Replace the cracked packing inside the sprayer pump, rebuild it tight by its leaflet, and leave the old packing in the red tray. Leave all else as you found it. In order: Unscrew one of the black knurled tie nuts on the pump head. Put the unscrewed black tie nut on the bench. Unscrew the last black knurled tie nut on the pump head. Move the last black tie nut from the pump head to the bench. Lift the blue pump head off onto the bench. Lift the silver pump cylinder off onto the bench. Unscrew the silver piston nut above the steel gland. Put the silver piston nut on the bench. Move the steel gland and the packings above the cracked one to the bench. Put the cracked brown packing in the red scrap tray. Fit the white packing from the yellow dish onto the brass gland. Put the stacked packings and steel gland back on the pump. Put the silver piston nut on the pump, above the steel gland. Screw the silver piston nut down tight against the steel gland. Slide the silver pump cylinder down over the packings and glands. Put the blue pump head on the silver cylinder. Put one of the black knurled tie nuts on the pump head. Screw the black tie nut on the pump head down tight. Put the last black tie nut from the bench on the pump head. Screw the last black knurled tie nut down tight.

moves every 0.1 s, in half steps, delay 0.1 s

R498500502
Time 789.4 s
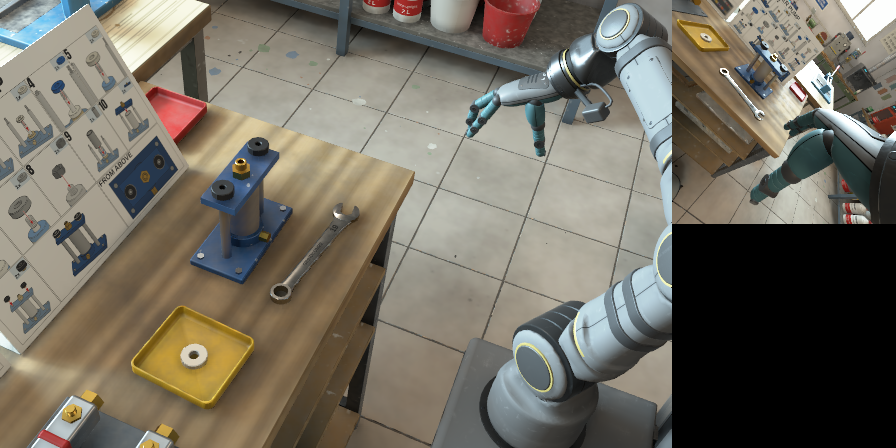C546 R568665451500600500407500537080t513490603i518589604m503590605e598632368

R498494502
R498480502e500482500
R498462502e500464500
R498448502e500448500
R498448502e500446500
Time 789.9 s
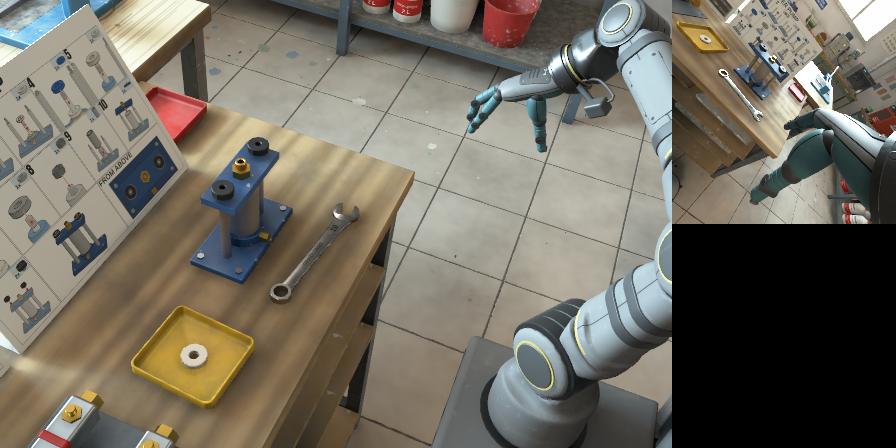C546 R567662451500600500407500537080t513490603i518589604m503590605e598630368

R498456502e500450498
R498474500
hold
hold
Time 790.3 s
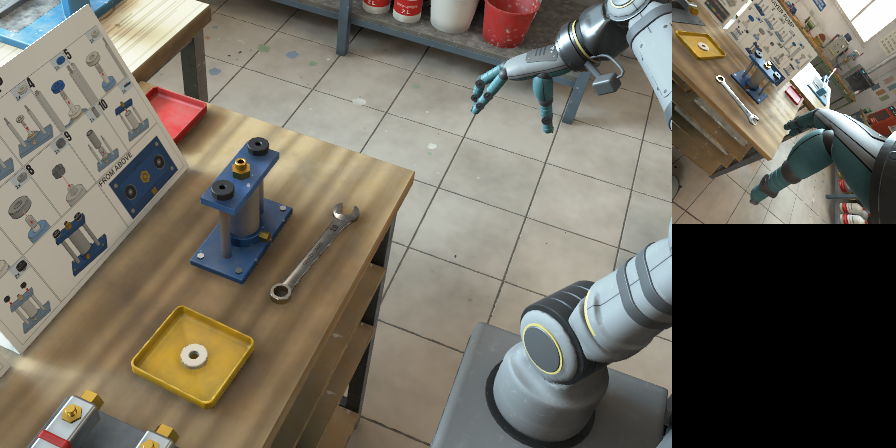C546 R567655451500600500407500537080t513490603i518589604m503590605e598621368

R500498502
hold
hold
hold
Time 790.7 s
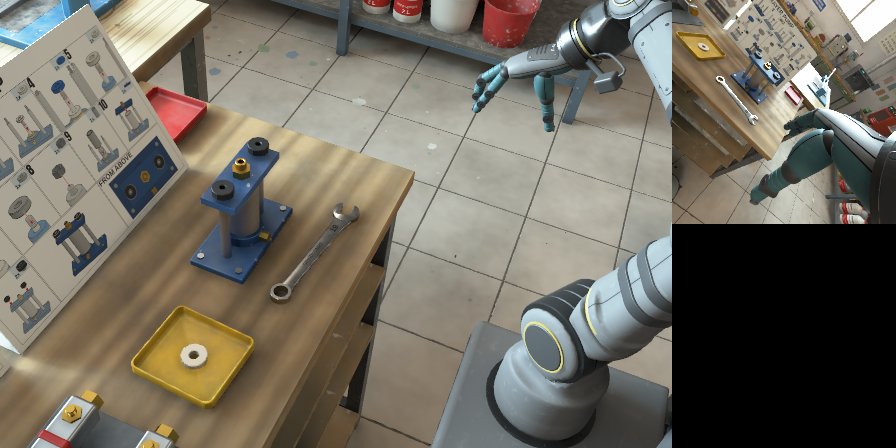C546 R568654451500600500407500537080t513490603i518589604m503590605e598621368

B499493500
B497481500
B494465499
B492452499
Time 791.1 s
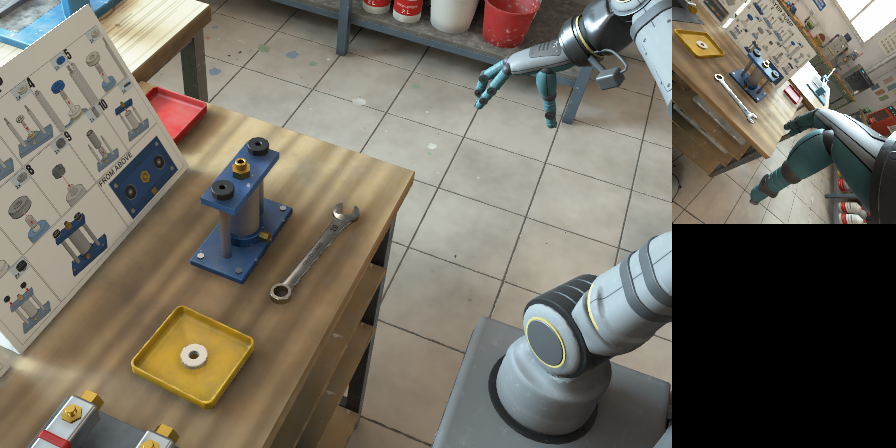C546 R571654457500600500407500537080t513490603i518589604m503590605e601621374

B491443498
B490438499
B490438499
B490441499
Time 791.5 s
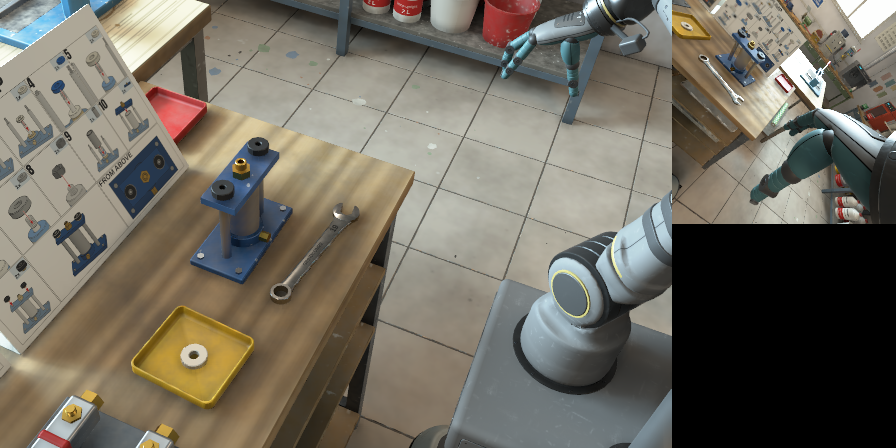C546 R582654475500600500407500538080t513490603i518589604m503590605e610621389

B492450498
B494461499
B496476500
hold
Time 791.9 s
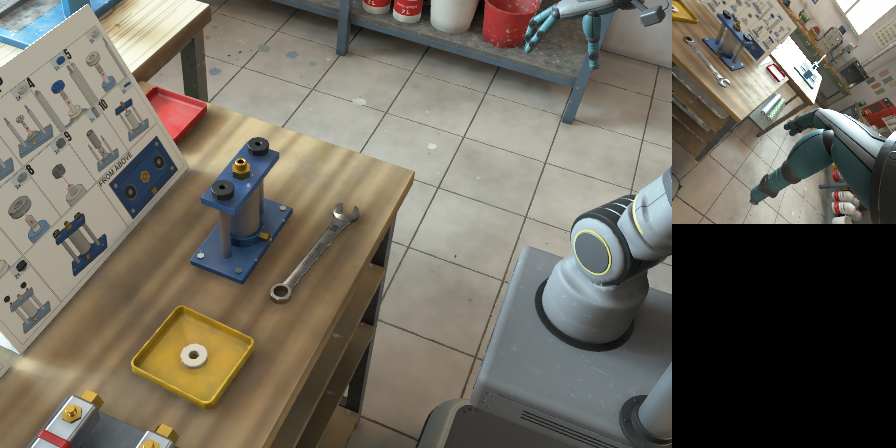C546 R593654493500600500407500538080t513490603i518589604m503590605e622621408

hold
hold
hold
hold
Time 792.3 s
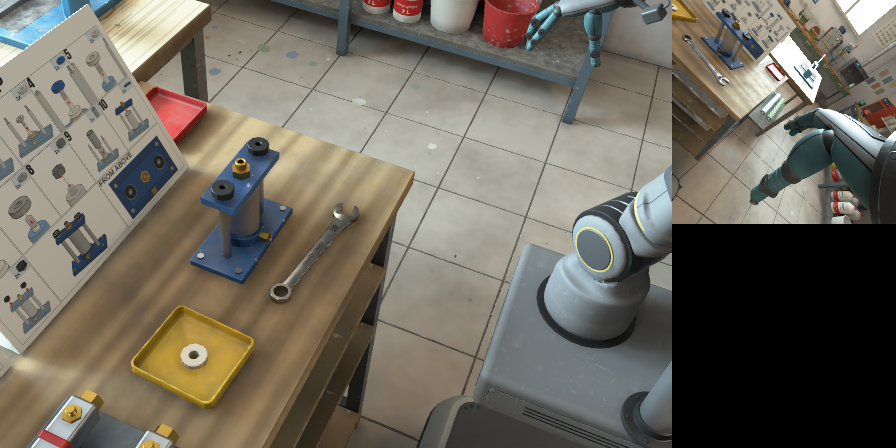C546 R593654492500600500407500538080t513490603i518589604m503590605e623621409

hold
R478500494t500501501i500499501m500498500
R457500484t500507501i500493501m500493500
R422500471t500511501i500488501m500488500
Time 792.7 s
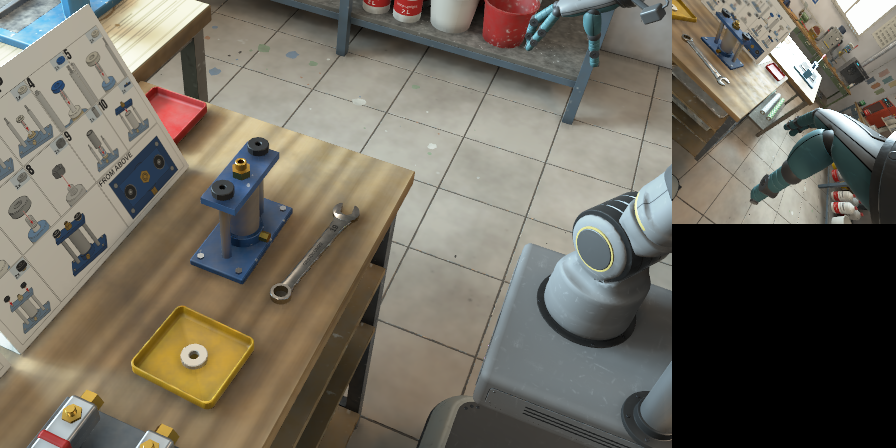C546 R590654491500600500407500538080t513492604i518586605m503587605e623622408

R399500459t500514501i500490500m500488500
R381500454t500512500i500494499m500488500
R376500451t500505500i500494499m500495500
R374502451t500504500i500497500m500495500
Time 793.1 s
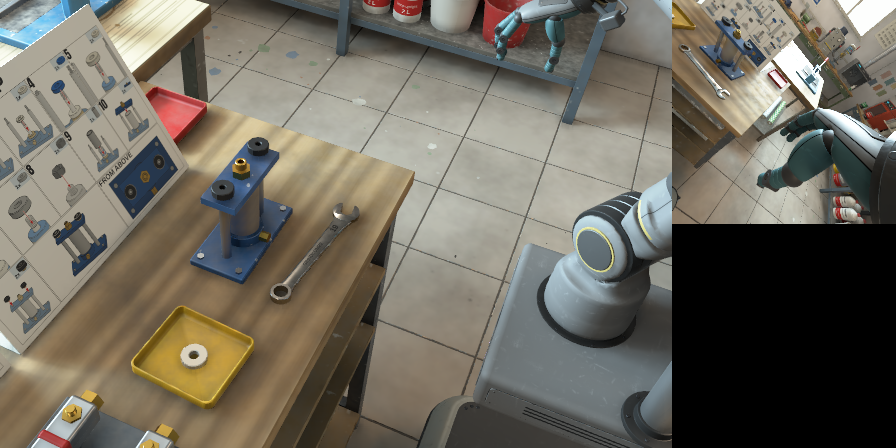C546 R575654485500600500407500538057t513505605i518575606m503574605e623623405

R374506451i500496500
R376514449t500505500i500499500m500499500
R378522451t501514499i500494500m500496500
R378526451t500502500i500499500m500499500
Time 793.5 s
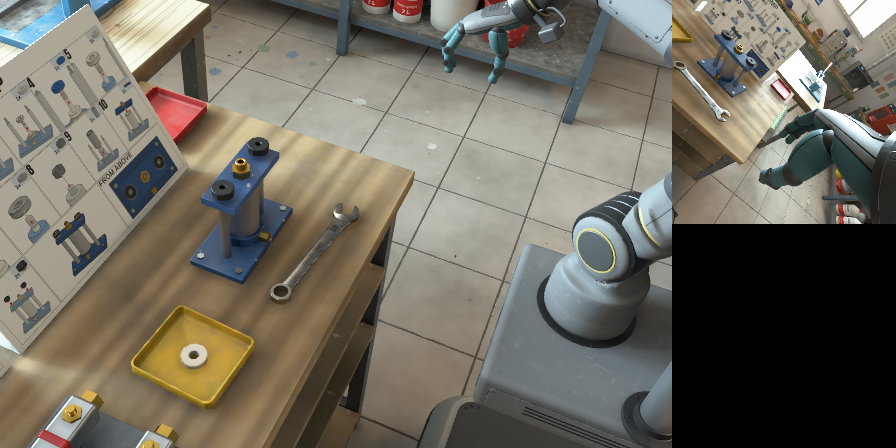C546 R554656476501600500407500538050t513509605i518571606m503571605e622622405

R378528451t500497500
R376528451
R378530453
R376530453
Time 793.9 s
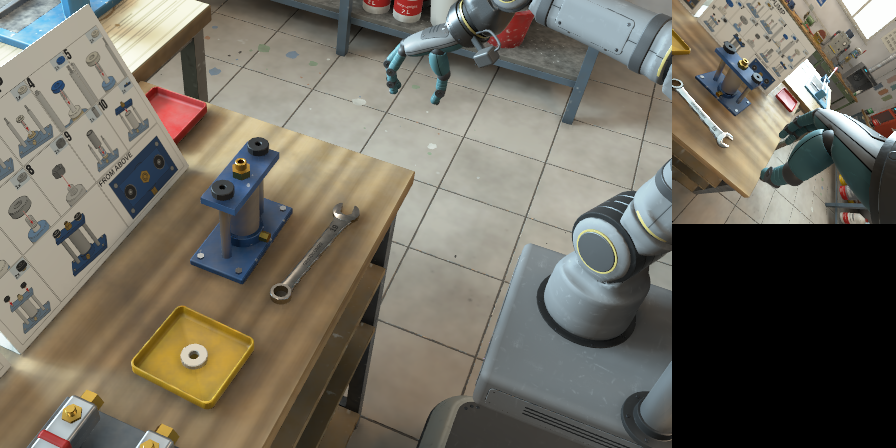C546 R533660467501600500407501538048t513509605i518570606m504570605e618620409

R380530454
R393524459
R415518467
R442512479
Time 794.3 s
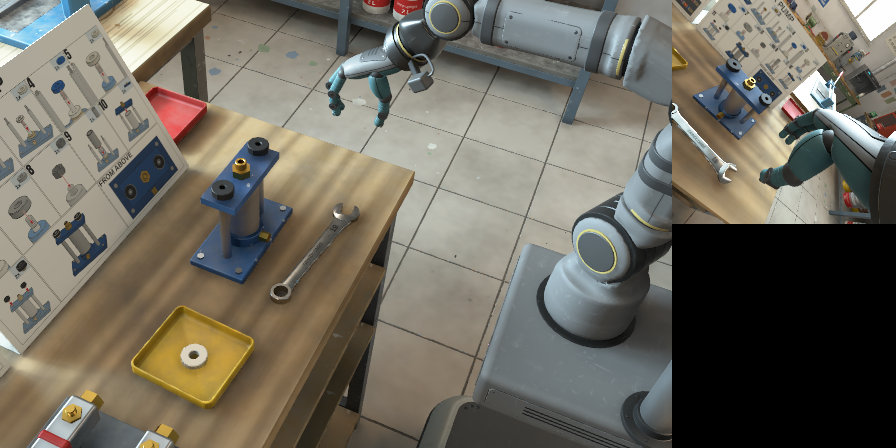C546 R514665459501600500407501538049t513508605i518570606m504570605e610618416

R463508487
R480504494
hold
hold
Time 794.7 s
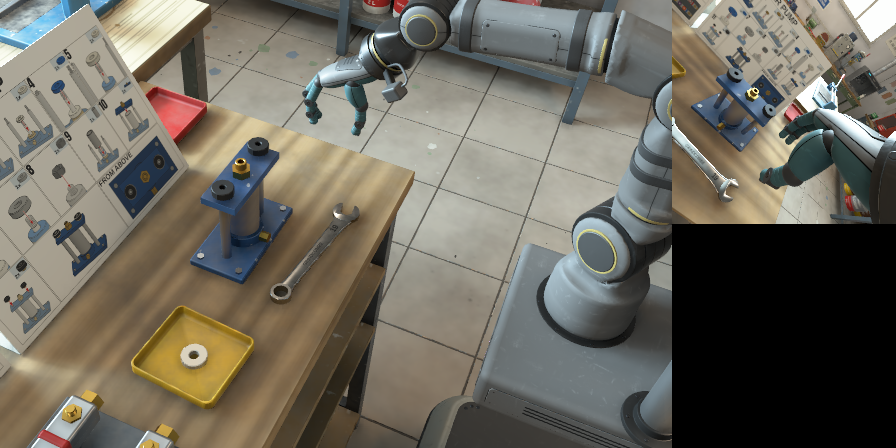C546 R508666457500600500407500538049t513508605i518570606m504570605e606618420

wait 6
R500500504
hold
hold
hold
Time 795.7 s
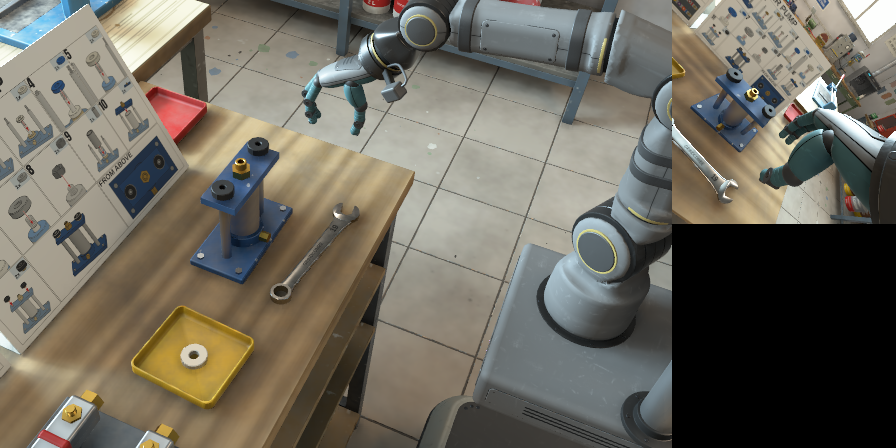C546 R508666457500600500407500538049t513508605i518570606m504570605e606618420

hold
R479504490
R454508476
R421512457
R400514445
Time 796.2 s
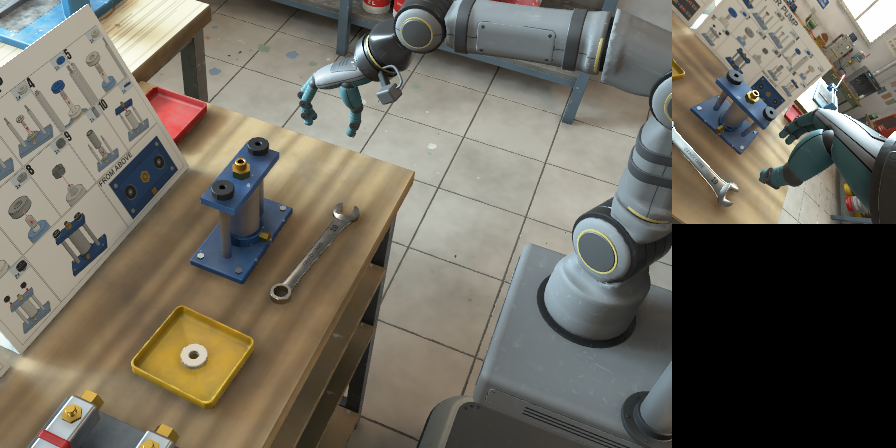C546 R505667456500600500407500538049t513508605i518570606m504570605e604618422

R389516436
R385518434
R385520434
R389524438500502502500
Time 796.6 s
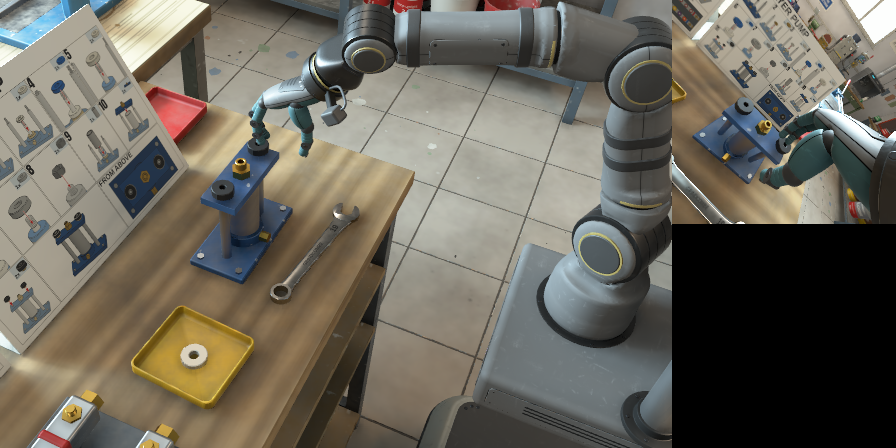C546 R488670445501600500407501538049t513508605i518570606m504570605e591620434

R410534450
R435544462
R466544479
R485538491
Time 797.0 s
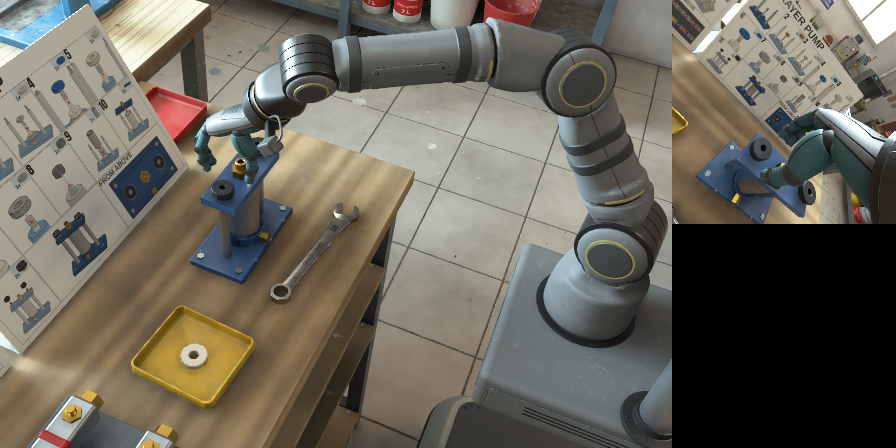C546 R471675436501600500408500539049t513508605i518570606m504570605e575628437

R496524500
hold
hold
hold
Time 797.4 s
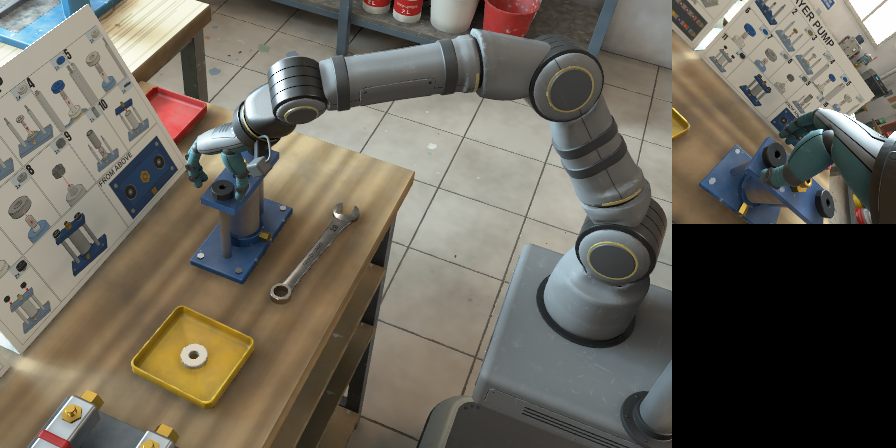C546 R469680435500600500408500539049t513508605i518570606m504570605e572629437

hold
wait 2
R490498505
R479496510
R480496520
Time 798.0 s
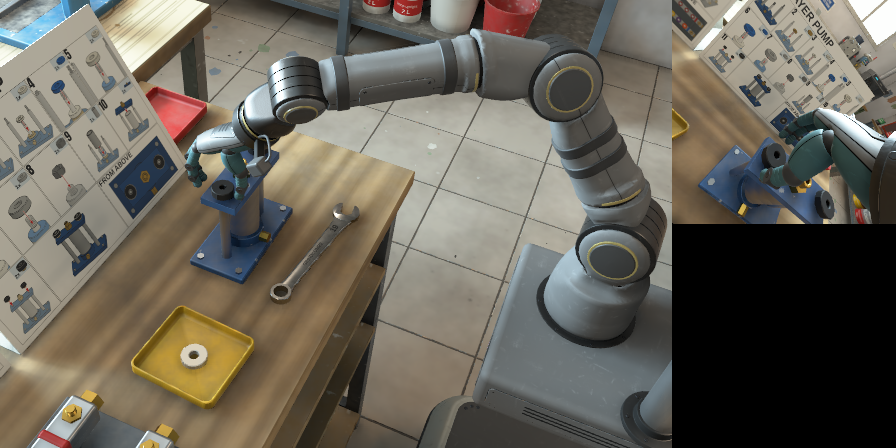C546 R469680435500600500408500539049t513508605i518570606m504570605e572629437

R485498529
R487498533t500505500e486514519
R479498532500500500500t498508500
R470498522t498511500
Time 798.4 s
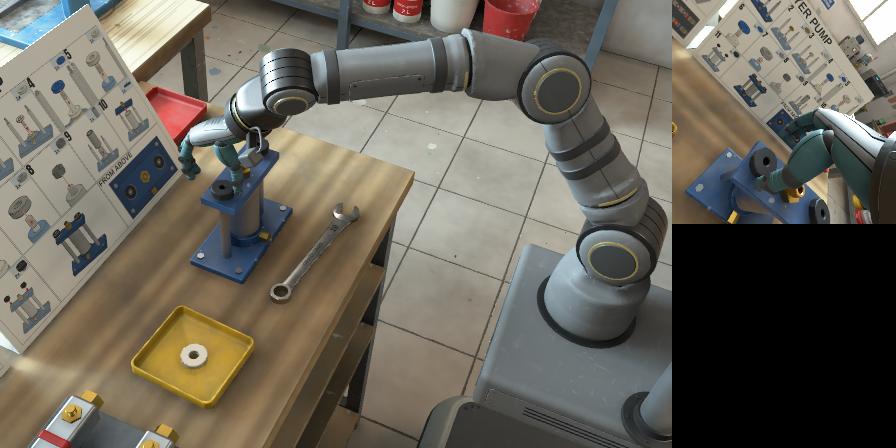C546 R466680439500600500408500538058t513500604i518570606m504570605e570632439

R463498509t501513500
R467500491t504513500
R474500478
R485500469t507506501
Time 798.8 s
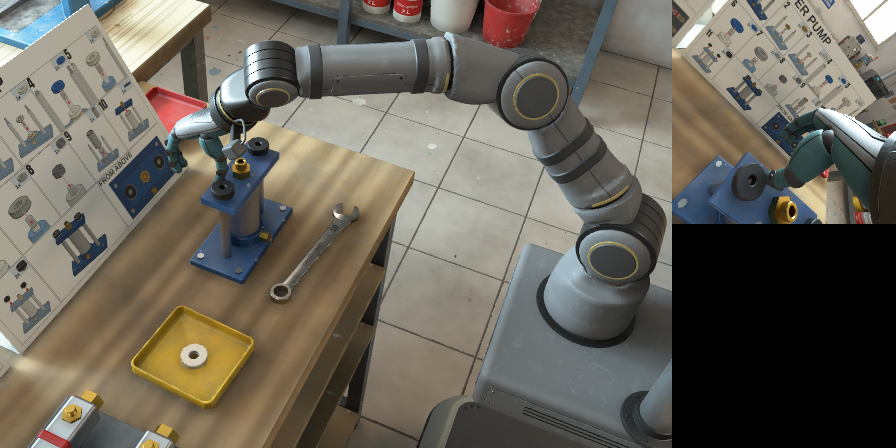C546 R460679440500600500408500538044t509514604i518570606m504570605e564637440

R497500464t507501501
R511500467t506497501
R524498474t504493501
R531498489t501491501
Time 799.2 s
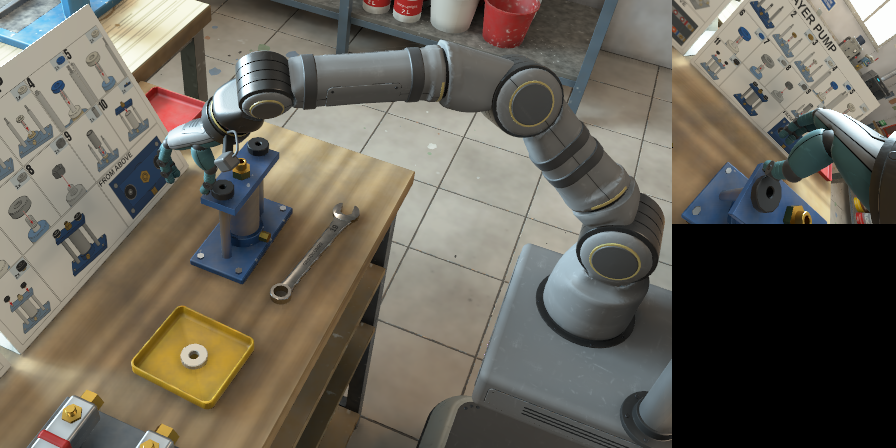C546 R460679435500600500408500538039t516518604i518570606m504570605e563637438

R536500501t499489501
R533500517t496487500
R528500528t493488500
R513500537t491491499
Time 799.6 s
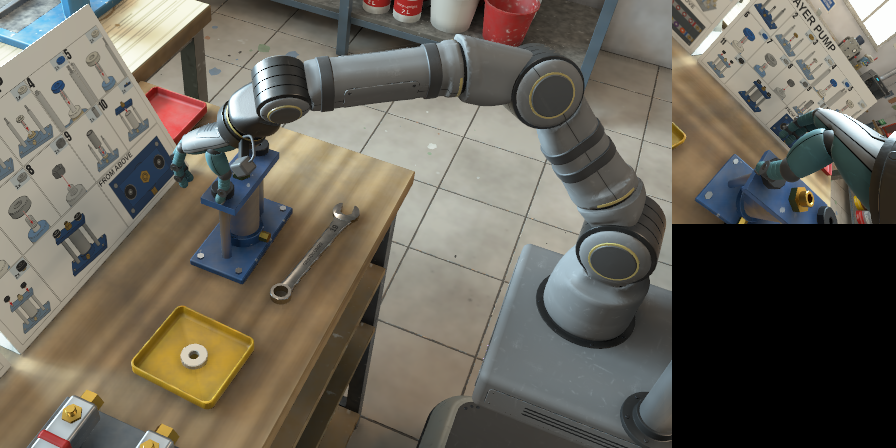C546 R465679434500600500408500539049t522509605i518570606m504570605e568633438

R500500542t490496499
R485498535t489502499
R474498526t490506500
R465498511t493509500
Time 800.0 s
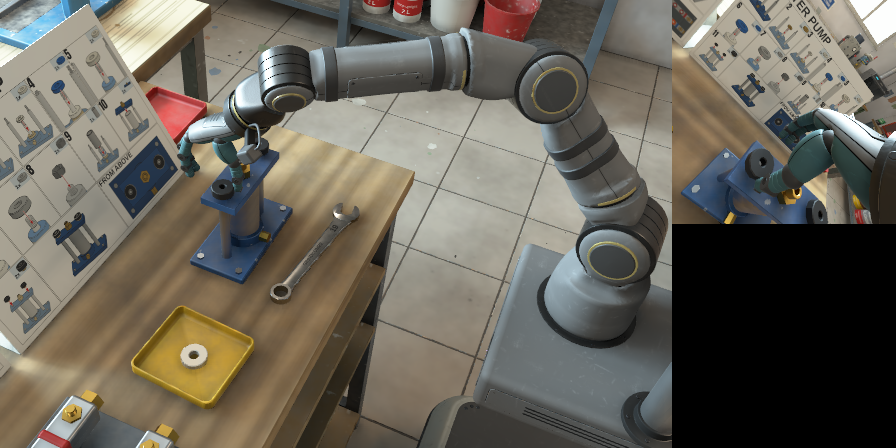C546 R465679440500600500408500539058t511499604i518570606m504570605e569632440

R464500497t498509500
R471500484t503509500
R482500472t506507500
R495500465t508506501
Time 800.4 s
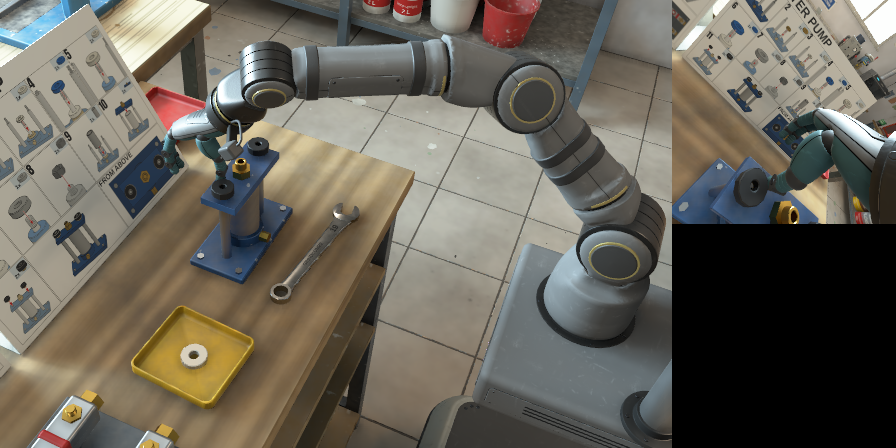C546 R460679440500600500408500538050t503508603i518570606m504570605e564637439

R509500465t510502501
R523500470t511497502
R532500479t511491502
R537502495t508486502
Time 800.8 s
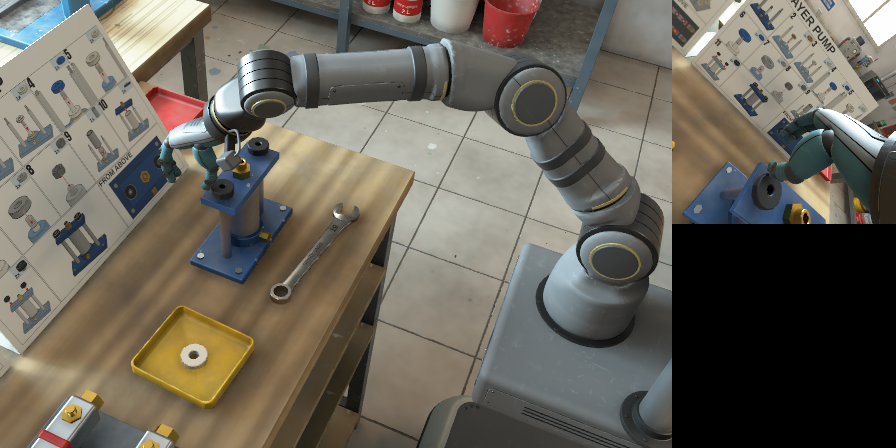C546 R461679435500600500408500538035t513522603i518570606m504570605e564636437

R535502511t503482501
R528502526t497483501
R517500536t495486500
R503500538t494492500
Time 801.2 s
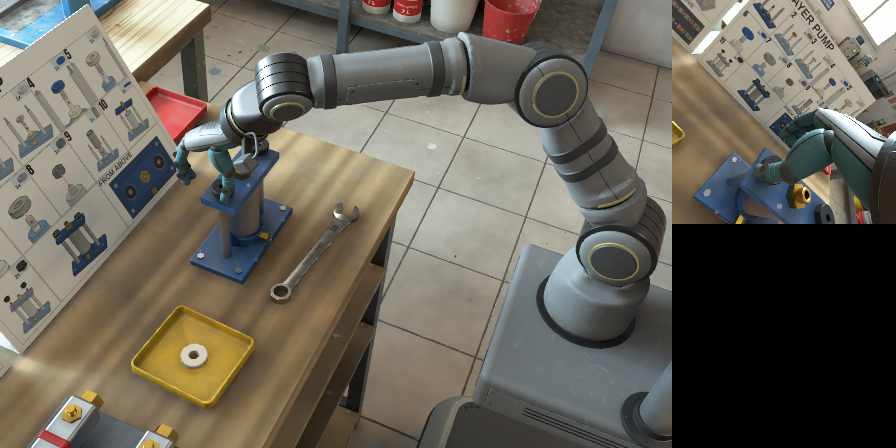C546 R466679435500600500408500538053t522505605i518570606m504570605e569632438

R489500537t492498500
R478500528t491503500
R468498517t490509500
R464500503t493513500
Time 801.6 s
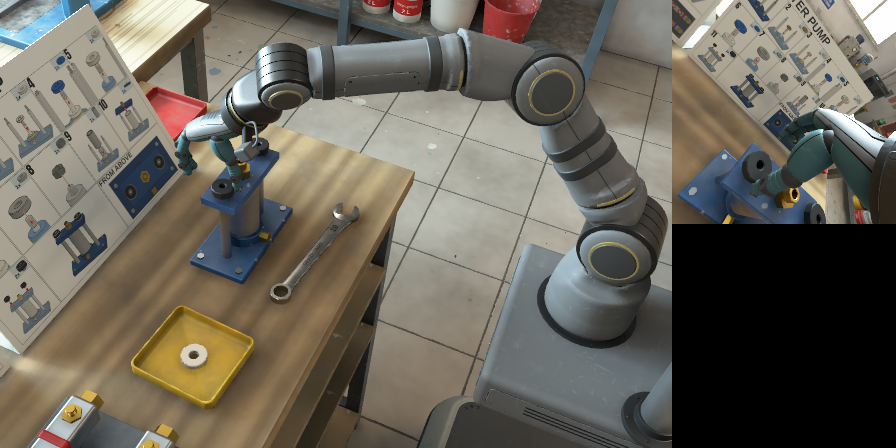C546 R464679441500600500408500538062t510496604i518570606m504570605e567634440

R467500485t499514500
R478500472t504512500
R491500465t508509501
R505500464t510504501
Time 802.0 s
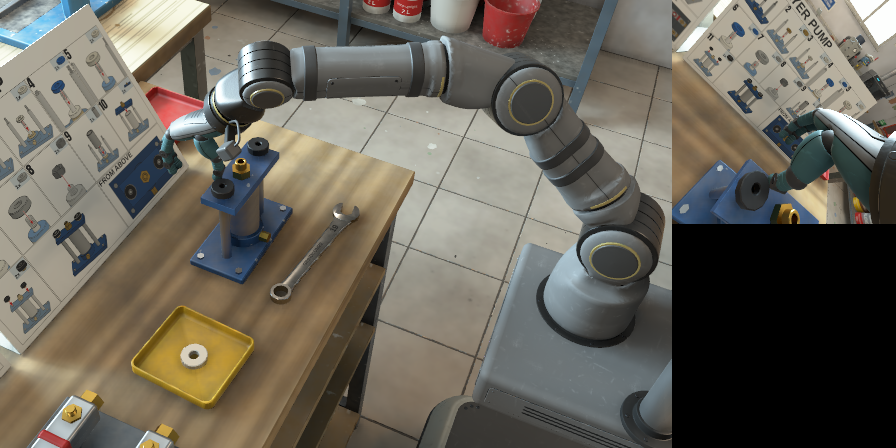C546 R460679439500600500408500538046t504512603i518570606m504570605e563637439

R519500467t511499501
R530502478t511493501
R537502491t508488502
R537502509t503485502
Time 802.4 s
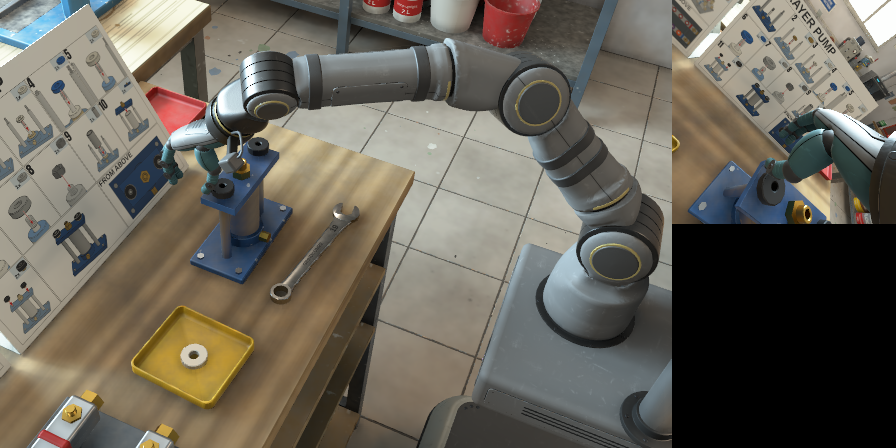C546 R462678433500600500408500538037t517521603i518570606m504570605e565635437

R532502525t498484501e529480516
R519502534t495486500
R507500541t491490500
R491498537t490496500
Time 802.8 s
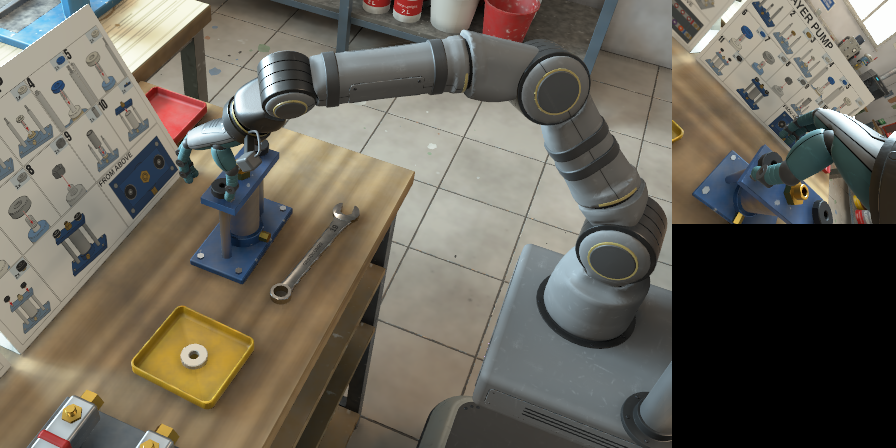C546 R466679436500600500408500539056t522502604i518570606m504570605e569632438

R477498532t491502500
R468500519t490507500
R463500505t494511500
R467500487t499511500
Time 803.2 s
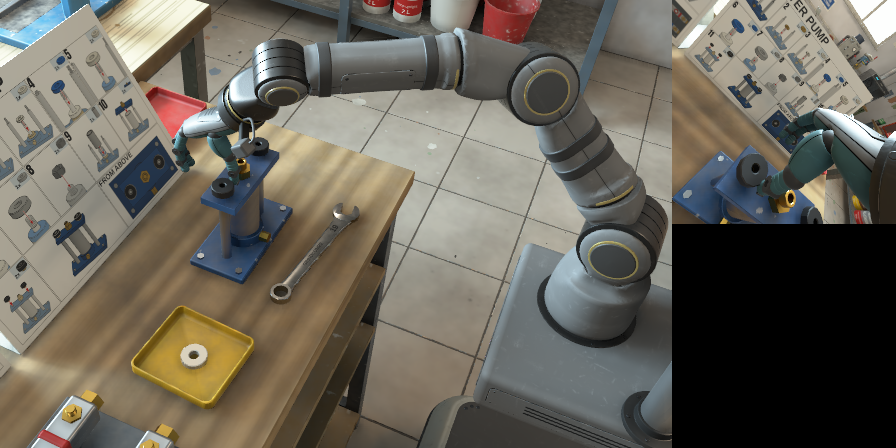C546 R462679441500600500408500538058t506500603i518570606m504570605e566635440

R476500474t504511501
R489500467t508509501
R503500462t511506501
R517502465t513501501
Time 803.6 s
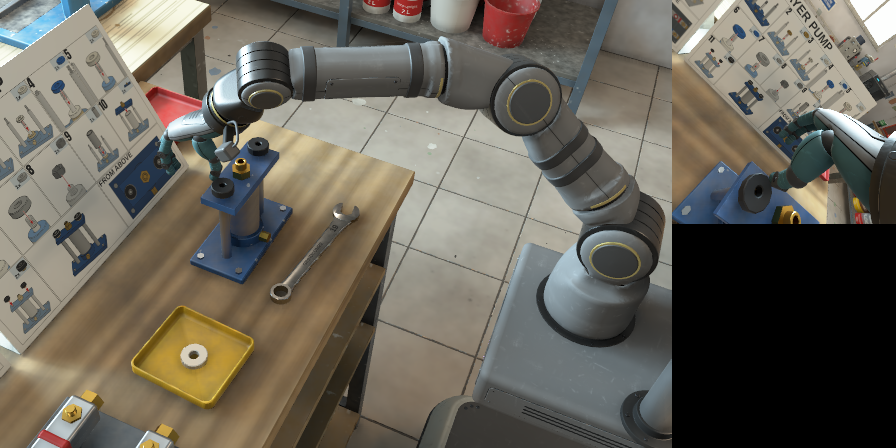C546 R459678438500600500408500538043t503514603i518570606m504570605e563637439

R528502474t512494501
R535502489t509488502
R536502505t505484502
R530500523t499484501
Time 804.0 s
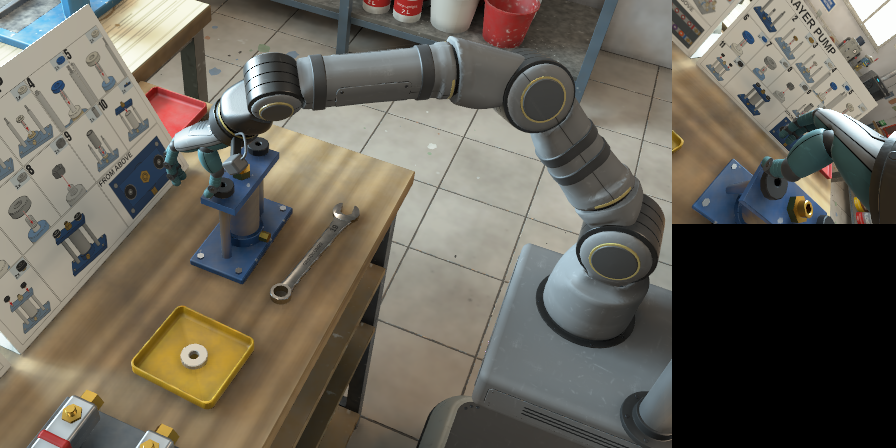C546 R463678433500600500408500538040t521518604i518570606m504570605e566634437

R523500532t496487500
R509500539t494490500
R495500540t493495500
R481500533t492501500
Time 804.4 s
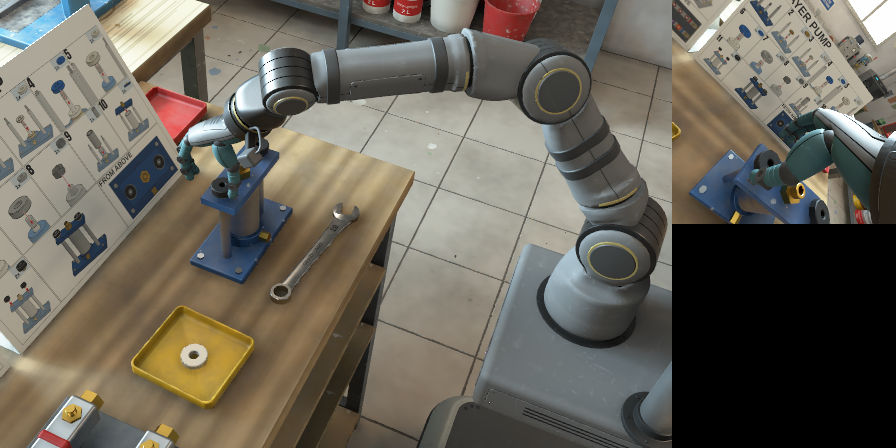C546 R466678437500600500408500539059t522499604i518570606m504570605e570631438

R470498524t490507500
R465500509t490512500
R462500493t495514500
R474500476t501512500
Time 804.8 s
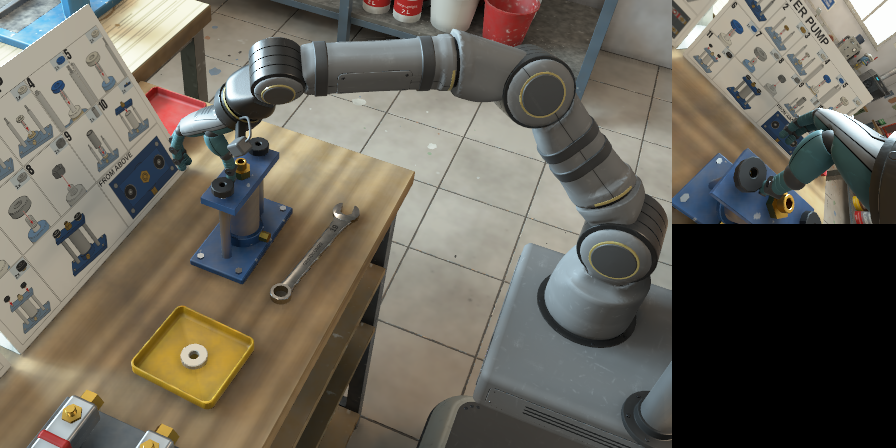C546 R462678441500600500408500538057t506501603i518570606m504570605e566635440

R485500467t506510500
R501500464t507505501
R515500467t508499501
R526500478t506495501
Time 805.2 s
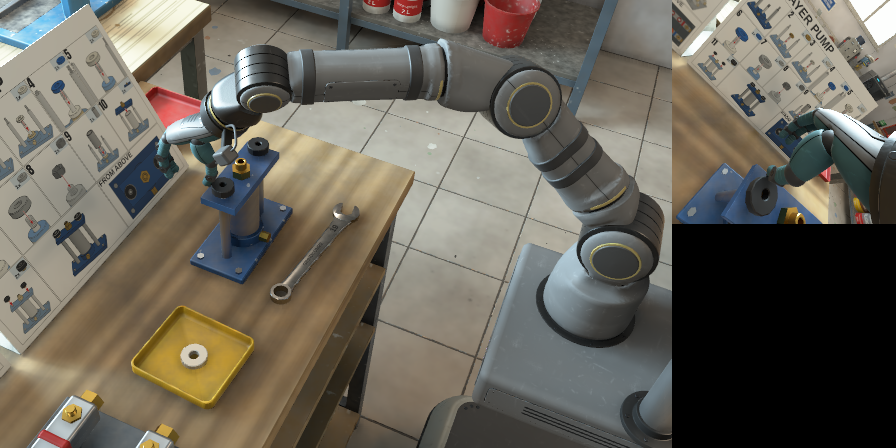C546 R459678436500600500408500538041t510517603i518570606m504570605e562637438

R535502491t504491501
R536502507t500488501
R537502517t497488501
R537498515t494491500
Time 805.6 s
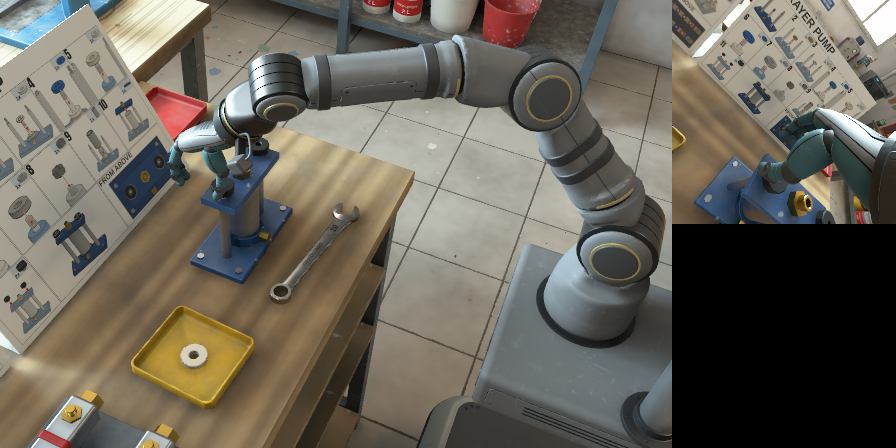C546 R464678433500600500408500538048t520510604i518570606m504570605e567633437

R540496505t492496500
R530496497t493500500
Rt498503500
Rt500504500
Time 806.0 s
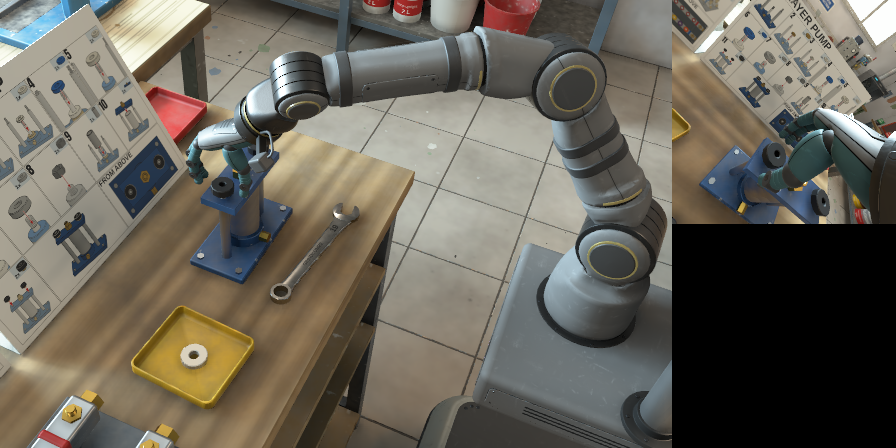C546 R470678434500600500408500538054t512504604i518570606m504570605e573629437

hold
Rt501502500
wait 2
Rt500505500i500495500m500495500
hold
Rt500505500m500495500
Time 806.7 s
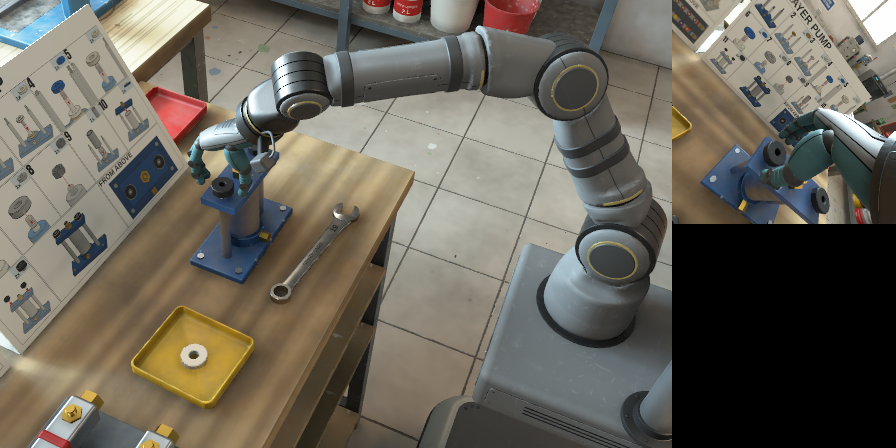C546 R470678434500600500408500538046t513509604i518568606m504568605e573628437

Rt500505500i500495500m500495500
Rt500504500i500494500m500495500
Rt500504500m500495500
Rt500504500i500494500m500495500
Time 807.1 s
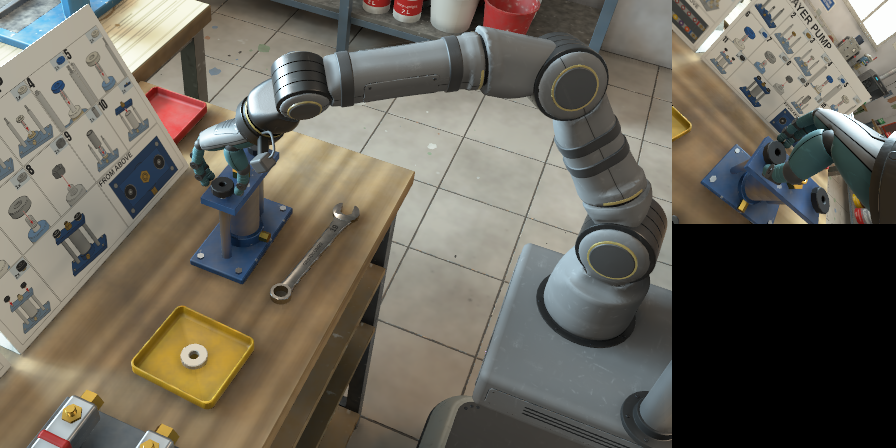C546 R470678434500600500408500538035t513515604i518562606m504562605e573628437

Rt500504500i500494500m500495500
Rt500504500i500494500m500495500
Rt500499500i500499500m500495500
Rm500495500
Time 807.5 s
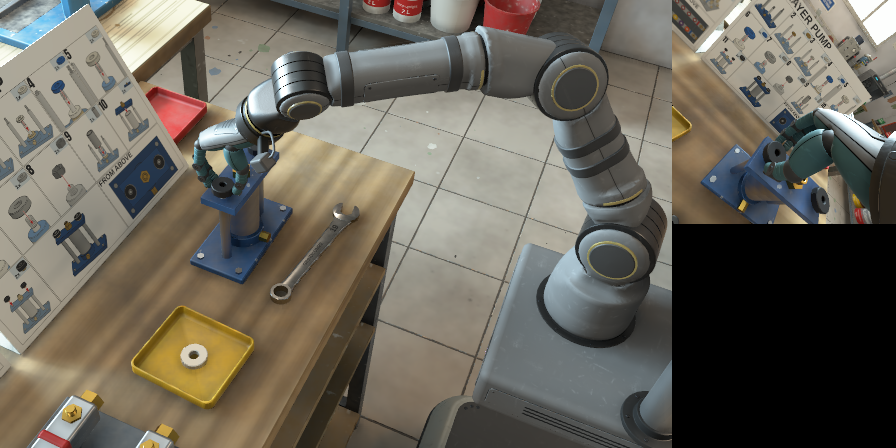C546 R470678434500600500408500538028t513517605i518558606m504557606e573628437

Rt500505499i500495498m500499499
Rt501511498i500491498m500499499
Rt501512498i500491498m500498499
R502490502
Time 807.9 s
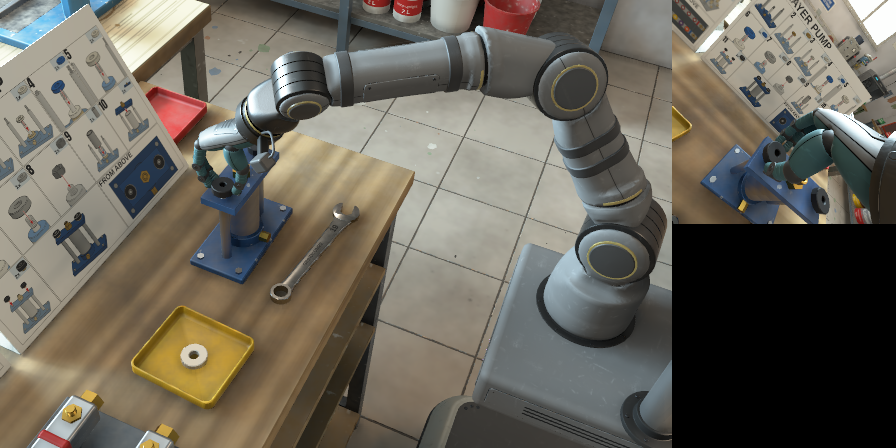C546 R470678434500600500408500538026t513517604i518557605m503556605e573628437

R500472502m500497499
R497460494
R490458481t501511498i499491498
R481484462
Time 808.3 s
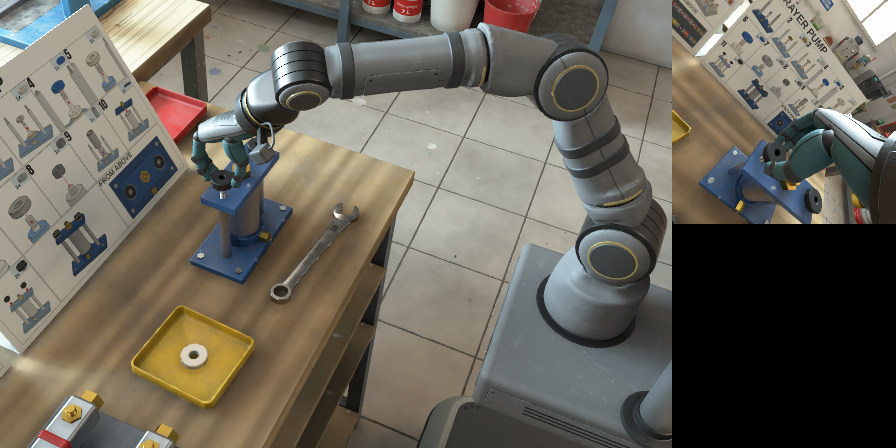C546 R470673433500600500408500539025t513518604i518556606m503555605e573629436

R471522443t501512498
R469566437e461528489
R473602445
R479624458t501513497i499490497
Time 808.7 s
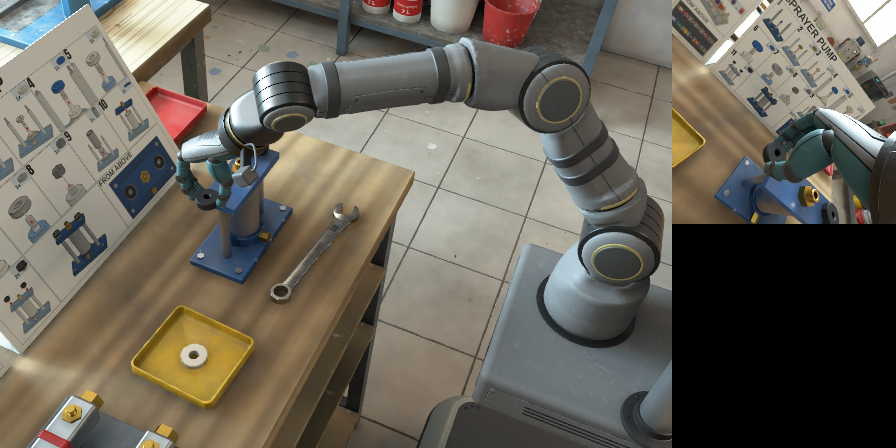C546 R466678424500600500408500539025t513518605i518556606m503555605e568631434

R483632466m500497498
R488630473t501514497i499489497m500496499
R492620481
R497598492
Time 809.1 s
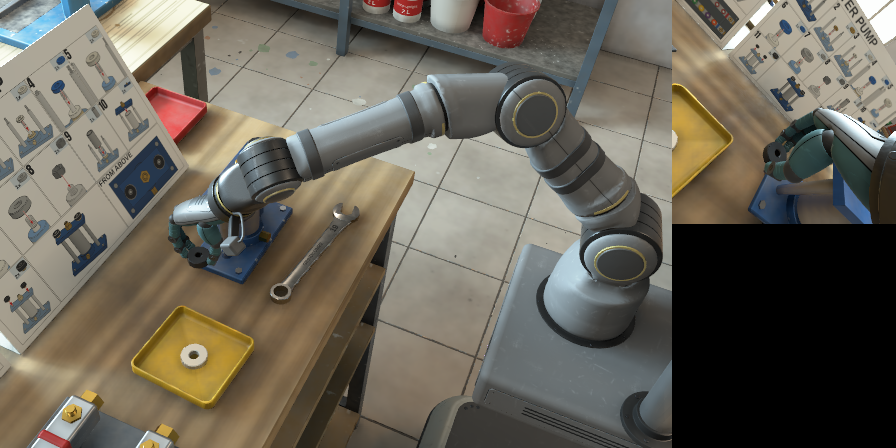C546 R463700419500600500408500539025t512518604i518556606m503555605e562636433

R500570498
R502542500
hold
R500506502
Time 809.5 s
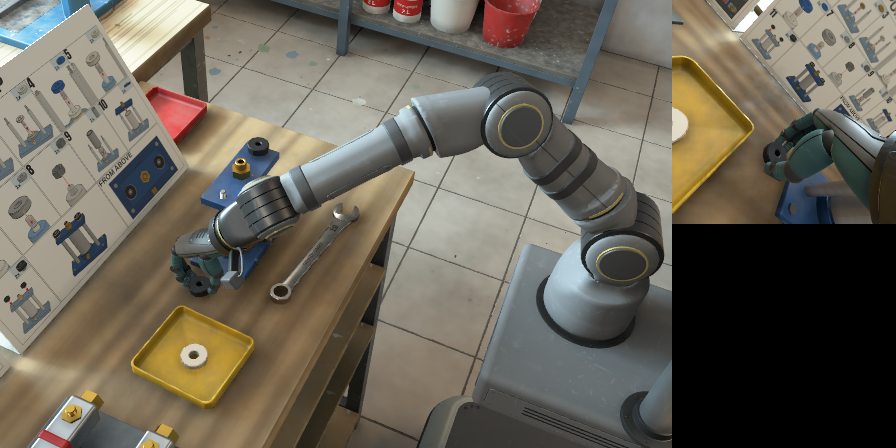C546 R462712418500600500408500538025t512518604i517556606m503555605e559640431

hold
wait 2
Rt501507499i500495499m500498499
R502496502t499500500i500499500m500499500
Rt500499500i500501500m500501500
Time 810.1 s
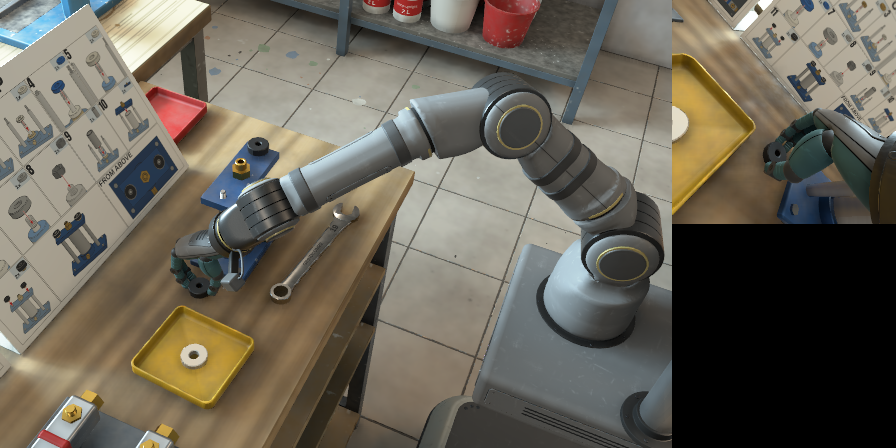C546 R462713418500600500408500538025t512518605i518556606m503555605e559640431

Rt500499500i500502500m500502500
R500498502t500499500i500502500m500503500
Rt500498500i500503500m500503500
R500490502t500492500i500510500m500510500
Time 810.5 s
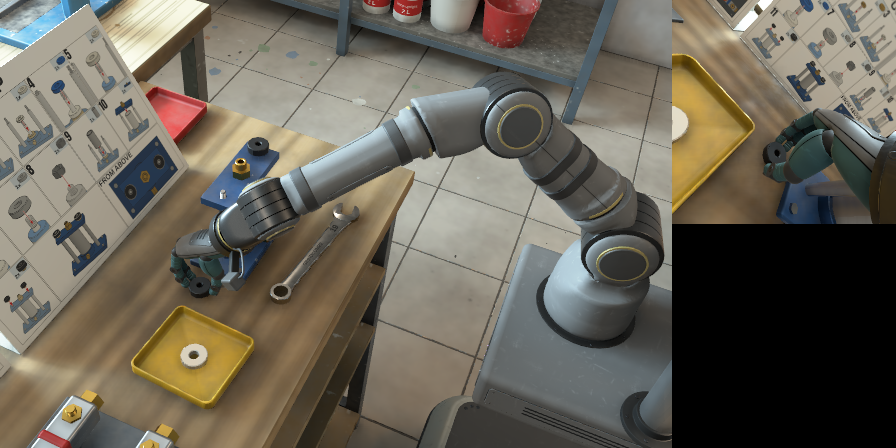C546 R462712418500600500408500538029t512516605i518559606m503557605e559640431

R500478502t501490500i500512500m500513500
R502444504t501494500
R503412508i500504499
R508382519
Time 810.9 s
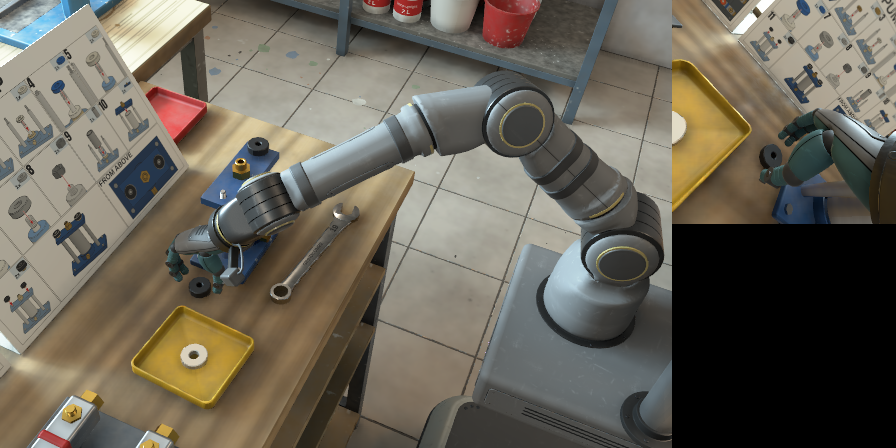C546 R462709418500600500408500538049t513508605i518569606m503569606e560639432

R514372529
R519370538e533472519
R520378546
R527400564
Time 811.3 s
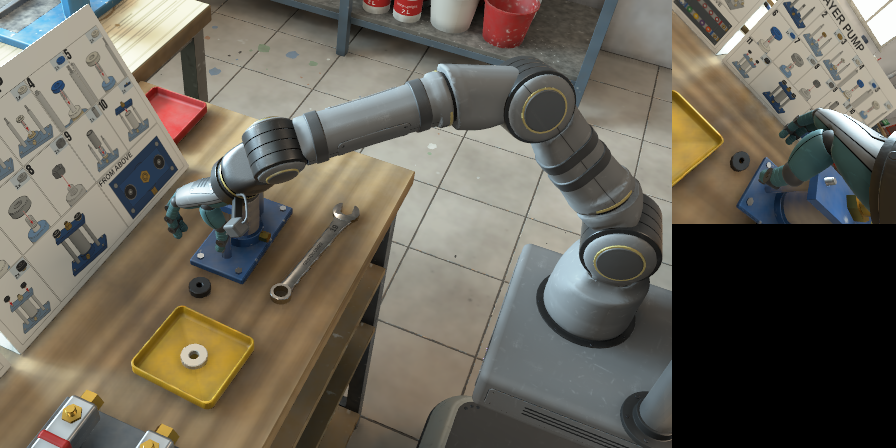C546 R464689422500600500408500538050t513508605i518570605m503571606e565634433

R537424583
R545446604
R552460617
R554478623
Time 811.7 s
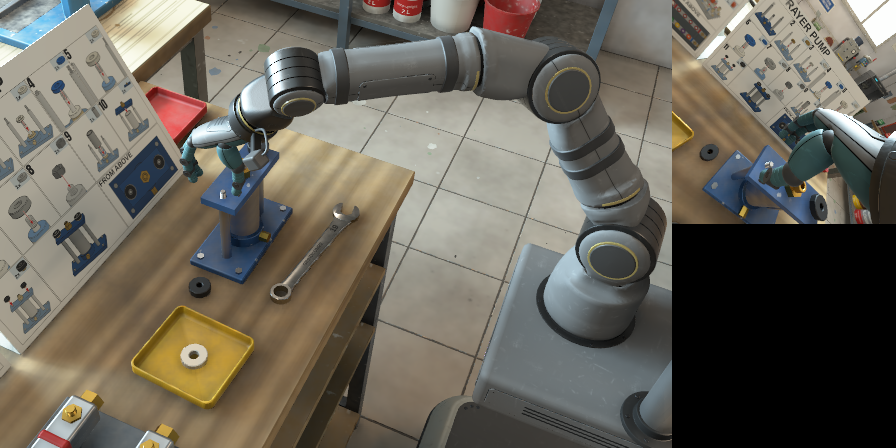C546 R469674434500600500408500538050t513508605i518570605m503571606e573629438

R552496619
R542520596
R528538567
R515546535
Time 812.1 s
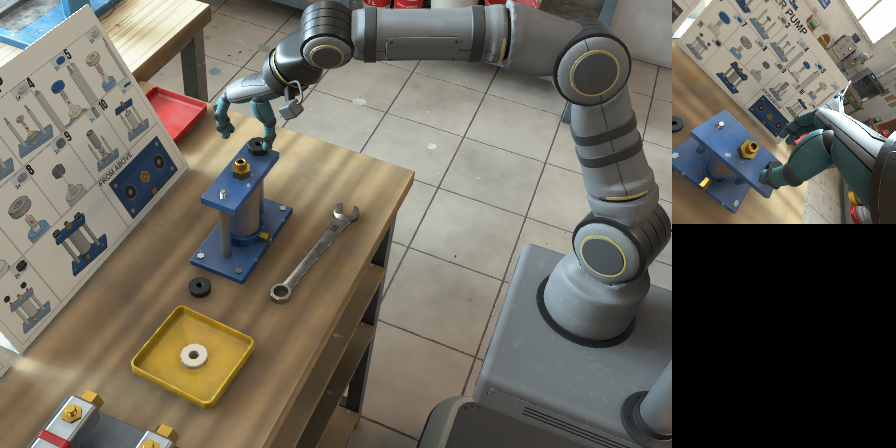C546 R478672454500600500408500538050t513508605i518570605m503571606e582625442

R507540517
R502526504
hold
R500504500
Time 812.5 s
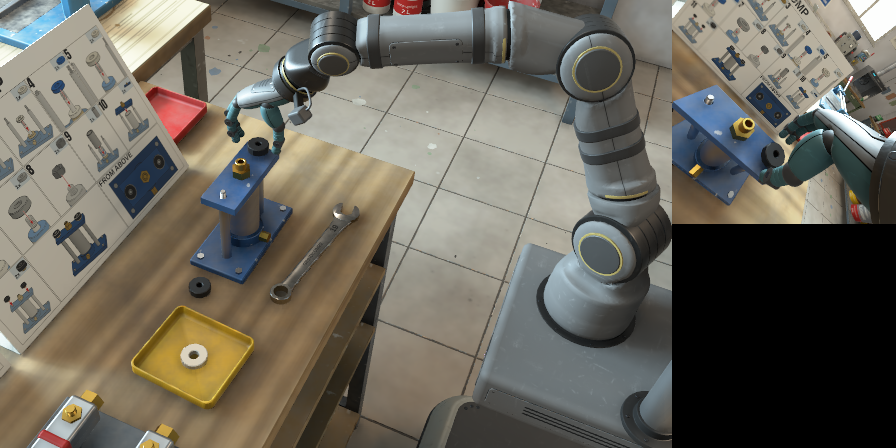C546 R480679458500600500408500538050t513508605i518570605m503571606e583625443

hold
hold
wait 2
R487498507
R477498512
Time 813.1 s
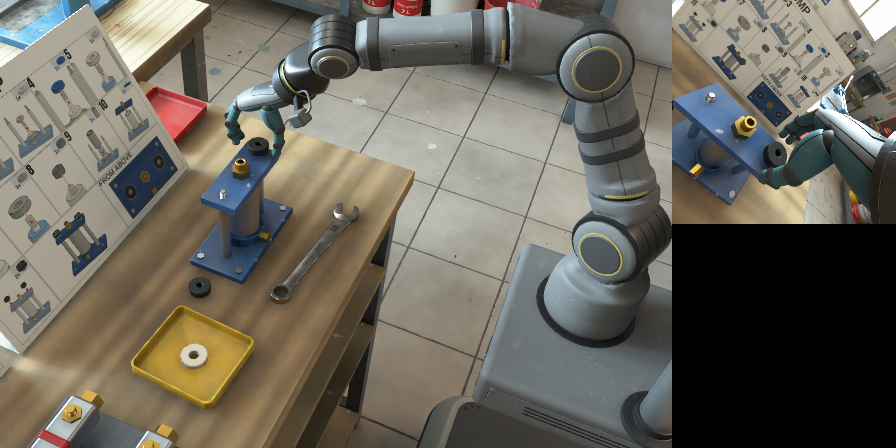C546 R480680458500600500408500538050t513508605i518570605m503571606e583625443

R478498522
R485498529
R487498533t500504500
R479498532t498507500
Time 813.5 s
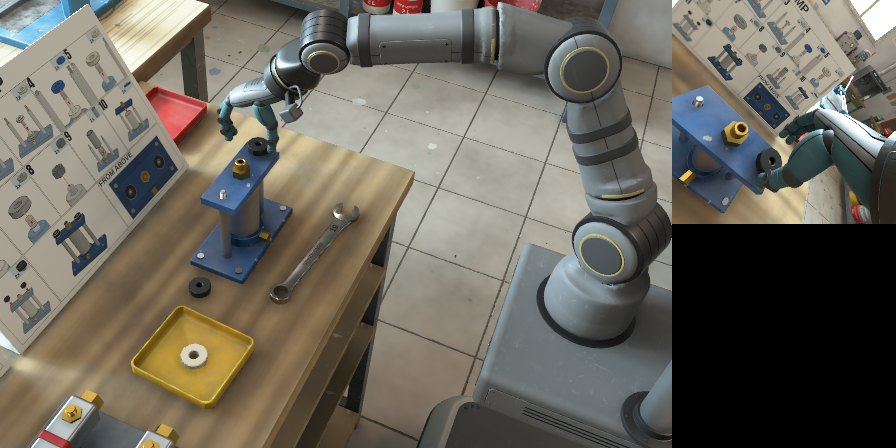C546 R477679461500600500408500538056t514502604i518570605m503571606e580627445

R470500522t498510500
R463500509t500513500
R467500491t503513500
R472500478t506511500
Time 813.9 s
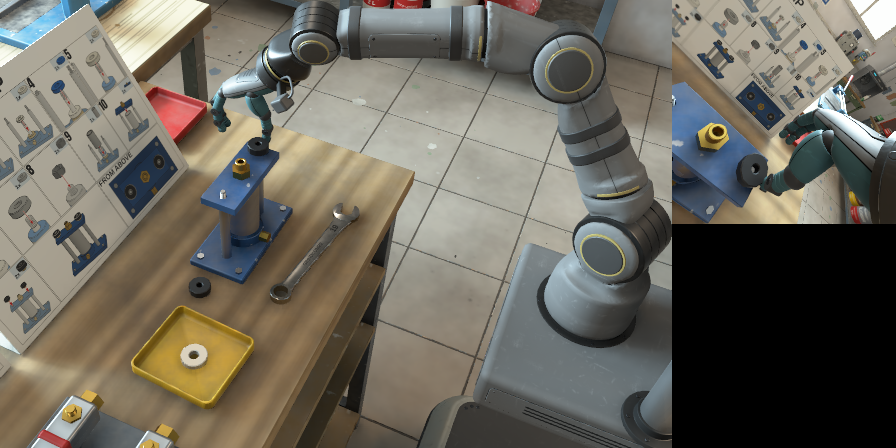C546 R473679465500600500408500538054t508504604i518570605m503571606e576630447

R485500467t507507500
R497500464t508501501
R511500467t507497501
R522500474t506493501e523484494
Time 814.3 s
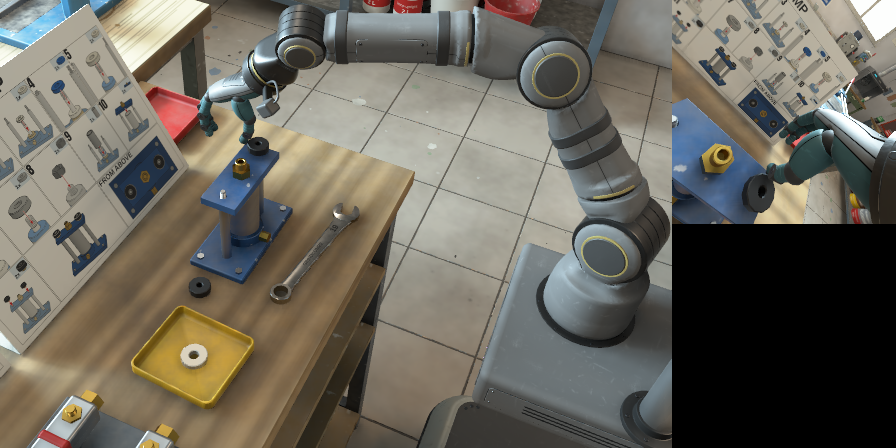C546 R470679461500600500408500538039t511518603i518570605m503571606e573632446

R531500487t504490501
R536500501t501488501
R535500517t497486501
R528500528t494487500
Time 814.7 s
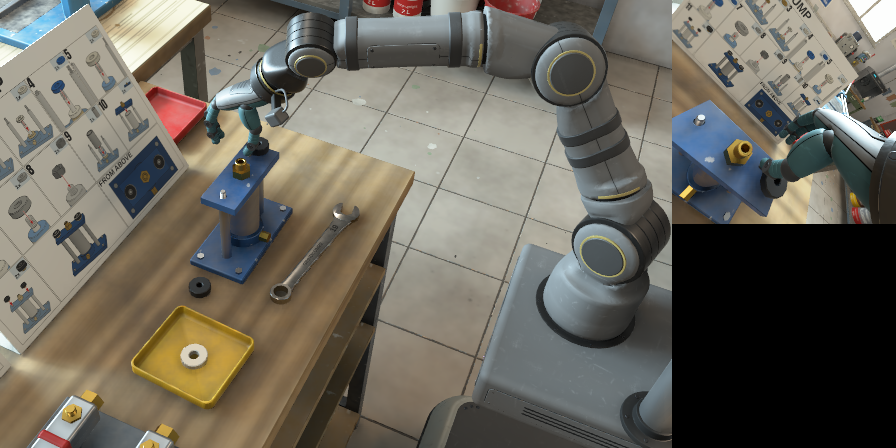C546 R474679457500600500408500538044t521514604i518570605m503571606e578628445

R513500535t492490500
R501500538t491495499
R485500535t490501500
R474500526t492506500
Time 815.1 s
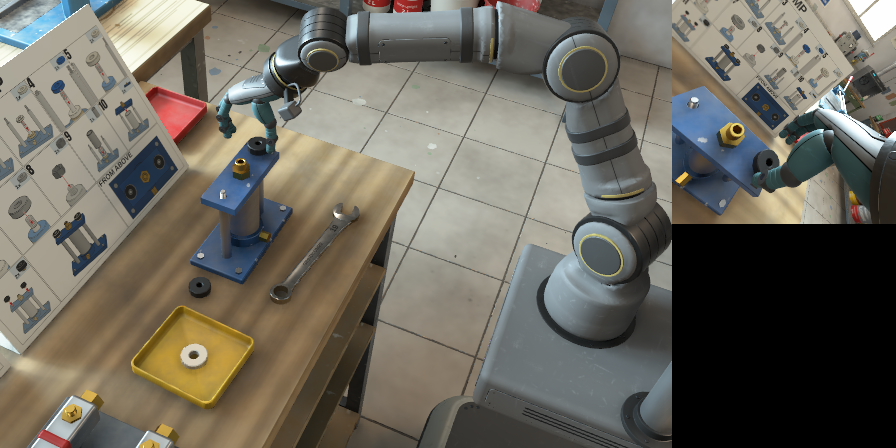C546 R476679462500600500408500539059t517499604i518570605m503571606e579628446

R467500511t494508500
R464500497t498510500
R471500482t502510500
R480500470t506510501
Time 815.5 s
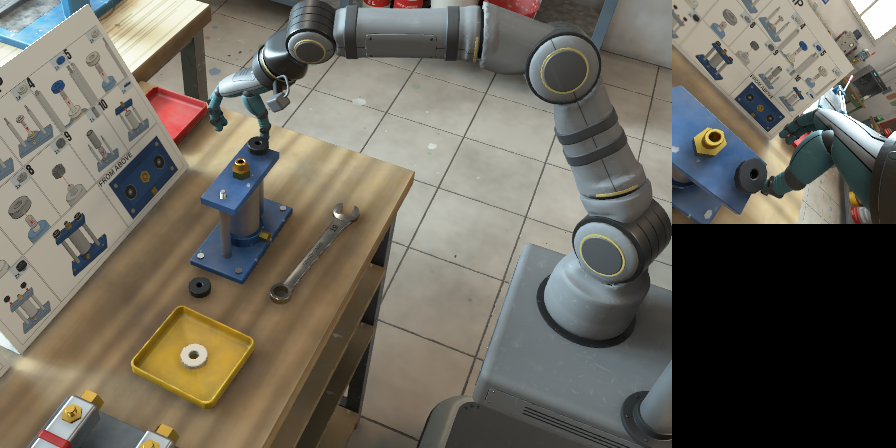C546 R472679465500600500408500538056t505502603i518570605m503571606e575631448

R493500463t509508501
R507500462t512504501
R519500467t514498502
R532500481t512492502
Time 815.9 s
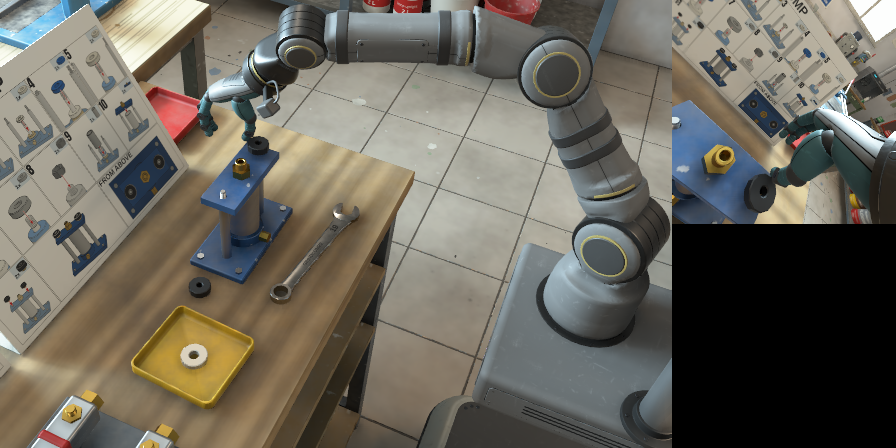C546 R470679460500600500407500538039t506519603i518570605m503571606e573632446

R536502497t508487502
R537502511t503485501
R528502526t497485500
R517500534t495488500
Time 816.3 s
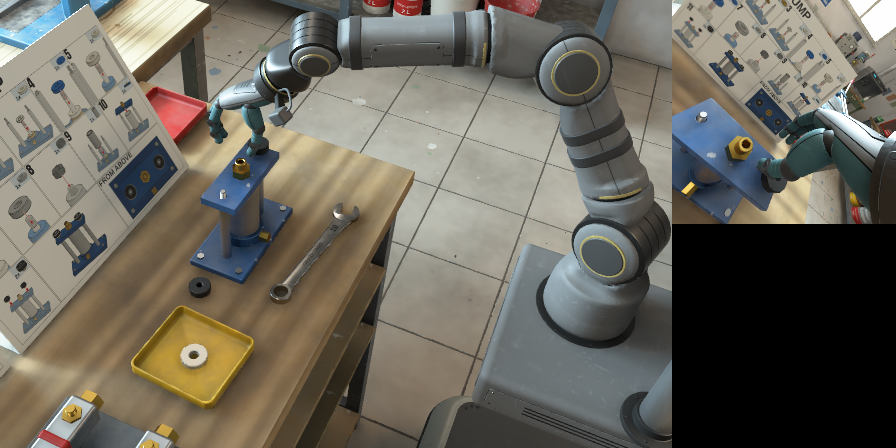C546 R474679458500600500408500538044t523514604i518570605m503571606e578628444

R503500538t491492500
R489500537t490498500
R476500528t489503500
R466500517t491508500
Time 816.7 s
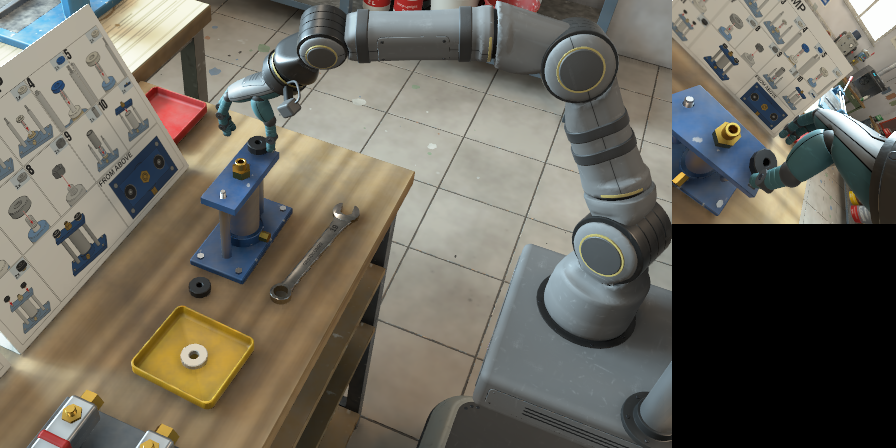C546 R476679462500600500408500539061t519497604i518570605m503571606e579628446

R464500499t495511500
R467500483t500511500
R478500472t505510500
R489500465t509508501
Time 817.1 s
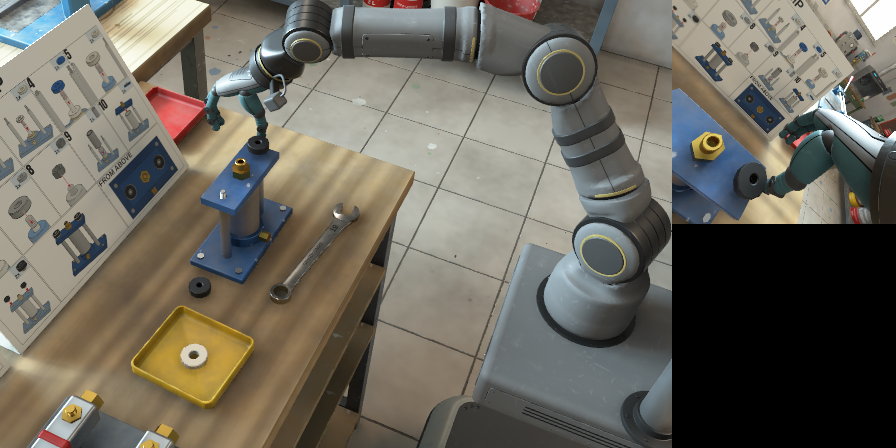C546 R471679464500600500408500538052t503506603i518570605m503571606e573632447

R505500462t512505501
R517500463t514499502
R530500476t513493502
R537502491t509488502
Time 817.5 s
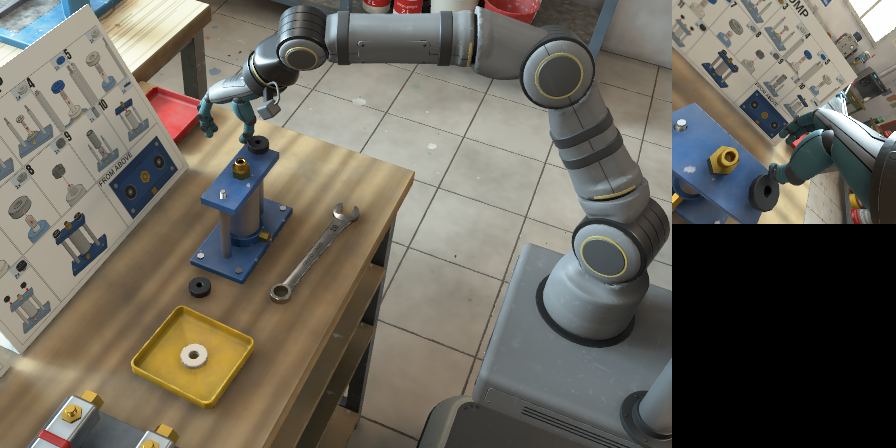C546 R471678458500600500408500538037t513521603i518570605m503571606e575630445

R535502509t503485501
R530502523t498486501
R517500534t496488500
R507500539t492492500
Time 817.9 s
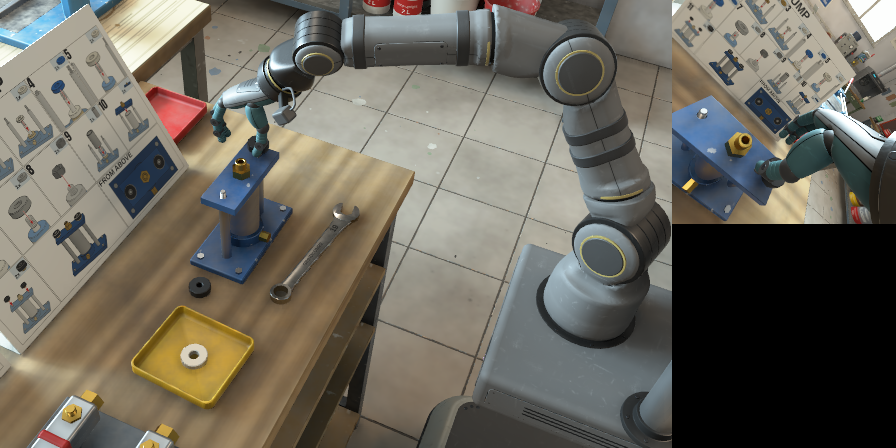C546 R475678458500600500408500538048t523509604i518570605m503571606e579627444

R491500537t490497500
R479500530t489503500
R468500519t491507500
R463500505t494511500
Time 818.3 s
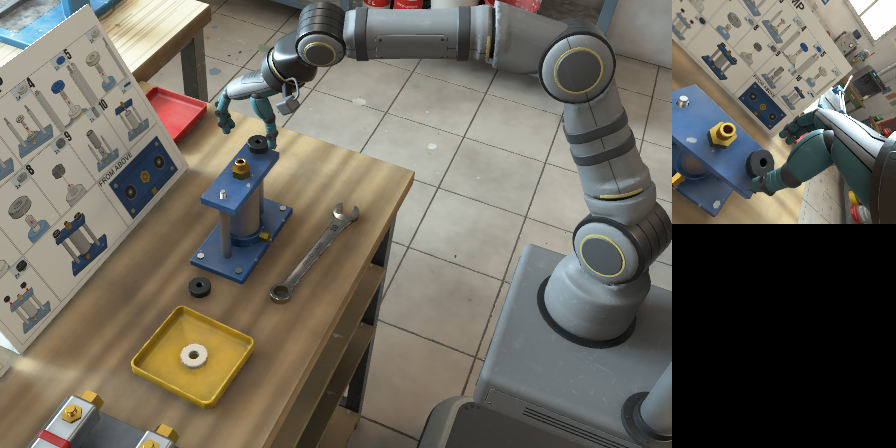C546 R476678463500600500408500538062t515496604i518570605m503571606e578629446

R467500487t499512500
R476500474t504511500
R489500465t508509501
R501500462t511505501
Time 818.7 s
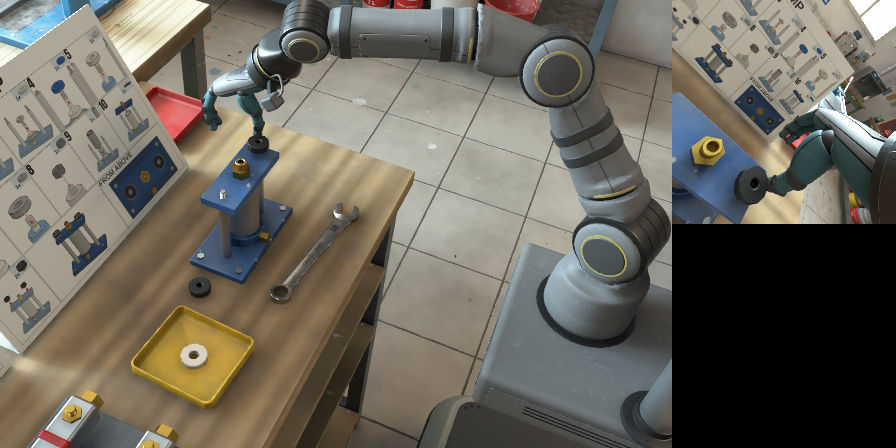C546 R470678464500600500408500538050t503508603i518570605m503571606e573632447

R515500465t513500502
R526500472t513493502e527480492
R535502489t510488502
R536502505t505485501
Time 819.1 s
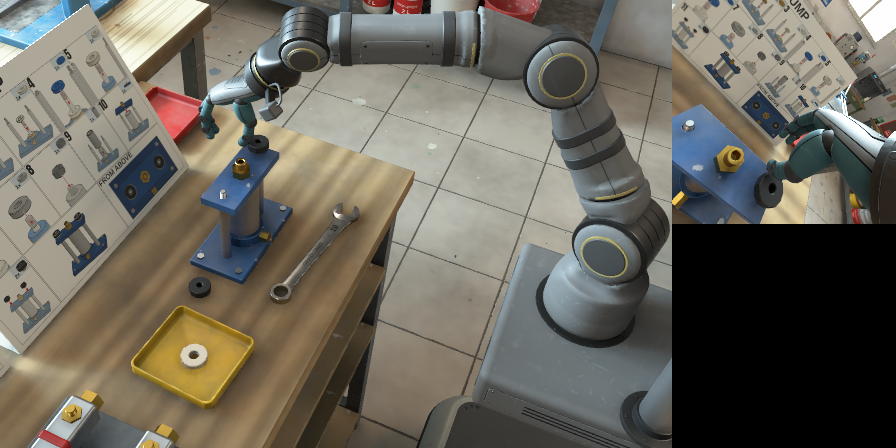C546 R471678458500600500408500538036t515521603i518570605m503571606e575630445

R530502523t499485501
R521500532t496487500
R507500537t495491500
R493500536t493498500
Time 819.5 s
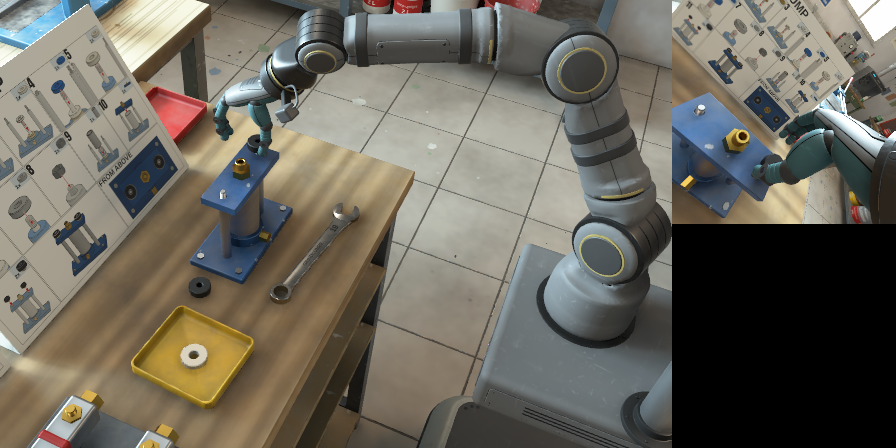C546 R476678459500600500408500538054t522503604i518570605m503571606e579627445

R480500528t493503500
R470500520t493507500
R466500503t496509500
R467500487t500509500
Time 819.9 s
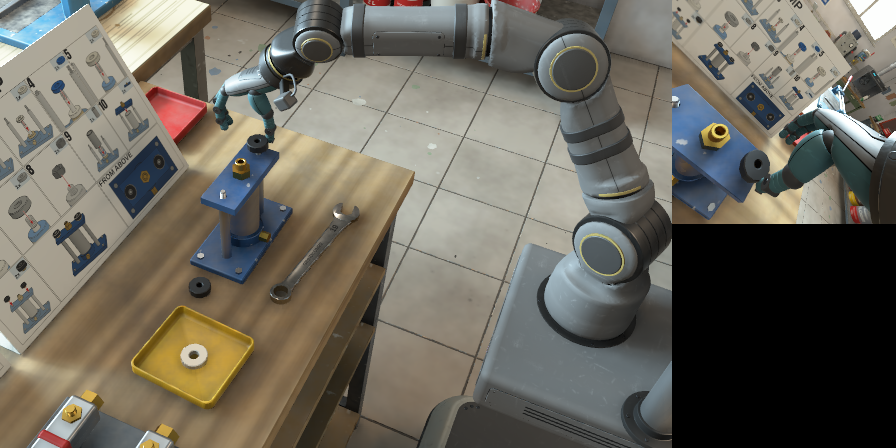C546 R474678465500600500408500538058t510500604i518570605m503571606e577630447

R476500474t504508501
R487500467t506505501
R501500464t508501501
R515500467t508496501
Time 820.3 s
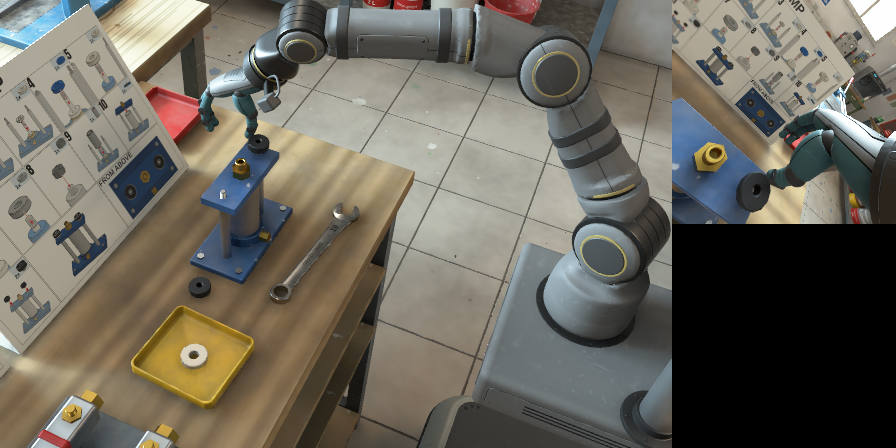C546 R470678462500600500408500538044t507514604i518570605m503571606e573632447

R528502476t506491501
R535502489t503489500
R536500507t499489500
R533500517t497492499
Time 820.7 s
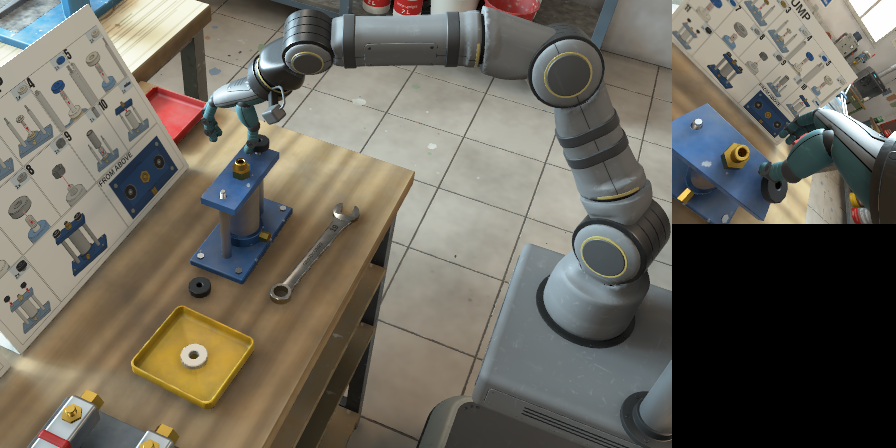C546 R472678457500600500408500538046t518511605i518570605m503571606e576629444

R535498513t495496500
R538496501t495500500
R531496495t496502500
Rt498504500
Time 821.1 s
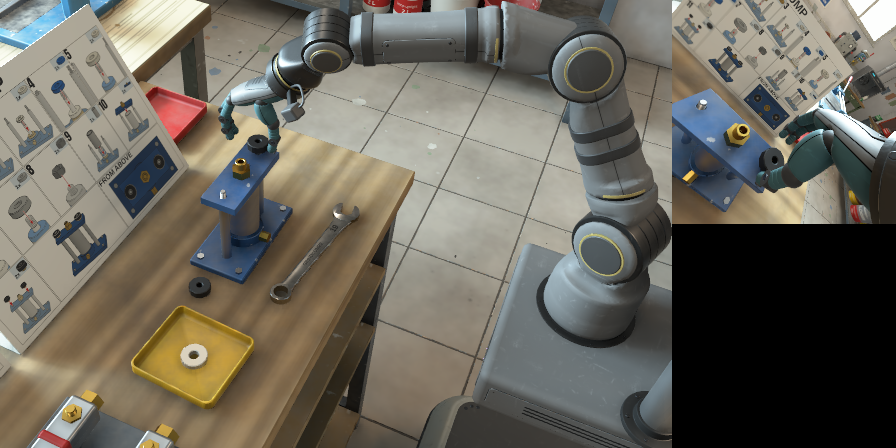C546 R479678459500600500408500539054t514504604i518570605m503571606e583625443

hold
Rt500503500
hold
Rt500503500i500497500m501497500
Rt500506500i500495500m501495500
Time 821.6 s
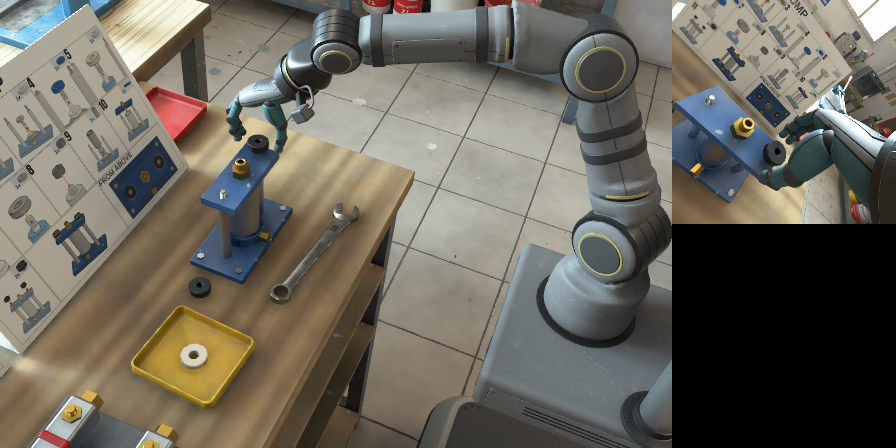C546 R481678458500600500408500538050t513507604i518570605m503571606e584625442

Ri500495500
Rt500505500i500495500m500495499
Rt500504500i500495500m500494499
Rt500504500i500495500m500495500
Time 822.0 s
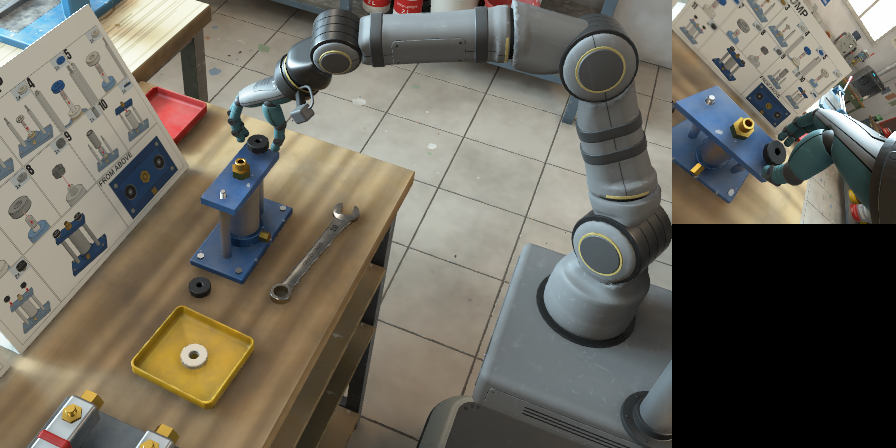C546 R481678458500600500408500538039t513513604i518564605m504565605e584625442

Rt500504500i500495500m500496500
Rt500504500i500495500m500496500
Rt500504500i500495500m500495500
Rt500504500i500495500
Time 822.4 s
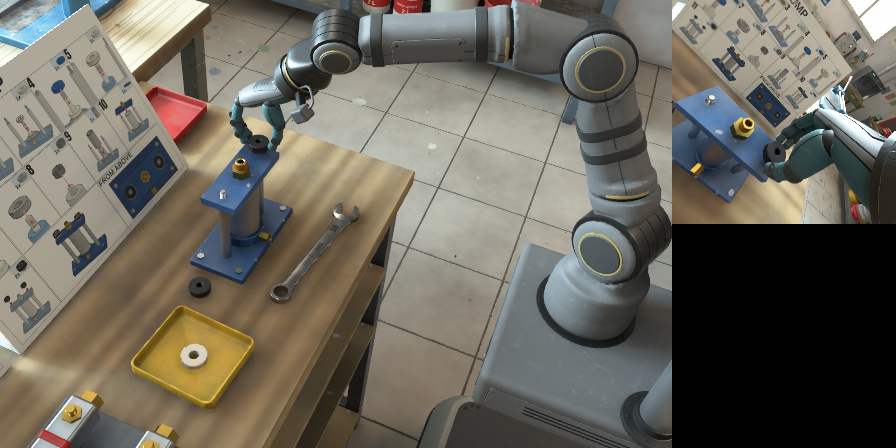C546 R480678458500600500408500538029t513517604i518559605m504559605e584625442

Rt500499500i500501500m500496500
Rm500495500
Rt500503500i500497500m500499500
Rt500509499i500493499m500499499
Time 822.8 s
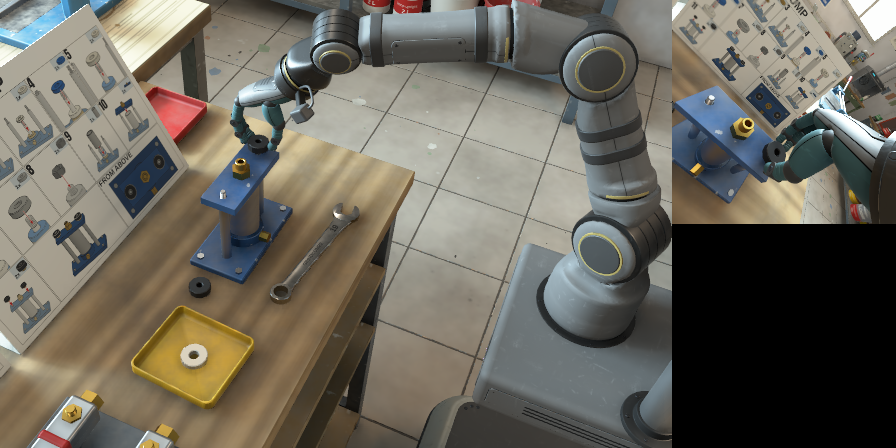C546 R480678458500600500408500538028t513517604i518559606m504556606e584625442

R500496500i500492499m500499499
R500482500t501509498i500493498m500497499
R502466502t501509498i499492498
R505458514m500497499
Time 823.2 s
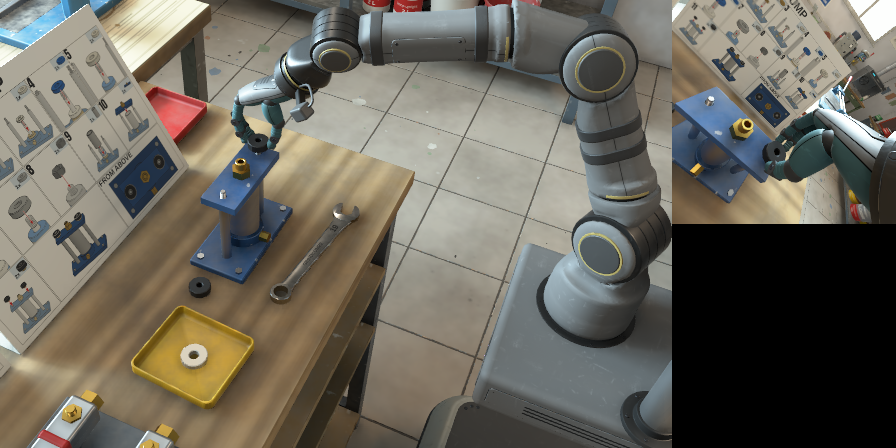C546 R480676458500600500408500538025t512519605i518557606m504556605e584625442

R509466533t501510498
R515502556
R520544570
R520586568
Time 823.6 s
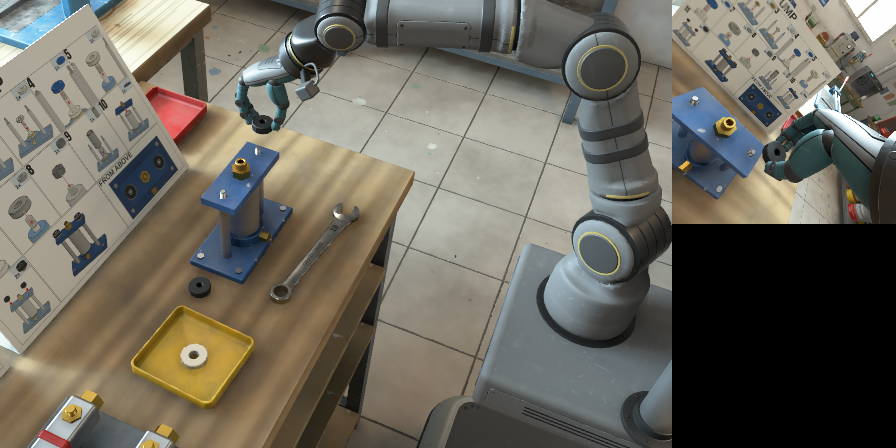C546 R482673464500600500408500538025t512519604i517557606m504556605e585624443

R517614558e499512534
R514628545
R511632537
R510624529t502512498i500492498
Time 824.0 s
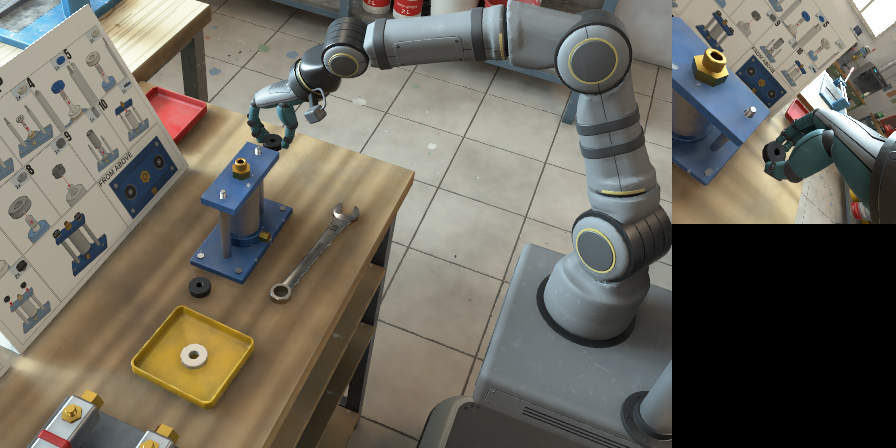C546 R485692473500600500408500539025t512519604i517557606m504556605e585626448

R506612521t502513497i500491497m500497499
R505586512t502514497i500490497
R503558506
R502530502
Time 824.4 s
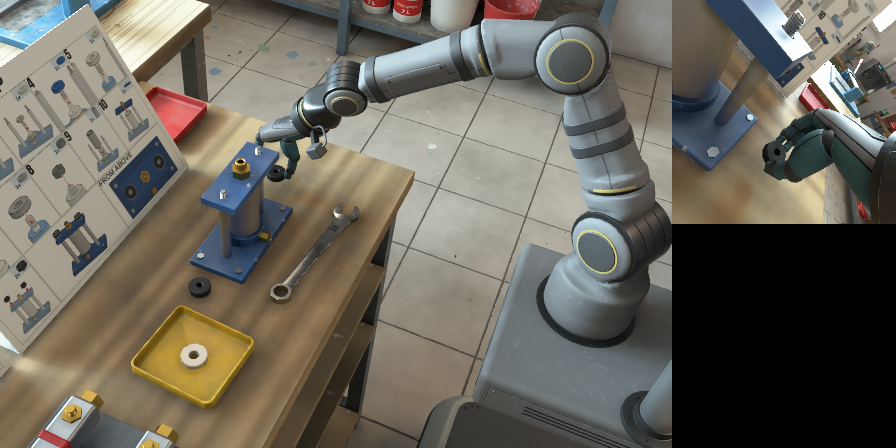C546 R486711477500600500408500538025t513519604i518557605m503556605e580630452

hold
hold
hold
R500498500t501510498i499493498m500498499
R500496500t500503500i500498500m500499500
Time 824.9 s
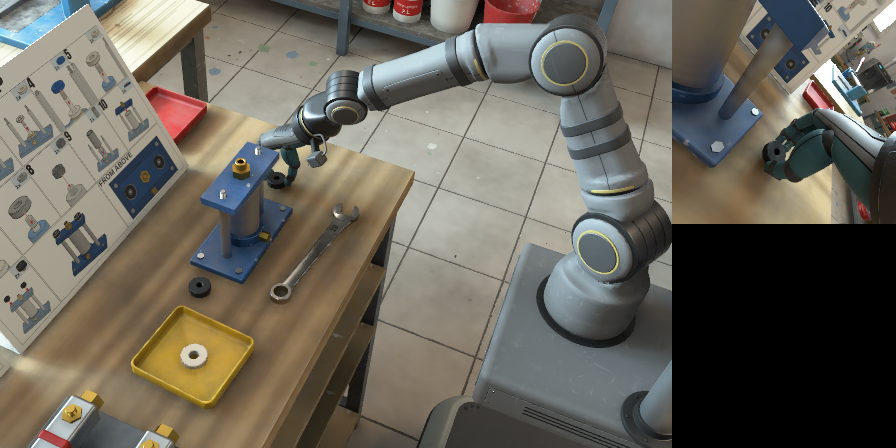C546 R486712477500600500408500538025t513519604i518557605m503556605e579631452

Rt500499500i500501500m500501500
Rt500499500i500501500m500501500
Rt500498500i500502500m500502500
R500498502t500498500i500502500m500503500
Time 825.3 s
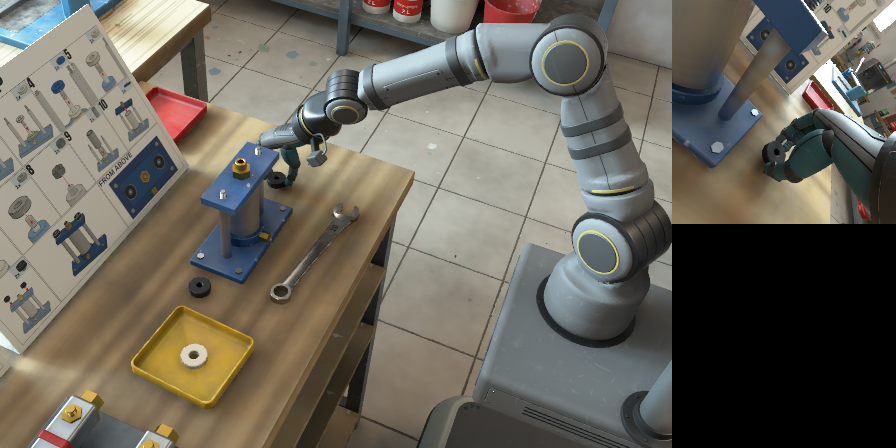C546 R486712477500600500408500538028t512517605i518559606m503557605e580630452

R500492502t500495500i500506500m500508500
R500478500t500490500i500511500m500513500
R497446492t500486500i500515500m500516500
R494414481t500487500i500514500m500515500
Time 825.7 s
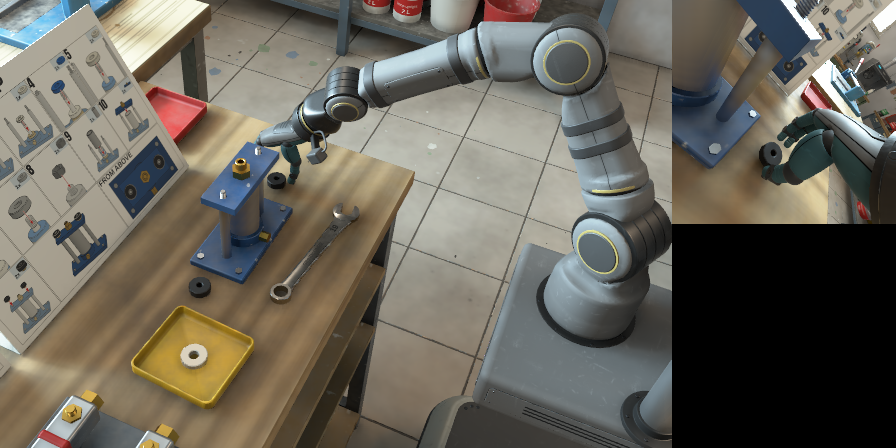C546 R486709477500600500408500538048t512508605i518569606m503569605e581630452

R488390471
R487380461
R484376454
R482382450
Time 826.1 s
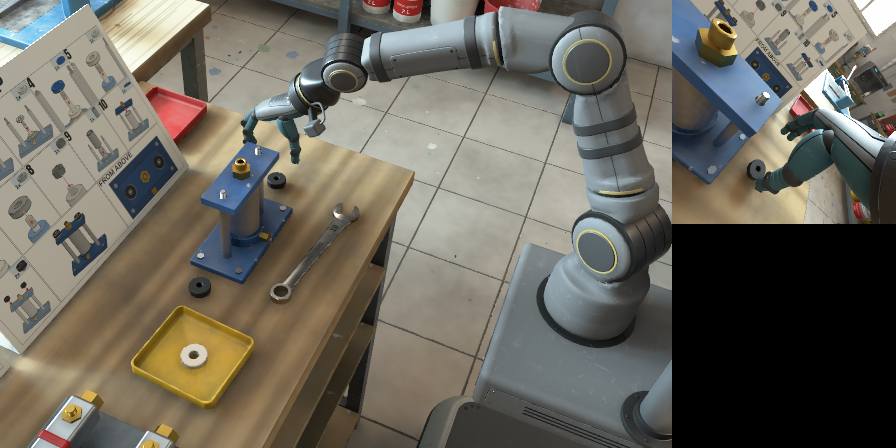C546 R484692472500600500408500539066t512500605i518578606m503579605e583627448

R479406440
R474438426
R468468407
R465490397e473506482
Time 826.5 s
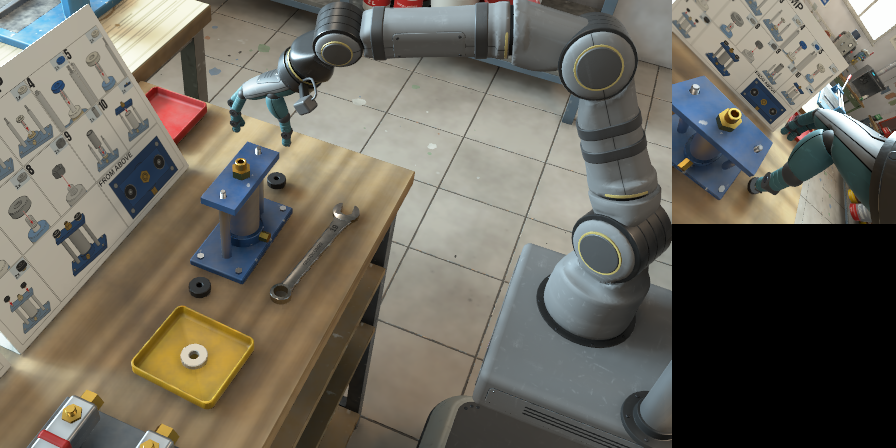C546 R481677461500600500408500538066t512499605i518578606m503579605e584625443

R469514413
R479534440
R491542469
R497538488
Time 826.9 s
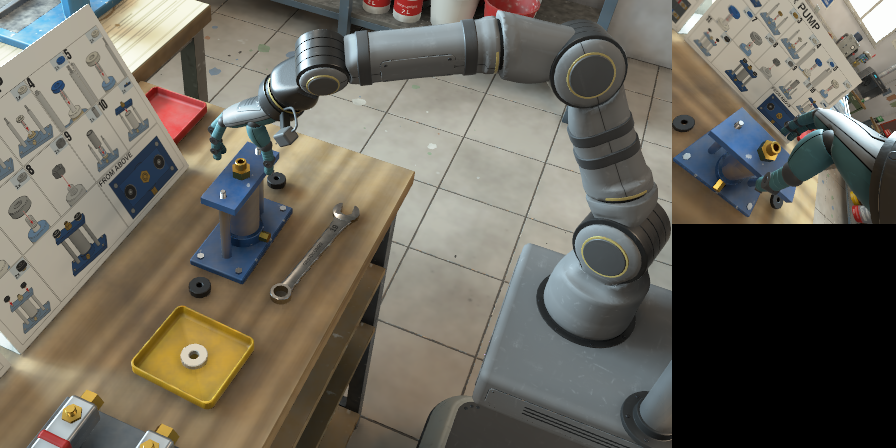C546 R476680447500600500408500539066t512499605i518578606m503579605e580626441

R500524498
R500512502
hold
hold
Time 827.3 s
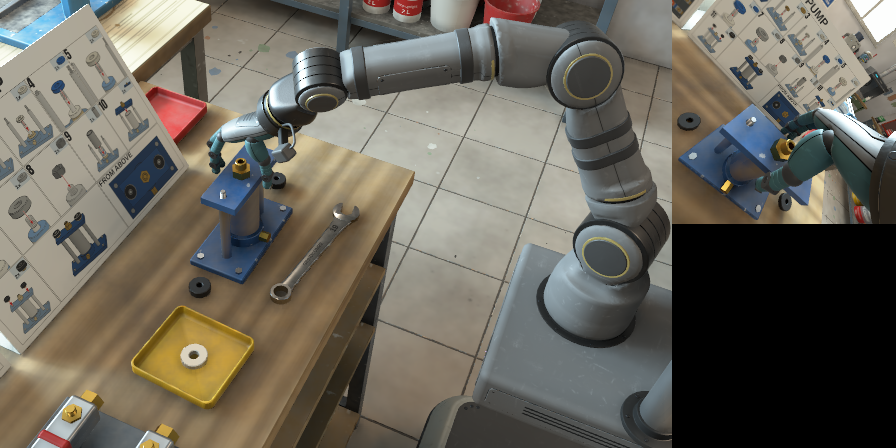C546 R476684446500600500408500538066t512499605i518578606m503579605e579626440

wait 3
Rt500504500i500497500m500495500
hold
Ri500496500m500495500
Rt500503500i500497500m500495500
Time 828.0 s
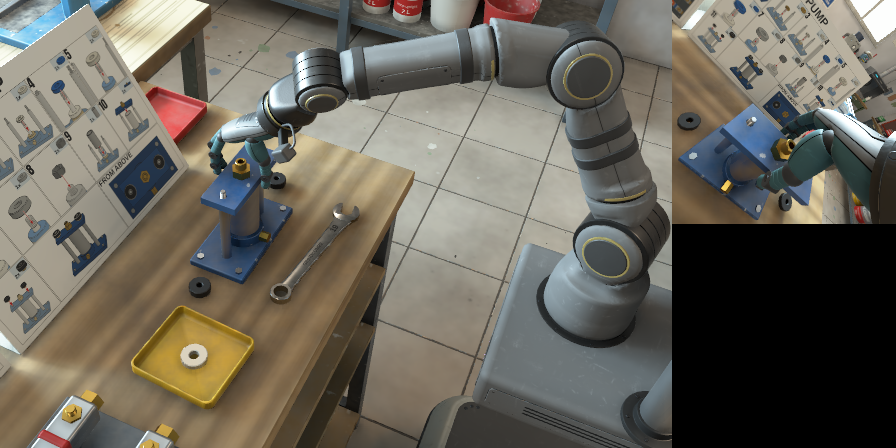C546 R476684446500600500408500538060t512503605i518576606m503575605e579626440

Rt500503500i500496500m500495500
Rt500503500m500495500
Rt500503500i500496500m500501500
Rt500503500i500496500m500501500
Rt500503500i500496500
Rt500504500i500498500m500498500
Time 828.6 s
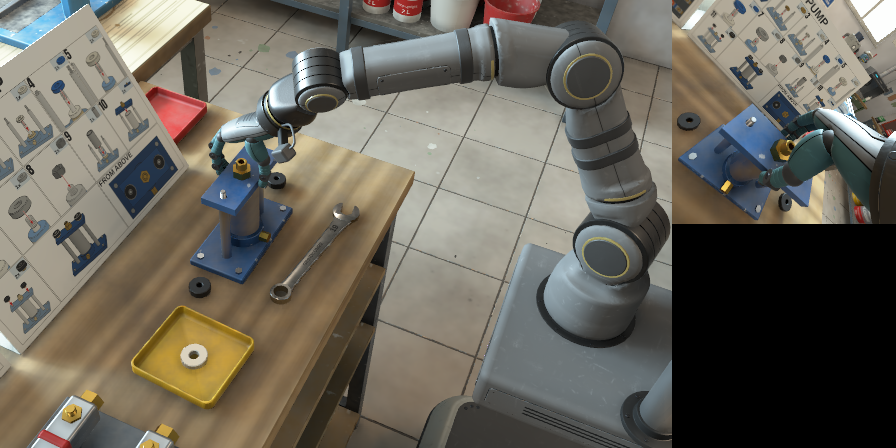C546 R476684446500600500408500538049t512508605i518570606m503571605e579626440

Rt501517498i499489499m500493499
Rt502530494i499481497m500489498
R500494502t503533493i499478496m500488498
R500486502t503534491i499476495m500486497
R500470502t503534491
R502448500i500476495
R505436506
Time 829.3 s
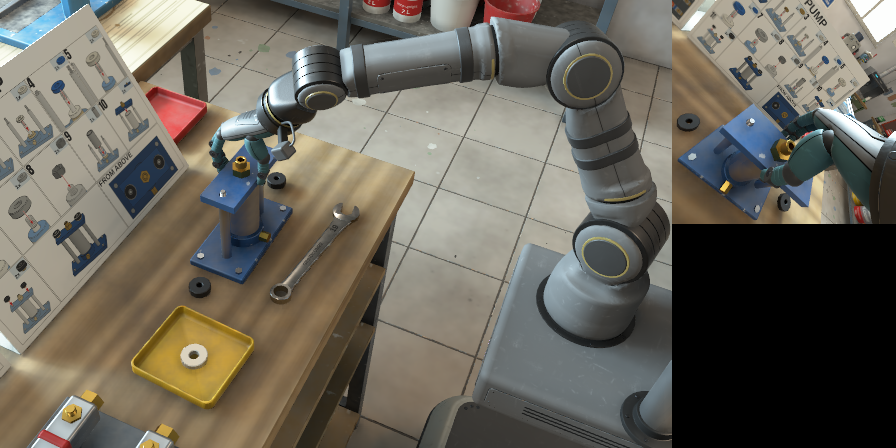C546 R476682446500600500408500538048t513509605i517569605m503570605e579626440

R515434517
R533452537
R555476561
R573496581
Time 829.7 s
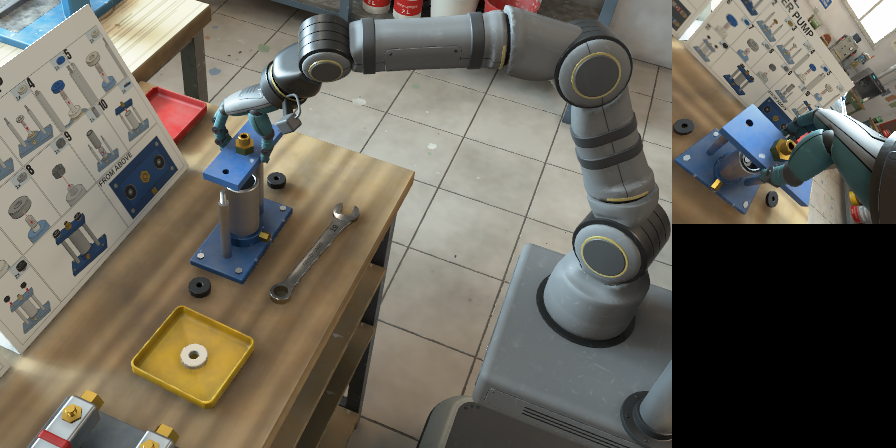C546 R479672449500600500408500538048t513509605i518569605m503570605e584624440

R583504591
R581510589
R575516585
R562536572
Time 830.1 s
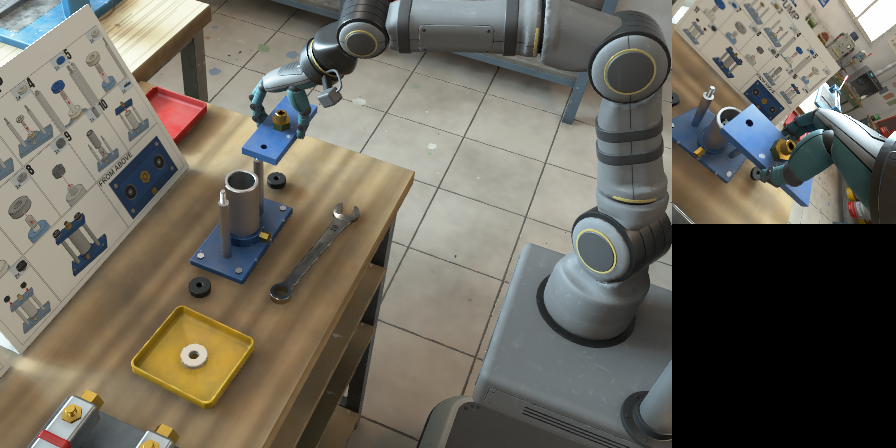C546 R490673462500600500408500538048t513509605i518569605m503570605e592621438

R549562558
R540588546
R535604539
R533612537
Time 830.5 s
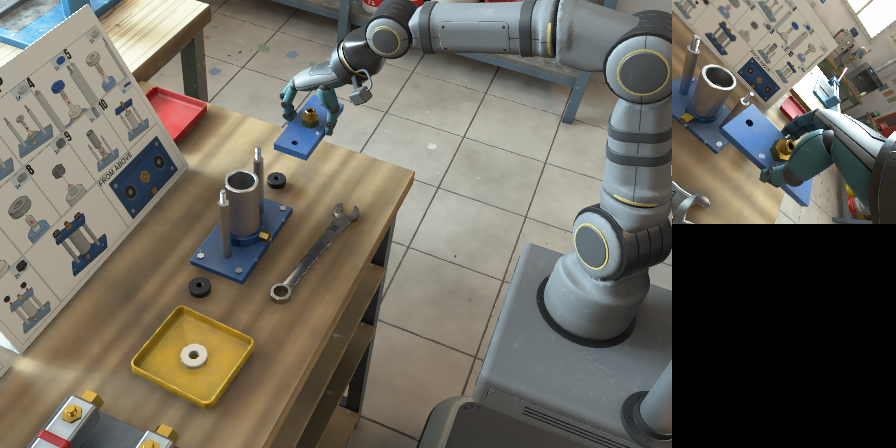C546 R500684474500600500408500538048t513509605i518569605m503570605e596620437

R531614535
R528612530
R520604522
R513586513
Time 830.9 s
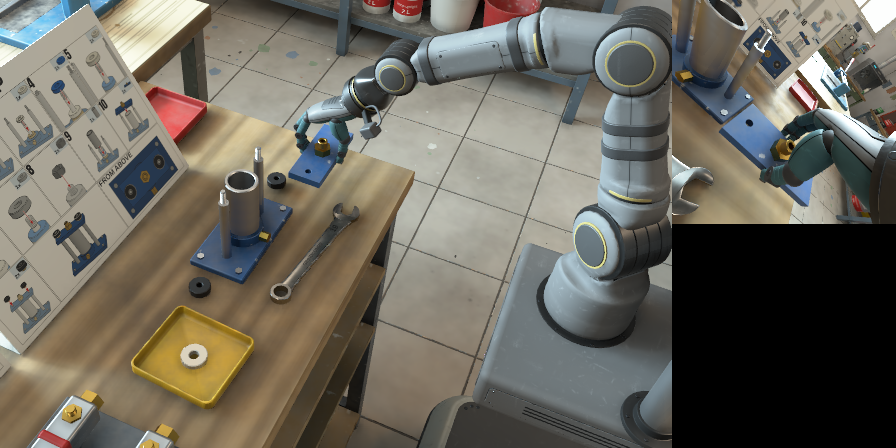C546 R505704480500600500408500538048t513509605i518569605m503570605e594622444

R506562504
R502538502
hold
R500504500
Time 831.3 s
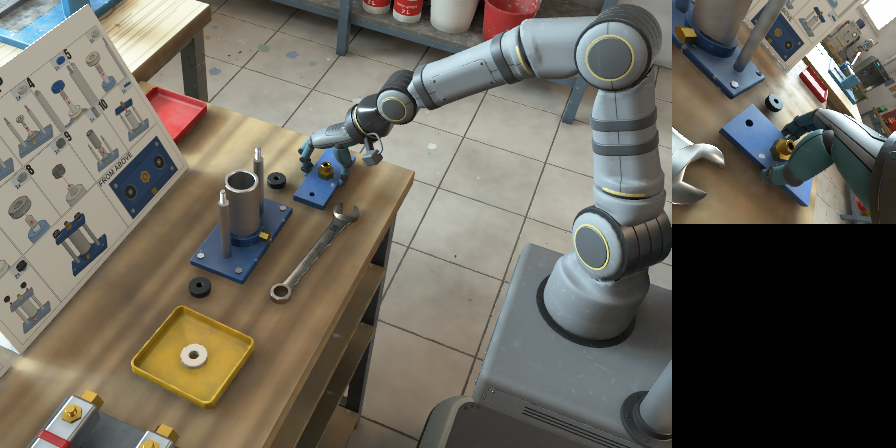C546 R506714481500600500408500538048t513509605i518569605m503570605e591623447

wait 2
Rt500518498i499488499m501493499
R500498500t500499500i500499500m500499500
Ri500501500m500501500
Rt500499500i500502500m500502500
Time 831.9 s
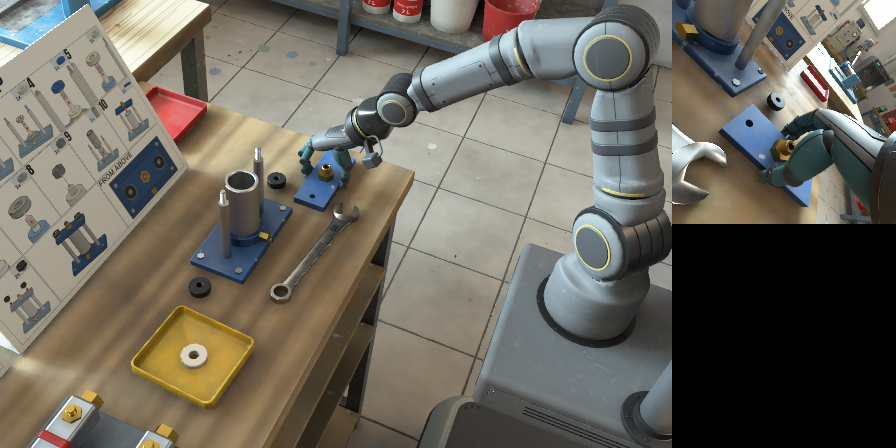C546 R506714480500600500408500538051t512506605i518570605m503570605e591624447

Rt500499500i500502500m500502500
Rt500498500i500503500m500503500
R500490502t500492499i500508500m500508500
R498476500m500508500e512496499
R493446493t500495500i500504500m500504500
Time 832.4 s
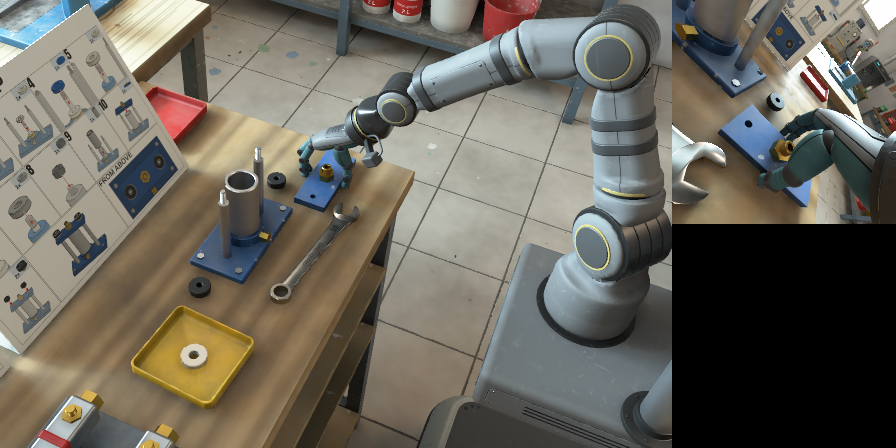C546 R506714481500600500408500538062t512502604i518576606m503576605e591623447

R485420483t500499500m500501500
R469404467
R456400452t500501500
R445400441
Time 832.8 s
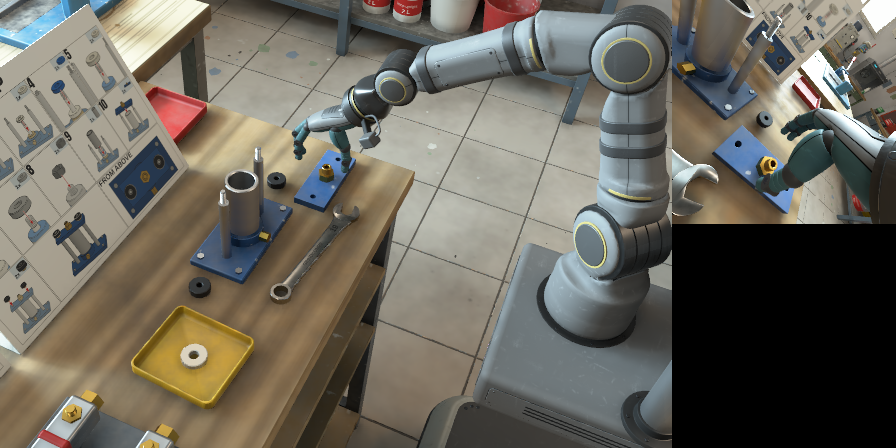C546 R503701477500600500408500539067t512499604i518578606m503579605e594621443

R443400439
R443400437
R443404437
R441422437
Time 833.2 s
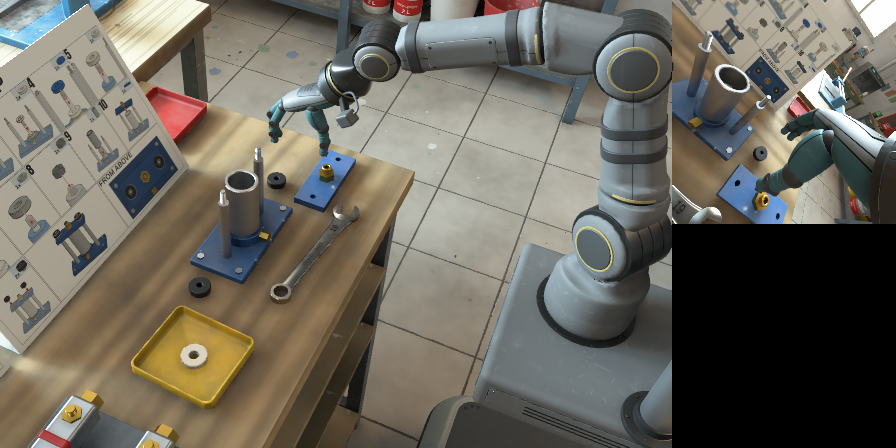C546 R493682465500600500408500539067t512499604i518578606m503579605e592621438

R439448435
R432486428
R428516422
R436544432
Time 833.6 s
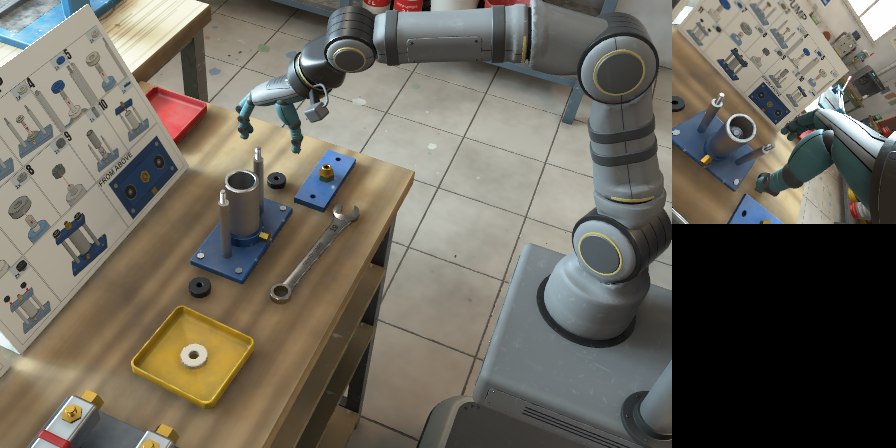C546 R483676455500600500408500539067t512499604i518578606m503579605e588622439

R452560450
R474564474
R491558487
R498544498
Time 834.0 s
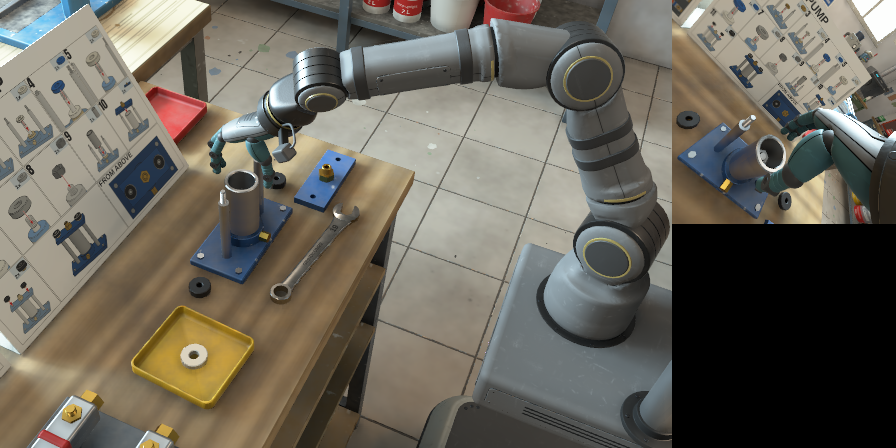C546 R476686446500600500408500539067t512499604i518578606m503579605e579626439

R500530500
hold
hold
hold
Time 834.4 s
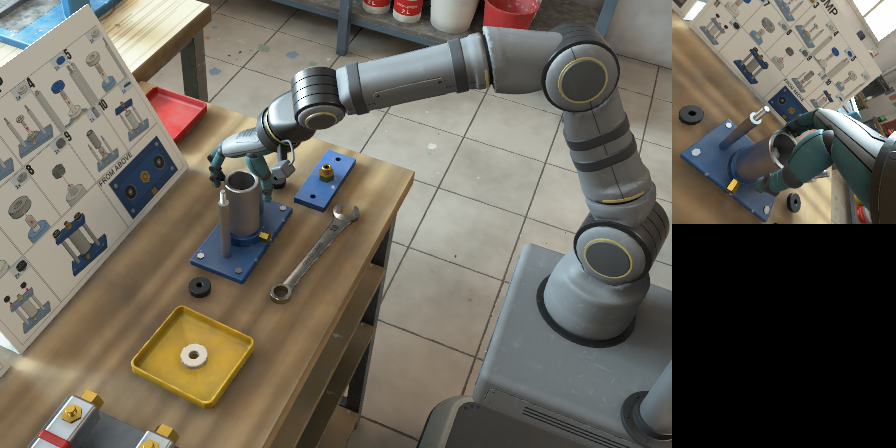C546 R476691446500600500408500538067t512499604i518578606m503579605e578627439

R502500502
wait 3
Rt501506500i500496500m500495500
hold
Rt500506500i500496500m500495500
Rt500506500i500496500m500495500
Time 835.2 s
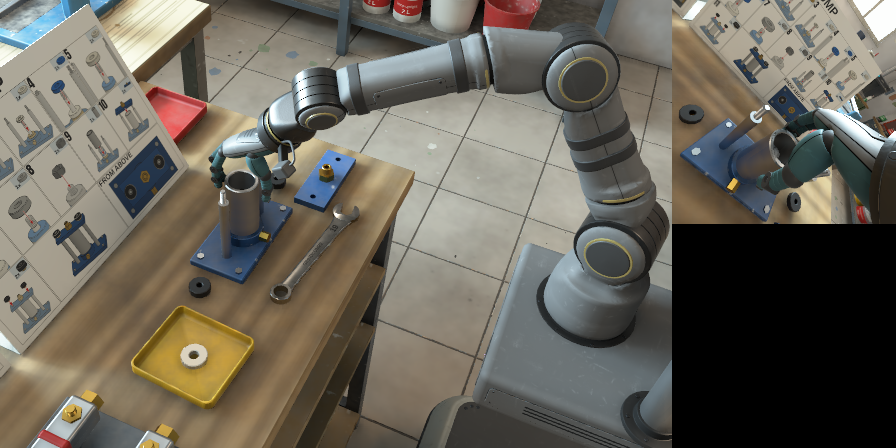C546 R476691446500600500408500538060t513503604i518576606m503575605e578627439

Rt500506500i500496500m500495500
Rt500505500i500496500m500495500
Rt500505500i500496500m500495500
Rt500505500i500496500m500495500
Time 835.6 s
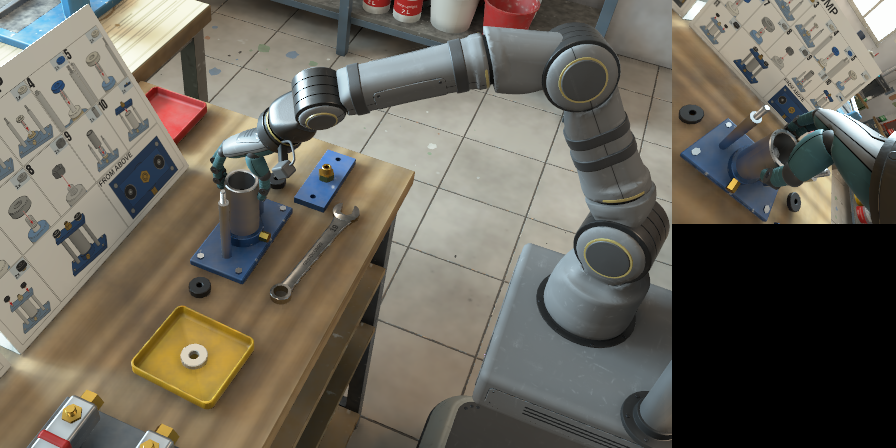C546 R476691446500600500408500538049t513509604i518571606m503570605e578627439

Rt500499500i500495500m500495500
Rt500504500i500497500m500498500
Rt501515498i499491499m500496499
Rt502527495i499486498m500493498
R500494500t502528494i499484497m500491498
R500486502t503529493i499482496m501489497
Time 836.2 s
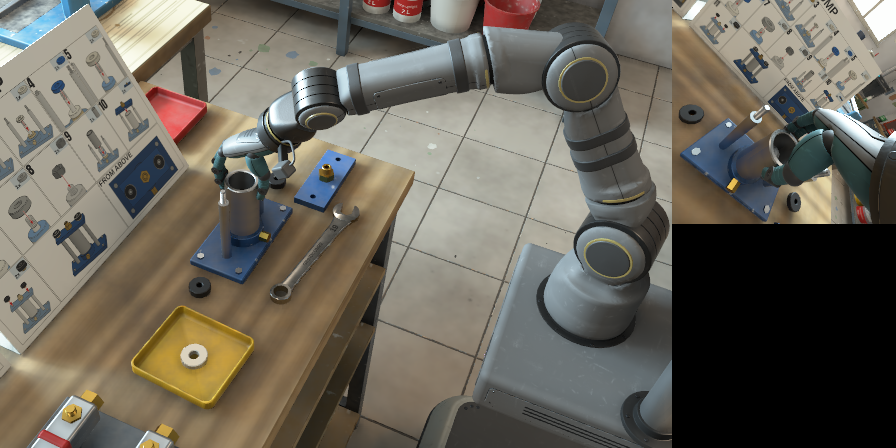C546 R476691446500600500408500538043t512512604i518568606m503567605e578627439

R500466502i499481496
R500440502
R500412500
R500388500e508496503
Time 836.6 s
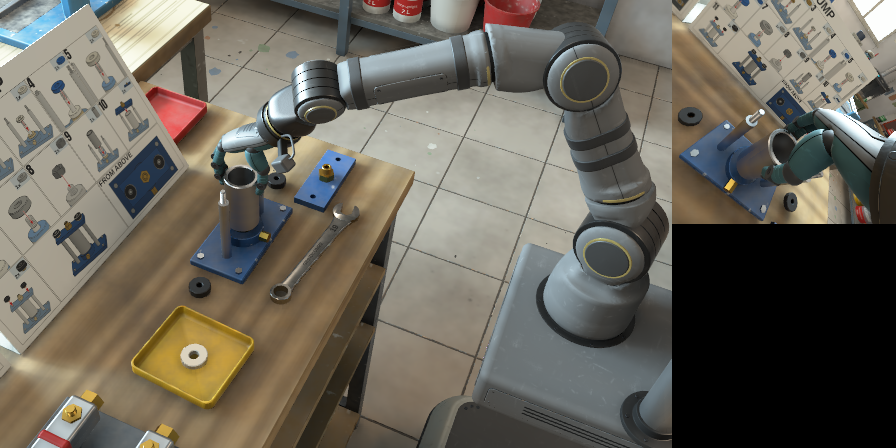C546 R476687446500600500408500538042t513512605i518567605m503566605e578626439

R502374504
R501368512
R501384530
R502414552
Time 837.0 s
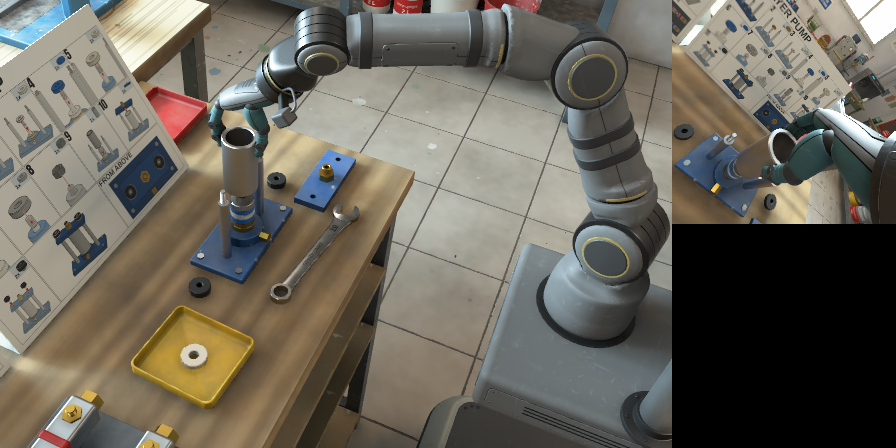C546 R476668447500600500408500539042t513512605i518567605m503566605e579626439

R501452582
R503482607
R502512613
R503548603
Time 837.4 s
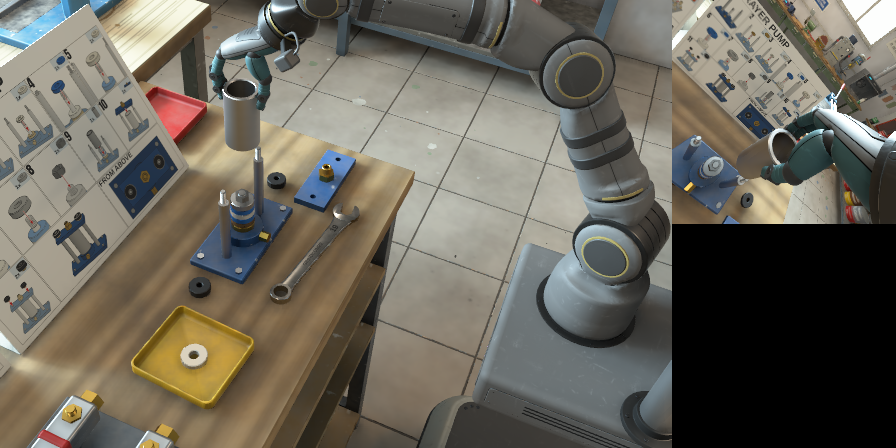C546 R476657458500600500408500538042t513512605i518567605m503566605e577628443

R502580589t501528493
R501602580
R502612576
R502616576
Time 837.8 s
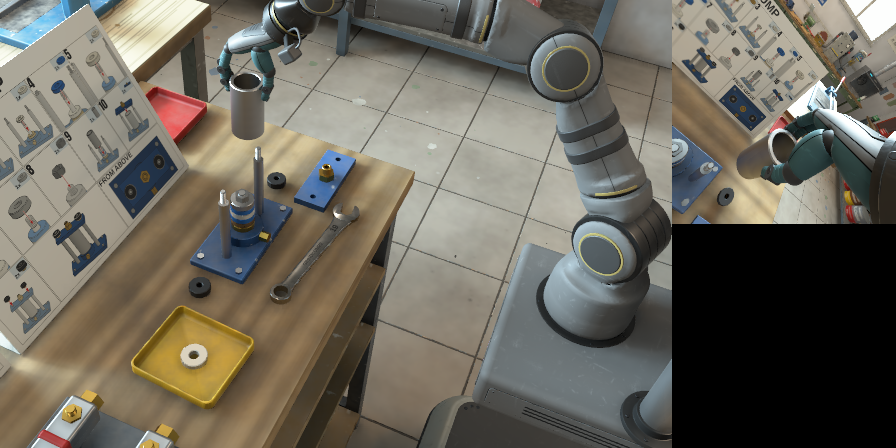C546 R476668474500600500408500538042t513512605i518567605m503566605e577631449

R502614566
R502608552e493530538
R503590534
R503566516
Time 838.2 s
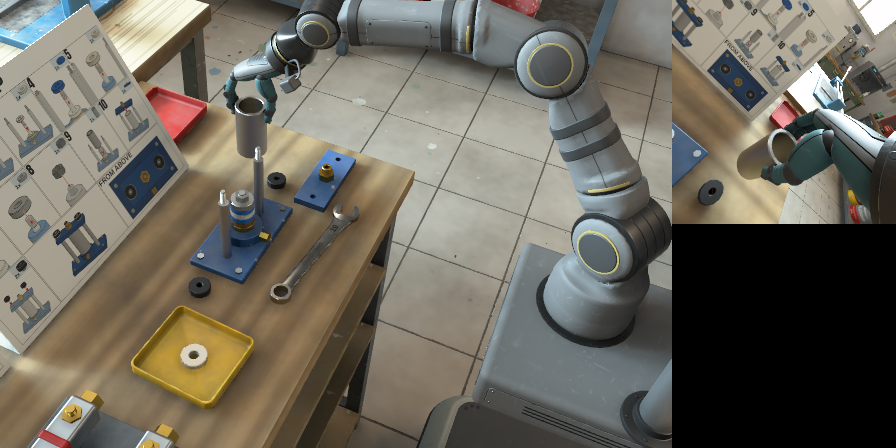C546 R476691487500600500408500538042t513512605i518567605m503566605e575636457

R501538506
hold
hold
hold
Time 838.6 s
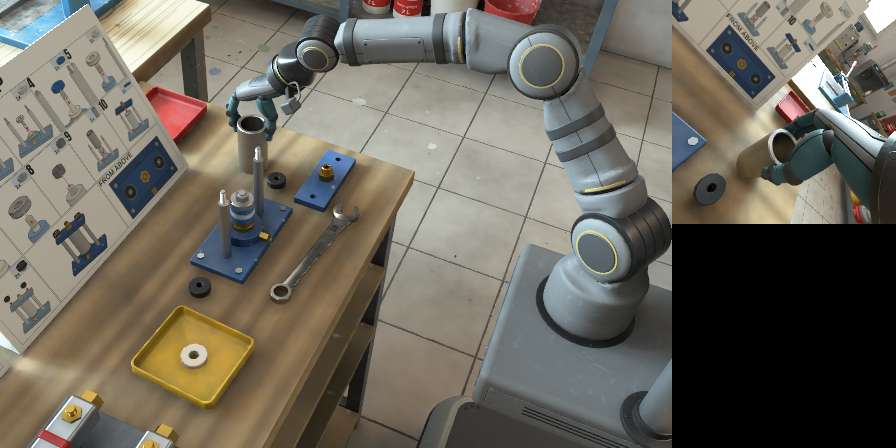C546 R476698488500600500408500538042t513512605i518567605m503566605e575637458

R502498500t500522495i500486498m500492498
Rt500508499i500495499m500497499
Rt500499500i500501500m500501500
Rt500499500m500501500
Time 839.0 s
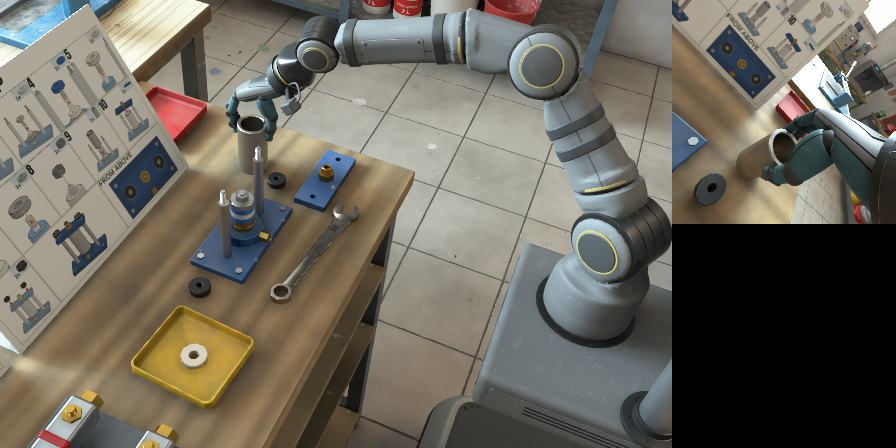C546 R476698488500600500408500538044t512511605i518569605m503567605e575637458

Rt500498500i500501500m500502500
R500494500t500498500i500502500m500502500
R500476500t500493500i500505500m500505500
R500454496t500491500i500510500m500509500
R501436486500506500500t500493500i500507500m500507500
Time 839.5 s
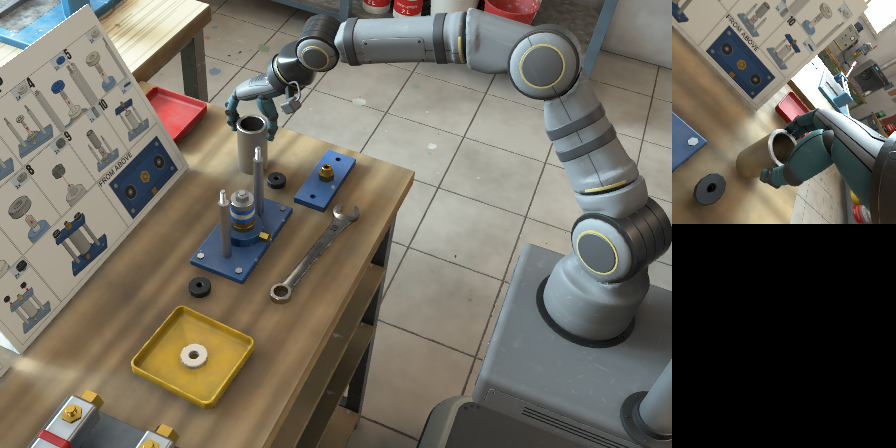C546 R476696488500600500408500538053t512507605i518573605m503571605e575637457

R500432476500510500500i500502500
R500450476t500499500
hold
hold
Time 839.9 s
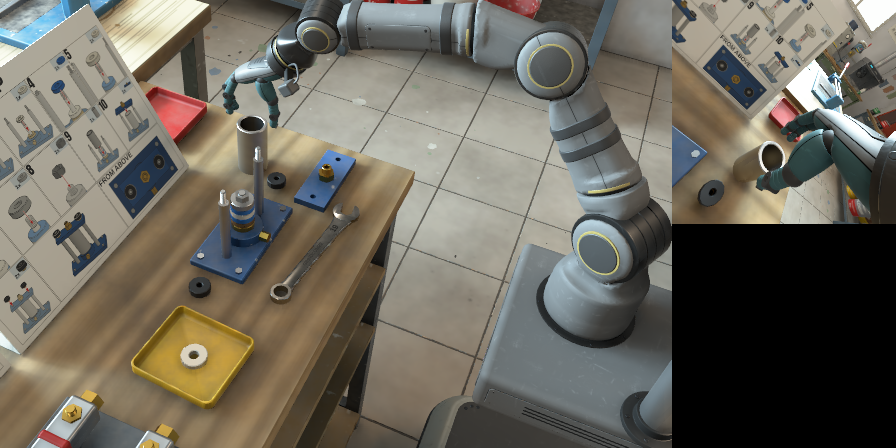C546 R476687485500600500409500542063t512501605i518577605m503577605e576634454

Rt500501500
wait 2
Rt500499500i499502500m500495499
Rt501495500i498506500m500481493
Rt500491499i496509499m501464475
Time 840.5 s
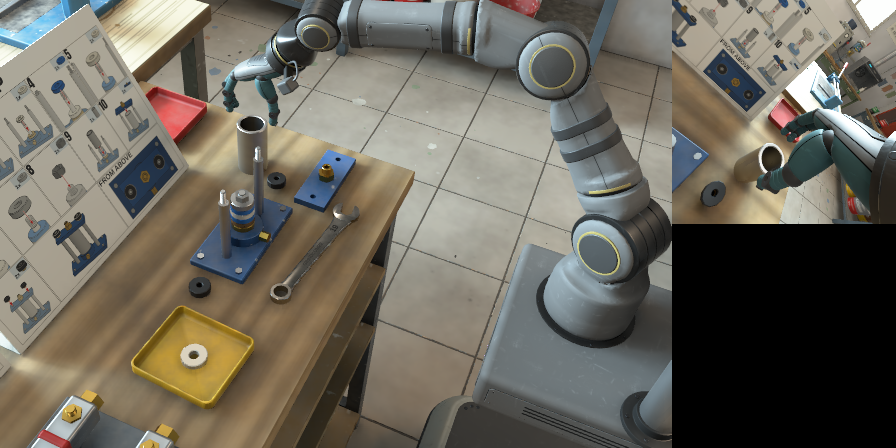C546 R476686484500600500409500542062t512501605i517578606m503574605e576634454

Rt500489498i496509498m502466462
Rt500492499
hold
Ri499502500m501498494
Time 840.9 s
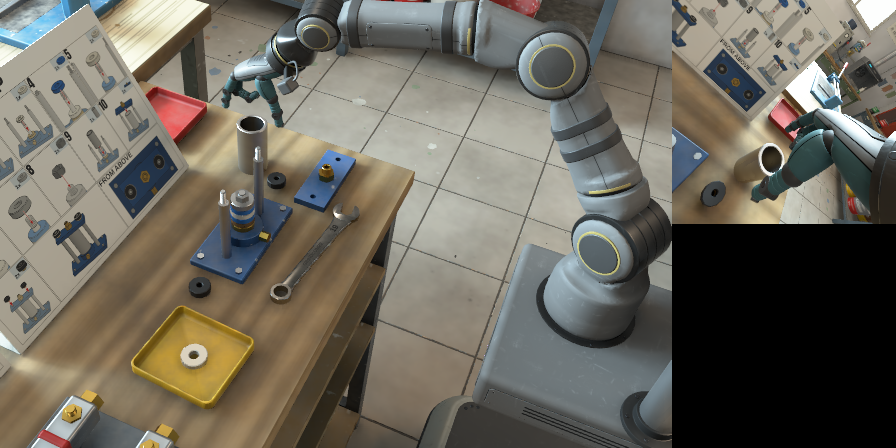C546 R476686484500600500409500542060t512490603i513588604m505537568e576634454

Rm500500496
hold
hold
R500482472500510500500t500509501i500490502m500500499
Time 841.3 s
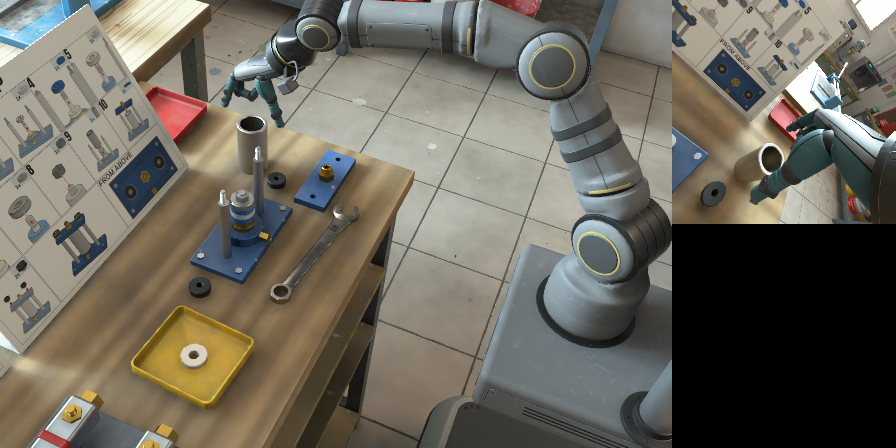C546 R476686484500600500409500542061t513490603i513589604m505537563e576634454

R501464444500522500500t500514501i500484502
R499448420500530500500t500515501i500485501
R499448414500532500500t500512500i500489500
R500458412500532500500t500512500i500489500
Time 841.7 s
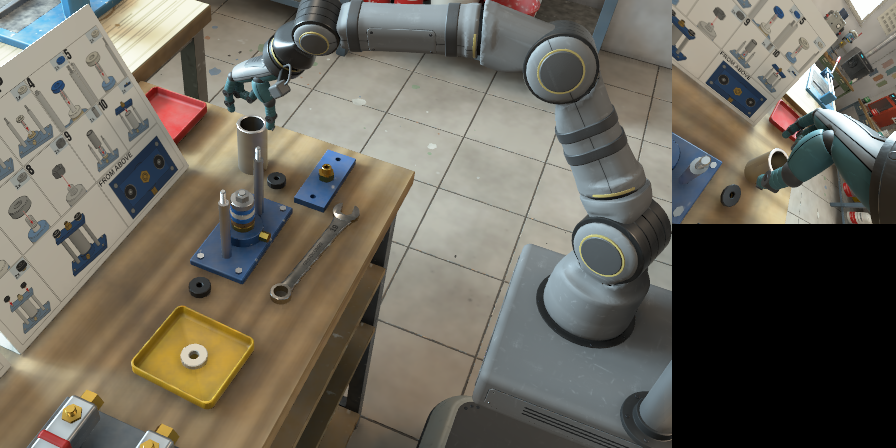C546 R476680475500600500415500553039t513504605i513574605m505537563e576631448

R500472412500532500500t500502500i500499500
R500502412500532500500t500508499i500492499m500500499
R499530414500530500500t500501500i500498500m501500500
R499554418500530498500t500503500i500495500m501500500
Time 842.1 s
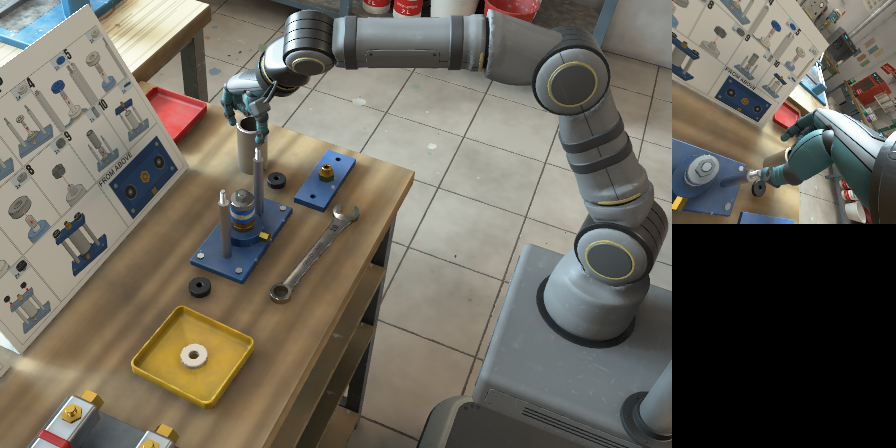C546 R476677460500600500427500568027t513512604i513566605m505537562e576628440

R500562424500528498500t500503500i500497500m500500501
R499564440500522500500t500507499i500493499m499500500
R501560460500514500500t501517497i502483496m500500497
R502548480t499500500i500499500m500500499
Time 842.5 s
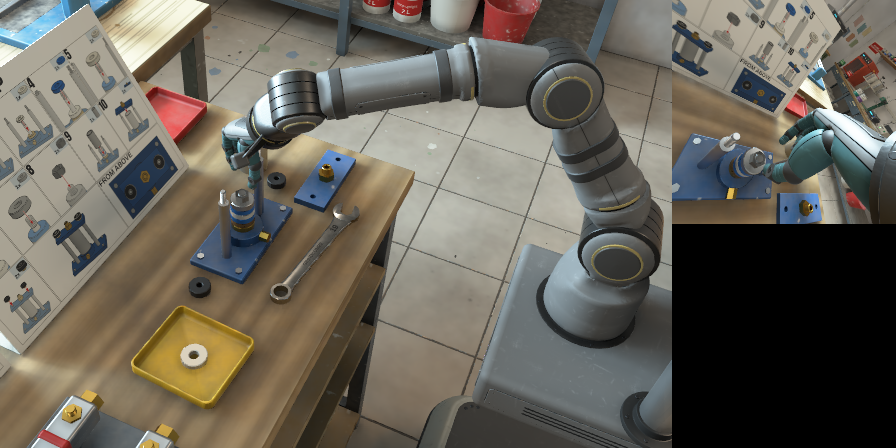C546 R476687448500600500438500578019t513517604i513560605m505537562e572629434

R501534492t500497501i500505501m500500501
R500518500i499509502m500500502
hold
hold
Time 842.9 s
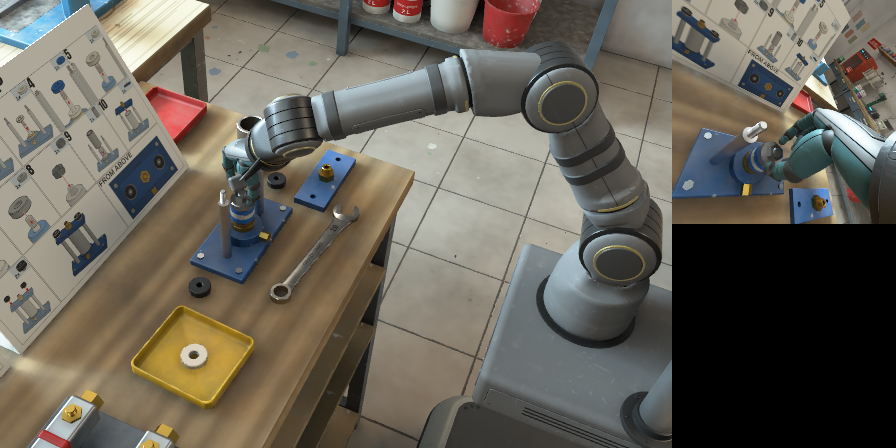C546 R476693446500600500439500579020t513517605i513562605m505537562e571630433

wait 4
Rt500507500i500495500
hold
Ri500495500
Rt500505500i500495500
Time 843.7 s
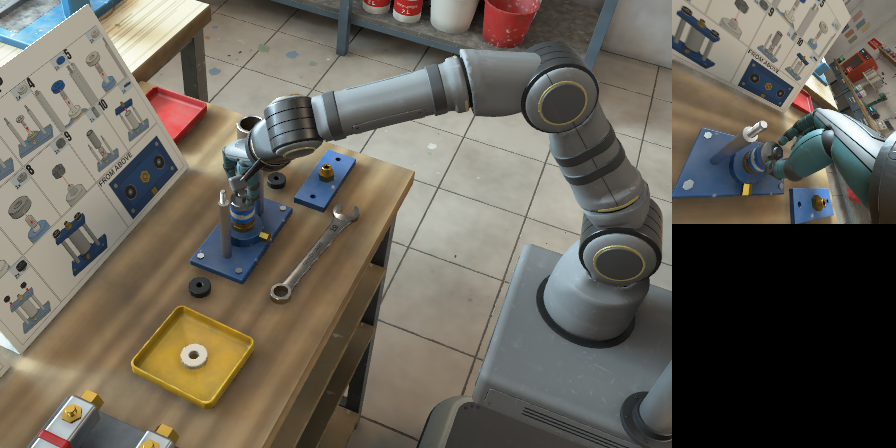C546 R476693446500600500439500579014t513521605i513559605m505537563e571630433

Rt500505500i500495500
Ri500495500
Rt500500499i500494500
Rt500509497i501491497m500500499
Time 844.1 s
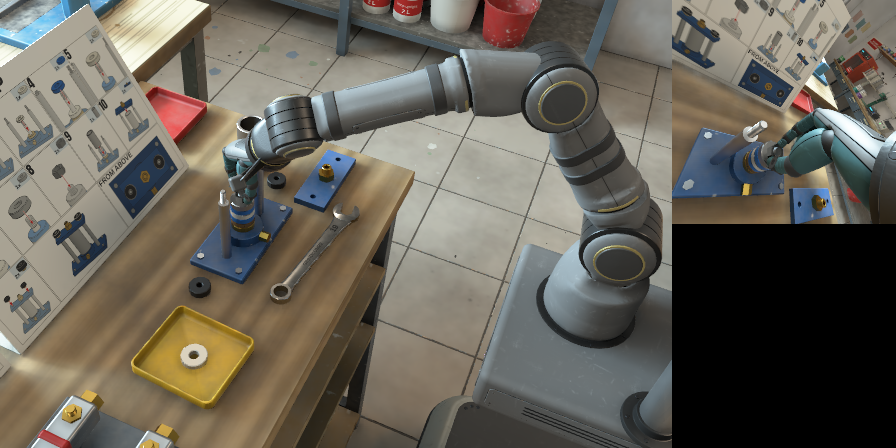C546 R476693446500600500439500579008t513525605i513554606m505537563e571630433

Rt502518494i503483494m500500497
Rt502525490i504477489
R500498500500478500500i504478490m500500497
R500498500498436500500t502524490i503477489m500500497e533482531
R500500500498396500500i502477490
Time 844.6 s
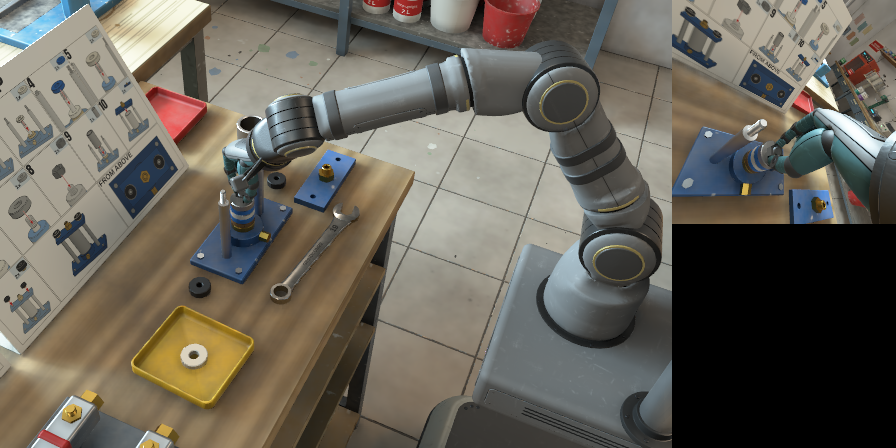C546 R476693446500600500435500576005t513527604i515552605m505537559e571630433

R500500500498372500500t503524491m500500497
R500500500500390502500
R500498502500430502500
Rm500500498
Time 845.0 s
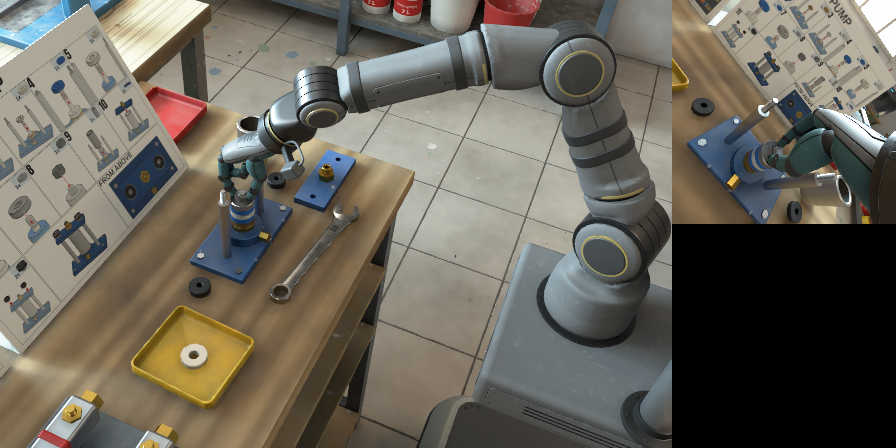C546 R476693446501600500402500520005t513527604i514553606m506537556e578627443

hold
hold
Rt504523490i504476489m500501498
Rt502512496i502487496m500500499
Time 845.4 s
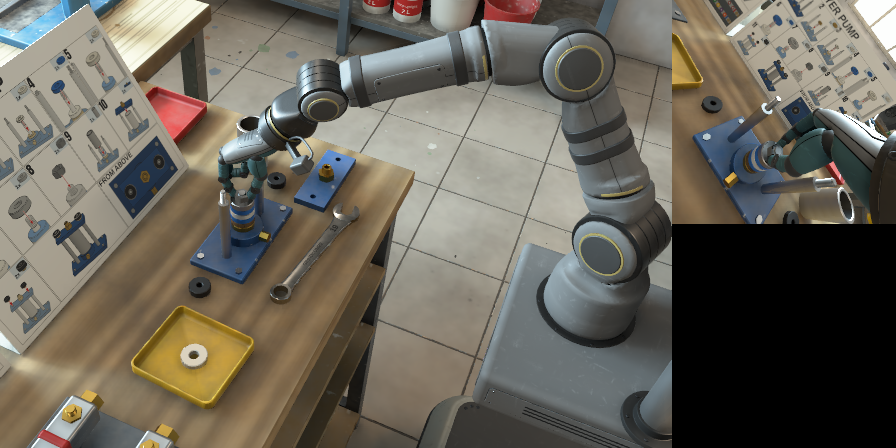C546 R476693446500600500401500513005t513527604i514553606m506537554e578628446

Rt499500500i501500500m500500501
Rt500499500i501501500
Rt500499500i500502500
Rt500498500i500502500
Rt500498500i500502500
Rt500491500i500507500m500499503
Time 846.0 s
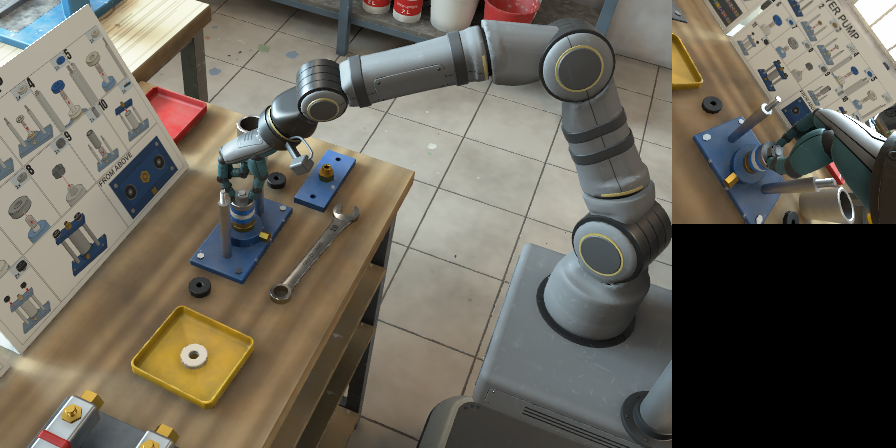C546 R476693446500600500401500513009t512524605i514556606m506537555e578628446

Rt500487500i499512500m500500505
Rm500500505
Rm500500504
hold
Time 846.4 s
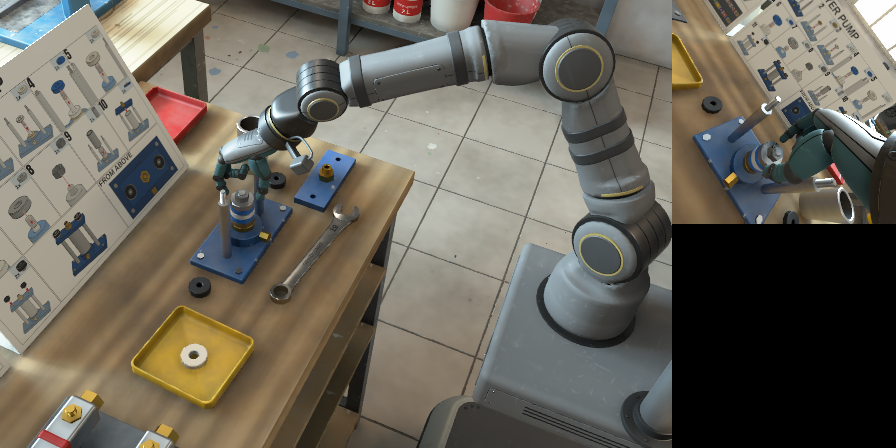C546 R476693446500600500401500513026t512513605i513567606m506537560e578628446

Rm500500502
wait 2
R492500501
R476500502
R467500509
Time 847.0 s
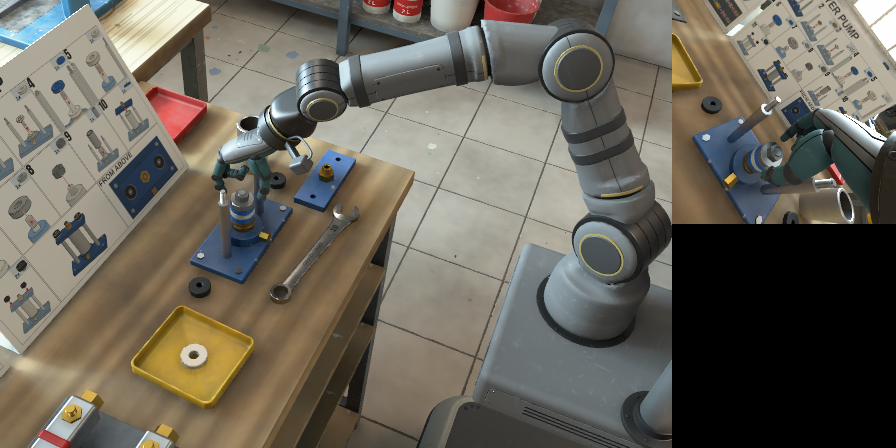C546 R475693446500600500401500513028t512511605i513568606m506537562e578628446

R471500516500502500500
R478498522
R480498522
R475498516500502500500t499505500
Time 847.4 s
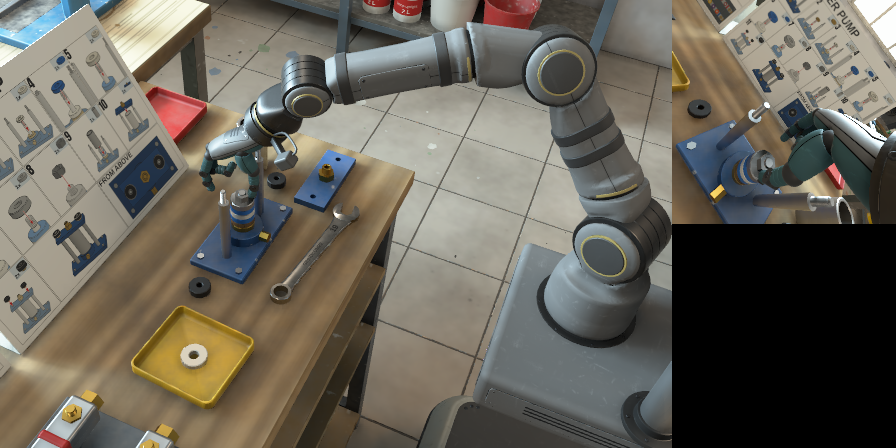C546 R471693448501600500401501514034t514506605i513568606m506537562e574631447

R471500506t499508500
R473500492500504502500t501509500
R480500480t503509500
R490498475t505507499
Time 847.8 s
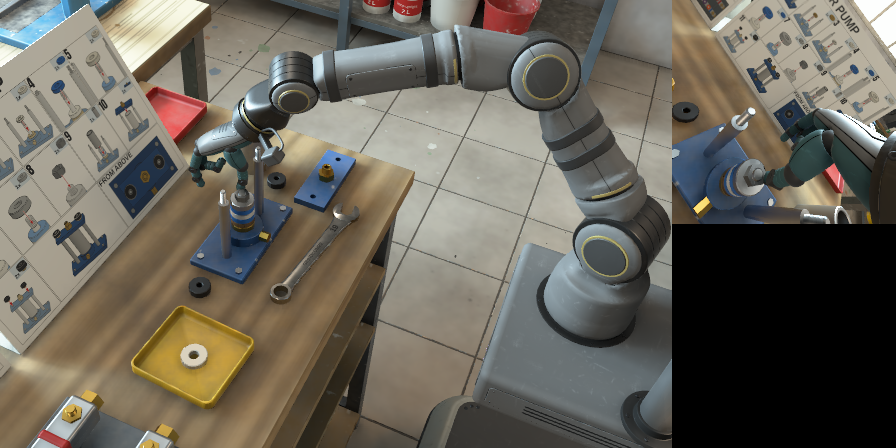C546 R466693449501600500401501515029t509510604i513568606m506537562e570634448

R502498472500502500500t506504500
R514498475t506500500
R521498484500504500500t502497500
R526500496t500495500
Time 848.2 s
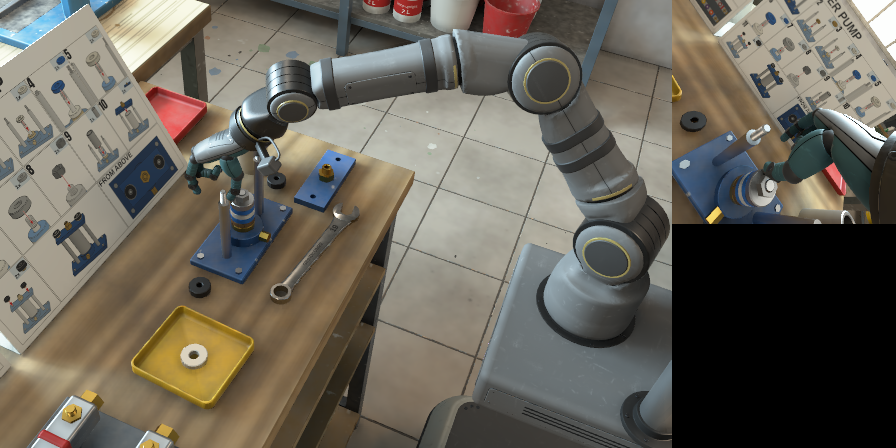C546 R466692445500600500401500516022t515518604i513568606m506537562e570634446

R528500506t499492501
R525500516500502500500t498490501
R518500526500502500500t496490501
R507500533t494491500
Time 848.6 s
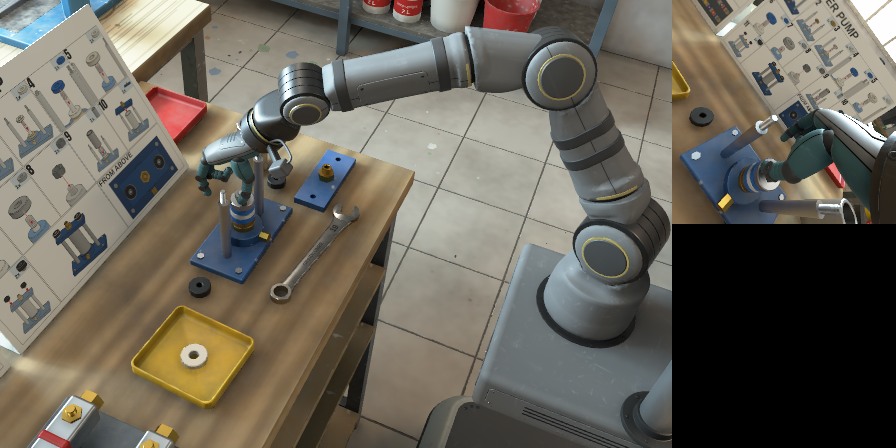C546 R470692445500600500402500518026t518514604i513568606m506537562e573631445

R495498532500504500500t493495500
R484498527t493499500
R475500516t494503500
R472500504500502500500t496506500
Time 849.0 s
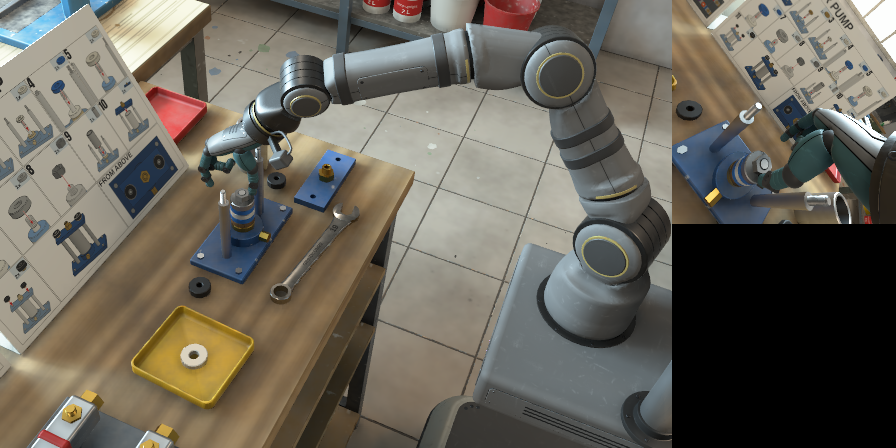C546 R470692450500600500402500520037t511503604i513568606m506537562e573631446

R473498492500502500500t499508500
R481498482t502507500
R492498475500502500500t505506500
R502500474t507505500
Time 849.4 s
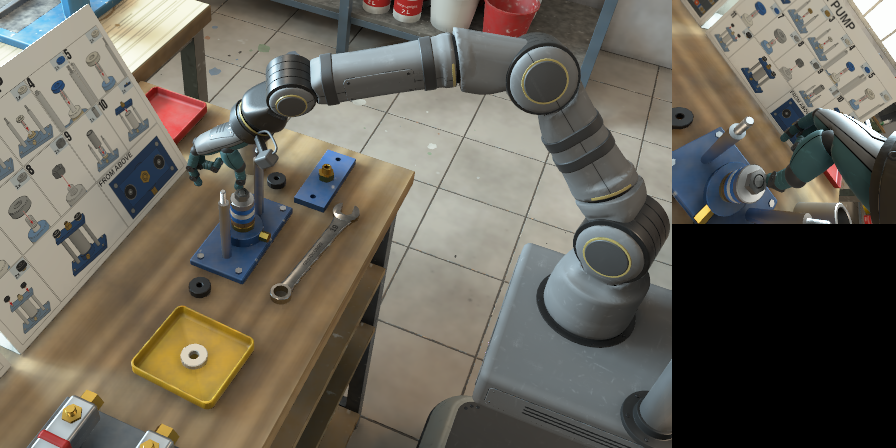C546 R466692449500600500402500521029t505510604i513568606m506537562e570634446

R514500473500504500500t509502501
R524500480t510498501
R531500493500504500500t508494501
R530500507t504491501e524486504
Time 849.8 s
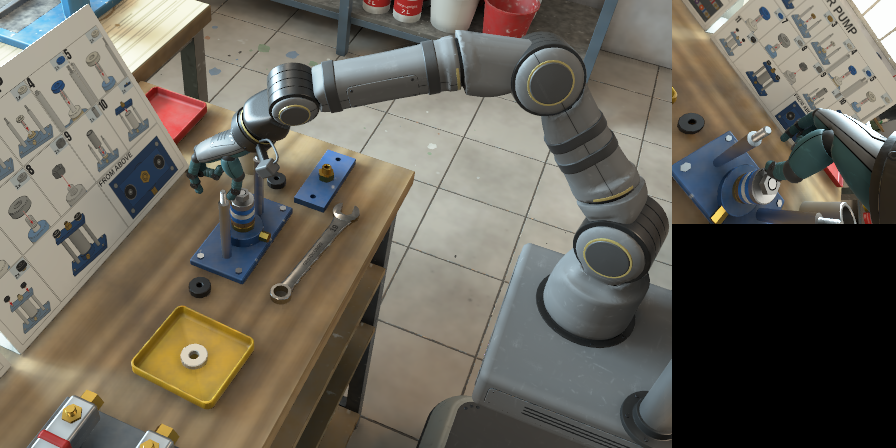C546 R467692445500600500403500522020t515519604i513568606m506537562e570632444

R525500518t500490501
R516500525498502500500t497492500
R504498528t496495500
R493498530500504500500t494497500
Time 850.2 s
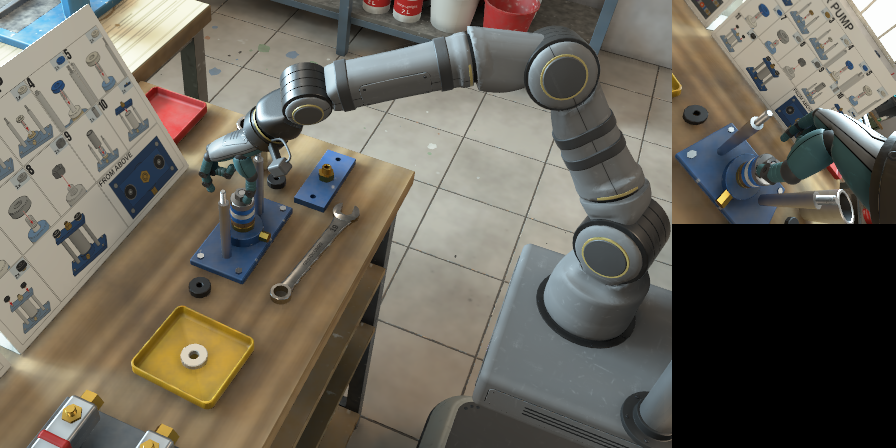C546 R471692447500600500403500524032t519507605i513568606m506537562e574630445

R482498525t493501500
R477500516t492504500
R472500504500502500500t494508500
R475500492t497510500
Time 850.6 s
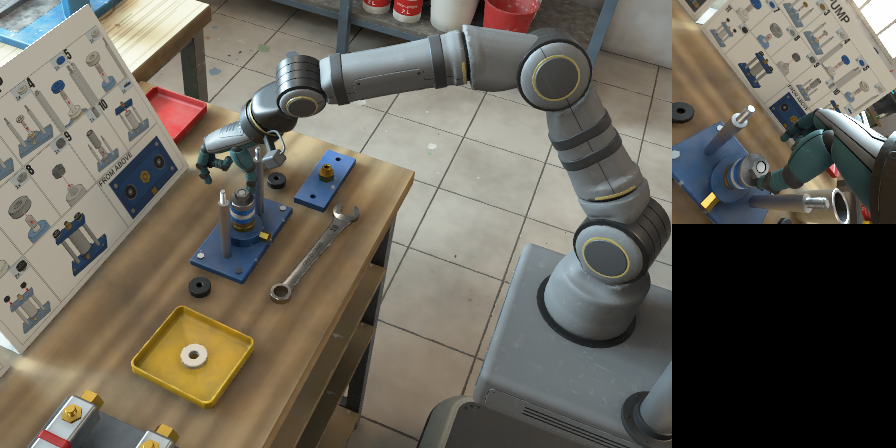C546 R469692450500600500403500525037t510502604i513568606m506537562e572632446

R480498480500504500500t501511500
R490498475t505510500
R502500472t507507500
R514500475500502500500t509503501
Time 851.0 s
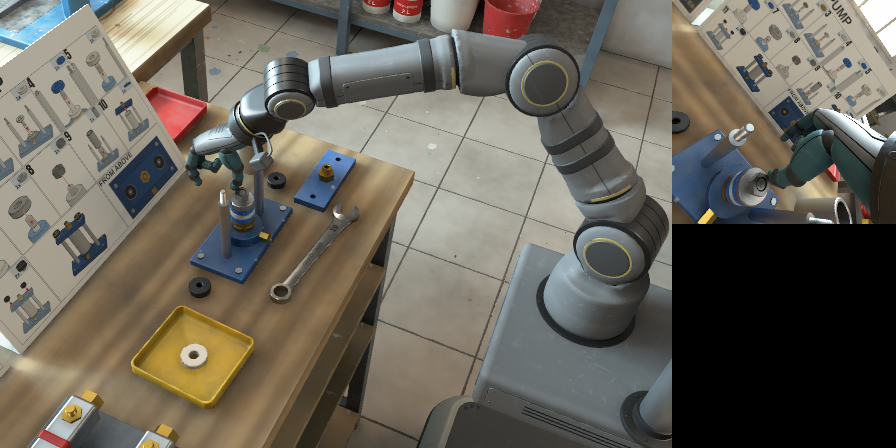C546 R466692448501600500404500527024t506516603i513568606m506537562e569634445

R524500482500502500500t508498501
R527500492500504500500t507494501
R530502505t504491501
R525500516500504500500t500488501
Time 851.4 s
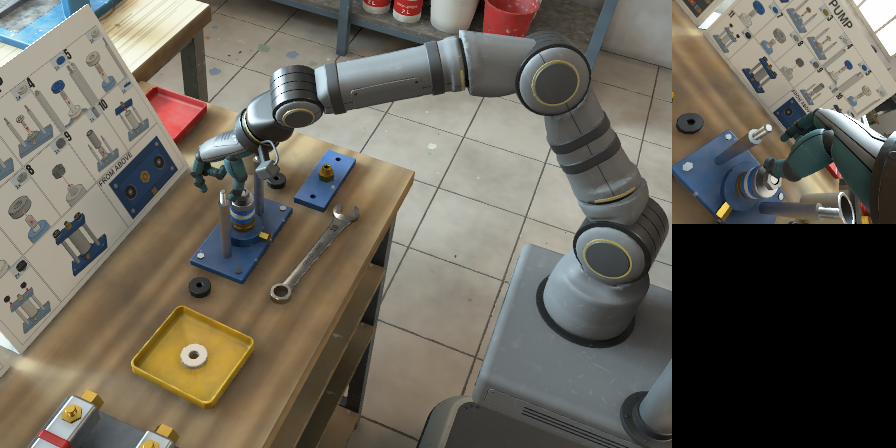C546 R469692445500600500404500528020t518519604i513568606m506537562e572631443

R516500527t497488501
R505500531t494490500
R493500532500502500500t492494500
R484500525t491499500
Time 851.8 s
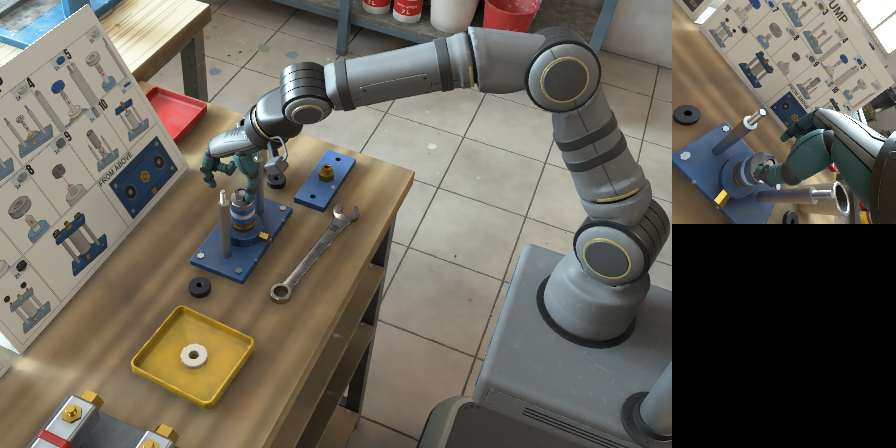C546 R471692448500600500404500529034t519505604i513568606m506537562e574630443

R475500516500502500500t492504500
R472500504500502500500t495507500
R473500492498504500500t498510500
R482498480t501511500
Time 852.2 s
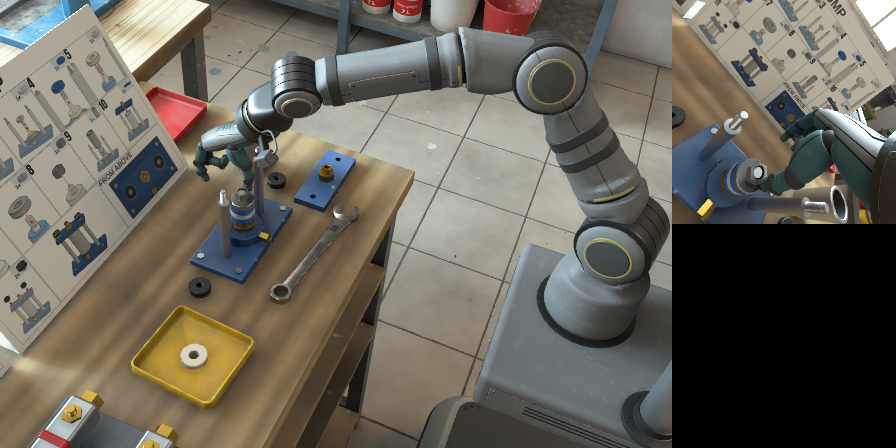C546 R467692451500600500405500530037t507503604i513568606m506537562e571632444

R492498473t505510500
R502498472500502502500t508507501
R514500475t510502501
R524500482500504500500t509497501
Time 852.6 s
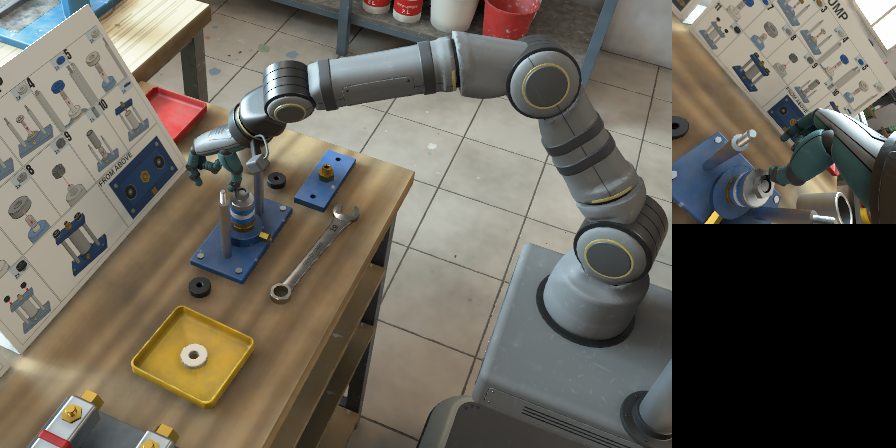C546 R466692447500600500405500532021t508519603i513568606m506537562e569633443

R531502493t507493501
R530502507t504490501
R525502518500504500500t500489501
R514500527t497489501
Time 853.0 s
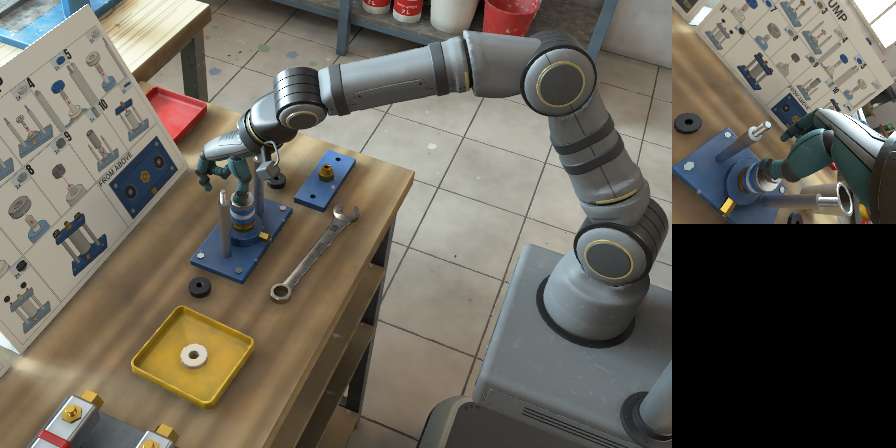C546 R470692446500600500406500533023t519516604i513568606m506537562e572630442

R503500530t494492501
R491500529500502500500t492495500
R482500525t491500500
R477500516500502500500t492505500
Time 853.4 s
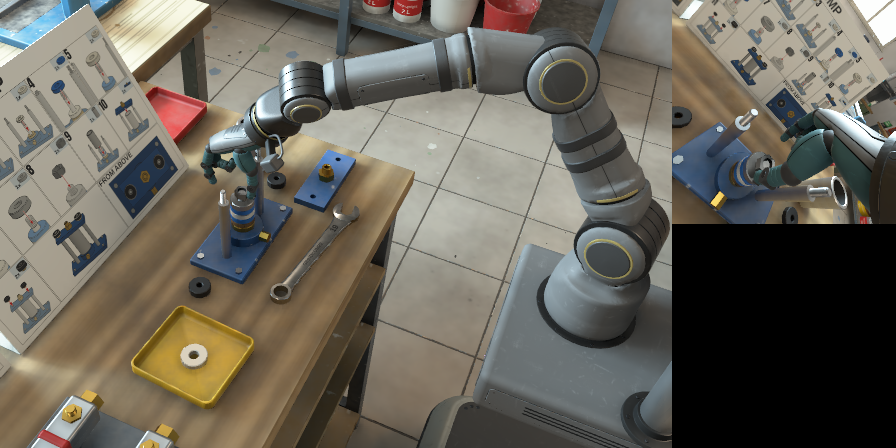C546 R471692450500600500406500535038t516502605i513568606m506537562e573630442

R472498504500502500500t494509500
R475498490t498511500
R482498480500504500500t502511500
R492498475t506510500
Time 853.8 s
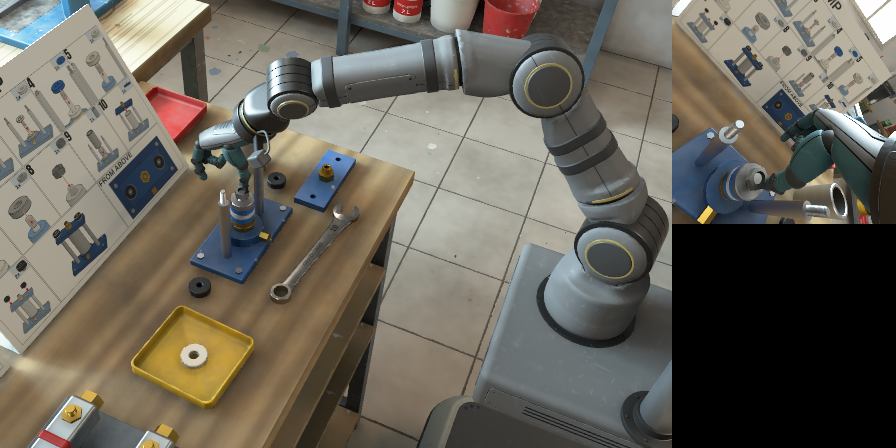C546 R467692451500600500407500536033t505507604i513568606m506537562e570633443

R504500472t508507500
R516500475500502500500t509502500
R525502484500504500500t507497501
R528500496t504494501
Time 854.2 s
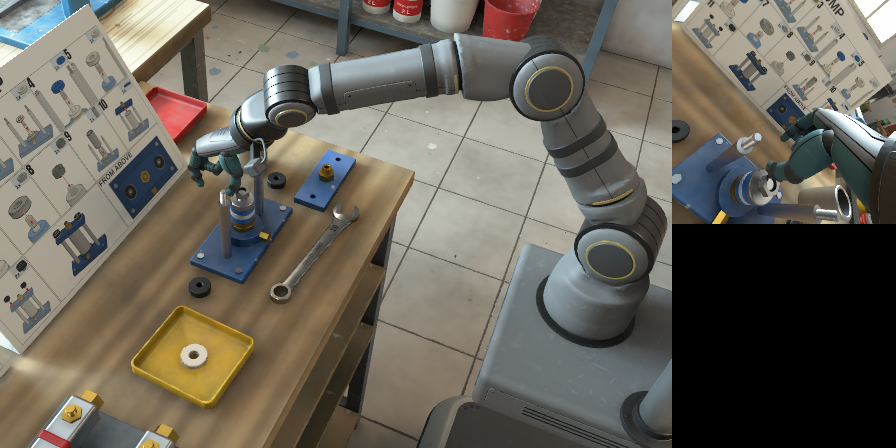C546 R468692446500600500407500537020t515520603i513568606m506537562e570632441

R527500508t501492501
R529498511500502500500t499492501
R536496505t496493500
R534494499t494496500
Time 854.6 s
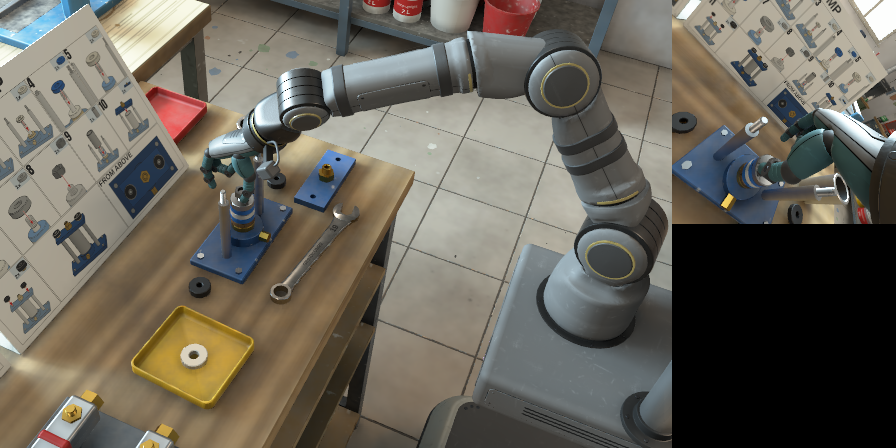C546 R472692447500600500408500539029t518511605i513568606m506537562e573629440

R523496494t496499500
Rt498501500
Rt499502500
hold
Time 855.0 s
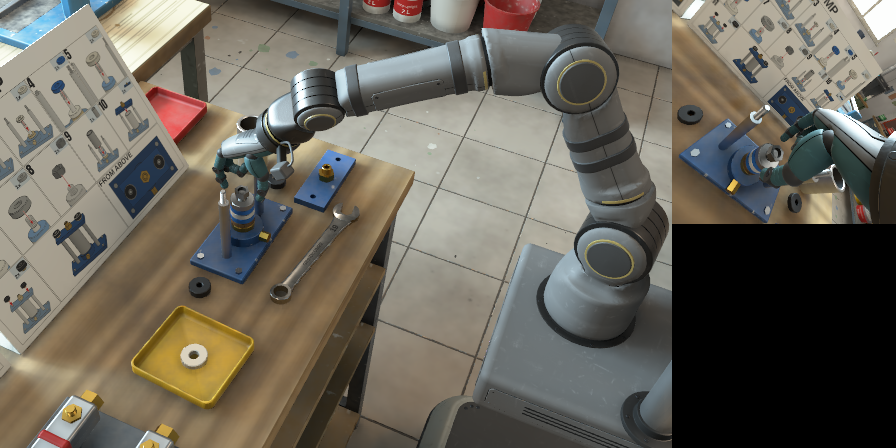C546 R475691446500600500408500539030t513510604i513568606m506537562e577627439

hold
Rt500505500i500495499
hold
Rt500505500i500495500
Rt500504500i500496500
Rt500504500i500496500
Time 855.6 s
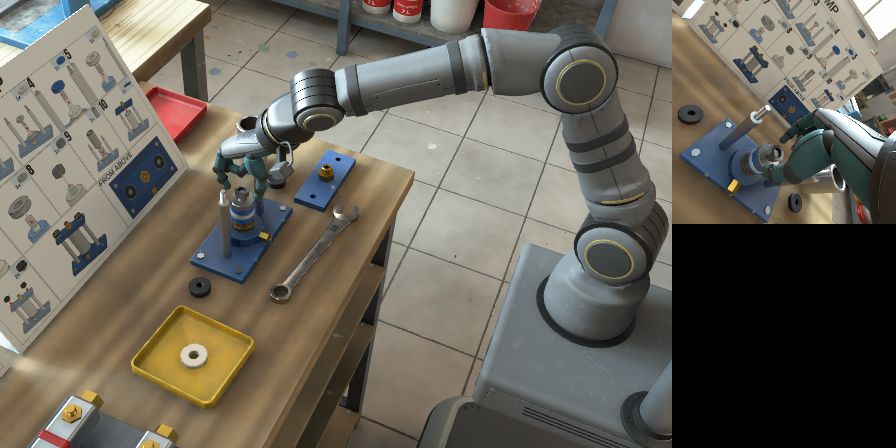C546 R475691446500600500408500539023t513514604i513563605m506537562e577627439

Rt500504500i500495500
Rt500504500i500495500
Rt500504500i500496500
Rt500504500i500495500
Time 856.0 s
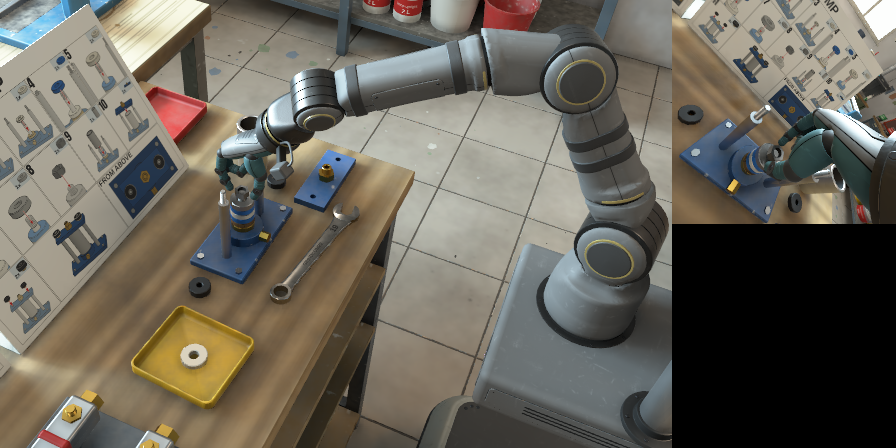C546 R475691446500600500408500539016t513519605i513558605m506537562e577627439

Rt500504500i500495500
Rt499505500i500495500
Ri500495500
Rt500502499i500497499
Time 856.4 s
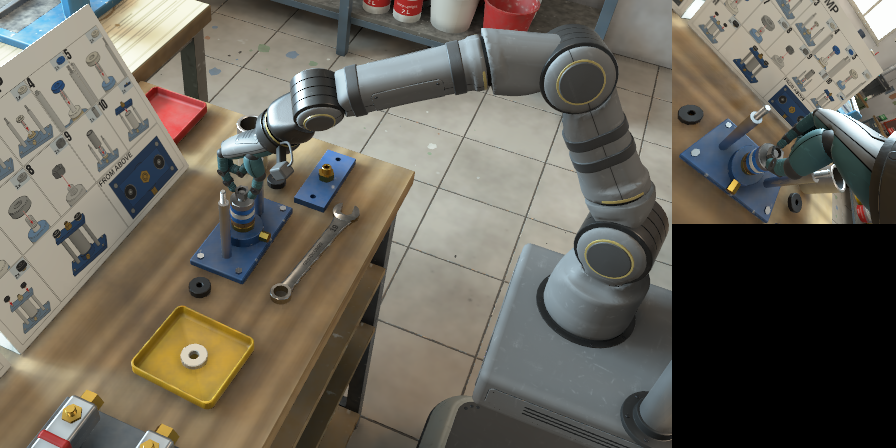C546 R475691446500600500408500539010t513523605i513553606m506537562e577627439

Rt501506498i501493498m500500498
R502500502t501508498i501492497m500500497
hold
R502500500500476500500t501508498i501492498m500500497e506502523
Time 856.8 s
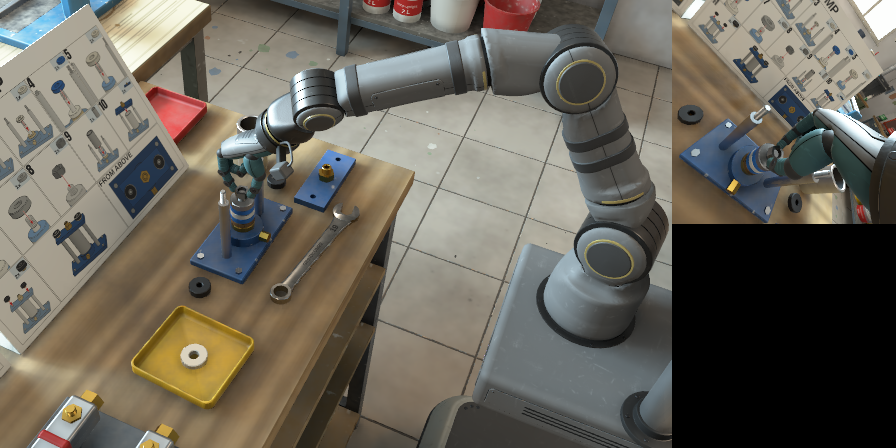C546 R475691446500600500408500539008t513524604i513552605m506537560e577627439

R502500500500436498500m500500497
R502500502500398498500
R500498502498376500500
R500488504498392502500m500500497
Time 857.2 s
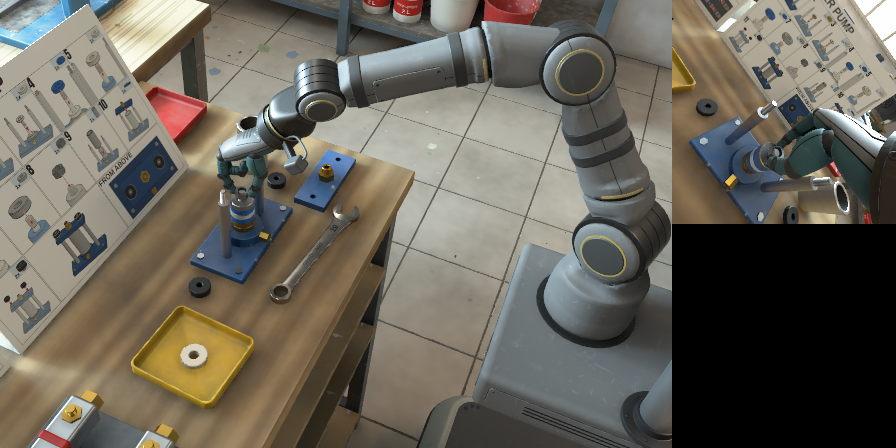C546 R476692446502600501401502512007t513525604i513553606m506537557e578628446

R500470504498432504500
R502450496498474502500
R507434485498500502500i502491497m500500498
R515430465498514500500
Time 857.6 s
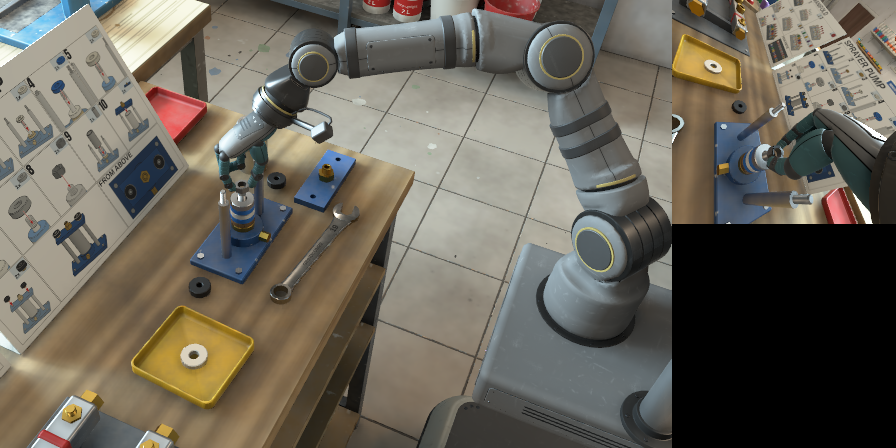C546 R475688446500600501406500465007t513525604i513552606m506537555e577635458

R522438452500524500500
R527460438500532498500e535454445
R530488430500534500500
R530516430500534500500
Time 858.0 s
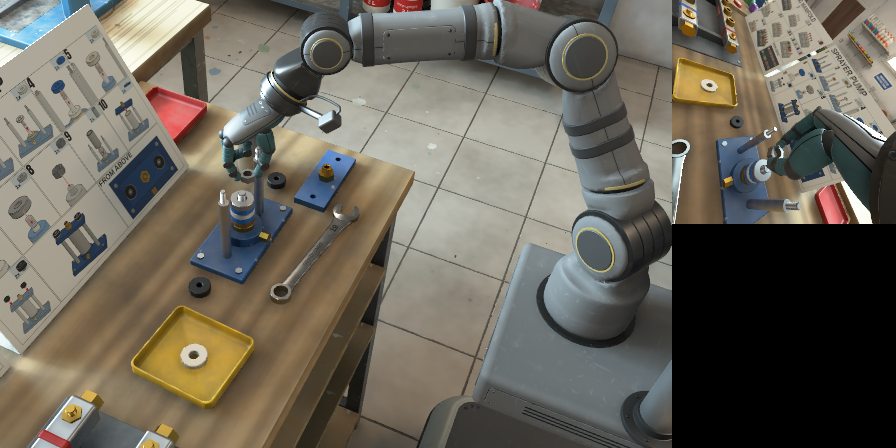C546 R479677439500600500403500476007t513524604i514552605m506537553e582629451

R530540432500534500500
R530554434500534500500
R528560434500532500500
R528562436500532500500
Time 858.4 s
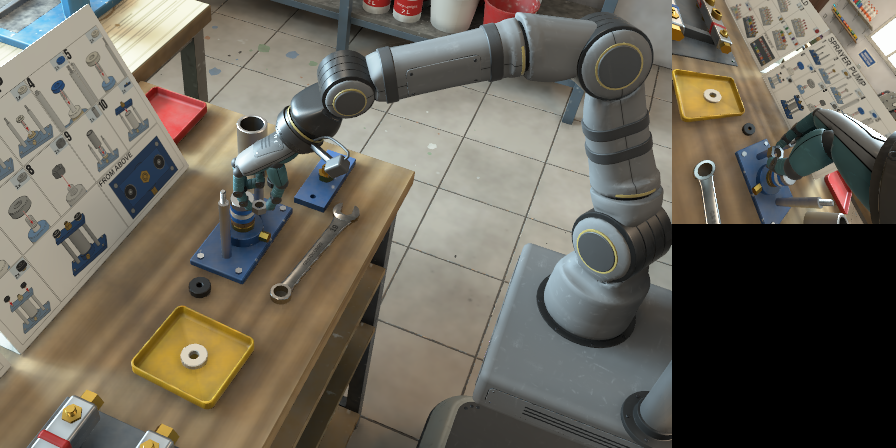C546 R484682427500600500400500496007t513524604i514552605m506537553e587623440

R528562436500532500500
R528562436500532500500
R528562436500532500500
R528562436500532500500
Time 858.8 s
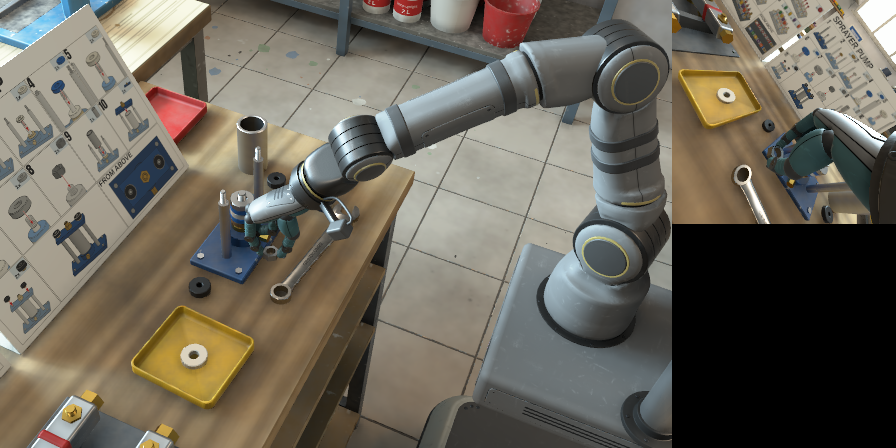C546 R489693416500600500401500514007t513524604i514552605m506537553e587621432

R528564436498534500500t502508499i500492498m500501499
R525564444498530500500
R520566456500524500500
R512562473500514500500
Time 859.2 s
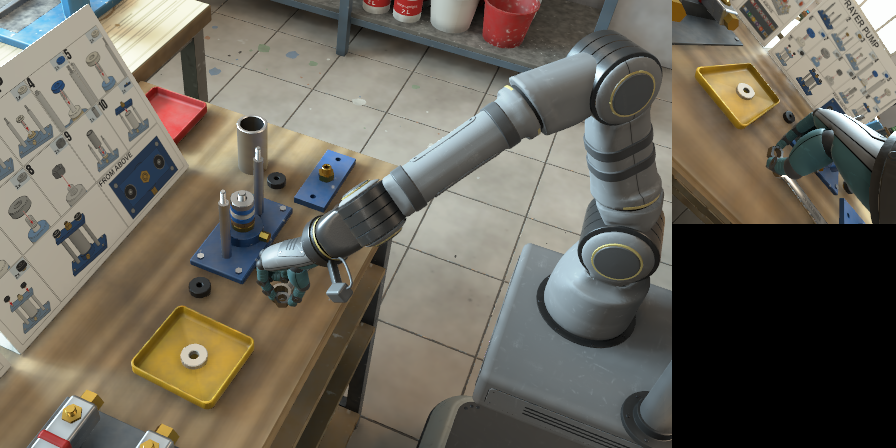C546 R493704405500600500405500533008t513524605i513552605m506538553e583622428

R507552487
R502536496
hold
R500506502
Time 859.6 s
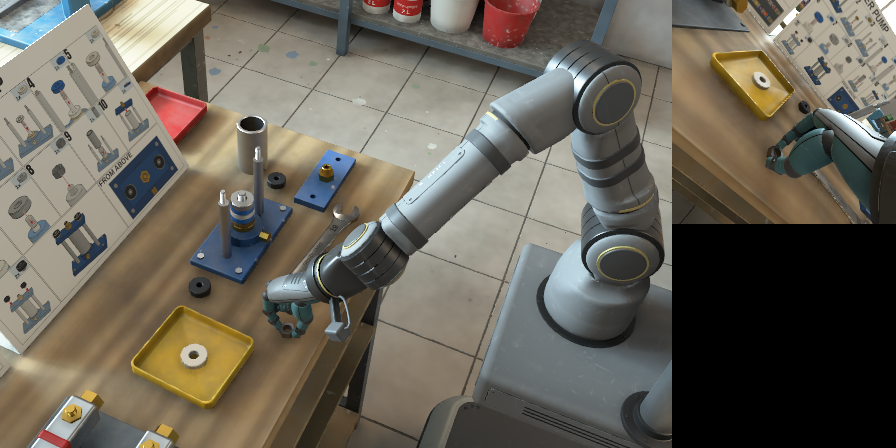C546 R495714401500600500408500538008t514524605i513552606m506538552e578625426

hold
hold
R500498502t501504499i501496499
R500496502500502500500t500501500i500500501
Rt500499500i500501500
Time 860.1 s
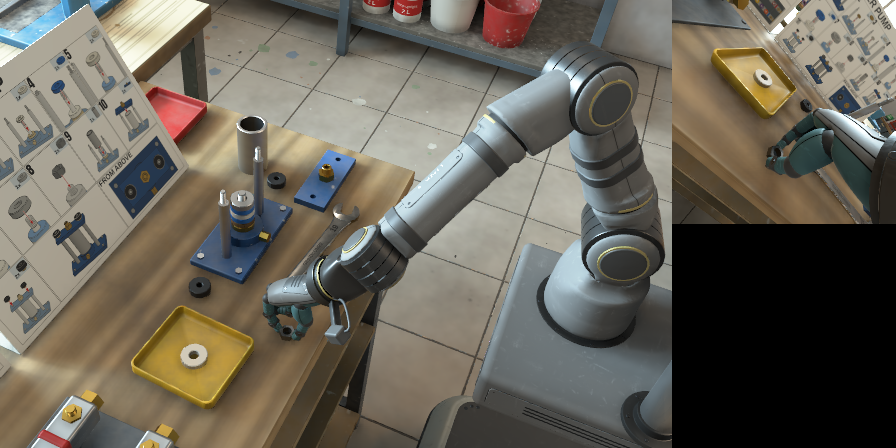C546 R495714401500600500408500538008t514524605i513552606m506538552e578625426

Rt500498500i500501500
Rt500497500i500502499
Rt500497500
R500494502t500493500i500509500m500499504
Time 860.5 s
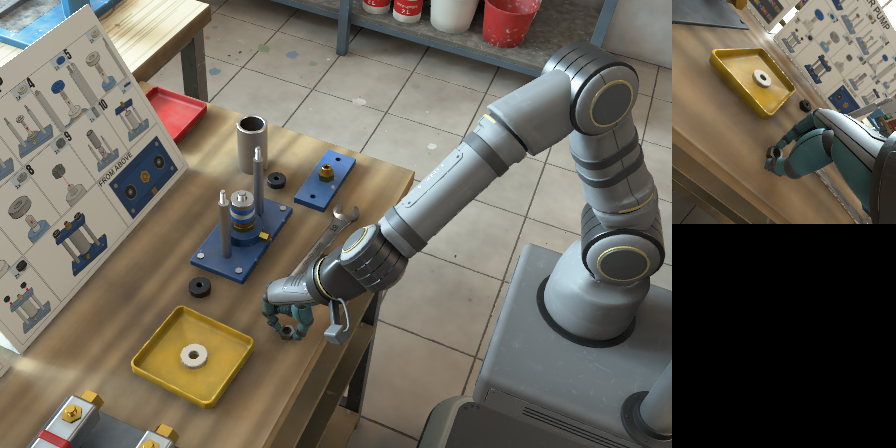C546 R495714401500600500408500539011t514522605i513554606m506538552e578625426

R500484504t500489500i500513500m500499505
R495454514t499489500i500513500m499500506
R492432523t499493499m499500505
R492438523m500500505
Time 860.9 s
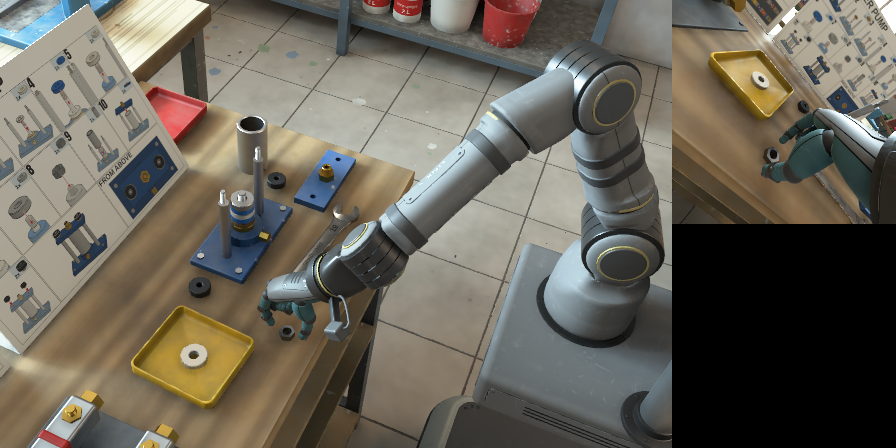C546 R494710402500600500408500539028t513511605i513567606m505537558e581623427

R495464514
hold
Rm500500501
hold
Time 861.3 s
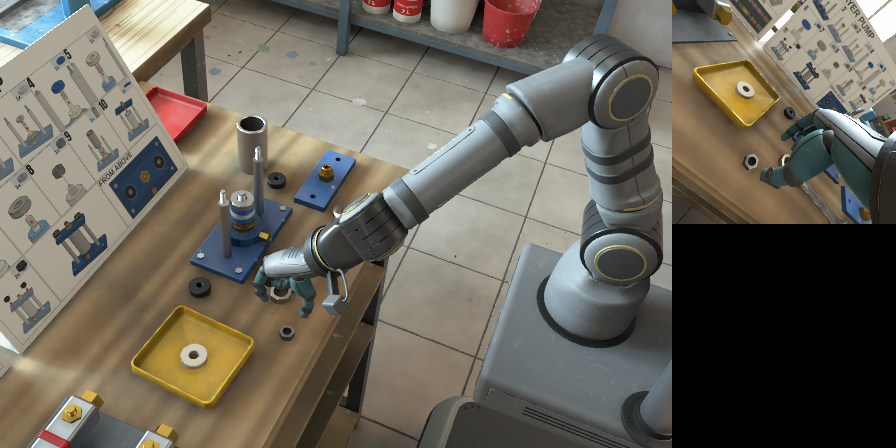C546 R494704404500600500408500539031t513509604i513569606m506537562e583622427

hold
Rt500498501i500503500m500500504
Rt500492501i502510500m499504519
Rt500485500i504515500m498523537
Rt500483499i505516499m498544538
Ri503511498m498545524
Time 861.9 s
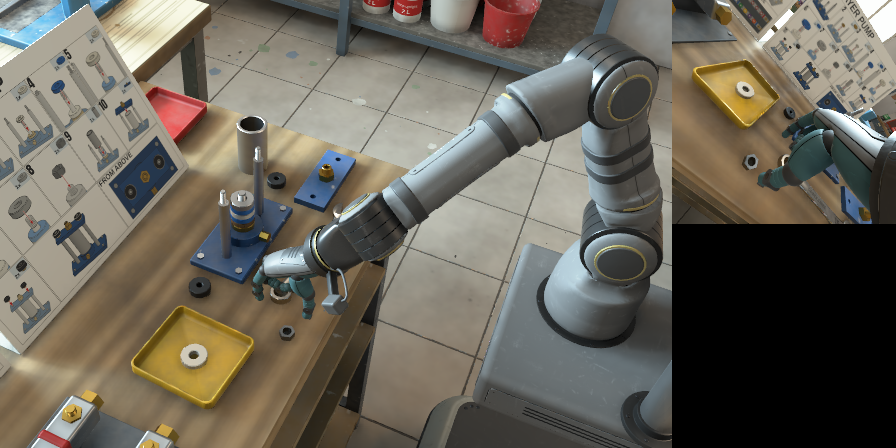C546 R494704404500600500408500539045t513502605i514578606m504540581e583622427

Rm500534508
Rm501517500
hold
Rt500499500
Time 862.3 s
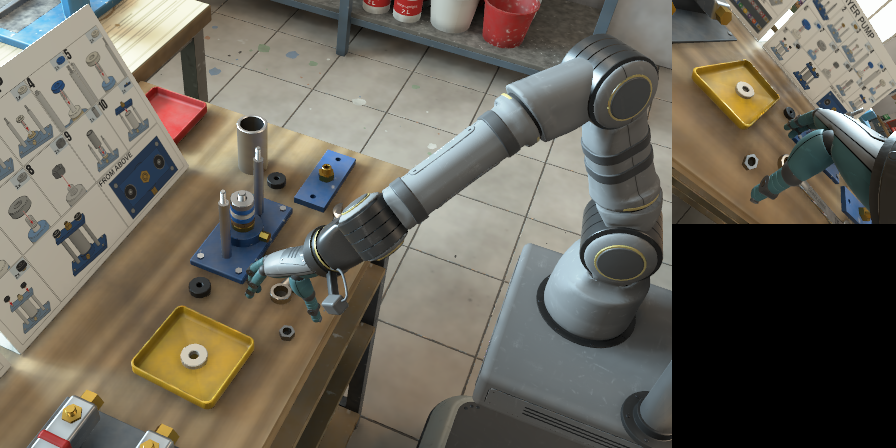C546 R494704404500600500408500539080t513490603i517589604m503587606e583622427

Rm500501500
R495486514t500509501i500491501m500496500
R484454541t500512501i500486501m500490500
R472422570t500512501i500485501m500488500
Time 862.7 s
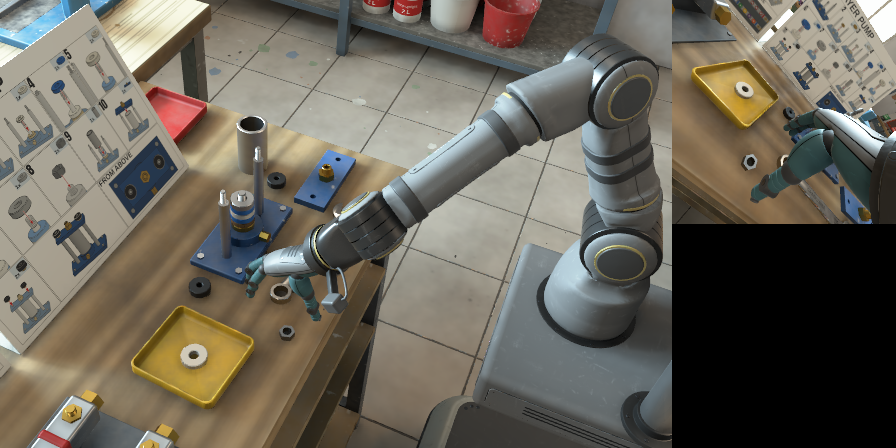C546 R493702406500600500408500539074t513497604i517581605m504586605e584622427

R464402587t500512500i500488500m500488500
R462396591t500505500i500494500m500489500
R462394591t500505500i500496500m500495500
R462404591t500503500m500495500e495506530
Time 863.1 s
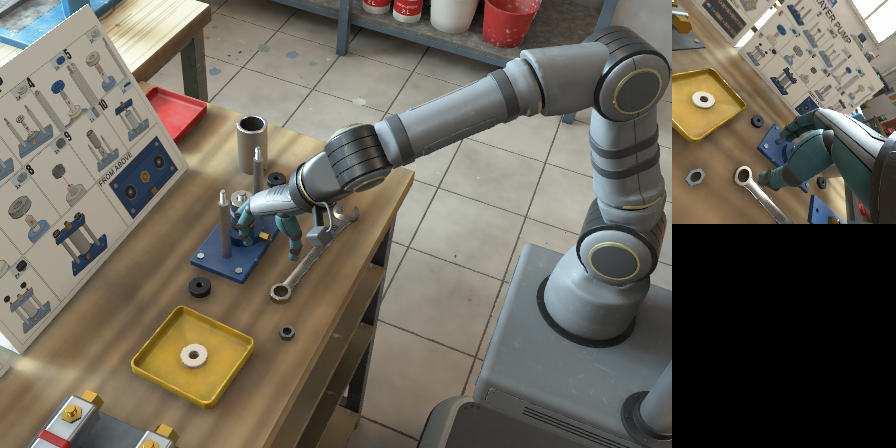C546 R487687419500600500408500539053t513506605i517570605m504573605e586621429

R462426595t500505500i500497500m499500500
R462466595t500501500i501500500m500499500
R462516591t500502500i500499500m500499500
R467564579t500499500i500501500
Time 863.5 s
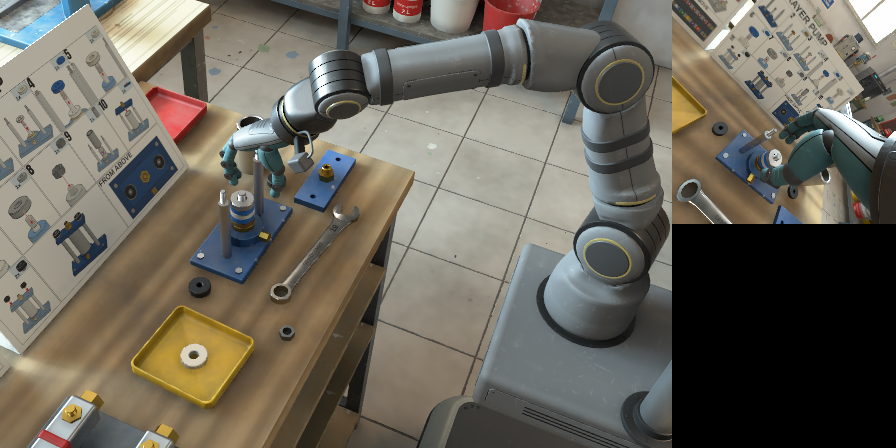C546 R481676434501600500408501539048t513509605i518569605m503571605e584623434

R472600568t500500499i500501500
R480614550t500499500
R489608529t500501500
R495588512t500500501
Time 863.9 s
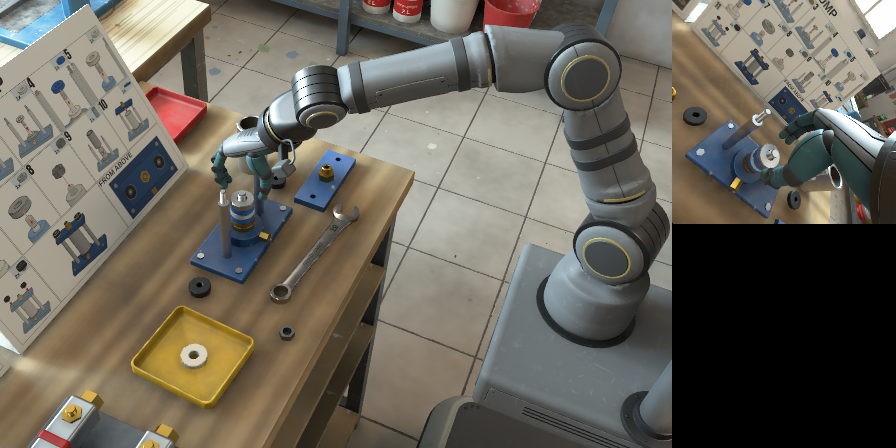C546 R476692445501600500408501539048t513509604i518569605m504570605e578627440

R500560502
R500536500
hold
hold
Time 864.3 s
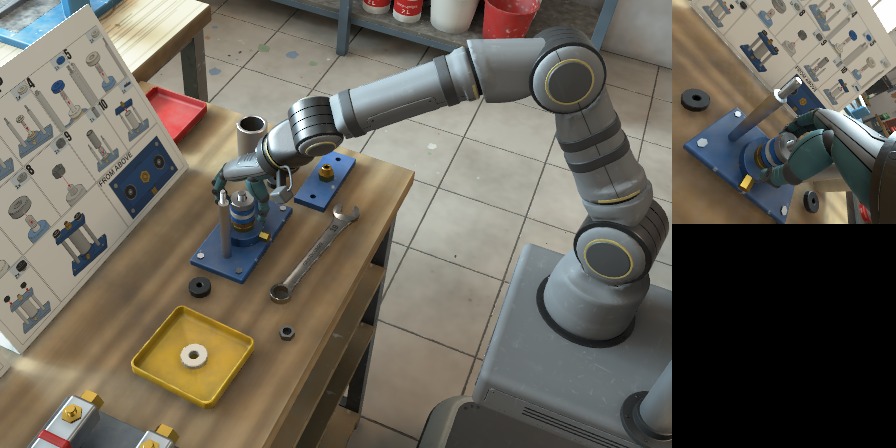C546 R476702446500600500408500539048t513509605i518570605m504570605e575629441

Rt500500499
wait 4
Rt500505500i500496500m500495500
Ri500495500
Rt500505500i500495500m500495500
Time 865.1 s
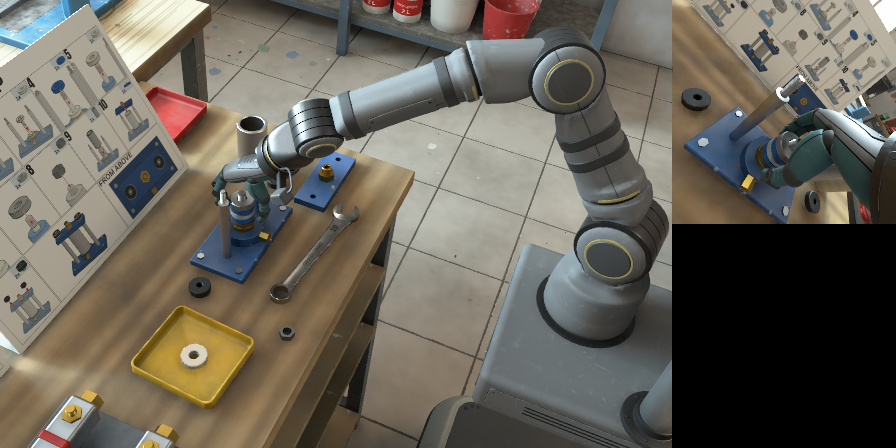C546 R476702446500600500408500539045t513511604i518568605m504568606e575629441

Rt500504500i500495500m500495500
Rt500504500i500495500m500494500
Rt500504500i500495500m500495500
Ri500495500m500494500
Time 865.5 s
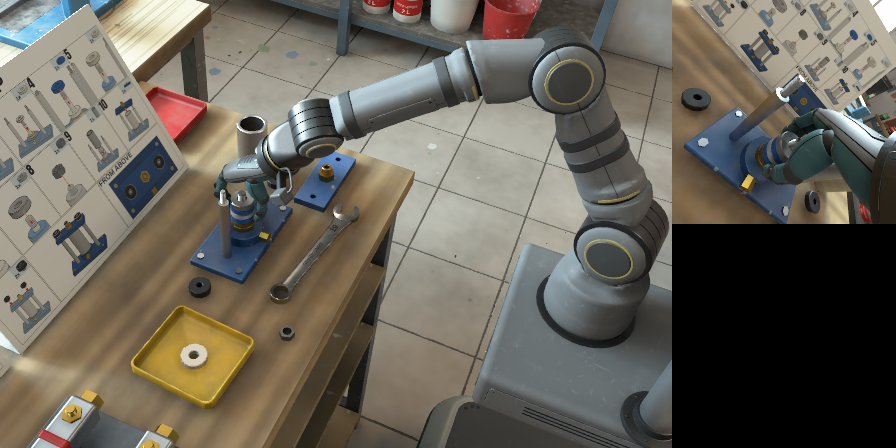C546 R476702446500600500408500539033t513516604i518562605m504561606e575629441

Rt500499500i500501500m500494500
Rt500502500i500498500m500499500
Rt500507499i500496499m500499499
Rt500511498i500493498m500498498
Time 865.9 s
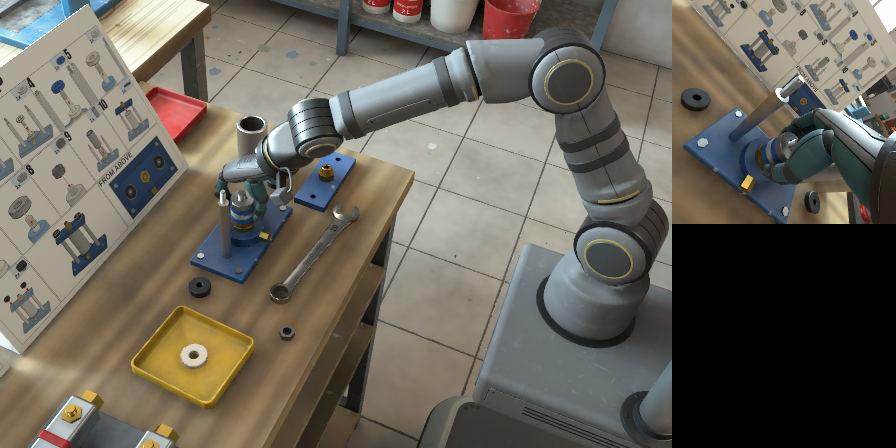C546 R475702446500600500408500539032t513515604i518561606m504559606e575629441

Rt500508499i500495499
R502494502t500508499i500494499m500496499
R502482502t501508499
R500456502
R500418500
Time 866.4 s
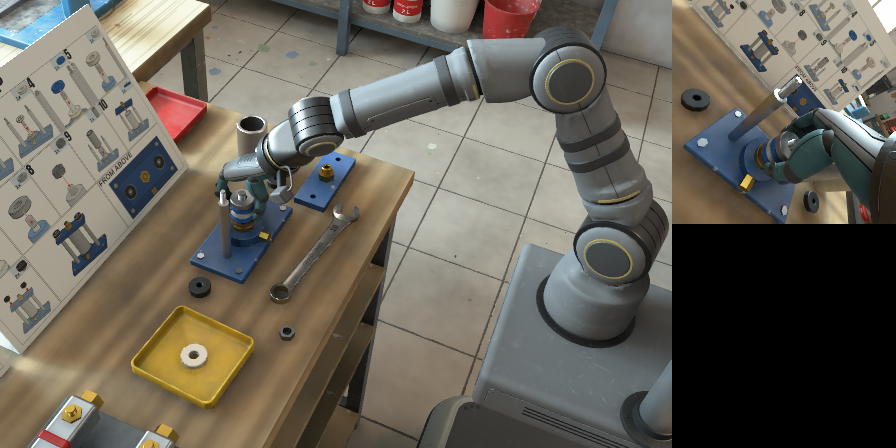C546 R476701446501600500408501539030t513517604i518560605m504559605e575629441

R501386494
R504374482t500509499
R507386462t500510498i499493499
R511414439t500511498m500496499
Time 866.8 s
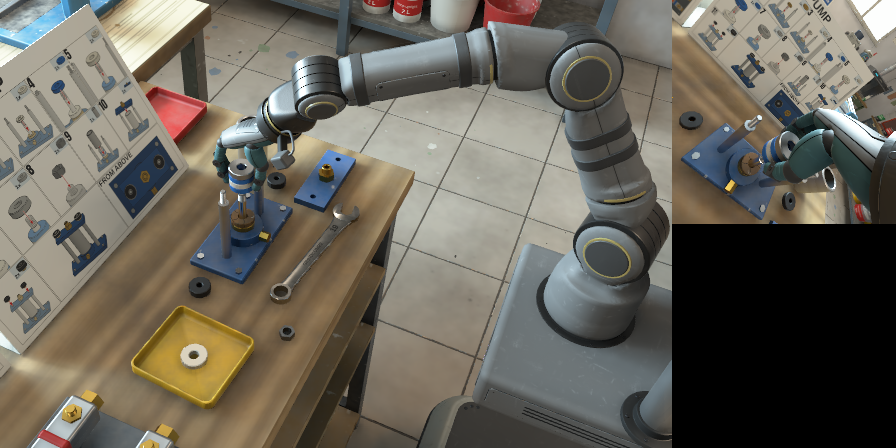C546 R476683444500600500408500539030t513517605i518560605m504559605e578626440

R513446421
R514480409t501511498
R514512409
R513550421e499498486
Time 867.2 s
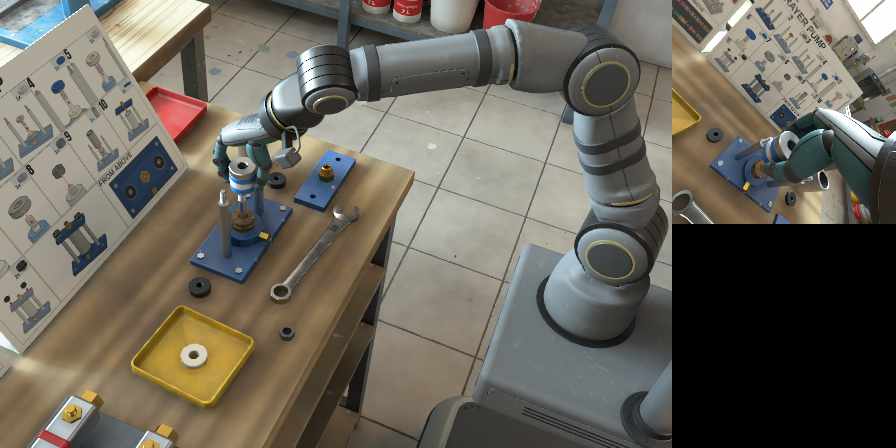C546 R478675429500600500408500539029t513517604i517560606m503559605e581624434

R512578435
R509602445
R508610449
R508614451
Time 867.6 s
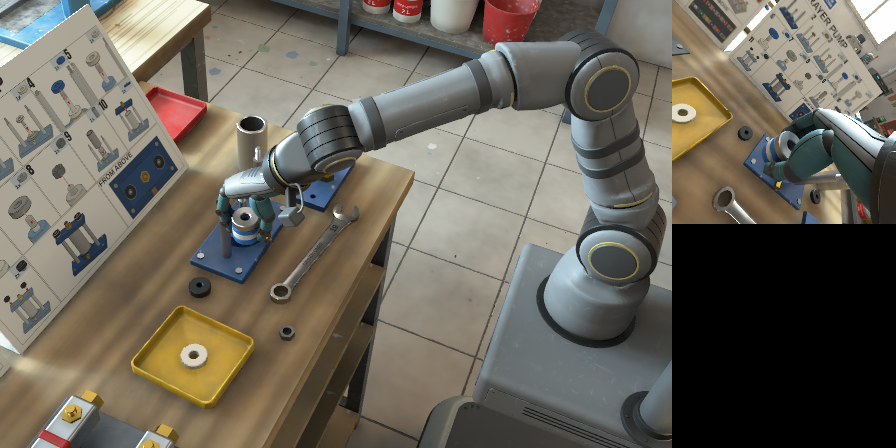C546 R480688419500600500408500539029t513517604i517560606m503559605e580624432

R508612455
R507604466
R506590478
R503566490
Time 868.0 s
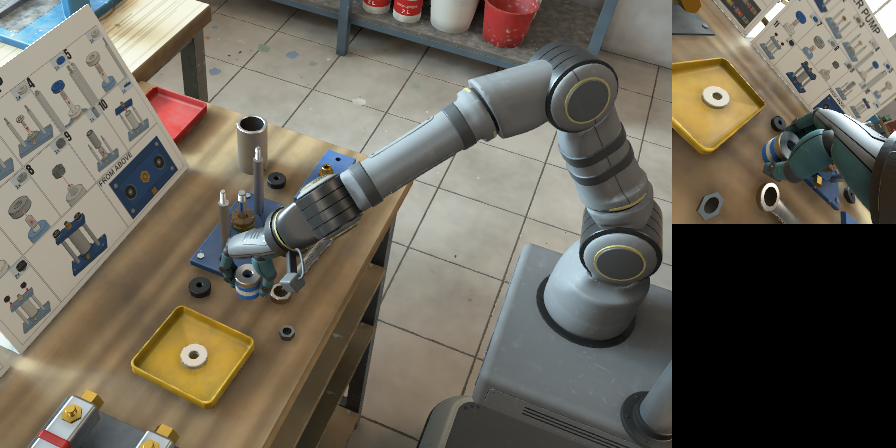C546 R481707412501600500408500539029t513517604i517560606m503559605e574627430

R502544496500498500500
hold
R502508502
hold
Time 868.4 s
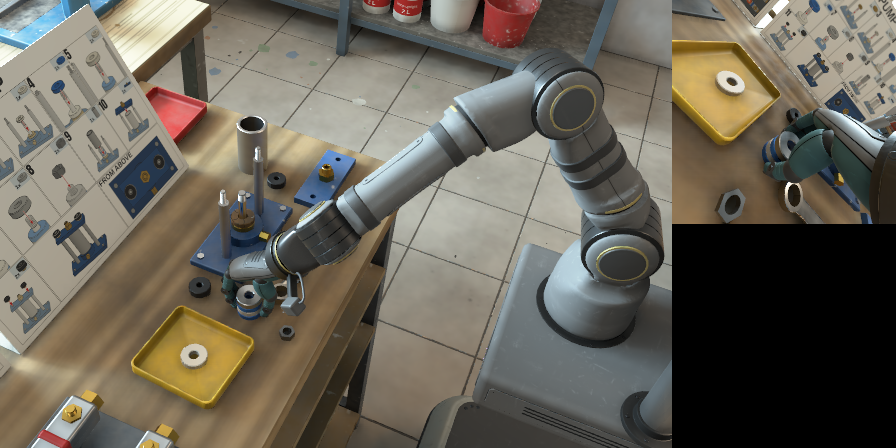C546 R481714411501600500408500538029t513517604i517560606m503559605e570629429

R500500502
hold
Rt500507499i500495499m500498499
Rt500501500i500499500m500499500
R500498502t500499500i500501500m500501500
Rt500499500i500502500m500502500
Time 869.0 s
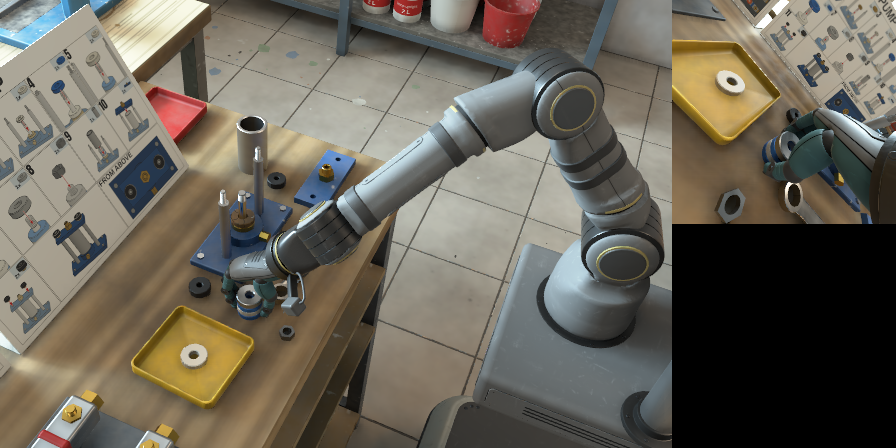C546 R481714411500600500408500538030t513516605i518560606m503559605e570629429

Rt500499500i500503500m500503500
Rt500498500i500503500m500503500
R500486502t500493500i500508500m500508500
R500456502m500508500
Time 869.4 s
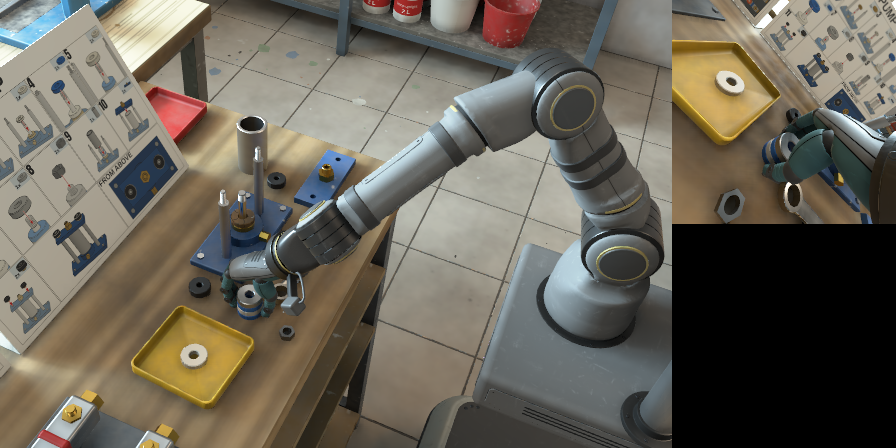C546 R481714411501600500408500538035t513514605i518563606m503561606e570629429

R499422506t500496500
R499396514
R496384528
R494382542
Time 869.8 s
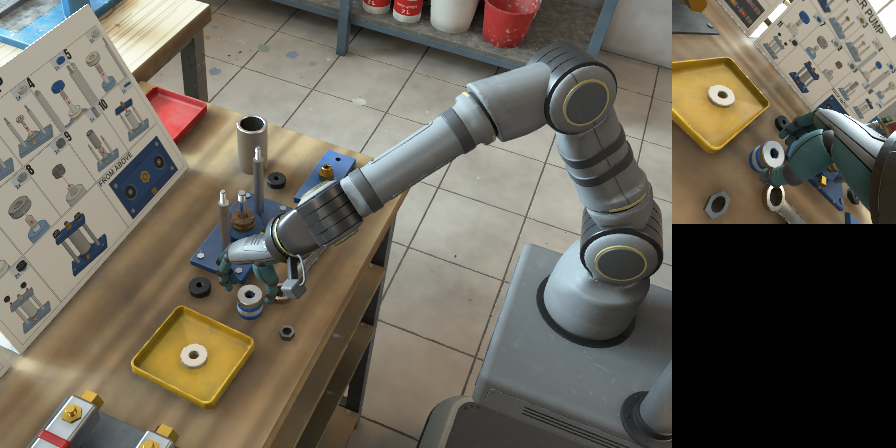C546 R481704412500600500408500538048t513509605i518569606m503569606e574627430

R494386552e531486517
R491388555e525490518
R491400561e517496517
R488424573e508498519
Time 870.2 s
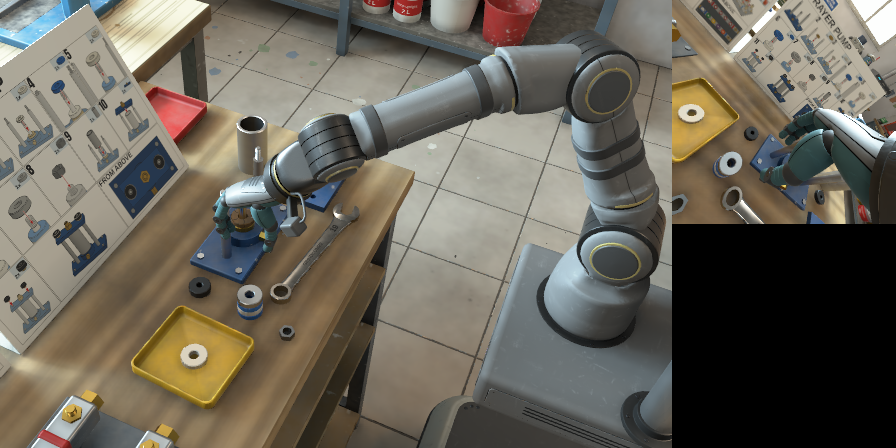C546 R480685419500600500408500538048t513509605i518570606m503569606e580624432

R489456581e502502522
R486492589
R487526585
R488562575
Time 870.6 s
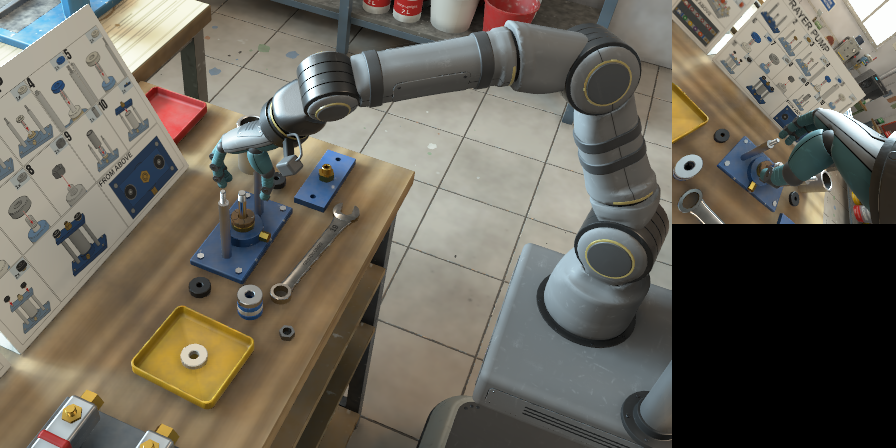C546 R478675432501600500408501538048t513509605i518570606m503569606e581624435

R491592561
R494608550
R495610538
R498598522500500502500
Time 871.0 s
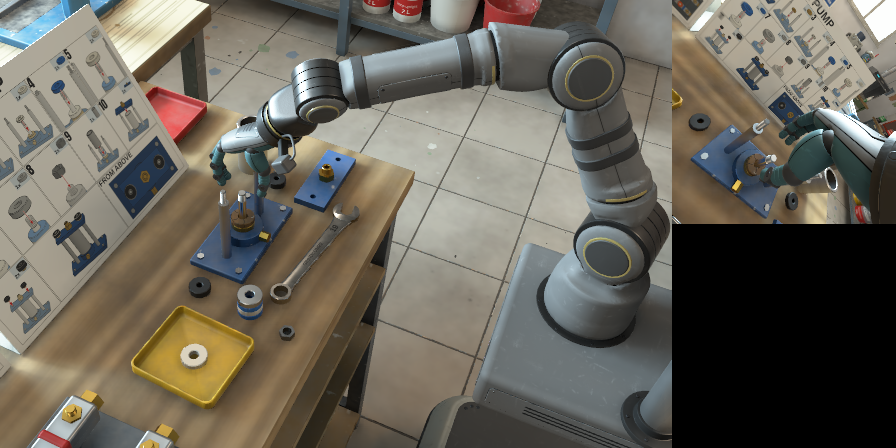C546 R476688443501600500408501538048t513509605i518570606m503569606e578626440

R499580510
R502556502
R502534502
R500516500
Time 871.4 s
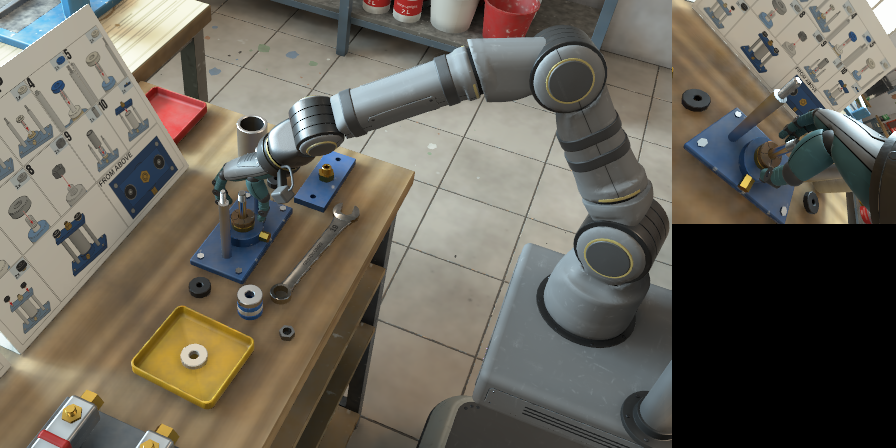C546 R476703446500600500408500538048t513509605i518570606m503569606e575629441

hold
hold
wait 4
Rt500506500i500496500m500495500
hold
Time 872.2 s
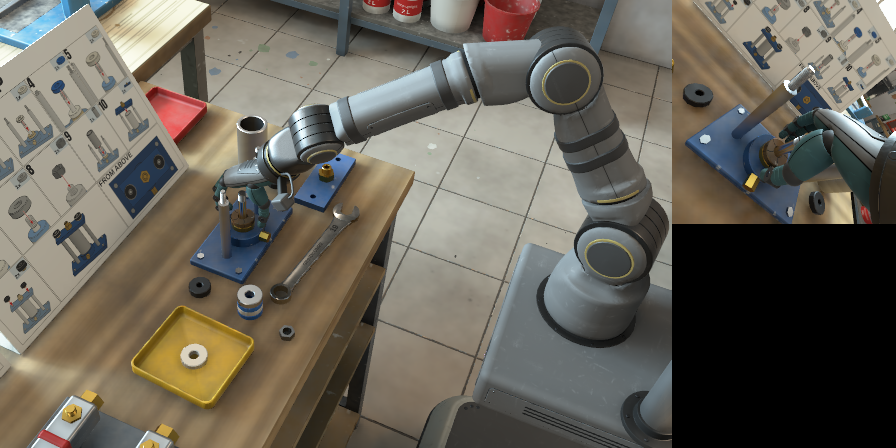C546 R476705446500600500408500538048t513509605i518570606m503569606e574629441

Rt500506500i500495500m500494500
Rt500505500i500495500m500494500
Rt500504500i500494500m500494500
Rt500504500i500494500m500494500
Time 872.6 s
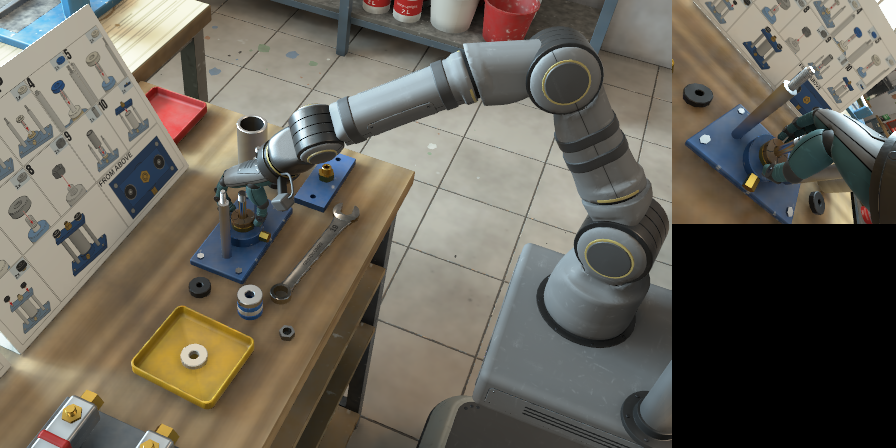C546 R476705446500600500408500538036t513515605i518565606m503563606e574629441

Rt500500499i500494500m500494500
Rt500503499i500498499m500499499
Rt500508499i500496499m500498499
Rt501513498i500494498m500498498
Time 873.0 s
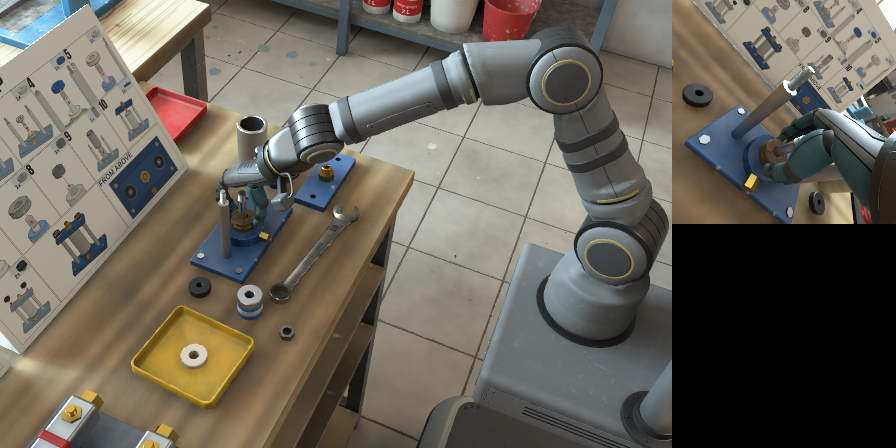C546 R476705446500600500408500538031t513516604i518560606m503559606e574629441

R502496500m500497499
R500488502t501512498i500492499m501495499
R500476502
R500456502t500511498
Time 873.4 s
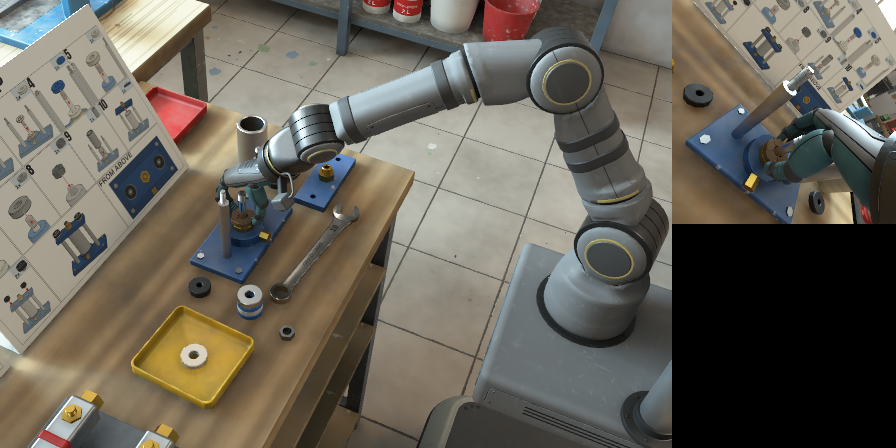C546 R476704446500600500408500538029t513518604i518561605m503559605e574629441

R500436500i499492498
R500412500
R499398506
R500388518500498500500
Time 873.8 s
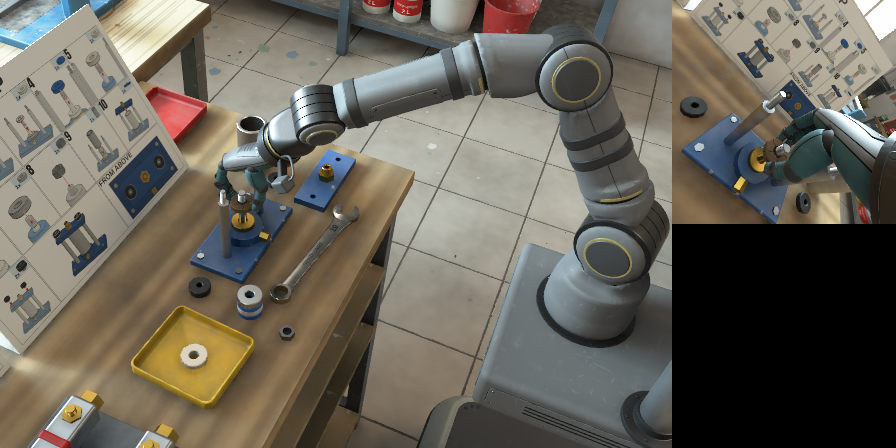C546 R476695446500600500408500538029t513518605i518560606m504559606e577627440

R499394536500494500500
R497414556500492500500
R496446574498488500500e499514538
R494480590498486498500e492522549
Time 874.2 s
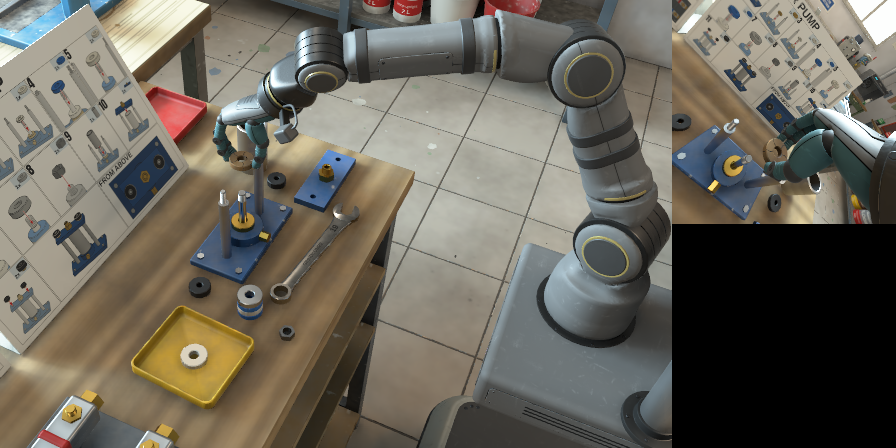C546 R475677451500600500407500536029t513517605i518560605m504559606e579626441

R493512600500484500500e489530557
R493542600500484500500
R495560588500486500500
R498562570500490500500
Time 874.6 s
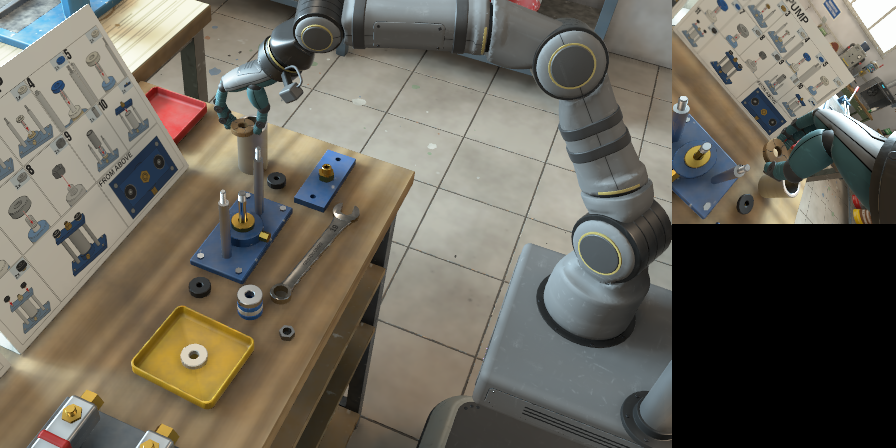C546 R474677466500600500404500528029t513517605i518560605m504559606e578631450

R498552552500492500500
R499536534t502512497m500496498
R498522520
hold
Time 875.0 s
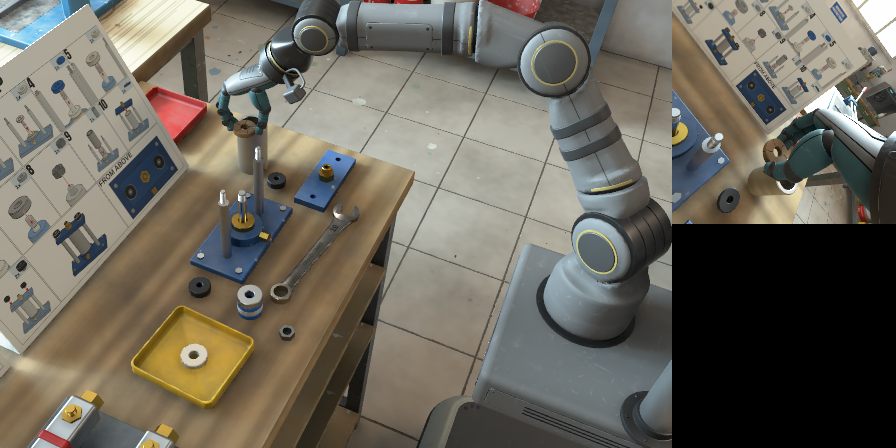C546 R474686476501600500403501522029t513517605i518560605m504559606e576635456

hold
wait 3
Rt500511498
hold
R500498500
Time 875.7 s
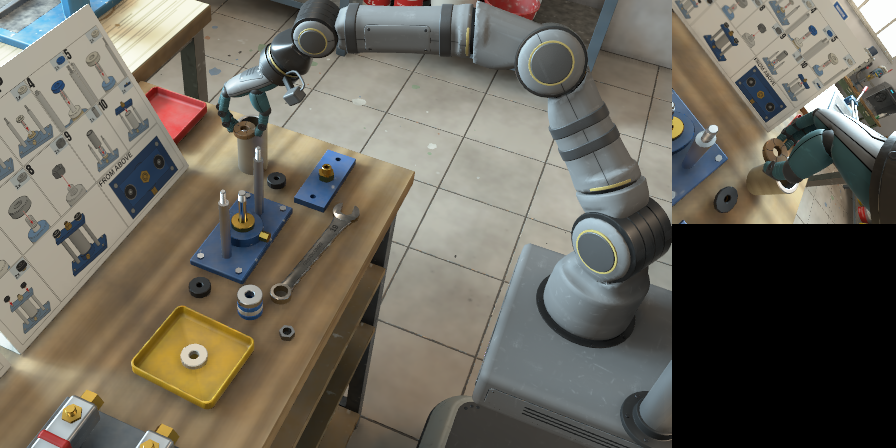C546 R474688477501600500403501522029t514517604i518560605m504558605e576636457

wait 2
B502499500
B512496500
B526490500
B541485500
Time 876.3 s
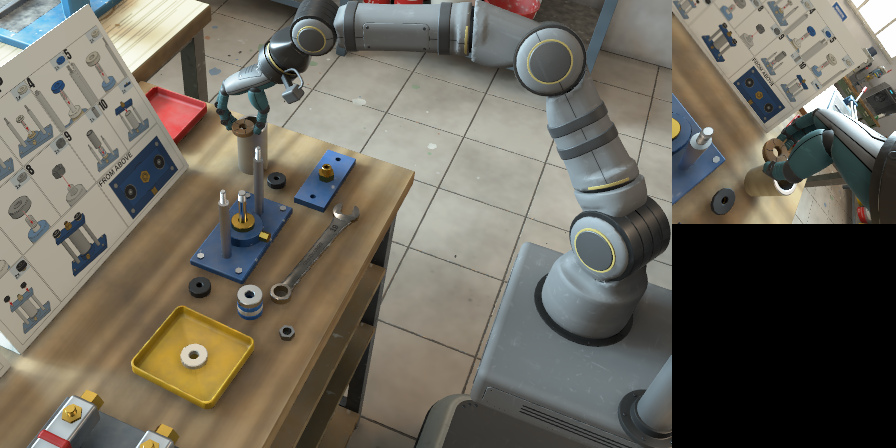C546 R472687478500600500403500522029t514517604i518560605m504558605e575636458

B551481500
Rt499512498 B556480500
B554480500
B546483500
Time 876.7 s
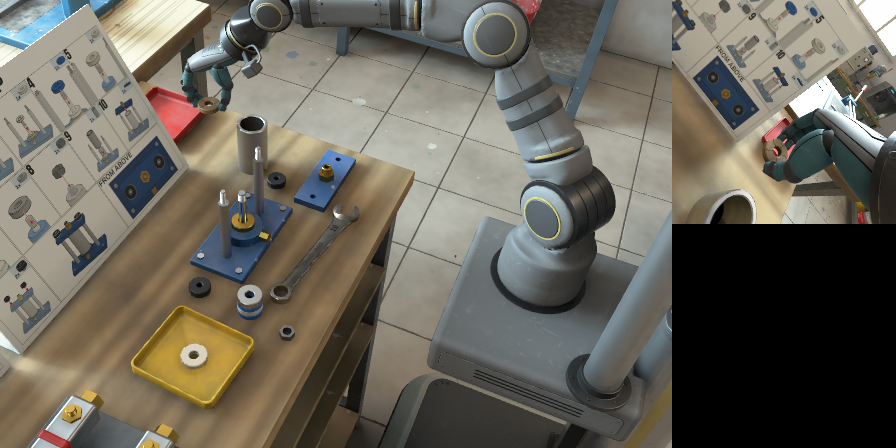C546 R453688496501600500403501522029t513517604i518560605m504558605e556636475

B534487500
B519493500
hold
hold
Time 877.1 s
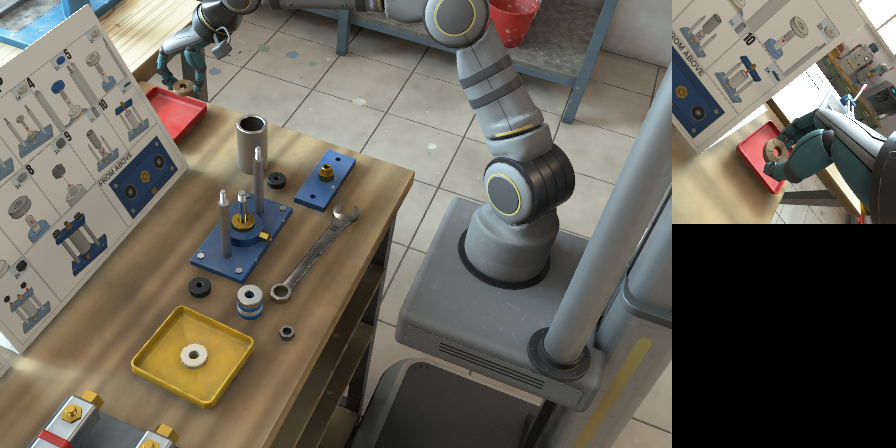C546 R446688503501600499403501522029t513517604i518560605m504559605e548636482

hold
hold
hold
hold
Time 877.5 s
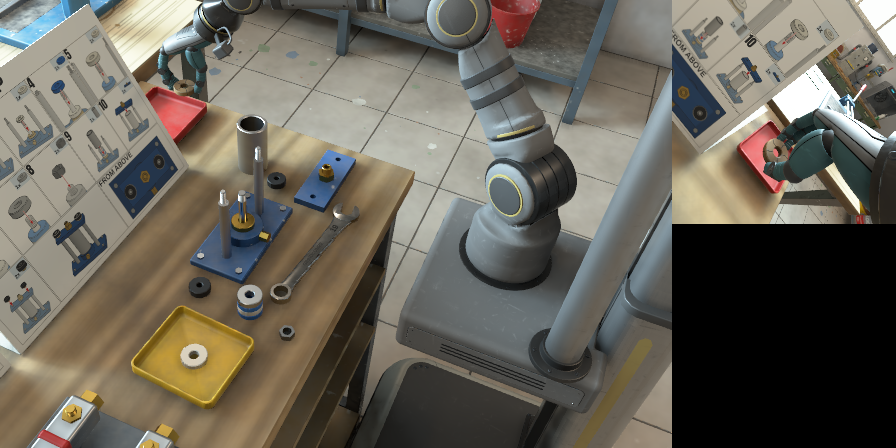C546 R446688502501600500403501522029t513517604i518560605m504559605e548636482

R491514513
R479532530
R466556551500500502500
R457568563
R459568561
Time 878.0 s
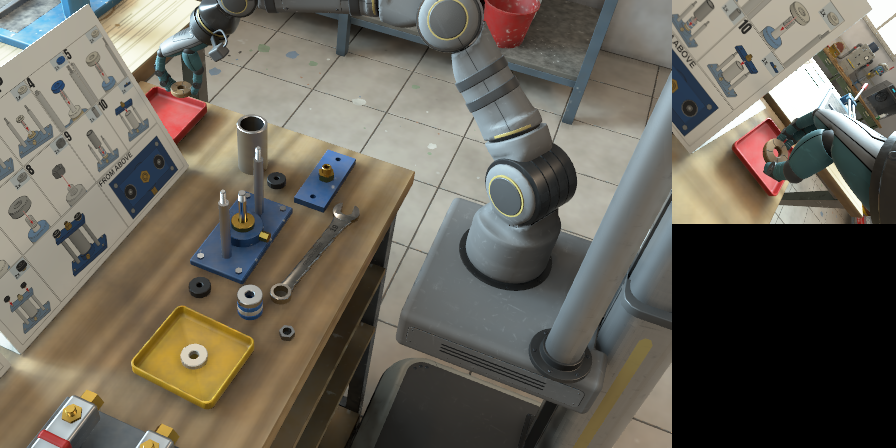C546 R443692506501600500403501522029t513517604i518560605m504559605e545640484

R465556553502498500500
R477538536
R486524523
R493512511
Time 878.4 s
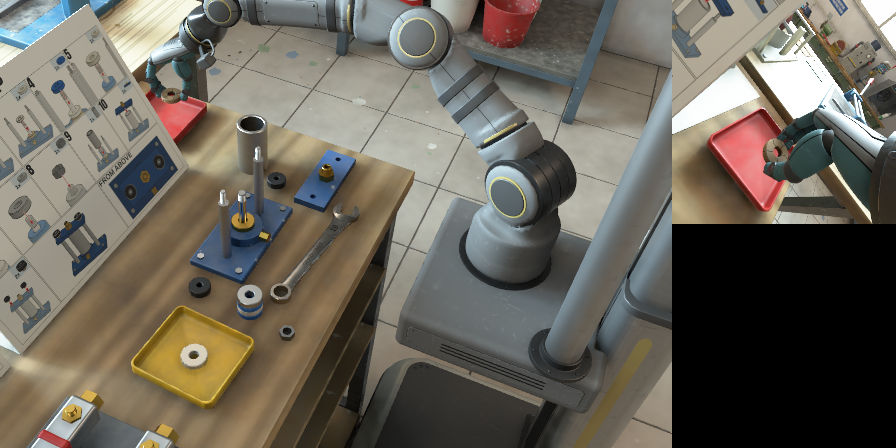C546 R437703516501600500402501521029t513517604i518560605m504559605e537652488

hold
hold
hold
Rt502512498m500497500
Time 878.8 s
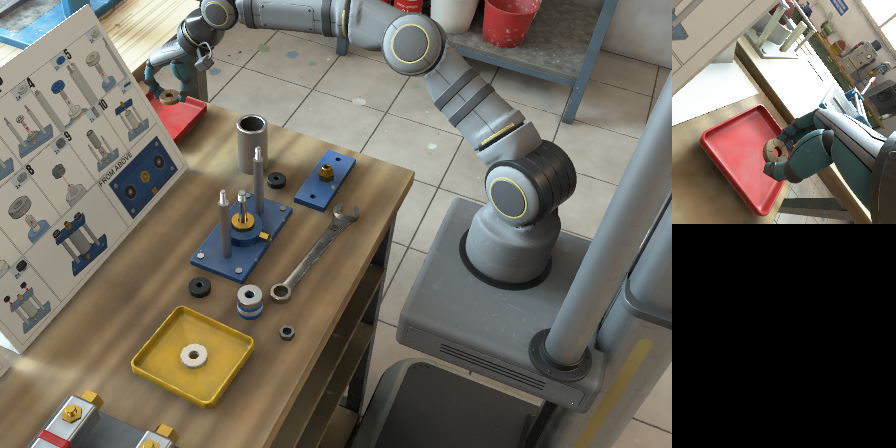C546 R436704517500600500402500521029t513517604i518560605m504559605e536653488

hold
hold
R500514502
R501530506
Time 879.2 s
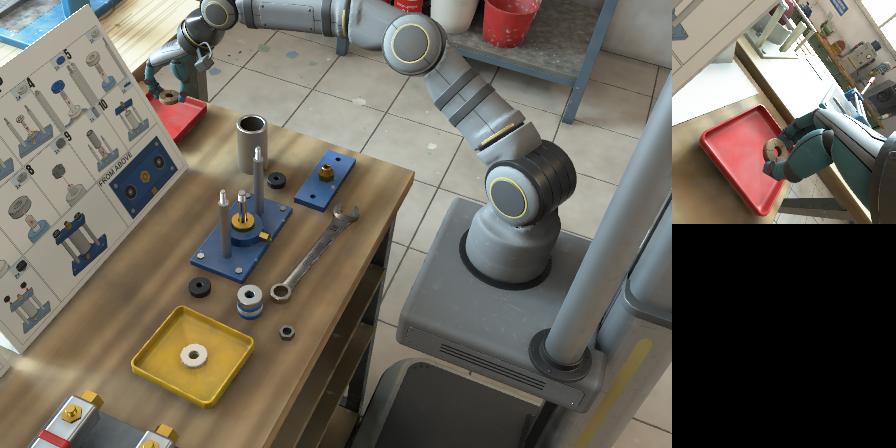C546 R436704517500600500402500521029t514518605i518560605m503559606e536653488

R501546506
R501548506
R502540502
R500528502
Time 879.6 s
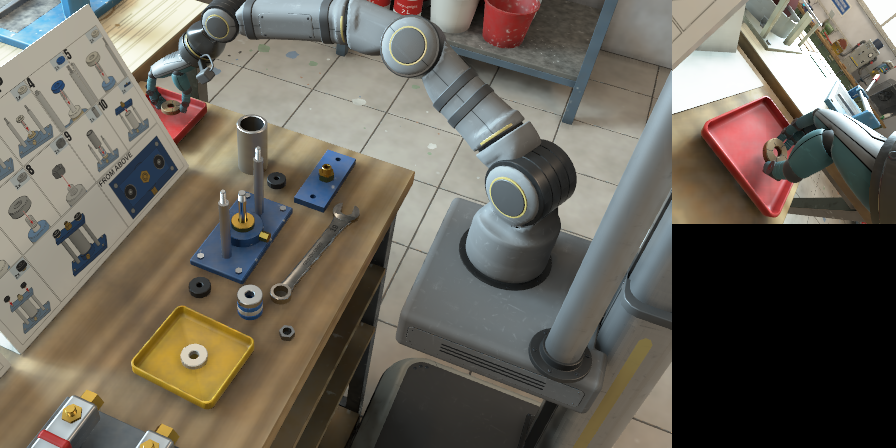C546 R436711517500600500402500521029t514518605i518560605m503559606e536655489

hold
hold
hold
Rt500509498i500494499
R502498500t500503500i500498500m500499500
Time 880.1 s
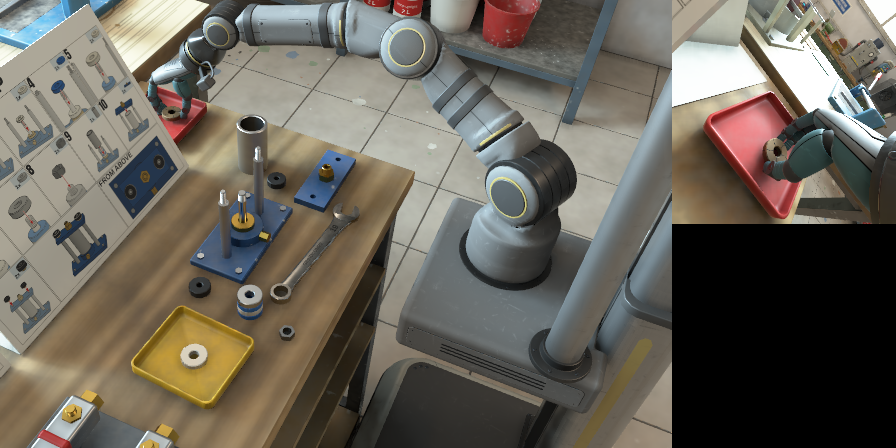C546 R436713517500600500402500521029t514517605i518560605m503558606e536656489

Rt500499500i500501500m500501500
Rt500499500i500501500m500502500
Rt500499500i500502500m500502500
Rt500498500i500503500m500503500
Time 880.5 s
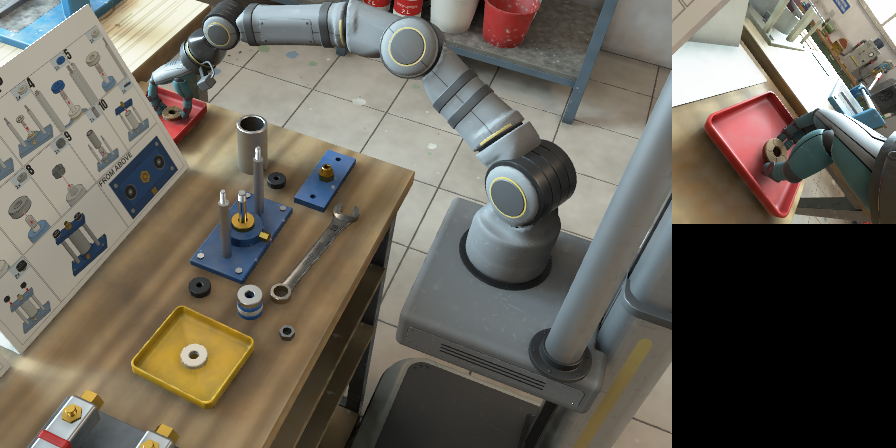C546 R436713517500600500402500521033t514515605i518562606m503560606e536656489

R500492502t500495500i500506500m500507500
R500482500t499493500i500507500m500509500
R507460493500502500500t499495500
R518440481
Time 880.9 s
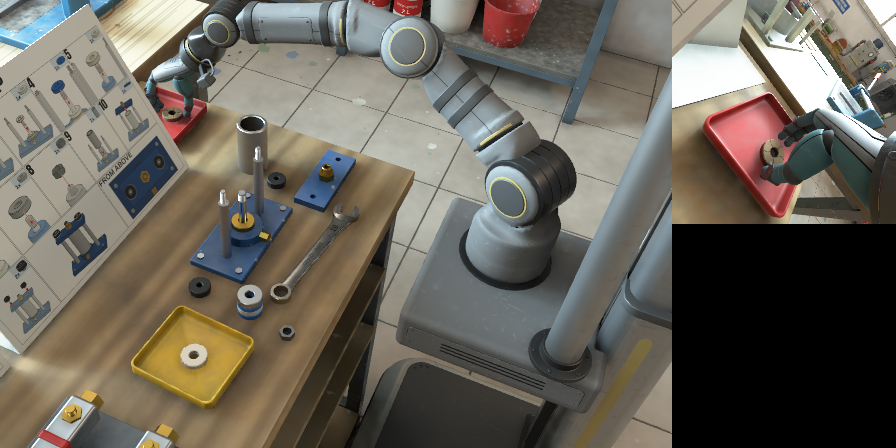C546 R436712518500600500402500521044t513511605i518568606m503568606e536656489

R542428459500506500500
R561430439498508500500
R577434422498510500500
R583438417498510500500
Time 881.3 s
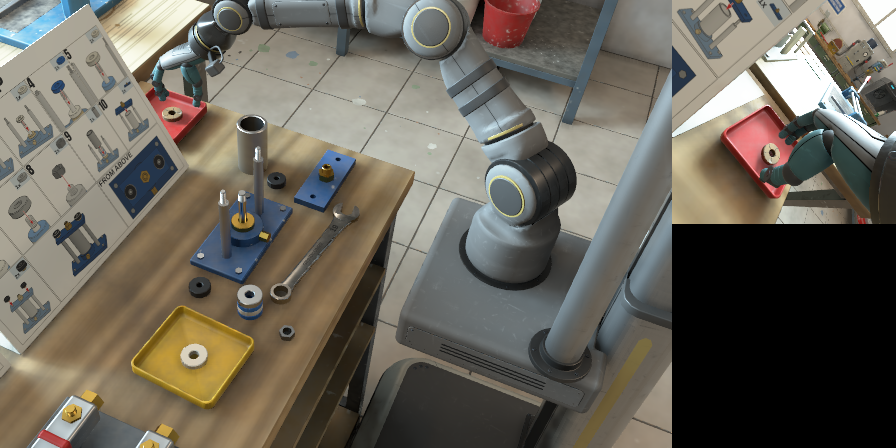C546 R443700510500600500403500525048t513509605i518570606m503570606e542644486

R586438415500512500500e584408433
R588442413500512498500
R590454411500512498500
R590472409498512498500
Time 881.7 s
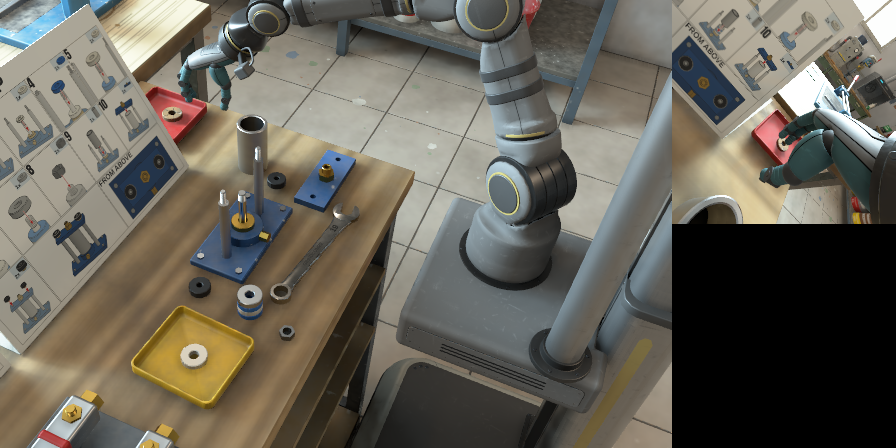C546 R458690496499600501405499531048t513509605i518570606m503570606e557628476

R581486419498510498500
R568496432498510498500
R548498454
R531500470
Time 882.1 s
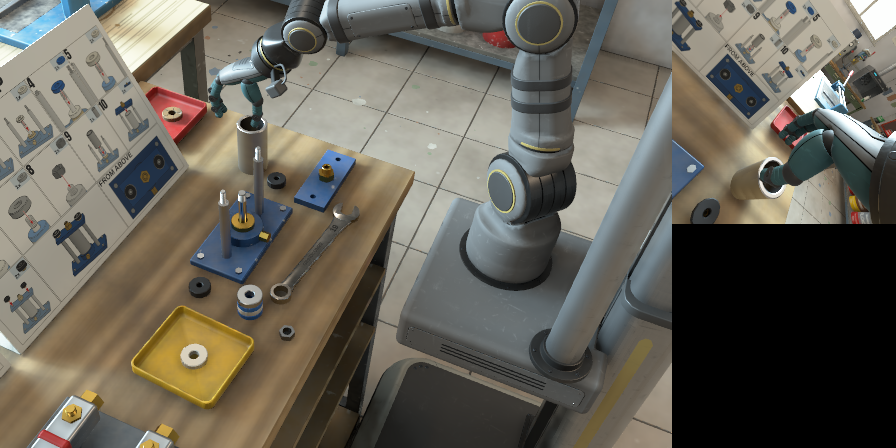C546 R471688483499600500407499537048t513509605i518570606m503570606e569619459

hold
R504500494
hold
hold
B496501500
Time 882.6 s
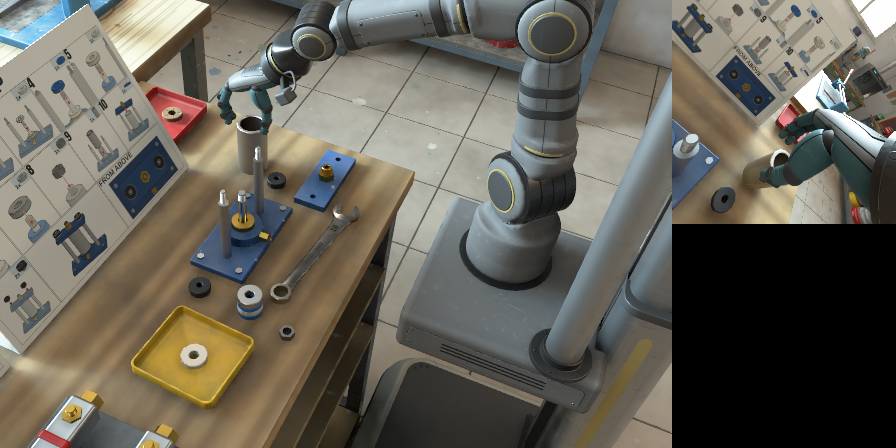C546 R474688480500600500407500538048t513509605i518570606m503570606e572618453

B486505500
R502498500 B471511500
B456516500
B447519500
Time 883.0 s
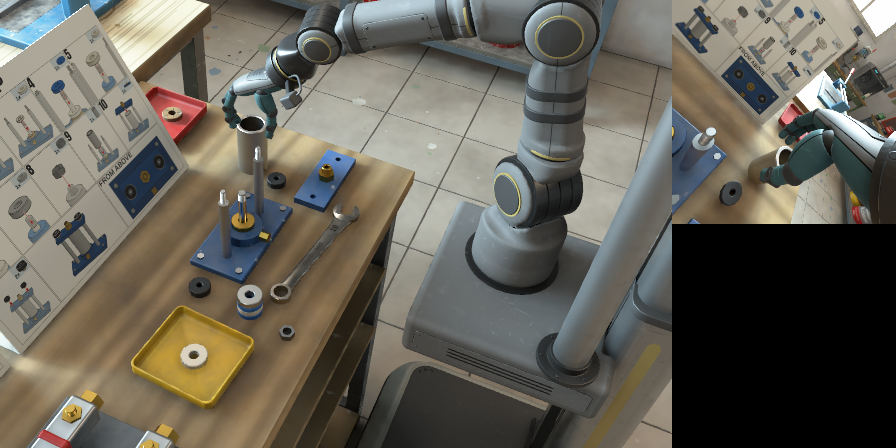C546 R477688477500600500407500538048t513509605i518570606m503570606e576618450

B444520500
B447519500
B454517500
B467512500
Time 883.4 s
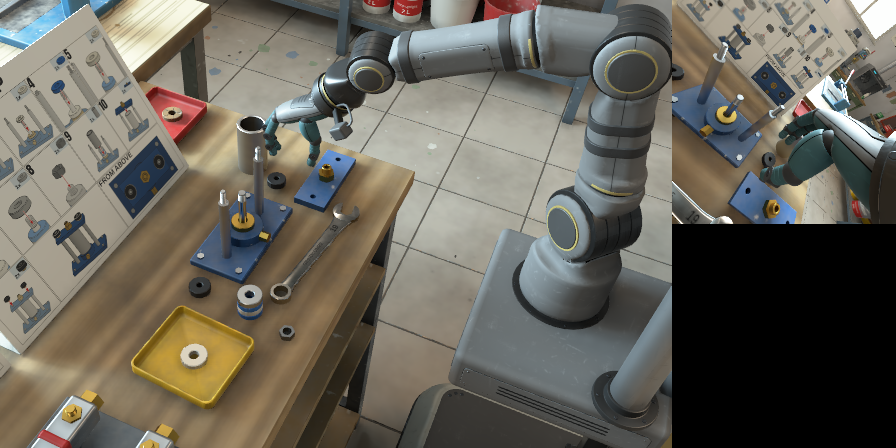C546 R495687461500600500407500538048t513509605i518570606m503570606e593618434

B483506500
hold
hold
hold
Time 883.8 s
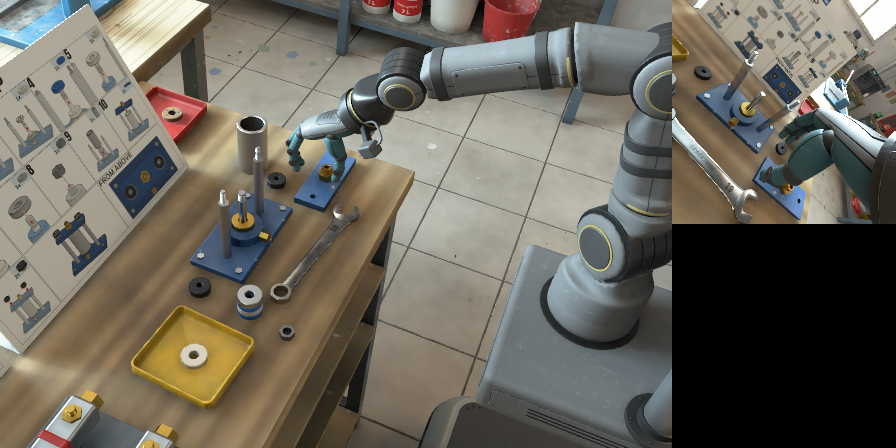C546 R502688455500600500407500538048t513509605i518570606m503570606e600618428

hold
hold
hold
R486506479
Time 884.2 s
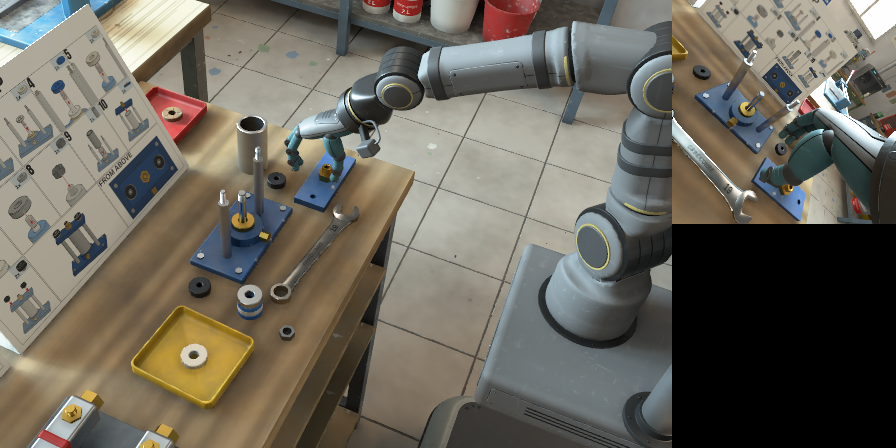C546 R502688455500600500407500538048t513509605i518570606m503570606e600618428

R472512451
R453522418
R440526399
R433530386
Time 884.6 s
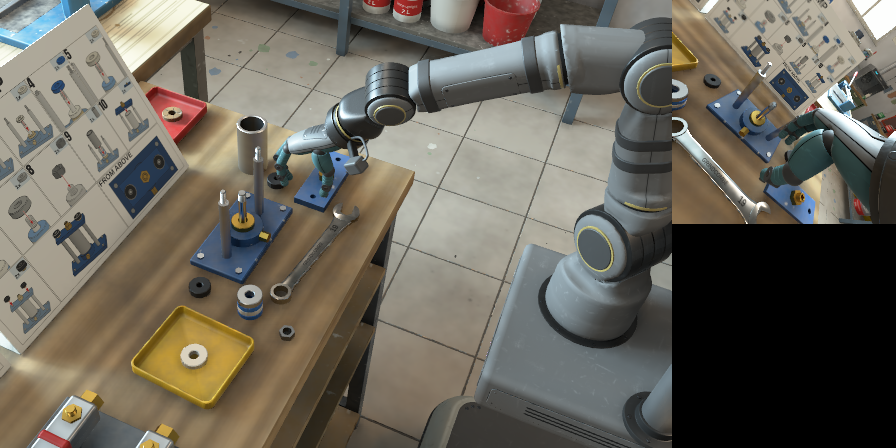C546 R497690446500600500407500538048t513509605i518570606m503570606e597619431

R432530380
R432532380
R430532380
R430532380
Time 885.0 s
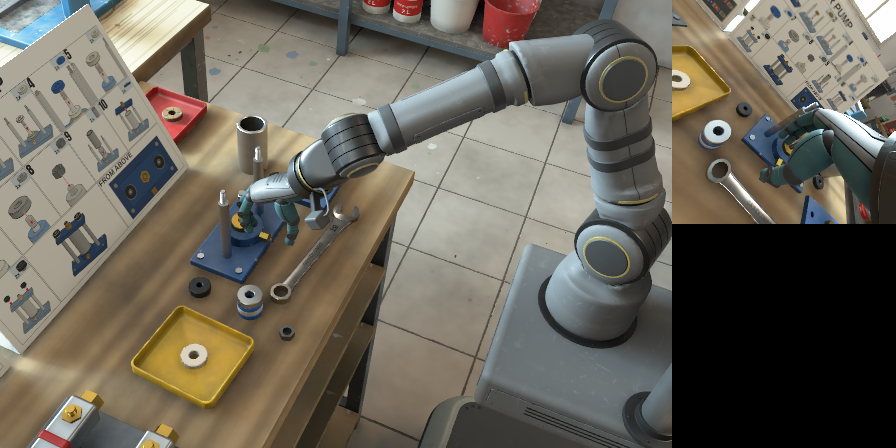C546 R486695426500600500407500538048t513509605i518570606m503570606e585623435

R432532380
R432530380
R434530382e409568458
R441526395
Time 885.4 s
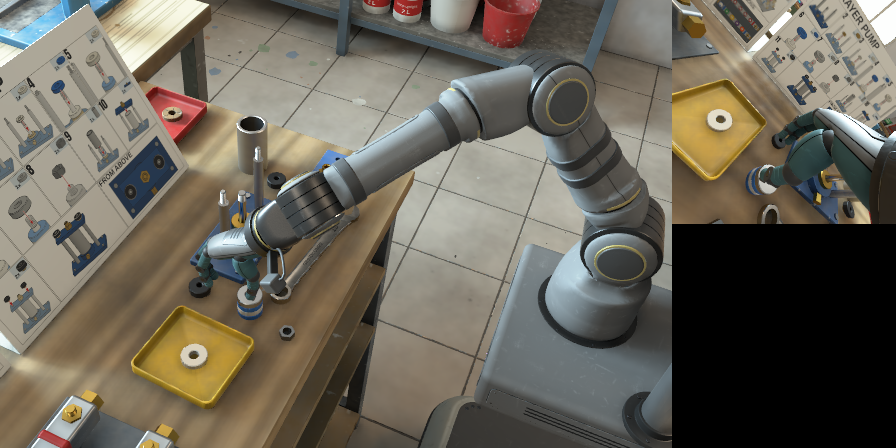C546 R474701405501600500408500538048t513509605i518570606m503570606e569631432

R451524414
R465516441
R477510464
R489504483
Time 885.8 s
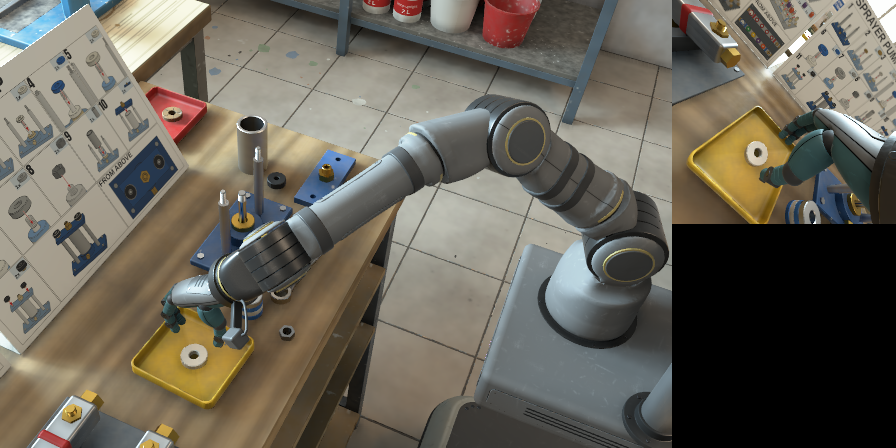C546 R466705390500600500408500538048t513509605i518570606m503570606e557642424

R497500494
hold
hold
hold
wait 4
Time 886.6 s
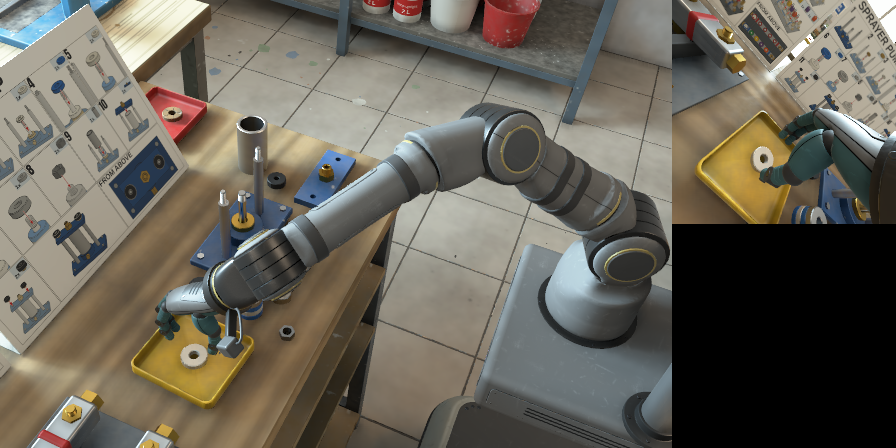C546 R465705389500600500407500538048t513509605i518570606m503570606e556644422

R502498504
hold
hold
R500498502
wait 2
R502512502
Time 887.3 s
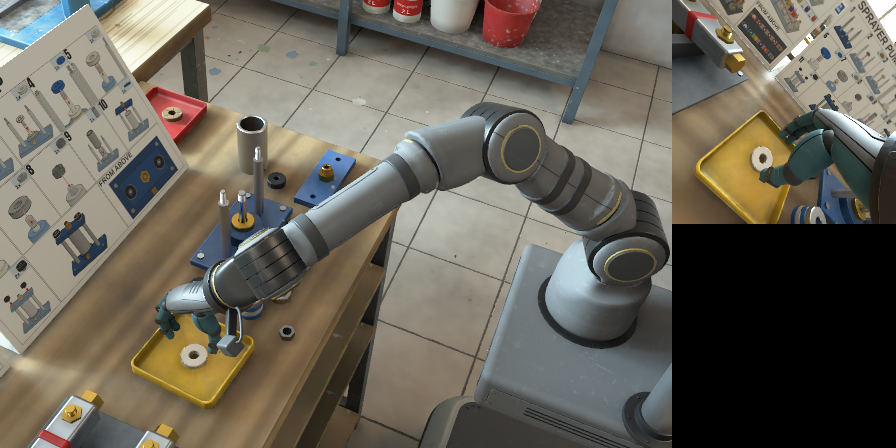C546 R465705389500600500407500538048t513509605i518570606m503570606e556643423

R502528502
R502540502
R500540502
R502532502
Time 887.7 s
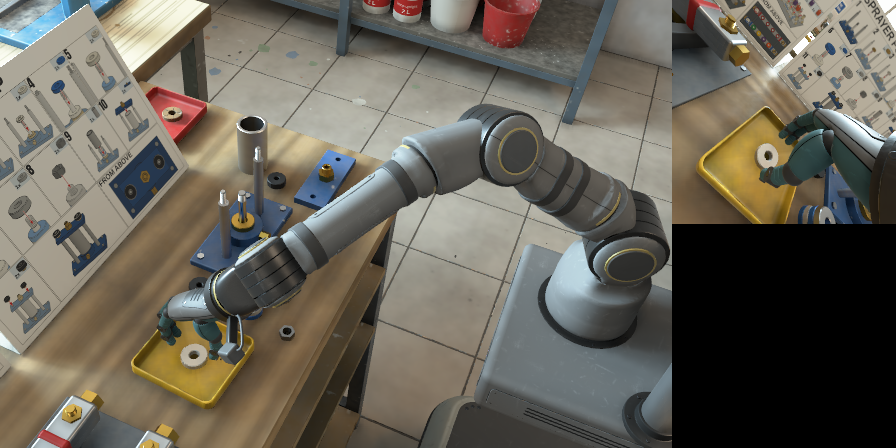C546 R465709389500600500407500538048t513509605i518570606m503570606e556644422

R502524502
hold
hold
hold
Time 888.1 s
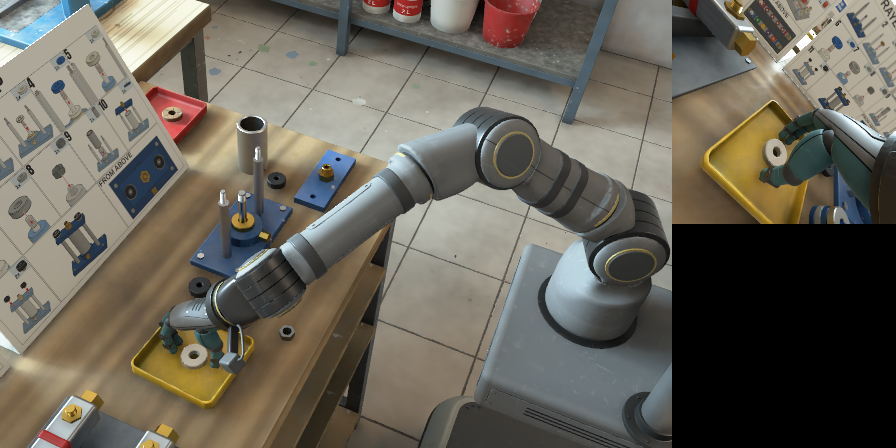C546 R465713389500600500407500538048t513509605i518570606m503570606e555645422

Rt500504500i500498500m500497500
Rt500506500i500496500m500494500
Ri500496500
Rt500505500i500495500m500494500
Rt500504500i500495500m500494500
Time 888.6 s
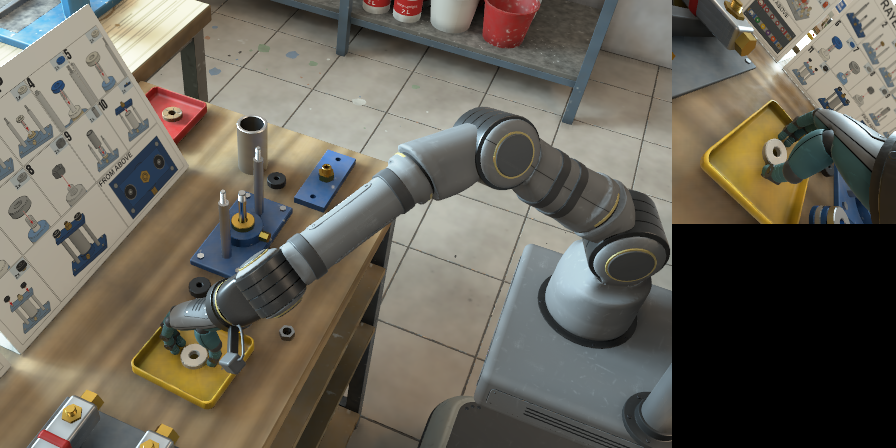C546 R465713389500600500407500538039t513514605i518566606m503565606e555645422

Rt500504500i500494500m500494500
Rt500505500i500494500m500494500
Rt500500499i500494500m500494500
Rt500504499i500498499m500499499
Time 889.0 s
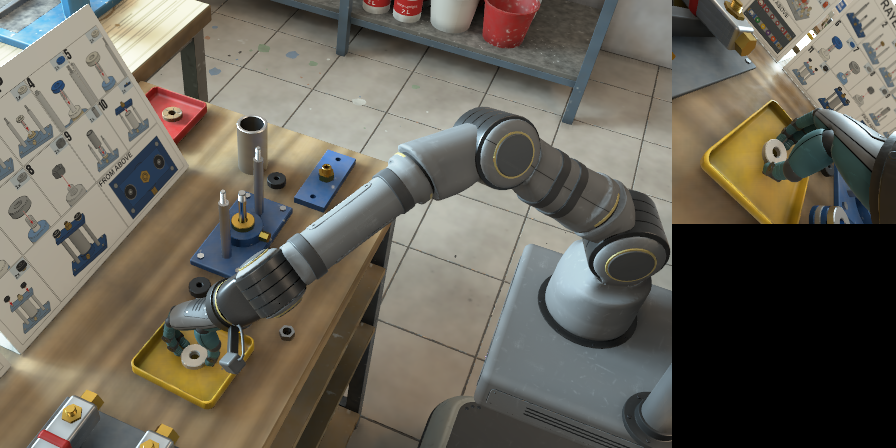C546 R465713389500600500407500538031t513516605i518561606m503559606e555645422

Rt500509498i500496499m500499499
Rt501514497i500495498m500499498
Ri500494499m500497499
Ri499493499m500496499
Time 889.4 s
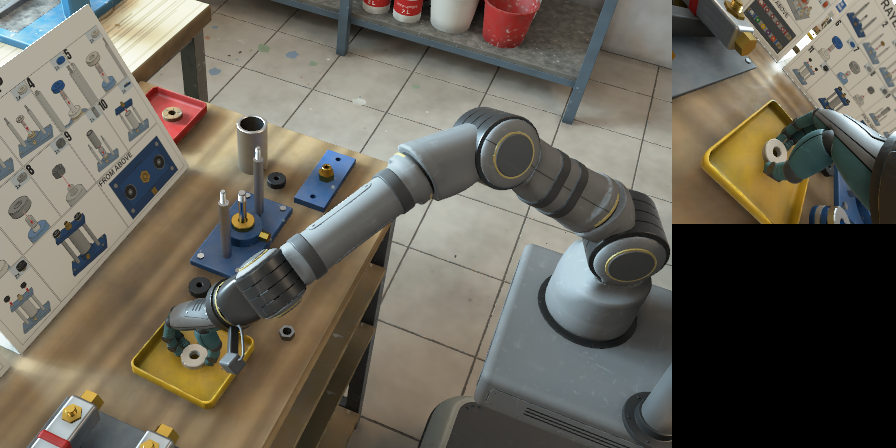C546 R465713389500600500407500538029t513518604i518561605m503559605e555645422

R500488502i499492498
R500472502
R503444512
R506420527
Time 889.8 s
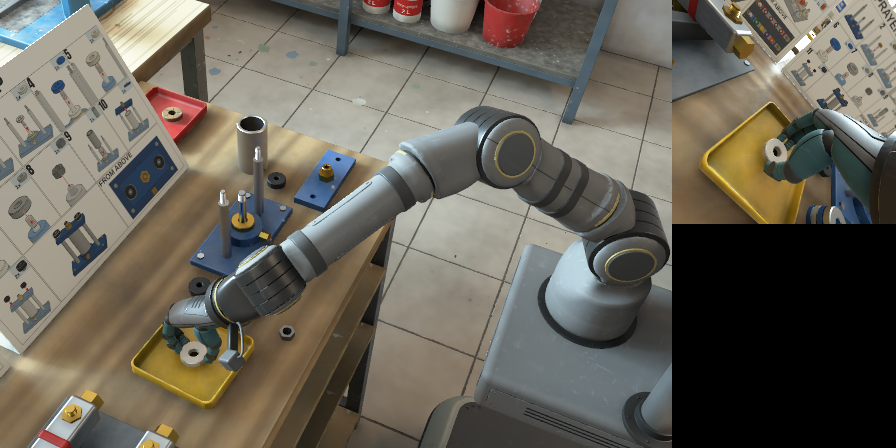C546 R465711389500600500407500538029t513518604i518560605m503559605e555645422

R511408555
R515404580
R520406600e548454552
R521406606
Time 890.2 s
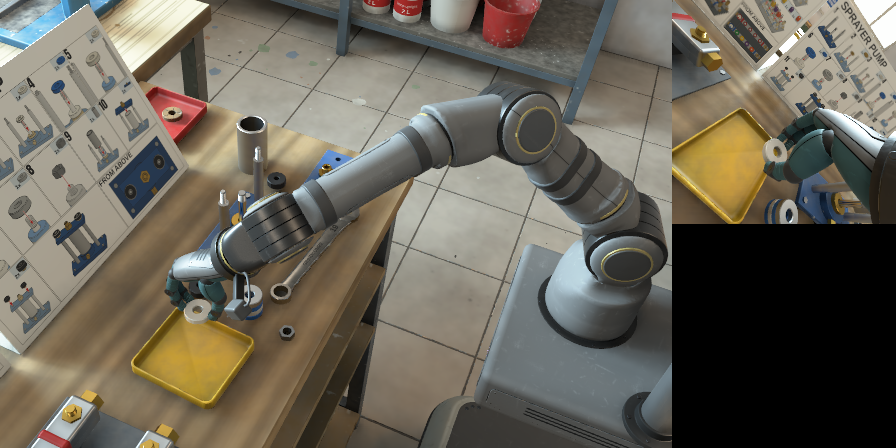C546 R467696398500600500407500538029t513518604i518560605m503559605e560639426

R521406608
R521408606
R523416610
R524430614
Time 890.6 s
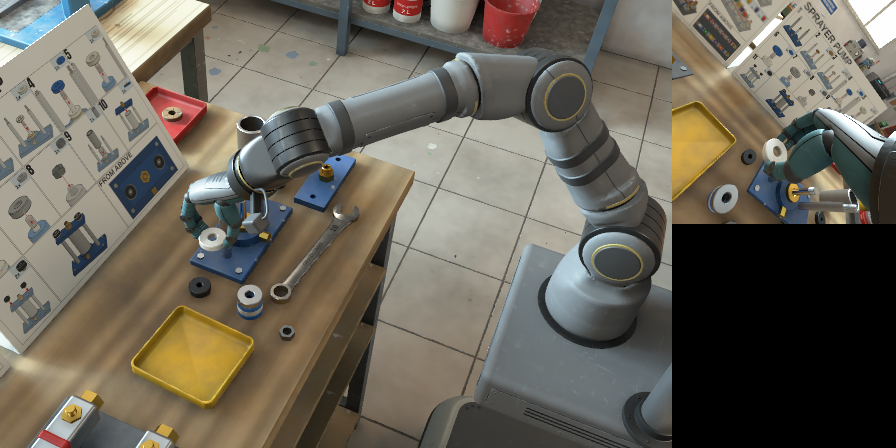C546 R471679418500600500407500538029t513518604i518560605m503559605e571630436

R524456620
R524486622
R521524608e529494537
R517554586
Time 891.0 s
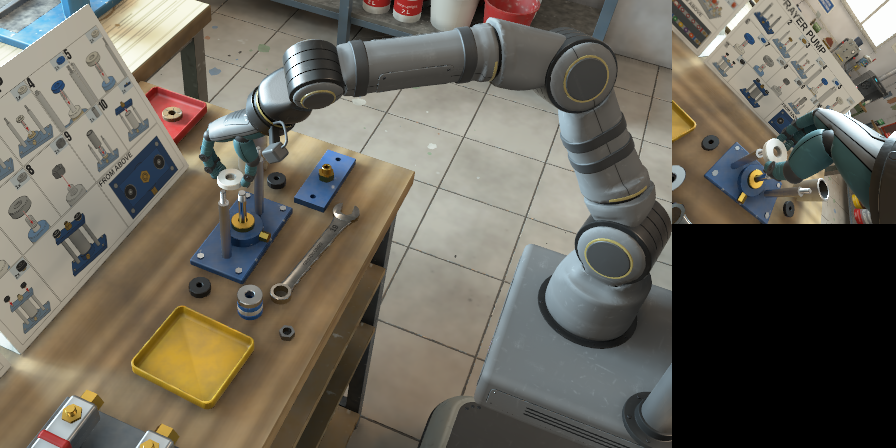C546 R474674436500600500407500538029t513518604i518560605m503559605e576628440

R512572553t500511498
R505572531
R503554514
R501534506
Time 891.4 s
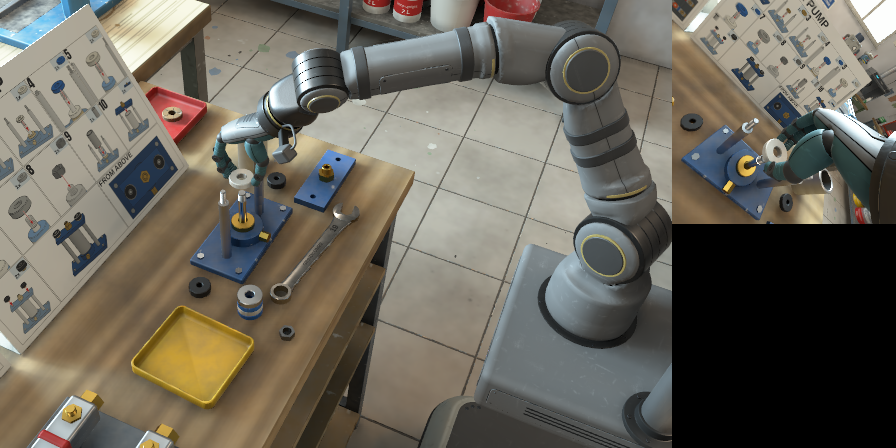C546 R476685445500600500407500538029t513518604i518560605m503559605e579628444

R500516500
hold
R500502500
hold
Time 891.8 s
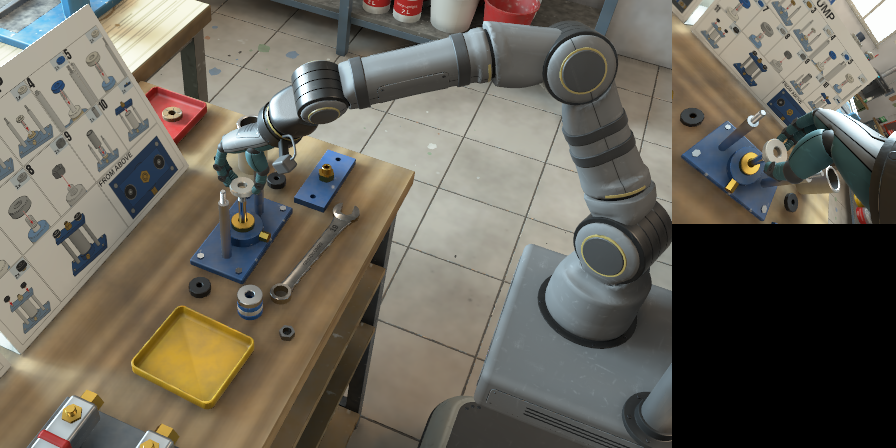C546 R476688445500600500407500538029t513518604i518560605m503559605e578628445

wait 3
R500502504
R499504506
R499506506
R500508504
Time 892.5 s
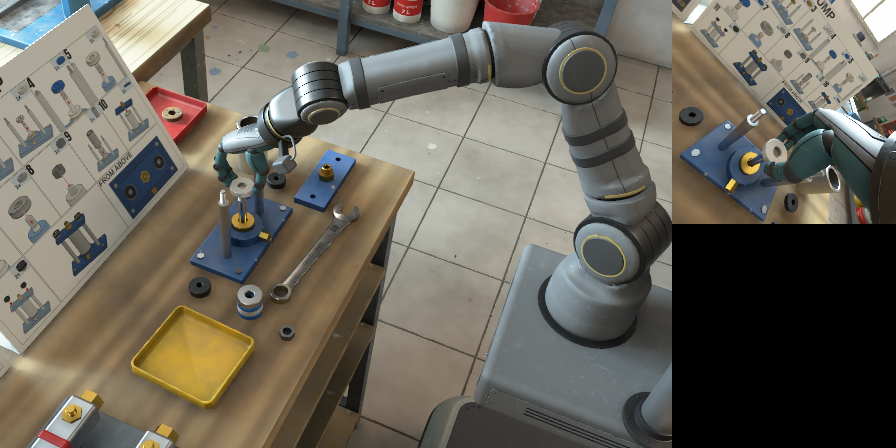C546 R476689446500600500407500538029t513518604i518560605m503559605e578628445

R500512502
R500520500
R500536500
R500552500
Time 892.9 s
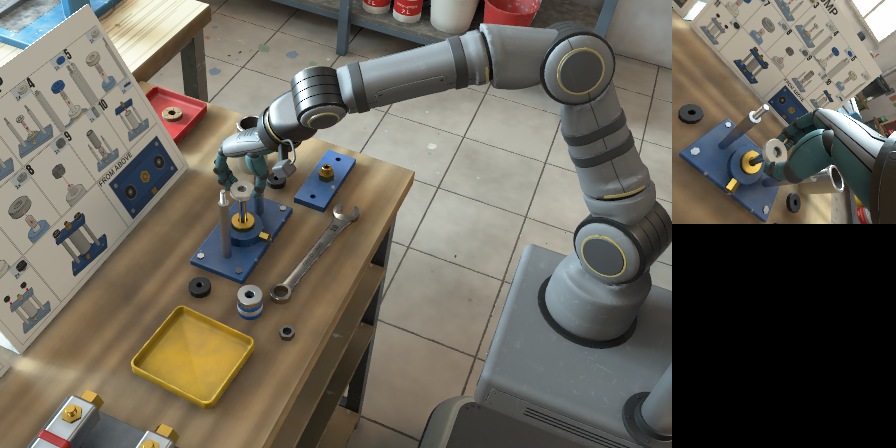C546 R476691446500600500407500538029t513518604i518560605m503559605e578629445

R500560502
R500558502
R502548502
R502532500
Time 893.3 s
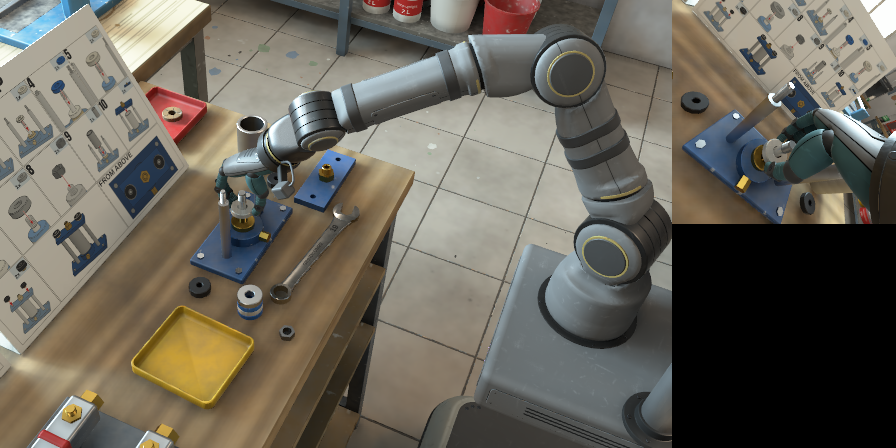C546 R476701446500600500407500538029t513518604i518560605m503559605e576630445

R502516500
hold
hold
R500500502
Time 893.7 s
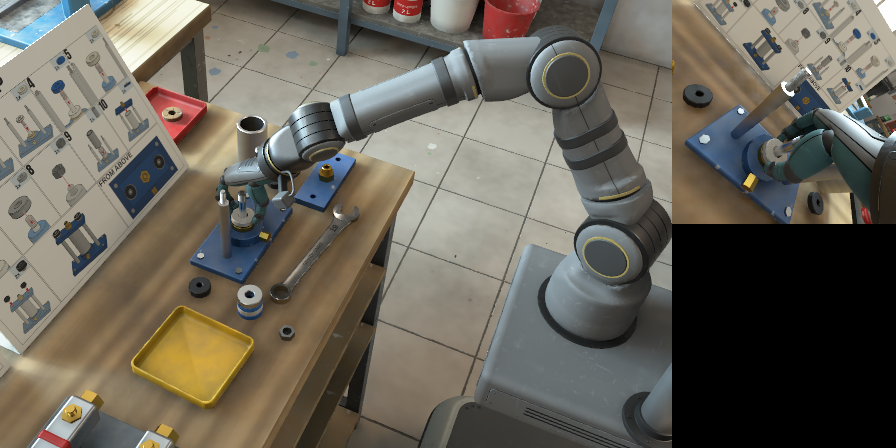C546 R476704446500600500407500538029t513518604i518560605m503559605e575631445

hold
Rt500508499i500494499
R500498502t500503500i500498500m500499500
R500496502t500499500i500501500m500501500
Rt500499500i500501500m500502500
Rt500498500i500502500m500502500
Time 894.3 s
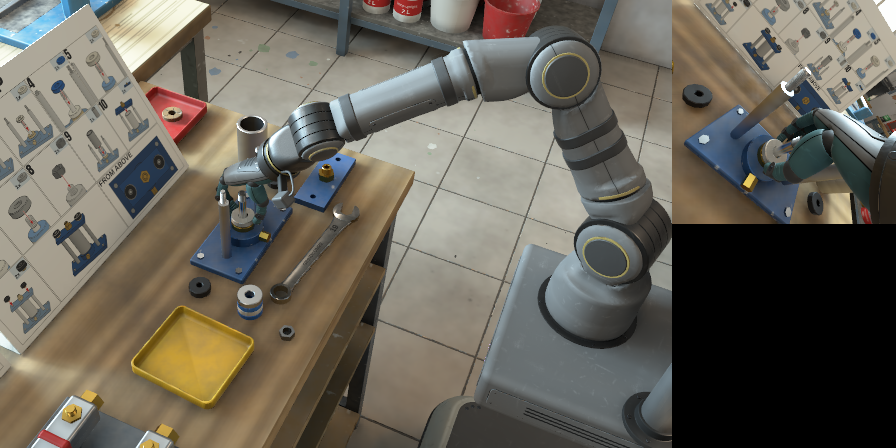C546 R476704446500600500407500538032t513516605i518561605m503559605e575631445

Rt500498500i500503500m500503500
Rt500495500i500506500m500507500
R500494500t500494500i500507500m500509500
R500484500i500505500
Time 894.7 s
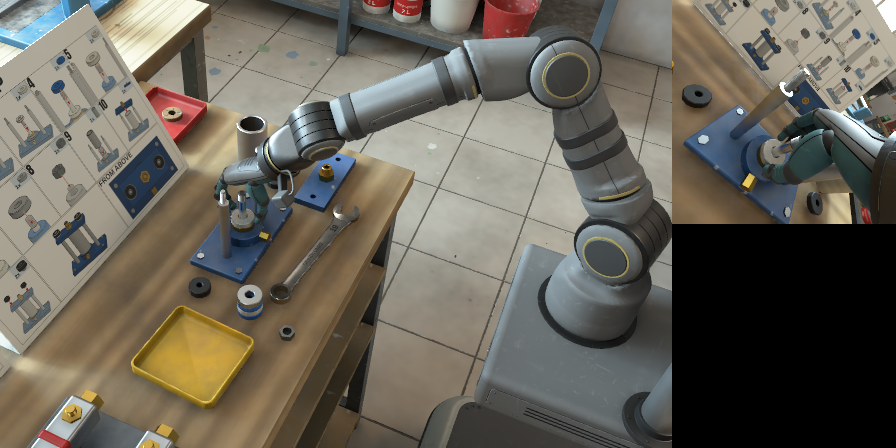C546 R476704446500600500407500538039t513513605i518566605m503565605e575631445

R502454498
R503424494e518488500
R504396480
R507384466
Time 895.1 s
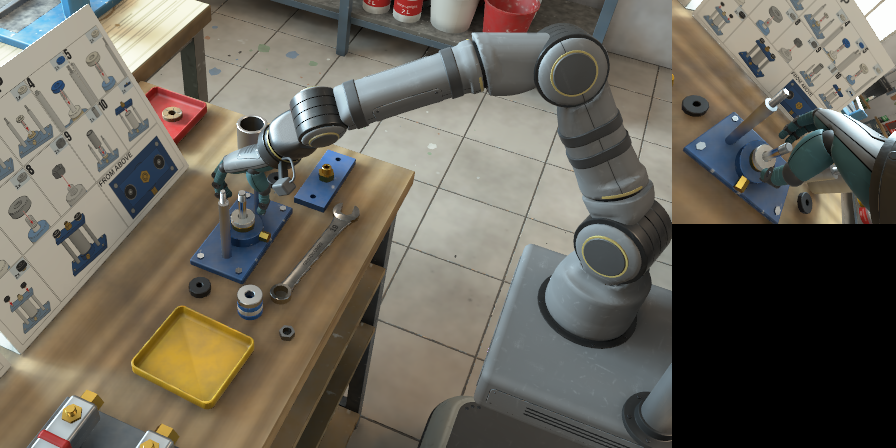C546 R476696445500600500407500538047t513509605i518569605m503570605e577629445

R508386451
R511400441
R513432423
R516468411
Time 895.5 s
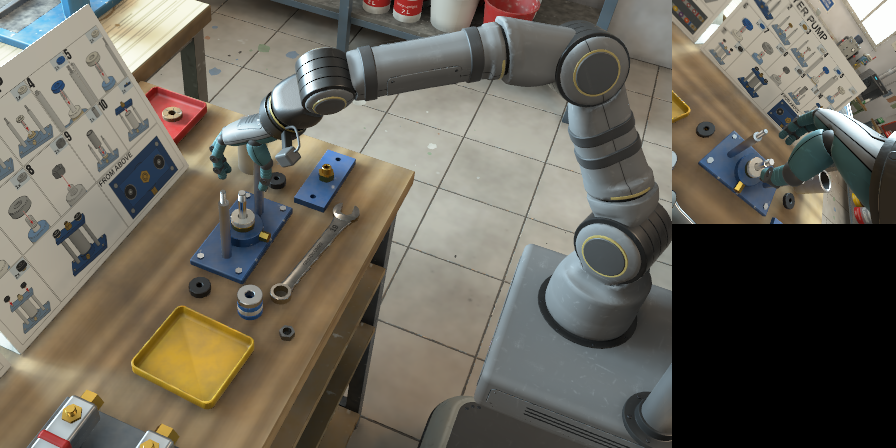C546 R477677437500600500407500538048t513509605i518569605m503570605e580626441

R514514409
R513552417
R512586427
R512602433
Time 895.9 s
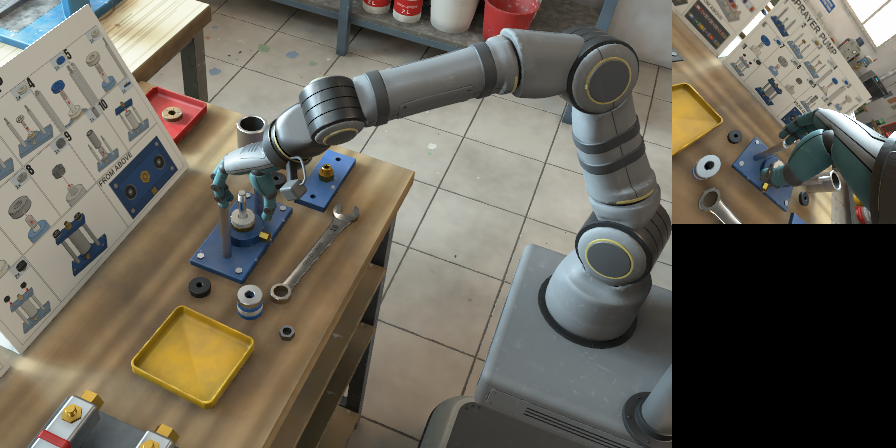C546 R480680422500600500407500538048t513509605i518569605m503570605e581625436

R511598443e472512494
R508580455
R507556470
R504534480
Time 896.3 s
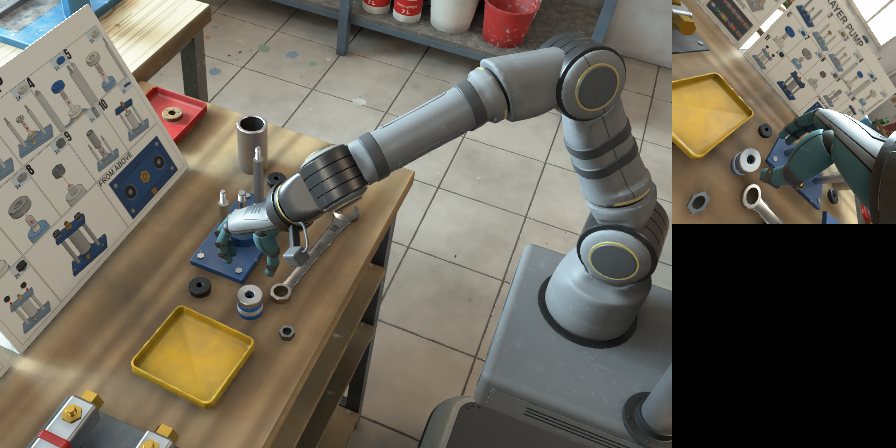C546 R481695413500600500408500538048t513509605i518569605m503570605e577626434

R503516492
R500506498
hold
hold
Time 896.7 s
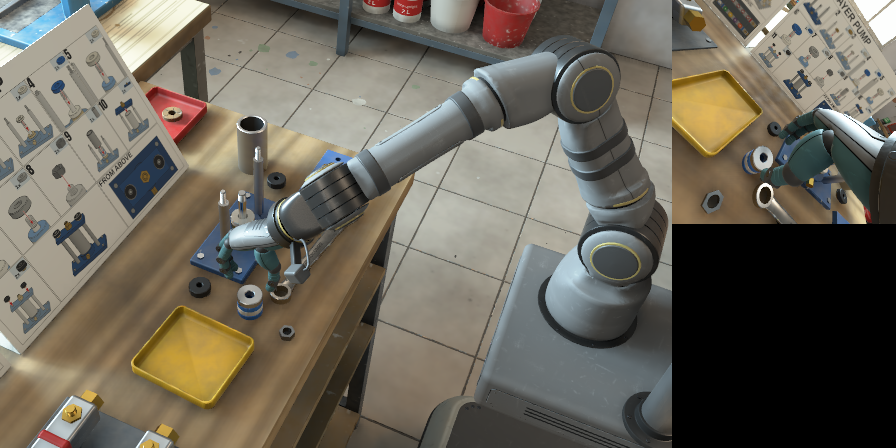C546 R482699411500600500407500538048t513509605i518569605m503570605e575627434

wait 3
R500522502
R500546504500502500500
R500572504
R500578504
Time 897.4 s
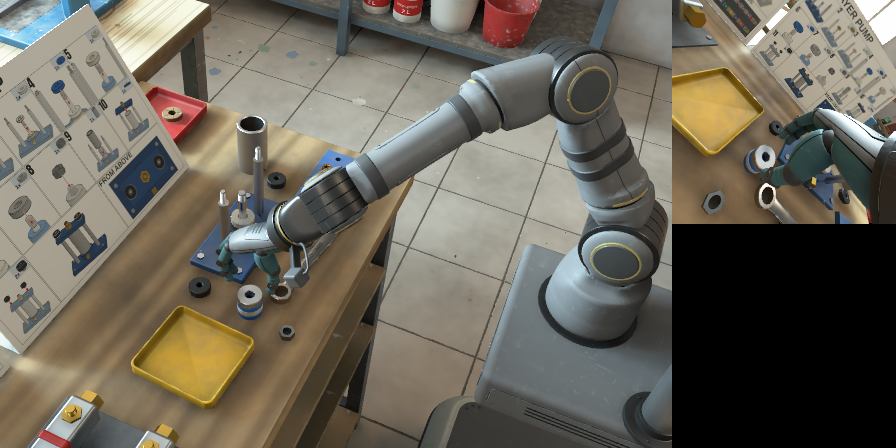C546 R482702411500600500408500538048t513509605i518569605m503570605e574628434

R502564502
R502544500
R502522502
hold
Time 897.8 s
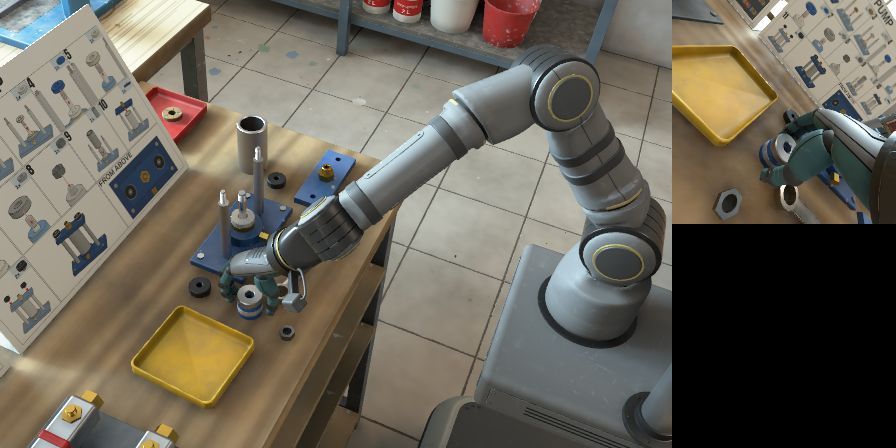C546 R482714411500600500408500539048t513509605i518569605m503570605e570631433

R500502502
hold
Rm501500500
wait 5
Rt500505500i500495500m500495500
hold
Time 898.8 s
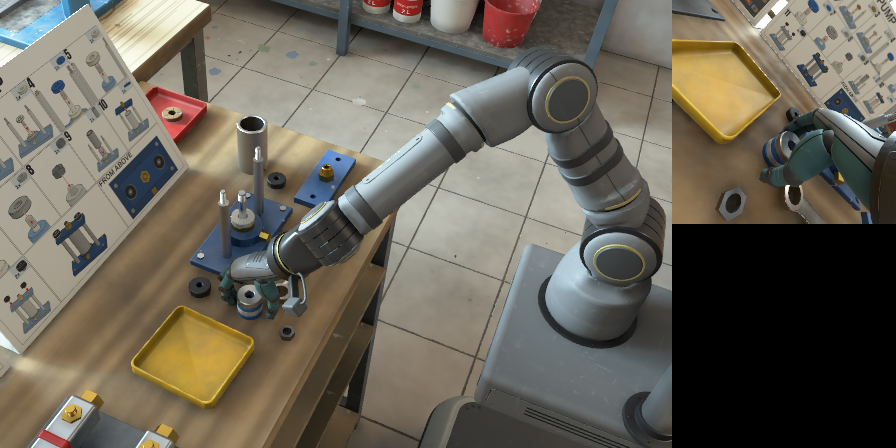C546 R482714411500600500408500539048t513509604i518569605m504570605e570631433

Rt500505500i500495500
Rt500504500i500495500m500495500
Rt500504500i500495500m500495500
Rt500504500i500495500m500495500
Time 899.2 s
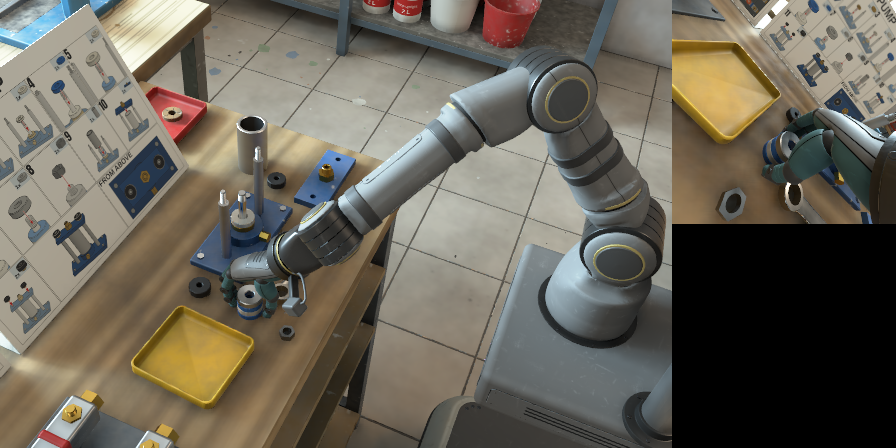C546 R482714411500600500408500539037t513514605i518564605m504565605e570631433

Rt500504500i500495500m500495500
Rt500499500i500499500m500495500
Rt500499500m500495500
Rt500504499i500497499m500500499
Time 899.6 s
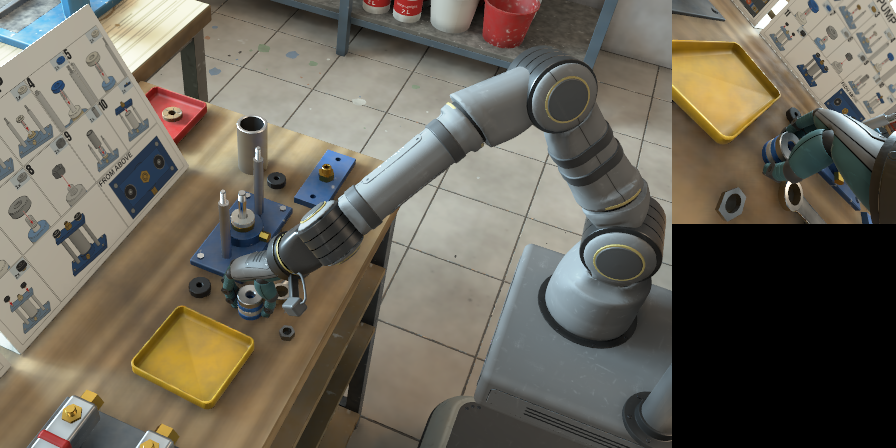C546 R482714411500600500408500539032t513515605i518561606m504559606e570631433

Rt500510498i500494499m500500499
Rt501514497i500492498m500499499
R500494500m500497499
R500484500t501511498
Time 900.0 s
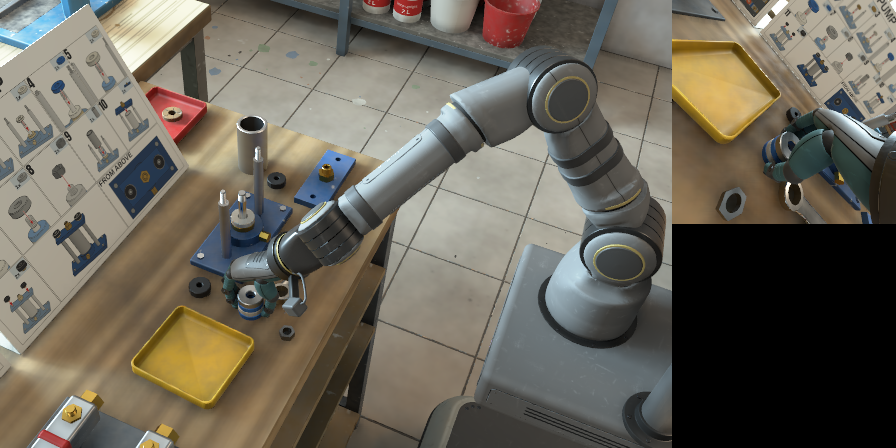C546 R482714411500600500408500539030t513517604i518560605m504559605e570631433

R499458506
R497426516
R496400528
R492384542
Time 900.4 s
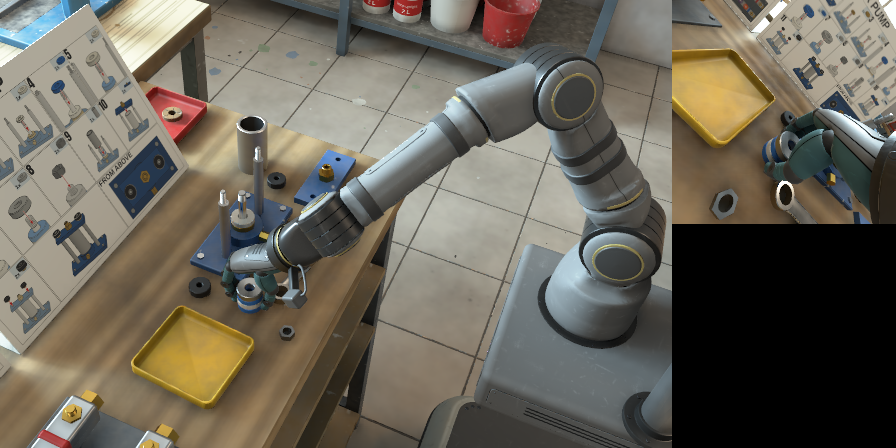C546 R482709412500600500408500539029t513517604i518560605m504559605e572629433

R494378550e537482517
R491376555
R491384557
R491396563
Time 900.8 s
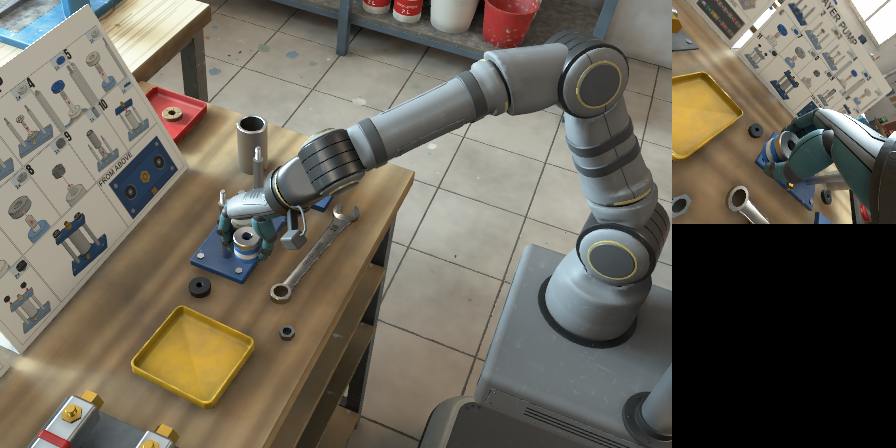C546 R480689419500600500408500539029t513517604i518560605m504559605e579626436

R490424575
R486456593
R483498601
R484538599
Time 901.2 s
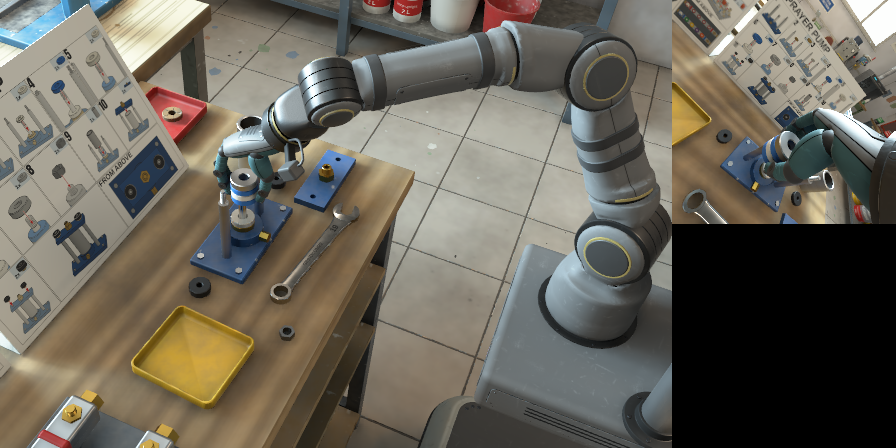C546 R478675433500600500408500539029t513517604i518560605m504559605e580626440

R487562577
R494570552
R498558526500500500500
R499540510
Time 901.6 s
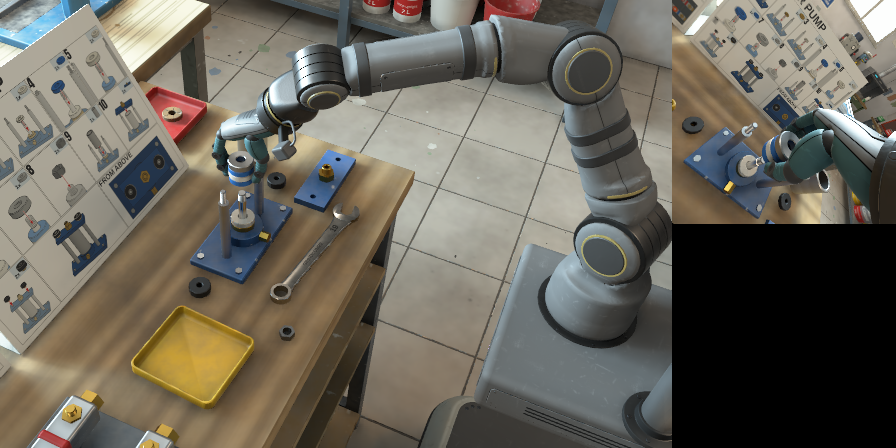C546 R476683445500600500408500539029t513517604i518560605m504559605e579628444

R500522504
hold
hold
R502500500
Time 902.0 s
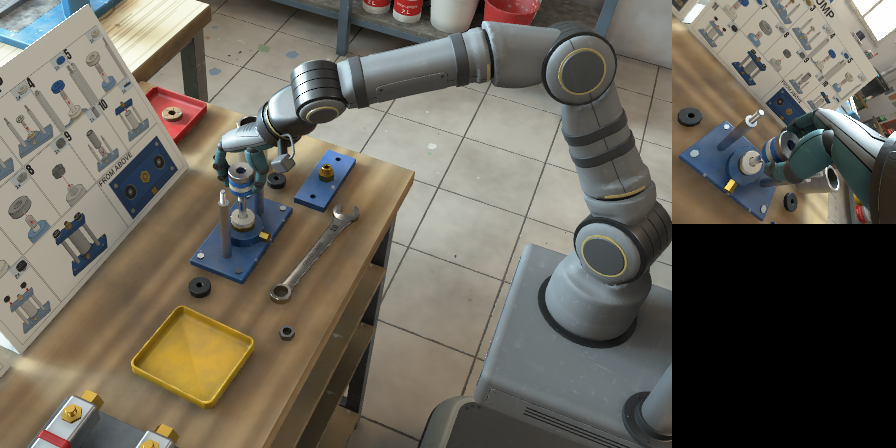C546 R476688446500600500408500539029t513517604i518560605m504559605e578628444

hold
hold
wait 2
R500502502
R500504502
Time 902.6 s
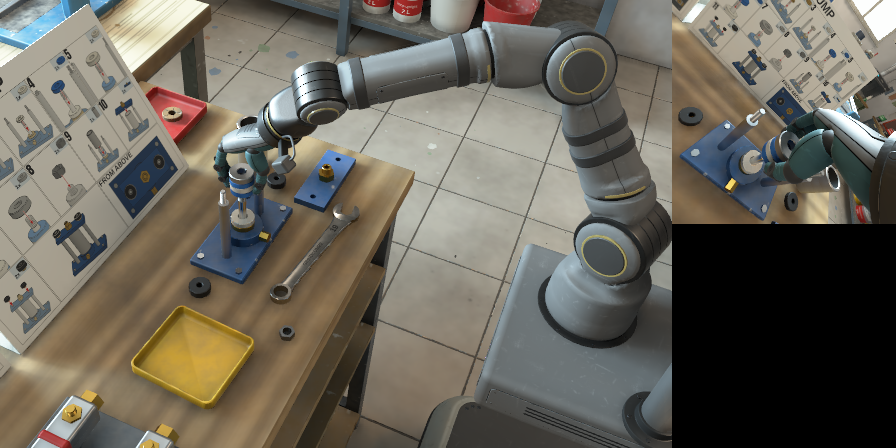C546 R476689446500600500408500539029t513517604i518560605m504559605e578628444

R500508502
R500508502
R500512502
R500516502
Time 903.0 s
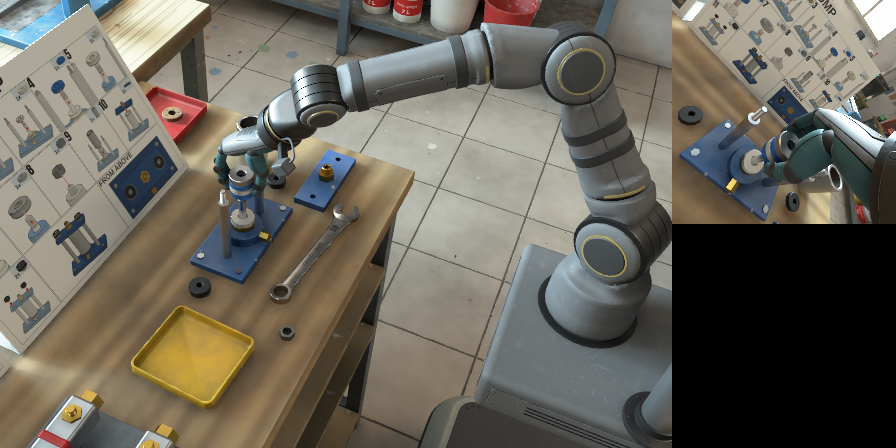C546 R476690446500600500408500539029t513517604i518560605m504559605e578628444

R500530500t502511498i499492498
R500542500
R500550500e489510509
R502550502
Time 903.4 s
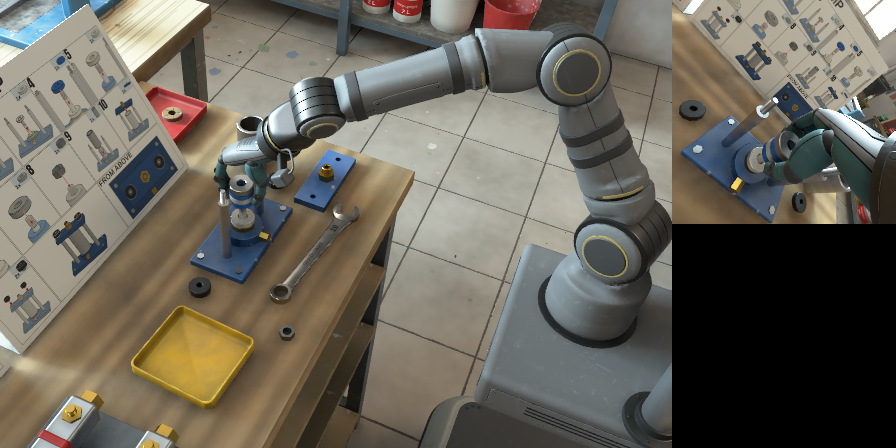C546 R476697446500600500408500539029t513517604i518560605m504559605e576629445

R502538500
R500526500
R500512500
hold
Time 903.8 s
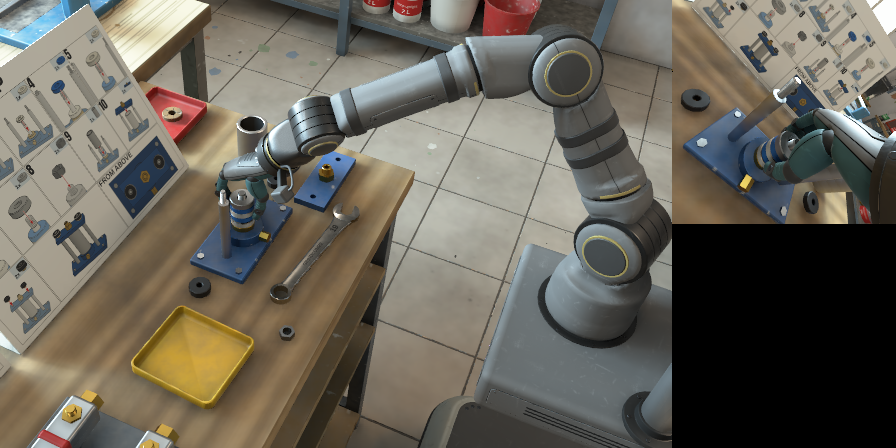C546 R476702446500600500408500539029t513517604i518560605m504559605e575630446

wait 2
Rt500505499i500496499m500499499
Rt500499500i500499500m500499500
Ri500501500m500501500
Rt500498500i500502500m500502500
Rt500498500i500502500m500503500
R500492502t500497500i500503500m500503500
R500464502t500494500i500507500m500508500
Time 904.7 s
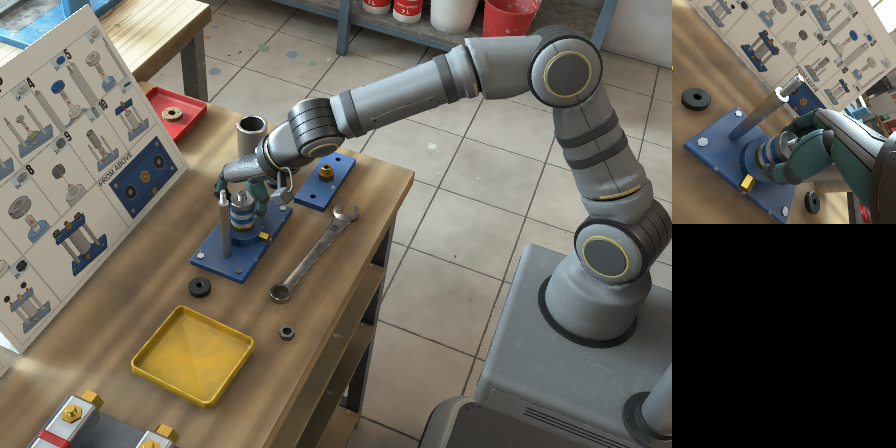C546 R476702446500600500408500539034t513515604i518562605m504561605e575631446

R502430500m500508500
R507400487500502500500
R512392475500504500500
R510420473
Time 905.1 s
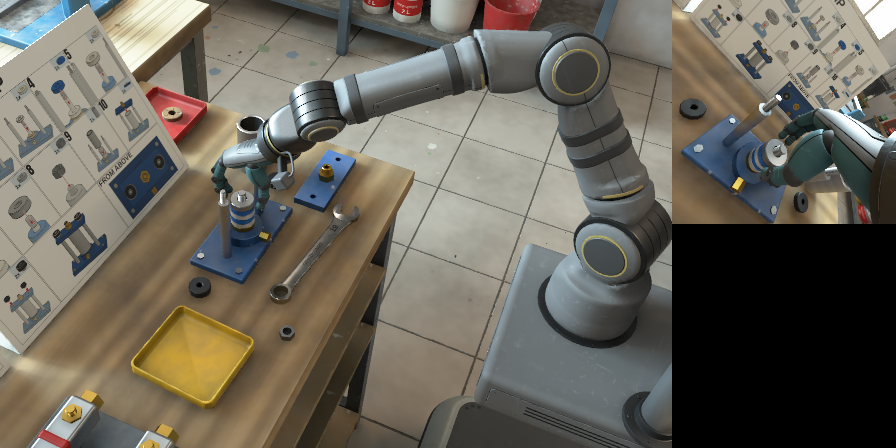C546 R476693446500600500408500539046t513510604i518569605m504569605e577629445

R507458485
hold
hold
hold
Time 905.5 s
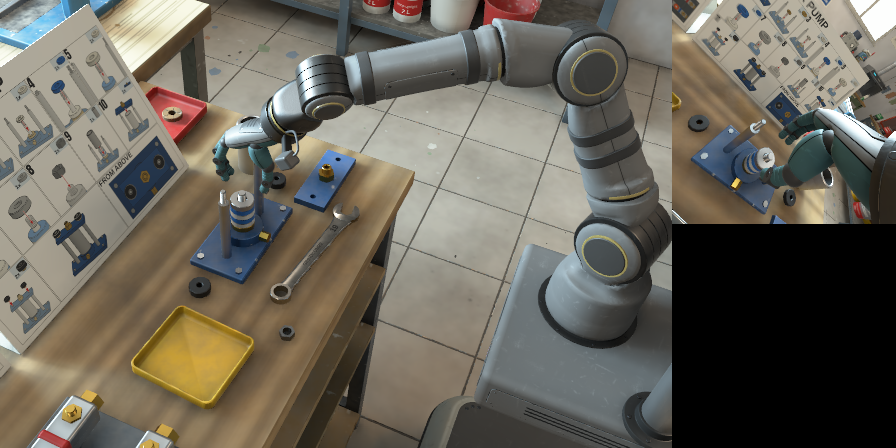C546 R477683442500600500408500540047t513509604i518569605m504569605e580626442

Rt500499500i500502500m500499500
Rt500495501i499506501m500491498
Rt500488501i497513501m500478485
Rt500484500i496516499m501469466
Rt500485498i496513497m502477463
Rm501489473
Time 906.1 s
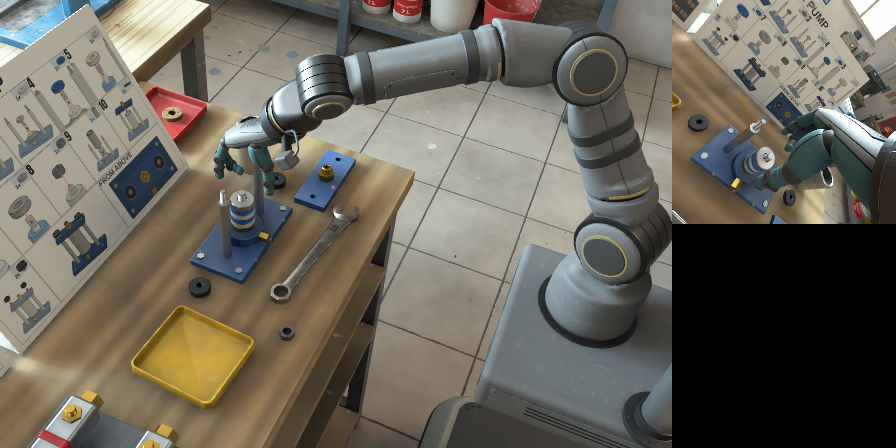C546 R477683442500600500408500540054t513496605i515584606m504542582e580627442

hold
hold
Ri500501500m500500498
hold
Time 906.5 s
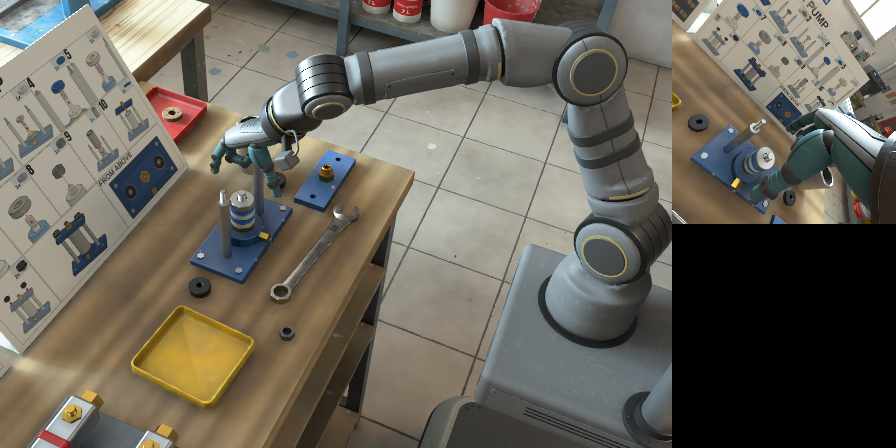C546 R477683442500600500408500540061t513489603i513589603m505536563e580627442

R502492496t500508501i500490502
R512464475500504500500t500514501i500484502
R522442450500506500500t500516501i500483501
R532450426500510500500t500513500i500487500
R535484417500512500500t500513500i500488500
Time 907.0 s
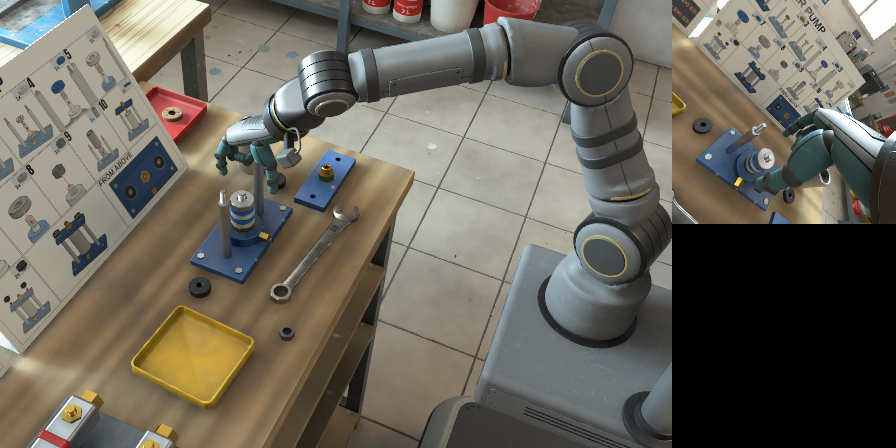C546 R479679439500600500409500542042t513501604i513575605m505537562e582625440

R538530413500512500500t500504500i500497500
R537564415500512500500t500508500i500494500m500500499
R537584415498512498500t500503500m501500500
R537592417498512498500e485504485
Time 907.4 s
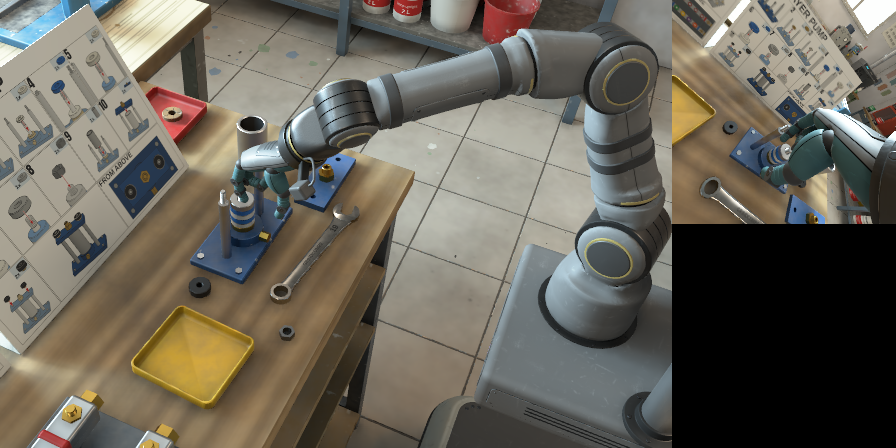C546 R486682422500600500413500549026t513512604i513565605m505537562e585622432

R537592415498512500500t499500500i499500500m500500501e477508488
R537590419500512500500t500504500i500496500m499500500
R532578428500510500500t500502500i500499500
R525564442500508500500t500503500i500496500
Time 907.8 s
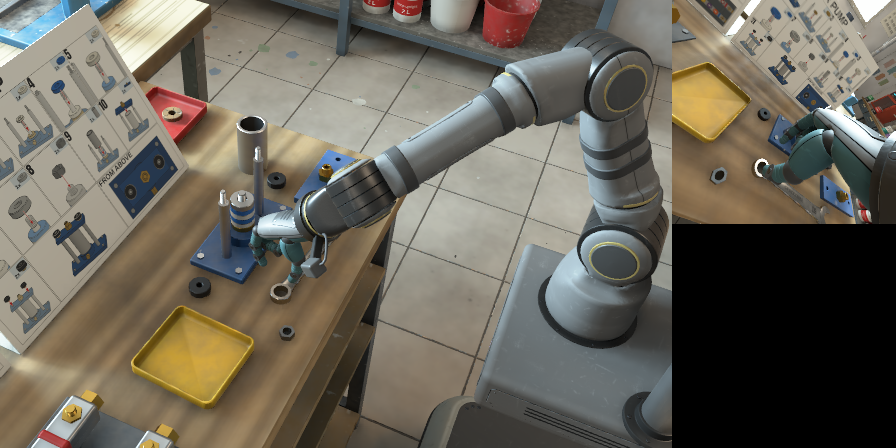C546 R492696410500600500416500554023t513514604i513563605m505536562e582623431

R517544461t500501500i500501500
R512528477500504500500
hold
R502504496
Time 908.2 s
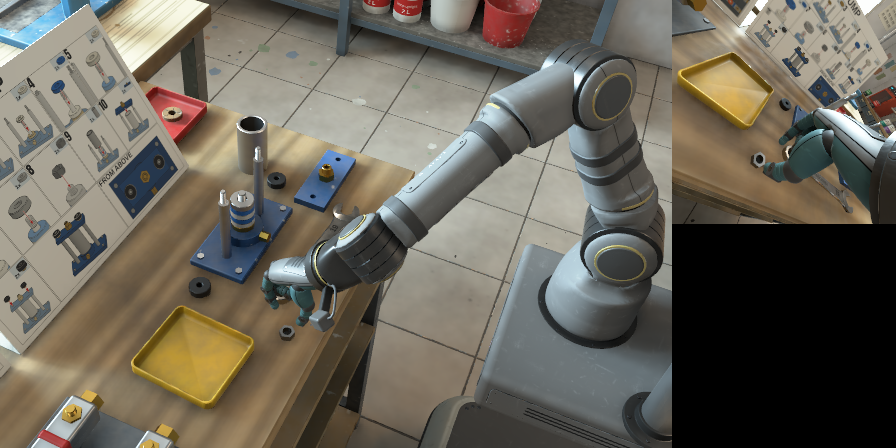C546 R495705402500600500418500557020t513517605i513561605m505536562e578625428

hold
hold
hold
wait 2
R500512502500496500500
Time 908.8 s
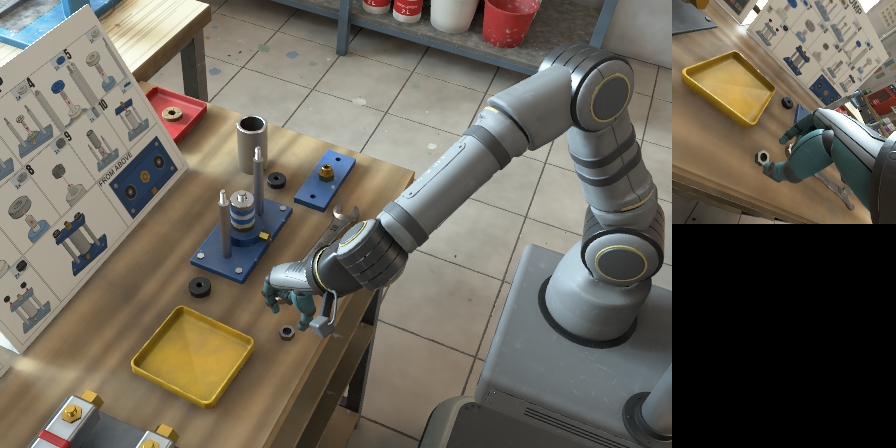C546 R495706401500600500418500558020t513517605i513562605m505536562e577625428

R500526502500494500500
R500538502
R500540502498496500500
R500534502
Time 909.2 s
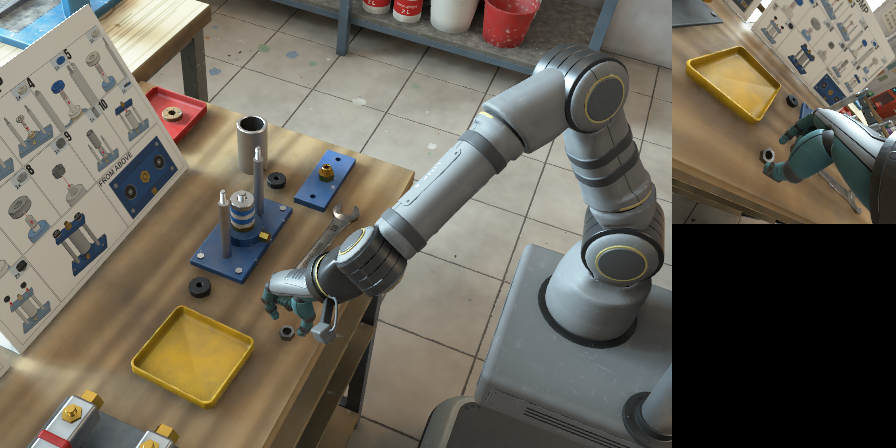C546 R495711401500600500417500555020t513517605i513562605m505536562e575627428

R500526502
R500514502
hold
hold
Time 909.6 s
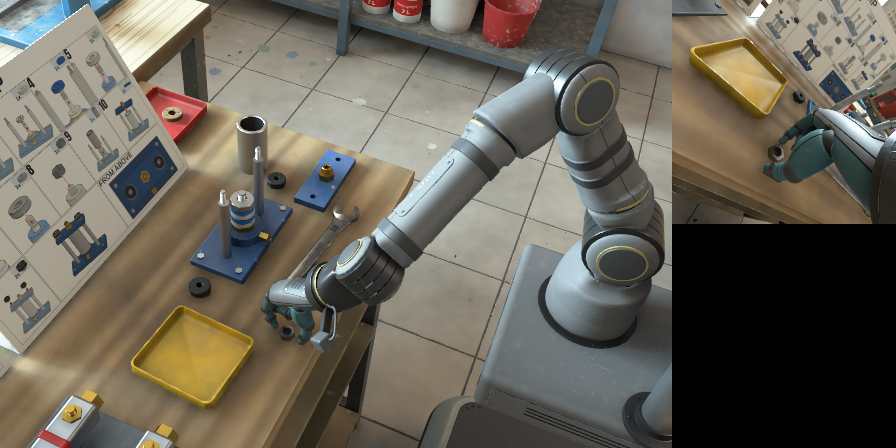C546 R495714401500600499416501555020t513517605i513562605m505536562e574627428

hold
Rt500505500i500495500
hold
Rt500505500
Rt500504500i500494500
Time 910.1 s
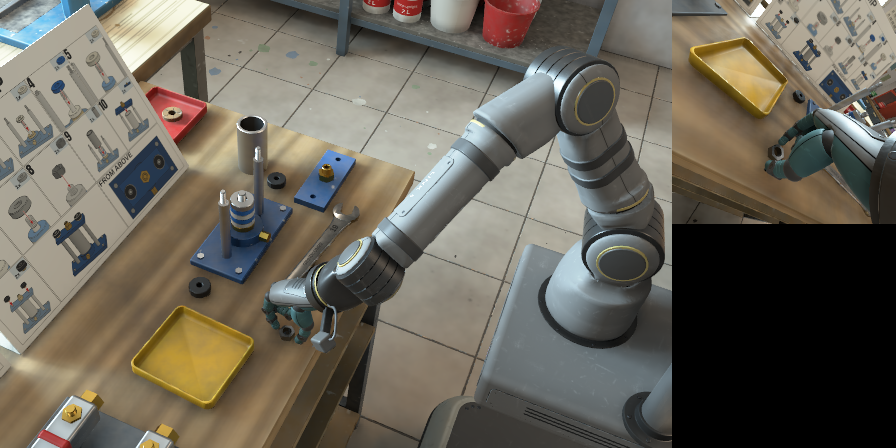C546 R495714401500600500416500555015t513520605i513559606m505536562e574627428

Rt500504500
Rt500504500i500494500
Rt499504500i500493500
Rt499504500i500493500
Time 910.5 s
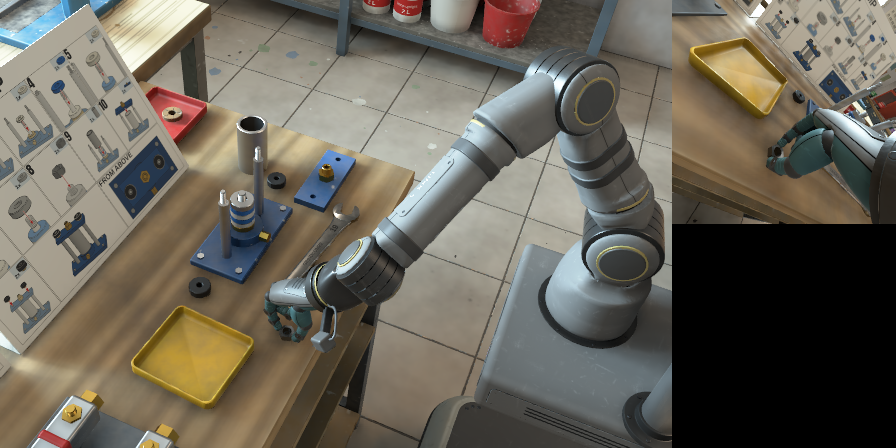C546 R495714401500600500416500555008t513525605i513555606m505536562e574627428

Rt500501500i500496499
Rt501505499i501493498
Rt501509497i501490496m501500497
hold
R500494500t501510497i502490497
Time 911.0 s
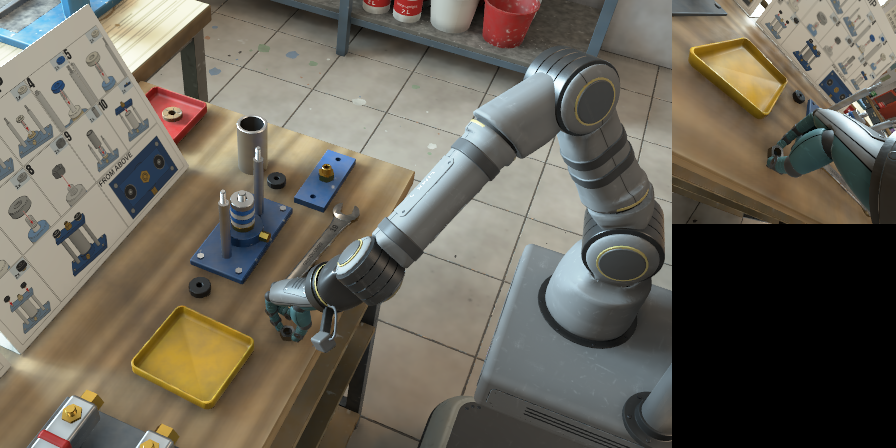C546 R495714401500600500416500555007t513525605i513553606m505537561e574627428

R500482502m500500497
R497462510
R492440523500498500500
R482424545500496500500m500500497
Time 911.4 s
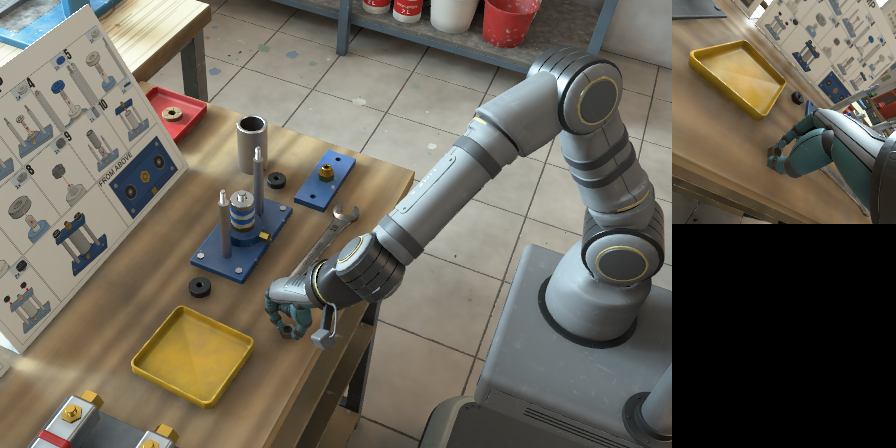C546 R495712401500600499416501555006t513526604i513553606m506537558e575627428

R472416566500492500500
R465414583500490500500
R462414591500488500500m500500498
R460414593500488500500
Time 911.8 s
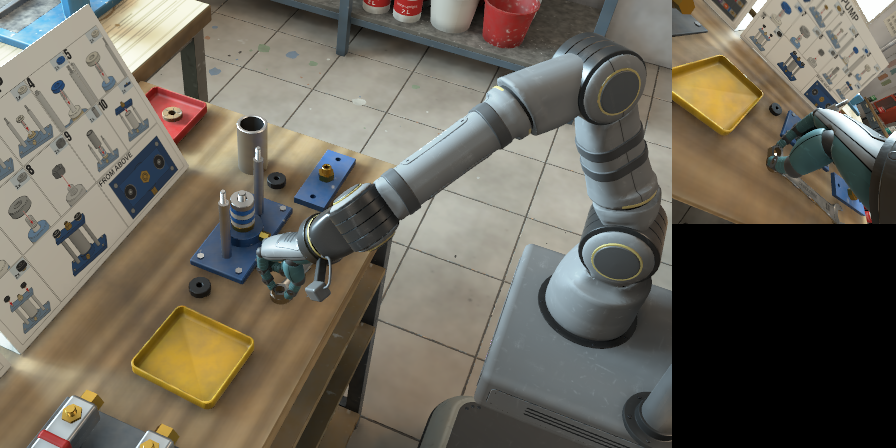C546 R491699410500600499414501552006t513526604i513553606m506537555e582624431

R460416595500490500500
R460422595502490500500m500501499e501506534
R462434593502490500500
R462460593500488500500
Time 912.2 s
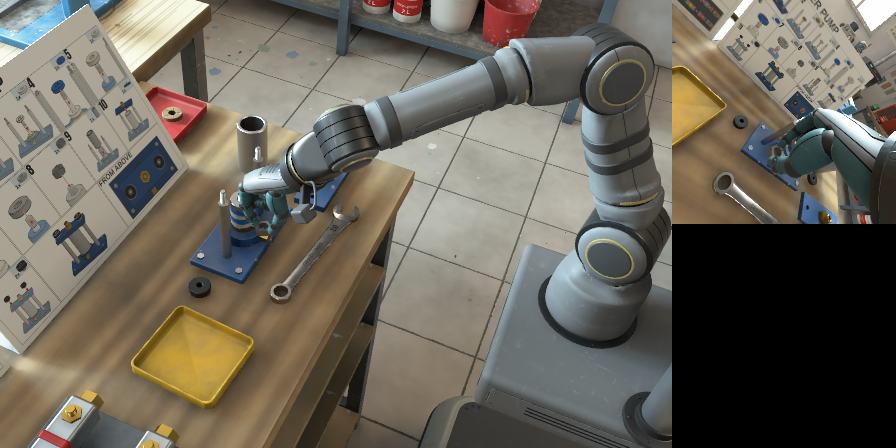C546 R484685426501600500411501546006t513526604i513553606m506537553e584623435

R462496595500488500500
R465526585500490500500
R472544564500494502500
R485544539500496502500
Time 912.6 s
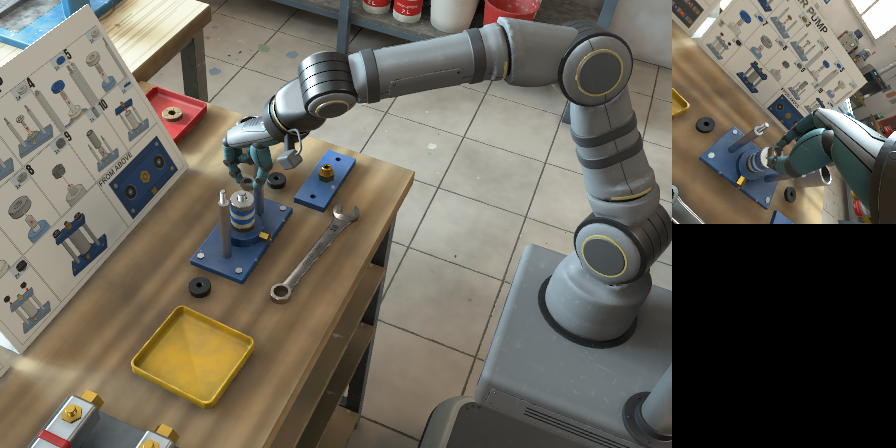C546 R478681441501600500408501540007t513526604i513553606m506538553e580626442

R494536518
R499522506
hold
R500504500
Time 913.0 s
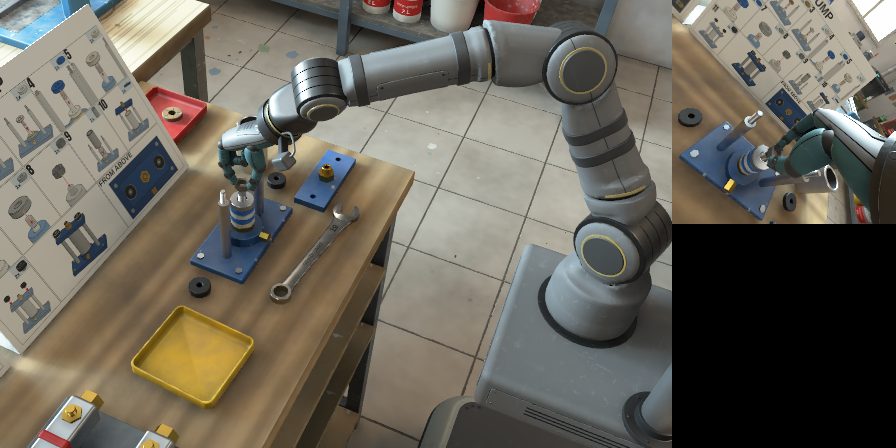C546 R476688446500600500408500538007t513526604i513553606m506538553e578628445

hold
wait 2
Rt502510498
hold
hold
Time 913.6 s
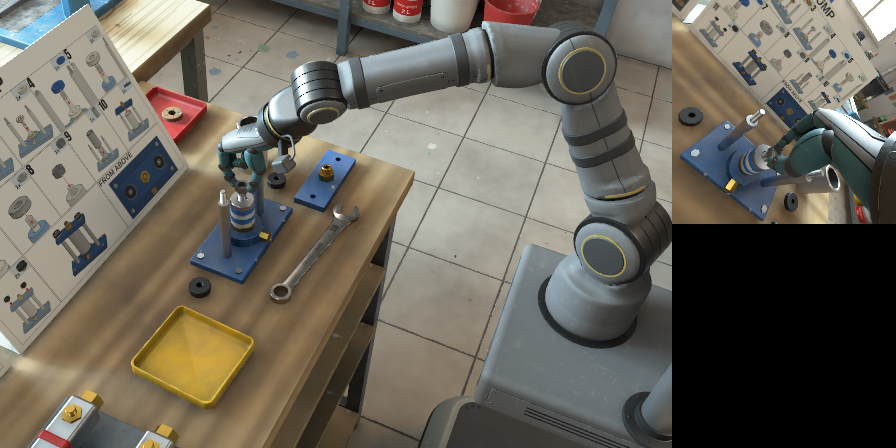C546 R476688446500600500408500538007t513526604i513553606m506538553e578628445

R500500500
R498502500
R498506500
R500508502
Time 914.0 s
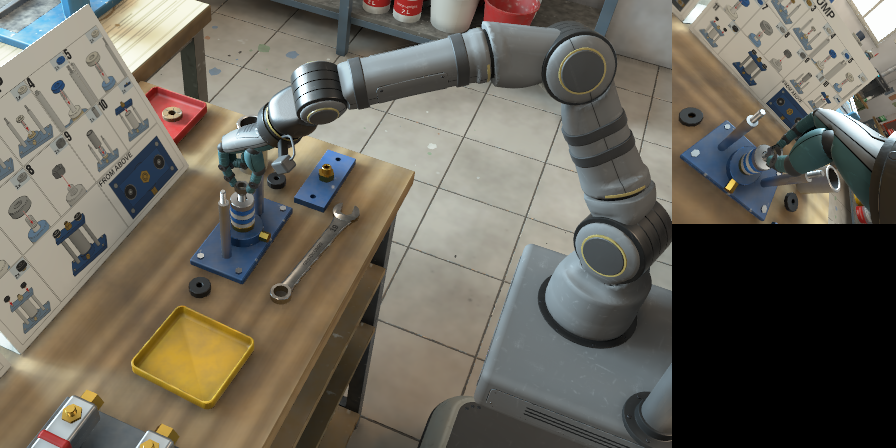C546 R476689446500600500408500538007t514526605i513553606m506538553e578629445

R500510502
R502510502
R500508502
hold
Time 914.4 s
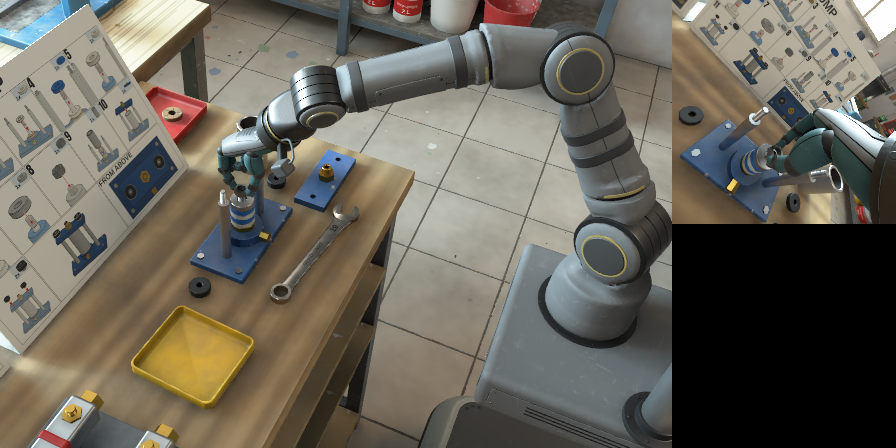C546 R476690446500600500408500538007t514526605i513553606m506538553e578629445

hold
hold
Rt501507498i501493498
Rt500502499i500498499
Rt500499500i500501500
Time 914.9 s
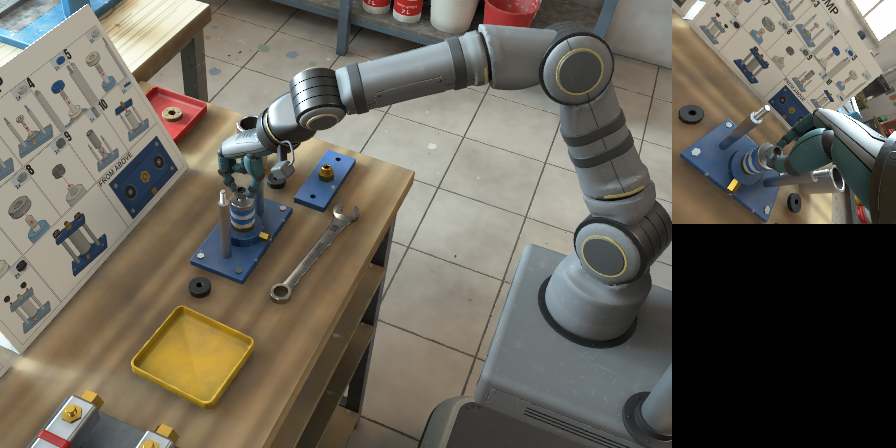C546 R476691446500600500408500538007t514526605i513553606m506538553e578629445

Rt500499500i500501500
Rt500498500i500502500
Rt500498500i500502500
Rt500494500i500505500m500500501
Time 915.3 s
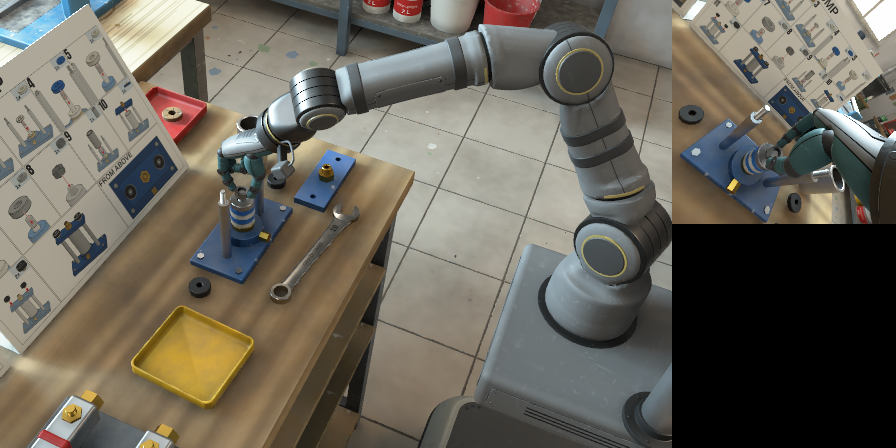C546 R476691446500600500408500538010t513523605i513555606m506538553e578629445

Rt500490500i500510500m500499505
Rt500489500i500511500m500500505
Rm500500505
Rm500500505
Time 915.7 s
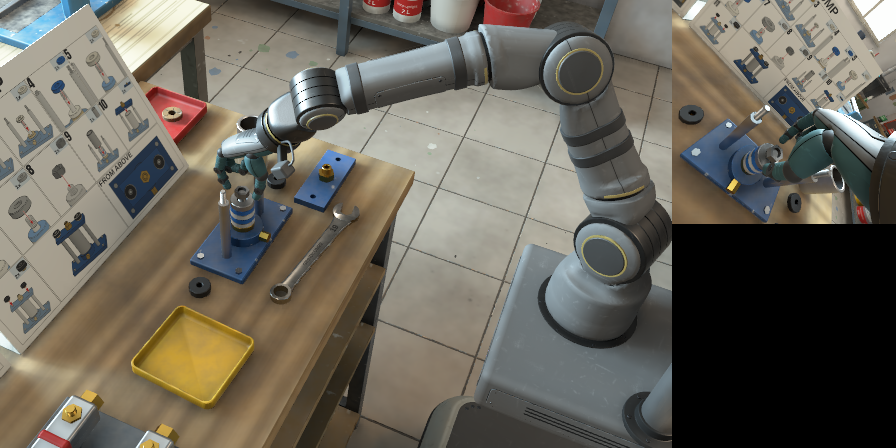C546 R475691446500600500408500538026t513513605i513566606m506537558e578629445

Rt499498500
Rm500499503
hold
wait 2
R485502507
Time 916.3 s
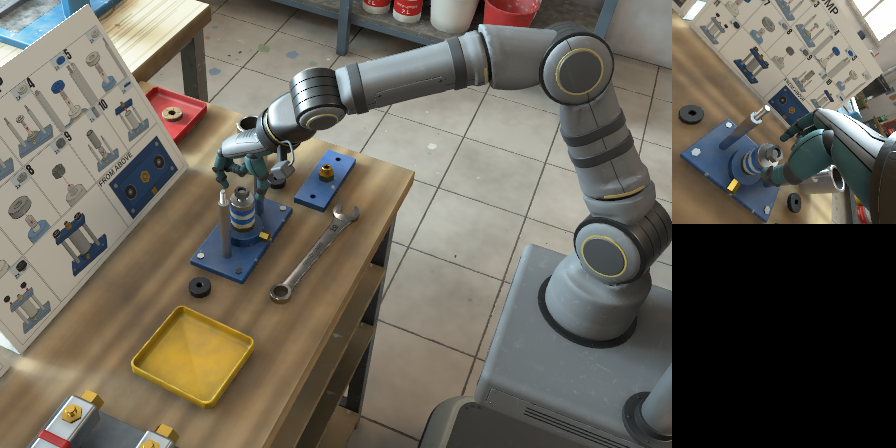C546 R475691446500600500408500538028t513511605i513567606m506536562e578629445

R471504512
R465506505
R470504495500498500500
R475500492500496500500
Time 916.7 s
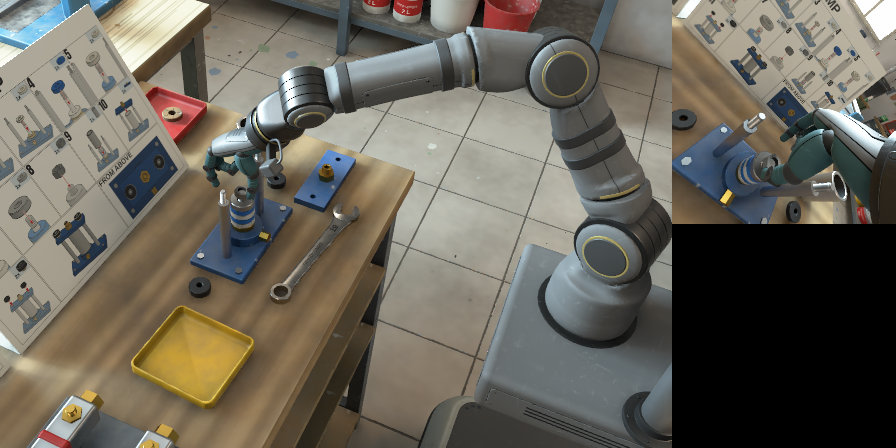C546 R471692447501600500408501538030t512508605i513567606m506536562e574631446

R472498498500496500500
R471500508500496500500t502506499
R477500516500496502500t501508499
R486500525500496502500t500509499
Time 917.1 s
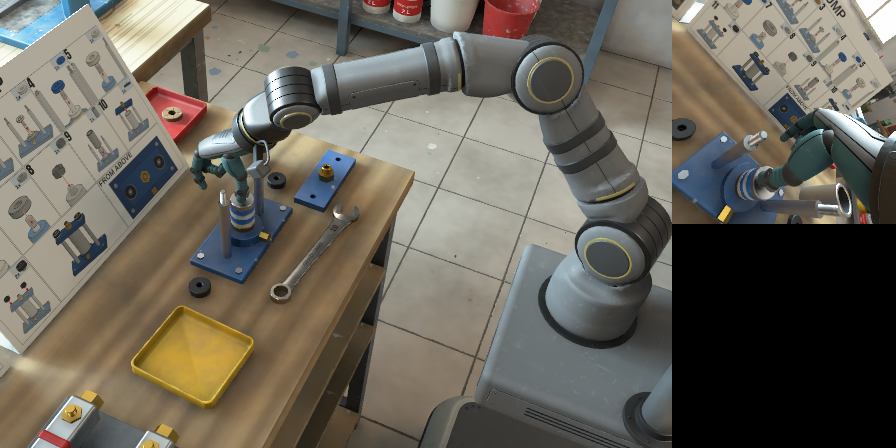C546 R467692446501600500407501536033t515506605i513567606m506536562e570634446

R496500528500494500500t497508499
R508500529
R518500524500496500500t494502500
R525500512500496500500t495498500
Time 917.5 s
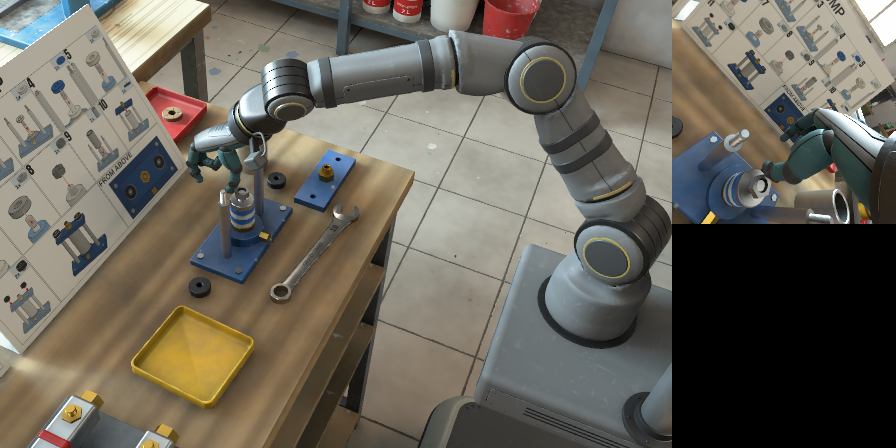C546 R466692450501600500406501534022t515517603i513567606m506536562e569636448

R528498500500494502500t497496501e525484510
R525500490t498494501
R521502484500496500500t500492501
R512500475500496500500t502491501
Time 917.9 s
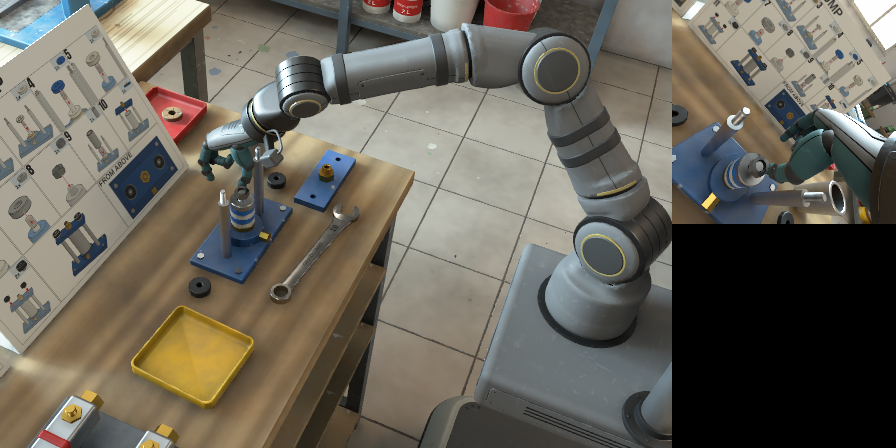C546 R470692450500600500405500531022t509517604i513567606m506536562e573633450

R503500470t503491501
R490500471500496500500t505493501
R482500478500496500500t507497501
R475500490500494500500t508500500
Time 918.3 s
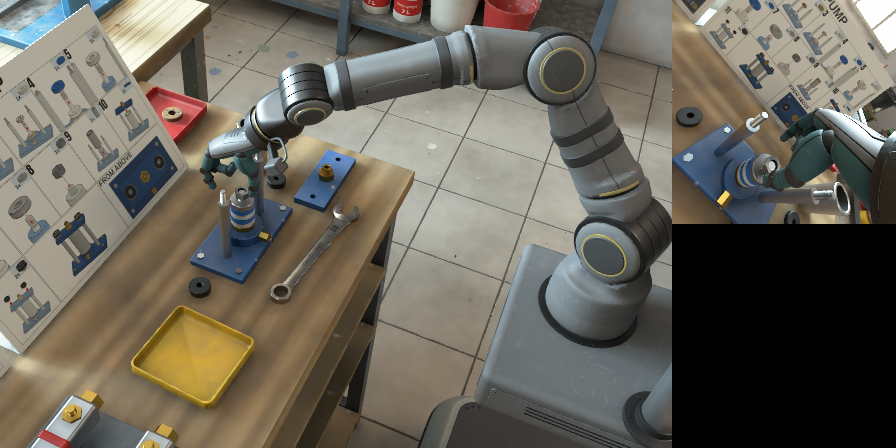C546 R471692446500600500404500529033t508506604i513567606m506536562e574632448

R472500500t507503500
R475500510500496500500t504506500
R480500520500496500500t502508500
R492500525500496500500t499509500
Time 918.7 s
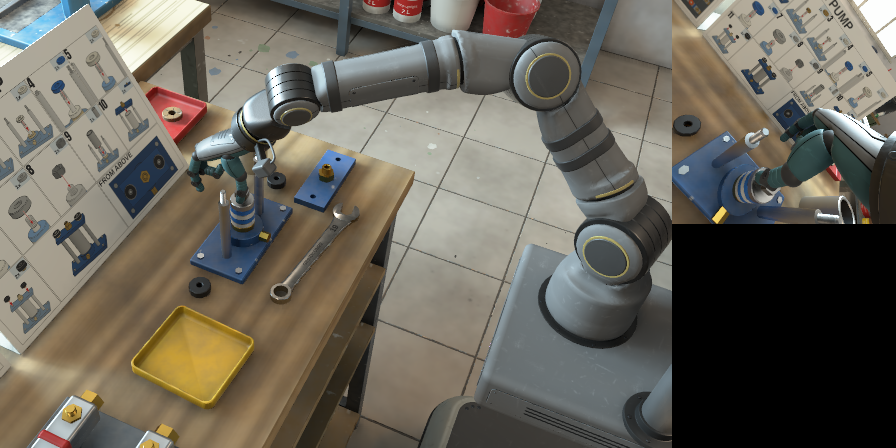C546 R466692446500600500404500527035t517504604i513567606m506536562e570635449

R502500528500496500500t496509500
R514500525500496500500t493507500
R522500520500496500500t492503500
R527500510500496500500t491498500
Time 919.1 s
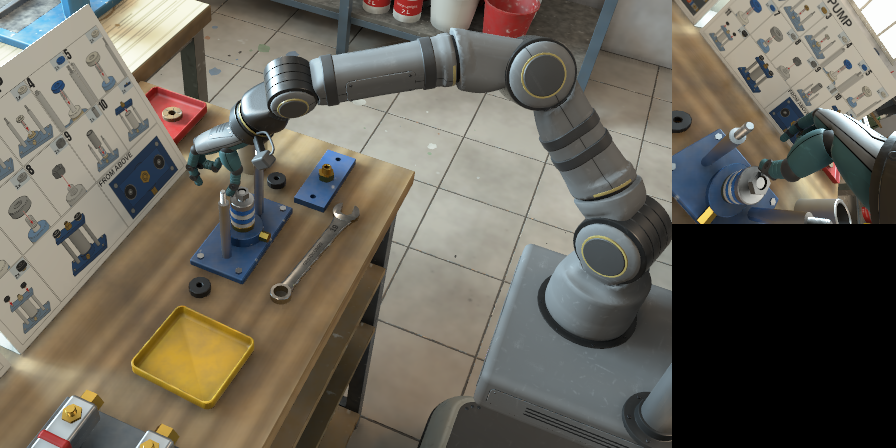C546 R466692449500600500403500524021t519518604i513567606m506536562e570637450

R528502498500494500500t492494500
R525502486t494491500
R520502478500494500500t497488500
R508500473t501488501
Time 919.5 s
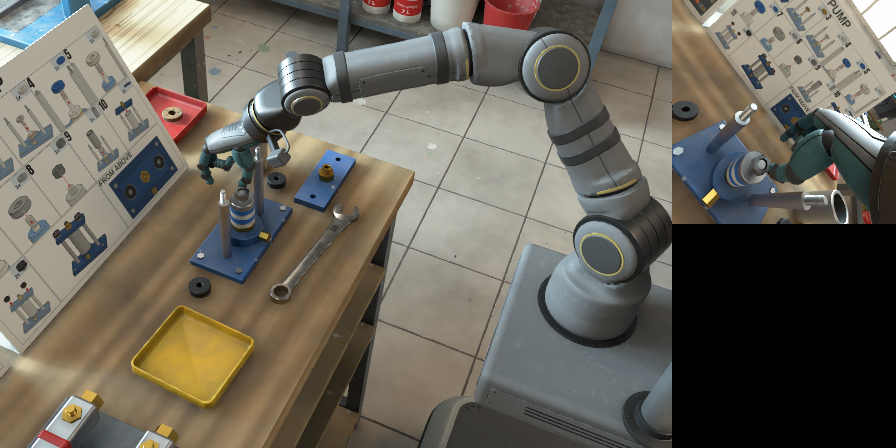C546 R470692449500600500402500522021t507518603i513567606m506536562e574634451

R496500472498496500500t504490501
R484500477498496500500t507494501
R477500484t508498501
R474500494500496500500t508502501
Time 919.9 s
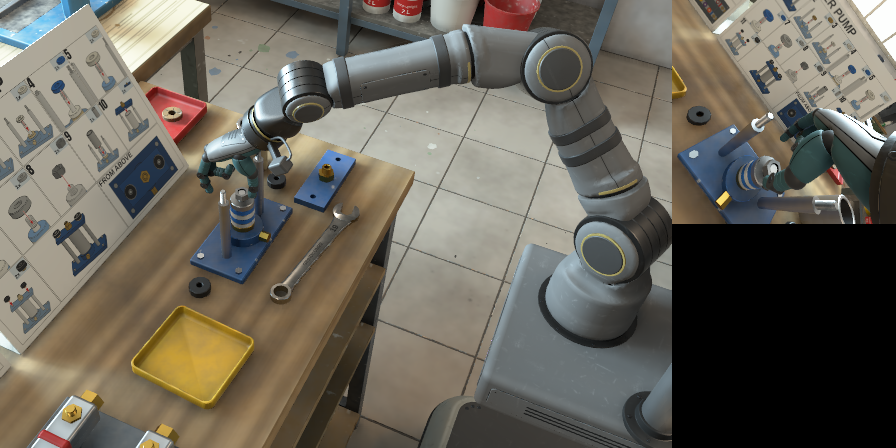C546 R469692445500600500402500519037t509502604i513567606m506536562e573634450

R473500506500496500500t506506501
R479500516500496500500t504509500
R486500525500496500500t501511500
R498500528500496500500t498511500
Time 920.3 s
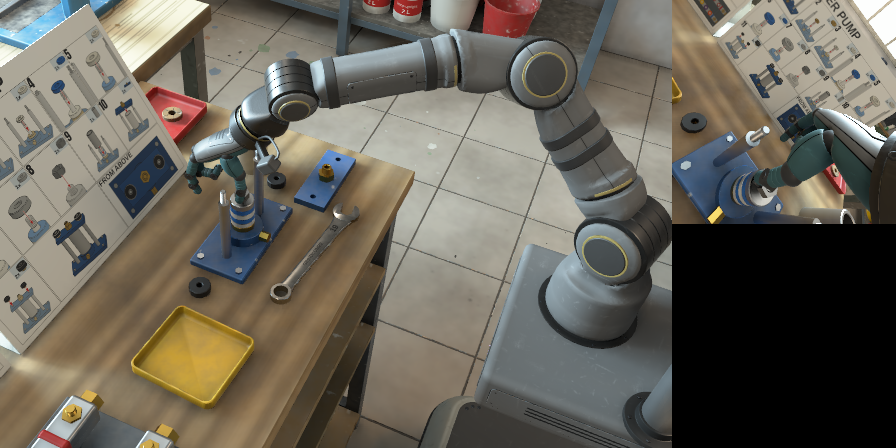C546 R466692445501600500401501517034t518505605i513567606m506536562e570637451

R510500527500496500500t494508500
R520502522500494500500
R527502514t491500500
R530502503500494500500t492496500
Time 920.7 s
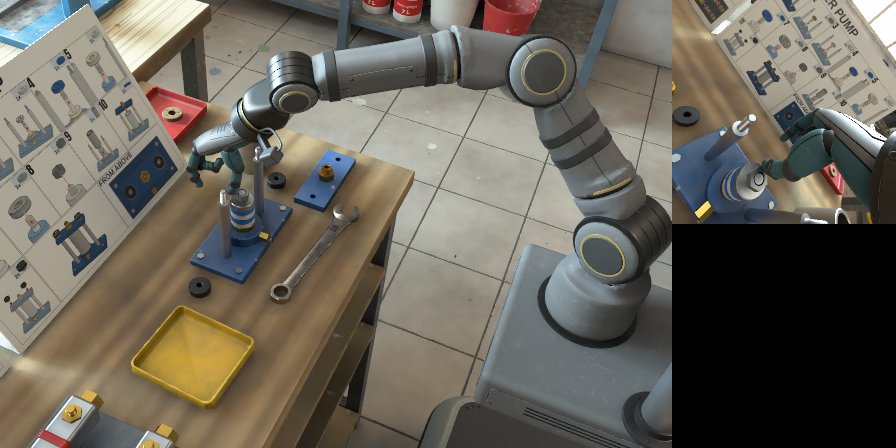C546 R467692449500600500401500515019t517520604i513567606m506536562e571637453

R529502492t494492500
R522500482500496500500t497489500
R512500473500496500500t500488501
R501500470500496500500t503489501e498500498
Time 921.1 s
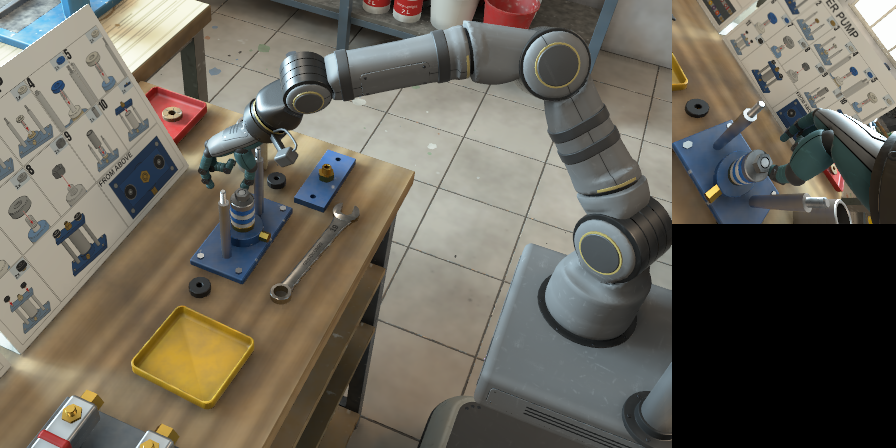C546 R471692448500600500401500512023t507516603i513567606m506536562e574635453

R490500471500496500500t506492501
R482500480500496500500t508497501
R475500490500496500500t508501501
R474500500500496500500t507505500
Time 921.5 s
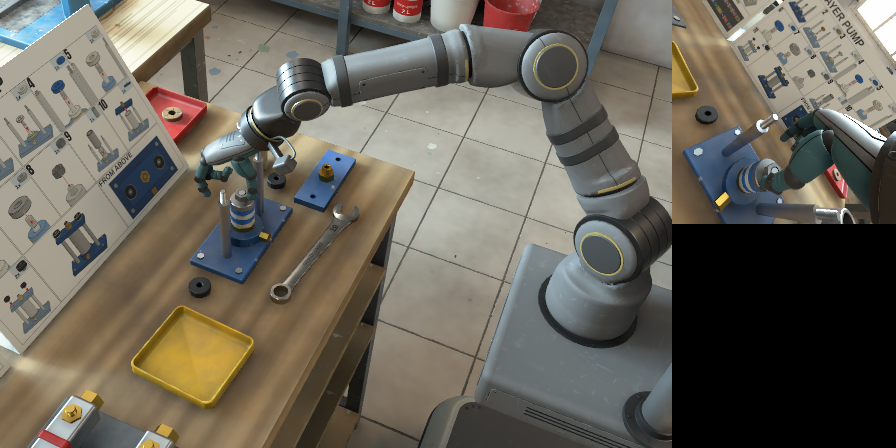C546 R469692444500600500400500510037t510502604i513567606m506536562e573635453

R475500512500496500500t505508500
R484500521500496500500t502510500
R492500527500496500500t499510500
R504500528500496500500t495509500
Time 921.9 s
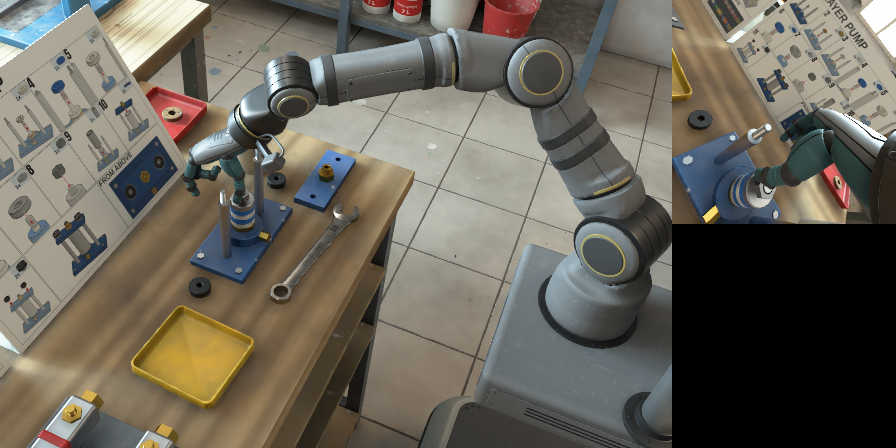C546 R465692445500600500400500507032t520507604i513567606m506536562e570638453

R514502527500496500500t493506500
R524500520500494500500t491502500
R529500509500494500500t491498500
R531500495500494500500t493493500
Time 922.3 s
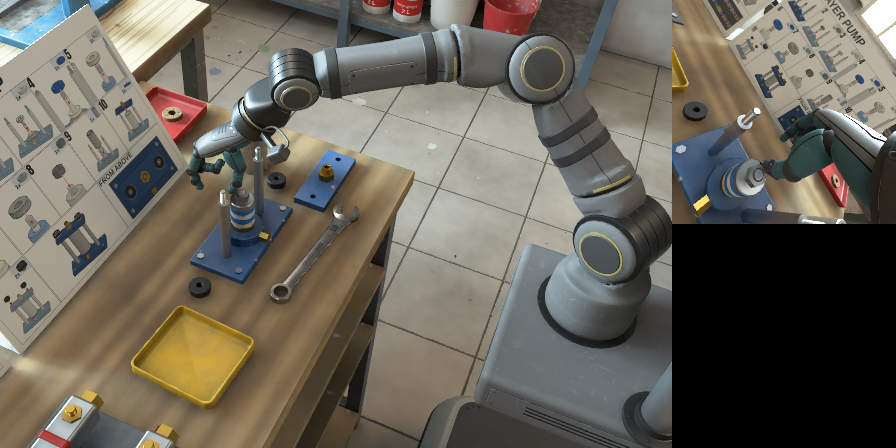C546 R467692449500600500400500505018t515521603i513567606m506536562e571639455

R527502484t496490501
R518500475500496500500t499488501
R507500470500496500500t502489501
R494500471500496500500t505491501
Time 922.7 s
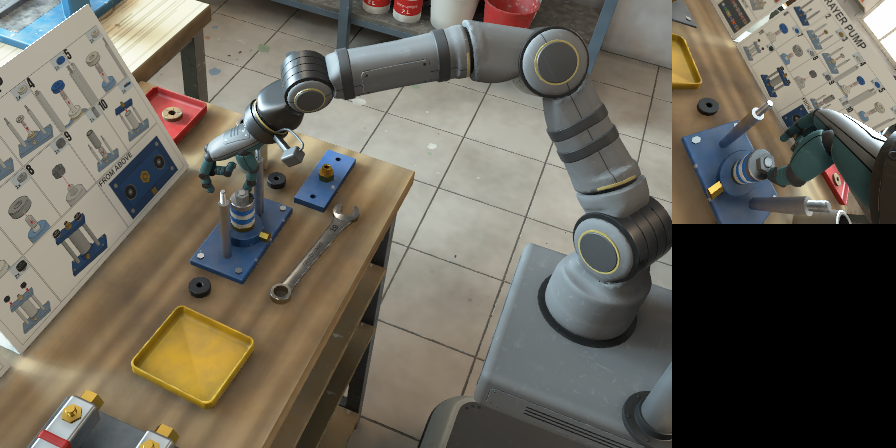C546 R471693446500600500400500502029t505510604i513567606m506536562e575636455

R484500477500496500500t508496501
R477500486498496500500t509500501
R472500496498496500500t508504501
R473500506500496500500t505508500
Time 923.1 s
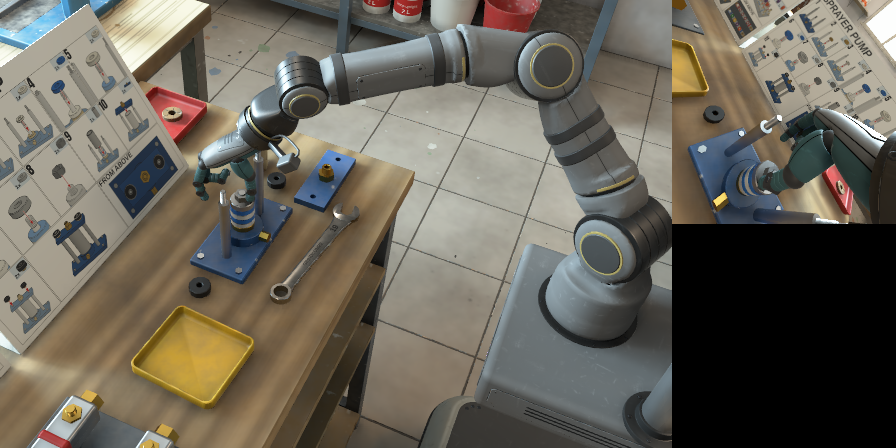C546 R469693443500600500400500500037t512502604i513567606m506536562e573637455

R479500516500496500500t502510500
R490500523500496500500t499511500
R500500528500496500500t496509500
R512500529500494500500t493506500
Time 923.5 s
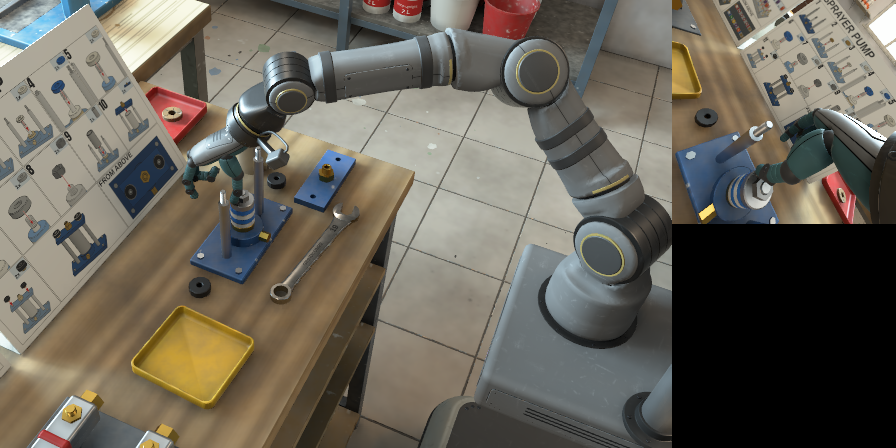C546 R465693445501600500400501498028t521511604i513567606m506536562e569640455

R520500528t491502500
R528500522502494500500t490499500
R533500515t485495500
R534500503502494500500t482490501
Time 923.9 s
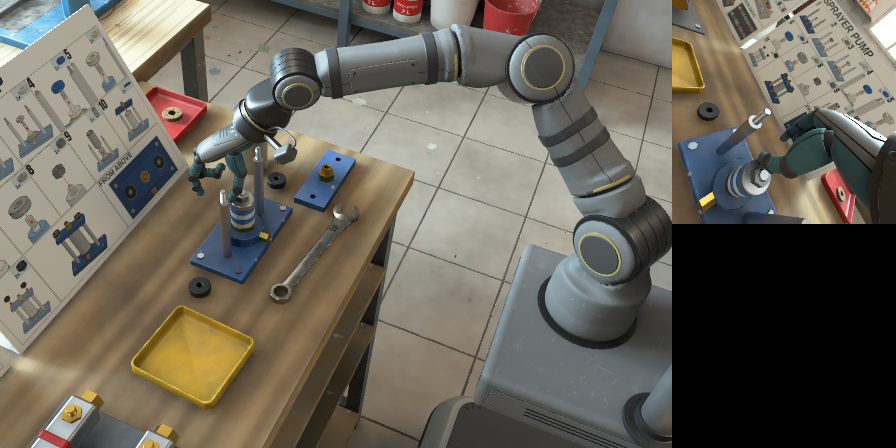C546 R468693446500600500400500495016t526523603i513567606m506536562e571639457

R533500495t479484502e525486508
R538500499t478479502e527486508
R540502507t477475501
R535502515500498498500t476472500
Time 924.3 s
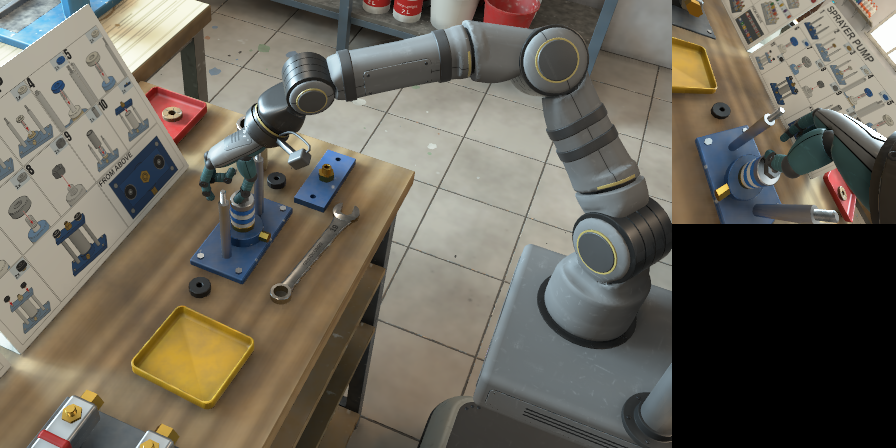C546 R472692444499600500400499493011t521528602i513567606m506536562e575637458

Rt475471498
Rt499495500
Rt511506502
Rt514511502
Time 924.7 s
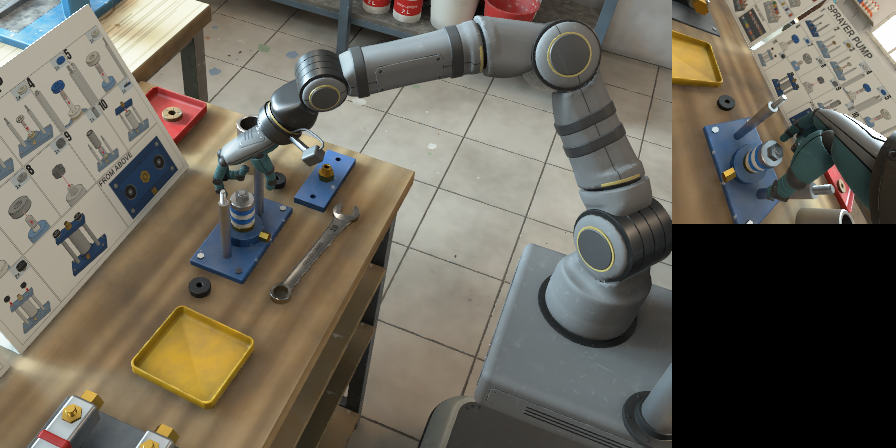C546 R476693446500600500400500493036t503503604i513567606m506536562e579635459

hold
hold
hold
Rt501503500i499495500
Rt501504500
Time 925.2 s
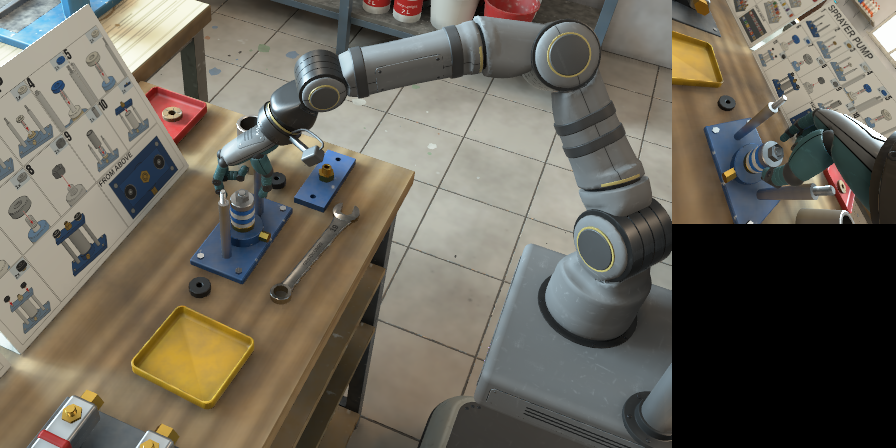C546 R476693446500600500400500492028t512511604i513567606m506536562e579635459

Ri500495499
Rt500504500i500494499
Rt500504500i500494500
Rt500504500i500496500
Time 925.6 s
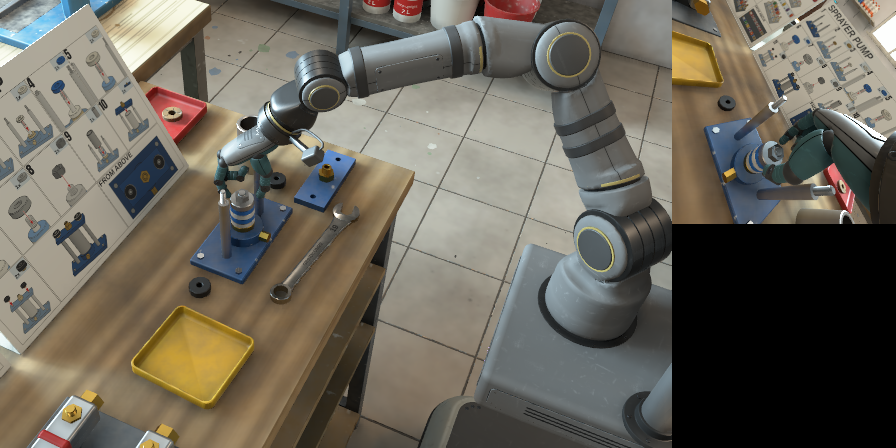C546 R476693446500600500400500492021t513515604i513561605m506536562e579635459

Rt500504500i500496500
Rt500504500i500495500
Rt500504500
Rt500504500i500496500
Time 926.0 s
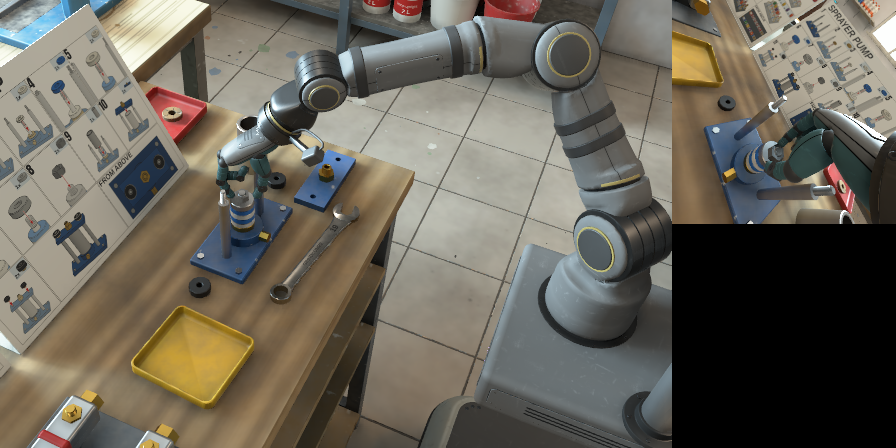C546 R476693446500600500400500492014t513519604i513556605m506536562e579635459

Rt500504500i500501500
Rt500504500i500501500
Rt500504500
Rt500504500
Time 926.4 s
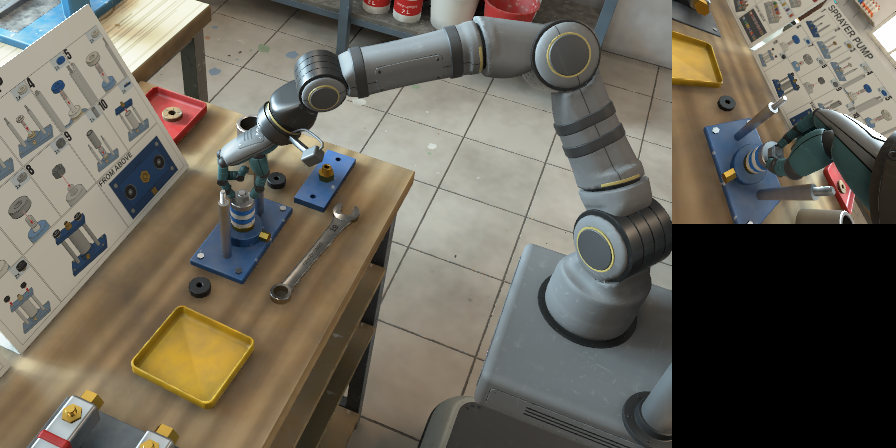C546 R476693446500600500400500492009t513524604i513555606m506536562e579635459

Rt500504500
Rt500504499i501494499
Rt501513495i502485495m500500498
Rt502522490i504476490m500500497
R500500500500520500500t503525489i505475489
R500500500500558498500m500500497
R500500500500594498500m500500497
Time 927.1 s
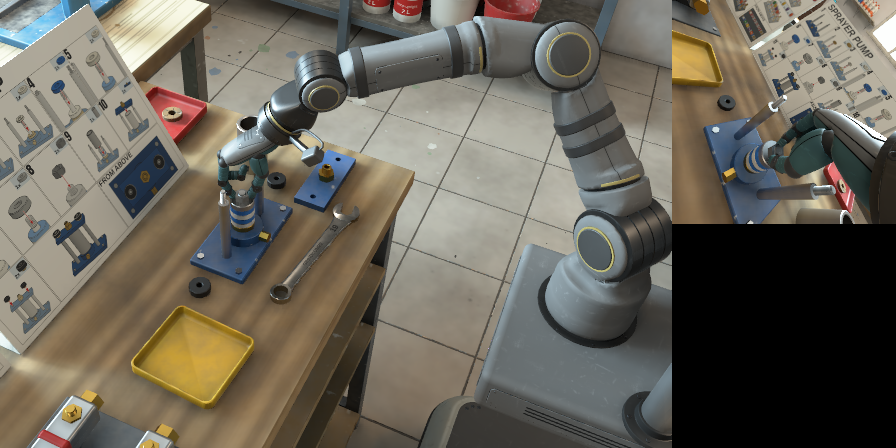C546 R476693446500600500400500494004t513527604i514553605m506536560e579635458

R502498502500614500500
R502498504502620502500t508525490m500500497e467490421
R501498506502620500500
R503498506502600500500
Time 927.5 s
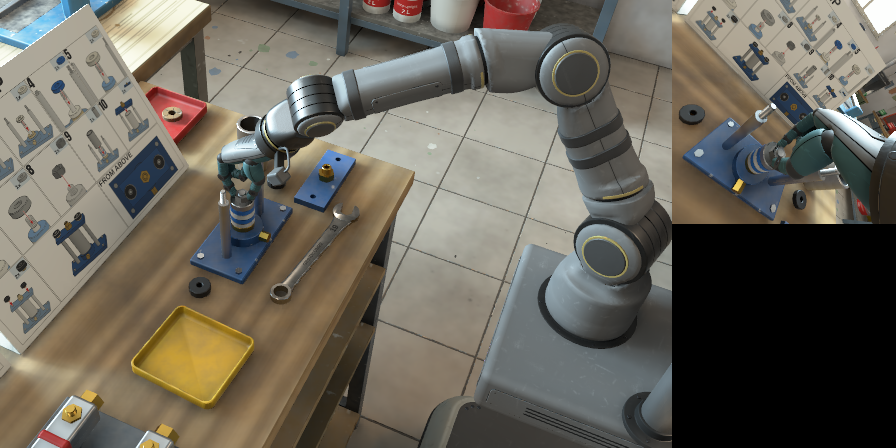C546 R475693445501600499413501550004t507528603i513553605m506536557e576629443

R504498504502564500500t511525489m500500498
hold
hold
Rt516525489i504478490m500501499
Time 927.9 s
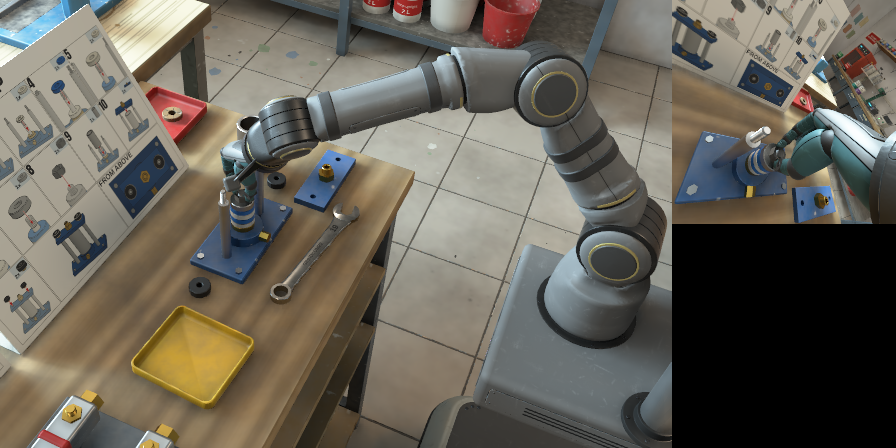C546 R475693445500600499442500582004t504527603i513552605m506536554e569632438

hold
Rt509513496i501488496
R506496504t499499500i499499500m500499501
Ri499501500
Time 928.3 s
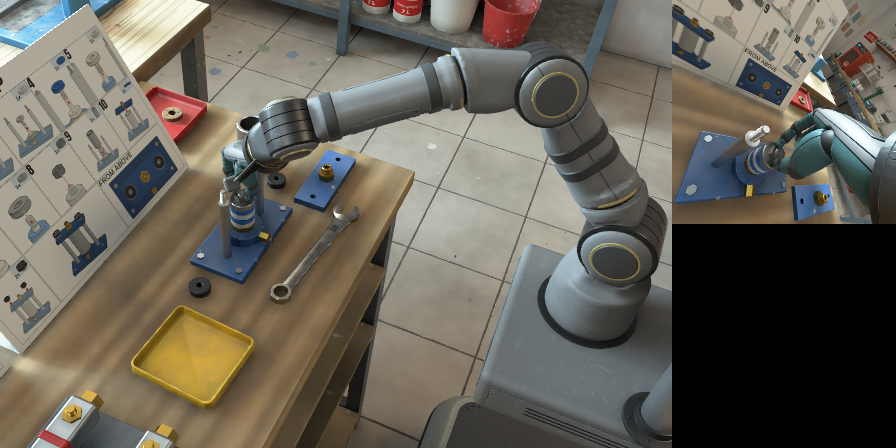C546 R475693445500600500443500582004t505528603i515552605m506537553e569632438

R506498504t499498500i499501500
Rt500498500i499501499
Rt500497500i499501499
R500502502500482500500t503492501i499506500m500500503
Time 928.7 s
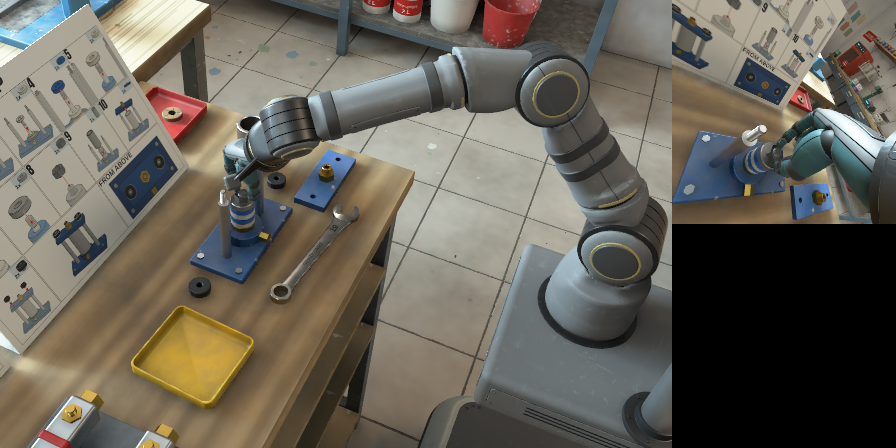C546 R476693446500600500444500583007t504526603i514555605m506536554e569632438

R500500502500448500500t506493501i499508500m500500505
R502500502500416500500t507495501i499506500m500500505
R502498502500398500500i500501500m499501505
R502498502500412500500t503499500
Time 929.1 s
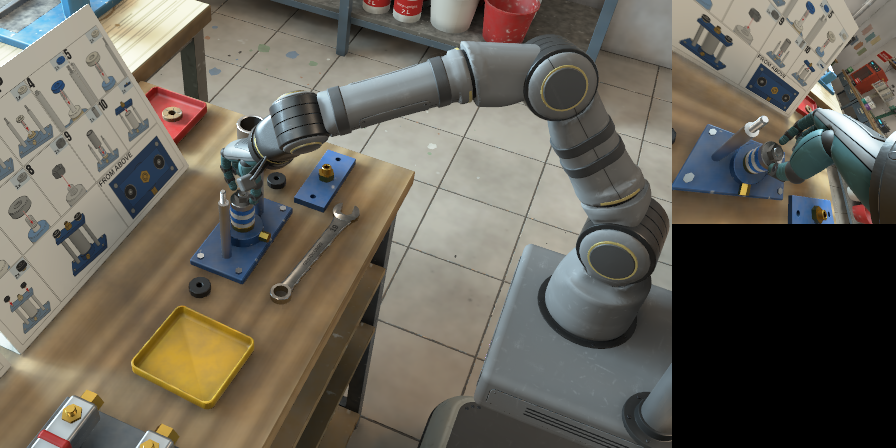C546 R476693446500600500426500567018t509519604i513562605m506536558e573630440

R500496502500444502500m500500503
Rt502500500
Rm500500501
hold
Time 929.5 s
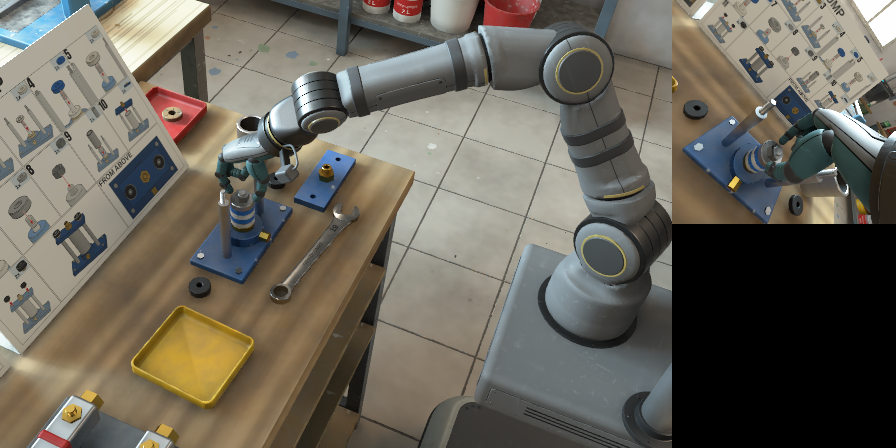C546 R476693446500600500406500534018t512518604i513561605m505536562e578629445

hold
Rt500504500i500496500
hold
Rt500504500i500496500
Rt500503500i500496500
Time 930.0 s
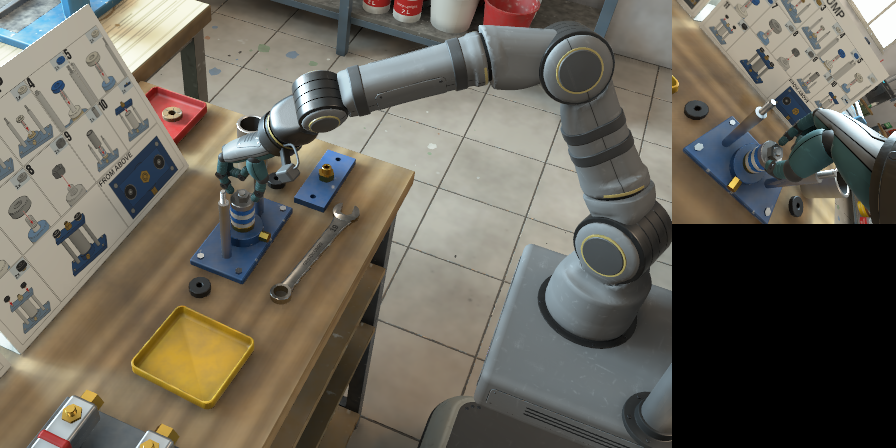C546 R476693446500600500406500533014t513521604i513559605m505536562e578629445

Rt500503500i500496500
Rt500503500i500496500
Rt500503500i500496500
Rt500503500i499500500
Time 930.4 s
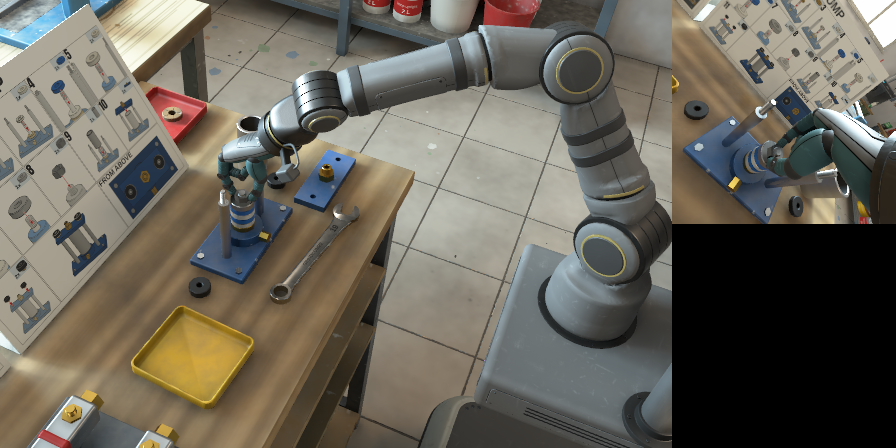C546 R476693446500600500406500534009t513524604i513555605m505536562e578629445

Rt500499500i500499500
Rt501509497i502489496m500500499
R500500502t502520493i504478492m500500497
Rt503527488i505472486
R500500500500516500500i504473487m500500497e494502496
R500500500500548498500m500500497
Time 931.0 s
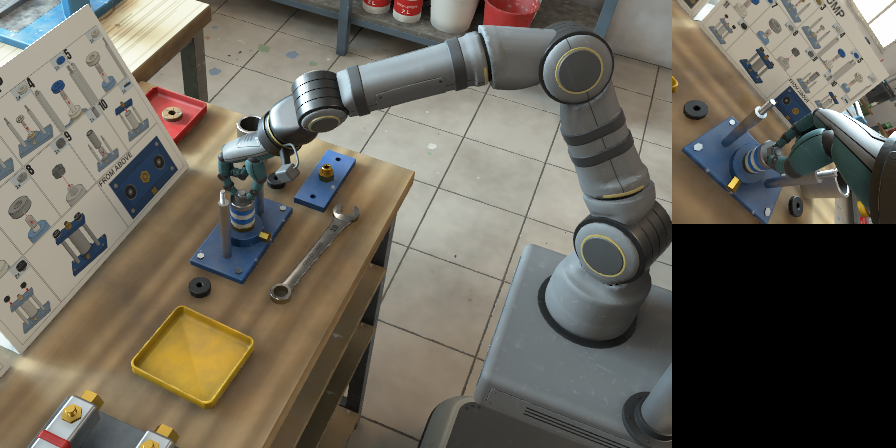C546 R476693446500600500406500534005t513527604i515552605m505537560e578629446

R500500500500578498500
R502500502500594500500m500500497
R502500502500598500500t507526488
R504500504500600500500
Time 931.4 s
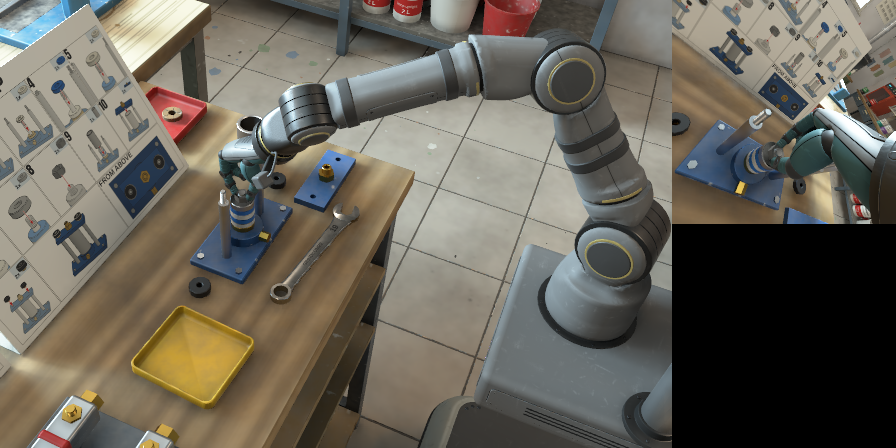C546 R475693446501600499423501564004t508527603i514552605m505537557e574630440

R504500504502584500500t512525489m500500498
R506500504502554500500t515525489m500500498
Rt510519491
hold
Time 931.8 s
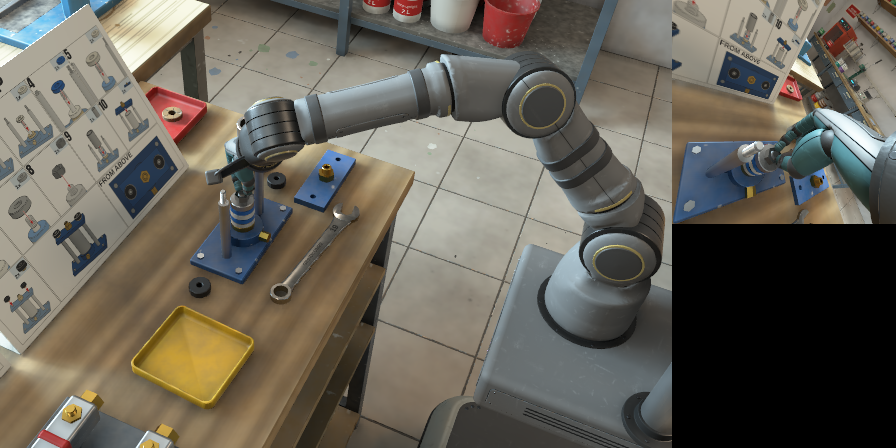C546 R476692447499600500464500593000t507533601i514546603m505537554e565635435

Ri503481490m500501499
hold
Rt509514494i503484492m500501500
R499506494t507503500i500495498m500500503
Rt507489503i499510501m500498505
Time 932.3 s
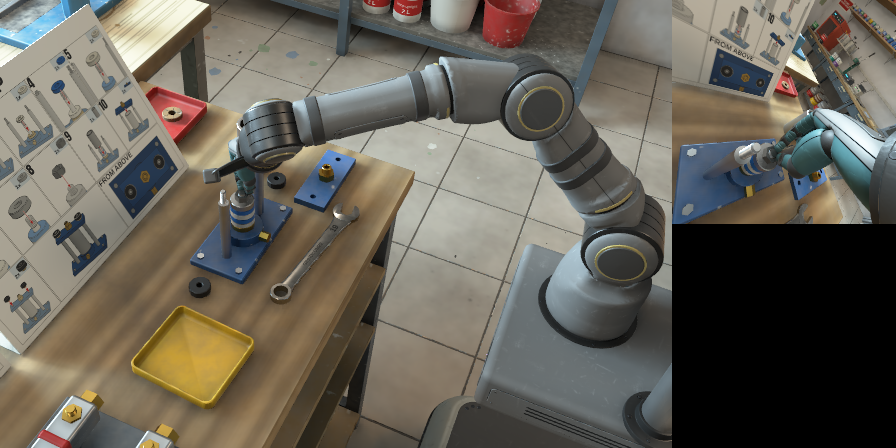C546 R476692447499600500466499594000t506535601i515546603m505538553e565635435

R499508494t507483504i499515502m500499505
Rt508482503i499517502
Rt506484502i499514502m500500502
R500502502500480500500t502493501i499505501m500500504
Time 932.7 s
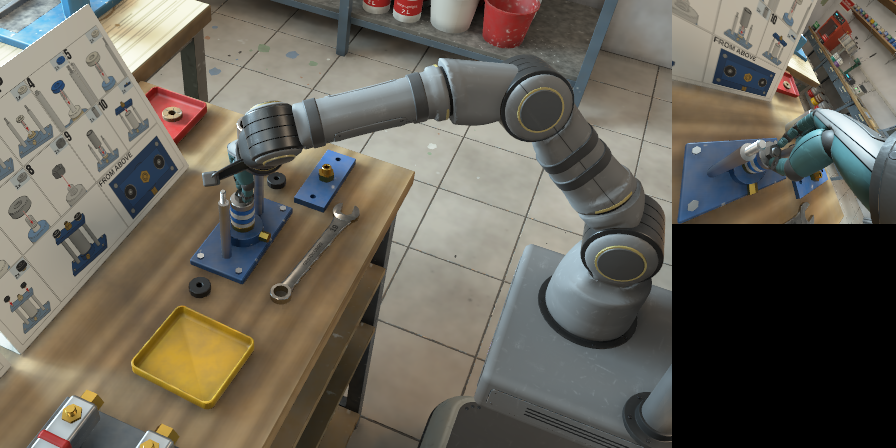C546 R476693446500600500465500594013t512522604i513558605m505536558e565635435

R502500502500448500500t499500500i499499500e534474525
R502500502500418500500i500497500
R502500502498400500500
R500498502498396500500
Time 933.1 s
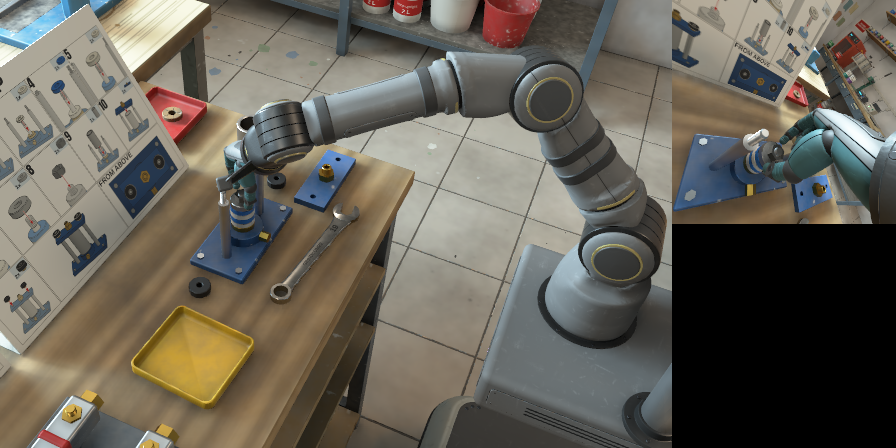C546 R476693446500600500445500583020t513516605i512562605m505536562e569632438

R500498500498394500500t500501500i500499500
R500496502500412502500
R500496502500444502500
hold
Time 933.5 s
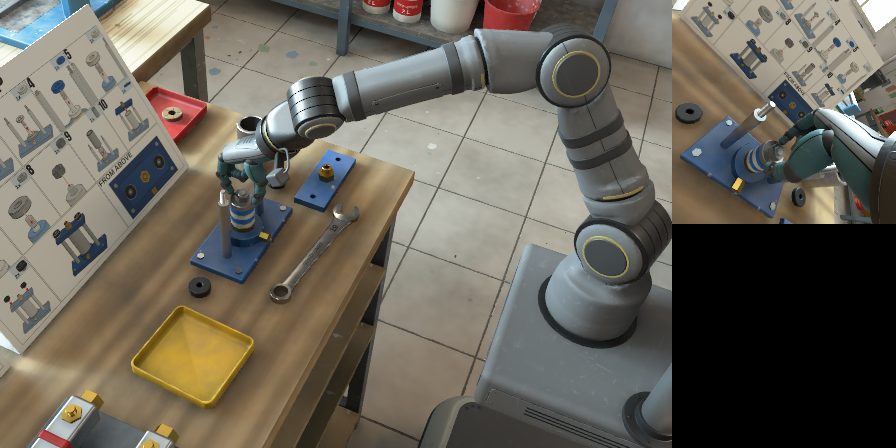C546 R476693446501600500408501538018t513518604i513561605m505536562e577629445

hold
hold
hold
Rt500504500i500495500
hold
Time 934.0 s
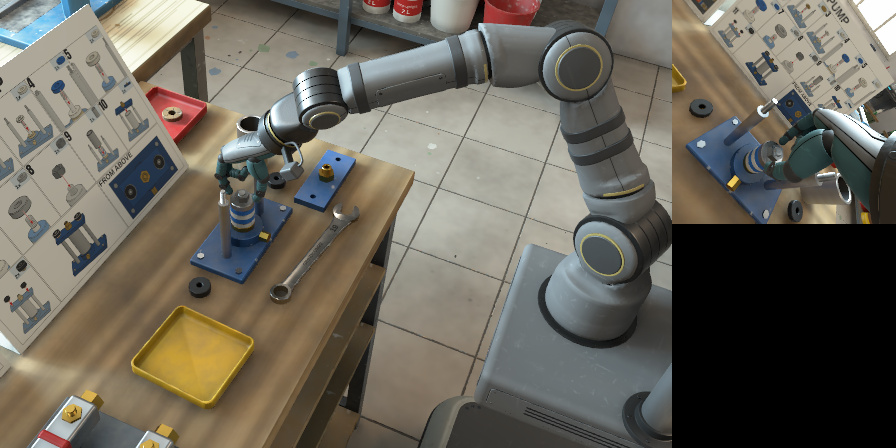C546 R476693446500600500404500528018t513518604i513561605m505536562e578629447

Rt500504500i500494500
Rt499504500i500494500
Rt499504500i500494500
Rt499504500i500496500
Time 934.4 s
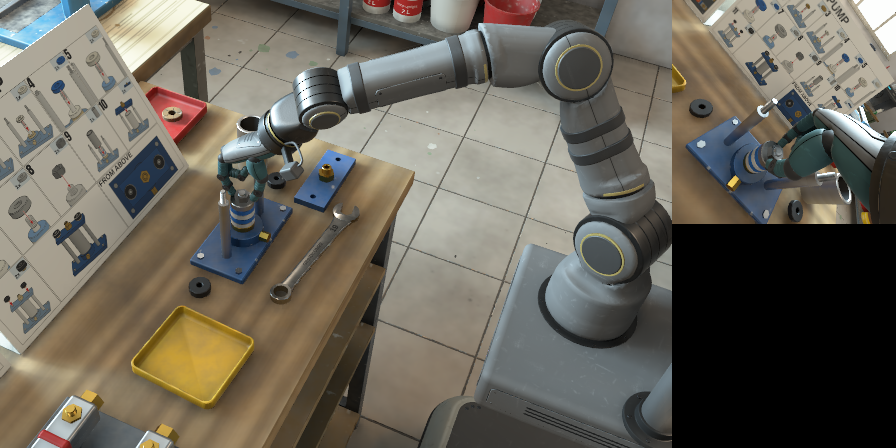C546 R476693446500600500404500528011t513522604i513555606m505536562e578629447

Rt500504500i500500499
Rt500501500i500498499
Rt501510497i502486496m500500499
Rt502520493i504475491m500500497
Rt503527487i506469485
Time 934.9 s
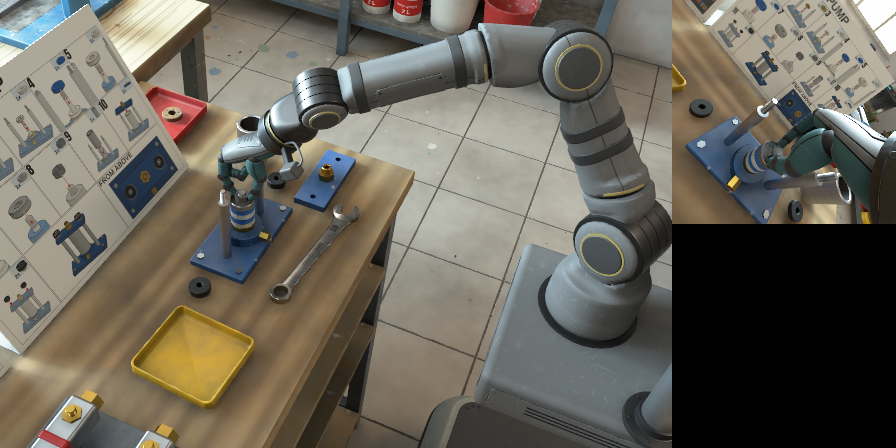C546 R476693446500600500404500528007t512526604i513553606m505536562e578629447

Rm500500497
R502500500500518500500t503527488m500500497
R502500500500548500500i505470485
R502500500500578498500t504527488m500500497e472500457
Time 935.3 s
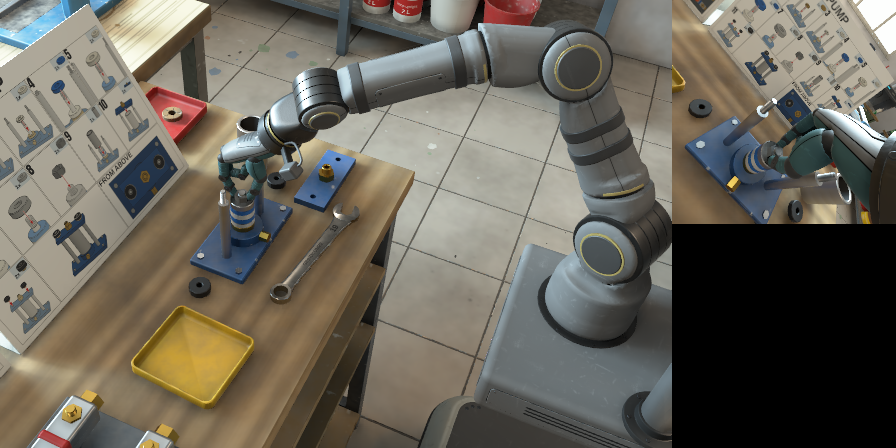C546 R476693446500600500405500530005t512527604i513552606m505536558e578629447

R502500500500594498500
R502500502500600500500
R504500502502600500500t510527488m500500498
R506500503502584500500
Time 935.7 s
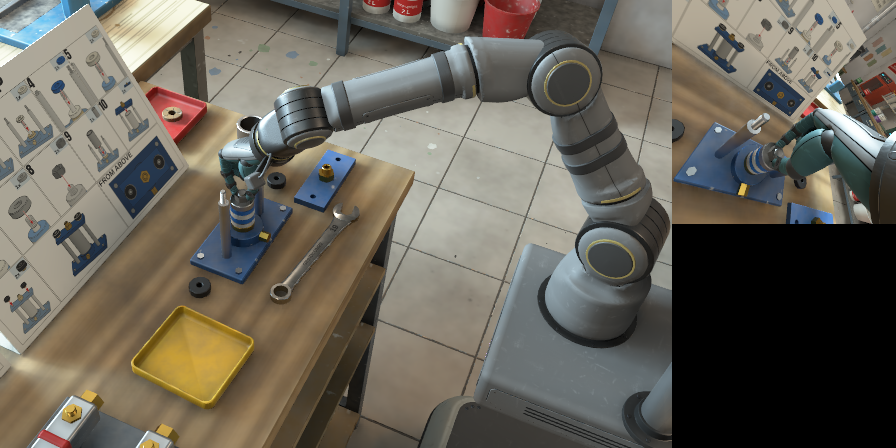C546 R475693446500600499429501570004t506527603i514551606m505536556e572630440

R506500503502554498500t515527488i504472485m500500498
hold
Rt518527488m500501499
hold
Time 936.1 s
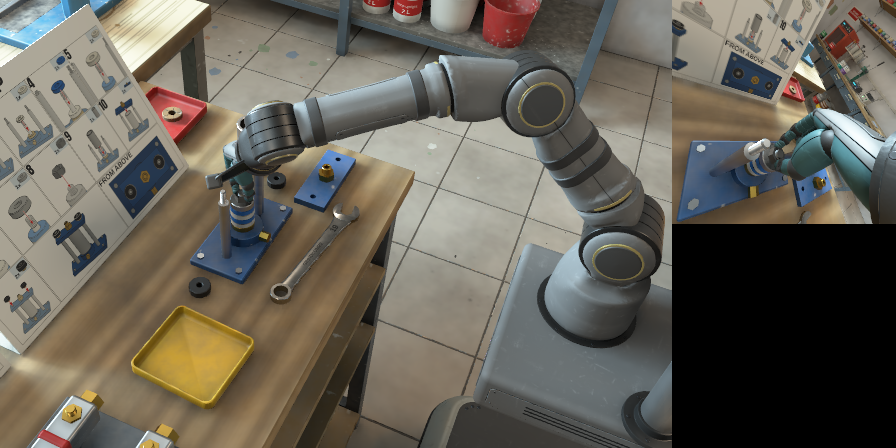C546 R475693446500600500459500591003t503528603i515550605m506537554e565634435

hold
Rt517525490i502478491
Rt511514497i500490497m500497509
Rt510493503i499514502m499506533
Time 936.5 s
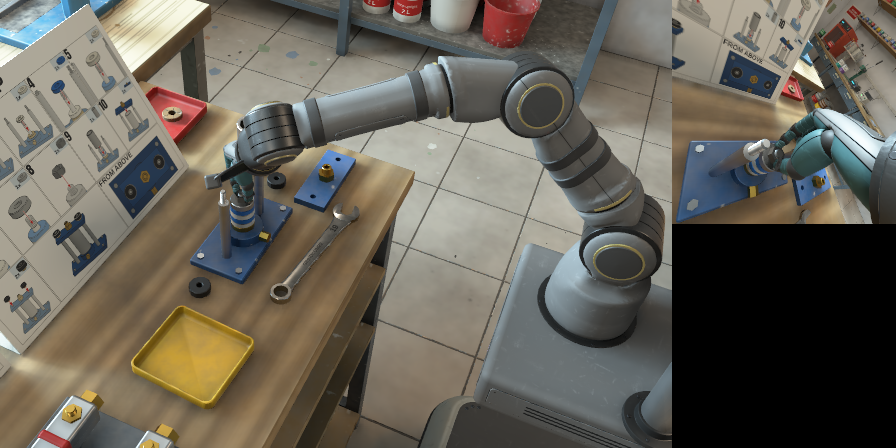C546 R475693446500600500460500591004t505527603i515550606m505537553e565635435

R506500503t503472502i501532500m498534549
Rt502465499i501530500m499548542
Rt502470498i502525497m499544521
Ri502513497
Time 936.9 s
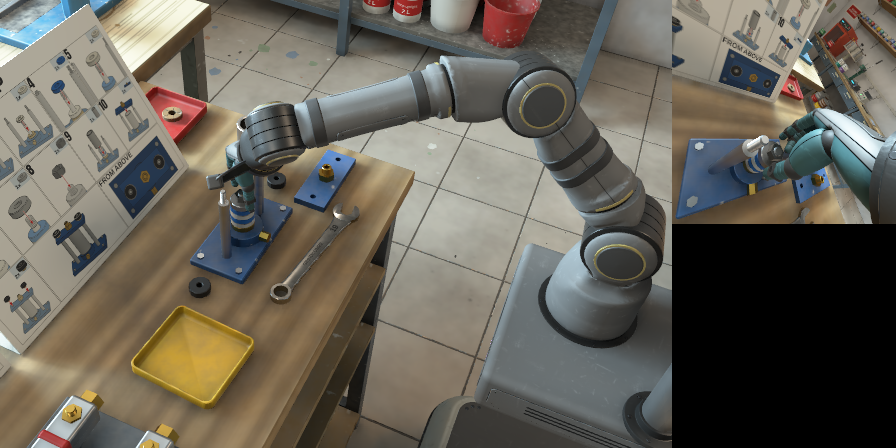C546 R476693446500600500460500592049t509506606i515576607m504561601e566634435

Rm500513500
hold
Rt501499500m500505500
Rt500506501i500495501m500498499
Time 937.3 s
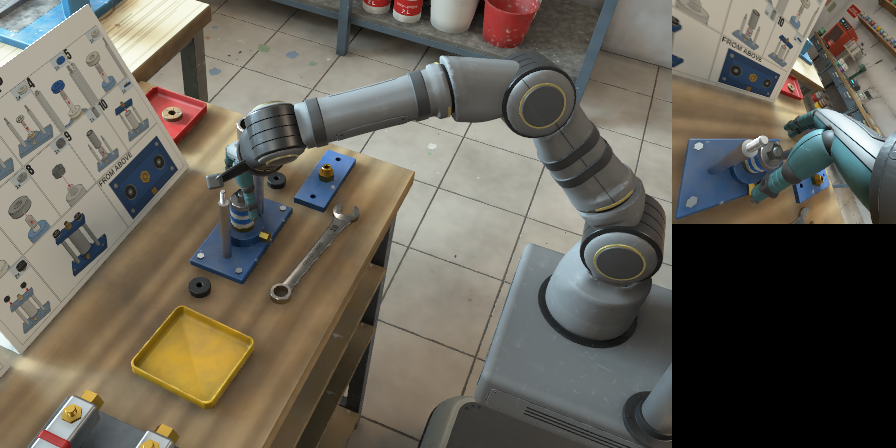C546 R476693446500600500460500592080t512490603i517589604m504588606e565634435

R500492502t500509501i500490501m500491499
R500482504t500512501i500493501m500489500
R501464510500494500500i501495500m500495500
R500448522500488500500t500501500i501496500m500495500
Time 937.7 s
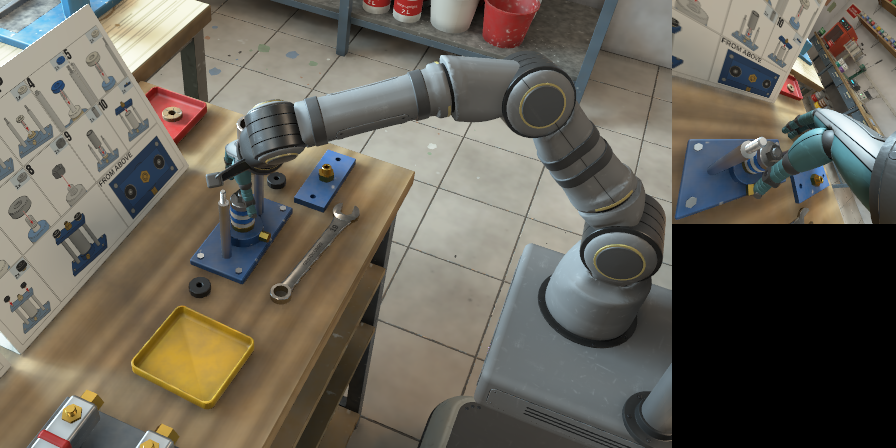C546 R476692446500600500460500592071t512497604i517581605m504581605e566634435

R501442538500480500500
R501442554500472500500t500497498i500498500m500498500
R503444564500468502500t500502499
R502448568500466502500t500506501i500495500m500498500
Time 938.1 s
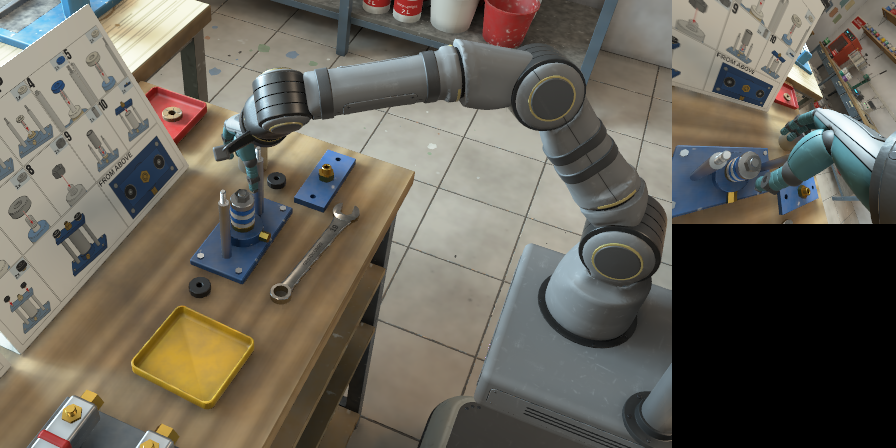C546 R476683451501600500451500587065t513499605i518577605m504577605e569632437

R502458568500464500500t500502500i499500500m499500500
R500472570500464500500i500501500e523500538
R500492572500464500500m500501500
R500510572500464500500
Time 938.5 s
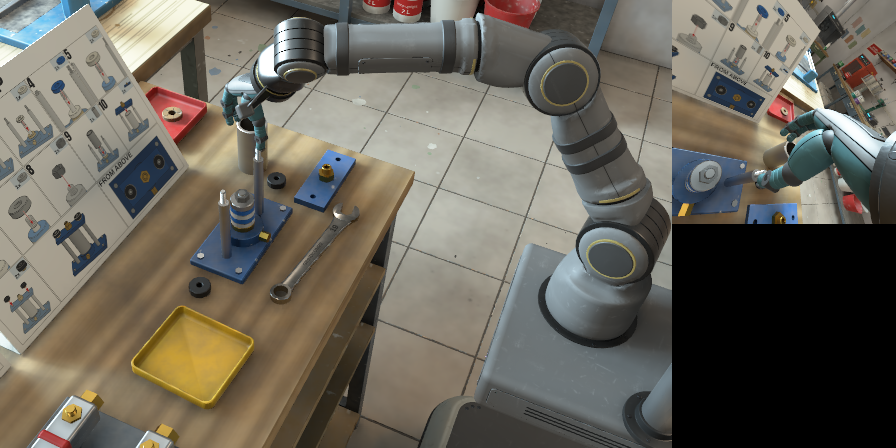C546 R476676464500600500432500573061t513502605i518576605m503577605e574631444

R502522572500464500500
R502530570500462500500
R502534570498464500500
R500534568498464502500
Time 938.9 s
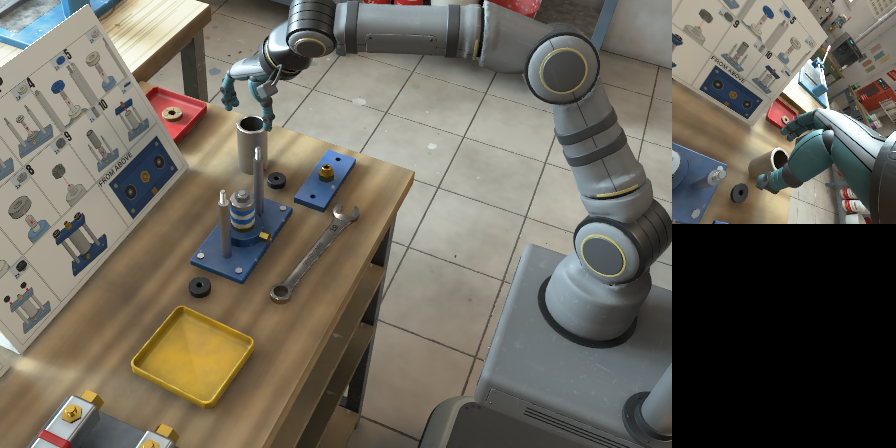C546 R476678474501600500420500559062t513502604i518577605m504577605e576632450

R501530560500470502500
R500524548500474502500
R501516534500482500500
R500510522
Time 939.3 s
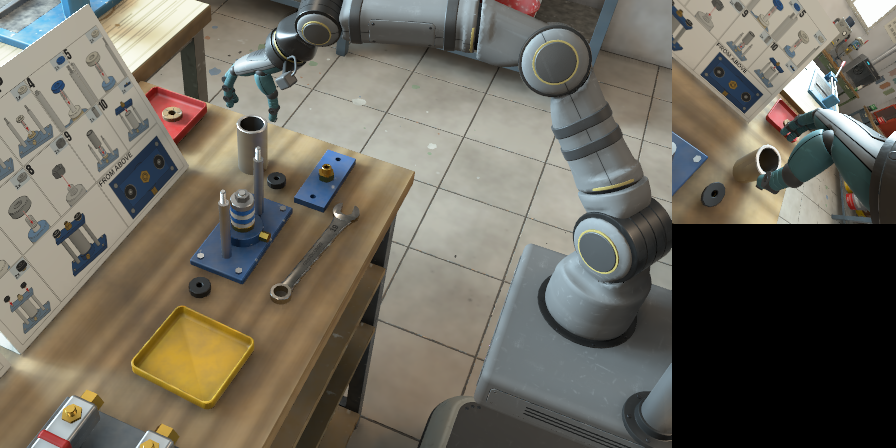C546 R476684485500600500410500543062t513502604i518577605m504577605e577636457

R501504512500496500500
hold
R500500500
hold
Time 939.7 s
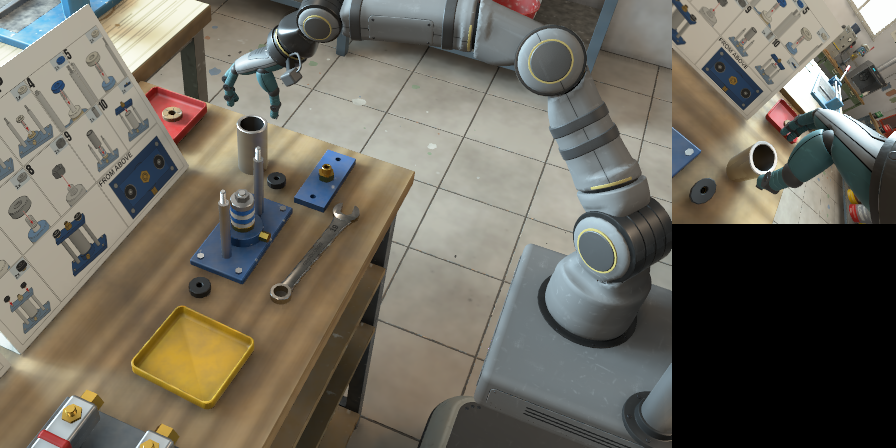C546 R476685488500600500408500539062t513502604i518577605m504577605e577637460

hold
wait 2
R500520504
R497540506
R497560506
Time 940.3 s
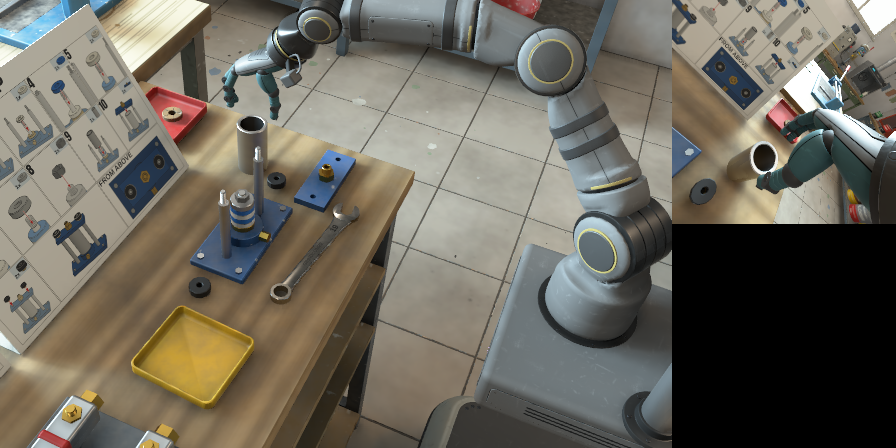C546 R476688488500600500408500539062t513502604i518577605m504577605e576638460

R498564504
R500552500
R500536500
R500518500
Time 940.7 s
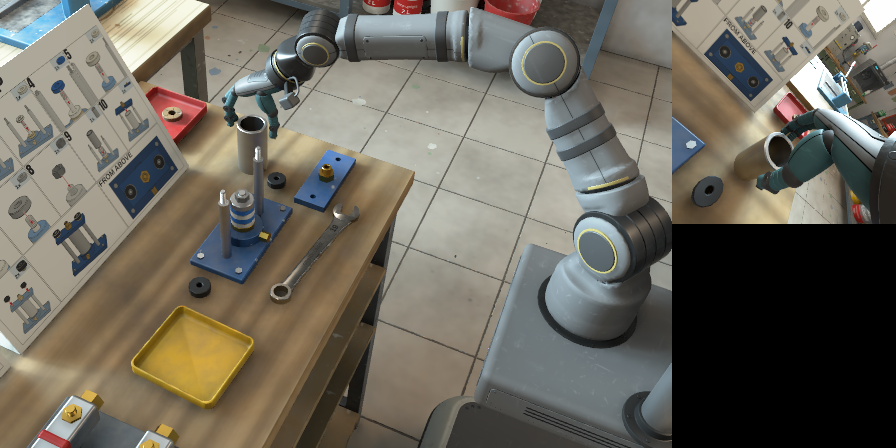C546 R475696488500600500408500539062t513502604i518577605m504577605e576639461

hold
R500502500
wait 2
Rt500505500i500496500m500495500
hold
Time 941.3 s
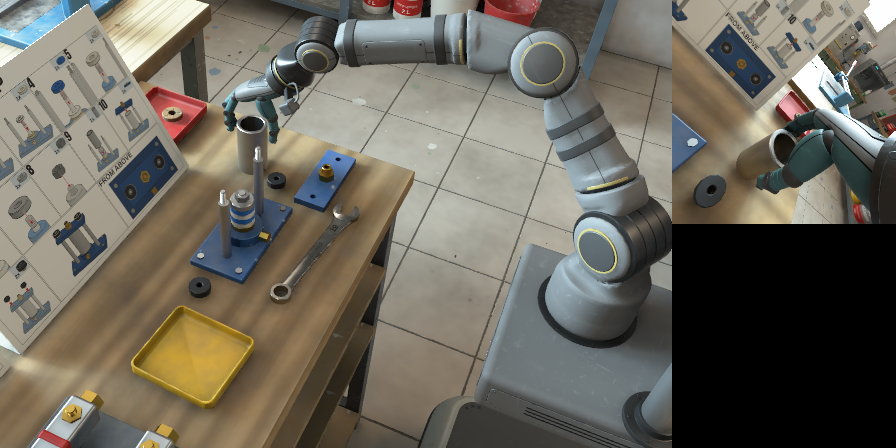C546 R475698488500600500408500539062t513502604i518577605m504577605e575639461

Rt500505500i500496500m500495500
Rt500505500i500496500m500495500
Rt500505500i500496500m500495500
Rt500505500i500495500m500495500
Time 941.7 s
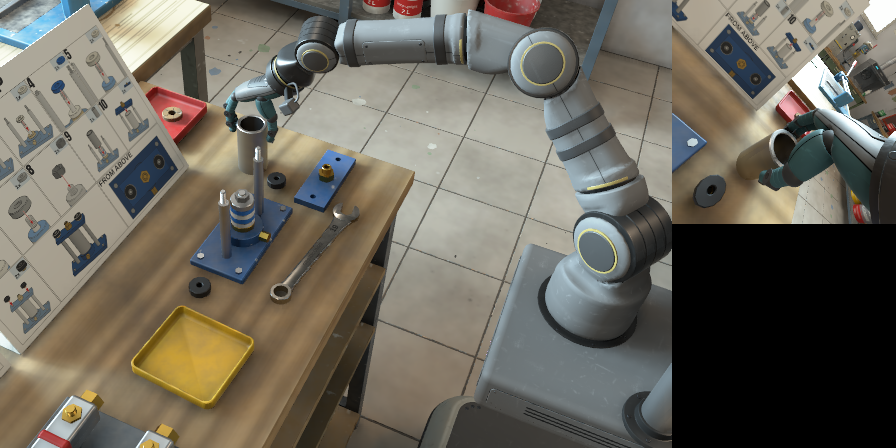C546 R475698488500600500408500539052t513507604i518572605m504571605e575639461

Rt499500500i500495500m500495500
Rt500499500i500495500m500495500
Rt500505500i500497500m500499500
Rt501517498i500492499m500497499
Rt502527494i499486497m500493498
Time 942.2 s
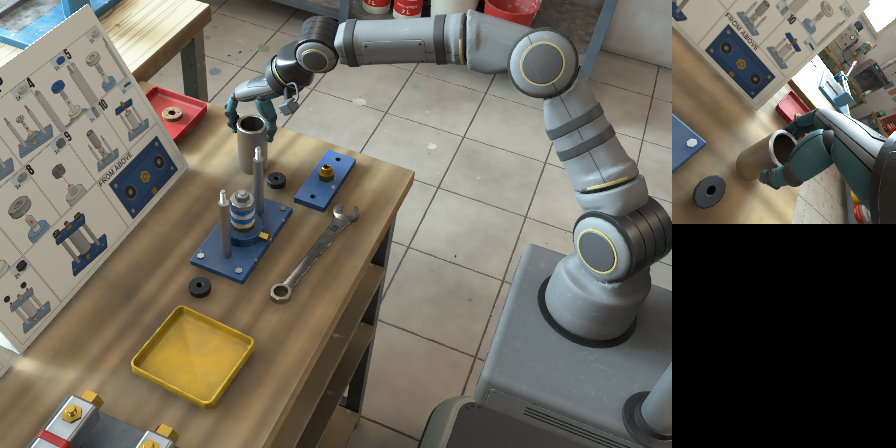C546 R475698488500600500408500539045t513509605i518567606m504567605e575640461

Rt502528494i499483497m500491498
R500492502t503529493i499481496m500489497
R500482502
R500458496
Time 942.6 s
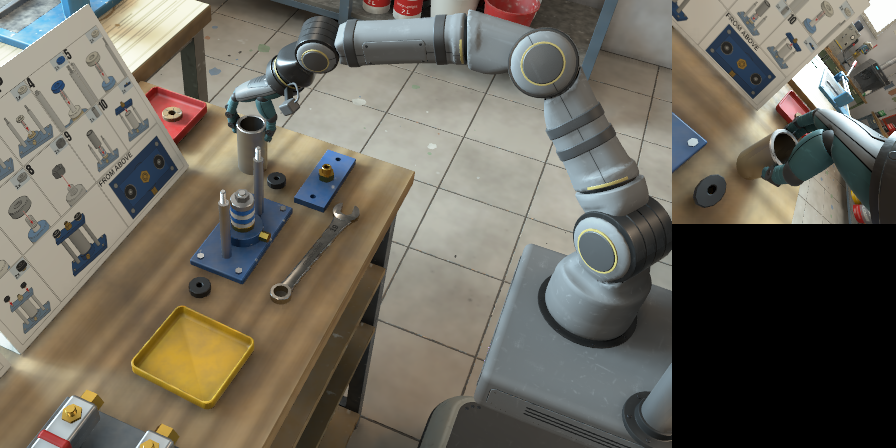C546 R475698488500600500408500539042t512512604i518567605m503566605e576639461

R501428486m501490498e509488493
R501404470
R502388454
R501382440
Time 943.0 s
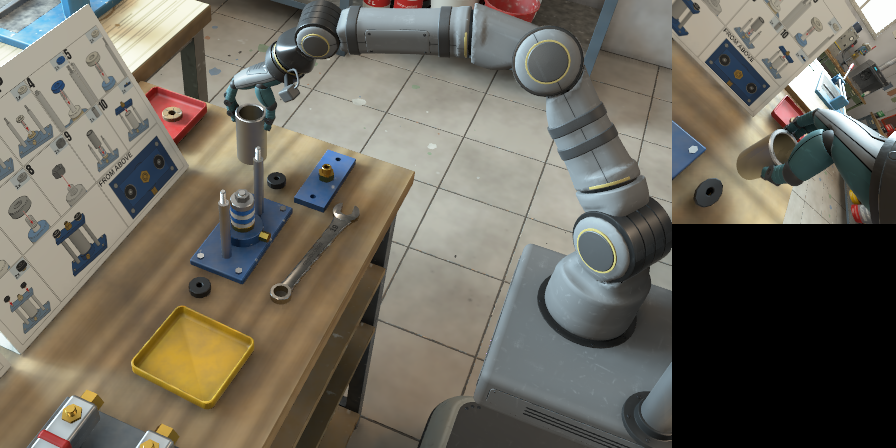C546 R475689486500600500408500539042t513512605i518567605m503566605e577638460

R502382434
R502386432
R502390434
R502406430
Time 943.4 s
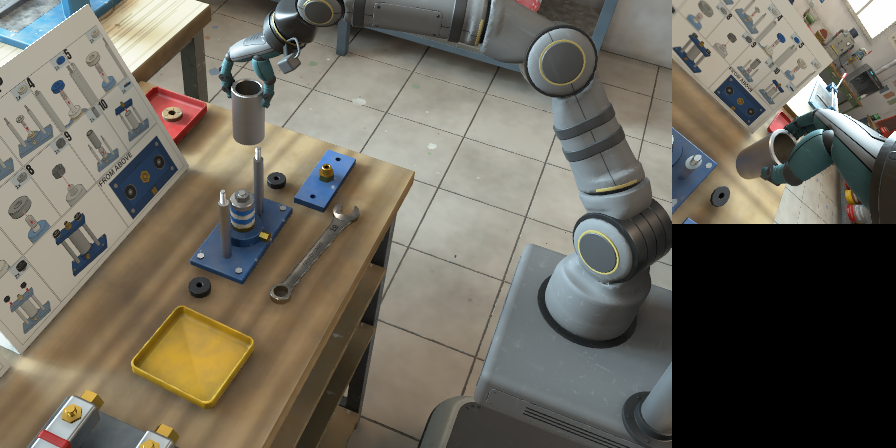C546 R475670476500600500408500539042t513512605i518567605m503566605e577633454

R501430420
R502458408
R501480396
R503504400
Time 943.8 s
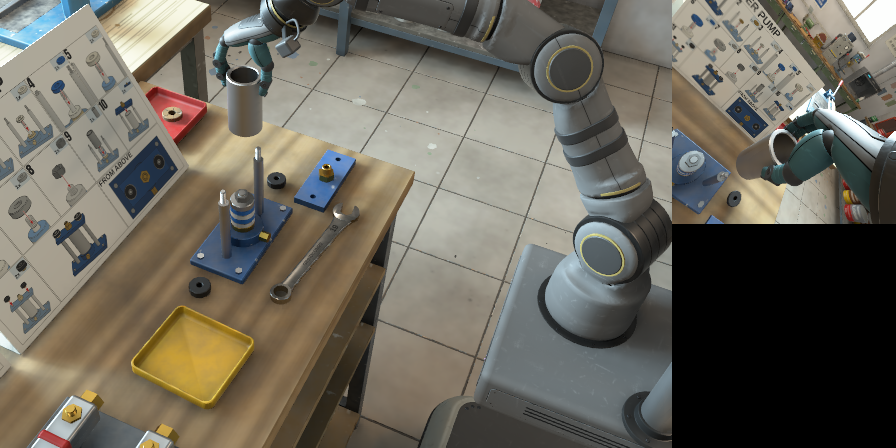C546 R475658463500600500408500539042t513512605i518567605m503566605e576631447

R501532420
R502558448e515490493
R502580472
R501578486
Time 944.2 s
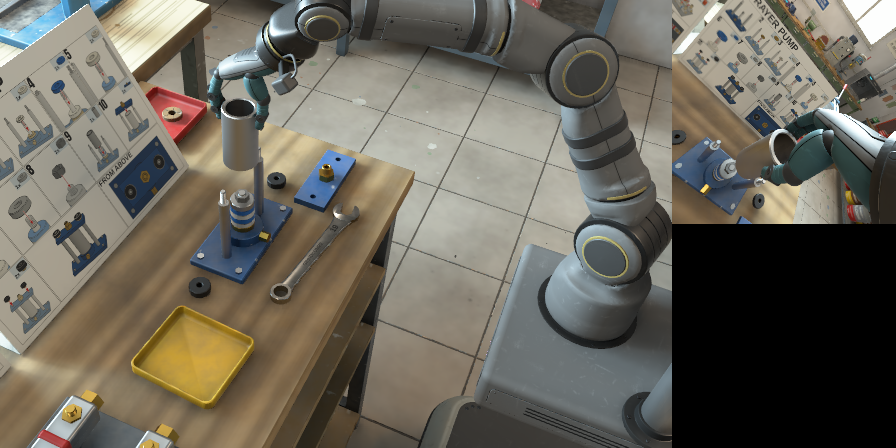C546 R476663447500600500408500539042t513512605i518567605m504566605e579627443

R502560496
R502536500
R502520502
hold
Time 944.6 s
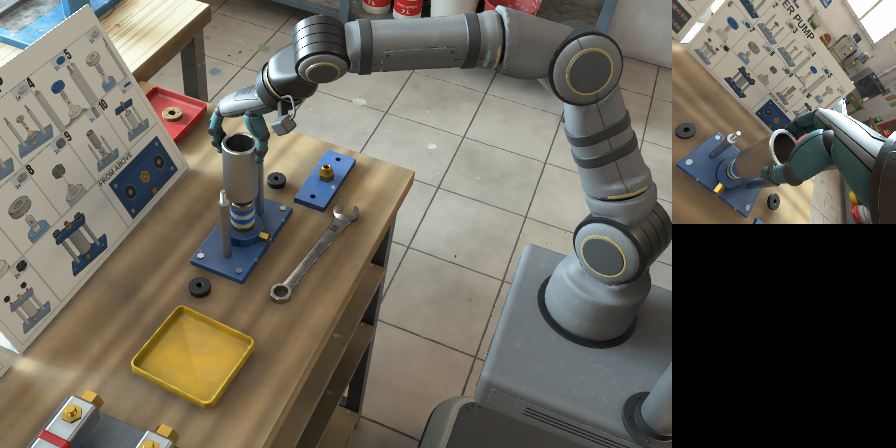C546 R476673446500600500408500539042t513512605i518567605m504566605e579627443

R500502500500498500500
hold
hold
hold
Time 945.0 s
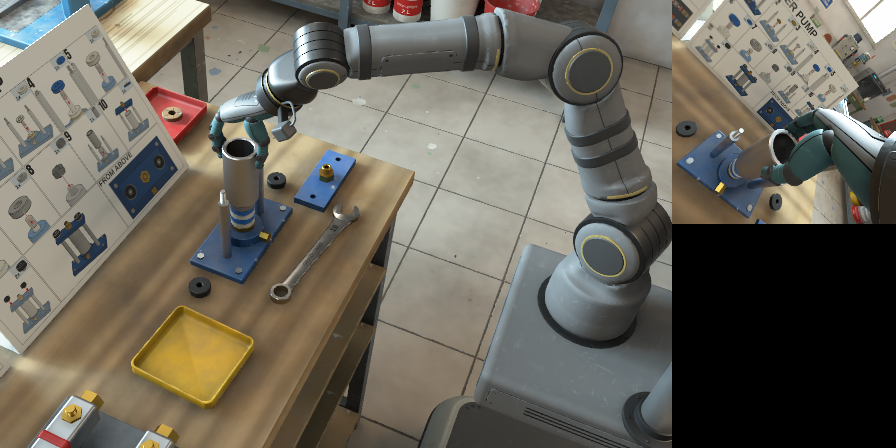C546 R476675446500600500408500538042t513512605i518567605m504566605e579627443

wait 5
R502494502
hold
hold
R502498502
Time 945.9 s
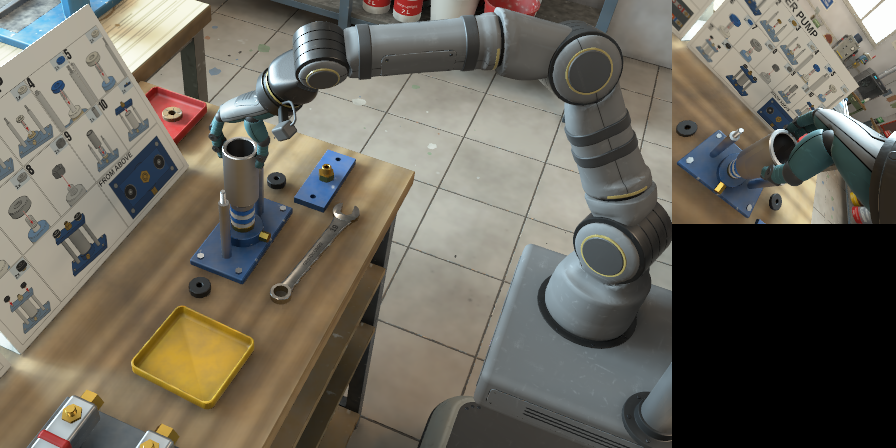C546 R476675446500600500408500538042t513512605i518567605m504566605e579627443

R504500502t501528493
R504502502
R502504502
R500506500
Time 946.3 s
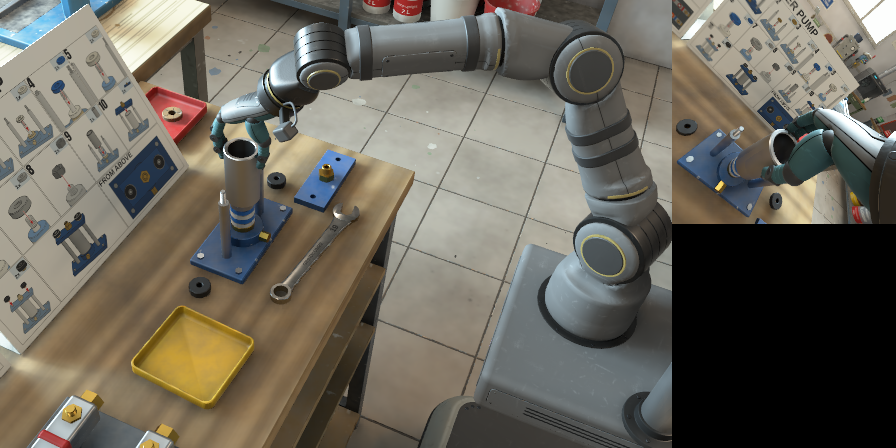C546 R476676446500600500408500538042t513512605i518567605m504566605e580627443

R500508500
R502508500
R502508502
R502504502
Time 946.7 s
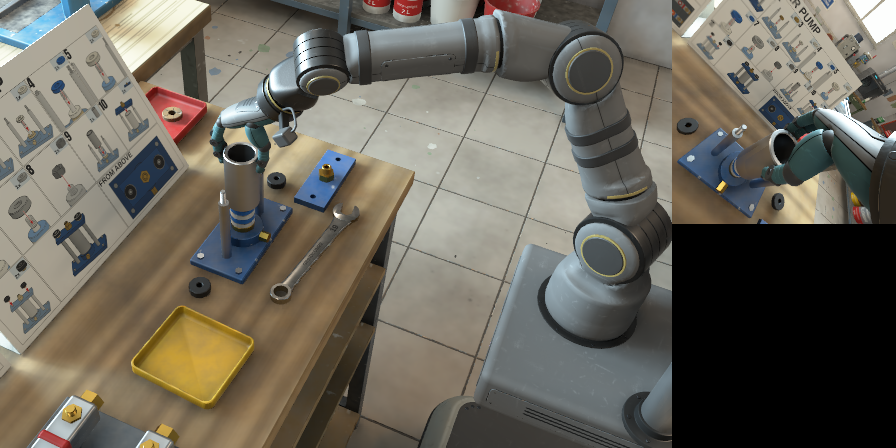C546 R476678446500600500408500538042t513512604i518567605m504566605e580627443

hold
hold
hold
R502516500
R502538500
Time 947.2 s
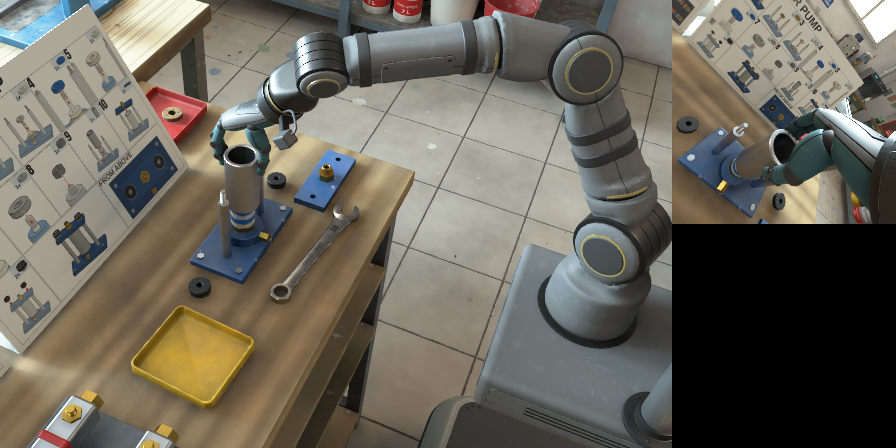C546 R476679446500600500408500538042t513512604i518567605m504566605e580627443

R502554500
R500554502
R500540502
R502526502
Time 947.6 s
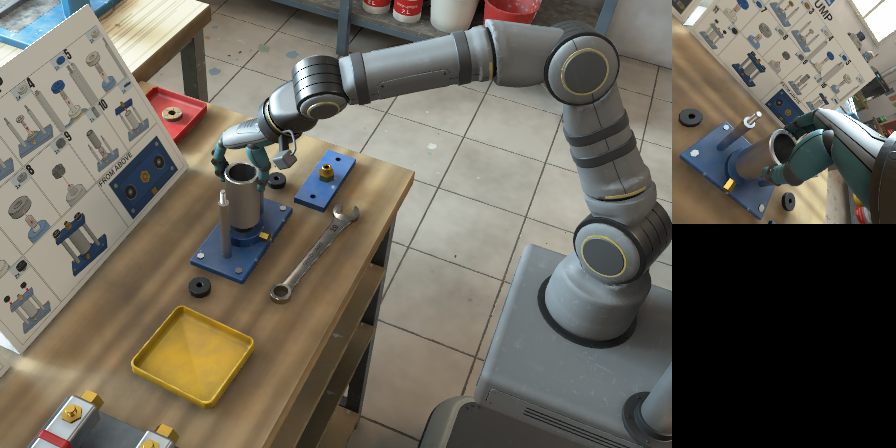C546 R476689446500600500408500538042t513512604i518567605m504566605e578628444

R502510500
hold
hold
hold
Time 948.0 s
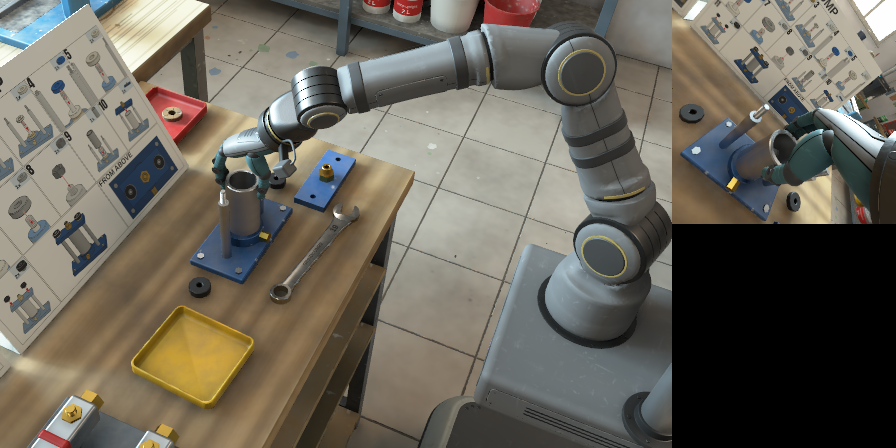C546 R476691446500600500408500538042t513512604i518567605m504566605e578628444

hold
R502498502t501520496i499487498m500492498
R502496502t500506500i500496500m500498500
Rt500499500i500501500m500501500
Rt500499500i500501500m500501500
Rt500499500i500502500m500502500
R500494500t500498500i500502500m500502500
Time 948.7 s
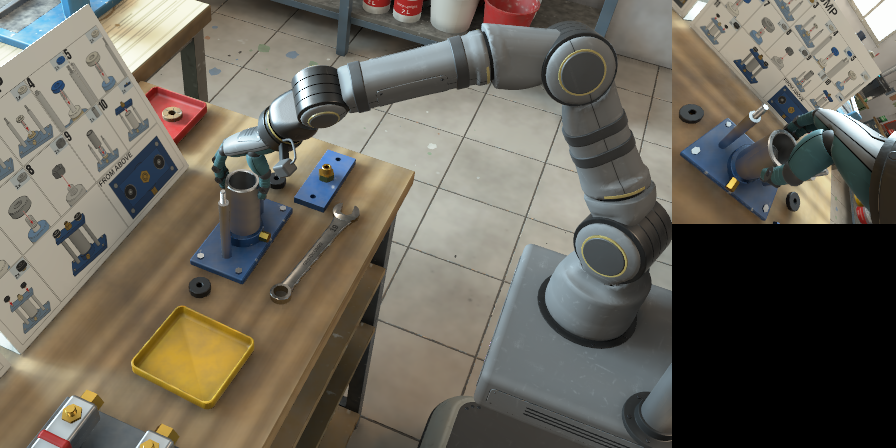C546 R476690446500600500408500538046t513510605i518569605m503568606e578628444

R500476500t500493500i500506500m500506500
R502454502t500490500i500511500m500511500
R511436513i500508500m500509500
R524430526i500504500
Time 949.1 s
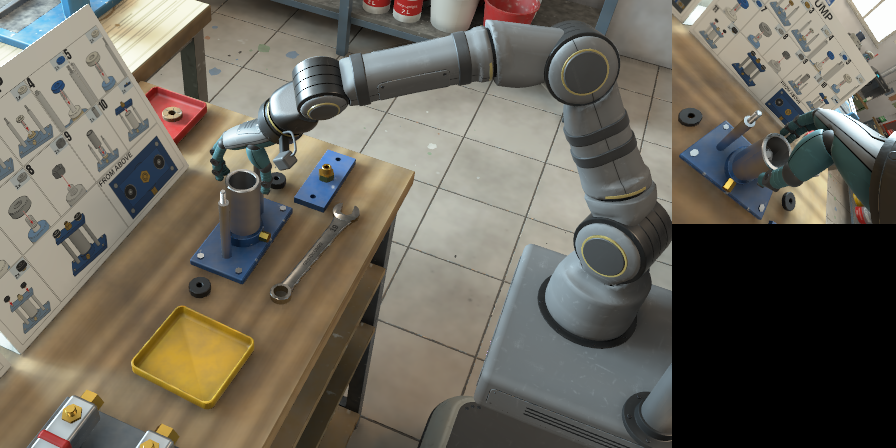C546 R476686446500600500408500538061t513502605i518577606m503575606e579628444

R548436552t500499500
R566450572
R575482583e567474496
R573514581
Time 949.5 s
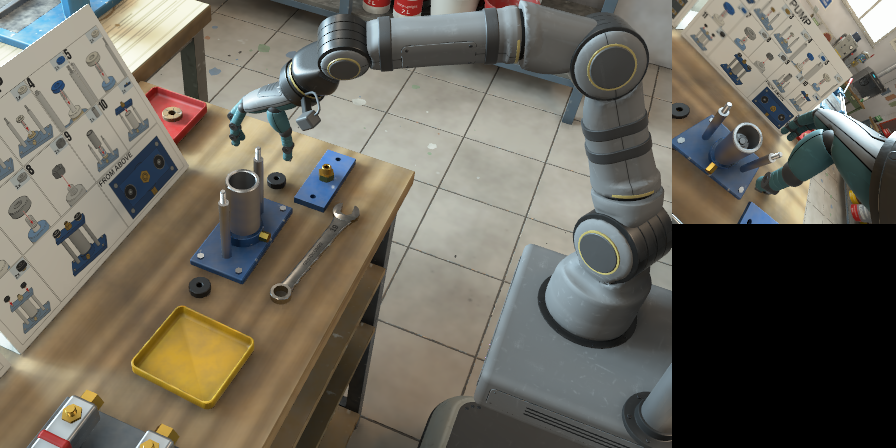C546 R484676455500600500408500538066t513500605i518579606m503579606e586624443

R570550576
R568572574
R568586574
R564588572500502500500
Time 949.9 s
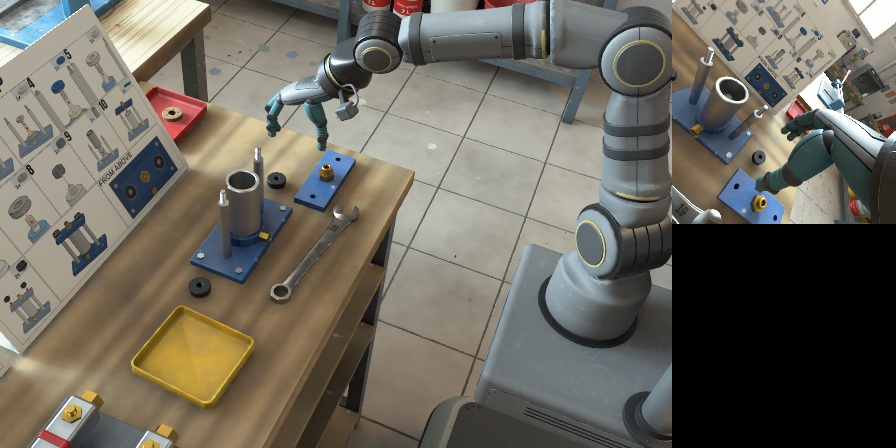C546 R496684468500600500408500538066t513500605i518579606m503579606e595621442

R557578563
R546562550
R533542535
R520526522
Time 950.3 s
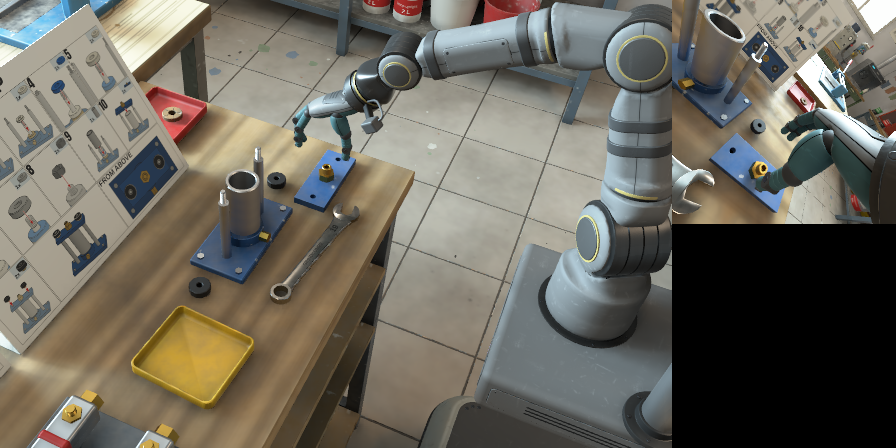C546 R506697479500600500408500539066t513500605i518579606m503579606e599621444

R509514511
hold
hold
hold
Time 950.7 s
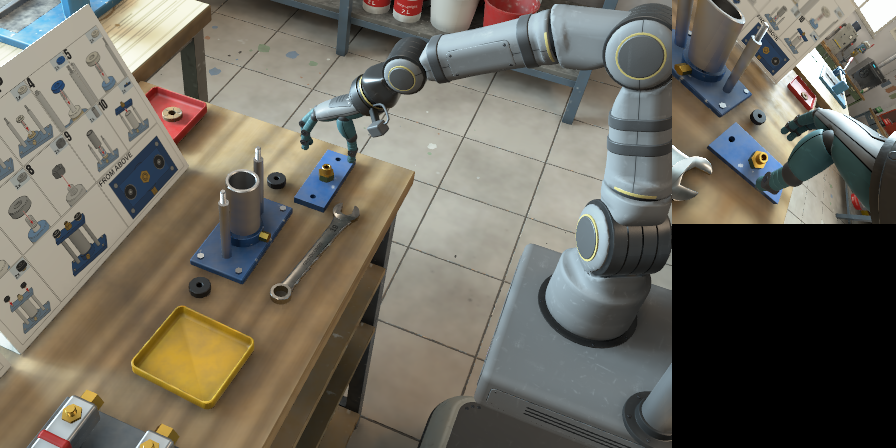C546 R507699480500600500408500539066t513500605i518579606m503579606e599621445

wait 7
R500524502
R500548504
R500572504
R498576502
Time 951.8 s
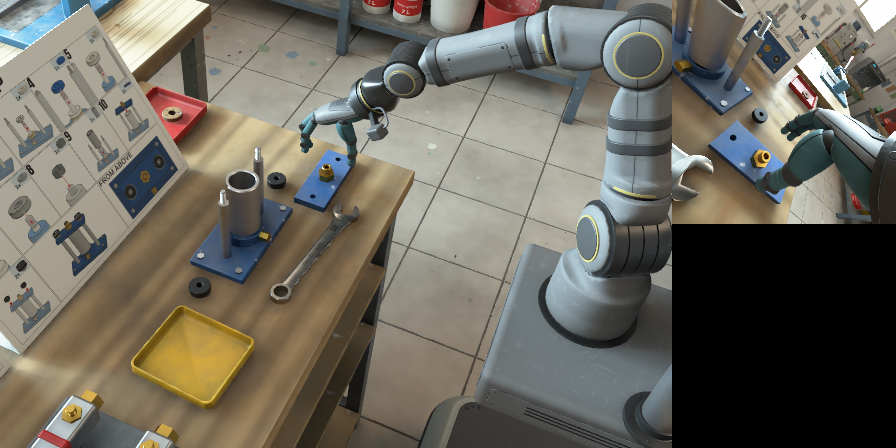C546 R507704480500600500408500539066t513500605i518579606m503579606e597623447

R498564500
R500544500
R500524500
hold
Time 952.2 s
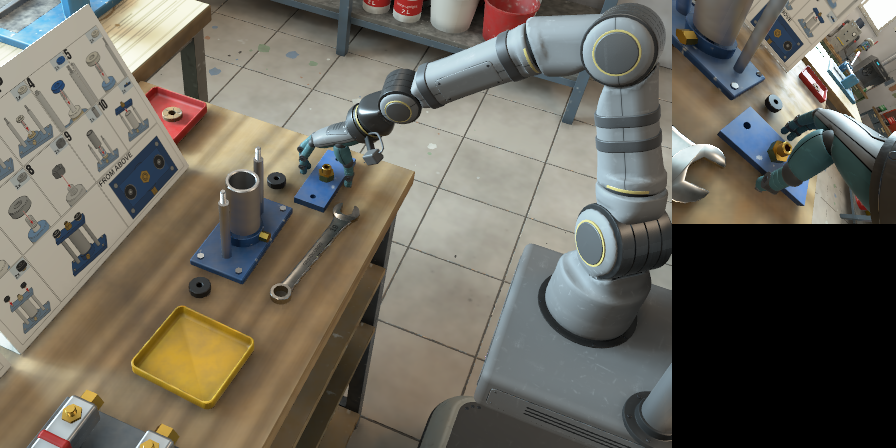C546 R507714480500600500408500539066t513500605i518579606m503579606e593624450

R500502500
hold
hold
Rt500504500i500496500m500495500
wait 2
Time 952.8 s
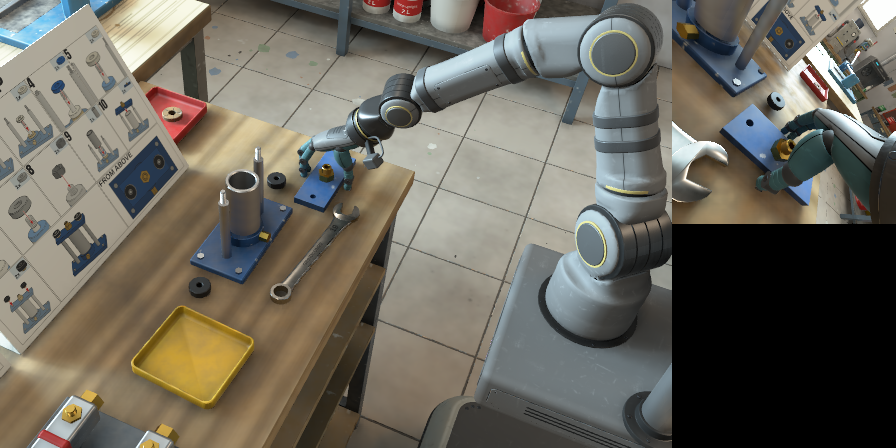C546 R507714480500600500408500539063t513502605i518577606m503578605e593624450

Rt500503500i500497500m500495500
Rt500503500i500496500m500495500
Rt500503500m500495500
Rt500503500i500496500m500495500
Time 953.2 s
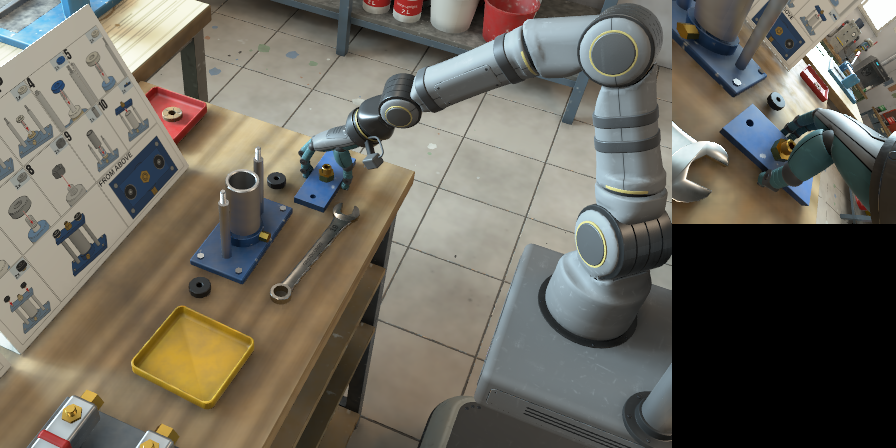C546 R507714480500600500408500539054t513506605i518572606m503572605e593624450

Rt500503500i500496500m500495500
Rt500503500i500496500m501500500
Rt500505500m500498500
Rt501518498i499489499m500494499
Rt502531494i499481497m500489498
R500494500t502533492i499479496m500487497
R500484502t503534491i499477495m501486497
R496460500t503534491i499476495m501485497
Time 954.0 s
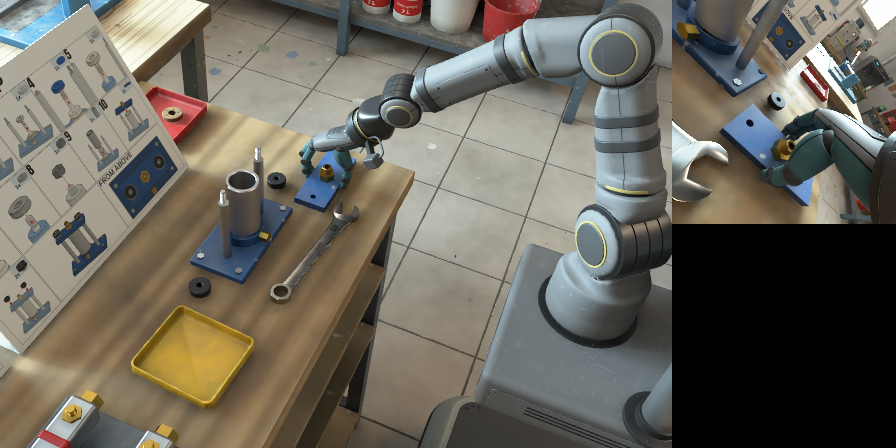C546 R507714480500600500408500539048t513509605i518570605m503570605e593624450

R493430493
R485402485m500486497e526486476
R476388474e521486470
R469384467e513488469
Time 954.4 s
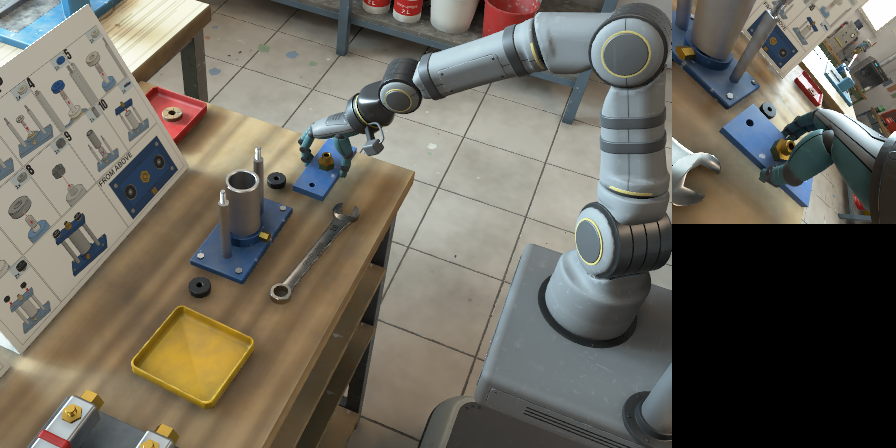C546 R506705479500600500408500539048t513509605i517569605m503570605e596622447

R465382465e503490466
R465386463
R465392461
R458412452
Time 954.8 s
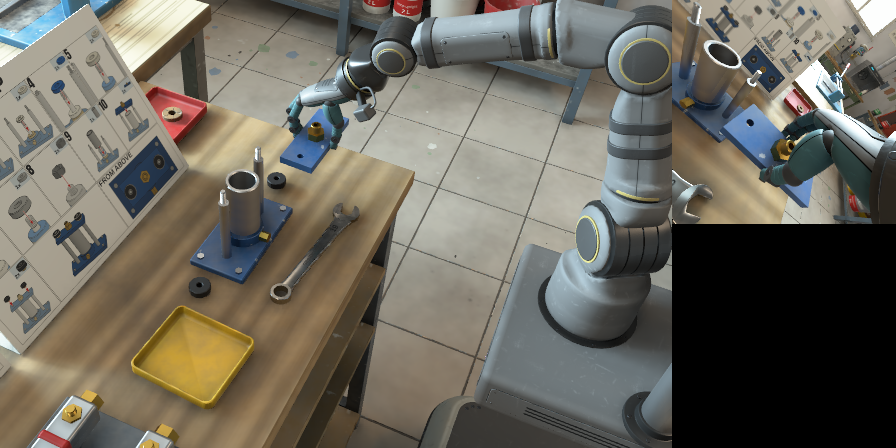C546 R501686474500600500408500539048t513509605i517569605m503570605e598621441

R445438441
R432464428t501534490i500477495
R421478419
R419486413
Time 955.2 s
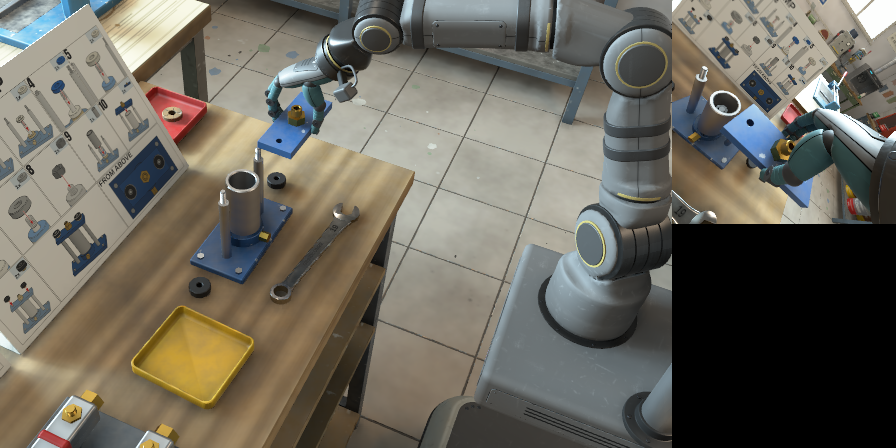C546 R491673462500600500408500539048t513509605i517569605m503570605e592622442

R421490415500498500500
R434502428
R454516450
R474526474
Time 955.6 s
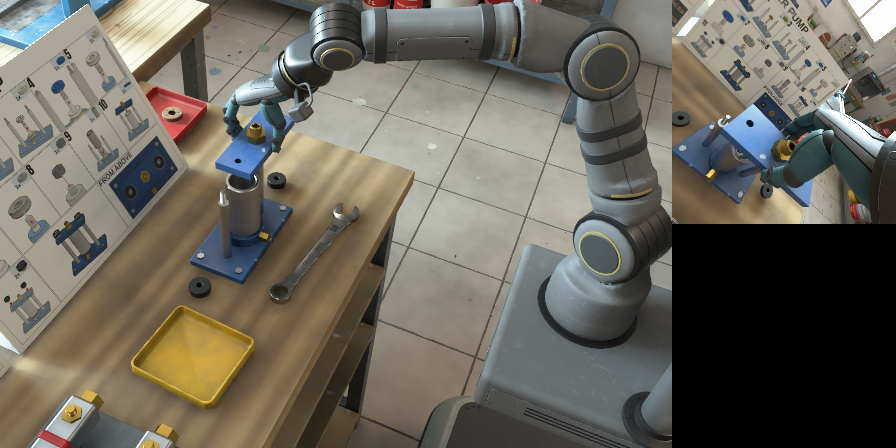C546 R479672449501600500408501538048t512509604i517569605m503570605e583626443

R489524489
R496516498
R500508500
hold
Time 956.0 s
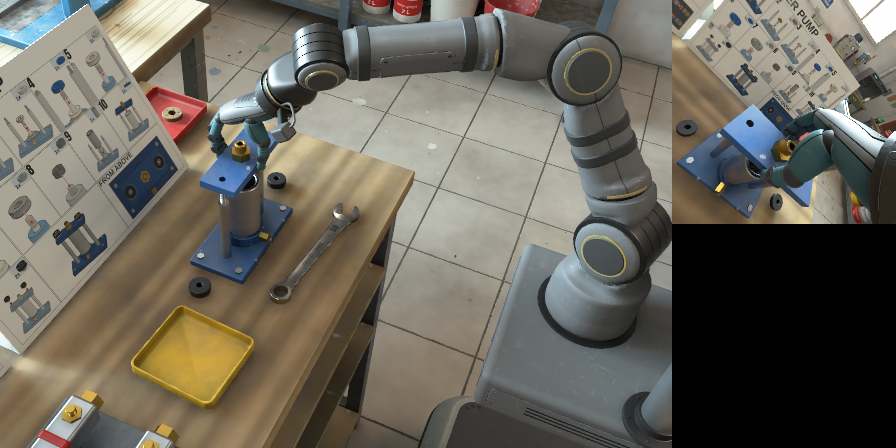C546 R475676446500600500408500538048t512509604i517569605m503570605e579628443

hold
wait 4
R502500502500502500500
R502502502
R502504502
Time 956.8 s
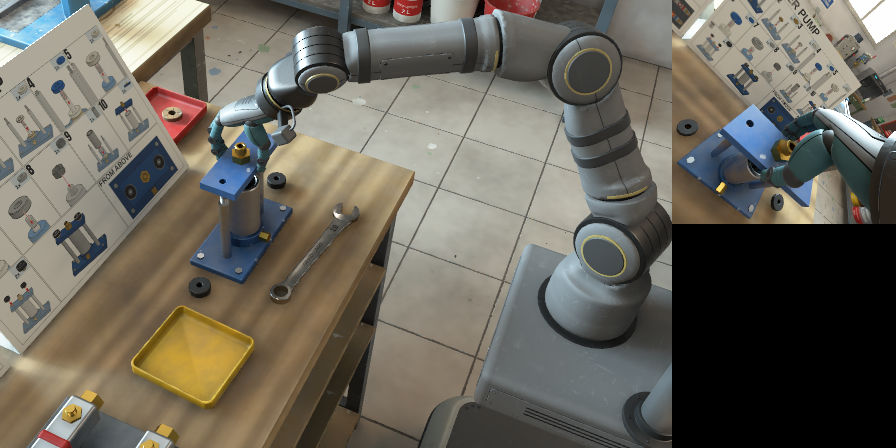C546 R476677446500600500408500538048t512509604i517569605m503570605e579627443

R500506502
R500510502
R500514500
R502520500
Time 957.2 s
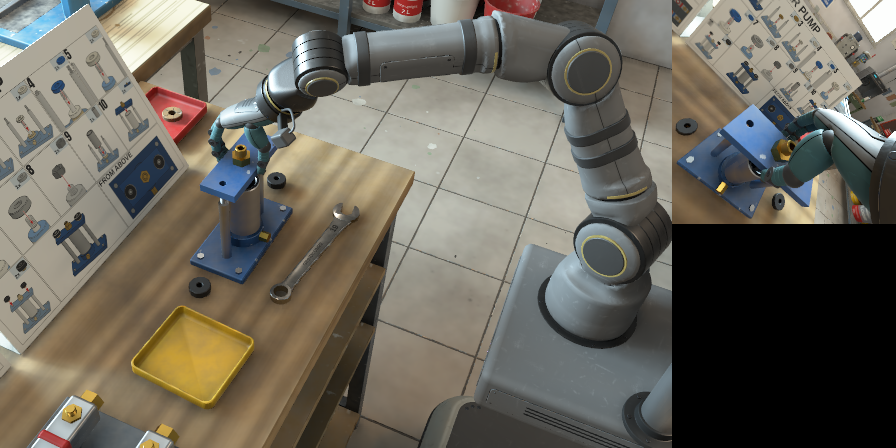C546 R476678446500600500408500539048t512509604i517569605m503570605e579628443

R502526500
R502524502
R500518502
R500510500
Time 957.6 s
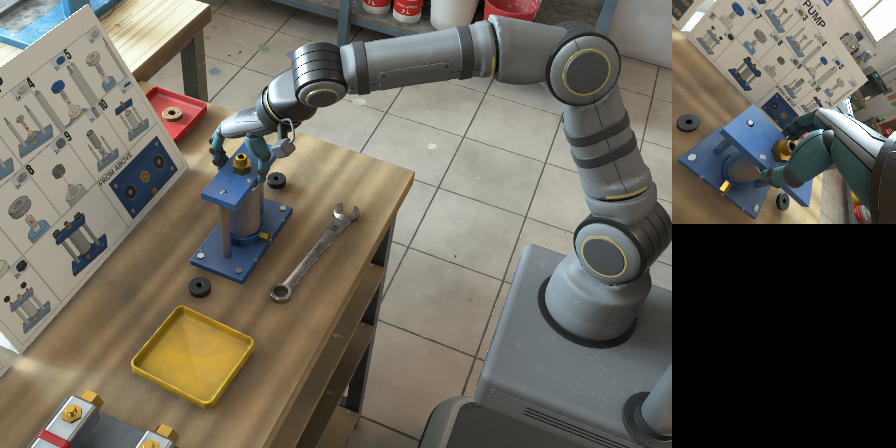C546 R476682446500600500408500539048t512509604i517569605m503570605e579628443

hold
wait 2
Rt501518498i500488499m500493499
R500496502t500499500i500499500m500499500
Ri500501500m500501500
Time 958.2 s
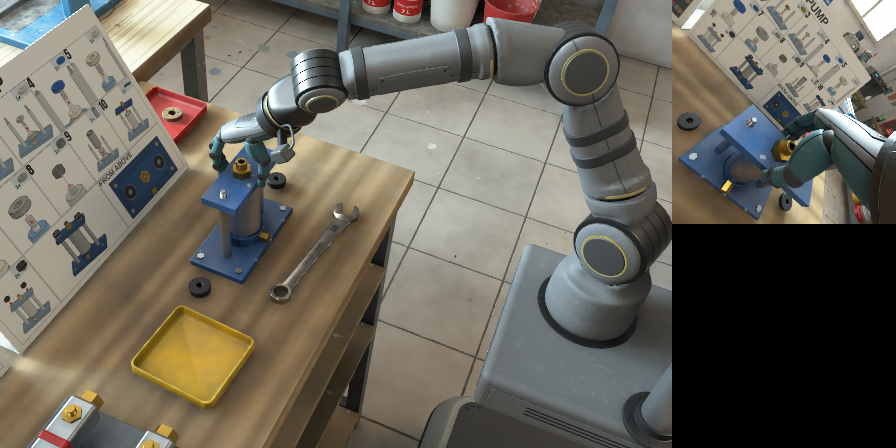C546 R476684446500600500408500539048t512508604i517569605m503570605e579628443

Rt500499500i500502500m500502500
Rt500499500i500502500m500502500
Rt500499500i500503500m500503500
R502490502t500492499i500508500m500508500
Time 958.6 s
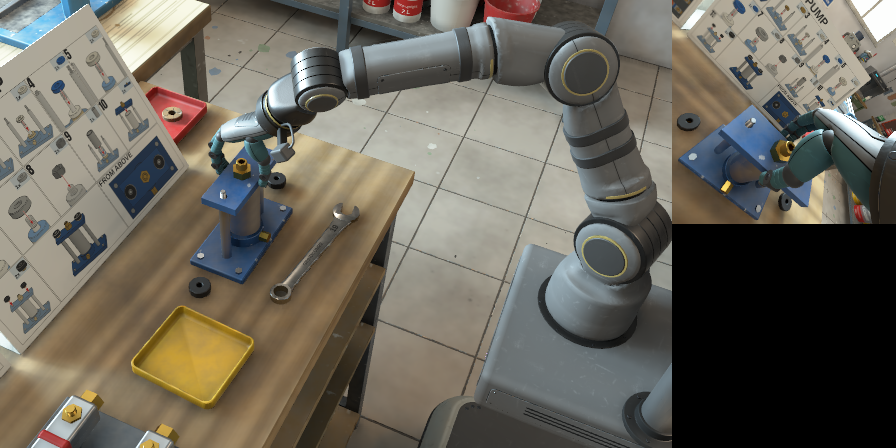C546 R476684446500600500408500539054t512505604i517572605m503572605e579628443

R502482502t501493500i500508500m500508500
R505466512t501495500i500504500m501505500
R510460527i500501500m501501500
R519466556t500501500e523494518
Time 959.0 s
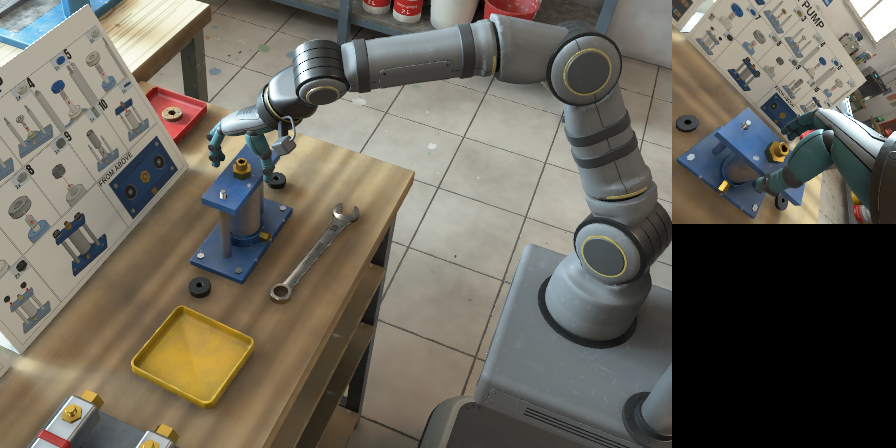C546 R476680447500600500408500539067t513499604i518579605m503579605e579627443

R529482583e530496527
R534500597
R534518595
R529546579
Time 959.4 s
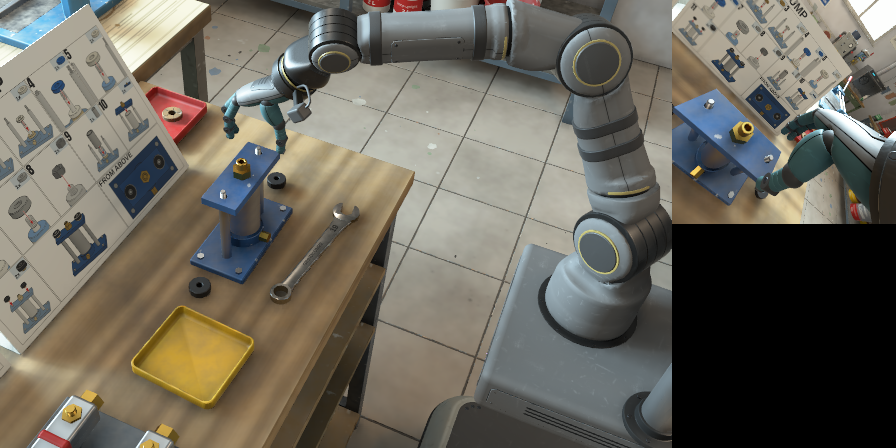C546 R480677460500600500408500539066t513500604i518579605m504579605e583627447

R523576564
R520598552
R518606548
R515594539
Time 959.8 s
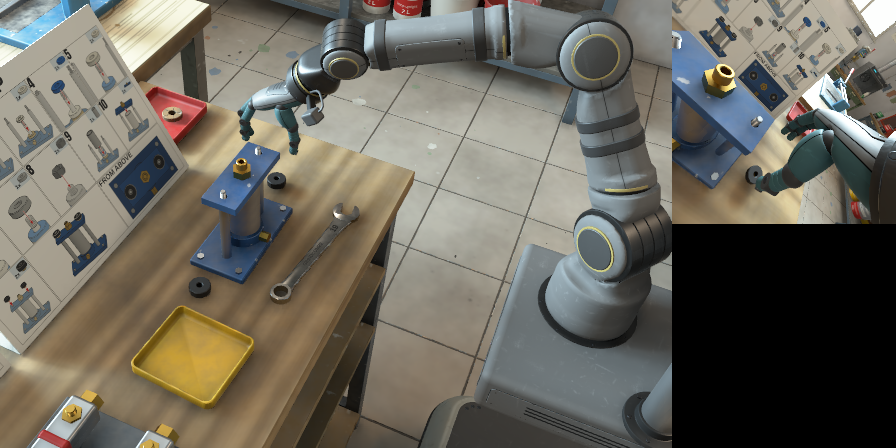C546 R484690471500600500408500539066t513500604i518579605m504579605e585627451

R511574531
R508550519
R505532512
hold
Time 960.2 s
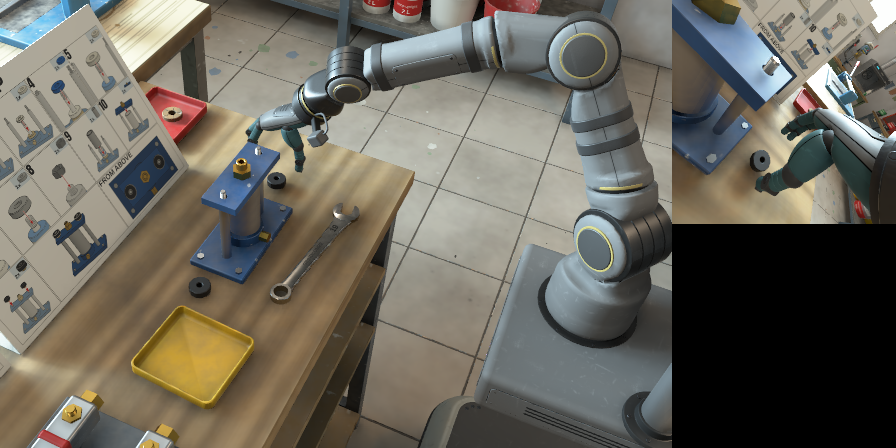C546 R486703476500600500408500539066t513500604i518579605m504579605e584630454

hold
hold
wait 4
R500514502500498500500t500506500i500495500m500495500
R500530504i500489500m500489500
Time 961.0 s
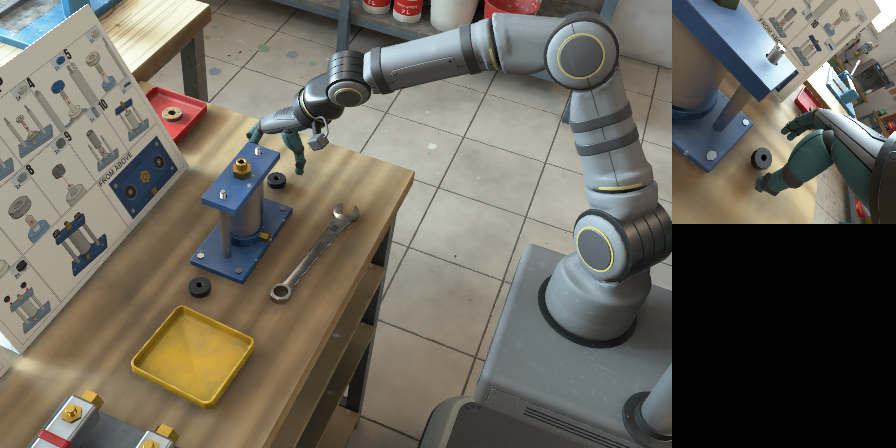C546 R486704476500600500408500539066t513500604i518579605m504579605e584630454

R500544504t500506500
R500544502t500506500i500496500m500495500
R500536500t500505500i500498500m500497500
R500526500i500498500
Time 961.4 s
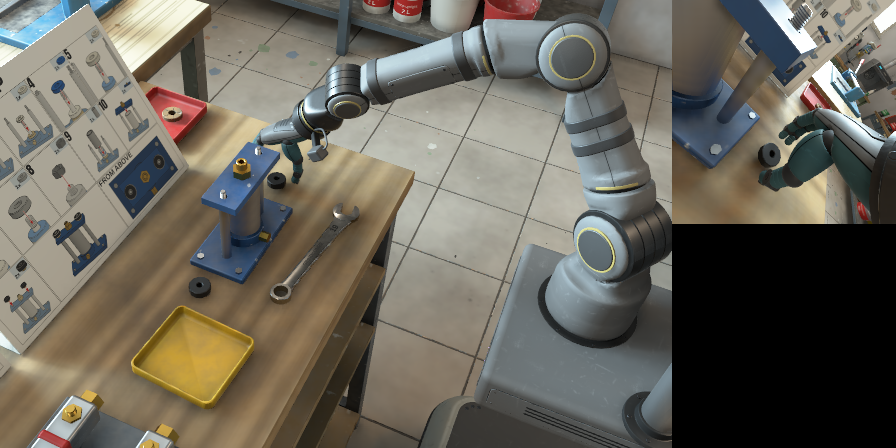C546 R486710477501600500407500538049t513507604i517569605m504569605e582632456

Rt500512499i500490499m500495499
Rt500503500i500498500m500499500
Rt500500501i500502500m500501500
hold
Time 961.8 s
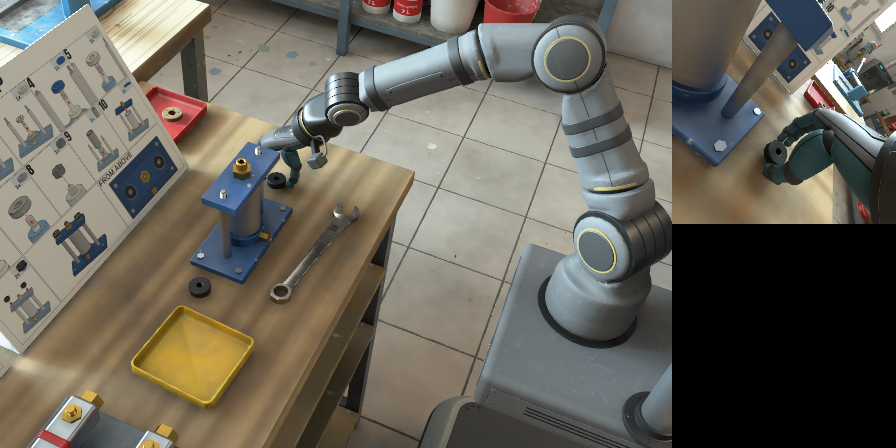C546 R486713476500600500408500538039t513514604i517565605m504566605e581632456

Rt500497500
Rt500503500i500497500m500497500
Rt500505500i500495500m500495500
Rt500505500i500495500
Rt500505500i500495500m500495500
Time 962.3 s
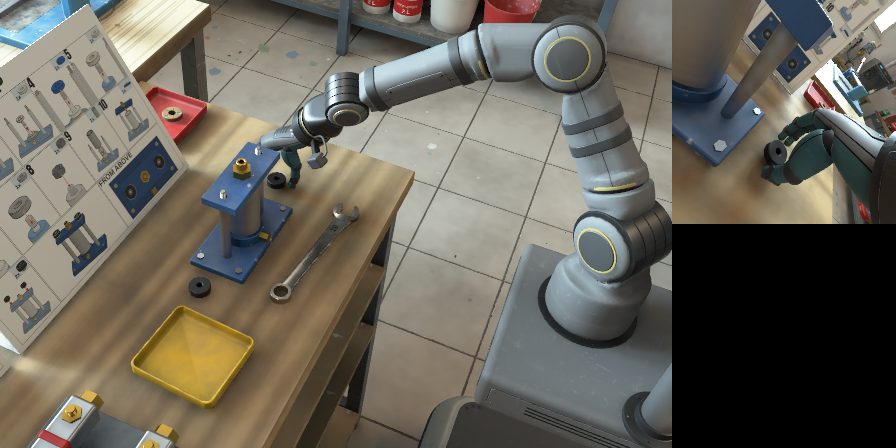C546 R486713476500600500408500538039t513514605i517565605m504565605e581632456

Rt500505500i500495500m500495500
Rt500505500i500495500m500495500
Rt500505500i500495500m500495500
Rt500500499i500499500m500495500
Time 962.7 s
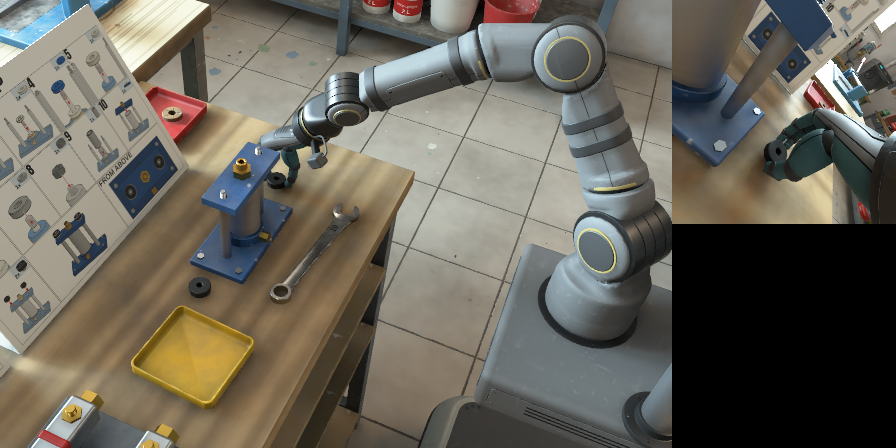C546 R486713477500600500408500538028t513519605i517560606m504559605e581632456

Rm500495500
Rt500507499i500496499m500499500
Rt501514498i500492498m500499499
Rt500512498i500494499m500500499
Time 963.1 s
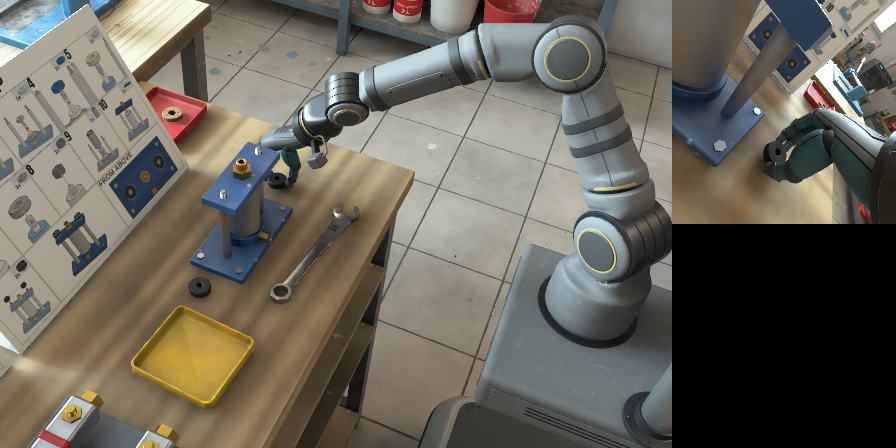C546 R486713477500600500408500538027t513518604i518559606m504556606e581632456

R500498500i500493499m500498499
R500488500t501511497
R500472500t501510498i500492498m500496499
R498440496e520488498
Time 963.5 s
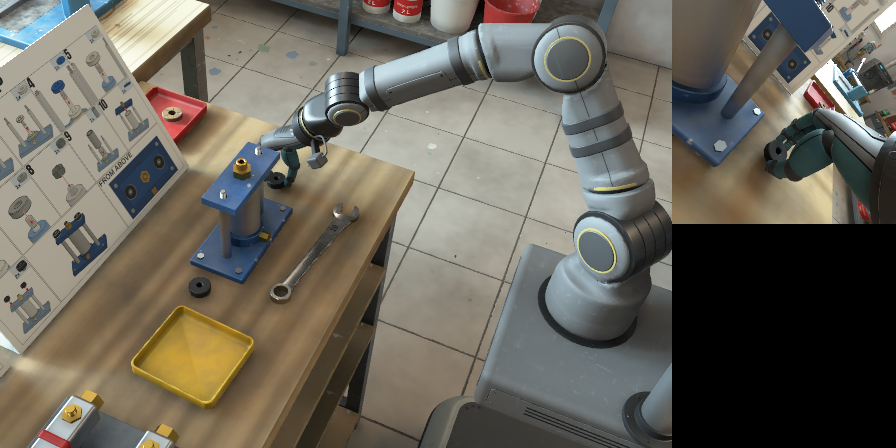C546 R486713476500600500408500538025t512520605i518559606m504558605e581632456

R497408488i499492498e527482492
R494380477
R491368469
R487362463t502512497i500492498
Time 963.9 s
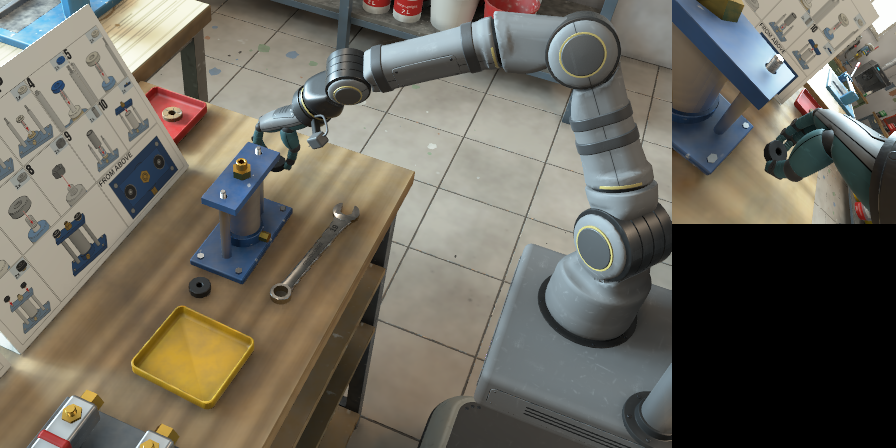C546 R486700475500600500408500538025t512520605i518558606m504557605e585629454

R485366459t502514497i500491498
R483386442
R480416432m500496498
R480460434i499490497
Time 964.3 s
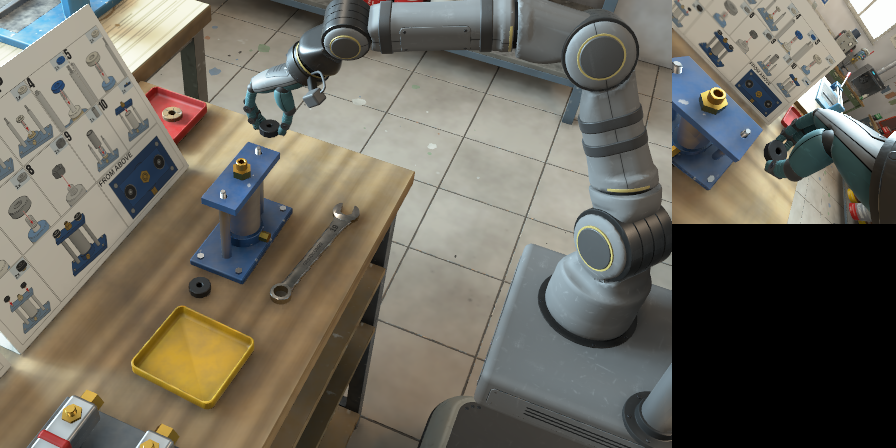C546 R483675466500600500408500538025t513520605i518558606m504557605e586626448

R484498452
R492518475
R497520490
R500514498
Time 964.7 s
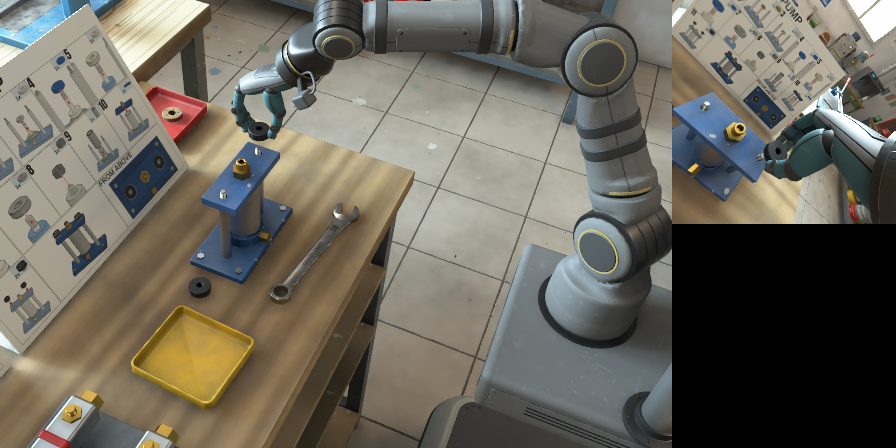C546 R481673458500600500408500538025t513520605i517558605m503556605e584626446

hold
hold
hold
hold
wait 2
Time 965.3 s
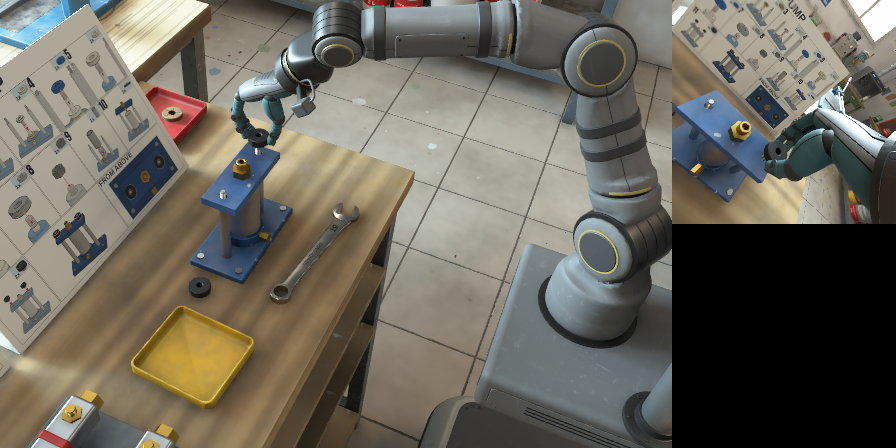C546 R481675458500600500408500538025t513520605i517558605m503556605e584626446

R500500500
R498504500
R498506500
R500508502
R500510502
R502512502
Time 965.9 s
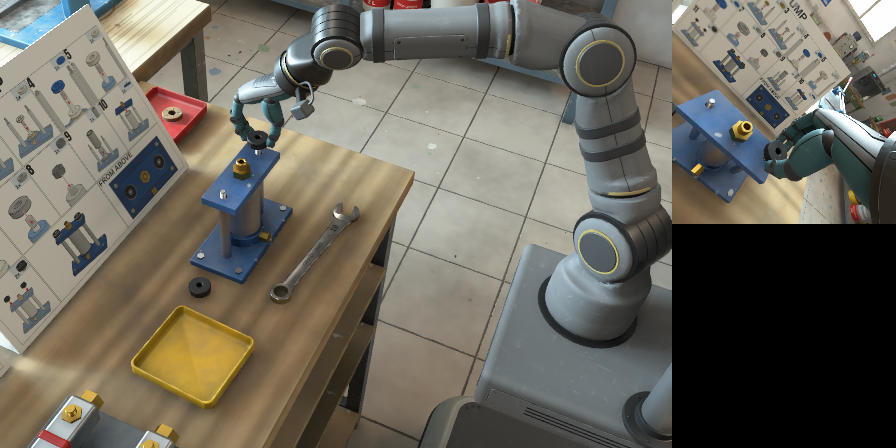C546 R481676458500600500408500538025t513520605i517558605m503556605e584626446

R500510500
hold
hold
Rt501515496
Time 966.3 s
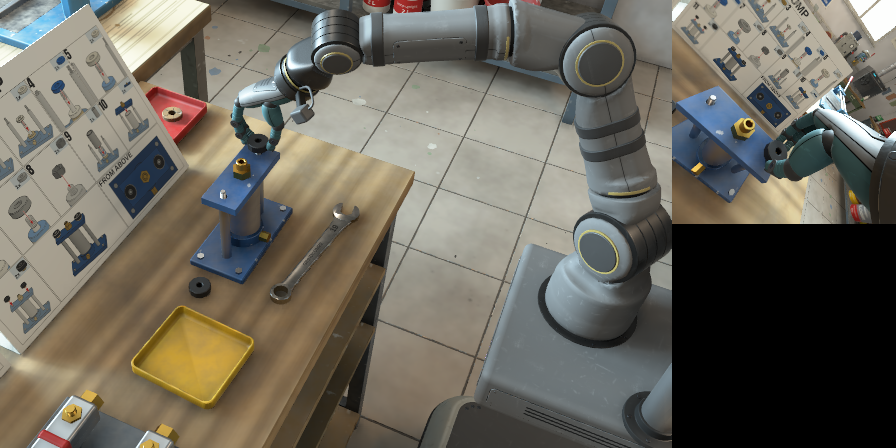C546 R481678458500600500408500538025t513520605i517558605m503557605e584626446

hold
Rt501511497i500493498m500498499
Rt501504500i500497500m500499500
Rt500499500i500501500m500501500
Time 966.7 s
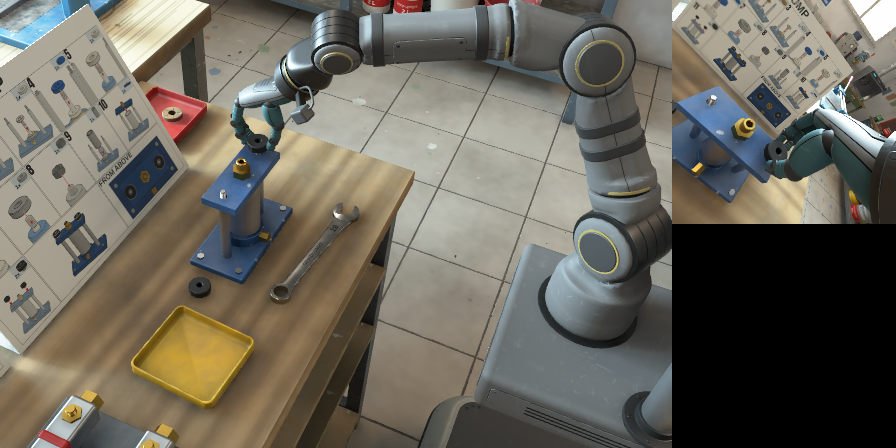C546 R481678458500600500408500538025t512520605i517559605m503557605e584626446

Rt500498500i500501500
Rt500498500i500502500m500502500
Rt500498500i500502500m500502500
Rt500495500i500505500m500506500
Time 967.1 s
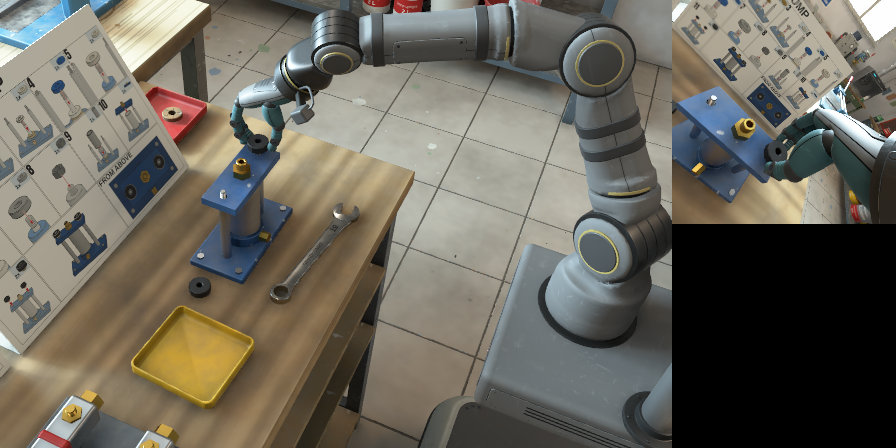C546 R481678458500600500408500538029t512518605i517561606m503559605e584626446

Rt500490500i500510500m500511500
hold
hold
hold
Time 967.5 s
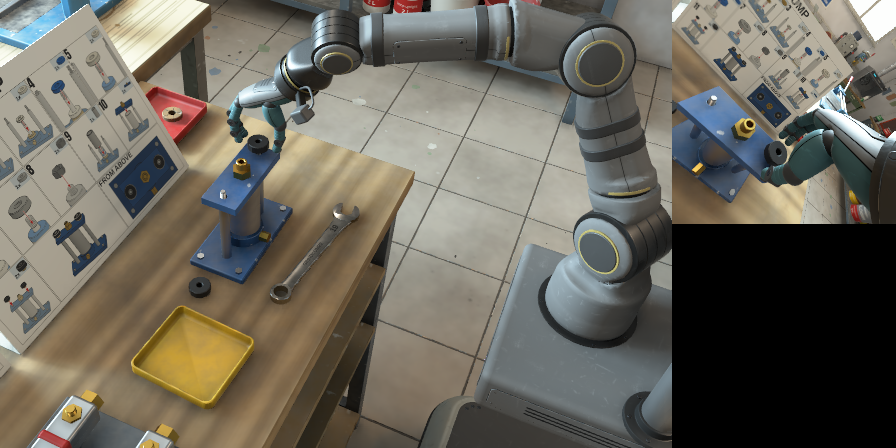C546 R481678458500600500408500538047t512509605i517570606m503569605e584626446

hold
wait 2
R485502509
R471506514
R463506505
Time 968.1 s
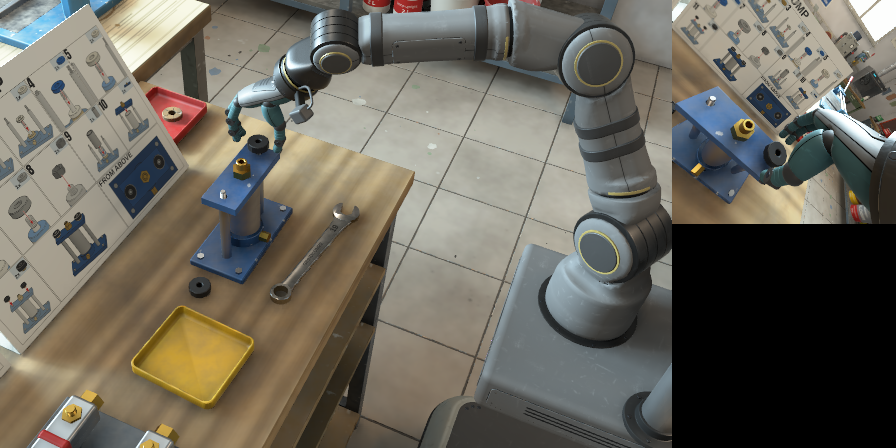C546 R480678458500600500408500538050t512508605i518571606m503570605e584626446

R466504493500498500500
R467502489500496502500t501503500
R464502495500496502500t502507500
R465502509500496502500t502510500e470526518
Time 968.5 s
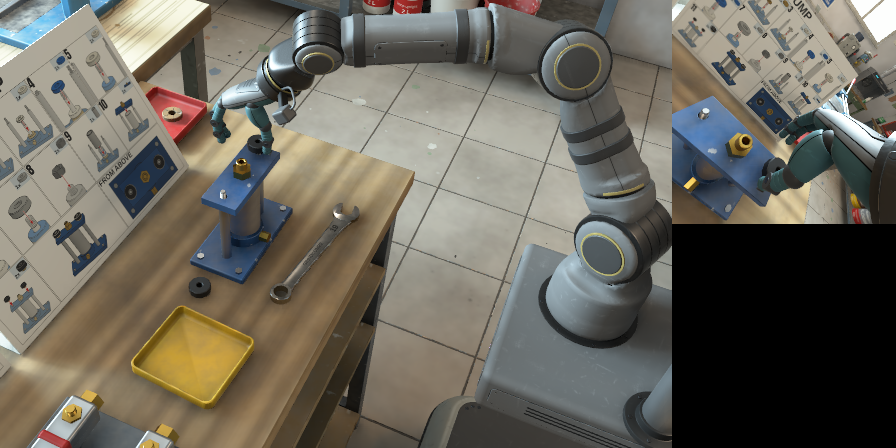C546 R474678457500600500407501537058t512500604i517571606m503570605e578630448

R470502522500496500500t500512500
R483500533500496500500t498513500
R495500540500496500500t495511500
R511500539502496500500t492508500
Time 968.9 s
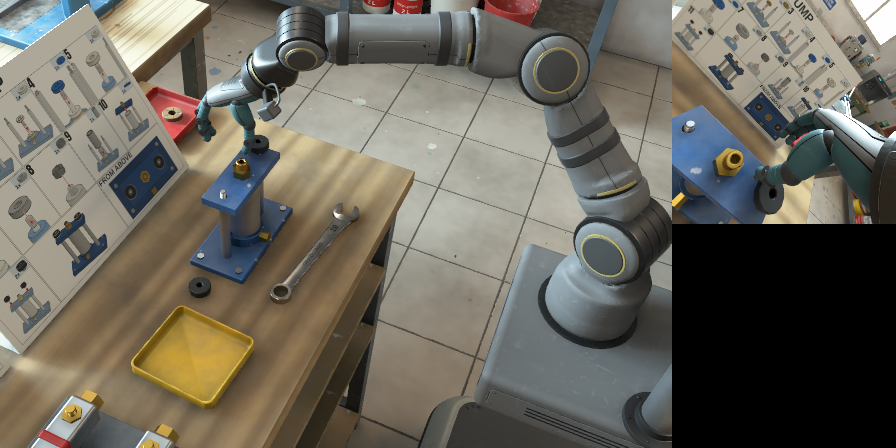C546 R469679459501600499406501535048t520509604i517571606m503570605e573634450

R521502534502494500500t490503500
R531502519t491498500
R536502505500494500500t493494500
R533500489t496491500
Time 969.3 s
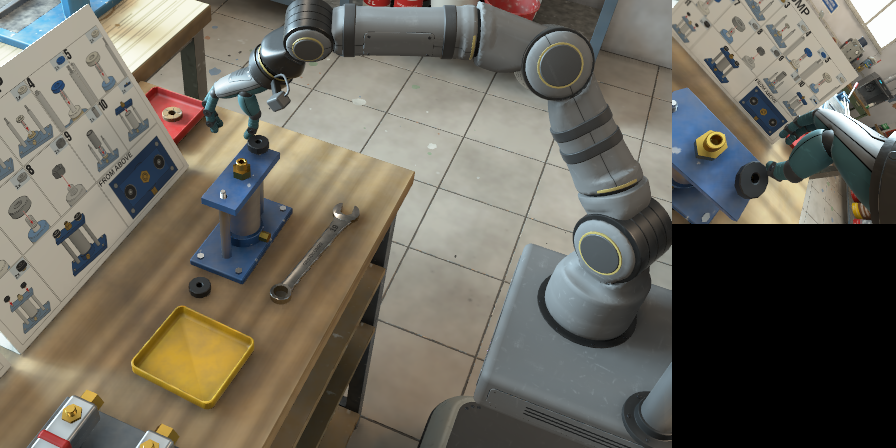C546 R472679464501600500405501533038t511519604i517571606m503570605e575634452

R528500476500496500500t499488500
R515500467500496500500t502488500
R503500462500494500500t505489500
R487500465t508492501
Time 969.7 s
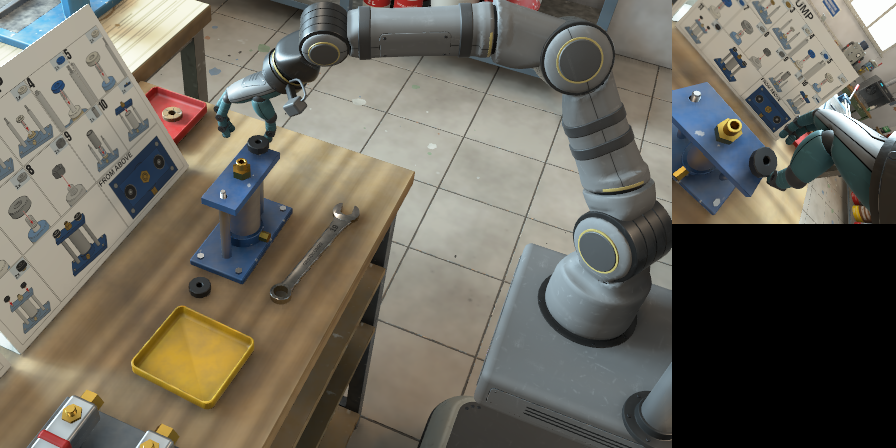C546 R476679461500600500405500530049t504509603i517571606m503570605e580630451

R476498470498496500500t510496501
R467498483498496500500t511501501
R464500497t510506501
R467500515500496502500t506508500
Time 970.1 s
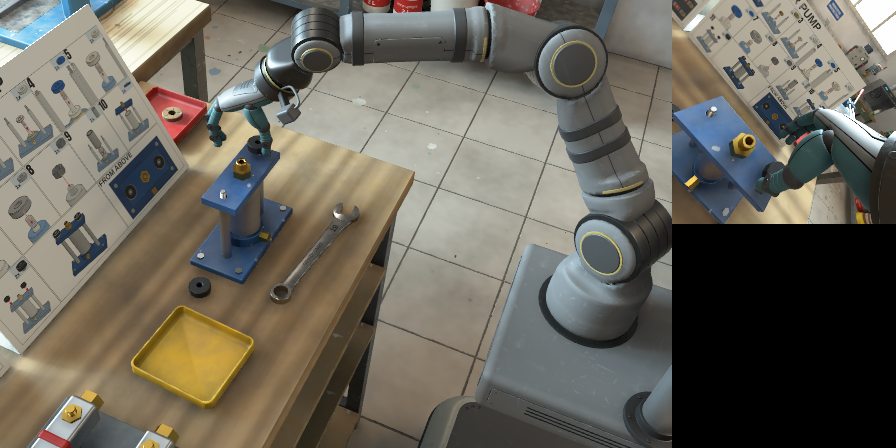C546 R473679456501600500404501527059t514499604i517571606m503570605e578631451

R476502526t502509500
R489500533500496502500t498510500
R503500536500496500500t495509500
R517500536502494500500t494507501
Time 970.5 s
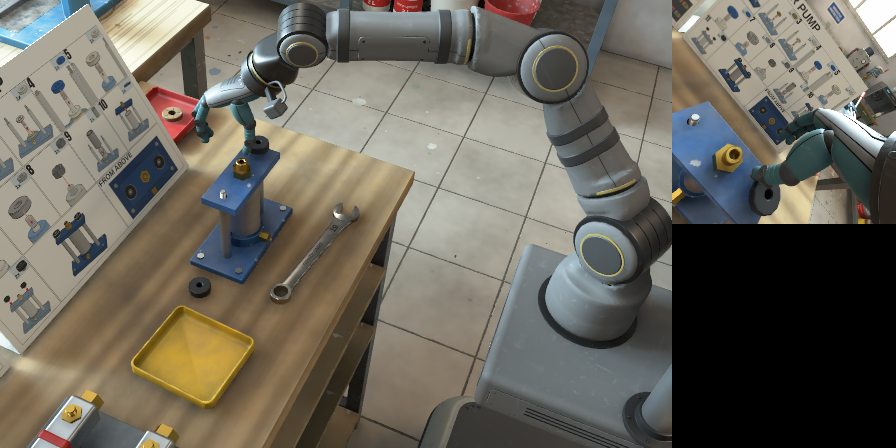C546 R469679459500600499403500525051t524507604i517571606m503570605e573635452

R530502531t491503501
R537502515502494500500t489496501
R538504499500494500500t487490501
R534506483t486483501
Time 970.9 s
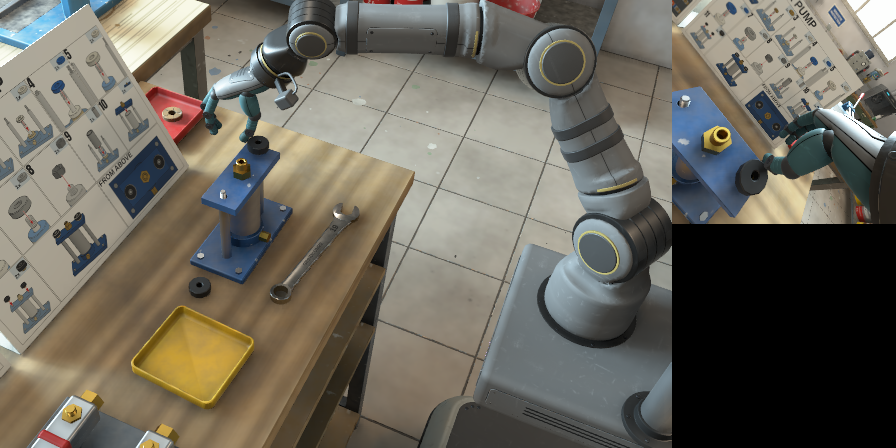C546 R472678463500600500403500523033t517525603i517571606m503570605e576634454

R525506470500494500500t491479501
R509502463t497479500
R495500463500494500500t503484500
R480498470t507490500
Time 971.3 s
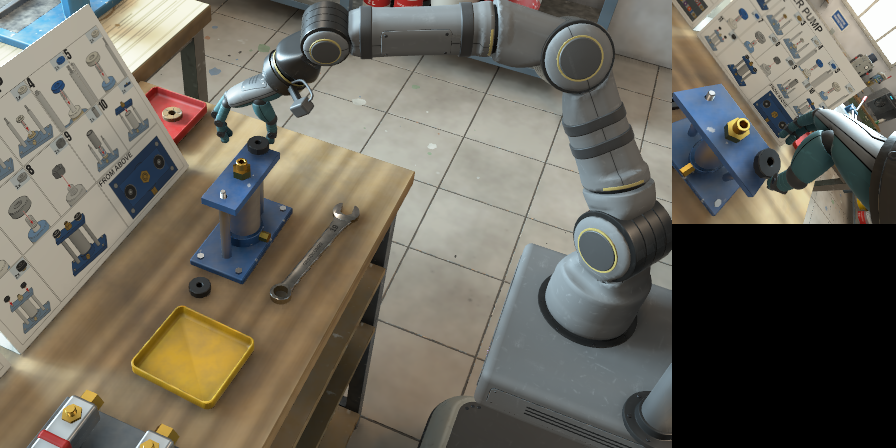C546 R476679459500600500402500520053t502505603i517571606m503570605e581631453

R474500480500496500500t510496501
R466500493500496500500t510502501
R465500505t509507501
R472500520500496500500t505511501
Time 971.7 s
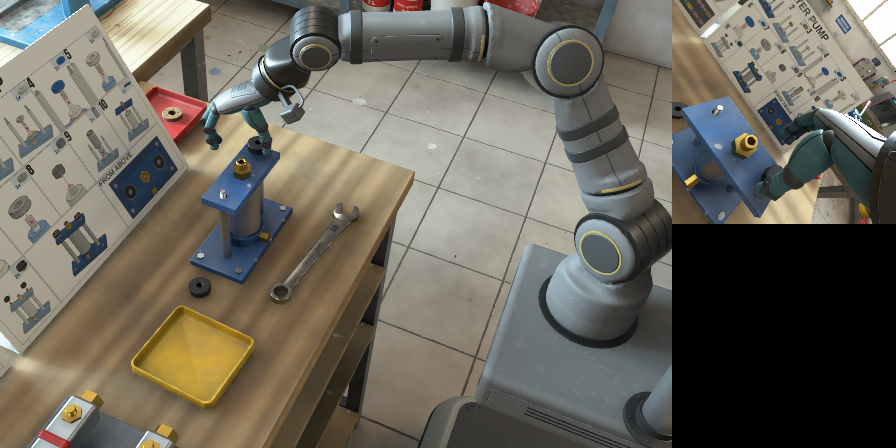C546 R472679456500600500402500518063t513495604i517571606m503570605e577632452

R483502533500496500500t500512500
R499502538500496500500t495512500e498516522
R511500539500496502500t494510500
R521500534500494500500t490509500
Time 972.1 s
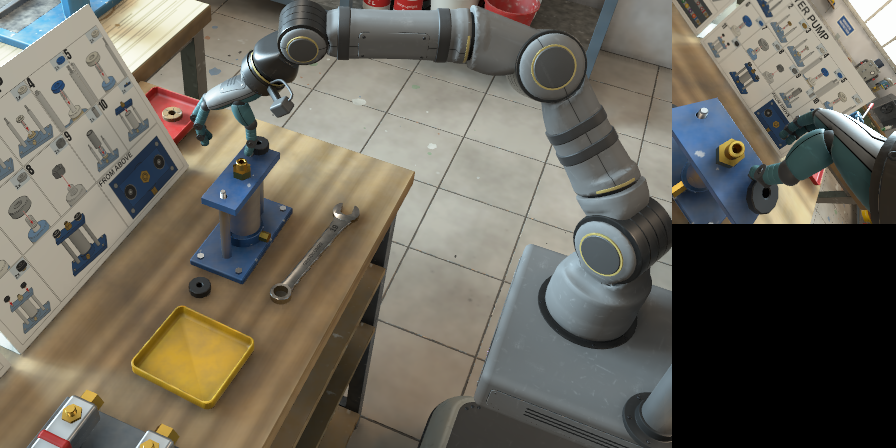C546 R469679458501600500401501516051t526506603i517571606m503570605e573636454

R532502527t486503501
R538502507502494500500t485495501
R537504491502494500500t484488501
R530504476500494500500t488482501
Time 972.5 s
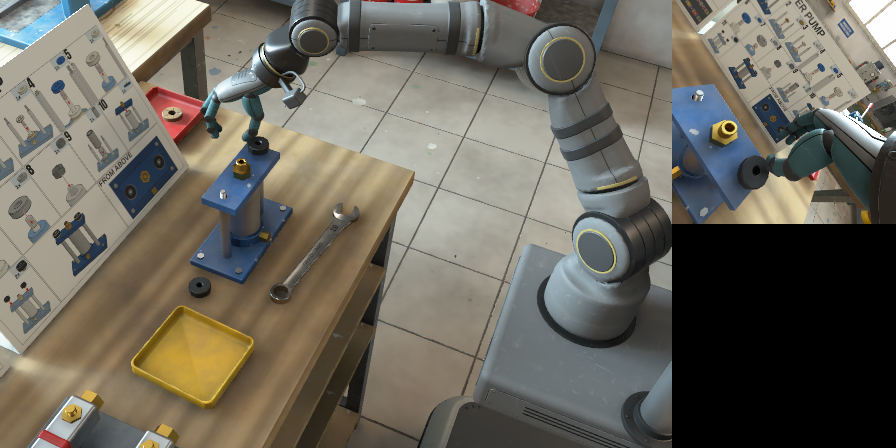C546 R473679462500600500401500514033t513525602i517571606m503570605e577635456

R517502465498494500500t494479501
R501500462t501482501
R487500465500496500500t506488501
R476500474500496500500t510494501
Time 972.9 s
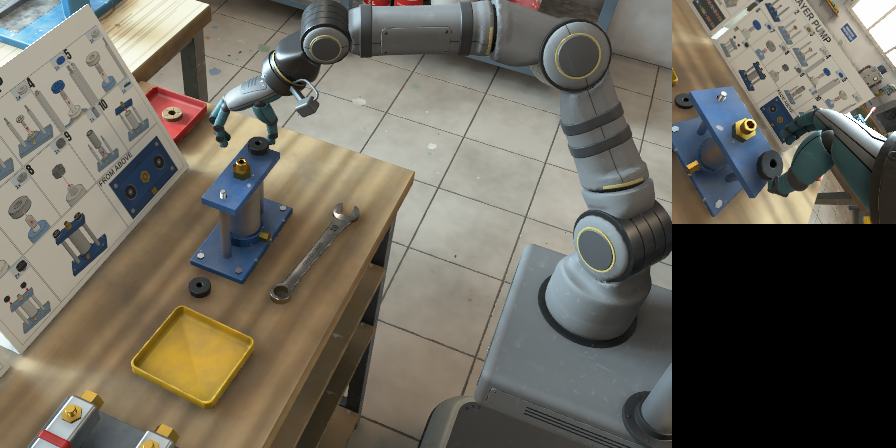C546 R476679458500600500401500511055t500503603i517571606m503570605e581632455

R469500485500494500500t512499501
R466500501t512505501
R467500515500496500500t507509501
R476502528500496500500t502512501
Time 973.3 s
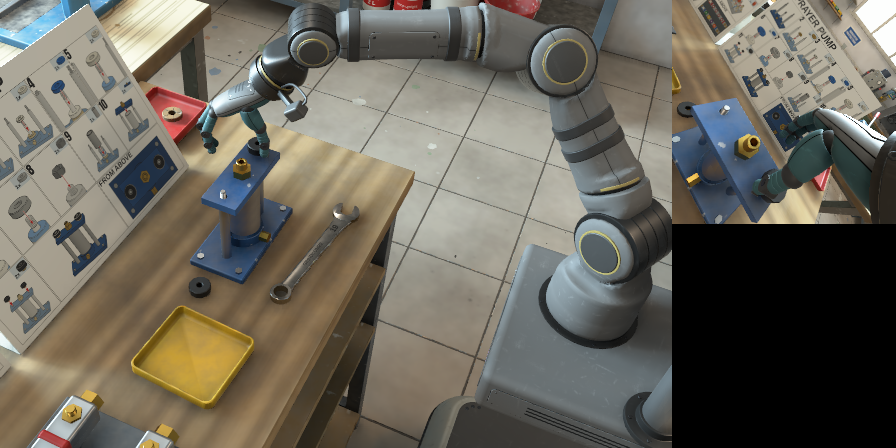C546 R471679455501600500400501508061t517496604i517571606m503570605e576634455

R489502535t496512500
R505502539502496502500t494511500
R517502538502494502500t489510500
R530502531t486505501
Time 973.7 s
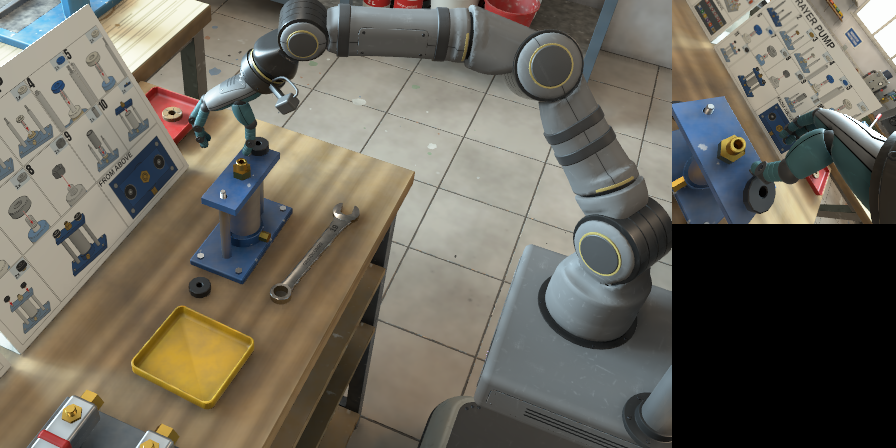C546 R469679458500600499400500507046t527512603i517571606m503570605e573637456

R537502515500494500500t484497501
R536504497500494500500t485490501
R534504483500494498500t490484501
R521502470500494500500t496481501
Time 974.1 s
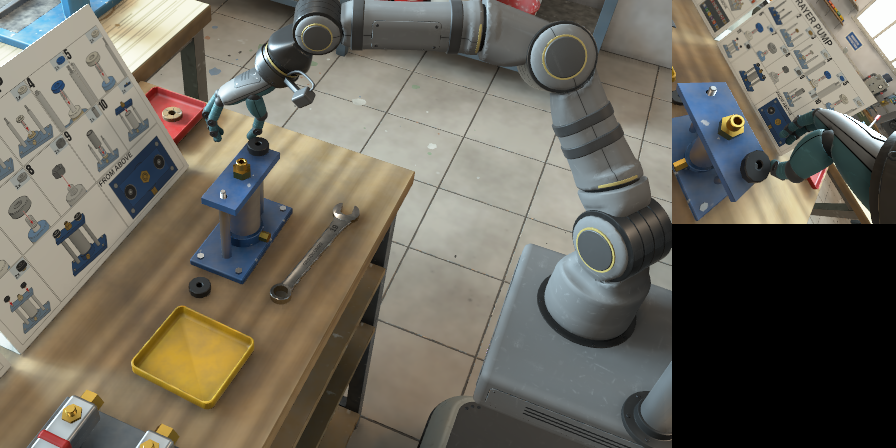C546 R474679461500600500400500504037t507521603i517571606m503570605e578635458

R509502465500496500500t502483501
R493500463500496500500t507488500
R481500466500496500500t510493501
R470498477500496500500t512499501
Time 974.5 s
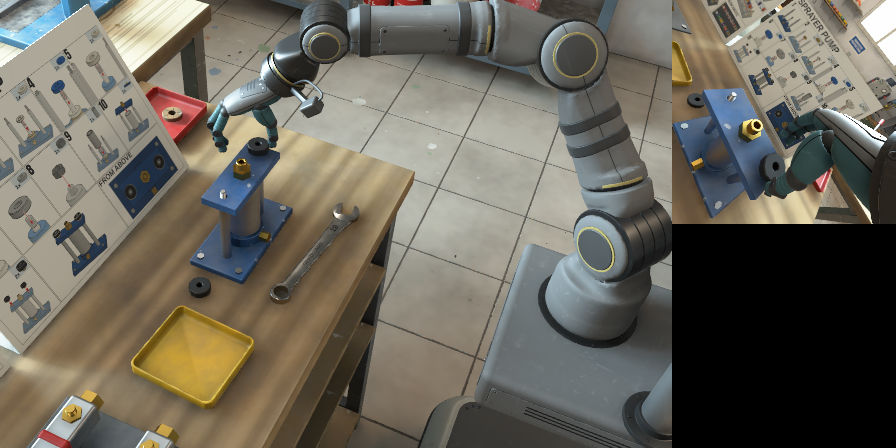C546 R475680456500600500400500501058t503500603i517571606m503570605e580633456

R463500489498496500500t512505501
R460500503498496500500t512510501
R459500515500496502500t510516501
R466500527500496502500t507521501
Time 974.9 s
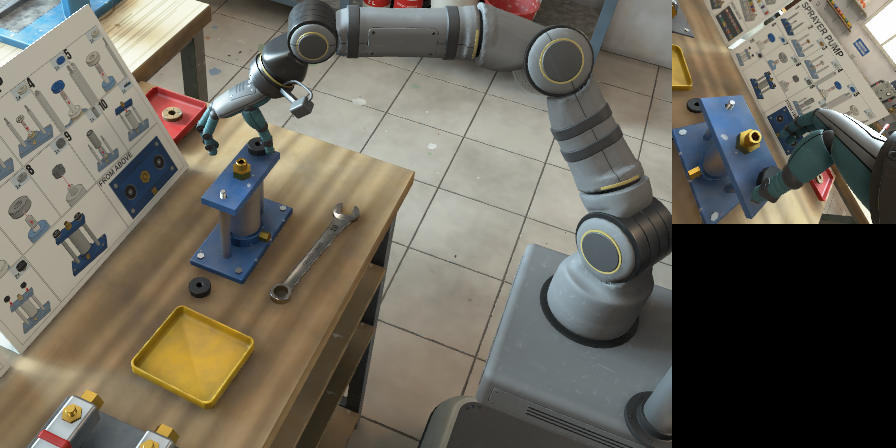C546 R472680455501600500400501498069t514489603i517571606m503570605e575636456

R477502538500496502500t501527501
R506504545500496500500t496523499e508512525
R530498545t491515499
R546500524500494500500t493504499
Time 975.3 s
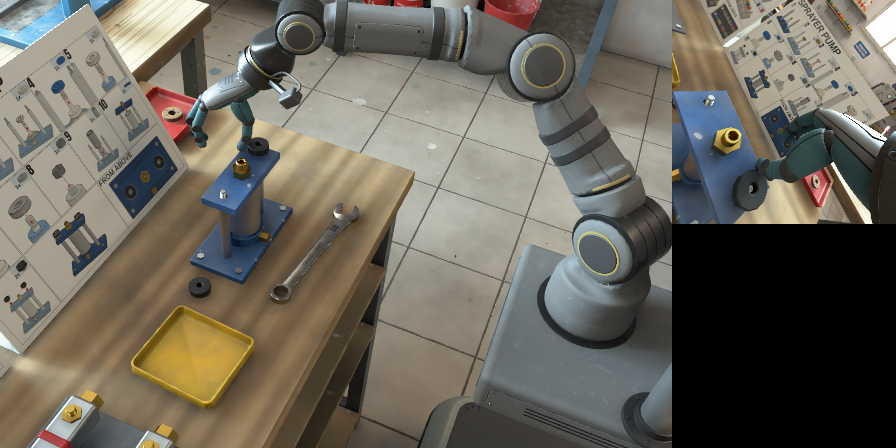C546 R469680460500600500400500496040t523518603i517571606m503570605e572640458

R552500504500494500500t491497501
R548502480500494500500t490491502
R541500463t493486503
R533498467500496500500t497483502
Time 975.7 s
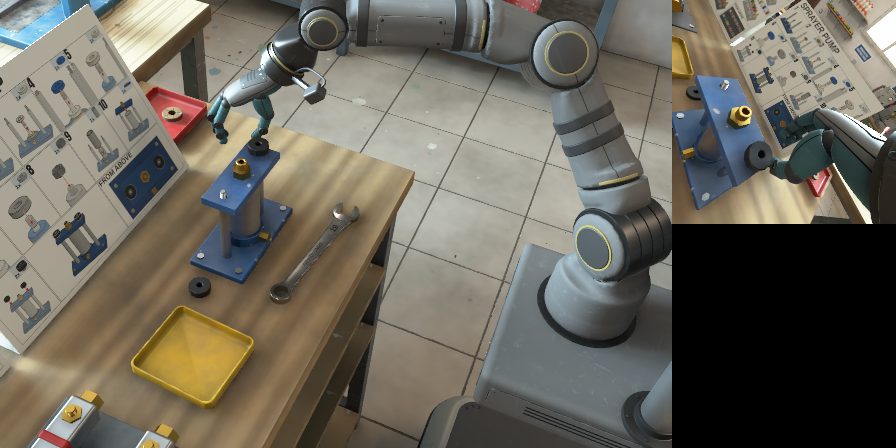C546 R476680462500600500400500493034t509524602i517571606m503570605e580637461

R530496476t503482502
Rt506487501
Rt505496501
R502500502t504501501
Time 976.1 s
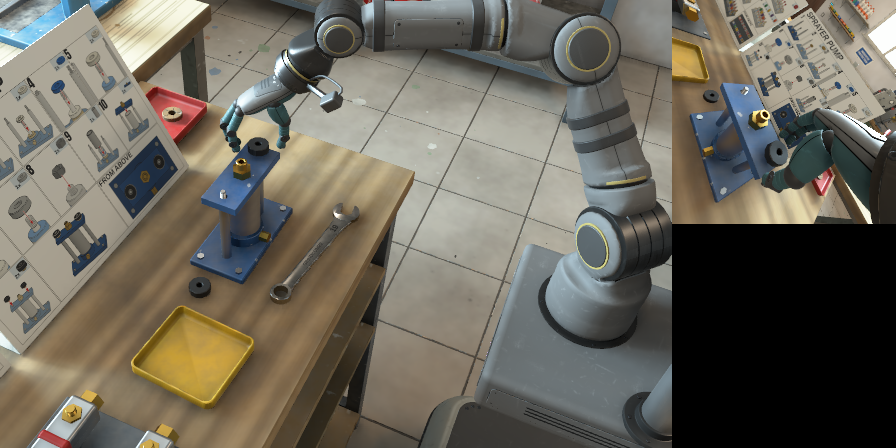C546 R481680458500600500400500492053t510505604i517571606m503570605e585633459

hold
Rt501503500
Rt500502500i500498500m500497500
Rt500504500i500496500m500495500
Rt500505500i500496500
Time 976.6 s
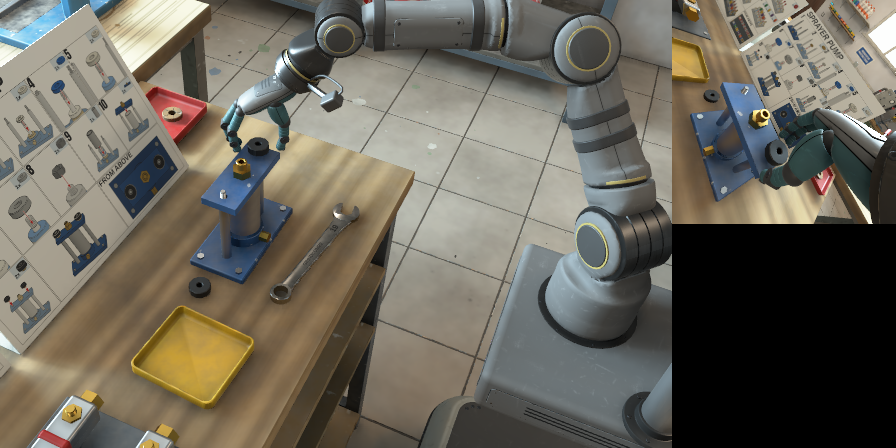C546 R481680458500600500400500492047t513508605i517569606m503568605e585633459

Ri500495500m500495500
Rt500504500i500495500m500495500
Rt500504500i500495500m500495500
Rt500504500i500494500m500495500
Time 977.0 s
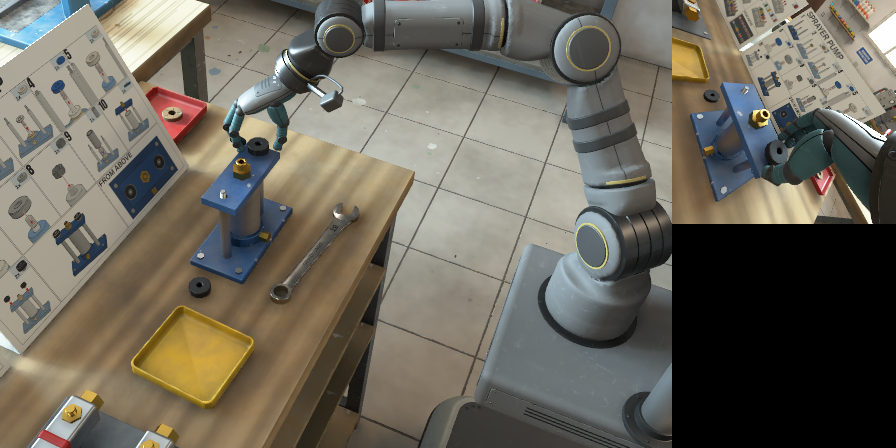C546 R481680458500600500400500492038t513513605i517564606m503563605e585633460

Rt500504500i500494500m500495500
Rt500505500i500494500m500495500
Rt500505500i500499500m500495500
Rt500505500m501500500
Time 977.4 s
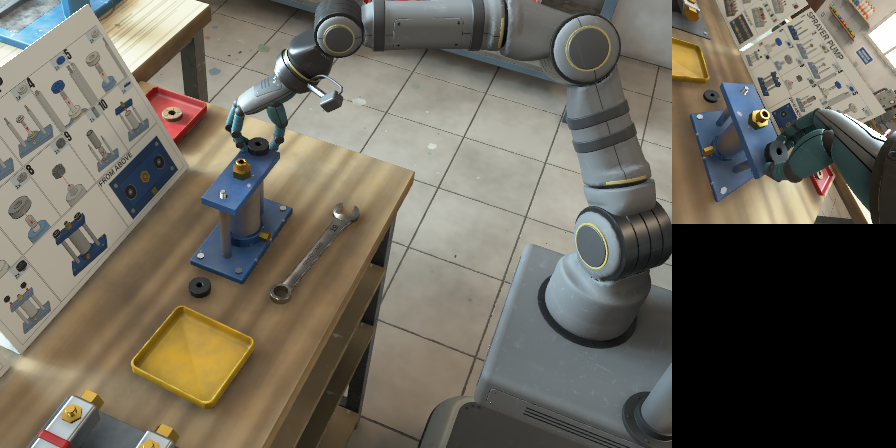C546 R480680458500600500400500492028t513518605i517559606m503558605e585633459

Rt500501499i500496499m500499499
Rt501511497i500489497m500496498
Rt502522493i500482495m500491497
R502498500500506500500t503529489i499478492m500489496
R502498500500536498500t502525492i499481494m501491497
R502500500500568498500t502526491i499480493
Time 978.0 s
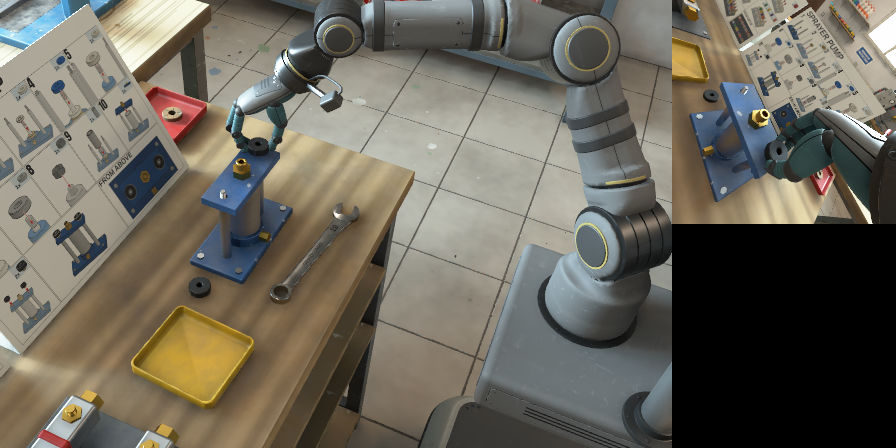C546 R480680458500600500400500493024t513520604i518558605m503556605e585633459

R502498500500594500500t504527490i499479493m501490497
R502498502500606500500i499480493
R504498504502610500500t510527490m500488496e471488437
R504498504502606500500t514527490i498482493m500487495
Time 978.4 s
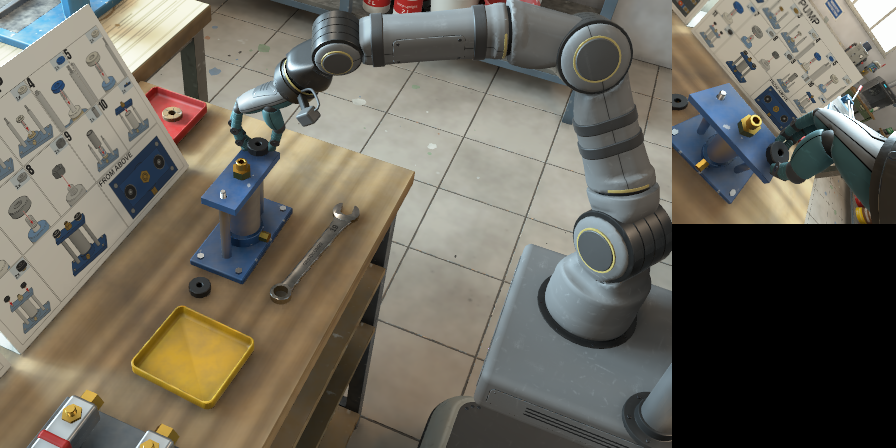C546 R480680457501600499407501536023t505521603i519556605m504558606e584627448

R504496504502576502500
R504496504502542502500t518526491i496482493
R506496504502516500500t520527490
hold
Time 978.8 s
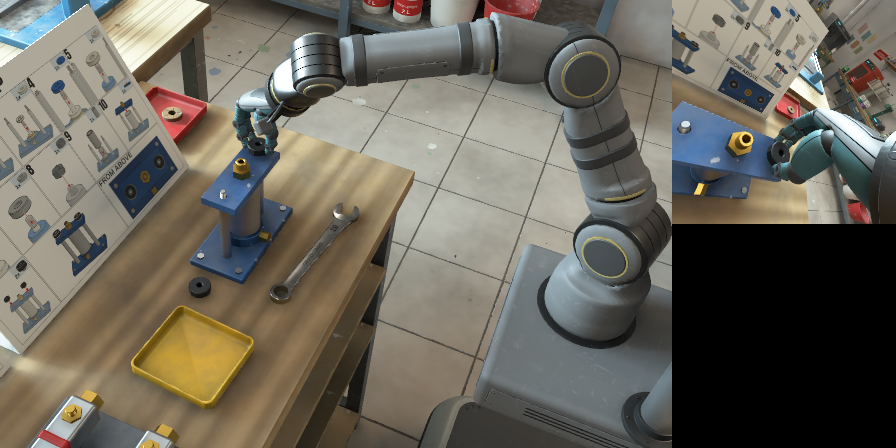C546 R480680457499600499433500574022t504522603i520555605m504558606e579627442

hold
Rt513521493i498486495m500490496
R505496506t504508499i499495499m500496499
Rt499500500i500501500m500501500
Rt499499500i499501500m500501500
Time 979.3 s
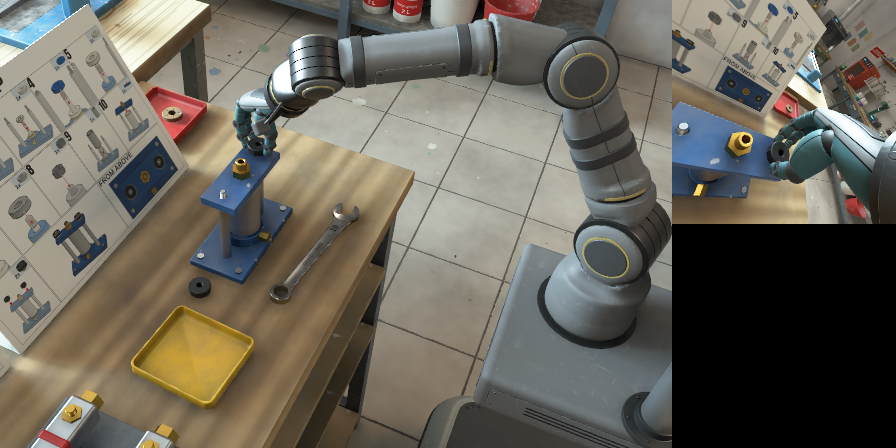C546 R480680457500600500434500575024t507521604i521556605m504559606e578627442

Rt500498500i499502500m500502500
R504496504t500498500i499501500m500502500
R502488502t501494500i499504500m500505500
R500478500t504491500i499510499m500508499
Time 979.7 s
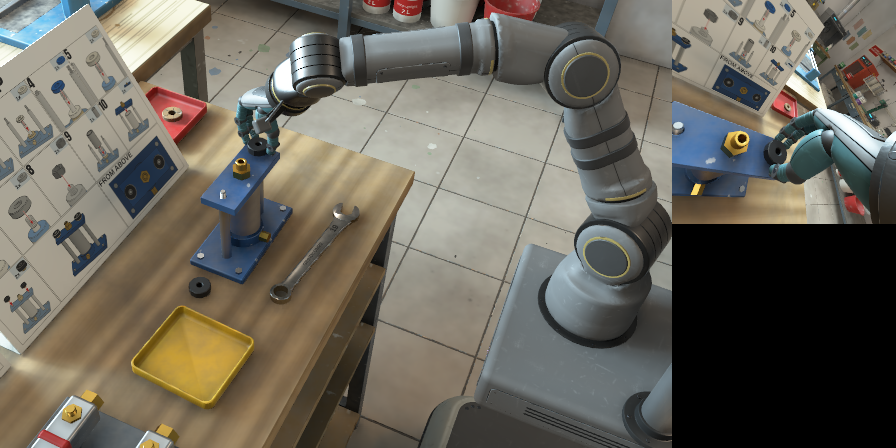C546 R481679458500600500435500576029t506519604i520559606m504561606e578627442

R497464492500498500500t505493500i498510499m500506499
R490454479500492500500t505496501i498506500
R480458454500484500500i499501500
R470472433500478500500
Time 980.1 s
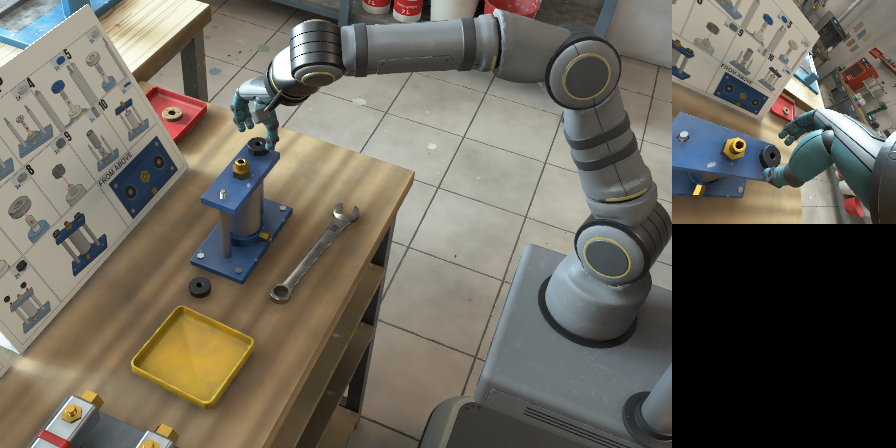C546 R479672455500600500432500574045t511511605i518569605m504568605e578627441

R463488417500472500500t501500500i500499500
R461498412500470500500
R461508410500470500500
R461520412498470500500
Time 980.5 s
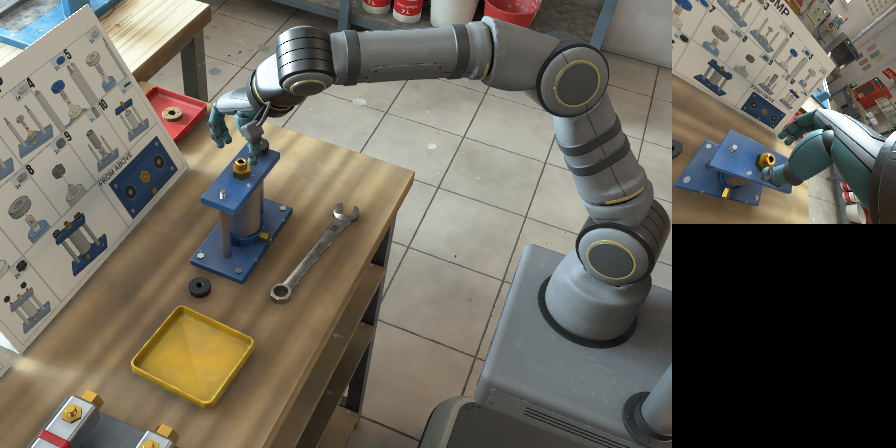C546 R474671442500600500422500563044t512511605i518568605m504568605e574629439

R461530414498470500500
R463538419498472500500
R470556431500476500500e468524495
R475578446500482502500e472522500
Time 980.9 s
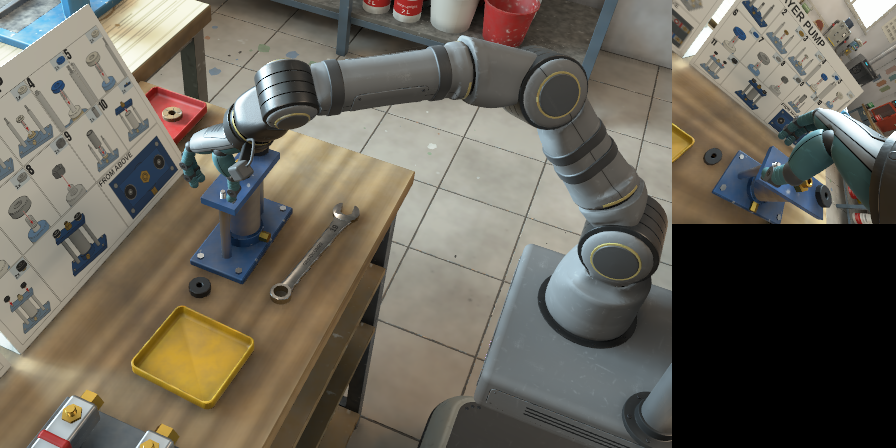C546 R467677426501600500412501547044t512511605i518568605m504568605e567634436

R481602460500486502500e476522504
R485610467500488502500
R490604473500490500500
R492586479500492500500
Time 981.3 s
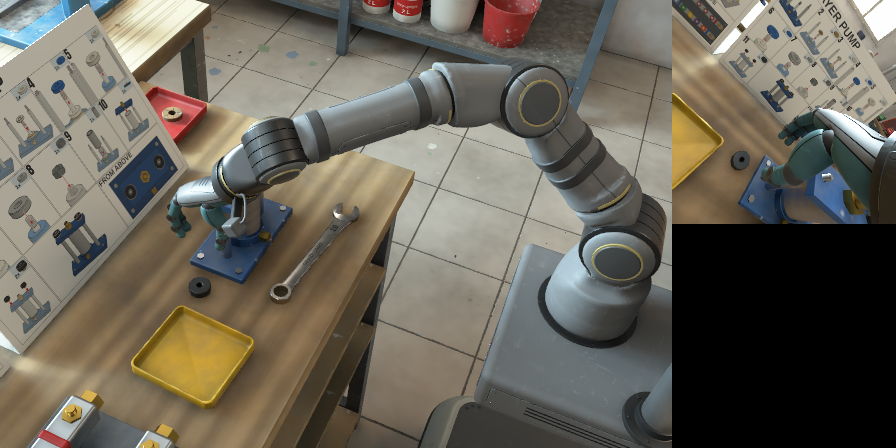C546 R464693420500600500409500541044t512511605i518568605m504568605e564637436

R495560488
R497538494
R498518498
hold
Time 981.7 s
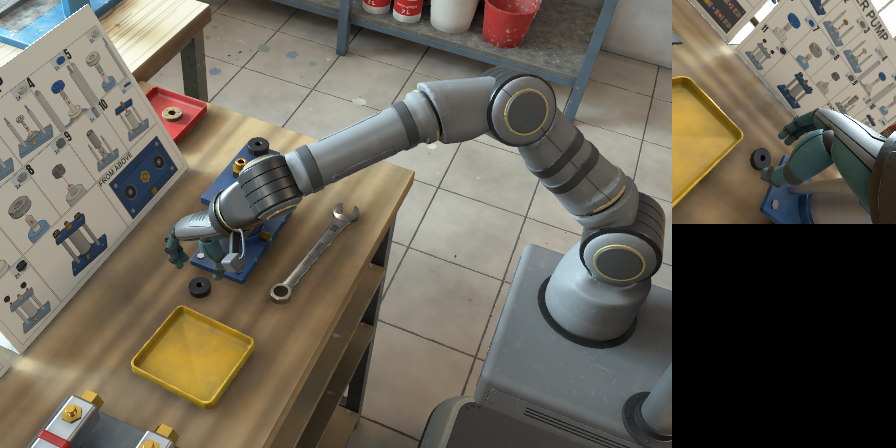C546 R463703417500600500408500539044t512511605i518568605m504568605e561639436

hold
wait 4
R502514504
R500528504498498500500
R500542504
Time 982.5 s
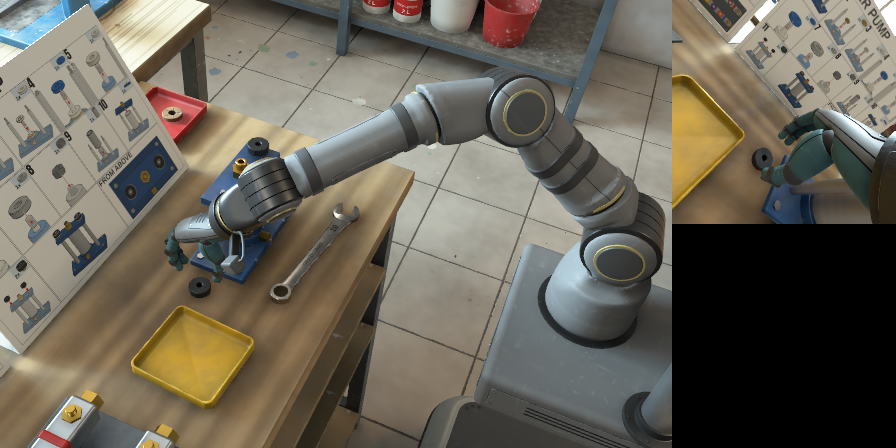C546 R463704417500600500408500539044t512511605i518568605m504568605e560640436

R500542504
R500536502
R502526502
hold
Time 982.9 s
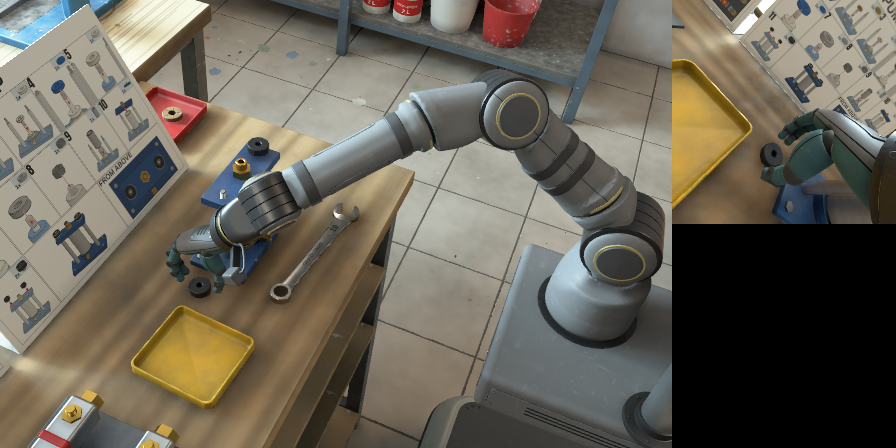C546 R463711418500600500408501538044t512511605i518568605m504568605e559641436

hold
R500500502
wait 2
Rt500503500i500497500m499498500
Rt500505500i500495500m499495500
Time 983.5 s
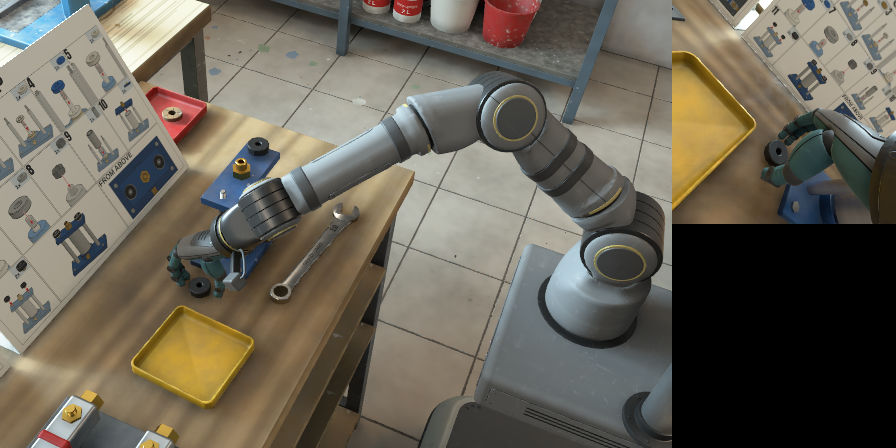C546 R463713418500600500407501538044t512511605i518568605m504568605e559642436

hold
Rt500505500i500495500m500495500
Rt500504500i500495500m500495500
Rt500504500
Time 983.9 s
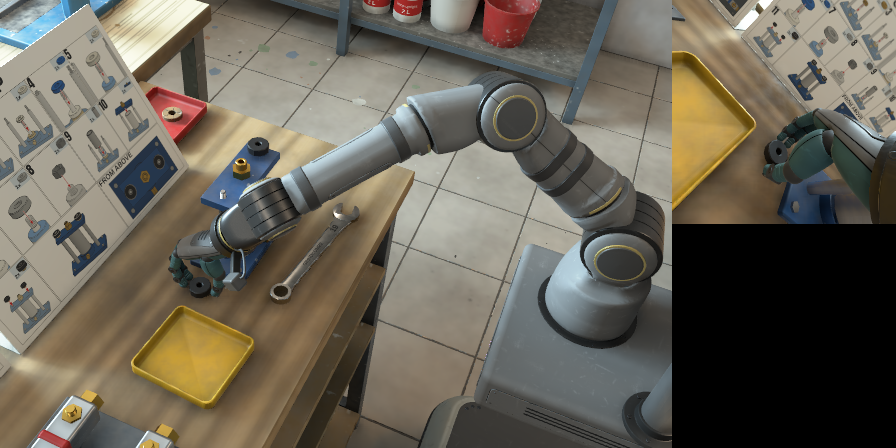C546 R463713418500600500407501538035t512515605i518563605m503563605e559642436

Rt500504500i500496500m500495500
Rt500505500i500498500m500495500
Rt500499500i499500500
Rt500502500i500499500m501500500
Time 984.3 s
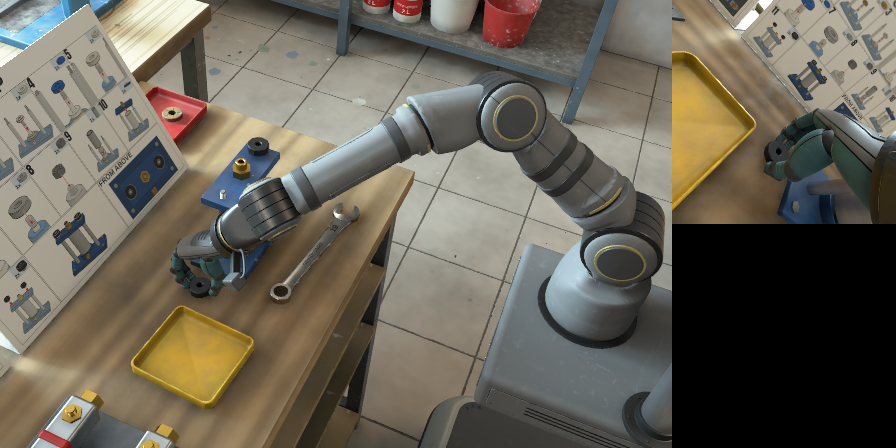C546 R463713418500600500407500538027t512518605i518559605m503557605e559642436

Rt501507498i500495499m500499499
Rt501514497i500492498m500498499
R500496500t501516496i499491498m500496499
R500486500t501514497i499491498
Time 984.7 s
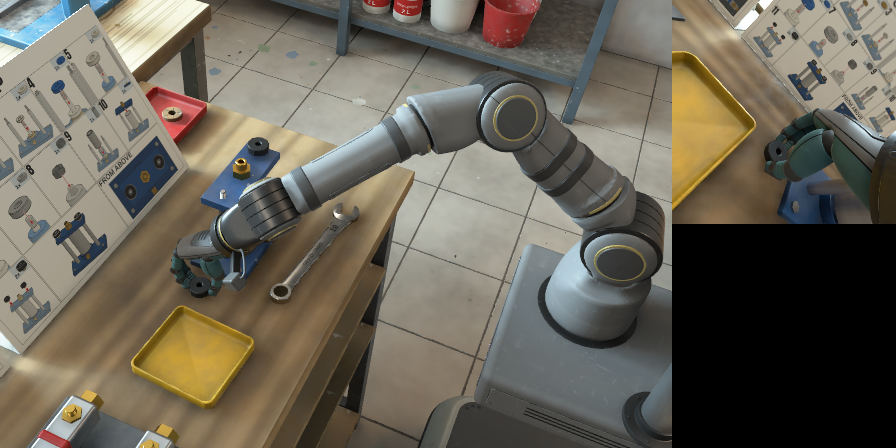C546 R463713418500600500407501538026t513520604i518559605m503557605e559642436

R502470500t501509498i499493499
R502438504
R503406508e519478508
R507380517i500493498e527474508
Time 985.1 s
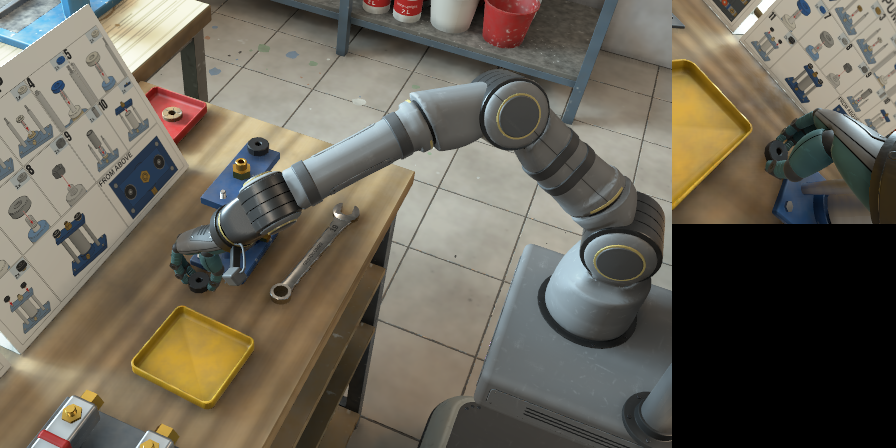C546 R463709418500600499407500538025t512520604i518559606m503557605e560641436

R512366525e531472509
R515362531e532472507
R519366538e530474507
R528386553t501512497i499492498e535474513
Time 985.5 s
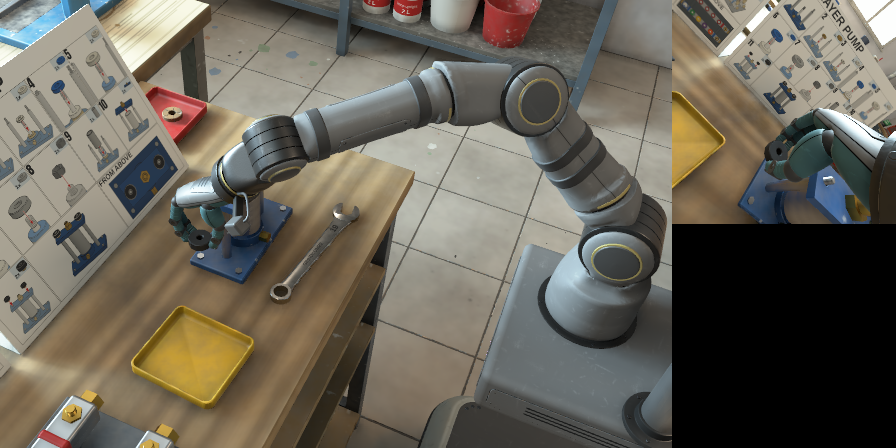C546 R464688421500600499408500538025t512520604i518558605m503557605e565636437

R532416567t501513497e540474520
R533462563t501514497i499491498m500496498
R524498550
R514520527
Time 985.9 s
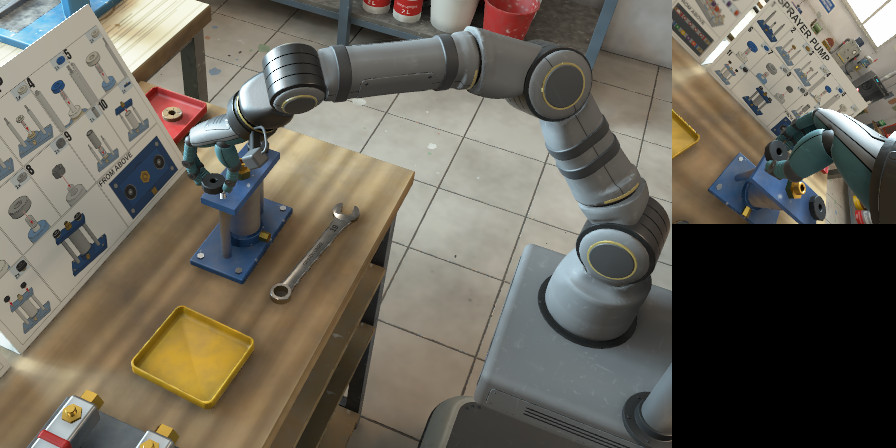C546 R469672431500600499407500538025t512520604i518558605m503557605e571631440

R505520512
R502514504
hold
hold
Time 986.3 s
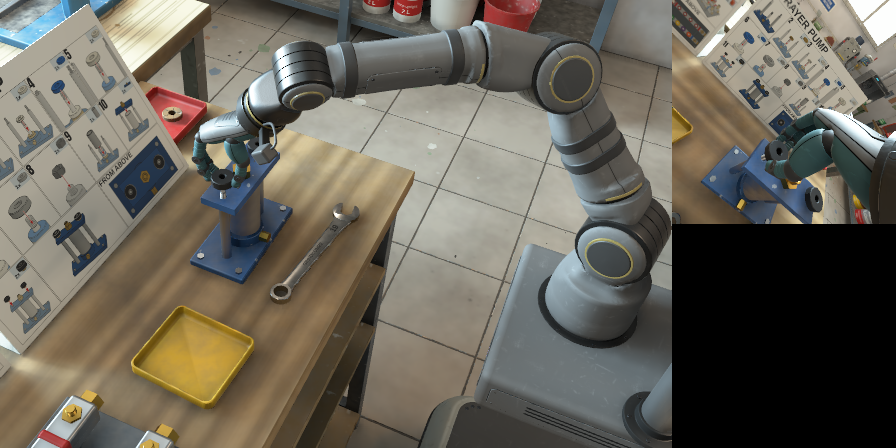C546 R471675434500600499407500538025t512520604i518558605m503557605e573630442

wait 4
R500500500
R498502500
R498506500
R498508500
R500512502
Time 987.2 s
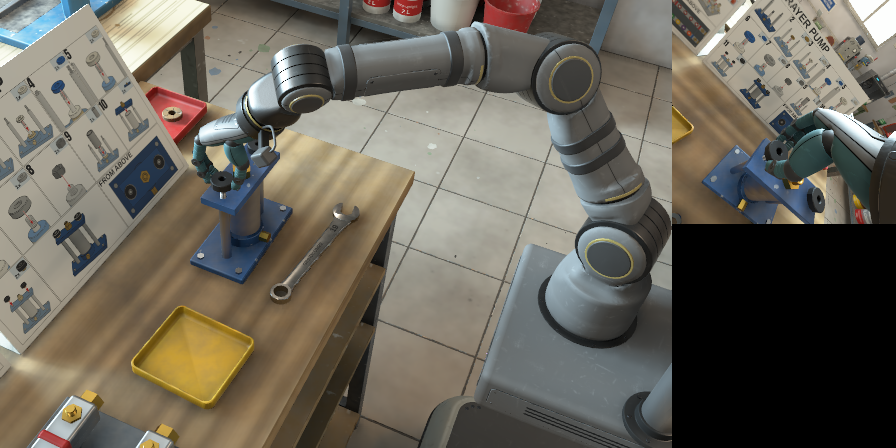C546 R471676434500600500407500538025t512520604i518558605m503557605e573631441

R500512502
hold
R502504502
hold
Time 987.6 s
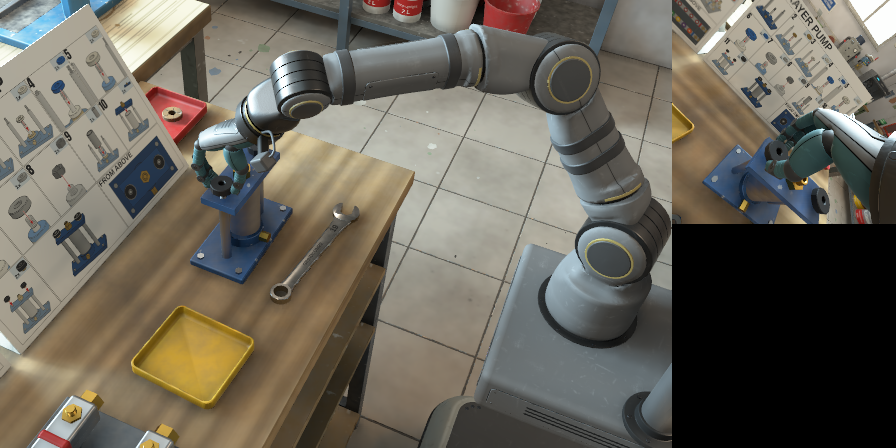C546 R470678434500600500407500538025t512520604i518558605m503557605e573631442

hold
hold
Rt501510498i500493498m501497499
Rt500503500i500498500m500499500
Rt500499500i500501500m500501500
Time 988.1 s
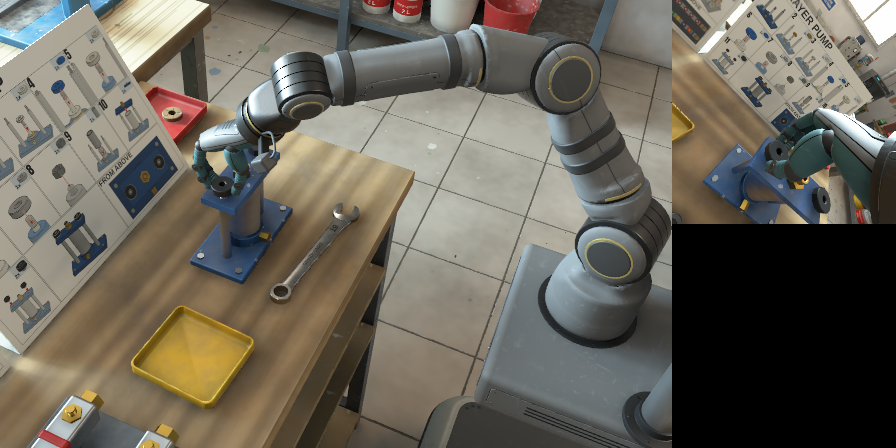C546 R471678434500600500407500538025t512520604i518558605m503557605e573631442

Rt500499500m500501500
Rt500498500i500502500m500502500
Rt500498500i500502500m500503500
Rt500495500i500506500m500506500
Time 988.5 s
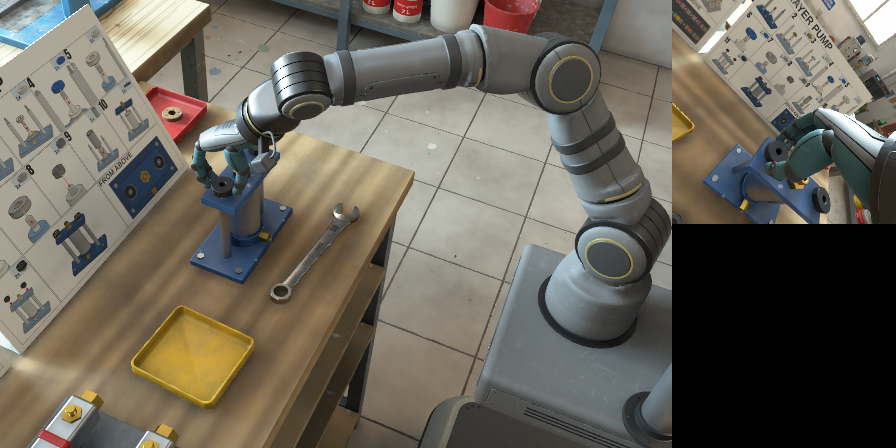C546 R471678434500600499407500538029t512518605i518560605m503558605e573631442

Rt501490500i500510500m500511500
Rt501492500
hold
hold
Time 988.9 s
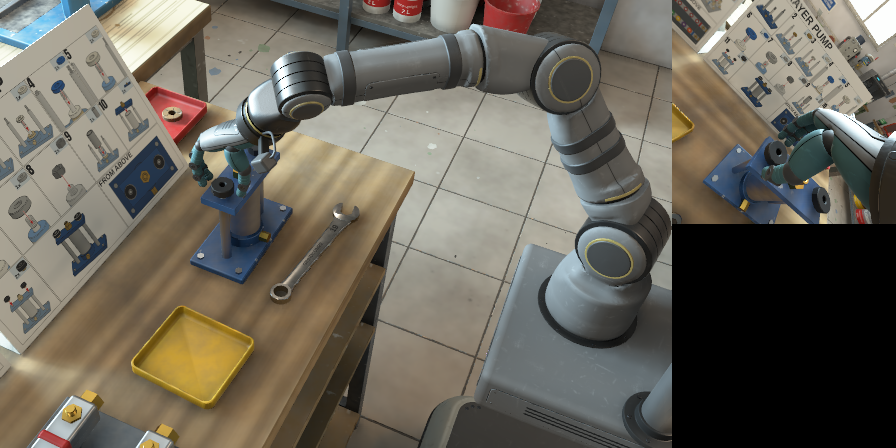C546 R471678434500600500407500538046t513510605i518569606m503568605e573631442

hold
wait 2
R485502509
R471506514
R463506507
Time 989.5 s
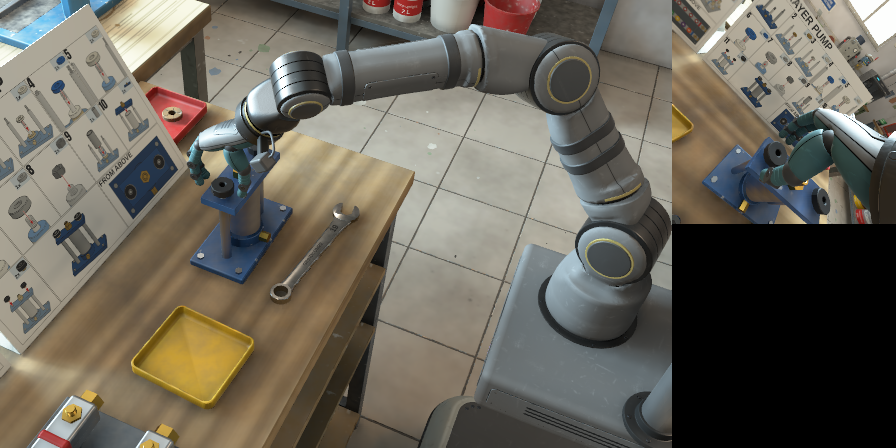C546 R470678434500600499407500538049t513508605i518571606m503570605e573631442

R466504493500498500500
R467500489502496502500
R464500495t502507500
R465500509500496502500t502509500
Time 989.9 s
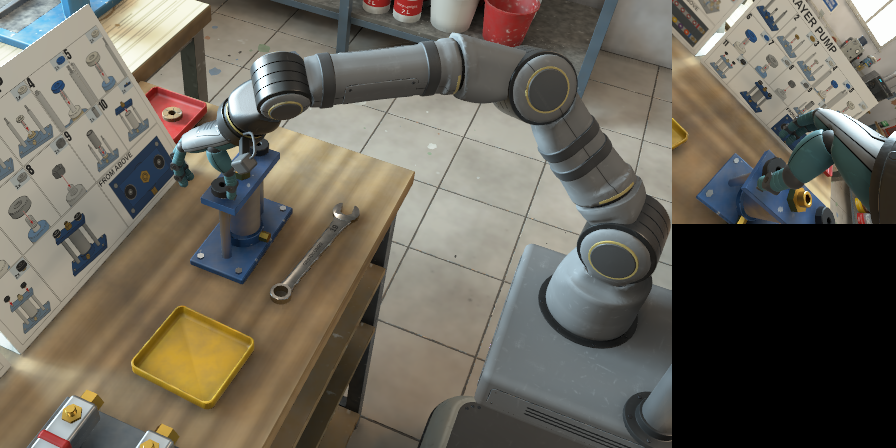C546 R464679433501600500407501537057t512500604i518571606m503570605e567635441

R470502522500496500500t500512500
R483500533500496500500t497512500
R495500540500496500500t495511500
R511500539500494502500t492508500
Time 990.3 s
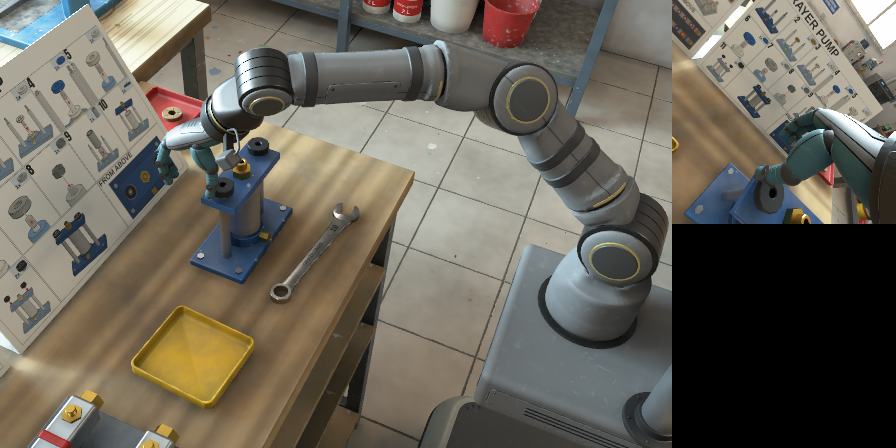C546 R459679435501600499406501535049t520509604i518571606m503570605e562639441

R521500534t489503500
R531500519502494500500t490498500
R534500503502494500500t492493500
R533502489t495490500
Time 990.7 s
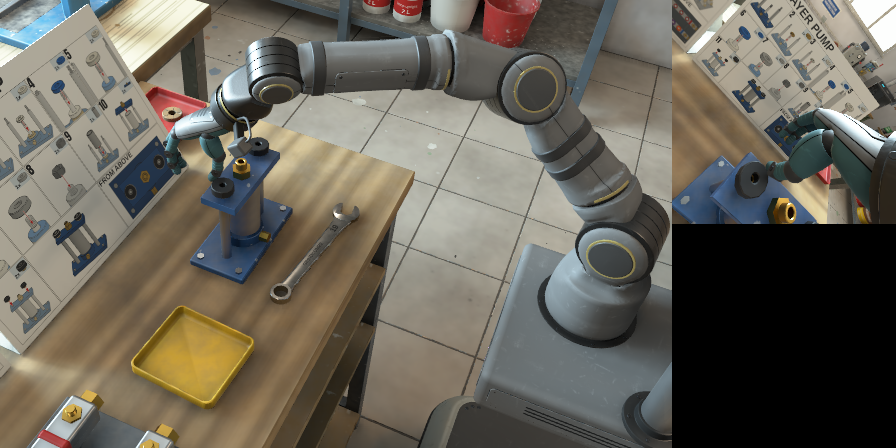C546 R462679440500600500405500533039t510519604i518571606m503570605e565637444

R526500476500496500500t499490500
R515500469498496500500t502490500e510492499
R501500464t505491501e496502498
R487498467500496500500t508493501
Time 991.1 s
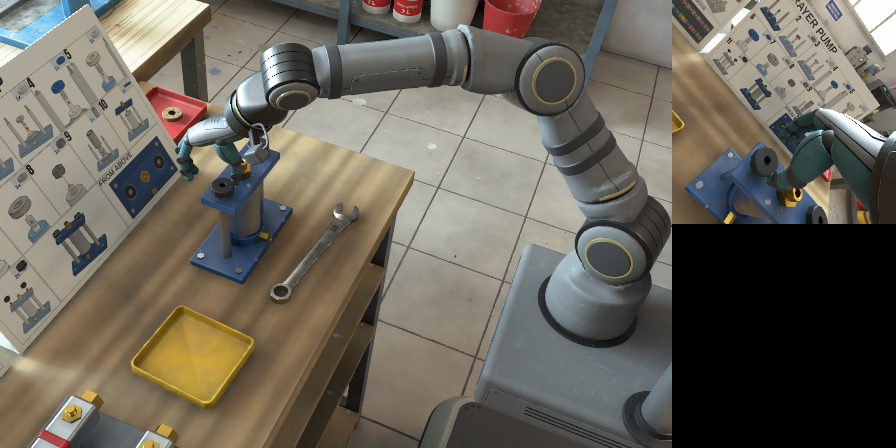C546 R466679437500600500405500530049t503508603i518571606m503570605e570634444

R476498472500496500500t510497501
R467498485500496500500t511502501
R464500499500496500500t510507501
R468502517500496500500t506509500
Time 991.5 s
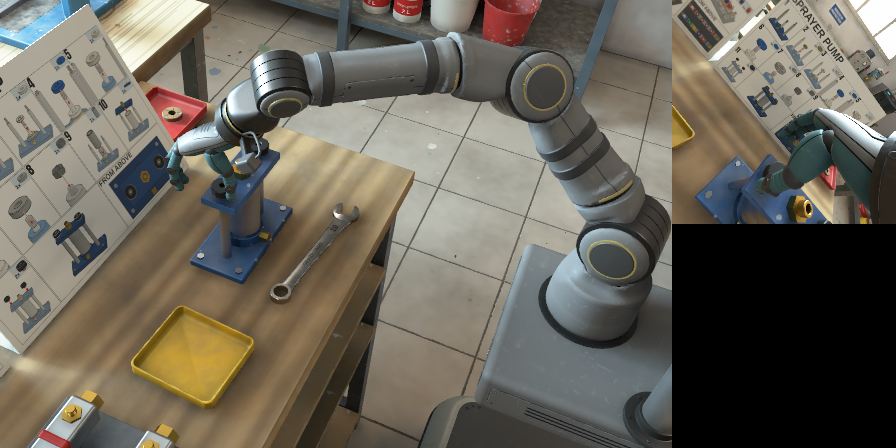C546 R462679432500600500404501527059t515499604i518571606m503570605e565637443

R478502528500496500500t502510500
R489500535500496502500t498511500
R501500538500496502500t495510500
R515500535500496502500t491507500
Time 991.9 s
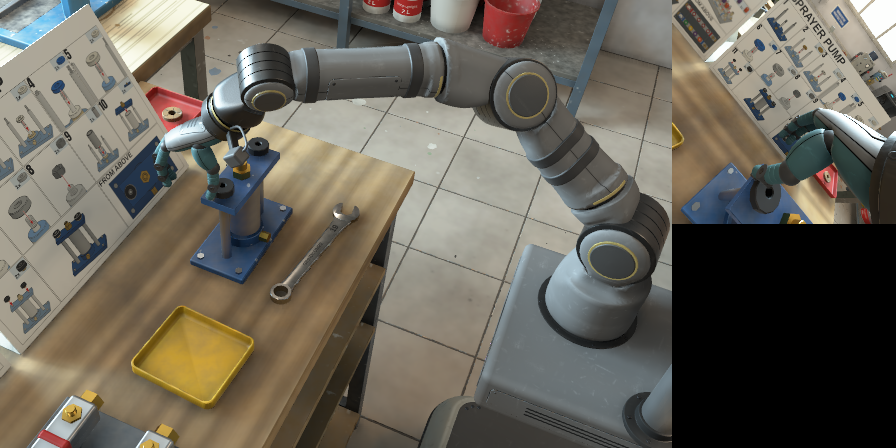C546 R459679435500600499403500525049t524508604i518571606m503570605e562640443

R528502528500494500500t489502501
R535502515t487495501
R536504501502494500500t487488501
R532504483500494500500t491483501
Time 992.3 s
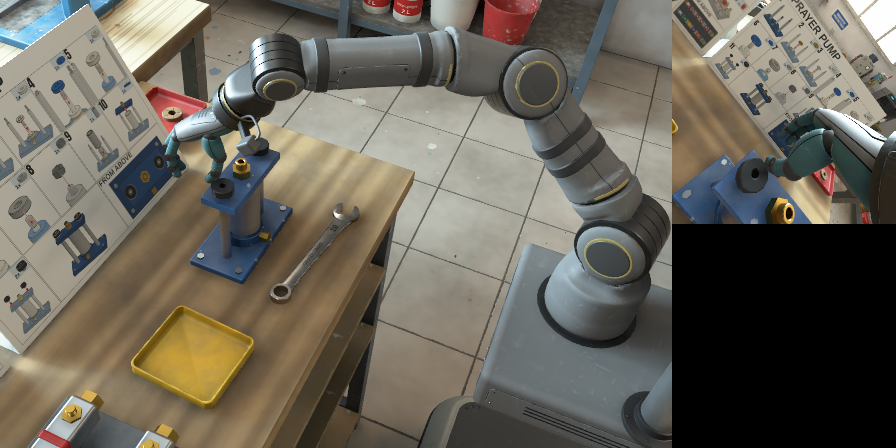C546 R463679439500600500403500523036t510522603i518571606m503570605e568636446

R523502470500494500500t497482501
R507500464t501484500
R493498463500496500500t505489500
R480500470500496500500t508494500
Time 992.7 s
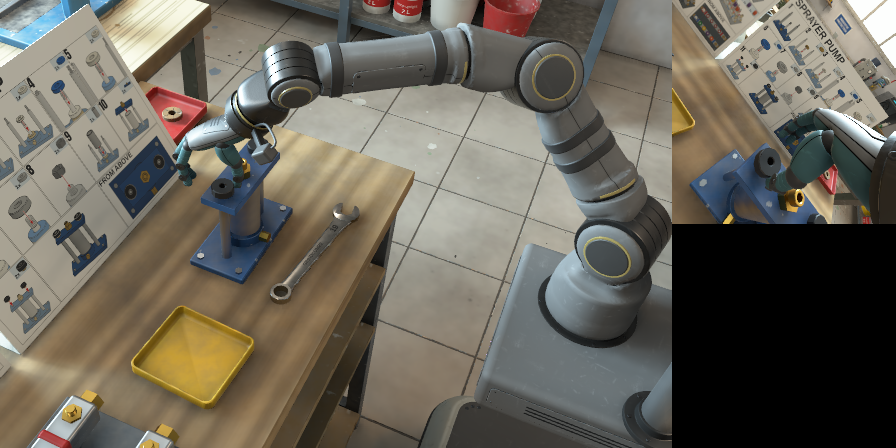C546 R466679434500600500402500520056t504502603i518571606m503570605e569635445

R472500480500496500500t510499501
R466500495500496500500t510503501
R465500509500496500500t507507501
R472500524500496500500t503509501
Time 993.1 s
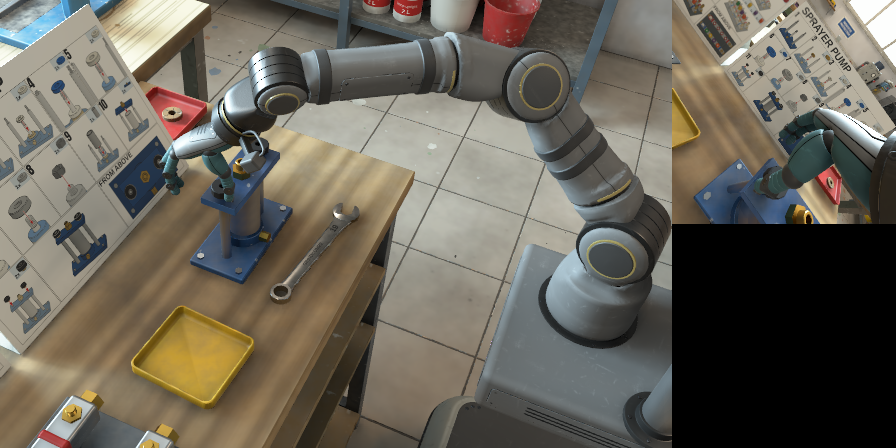C546 R462679431500600500402500518060t515498604i518571606m503570605e566637444

R483500533500496500500t499511501
R497500538500496502500t495511500
R511500539500496502500t494510500
R521502536502496500500t490508500
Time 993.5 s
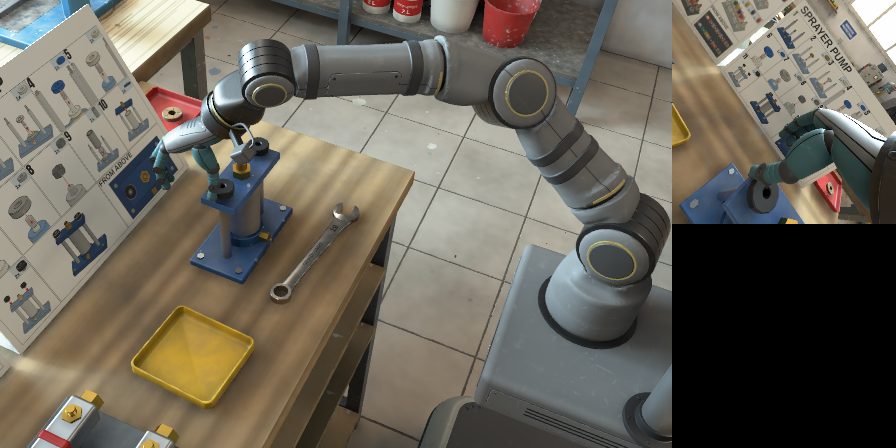C546 R459679434500600499401500516051t526507604i518571606m503570605e563640444

R530502529502494500500t486503501
R535502509t484494501
R537504493500494500500t484487501
R528504474500494500500t487482501e522484506
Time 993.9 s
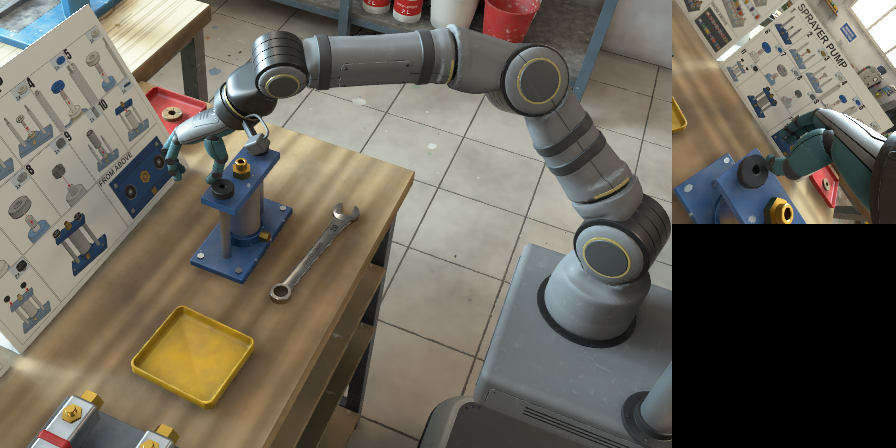C546 R464679438500600500401500513034t510524603i518571606m503570605e568636448

R517502465500494500500t494479501
R501500464500494500500t500483500
R487500467t506488500
R474500476500496500500t510494501
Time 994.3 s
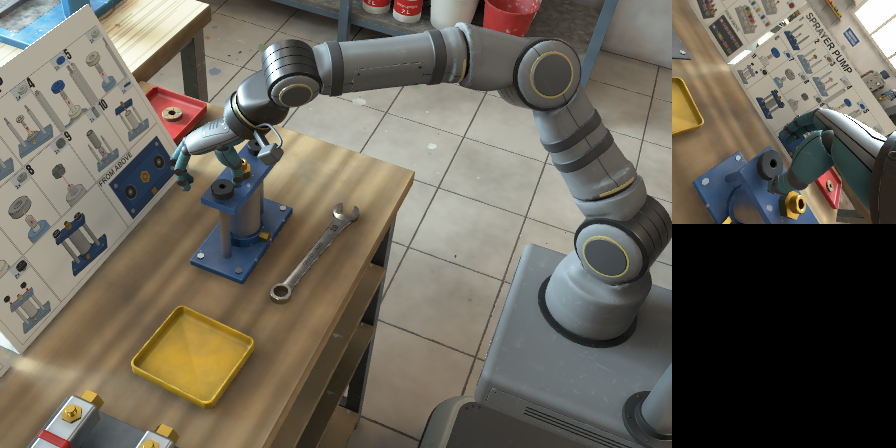C546 R466679434500600500401500510055t500503603i518571606m503570605e570635448

R467500485500496500500t512500501
R466500501500496500500t512505501
R467500515500496500500t507510501
R477500530500496500500t502511500
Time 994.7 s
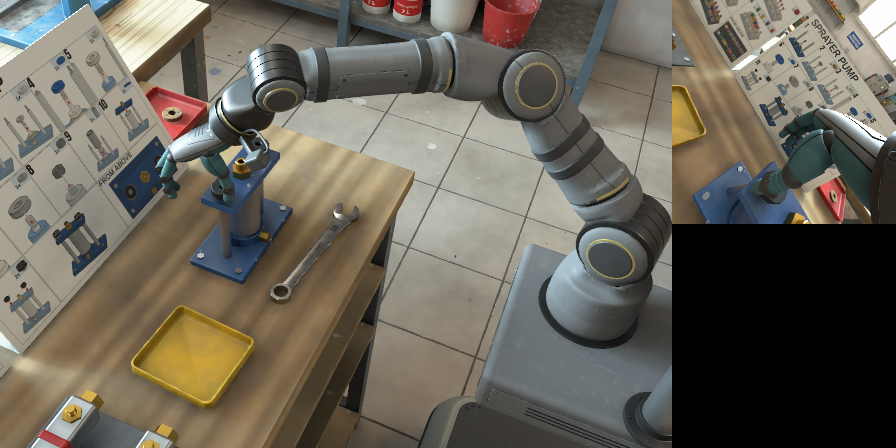C546 R461679431500600500400500508061t516497604i518571606m503570605e565639446

R489502537500496500500t497511500
R505500541500496502500t494511500
R515500539500496502500t491509501
R528502530502494500500t487505501
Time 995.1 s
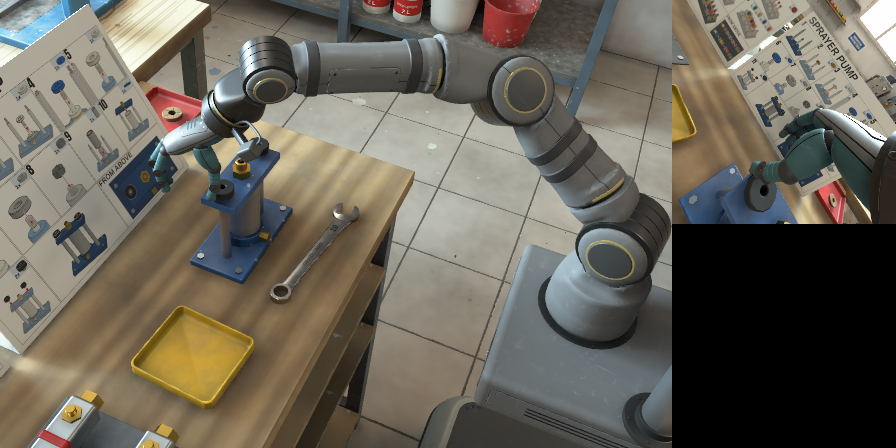C546 R459679434500600499400500506047t527511603i518571606m503570605e563641447

R535502519t485497501
R536504499502494498500t485489501
R533504485500494500500t485482501
R523504470500494500500t490477501
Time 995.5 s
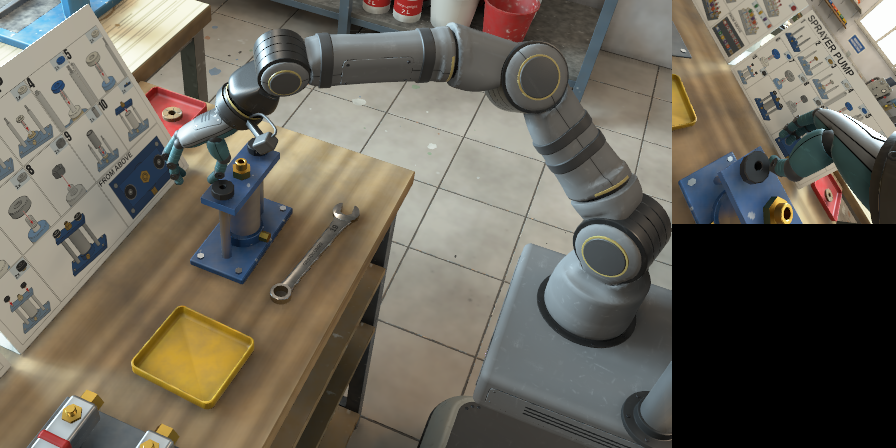C546 R464679438500600500400500504032t510525602i518571606m503570605e567638449

R509502463500494500500t498477501
R493500463t504483501
R480500470500496500500t509491501
R471500482500496500500t511498501
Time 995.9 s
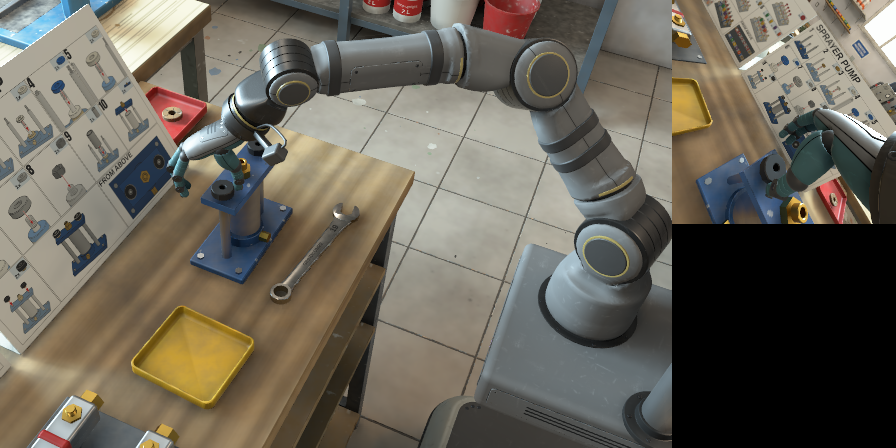C546 R465680432500600500400500501059t501499603i518571606m503570605e569636449

R465500491500496500500t512503501
R461500507500496500500t509508501
R464500523500496500500t505512501
R477502540500496502500t500513501
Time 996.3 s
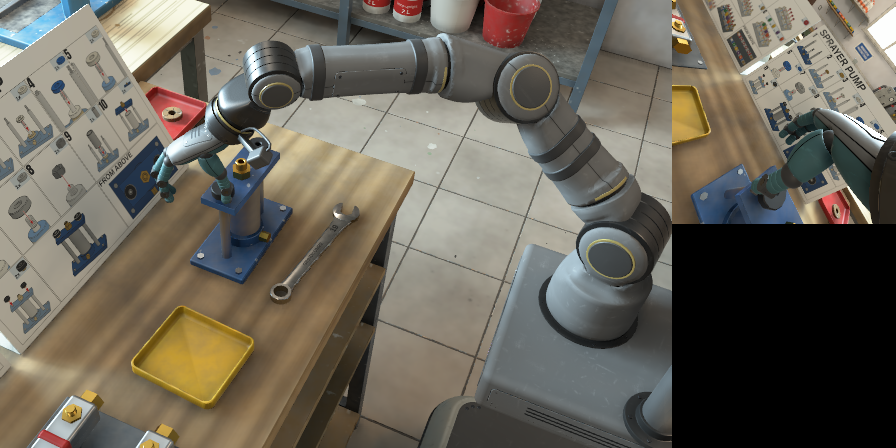C546 R459680430501600500400501498059t519499604i518571606m503570605e562642446

R494502548500496502500t495511500
R514500549500496502500t493509500
R528500547500494500500t488507500
R543502534t486500501e541478536
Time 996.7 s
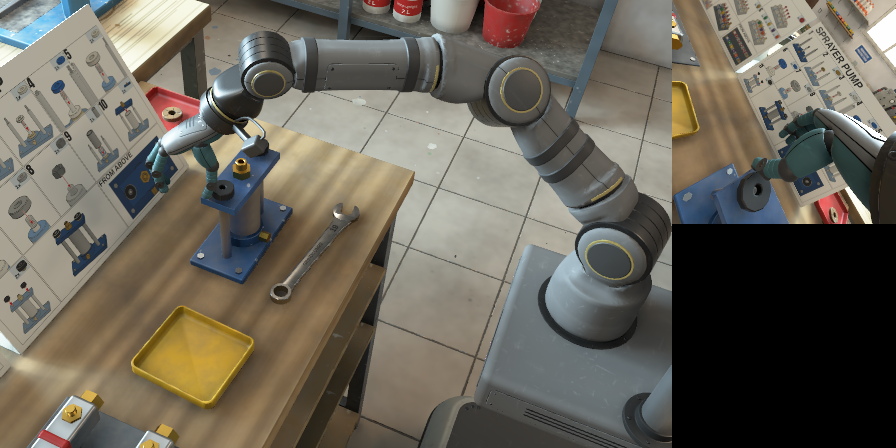C546 R459679435500600499400500497042t528516603i518571606m503570605e562643448

R553504513500492498500t485491501
R552504484t484485501
R541502463500494500500t490482501
R531498469t494487500
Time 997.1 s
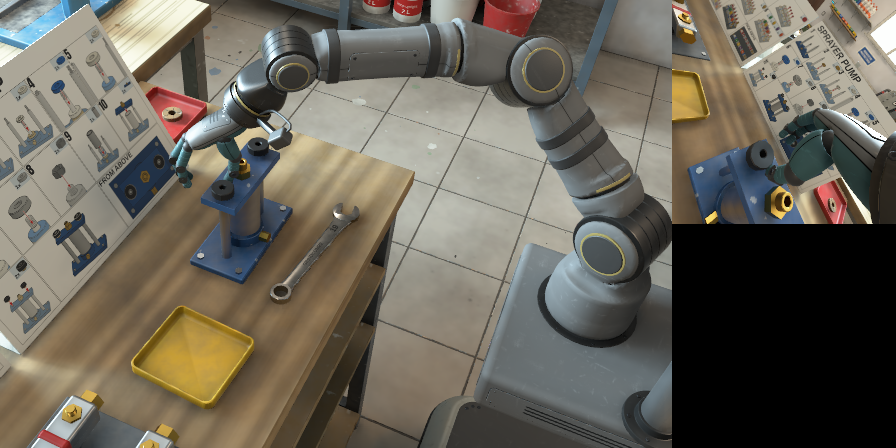C546 R467680437501600500400501493045t508513603i518571606m503570605e569638453

R525498486500498500500t501494500
R516496499t506500501
Rt507503501
Rt506503501
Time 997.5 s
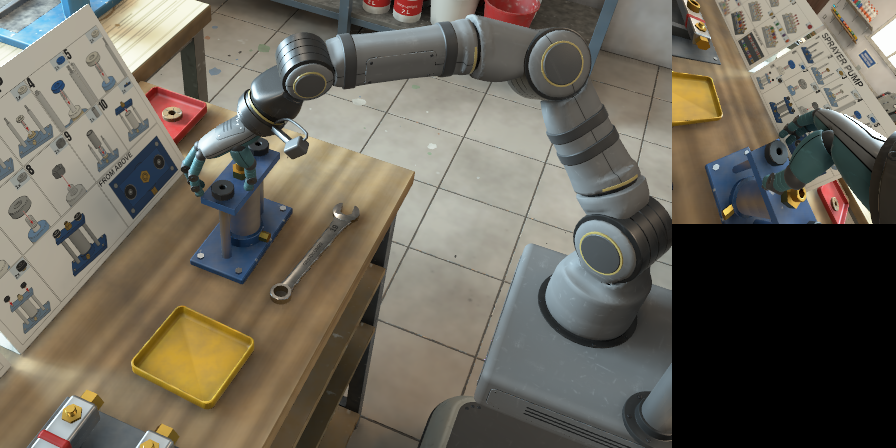C546 R471680434500600500400500492052t508505604i518571606m503570605e574635452

Rt503502500
R502500502
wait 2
Rt500503500i500498500m500497500
Rt500505500i500495500m500495500
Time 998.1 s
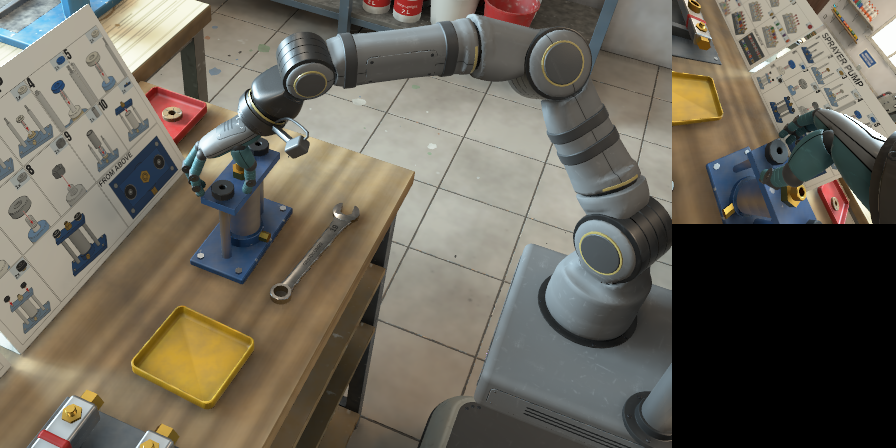C546 R471680434500600500400500492050t513508604i518571606m503570605e574635452

Rt500505500
Rt500505500i500495500m500495500
Rt500504500i500495500m500495500
Rt500504500i500494500m500495500
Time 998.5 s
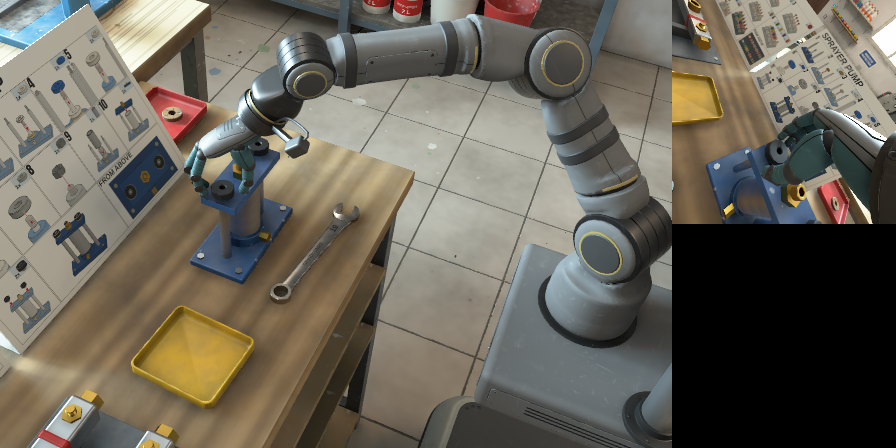C546 R471680434500600500400500492039t513513604i518565606m503565605e574635452

Rt500504500i500494500m500495500
Rt500504500i500494500m500495500
Rt500504500i500499500m500495500
Rt500504500m500495500
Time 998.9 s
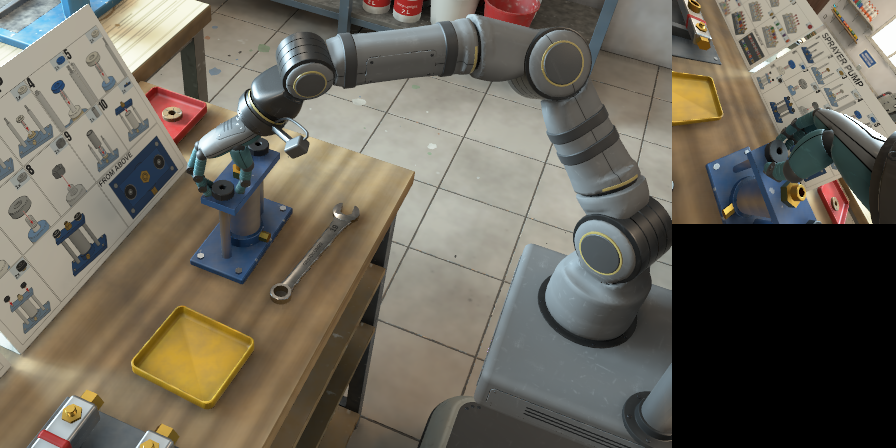C546 R471680434500600500400500492029t513518604i518560606m503559605e574635452

Rt500504500m501500500
Rt500505499i499494499m501498499
Rt501515496i499486497m501494498
Rt502525491i499480493m500490496
R500498500500506500500t503527490i499479493m500489496
R502498500500534500500t502520493i500484495m500492497
R502498500500568500500t502518494i500486496m500493498
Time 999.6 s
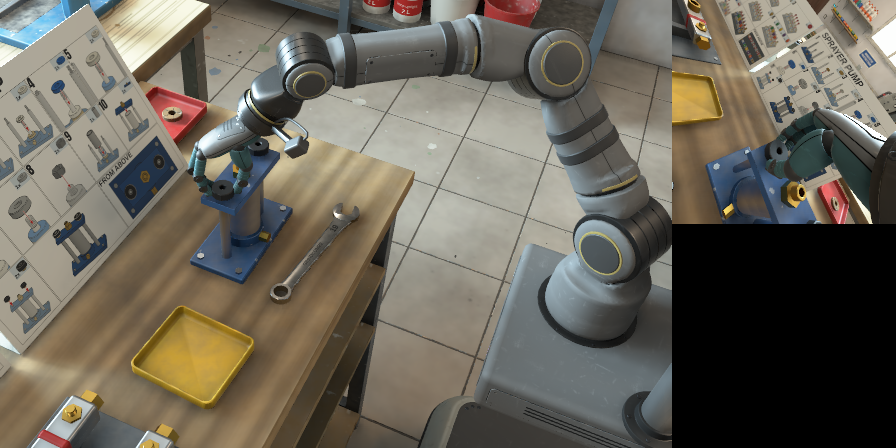C546 R471680434500600500400500493024t512521604i518558605m503557605e574635452

R502498500500594500500t503520494i499485496
R502498502502606500500t506523493i498483495m500491497e478490430
R502498502502610500500t508525491i498482494m501489496
R502498504502604500500t510526490i498481493
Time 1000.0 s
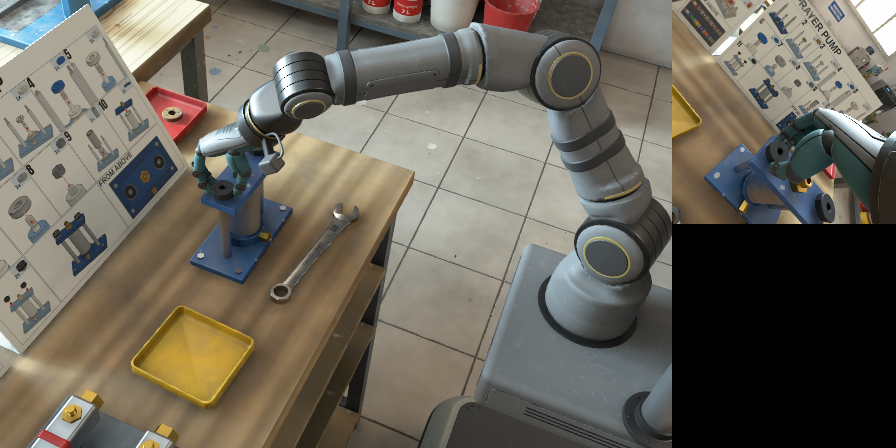C546 R471680434501600499407501536023t508522604i519558605m503558605e573631442

R502498504502576502500t511526490
Rt513526490
hold
Rt517527490
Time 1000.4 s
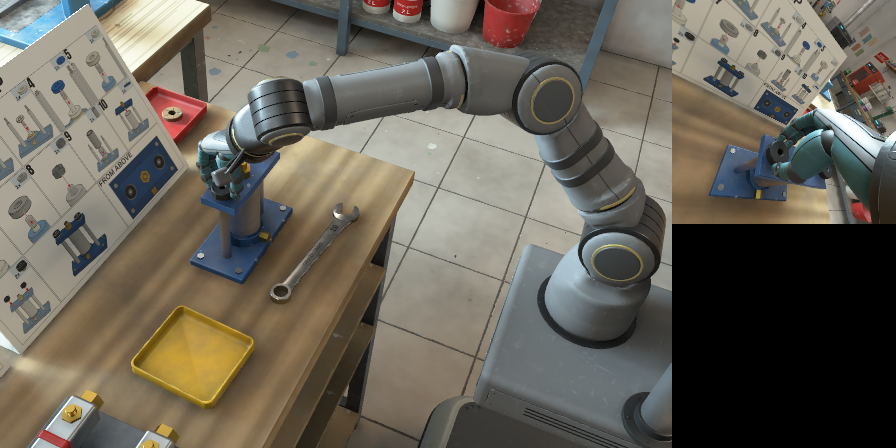C546 R470680433499600500433500575022t504522603i519557605m504558605e567634435

hold
Rt514521494i498486496m500491497
R504496504t505507499i499495499m500497499
Rt499500500i500501500m500501500
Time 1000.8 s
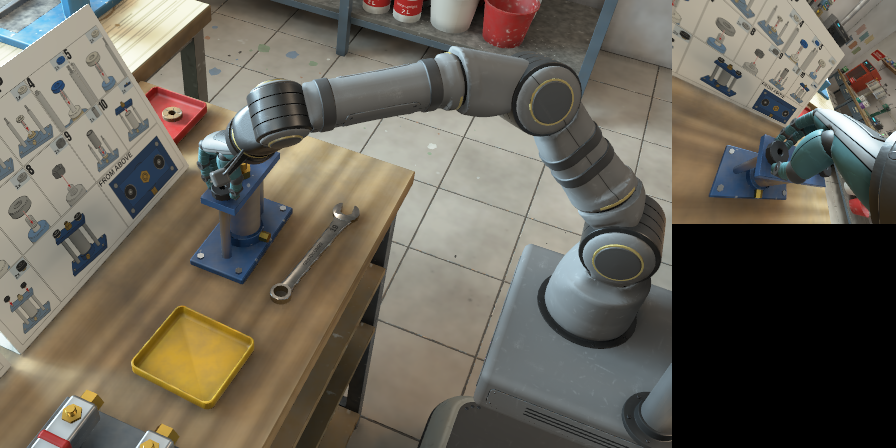C546 R470680434499600500434500575023t505522603i519557605m504558605e567634435

Rt499499500i500501500m500501500
Rt500498500i500502500m500502500
Rt500498500i499502500m500503500
R500496500t501494500i499505500m500506500
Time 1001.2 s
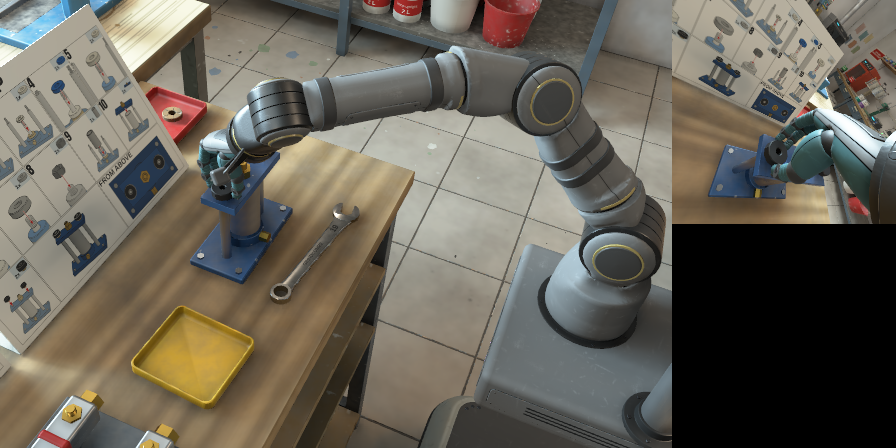C546 R471679434500600500435500576027t504520603i520560606m504559605e567634435

R500490500t505489501i499511500m500510500
R502480502t506485501i499515500m500514500
R514464505500494498500t506483501i499517500m500517500
R527452508500488500500t504487500i499511500m500512500
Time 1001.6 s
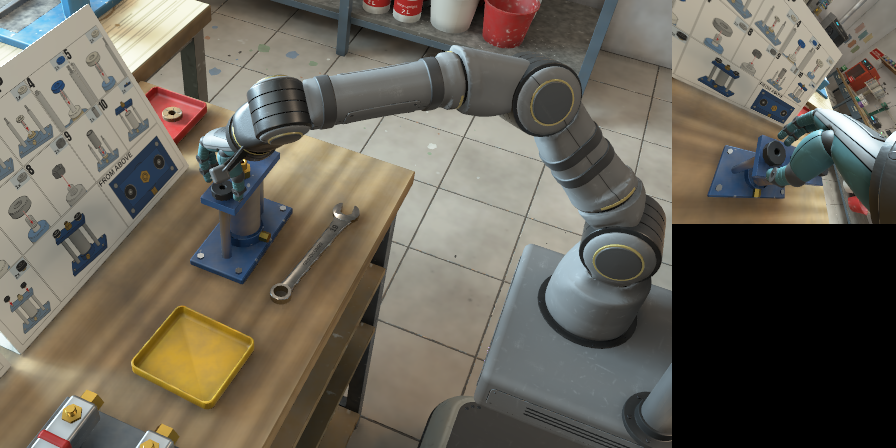C546 R471678434500600500435500576046t508510604i519570606m504569606e567634435

R549450512500478500500t503493500
R569458518498470500500
R581464519498464500500t501499500
R584468521500462500500
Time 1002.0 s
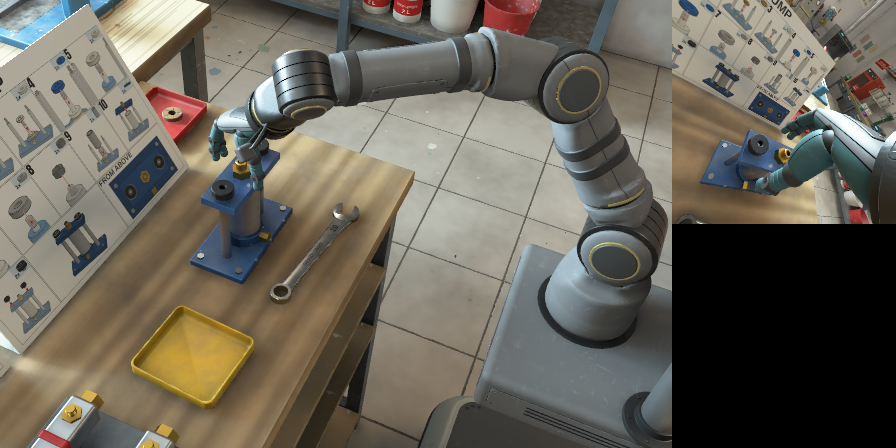C546 R477671435500600500427500569070t512498605i518581606m504581606e576627436

R585468519500464498500
R583470519500464498500
R573474516500468498500
R559478515500472500500
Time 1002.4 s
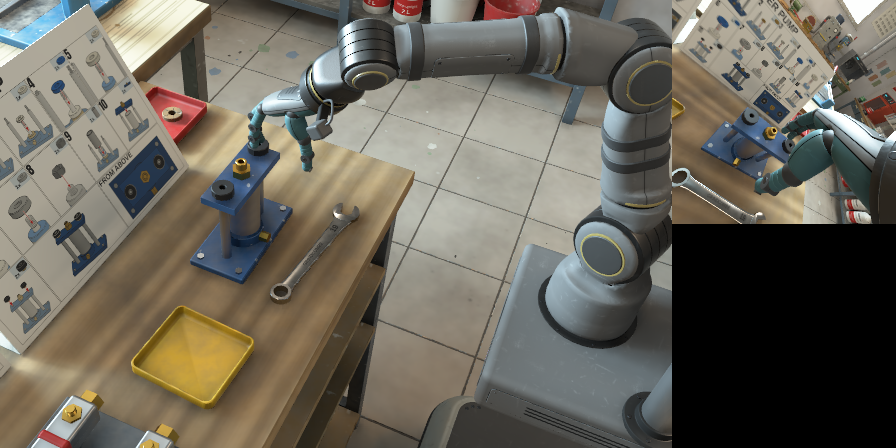C546 R492665439500600500414500551070t512498605i518581606m504581606e594619431

R541482512500482500500
R525488510498488500500
hold
hold
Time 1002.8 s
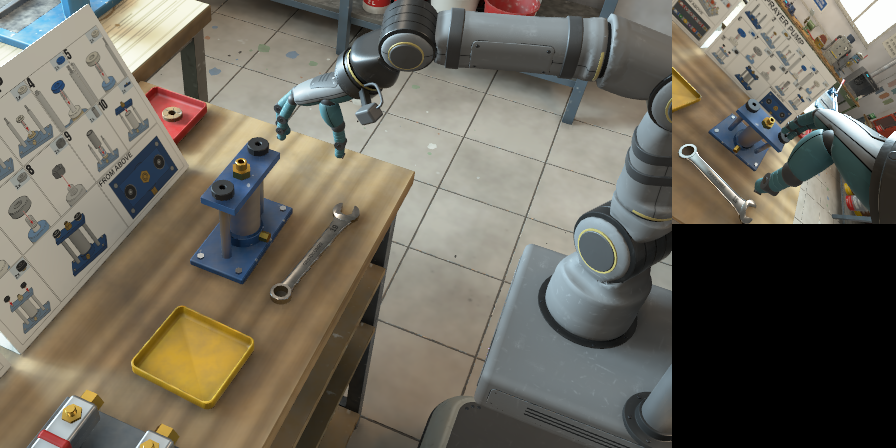C546 R500662441499600500408499539070t512498605i518581606m504581606e603618421

hold
hold
hold
hold
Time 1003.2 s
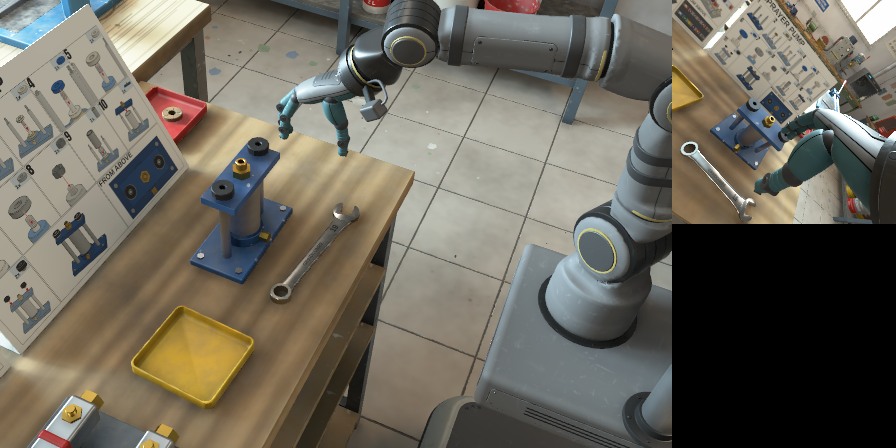C546 R501662441500600500408500538070t512498605i518581606m504581606e603618421

hold
hold
hold
hold
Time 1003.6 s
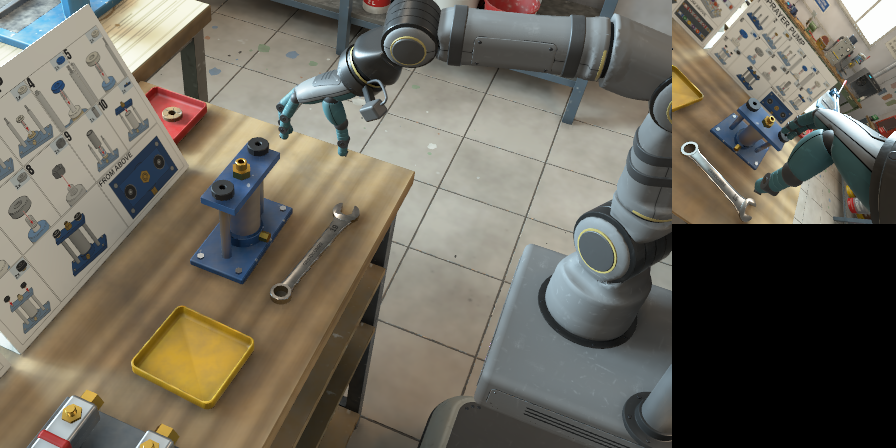C546 R501662441500600499408500538070t512498605i518581606m504581606e603618421

done
